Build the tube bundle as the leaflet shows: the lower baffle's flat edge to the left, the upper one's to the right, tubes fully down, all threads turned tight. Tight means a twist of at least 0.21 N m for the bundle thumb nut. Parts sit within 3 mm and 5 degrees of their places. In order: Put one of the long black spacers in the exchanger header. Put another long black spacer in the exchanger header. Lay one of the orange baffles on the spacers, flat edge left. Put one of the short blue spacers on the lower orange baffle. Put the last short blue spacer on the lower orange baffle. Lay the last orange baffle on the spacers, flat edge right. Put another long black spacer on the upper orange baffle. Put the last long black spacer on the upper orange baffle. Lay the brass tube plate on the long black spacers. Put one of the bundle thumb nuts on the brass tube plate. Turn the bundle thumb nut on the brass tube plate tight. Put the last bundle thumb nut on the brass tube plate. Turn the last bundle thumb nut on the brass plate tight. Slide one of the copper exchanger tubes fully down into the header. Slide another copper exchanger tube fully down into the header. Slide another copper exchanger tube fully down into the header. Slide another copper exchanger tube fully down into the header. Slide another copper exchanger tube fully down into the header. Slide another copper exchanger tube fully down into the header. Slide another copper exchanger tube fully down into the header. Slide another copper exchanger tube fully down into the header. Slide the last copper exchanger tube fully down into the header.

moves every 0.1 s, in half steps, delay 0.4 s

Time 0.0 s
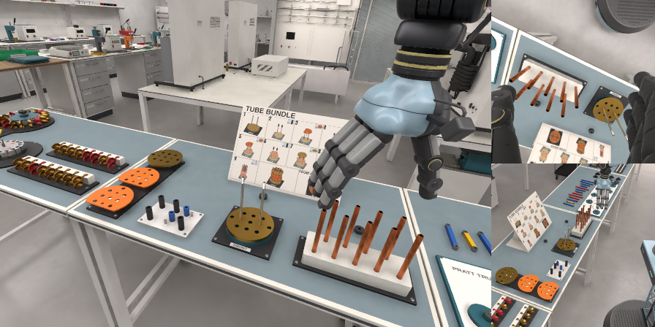C529 R563559341500600500400500494152t500408676i530590678m500590678r470590678e492435267

hold
B505500506
B517500520
R497500505 B533501538
B545502552
B550502556
R498500500 B545502551
B534501539
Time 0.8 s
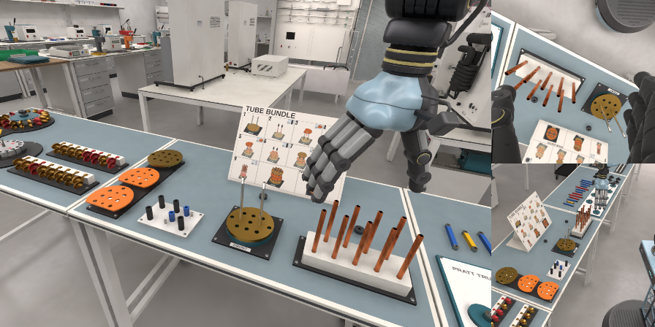C529 R559558348499600500400500491152t500408676i530590678m500590678r470590678e491435270

B518501522
R503498494
R505498492
R504498496
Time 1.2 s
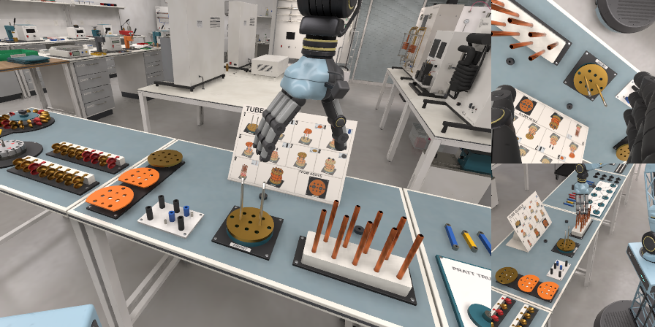C529 R537559383500600499403500476152t500408676i530590678m500590678r470590678e482435294

hold
hold
hold
Ri500501499r500501499
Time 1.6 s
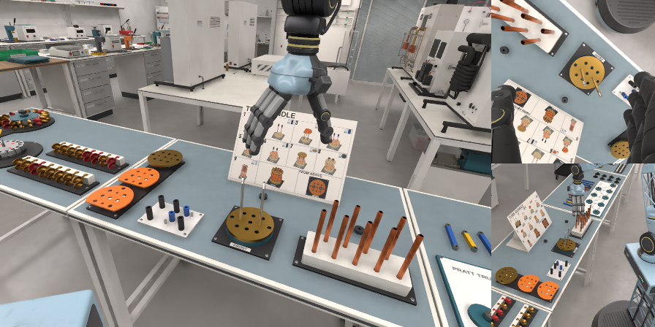C529 R534559386500600499403500474152t500408676i530590678m500590678r470590678e479435300

Ri500509496r500509496
Ri500517491r500517491
Ri500527485r500527485
Ri500520488r500520488
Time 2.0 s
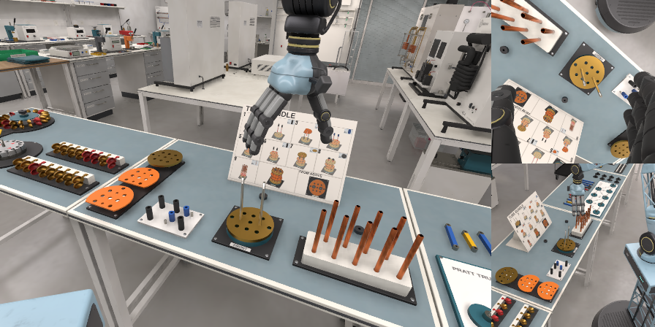C529 R534558387500600500403500474152t500408676i530590678m500590678r470590678e479435300

Ri500516489r500516489
Ri500510492r500510492
hold
hold
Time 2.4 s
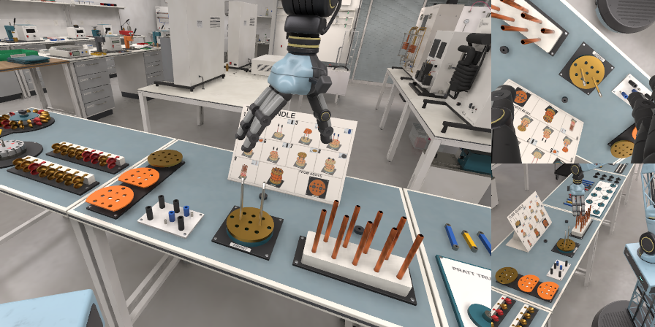C529 R534558387500600500403500474152t500407676i530612667m500590678r470612667e479435300

R500490500t500503500m500498500
R498478500500502500500t500506500m500494500
R492466501500508500500t500509500m500491500
R482464501500514500500t500510500m500490500
R470482502500524500500t500510499m500490499
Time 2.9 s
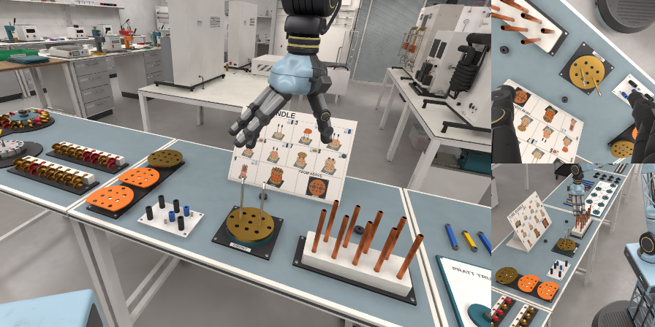C529 R534558387500600500403500474152t500407676i530623659m500590678r470623659e479435300

R460510503500534502500t500509499m500490499
R448534506500546502500t500507500m500489500
R437550509500556502500t500506500m500489500
R425560510500564502500t500506500m500489500
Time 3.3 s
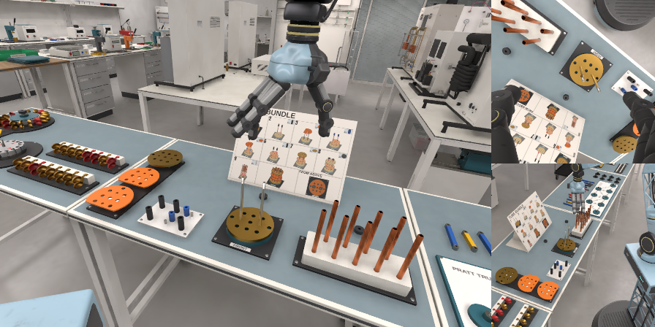C529 R532553387500600500402500479141t500416676i530623659m500581679r470623659e476433298

R416566509500570502500t500507500m500489500
R414568509502574502500t500508500m500489500
R416568509502574502500t500508500m500488500
R416566509502572502500t500509500m500488500
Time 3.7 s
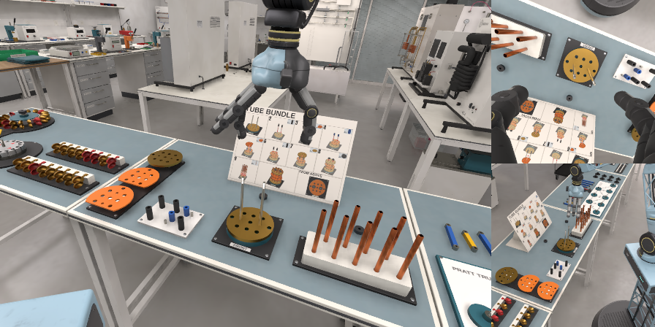C529 R522558388499600500400499510118t500426676i530623659m500567678r470623659e473433299

R416566509502572504500t500509500m500488500
R417566511502572504500t500509499m500488500
R416566509502572502500t500509500m500488500
R416568509502572500500t500509500m500495500
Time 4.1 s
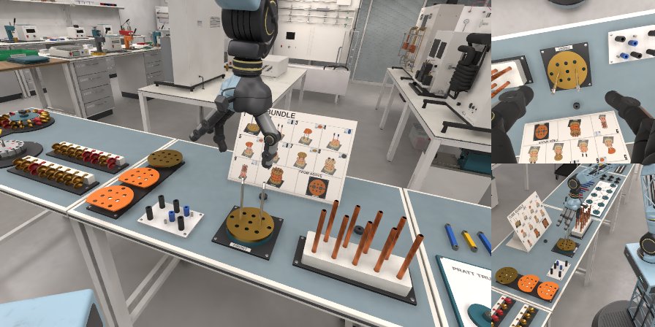C529 R505572390499600501418498557097t500433676i530623659m500554678r470623659e468433304

R416566509504570500500t500509500m500495500
R418562509504568502500t500511500m500496500
R424560508502566502500t500512500
R431560510502560502500t500512500
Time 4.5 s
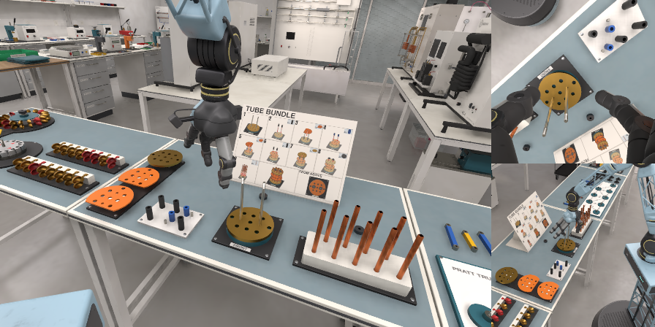C529 R488585392498600503457497590073t500443676i530623659m500540678r470623659e464435311

R440562507502552500500t500501500m500497500
R458564503502536500500t500506498i500499501m500487497r500499501
R474566502502522500500t500503500i500502498m500500501r500502498
R488554501t500505500i500502498m500503500r500502498
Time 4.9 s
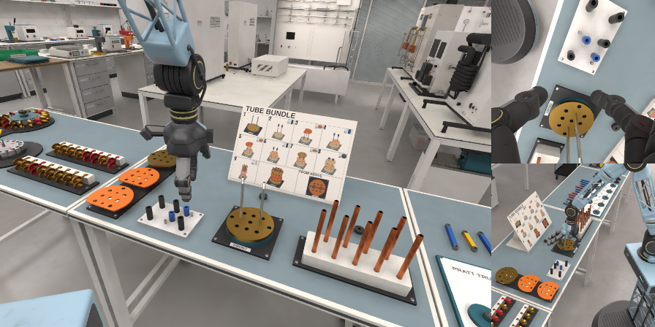C529 R474597394500600504498496600059t500452676i530623658m500535678r470623659e456437321

R496534500500504500500
R500514500m500503500
Ri500503497r500503497
Rt500501500
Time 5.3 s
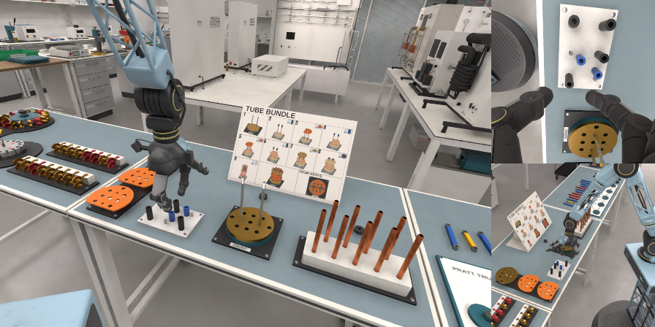C529 R463612395502600505532495595043t500461675i530623659m500527677r470623659e450443333

hold
hold
R504504498t500503500i500502498m500497500r500502498
R509512493t500505500m500495500
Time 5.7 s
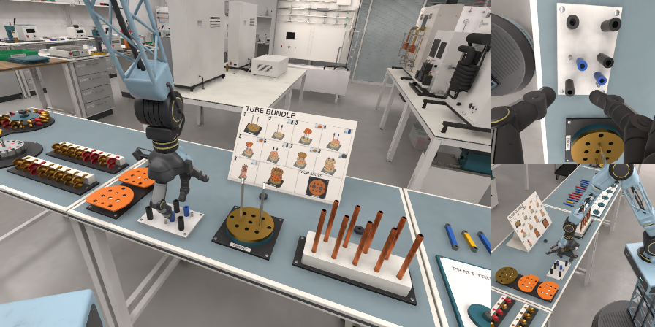C529 R462616395502600505533495594046t500463676i530623659m500533678r470623659e450445337

R515526491
R517538491t500505500m500495500
R511544493500500502500t500505500m500496500
R504544498t500504499i500502498m500494498r500502498
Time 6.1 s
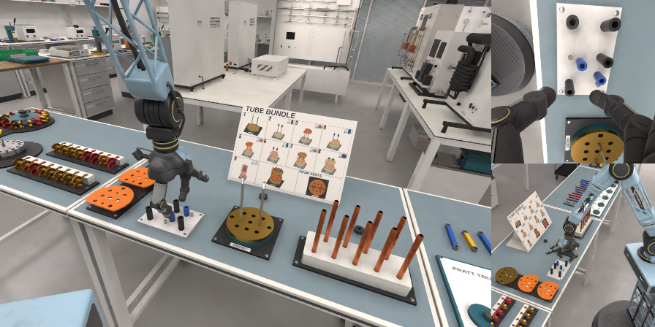C529 R462616395502600505533495594046t500464676i530622659m500533678r470622659e450445337

R500534500t500501500i500503497m500499500r500503497
R498524500t500502500m500497500
R500512500t500505499i500501499m500492499r500501499
Rt500501500i500504496m500500501r500504496
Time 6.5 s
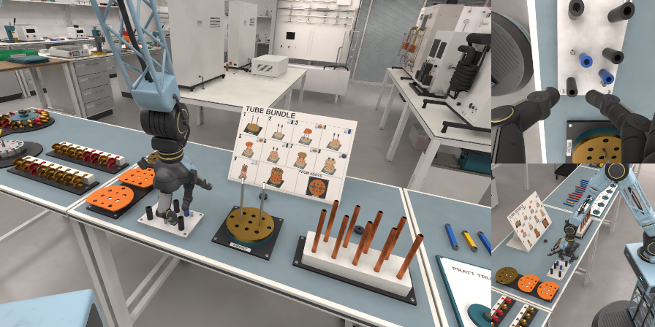C529 R465623393502600505533495594034t500470676i530621660m500527678r470621660e453449341

Rm500503501
Rt500498501
hold
R500500498500498500500t500502501m500496500
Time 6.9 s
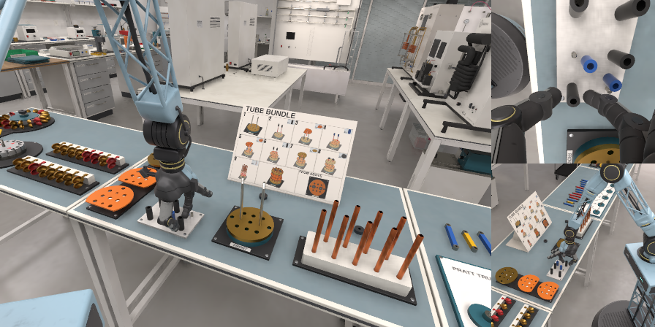C529 R465629393501600505533495594026t500473675i530620661m500523677r470620661e455453346

Rt500506500m500492500
R500500500500498500500t500510500m500488500
Rt500511500m500495500
Rt500505500m500494500
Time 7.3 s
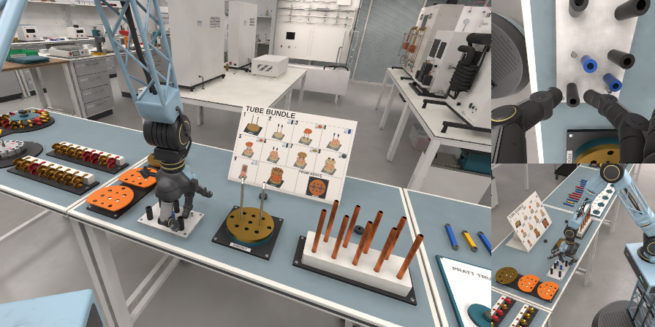C529 R465629393501600505533495594028t500473676i530620661m500525678r470620661e455453346

Rt500503498i500504496m500493497r500504496
Rt500507496i500501499m500482492r500501499
Rt500513493i500497502m500475488r500497502
Rt500514494i500494504r500494504
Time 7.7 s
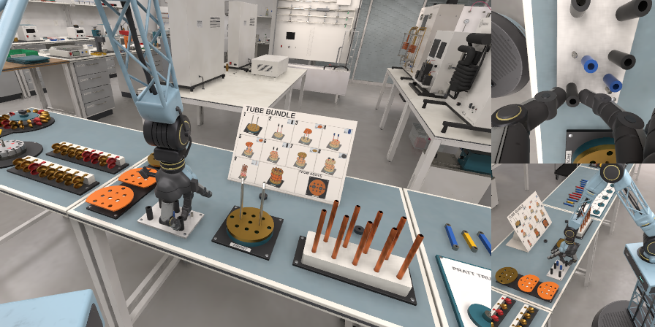C529 R465629393501600505532495595014t500479676i530620661m500517679r470620661e455453346

Rt500516494i500494504m500476489r500494504
R500492500i500497502m500475488r500497502
R500480500500502500500t500511496i500499500m500482493r500499500
R500458500t500506498i500501499m500489496r500501499
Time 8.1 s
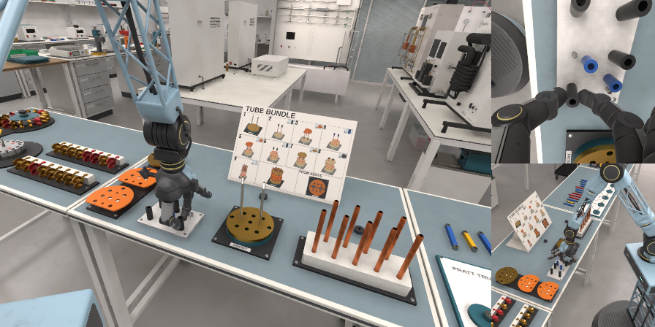C529 R465629393501600505532495595012t500480676i530617664m500515678r470617664e455453346

R502434498
R510406499
R524382500t500508497m500487495
R550372502t500509496m500484493
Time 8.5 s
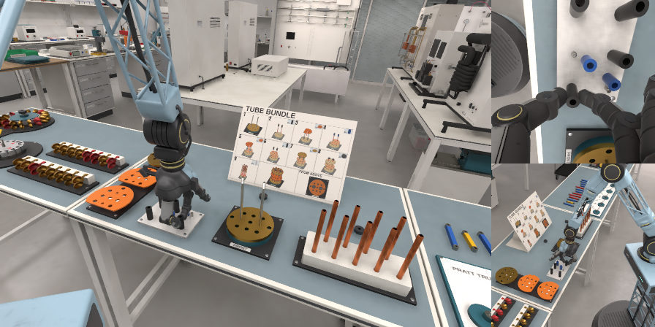C529 R465627393501600505532495594012t500480675i530605672m500516678r470605672e455451344

R578378500t500511495m500482492
R604398502t500513495m500479491
R625420502t500514495m500477490
R637436503t500516493m500475488
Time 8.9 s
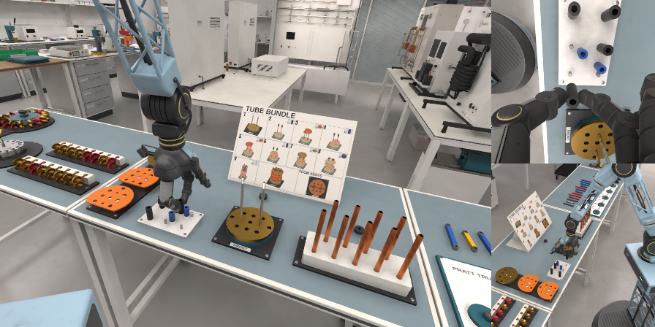C529 R467610393501600505533494594013t500480676i530602674m500516678r470602674e453442330

R643446502500500498500
R633452503
R617458503
R593476502t500514495m500478490
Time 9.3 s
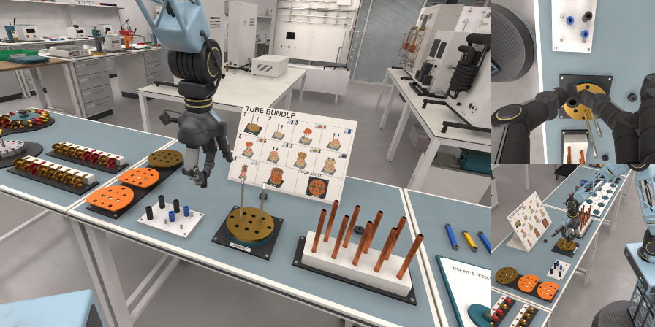C529 R486588393501600506533494594012t500480675i530602674m500515678r470602674e457435315

R566500501t500512495m500480491
R538520501t500510497m500482493
R518526501t500506498i500505497m500489496r500505497
R504522500
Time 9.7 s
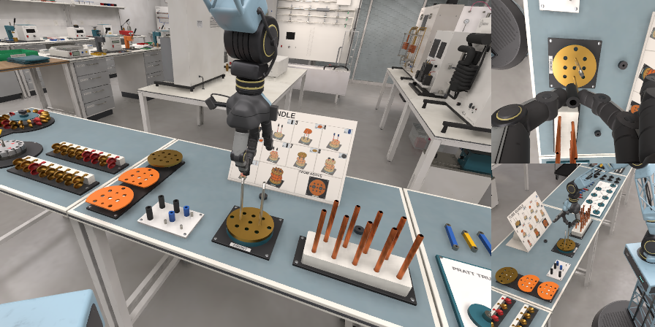C529 R513578394501600506533494594011t500481675i530602674m500515678r470602674e465435313

R500512500
Rr500504497
hold
hold
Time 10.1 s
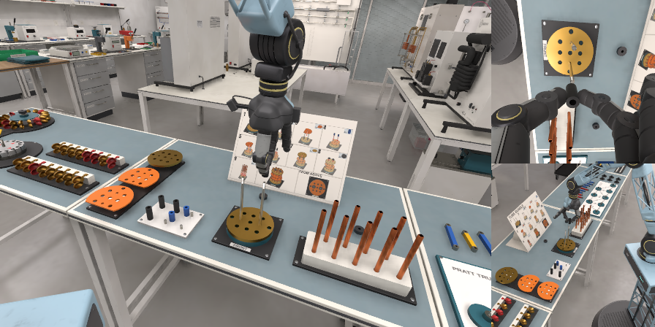C529 R523580394501600505533494594012t500480675i530602674m500515678r470602674e470438316

hold
hold
R498500500
hold
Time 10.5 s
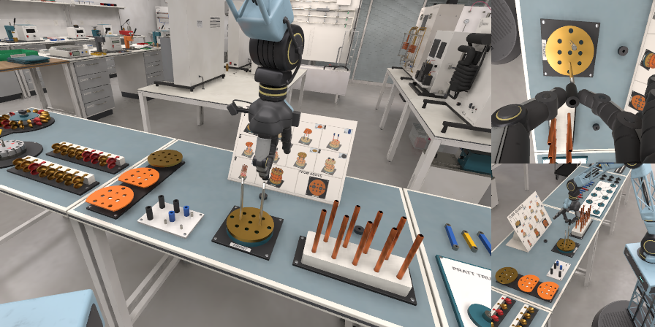C529 R523582394502600505533494594012t500480675i530606672m500516678r470604673e470438317

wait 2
R500504502
R498510506
R498514506
R500514502
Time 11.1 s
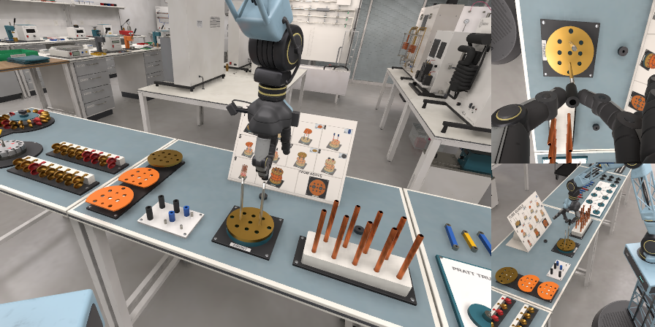C529 R523582394502600506533494594012t500480675i530606672m500516678r470602674e470438317

R500514498
R500514498
R500510500
hold
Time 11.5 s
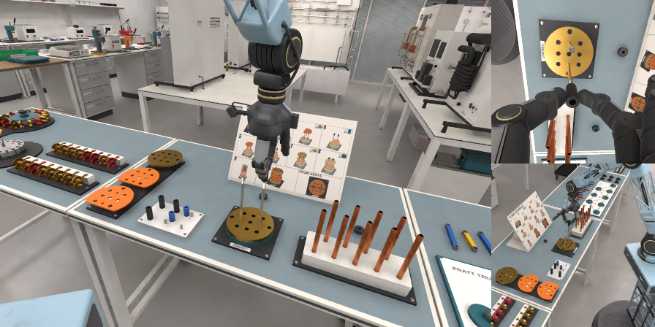C529 R522583395502600505533494594012t500480675i530606672m500516678r470602674e470439319

R500500500
hold
hold
R500512500
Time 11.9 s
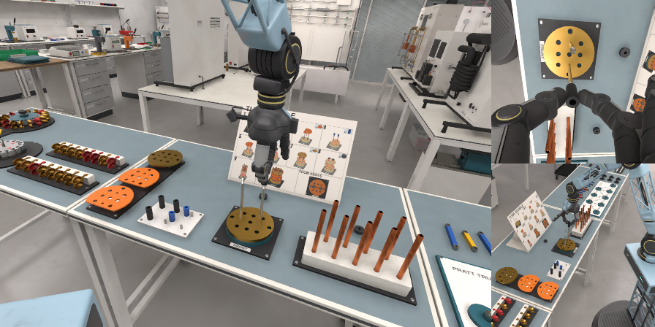C529 R523586395502600505533494594012t500480675i530606672m500516678r470602674e471440320

R500526500
R500554500
R500576500
R498596500502500502500t500508497i500502499m500487495
R498602502t500510497m500485494
R500594500t500511496m500482493
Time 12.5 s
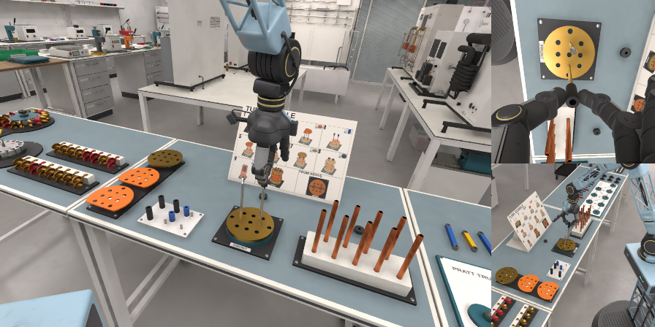C529 R523589395502600506533494594012t500480675i530606672m500516678r470602674e472441321

R500582500t500513495m500480491
R500558500t500515494m500478490
R500538500t500510496m500485494r500505497
R498516500t500508497m500488495
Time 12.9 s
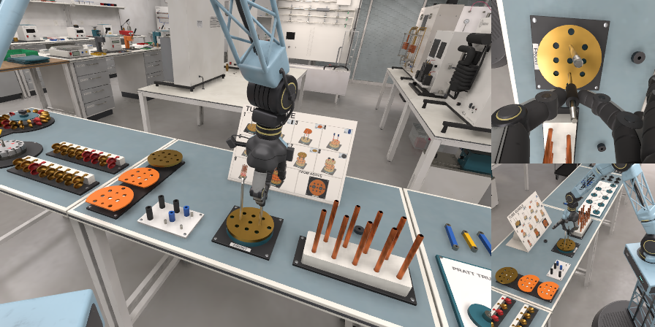C529 R522606395501600506533494594012t500480675i530607671m500515678r470602674e479448330

Rt500507498m500490496
Rr500503498
hold
R500500500
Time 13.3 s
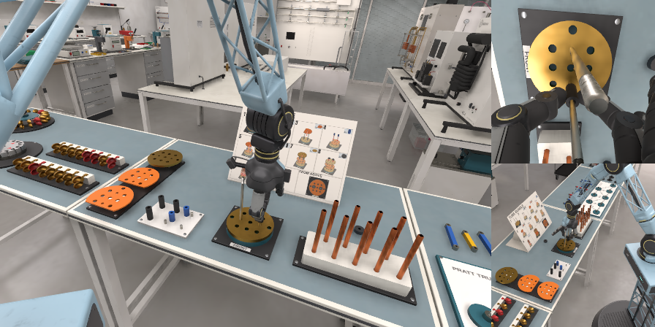C529 R523619395501600506533494594012t500480675i530608671m500515678r470603674e484454337

R500500500500498500500t500504499m500495498
Rt500500499m500499500r500501499
R500500500500498500500t500499500m500501500
hold
R500494500t500499500m500501500r500503498
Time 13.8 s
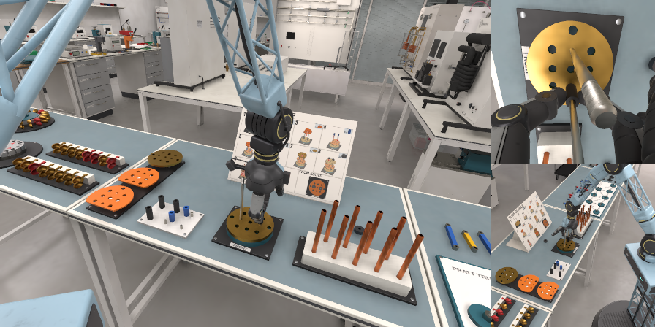C529 R522620395501600506533494594012t500479676i530608671m500515678r470606672e484455338

R500484500500502500500t500499500m500501500
R500464500t500495500i500501499m500505500r500506497
R498442500t500491500i500509494m500510500r500511493
R490418501500502500500t500489500i500509493m500512500r500516488e468458454
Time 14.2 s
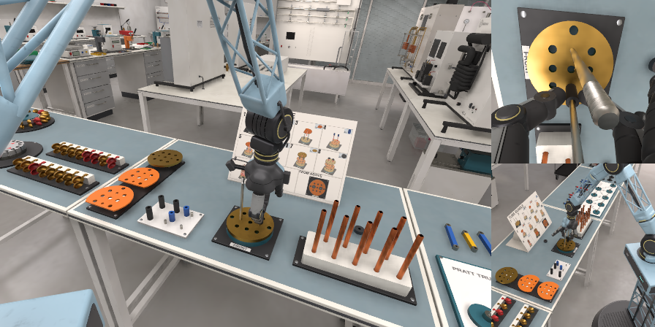C529 R522620395501600506531494595015t500478676i530608671m500517678r470602674e484455338

R478396504500506500500t500489500i500511492m500512500r500511492e453450444
R463390509500512500500t500493500i500510492r500509493e439450445
R443402515500516500500t500497500i500508493m500505500r500508493e434456455
R419430521498522500500r500507494e433468471
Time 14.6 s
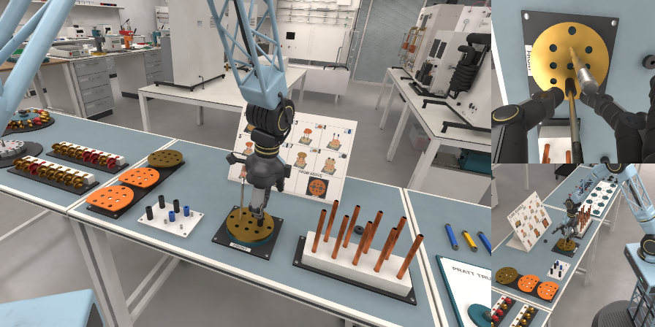C529 R522614395501600506532494594024t500474676i530609669m500521678r470606671e481451334

R398460528498528500500i500503497
R382490532498534500500
R374516534498536500500
R372534534498538502500
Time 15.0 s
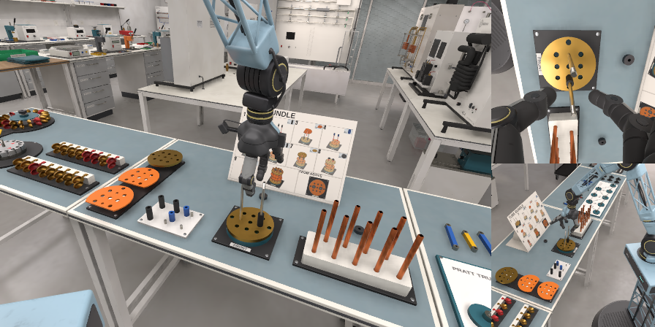C529 R515593397502600507539493592045t500464676i530622660m500533678r470620661e470441323

R372544534500536502500
R378550532500534500500
R388558527500532500500
R408570524500526500500
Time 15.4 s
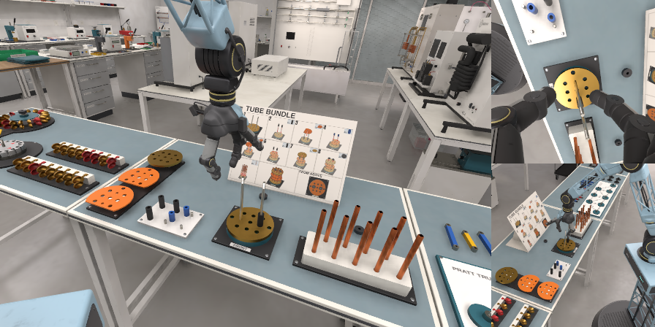C529 R493589403504600505559493581046t500464676i530624657m500533678r470625657e457439323

R433580518500520502500
R457580512500512502500
R477578508502506502500
R488564505502504500500
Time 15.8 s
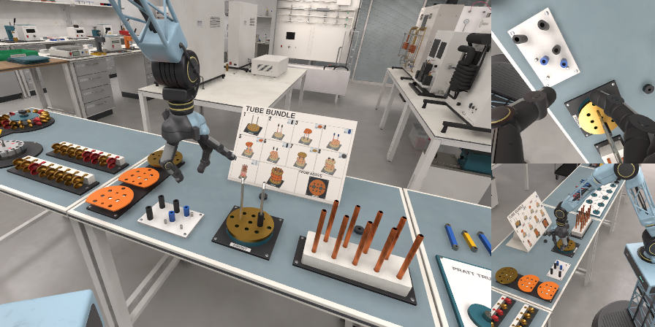C529 R468599409505600504577494564046t500464676i530624657m500533678r470625657e444443333

R496544500
R498522500
R500510498
hold
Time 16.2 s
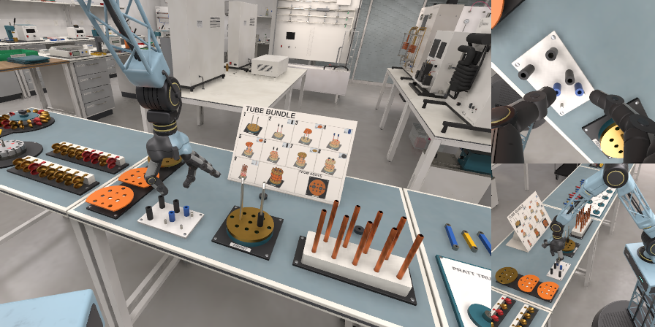C529 R458615412505600503583494555046t500464676i530624657m500533678r470625657e438451345

hold
R502498500
hold
hold
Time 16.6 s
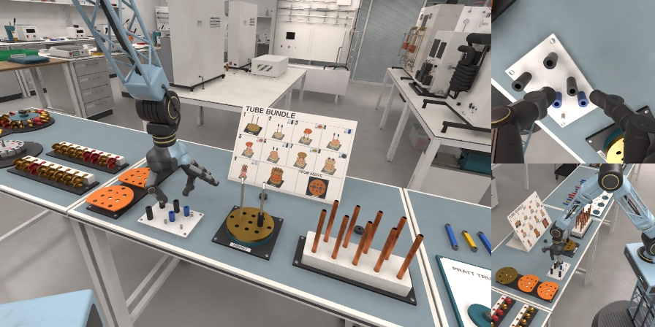C529 R457622412505600503584494555046t500464676i530624657m500533678r470625657e438455349

hold
hold
hold
R502506500t500504500m500496500
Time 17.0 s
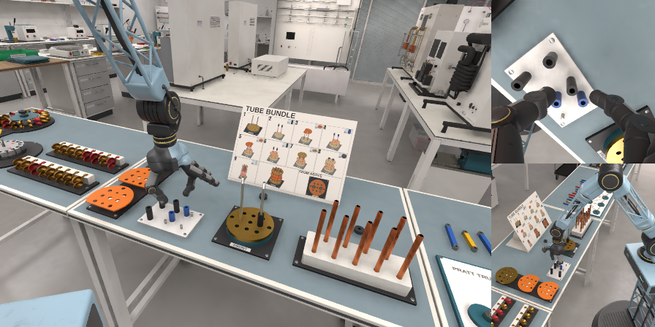C529 R458621412505600503584494555046t500464676i530624657m500533678r470625657e438455349

R502514500t500507500m500493500
R502526500t500510500m500489500
R500532500498500502500t500512500m500488500
R500530500t500512500m500488500
R500520500t500512500m500489500
R500510500t500505498i500499501m500492497r500499501
Rt500510496i500493506m500484493r500496504
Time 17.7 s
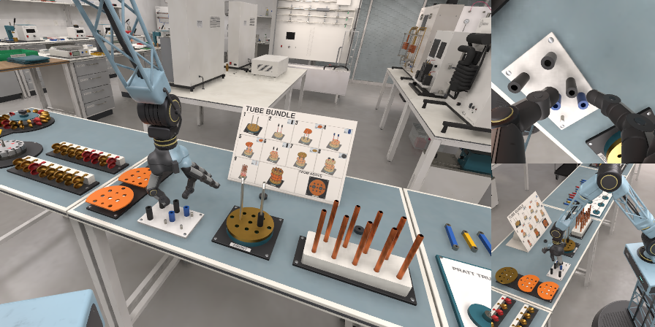C529 R458624412505600503584494554034t500470676i530624657m500527678r470625657e438456351

Rt500515493m500476488r500492507
Ri500492506m500476489r500492507
Rt500515493i500492506r500492507
R500498500t500516494i500492506m500476489r500491506
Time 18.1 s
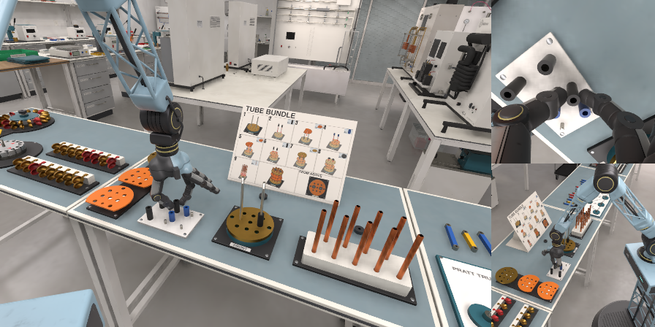C529 R458628412504600503584495555013t500480676i530624657m500517679r470625657e439459354

R500488500i500492505r500493505
R500472498i500492505r500496503
R500446498i500492505
R504422498500498500500i500492505r500502499
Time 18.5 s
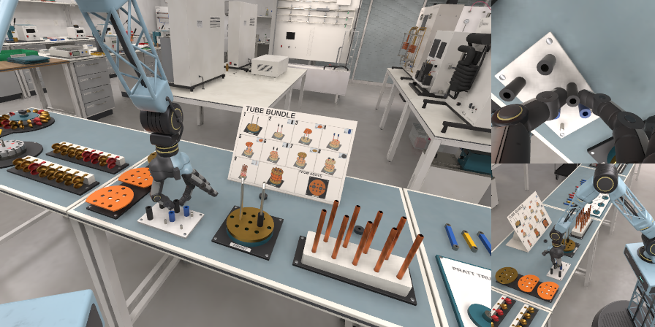C529 R458629412504600503584495555011t500481675i530615664m500515677r470616664e440459354

R520398496500492498500i500492505
R541388491500484498500
R571394484500474500500
R596408476500466500500
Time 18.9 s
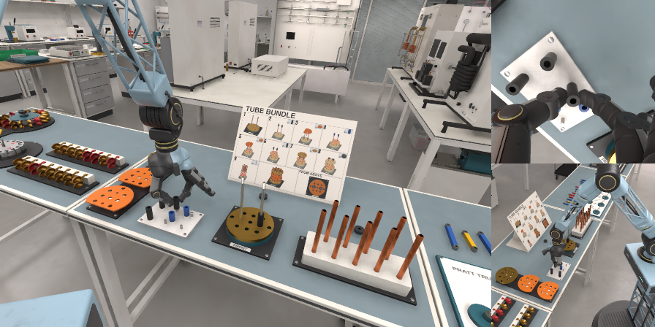C529 R458624412504600503584495554010t500481675i530606671m500515677r470607671e439456350

R616418472498458500500
R622422470498456500500
R620426470498456500500
R614432473500458498500
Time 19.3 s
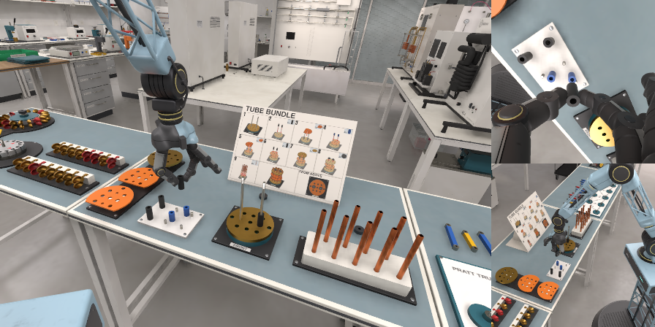C529 R465602410504600504577494563010t500481675i530598675m500515677r470608670e443444335

R598442476500464498500
R579454482500472500500
R557482485498480500500
R540506493498486498500
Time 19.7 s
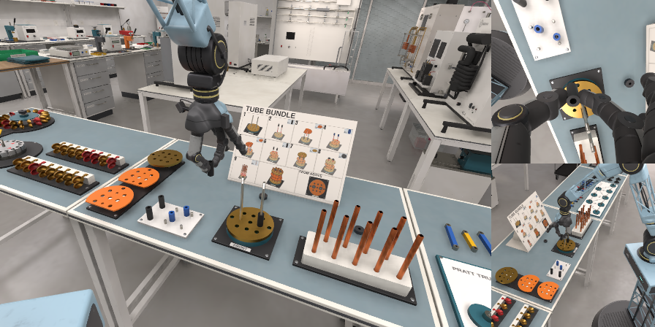C529 R489586404503600504555495583010t500481675i530598676m500515677r470608670e455438322

R520524494500492498500
R508526499
R500518498500500500500
hold
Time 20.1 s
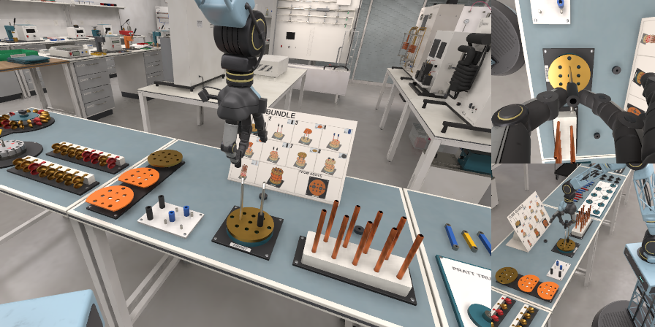C529 R506577400502600505536494593010t500481675i530598676m500515677r470608670e461436316

hold
hold
hold
R500506500
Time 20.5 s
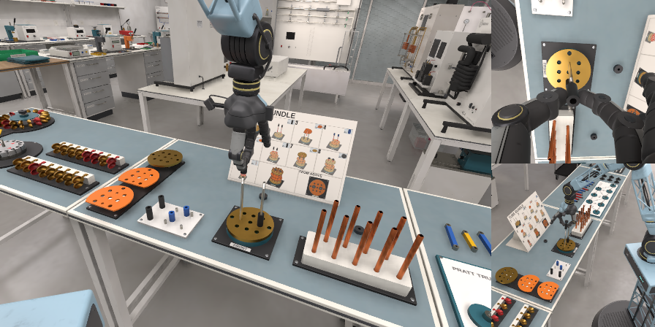C529 R509582400502600505533495594010t500481675i530598676m500515677r470608670e464438319

R500510500500500502500
R502512500
R502512500
R500514500
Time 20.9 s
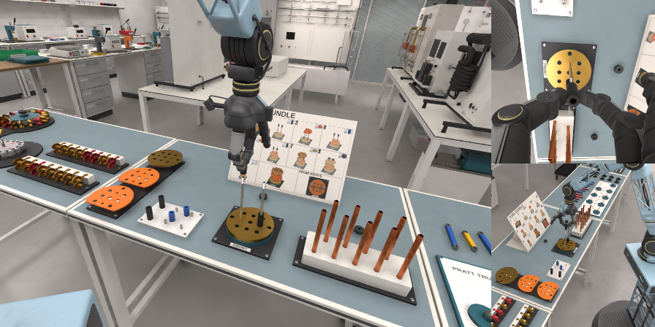C529 R509582400502600505533495594010t500481675i530598676m500515677r470608670e464438319

R498516500
hold
hold
hold
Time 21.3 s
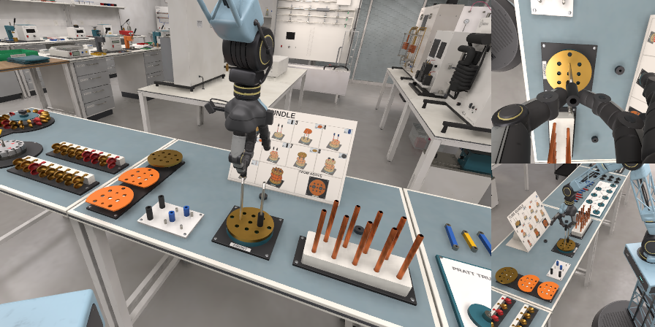C529 R509584400501600505533495594010t500481675i530598676m500515677r470608670e465438320

hold
hold
R500512500
R500528500
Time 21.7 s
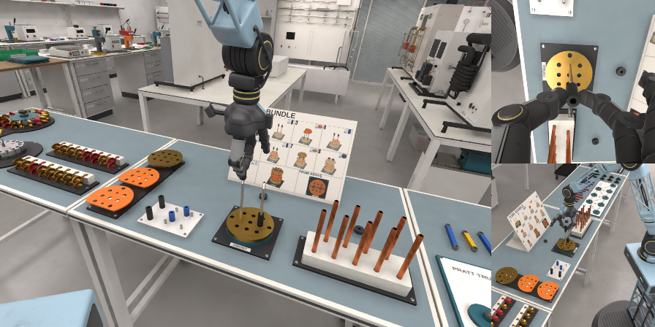C529 R509586400501600505533495594010t500481675i530598676m500515677r470608670e465439321

R500556500
R502576500
R500596498
R500602500
R498596500
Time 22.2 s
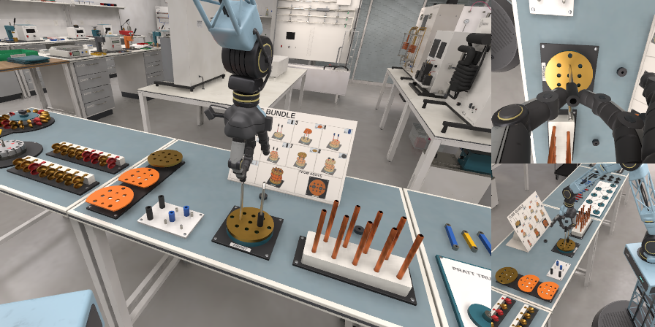C529 R508587400501600505533495594010t500481675i530598676m500515677r470608670e466440323

R500580502
R500558500
R500538500
hold
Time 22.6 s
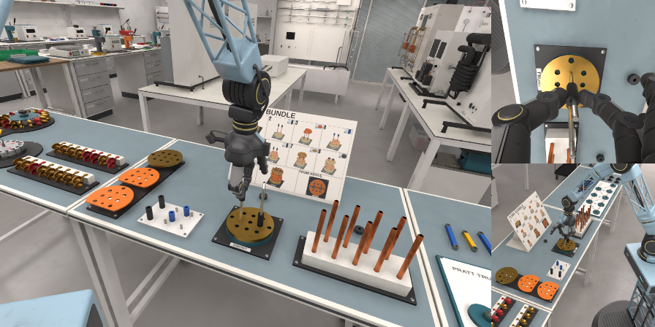C529 R509606399501600504533495594010t500481675i530598676m500515677r470608670e471447333

R500504500
hold
hold
Rt500511496m500489496r500499501
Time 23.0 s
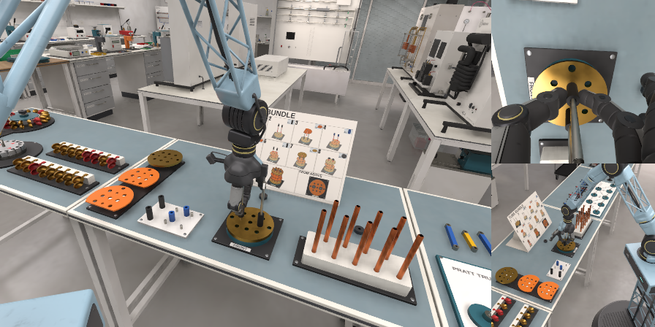C529 R509620400501600505533495594010t500481675i530598676m500515677r470608670e475454341

Rt500493504i500498500m500501502r500495503
Rt500462510i500495502m500531508r500494504
Rt500438504i500494502m500563503r500490504
Rt500441499i500495502m500565498r500488504
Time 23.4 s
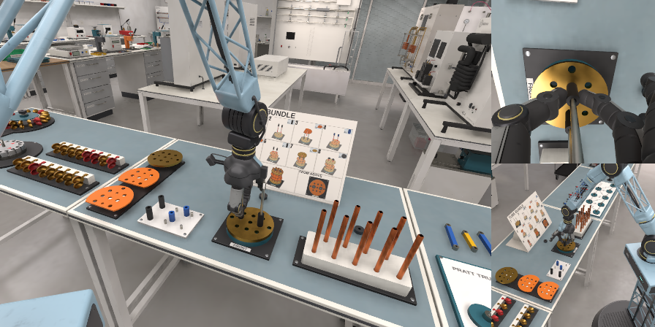C529 R509620400501600505533495594010t500481675i530598676m500515677r470608670e475454341

R500500498t500457493m500544494
Rt500475493m500521495
Rt500490496m500510497
Rt500493497
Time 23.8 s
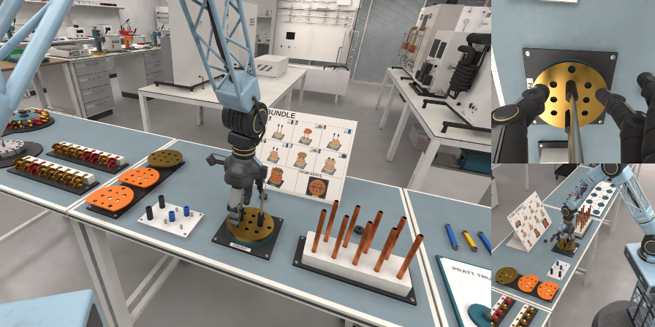C529 R509620400501600505533495594091t500442684i530593677m500557685r470598676e475454341

R500494500
R500484500
R494470500500498500500
R484458503500494500500
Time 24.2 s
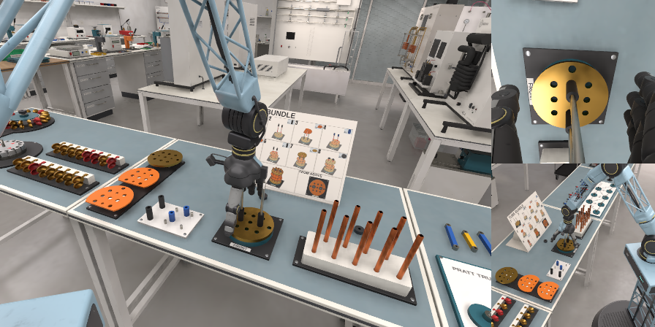C529 R509620399501600505533495594152t500411678i530591678m500589679r470591678e475454341

R464462505500484500500
R443478509498476500500
R417492513498466500500
R395500519498456500500
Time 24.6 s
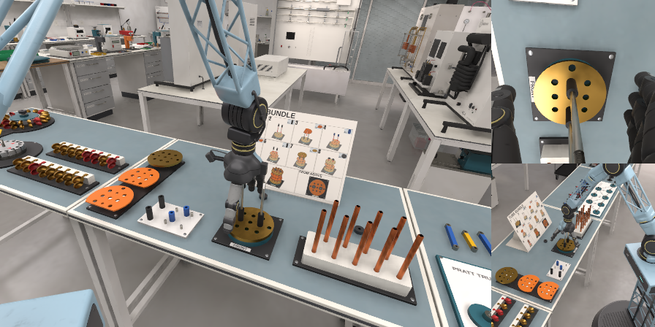C529 R508616400501600505532495595152t500407676i530591678m500590678r470591678e474452339

R379500520500448498500
R365500521500444498500
R359500523498440500500
R357502524498440500500
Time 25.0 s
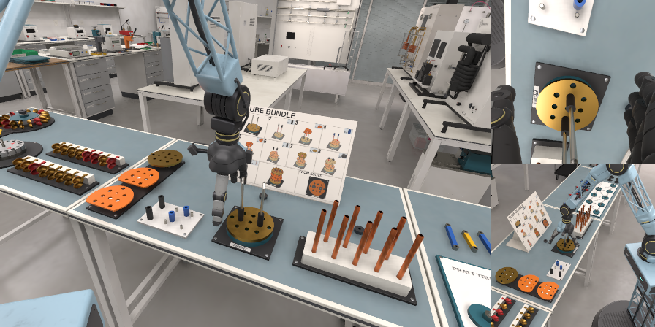C529 R495612402500600504513496599152t500407676i530591678m500590678r470591678e469449336

R359502524498440500500
R357500522498440500500
R359500524500440500500
R359502524500440500500e466512523
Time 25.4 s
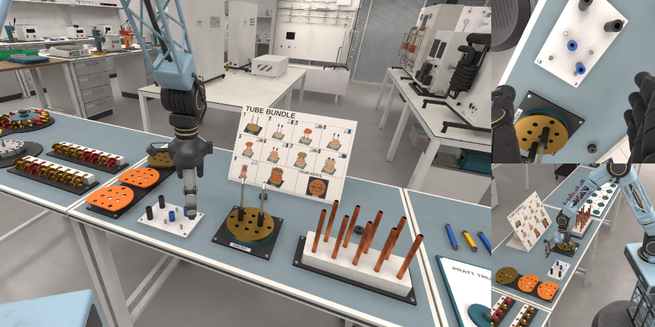C529 R468612406499600503473497596152t500407676i530591678m500590678r470591678e460447338

R361502521500442500500e466516525
R365500521500444500500
R381502518500450500500
R397506516500458500500
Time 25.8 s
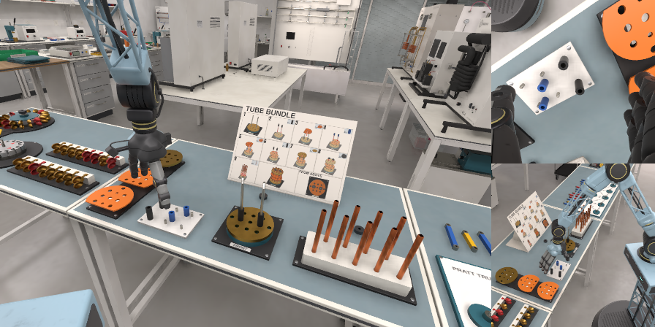C529 R439612411499600502436498576152t500407676i530591678m500590678r470591678e450449341

R423522512500468500500
R448540508500478502500
R472548506500488502500
R488540503500494502500
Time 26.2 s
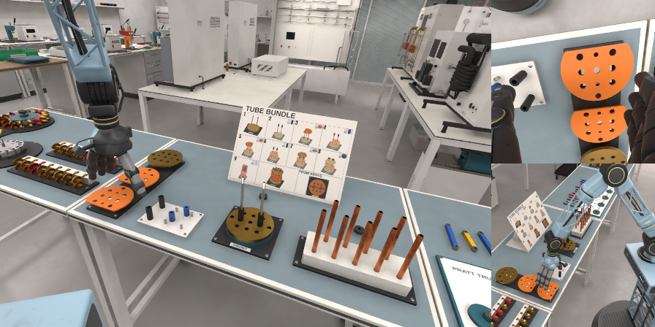C529 R413613415499600501412499547152t500407676i530591678m500590678r470591678e442452346

R496524500
R500510498
hold
hold
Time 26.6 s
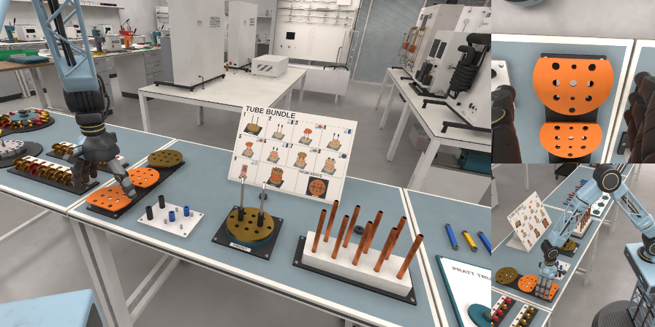C529 R404620417499600501406499534152t500407676i530591678m500590678r470591678e437458353

R502506500t500502500i500498500m500498500r500497500
R502516500i500499500m500499500r500499500
R502530498t500505502i500497501m500498501r500497501
R502536498t500501500i500499500m500499500r500498500
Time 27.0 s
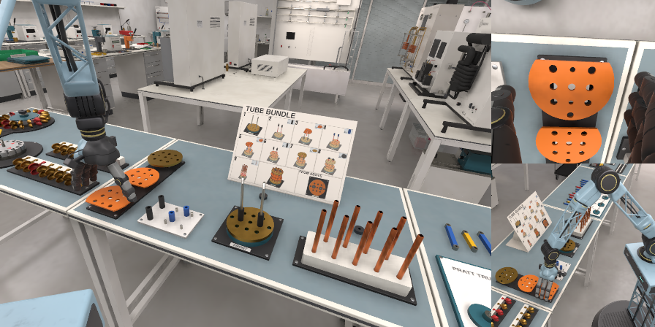C529 R403623416498600501406498533152t500407676i530591678m500590678r470591678e437460355

R502532498t500501500m500499500
R500522500t500506502i500497501m500497501r500497501
R500510500t500499500i500500499m500500499r500500499
Rt500500499i500499500m500500499r500499500
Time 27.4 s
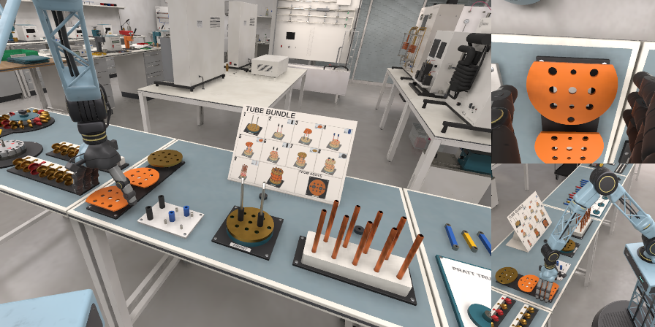C529 R404627416498600501406498533152t500410677i530589678m500589679r470588678e437462356

R500500500t500503501i500498501m500499501r500497501
Rt500498499i500499500m500499500r500501500
Rt500499499m500499500
Ri500501499m500500499
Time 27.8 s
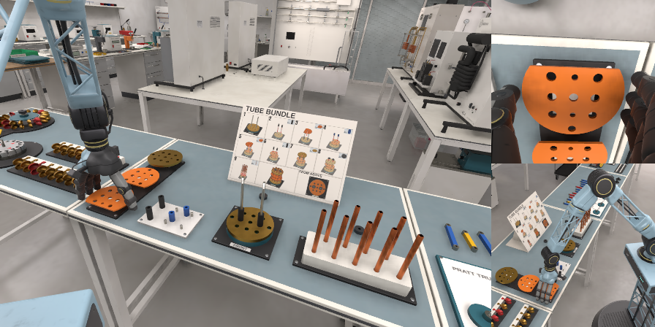C529 R404631416498600501406498533151t500412677i530587679m500587679r470585678e436464359

Ri500500499m500500499r500499499
Rt500503500i500497500m500497500r500495500
Rt500507500i500493500m500493500r500492500
Rt500510500i500490500m500490500r500490500
Rt500510500i500489500m500489500r500490500
Rt500505500i500489500m500499500r500490500
Rt500495500i500490500m500501501r500489500
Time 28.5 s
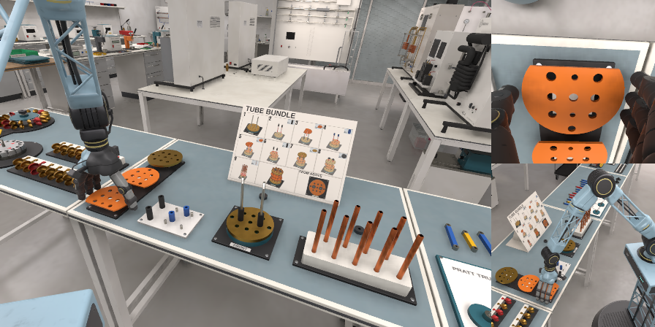C529 R404631416498600501406498533149t500412676i530585678m500585678r470584678e436464359

Rt500500501i500501500m500497501r500499500
Rt500510503i500500501m500493501r500499501
Rt500520504i500499501m500489501r500499501
Rt500520503i500493501r500494501
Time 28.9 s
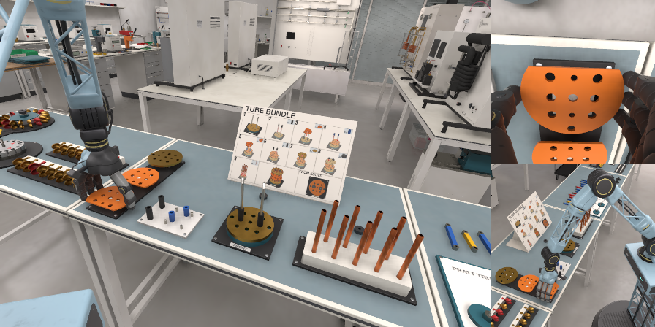C529 R404631416498600501406498533136t500419676i530573678m500578677r470573678e436464359

Ri500490501m500487502r500491501
Rm500486502r500490501
hold
hold
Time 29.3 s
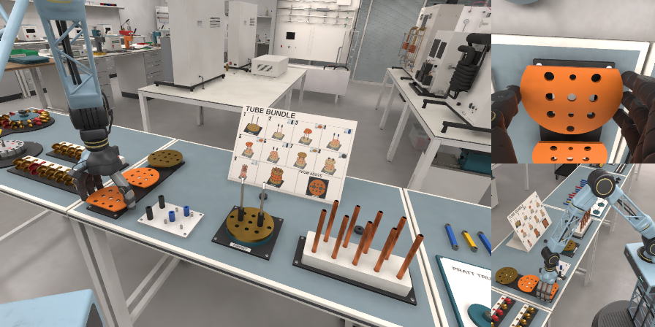C529 R404631416498600501406498533136t500418676i530572679m500577678r470572678e436464359

R500490500
R500474500
R504448498500502500500
R514426497500506498500
R534416493500514498500
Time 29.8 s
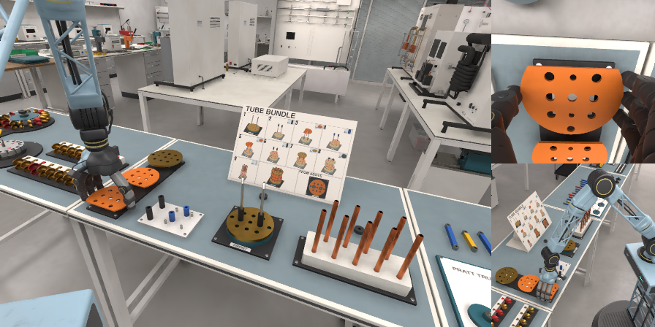C529 R404631416498600501406498533134t500419676i530571679m500577678r470571678e435464359

R557418491498522500500
R587432487498534502500
R613448483498544500500
R629458477500552500500
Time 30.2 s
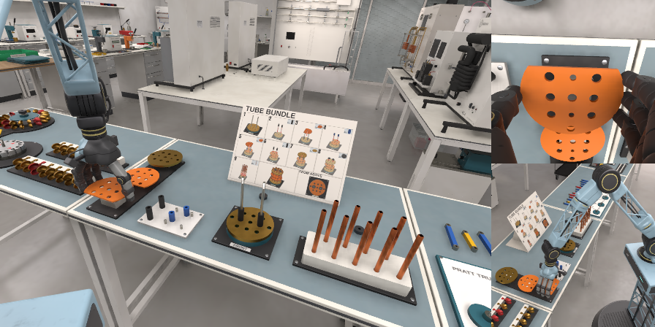C529 R405619416499600501407499536134t500419676i530571679m500577678r470571678e437459354

R635458477500554500500
R637456477500554500500
R637458477498554500500
R637458477498554498500
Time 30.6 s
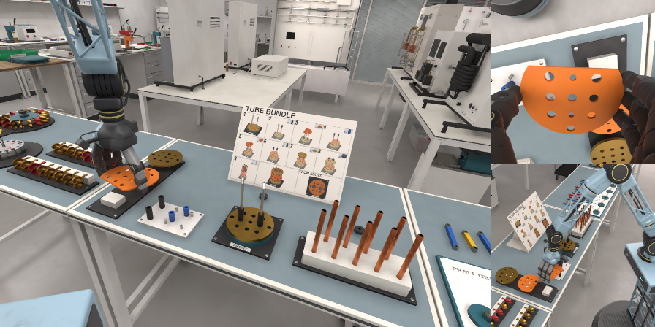C529 R424606413499600501419498558134t500419676i530571679m500577678r470571678e445449342

R637458477498554498500
R637458477500554498500
R637458477500556500500
R637458477500556500500
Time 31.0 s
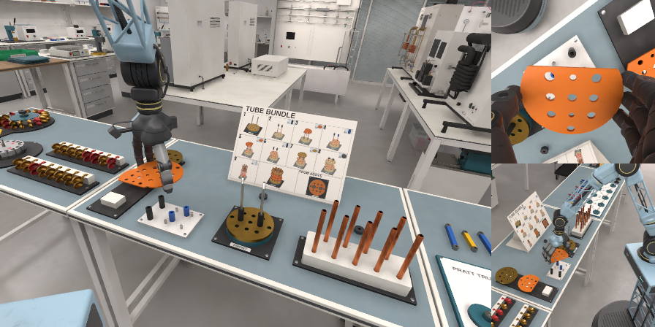C529 R451598408499600502447498585134t500419676i530571679m500577678r470571678e453442331

R637458477498554500500
R629460477498550498500
R619464480500548498500
R599474484500540498500
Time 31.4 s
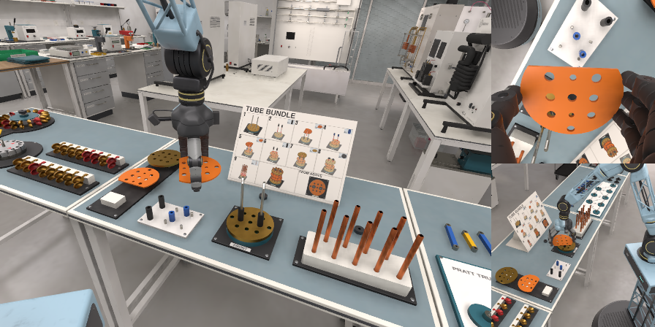C529 R479589403499600502484498599134t500419676i530571679m500577678r470571678e459439323

R581490485500532498500
R555518491500522498500
R536540495500514500500
R516544499500506500500
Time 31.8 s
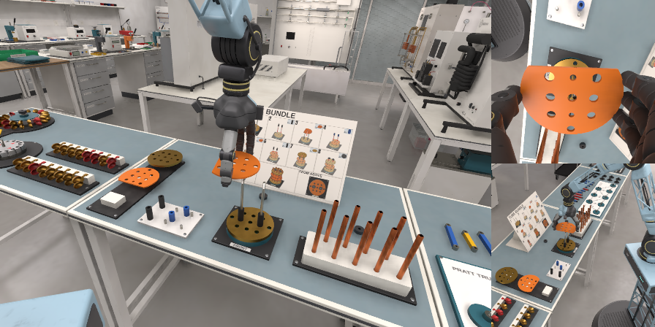C529 R505582399500600502519498598134t500419676i530571679m500577678r470571678e464438319

R506534500
R500516498500500498500
hold
hold
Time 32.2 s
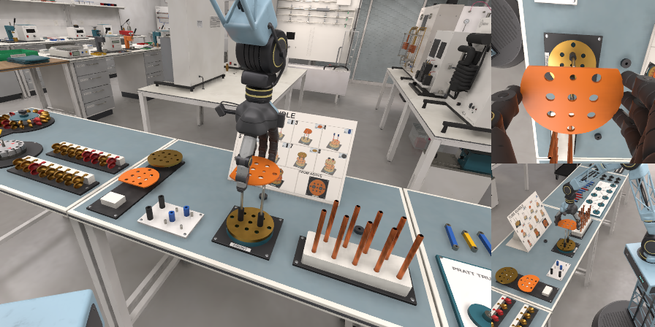C529 R515586397500600501533499594134t500419676i530571679m500577678r470571678e468440321

hold
hold
R498500500
hold
R498500500
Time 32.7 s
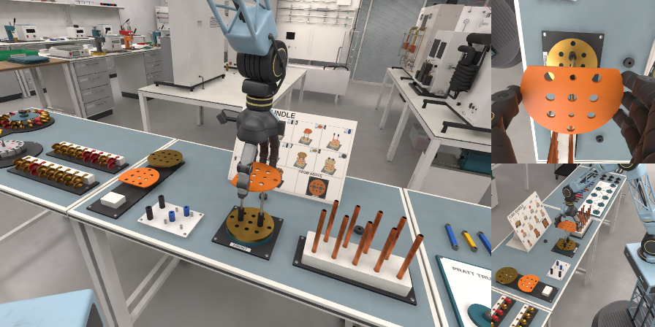C529 R516589397501600501534499594134t500419676i530571679m500577678r470571678e469441324

R498498500
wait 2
R500504500
R502510502498500498500
R502512502
R500512502
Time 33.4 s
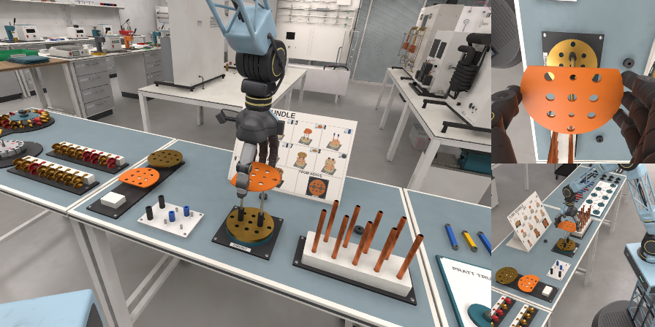C529 R515589397501600501534499594134t500419676i530571679m500577678r470571678e469441324

R500514500i500492501m500486502r500492501
R500516500
hold
hold
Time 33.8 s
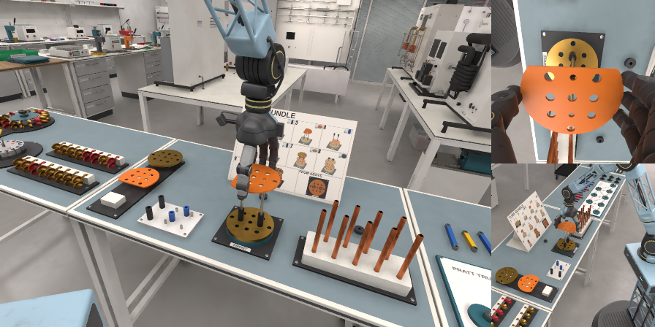C529 R516591397501600500534499594134t500419676i530571679m500577678r470571678e469442325

R500498498
hold
hold
R500502500504500498500
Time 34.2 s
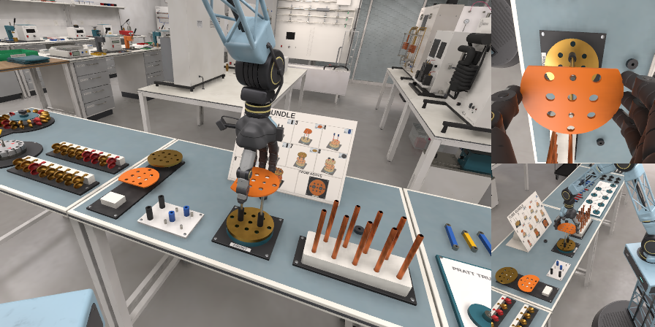C529 R516594398501600500534499594134t500419676i530571679m500577678r470571678e470443327

R498506498508500495500
R496510496512502495500
R496514496514502495500
R498514496512500495500
R498514498508500497500
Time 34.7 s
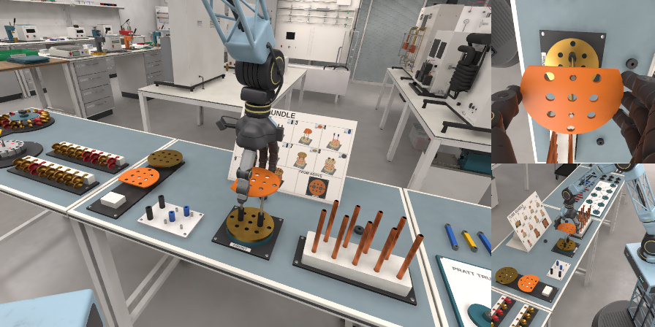C529 R516594397502600501534498594134t500419676i530571679m500577678r470571678e470443327

R498510498
R500506498
R502502498
R502504498
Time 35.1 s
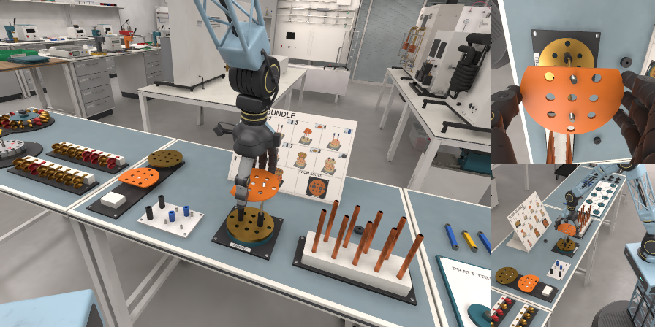C529 R515596397506599509534489593134t500419676i530571679m500577678r470571678e469442324

R504504498
R502502498498500500500
R502502500494500502500
R500504502490500503500
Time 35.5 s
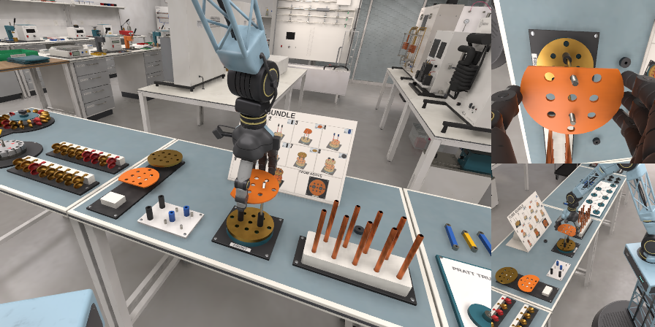C529 R515597397506599511534488593134t500419676i530571679m500577678r470571678e470442324

R500504502490500503500
hold
Rt500517503m500485503
hold
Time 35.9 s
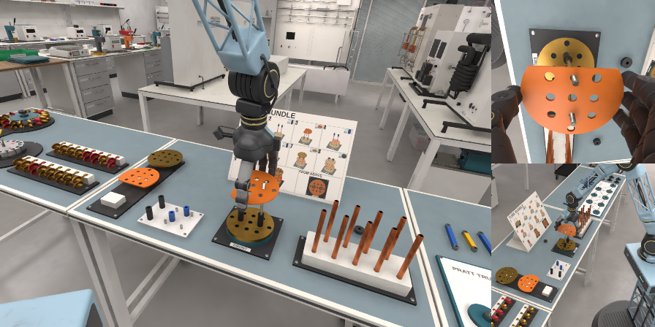C529 R516598397505599509534489593134t500419676i530571678m500577678r470571678e470442325

hold
R500508500496500502500
R500522502494500502500
R500548502492500503500
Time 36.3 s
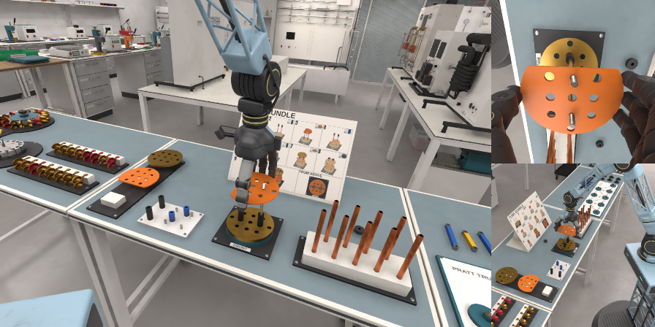C529 R516599397504600505534494594134t500419676i530571679m500577678r470571678e471444328

R500568502494500502500
R500574502
R500570500
R498552500
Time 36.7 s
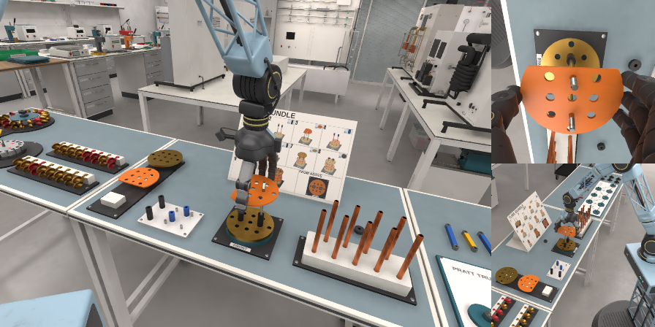C529 R516601397503600502534497594134t500419676i530571679m500577678r470571678e471445330

R498536500
R500516500
hold
hold
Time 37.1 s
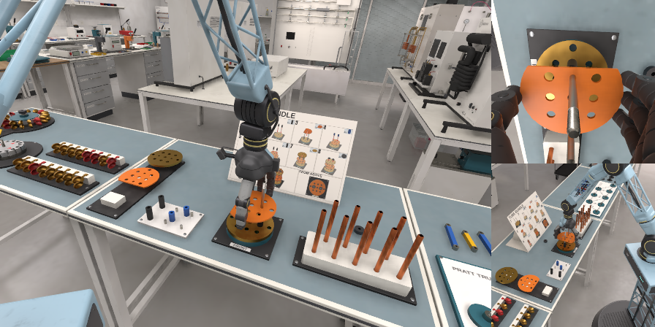C529 R516616397502600500534499594134t500419676i530571679m500576678r470571678e476452339

hold
hold
Rt500516503i500494501r500494501
Rt500512503i500502500m500490502r500500501
Rt500501503i500520497m500499503r500521497
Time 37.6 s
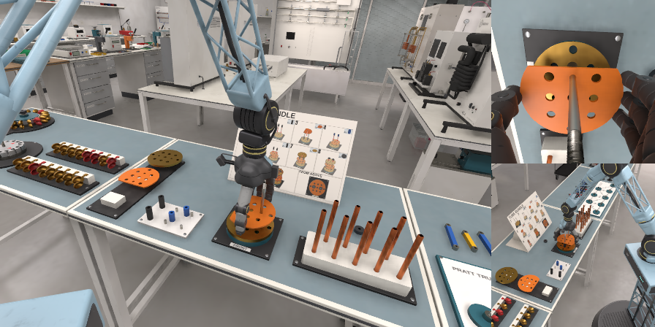C529 R516619397502600500534499594134t500419676i530571679m500576678r470571678e477455341

Rt500491500i500543486m500504502r500532493
Rt500488499i500540485m500507501r500548479
Rt500491499i500533482m500507500r500533483
Rt500496499i500518488m500509498r500521486
Rt500499500
Rm500504499r500504497
Rt500502500m500499500
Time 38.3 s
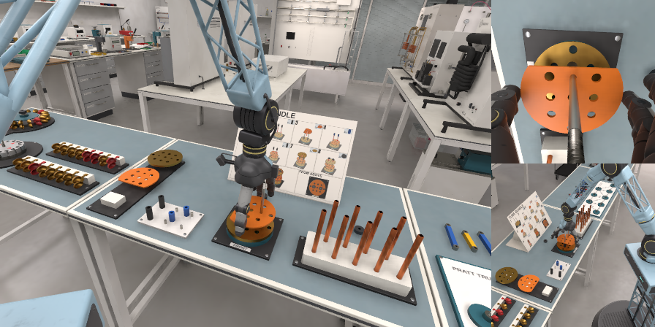C529 R516619397502600500534499594146t500412677i530607669m500581680r470603671e477455341

R500494500t500506500m500495500
R500486500t500509500m500491500
R498470500t500510499m500490499
R492460501t500510499m500490499
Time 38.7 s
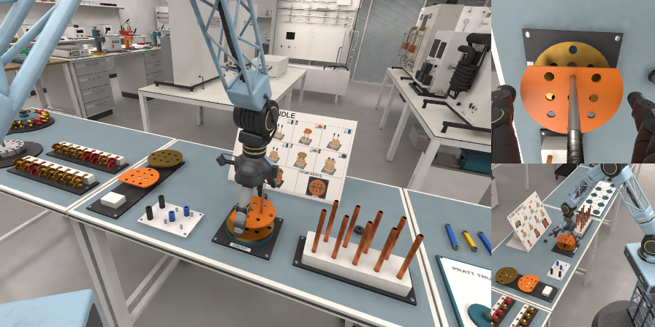C529 R516619397502600500534499594152t500407676i530625657m500590678r470624657e477455341

R480456504t500509500m500490500
R468462507t500507500m500490500
R451478512t500506500m500489500
R435492513502500500500t500506500m500489500
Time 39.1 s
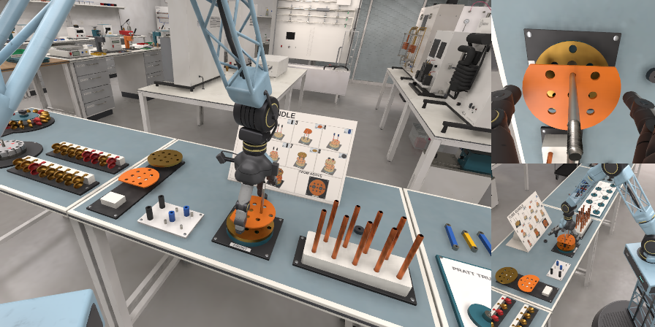C529 R516616397502600500534499594140t500417676i530625657m500580679r470625657e476453340

R415506517t500507500m500488500
R403512520502500500500t500508500m500488500
R392516525504500500500t500508500m500488500
R386518525t500509500m500489500
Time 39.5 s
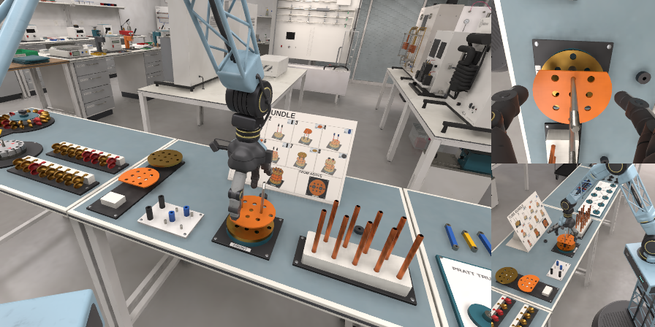C529 R510609399502600501534499594119t500426676i530625657m500568678r470625657e471449336

R392516525504498500500t500509500m500489500
R405518522t500509500m500488500
R425528516t500509500m500488500
R443538513502500502500t500509500m500490500
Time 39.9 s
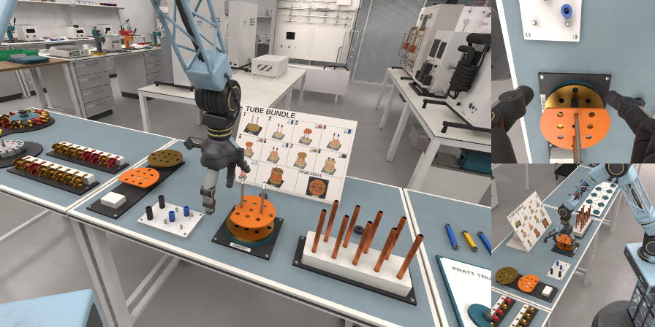C529 R491611403503600502534497594097t500433676i530625657m500554678r470625657e461448338

R464544507t500509500m500495500
R480542504t500510500m500496500
R492534501t500511500m500498500
R496522502t500512500
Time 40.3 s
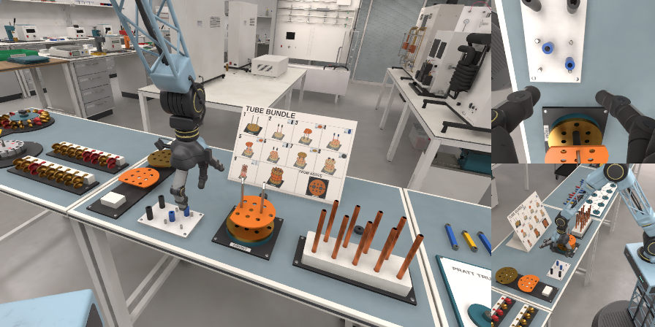C529 R472615407503600504534495594074t500443676i530625657m500540678r470625657e451449342

Rt500501500m500498500
R500502500t500504499i500498501m500492498r500498501
Ri500499500m500501500r500499500
Rt500506499i500500499m500502500r500501499
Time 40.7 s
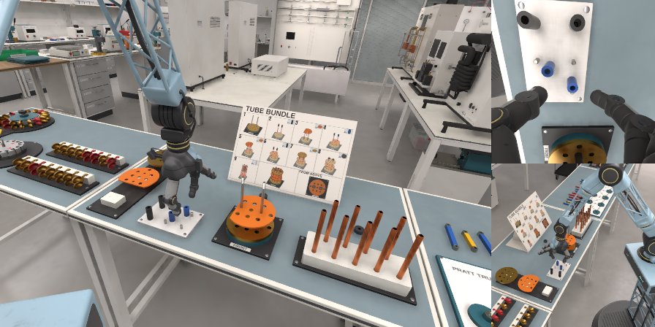C529 R466623408503600505534495594057t500454676i530625657m500534678r470625657e450454348

Rt500505500i500502499
R500502500t500507500m500498500
R500508500t500509500m500494500
R502520500t500511500m500490500
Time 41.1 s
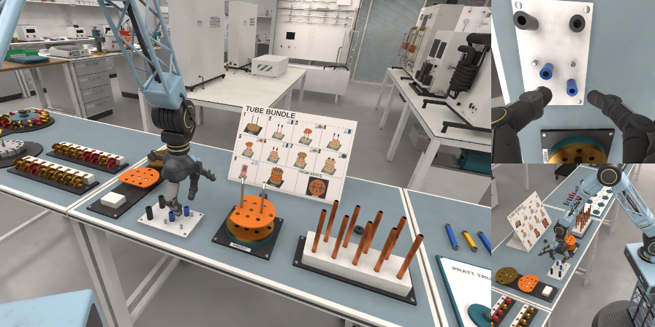C529 R466625409503600505534494594047t500459676i530623658m500530677r470623658e450455349

R502530500t500511500m500489500
R500532500t500511500m500489500
R500526500500498502500t500511500m500489500
R500514500t500502500m500498500r500499501
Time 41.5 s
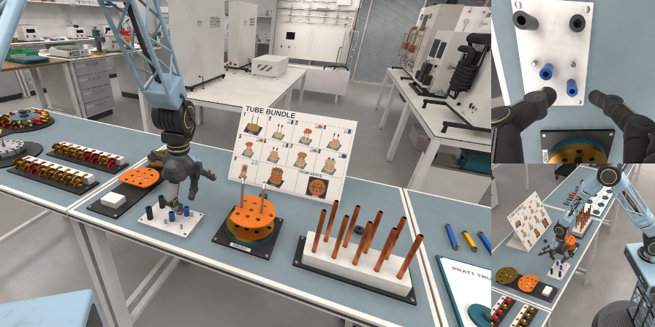C529 R466625409503600505534494594041t500466676i530625656m500531678r470625656e450455350

Rt500506498i500497502m500490496r500496504
Rt500511495i500494505m500481491r500493506
Rt500516493i500493506m500475488r500493506
Ri500492506m500477490r500492506
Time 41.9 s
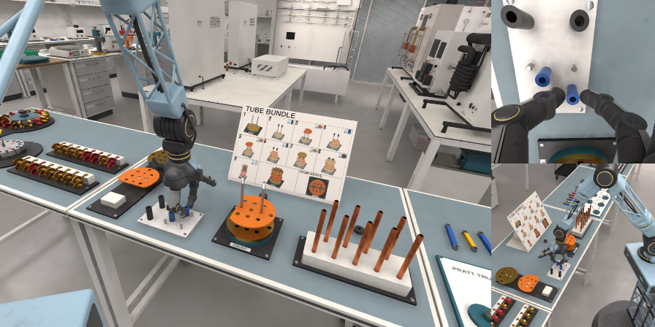C529 R466631409502600505533495594016t500478676i530625657m500518678r470625657e452459353

Ri500492506r500492506
Rt500515494i500492506r500492506
Ri500492505r500492505
R500496500i500492505r500492505
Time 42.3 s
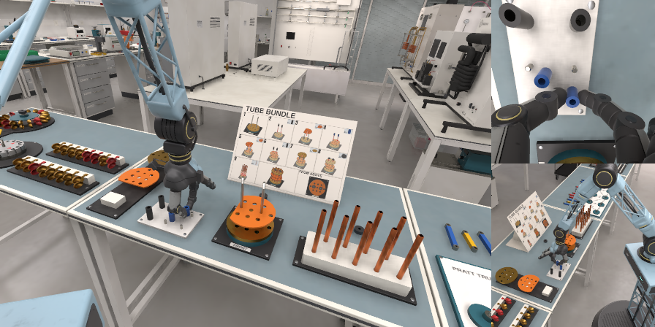C529 R466632409502600505533495594012t500480675i530620661m500515677r470619662e452459354

R500486500i500492505r500493504
R500466498i500492505r500492504
R500442498i500492504
R508416497i500495502r500494503
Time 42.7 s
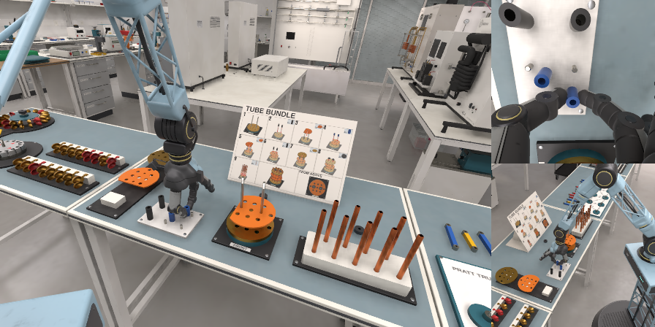C529 R466632409502600505533495594011t500481675i530610668m500515677r470610668e452459354

R518394497i500497501r500494503
R539384491i500496501
R563386485
R589400479
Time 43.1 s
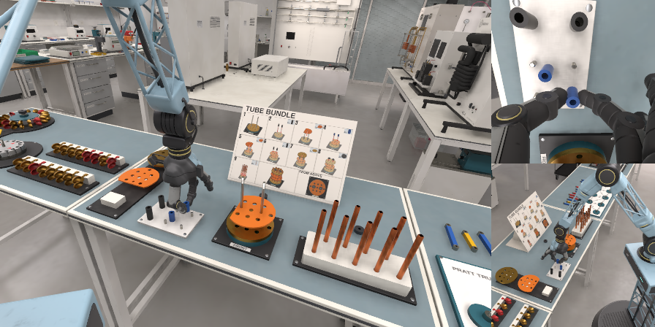C529 R466626408502600505533495594011t500481675i530601674m500515677r470601673e451455349

R608418473
R618430470
R620436470
R616438472500500498500
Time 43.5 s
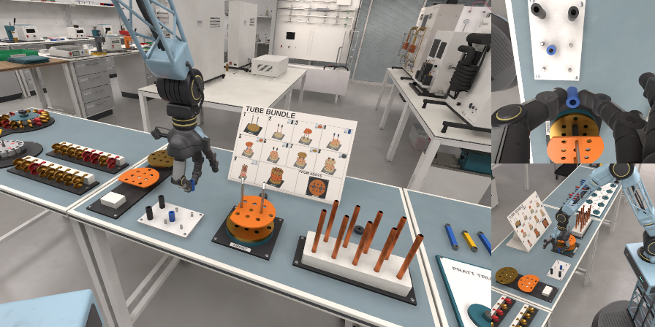C529 R473603407502600506533494594011t500481675i530595676m500515677r470595676e452444333

R612442471
R600450474
R585468479
R563494487
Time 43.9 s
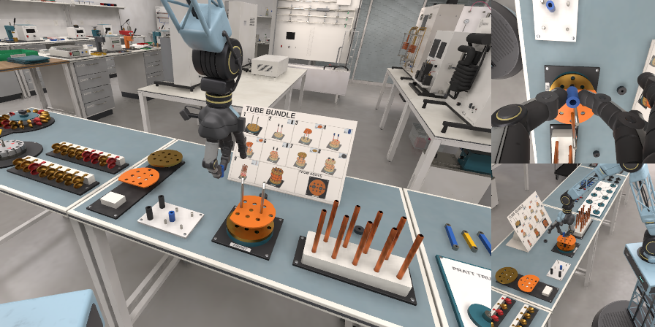C529 R496588401501600506533494594011t500481675i530594676m500515677r470595676e460438322

R541524491
R524538494
R510536497
R502522500
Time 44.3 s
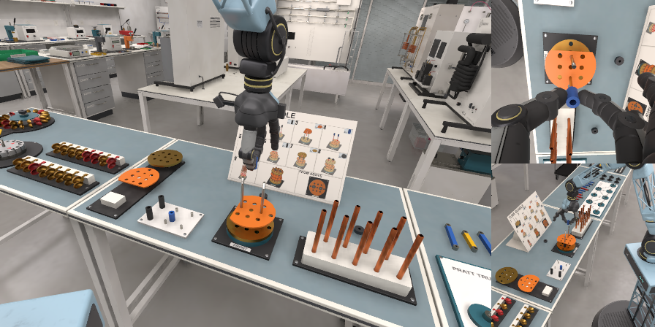C529 R517578396502600506533494594011t500481675i530594676m500515677r470595676e465437316

hold
R500502500
hold
hold
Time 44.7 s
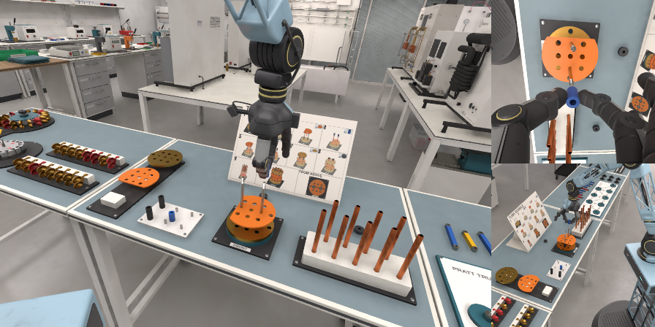C529 R523584395502600505533494594011t500481675i530594676m500515677r470595676e469439320

R498506502498500500500
R496510502
R496514502
R500514500
R500514500
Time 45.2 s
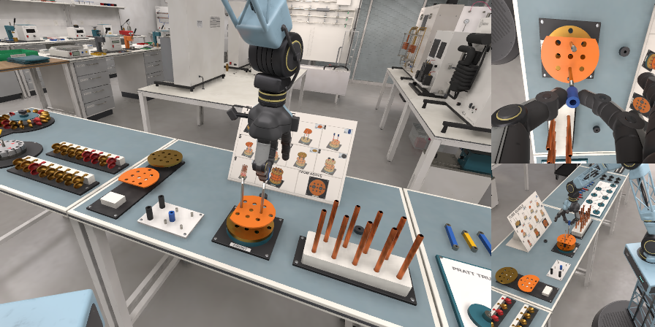C529 R523585395502600505533494594011t500481675i530594676m500515677r470595676e469439320

R500516500
hold
R500504498
hold
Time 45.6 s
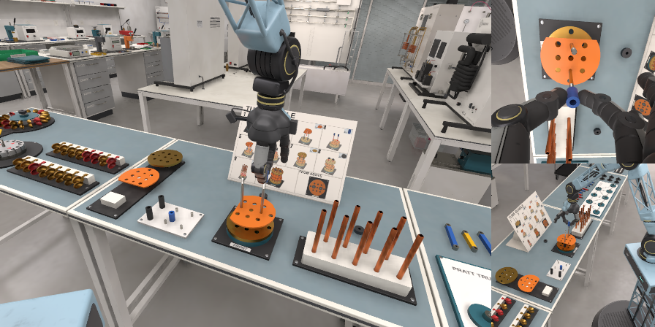C529 R522587395502600505533495594011t500481675i530594676m500515677r470595676e470440322

hold
hold
R500508500
R500518500500500502500
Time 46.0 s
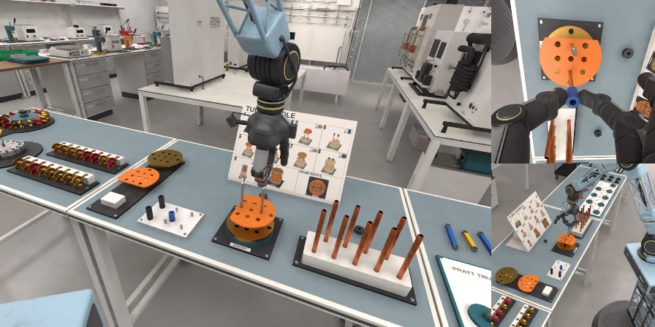C529 R522589395502600505533495594011t500481675i530594676m500515677r470595676e471441323

R500538500
R500552500
R500570500
R500578502
R500572500
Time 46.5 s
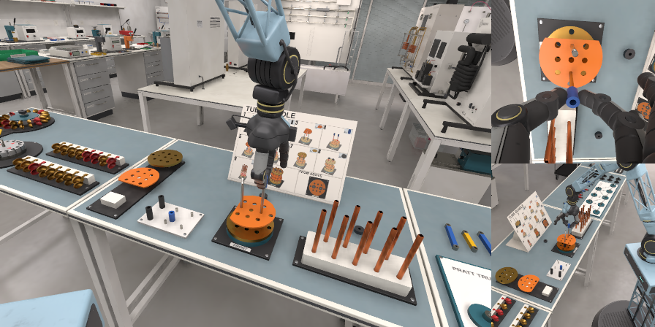C529 R522592395501600505533495594011t500481675i530594676m500515677r470595676e471442324

R500558500500500500500
R500538500
R500526500
R500512500
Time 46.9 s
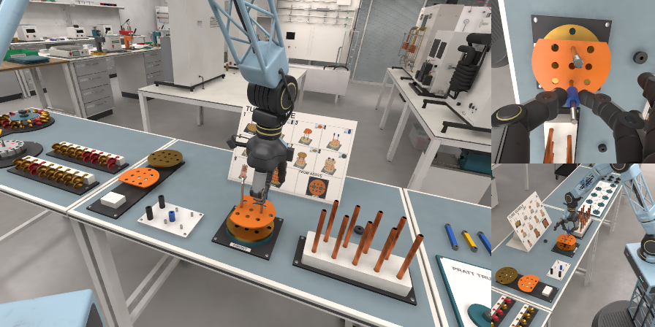C529 R522606395501600504533496594011t500481675i530594676m500515677r470595676e476447331

hold
hold
Rt500512495m500483493
R500500500500498500500t500504499m500494498
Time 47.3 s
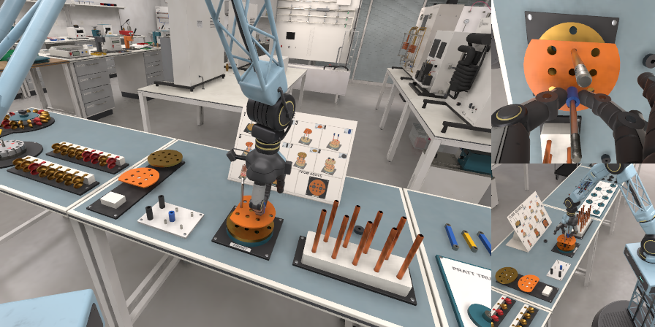C529 R522614395501600504533496594011t500481675i530594676m500515677r470595676e479452336

Rt500499500m500501500
R500498500
R500488500500502500500t500499500
R498474500t500499500m500500499
R496448500t500497500i500504498m500503500r500504498
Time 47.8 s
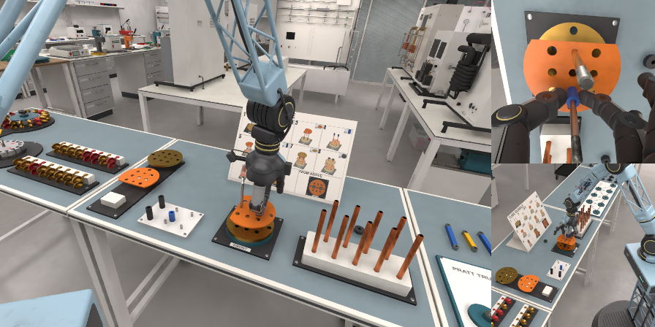C529 R522614395501600504532496595012t500481675i530594676m500516677r470595676e479452336

R490424499500498500500t500492500i500512494m500509500r500512494
R476400502500494500500t500488500i500516491m500513501r500518490
R456392504500488500500t500488501i500521488m500513501r500518489
R428406508500480500500i500514491r500515490
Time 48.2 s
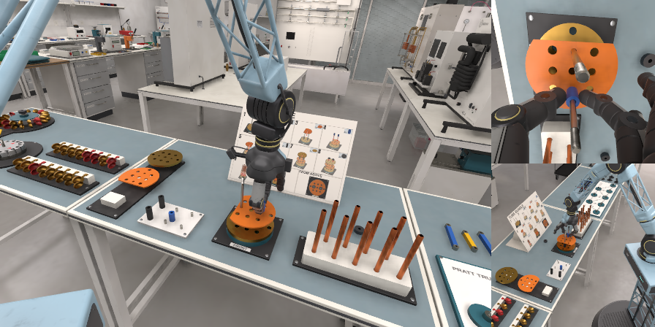C529 R522611395501600504533496594016t500478675i530594676m500518677r470595676e479451335

R402434510498472500500i500511492r500512490
R379470514498466500500t500498500i500507494r500508493
R363498515498462500500i500507495r500505495
R359520514500460500500
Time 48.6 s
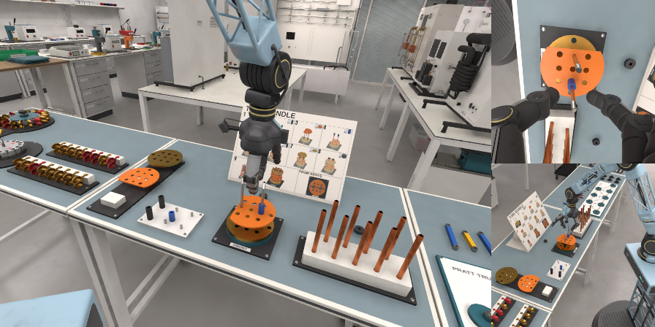C529 R516591396501600505527495596040t500467676i530615665m500531678r470614666e470442325

R363532515500462500500r500502499
R375546514500464502500e482508524
R389560513500468502500i500501499e489516537
R412574509500476502500
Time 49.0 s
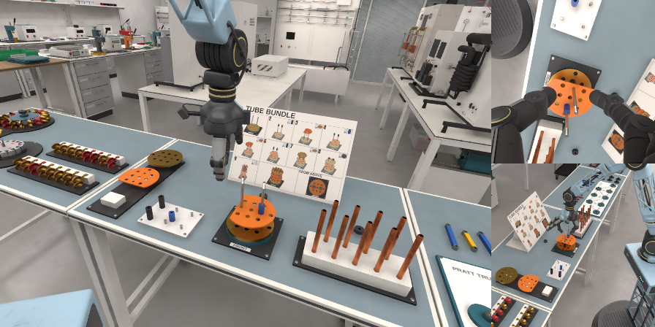C529 R491586398500600504503496600045t500465676i530624657m500533678r470623658e460436317

R432584508500482502500
R452588504502486502500i500502498
R468588503502490500500
R480584502502494500500
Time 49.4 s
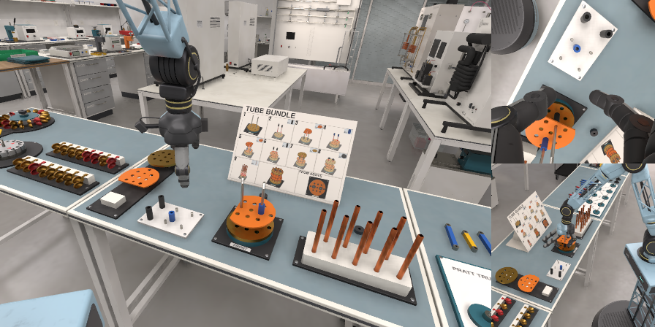C529 R467596401499600504479496598045t500464676i530623658m500533678r470625657e455438322

R488576501
R496558500
R498536500i500503497
R500518500
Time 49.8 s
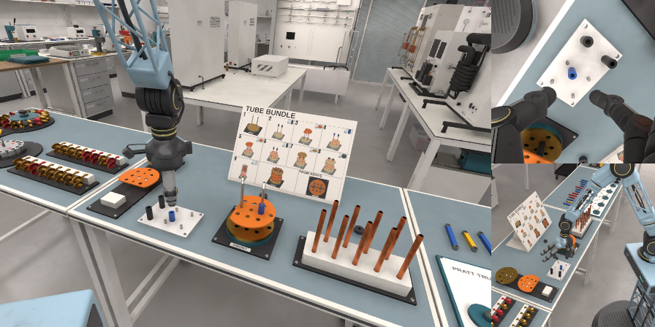C529 R458613402499600505470495595045t500464676i530623659m500533678r470625657e454445335

hold
hold
R500498500
hold
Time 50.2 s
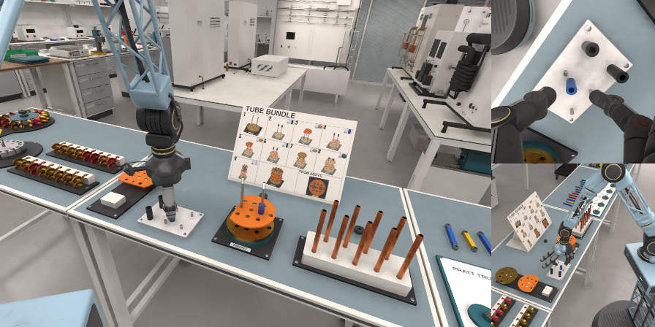C529 R456624402498600505470495595045t500464676i530623659m500533678r470625657e454452345

R500502500t500504500i500502498m500497500
R500508500t500507500m500493500
R500520500500498500500t500510500m500490500
R500530500t500512500m500489500
R500532500t500512500m500488500
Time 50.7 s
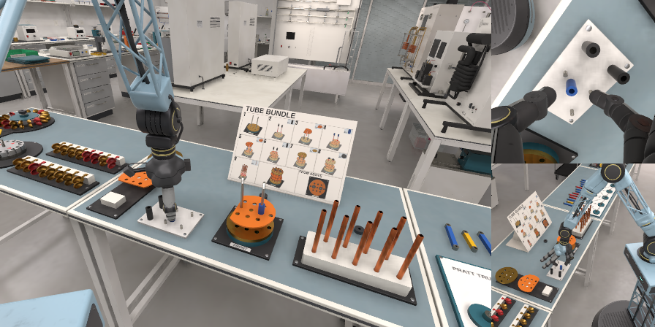C529 R456625402498600505470495595045t500464676i530622659m500533678r470625657e455452345

R500526500t500512500m500488500
R500514500t500505499i500502498m500493498r500499501
Rt500509496i500499501m500485494r500496504
Rt500514493i500496504m500476488r500492506
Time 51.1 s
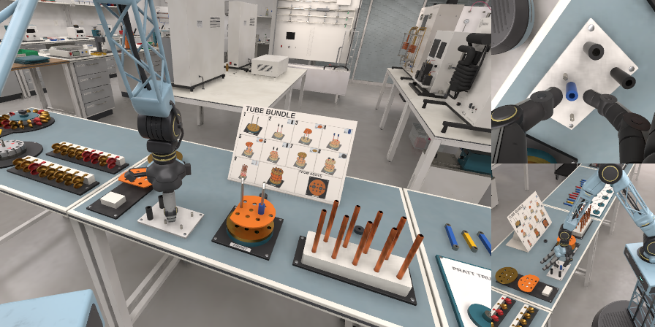C529 R456629402498600505469495595024t500475676i530621660m500523678r470625657e455454348

R500502500t500515493i500493506r500492507
Rt500516493i500492506m500475488r500492506
Ri500492506m500475489r500492506
R500494500i500493505r500492506
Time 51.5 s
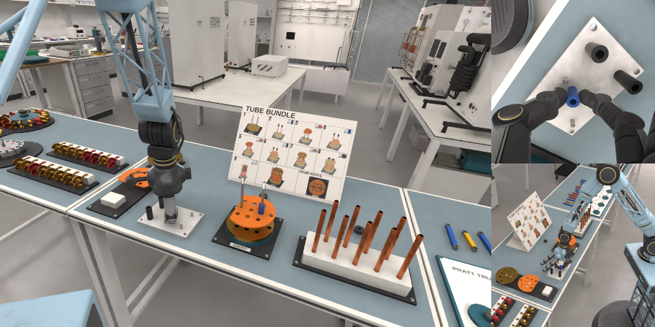C529 R456632402498600505469495595012t500481676i530620661m500516678r470623659e455457350

R500482500i500494504r500497502
R500460500i500497502
R502434498
R512410499500504500500i500498501r500499501
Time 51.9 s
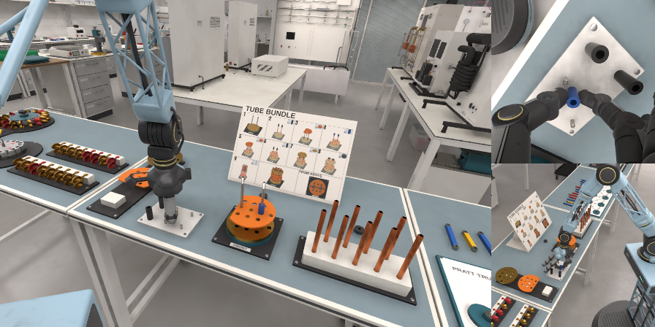C529 R456632402498600505469495595011t500482675i530611668m500516677r470609669e455457351

R528392498500510500500i500499501r500497502
R556390497500520500500
R586400497500530500500i500498501r500499500
R610414495498540500500i500500499
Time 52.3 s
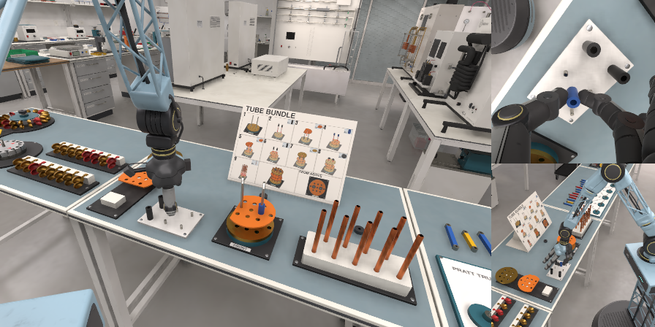C529 R457622402498600505469494595011t500482675i530607671m500516677r470608670e455452345

R622422496498544502500i500501499r500499500
R624426496498544500500i500498501r500496502
R620428496500544500500i500494503r500494503
R608436495500540500500
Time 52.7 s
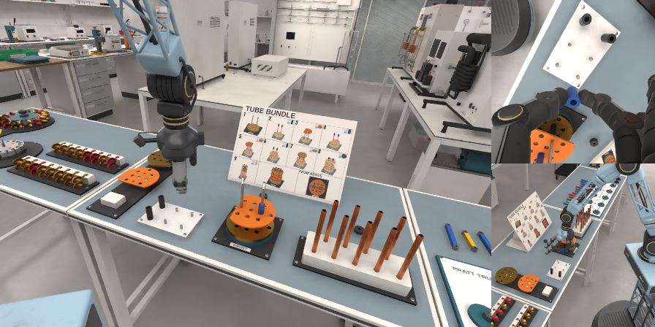C529 R470601401499600506485494599011t500482675i530605672m500516677r470605672e456441328

R590446497500532500500r500495502
R570468498500524498500i500496502r500496502
R548494500500518498500i500496502r500496502
R530516498498512498500
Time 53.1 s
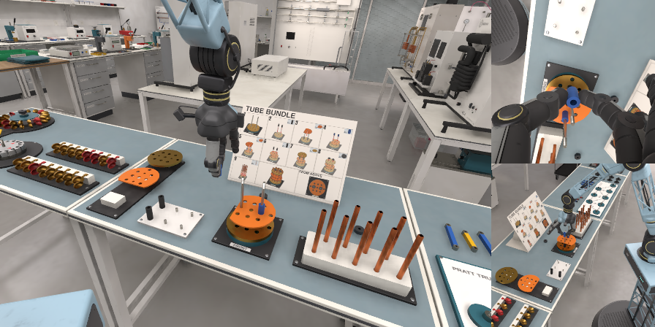C529 R494586400500600506516494599011t500482675i530602673m500516677r470601674e460437320

R514526499
R504524500
hold
hold
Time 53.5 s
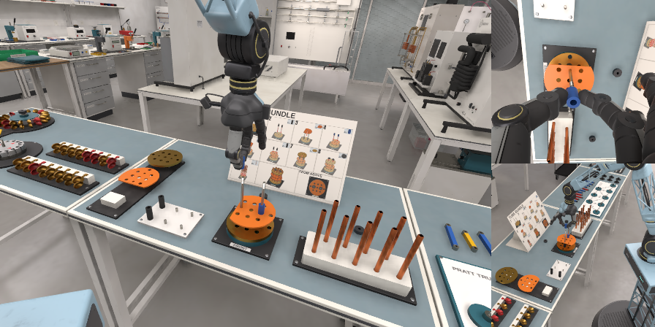C529 R507581400501600505532494595011t500482675i530597676m500516677r470596676e462437318

hold
R498506502504500498500
R496510502
R496514500
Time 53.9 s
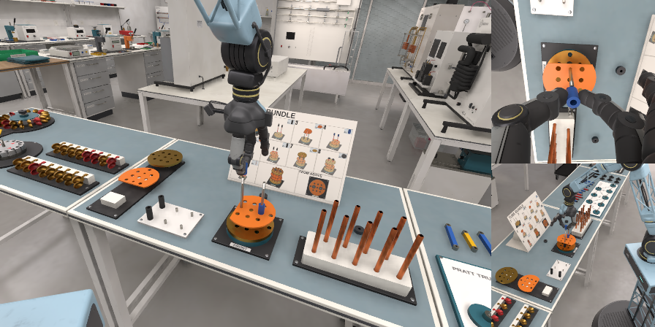C529 R508585400502600505533495594011t500482675i530596676m500516677r470596676e464439321

R498514500502500500500
R500516498
R500514498
R500510500
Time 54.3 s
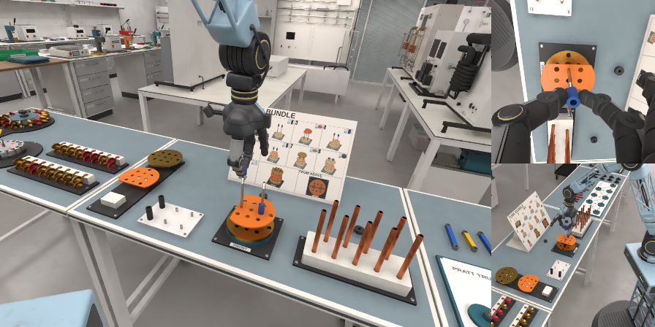C529 R508586400503600506533493594011t500482675i530596676m500516677r470596676e464438321

hold
hold
hold
R500512500
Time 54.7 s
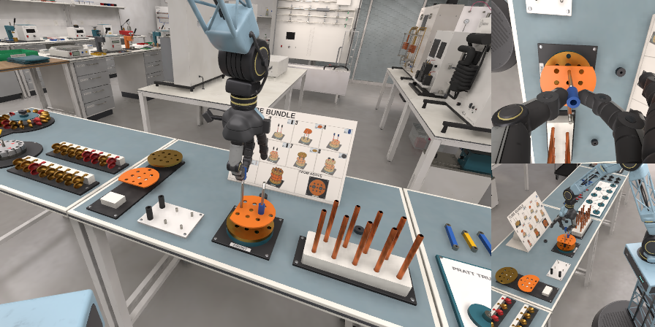C529 R508589400503600507533492594011t500482675i530596676m500516677r470596676e464439322

R500528500
R500556500
R500578500
R500590500498500500500
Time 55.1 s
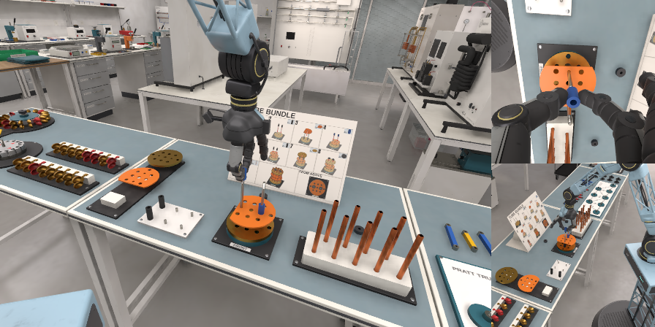C529 R508589400503600507533492594011t500482675i530596676m500516677r470596676e464439322

R500584498
R500562498
R500540498
R500518500
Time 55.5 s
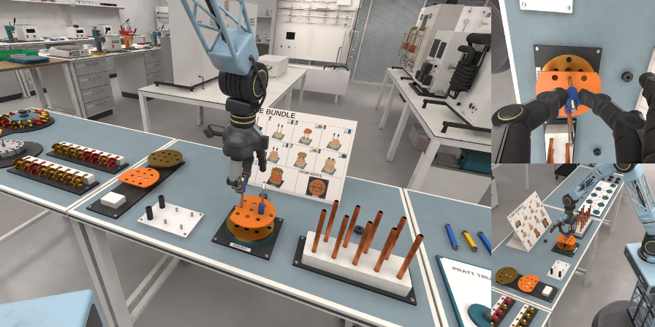C529 R508602400503600507533493594011t500482675i530596676m500516677r470596676e467443328

hold
hold
hold
Rt500511496i500498500m500488495r500499500
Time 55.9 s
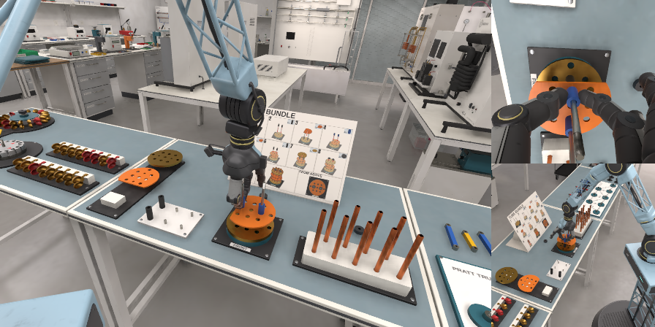C529 R508613400503600506533493594011t500482675i530596676m500516677r470596676e471450337

Rt500495504i500497501m500501502r500498501
Rt500461510i500497501m500531508r500497501
Rt500435503i500497501m500554505r500496501
Rt500438499i500497501m500557501r500497501
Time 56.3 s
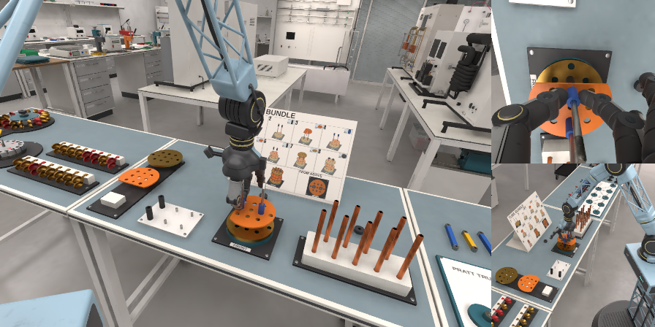C529 R508614400503600506533493594011t500482675i530596676m500516677r470596676e471450337

Rt500460495r500498501
Rt500478494m500525494
Rt500487495m500517495
Rt500490495
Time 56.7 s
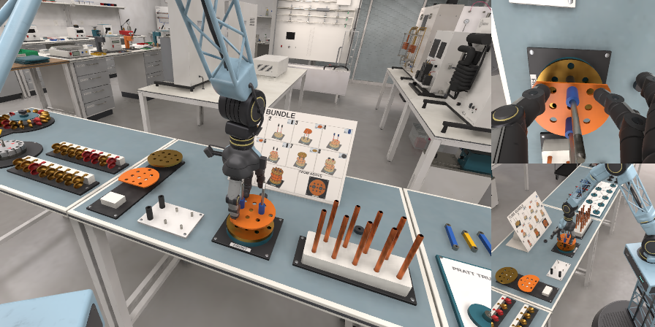C529 R508613400503600506533493594087t500442684i530592677m500552685r470591677e471450337

Rt500495497
R500498500
R500488500t500499500
R498476500
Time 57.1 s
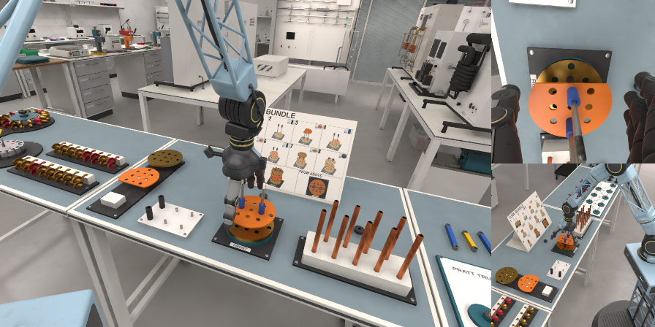C529 R508614400503600506533493594152t500411678i530591678m500587679r470590678e471450337

R488464505500504500500
R477460510500512500500
R458472524500522500500
R438492531498530502500
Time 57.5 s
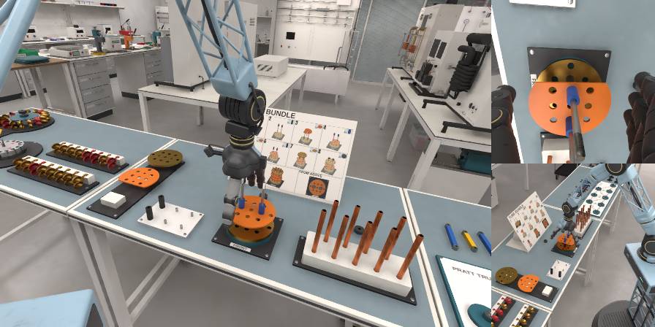C529 R508612400503600506533493594152t500407676i530591678m500590678r470590678e471449337

R419504543498536502500
R408508548498542500500
R398506552498548500500
R394508555498550502500
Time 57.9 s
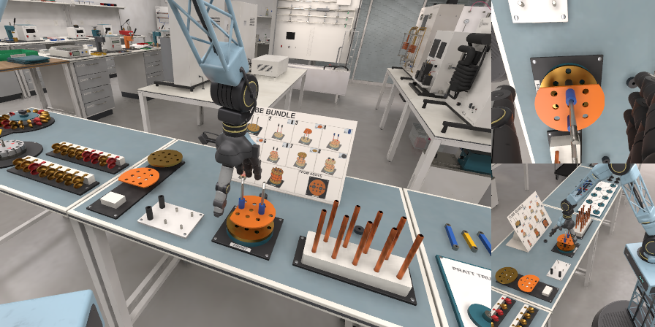C529 R502606403503600506543493590152t500407676i530591678m500590678r470590678e465446334

R392508557498552502500
R386510557500554502500
R379508562500556502500
R375510564500558502500
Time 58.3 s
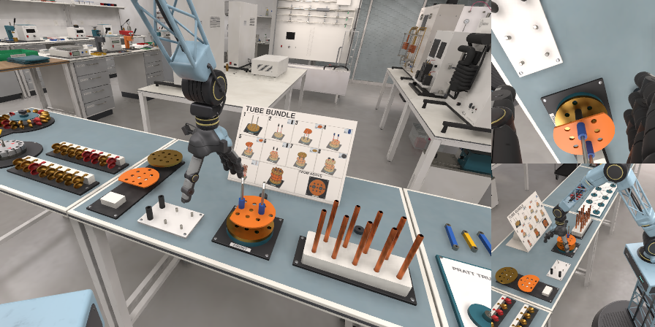C529 R483607413504600504569495573152t500407676i530591678m500590678r470590678e451449341

R375510566500560502500
R373510565500560502500
R377508562500560502500
R381508562500558504500
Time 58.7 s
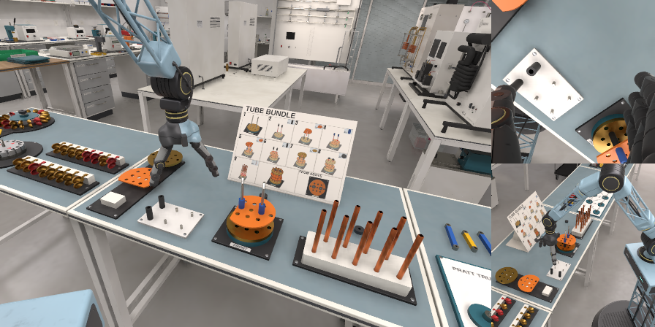C529 R460609425504600501591496541152t500407676i530591678m500590678r470590678e433454348

R392512557500552504500
R408514548500544502500
R429524538502534502500
R450542526502522502500
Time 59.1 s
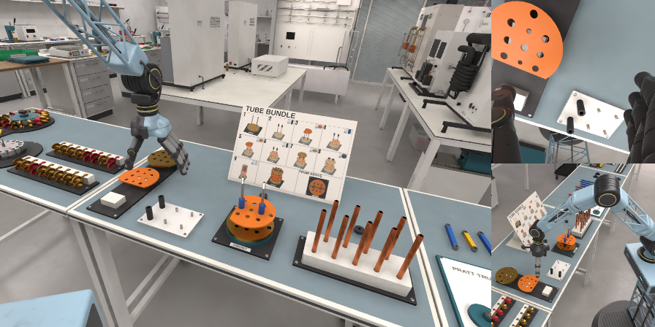C529 R435611438503600499600497499152t500407676i530591678m500590678r470590678e414463353

R473550514502514502500
R491544507
R498526502
hold
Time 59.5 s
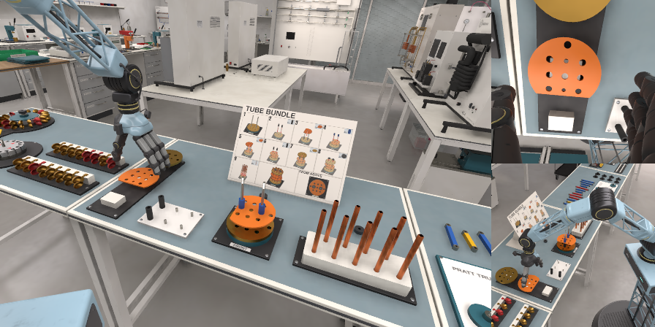C529 R417615447502600499596498471152t500407676i530591678m500590678r470590678e401473357

hold
hold
R502506500t500503500i500496501m500497500r500497500
R502516500t500503501i500498501m500499500r500499500
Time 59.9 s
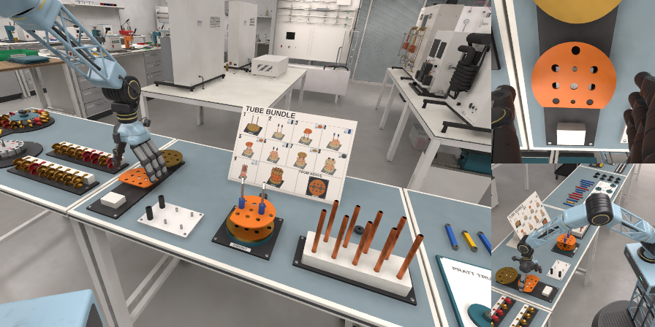C529 R414622448501600499594499467152t500407676i530591678m500590678r470590678e398479361

R502530500t500507503i500495502m500496501r500497501
R502538500t500501500i500498500m500499500r500499500
R502534500t500502500i500499500
R500522502t500506502i500497501m500497501r500496501
Rt500499498i500500499m500500499r500500499
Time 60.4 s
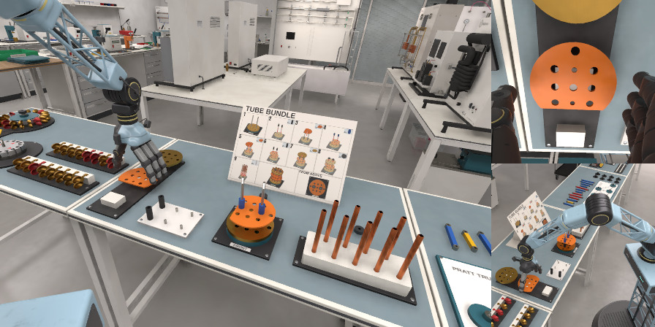C529 R415624448501600499594499467152t500410676i530588678m500588679r470588678e398479362

R500504500500500498500t500501500i500499500m500499500r500499500
Rt500496498i500502499m500502499r500501499
Rm500501499
Rt500498499
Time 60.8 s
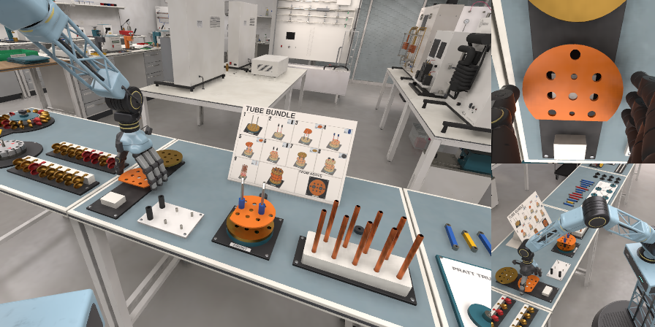C529 R415630448501600499594499467150t500413678i530586679m500587679r470586679e398483364

Rt500502500i500497500m500497500r500498500
Rt500506500i500494500m500494500r500494500
Rt500509500i500491500m500491500r500491500
Rt500510499i500490499m500490499r500490499
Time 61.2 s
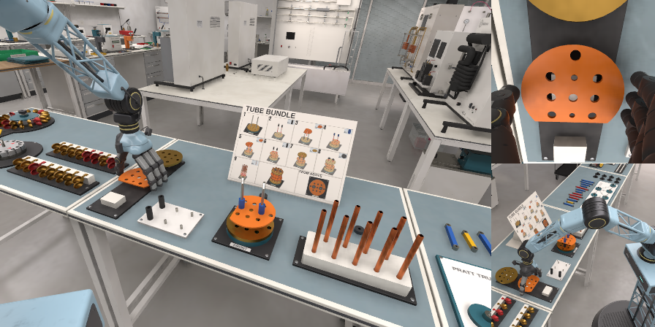C529 R415631448502600499594498467152t500412677i530586679m500587678r470586678e398484364

Rt500508499i500490499m500490499r500489499
Rt500495500i500490500m500501501r500489500
Rt500496500i500500501m500497501r500499500
Rt500506503i500500501m500494502r500499501
Rt500517504i500496501m500490502r500499501
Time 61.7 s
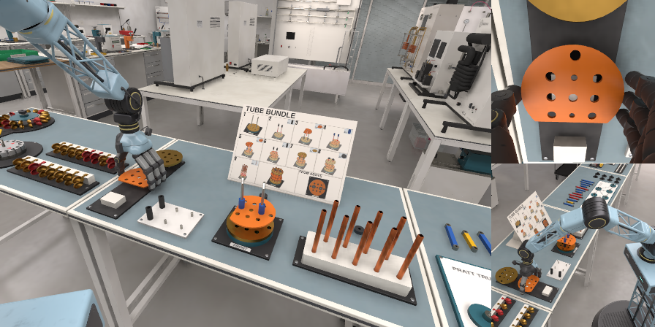C529 R415631448502600499594498467137t500418677i530578679m500579678r470578678e398484364

Rt500520504i500492501m500489502r500492502
Rt500517503m500488502r500491502
Rt500517502i500491501m500485502r500489501
hold
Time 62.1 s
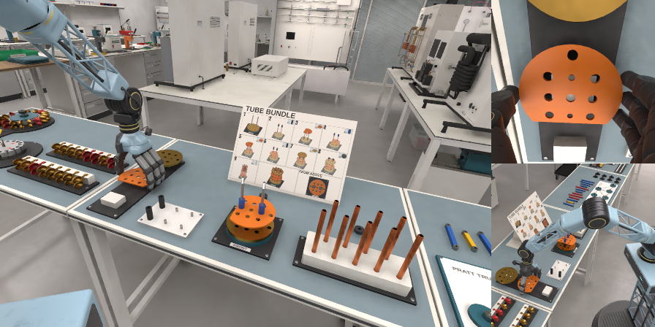C529 R415631448502600499594498467138t500415676i530572679m500577678r470571678e398483364

hold
Rt500518503r500491501
R500496500
R500488500
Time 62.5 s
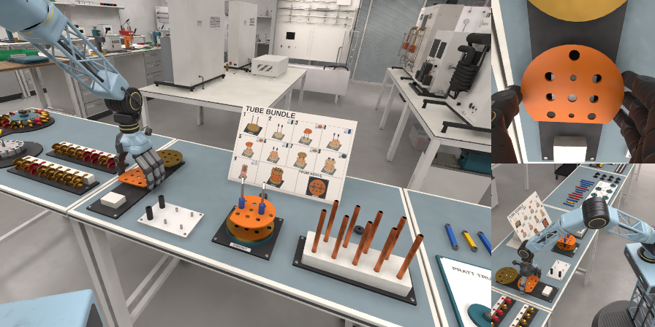C529 R415631448502600499594498467134t500419677i530571679m500577678r470571679e398483364

R502474500
R506450498500498500500
R511428493500496500500
R527416484500488500500
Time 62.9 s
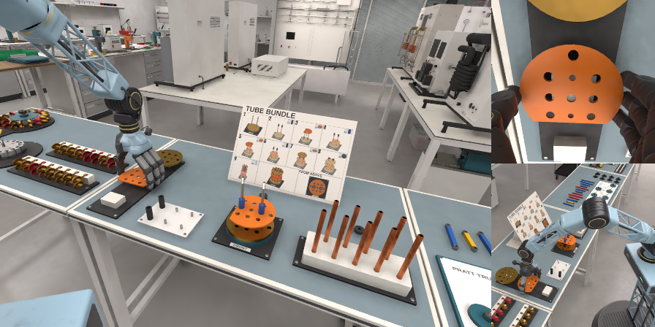C529 R415630448502600499594498467134t500418676i530570679m500576678r470570678e398483364

R550418474500478500500
R579432461500466500500
R602446450498456500500
R616456440498448500500
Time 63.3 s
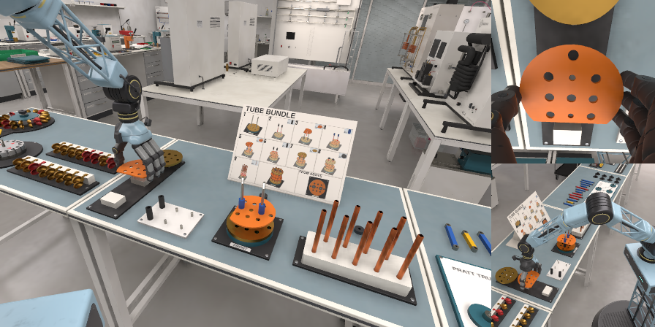C529 R416619448502600500595498469134t500418676i530570679m500576678r470570678e399478361

R621458438498446500500
R623456436500446500500
R623456438500446498500
R623458438500446498500
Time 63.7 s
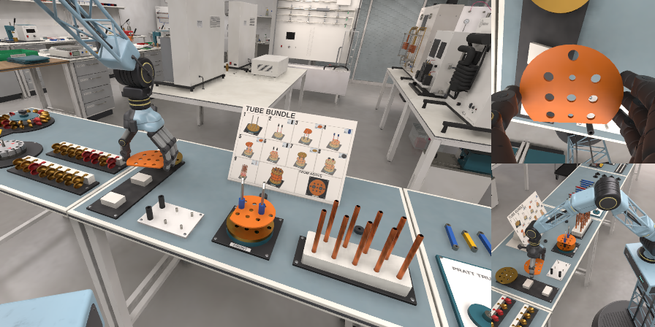C529 R433606439502600500600498494134t500418676i530570679m500576678r470570678e409464353

R623458438498446498500
R625458438498444500500
R625456438498444500500
R623458436500446500500
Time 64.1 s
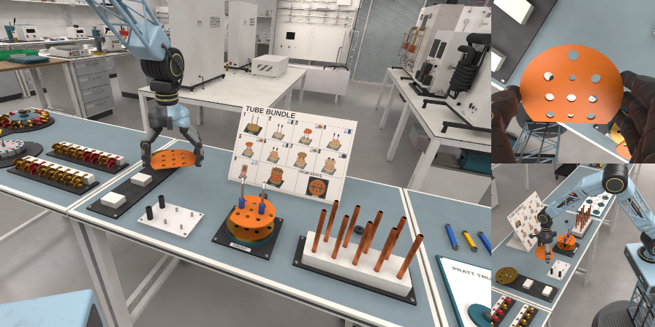C529 R455599428502600501596498528134t500418676i530570679m500576678r470570678e427452345

R621458438500446498500
R616460440498448498500
R608464445498452498500
R591474454500460498500
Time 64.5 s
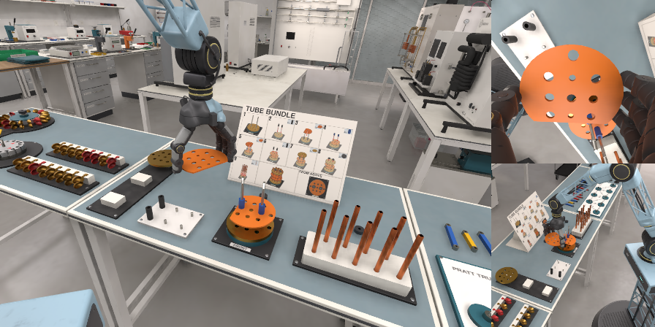C529 R483589414501600501575498567134t500418676i530570679m500576678r470570678e444444335

R573488462500468500500
R550516474498478500500
R533540485498486500500
R515546493
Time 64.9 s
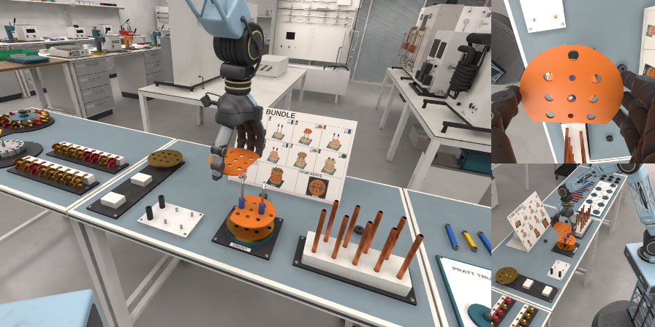C529 R506582402501600502547498588134t500418676i530570679m500576678r470570678e456439325

R504532498
R498516498
hold
R500500500
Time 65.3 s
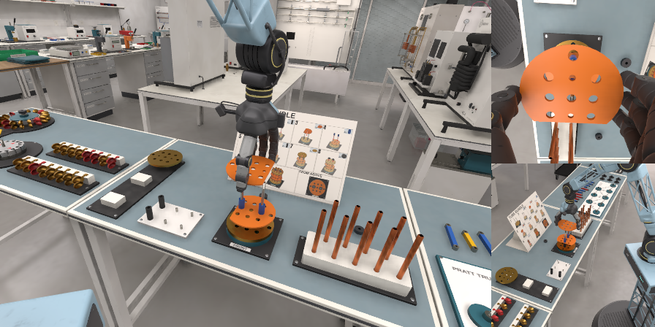C529 R515586397500600501533499594134t500418676i530570679m500576678r470570678e463440324

hold
hold
R502506504498500500500
R503512508496500500500
R503514508496502500500
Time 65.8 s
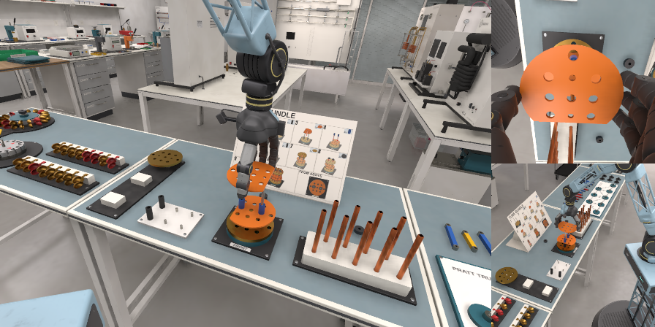C529 R515589397500600501533499594134t500418676i530570679m500576678r470570678e464442327

R500514504
R498514498500500500500
R498514498
R500510500
hold
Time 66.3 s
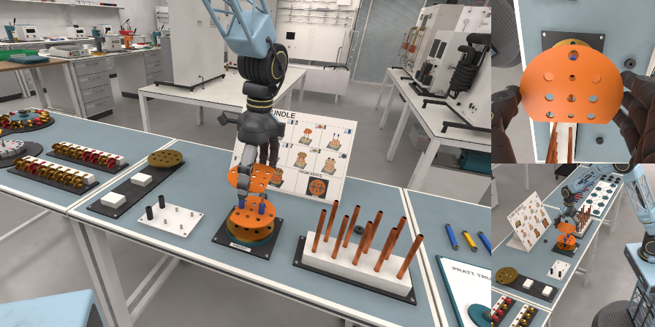C529 R516591398500600499534501594134t500418676i530570679m500576678r470570678e465443329

hold
hold
R500502498504500500500
R498504498508500497500
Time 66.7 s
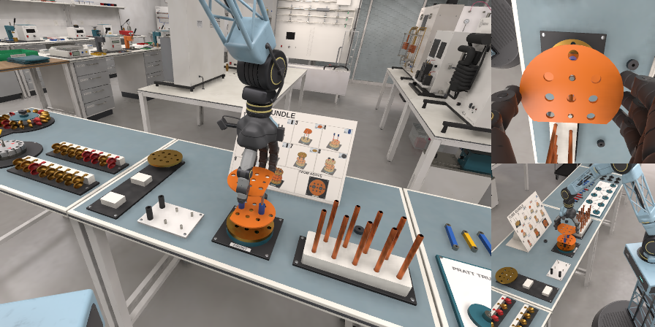C529 R516594398500600499534501594134t500418676i530570679m500576678r470570678e465444331

R498510496512500497500
R496512496514500495500
R498514496512500497500
R498512498
R500510498502500500500
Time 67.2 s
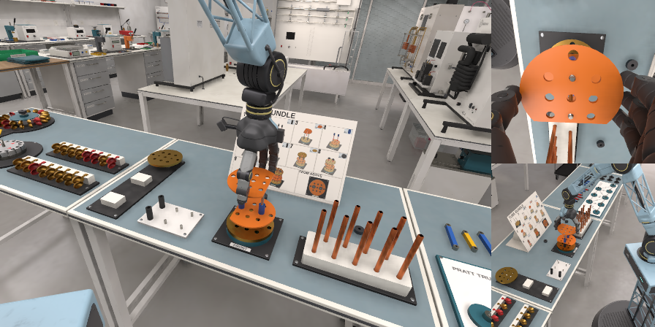C529 R516594398501600502534498594134t500418676i530570679m500576678r470570678e466444330

R500506498
R502502498
R502502498
R504502498
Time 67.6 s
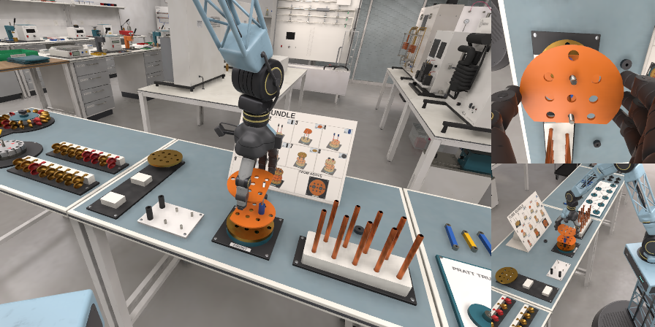C529 R516597397503600509534490594134t500418676i530570679m500576678r470570678e466443328

R502502498
R502504500494500502500
R500506502490500503500
R500504502490500503500
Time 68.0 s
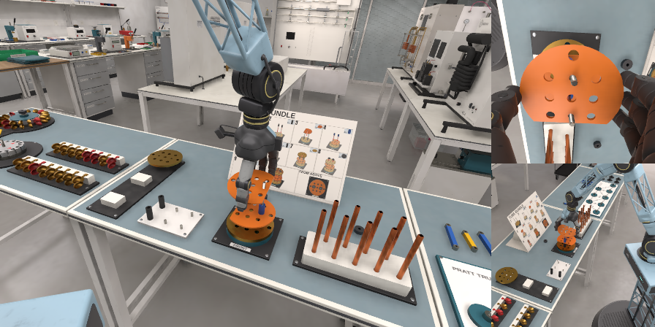C529 R516598397503600509534490594134t500418676i530570679m500576678r470570678e467443328

Rm500486502r500493500
hold
R500500500
hold
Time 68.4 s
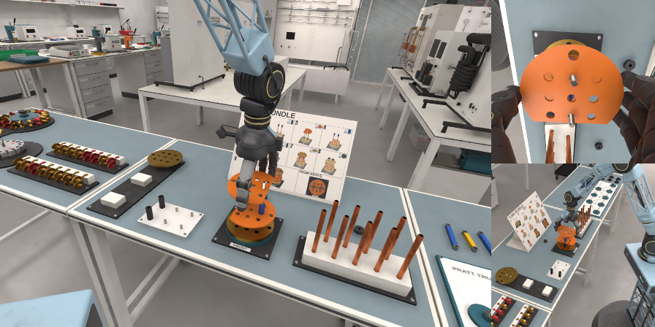C529 R516599397502600506534494594134t500418676i530570679m500576678r470570678e467444330

hold
R500508500496500500500
R500522502492500503500
R500542502492500503500
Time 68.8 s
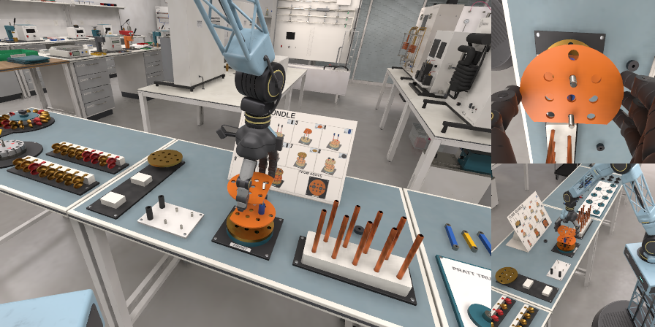C529 R516599397501600504534496594134t500418676i530570679m500576678r470570678e467445331

R500554502494500502500
R500548500
R500534500
R500516500
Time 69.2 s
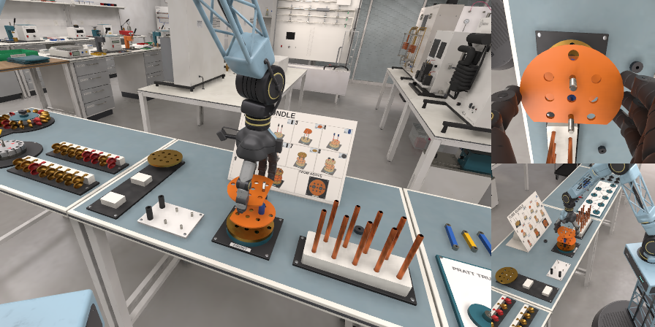C529 R516602398500600501534499594134t500418676i530570679m500576678r470570678e467446334

hold
hold
hold
Rt500516503i500494501r500495501
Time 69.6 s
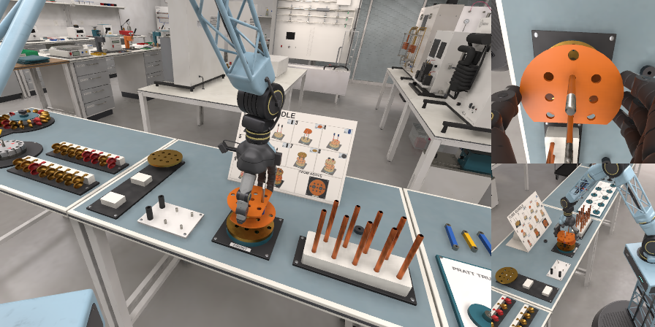C529 R516611398500600499534501594134t500418676i530570679m500576678r470570678e470451340

Rt500512504i500502500m500490503r500502501
Rt500501503i500521498m500500503r500523497
Rt500491500i500534492m500508502r500541488
Rt500489499i500543484m500512500r500547480
Ri500531484m500512499
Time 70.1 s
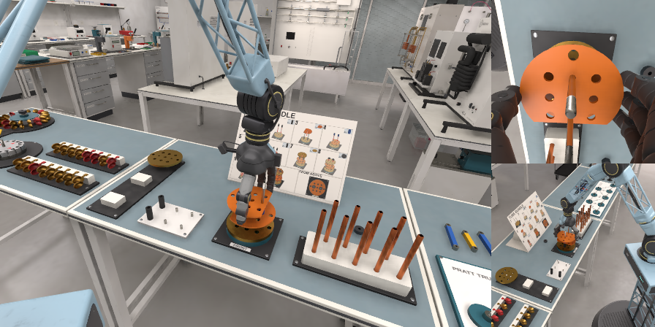C529 R516611398500600499534501594134t500418676i530570679m500576678r470570678e471452340

Rt500497500r500516489
Rt500499500i500507494m500502499r500506495
Ri500505496r500503498
Rt500501500i500509492m500498500
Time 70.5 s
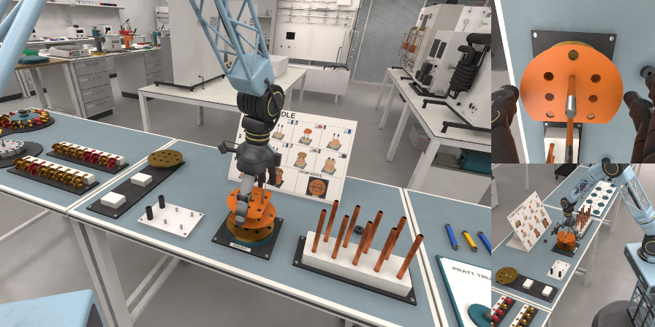C529 R516611398500600499534501594152t500410676i530610669m500586679r470614665e471452340

R500494500t500505500i500508493m500495500
R498484500t500508500m500492500
R496466500t500510499m500490499
R490454501500502500500t500510499m500490499
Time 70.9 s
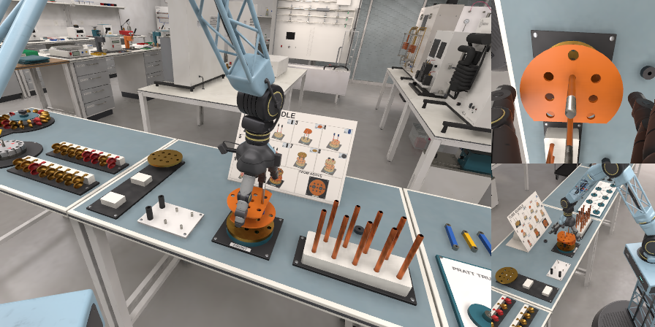C529 R516611398500600499534501594152t500408676i530618663m500590678r470625657e471452340

R476456506500504500500t500509499m500490499
R461466509500506500500t500508500m500490500
R441484515502508500500t500507500m500490500
R423500520502512500500t500506500m500489500
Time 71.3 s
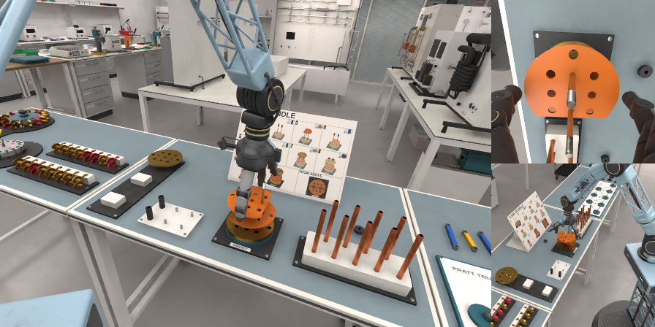C529 R515606398500600499534501594139t500417676i530623659m500579678r470625657e469450339

R404514526502514500500t500507500m500489500
R390520531502516498500t500508500m500488500
R376522532502518498500t500508500m500488500
R366524533504520500500t500508500m500488500
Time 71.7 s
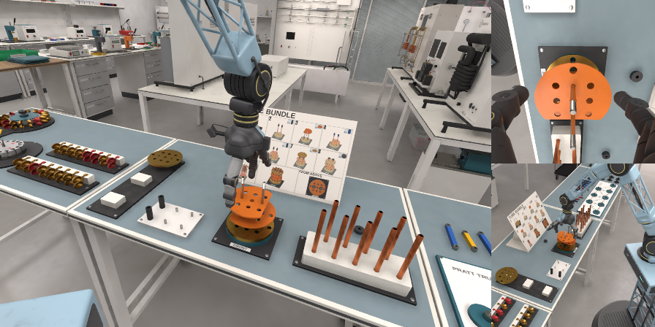C529 R506601400500600500539500592117t500427676i530623659m500567678r470625657e463446335

R364524535504520500500t500509500m500488500
R368524533504520500500t500509499m500489500
R378522532502518498500t500509499m500488500
R392522527502516498500t500509500m500489500
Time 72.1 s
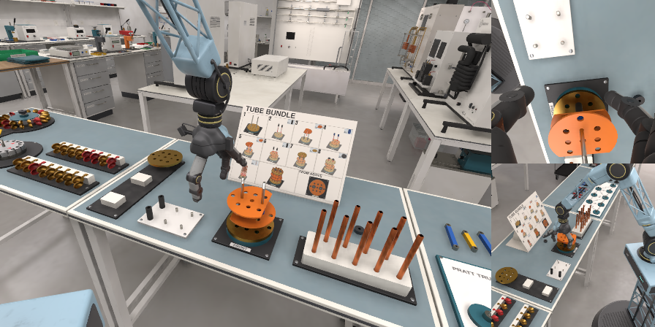C529 R484605406501600501550498587095t500434676i530623659m500553678r470625657e452446338

R414528523502514500500t500509500m500495500
R433536518502510500500t500511500m500496500
R457544512502506500500t500512500
R474546506t500512500
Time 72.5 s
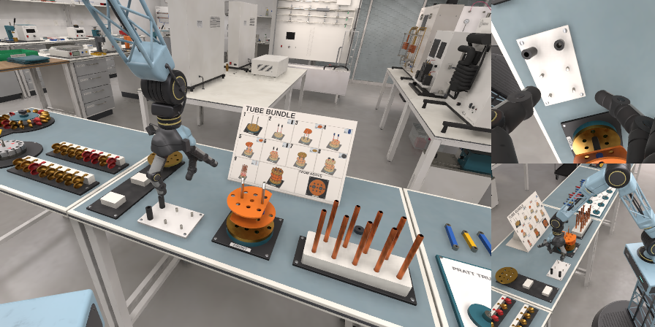C529 R458609413503600503561496579072t500444675i530623659m500539678r470625657e436449341

R488538503t500501500
R496524502t500503499i500500499m500492498r500499501
R500512500t500501500i500502498m500499500r500500499
Rt500505500
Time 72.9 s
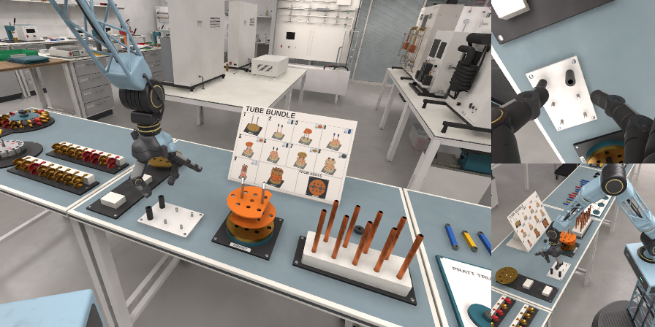C529 R445617416504600504566494575055t500456676i530623659m500534678r470625657e426454346

R502500498500502500500r500501499
Rt500504500
Rt500503500i500502498m500495499r500503497
R500502500i500503497m500497500r500503497
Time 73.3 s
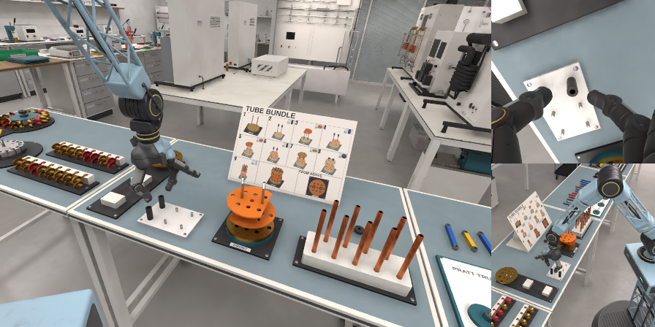C529 R444622417504600504566494575048t500459675i530621661m500530677r470624658e425457350

R502508502t500505500m500494500
R502520502t500508500m500493500
R502532500t500510500m500490500
R500534500t500511500m500489500
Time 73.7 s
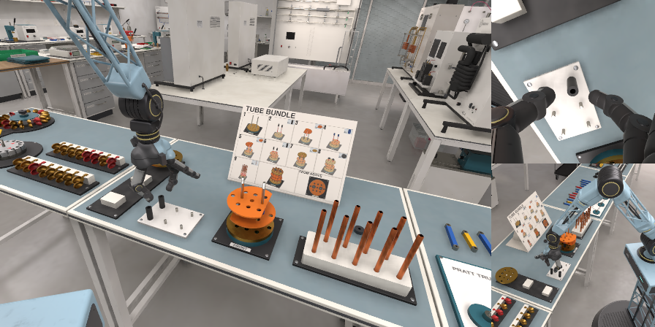C529 R444622416504600504567494574044t500463676i530621660m500531677r470621660e425457350

R498526500t500511500m500489500
R498514500t500511500m500496500
Rt500506500m500496500
Rt500501499i500503497m500495498
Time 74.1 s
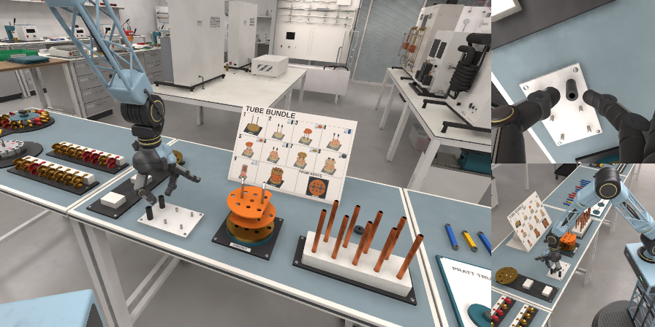C529 R445626417504600504567494574027t500471676i530621660m500522678r470621661e426459353

Rt500506497i500500499m500484494r500501499
Rt500512494i500497503m500475488r500497502
Rt500515494i500494505m500475488r500493505
Rt500516493i500494505m500475488r500493505
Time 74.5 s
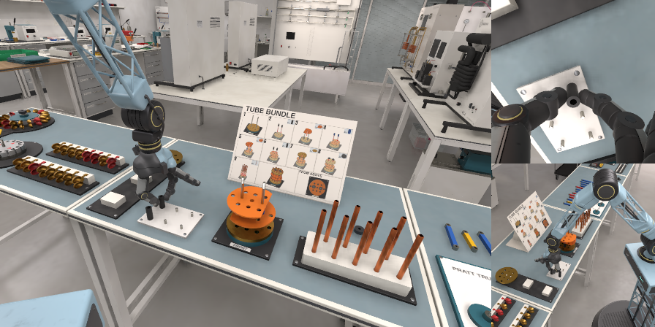C529 R445629417504600504567494574013t500480676i530621660m500517678r470621661e426461355

Ri500493505r500496503
R500494500i500494504r500499500
R500484500t500515494i500496503r500501499
R502462500i500495503
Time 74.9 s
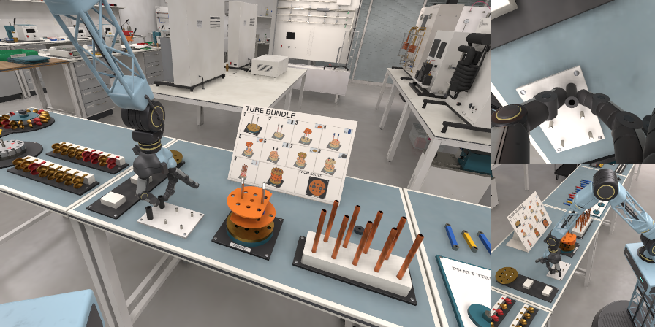C529 R445629417504600504567494574010t500480675i530616664m500514677r470612668e426461355

R502438498
R512414495500498502500i500498501r500504497
R527398492500496500500i500497501
R557396485500492500500i500496502
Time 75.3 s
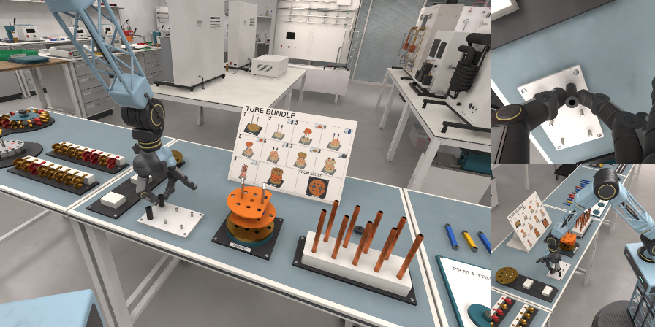C529 R445627417504600504567494574010t500480675i530609669m500514677r470604673e426461354

R584410477500488500500
R612426471500484500500i500495503
R626438466498482500500
R627442464498482500500
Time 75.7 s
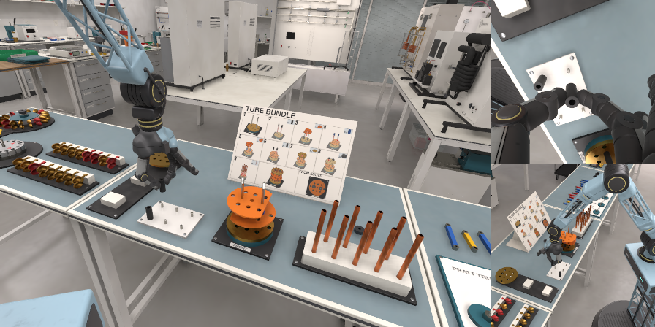C529 R448609416504600505565494575010t500480675i530604672m500514677r470602674e427451344

R627444463498482498500
R627442464500482498500
R628444466500482498500
R625444464500482500500
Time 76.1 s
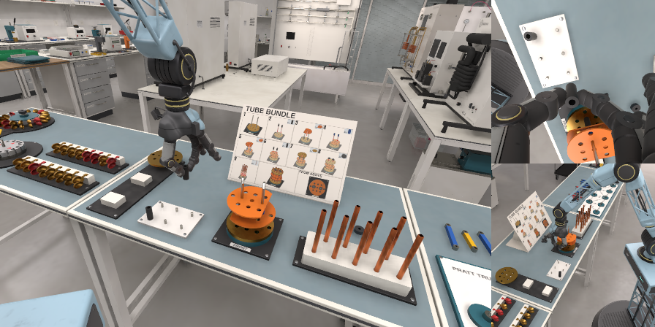C529 R471594409503600505556494582010t500480675i530599675m500514677r470602674e439442332

R624446466498482500500
R612454469498484498500
R594468474498488498500
R569494480500490498500
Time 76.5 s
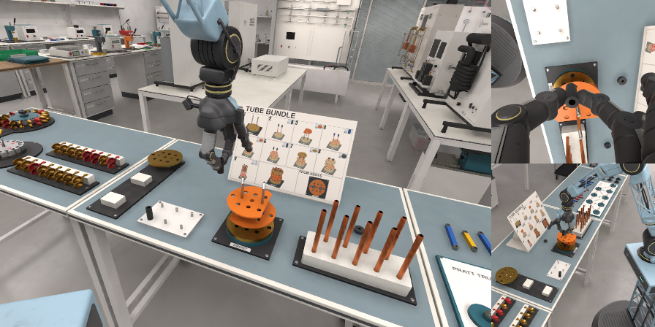C529 R496583402502600505545494589010t500480675i530598675m500514677r470602674e451438323

R547522488
R526540494500496500500
R510538497
R502524498
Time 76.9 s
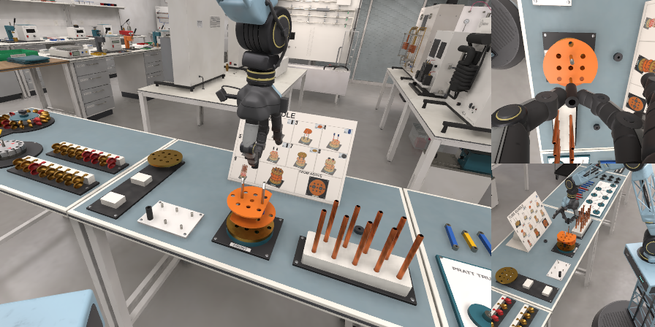C529 R518575396501600505535495593010t500480675i530598675m500514677r470602674e459437318

R500510498
hold
hold
hold
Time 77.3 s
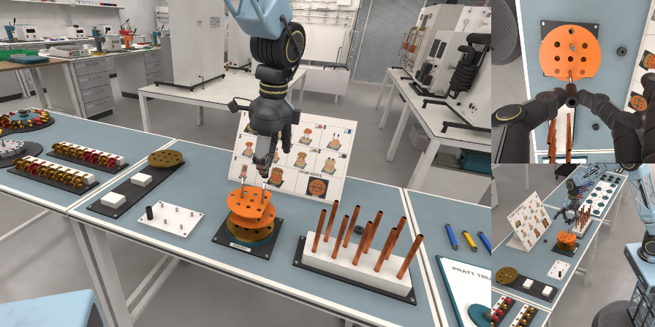C529 R523581395501600505533495594010t500480675i530598675m500514677r470602674e463439322

R500504502500500498500
R498510504
R498514504
R500514502
R500514500
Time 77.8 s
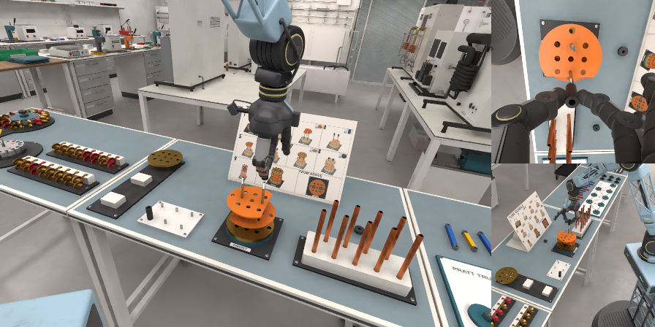C529 R523582395502600505533495594010t500480675i530598675m500514677r470602674e464439322

R500514500
R500510500
hold
hold
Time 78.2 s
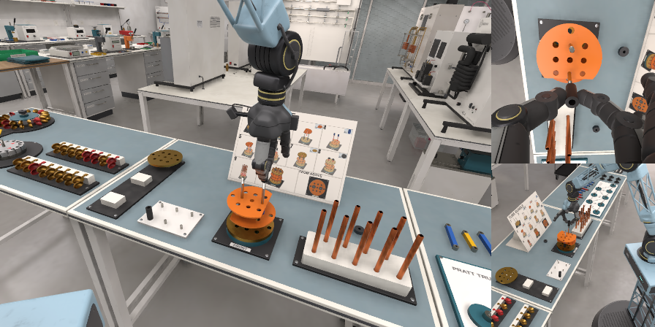C529 R523585395502600505533494594010t500480675i530598675m500514677r470602674e464440324

hold
R500508500
R500520500
R500538500498500500500
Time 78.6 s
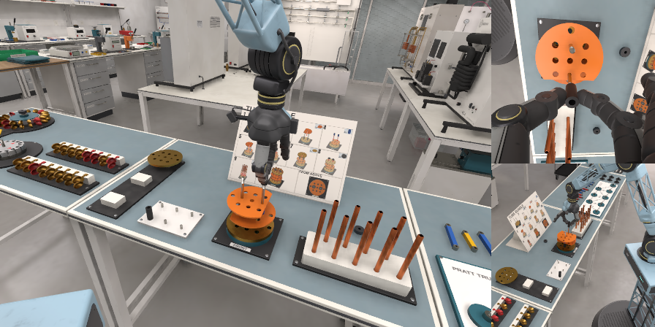C529 R523586395502600505533495594010t500480675i530598675m500514677r470602674e465441325

R500552500
R498558498
R500554498
R500540498
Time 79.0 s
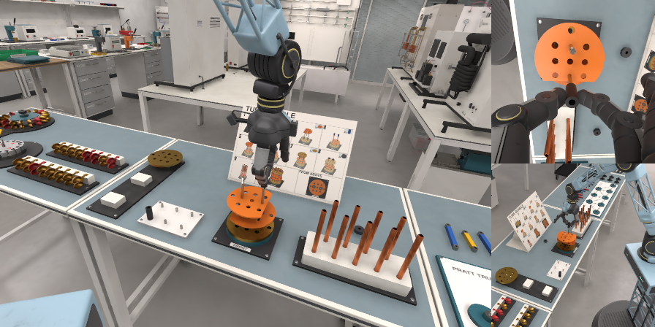C529 R523589395502600505533495594010t500480675i530598675m500514677r470602674e465441326

R500526500
R498512500
R500504500
R500500500
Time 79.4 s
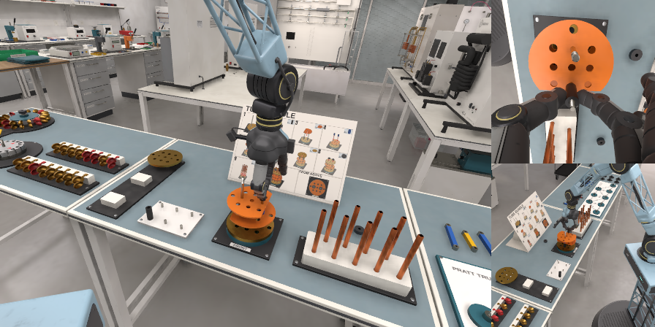C529 R523600395502600504533496594010t500480675i530598675m500514677r470602674e468446332

hold
hold
Rt500508497m500487495r500503498
R500500500500498500500t500501500m500499500r500501500
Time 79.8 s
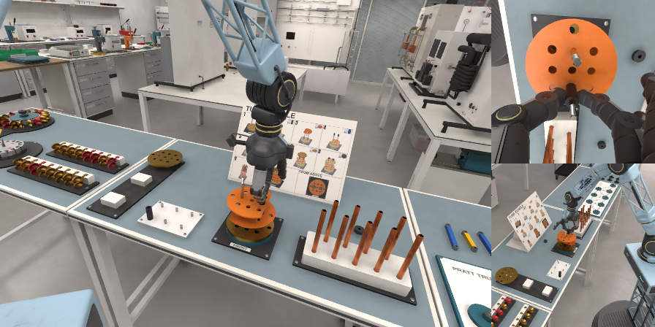C529 R523603395502600504533495594010t500480675i530598675m500514677r470602674e469447334

Rt500499500m500501500
R500498500
R500490500500502500500t500499499m500500499
R500476500t500499500i500502499m500501500
R494452500t500494500i500506497m500506500r500505497
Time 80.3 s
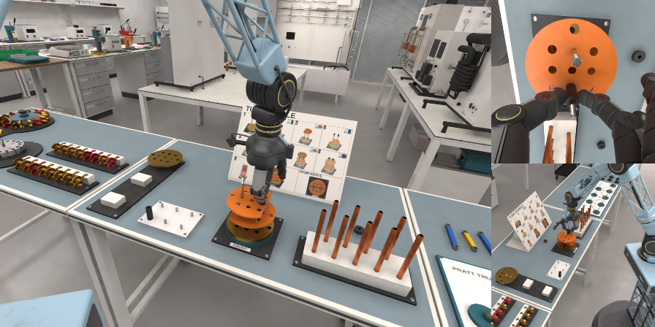C529 R523603395502600504532495595012t500479675i530598675m500515678r470601674e469447334

R486434501t500489500i500514491m500513500r500513491
R468428503t500487500i500518488m500514500r500511493
R448438502t500489500i500517488m500512500r500514490
R420466507i500513490r500510492
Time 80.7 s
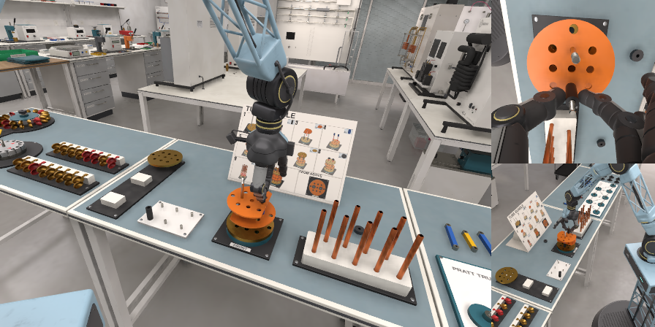C529 R523600395502600504533495594016t500478675i530599675m500517678r470602674e469446333

R396494508t500498500i500508493
R379522512r500505496
R371536513i500504496r500505496
R367542513r500505496
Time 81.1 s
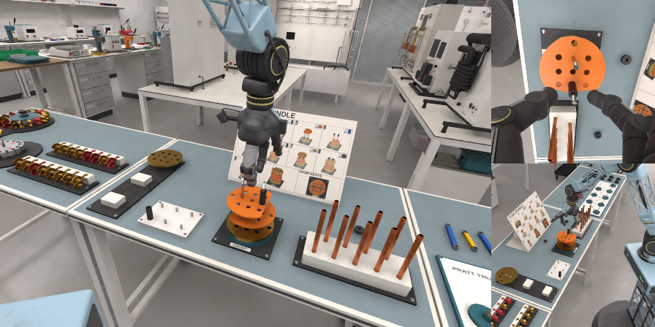C529 R515586396502600505533495594043t500465675i530619662m500531678r470617664e462440325

R366542511r500503497
R366542511
R366542511
R366542511
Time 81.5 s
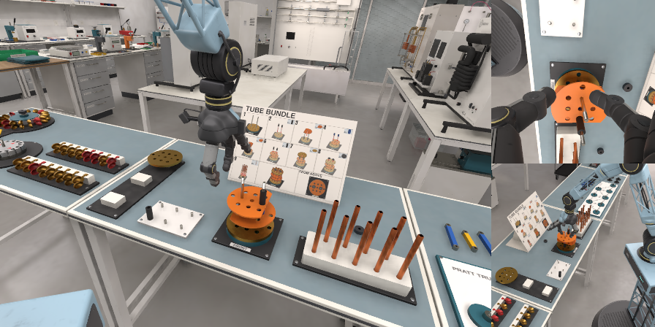C529 R490591398503600504533495594046t500464675i530621661m500533678r470622659e452438323

R373544512502500502500
R391556511
R412568507
R440574505
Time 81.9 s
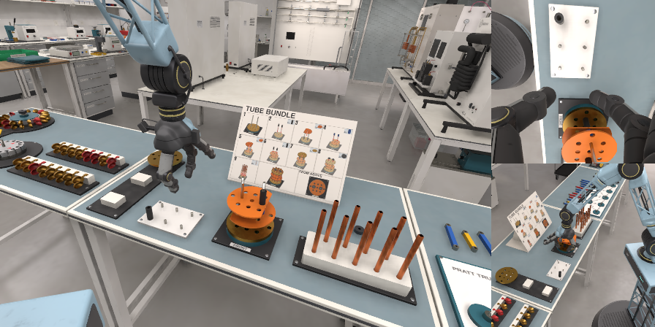C529 R463599400503600504533495594046t500464675i530621660m500533678r470624657e442440327

R466572503
R488556501
R498536500
R500514500
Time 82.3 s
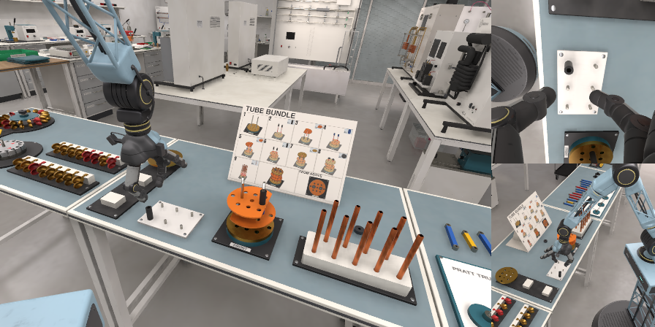C529 R442611402503600505533495594046t500464675i530621660m500533678r470624657e431444334

R500504498
hold
hold
hold
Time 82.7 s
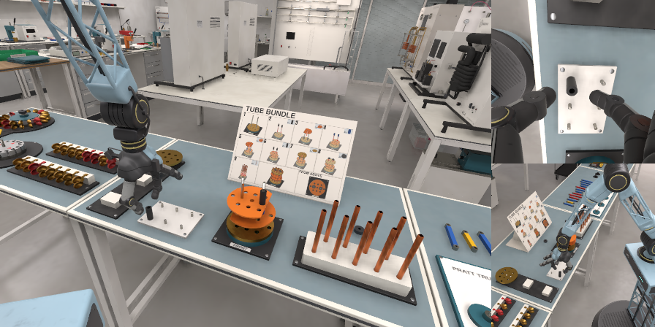C529 R440622402503600505533495594046t500464675i530621660m500533678r470624657e429451343

R500506500t500502500i500504496m500497500
R502514502t500506500m500494500
R502526502t500509500m500491500
R502532502t500511500m500489500
R500528500t500511500m500489500
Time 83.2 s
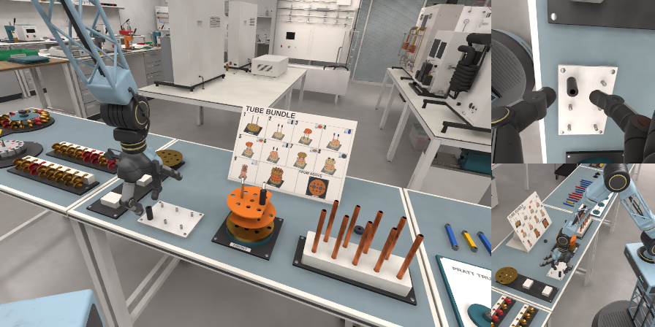C529 R439622402502600505533495594046t500464675i530621660m500533678r470624657e429451343

R500520500t500511500m500489500
Rt500511500m500496500
Rt500504500m500495500
Rt500501499i500504496m500494498r500499501
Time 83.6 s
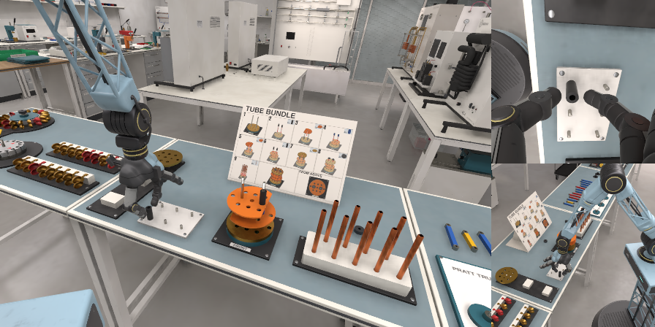C529 R440627403502600505533495594027t500473675i530620661m500523678r470624657e430454347

Rt500506496i500501499m500483493r500494505
Rt500513494i500497502m500475488r500493506
Rt500516493i500494505m500476488r500492506
Ri500494505m500476489r500492506
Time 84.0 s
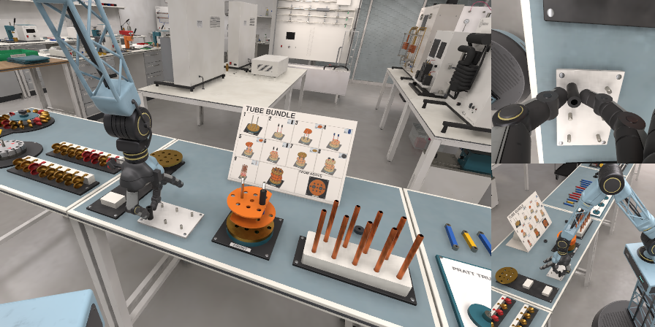C529 R440629402502600505533495594014t500480676i530620661m500518679r470624657e430455349

Rt500516494i500496503r500492506
R500490500i500496502r500492505
R500474500i500497502r500492505
R502448500i500498501r500492505
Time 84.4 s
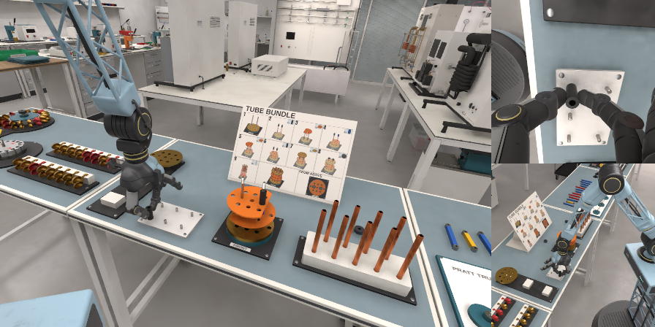C529 R440629403502600505533495594012t500480675i530613667m500515677r470617663e430455349

R506426498i500495503r500492505
R520406498r500492505
R542396497i500495503r500493504
R574402498e531454431
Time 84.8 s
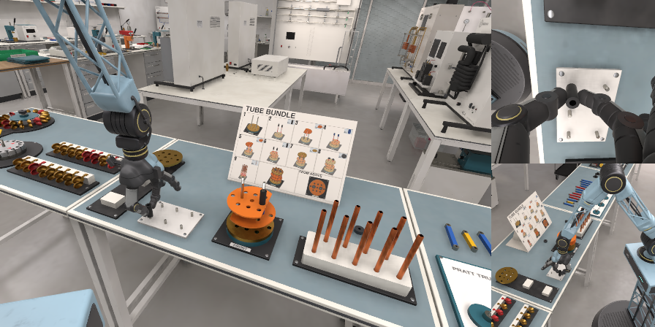C529 R440626403502600505533495594011t500480675i530609670m500515677r470607670e430454347

R604416496e542464444
R622430496
R630438495
R632440495
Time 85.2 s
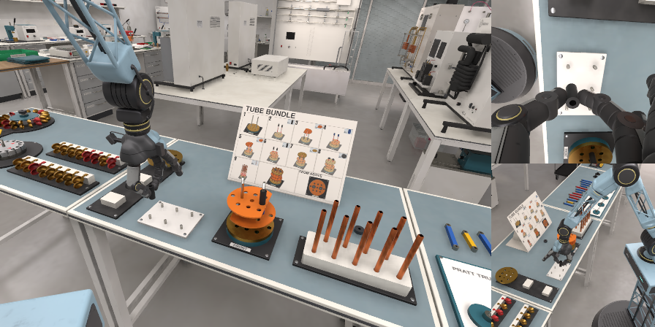C529 R445607402502600505533494594011t500480675i530604673m500515677r470598675e432444334

R630442495
R630442495
R626446494
R610452495
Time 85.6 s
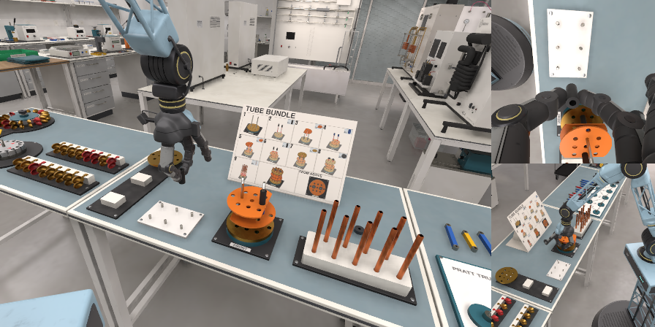C529 R470592401502600505533494594011t500480675i530603673m500515677r470597676e441438324

R590462497
R566486499
R544512498
R524526500
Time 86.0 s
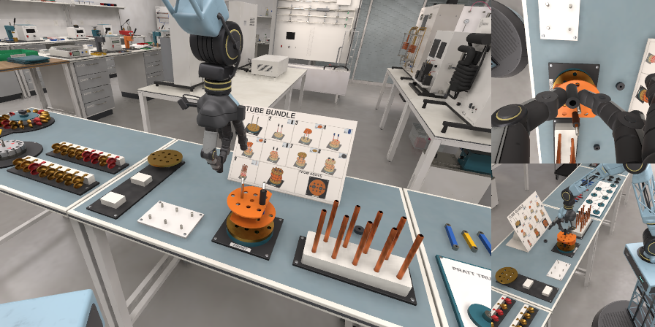C529 R496581400501600505533495594011t500480675i530603673m500515677r470597676e451436320

R508526499
R500516500
hold
hold
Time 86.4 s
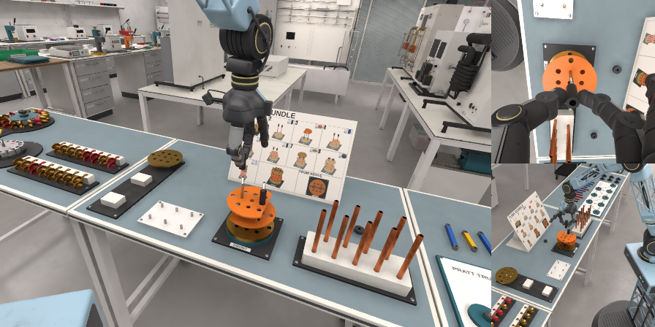C529 R508579400502600505533495594011t500480675i530603673m500515677r470597676e456437321

hold
R498504500
R498510500500500498500
R498514500
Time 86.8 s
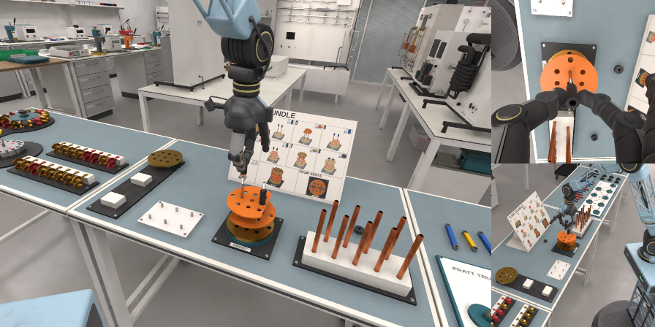C529 R509582400502600505533495594011t500480675i530603673m500515677r470597676e457438323

R500514500
R500514500
R500516500
hold
hold
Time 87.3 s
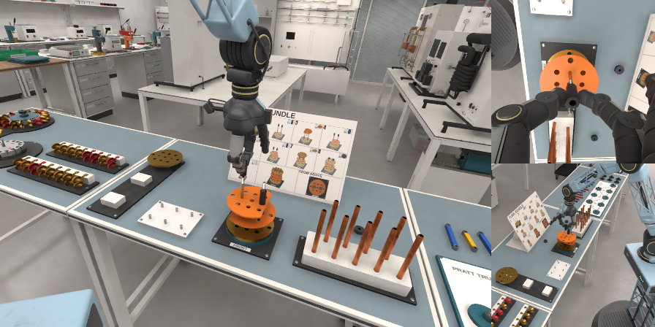C529 R508584400503600505533495594011t500480675i530603673m500515677r470597676e457439324

hold
hold
hold
R500508500
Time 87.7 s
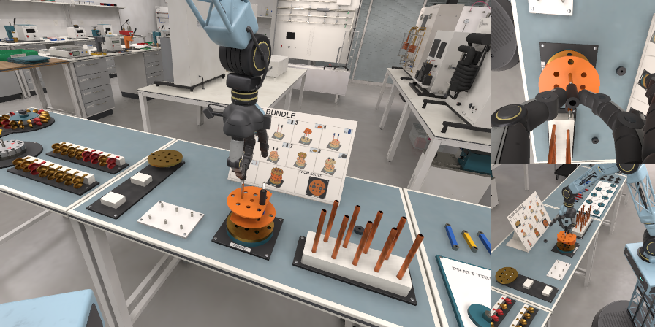C529 R508587400503600505533495594011t500480675i530603673m500515677r470597676e457440326

R500520500
R500538500
R500552500
R500558500502500502500
R500554500
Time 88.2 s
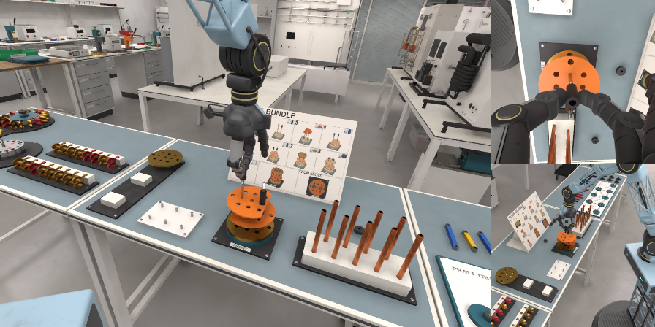C529 R508587400503600505533494594011t500480675i530603673m500515677r470597676e457440326

R500542498
R500526500
R498512500
hold
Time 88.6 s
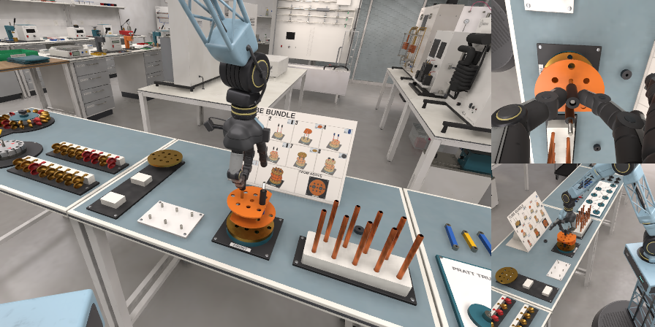C529 R508596400502600505533494594011t500480675i530603673m500515677r470597676e460443331

R500500500
hold
hold
hold
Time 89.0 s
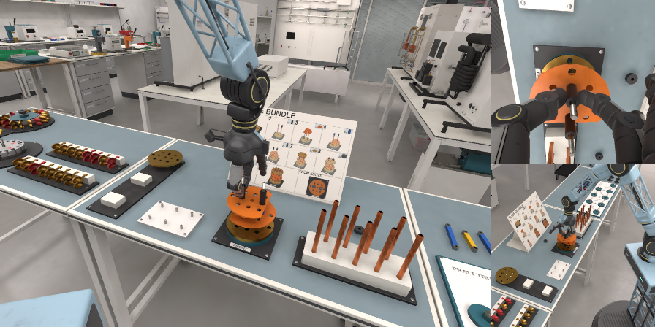C529 R508603400502600506533494594011t500480675i530603673m500515677r470597676e462446335

Rt500515494i500498501m500483493
Rt500504500i500497501m500492498r500499500
Rt500477509i500494503m500514505r500497501
Rt500448508i500492503m500546507r500495502
Rt500435501i500491503m500561504r500495502
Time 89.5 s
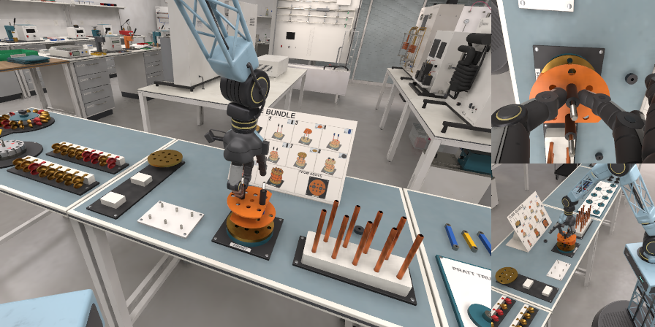C529 R508603400502600506533494594011t500480675i530603673m500515677r470597676e462446335

Rt500451496m500549499
Rt500467492
Rt500486495m500521494
Rt500490496
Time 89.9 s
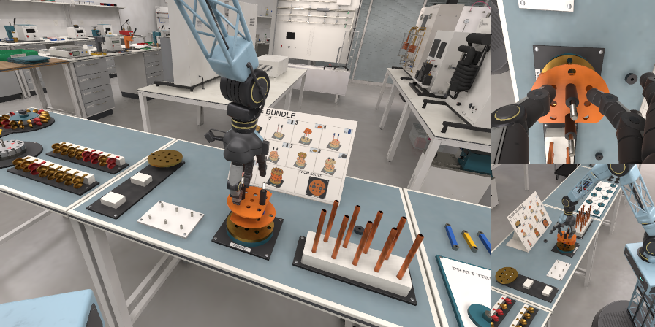C529 R508603400502600506533494594066t500452684i530595677m500542685r470594677e462446335

R500498500
R500488500t500496498
R498476502
R489464511
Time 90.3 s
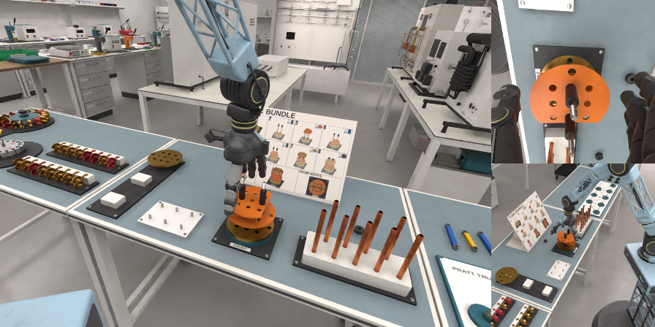C529 R508603400502600506533494594149t500412678i530590678m500584681r470591678e462446335

R478464522
R457480544498500500500
R441500563
R421516585498498500500
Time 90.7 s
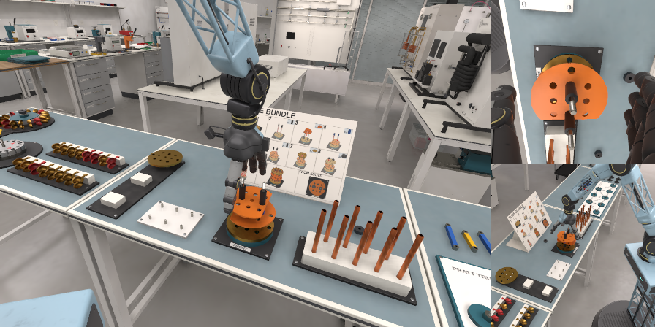C529 R508600400502600506533494594152t500408676i530590678m500590678r470591678e461445333

R408520598
R400520604
R398522607
R400524606500498502500
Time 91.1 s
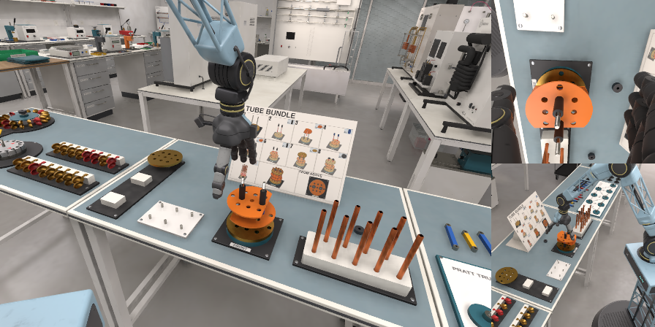C529 R499597410502600505533495594152t500407676i530590678m500591678r470591678e456445335

R400522606
R402522606e447558561
R400522606e445562559
R398522607500498500500
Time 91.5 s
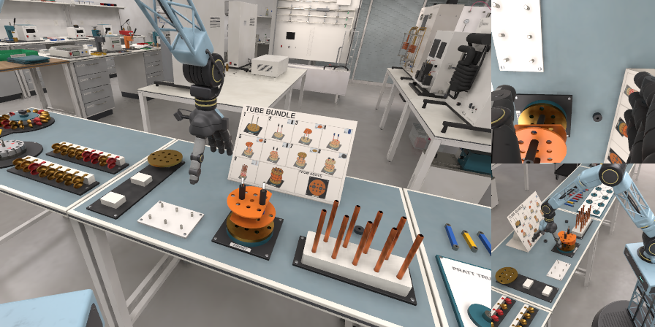C529 R479601431502600504533495594152t500407676i530590678m500591678r470591678e447453347

R400522606
R402522606
R402522604
R408524598500498502500
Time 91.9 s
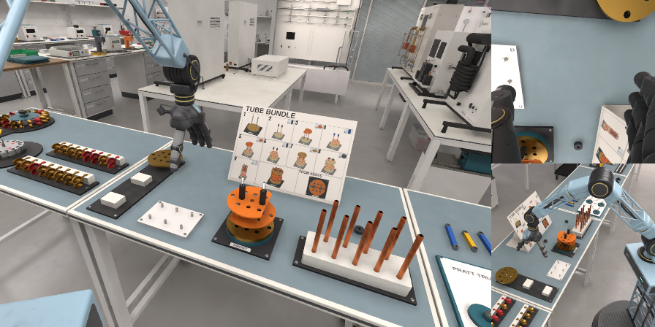C529 R459606453501600503532496595152t500407676i530590678m500591678r470591678e437465359

R419530587
R441544565
R463554543
R484550521
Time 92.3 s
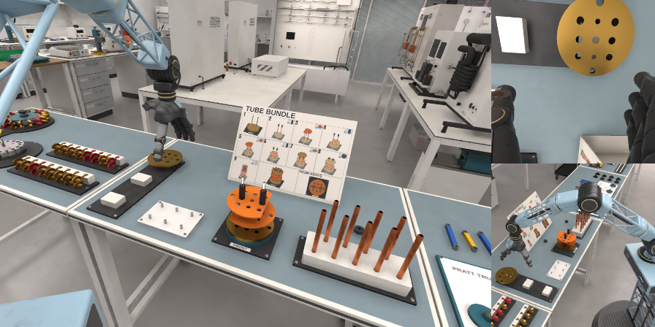C529 R439610474502600502531497595152t500407676i530590678m500591678r470591678e427481371

R495536508
R500516500
hold
R502500500
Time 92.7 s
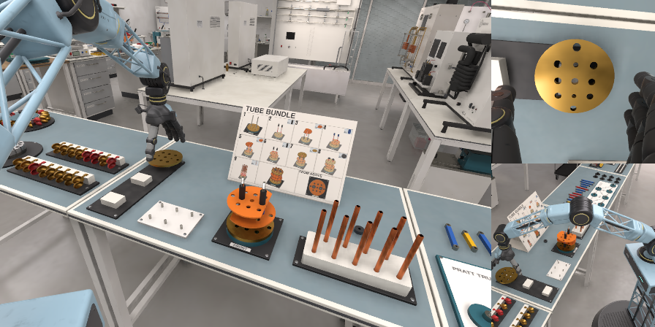C529 R427619486501600502530498595152t500407676i530590678m500591678r470591678e423498380

hold
hold
hold
R500508500t500502500i500497500m500498500r500498500
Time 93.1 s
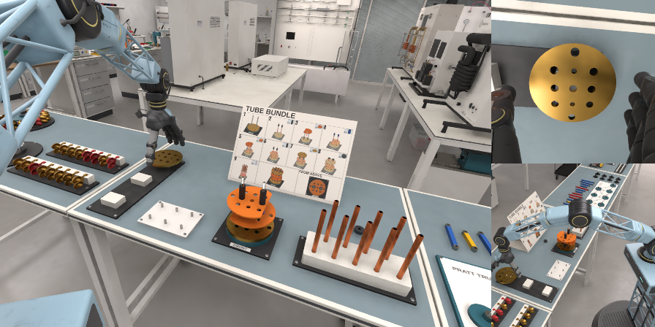C529 R427623487501600502530497595152t500407676i530590678m500591678r470591678e423501382

R500518500t500501500i500499500m500499500r500499500
R500532500t500505502i500497501m500497501r500497501
R500540500t500501500i500498500m500499500r500499500
R500536498i500498500
R500526498t500505502i500497501m500498501r500497501
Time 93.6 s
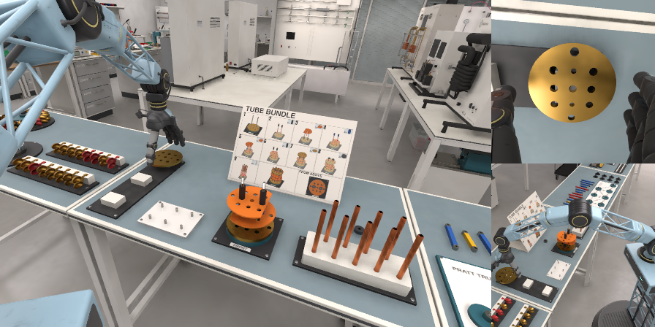C529 R427624487501600503530497595152t500408676i530588678m500589678r470590678e423501382

R500512500t500499499i500500499m500500499r500500499
Rt500501500i500499500m500500499r500499500
Rt500504501i500498500m500498500r500498500
Rt500499499i500501500m500500499r500499500
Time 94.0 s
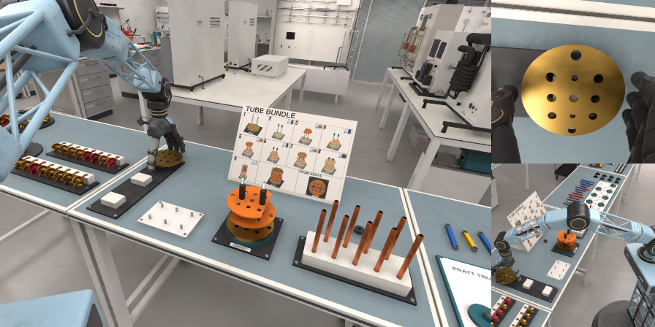C529 R427631487501600502530498595152t500410677i530586678m500588679r470588678e423505383

Rt500499499
Rt500500499i500497500m500497500r500498500
Rt500505499i500492500m500494500r500495499
Rt500508499i500489500m500491500r500492499
Rt500510500i500490500m500490500r500490500
Rt500509500i500491500m500494500r500490500
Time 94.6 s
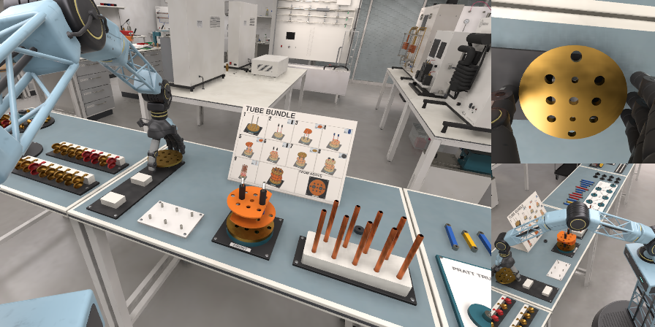C529 R427632487501600503530497595150t500412677i530586678m500586678r470586679e423506384

Rt500501500i500496500m500501500r500495500
Rt500495500i500501500r500495500
Rt500505503i500496501m500493502r500498501
Rt500516503i500492501m500488502r500494501
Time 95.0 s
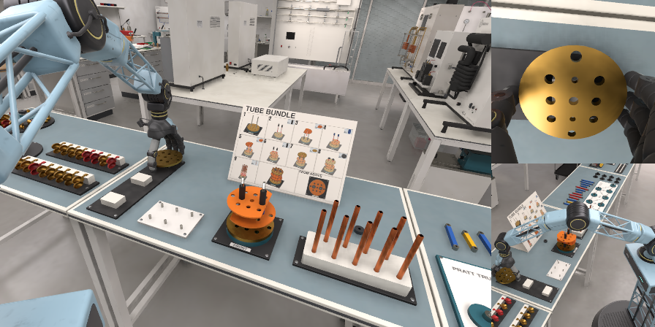C529 R427632487501600503530497595136t500419676i530575678m500579678r470577678e423506384

Rt500524504i500487502m500485503r500489502
Rr500488501
Rt500522502i500486501m500483502r500486501
hold
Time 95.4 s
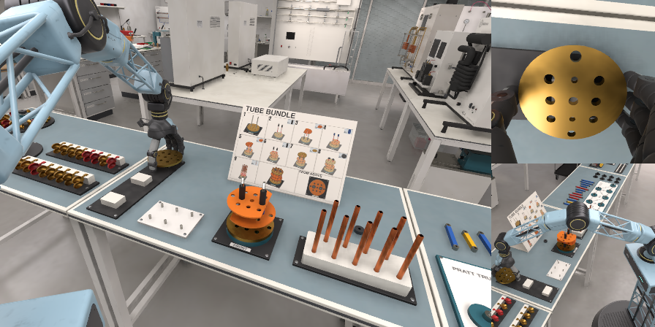C529 R427632487501600502530498595137t500419677i530573678m500579678r470573678e423506384

Rr500487501
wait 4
R500496498
hold
hold
hold
R500484500
R502470498
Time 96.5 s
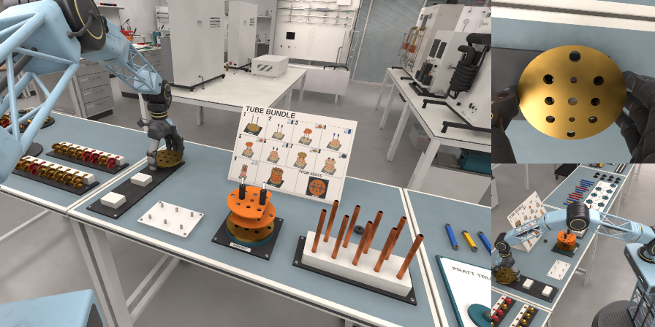C529 R427632487501600503530497595133t500420676i530570678m500577678r470571678e423506384

R507442493
R517422483
R537414461i500489501m500486502r500489501
R559426439
R584438417
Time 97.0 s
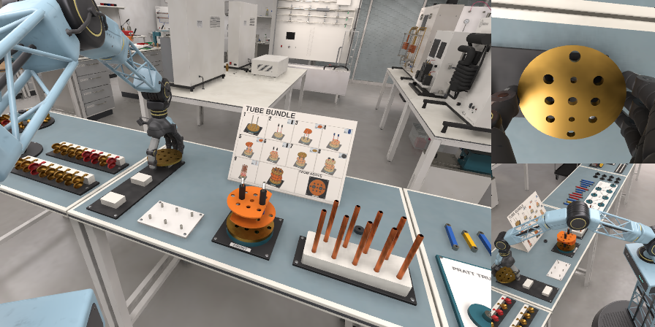C529 R427631487501600502530497595134t500420676i530570678m500577678r470571678e423505383

R596446404
R600448398
R600448398498502498500e537416441
R598450400e535424441
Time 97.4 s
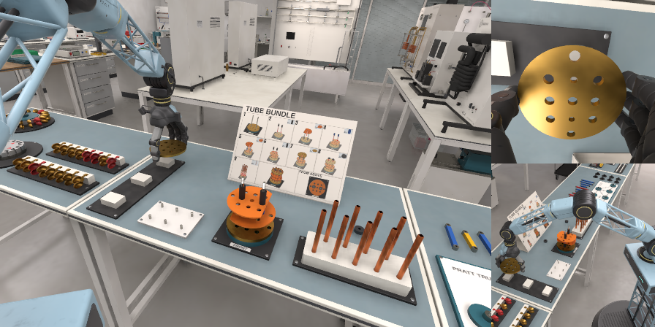C529 R436615478501600503530497595134t500420676i530571678m500577678r470571678e426490377

R600450400e539430439
R600448398
R602448397498502500500
R600448398
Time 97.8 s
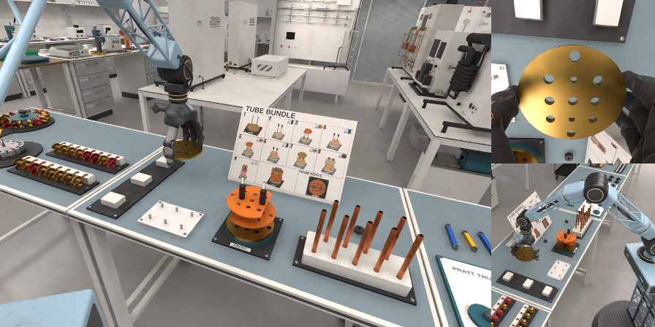C529 R456606457501600503531497595134t500420676i530571678m500577678r470571678e434471364

R600450399
R600450400
R600450400
R600450400498502498500
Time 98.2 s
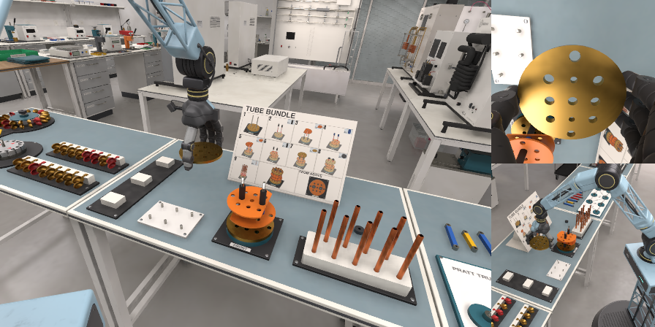C529 R476597437501600503532497595134t500420676i530571678m500577678r470571678e443456351

R596452404
R583462415
R570476428
R550506450
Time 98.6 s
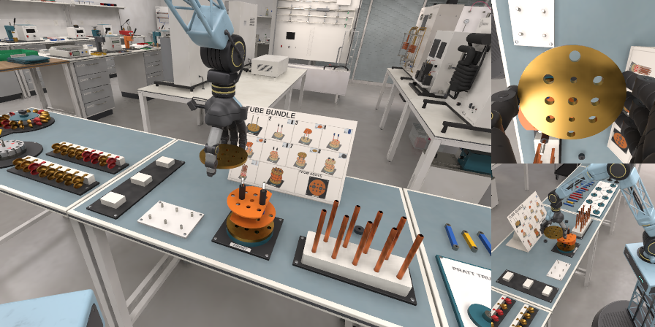C529 R496588416501600503532497595134t500420676i530571678m500577678r470571678e452446337

R533530467498502500500
R515538485
R506528496
R500512500
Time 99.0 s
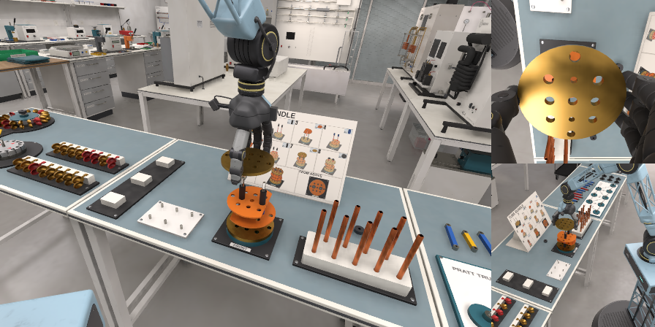C529 R513582400501600503533497595134t500420676i530570678m500577678r470571678e458440325

hold
hold
hold
R498498500502500500500
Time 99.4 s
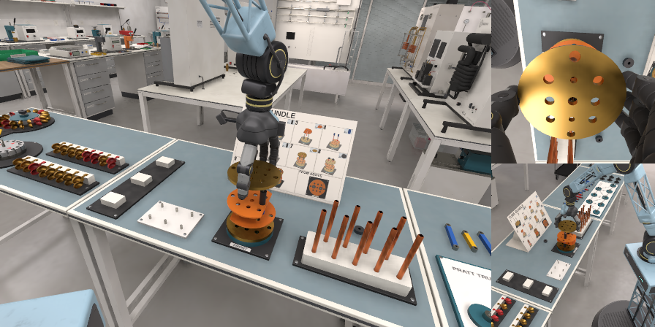C529 R516590397501600502533498594134t500420676i530571678m500577678r470571678e461442328

R498504502
R498508500
R500508500
R500508498t500524503r500490501
R500508498
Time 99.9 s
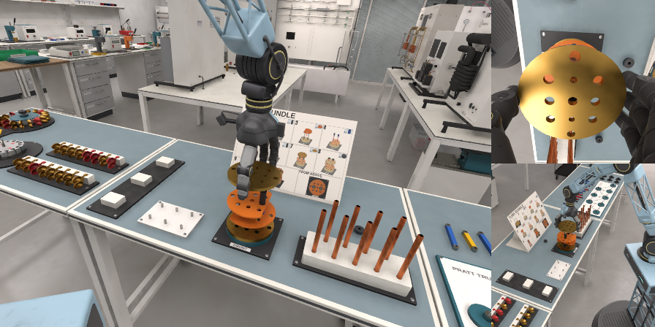C529 R516590397501600503533497594134t500420676i530571678m500577678r470571678e461442328

R500504500
hold
hold
hold
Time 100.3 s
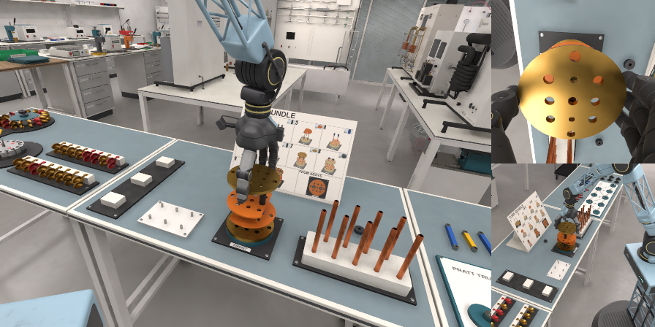C529 R516593397501600503533497594134t500420676i530571678m500577678r470571678e462443330

R498500498506500500500
R498506498508500499500
R498512496508500497500
R498512498506500498500
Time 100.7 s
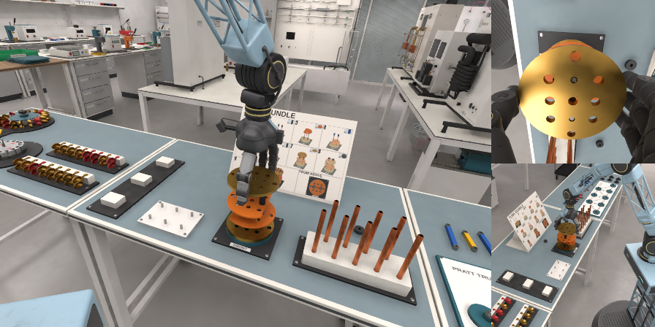C529 R516595397501600503533497594133t500420676i530571678m500577678r470571678e462444331

R498508498
R500500496502500500500
R502496496
R502498496
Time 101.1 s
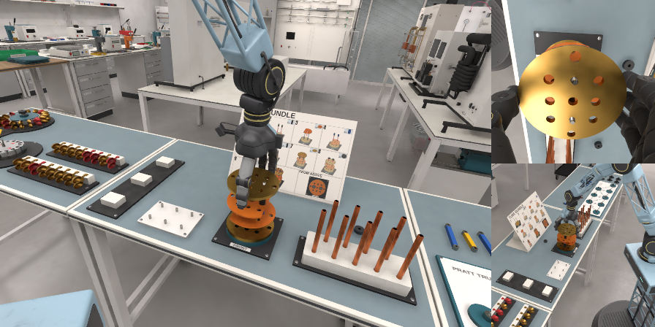C529 R515597397502600508533492594133t500420676i530571678m500577678r470571678e463443330

R504498496
R502498498
R500500500494500502500
R500504502488500505500
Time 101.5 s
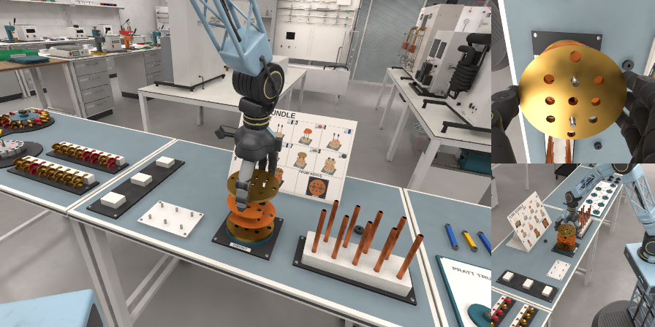C529 R516598397503600509533491594133t500420676i530571678m500577678r470571678e464444330

R500504502
hold
hold
hold
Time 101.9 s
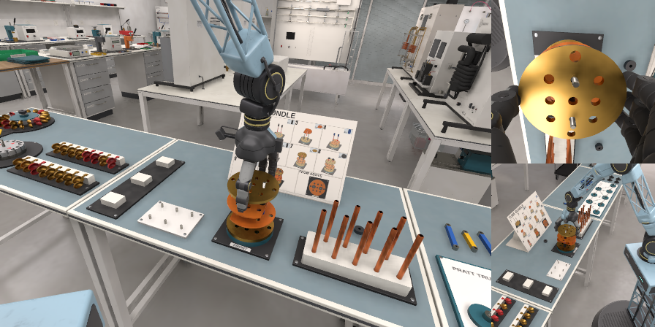C529 R516599397501600506534494594133t500420676i530571678m500577678r470571678e464444331

hold
R500500500t500516503i500494501m500487503r500495501
Rt500509503i500509500m500493503r500504500
Rt500499503i500528495m500500503r500529495
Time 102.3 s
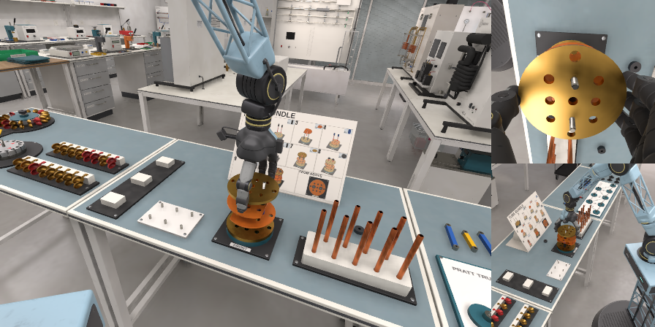C529 R516600397500600504534497594133t500420676i530571678m500577678r470571678e465446334

Rt500489500i500544485m500505502r500541488
Rt500486499i500538484m500511500r500542482
Rt500490498i500522487m500511498r500526484
Rt500496499i500513490r500515489
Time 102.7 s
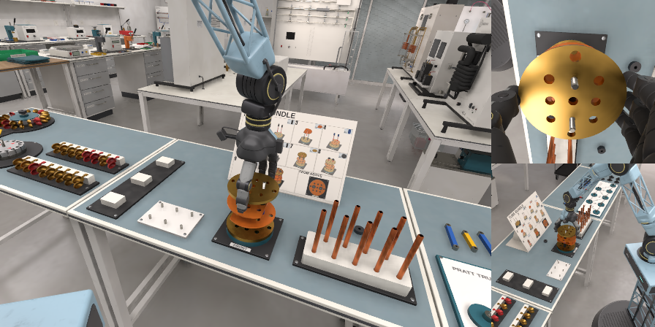C529 R516600397500600504534497594135t500420676i530575678m500578678r470574678e465446334

Rm500502499
hold
R498492500t500504500m500496500
R498482498t500507500i500501499m500493500
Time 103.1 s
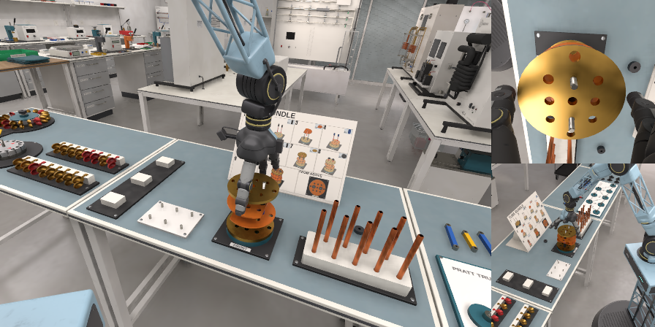C529 R516600397500600504534496594152t500407676i530618663m500589678r470620661e465446334

R500460500500502500500t500510500m500490500
R502436504498504500500t500511500m500490500
R503424512498512500500t500510500m500490500
R504428522500526500500t500508500m500490500
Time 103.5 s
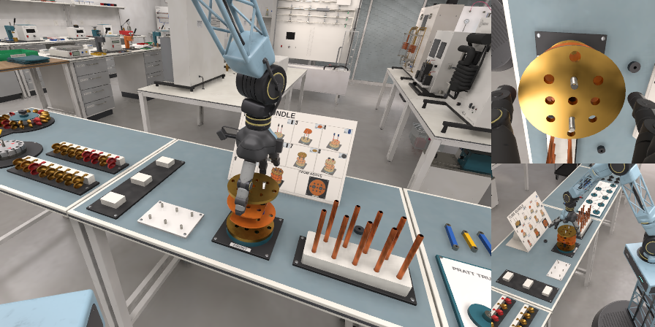C529 R516599397500600504534496594152t500409676i530624657m500588678r470625657e465446334

R511450535500542500500t500507500m500489500
R514478549498556502500t500506500m500489500
R517506563498570502500t500507500m500489500
R520526575498582502500t500507500m500489500
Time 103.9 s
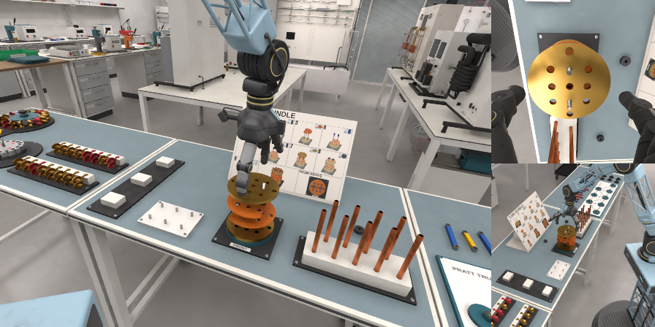C529 R516587399501600503539497592129t500422676i530624657m500575678r470625657e461442328

R523534580498590500500t500508500m500488500
R525538582498594500500t500508500m500488500e480570596
R525546580500594500500t500509500m500488500e482576594
R522560576502590502500t500509500m500489500e489582589
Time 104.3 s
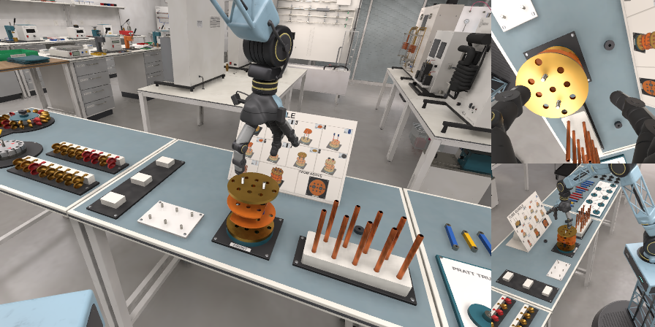C529 R519583409501600502574498567109t500429676i530624657m500562678r470625657e458445334

R519578565502576502500t500509500m500489500e499584580
R516590551502558500500t500509500m500495500e506580568
R511596535502540500500t500509500m500495500
R506594522502526500500t500509500m500497500
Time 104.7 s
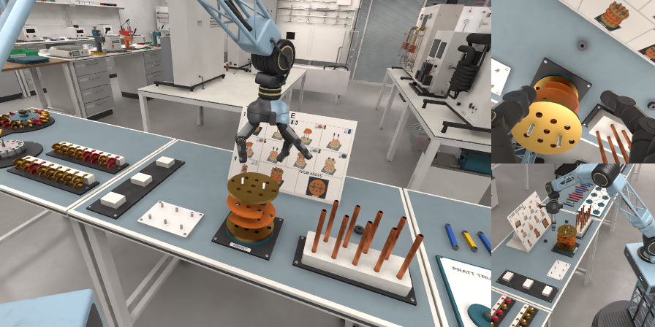C529 R524592426501600499600499508086t500438676i530624657m500548678r470625657e455459353

R505590512502516500500t500510500
R503584508502510500500t500511500
R500568504t500502499i500499501m500494499r500499501
R500548500t500507498i500495505m500486497r500496503
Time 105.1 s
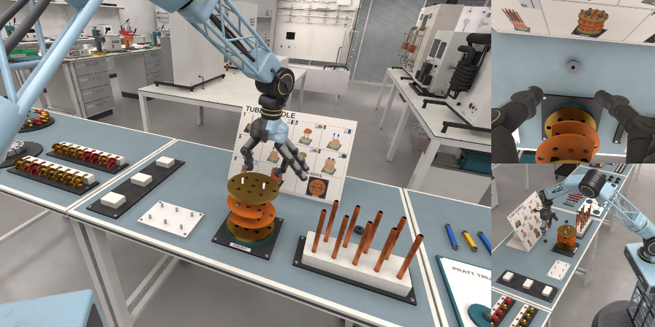C529 R527607435500600499596500472071t500446676i530624657m500540678r470625657e456476368

R500526498t500503500i500501500m500501500r500500499
R502510498t500504500i500501499m500505501r500501499
hold
Ri500502498
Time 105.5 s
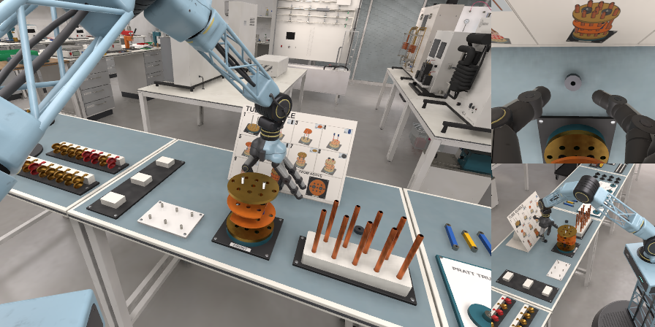C529 R527625437500600499593500463057t500456676i530624657m500537678r470625657e458486374

Ri500504496m500501500
Rt500502500i500503497m500498500
R498504502t500505500m500495500
R498512504500498498500
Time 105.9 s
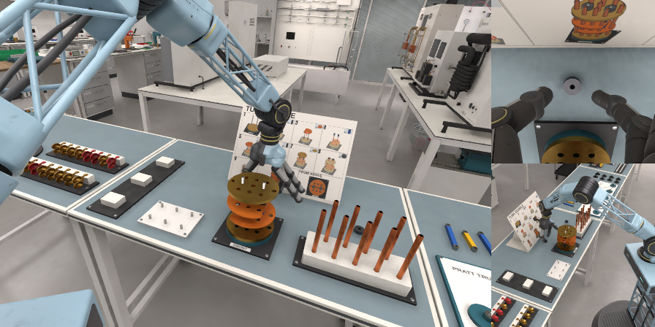C529 R527628437500600500593500464054t500460676i530622660m500537678r470625657e459488375

R500524504500496498500t500505500m500496500
R500530504500496500500t500504499i500503497m500494498r500499501
R500528502t500501500i500504496m500499500r500500499
R500520502t500501500i500505496r500500499
Rr500501499
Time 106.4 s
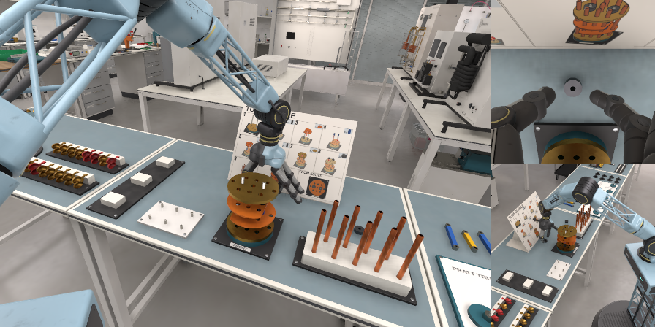C529 R527630437501600500594499465046t500464676i530621660m500533678r470625657e459488376

R500502500
Ri500501499
hold
hold
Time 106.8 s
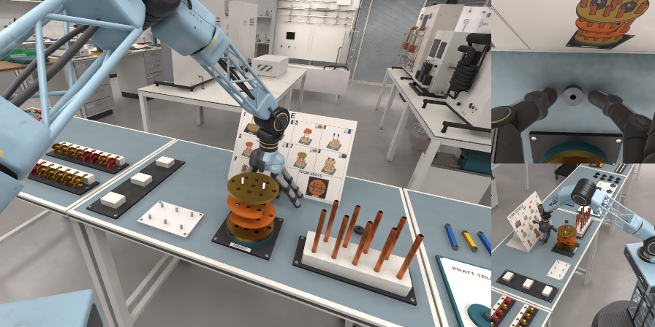C529 R527635438500600500594500466042t500466676i530623659m500531678r470624657e461492377

hold
hold
R500502500
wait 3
R500500500500498500500t500503500m500497500
Rt500507500m500493500
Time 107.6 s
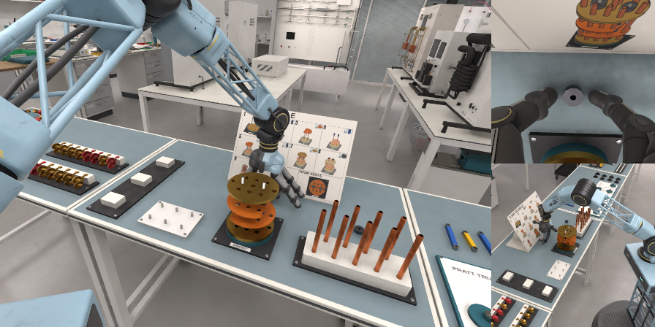C529 R527635438500600500594500466042t500466676i530625657m500532678r470625656e461492377

R500500500500498500500t500510500m500490500
Rt500511500m500488500
Rt500503499i500499501m500495498r500499501
Rt500506498i500495504m500489496r500494505
Rt500511495i500493506m500481492r500493506
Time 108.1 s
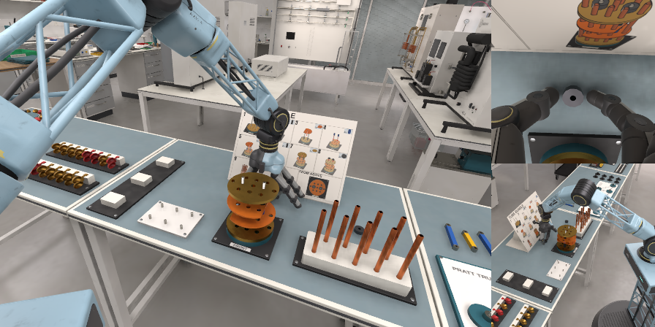C529 R527635438500600500594500467034t500470676i530625657m500528678r470625656e461492377

Rt500512496i500493506r500493506
Ri500492506m500483494r500492506
R500498500t500506498i500492506m500490497r500492506
R500488500t500505499i500492506m500492498r500492506
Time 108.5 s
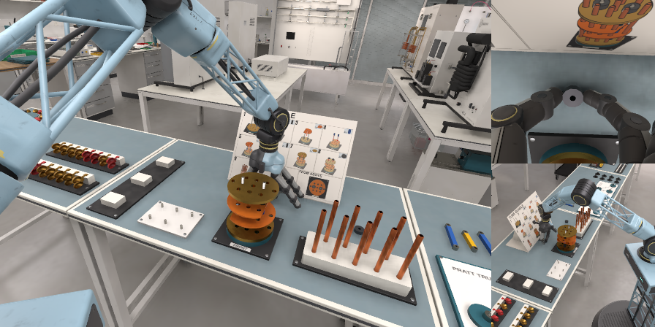C529 R527635438500600500594500467025t500474676i530622659m500523678r470622659e461492377

R500474500500502500500i500492505r500492505
R500450500i500492505r500492505
R498428498500498500500r500492505
R498400496500488500500t500507498i500494504m500489496r500492505
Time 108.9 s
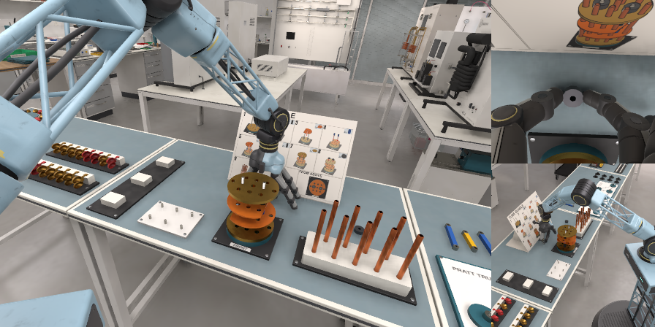C529 R527635438500600500594500467025t500475675i530613666m500523678r470613666e461492377

R499384492500478500500t500508497i500495503m500487495
R501382486498462498500t500510497m500485495e488432455
R498394480498446500500t500511496i500499500m500483494r500499500e494434452
R496418476498430500500t500512496m500481493e508440451
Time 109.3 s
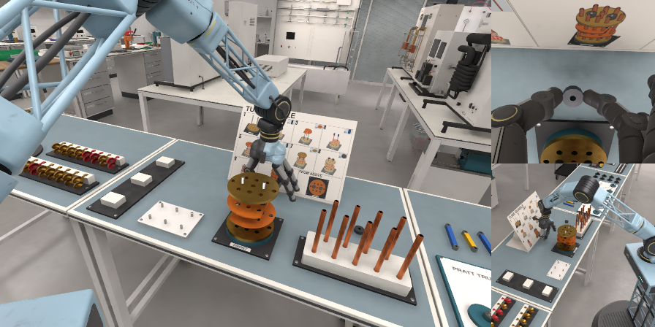C529 R527624438500600500595500467025t500474676i530605672m500523678r470604672e459487375

R498442472500418500500t500513496i500499500m500480493r500499500e520444450
R499464468500410500500i500497501r500497501
R497476468498408500500i500496502
R497482466498408500500i500496502r500497501
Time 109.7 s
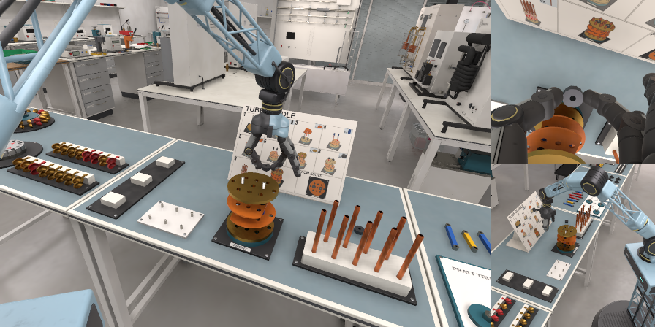C529 R527601435501600500600499497024t500475675i530600674m500522678r470599675e457473365

R495482468498410500500
R495482468500410500500
R496480470500408500500
R497482468500408500500
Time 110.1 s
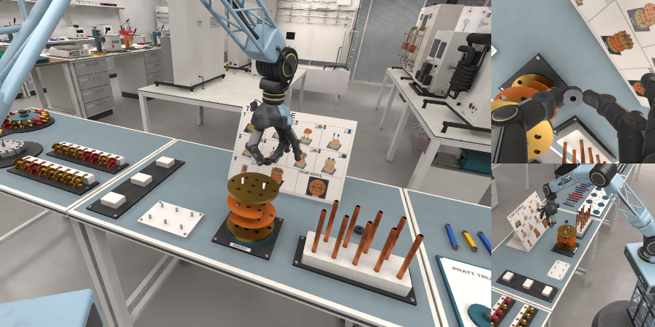C529 R526594428501600500582499557024t500475675i530597675m500522678r470596676e462462356

R497482468500408500500
R497482468498410500500
R495480468498410500500
R495482468500408500500
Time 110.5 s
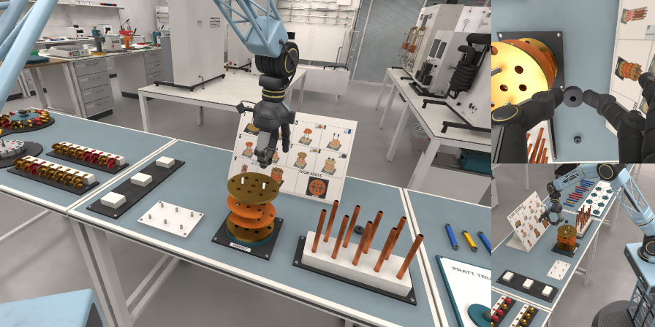C529 R526591422500600501531499595024t500475675i530596676m500523678r470595676e468456347

R497482468500408500500
R497482468500408500500
R498482470498410500500
R495482468498410500500
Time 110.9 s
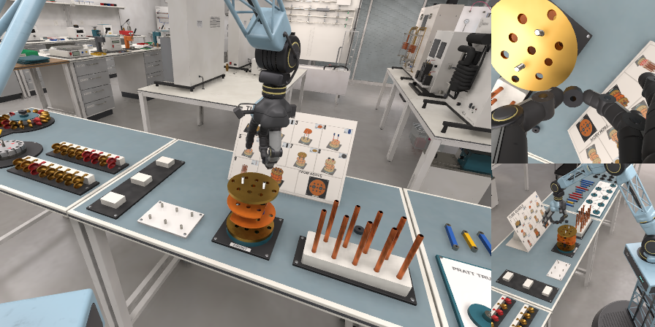C529 R525587416500600500468500595024t500475675i530596676m500523678r470595676e473450338

R497482468500408500500
R497482468500408500500
R497482468500408500500
R496482470500408500500
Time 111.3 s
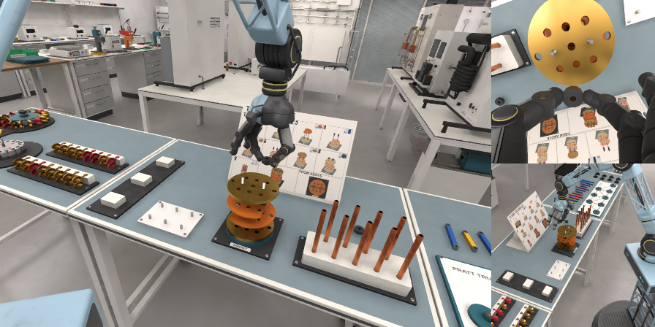C529 R524584409500600500417500556024t500475675i530595676m500523678r470595676e477446329

R495482468500410500500
R498482470498414500500
R498484472498418500500
R496494476500430500500
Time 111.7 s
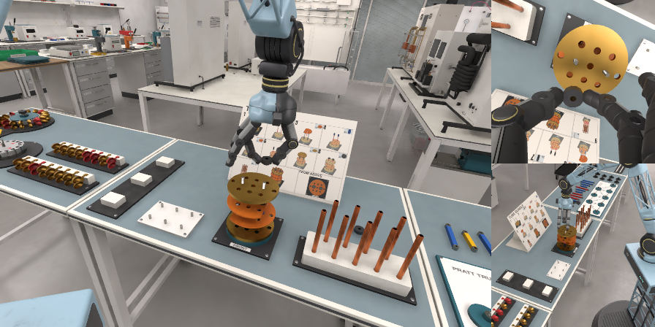C529 R523580403499600500400499494024t500475675i530595676m500523678r470595676e481443320

R496506480500444500500
R497528486500462500500
R500544494500476500500
R500546496500488500500
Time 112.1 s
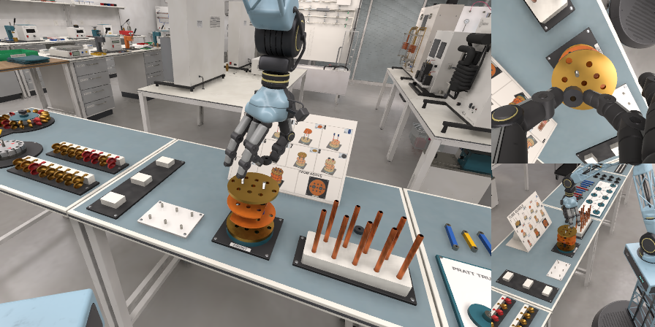C529 R523577398499600499417499443024t500475675i530595676m500523678r470595676e483440313

R500534498
R500516500
Rt500508497i500499500m500486495r500499500
Rt500505499m500492498
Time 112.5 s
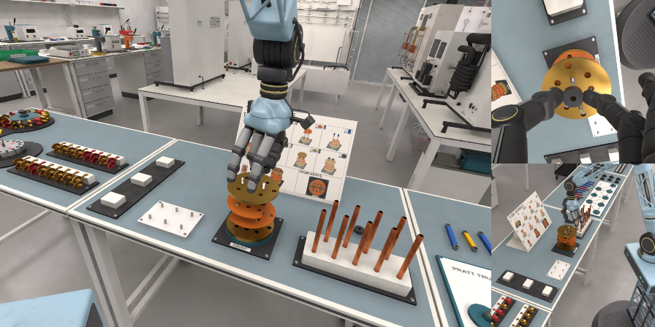C529 R522583395499600500439499420024t500475675i530595676m500523678r470595676e486441311

Ri500499500
hold
R500502500m500491497
R502506500498500500500
R502510500
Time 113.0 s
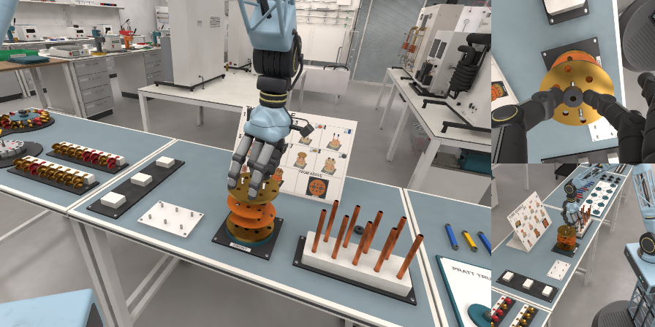C529 R523586395500600500440499420025t500475676i530594677m500523678r470594676e488442313

R502512500
R500512500
R500514498
R500512500
hold
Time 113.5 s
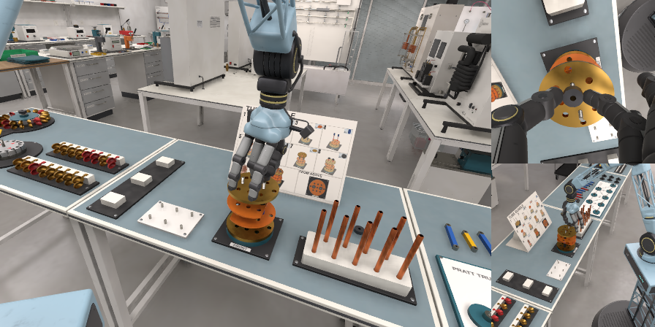C529 R523587395500600499440499420025t500474676i530594677m500523678r470594676e488443314

hold
hold
R500506500
R500512500
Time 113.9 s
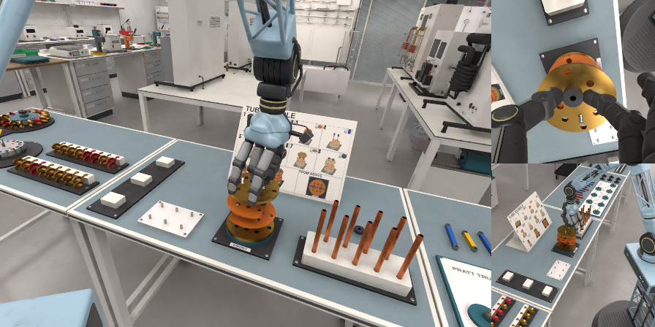C529 R523590394500600499440499420025t500474676i530594677m500523678r470594676e489444315

R500514500e514508501
R500512500500506500500e516508499
R500506498500540500500e500504504
R498502500500578500500
R498502500500600500500t500507498i500501500m500489497r500501500
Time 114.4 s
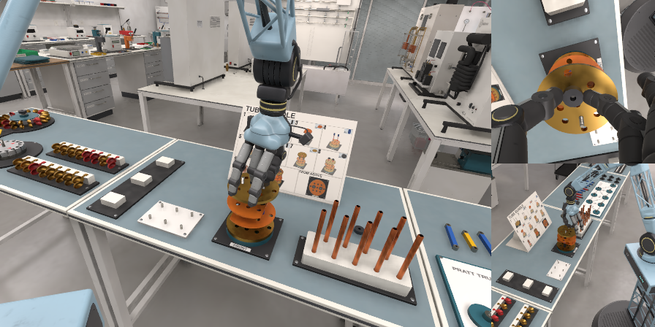C529 R523592395500600499440499420025t500474676i530594677m500523678r470594676e490444316

R498500502500604500500t500508497m500487496
R498500500500604500500t500509497m500486495
R498500500500602500500t500510496m500484494
R498500500500602500500t500511496m500482493
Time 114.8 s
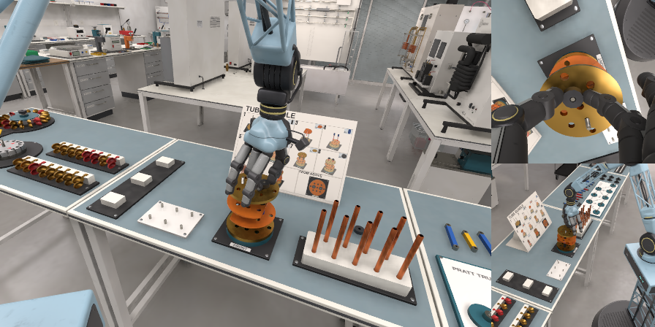C529 R523593394499600499421499438024t500475676i530594677m500523678r470594676e490445317

R500500500500602500500t500512496m500481493
R500500502500602500500
R500500502500602500500
R500500502500602500500
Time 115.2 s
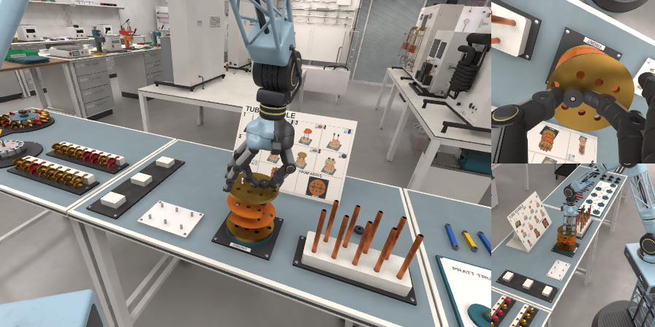C529 R523593394499600499400499507023t500476675i530595676m500522678r470595676e484444320

R500500500502604500500
R500500500502604500500
R500500502500602500500
R500500502500602500500
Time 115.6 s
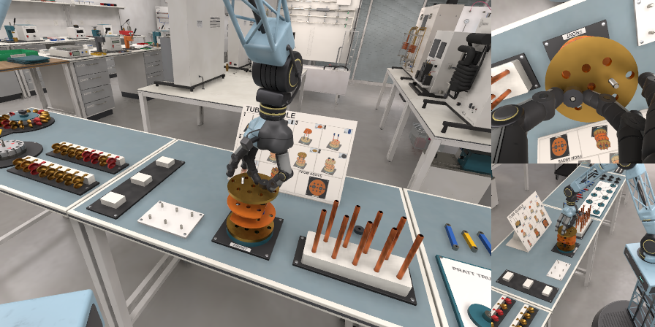C529 R523593395499600500430499571022t500476675i530595676m500522677r470595676e478444324

R500500502500602500500
R500500500500604500500
R502500500500604502500
R502500500500602500500
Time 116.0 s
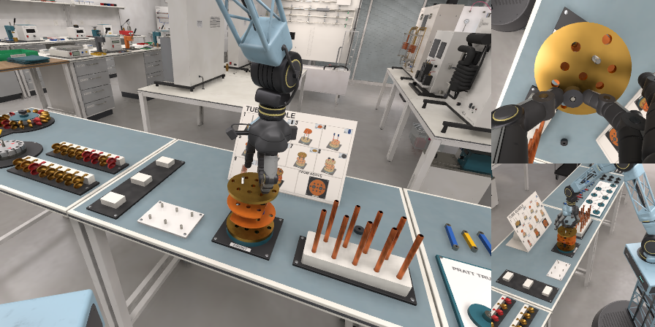C529 R522593395499600501495499600022t500476675i530595676m500522677r470595676e471444328

R500500500500602500500
R500502500500602500500e456512532
R500502500500604500500
R500502500500602500500
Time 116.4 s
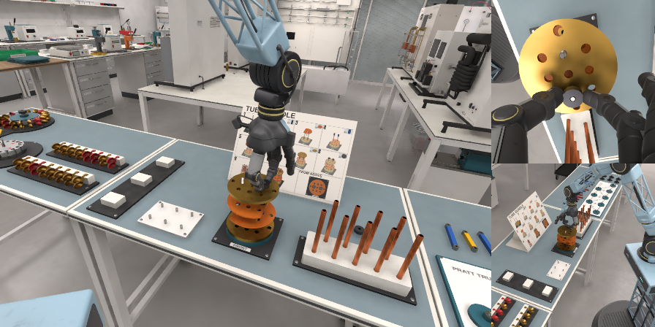C529 R523593395500600501563499577022t500476675i530595676m500521677r470595676e464445332

R500502498500602500500
R500502498500602500500
R500502498500604500500
R500502498500604500500
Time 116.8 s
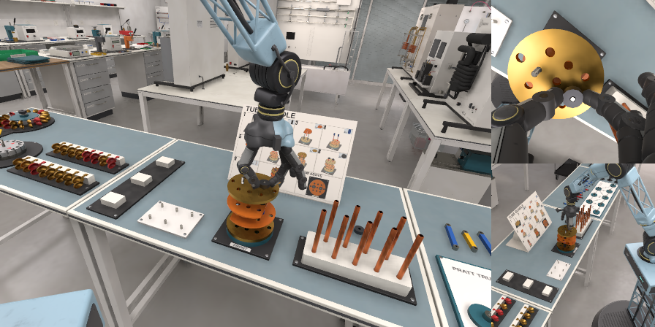C529 R523593395501600501599499516022t500476675i530595676m500521677r470595676e456447338

R500502498500602500500
R500502498498602500500
R498502498498602502500
R498502498500604502500
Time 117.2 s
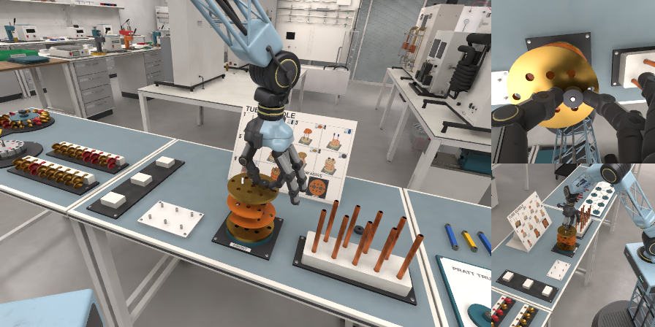C529 R523593395502600500584499446022t500476675i530595676m500521677r470595676e448451344

R498502498500604500500
R498502498500602500500
R498504498500596500500e461542537
R498502498500562500500
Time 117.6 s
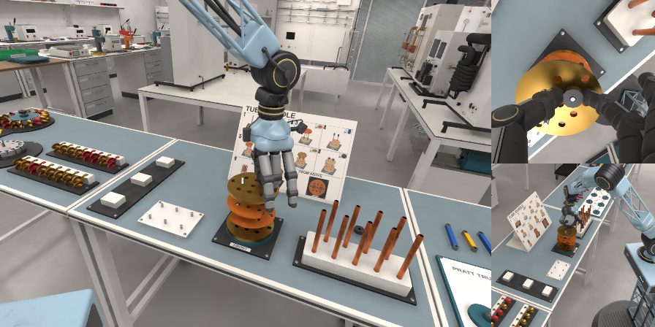C529 R523593395501600499527498404022t500476675i530595676m500521677r470595676e440456351

hold
hold
hold
hold
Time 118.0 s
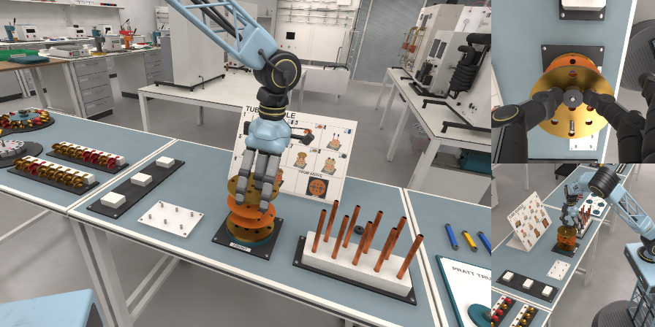C529 R523593395500600499457499410022t500476675i530595676m500521677r470595676e432463358

R498500500500500502500t500506498m500491497
R498498500502492502500t500499500m500499500
R498498502502456500500m500501500
R498498500502418500500
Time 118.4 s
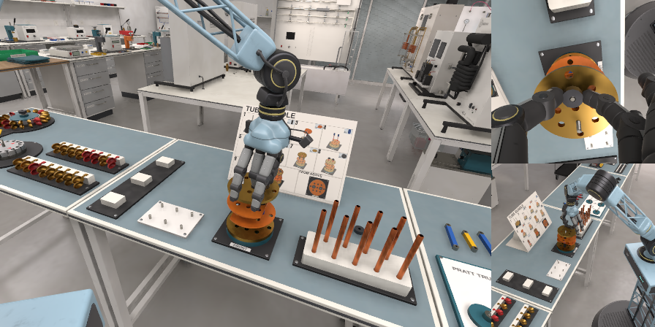C529 R523593395501600499447499415022t500476675i530595676m500521677r470595676e430465359

R500498500500400500500t500499500m500500499
R502500500500396500500m500500499
R500500500500396500500t500496500m500503500
R500498500500396500500m500504500
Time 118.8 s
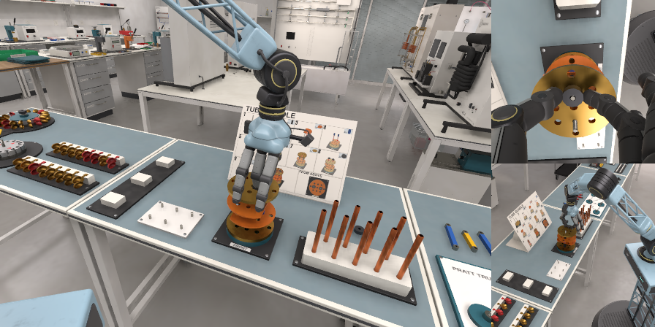C529 R523593395500600500464500407026t500474676i530595676m500523678r470595676e431463358

R500498500502398500500t500498500i500502499r500502499
R500498500502398500500t500499500i500515491r500515492
R500500498500398500500i500517491r500517491
R500500500500398500500i500516490r500516490
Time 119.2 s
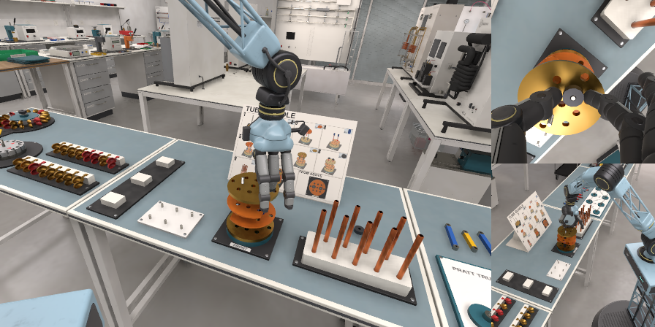C529 R523593395500600499535499406030t500472676i530595676m500525677r470595676e440456351

R500498500500398500500t500499500i500516489m500501501r500515489
R500498500500398500500i500512491r500513490
R500498498500398500500i500510492r500509493
R500500500500398500500r500506496
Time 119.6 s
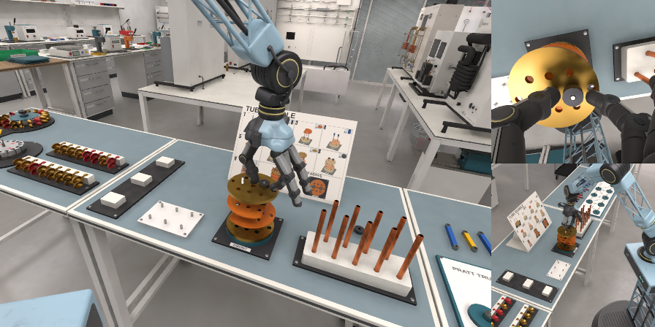C529 R523593395500600500589500454034t500470676i530610669m500528677r470609669e448451344

R500500500500398500500
R500500500500398500500
R500500498500398500500
R500500498502398500500
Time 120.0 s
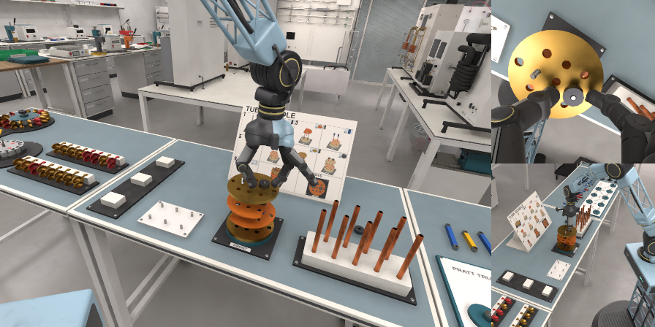C529 R523593395500600500597500524036t500469676i530623659m500529678r470622659e456447338

R500498500502398500500
R500500500500398500500
R500500500498398500500
R500500500500398500500
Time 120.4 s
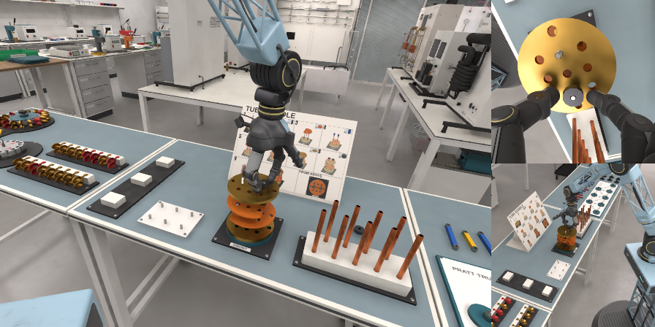C529 R523593395500600500564500577036t500469676i530624657m500529678r470625657e464445333

R500498500500398500500
R500500498500398500500
R500500500500398500500
R500500500500398500500
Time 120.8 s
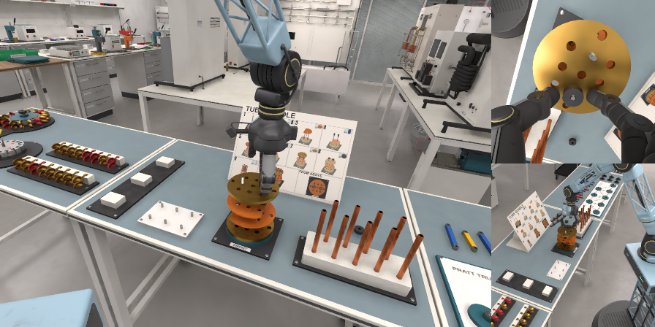C529 R523593395500600500487500599036t500469676i530624657m500529678r470625657e470444329

R502498500500398500500
R500500500500398500500
R500500500500398500500
R500500500500398500500
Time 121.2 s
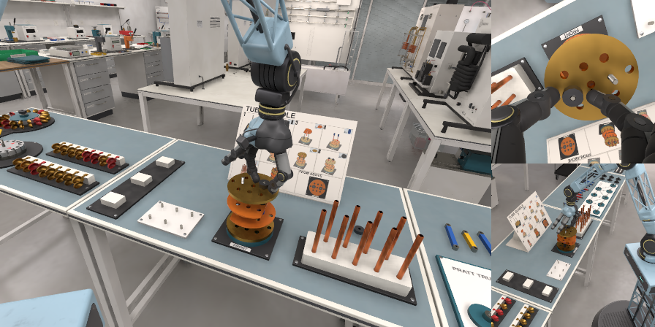C529 R523593395500600500424500565036t500469676i530624657m500529678r470625657e477444324

R500500500500398500500
R500502500500398500500e525504484
R500502500500398500500
R498500500500404500500
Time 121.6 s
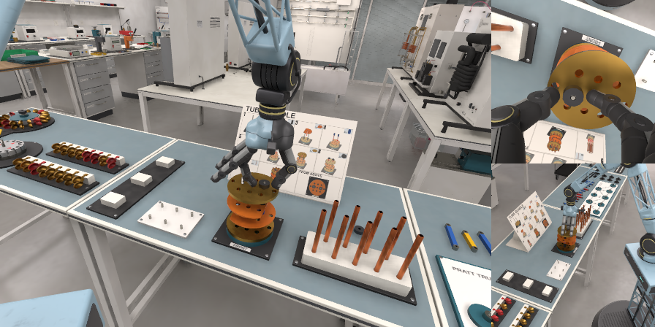C529 R523593395500600500400500499036t500469676i530624657m500529678r470625657e484444320

R500500500500438500500
R500500498502476500500
hold
R500498500500500500500
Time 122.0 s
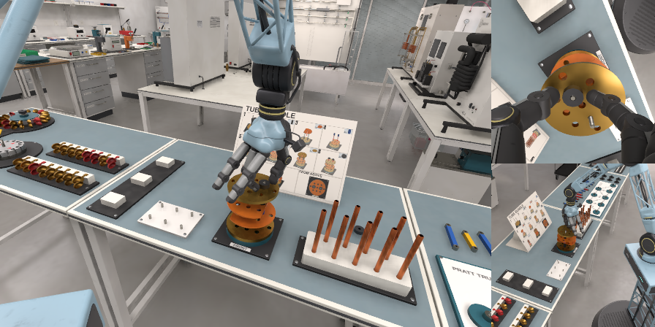C529 R523593395500600499426499433036t500469676i530624657m500529678r470625657e489445317

hold
hold
R500500500500502500500t500504500m500496500
R500500500500504500500t500507500m500492500
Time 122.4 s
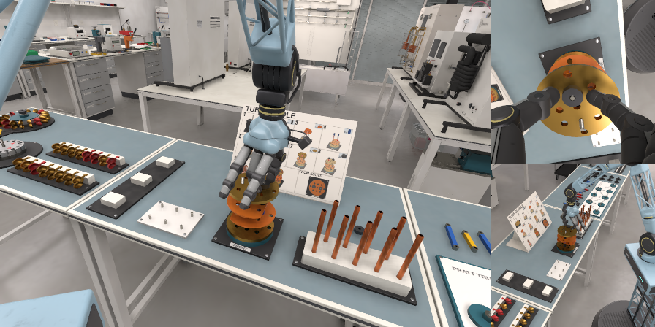C529 R523593394500600500440500420036t500469676i530624657m500529678r470625657e492445315

R500502502t500510500m500489500
R500502502500508500500t500511500m500489500
R500500500500540500500t500502499m500494498r500499501
R500500500500578500500t500506497i500496503m500486494r500495505
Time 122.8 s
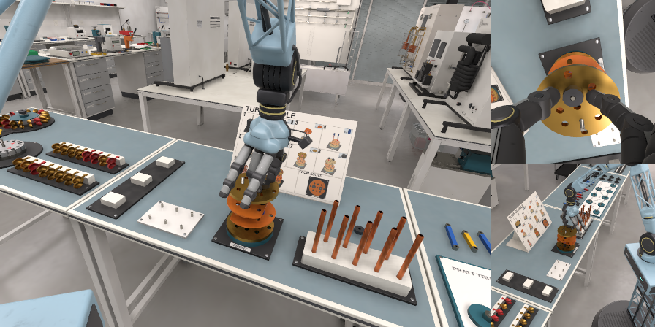C529 R523593395500600500440500420033t500471676i530624657m500527678r470625657e492445315

R500502500500600500500t500511495i500492507m500479490r500493506
R500500502500604500500t500512495i500492506r500492507
R500498502500602500500t500514495i500492506m500478491r500491507
R500498502500602500500i500492506r500493505
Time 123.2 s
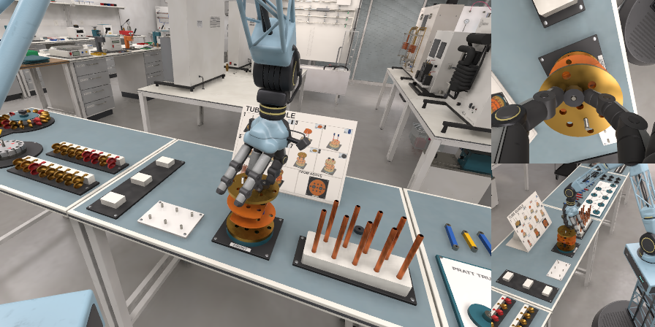C529 R523593395499600500426499433024t500476677i530624658m500523679r470624657e491445316

R500498502500602500500i500492505r500494504
R500498502500604500500i500492505r500495503
R500498502500604500500i500492505r500495503
R500498502500602500500i500492505r500494503
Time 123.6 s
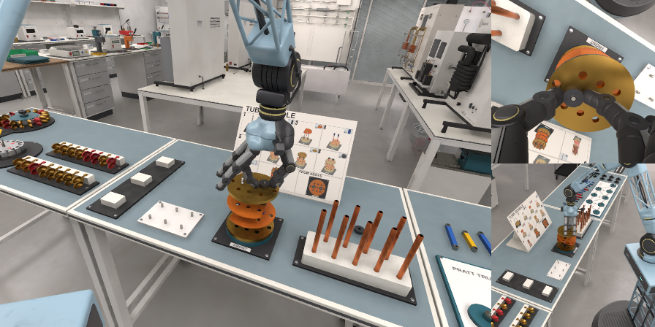C529 R523594395499600500400499499022t500476676i530614665m500522678r470614666e485444320

R500498502500602500500i500492504r500494503
R500498502500602500500i500495502r500494503
R500498502500604500500i500497501r500494503
R500498502500604500500i500496502r500494503
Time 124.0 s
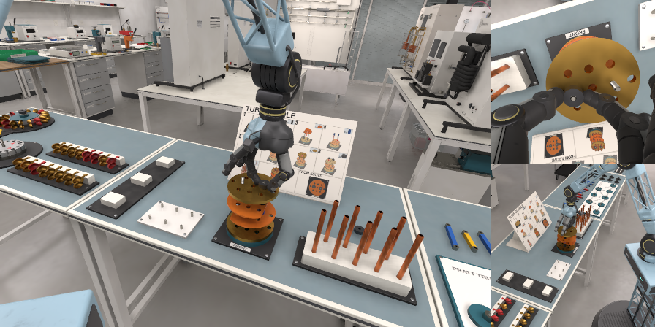C529 R523594395499600500425500566022t500476676i530605671m500522678r470607671e478444324

R502498502500602500500
R502498502500602500500r500496501
R502498502500602500500
R500498500500602500500
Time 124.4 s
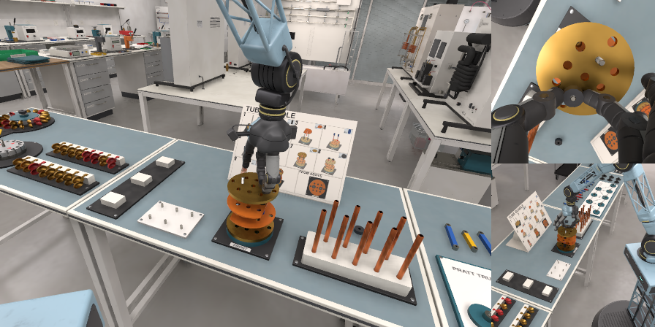C529 R523594395499600500488500599022t500476676i530598675m500522678r470599674e472444328

R500498500500604500500
R500498502500604500500
R500498502500602500500e458512529
R500498500500602500500
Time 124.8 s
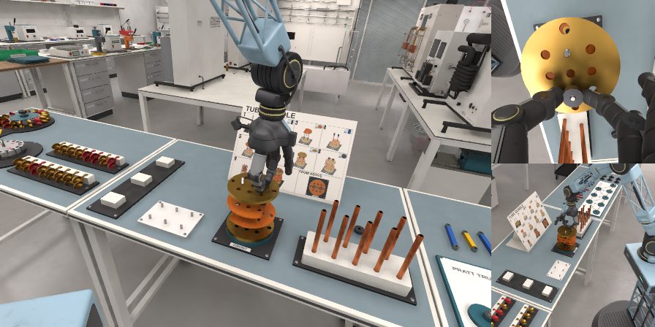C529 R523594395500600500556500583022t500476676i530595676m500521678r470594676e466445332

R500498500500602500500
R502500500500604500500
R502500500500604500500
R500498500500602500500
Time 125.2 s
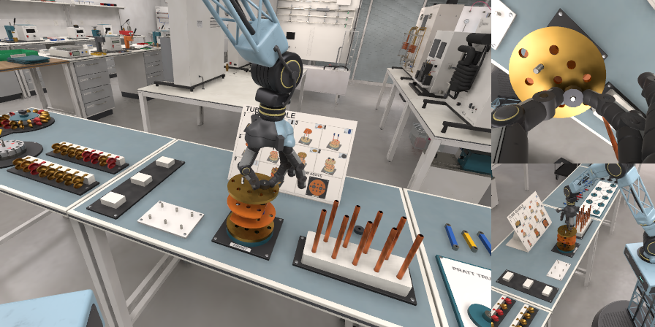C529 R523594395500600500597500524022t500476676i530595677m500522678r470594676e458447337

R500500500500602500500
R500500500498602500500
R500500500498602500500
R500500500500602500500
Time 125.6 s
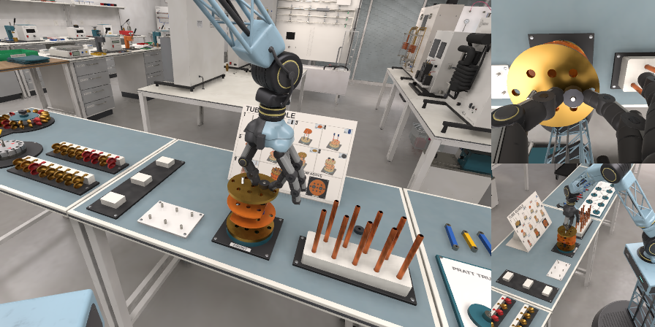C529 R523594395500600500588500453022t500476676i530595677m500522678r470594676e450450343

R500500500500604500500
R500500500500604500500e455538538
R500500500500602500500
R500500500500596500500
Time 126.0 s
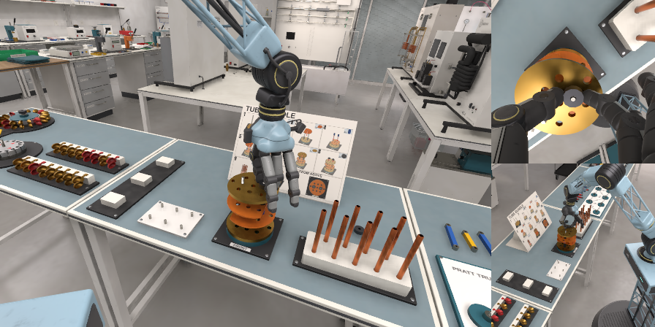C529 R523594395500600500535500406022t500476676i530595677m500522678r470594676e442455349

R500500500500562502500
hold
R500500500500502500500
hold
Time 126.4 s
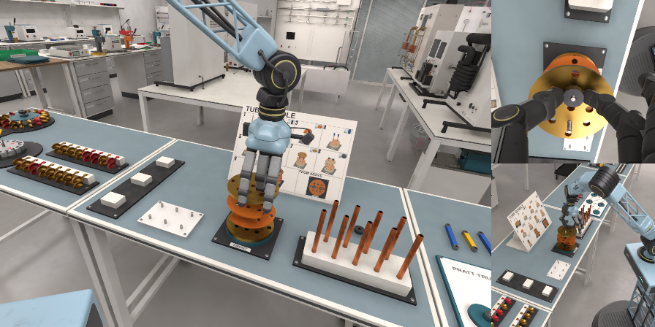C529 R523593395501600500464500407022t500476676i530595677m500522678r470594676e433462356

hold
Rt500507498m500489497
R500500502500490500500t500501500m500499500
R500500502500456500500t500499500m500501500
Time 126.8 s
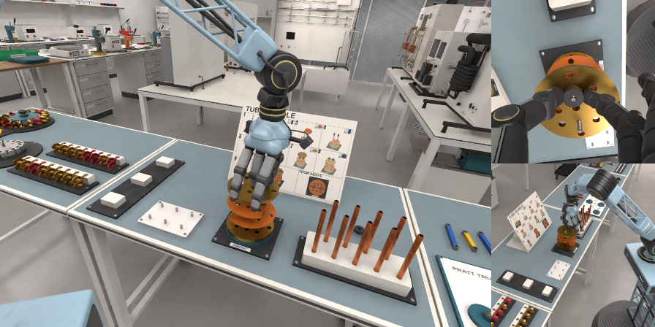C529 R523594395500600500447500415022t500476676i530595677m500522678r470594676e431464359

R500500500500422500500
R502500498500402500500t500499500m500500499
R500500498500398500500t500498500i500502499m500500499r500502499
R500498500500396500500t500495500i500504498m500504500r500504498
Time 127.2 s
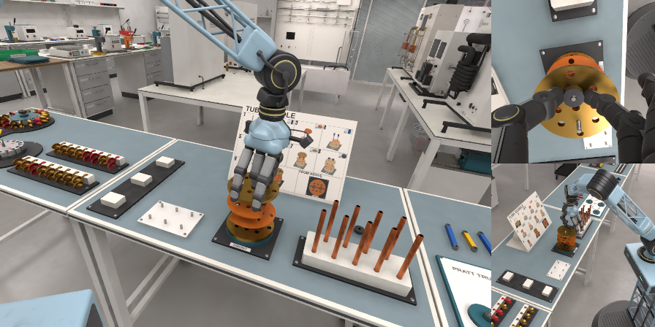C529 R523593395500600500451500413024t500476676i530595677m500523679r470594676e431464359

R498498500502396500500t500494500i500516491m500505500r500516492
R500500500502398500500i500519489m500504500r500520489
R500500500500398500500t500498500i500518488r500516490
R500498500500398498500i500515489m500500499r500514490
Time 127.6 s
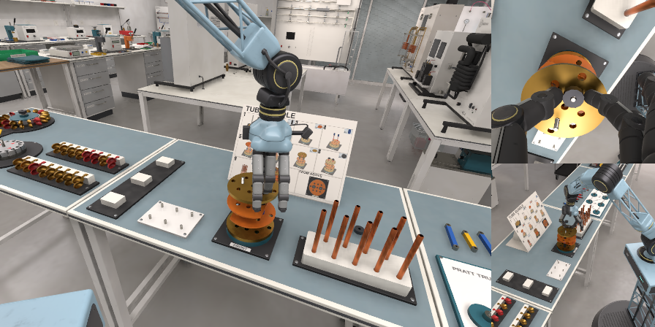C529 R523594395500600499517499401028t500474676i530595676m500525678r470595675e438458353

R500498500500398500500i500511492m500499500r500511492
R500498498500398500500i500507494
R502500500500398500500r500504497
R500500500502398500500i500502498
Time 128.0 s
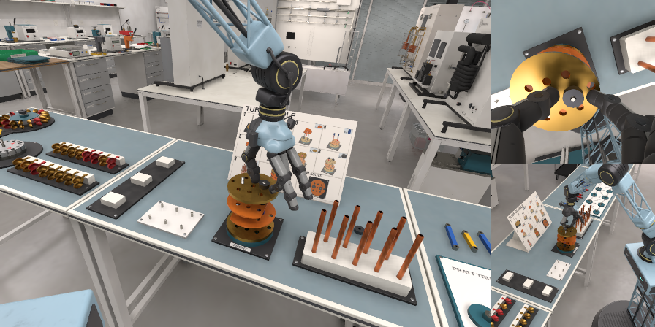C529 R523594395500600500579500438037t500469676i530615665m500529678r470614665e447452346

R500500498500398500500i500503497
R500498498500398500500i500503497
R498498500500398500500i500505496r500501499
R500500500500398500500i500503497
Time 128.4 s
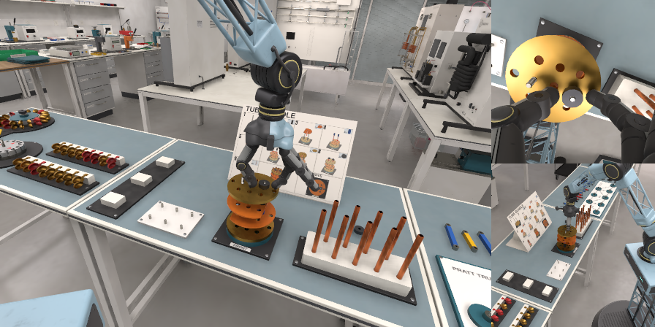C529 R523594395500600500600500506036t500469676i530620661m500528678r470624657e455448340

R500500500500398500500e529494482
R500500500500398500500i500505496
R500498500500398500500i500505496
R502500500500398500500
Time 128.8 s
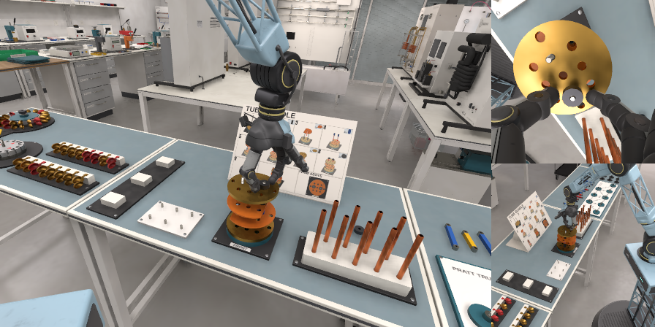C529 R523594395500600500570500571036t500469676i530621660m500528678r470624658e462446334

R502500500500398500500
R500500500500398500500
R498498498500398500500
R500500498500398500500
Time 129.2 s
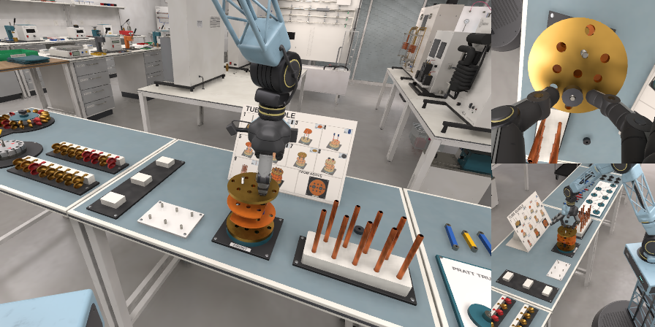C529 R523594395500600500505500600036t500469676i530623658m500528678r470623658e468445330

R500500500500398500500r500502498
R500500500500398500500
R500500500500398500500
R500500500500398500500
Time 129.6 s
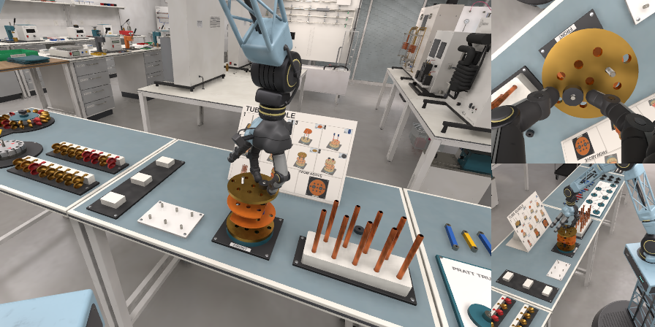C529 R523594395500600500438500578036t500469676i530625657m500528678r470623658e475444326

R500500500500398500500
R500500500500398500500
R500500500500398500500
R500500500500398500500
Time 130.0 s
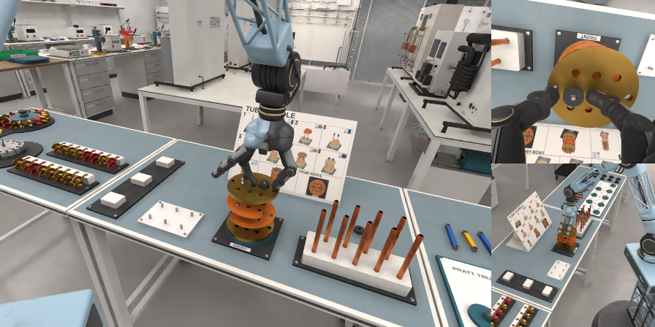C529 R523594395500600500401500517036t500469676i530625657m500528678r470623659e482444322

R500500500500404500500
R500500500500438500500
hold
hold
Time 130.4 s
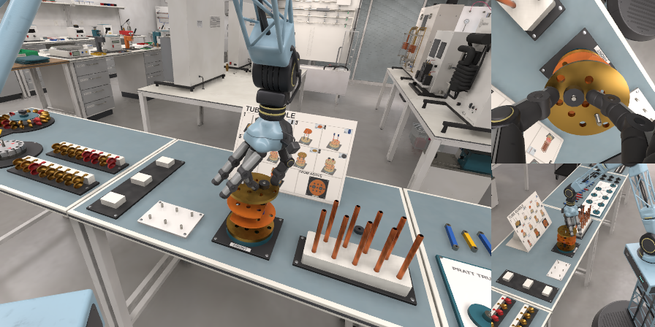C529 R523594395500600500415499447036t500469676i530625657m500528678r470623659e488445318

hold
R500500500500500500500
hold
hold
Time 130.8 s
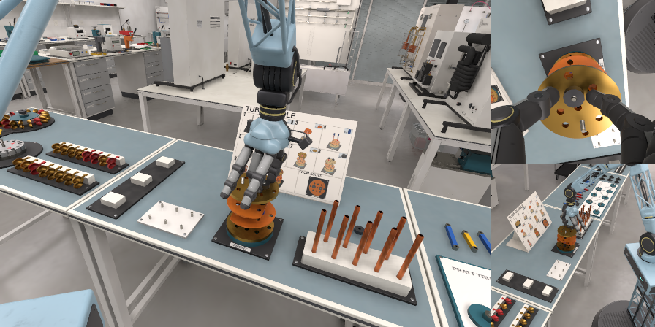C529 R523594395500600499440499420036t500469676i530625657m500528678r470623659e493446315

R498498498502502500500t500504500m500496500r500502498
Rt500508500m500493500
Rt500511500m500490500
R500500500500508500500t500512500m500489500
R500500500500542500500t500502499i500499501m500495498r500502498
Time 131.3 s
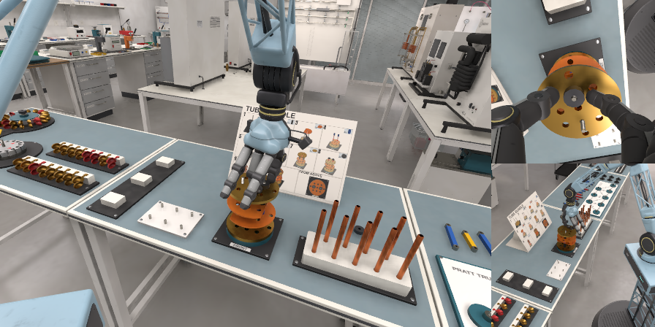C529 R523594395500600499440499420036t500469676i530625657m500528678r470623659e493446315

R498502500500578500500t500506496i500495504m500486494r500499501
R498502500500600500500t500511494i500493506m500479490r500495504
R500500500500604500500i500493506r500492506
R500500500500602500500t500514495i500492506m500479492r500491507
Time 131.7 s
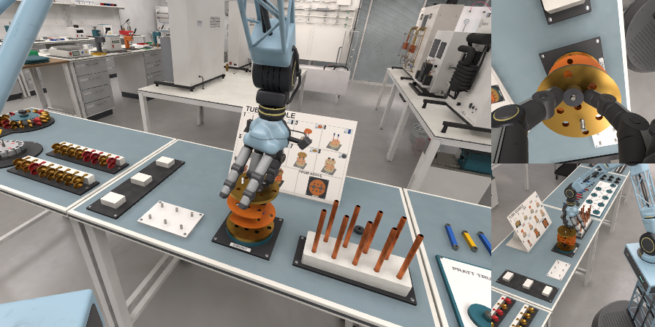C529 R523594395500600500438500421025t500475677i530625657m500524679r470622659e492445315

R500498500500602500500i500492506r500492506
R500498500500602500500i500492506r500492505
R500498500500602500500i500492505r500495503
R500498500500602500500i500492505r500496502
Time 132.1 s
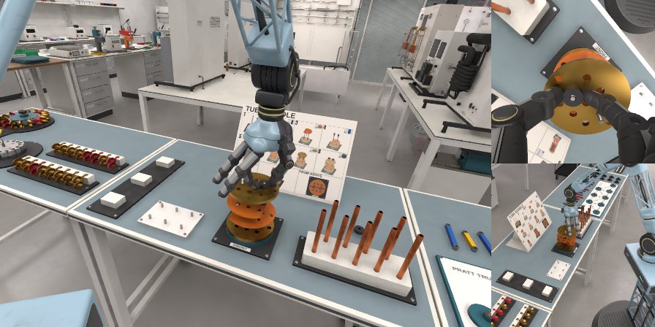C529 R523594395500600500404500472024t500475676i530619662m500522678r470617664e486444319

R500498500500604500500r500494503
R500498500500604500500i500493504
R500498500500602500500r500494503
R500498500500602500500r500494503
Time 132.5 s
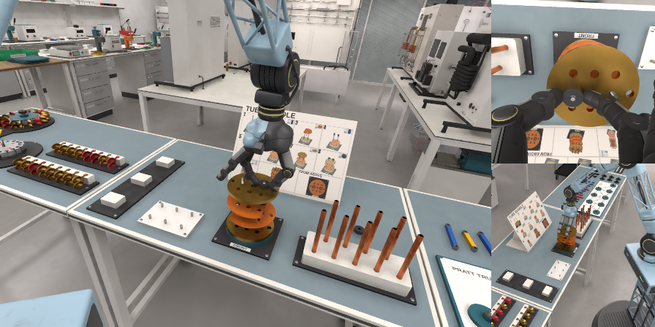C529 R523594395500600500406500534024t500475676i530611668m500522678r470608670e480444323

R500498500500602500500e464504525
R500498500500602500500i500498501r500495502
R500500500500602500500
R500500500500604502500
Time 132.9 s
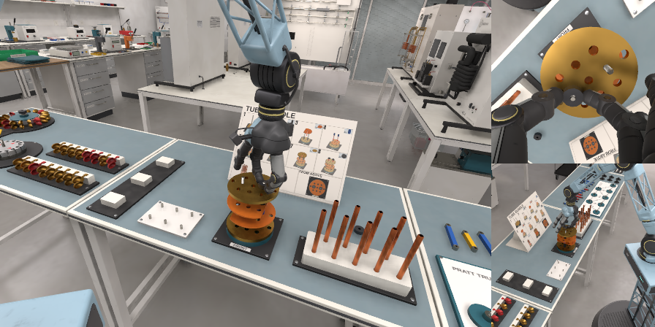C529 R523594395500600500461500592024t500475676i530601674m500522678r470601673e474444327

R500498500500604502500
R500498500500602500500
R500500500500602500500
R500500500500602500500
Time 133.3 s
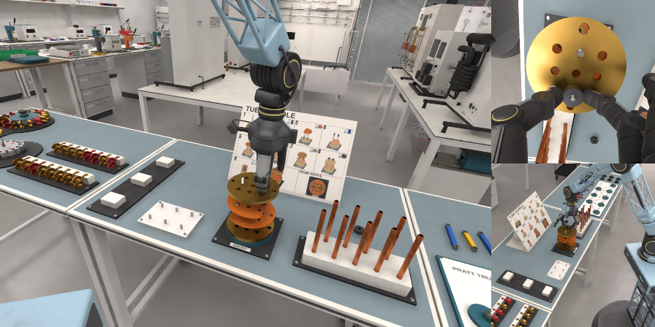C529 R523594395500600500532500595024t500475676i530599675m500522678r470595676e467445332

R500500500500602500500
R500500500500602500500
R500500500500604500500
R500500500500604500500e454520532
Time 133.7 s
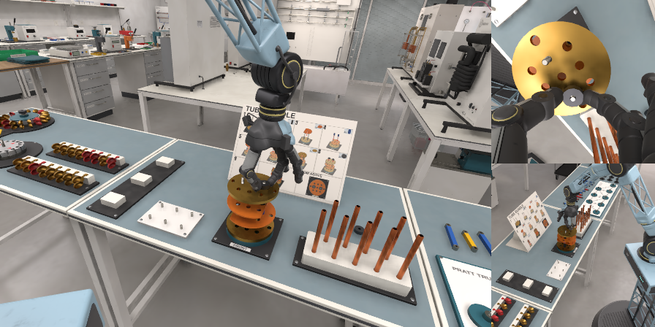C529 R523594395500600500587500549024t500475676i530599675m500522678r470595676e460446336

R500500500500602500500
R498500500500602500500
R500500500500602502500
R500500500500602502500
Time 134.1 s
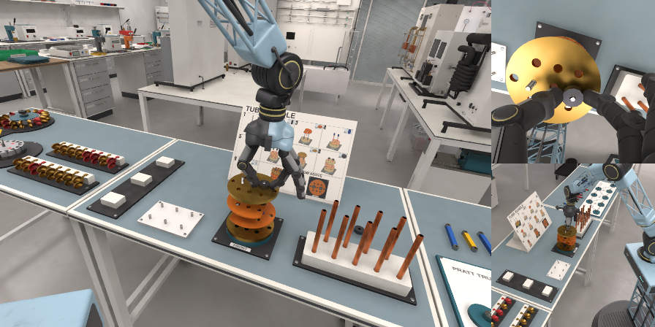C529 R523594395500600500598500478024t500475676i530599675m500522678r470595676e453449341

R500500500498602500500
R500500500498602500500
R500500500500602500500
R500500500500602500500
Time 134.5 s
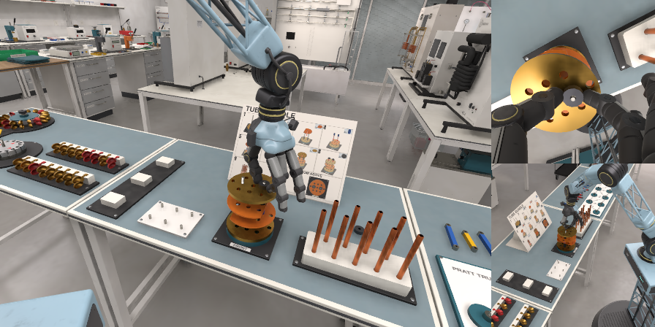C529 R523594395500600501559501419024t500475676i530599675m500522678r470595676e444453347

R500500500500596500500
R500500502500564500500
hold
hold
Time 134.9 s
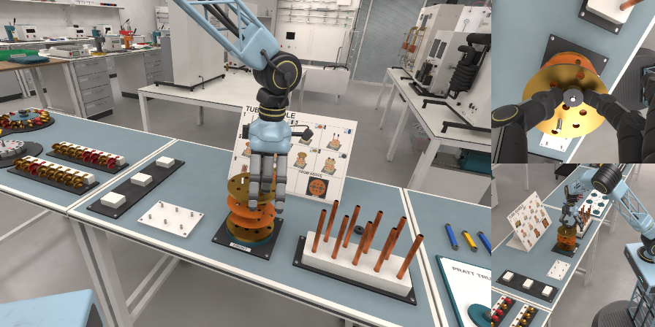C529 R523594395500600500490500400024t500475675i530599675m500522678r470595676e436459354

hold
Rt500507498i500499500m500488496
R500498500500490500500t500501500i500499500m500499500
R500498500500458500500t500499500i500501500m500501500
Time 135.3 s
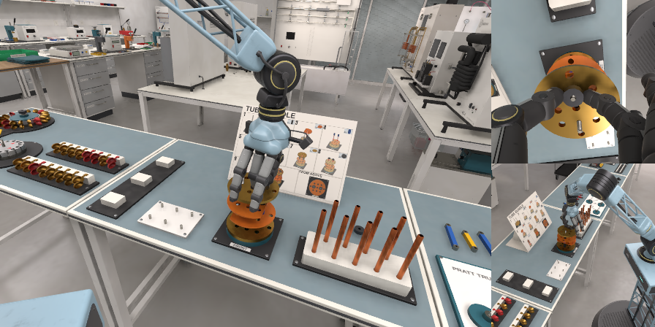C529 R523594395500600500446500416024t500475675i530599675m500522678r470595676e431464358

R500498500500422500500i500501500e526474478
R502500498500402500500t500499500
R500500500500398500500t500498500m500501500
R500498500502398500500t500495500m500504500
R500498500502398500500m500504500
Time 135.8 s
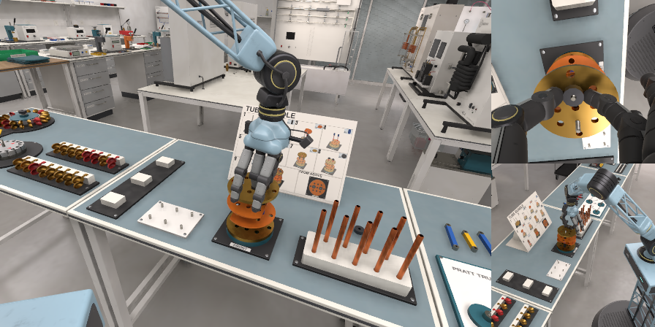C529 R523594395500600500456500410026t500475676i530598675m500524678r470595676e432463357

R500498500500398500500t500497500i500501499r500502499
R500500500500396498500i500513492r500515492
R498500500500396500500i500515490r500517491
R500498498500398500500i500516489r500516490
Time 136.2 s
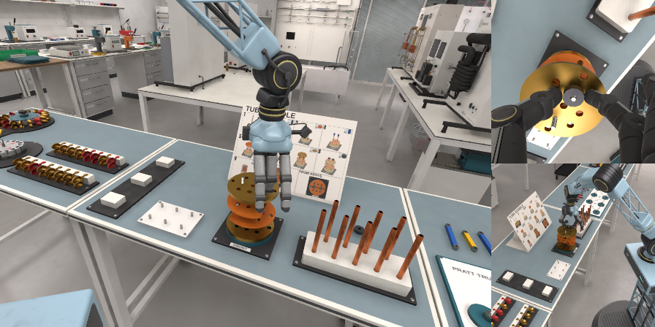C529 R523594395500600500525500403030t500472676i530599675m500526678r470595676e440456351

R500498500500398500500i500515489r500515489
R500500500500398500500r500513490
R500500500500398500500i500507494r500509493
R500500498500398500500r500506496
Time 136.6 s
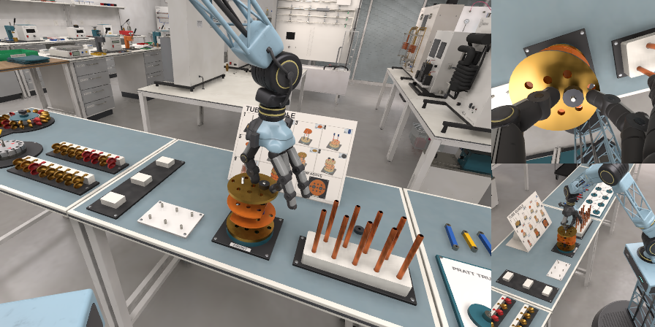C529 R523594395500600500583500445035t500470676i530608669m500528678r470606671e448451345

R500500500500398500500i500502498
R500498500500398500500
R500498500500398500500
R500500498500398500500
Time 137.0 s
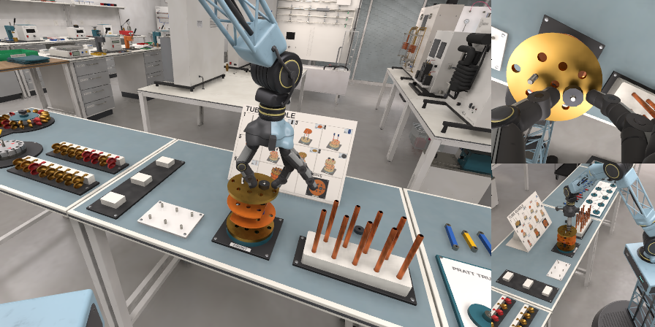C529 R523594395500600500599500514035t500470676i530623659m500529678r470622659e456448339

R500500498500398500500
R500500500500398500500
R500500500500398500500
R500500500500398500500
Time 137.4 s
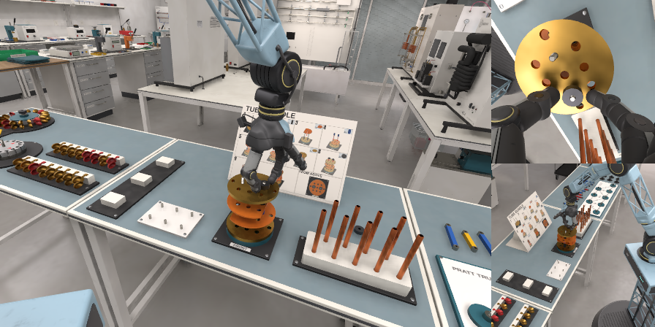C529 R523594395500600499565500576035t500470676i530625657m500529678r470625657e463446334

R500500500500398500500
R500500500500398500500
R500500500500398500500
R500498500500398500500
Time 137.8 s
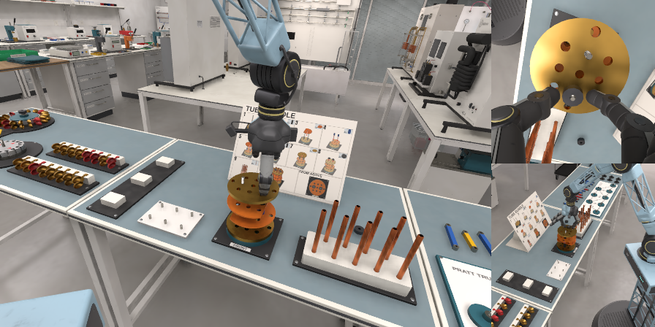C529 R523594395500600500498500600035t500470676i530625657m500529678r470625657e470444329

R500498500500398500500
R500500500500398500500
R500500498500398500500
R500500498500398500500
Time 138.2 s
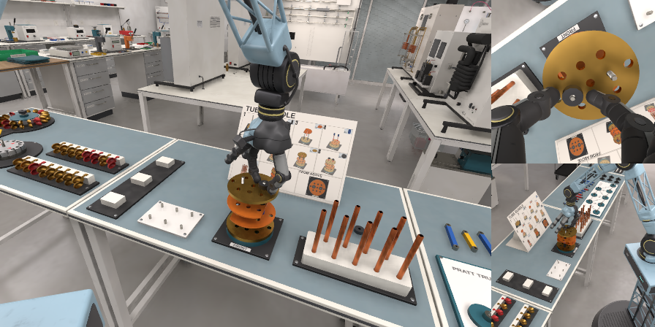C529 R523594395500600500432500573035t500470676i530625657m500529678r470625657e477444325

R500500500500398500500
R500500500500398500500
R500500500500398498500e527504484
R500500498500402498500
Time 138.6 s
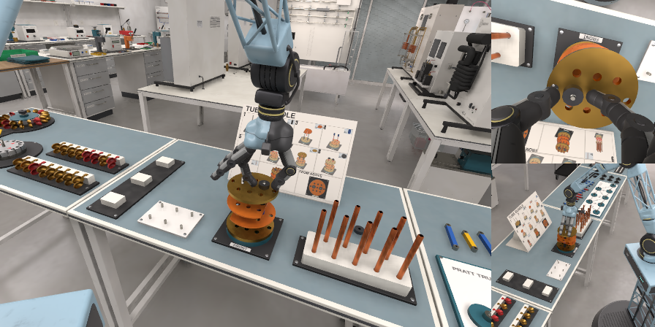C529 R523594395500600500400500509035t500470676i530625657m500529678r470625657e483444321

R498500500500434500500
hold
hold
hold
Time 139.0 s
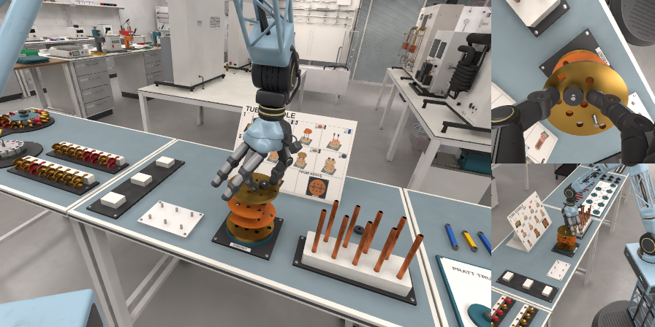C529 R523594395500600500420500441035t500470676i530625657m500529678r470625657e490445317

R500500500500500500500
Rt500501500m500498500
R502500500500502500500t500505500m500495500
Rt500508500m500491500
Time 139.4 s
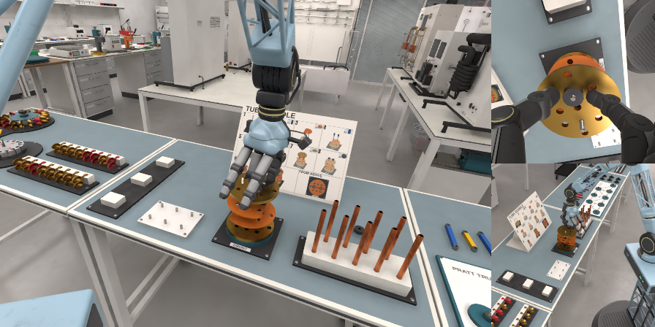C529 R523594395500600500440500420035t500470676i530625657m500529678r470625657e492445315

R500500500t500511500m500489500
R500502500500506500500t500501500m500498499
R500502500500538500500t500503498i500497503m500491496r500497502
R500502500500574500500t500508496i500493506m500483493r500493506
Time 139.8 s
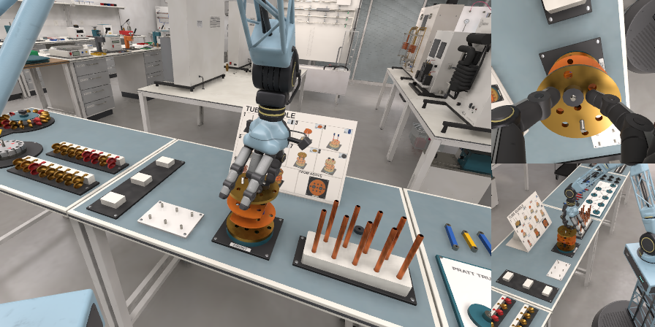C529 R523594395500600500440500420033t500471676i530625657m500527678r470625657e492445315

R500500502500598500500t500512495i500493506m500479492r500493506
R500498502500604500500i500492506m500481493r500492506
R500498502500604502500t500512496i500492506m500480493r500492506
R502498500500604500500i500492506r500492506
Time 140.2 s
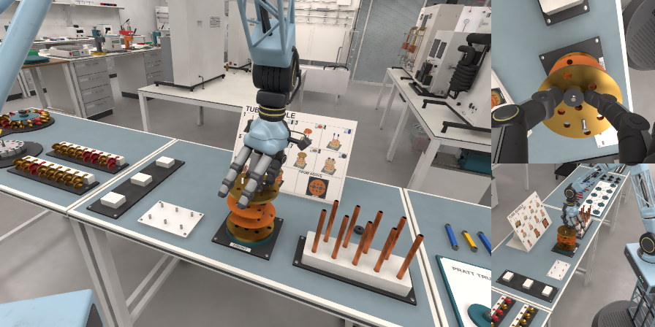C529 R523594395500600500432500427026t500474676i530625657m500524678r470624658e492445316

R502498502500604500500i500492505r500492505
R502498502500602500500i500492505r500492505
R502498502500602500500i500492505r500492505
R502498502500604500500i500492505r500492505
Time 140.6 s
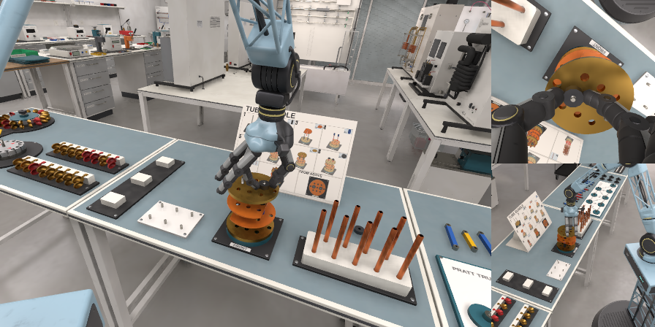C529 R523594395500600500401500488022t500476675i530615665m500522678r470614665e485444320

R502498502500604500500i500492504m500480492
R502498500500604500500
R502498500500604500500
R502498500500604500500i500496501
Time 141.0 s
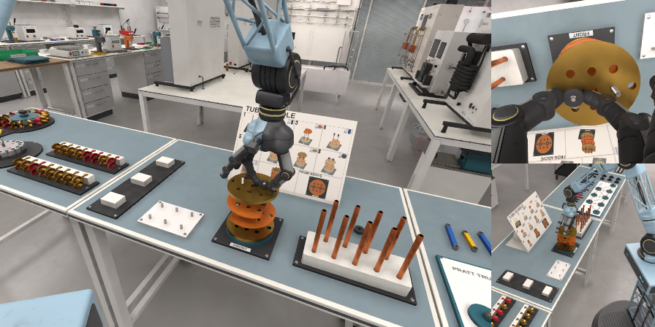C529 R523594395499600500418500557022t500476675i530606671m500522678r470605671e479444324

R502498500500602500500
R502498500500602500500e460506525
R504498500500604500500
R502498500500604500500
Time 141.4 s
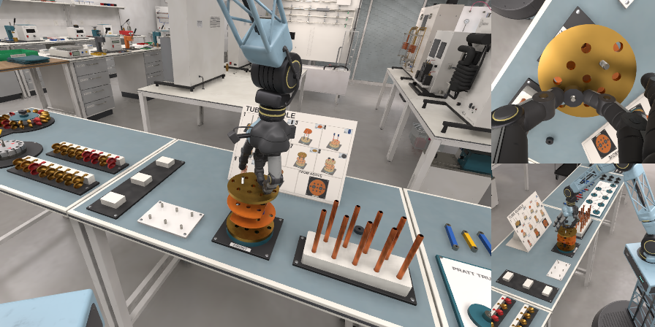C529 R523594395499600500477500597022t500476675i530598675m500522678r470599675e473444328

R502498500500604500500
R502498500500602500500
R502498500500602500500
R502498500500602500500
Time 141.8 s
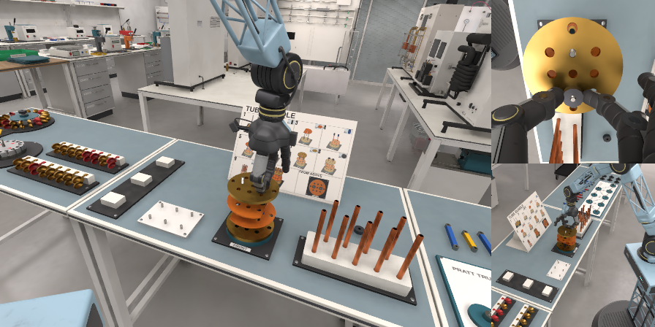C529 R523594395499600500547500588022t500476675i530594676m500522678r470599675e465445333

R502498498500604500500
R502498498498604500500
R502498500498602500500
R500498500500602500500
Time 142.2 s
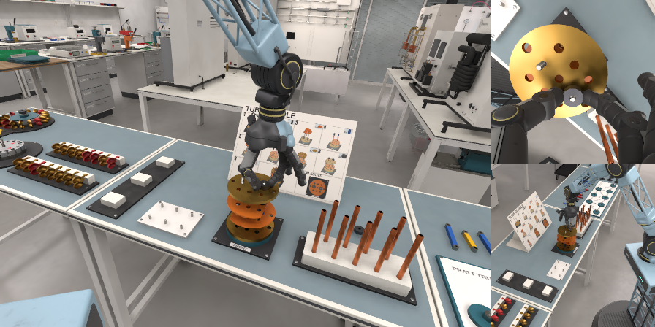C529 R523594395500600501594500534022t500476675i530594676m500521678r470599675e458447337

R500498500500602500500
R500498500500602500500
R500500500500602500500
R500498500500604500500e455530536
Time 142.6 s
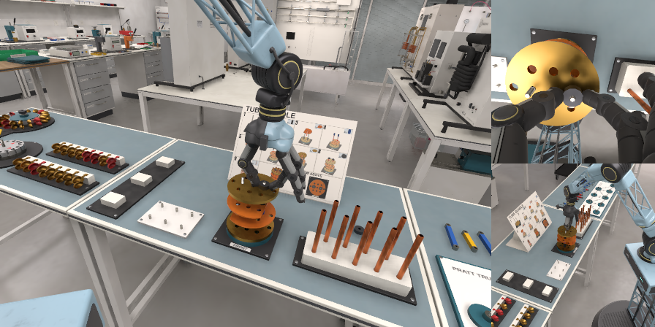C529 R523594395500600500593500463022t500476675i530594676m500521678r470599675e451450343

R502498500500604500500
R502500500500602500500
R502498500500600500500
R502498500498596500500
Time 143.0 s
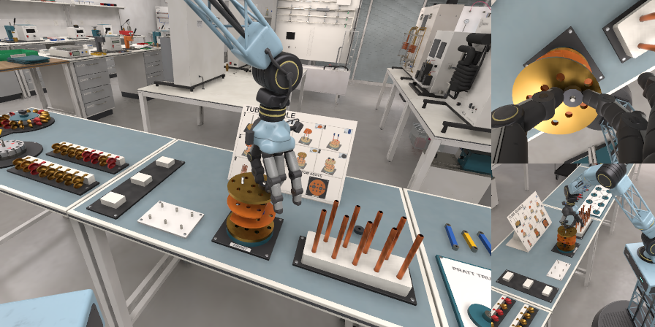C529 R523594395500600500553500415022t500476675i530594676m500521678r470599675e443454349

R502500500498568500500
R500498500500530500500
hold
hold
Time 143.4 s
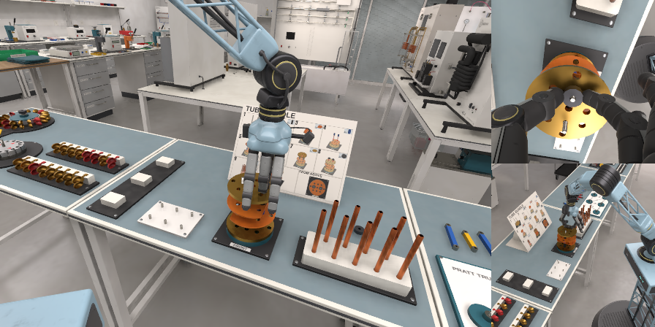C529 R523594395500600500474500403022t500476675i530594676m500521678r470599675e434461356

R500498500500496500500t500507498m500488496
R500498500500490500500t500501500m500498500
R500498500500458500500t500499500m500501500
R500498500500426500500
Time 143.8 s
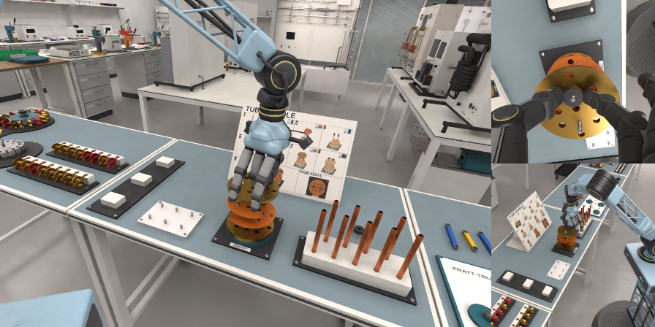C529 R523594395500600500446500416022t500476675i530594676m500522678r470599675e430465359

R502498500500408500500t500499499m500500499
R502500500500404500500m500500499e536470471
R500500500500404500500t500496500i500502499m500503500r500502499
R498500500500404500500t500496500m500504500
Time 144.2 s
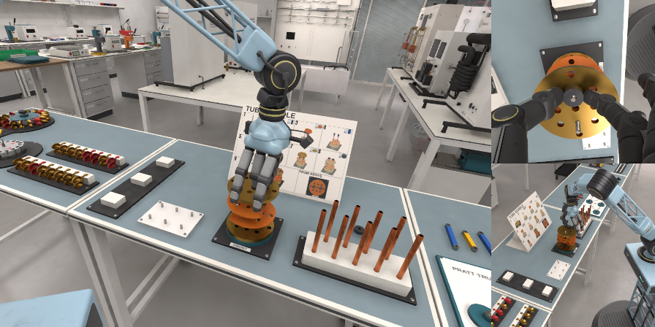C529 R523594395500600500456500410025t500475676i530594676m500523678r470599675e432463358

R500498500502404500500i500505498r500504497
R500498500500404500500i500517491r500513492
R498498500500406500500i500520489r500518488
R498498500500406500500i500516490r500515489
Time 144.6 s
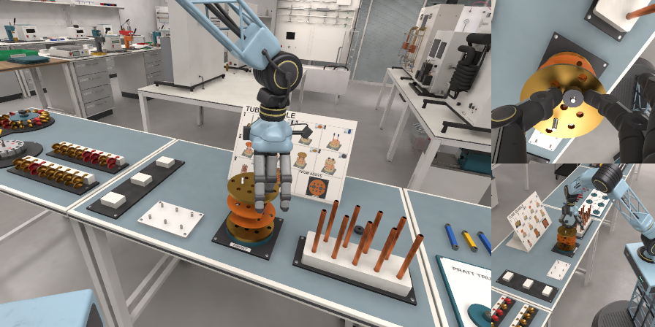C529 R523594395500600499521499402028t500473675i530595676m500525678r470599675e439457352

R500500498500406500500i500513490r500511492
R502500500500404500500i500509492r500508493
R500500500500404500500i500507494
R500498500502406500500i500504497
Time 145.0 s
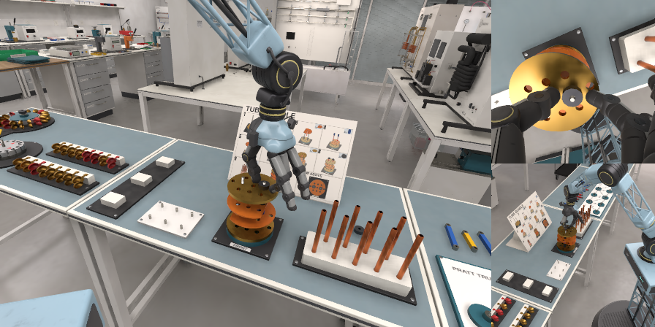C529 R523594395500600500577500437035t500470675i530609669m500528678r470611668e447452346

R500498500502406500500
R500500500500406500500r500501499
R500500500500404500500
R500500500500406500500
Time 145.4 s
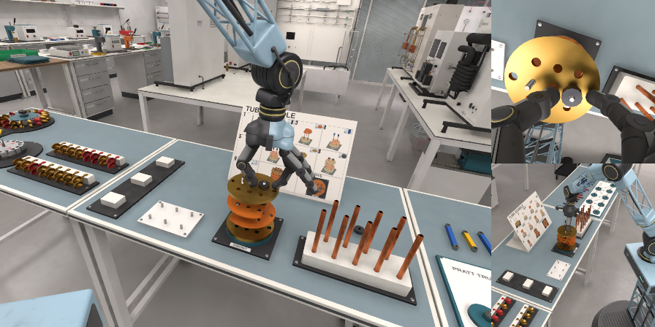C529 R523594395500600500600500500035t500470675i530622659m500528678r470623658e455448340

R500498498500406500500
R500500500500412500500
R500500500500442500500
hold
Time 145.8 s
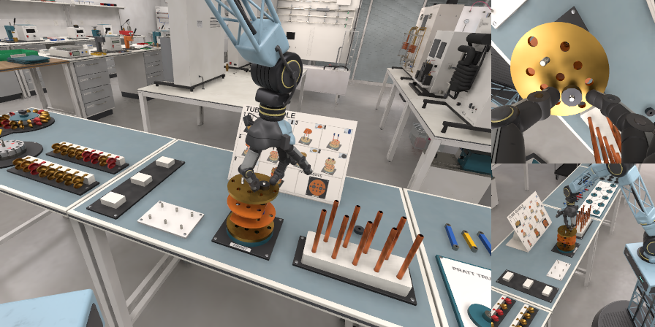C529 R523594395500600500578500562035t500470675i530624657m500528678r470624657e462446335

hold
hold
R498500498t500502500m500497500
R496502498500502498500t500504500m500496500
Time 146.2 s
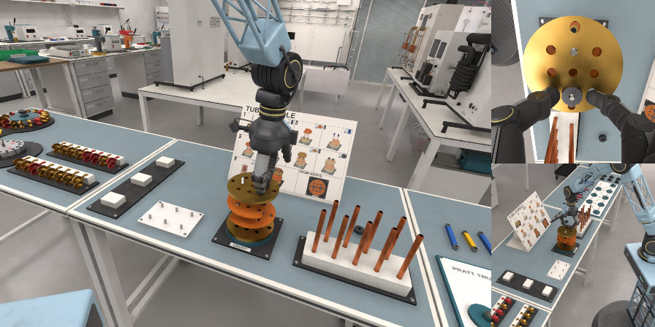C529 R523594395500600500532500595035t500470675i530624657m500528678r470624657e467445331

Rm500496500
R498500500500506500500t500504500m500496500
R502500498500526500500t500504500m500496500
R502500498500546500500m500496500
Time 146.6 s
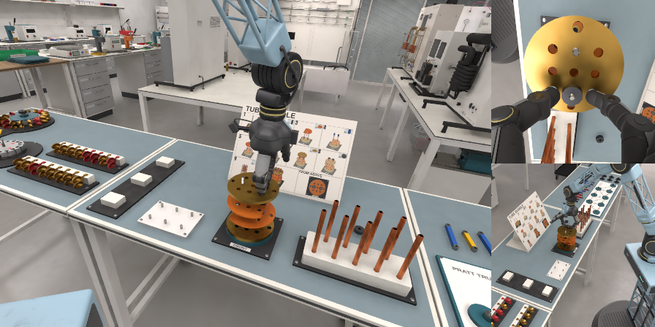C529 R523594395500600500531500595034t500470675i530624657m500528678r470624657e467445331

R498500500500558500500t500502500m500496499
R498500502500562500500t500508497i500495504m500484494r500495504
R500500500500562500500t500516494i500493506m500474489r500493506
R500500500500562500500t500518493i500492506m500471487r500492506
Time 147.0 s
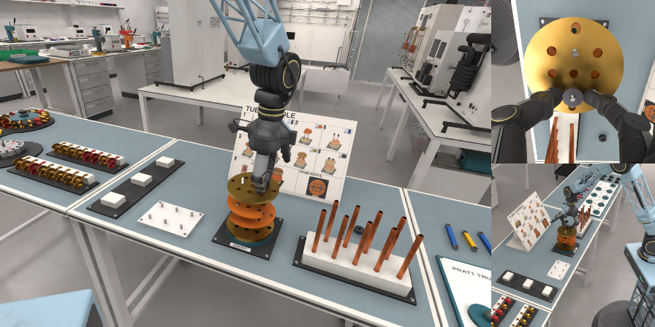C529 R523594395500600500538500593026t500474675i530624657m500523678r470624657e466445332

R500498500500562500500t500519493i500492506m500471487r500492506e473508518
R500498500500560500500i500492506r500492506
R500498500500560500500i500492505r500492505
R500498498500562500500i500492505r500492505
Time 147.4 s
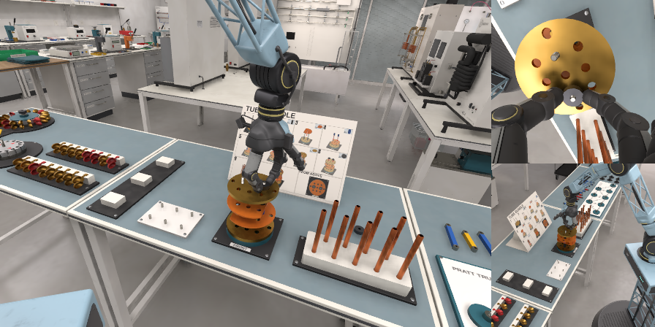C529 R523594395501600500573500569022t500476675i530621660m500521677r470621660e462446335

R500498500500562500500i500492505r500492505
R500498500500560500500i500492505r500492504
R500498500500560500500i500492505r500492504
R500498500500562500500i500492504r500493504
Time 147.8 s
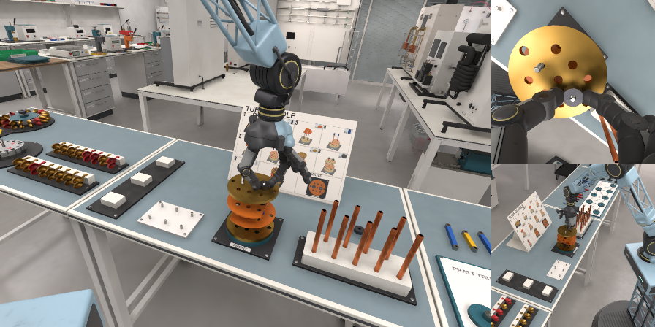C529 R523594395500600500593500537021t500476675i530612666m500521677r470613666e457447338

R500498500500562500500
R500498500500562500500r500496503
R500498500500560500500i500497501r500496502
R500498500500560500500
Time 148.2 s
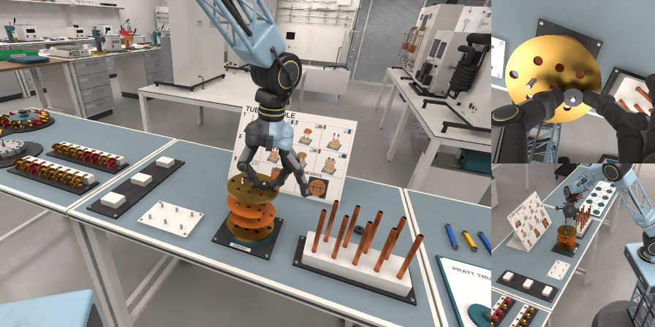C529 R523594395500600499599500489021t500476675i530602673m500521677r470601672e453449341

R500498500500562502500
R500498500500562502500
R500498500500562500500
R500498500500562500500e470518521
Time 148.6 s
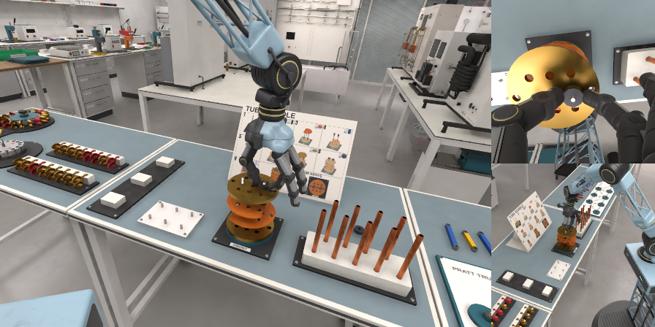C529 R523594395500600499585499447021t500476675i530596676m500521677r470596676e448451345

R500498500500562500500
R500498500500562500500
R500498500500562500500
R500498500500560500500
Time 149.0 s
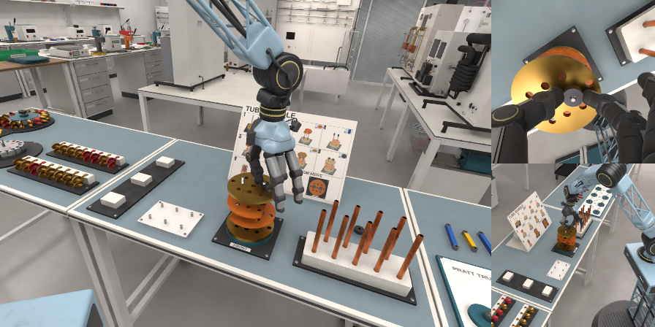C529 R523594395500600499555500416021t500476675i530594676m500521677r470594676e444454348

R500500500500490500500
hold
hold
hold
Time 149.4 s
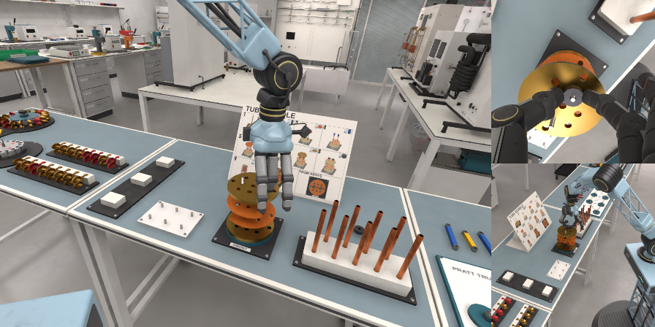C529 R523594395500600500515500401022t500476675i530594676m500521677r470594676e439458353

hold
R500500500500510500500
R500498500500522500500
R500498500500530500500
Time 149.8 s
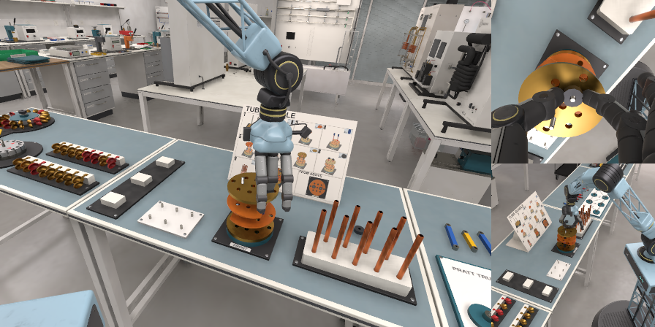C529 R523594395499600500519500402021t500476675i530594676m500521677r470594676e439457352

R500500500500530500500
R500500500500530500500
R500500500500530500500
R500500500500524500500
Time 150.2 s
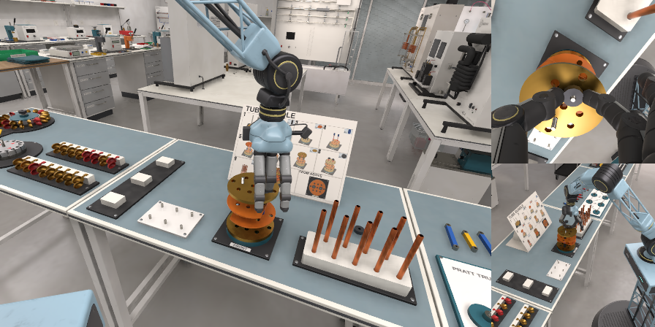C529 R523594395500600500511500401021t500476675i530594676m500521677r470594676e438458353

R500500500500516500500
R500500500500512500500
R500500500500512500500
R500500500500512500500
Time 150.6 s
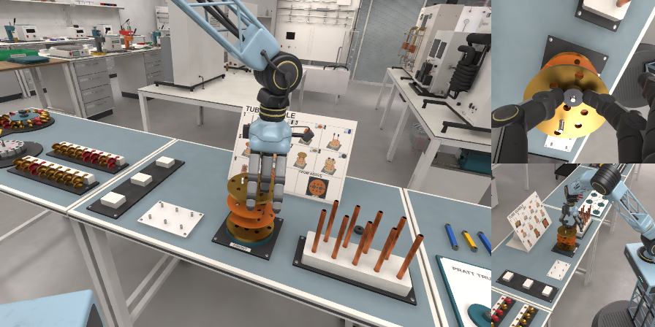C529 R523594395500600500491500400021t500476675i530594676m500521677r470594676e436460355

R500500500502512500500
R500500500502512500500
R500500500500500500500
hold
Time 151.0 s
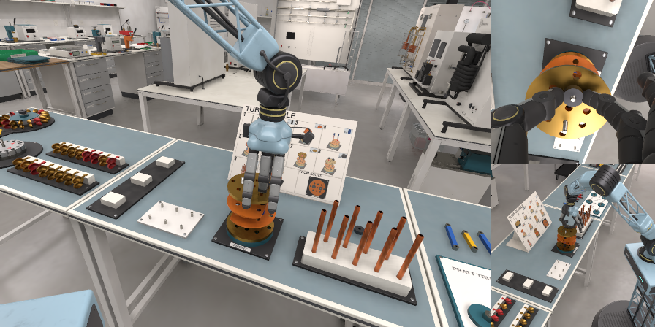C529 R523594395500600499482499402022t500476675i530594676m500521677r470594676e435461355

hold
hold
hold
R500500500500504500500
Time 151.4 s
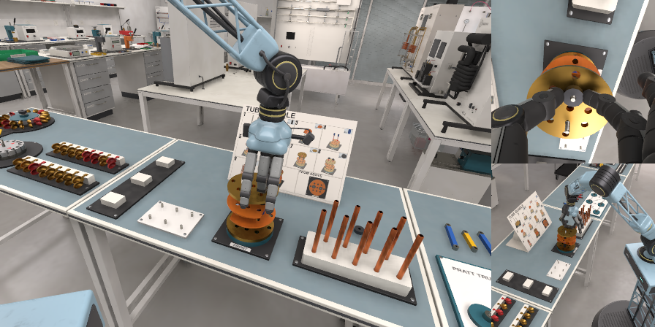C529 R523594395500600500478500402022t500476675i530594676m500521677r470594676e435461356

R500500500500514500500
R500500500500524500500
R500500500500530500500
R500500500500530500500
R500500500500530500500
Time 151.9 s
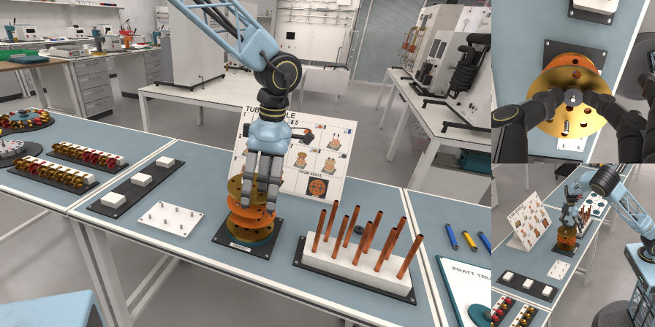C529 R523594395500600500478500402022t500476675i530594676m500521677r470594676e435461356

R500500500500530500500
R500500500500524500500
R500500500500518500500
R500500500500514500500
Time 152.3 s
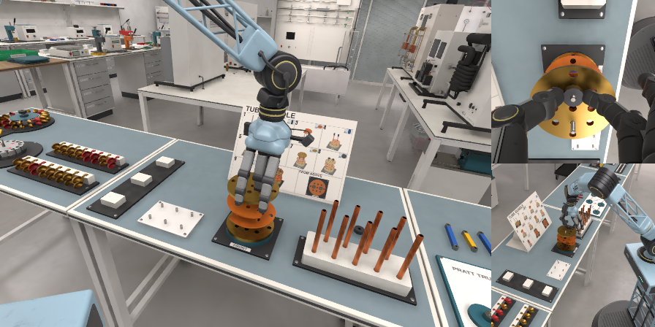C529 R523594395500600500460500408022t500476675i530594676m500522677r470594676e433463357

R500500500500512500500
R500500500500500500500
R500500500500496500500
hold
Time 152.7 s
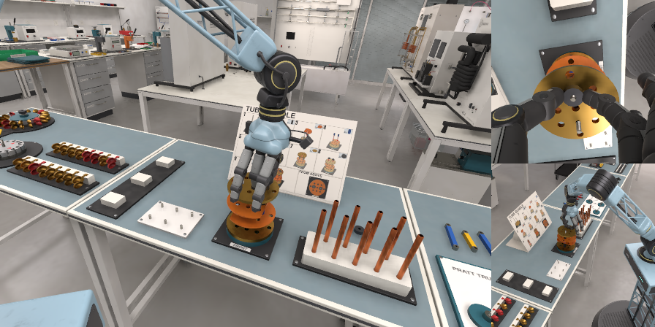C529 R523594395500600500448500415022t500476675i530594676m500522677r470594676e431465359

hold
hold
R500500500500502500500t500516494m500475490
R500500500500500500500t500507498m500489497
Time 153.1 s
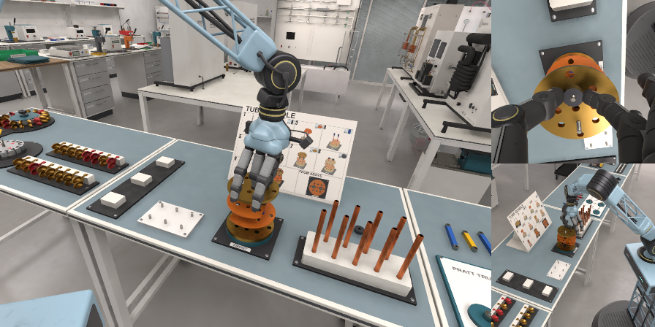C529 R523594395500600499448499414022t500476675i530594676m500522677r470594676e431465359

Rt500499500m500500501
R500498500m500501500
R500490500500504500500t500499500
R500476500m500500499
R502454500500500500500t500498500m500501499
R506436500500494500500t500494500i500507497m500506500r500507497
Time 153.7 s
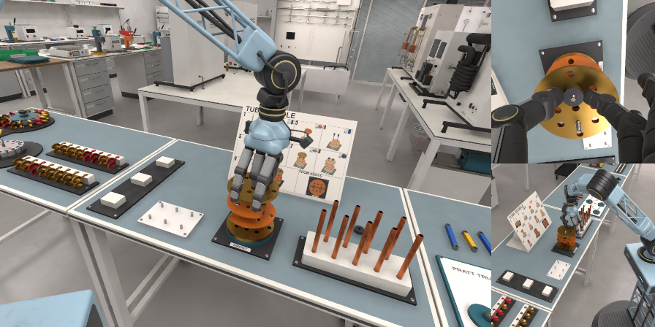C529 R523594395500600499449499414025t500475676i530594676m500523678r470594676e431465359

R516434501500484500500t500490500i500518490m500509500r500518490
R526448500500470500500t500488500i500520489m500512500r500520489
R540476503500456500500i500519488r500518488
R552500504500442500500i500514490r500514490
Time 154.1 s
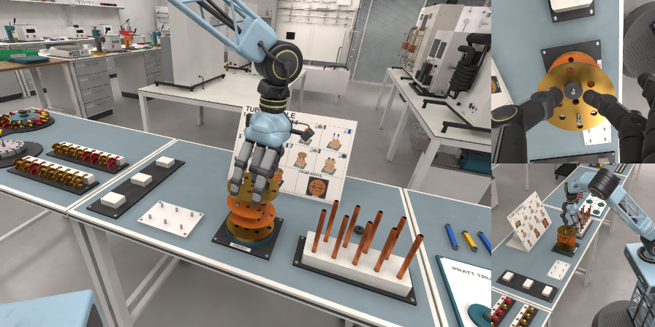C529 R523587395500600499448499414027t500473676i530594676m500524678r470595676e430463357

R565520505500428500500i500509493r500509492
R571528506502418500500i500505495r500506495
R575532506502414500500r500503497
R577532506502414500500i500504497
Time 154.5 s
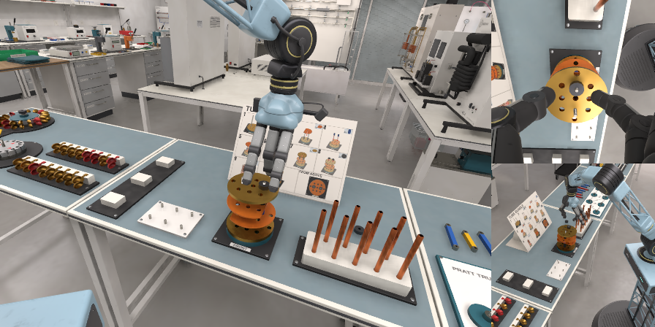C529 R529579395500600499470499405050t500462676i530617663m500536678r470616664e434458352

R577532506502412500500
R579532506502410498500
R581532505502410498500i500502498
R579532508502410498500
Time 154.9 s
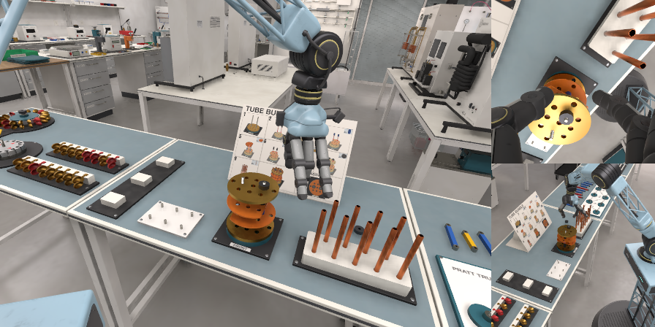C529 R544585396500600499527499404053t500461676i530620661m500537678r470624658e450459353

R581534505500408500500
R581534505500408500500e582532497
R581534505502410500500e582534495
R579534506502410498500
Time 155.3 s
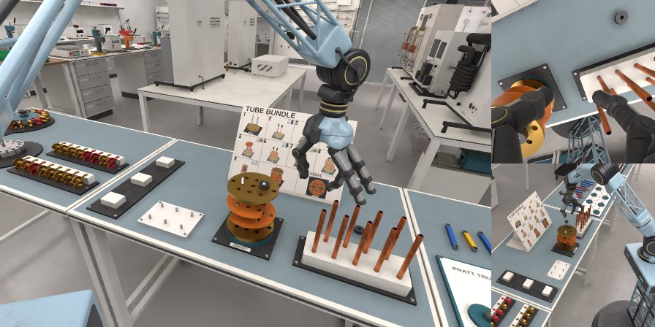C529 R560591398500600499579500439053t500461676i530625656m500537678r470624657e468462353

R579532506502408498500
R579534506502410498500
R575538506502416500500
R567546505500424500500
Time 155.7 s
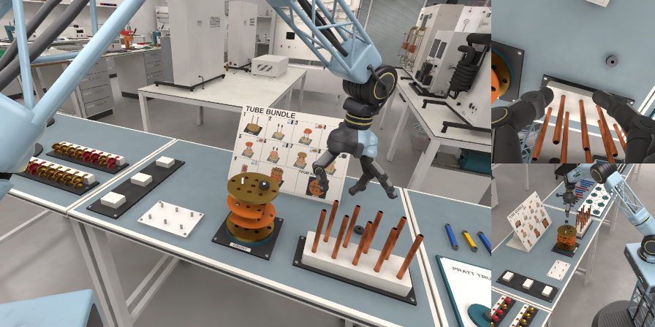C529 R576598399499600499600501499053t500461676i530625656m500537678r470624657e486469353

R552564504500438498500
R538578503502454498500
R522584502502474500500
R512576501502486500500
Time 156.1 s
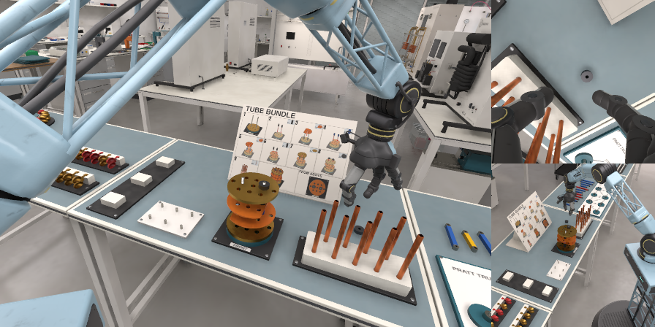C529 R592606400500600500582501558053t500461676i530625656m500537678r470624657e503477350

R502558502
R500538500
R500516498500500498500
R500506498
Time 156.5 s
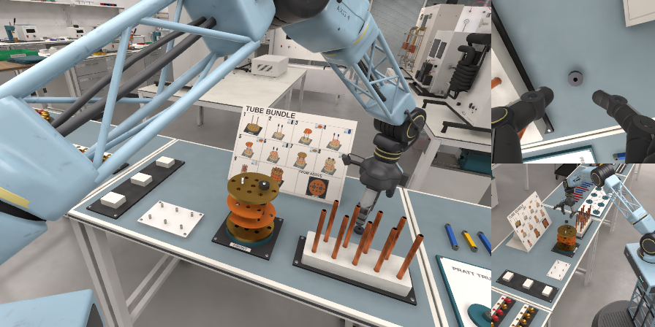C529 R599619401500600499563501578053t500461676i530625656m500537678r470624657e514489350

hold
hold
R500502502500508500500t500501500m500499500
R500506504500514500500t500505500m500496500
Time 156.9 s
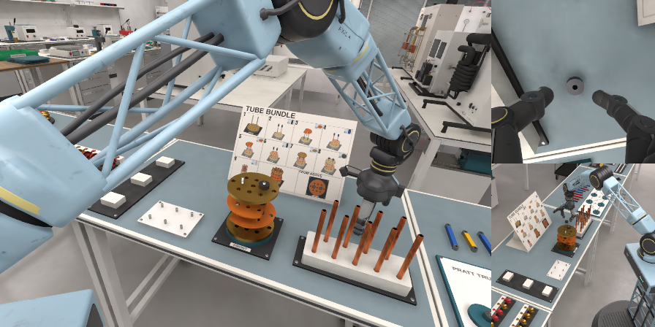C529 R599628401500600500560500580053t500461676i530625656m500537678r470624657e517494351

R498516504502522500500
R498524504502524500500t500505500m500496500
R498530502500516500500t500502500i500499501m500497500
R500528502500506500500t500506499i500495505m500490498r500496504
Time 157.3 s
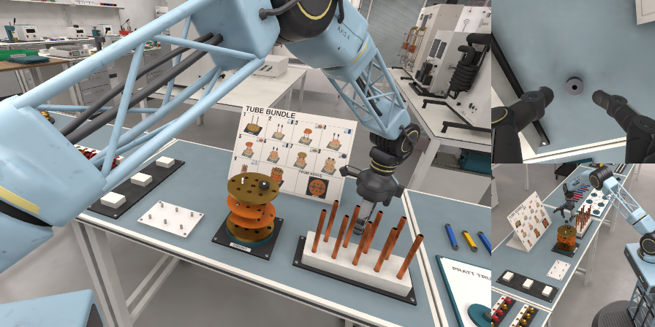C529 R599629401500600500563500578053t500461676i530625656m500537678r470624657e517494352

R500518500t500501500i500500501m500499500r500501500
R500506498t500504499i500499501m500496499r500499501
Rt500499500i500502498m500503501r500501499
Rr500502498
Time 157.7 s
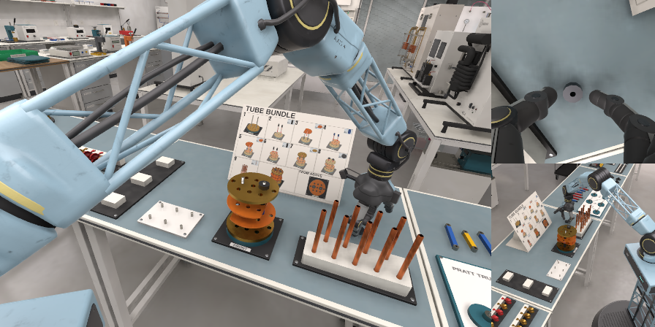C529 R599634402500600500572500569043t500466676i530625657m500532678r470624657e517497354

hold
Rt500502501m500498501r500503497
R500500500500498500500t500506501m500494501
Rt500510500m500490500
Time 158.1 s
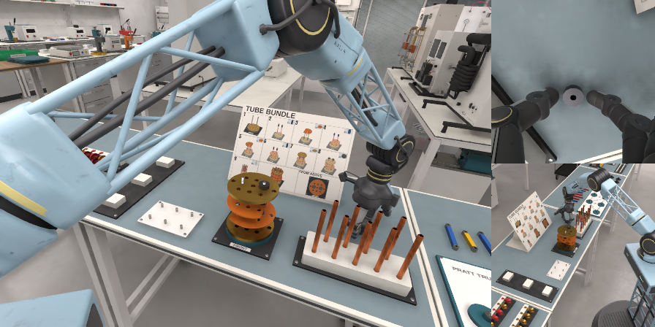C529 R599635402500600500573500569039t500468675i530622659m500530677r470622660e517498354

R500500500t500511500m500489500
Rt500504499i500502498m500494498r500503497
Rt500507497i500498501m500488495r500500499
Rt500512495i500495504m500480491r500496503
Rt500513495i500492506r500494505
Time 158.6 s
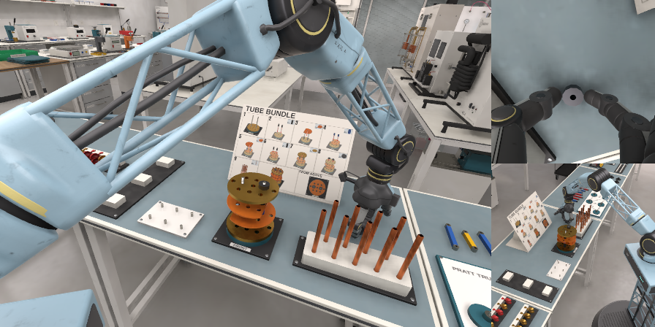C529 R599635402500600500572500570027t500473676i530622659m500524678r470621660e517498354

Ri500494505m500481493r500494504
Ri500496503r500496503
R498492500i500498501r500496502
R498482500500502500500r500495503
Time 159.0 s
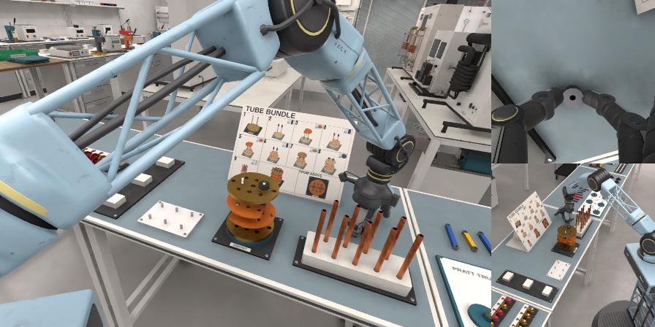C529 R599635402500600500572500569022t500475675i530616665m500521677r470615665e517498354

R498462500
R498440500500498500500i500496502r500494504
R490418499500490500500i500494503r500494503
R480402500500478500500
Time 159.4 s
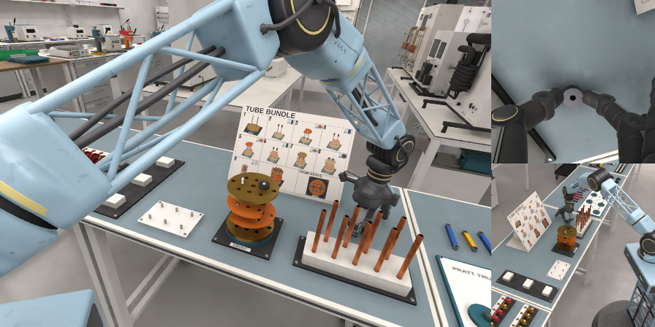C529 R599635402500600500572500569022t500476675i530609670m500521677r470609669e517498354

R464406499500464500500i500494503r500498501
R450422498498446500500i500494503r500496502
R436440499498430500500
R424452498498418500500i500495502r500497501
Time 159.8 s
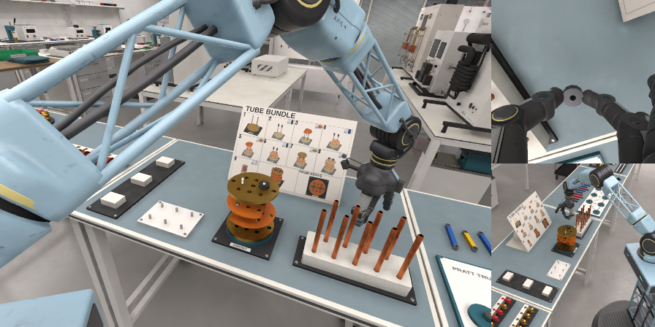C529 R598622402500600501569499572022t500476675i530604672m500521677r470602673e515491352

R416458499500412500500r500498501
R413460497500408500500
R415458497498408500500r500497501
R415460497498408500500e467448461
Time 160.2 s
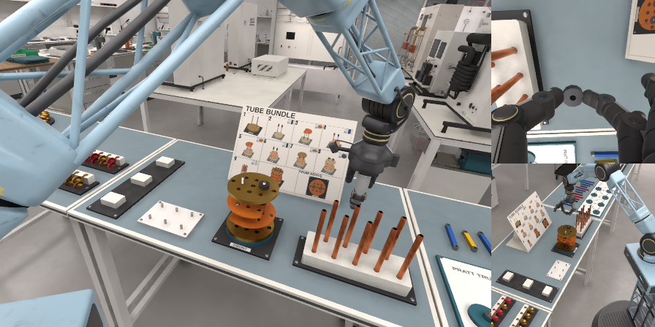C529 R587607401501600500535499594022t500476675i530598675m500521677r470598675e508476345

R416460499498408500500
R414460499498408502500
R415458497498408502500
R415460497498408502500
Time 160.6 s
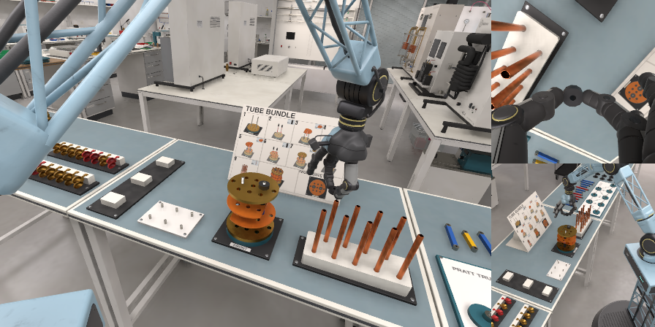C529 R570598401501600501471500596022t500476675i530595676m500521677r470595676e501463336

R415460497500410500500
R414460499500410500500
R414460499498408500500
R416460499498408500500
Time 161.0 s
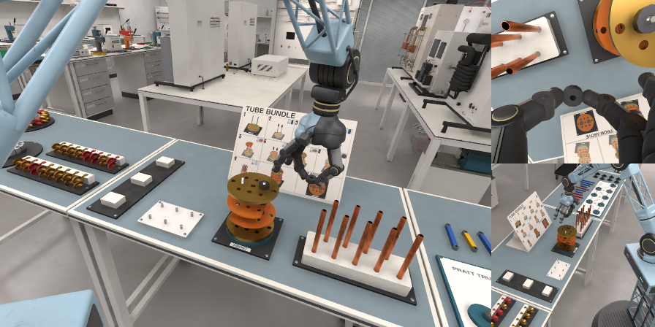C529 R552590400500600500418500558022t500476675i530595676m500521677r470594676e495453328

R416462499498408502500
R415460497498410502500
R422464498500416500500
R428468498500424500500
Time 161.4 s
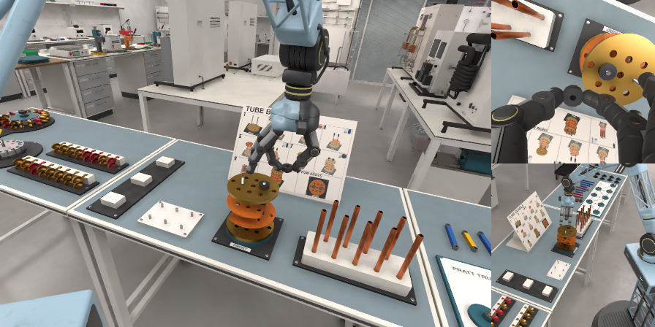C529 R535582400501600500400501497022t500476675i530595676m500521677r470594676e489446319

R440486499498436502500
R454508500498448502500
R468536501500464502500
R480556500500478502500
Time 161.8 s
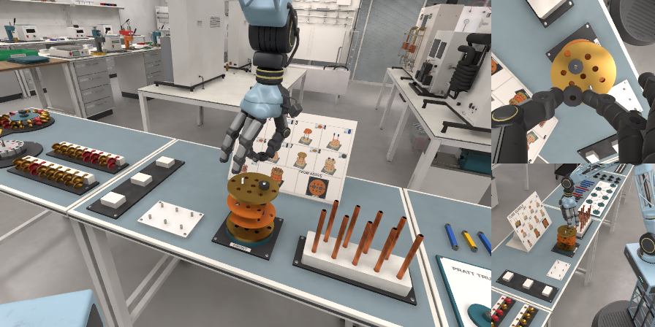C529 R518575400501600500421501439022t500476675i530595676m500521677r470594676e484440311

R490558499500490500500
R496546500500496500500
R498526500
hold
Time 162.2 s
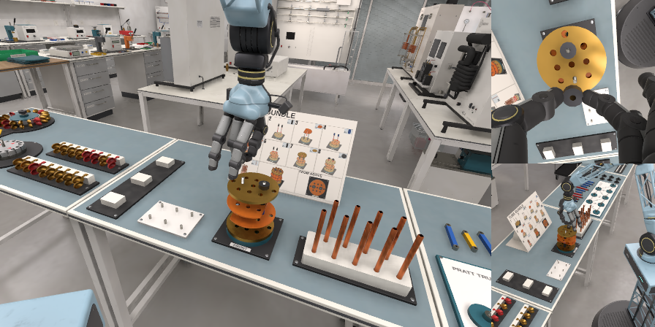C529 R510578400500600500445500416022t500476675i530595676m500521677r470594676e483439310

hold
hold
R498506498
R498512500498500500500
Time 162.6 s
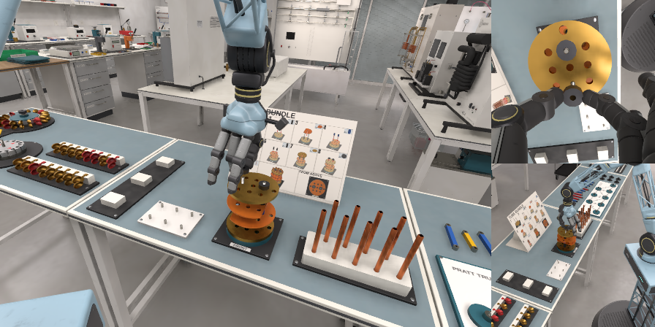C529 R509586400500600500448500415022t500476675i530595676m500521677r470594676e486442314

R498516500
R500514502
R500512498
R500512500
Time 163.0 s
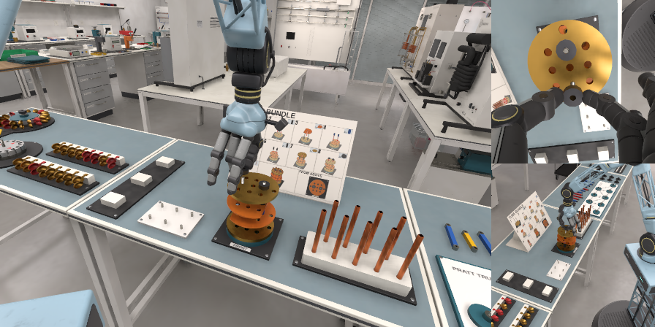C529 R508587399500600500448499415022t500476675i530595676m500521677r470594676e486442314

R500510500
hold
hold
hold
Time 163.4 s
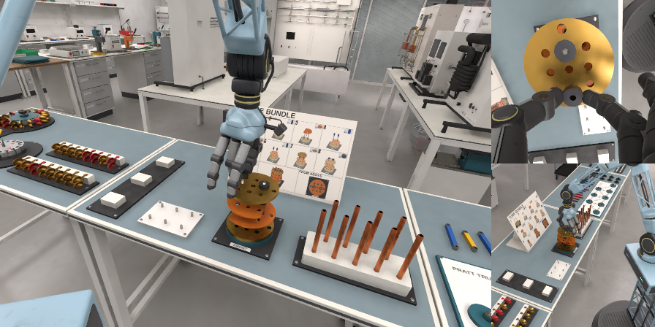C529 R508590399500600499448499415022t500476675i530595676m500521677r470594676e487444316

R500504500
R500510500
R500514500
R500512500500506500500
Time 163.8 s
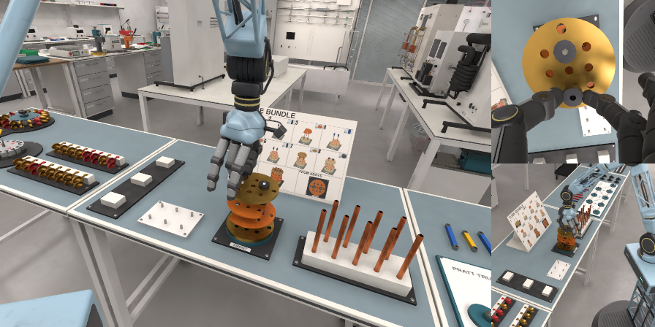C529 R508591400500600499448499415022t500476675i530595676m500521677r470594676e488444316

R500508500500540500500
R500502500500578500500
R498502500500600500500
R498502502500604500500
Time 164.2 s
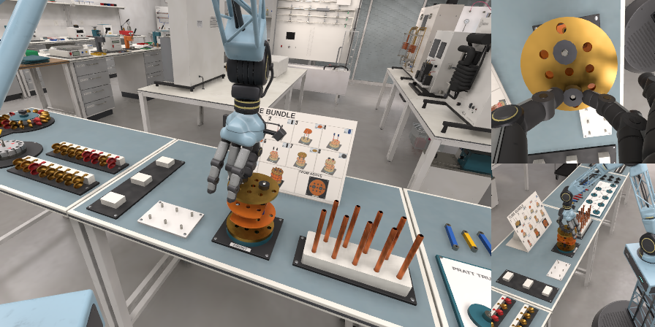C529 R508593400500600499448499415022t500476675i530595676m500521677r470594676e488445317

R500502502500604500500
R500502502500604500500
R500502502500606500500
R500502502500606500500
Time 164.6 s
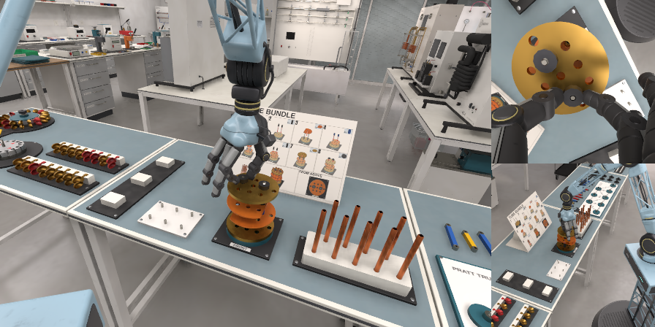C529 R508593400499600499412499453022t500476675i530595676m500521677r470594676e485444320

R500502502500604500500
R500502502500604500500
R500502502500604500500
R500502502500604500500
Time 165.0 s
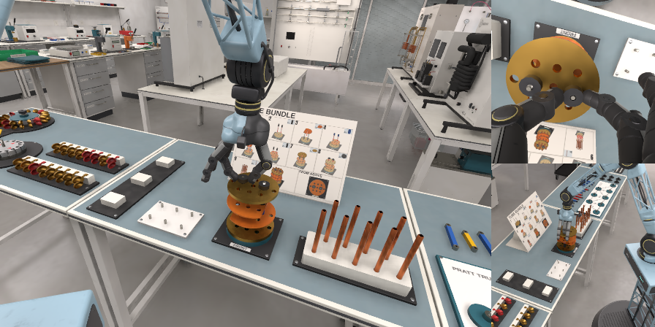C529 R509593400499600500403499524022t500476675i530595676m500521677r470594676e478443323

R500502502500604500500
R500502500500604500500
R500504500500604500500
R500504500500606500500
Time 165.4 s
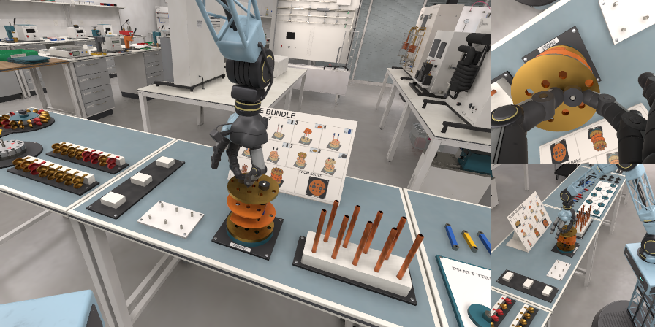C529 R509593400499600500444499583022t500476675i530595676m500521677r470594676e471443326

R500502500500606500500
R500504500500604500500
R500504500500604500500
R500504500500604500500
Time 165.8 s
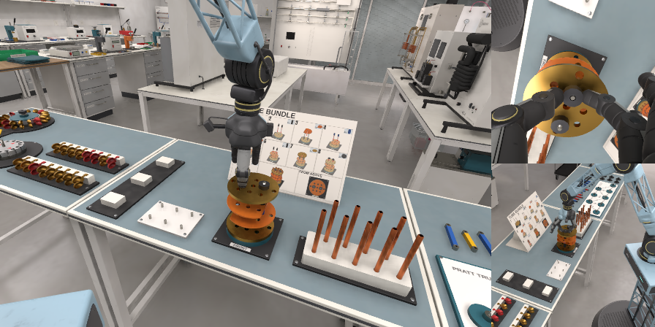C529 R509593400499600501513499599022t500476675i530595676m500521677r470594676e465443329

R500504500500604500500
R500504500500604500500
R500504498500604500500
R500504498500604500500e452516528
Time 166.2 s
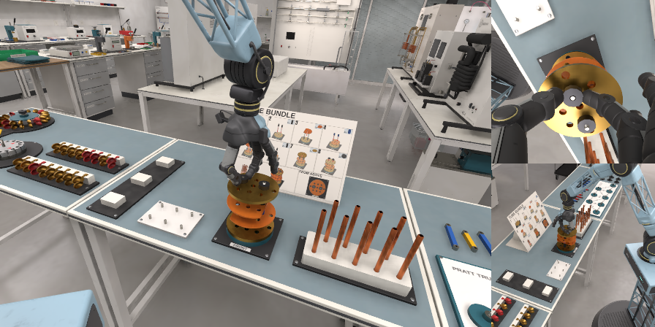C529 R509593400500600501576499565022t500476675i530595676m500521677r470594676e458444333

R500504498500604500500
R498504500500606500500
R498504498500606500500
R498504498500604500500
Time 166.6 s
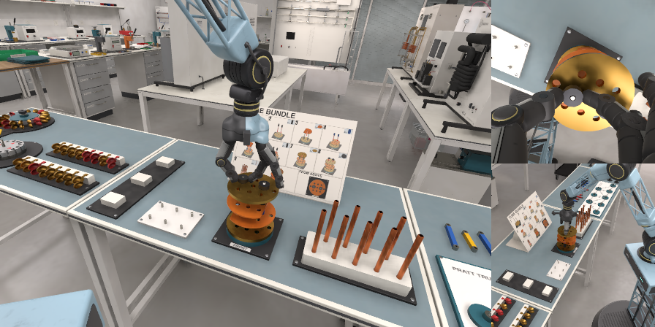C529 R509593400501600501600499498022t500476675i530595676m500521677r470594676e450446337

R498504498500604502500
R498506500498604502500
R498506500498604502500
R498506500498604500500
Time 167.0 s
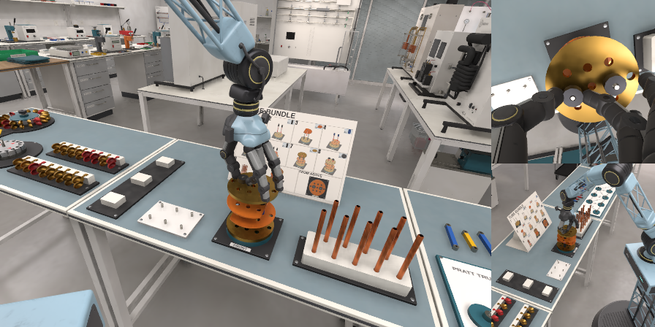C529 R509593400501600500573499432022t500476675i530595676m500521677r470594676e440449342

R498504498500604500500
R498504500500598500500
R498506500500564500500
hold
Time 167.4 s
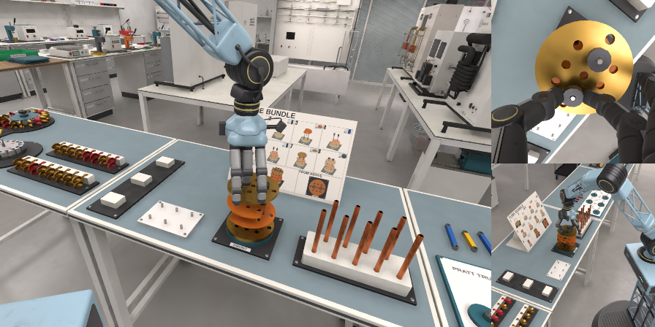C529 R509593400500600499509499400022t500476675i530595676m500521677r470594676e432454348

hold
hold
R500502500t500506498m500491497
R502498500502492502500t500499500m500499500
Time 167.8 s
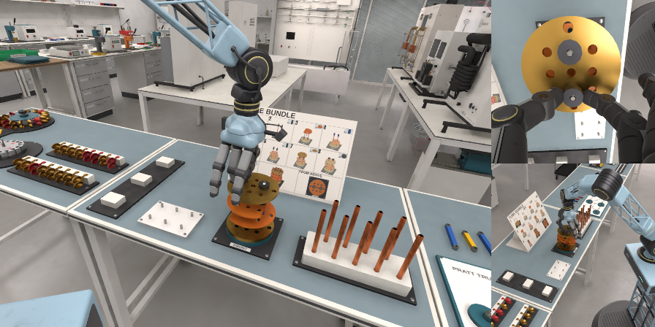C529 R509593400500600499455499411022t500476675i530595676m500521677r470594676e424460353

R502498500502458502500m500501500
R500498500502420500500t500499500
R500500500500400500500t500499500
R498500500500396500500t500499500m500500499
R500500500500398500500t500497500m500502500
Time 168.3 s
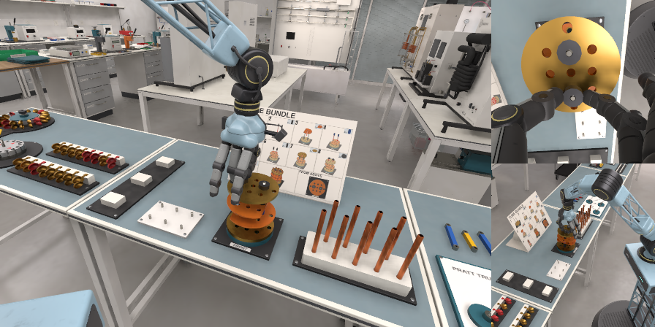C529 R509593400500600499457499410023t500475675i530595676m500522677r470594676e424460353

R500498500502398500500t500497500
R500498500502398500500t500498500i500502499m500503500r500502499
R500500500500396500500i500515492r500515492
R500500500500396498500t500499500i500517491m500502500r500520489
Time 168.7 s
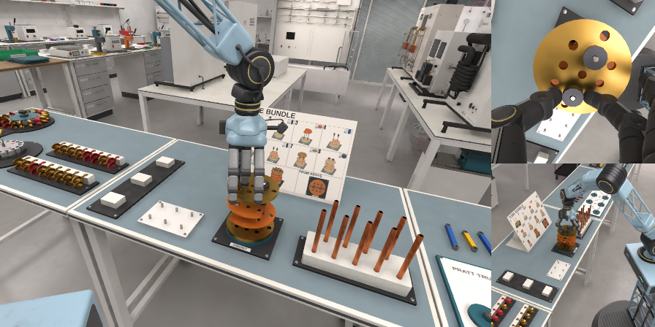C529 R509593400500600499518500402028t500473675i530595676m500524678r470594676e433454348

R500500500500398500500i500516490r500520488
R500498498500398500500i500515489m500501501r500516489
R500498498500398500500i500513490r500511491
R500498500502398500500r500507494
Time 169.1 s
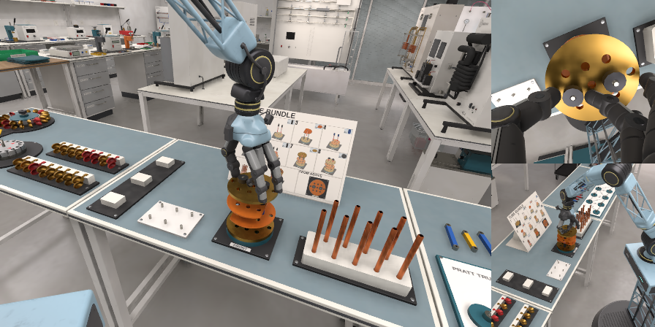C529 R509593400500600500579500438032t500471675i530599674m500527677r470598675e442449342

R500500498500398500500i500505496r500503497
R502500500500398500500r500505496
R500500500500398500500
R500500500500398500500i500501499r500503497
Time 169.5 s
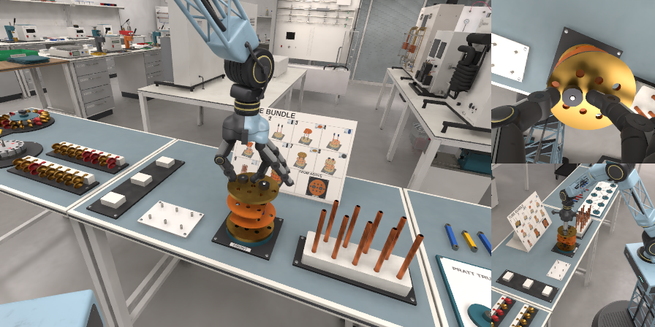C529 R509593400500600500600500507034t500470675i530619661m500528678r470621660e449446337

R500500498500398500500
R500500500500398500500t500499501
R500500500500398500500
R500500500500398500500
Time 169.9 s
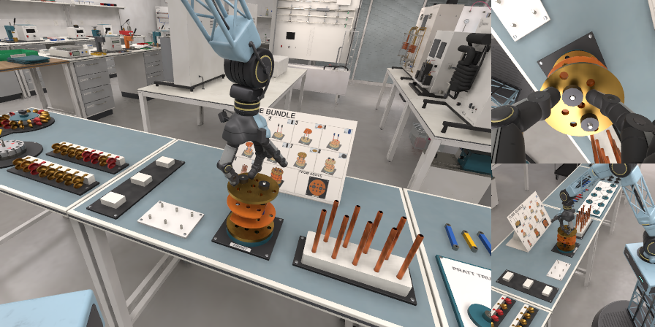C529 R509593400500600500570500571035t500470675i530624658m500528678r470624658e457444333

R500500500500398500500
R500500500500398500500
R500500500500398500500
R500500500500398500500
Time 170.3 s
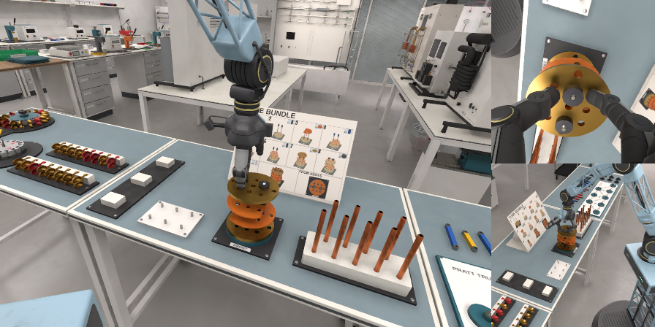C529 R509593400500600500505500600035t500469676i530625657m500528678r470625657e464443329

R500500500500398500500
R500500500500398500500
R500500500500398500500
R500500500500398498500
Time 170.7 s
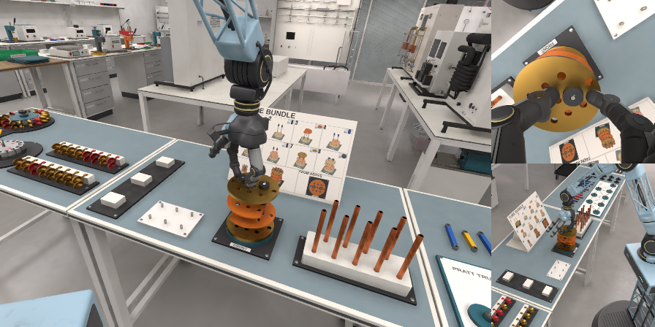C529 R509593400500600500437500578036t500469676i530625657m500528678r470625657e471443326

R500500498500398498500
R500500498500398500500
R500500500500398500500
R502500500500398500500
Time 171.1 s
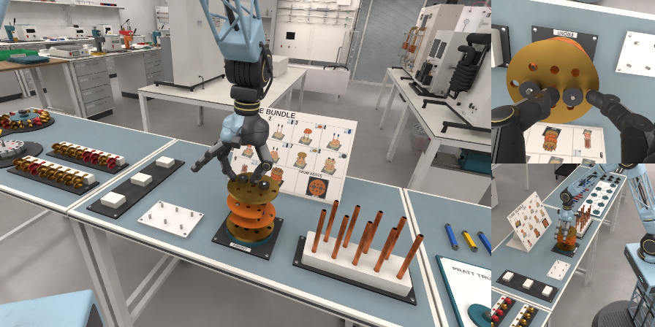C529 R509593400500600500401500516036t500469676i530625657m500528678r470625657e477443322

R500500500500404500500
R500500500500438500500
R500502500500476500500
hold
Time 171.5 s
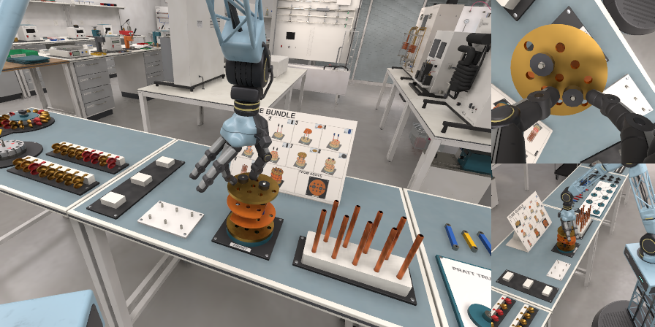C529 R509593400500600500415500447036t500469676i530625657m500528678r470625657e484444319

R498500500
hold
Rt500505500m500496500
R500498500500502500500t500508500m500492500
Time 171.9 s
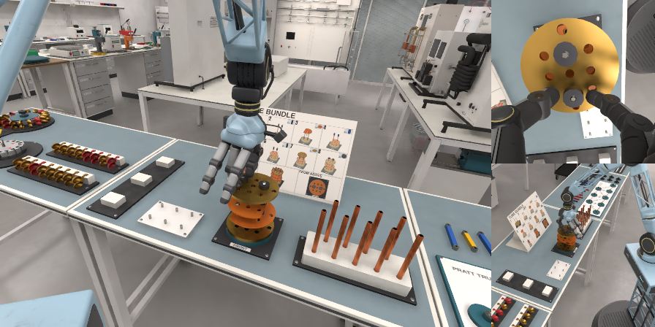C529 R509594400500600500448500414036t500469676i530625657m500528678r470625657e489445317

Rt500511500m500489500
Rm500497500
R500500500500522500500t500504498i500498502m500492497r500498502
R500502500500562500500t500508496i500493506m500484493r500493506
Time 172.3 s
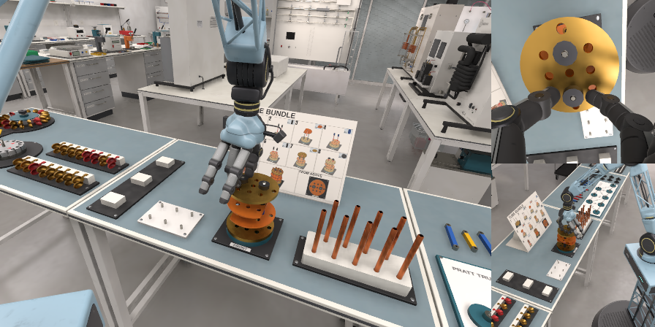C529 R509594400500600500448500415034t500470676i530625657m500528678r470625657e489445317

R498500498500592500500t500512494i500493506m500478490
R498500500500602502500i500492506r500492506
R500498500500602502500t500515495i500492506m500478492r500492506
R500498500500602500500i500492506r500492506e459494519
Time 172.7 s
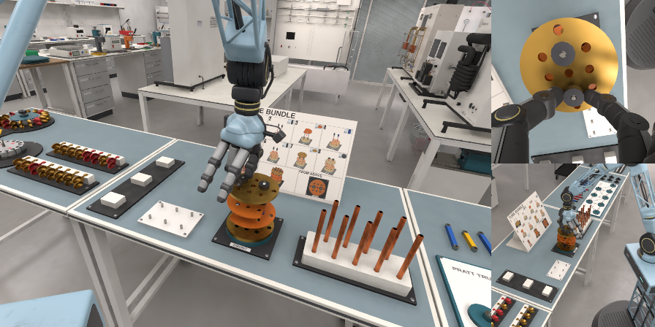C529 R509593400500600500439500421025t500475677i530624658m500524679r470624658e488445317

R500498500500602500500t500514495i500492505r500492505
R500498500500604500500i500492505r500492505
R500498500500604500500i500492505r500492505
R500498500500602500500i500492505r500492505
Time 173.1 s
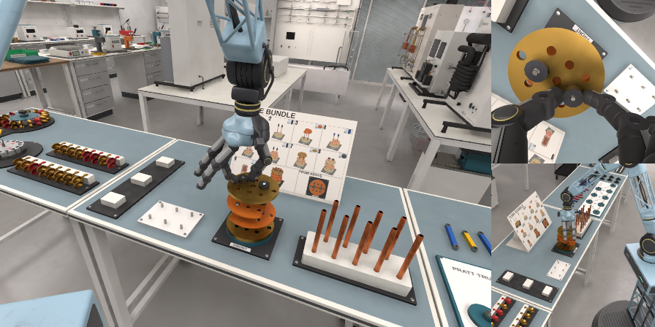C529 R509594400499600500402499480023t500476676i530614665m500522678r470614665e482444320

R500498500500602500500i500492505r500492505
R500498500500602500500
R500498500500602500500
R500498500500602500500
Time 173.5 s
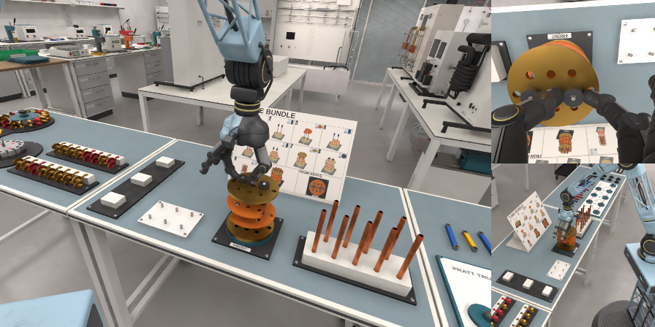C529 R509594400500600500414500551023t500476676i530605671m500522678r470605671e474443324

R500498500500604500500
R500498500500604500500i500500499r500501499
R500498500500602500500
R502498500500602500500
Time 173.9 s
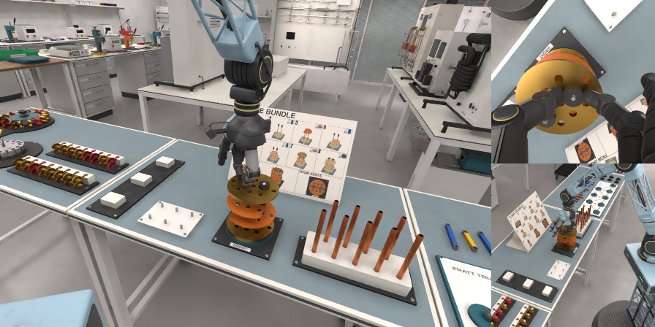C529 R509594400500600500469500595023t500476676i530598675m500522678r470598676e468443327

R502498500500602500500i500497501r500498500
R502498500500602500500
R502498500500602502500r500497501
R500498500500604502500
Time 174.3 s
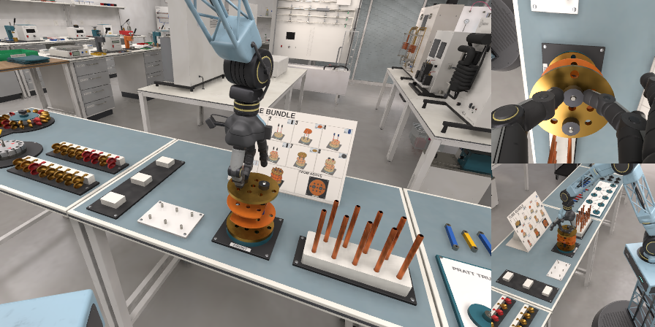C529 R509594400500600500540500591023t500476676i530597675m500522678r470599675e461443331

R500498500500604500500
R500498500500602500500
R500498500500602500500e454516526
R500498498500602500500
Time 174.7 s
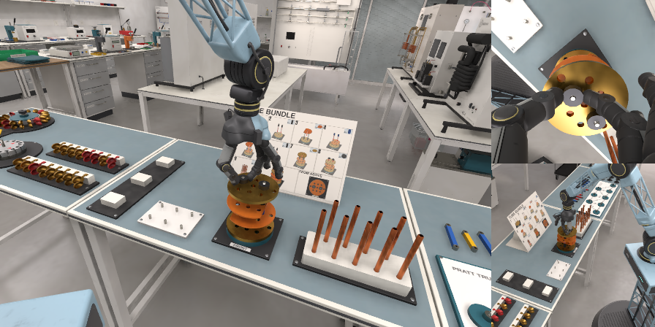C529 R509594400500600500591500541023t500475676i530595676m500522678r470596675e454445335

R500498500498602500500
R500498500500602500500
R500498500500604502500
R500498498500604500500
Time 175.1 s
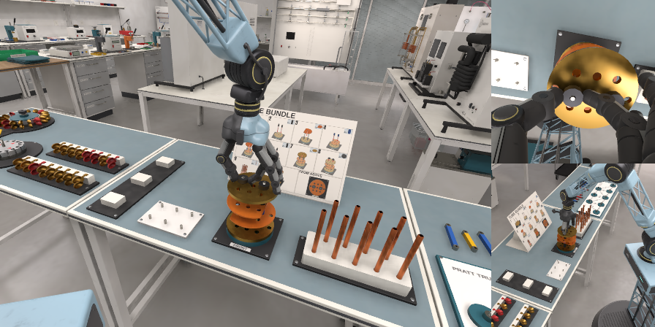C529 R509593400500600500595500470023t500475676i530595676m500522678r470595676e446447339

R500498500500602500500
R500498500500602500500
R500498500500602502500
R502500500500602500500
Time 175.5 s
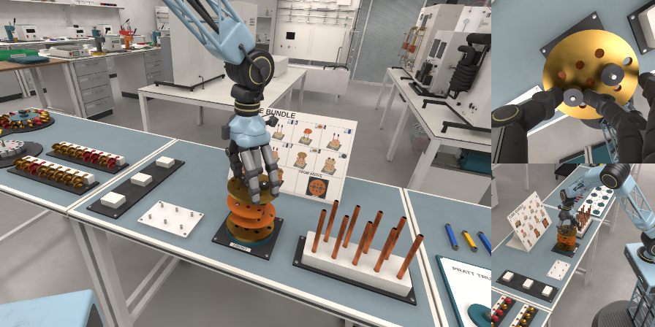C529 R509593400500600500551500414023t500475676i530595676m500522678r470595676e438451344

R500498500500580500500
R500498500500542500500
hold
hold
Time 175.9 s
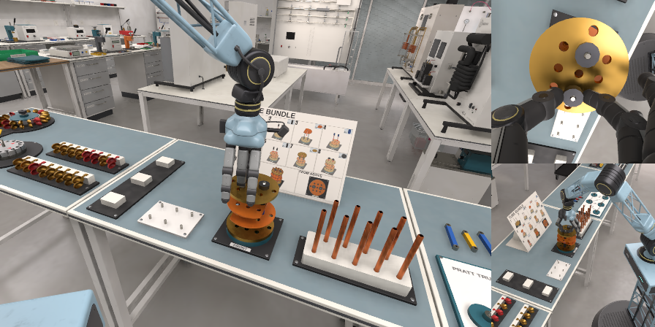C529 R509593400499600500481500402023t500475676i530595676m500522678r470595676e429457350

R500498500500500500500
hold
hold
hold
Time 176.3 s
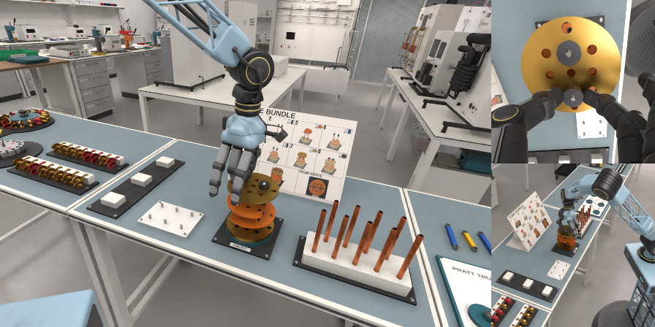C529 R509593400500600500455500411023t500476676i530595676m500522678r470595676e424460353

hold
R502498500
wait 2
R502498500500498500500t500507498m500489496
R502498500500490500500t500499500m500499500
R502498500500456498500m500501500
R500498498500422498500t500499500
R500498500500402500500t500499500m500501500
R498500500500398500500t500499500
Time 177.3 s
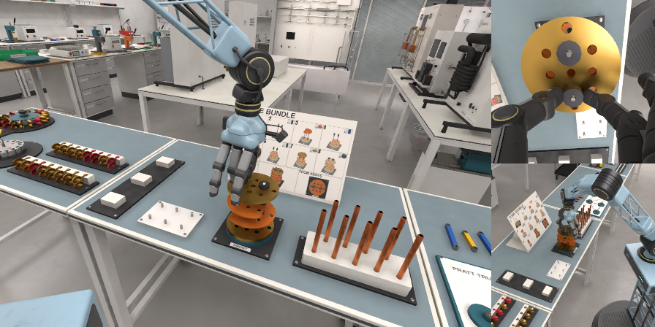C529 R509593400499600500455500411023t500475676i530595676m500522678r470595676e425460353

R498500500500396500500t500495500i500502499m500505500r500502499
R498500498502396500500t500494500i500515492r500515492
R500498498502398500500i500517491r500517491
R502498500500398500500t500499500i500516490r500516490
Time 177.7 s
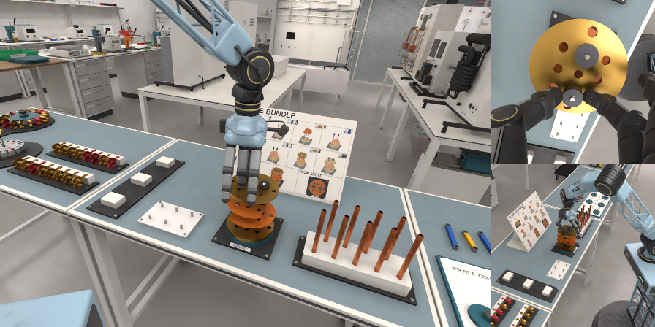C529 R509593400500600499499499400027t500474676i530595676m500524679r470595676e430456349

R500498500500398500500i500515490r500515489
R498500500500398500500i500513491r500513490
R500500498500398500500i500510492
R500500500500398500500r500505496
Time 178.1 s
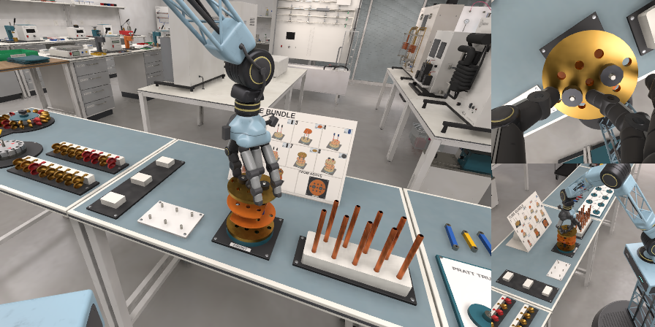C529 R509593399500600500566500425036t500468676i530606670m500528679r470607670e439450343

R500498500500398500500i500504497m500500499
R500500500500398500500
R500500500500398500500
R500500500500398500500i500501499
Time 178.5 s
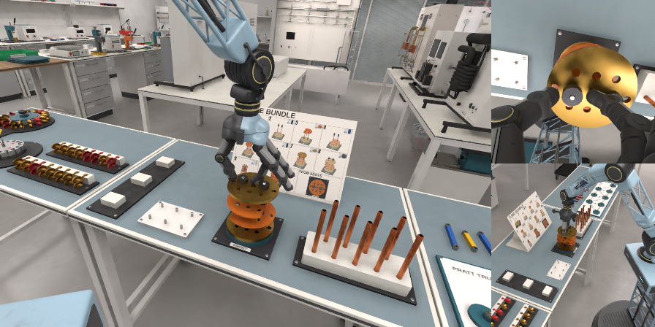C529 R509593399500600500599500488036t500469676i530622660m500529679r470623659e448447338

R500498500500398500500
R500498498500398500500
R500500498500398500500
R500500500500398500500
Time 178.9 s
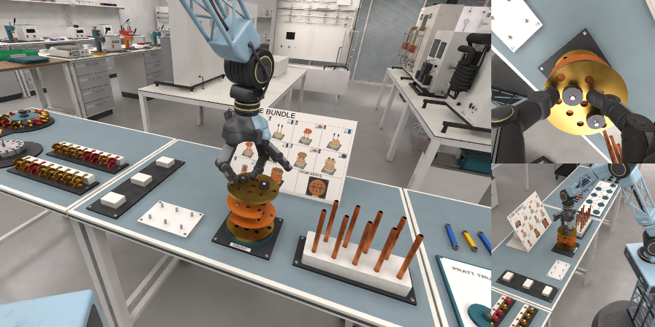C529 R509593400500600500582500557036t500469676i530624657m500529678r470624657e455445334

R500500500500398500500
R500500500500398500500
R502500500500398500500
R502500500500398500500
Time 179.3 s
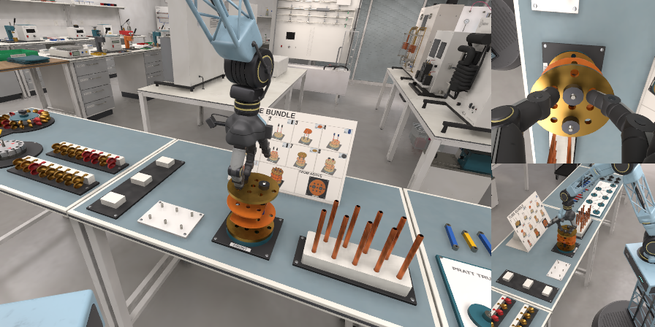C529 R509593399500600500523500597036t500469676i530625657m500529678r470624657e462443330

R500500500500398500500
R500500500500398500500
R500500500500398500500
R500500500500398500500
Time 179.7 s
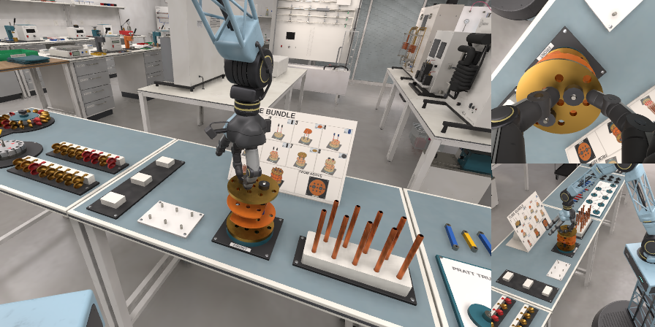C529 R509593400500600500452500588036t500469676i530624657m500529678r470624657e469443327

R500500500500398500500
R500500500500398500500
R500500500500398500500
R500500498500398500500
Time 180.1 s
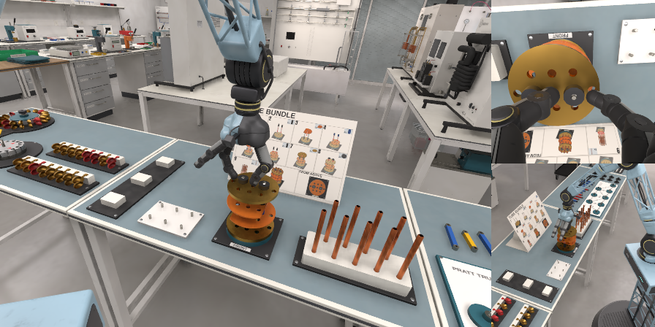C529 R509593400500600500406500534036t500469676i530624657m500529678r470624657e476443323

R500500498500398500500
R500500500500404500500
R500500500500438500500
hold
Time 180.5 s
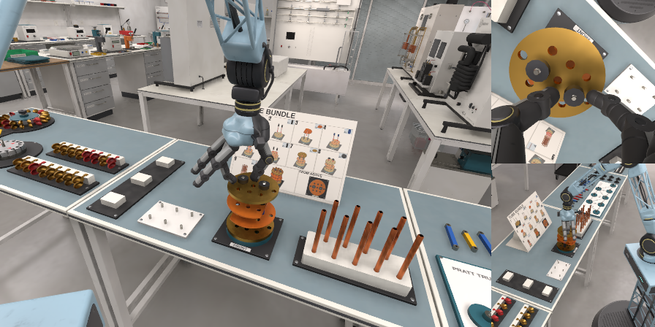C529 R509594400500600500407500463036t500469676i530624657m500529678r470624657e483444320

R498500500500496500500
hold
hold
R500500500502504500500t500504500m500497500
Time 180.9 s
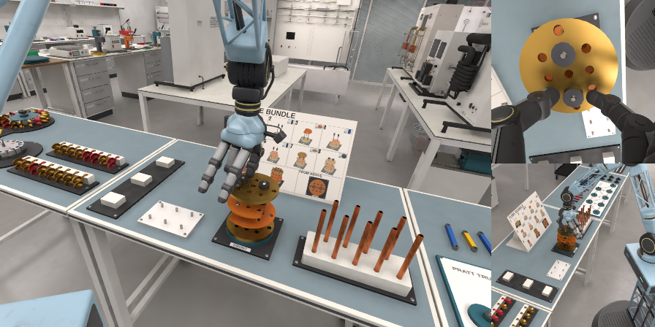C529 R509594399500600499447499415036t500469676i530624657m500529678r470624657e489445317

R498502502t500507500m500494500
Rt500510500m500491500
R498502500500508500500t500512500m500489500
R500500500500542500500t500502499m500497499
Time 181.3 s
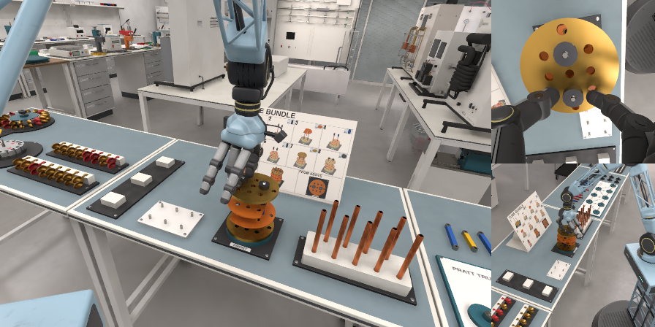C529 R509594399500600499448499414036t500469676i530624657m500529678r470624657e489445317

R500500500500578500500t500505497i500494505m500489495r500495504e463494517
R500502500500598500500t500510495i500493506m500481492r500493506
R498500500500602500500t500512495i500493506m500480492r500493506
R500498500500604500500t500513495i500492506m500480493r500492506
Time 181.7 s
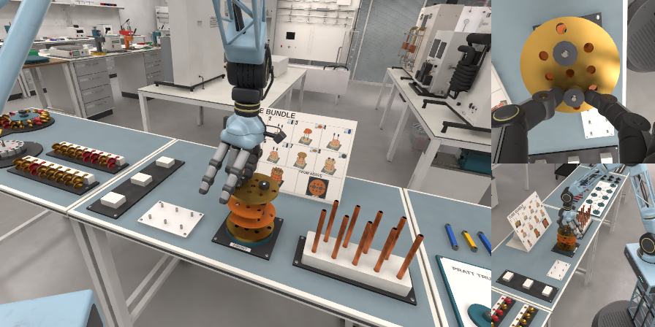C529 R509594400500600500447500415026t500475676i530624657m500525678r470624657e489445317

R500498500500604500500i500492506r500492506
R500498500500602500500i500492506r500492506
R500498500500602500500i500492505r500492505
R500498502500602500500i500492505r500492505
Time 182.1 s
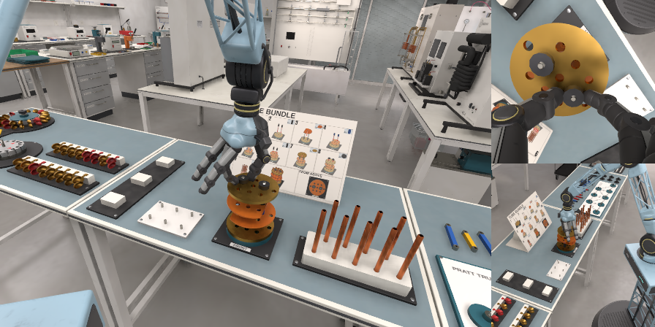C529 R509594400500600500407500463024t500476676i530619662m500523677r470619662e482444321

R500498502500602500500i500493504m500480493r500493504
R500498502500602500500i500493504r500493504
R500498502500602500500
R500498502500604500500i500495502r500495502
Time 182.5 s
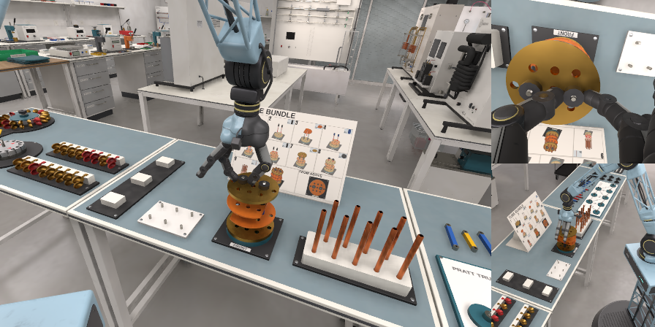C529 R509594400500600500406500534024t500476675i530609669m500523677r470609669e475443324

R500498500500604500500
R500498500500602500500i500497501r500497501
R500498500500602500500i500496501r500496501
R500498502500602500500
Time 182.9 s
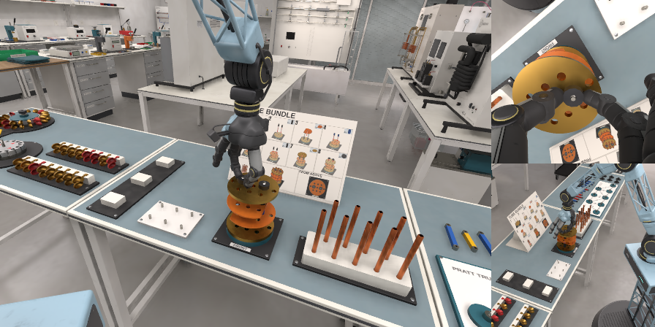C529 R509594400500600500453500588023t500476675i530601674m500522677r470601674e469443327

R500498502500602500500
R500498500500602500500
R500498500500604500500
R500498500500604500500
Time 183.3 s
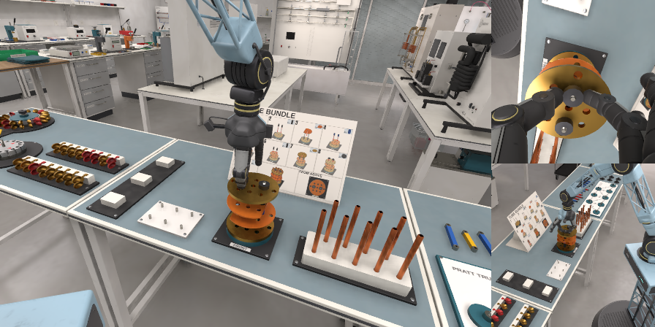C529 R509594400500600500523500597023t500475675i530596675m500522678r470596675e462444331

R500498500500602500500
R500498500500602500500
R500498500500602500500
R500498500500602500500e456516526
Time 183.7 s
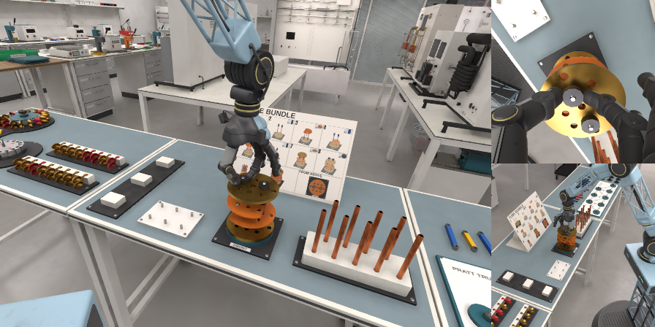C529 R509594400500600500582500557023t500475676i530594676m500522678r470594676e455445335

R500498500500602500500
R500498500500602500500
R500498500500604502500
R500498500500604502500
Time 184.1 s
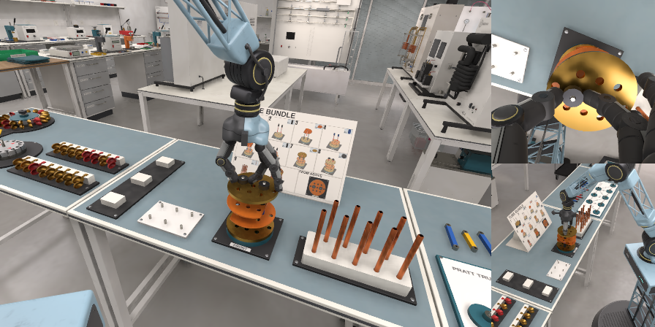C529 R509594400500600500599500488023t500475676i530594676m500522678r470594676e448447339

R500498500500602500500
R500498500500602500500
R500498500500602500500
R500500500500602500500
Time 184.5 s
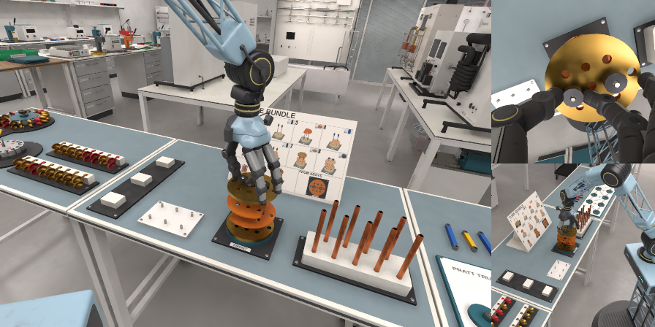C529 R509594400500600500566500425023t500475675i530594676m500522678r470594676e439451344

R500498500498596500500
R500498500500562500500
R502498500500526500500
R502498500
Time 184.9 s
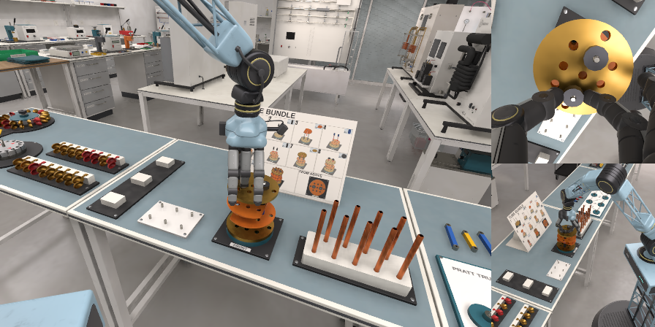C529 R509594400500600501499501400023t500475675i530594676m500522678r470594676e430456349

hold
hold
R500498500500496500500t500507498m500490497
R500498500500490500500t500501500m500499500
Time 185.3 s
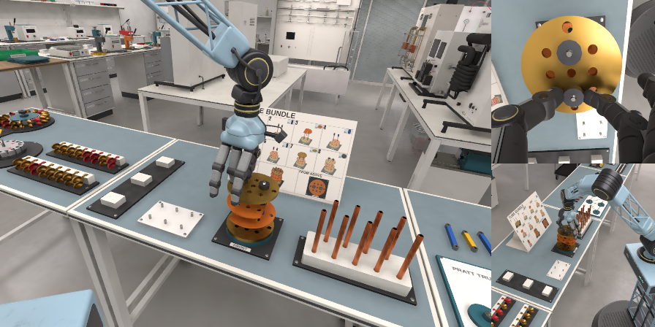C529 R509594400500600500454500411023t500476675i530594676m500522678r470594676e424460353

R500498500500456500500t500499500m500501500
R500498500500422500500
R500498500502400500500t500499500m500501500e540470473
R500500500502396500500t500498500i500502499r500502499
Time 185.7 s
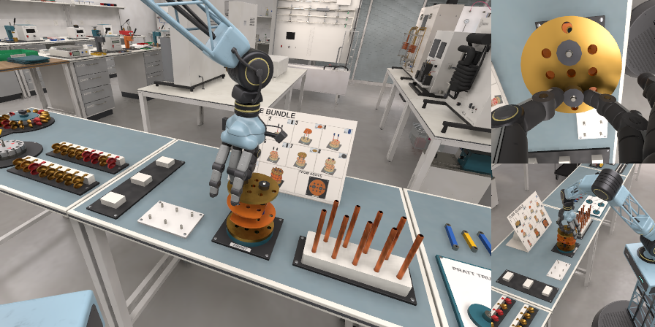C529 R509594400500600500455500411023t500476675i530594676m500523678r470594676e424460353

R498500500500396500500t500495500i500504498m500504500r500504498
R500498500500398500500
R500498500500398500500i500506498r500506498
R500500500502398500500i500516492m500501500r500513493
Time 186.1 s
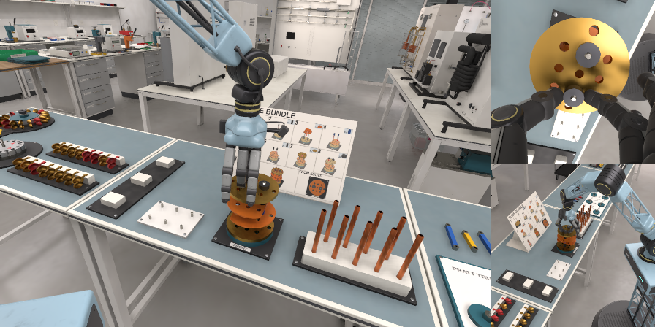C529 R509594400500600500499500400027t500474676i530594676m500525678r470594676e430456350

R500500500500398500500i500519489r500515491
R500500498500398500500i500517488r500516490
R500498500500398500500i500512490r500512492
R500498498502398500500i500508494r500509494
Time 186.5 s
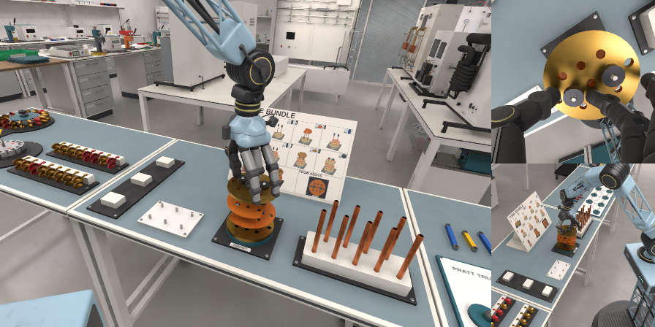C529 R509594400500600500566500425035t500470676i530598674m500528678r470599674e439451344

R500500500502398500500i500505496r500507494
R500500500500398500500i500503498r500505496
R500500500500398500500r500503497
R500498500500398500500i500503497r500502498
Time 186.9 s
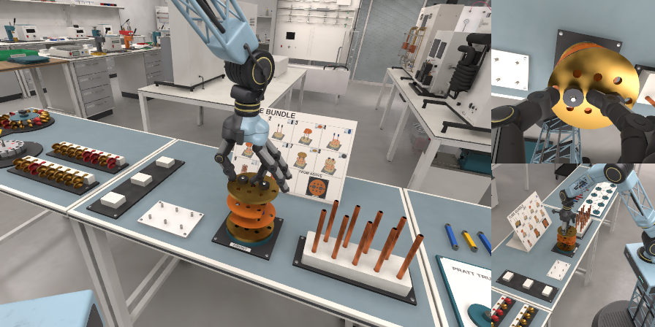C529 R509594400500600499599500488035t500470676i530618662m500528678r470617663e447447339

R500498498500398500500i500502498
R500500500500398500500
R500500500500398500500i500503498
R500500500500398500500
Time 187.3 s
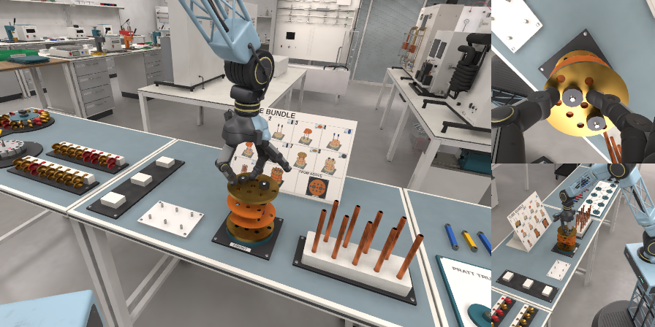C529 R509594400500600500582500557035t500470676i530623659m500528678r470624658e455445335

R500500500500398500500i500502498
R500500500500398500500
R500500500500398500500
R500500498500398500500
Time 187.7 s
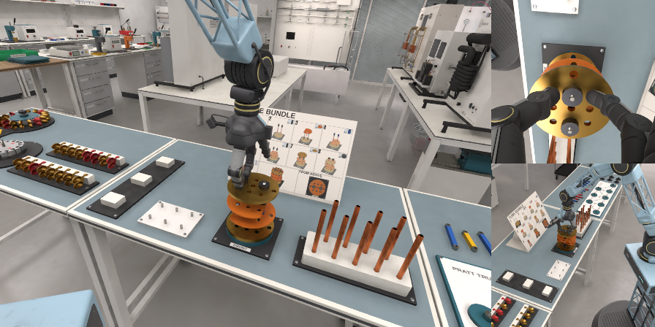C529 R509594400500600500523501597035t500470676i530623659m500528678r470624657e462444331

R500500500500398500500
R502500500500398500500
R500500500500398500500
R500500500500398500500
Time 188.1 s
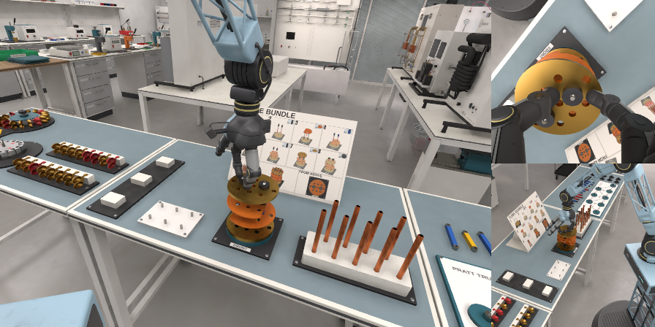C529 R509594400500600499452500588035t500470676i530625656m500528678r470624657e469443327

R500500500500398500500
R500500500500398500500
R500500498500398500500
R500500500500398500500
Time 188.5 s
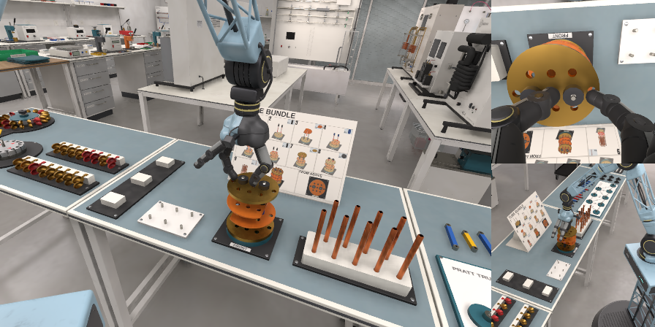C529 R509594400500600499406500534035t500470676i530625656m500528678r470624657e475443324

R500500500500398500500
R500500500500404500500
R498500498500438500500
hold
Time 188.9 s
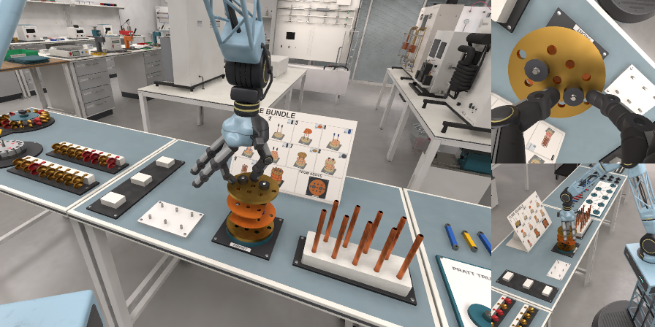C529 R509594400500600500407500463035t500470676i530625656m500528678r470624657e482444321

hold
hold
R502500500
R502500500500500500500
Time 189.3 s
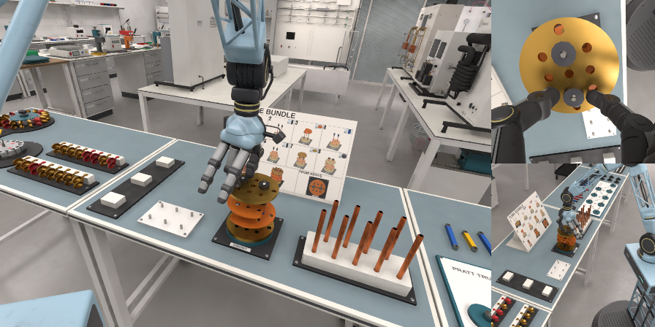C529 R509594400500600500447500415035t500470676i530625656m500528678r470624657e488445318

R500500500t500501500m500498500
R500500500t500505500m500494500
R500500500500502500500t500508500m500491500
Rt500511500m500489500
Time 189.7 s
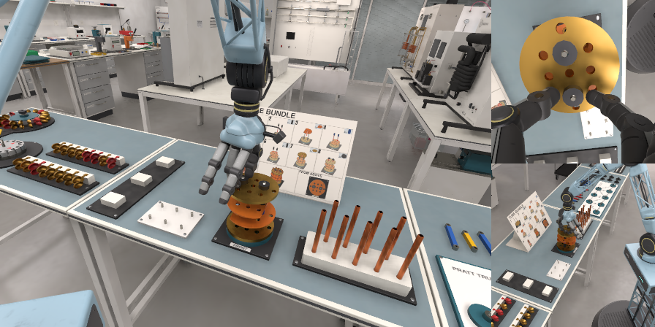C529 R508594400500600500448500415035t500470676i530625656m500528678r470624657e488445318

R500500500502508500500t500500499i500499501m500498499
R500502500502542500500t500503498i500496503m500491496r500497503
R500502500500578502500t500508496i500493506m500483492r500494505
R498500502500598502500t500512496i500493506m500479492r500493506
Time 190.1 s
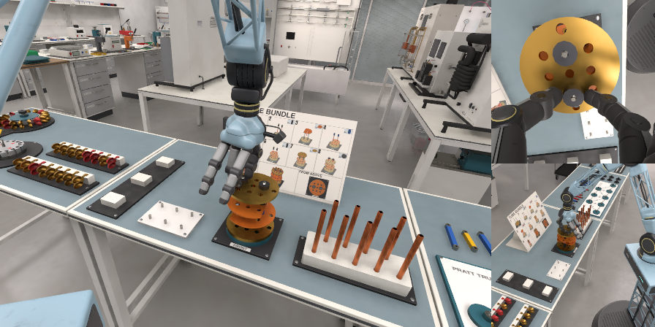C529 R509594400500600500447500415027t500474676i530625656m500524679r470624657e489445318

R500498504500604500500i500492506r500492506
R500498502500604500500i500492506m500479492r500492506
R500498504500604500500i500492506r500492506
R500498504500604500500i500492505r500492505
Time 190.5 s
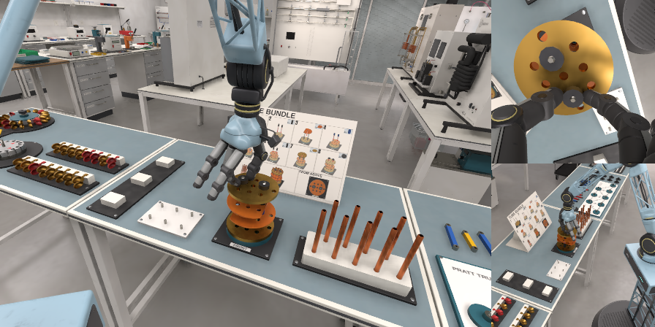C529 R509594399499600500421500439024t500475675i530620660m500523678r470621660e486444319

R500498504500604500500i500492505r500492505
R502498504502604500500i500492505r500492505
R502498504502604500500t500511496i500492505r500492505
R502498502500604500500i500492504m500480493r500492504
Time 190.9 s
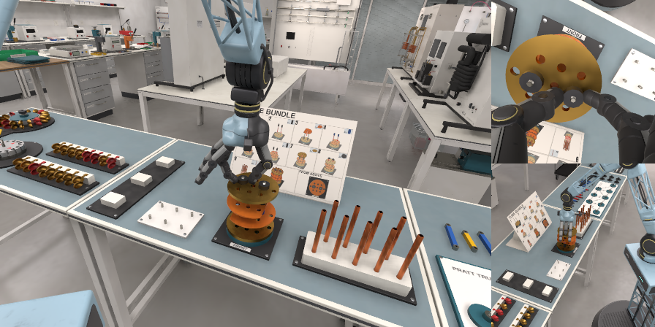C529 R509594399500600500400500508024t500476675i530611667m500523678r470612667e479444322

R500498500500602500500i500495502r500493503
R500498500500602500500
R500498500500602500500i500496501r500496502
R500498500498602500500
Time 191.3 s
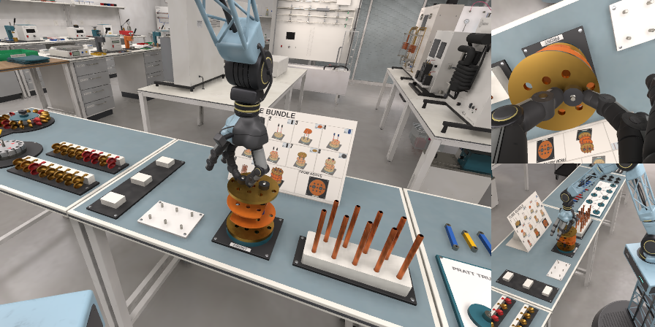C529 R509594400500600500431500572022t500476675i530602673m500522677r470602673e472443325

R500498500500602500500
R500498500500602500500
R500498500500604500500e460506521
R500498500500604500500
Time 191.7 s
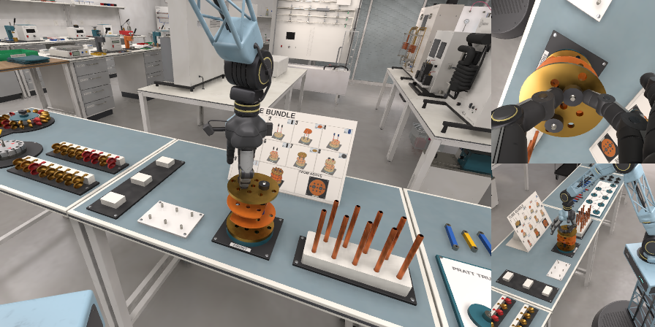C529 R509594400500600500497500600022t500475675i530596675m500521678r470596676e466443329

R500498500500602500500
R500498500500602502500
R500498500500602502500
R500498500500602500500
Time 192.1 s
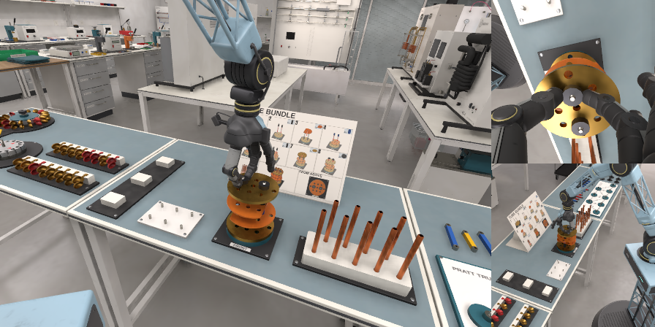C529 R509594400500600500564500577022t500475675i530594676m500521677r470594676e459444333

R500498502500602500500
R500498502500604500500
R500498502500604500500
R498498500498602500500
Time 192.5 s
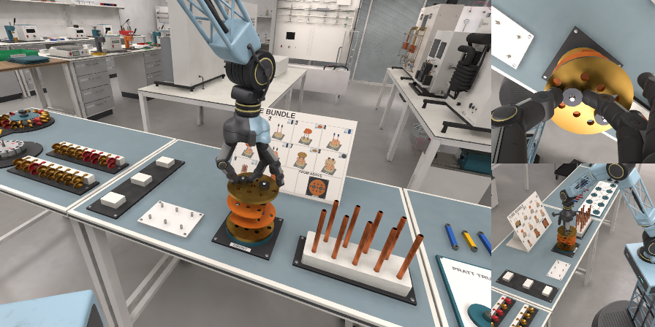C529 R509594400500600500599500515022t500475675i530594676m500521678r470594677e451446337

R498498502500602500500
R500500502500602500500e452524530
R500498500500602500500
R500500502500602502500
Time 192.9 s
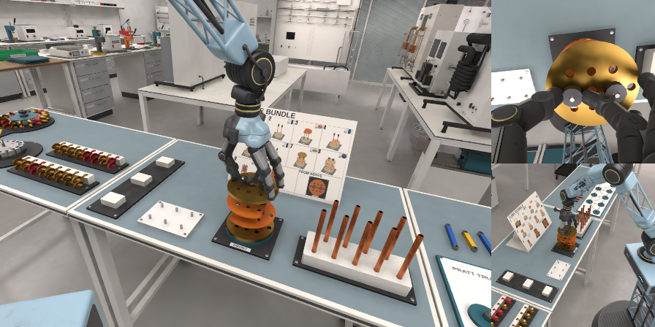C529 R509594400500600500583500445022t500475675i530594676m500521678r470594677e443449341

R500498502500604502500
R500500502500604500500
R500500502498596500500
R500498502500562500500
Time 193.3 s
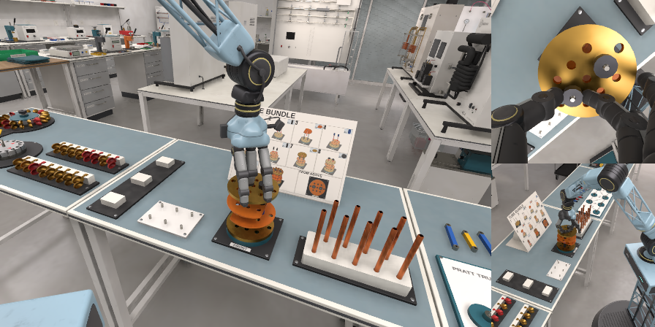C529 R509594400500600500526500404022t500476675i530594676m500521678r470594677e434453347

hold
hold
hold
Rt500505498m500490496
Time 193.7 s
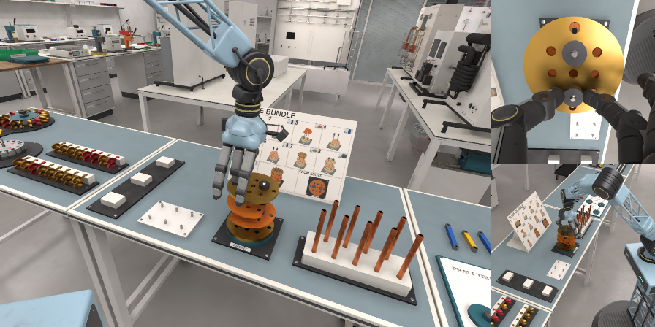C529 R509594400500600500459500409022t500476675i530594676m500522678r470594677e425459353

R500498500500490500500t500499500m500499500
R500498502500458500500m500501500
R500498500500424500500t500499500
R500500500500406500500t500499500
R500500500500404500500t500498500i500502499m500500499r500502499
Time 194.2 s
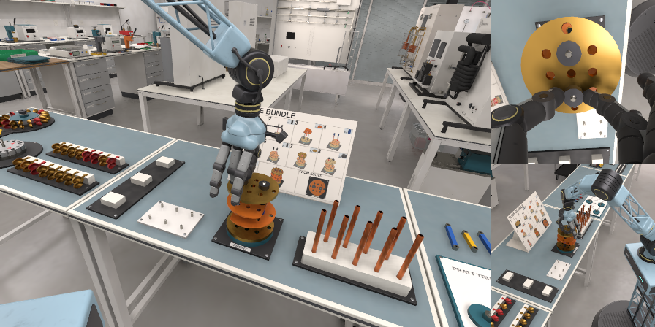C529 R509594400500600500454500411022t500476675i530594676m500522678r470594677e424461354

R500500500500404500500t500496500m500503499
R500498500502404500500t500496500
R500500500502404500500t500498500i500503499m500503500r500503499
R500500500500406500500t500499500i500513493r500515492
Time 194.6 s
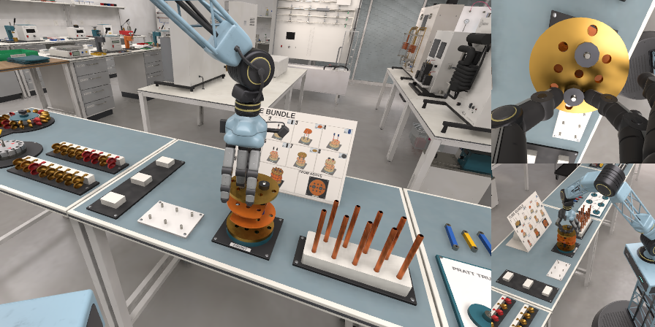C529 R509593400500600500488500401027t500474675i530594676m500525679r470594677e430456350

R500500500500406500500i500517491r500519489
R500498500500406500500t500499500i500520488r500518489
R500498498500404500500t500499501i500516489r500515489
R498498500500404500500i500511491r500510492
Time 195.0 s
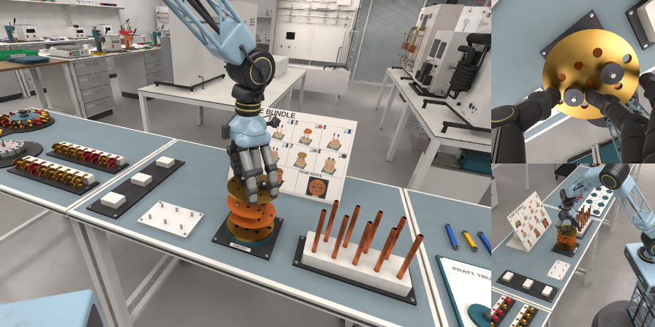C529 R509594400500600500560500420033t500471675i530596675m500528678r470596676e438451345

R500500500502406500500i500507494r500506495
R502500500502406500500r500505496
R500500498500406500500r500503497
R498500500500404500500
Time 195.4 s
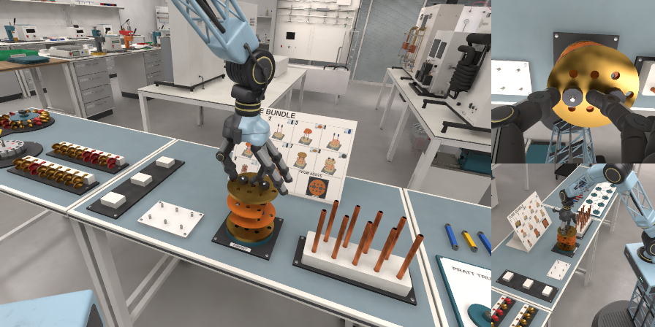C529 R509594400500600499597500475034t500470675i530617663m500528678r470618663e446448340

R500500502500404500500r500502498
R502498500500406500500r500504496
R500500500500406500500
R500500500500412500500
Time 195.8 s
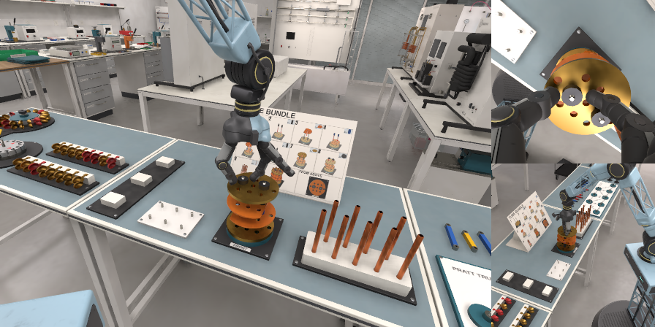C529 R509594400500600500591500541035t500470676i530624657m500528678r470623658e453445336

R500500498500442500500
hold
hold
hold
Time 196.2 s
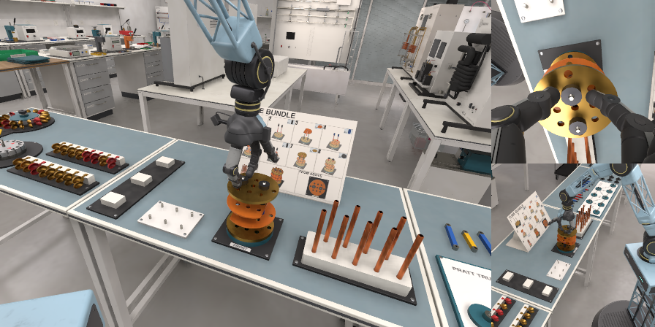C529 R509594400500600500545500589035t500470676i530624657m500528678r470622659e460444332

R500500500500500500500
hold
hold
hold
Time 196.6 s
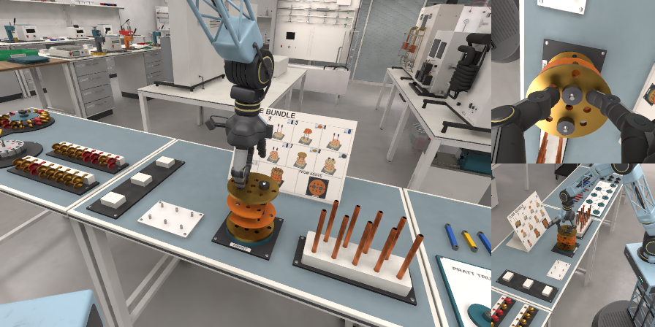C529 R509594400500600500521500598035t500470676i530624657m500528678r470622659e463444331

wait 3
R498502498502502500500t500504500m500497500r500503497
Rt500505500m500495500
R498502498t500505500
R498502500500506500500t500505500m500495500r500503497
R498502500500526500500t500505500m500495500
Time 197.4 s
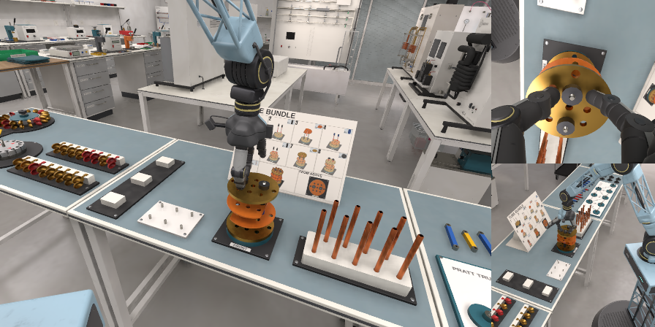C529 R509594400500600500521500598035t500470676i530624657m500528678r470622659e463444331

R500502500500546500500t500504499m500494498r500503497
R500502500500558500500t500511496i500494505m500483493r500500499
R500502500500562500500t500517493i500493506m500473488r500496503
R500502500500564500500t500519492i500492506m500471487r500494505e471506516
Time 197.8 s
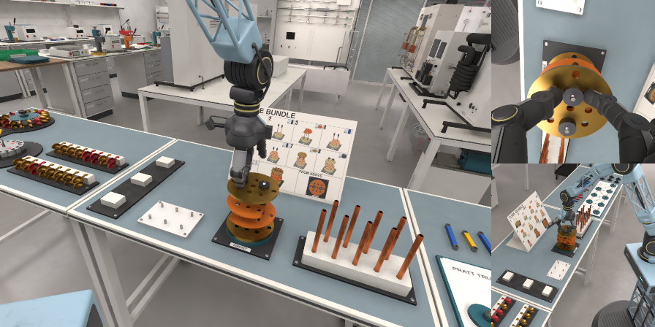C529 R509594400500600500525500597026t500474676i530624657m500524678r470621660e462443330

R500500500500564500500t500519492i500492506m500471487r500494504
R498500500500562500500i500492506r500496503
R500500500500562500500i500492505r500496502
R500500500500562500500i500492505r500495503
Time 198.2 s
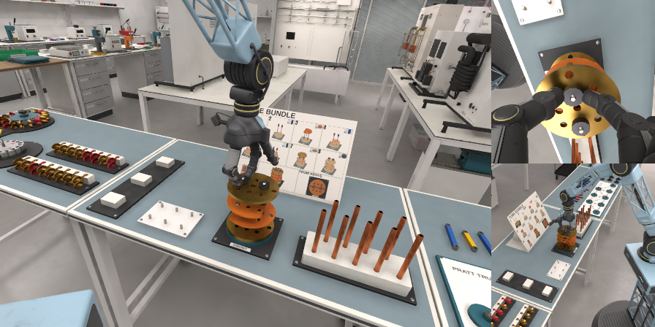C529 R509594400500600500561500579021t500476675i530619662m500522677r470615665e459444333

R500500502500562500500i500492505
R500500502500560500500i500492505r500494504
R500500500500560500500i500492505r500494503
R500500500500562500500i500492504
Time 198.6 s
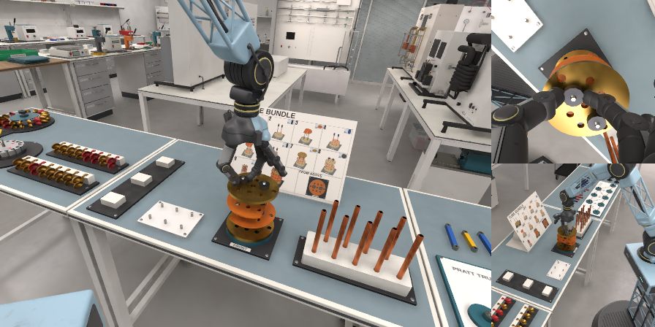C529 R509594400500600500589500545021t500477675i530609668m500521677r470609669e454445335

R500500500500562500500
R500500500500562500500r500496502
R500500500500562500500i500498501r500495502
R500500500500562500500
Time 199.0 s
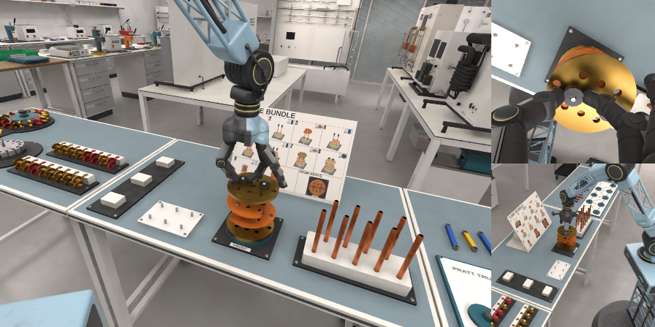C529 R509594400500600500600500504021t500477675i530600674m500522677r470602673e449447338

R500500500500560500500
R500500500500562500500i500499500r500498501
R500500500500562500500
R500500500500562500500
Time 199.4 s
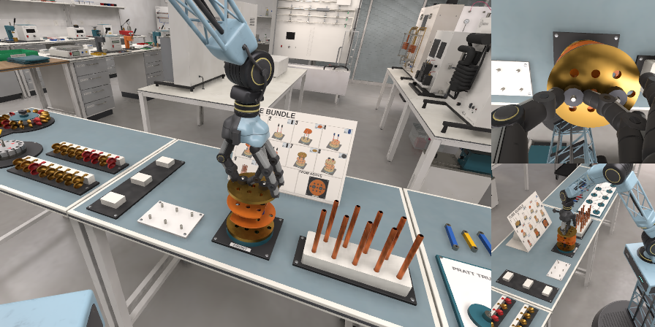C529 R509594400500600500592500461021t500477675i530596676m500522677r470597675e444448341

R500500500500560500500
R502498500500546500500
R500500500500478500500
hold
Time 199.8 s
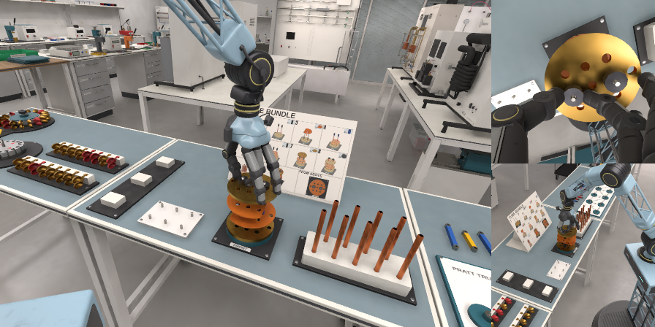C529 R509594400500600500567500426021t500477675i530594676m500522677r470595676e439450344

hold
hold
hold
R500498500500512500500
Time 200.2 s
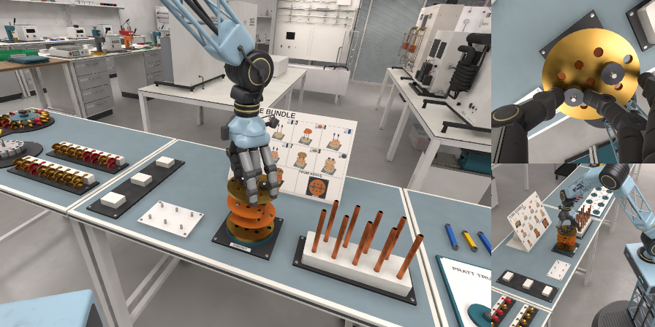C529 R509594400500600500561500421021t500477675i530594676m500522677r470594676e437452345

R500498500500524500500
R500498500500530500500
R500498500500530500500
R500498500500530500500
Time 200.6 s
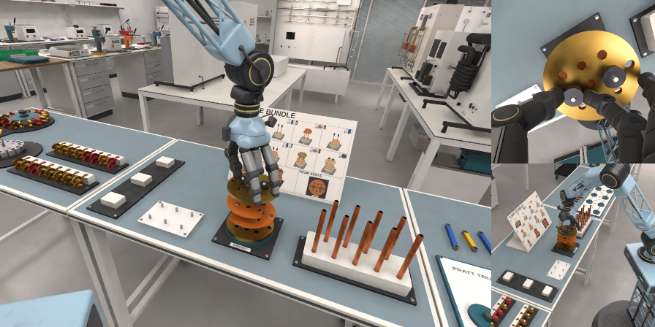C529 R509594400500600500562500422021t500477675i530594676m500521677r470594676e438451345

R500498500500530500500
R500500500500526500500
R500500500500494500500
hold
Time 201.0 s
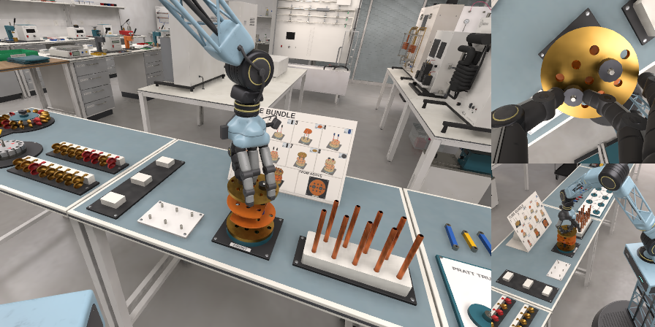C529 R509594400500600500545499411022t500477675i530594676m500522677r470594676e436452346

hold
hold
hold
R500498500500512500500
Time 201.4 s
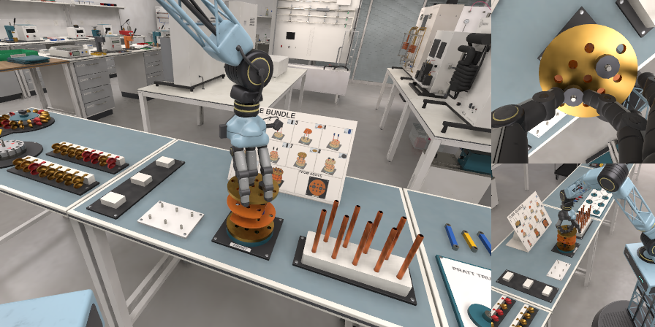C529 R509594400500600499541499409022t500477675i530594676m500522677r470594676e434453347

R500498500500524500500
R502498500502530500500
R502498500502530502500
R502498500500532502500
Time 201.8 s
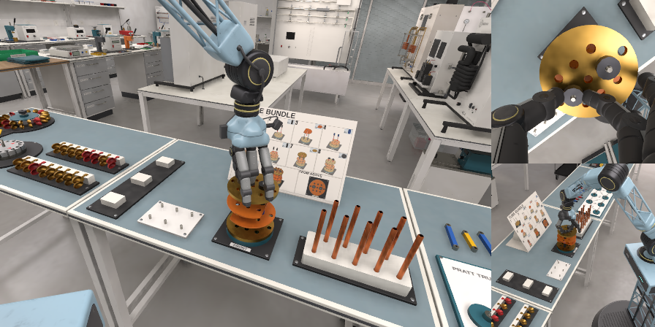C529 R509594400500600499541499409022t500477675i530594676m500522677r470594676e435453346

R500500500500496500500
hold
hold
hold
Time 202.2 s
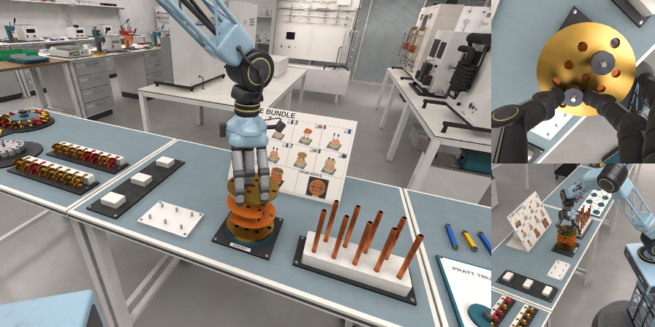C529 R509594400500600500522500403023t500476675i530594676m500522677r470594676e433454347

hold
R494500498500514500500
R494500498500526500500
R492500499500532502500
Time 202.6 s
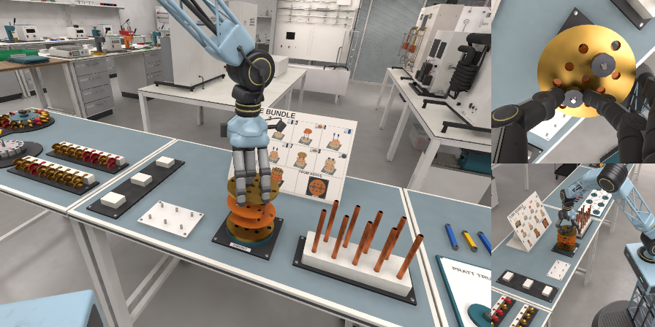C529 R509594400500600500526500404022t500476675i530594676m500522677r470594676e434454347

R492500499500534502500
R492500499500534502500
R490500499498532500500
R490500499498522500500
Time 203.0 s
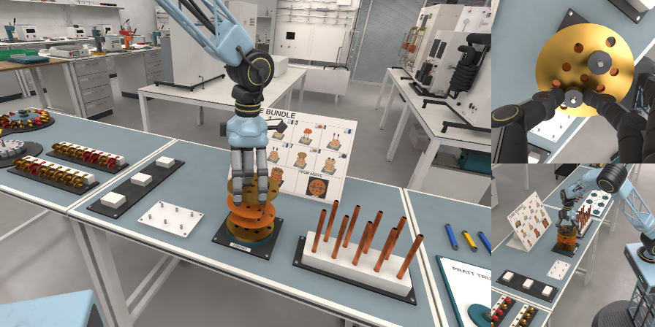C529 R509594400501600500515500401022t500476675i530594676m500522677r470594676e432454348

hold
hold
R494500500500510502500
R494500500500522502500
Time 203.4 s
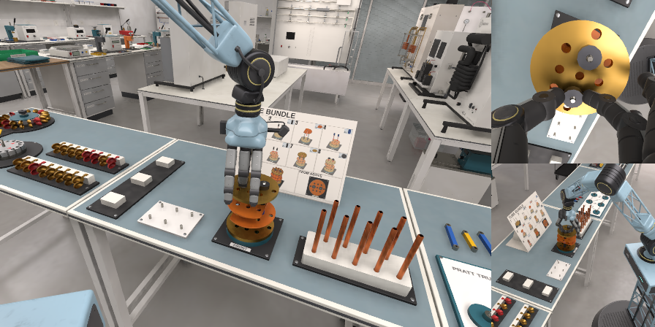C529 R509594400500600500493500400022t500477675i530594676m500522677r470594676e430456350

R494500500500528502500
R496500500500530502500
R496500500502530502500
R498500500500530500500
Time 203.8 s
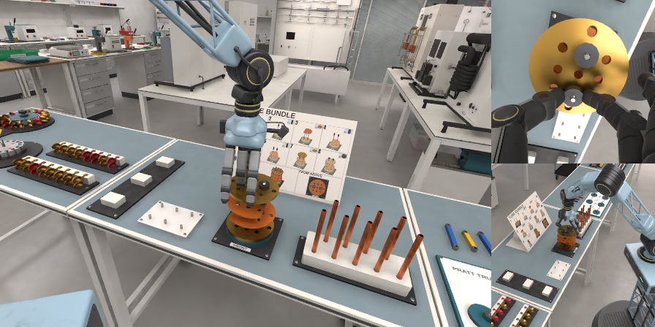C529 R509594400500600500486500401021t500477675i530594676m500522677r470594676e428457350

R498500498500530500500
R498500500500528500500
R500500498500520500500
R502500498500510500500
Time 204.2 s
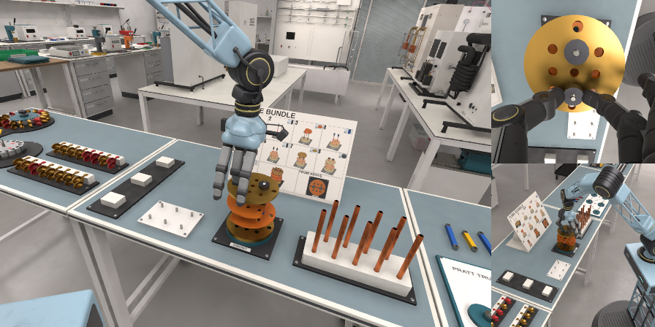C529 R509594400499600500468500405021t500477675i530594676m500521677r470594676e426459352

R502500498
hold
hold
R500500500500500500500
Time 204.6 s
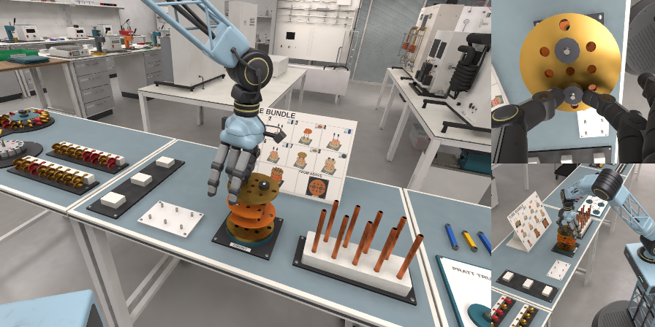C529 R508594400499600500452500412022t500476675i530594676m500522677r470594676e424460353

hold
hold
hold
R500500500500500500500
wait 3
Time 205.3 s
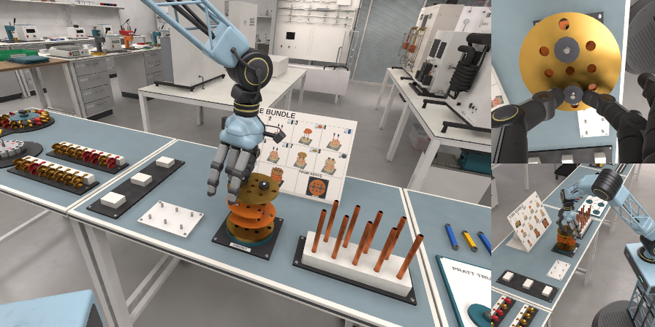C529 R508594400499600500452500412022t500476675i530594676m500521677r470594676e424460353

R502500498t500513496m500478492
R504500498t500504499m500493498
Rt500499500m500501500
R504498498
R502490498t500499500
R502476498m500500499
R504460498500496500500t500497499m500502499
R506452496500486500500t500494500i500511494m500506500r500511494
R511464493500470500500i500520489m500506501r500517491
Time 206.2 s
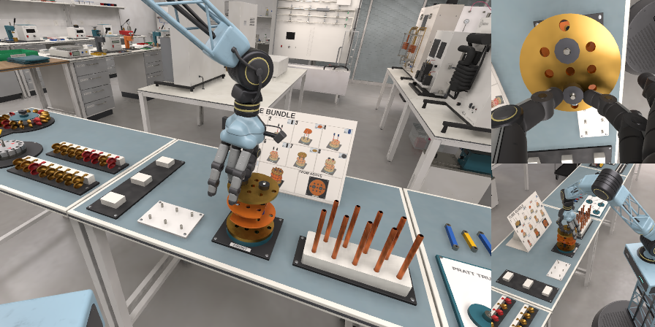C529 R508593400499600500452500412026t500474676i530594676m500524678r470594676e424460353

R519482488500452500500i500520489m500505501r500517490
R527496484500434500500i500515490r500516489
R533498483498420500500i500512491r500514489
R534498479498410498500i500509493r500511492
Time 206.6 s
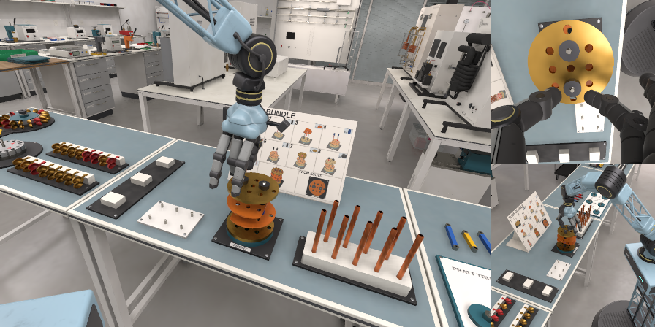C529 R509586399499600500458500409033t500471675i530599674m500527677r470599674e424457350

R536498479500406498500i500506495r500507495
R536500477500404498500i500502498
R538498475498404498500r500501499
R536498477498404498500t500499500i500503497
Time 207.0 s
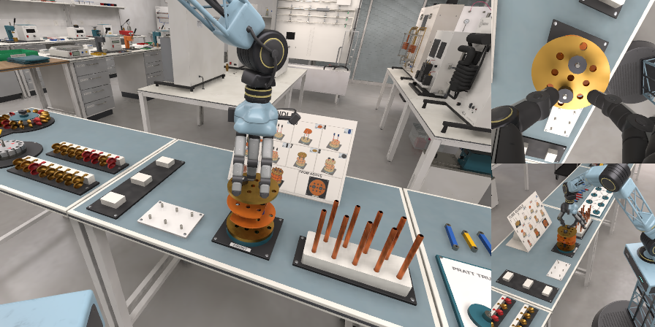C529 R515584396499600499505499400038t500468675i530621661m500530678r470619661e432452345

R534498479500406498500
R534498479500408498500
R534500477500410498500r500502498
R536498477500410498500
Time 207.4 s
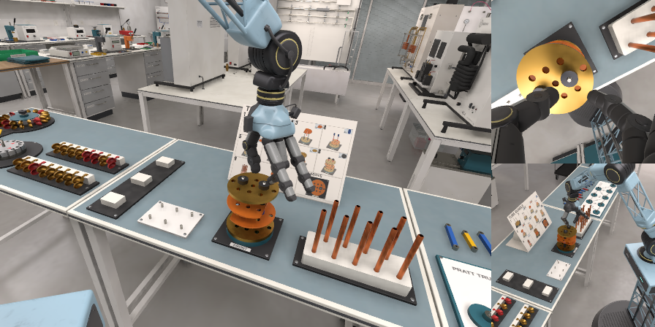C529 R522584391501600498567498426038t500468675i530622660m500530678r470624658e443447339

R536498477500412498500
R534498479500412498500r500503497
R532500479500412498500
R532500479500414498500
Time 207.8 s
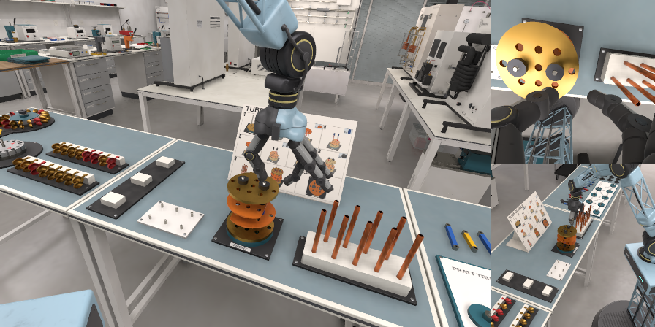C529 R529584388503600499597497474039t500468675i530622659m500530678r470623659e453444333

R534498477502416498500
R532498479502416500500
R532498479502416500500
R534500479500416500500
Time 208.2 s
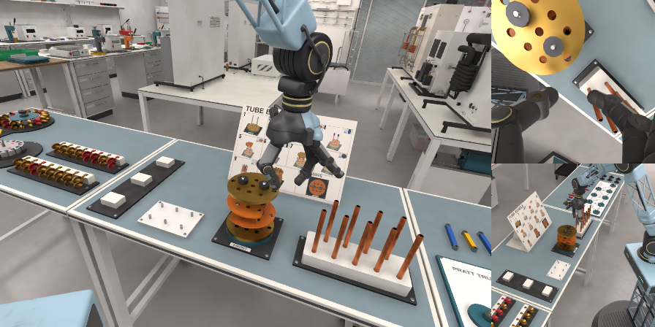C529 R536584383504600501590496543039t500467675i530622659m500530678r470622659e462442327

R534500479500416498500
R534498479502416498500
R532498479502418500500
R532498479502418500500
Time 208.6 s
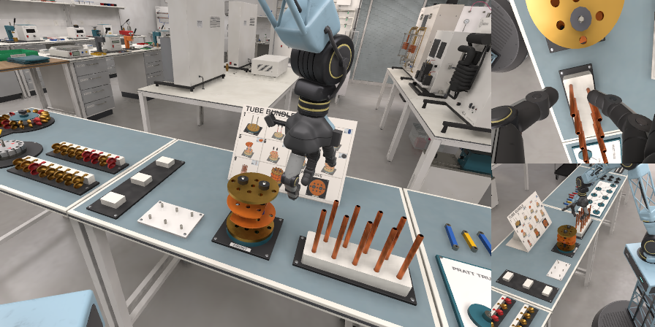C529 R543584379502600504550495586039t500467675i530622659m500530678r470622659e471440321

R533500481500420500500
R531500481500424500500
R527504484500432500500
R519516486500448500500
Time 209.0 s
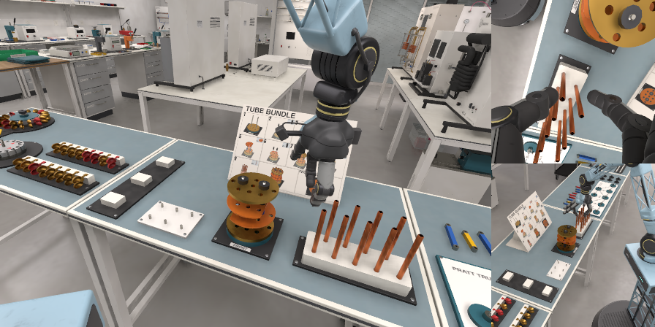C529 R550584374500600506494494600039t500467675i530622659m500530678r470622659e479440315

R513526491500464500500
R508530497500482500500
R504526500
R500514500502500500500
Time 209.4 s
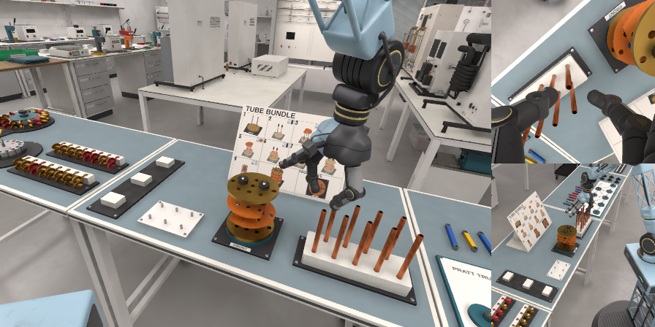C529 R556584371497600505445494583039t500467675i530622659m500530678r470622659e487441311

hold
R500498498500500500500
hold
Ri500503497r500502498
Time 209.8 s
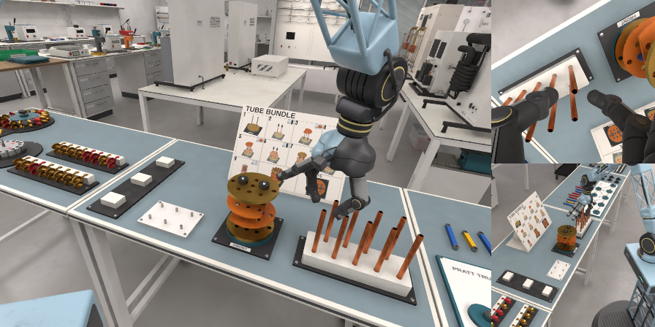C529 R557590370496600505436494576039t500467675i530622659m500530678r470622659e491444312

R498504502t500503500m500496500
R498510504t500504500m500495500
R497522508i500503497r500503497
R498534506t500504500m500495500
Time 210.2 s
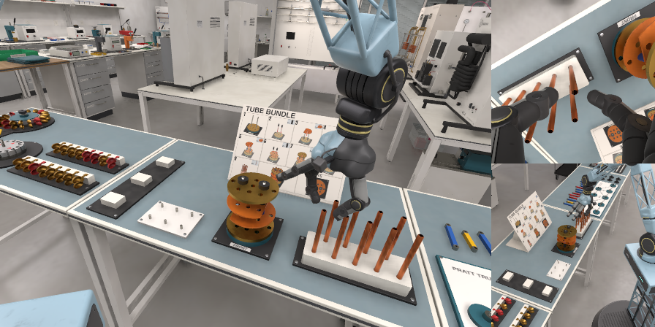C529 R557590370496600505435493576039t500467675i530622659m500530678r470622659e492444312

R498534502t500504500
R500526500t500504500
R500512500t500502500i500503497m500496499r500503497
Rt500499500i500504496m500500501r500504496
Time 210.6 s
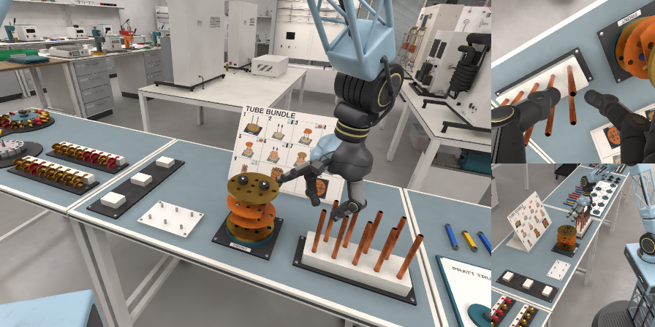C529 R557593371496600505436493576031t500471675i530621660m500526678r470621660e493445313

Rt500499500i500504496m500499500r500504496
Rt500503500i500503497m500495499r500503497
Rt500502501m500501500
Rt500501500i500505496m500498500r500505496
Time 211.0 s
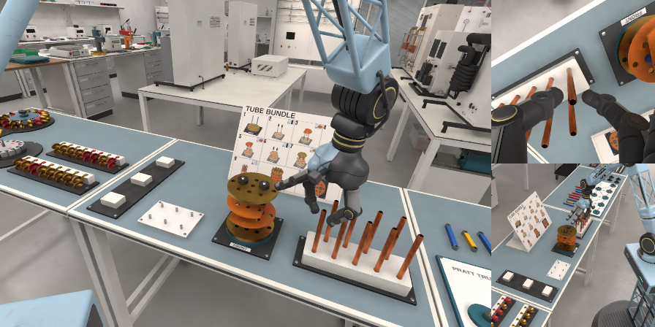C529 R557598371496600505436493576024t500474675i530620661m500522678r470620661e495447316

R500500500500498500500t500503500m500496500
Rt500505500m500496500
R500500500500498500500m500496500
Rt500505500m500496500
Rt500505500m500496500
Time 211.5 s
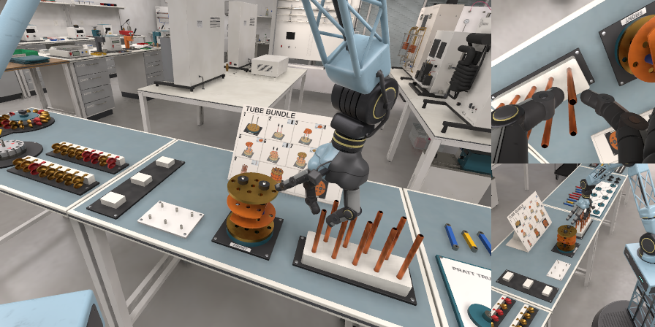C529 R557598371496600505436493576022t500475676i530619662m500521678r470619662e495447316

Rt500505500
Rt500503499i500501499m500495498
Rt500508496i500498502m500486494r500498502
Rt500511495i500494505m500480491r500494505
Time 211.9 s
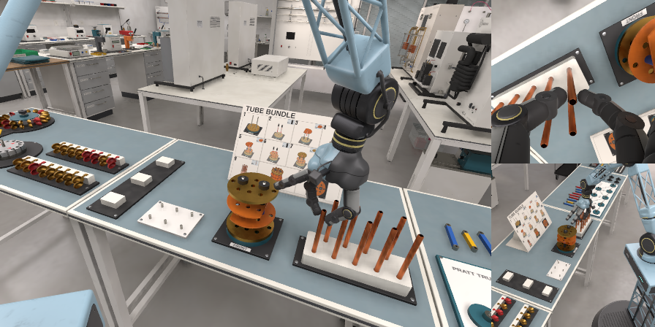C529 R557598371496600505435493575012t500480676i530623659m500516678r470623659e495447316

Rt500510495i500491507m500483492r500491508
Rt500511496i500491507m500483493r500491507
R498496500i500494505r500493505
R498488500500502500500i500497502r500494504
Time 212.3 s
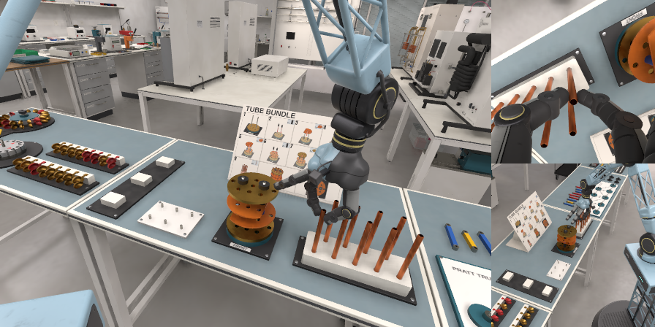C529 R557598371496600505435493575007t500483676i530622659m500514678r470623659e495447316

R500472498t500510496r500494504
R500448498500502500500i500498501m500484493r500494503
R498422500i500497502r500495503
R496396502500498500500t500509496i500497502m500485493r500496502
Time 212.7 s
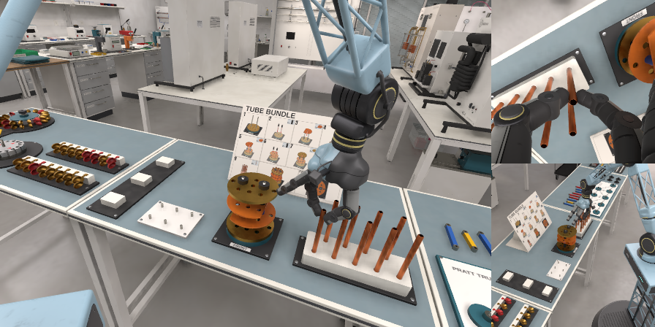C529 R557598371496600505435493575006t500483675i530610669m500513677r470612667e495447316

R488382505500494500500i500497502m500485494r500495503
R471380512500488500500i500499501
R450390522500480500500r500496502
R425410536498470500500
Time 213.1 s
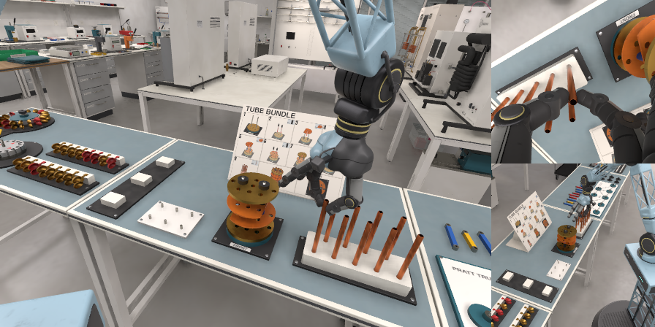C529 R556588371496600505436493576006t500483675i530607671m500513677r470605672e491443312

R405432546498462502500i500502499
R396448551498456502500r500498500
R401458546500458500500
R415468539500464500500r500497501
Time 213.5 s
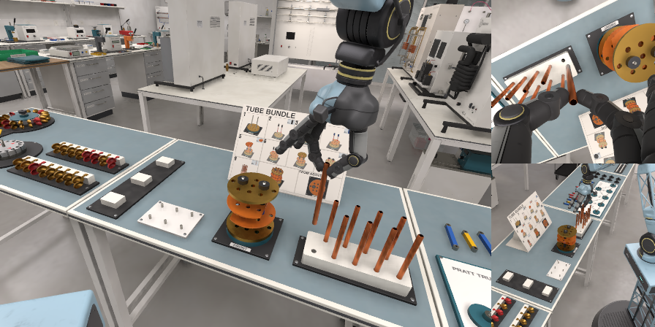C529 R551565374496600505429493571006t500483675i530606672m500513677r470600674e480436304

R432482532500472502500
R454504524500480502500
R471522514500488502500
R487530507
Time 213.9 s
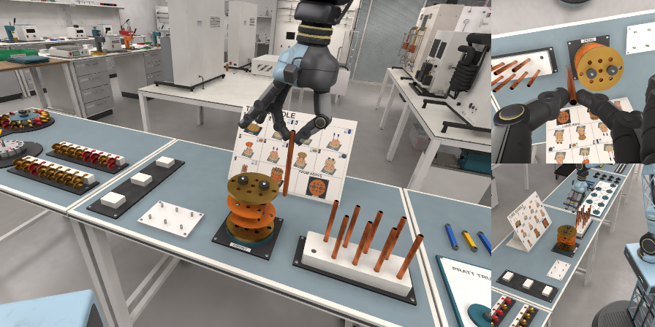C529 R532553383495600503413494548006t500483675i530606671m500513677r470597675e470432300

R494524502500498500500
hold
R500502498
hold
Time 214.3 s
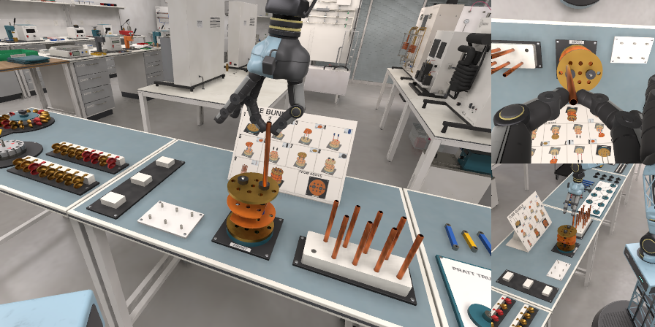C529 R521553388494600502406493534006t500483675i530606671m500513677r470595676e467432300

hold
R496506500
R494510500
R494514500
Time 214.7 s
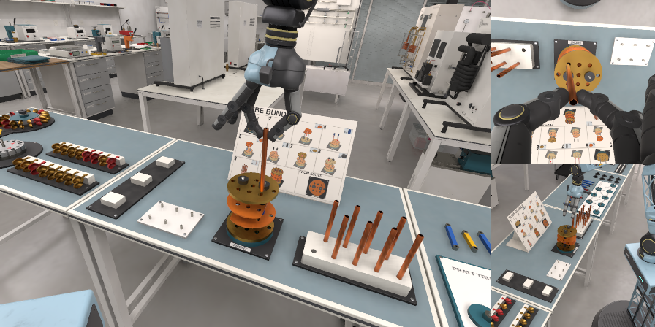C529 R520556388494600502406494533006t500483675i530606671m500513677r470595676e468432301

R498512500
R500514500
R500514500
R500510500
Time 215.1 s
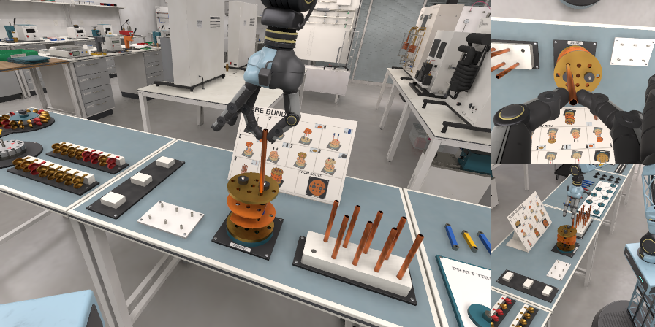C529 R520557388494600502406493533006t500483675i530606671m500513677r470595676e468432301

R500504500
hold
hold
R502512500500500502500
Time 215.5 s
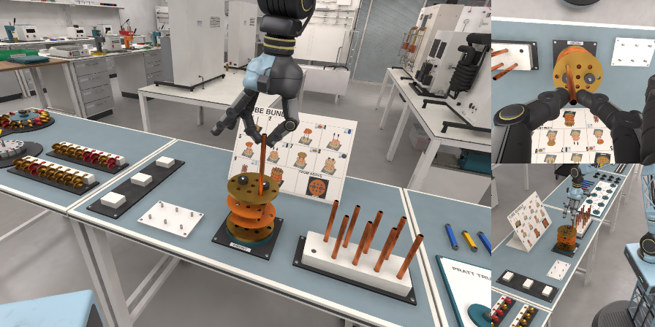C529 R519560388494600502406494533006t500483675i530606671m500513677r470595676e469433302

R504526498
R506554500500500504500
R504574500
R502594500
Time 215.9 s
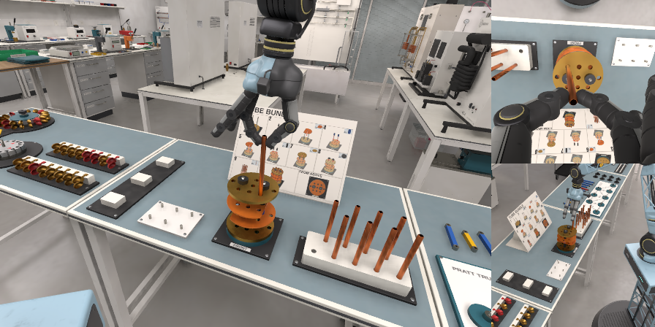C529 R519560388494600502406493533006t500483675i530606671m500513677r470595676e469433303

R502600500
R500594500
R500578500
R500554500
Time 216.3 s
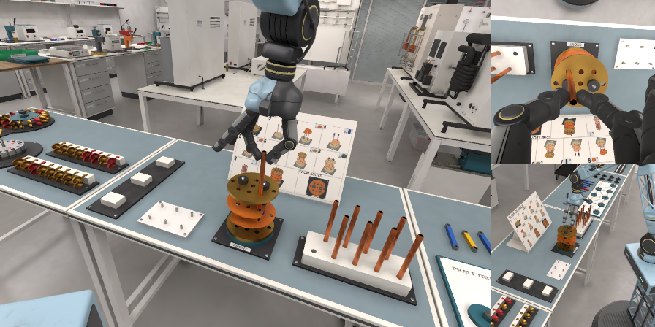C529 R520572388492600502406491533006t500483675i530606671m500513677r470595676e473435307

R500534500
R500516500
hold
hold
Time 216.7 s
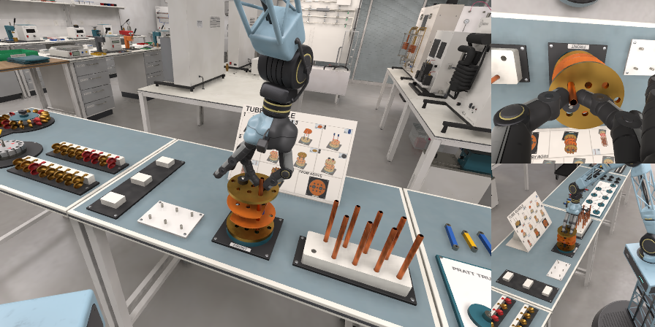C529 R520590388492600502406491533006t500483675i530606671m500513677r470595676e480441315

hold
Rt500505498m500492497
R500500500500498500500t500499500i500501500m500499500
Rm500501500
R500498500
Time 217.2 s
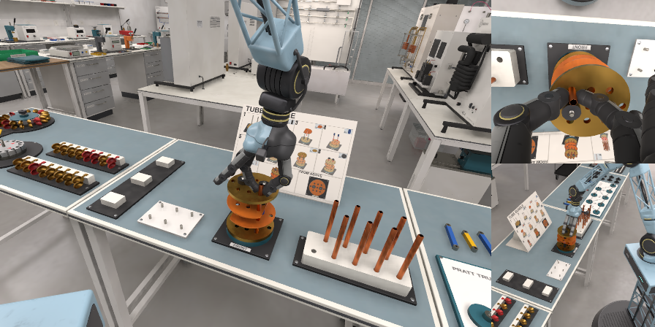C529 R520594388492600502406491533006t500483675i530606671m500513677r470595676e482442318

R500488500t500499500i500500501m500501500
R500476500500502500500i500498502
R504458498500504500500t500495500i500501500m500505500r500502499
R512446497500506500500t500491500i500508495m500510500r500515492
R530454496500510500500t500488500i500515489m500513500r500520489
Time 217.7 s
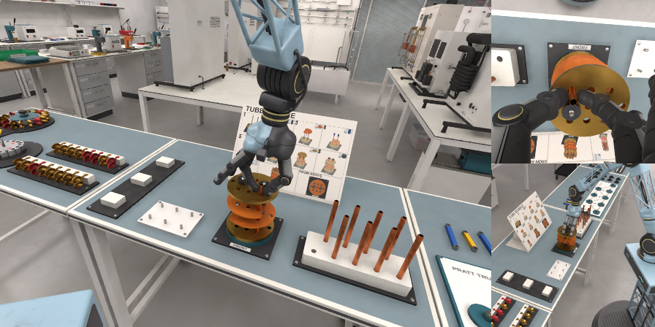C529 R520593388492600502406491532010t500482675i530606671m500515678r470595676e482442317

R552474492500516500500t500489500i500512491m500511500r500520488
R579492488500524500500t500493500m500507500r500515489
R599500484500532500500i500507494
R617504480500538500500i500506495r500505495
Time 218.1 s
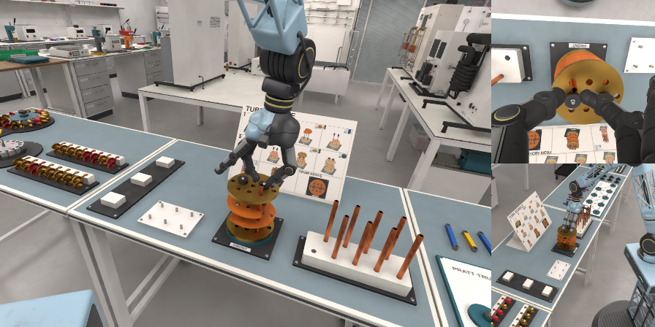C529 R522585388492600503407492535022t500476676i530609669m500521678r470603672e479440314

R625506478500542498500m500501500r500505496
R619504480500538498500
R601506484500532498500i500501499r500503497
R575516488500524498500r500505496
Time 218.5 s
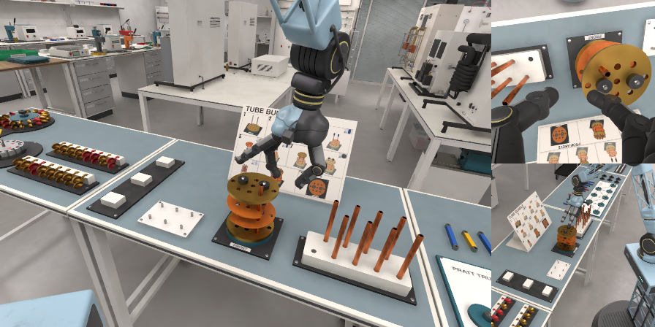C529 R539583385492600504415491552039t500468676i530621660m500530678r470620662e483441313

R553528492500518498500
R528532496500510498500
R510526499i500502498
R500516500
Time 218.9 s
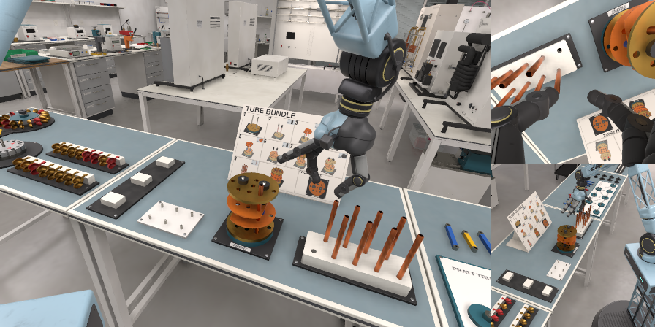C529 R561584382494600505431492572040t500467676i530624658m500530678r470620661e493446316

hold
hold
hold
R500506500t500503500i500502498m500496500r500501499
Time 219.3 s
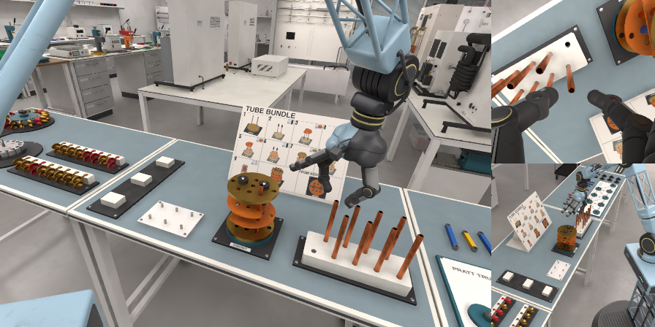C529 R567590381495600506435492576040t500467676i530623659m500530678r470624658e498450319

R500514500t500506500m500493500
R500526498t500510500m500490500
R500532498498500498500t500511500m500489500
R498530498t500511500m500488500
R498520502t500501500m500497499
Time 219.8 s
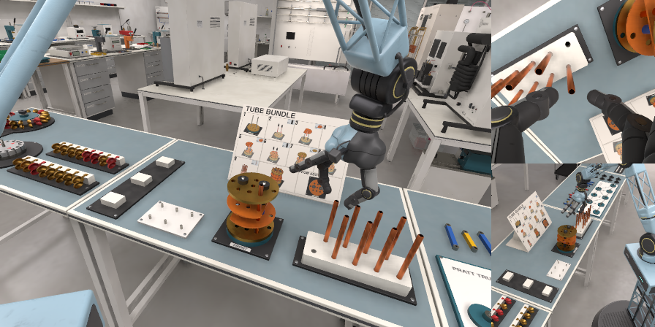C529 R567591381495600506435493576037t500468676i530622659m500529678r470623658e498451319

R500508500t500507498i500501499m500488496r500499500
R500502500t500502500i500503497m500498500r500502498
Rt500504500m500498501
Rt500504499i500503498m500495498r500504497
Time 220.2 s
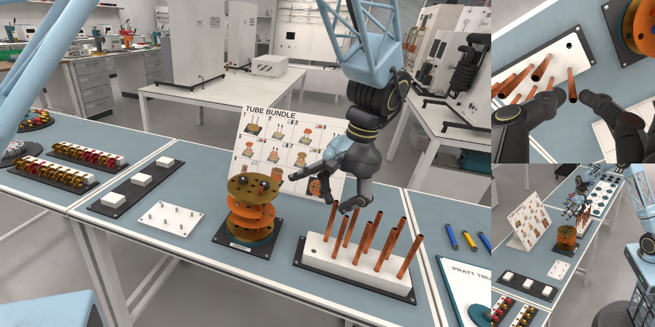C529 R567597381496600505435494576013t500480676i530622660m500516678r470623659e500453321

Rt500510496i500499501m500483492r500499500
Rt500513494i500494505m500476488r500494505
Rt500512495i500492506m500480490r500492506
R500498498t500513495i500491507m500479491r500492506
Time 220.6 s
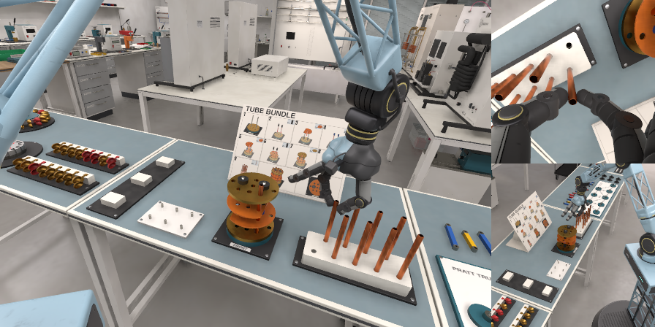C529 R567597381496600505435494576009t500482676i530621660m500514678r470621660e500453322

R500488498t500512495i500492506m500480491r500492506
R500474500i500492505r500492505
R500448500i500494504m500481491r500492505
R498424500r500494504
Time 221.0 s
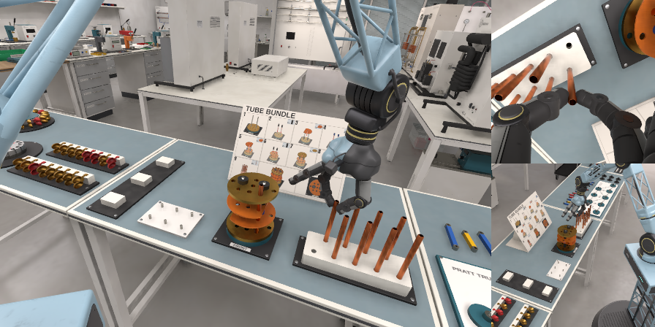C529 R567598381496600505435494576006t500483675i530615665m500512677r470616665e500453322

R494396502t500511496i500495503r500493504
R487376507500496500500i500496502m500482492
R469376517500488500500r500497501
R446390526500480502500i500497501r500498501
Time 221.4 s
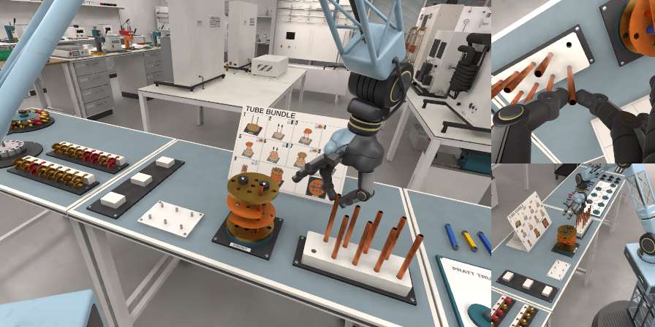C529 R567591381496600505435494576006t500483675i530607671m500512677r470606671e498451320

R419414543500470502500i500496502r500497501
R398434554498464500500
R384450560498460500500i500495502m500483492r500497501
R386458557498460500500t500510496r500497501
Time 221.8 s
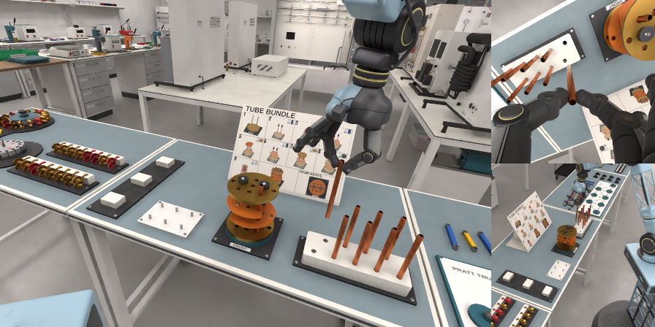C529 R564570382496600505432494574006t500483675i530603673m500512677r470600674e489443313

R402466550500464502500
R419478541500470502500i500498501
R442498531500478502500
R462518521500486500500
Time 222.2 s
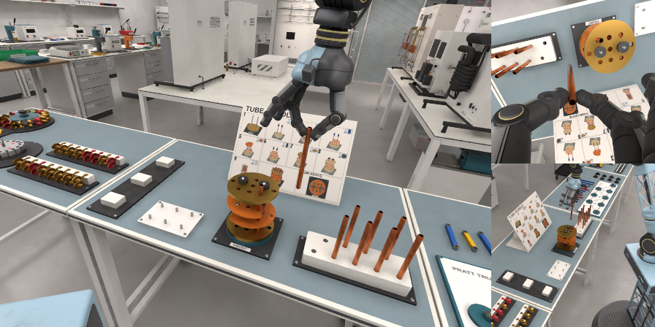C529 R542554394495600503415494553006t500483675i530597675m500512677r470597675e479438310

R481528512
R492526505500498502500
R500516498
hold
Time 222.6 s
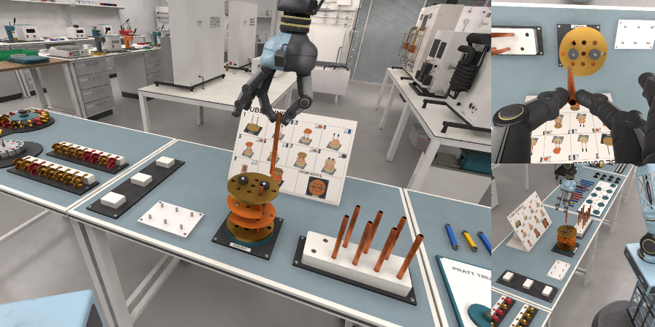C529 R527551401494600502407494535006t500483675i530595676m500512677r470595676e473436309

hold
hold
R500504500
R500510500
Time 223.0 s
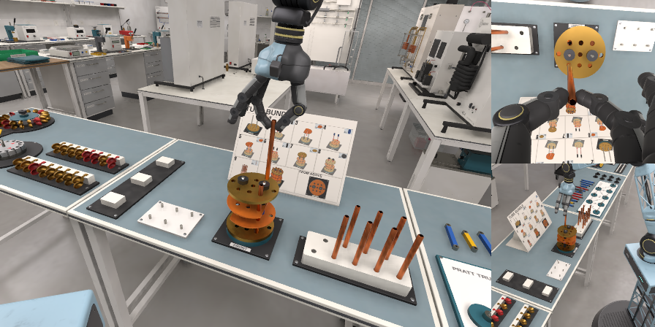C529 R525556402494600502406493534006t500483675i530595676m500512677r470595676e474437311

R500514500
R500512500
R500514500
R500514500
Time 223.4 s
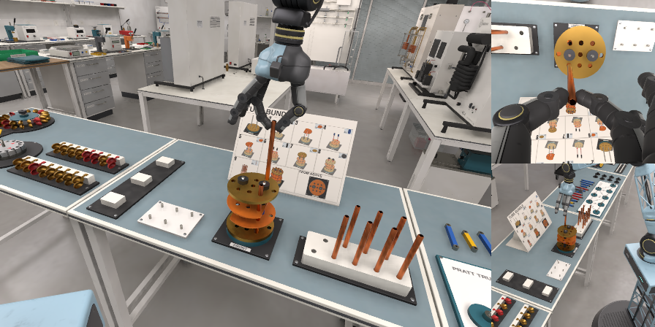C529 R525556402493600502406493534006t500483675i530595676m500512677r470595676e474437311

R500510500
hold
hold
hold
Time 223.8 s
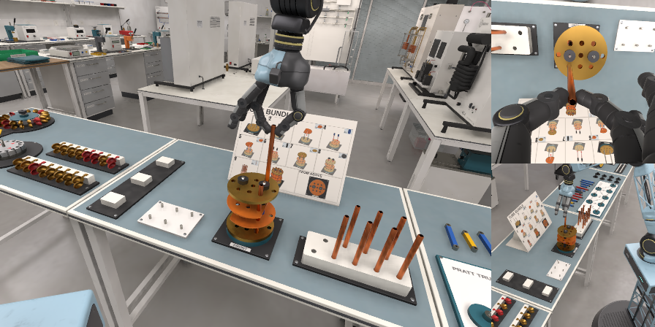C529 R525559402493600502406493534006t500483675i530595676m500512677r470595676e475438312

R500510500500500498500
R498526498
R496554500500500498500
R496576500502500498500
R498594502
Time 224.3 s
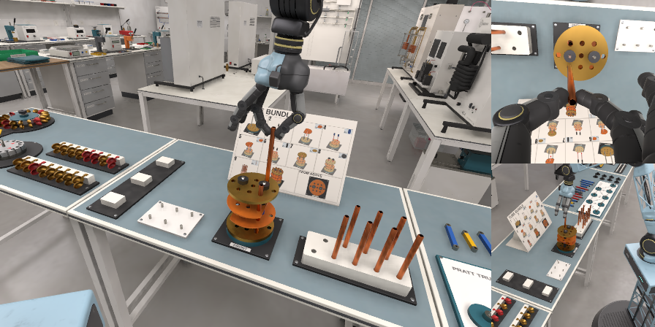C529 R525560402494600502406493534006t500483675i530595676m500512677r470595676e475438313

R500600500
R500592500
R500578500
R500554500
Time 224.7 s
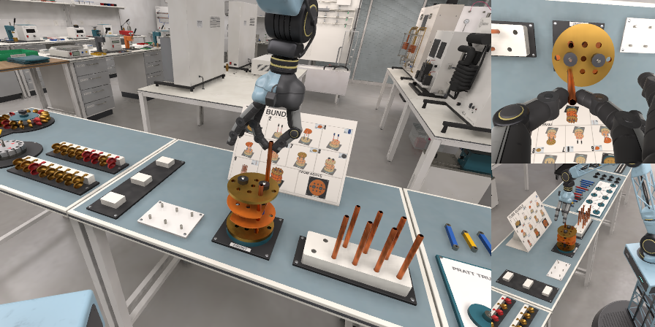C529 R525572402495600502406495534006t500483675i530595676m500512677r470595676e477440316

R498536498
R500516498
hold
hold
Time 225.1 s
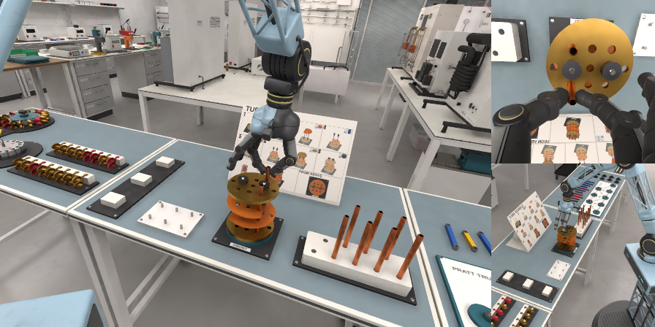C529 R525590402495600502406495534006t500483675i530595676m500512677r470595676e482445323

hold
hold
R500500500500498500500t500505498m500491496
Rt500499500m500499500
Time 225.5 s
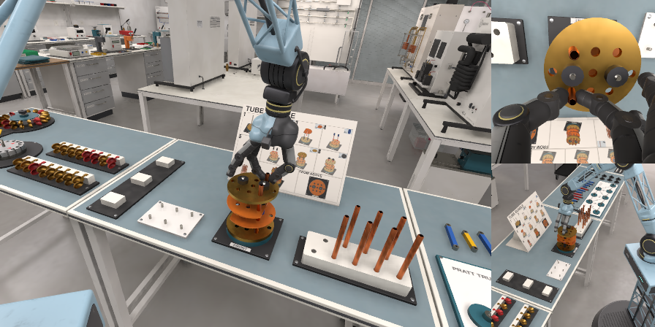C529 R525593402495600503406495534006t500483675i530595676m500512677r470595676e484447325

R500500500500498500500m500501500
R500498500
R500488500t500499500m500501500
R500476500500502500500
R502458498500504500500t500495500i500502499m500505500r500502499
R507448493500504500500t500491500i500516492m500510500r500515492
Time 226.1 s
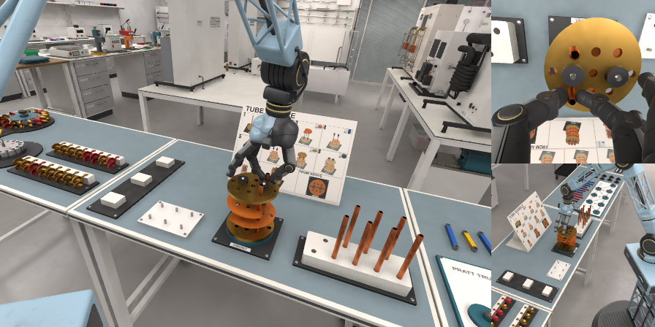C529 R525593402495600503406495533008t500481675i530595676m500513678r470595676e484447325

R521452482498508500500t500488500i500519489m500513500r500517491
R538468469498512500500t500489500i500518489m500512500r500516490
R558484453500520500500t500494500i500512491r500515489
R575494440500526502500i500512491r500513490
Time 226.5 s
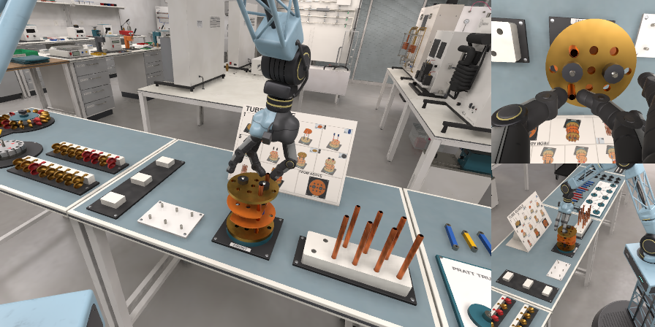C529 R525590402495600503406495533011t500480675i530595676m500515678r470595676e482445323

R592498424500532502500r500509493
R602498419500534502500i500506495r500505496
R604496417500534500500
R598496420498534500500
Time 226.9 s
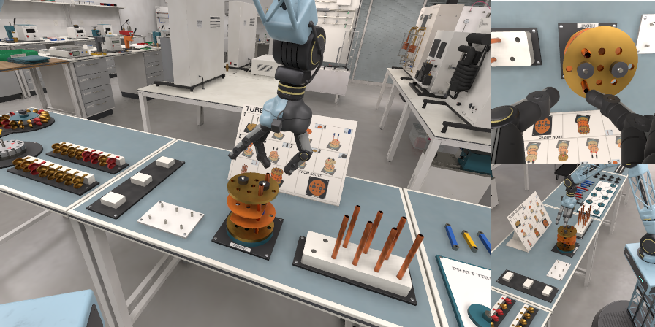C529 R532582396496600503409495541037t500468675i530616665m500529678r470614665e482443318

R585502431498530500500r500501499
R570512444500524500500
R551530460500516500500
R532544475500510500500
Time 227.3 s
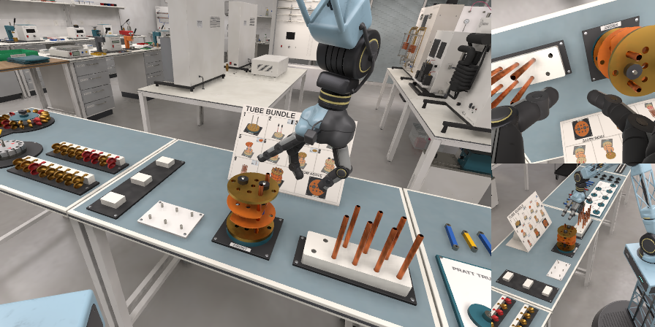C529 R552581381495600504421494561039t500468676i530624657m500530678r470624658e488443313

R513544489
R504532496500502498500
R500514498
hold
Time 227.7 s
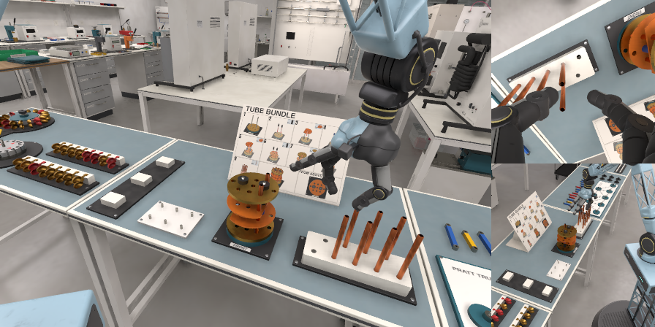C529 R566583369495600505433493574039t500468676i530625657m500530678r470624657e494445311

hold
hold
R500506500t500501500m500499500
R500514500t500505500m500496500
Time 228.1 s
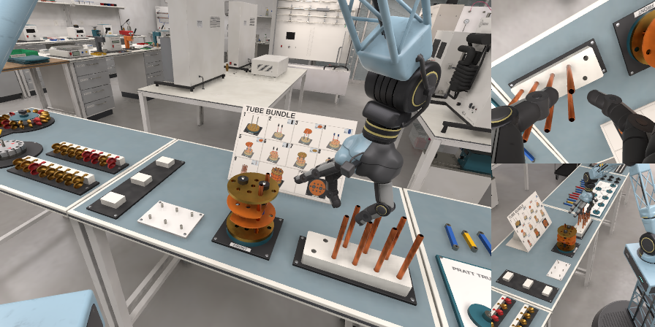C529 R568590367496600505435493576039t500468676i530625657m500530678r470624657e498447313

R500526498t500508500m500492500
R500530498t500511500m500490500
R500528500t500511500m500489500
R500520502t500511500m500489500
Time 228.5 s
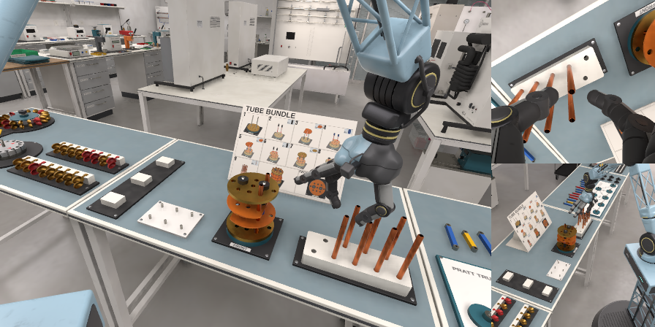C529 R568591367496600505435494576038t500468676i530625657m500530678r470624657e498447313

Rt500504499i500499501m500493498r500499502
Rt500500501i500500499m500500501r500501500
Rt500501499m500497499
Rt500508497i500498502m500488496r500497502
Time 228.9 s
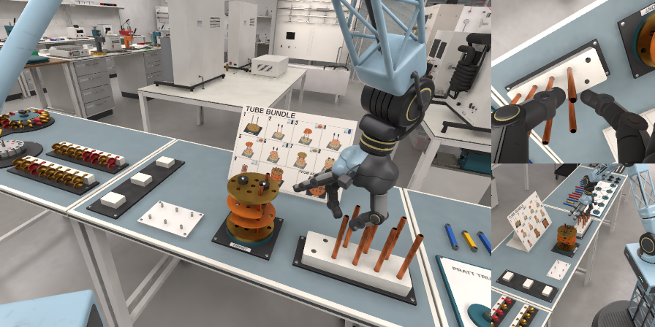C529 R569597367496600505435494576016t500479676i530625657m500519678r470624657e500449315

Rt500514494i500496503m500479490r500493506
R500500498t500516493i500494505m500477489r500493506
Rt500515494i500492506m500479490r500492506
R500498500t500514495i500492506m500480491r500492506
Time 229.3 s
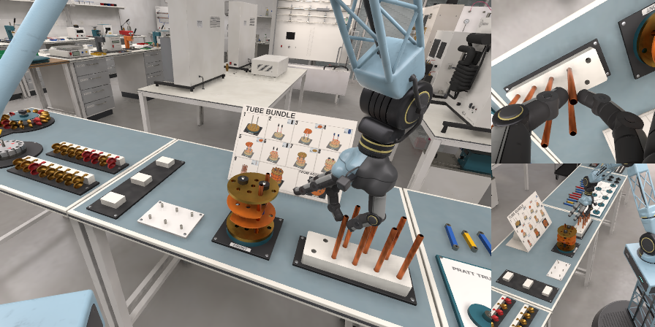C529 R568598367496600505435494576010t500481676i530621660m500515678r470625657e501450315

R500488500i500493505r500492506
R500476500t500513495i500493505r500492505e486490497
R500452500t500512495i500494504m500481491r500492505e475482490
R498428500i500497502m500482492r500492505e468474481
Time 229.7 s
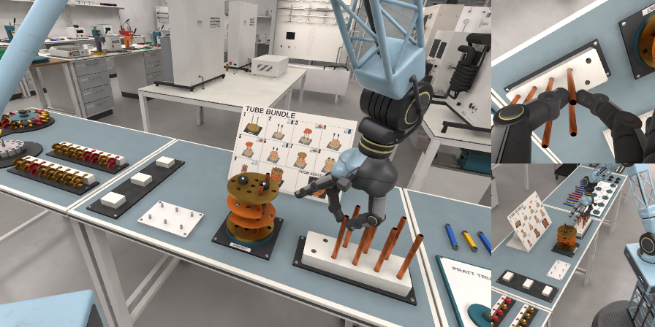C529 R568598367496600505435494576006t500484675i530614666m500513677r470616664e501450315

R496398502t500511495i500500499r500492505e457466469
R488380503500498500500i500500499m500483492r500493504e449462466
R473372510500494500500t500511496i500498501r500496502
R451376520500488502500i500493504m500483493
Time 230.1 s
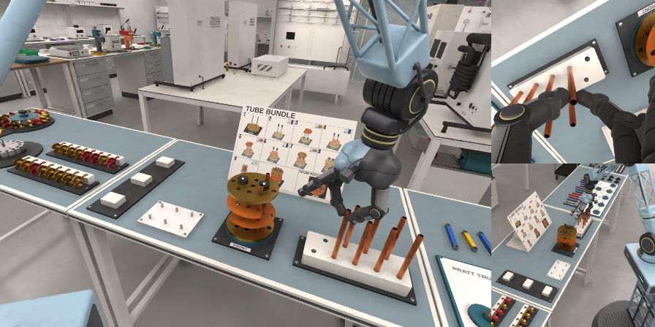C529 R569591367496600505435494576006t500484675i530606671m500513677r470606671e498448314

R426394530498482502500i500493504r500498501
R403414540498478500500
R385438547498474500500
R376452552500470502500t500510496i500498501m500484493r500499500
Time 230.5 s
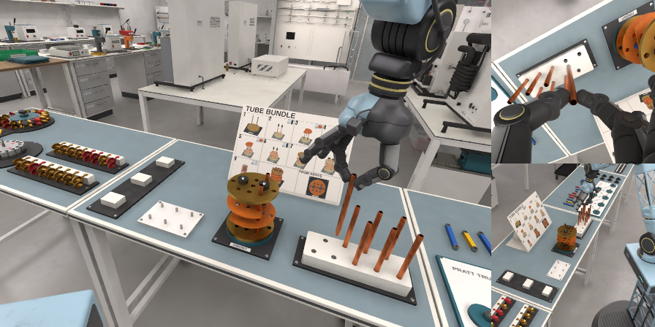C529 R565567368496600505433494574006t500484675i530605671m500513677r470599675e488440307

R374462554500470502500
R376466552500470502500t500509496m500485493r500499500
R380468550498472502500i500499500r500498501
R389474547500474502500
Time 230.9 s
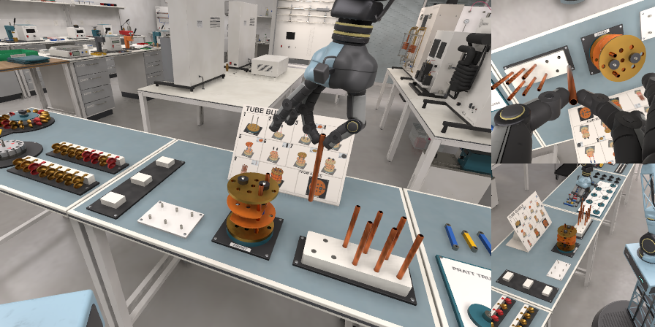C529 R545551376495600504422494562006t500484675i530599675m500513677r470598676e474434300

R409496540500478500500i500499500
R426520530500482502500i500497501
R451544520500488502500
R473558512500494502500
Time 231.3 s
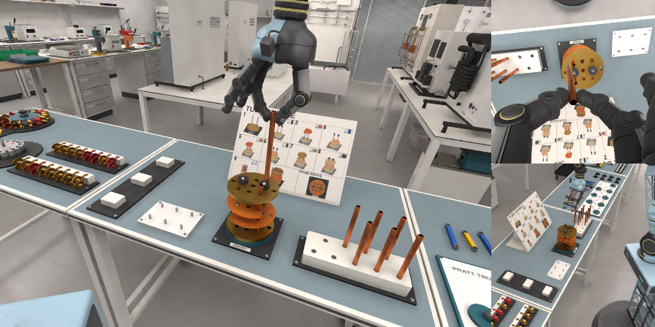C529 R520544387494600503411494544006t500484675i530597676m500513677r470596676e464430297

R488554505
R496536502500498500500
R500516500
hold
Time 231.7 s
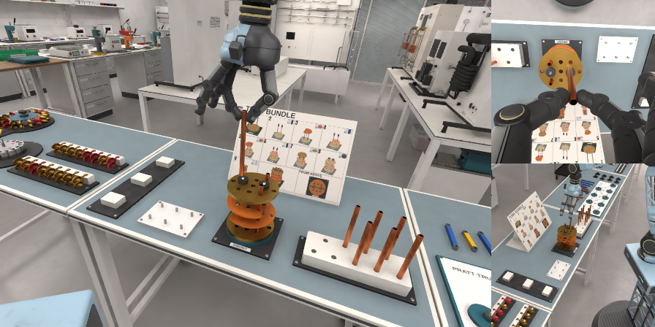C529 R507549393494600502406494534006t500483675i530595676m500513677r470595677e461430298

hold
hold
R502504500
R504508502
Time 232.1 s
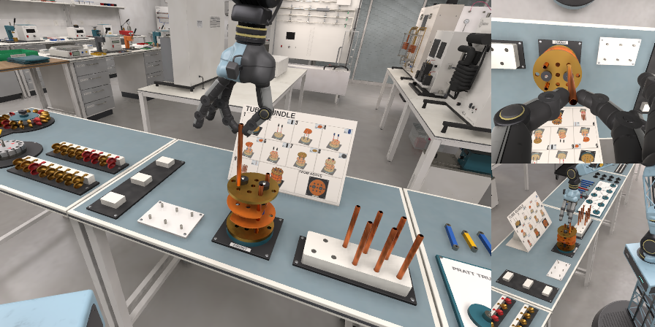C529 R506556393494600502406494533006t500483675i530594676m500513677r470595677e463431301

R502512502
R502512502
R500514500
R500514500
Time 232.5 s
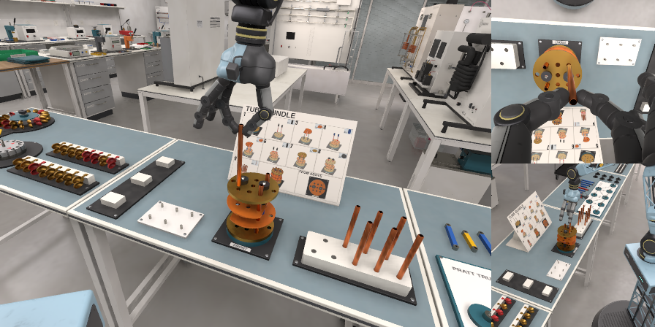C529 R506556393494600502406494533006t500483675i530594676m500513677r470595677e463431301

R500510500
hold
hold
R500510498502500500500
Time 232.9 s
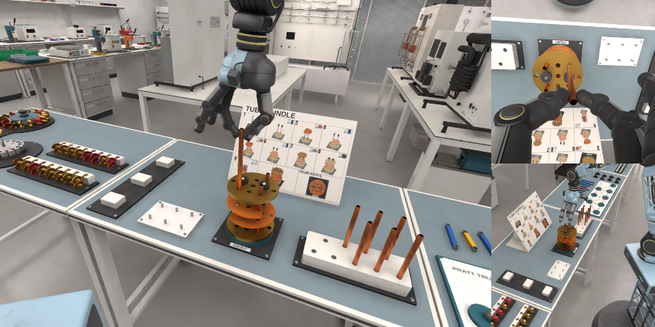C529 R506559393494600502406494533006t500483675i530594676m500513677r470595677e464432303

R500526498
R500554498
R500576498
R500596498
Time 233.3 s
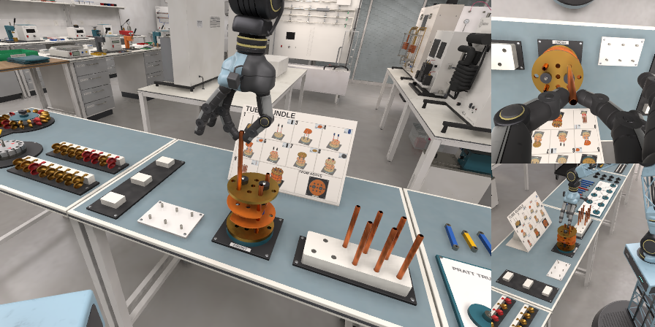C529 R506560393494600502406494533006t500483675i530594676m500513677r470595677e464432303

R500600498502500500500
R498592498
R498576498
R500554500
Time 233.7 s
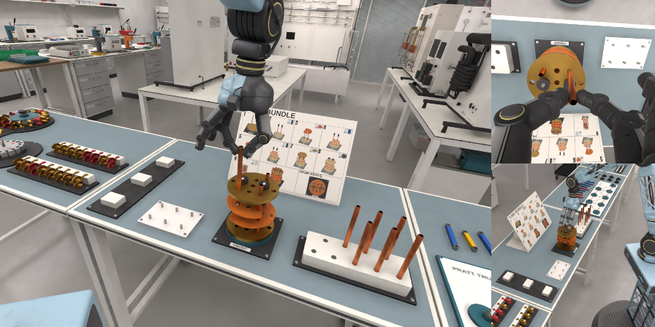C529 R506572393494600502406493533006t500483675i530594676m500513677r470595677e467434307

R500536500
R500518500
hold
hold
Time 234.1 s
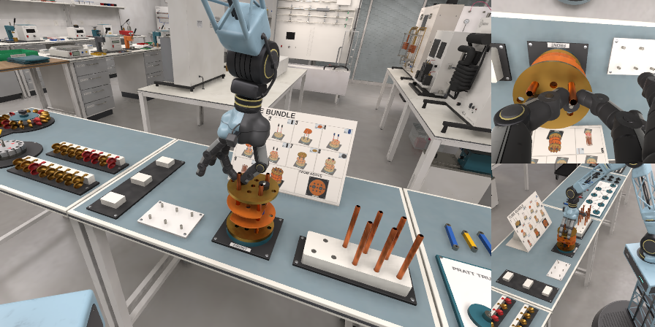C529 R506590393494600503406493533006t500483675i530594676m500513677r470595677e473439316

Rt500508497m500488495
R500500500500498500500t500503499m500496499
Rt500499500m500501500
R500498500
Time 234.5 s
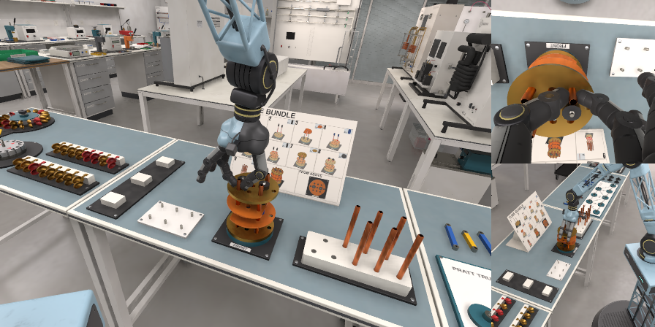C529 R506593393494600503406493533006t500483675i530594676m500513677r470595677e474440319

R500488500t500499500
R500476500500502500500t500499500m500500499
R504454498t500497500m500502500
R510438495500504500500t500492500i500510495m500508500r500510495
R527438492500506500500t500489500i500519489m500512500r500517491
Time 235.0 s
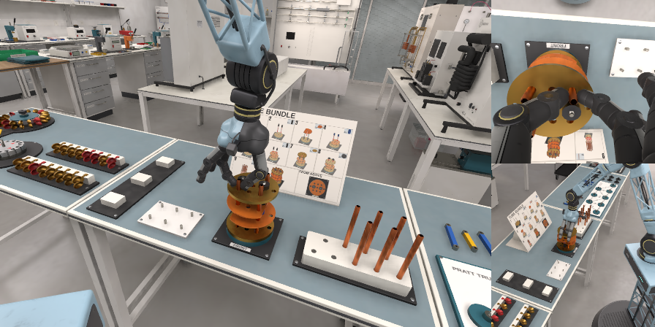C529 R506593393494600503406493532009t500482675i530594676m500515678r470595677e474440319

R549452490500510502500t500488500i500520488m500513500r500522486
R579474484498516502500i500519487r500519487
R603492478498522500500i500513490m500505501
R620502474500526500500r500508493
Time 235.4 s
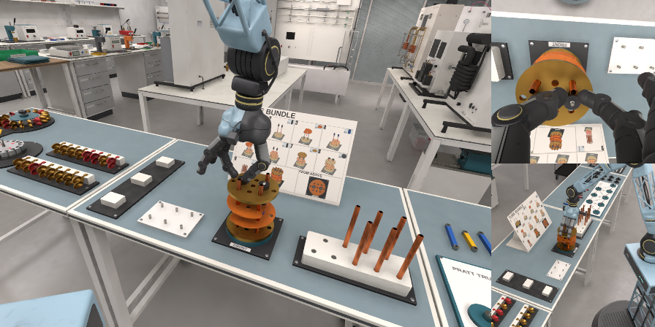C529 R507585392494600503406493534015t500479676i530596676m500517677r470596676e472438314

R632504471500528500500i500505496
R638504469500528500500
R636504469500528500500
R634504469500528498500r500501499
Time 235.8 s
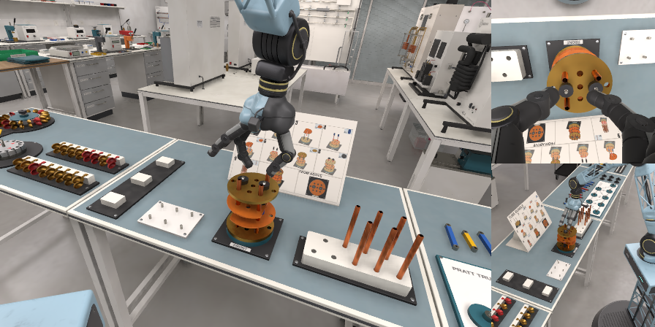C529 R521579389494600504410493543038t500468676i530619661m500530678r470620661e475437311

R630504471500528498500
R616508474500524498500
R597516478500520498500
R569532482500514498500
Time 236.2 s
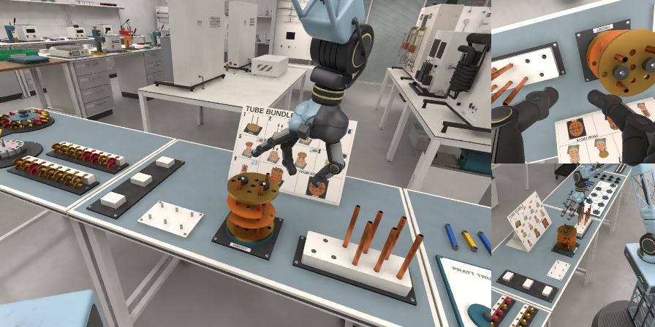C529 R548579383494600505420492560040t500467676i530625657m500531678r470624657e486442314

R543546490500510498500
R522546496
R506534500
R500516500
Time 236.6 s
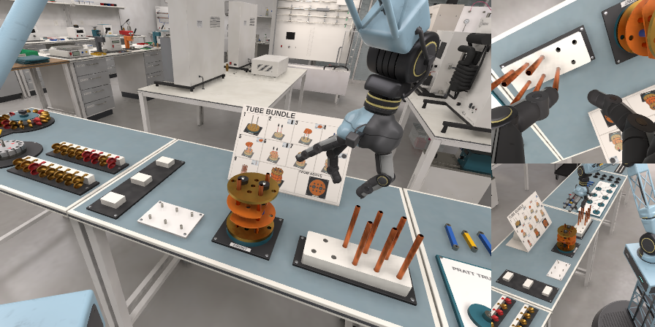C529 R570581379495600505431492572040t500467676i530624657m500531678r470624657e498449316

R498504500500500500500
hold
hold
hold
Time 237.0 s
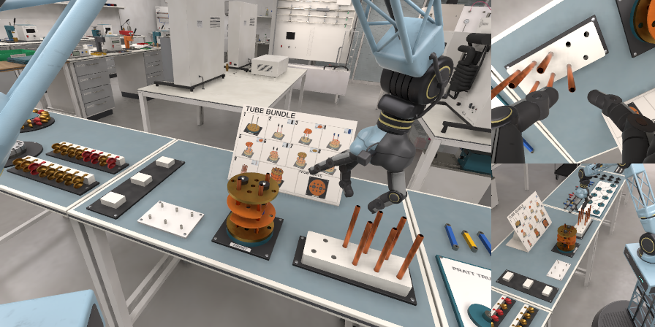C529 R579590377495600505435493576040t500467676i530624657m500531678r470624657e503454319

R498506500t500503500m500496500
R498514500t500506500m500493500
R498526500t500510500m500490500
R498532500t500511500m500489500
R500530500t500511500m500488500
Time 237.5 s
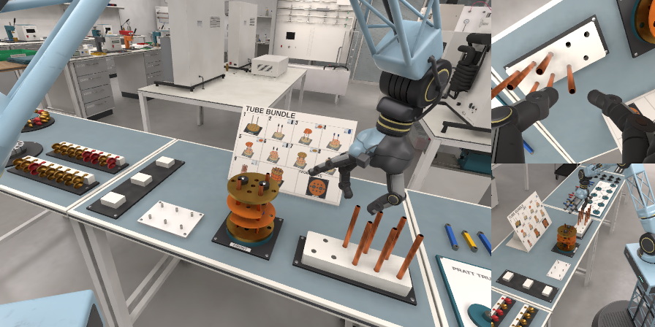C529 R579590377495600505435493576040t500467676i530624657m500531678r470624657e504454319

R500520500t500510500m500494499
R500510500t500504500m500495499
Rm500499500
R500500500t500503498i500498502m500491497r500498502
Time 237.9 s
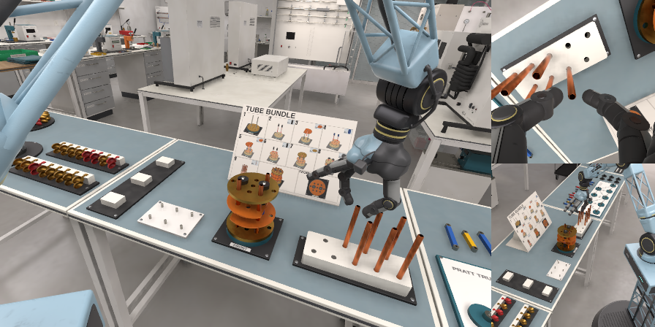C529 R578595377495600505435493576022t500475676i530624657m500521678r470624657e505456320

Rt500508497i500493506m500485494r500495505
Rt500511496i500493506m500481492r500493506
Rt500510496i500492506m500483493r500492506
Rt500510496i500492506r500492506
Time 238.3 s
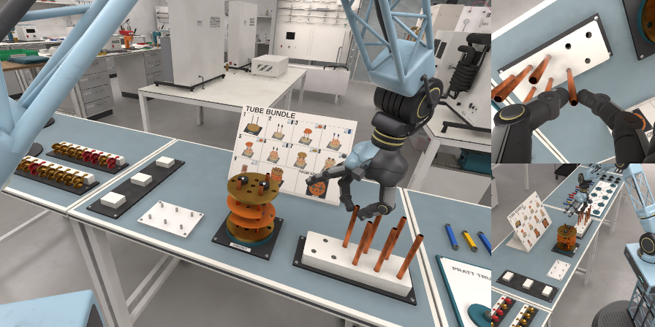C529 R578598377495600505435493576009t500482676i530624657m500515678r470624657e506457321

R500496500i500492506m500485494r500492506
R500488500t500509496i500492505r500492505
R500474500i500492505m500486494r500492505
R498448500i500492505r500492505
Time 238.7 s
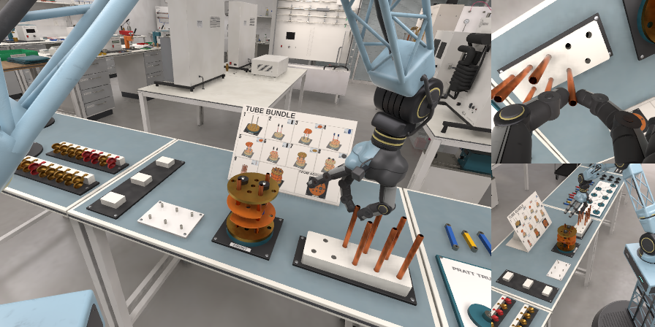C529 R578598377495600505435493576006t500483675i530618663m500513677r470617663e506457321

R498420500i500492505r500492505
R494392500i500492504r500492505
R486376503500498500500r500494503
R467370513500492500500
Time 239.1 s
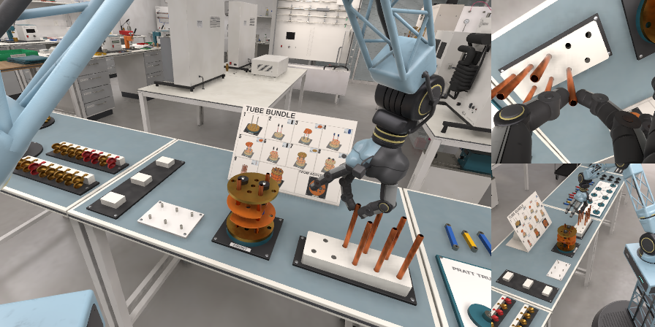C529 R578596377495600505435493576006t500483675i530608670m500513678r470608669e506456320

R446376524500486500500i500496501
R417396539498482500500r500498501
R394420549498476500500
R378444554498472500500
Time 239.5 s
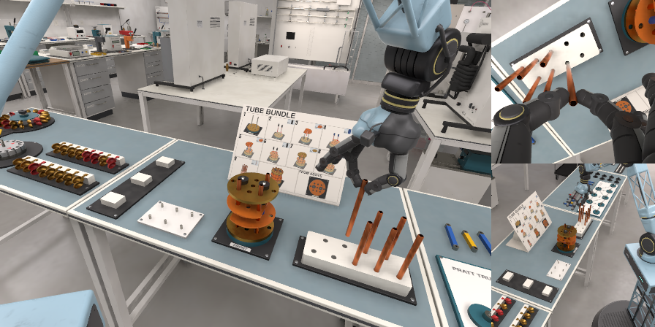C529 R577576377496600506435493576006t500483675i530598675m500513678r470599675e498448315

R372460557500472502500
R370466559500472502500
R370466559500472502500
R374466556498472500500
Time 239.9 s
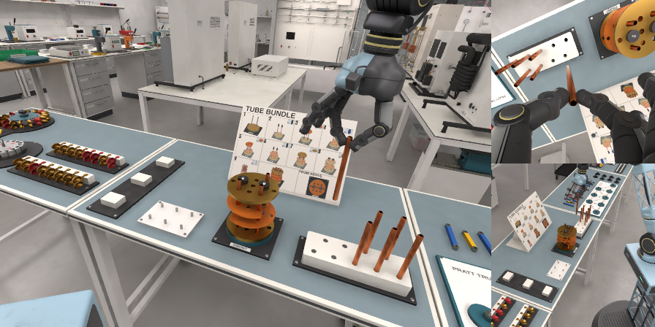C529 R562554384496600505426494567006t500483675i530594676m500513678r470596676e485440309

R382474552498474502500
R399494546500476502500
R423516536500482502500
R448544524500488502500
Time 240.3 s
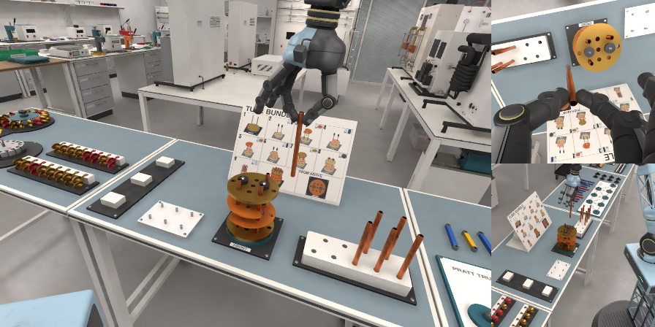C529 R536546396495600504414493551006t500483675i530594676m500513678r470596676e473435307

R469560515500494502500
R487556507
R496536502502498500500
R498518498
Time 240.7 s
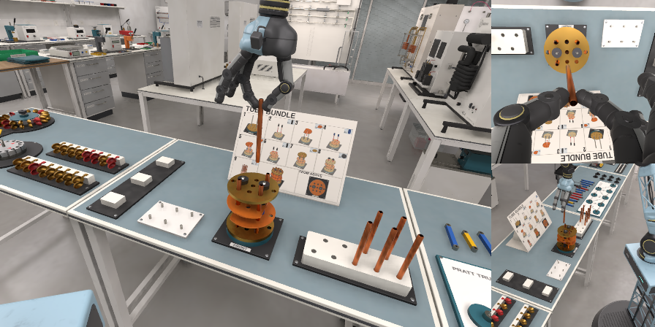C529 R515545405494600502407494536006t500483675i530594676m500513678r470596676e468434308

hold
hold
hold
R500502500
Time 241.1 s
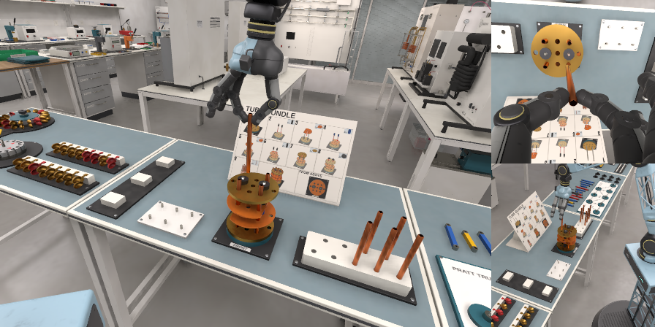C529 R511555407493600502406493533006t500483675i530594676m500513678r470596676e469436312

R498508500
R498512500
R500512500
R500514500
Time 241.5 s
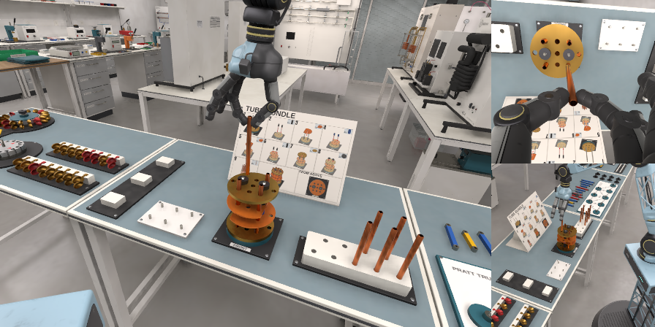C529 R511556407494600503406493533006t500483675i530594676m500513678r470596676e469436311

R500514500
R500510500
hold
R500500498
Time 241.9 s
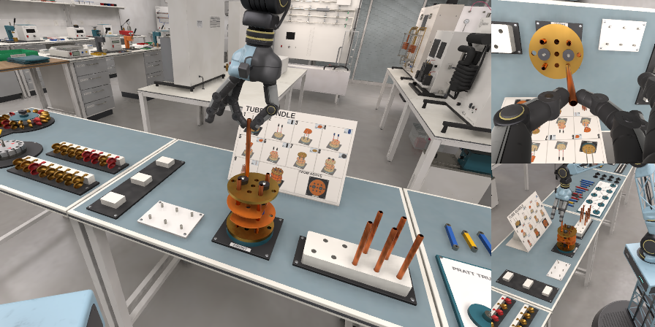C529 R510558407494600503406493533006t500483675i530594676m500513678r470596676e469436312

hold
hold
hold
R500510500
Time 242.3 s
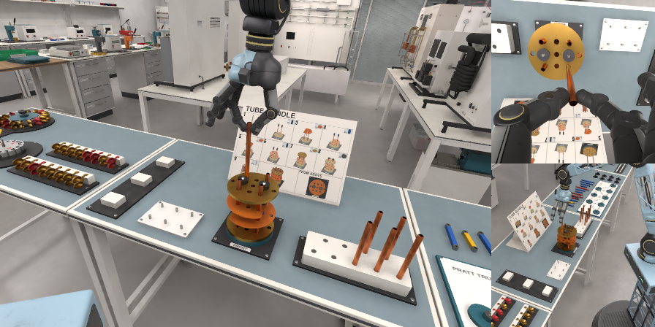C529 R511560407494600503406493533006t500483675i530594676m500513678r470596676e470437313

R502526498500500502500
R504554498502500502500
R506576498502500502500
R502594498
R500600500
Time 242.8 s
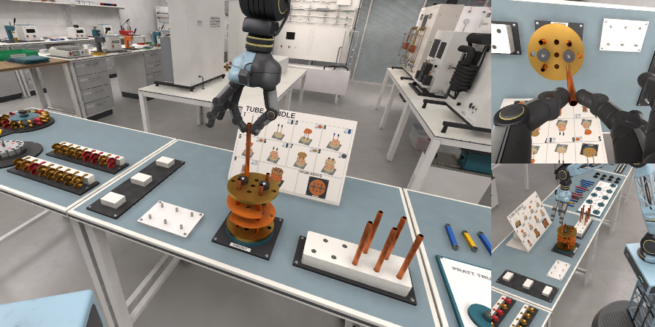C529 R510561407494600503406493533006t500483675i530594676m500513678r470596676e470437313

R498594500
R500578500
R500554500
R500534500
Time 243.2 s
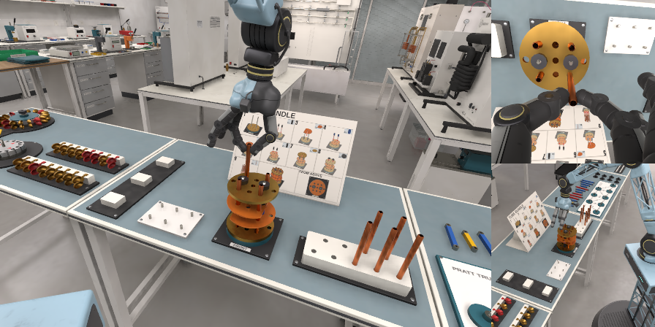C529 R511577406492600503406492533006t500483675i530594676m500513678r470596676e474440318

R500516500
hold
hold
hold
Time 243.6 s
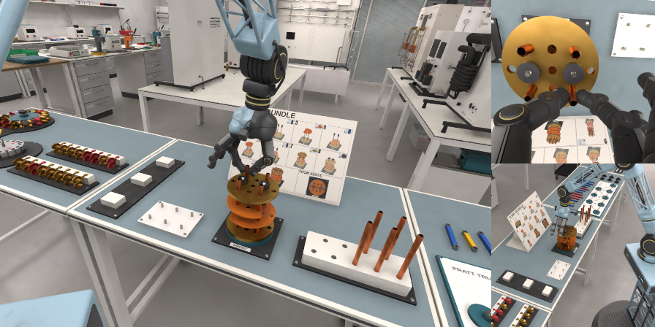C529 R511592407492600503406492533006t500483675i530594676m500513678r470596676e479445326

hold
hold
hold
hold
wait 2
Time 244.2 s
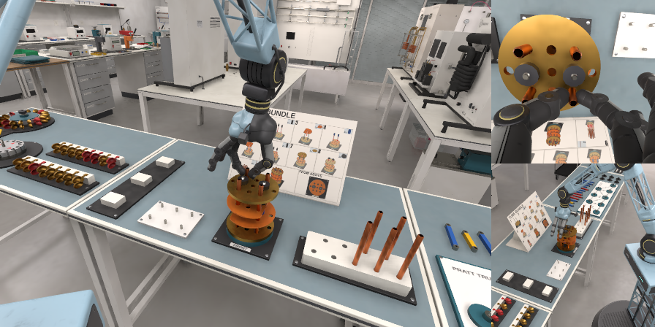C529 R511593407492600504406492533006t500483675i530594676m500513678r470596676e479446327

Rt500508497m500487495r500499500
R500500500500498500500t500504499m500494498
Rt500499500m500500501r500501500
R500498498m500501500r500501500
R498488498
R500476498500502500500t500499500m500501499
R502458498500504500500t500498500i500504498m500502499r500503498
R510446495500508500500t500493500i500509496m500507500r500508496
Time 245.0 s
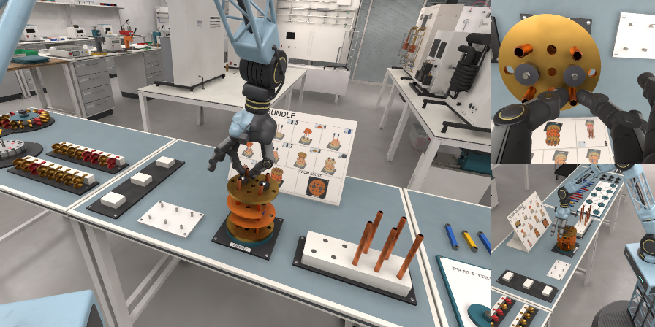C529 R511593407492600503406492532008t500482676i530594676m500514678r470595676e479446327

R523452486500516500500t500490500i500519490m500510500r500516491
R538470475500526500500t500488500i500517490m500512500r500516490
R559490461500538502500t500490500i500515490m500510500r500514490
R576496452500548500500t500494500i500512491r500512491
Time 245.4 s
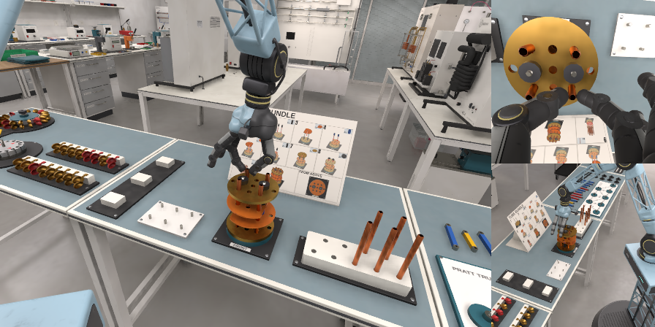C529 R511589406492600504406492533011t500481676i530595676m500515678r470596676e478444324

R595498438498560500500i500509493r500510492
R605498433498570500500i500507495r500507494
R614498426500576500500i500504497
R620498424500578500500r500502498
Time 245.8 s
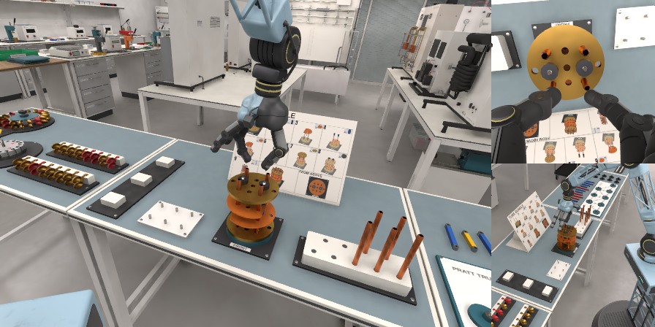C529 R518582402493600505413491549034t500470676i530614665m500527678r470613666e477441319

R620496422498578500500
R620498424498576500500i500501499
R611498431498572498500
R601498436498566498500
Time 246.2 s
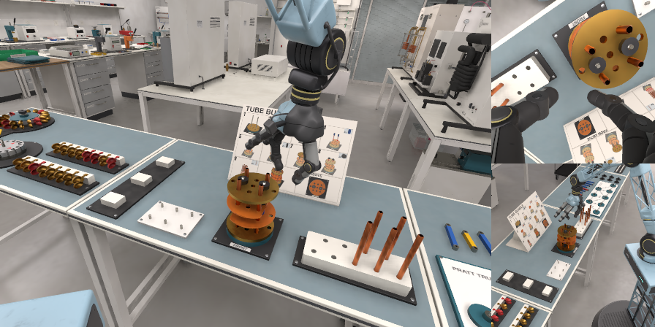C529 R539582389496600507445492583040t500467676i530625657m500530678r470623658e480441316

R584502447500556498500
R569510456500544500500
R550528468500532500500
R532544479498520498500
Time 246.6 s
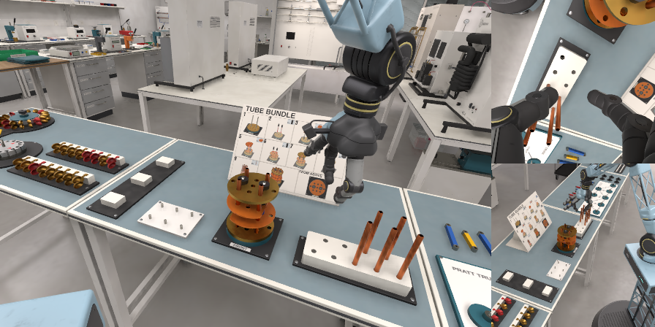C529 R564581373499600508496492600040t500467676i530623659m500530678r470624657e486443316

R513546493500510498500
R504534498
R500516498
hold
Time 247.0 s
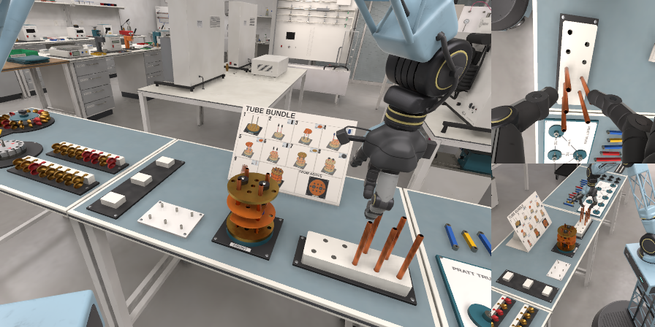C529 R578583364502600507529493595040t500467676i530623659m500530678r470624657e492447318

hold
hold
hold
R500506500498500500500t500503500m500497500
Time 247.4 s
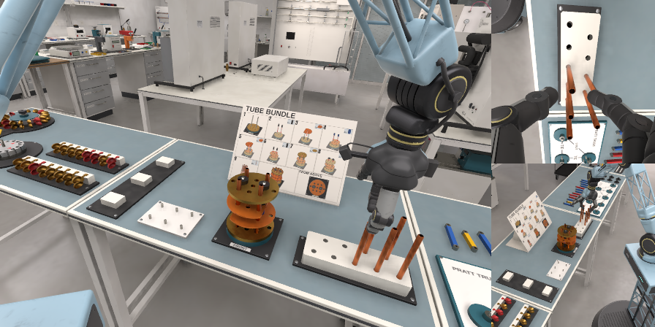C529 R580590363502600507533493594040t500467676i530623659m500530678r470624657e496450320

R500514500t500507500m500493500
R500526502t500510500m500490500
R500530500t500511500m500489500
R498528500t500512500m500488500
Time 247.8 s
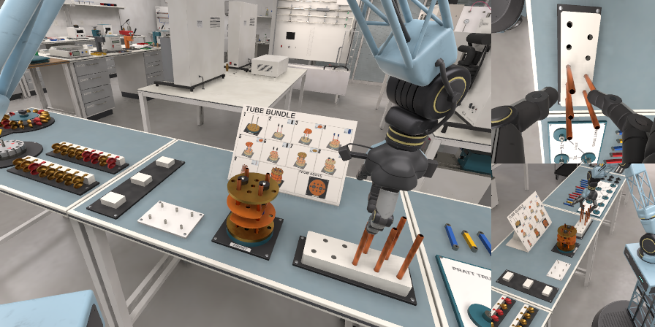C529 R580590363503600507533492594040t500467676i530623659m500530678r470624657e495449320

R500520500t500502500i500502498m500496499
R500510500t500508497i500499501m500488495r500496504
Rt500502500i500502498m500498500r500501500
Rt500501500m500502501
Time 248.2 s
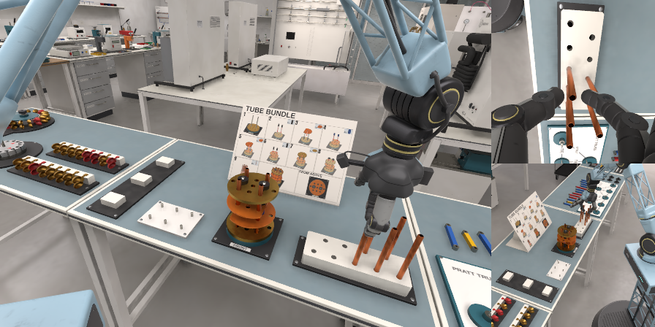C529 R580596363502600506533493594019t500477676i530623659m500520678r470624657e497451322

Rt500505499i500501499m500494498r500499500
Rt500511495i500497502m500482491r500496503
Rt500516493i500493505m500475488r500493506
Rt500514493i500492506m500478489r500493505
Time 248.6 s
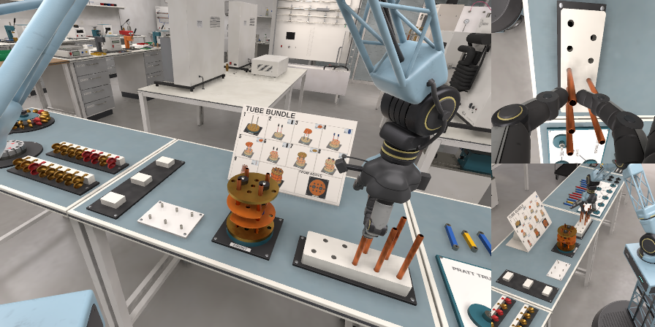C529 R580598363503600506533493594009t500481675i530622659m500514677r470624658e498452323

R500496500t500515494i500495504m500477490r500494504
R500488500i500498501r500495503
R500476500m500477489r500492505
R500452500i500499500r500492505
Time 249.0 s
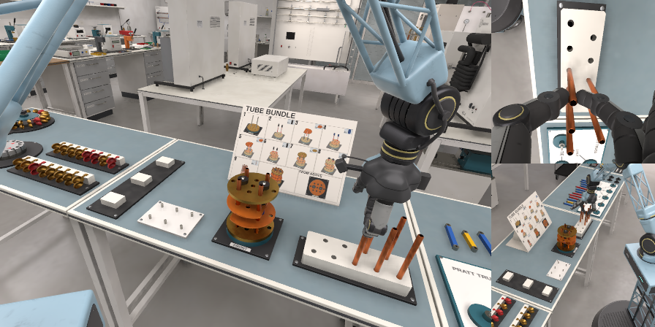C529 R580598363503600506533493594006t500483675i530613666m500513676r470615665e498452323

R498430500t500514494i500495503m500479490r500492505
R494402502t500513494i500493504
R488384505t500513495i500493504m500480491r500497502
R471380514
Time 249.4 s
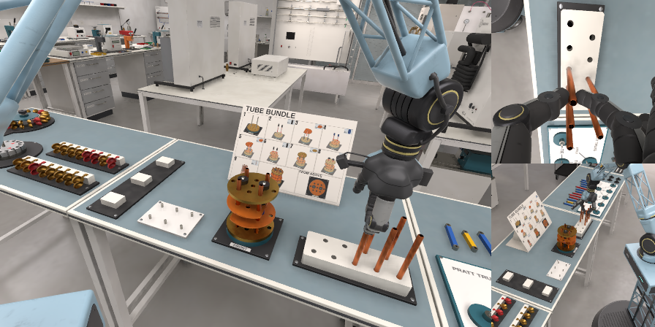C529 R580594363503600506533493594006t500483675i530609669m500512677r470607670e497452322

R448390526t500512495i500496502r500499500
R419414543
R398434554
R387454561i500497501m500481491r500498501
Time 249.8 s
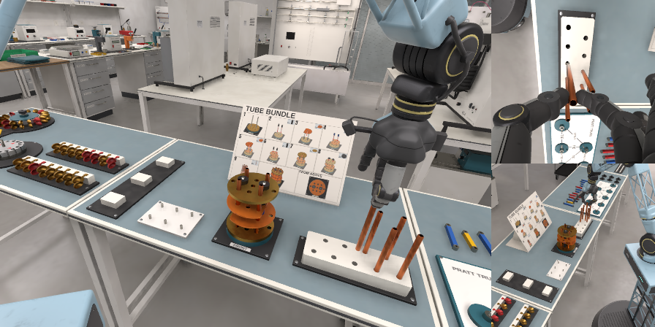C529 R579574364503600506533493594006t500483675i530602673m500513677r470601674e490445316

R381462564r500497501
R381466564i500497501
R381466564i500497501r500497501
R383468562
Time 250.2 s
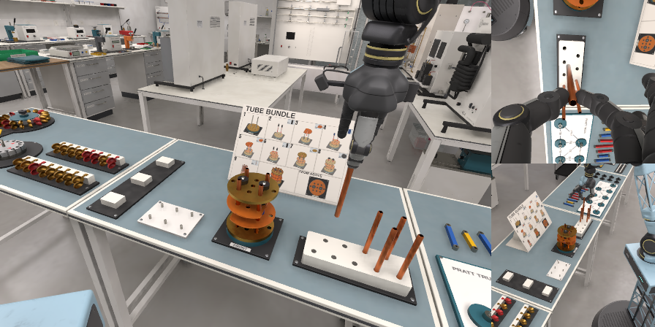C529 R562558373503600506533493594006t500483675i530599675m500512677r470600674e476437310

R386470559
R402480552
R421496543
R446522528
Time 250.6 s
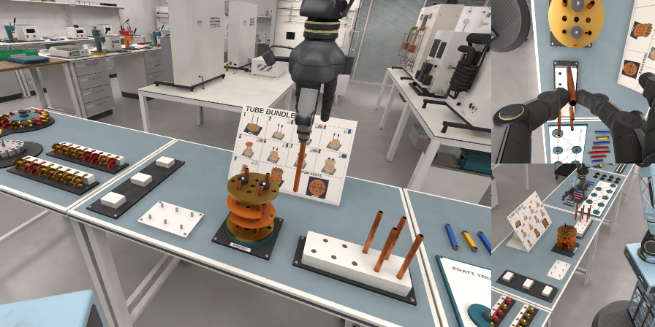C529 R538551386503600506533493594006t500483675i530595676m500512677r470596676e464433306

R467542519
R485542509
R494530502
R500514498
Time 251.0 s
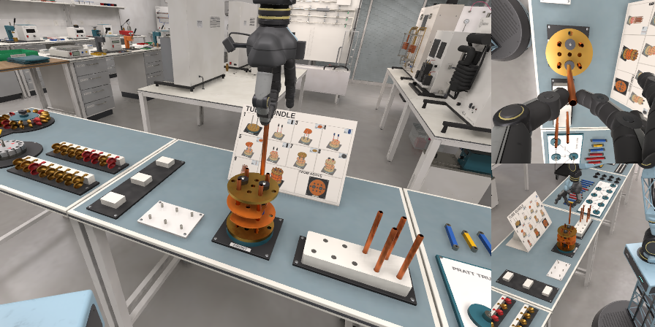C529 R519548395503600506533493594006t500483675i530594676m500512677r470596676e457431304

R500506498
hold
hold
hold
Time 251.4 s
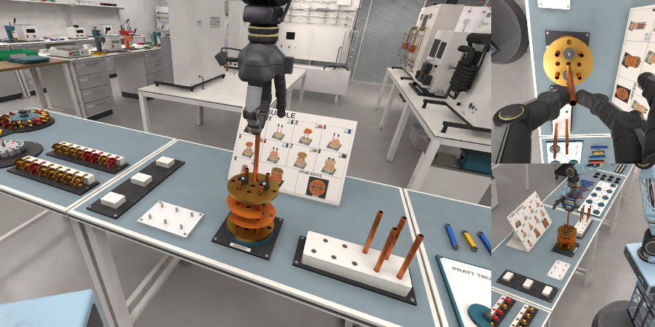C529 R516555397503600506533494594006t500483675i530594676m500512677r470596676e457432307

R498502500
R498508502
R498512502
R500512500
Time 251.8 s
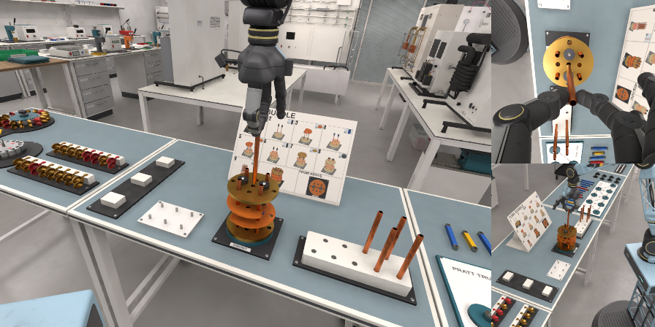C529 R516556397503600506533493594006t500483675i530594676m500512677r470596676e457432308

R500514500
R500514500
R500510500
hold
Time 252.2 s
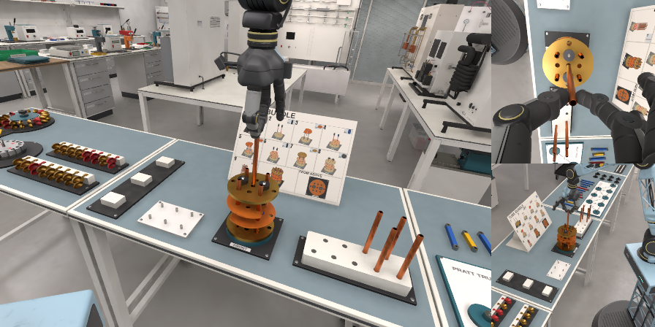C529 R516558397503600506533493594006t500483675i530594676m500512677r470596676e457433308

hold
hold
hold
hold
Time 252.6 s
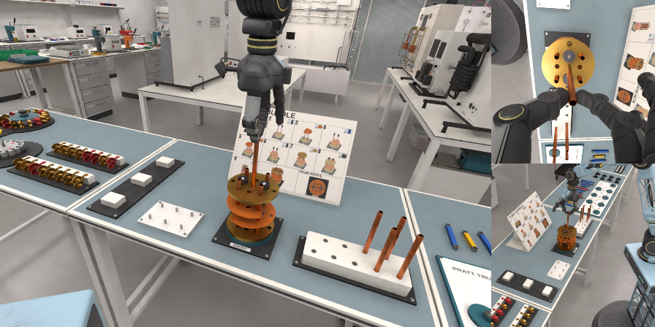C529 R516560397503600506533493594006t500483675i530594676m500512677r470596676e458433310

R498512500
R498528500
R498554500
R500574500
R500594500
R500602502
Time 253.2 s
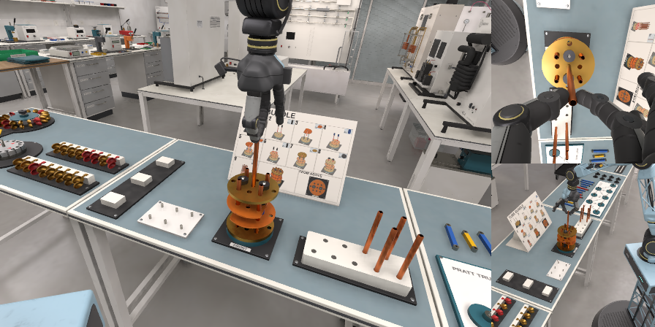C529 R516560397503600506533493594006t500483675i530594676m500512677r470596676e458433310

R498594500
R500576500
R500554500
R500536500
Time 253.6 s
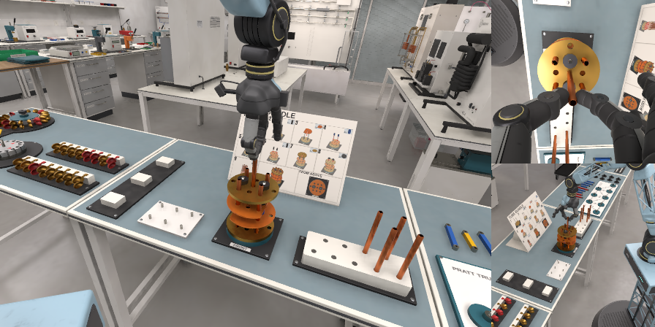C529 R516575397503600506533494594006t500483675i530594676m500512677r470596676e460436317

hold
R500504498
hold
hold
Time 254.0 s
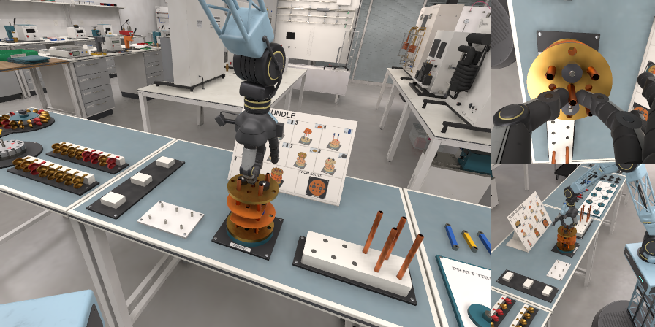C529 R516591398503600506533494594006t500483675i530594676m500512677r470596676e464441326

hold
R500498500498498500500t500506498m500490496
Rt500501500m500499500
R500500502500498500500t500499500m500501500
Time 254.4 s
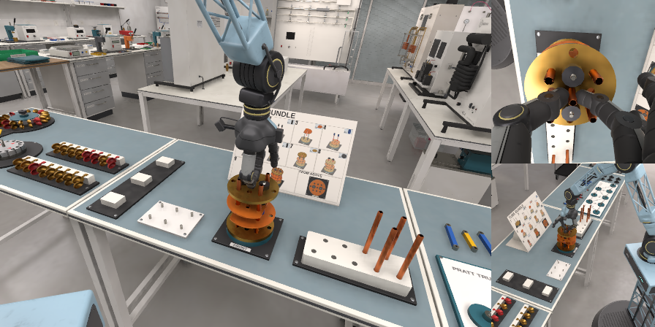C529 R516593397503600506533493594006t500483675i530594676m500513677r470596676e465442327

R500498500
R500488500t500499499m500500499
R500476500500502500500t500499499m500501499
R504454498t500495500i500502499m500505500r500502499
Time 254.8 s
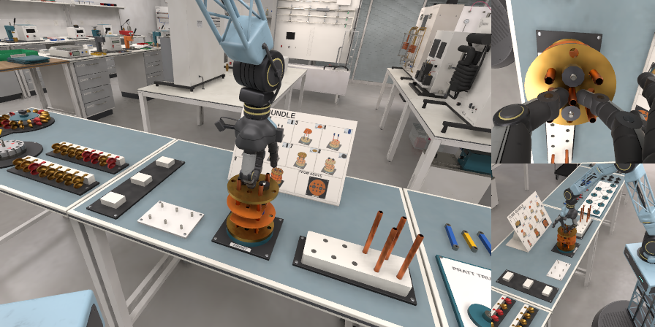C529 R516593397503600505532494594008t500482675i530594676m500514677r470596676e465442327

R512436495t500490500i500515492m500511500r500515492
R531438489t500488501i500517491m500513501r500517491
R553452482t500490501i500517490m500511501r500516490
R584478471i500515490r500514490
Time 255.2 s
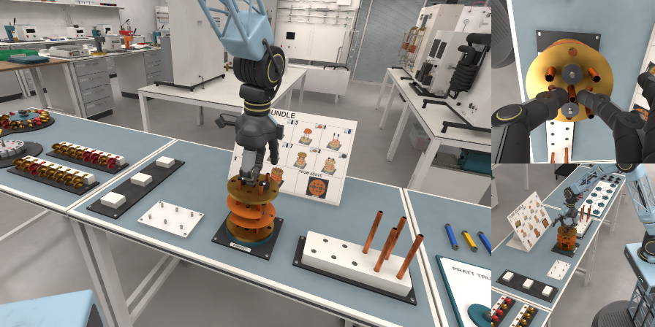C529 R516590398503600506533494594011t500481675i530594676m500515677r470596676e464441326

R610492465i500513490r500512491
R627502458i500510492r500509493
R635504457m500501500r500504496
R635504455
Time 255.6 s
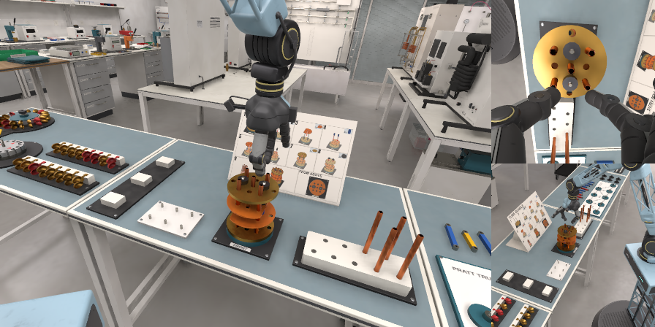C529 R523579395503600506533494594035t500469676i530612667m500528678r470613666e464438320

R633504455
R635502455i500501499
R633504455
R621508460
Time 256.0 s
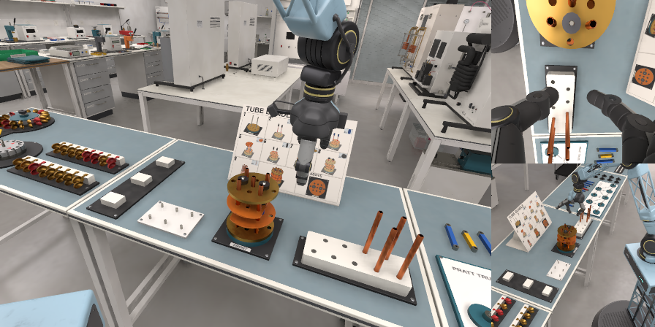C529 R549579386502600506533494594039t500468676i530624658m500530678r470623658e475441320

R602516466
R574532476
R549546484
R523546492
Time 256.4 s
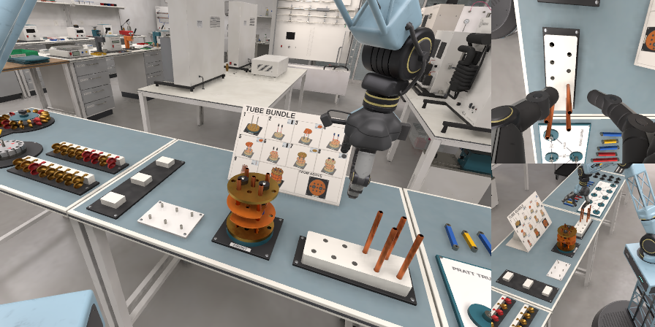C529 R576580377502600506533494594039t500468676i530624657m500530678r470624657e489447322

R508532497
R500514498
hold
hold
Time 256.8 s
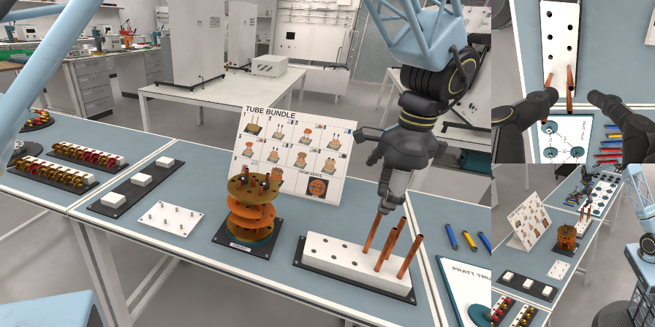C529 R590587373502600506533494594039t500468676i530625657m500530678r470624657e501455323

hold
R498506500t500504500m500497500
R498514500t500507500m500493500
R498526500t500511500m500490500
R498534500t500512500m500489500
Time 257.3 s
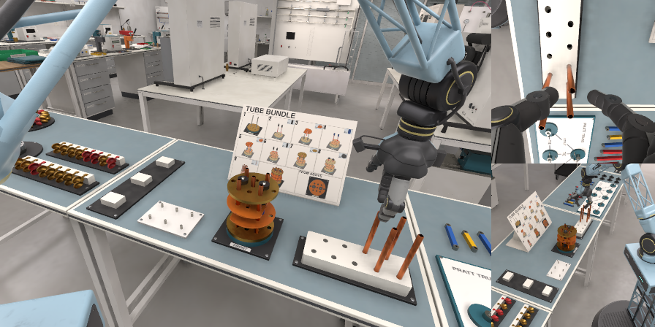C529 R590590373502600506533494594039t500468676i530625657m500530678r470624657e503456324

R500530500502500500500t500512500m500489500
R500520500t500503499i500499501m500496499
R500508500t500509497i500495504m500487496r500495504
Rt500503500i500501500m500498500r500501500
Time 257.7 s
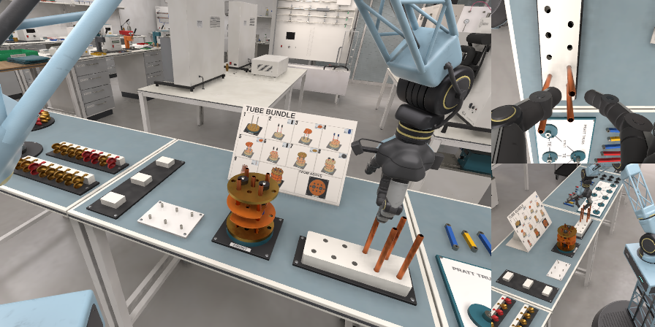C529 R590593373502600506533494594028t500473676i530625657m500525678r470624657e504457325

Rt500501500i500501499m500499500
Rt500507497i500498502m500490496r500498502
Rt500512495i500492506m500480491r500493506
Rt500513495m500480491
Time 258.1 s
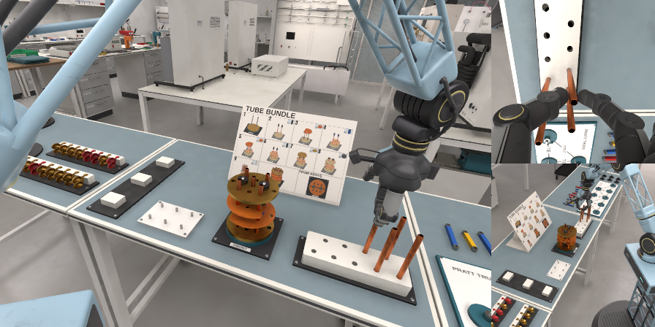C529 R590597373502600507533493594009t500482675i530623658m500515677r470624658e506459326

Ri500492506r500492506
R500498500i500492505r500492506
R500488500i500492505m500482492r500492506
R500472500t500511495i500492505r500492505
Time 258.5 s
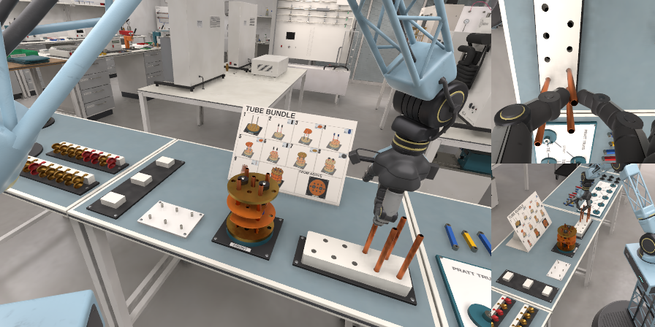C529 R590598373502600507533493594006t500484675i530621660m500514677r470621660e505459326

R500446500i500492505m500483493r500492505
R498422500t500511496i500493504r500492505
R490396501t500510496i500493504r500492505
R478384504i500493504m500483493
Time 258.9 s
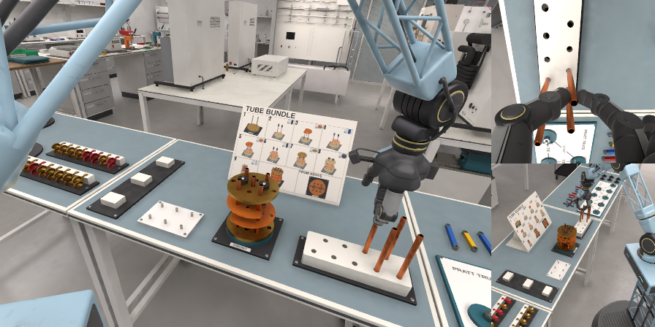C529 R590597373502600506533493594006t500484675i530610667m500514677r470612667e505459326

R455390514i500494503m500484493
R428408524i500495503r500499500
R397432537
R375448542
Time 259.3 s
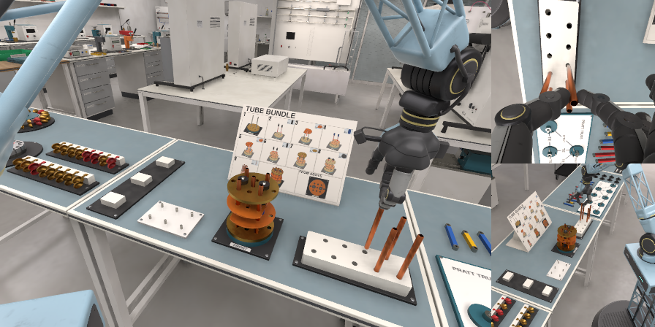C529 R590583373503600507533493594006t500484675i530602672m500514677r470603673e500453322

R365456545r500497501
R365456545
R367458543
R367458545r500497501
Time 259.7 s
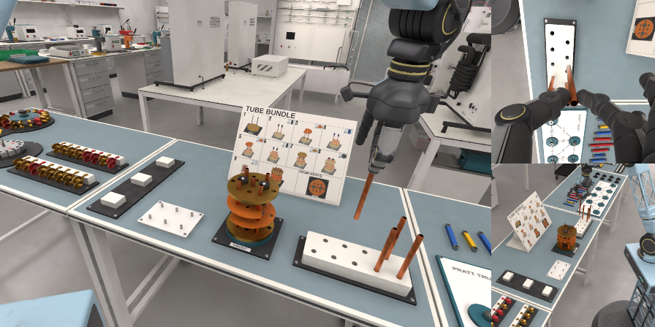C529 R576563377503600507533492594006t500484675i530596676m500514677r470599675e486443316

R367458545
R367458545
R371460543
R375466540
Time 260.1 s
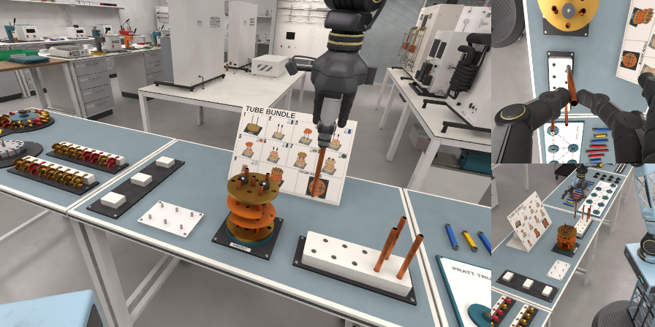C529 R549555386503600507533492594006t500484675i530595676m500514677r470597675e470436310

R392484535
R414508529
R443540521
R467560513
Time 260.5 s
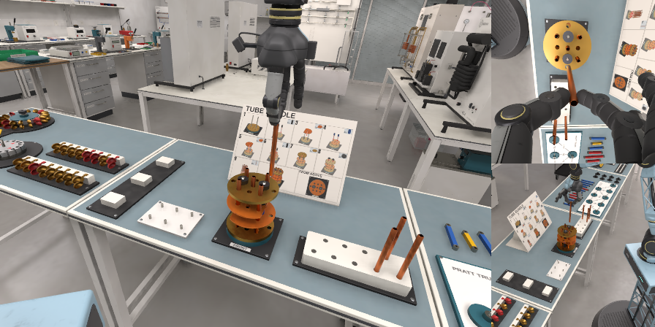C529 R522546395503600507533493594006t500484675i530595676m500514677r470594676e458431304

R484556505
R494536500500502500500
R500516498
hold
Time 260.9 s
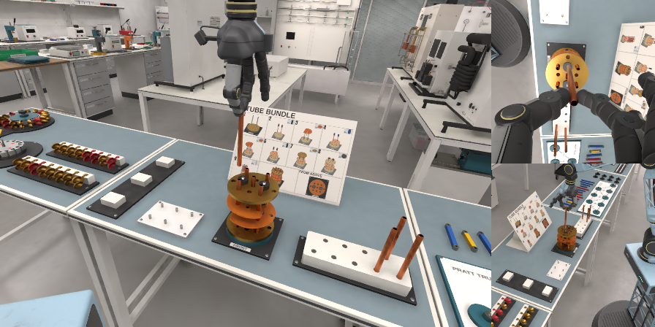C529 R504547401503600506533493594006t500484675i530595676m500514677r470594676e454430303

hold
hold
hold
R498504502
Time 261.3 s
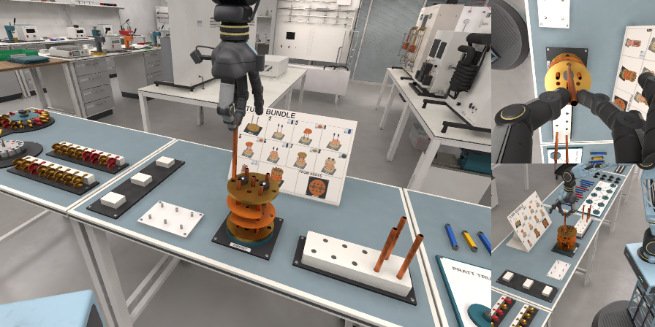C529 R502556402503600506534493594006t500484675i530595676m500514677r470594676e454432306

R496510502
R496514502
R498512500
R500512500
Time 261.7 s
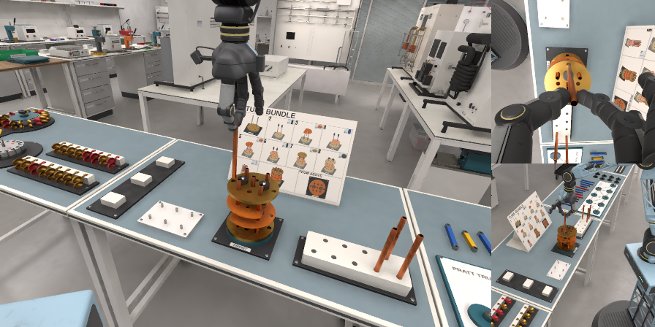C529 R502556402503600506534493594006t500484675i530595676m500514677r470594676e454432306

R500514500
R500510500
hold
hold
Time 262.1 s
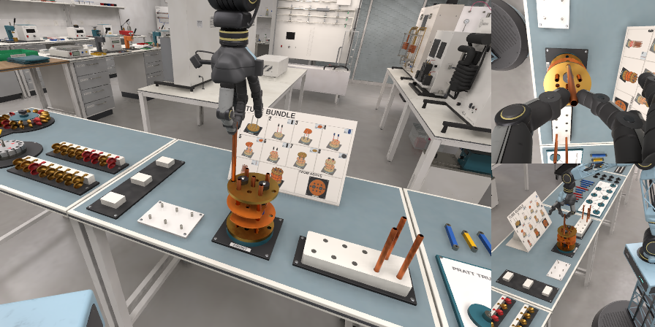C529 R502558402503600506534493594006t500484675i530595676m500514677r470594676e454432307

R500510498
R500528498
R500554498502500502500
R500576500
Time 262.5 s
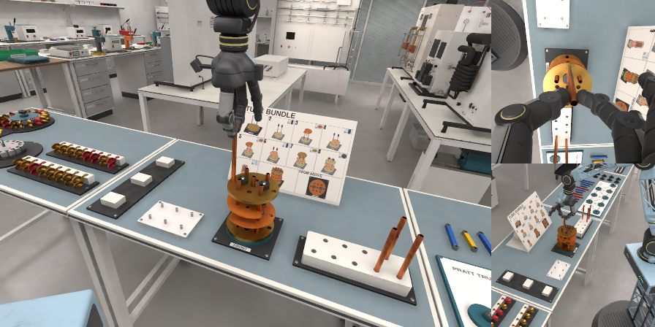C529 R502560402503600506534493594006t500484675i530595676m500514677r470594676e455432308

R500594498
R500602500
R498594500
R500576500
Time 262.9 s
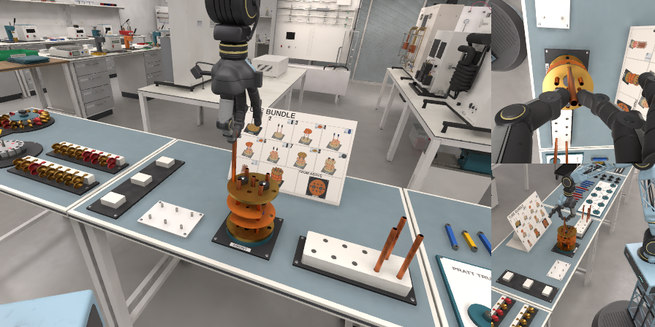C529 R502565402503600507534493594006t500484675i530595676m500514677r470594676e455433311

R500554498
R500536498
R500516500
hold
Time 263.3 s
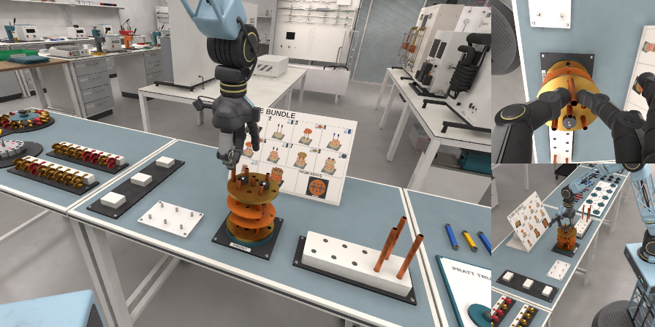C529 R502585402502600507534493594006t500484675i530595676m500514677r470594676e459438321

hold
hold
R500500500500498500500t500505498m500492497
Rt500499500m500499500
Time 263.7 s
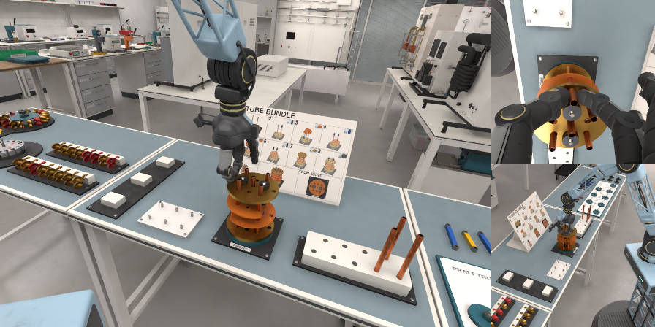C529 R502593402502600507534493594006t500484675i530595676m500514677r470594676e461441326

R500500500500498500500m500501500
R500498500
R500488498t500499500m500501500
R500474498500502500500
R504450498t500494500i500502499m500505500r500502499
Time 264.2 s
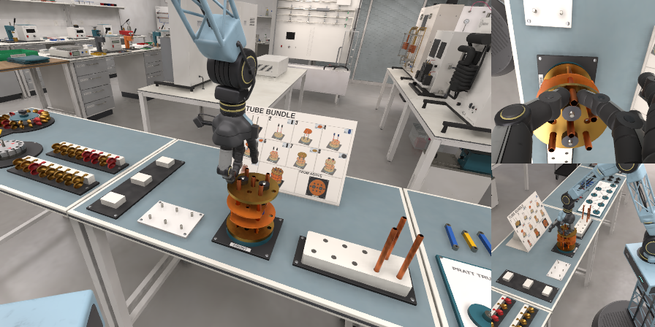C529 R502593402502600507533492594007t500484675i530595676m500515677r470594676e461441326

R513434493t500491500i500515492m500509500r500515492
R537438483t500488500i500520488m500512500r500520489
R562454471t500489500i500520487m500510500r500517490
R591480456i500516489m500507500r500514490
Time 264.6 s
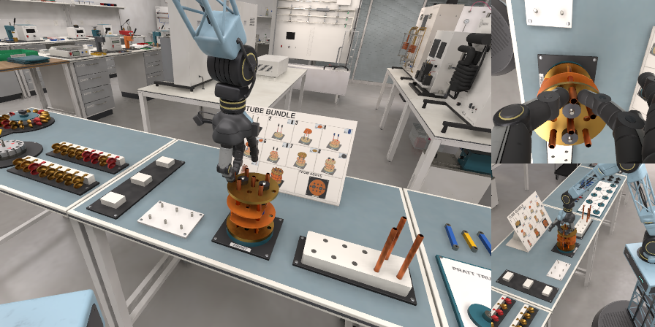C529 R502591402502600507533492594011t500482676i530595676m500516678r470594676e461440324

R612494447i500511492r500512491
R627502439i500507495
R633502437r500506495
R635504435i500501499r500502498
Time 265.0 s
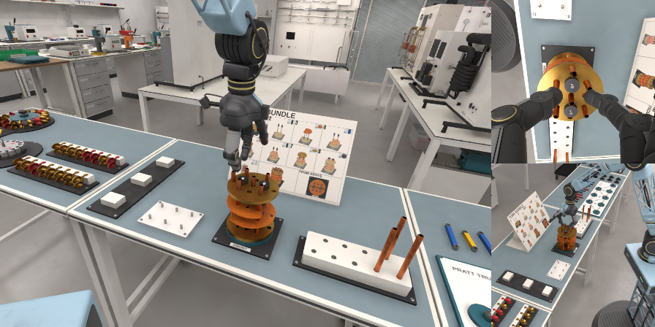C529 R508580399503600507533492594032t500472676i530613666m500527678r470612667e460436317

R635504435498500498500i500502498
R633502437
R633502437
R633502435i500503497
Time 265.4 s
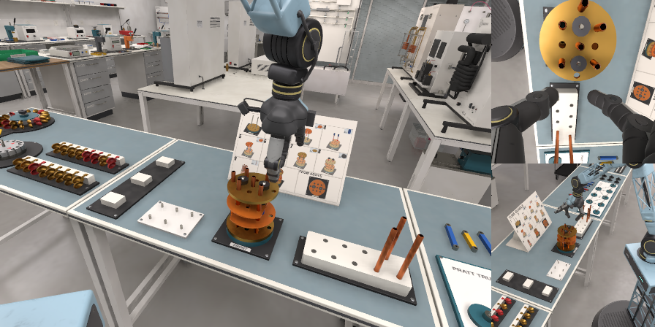C529 R533579387502600507533492594039t500468676i530623659m500530678r470623658e470437315

R633504435
R624506442
R608512449
R579530461
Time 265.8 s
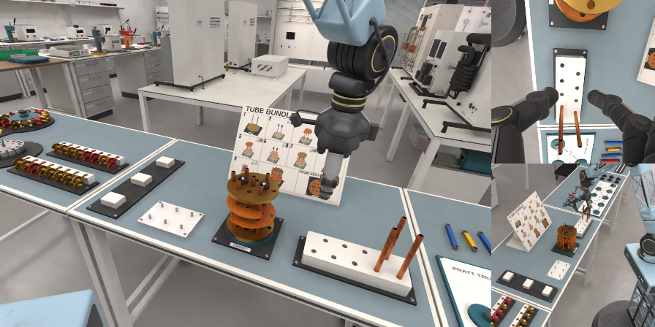C529 R560580374502600506533493594039t500468676i530623659m500531678r470624657e483441315

R550546476
R525548490
R508536497
R500518498
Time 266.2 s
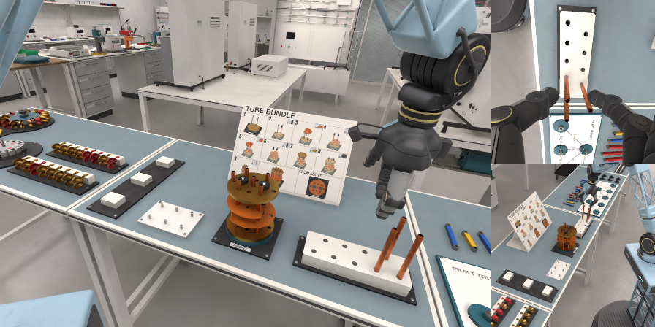C529 R585581362502600506533493594039t500468676i530622659m500531678r470624657e497448314

hold
hold
hold
hold
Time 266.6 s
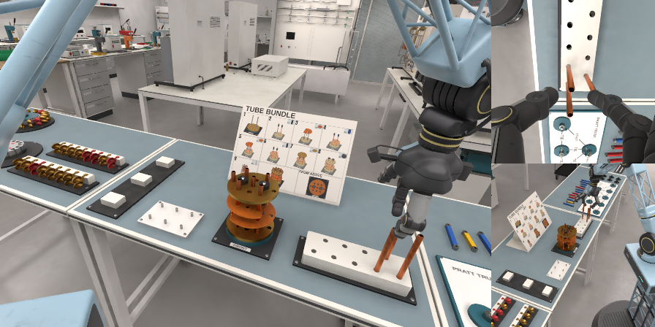C529 R592589359502600506533493594039t500468676i530622659m500531678r470624657e504453316

R500506500t500503500i500502498m500497500
R500514500t500506500m500494500
R500526502t500510500m500490500
R500532502t500511500m500489500
R498530500t500511500m500489500
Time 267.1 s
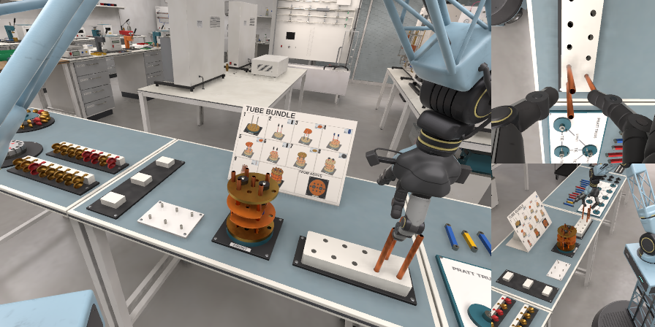C529 R592590359502600506533493594039t500468676i530622659m500531678r470624657e504453316

R498520500t500502499m500497499
R500508500t500507498i500501499m500489496r500496504
Rt500502500i500503497m500498500r500501500
Rt500503501m500498501
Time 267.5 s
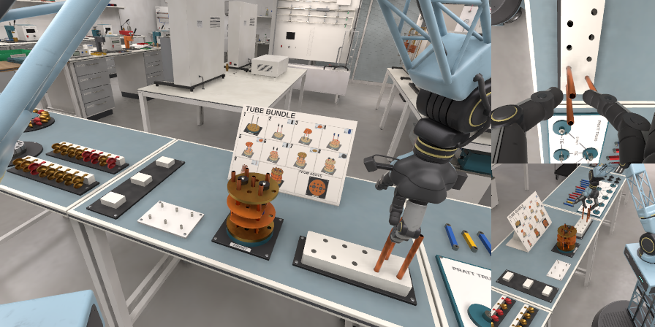C529 R592595359502600506533493594023t500476676i530621660m500522678r470624657e506455317

Rt500503499i500503497m500496499r500500499
Rt500509496i500499500m500484493r500496503
Rt500514493i500496503m500476487r500493506
Rt500513494i500494505m500478489r500493506
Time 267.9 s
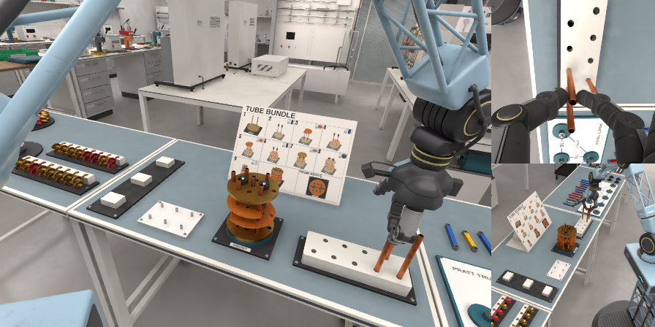C529 R592598359503600506533493594009t500482675i530620661m500514676r470623658e507456318

R500496500t500514494i500495504m500478489r500494504
R500488500t500515494i500496502m500477489r500494504
R500472500i500497502m500476489r500495503
R498444500i500498501r500493504
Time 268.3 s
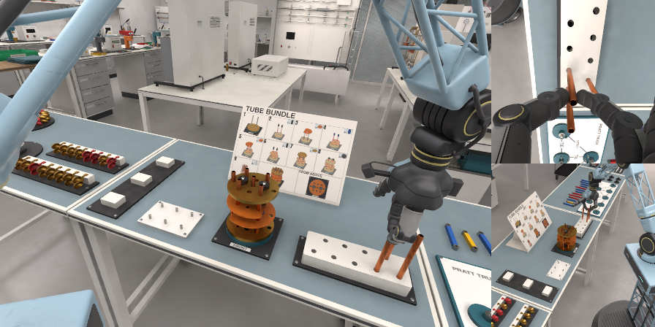C529 R592598359503600506533493594006t500483675i530616665m500513676r470617664e507456318

R498420500i500494503r500493504
R490402505i500495503m500477489r500493504
R479396510t500514494i500494503m500478489r500494503
R450410526i500494503m500478490r500495503
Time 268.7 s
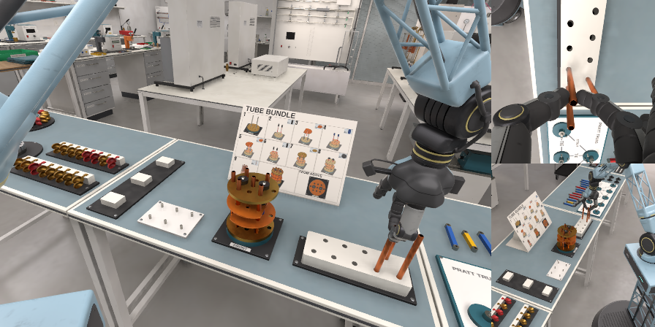C529 R592595359502600506533493594006t500484675i530609669m500513676r470610669e506455317

R421430541
R396446557t500513495i500495502m500479490r500496502
R383450564i500496502r500499500
R375452566i500496502
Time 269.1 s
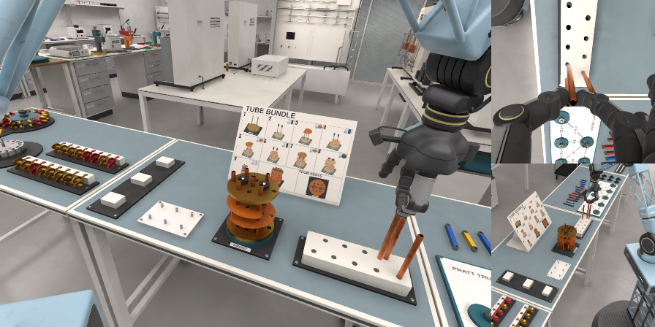C529 R590577360503600507533493594006t500484675i530604672m500513677r470602673e498448313

R373452567r500499500
R375452566m500480491r500497501
R379454564
R390458559
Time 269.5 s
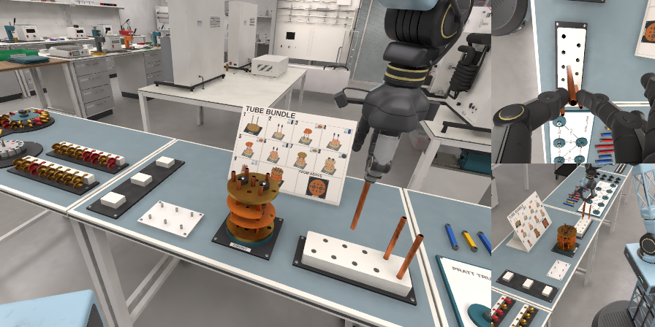C529 R571564370503600507533493594006t500483675i530597675m500513677r470597676e483440310

R408468550
R431490538
R452510526
R475526514t500512495m500481491
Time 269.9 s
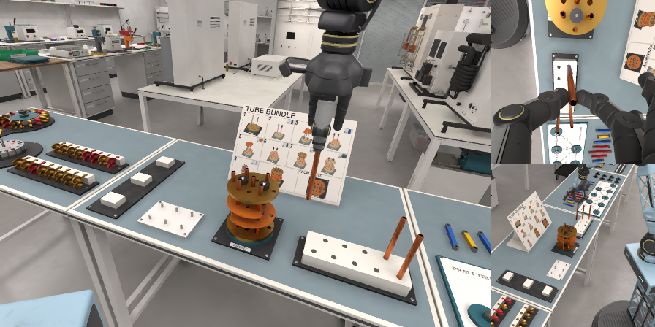C529 R546555383503600507533493594006t500483675i530595676m500513677r470595676e469434307

R490528505
R500518500
hold
hold
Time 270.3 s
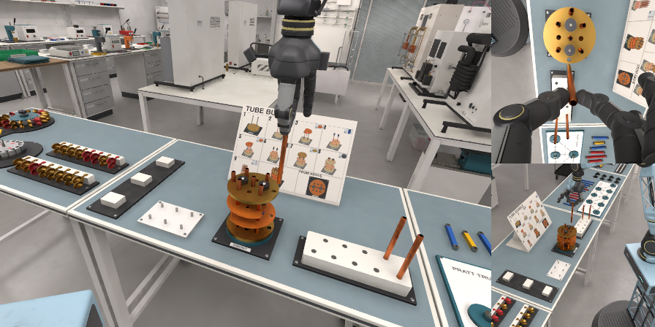C529 R531552392503600506533493594006t500483675i530595676m500513677r470595676e463433306

hold
R498504500
R496510502
R496512502
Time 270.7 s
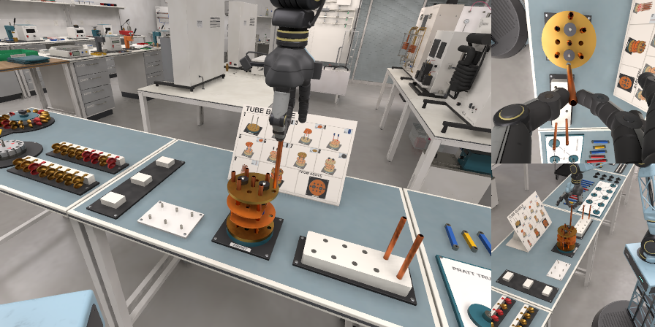C529 R530556392503600506533493594006t500483675i530595676m500513677r470595676e464433307

R498512500
R500514500
R500516500
hold
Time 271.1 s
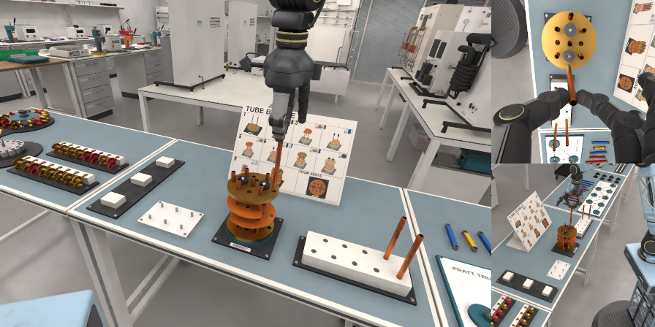C529 R529557393503600506533493594006t500483675i530595676m500513677r470595676e464433308

hold
hold
hold
R500512500
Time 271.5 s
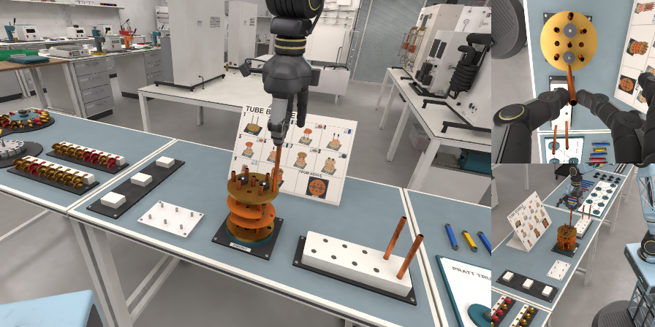C529 R529560393503600506533493594006t500483675i530595676m500513677r470595676e464434309

R500528498
R500554498
R500572498
R500576500
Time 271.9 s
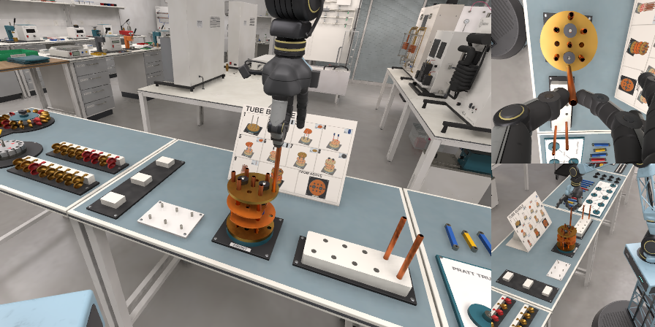C529 R529560393503600506533493594006t500483675i530595676m500513677r470595676e464434309

R500566500
R500546500
R500530500
hold
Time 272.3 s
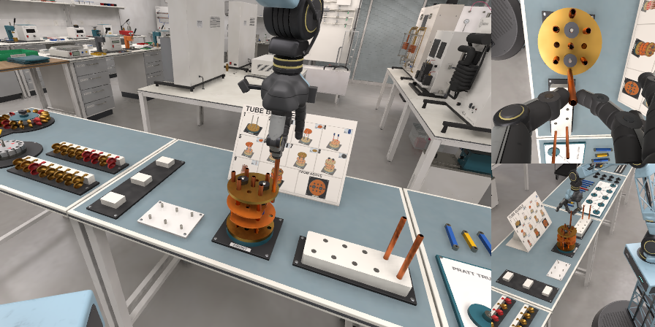C529 R529570392503600506533493594006t500483675i530595676m500513677r470595676e467436313

hold
hold
hold
R500500500
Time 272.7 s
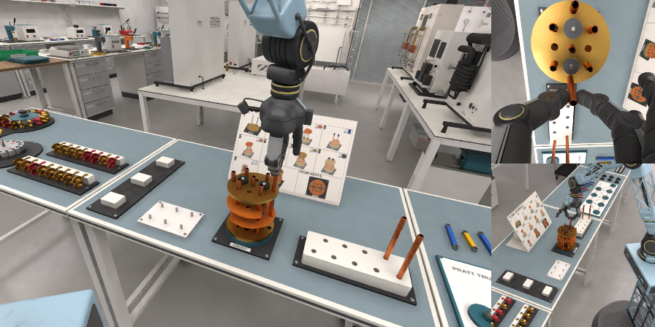C529 R529580392503600506533493594006t500483675i530595676m500513677r470595676e470439318

R500506500
R500518500
R500534500
R500550500
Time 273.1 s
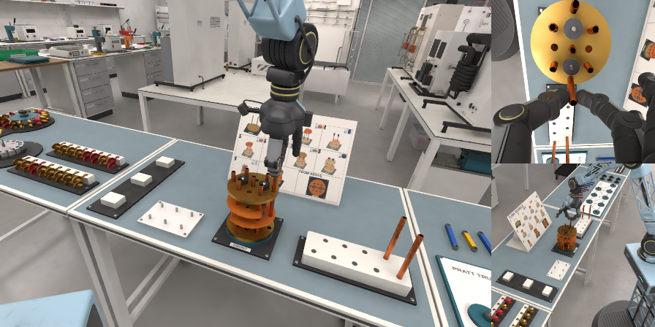C529 R529581392503600506533493594006t500483675i530595676m500513677r470595676e470439318

R500552500
R500544498
R500526498
R500510498
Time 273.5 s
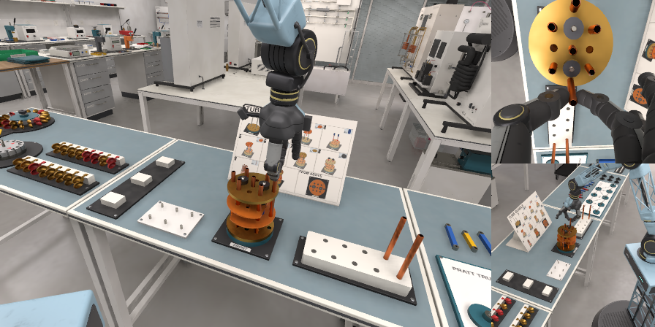C529 R529584392503600506533493594006t500483675i530595676m500513677r470595676e471440320

hold
hold
Rt500506498m500490496
R500500500500498500500t500499500m500499500
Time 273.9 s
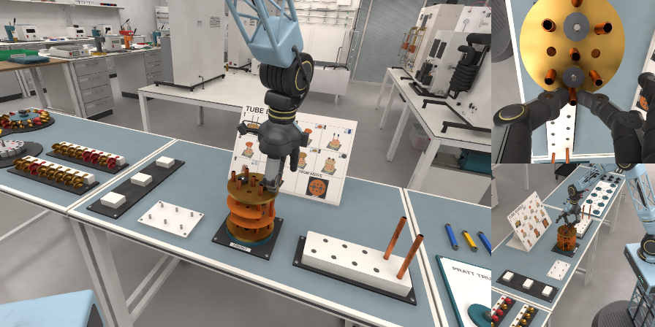C529 R529593392503600506533493594006t500483675i530595676m500513677r470595676e474443324

Rm500501500
R500498500
R500488500t500499500m500501500
R500474500500502500500
R504452498t500495500i500502499m500505500r500502499
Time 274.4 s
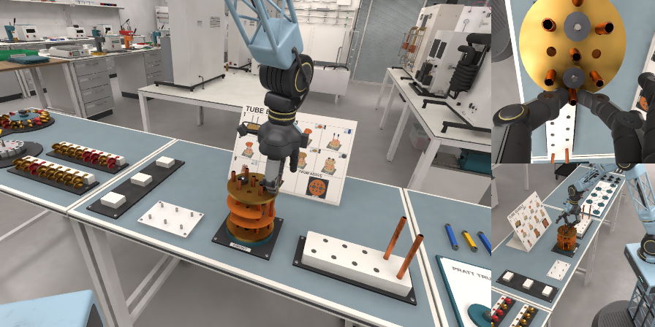C529 R529593392503600506532493594008t500482675i530595676m500514677r470595676e474443325

R510436495500498500500t500490500i500515491m500510500r500515492
R529436490500490500500t500488500i500517491m500513500r500520489
R551452482500482500500t500490500i500516490m500511500r500520488
R580478473500474500500i500515489m500507501r500516489
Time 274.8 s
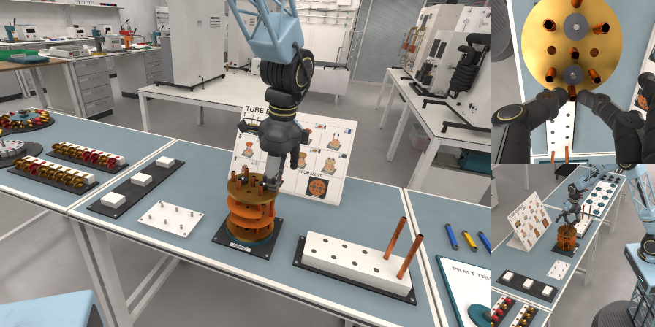C529 R529590392503600506533493594011t500481675i530595676m500515677r470595676e473442323

R604494467500466500500i500512490r500510492
R623502460500460500500i500510492r500506494
R633502457500456500500r500504496
R639502455500456500500i500503498r500505496
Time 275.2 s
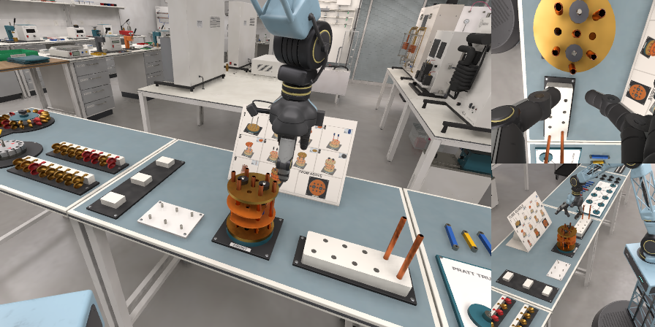C529 R537579390502600507525493597035t500470675i530612667m500528677r470615665e472439317

R639502455500456500500r500505496
R637502455500456498500r500504496
R631504455500456498500r500501499
R615506463500462498500r500501499
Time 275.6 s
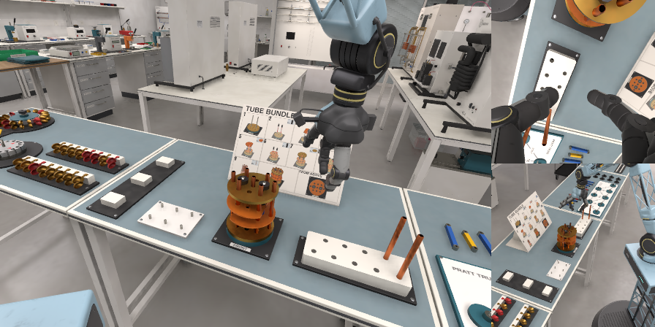C529 R561579382500600507496493600039t500468675i530624658m500530678r470620661e486443316

R598514468500468498500r500503497
R568530478500478498500
R543546484500486500500
R520546494502492500500
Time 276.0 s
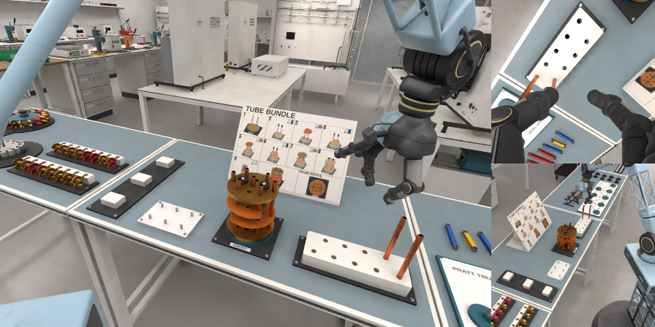C529 R589580373497600507466493594039t500468675i530625657m500530678r470622659e504451314

R508534497
R500516500500500498500
hold
hold
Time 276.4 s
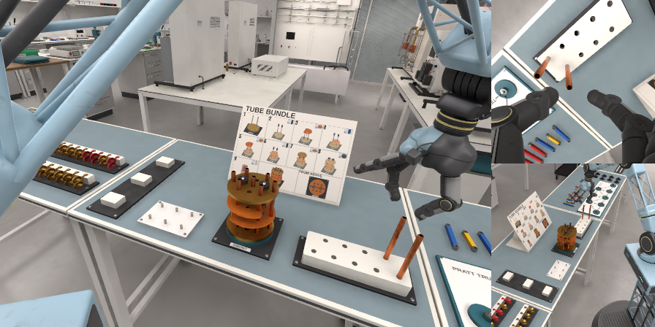C529 R602586369496600506452493588039t500468675i530625657m500530678r470622659e516460313

hold
hold
R498506500t500502501m500496500r500503498
R498514500t500506501m500492500
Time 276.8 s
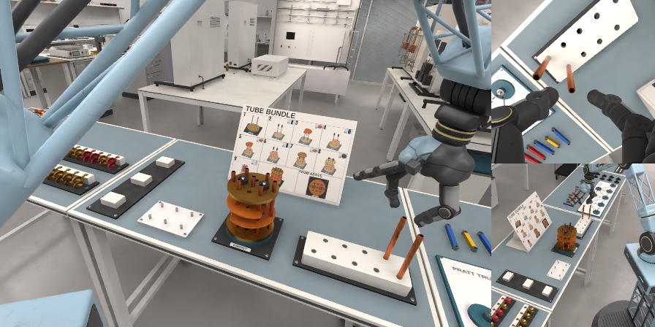C529 R602590369496600506452493587039t500468675i530625657m500530678r470622659e518462313

R498526500t500509501m500489500
R498534500t500511500m500489500
R500532500t500512500m500489500
R500520500t500506500m500494500
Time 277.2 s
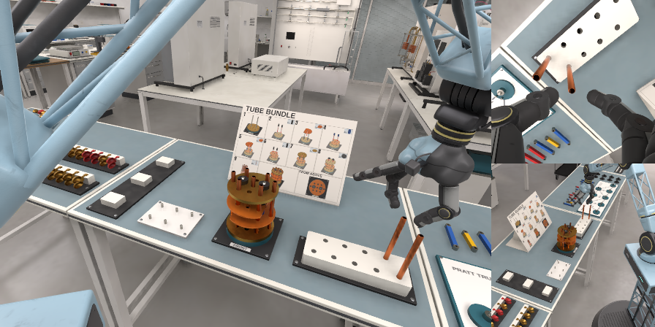C529 R602591368497600506452493587037t500468676i530625657m500529678r470623658e518462313

R500508498t500506500m500495500
R498502498t500503499m500495498r500500501
Rt500507497i500497503m500489495r500495505
Rt500508496i500492507m500486494r500493506
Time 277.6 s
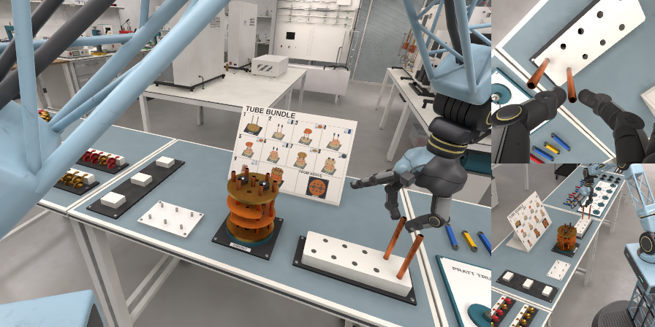C529 R602597369496600506452493587012t500480676i530625657m500516679r470625657e520464315

Rt500507497i500491508m500488495r500491508
Rt500507497i500491507r500490507
Rt500508497i500491507m500487495r500493505
R500498500i500493505r500494504
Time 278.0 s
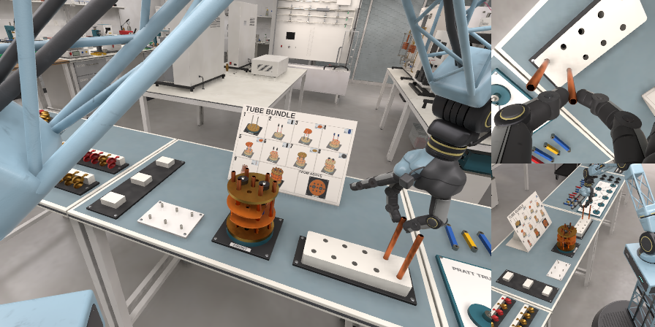C529 R602597368497600506452493587007t500483676i530623658m500513678r470623659e520464315

R500488500i500493505r500492505
R500472500i500497502
R500446500i500498501r500494504
R498424500r500495503
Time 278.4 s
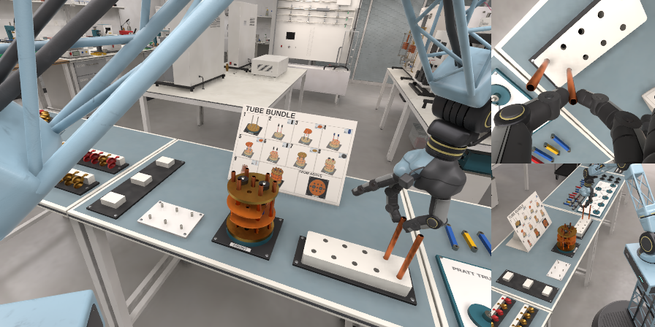C529 R602597368497600506452493587007t500483676i530612667m500513678r470611668e520464315

R490404501i500498501
R478396504i500496502m500488495r500499500
R451408512500502500500
R421428520500504500500i500496502r500499500
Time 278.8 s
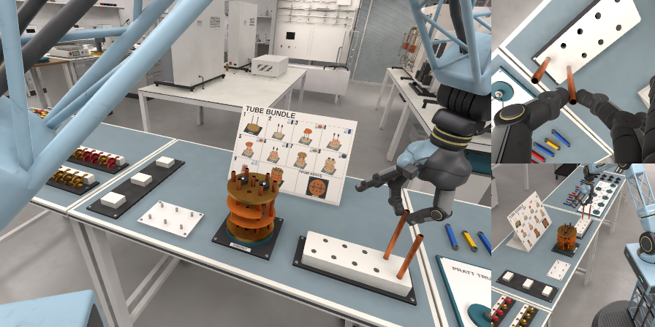C529 R602590368497600506452493587007t500483676i530607671m500513678r470604673e519462314

R392442527500504500500i500496502r500497501
R374446530500506500500i500496502r500496502
R368450531498506500500i500496502r500496502
R366452533498506502500
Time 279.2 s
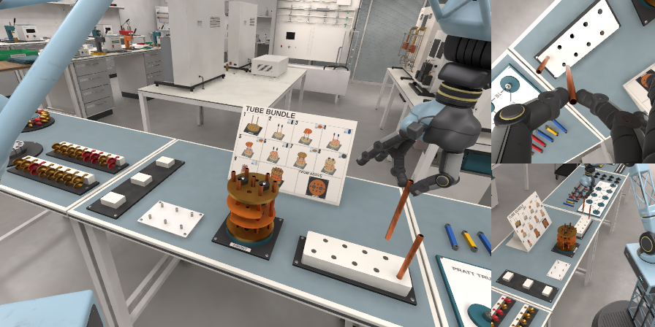C529 R595571370497600507452493588007t500483676i530603673m500513678r470601674e510454310

R366452533i500497501r500497501
R366450533500504502500
R364450531500506502500i500497501
R366450533500506502500
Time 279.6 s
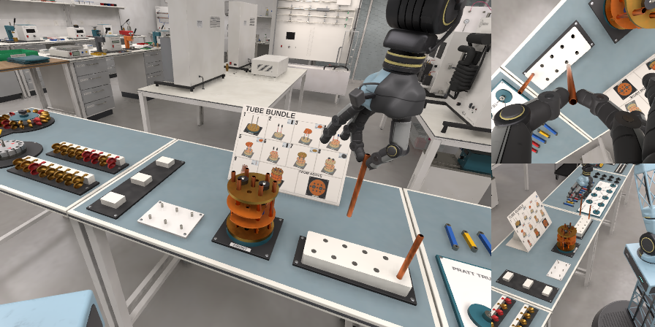C529 R570561376498600507456493589007t500483676i530599675m500513678r470597676e492442307

R370452533498506502500
R376458532
R394480527500504502500
R415506521500504502500
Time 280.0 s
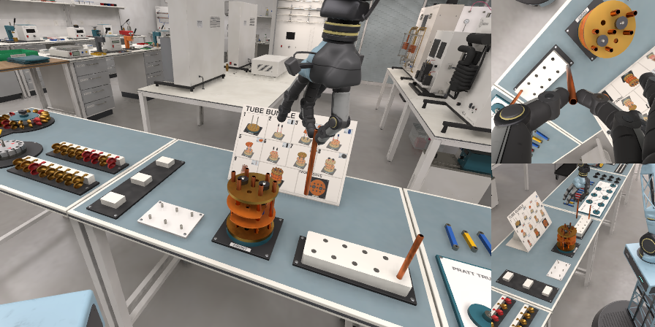C529 R543551383498600507459493591007t500483676i530596676m500513678r470594676e475434301

R443536515
R467556511
R484554503
R496538500
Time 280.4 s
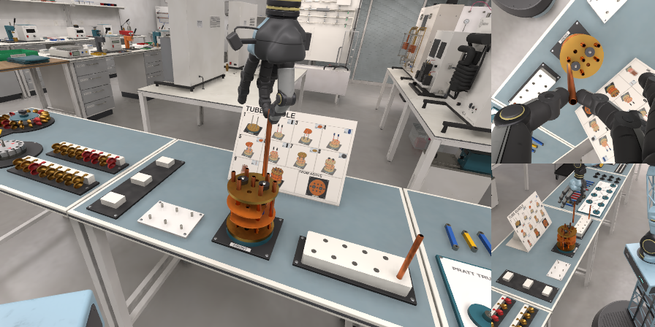C529 R519544389499600507462493592007t500483676i530595676m500513678r470595676e462430295

R500518500
hold
hold
R500498498
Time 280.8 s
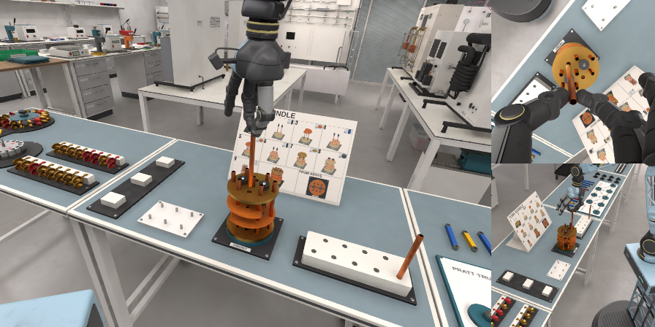C529 R513554390498600506463494593007t500483676i530595676m500513678r470595676e462430297

hold
R500502500
R500506500
R500510502
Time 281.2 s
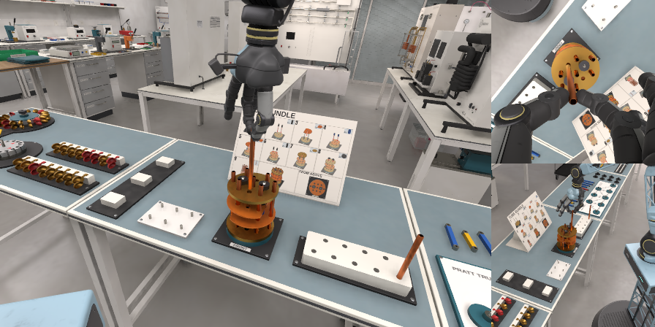C529 R513555390498600506463493593007t500483676i530595676m500513678r470595676e462430298

R500512502
R500512500
R500514498
R500512500
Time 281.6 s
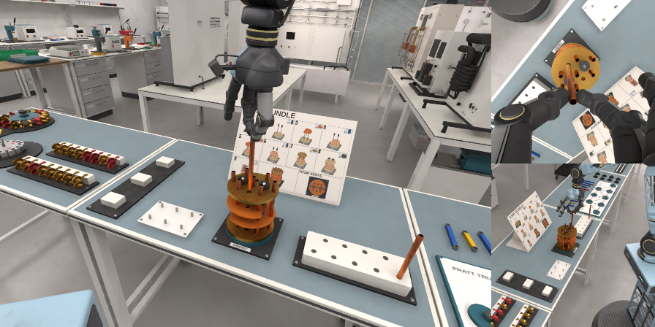C529 R513556390498600506463493593007t500483676i530595676m500513678r470595676e462430299

hold
hold
hold
hold
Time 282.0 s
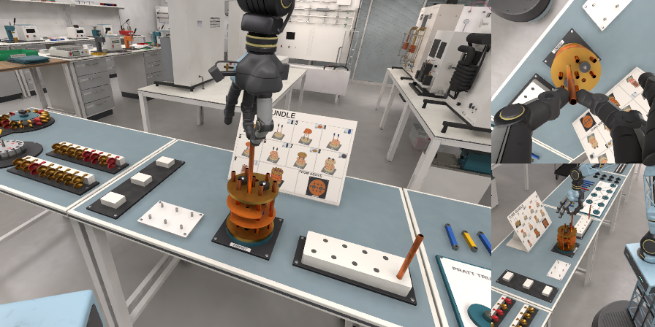C529 R513559390498600506463493593007t500483676i530595676m500513678r470595676e463431300

R500512498
R500526498
R502552498502500502500
R502572498
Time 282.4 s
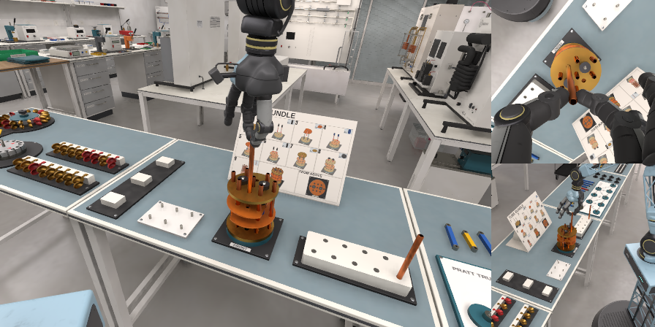C529 R513560391498600506463493593007t500483676i530595676m500513678r470595676e463431300

R502592498
R500598500e540524543
R500590500
R502572500
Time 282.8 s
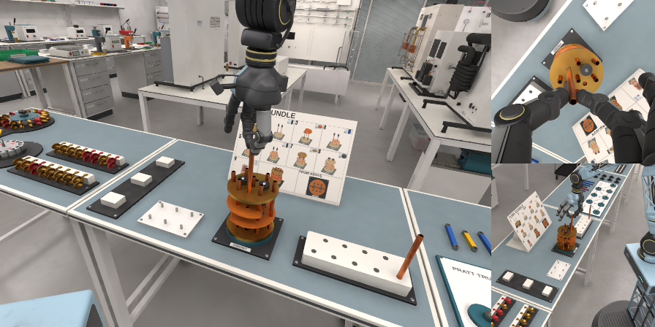C529 R513567390497600507463492593007t500483676i530595676m500513678r470595676e465432302

R500550500
R498534500
R500516500
hold
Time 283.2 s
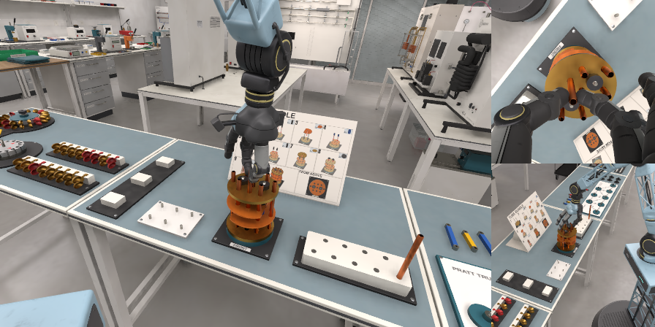C529 R513586390497600507463492593007t500483676i530595676m500513678r470595676e472437311

hold
Rt500506498m500491496
R500500500500498500500t500502499m500497499
Rt500499500m500501500
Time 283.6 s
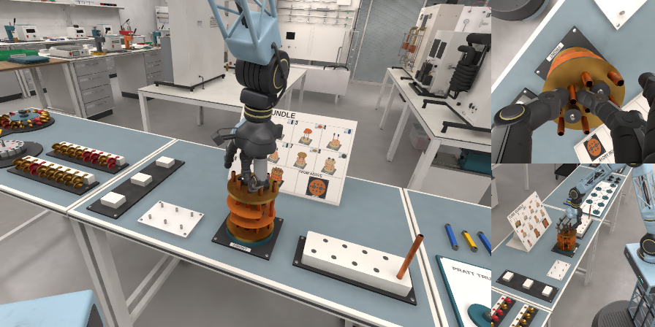C529 R513592390497600507463492593007t500483676i530595676m500513678r470595676e475439315

R500498500
R500488500500502500500t500499500m500501500
R500474498t500499500
R506456496t500497500m500503500
R516444495500496500500t500493500i500510495m500507500r500510495
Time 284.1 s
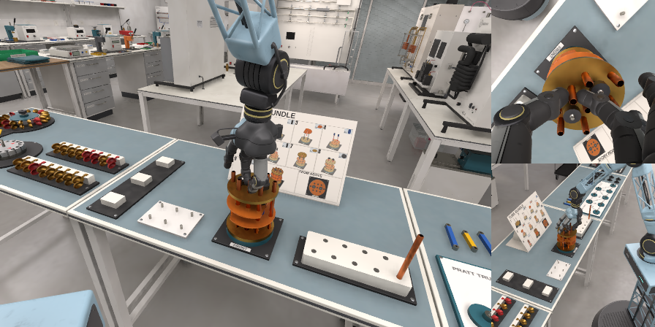C529 R513592390497600507462492592008t500482676i530595676m500514678r470595676e475439315

R537454487500490500500t500490500i500519489m500510500r500517491
R558474477500482500500t500488500i500520488m500512500r500517490
R587490465500474500500i500517488m500510500r500516489
R611496457498468500500i500512491m500506500r500514489
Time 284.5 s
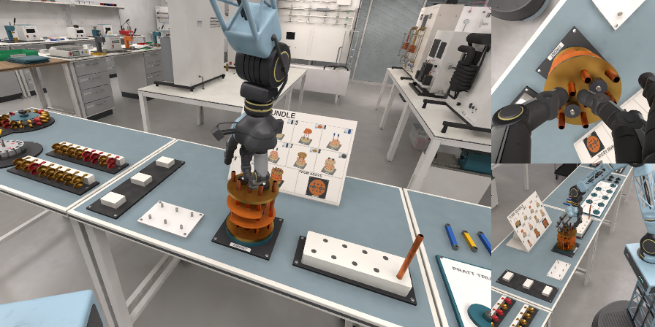C529 R514587390497600507463492593011t500481676i530595676m500516678r470595676e474437312

R628498449498464500500i500508493r500511492
R634500447500462500500i500505496r500507495
R638500445500460498500r500503497
R638500445500460498500
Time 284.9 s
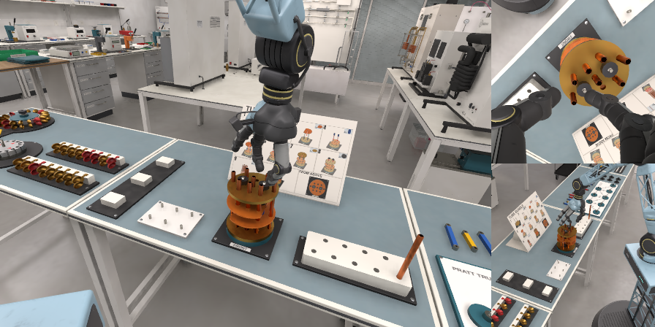C529 R525580386496600507452492588035t500470676i530616664m500528678r470613666e476437308

R638500447500460498500r500501499
R638500447500462498500r500503497
R636498447498462498500r500503497
R632498447498462498500r500504496
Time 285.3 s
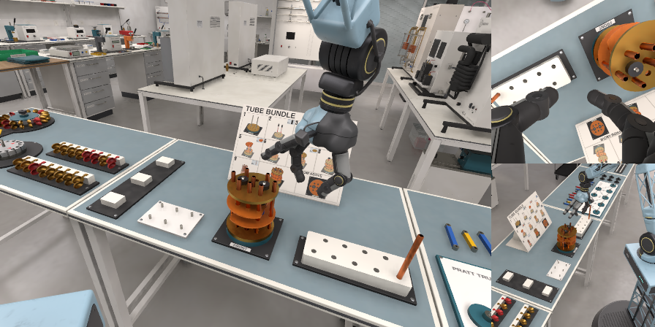C529 R551580375494600506431492572039t500467676i530624657m500530678r470624657e490441305

R620502452500464498500r500503497
R603510458500470496500r500503497
R572528472500480498500
R547546484500486498500
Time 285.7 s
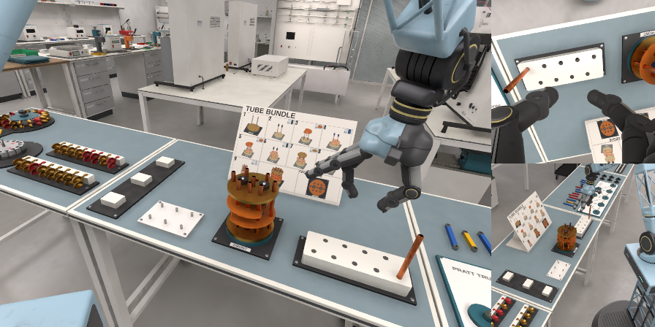C529 R579580364493600504414492550039t500467676i530624657m500530678r470621660e506448302

R523548492r500503497
R508536495r500503497
R498516500r500506494
hold
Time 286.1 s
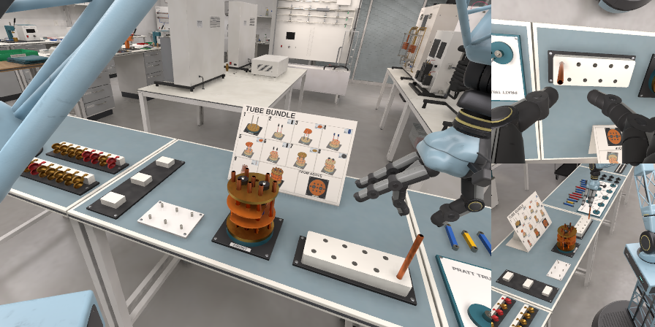C529 R600582356493600502405492530040t500467676i530624657m500530678r470619662e520457300

hold
hold
R500506500t500504500m500496500
R500514502t500507500m500492500
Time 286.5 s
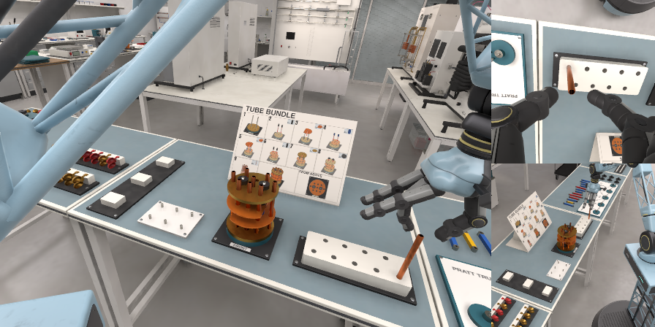C529 R604590354493600502404493527040t500467676i530624657m500530678r470617663e524461300

R500526502t500510500m500490500
R500534502500500498500t500511500m500489500
R500532500t500512500m500489500
R500520500t500503499m500495498
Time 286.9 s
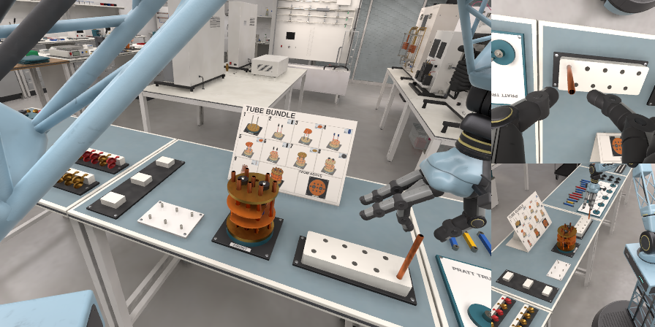C529 R604591354493600502404493527036t500469676i530624657m500529678r470619662e524461300

R500508500t500509497i500495504m500486495r500503498
Rt500502500i500500499m500497500r500506495
Rt500501500i500501499m500499500
Rt500507498i500498502m500490496r500501499
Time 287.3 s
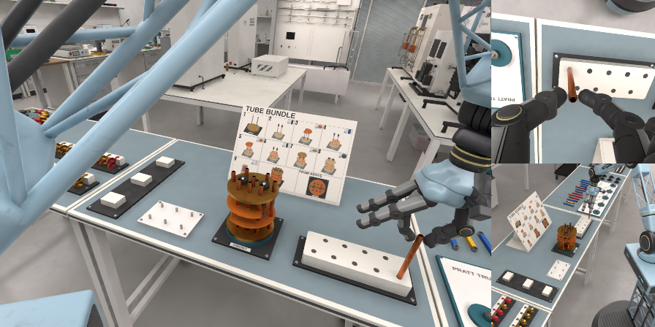C529 R604597355494600502404494527012t500481676i530624657m500516678r470619662e526463302

Rt500513494i500495504m500480490r500495504
Rt500514494i500492506m500479490r500491507
Ri500492506m500480491r500492506
R498496498i500492506r500492506
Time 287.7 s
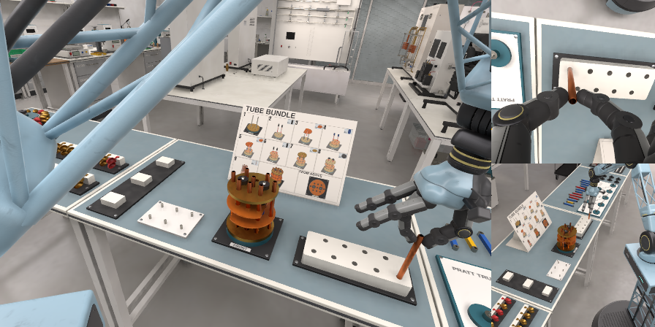C529 R604597355494600502404494527009t500482676i530624657m500514678r470624658e526464302

R498488498i500492505r500492505
R500474500i500492505r500492505
R500450500i500492505r500492505
R498428500i500492505m500481491r500492505
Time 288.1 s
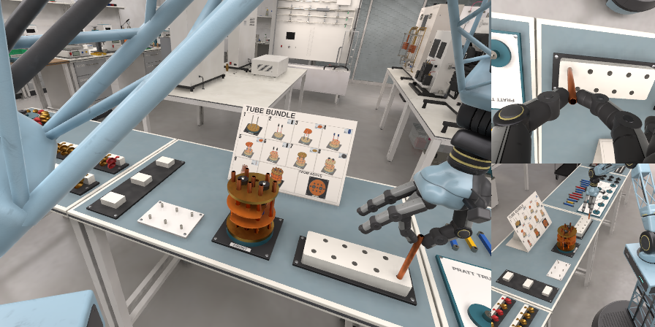C529 R604598355494600502404494527006t500483675i530616663m500513677r470616664e526464302

R494406502500498500500t500512495i500492504r500492505
R485398507500496500500i500491504r500493504
R464412521500490500500
R441432535500484502500
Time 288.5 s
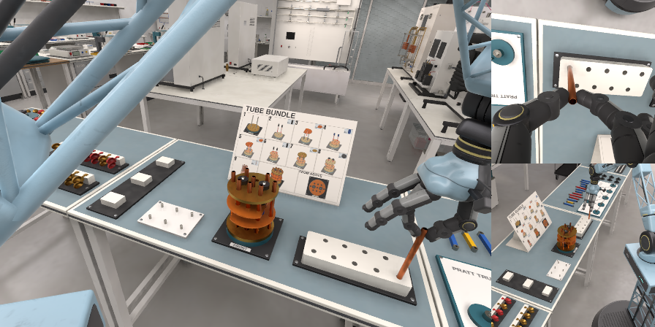C529 R604591355494600502404494527006t500483675i530605671m500512677r470606671e524462301

R414446549498478502500
R396452559498474500500
R385456566500470500500
R383456568500470500500
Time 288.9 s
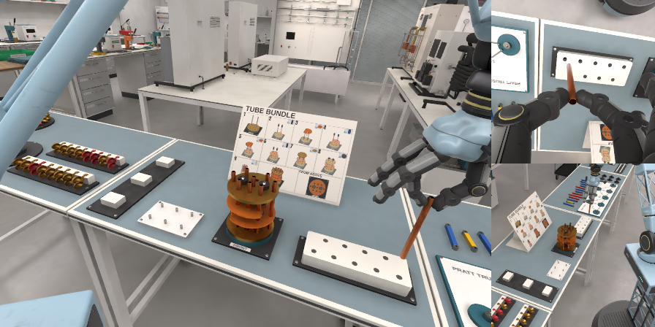C529 R599572357494600502403494523006t500483675i530596675m500513677r470598675e516454298

R383456568500470502500
R381454570500468502500
R381454568500468502500
R383454568500470502500
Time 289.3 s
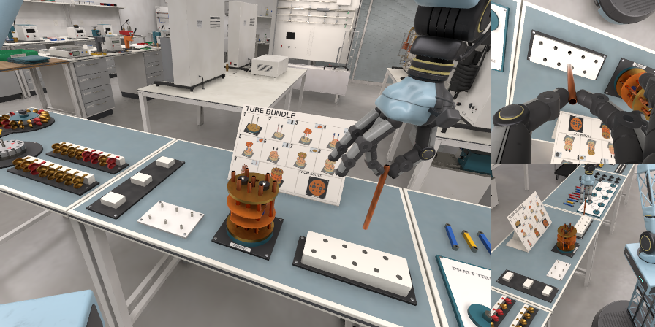C529 R578563369494600501400494504006t500483675i530595675m500513677r470598675e504446299

R383456568498470502500
R383456568498470500500
R389458565500470500500
R396466559500472502500
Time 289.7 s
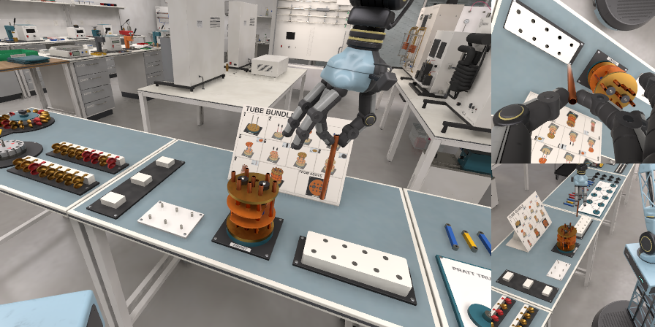C529 R554553383494600499402494482006t500483675i530595675m500513677r470598675e492440300

R414488549500478502500
R431514540500482502500e499504514
R454542526500488502500
R475556516500492502500
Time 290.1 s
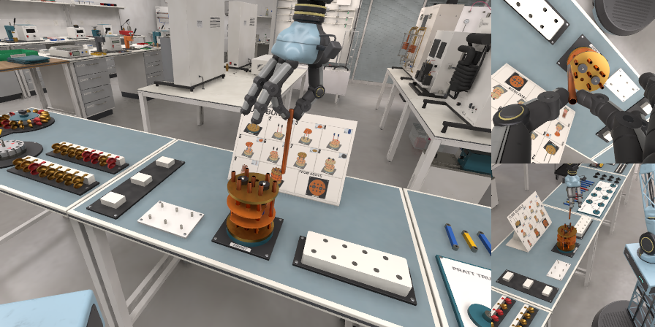C529 R531545397495600498408494462006t500483675i530595675m500513677r470598675e483437302

R489552509
R496536502
R500516498
hold
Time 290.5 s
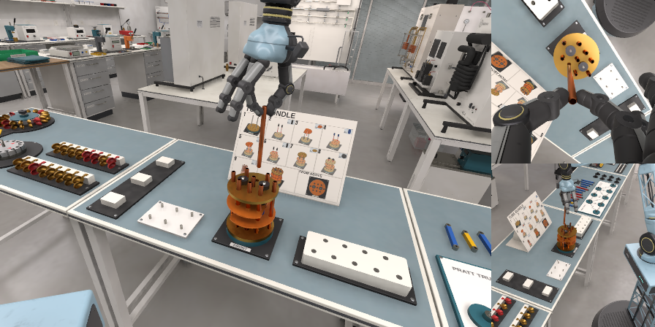C529 R518549404494600496413493451006t500483675i530595675m500513677r470598675e481437305

R500500500
hold
hold
R502504502
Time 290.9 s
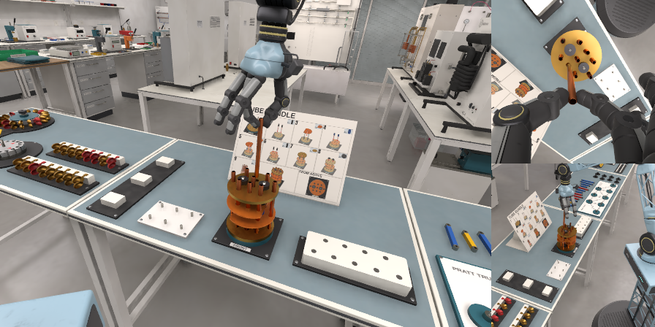C529 R518555404494600496413493451006t500483675i530595675m500513677r470598675e483439308

R504508502
R502512502
R500512500
R500514500
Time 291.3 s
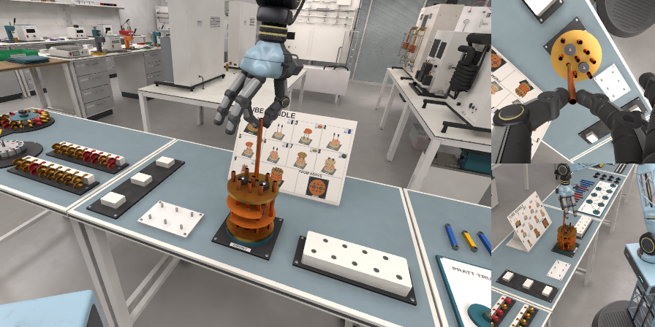C529 R517555404494600497413493451006t500483675i530595675m500513677r470598675e483439308

R500514498
R500510498
hold
hold
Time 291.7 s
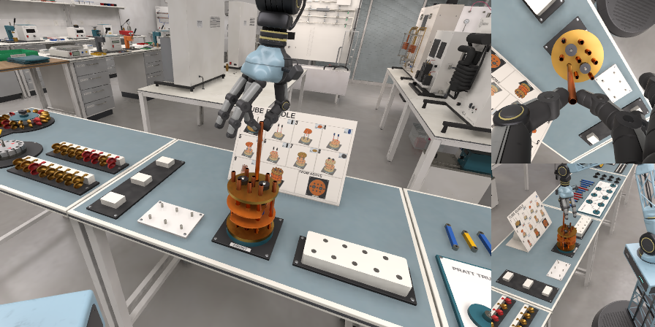C529 R518558405494600497413493451006t500483675i530595675m500513677r470598675e484440309

hold
R500500500
R500510500502500500500
R500524500
R500550498
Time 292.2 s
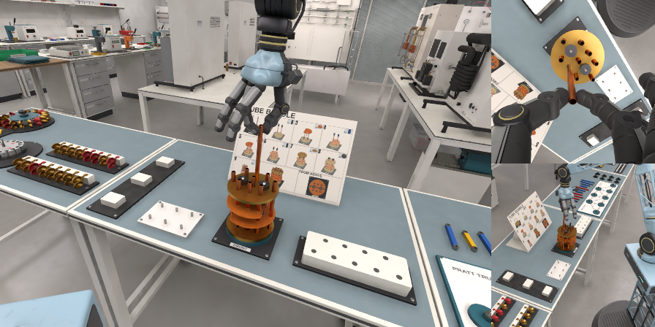C529 R518560405494600497413493451006t500483675i530595675m500513677r470598675e485440309

R500574498
R500594498502500498500
R500598500
R498590500
R500574500500500500500
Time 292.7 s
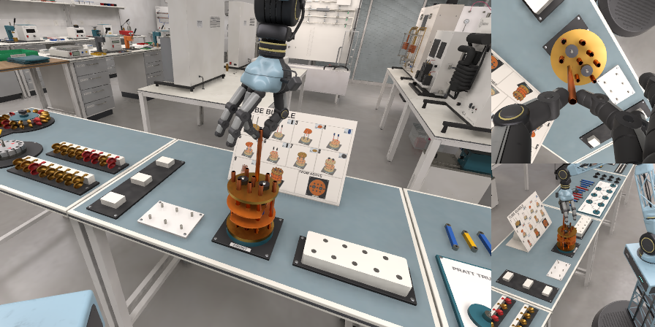C529 R518565405494600497413494451006t500483675i530595675m500513677r470598675e486441310

R500552500
R500532498
R500514500
hold
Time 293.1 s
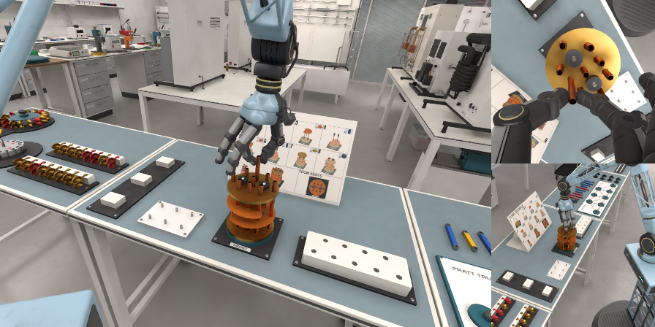C529 R518584404495600498413494451006t500483675i530595675m500513677r470598676e492446317

hold
hold
R500500500500498500500t500506498m500490496
Rt500501500m500499500
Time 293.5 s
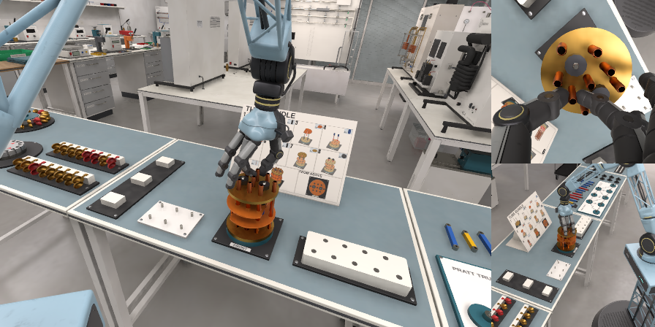C529 R518592404495600498413494451006t500483675i530595675m500513677r470598676e494449320

Rt500499500m500501500
R498496500
R498488500t500499499m500500499
R498476500500502500500t500499500i500502499m500501500r500502499
R500454498t500495500i500504498m500506500r500503498
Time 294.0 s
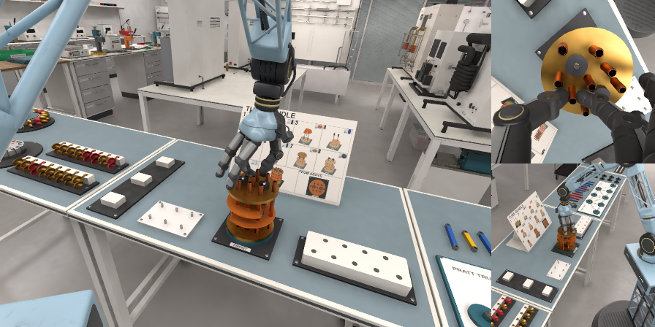C529 R518592404495600498414494450008t500482675i530595675m500514677r470598676e495449320

R500432496t500490500i500514493m500511500r500515491
R497410488502500498500t500487501i500521488m500513501r500516490
R492402481502500496500t500487501i500519488m500513501r500516489
R488408471502500494500t500487501i500513491m500512501r500514490
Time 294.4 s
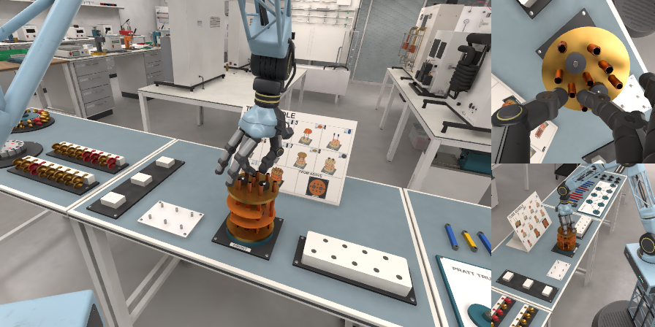C529 R518589404495600498413494451011t500481675i530596675m500515677r470598675e494448319

R488426471502500494500t500487500i500509493m500512500r500510492
R490450477502500496500t500487500i500506495m500512500r500507494
R495470484t500487500m500512500
R497486492500500498500t500490500i500502498m500510500
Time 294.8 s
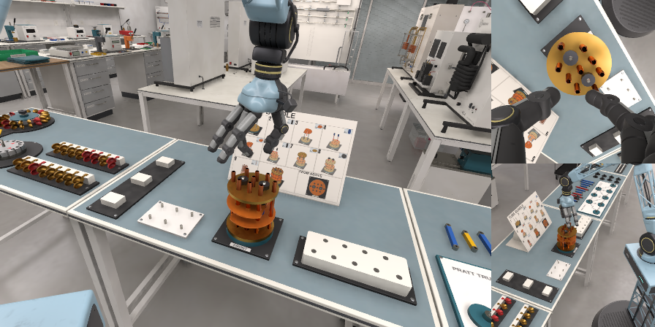C529 R517571402497600499413497451037t500468676i530616663m500529678r470615665e487441311

Rt500494500r500501499
hold
hold
hold
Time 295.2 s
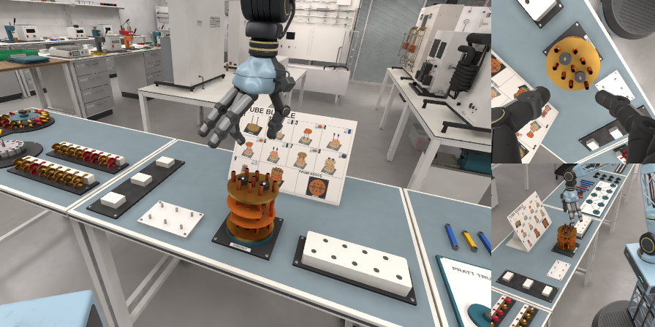C529 R515561397499600501413500451066t500454676i530624658m500543678r470624657e478436303

hold
hold
hold
hold
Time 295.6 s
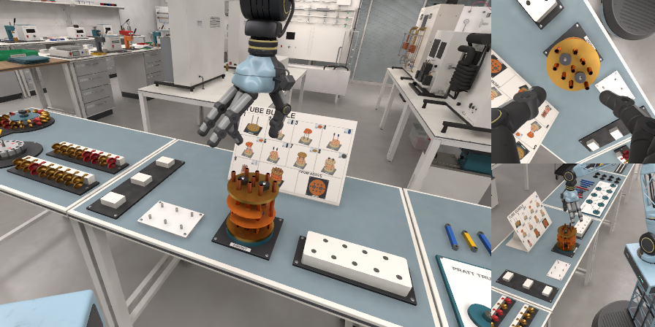C529 R515561397500600500413500451074t500450676i530624657m500548678r470624657e478435303

hold
hold
hold
hold
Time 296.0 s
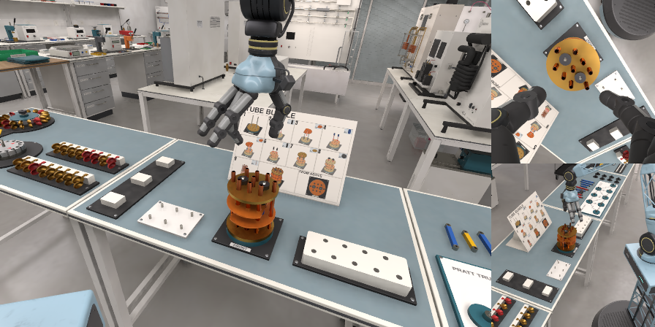C529 R515561397500600500413500451074t500450676i530624657m500548678r470624657e478435303

hold
hold
hold
hold
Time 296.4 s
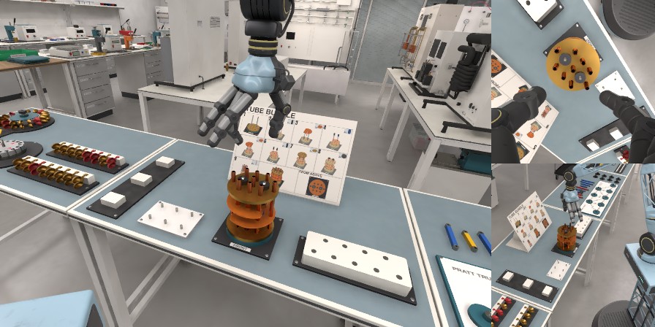C529 R515561397500600500413500451074t500450676i530624657m500548678r470624657e478435303

done
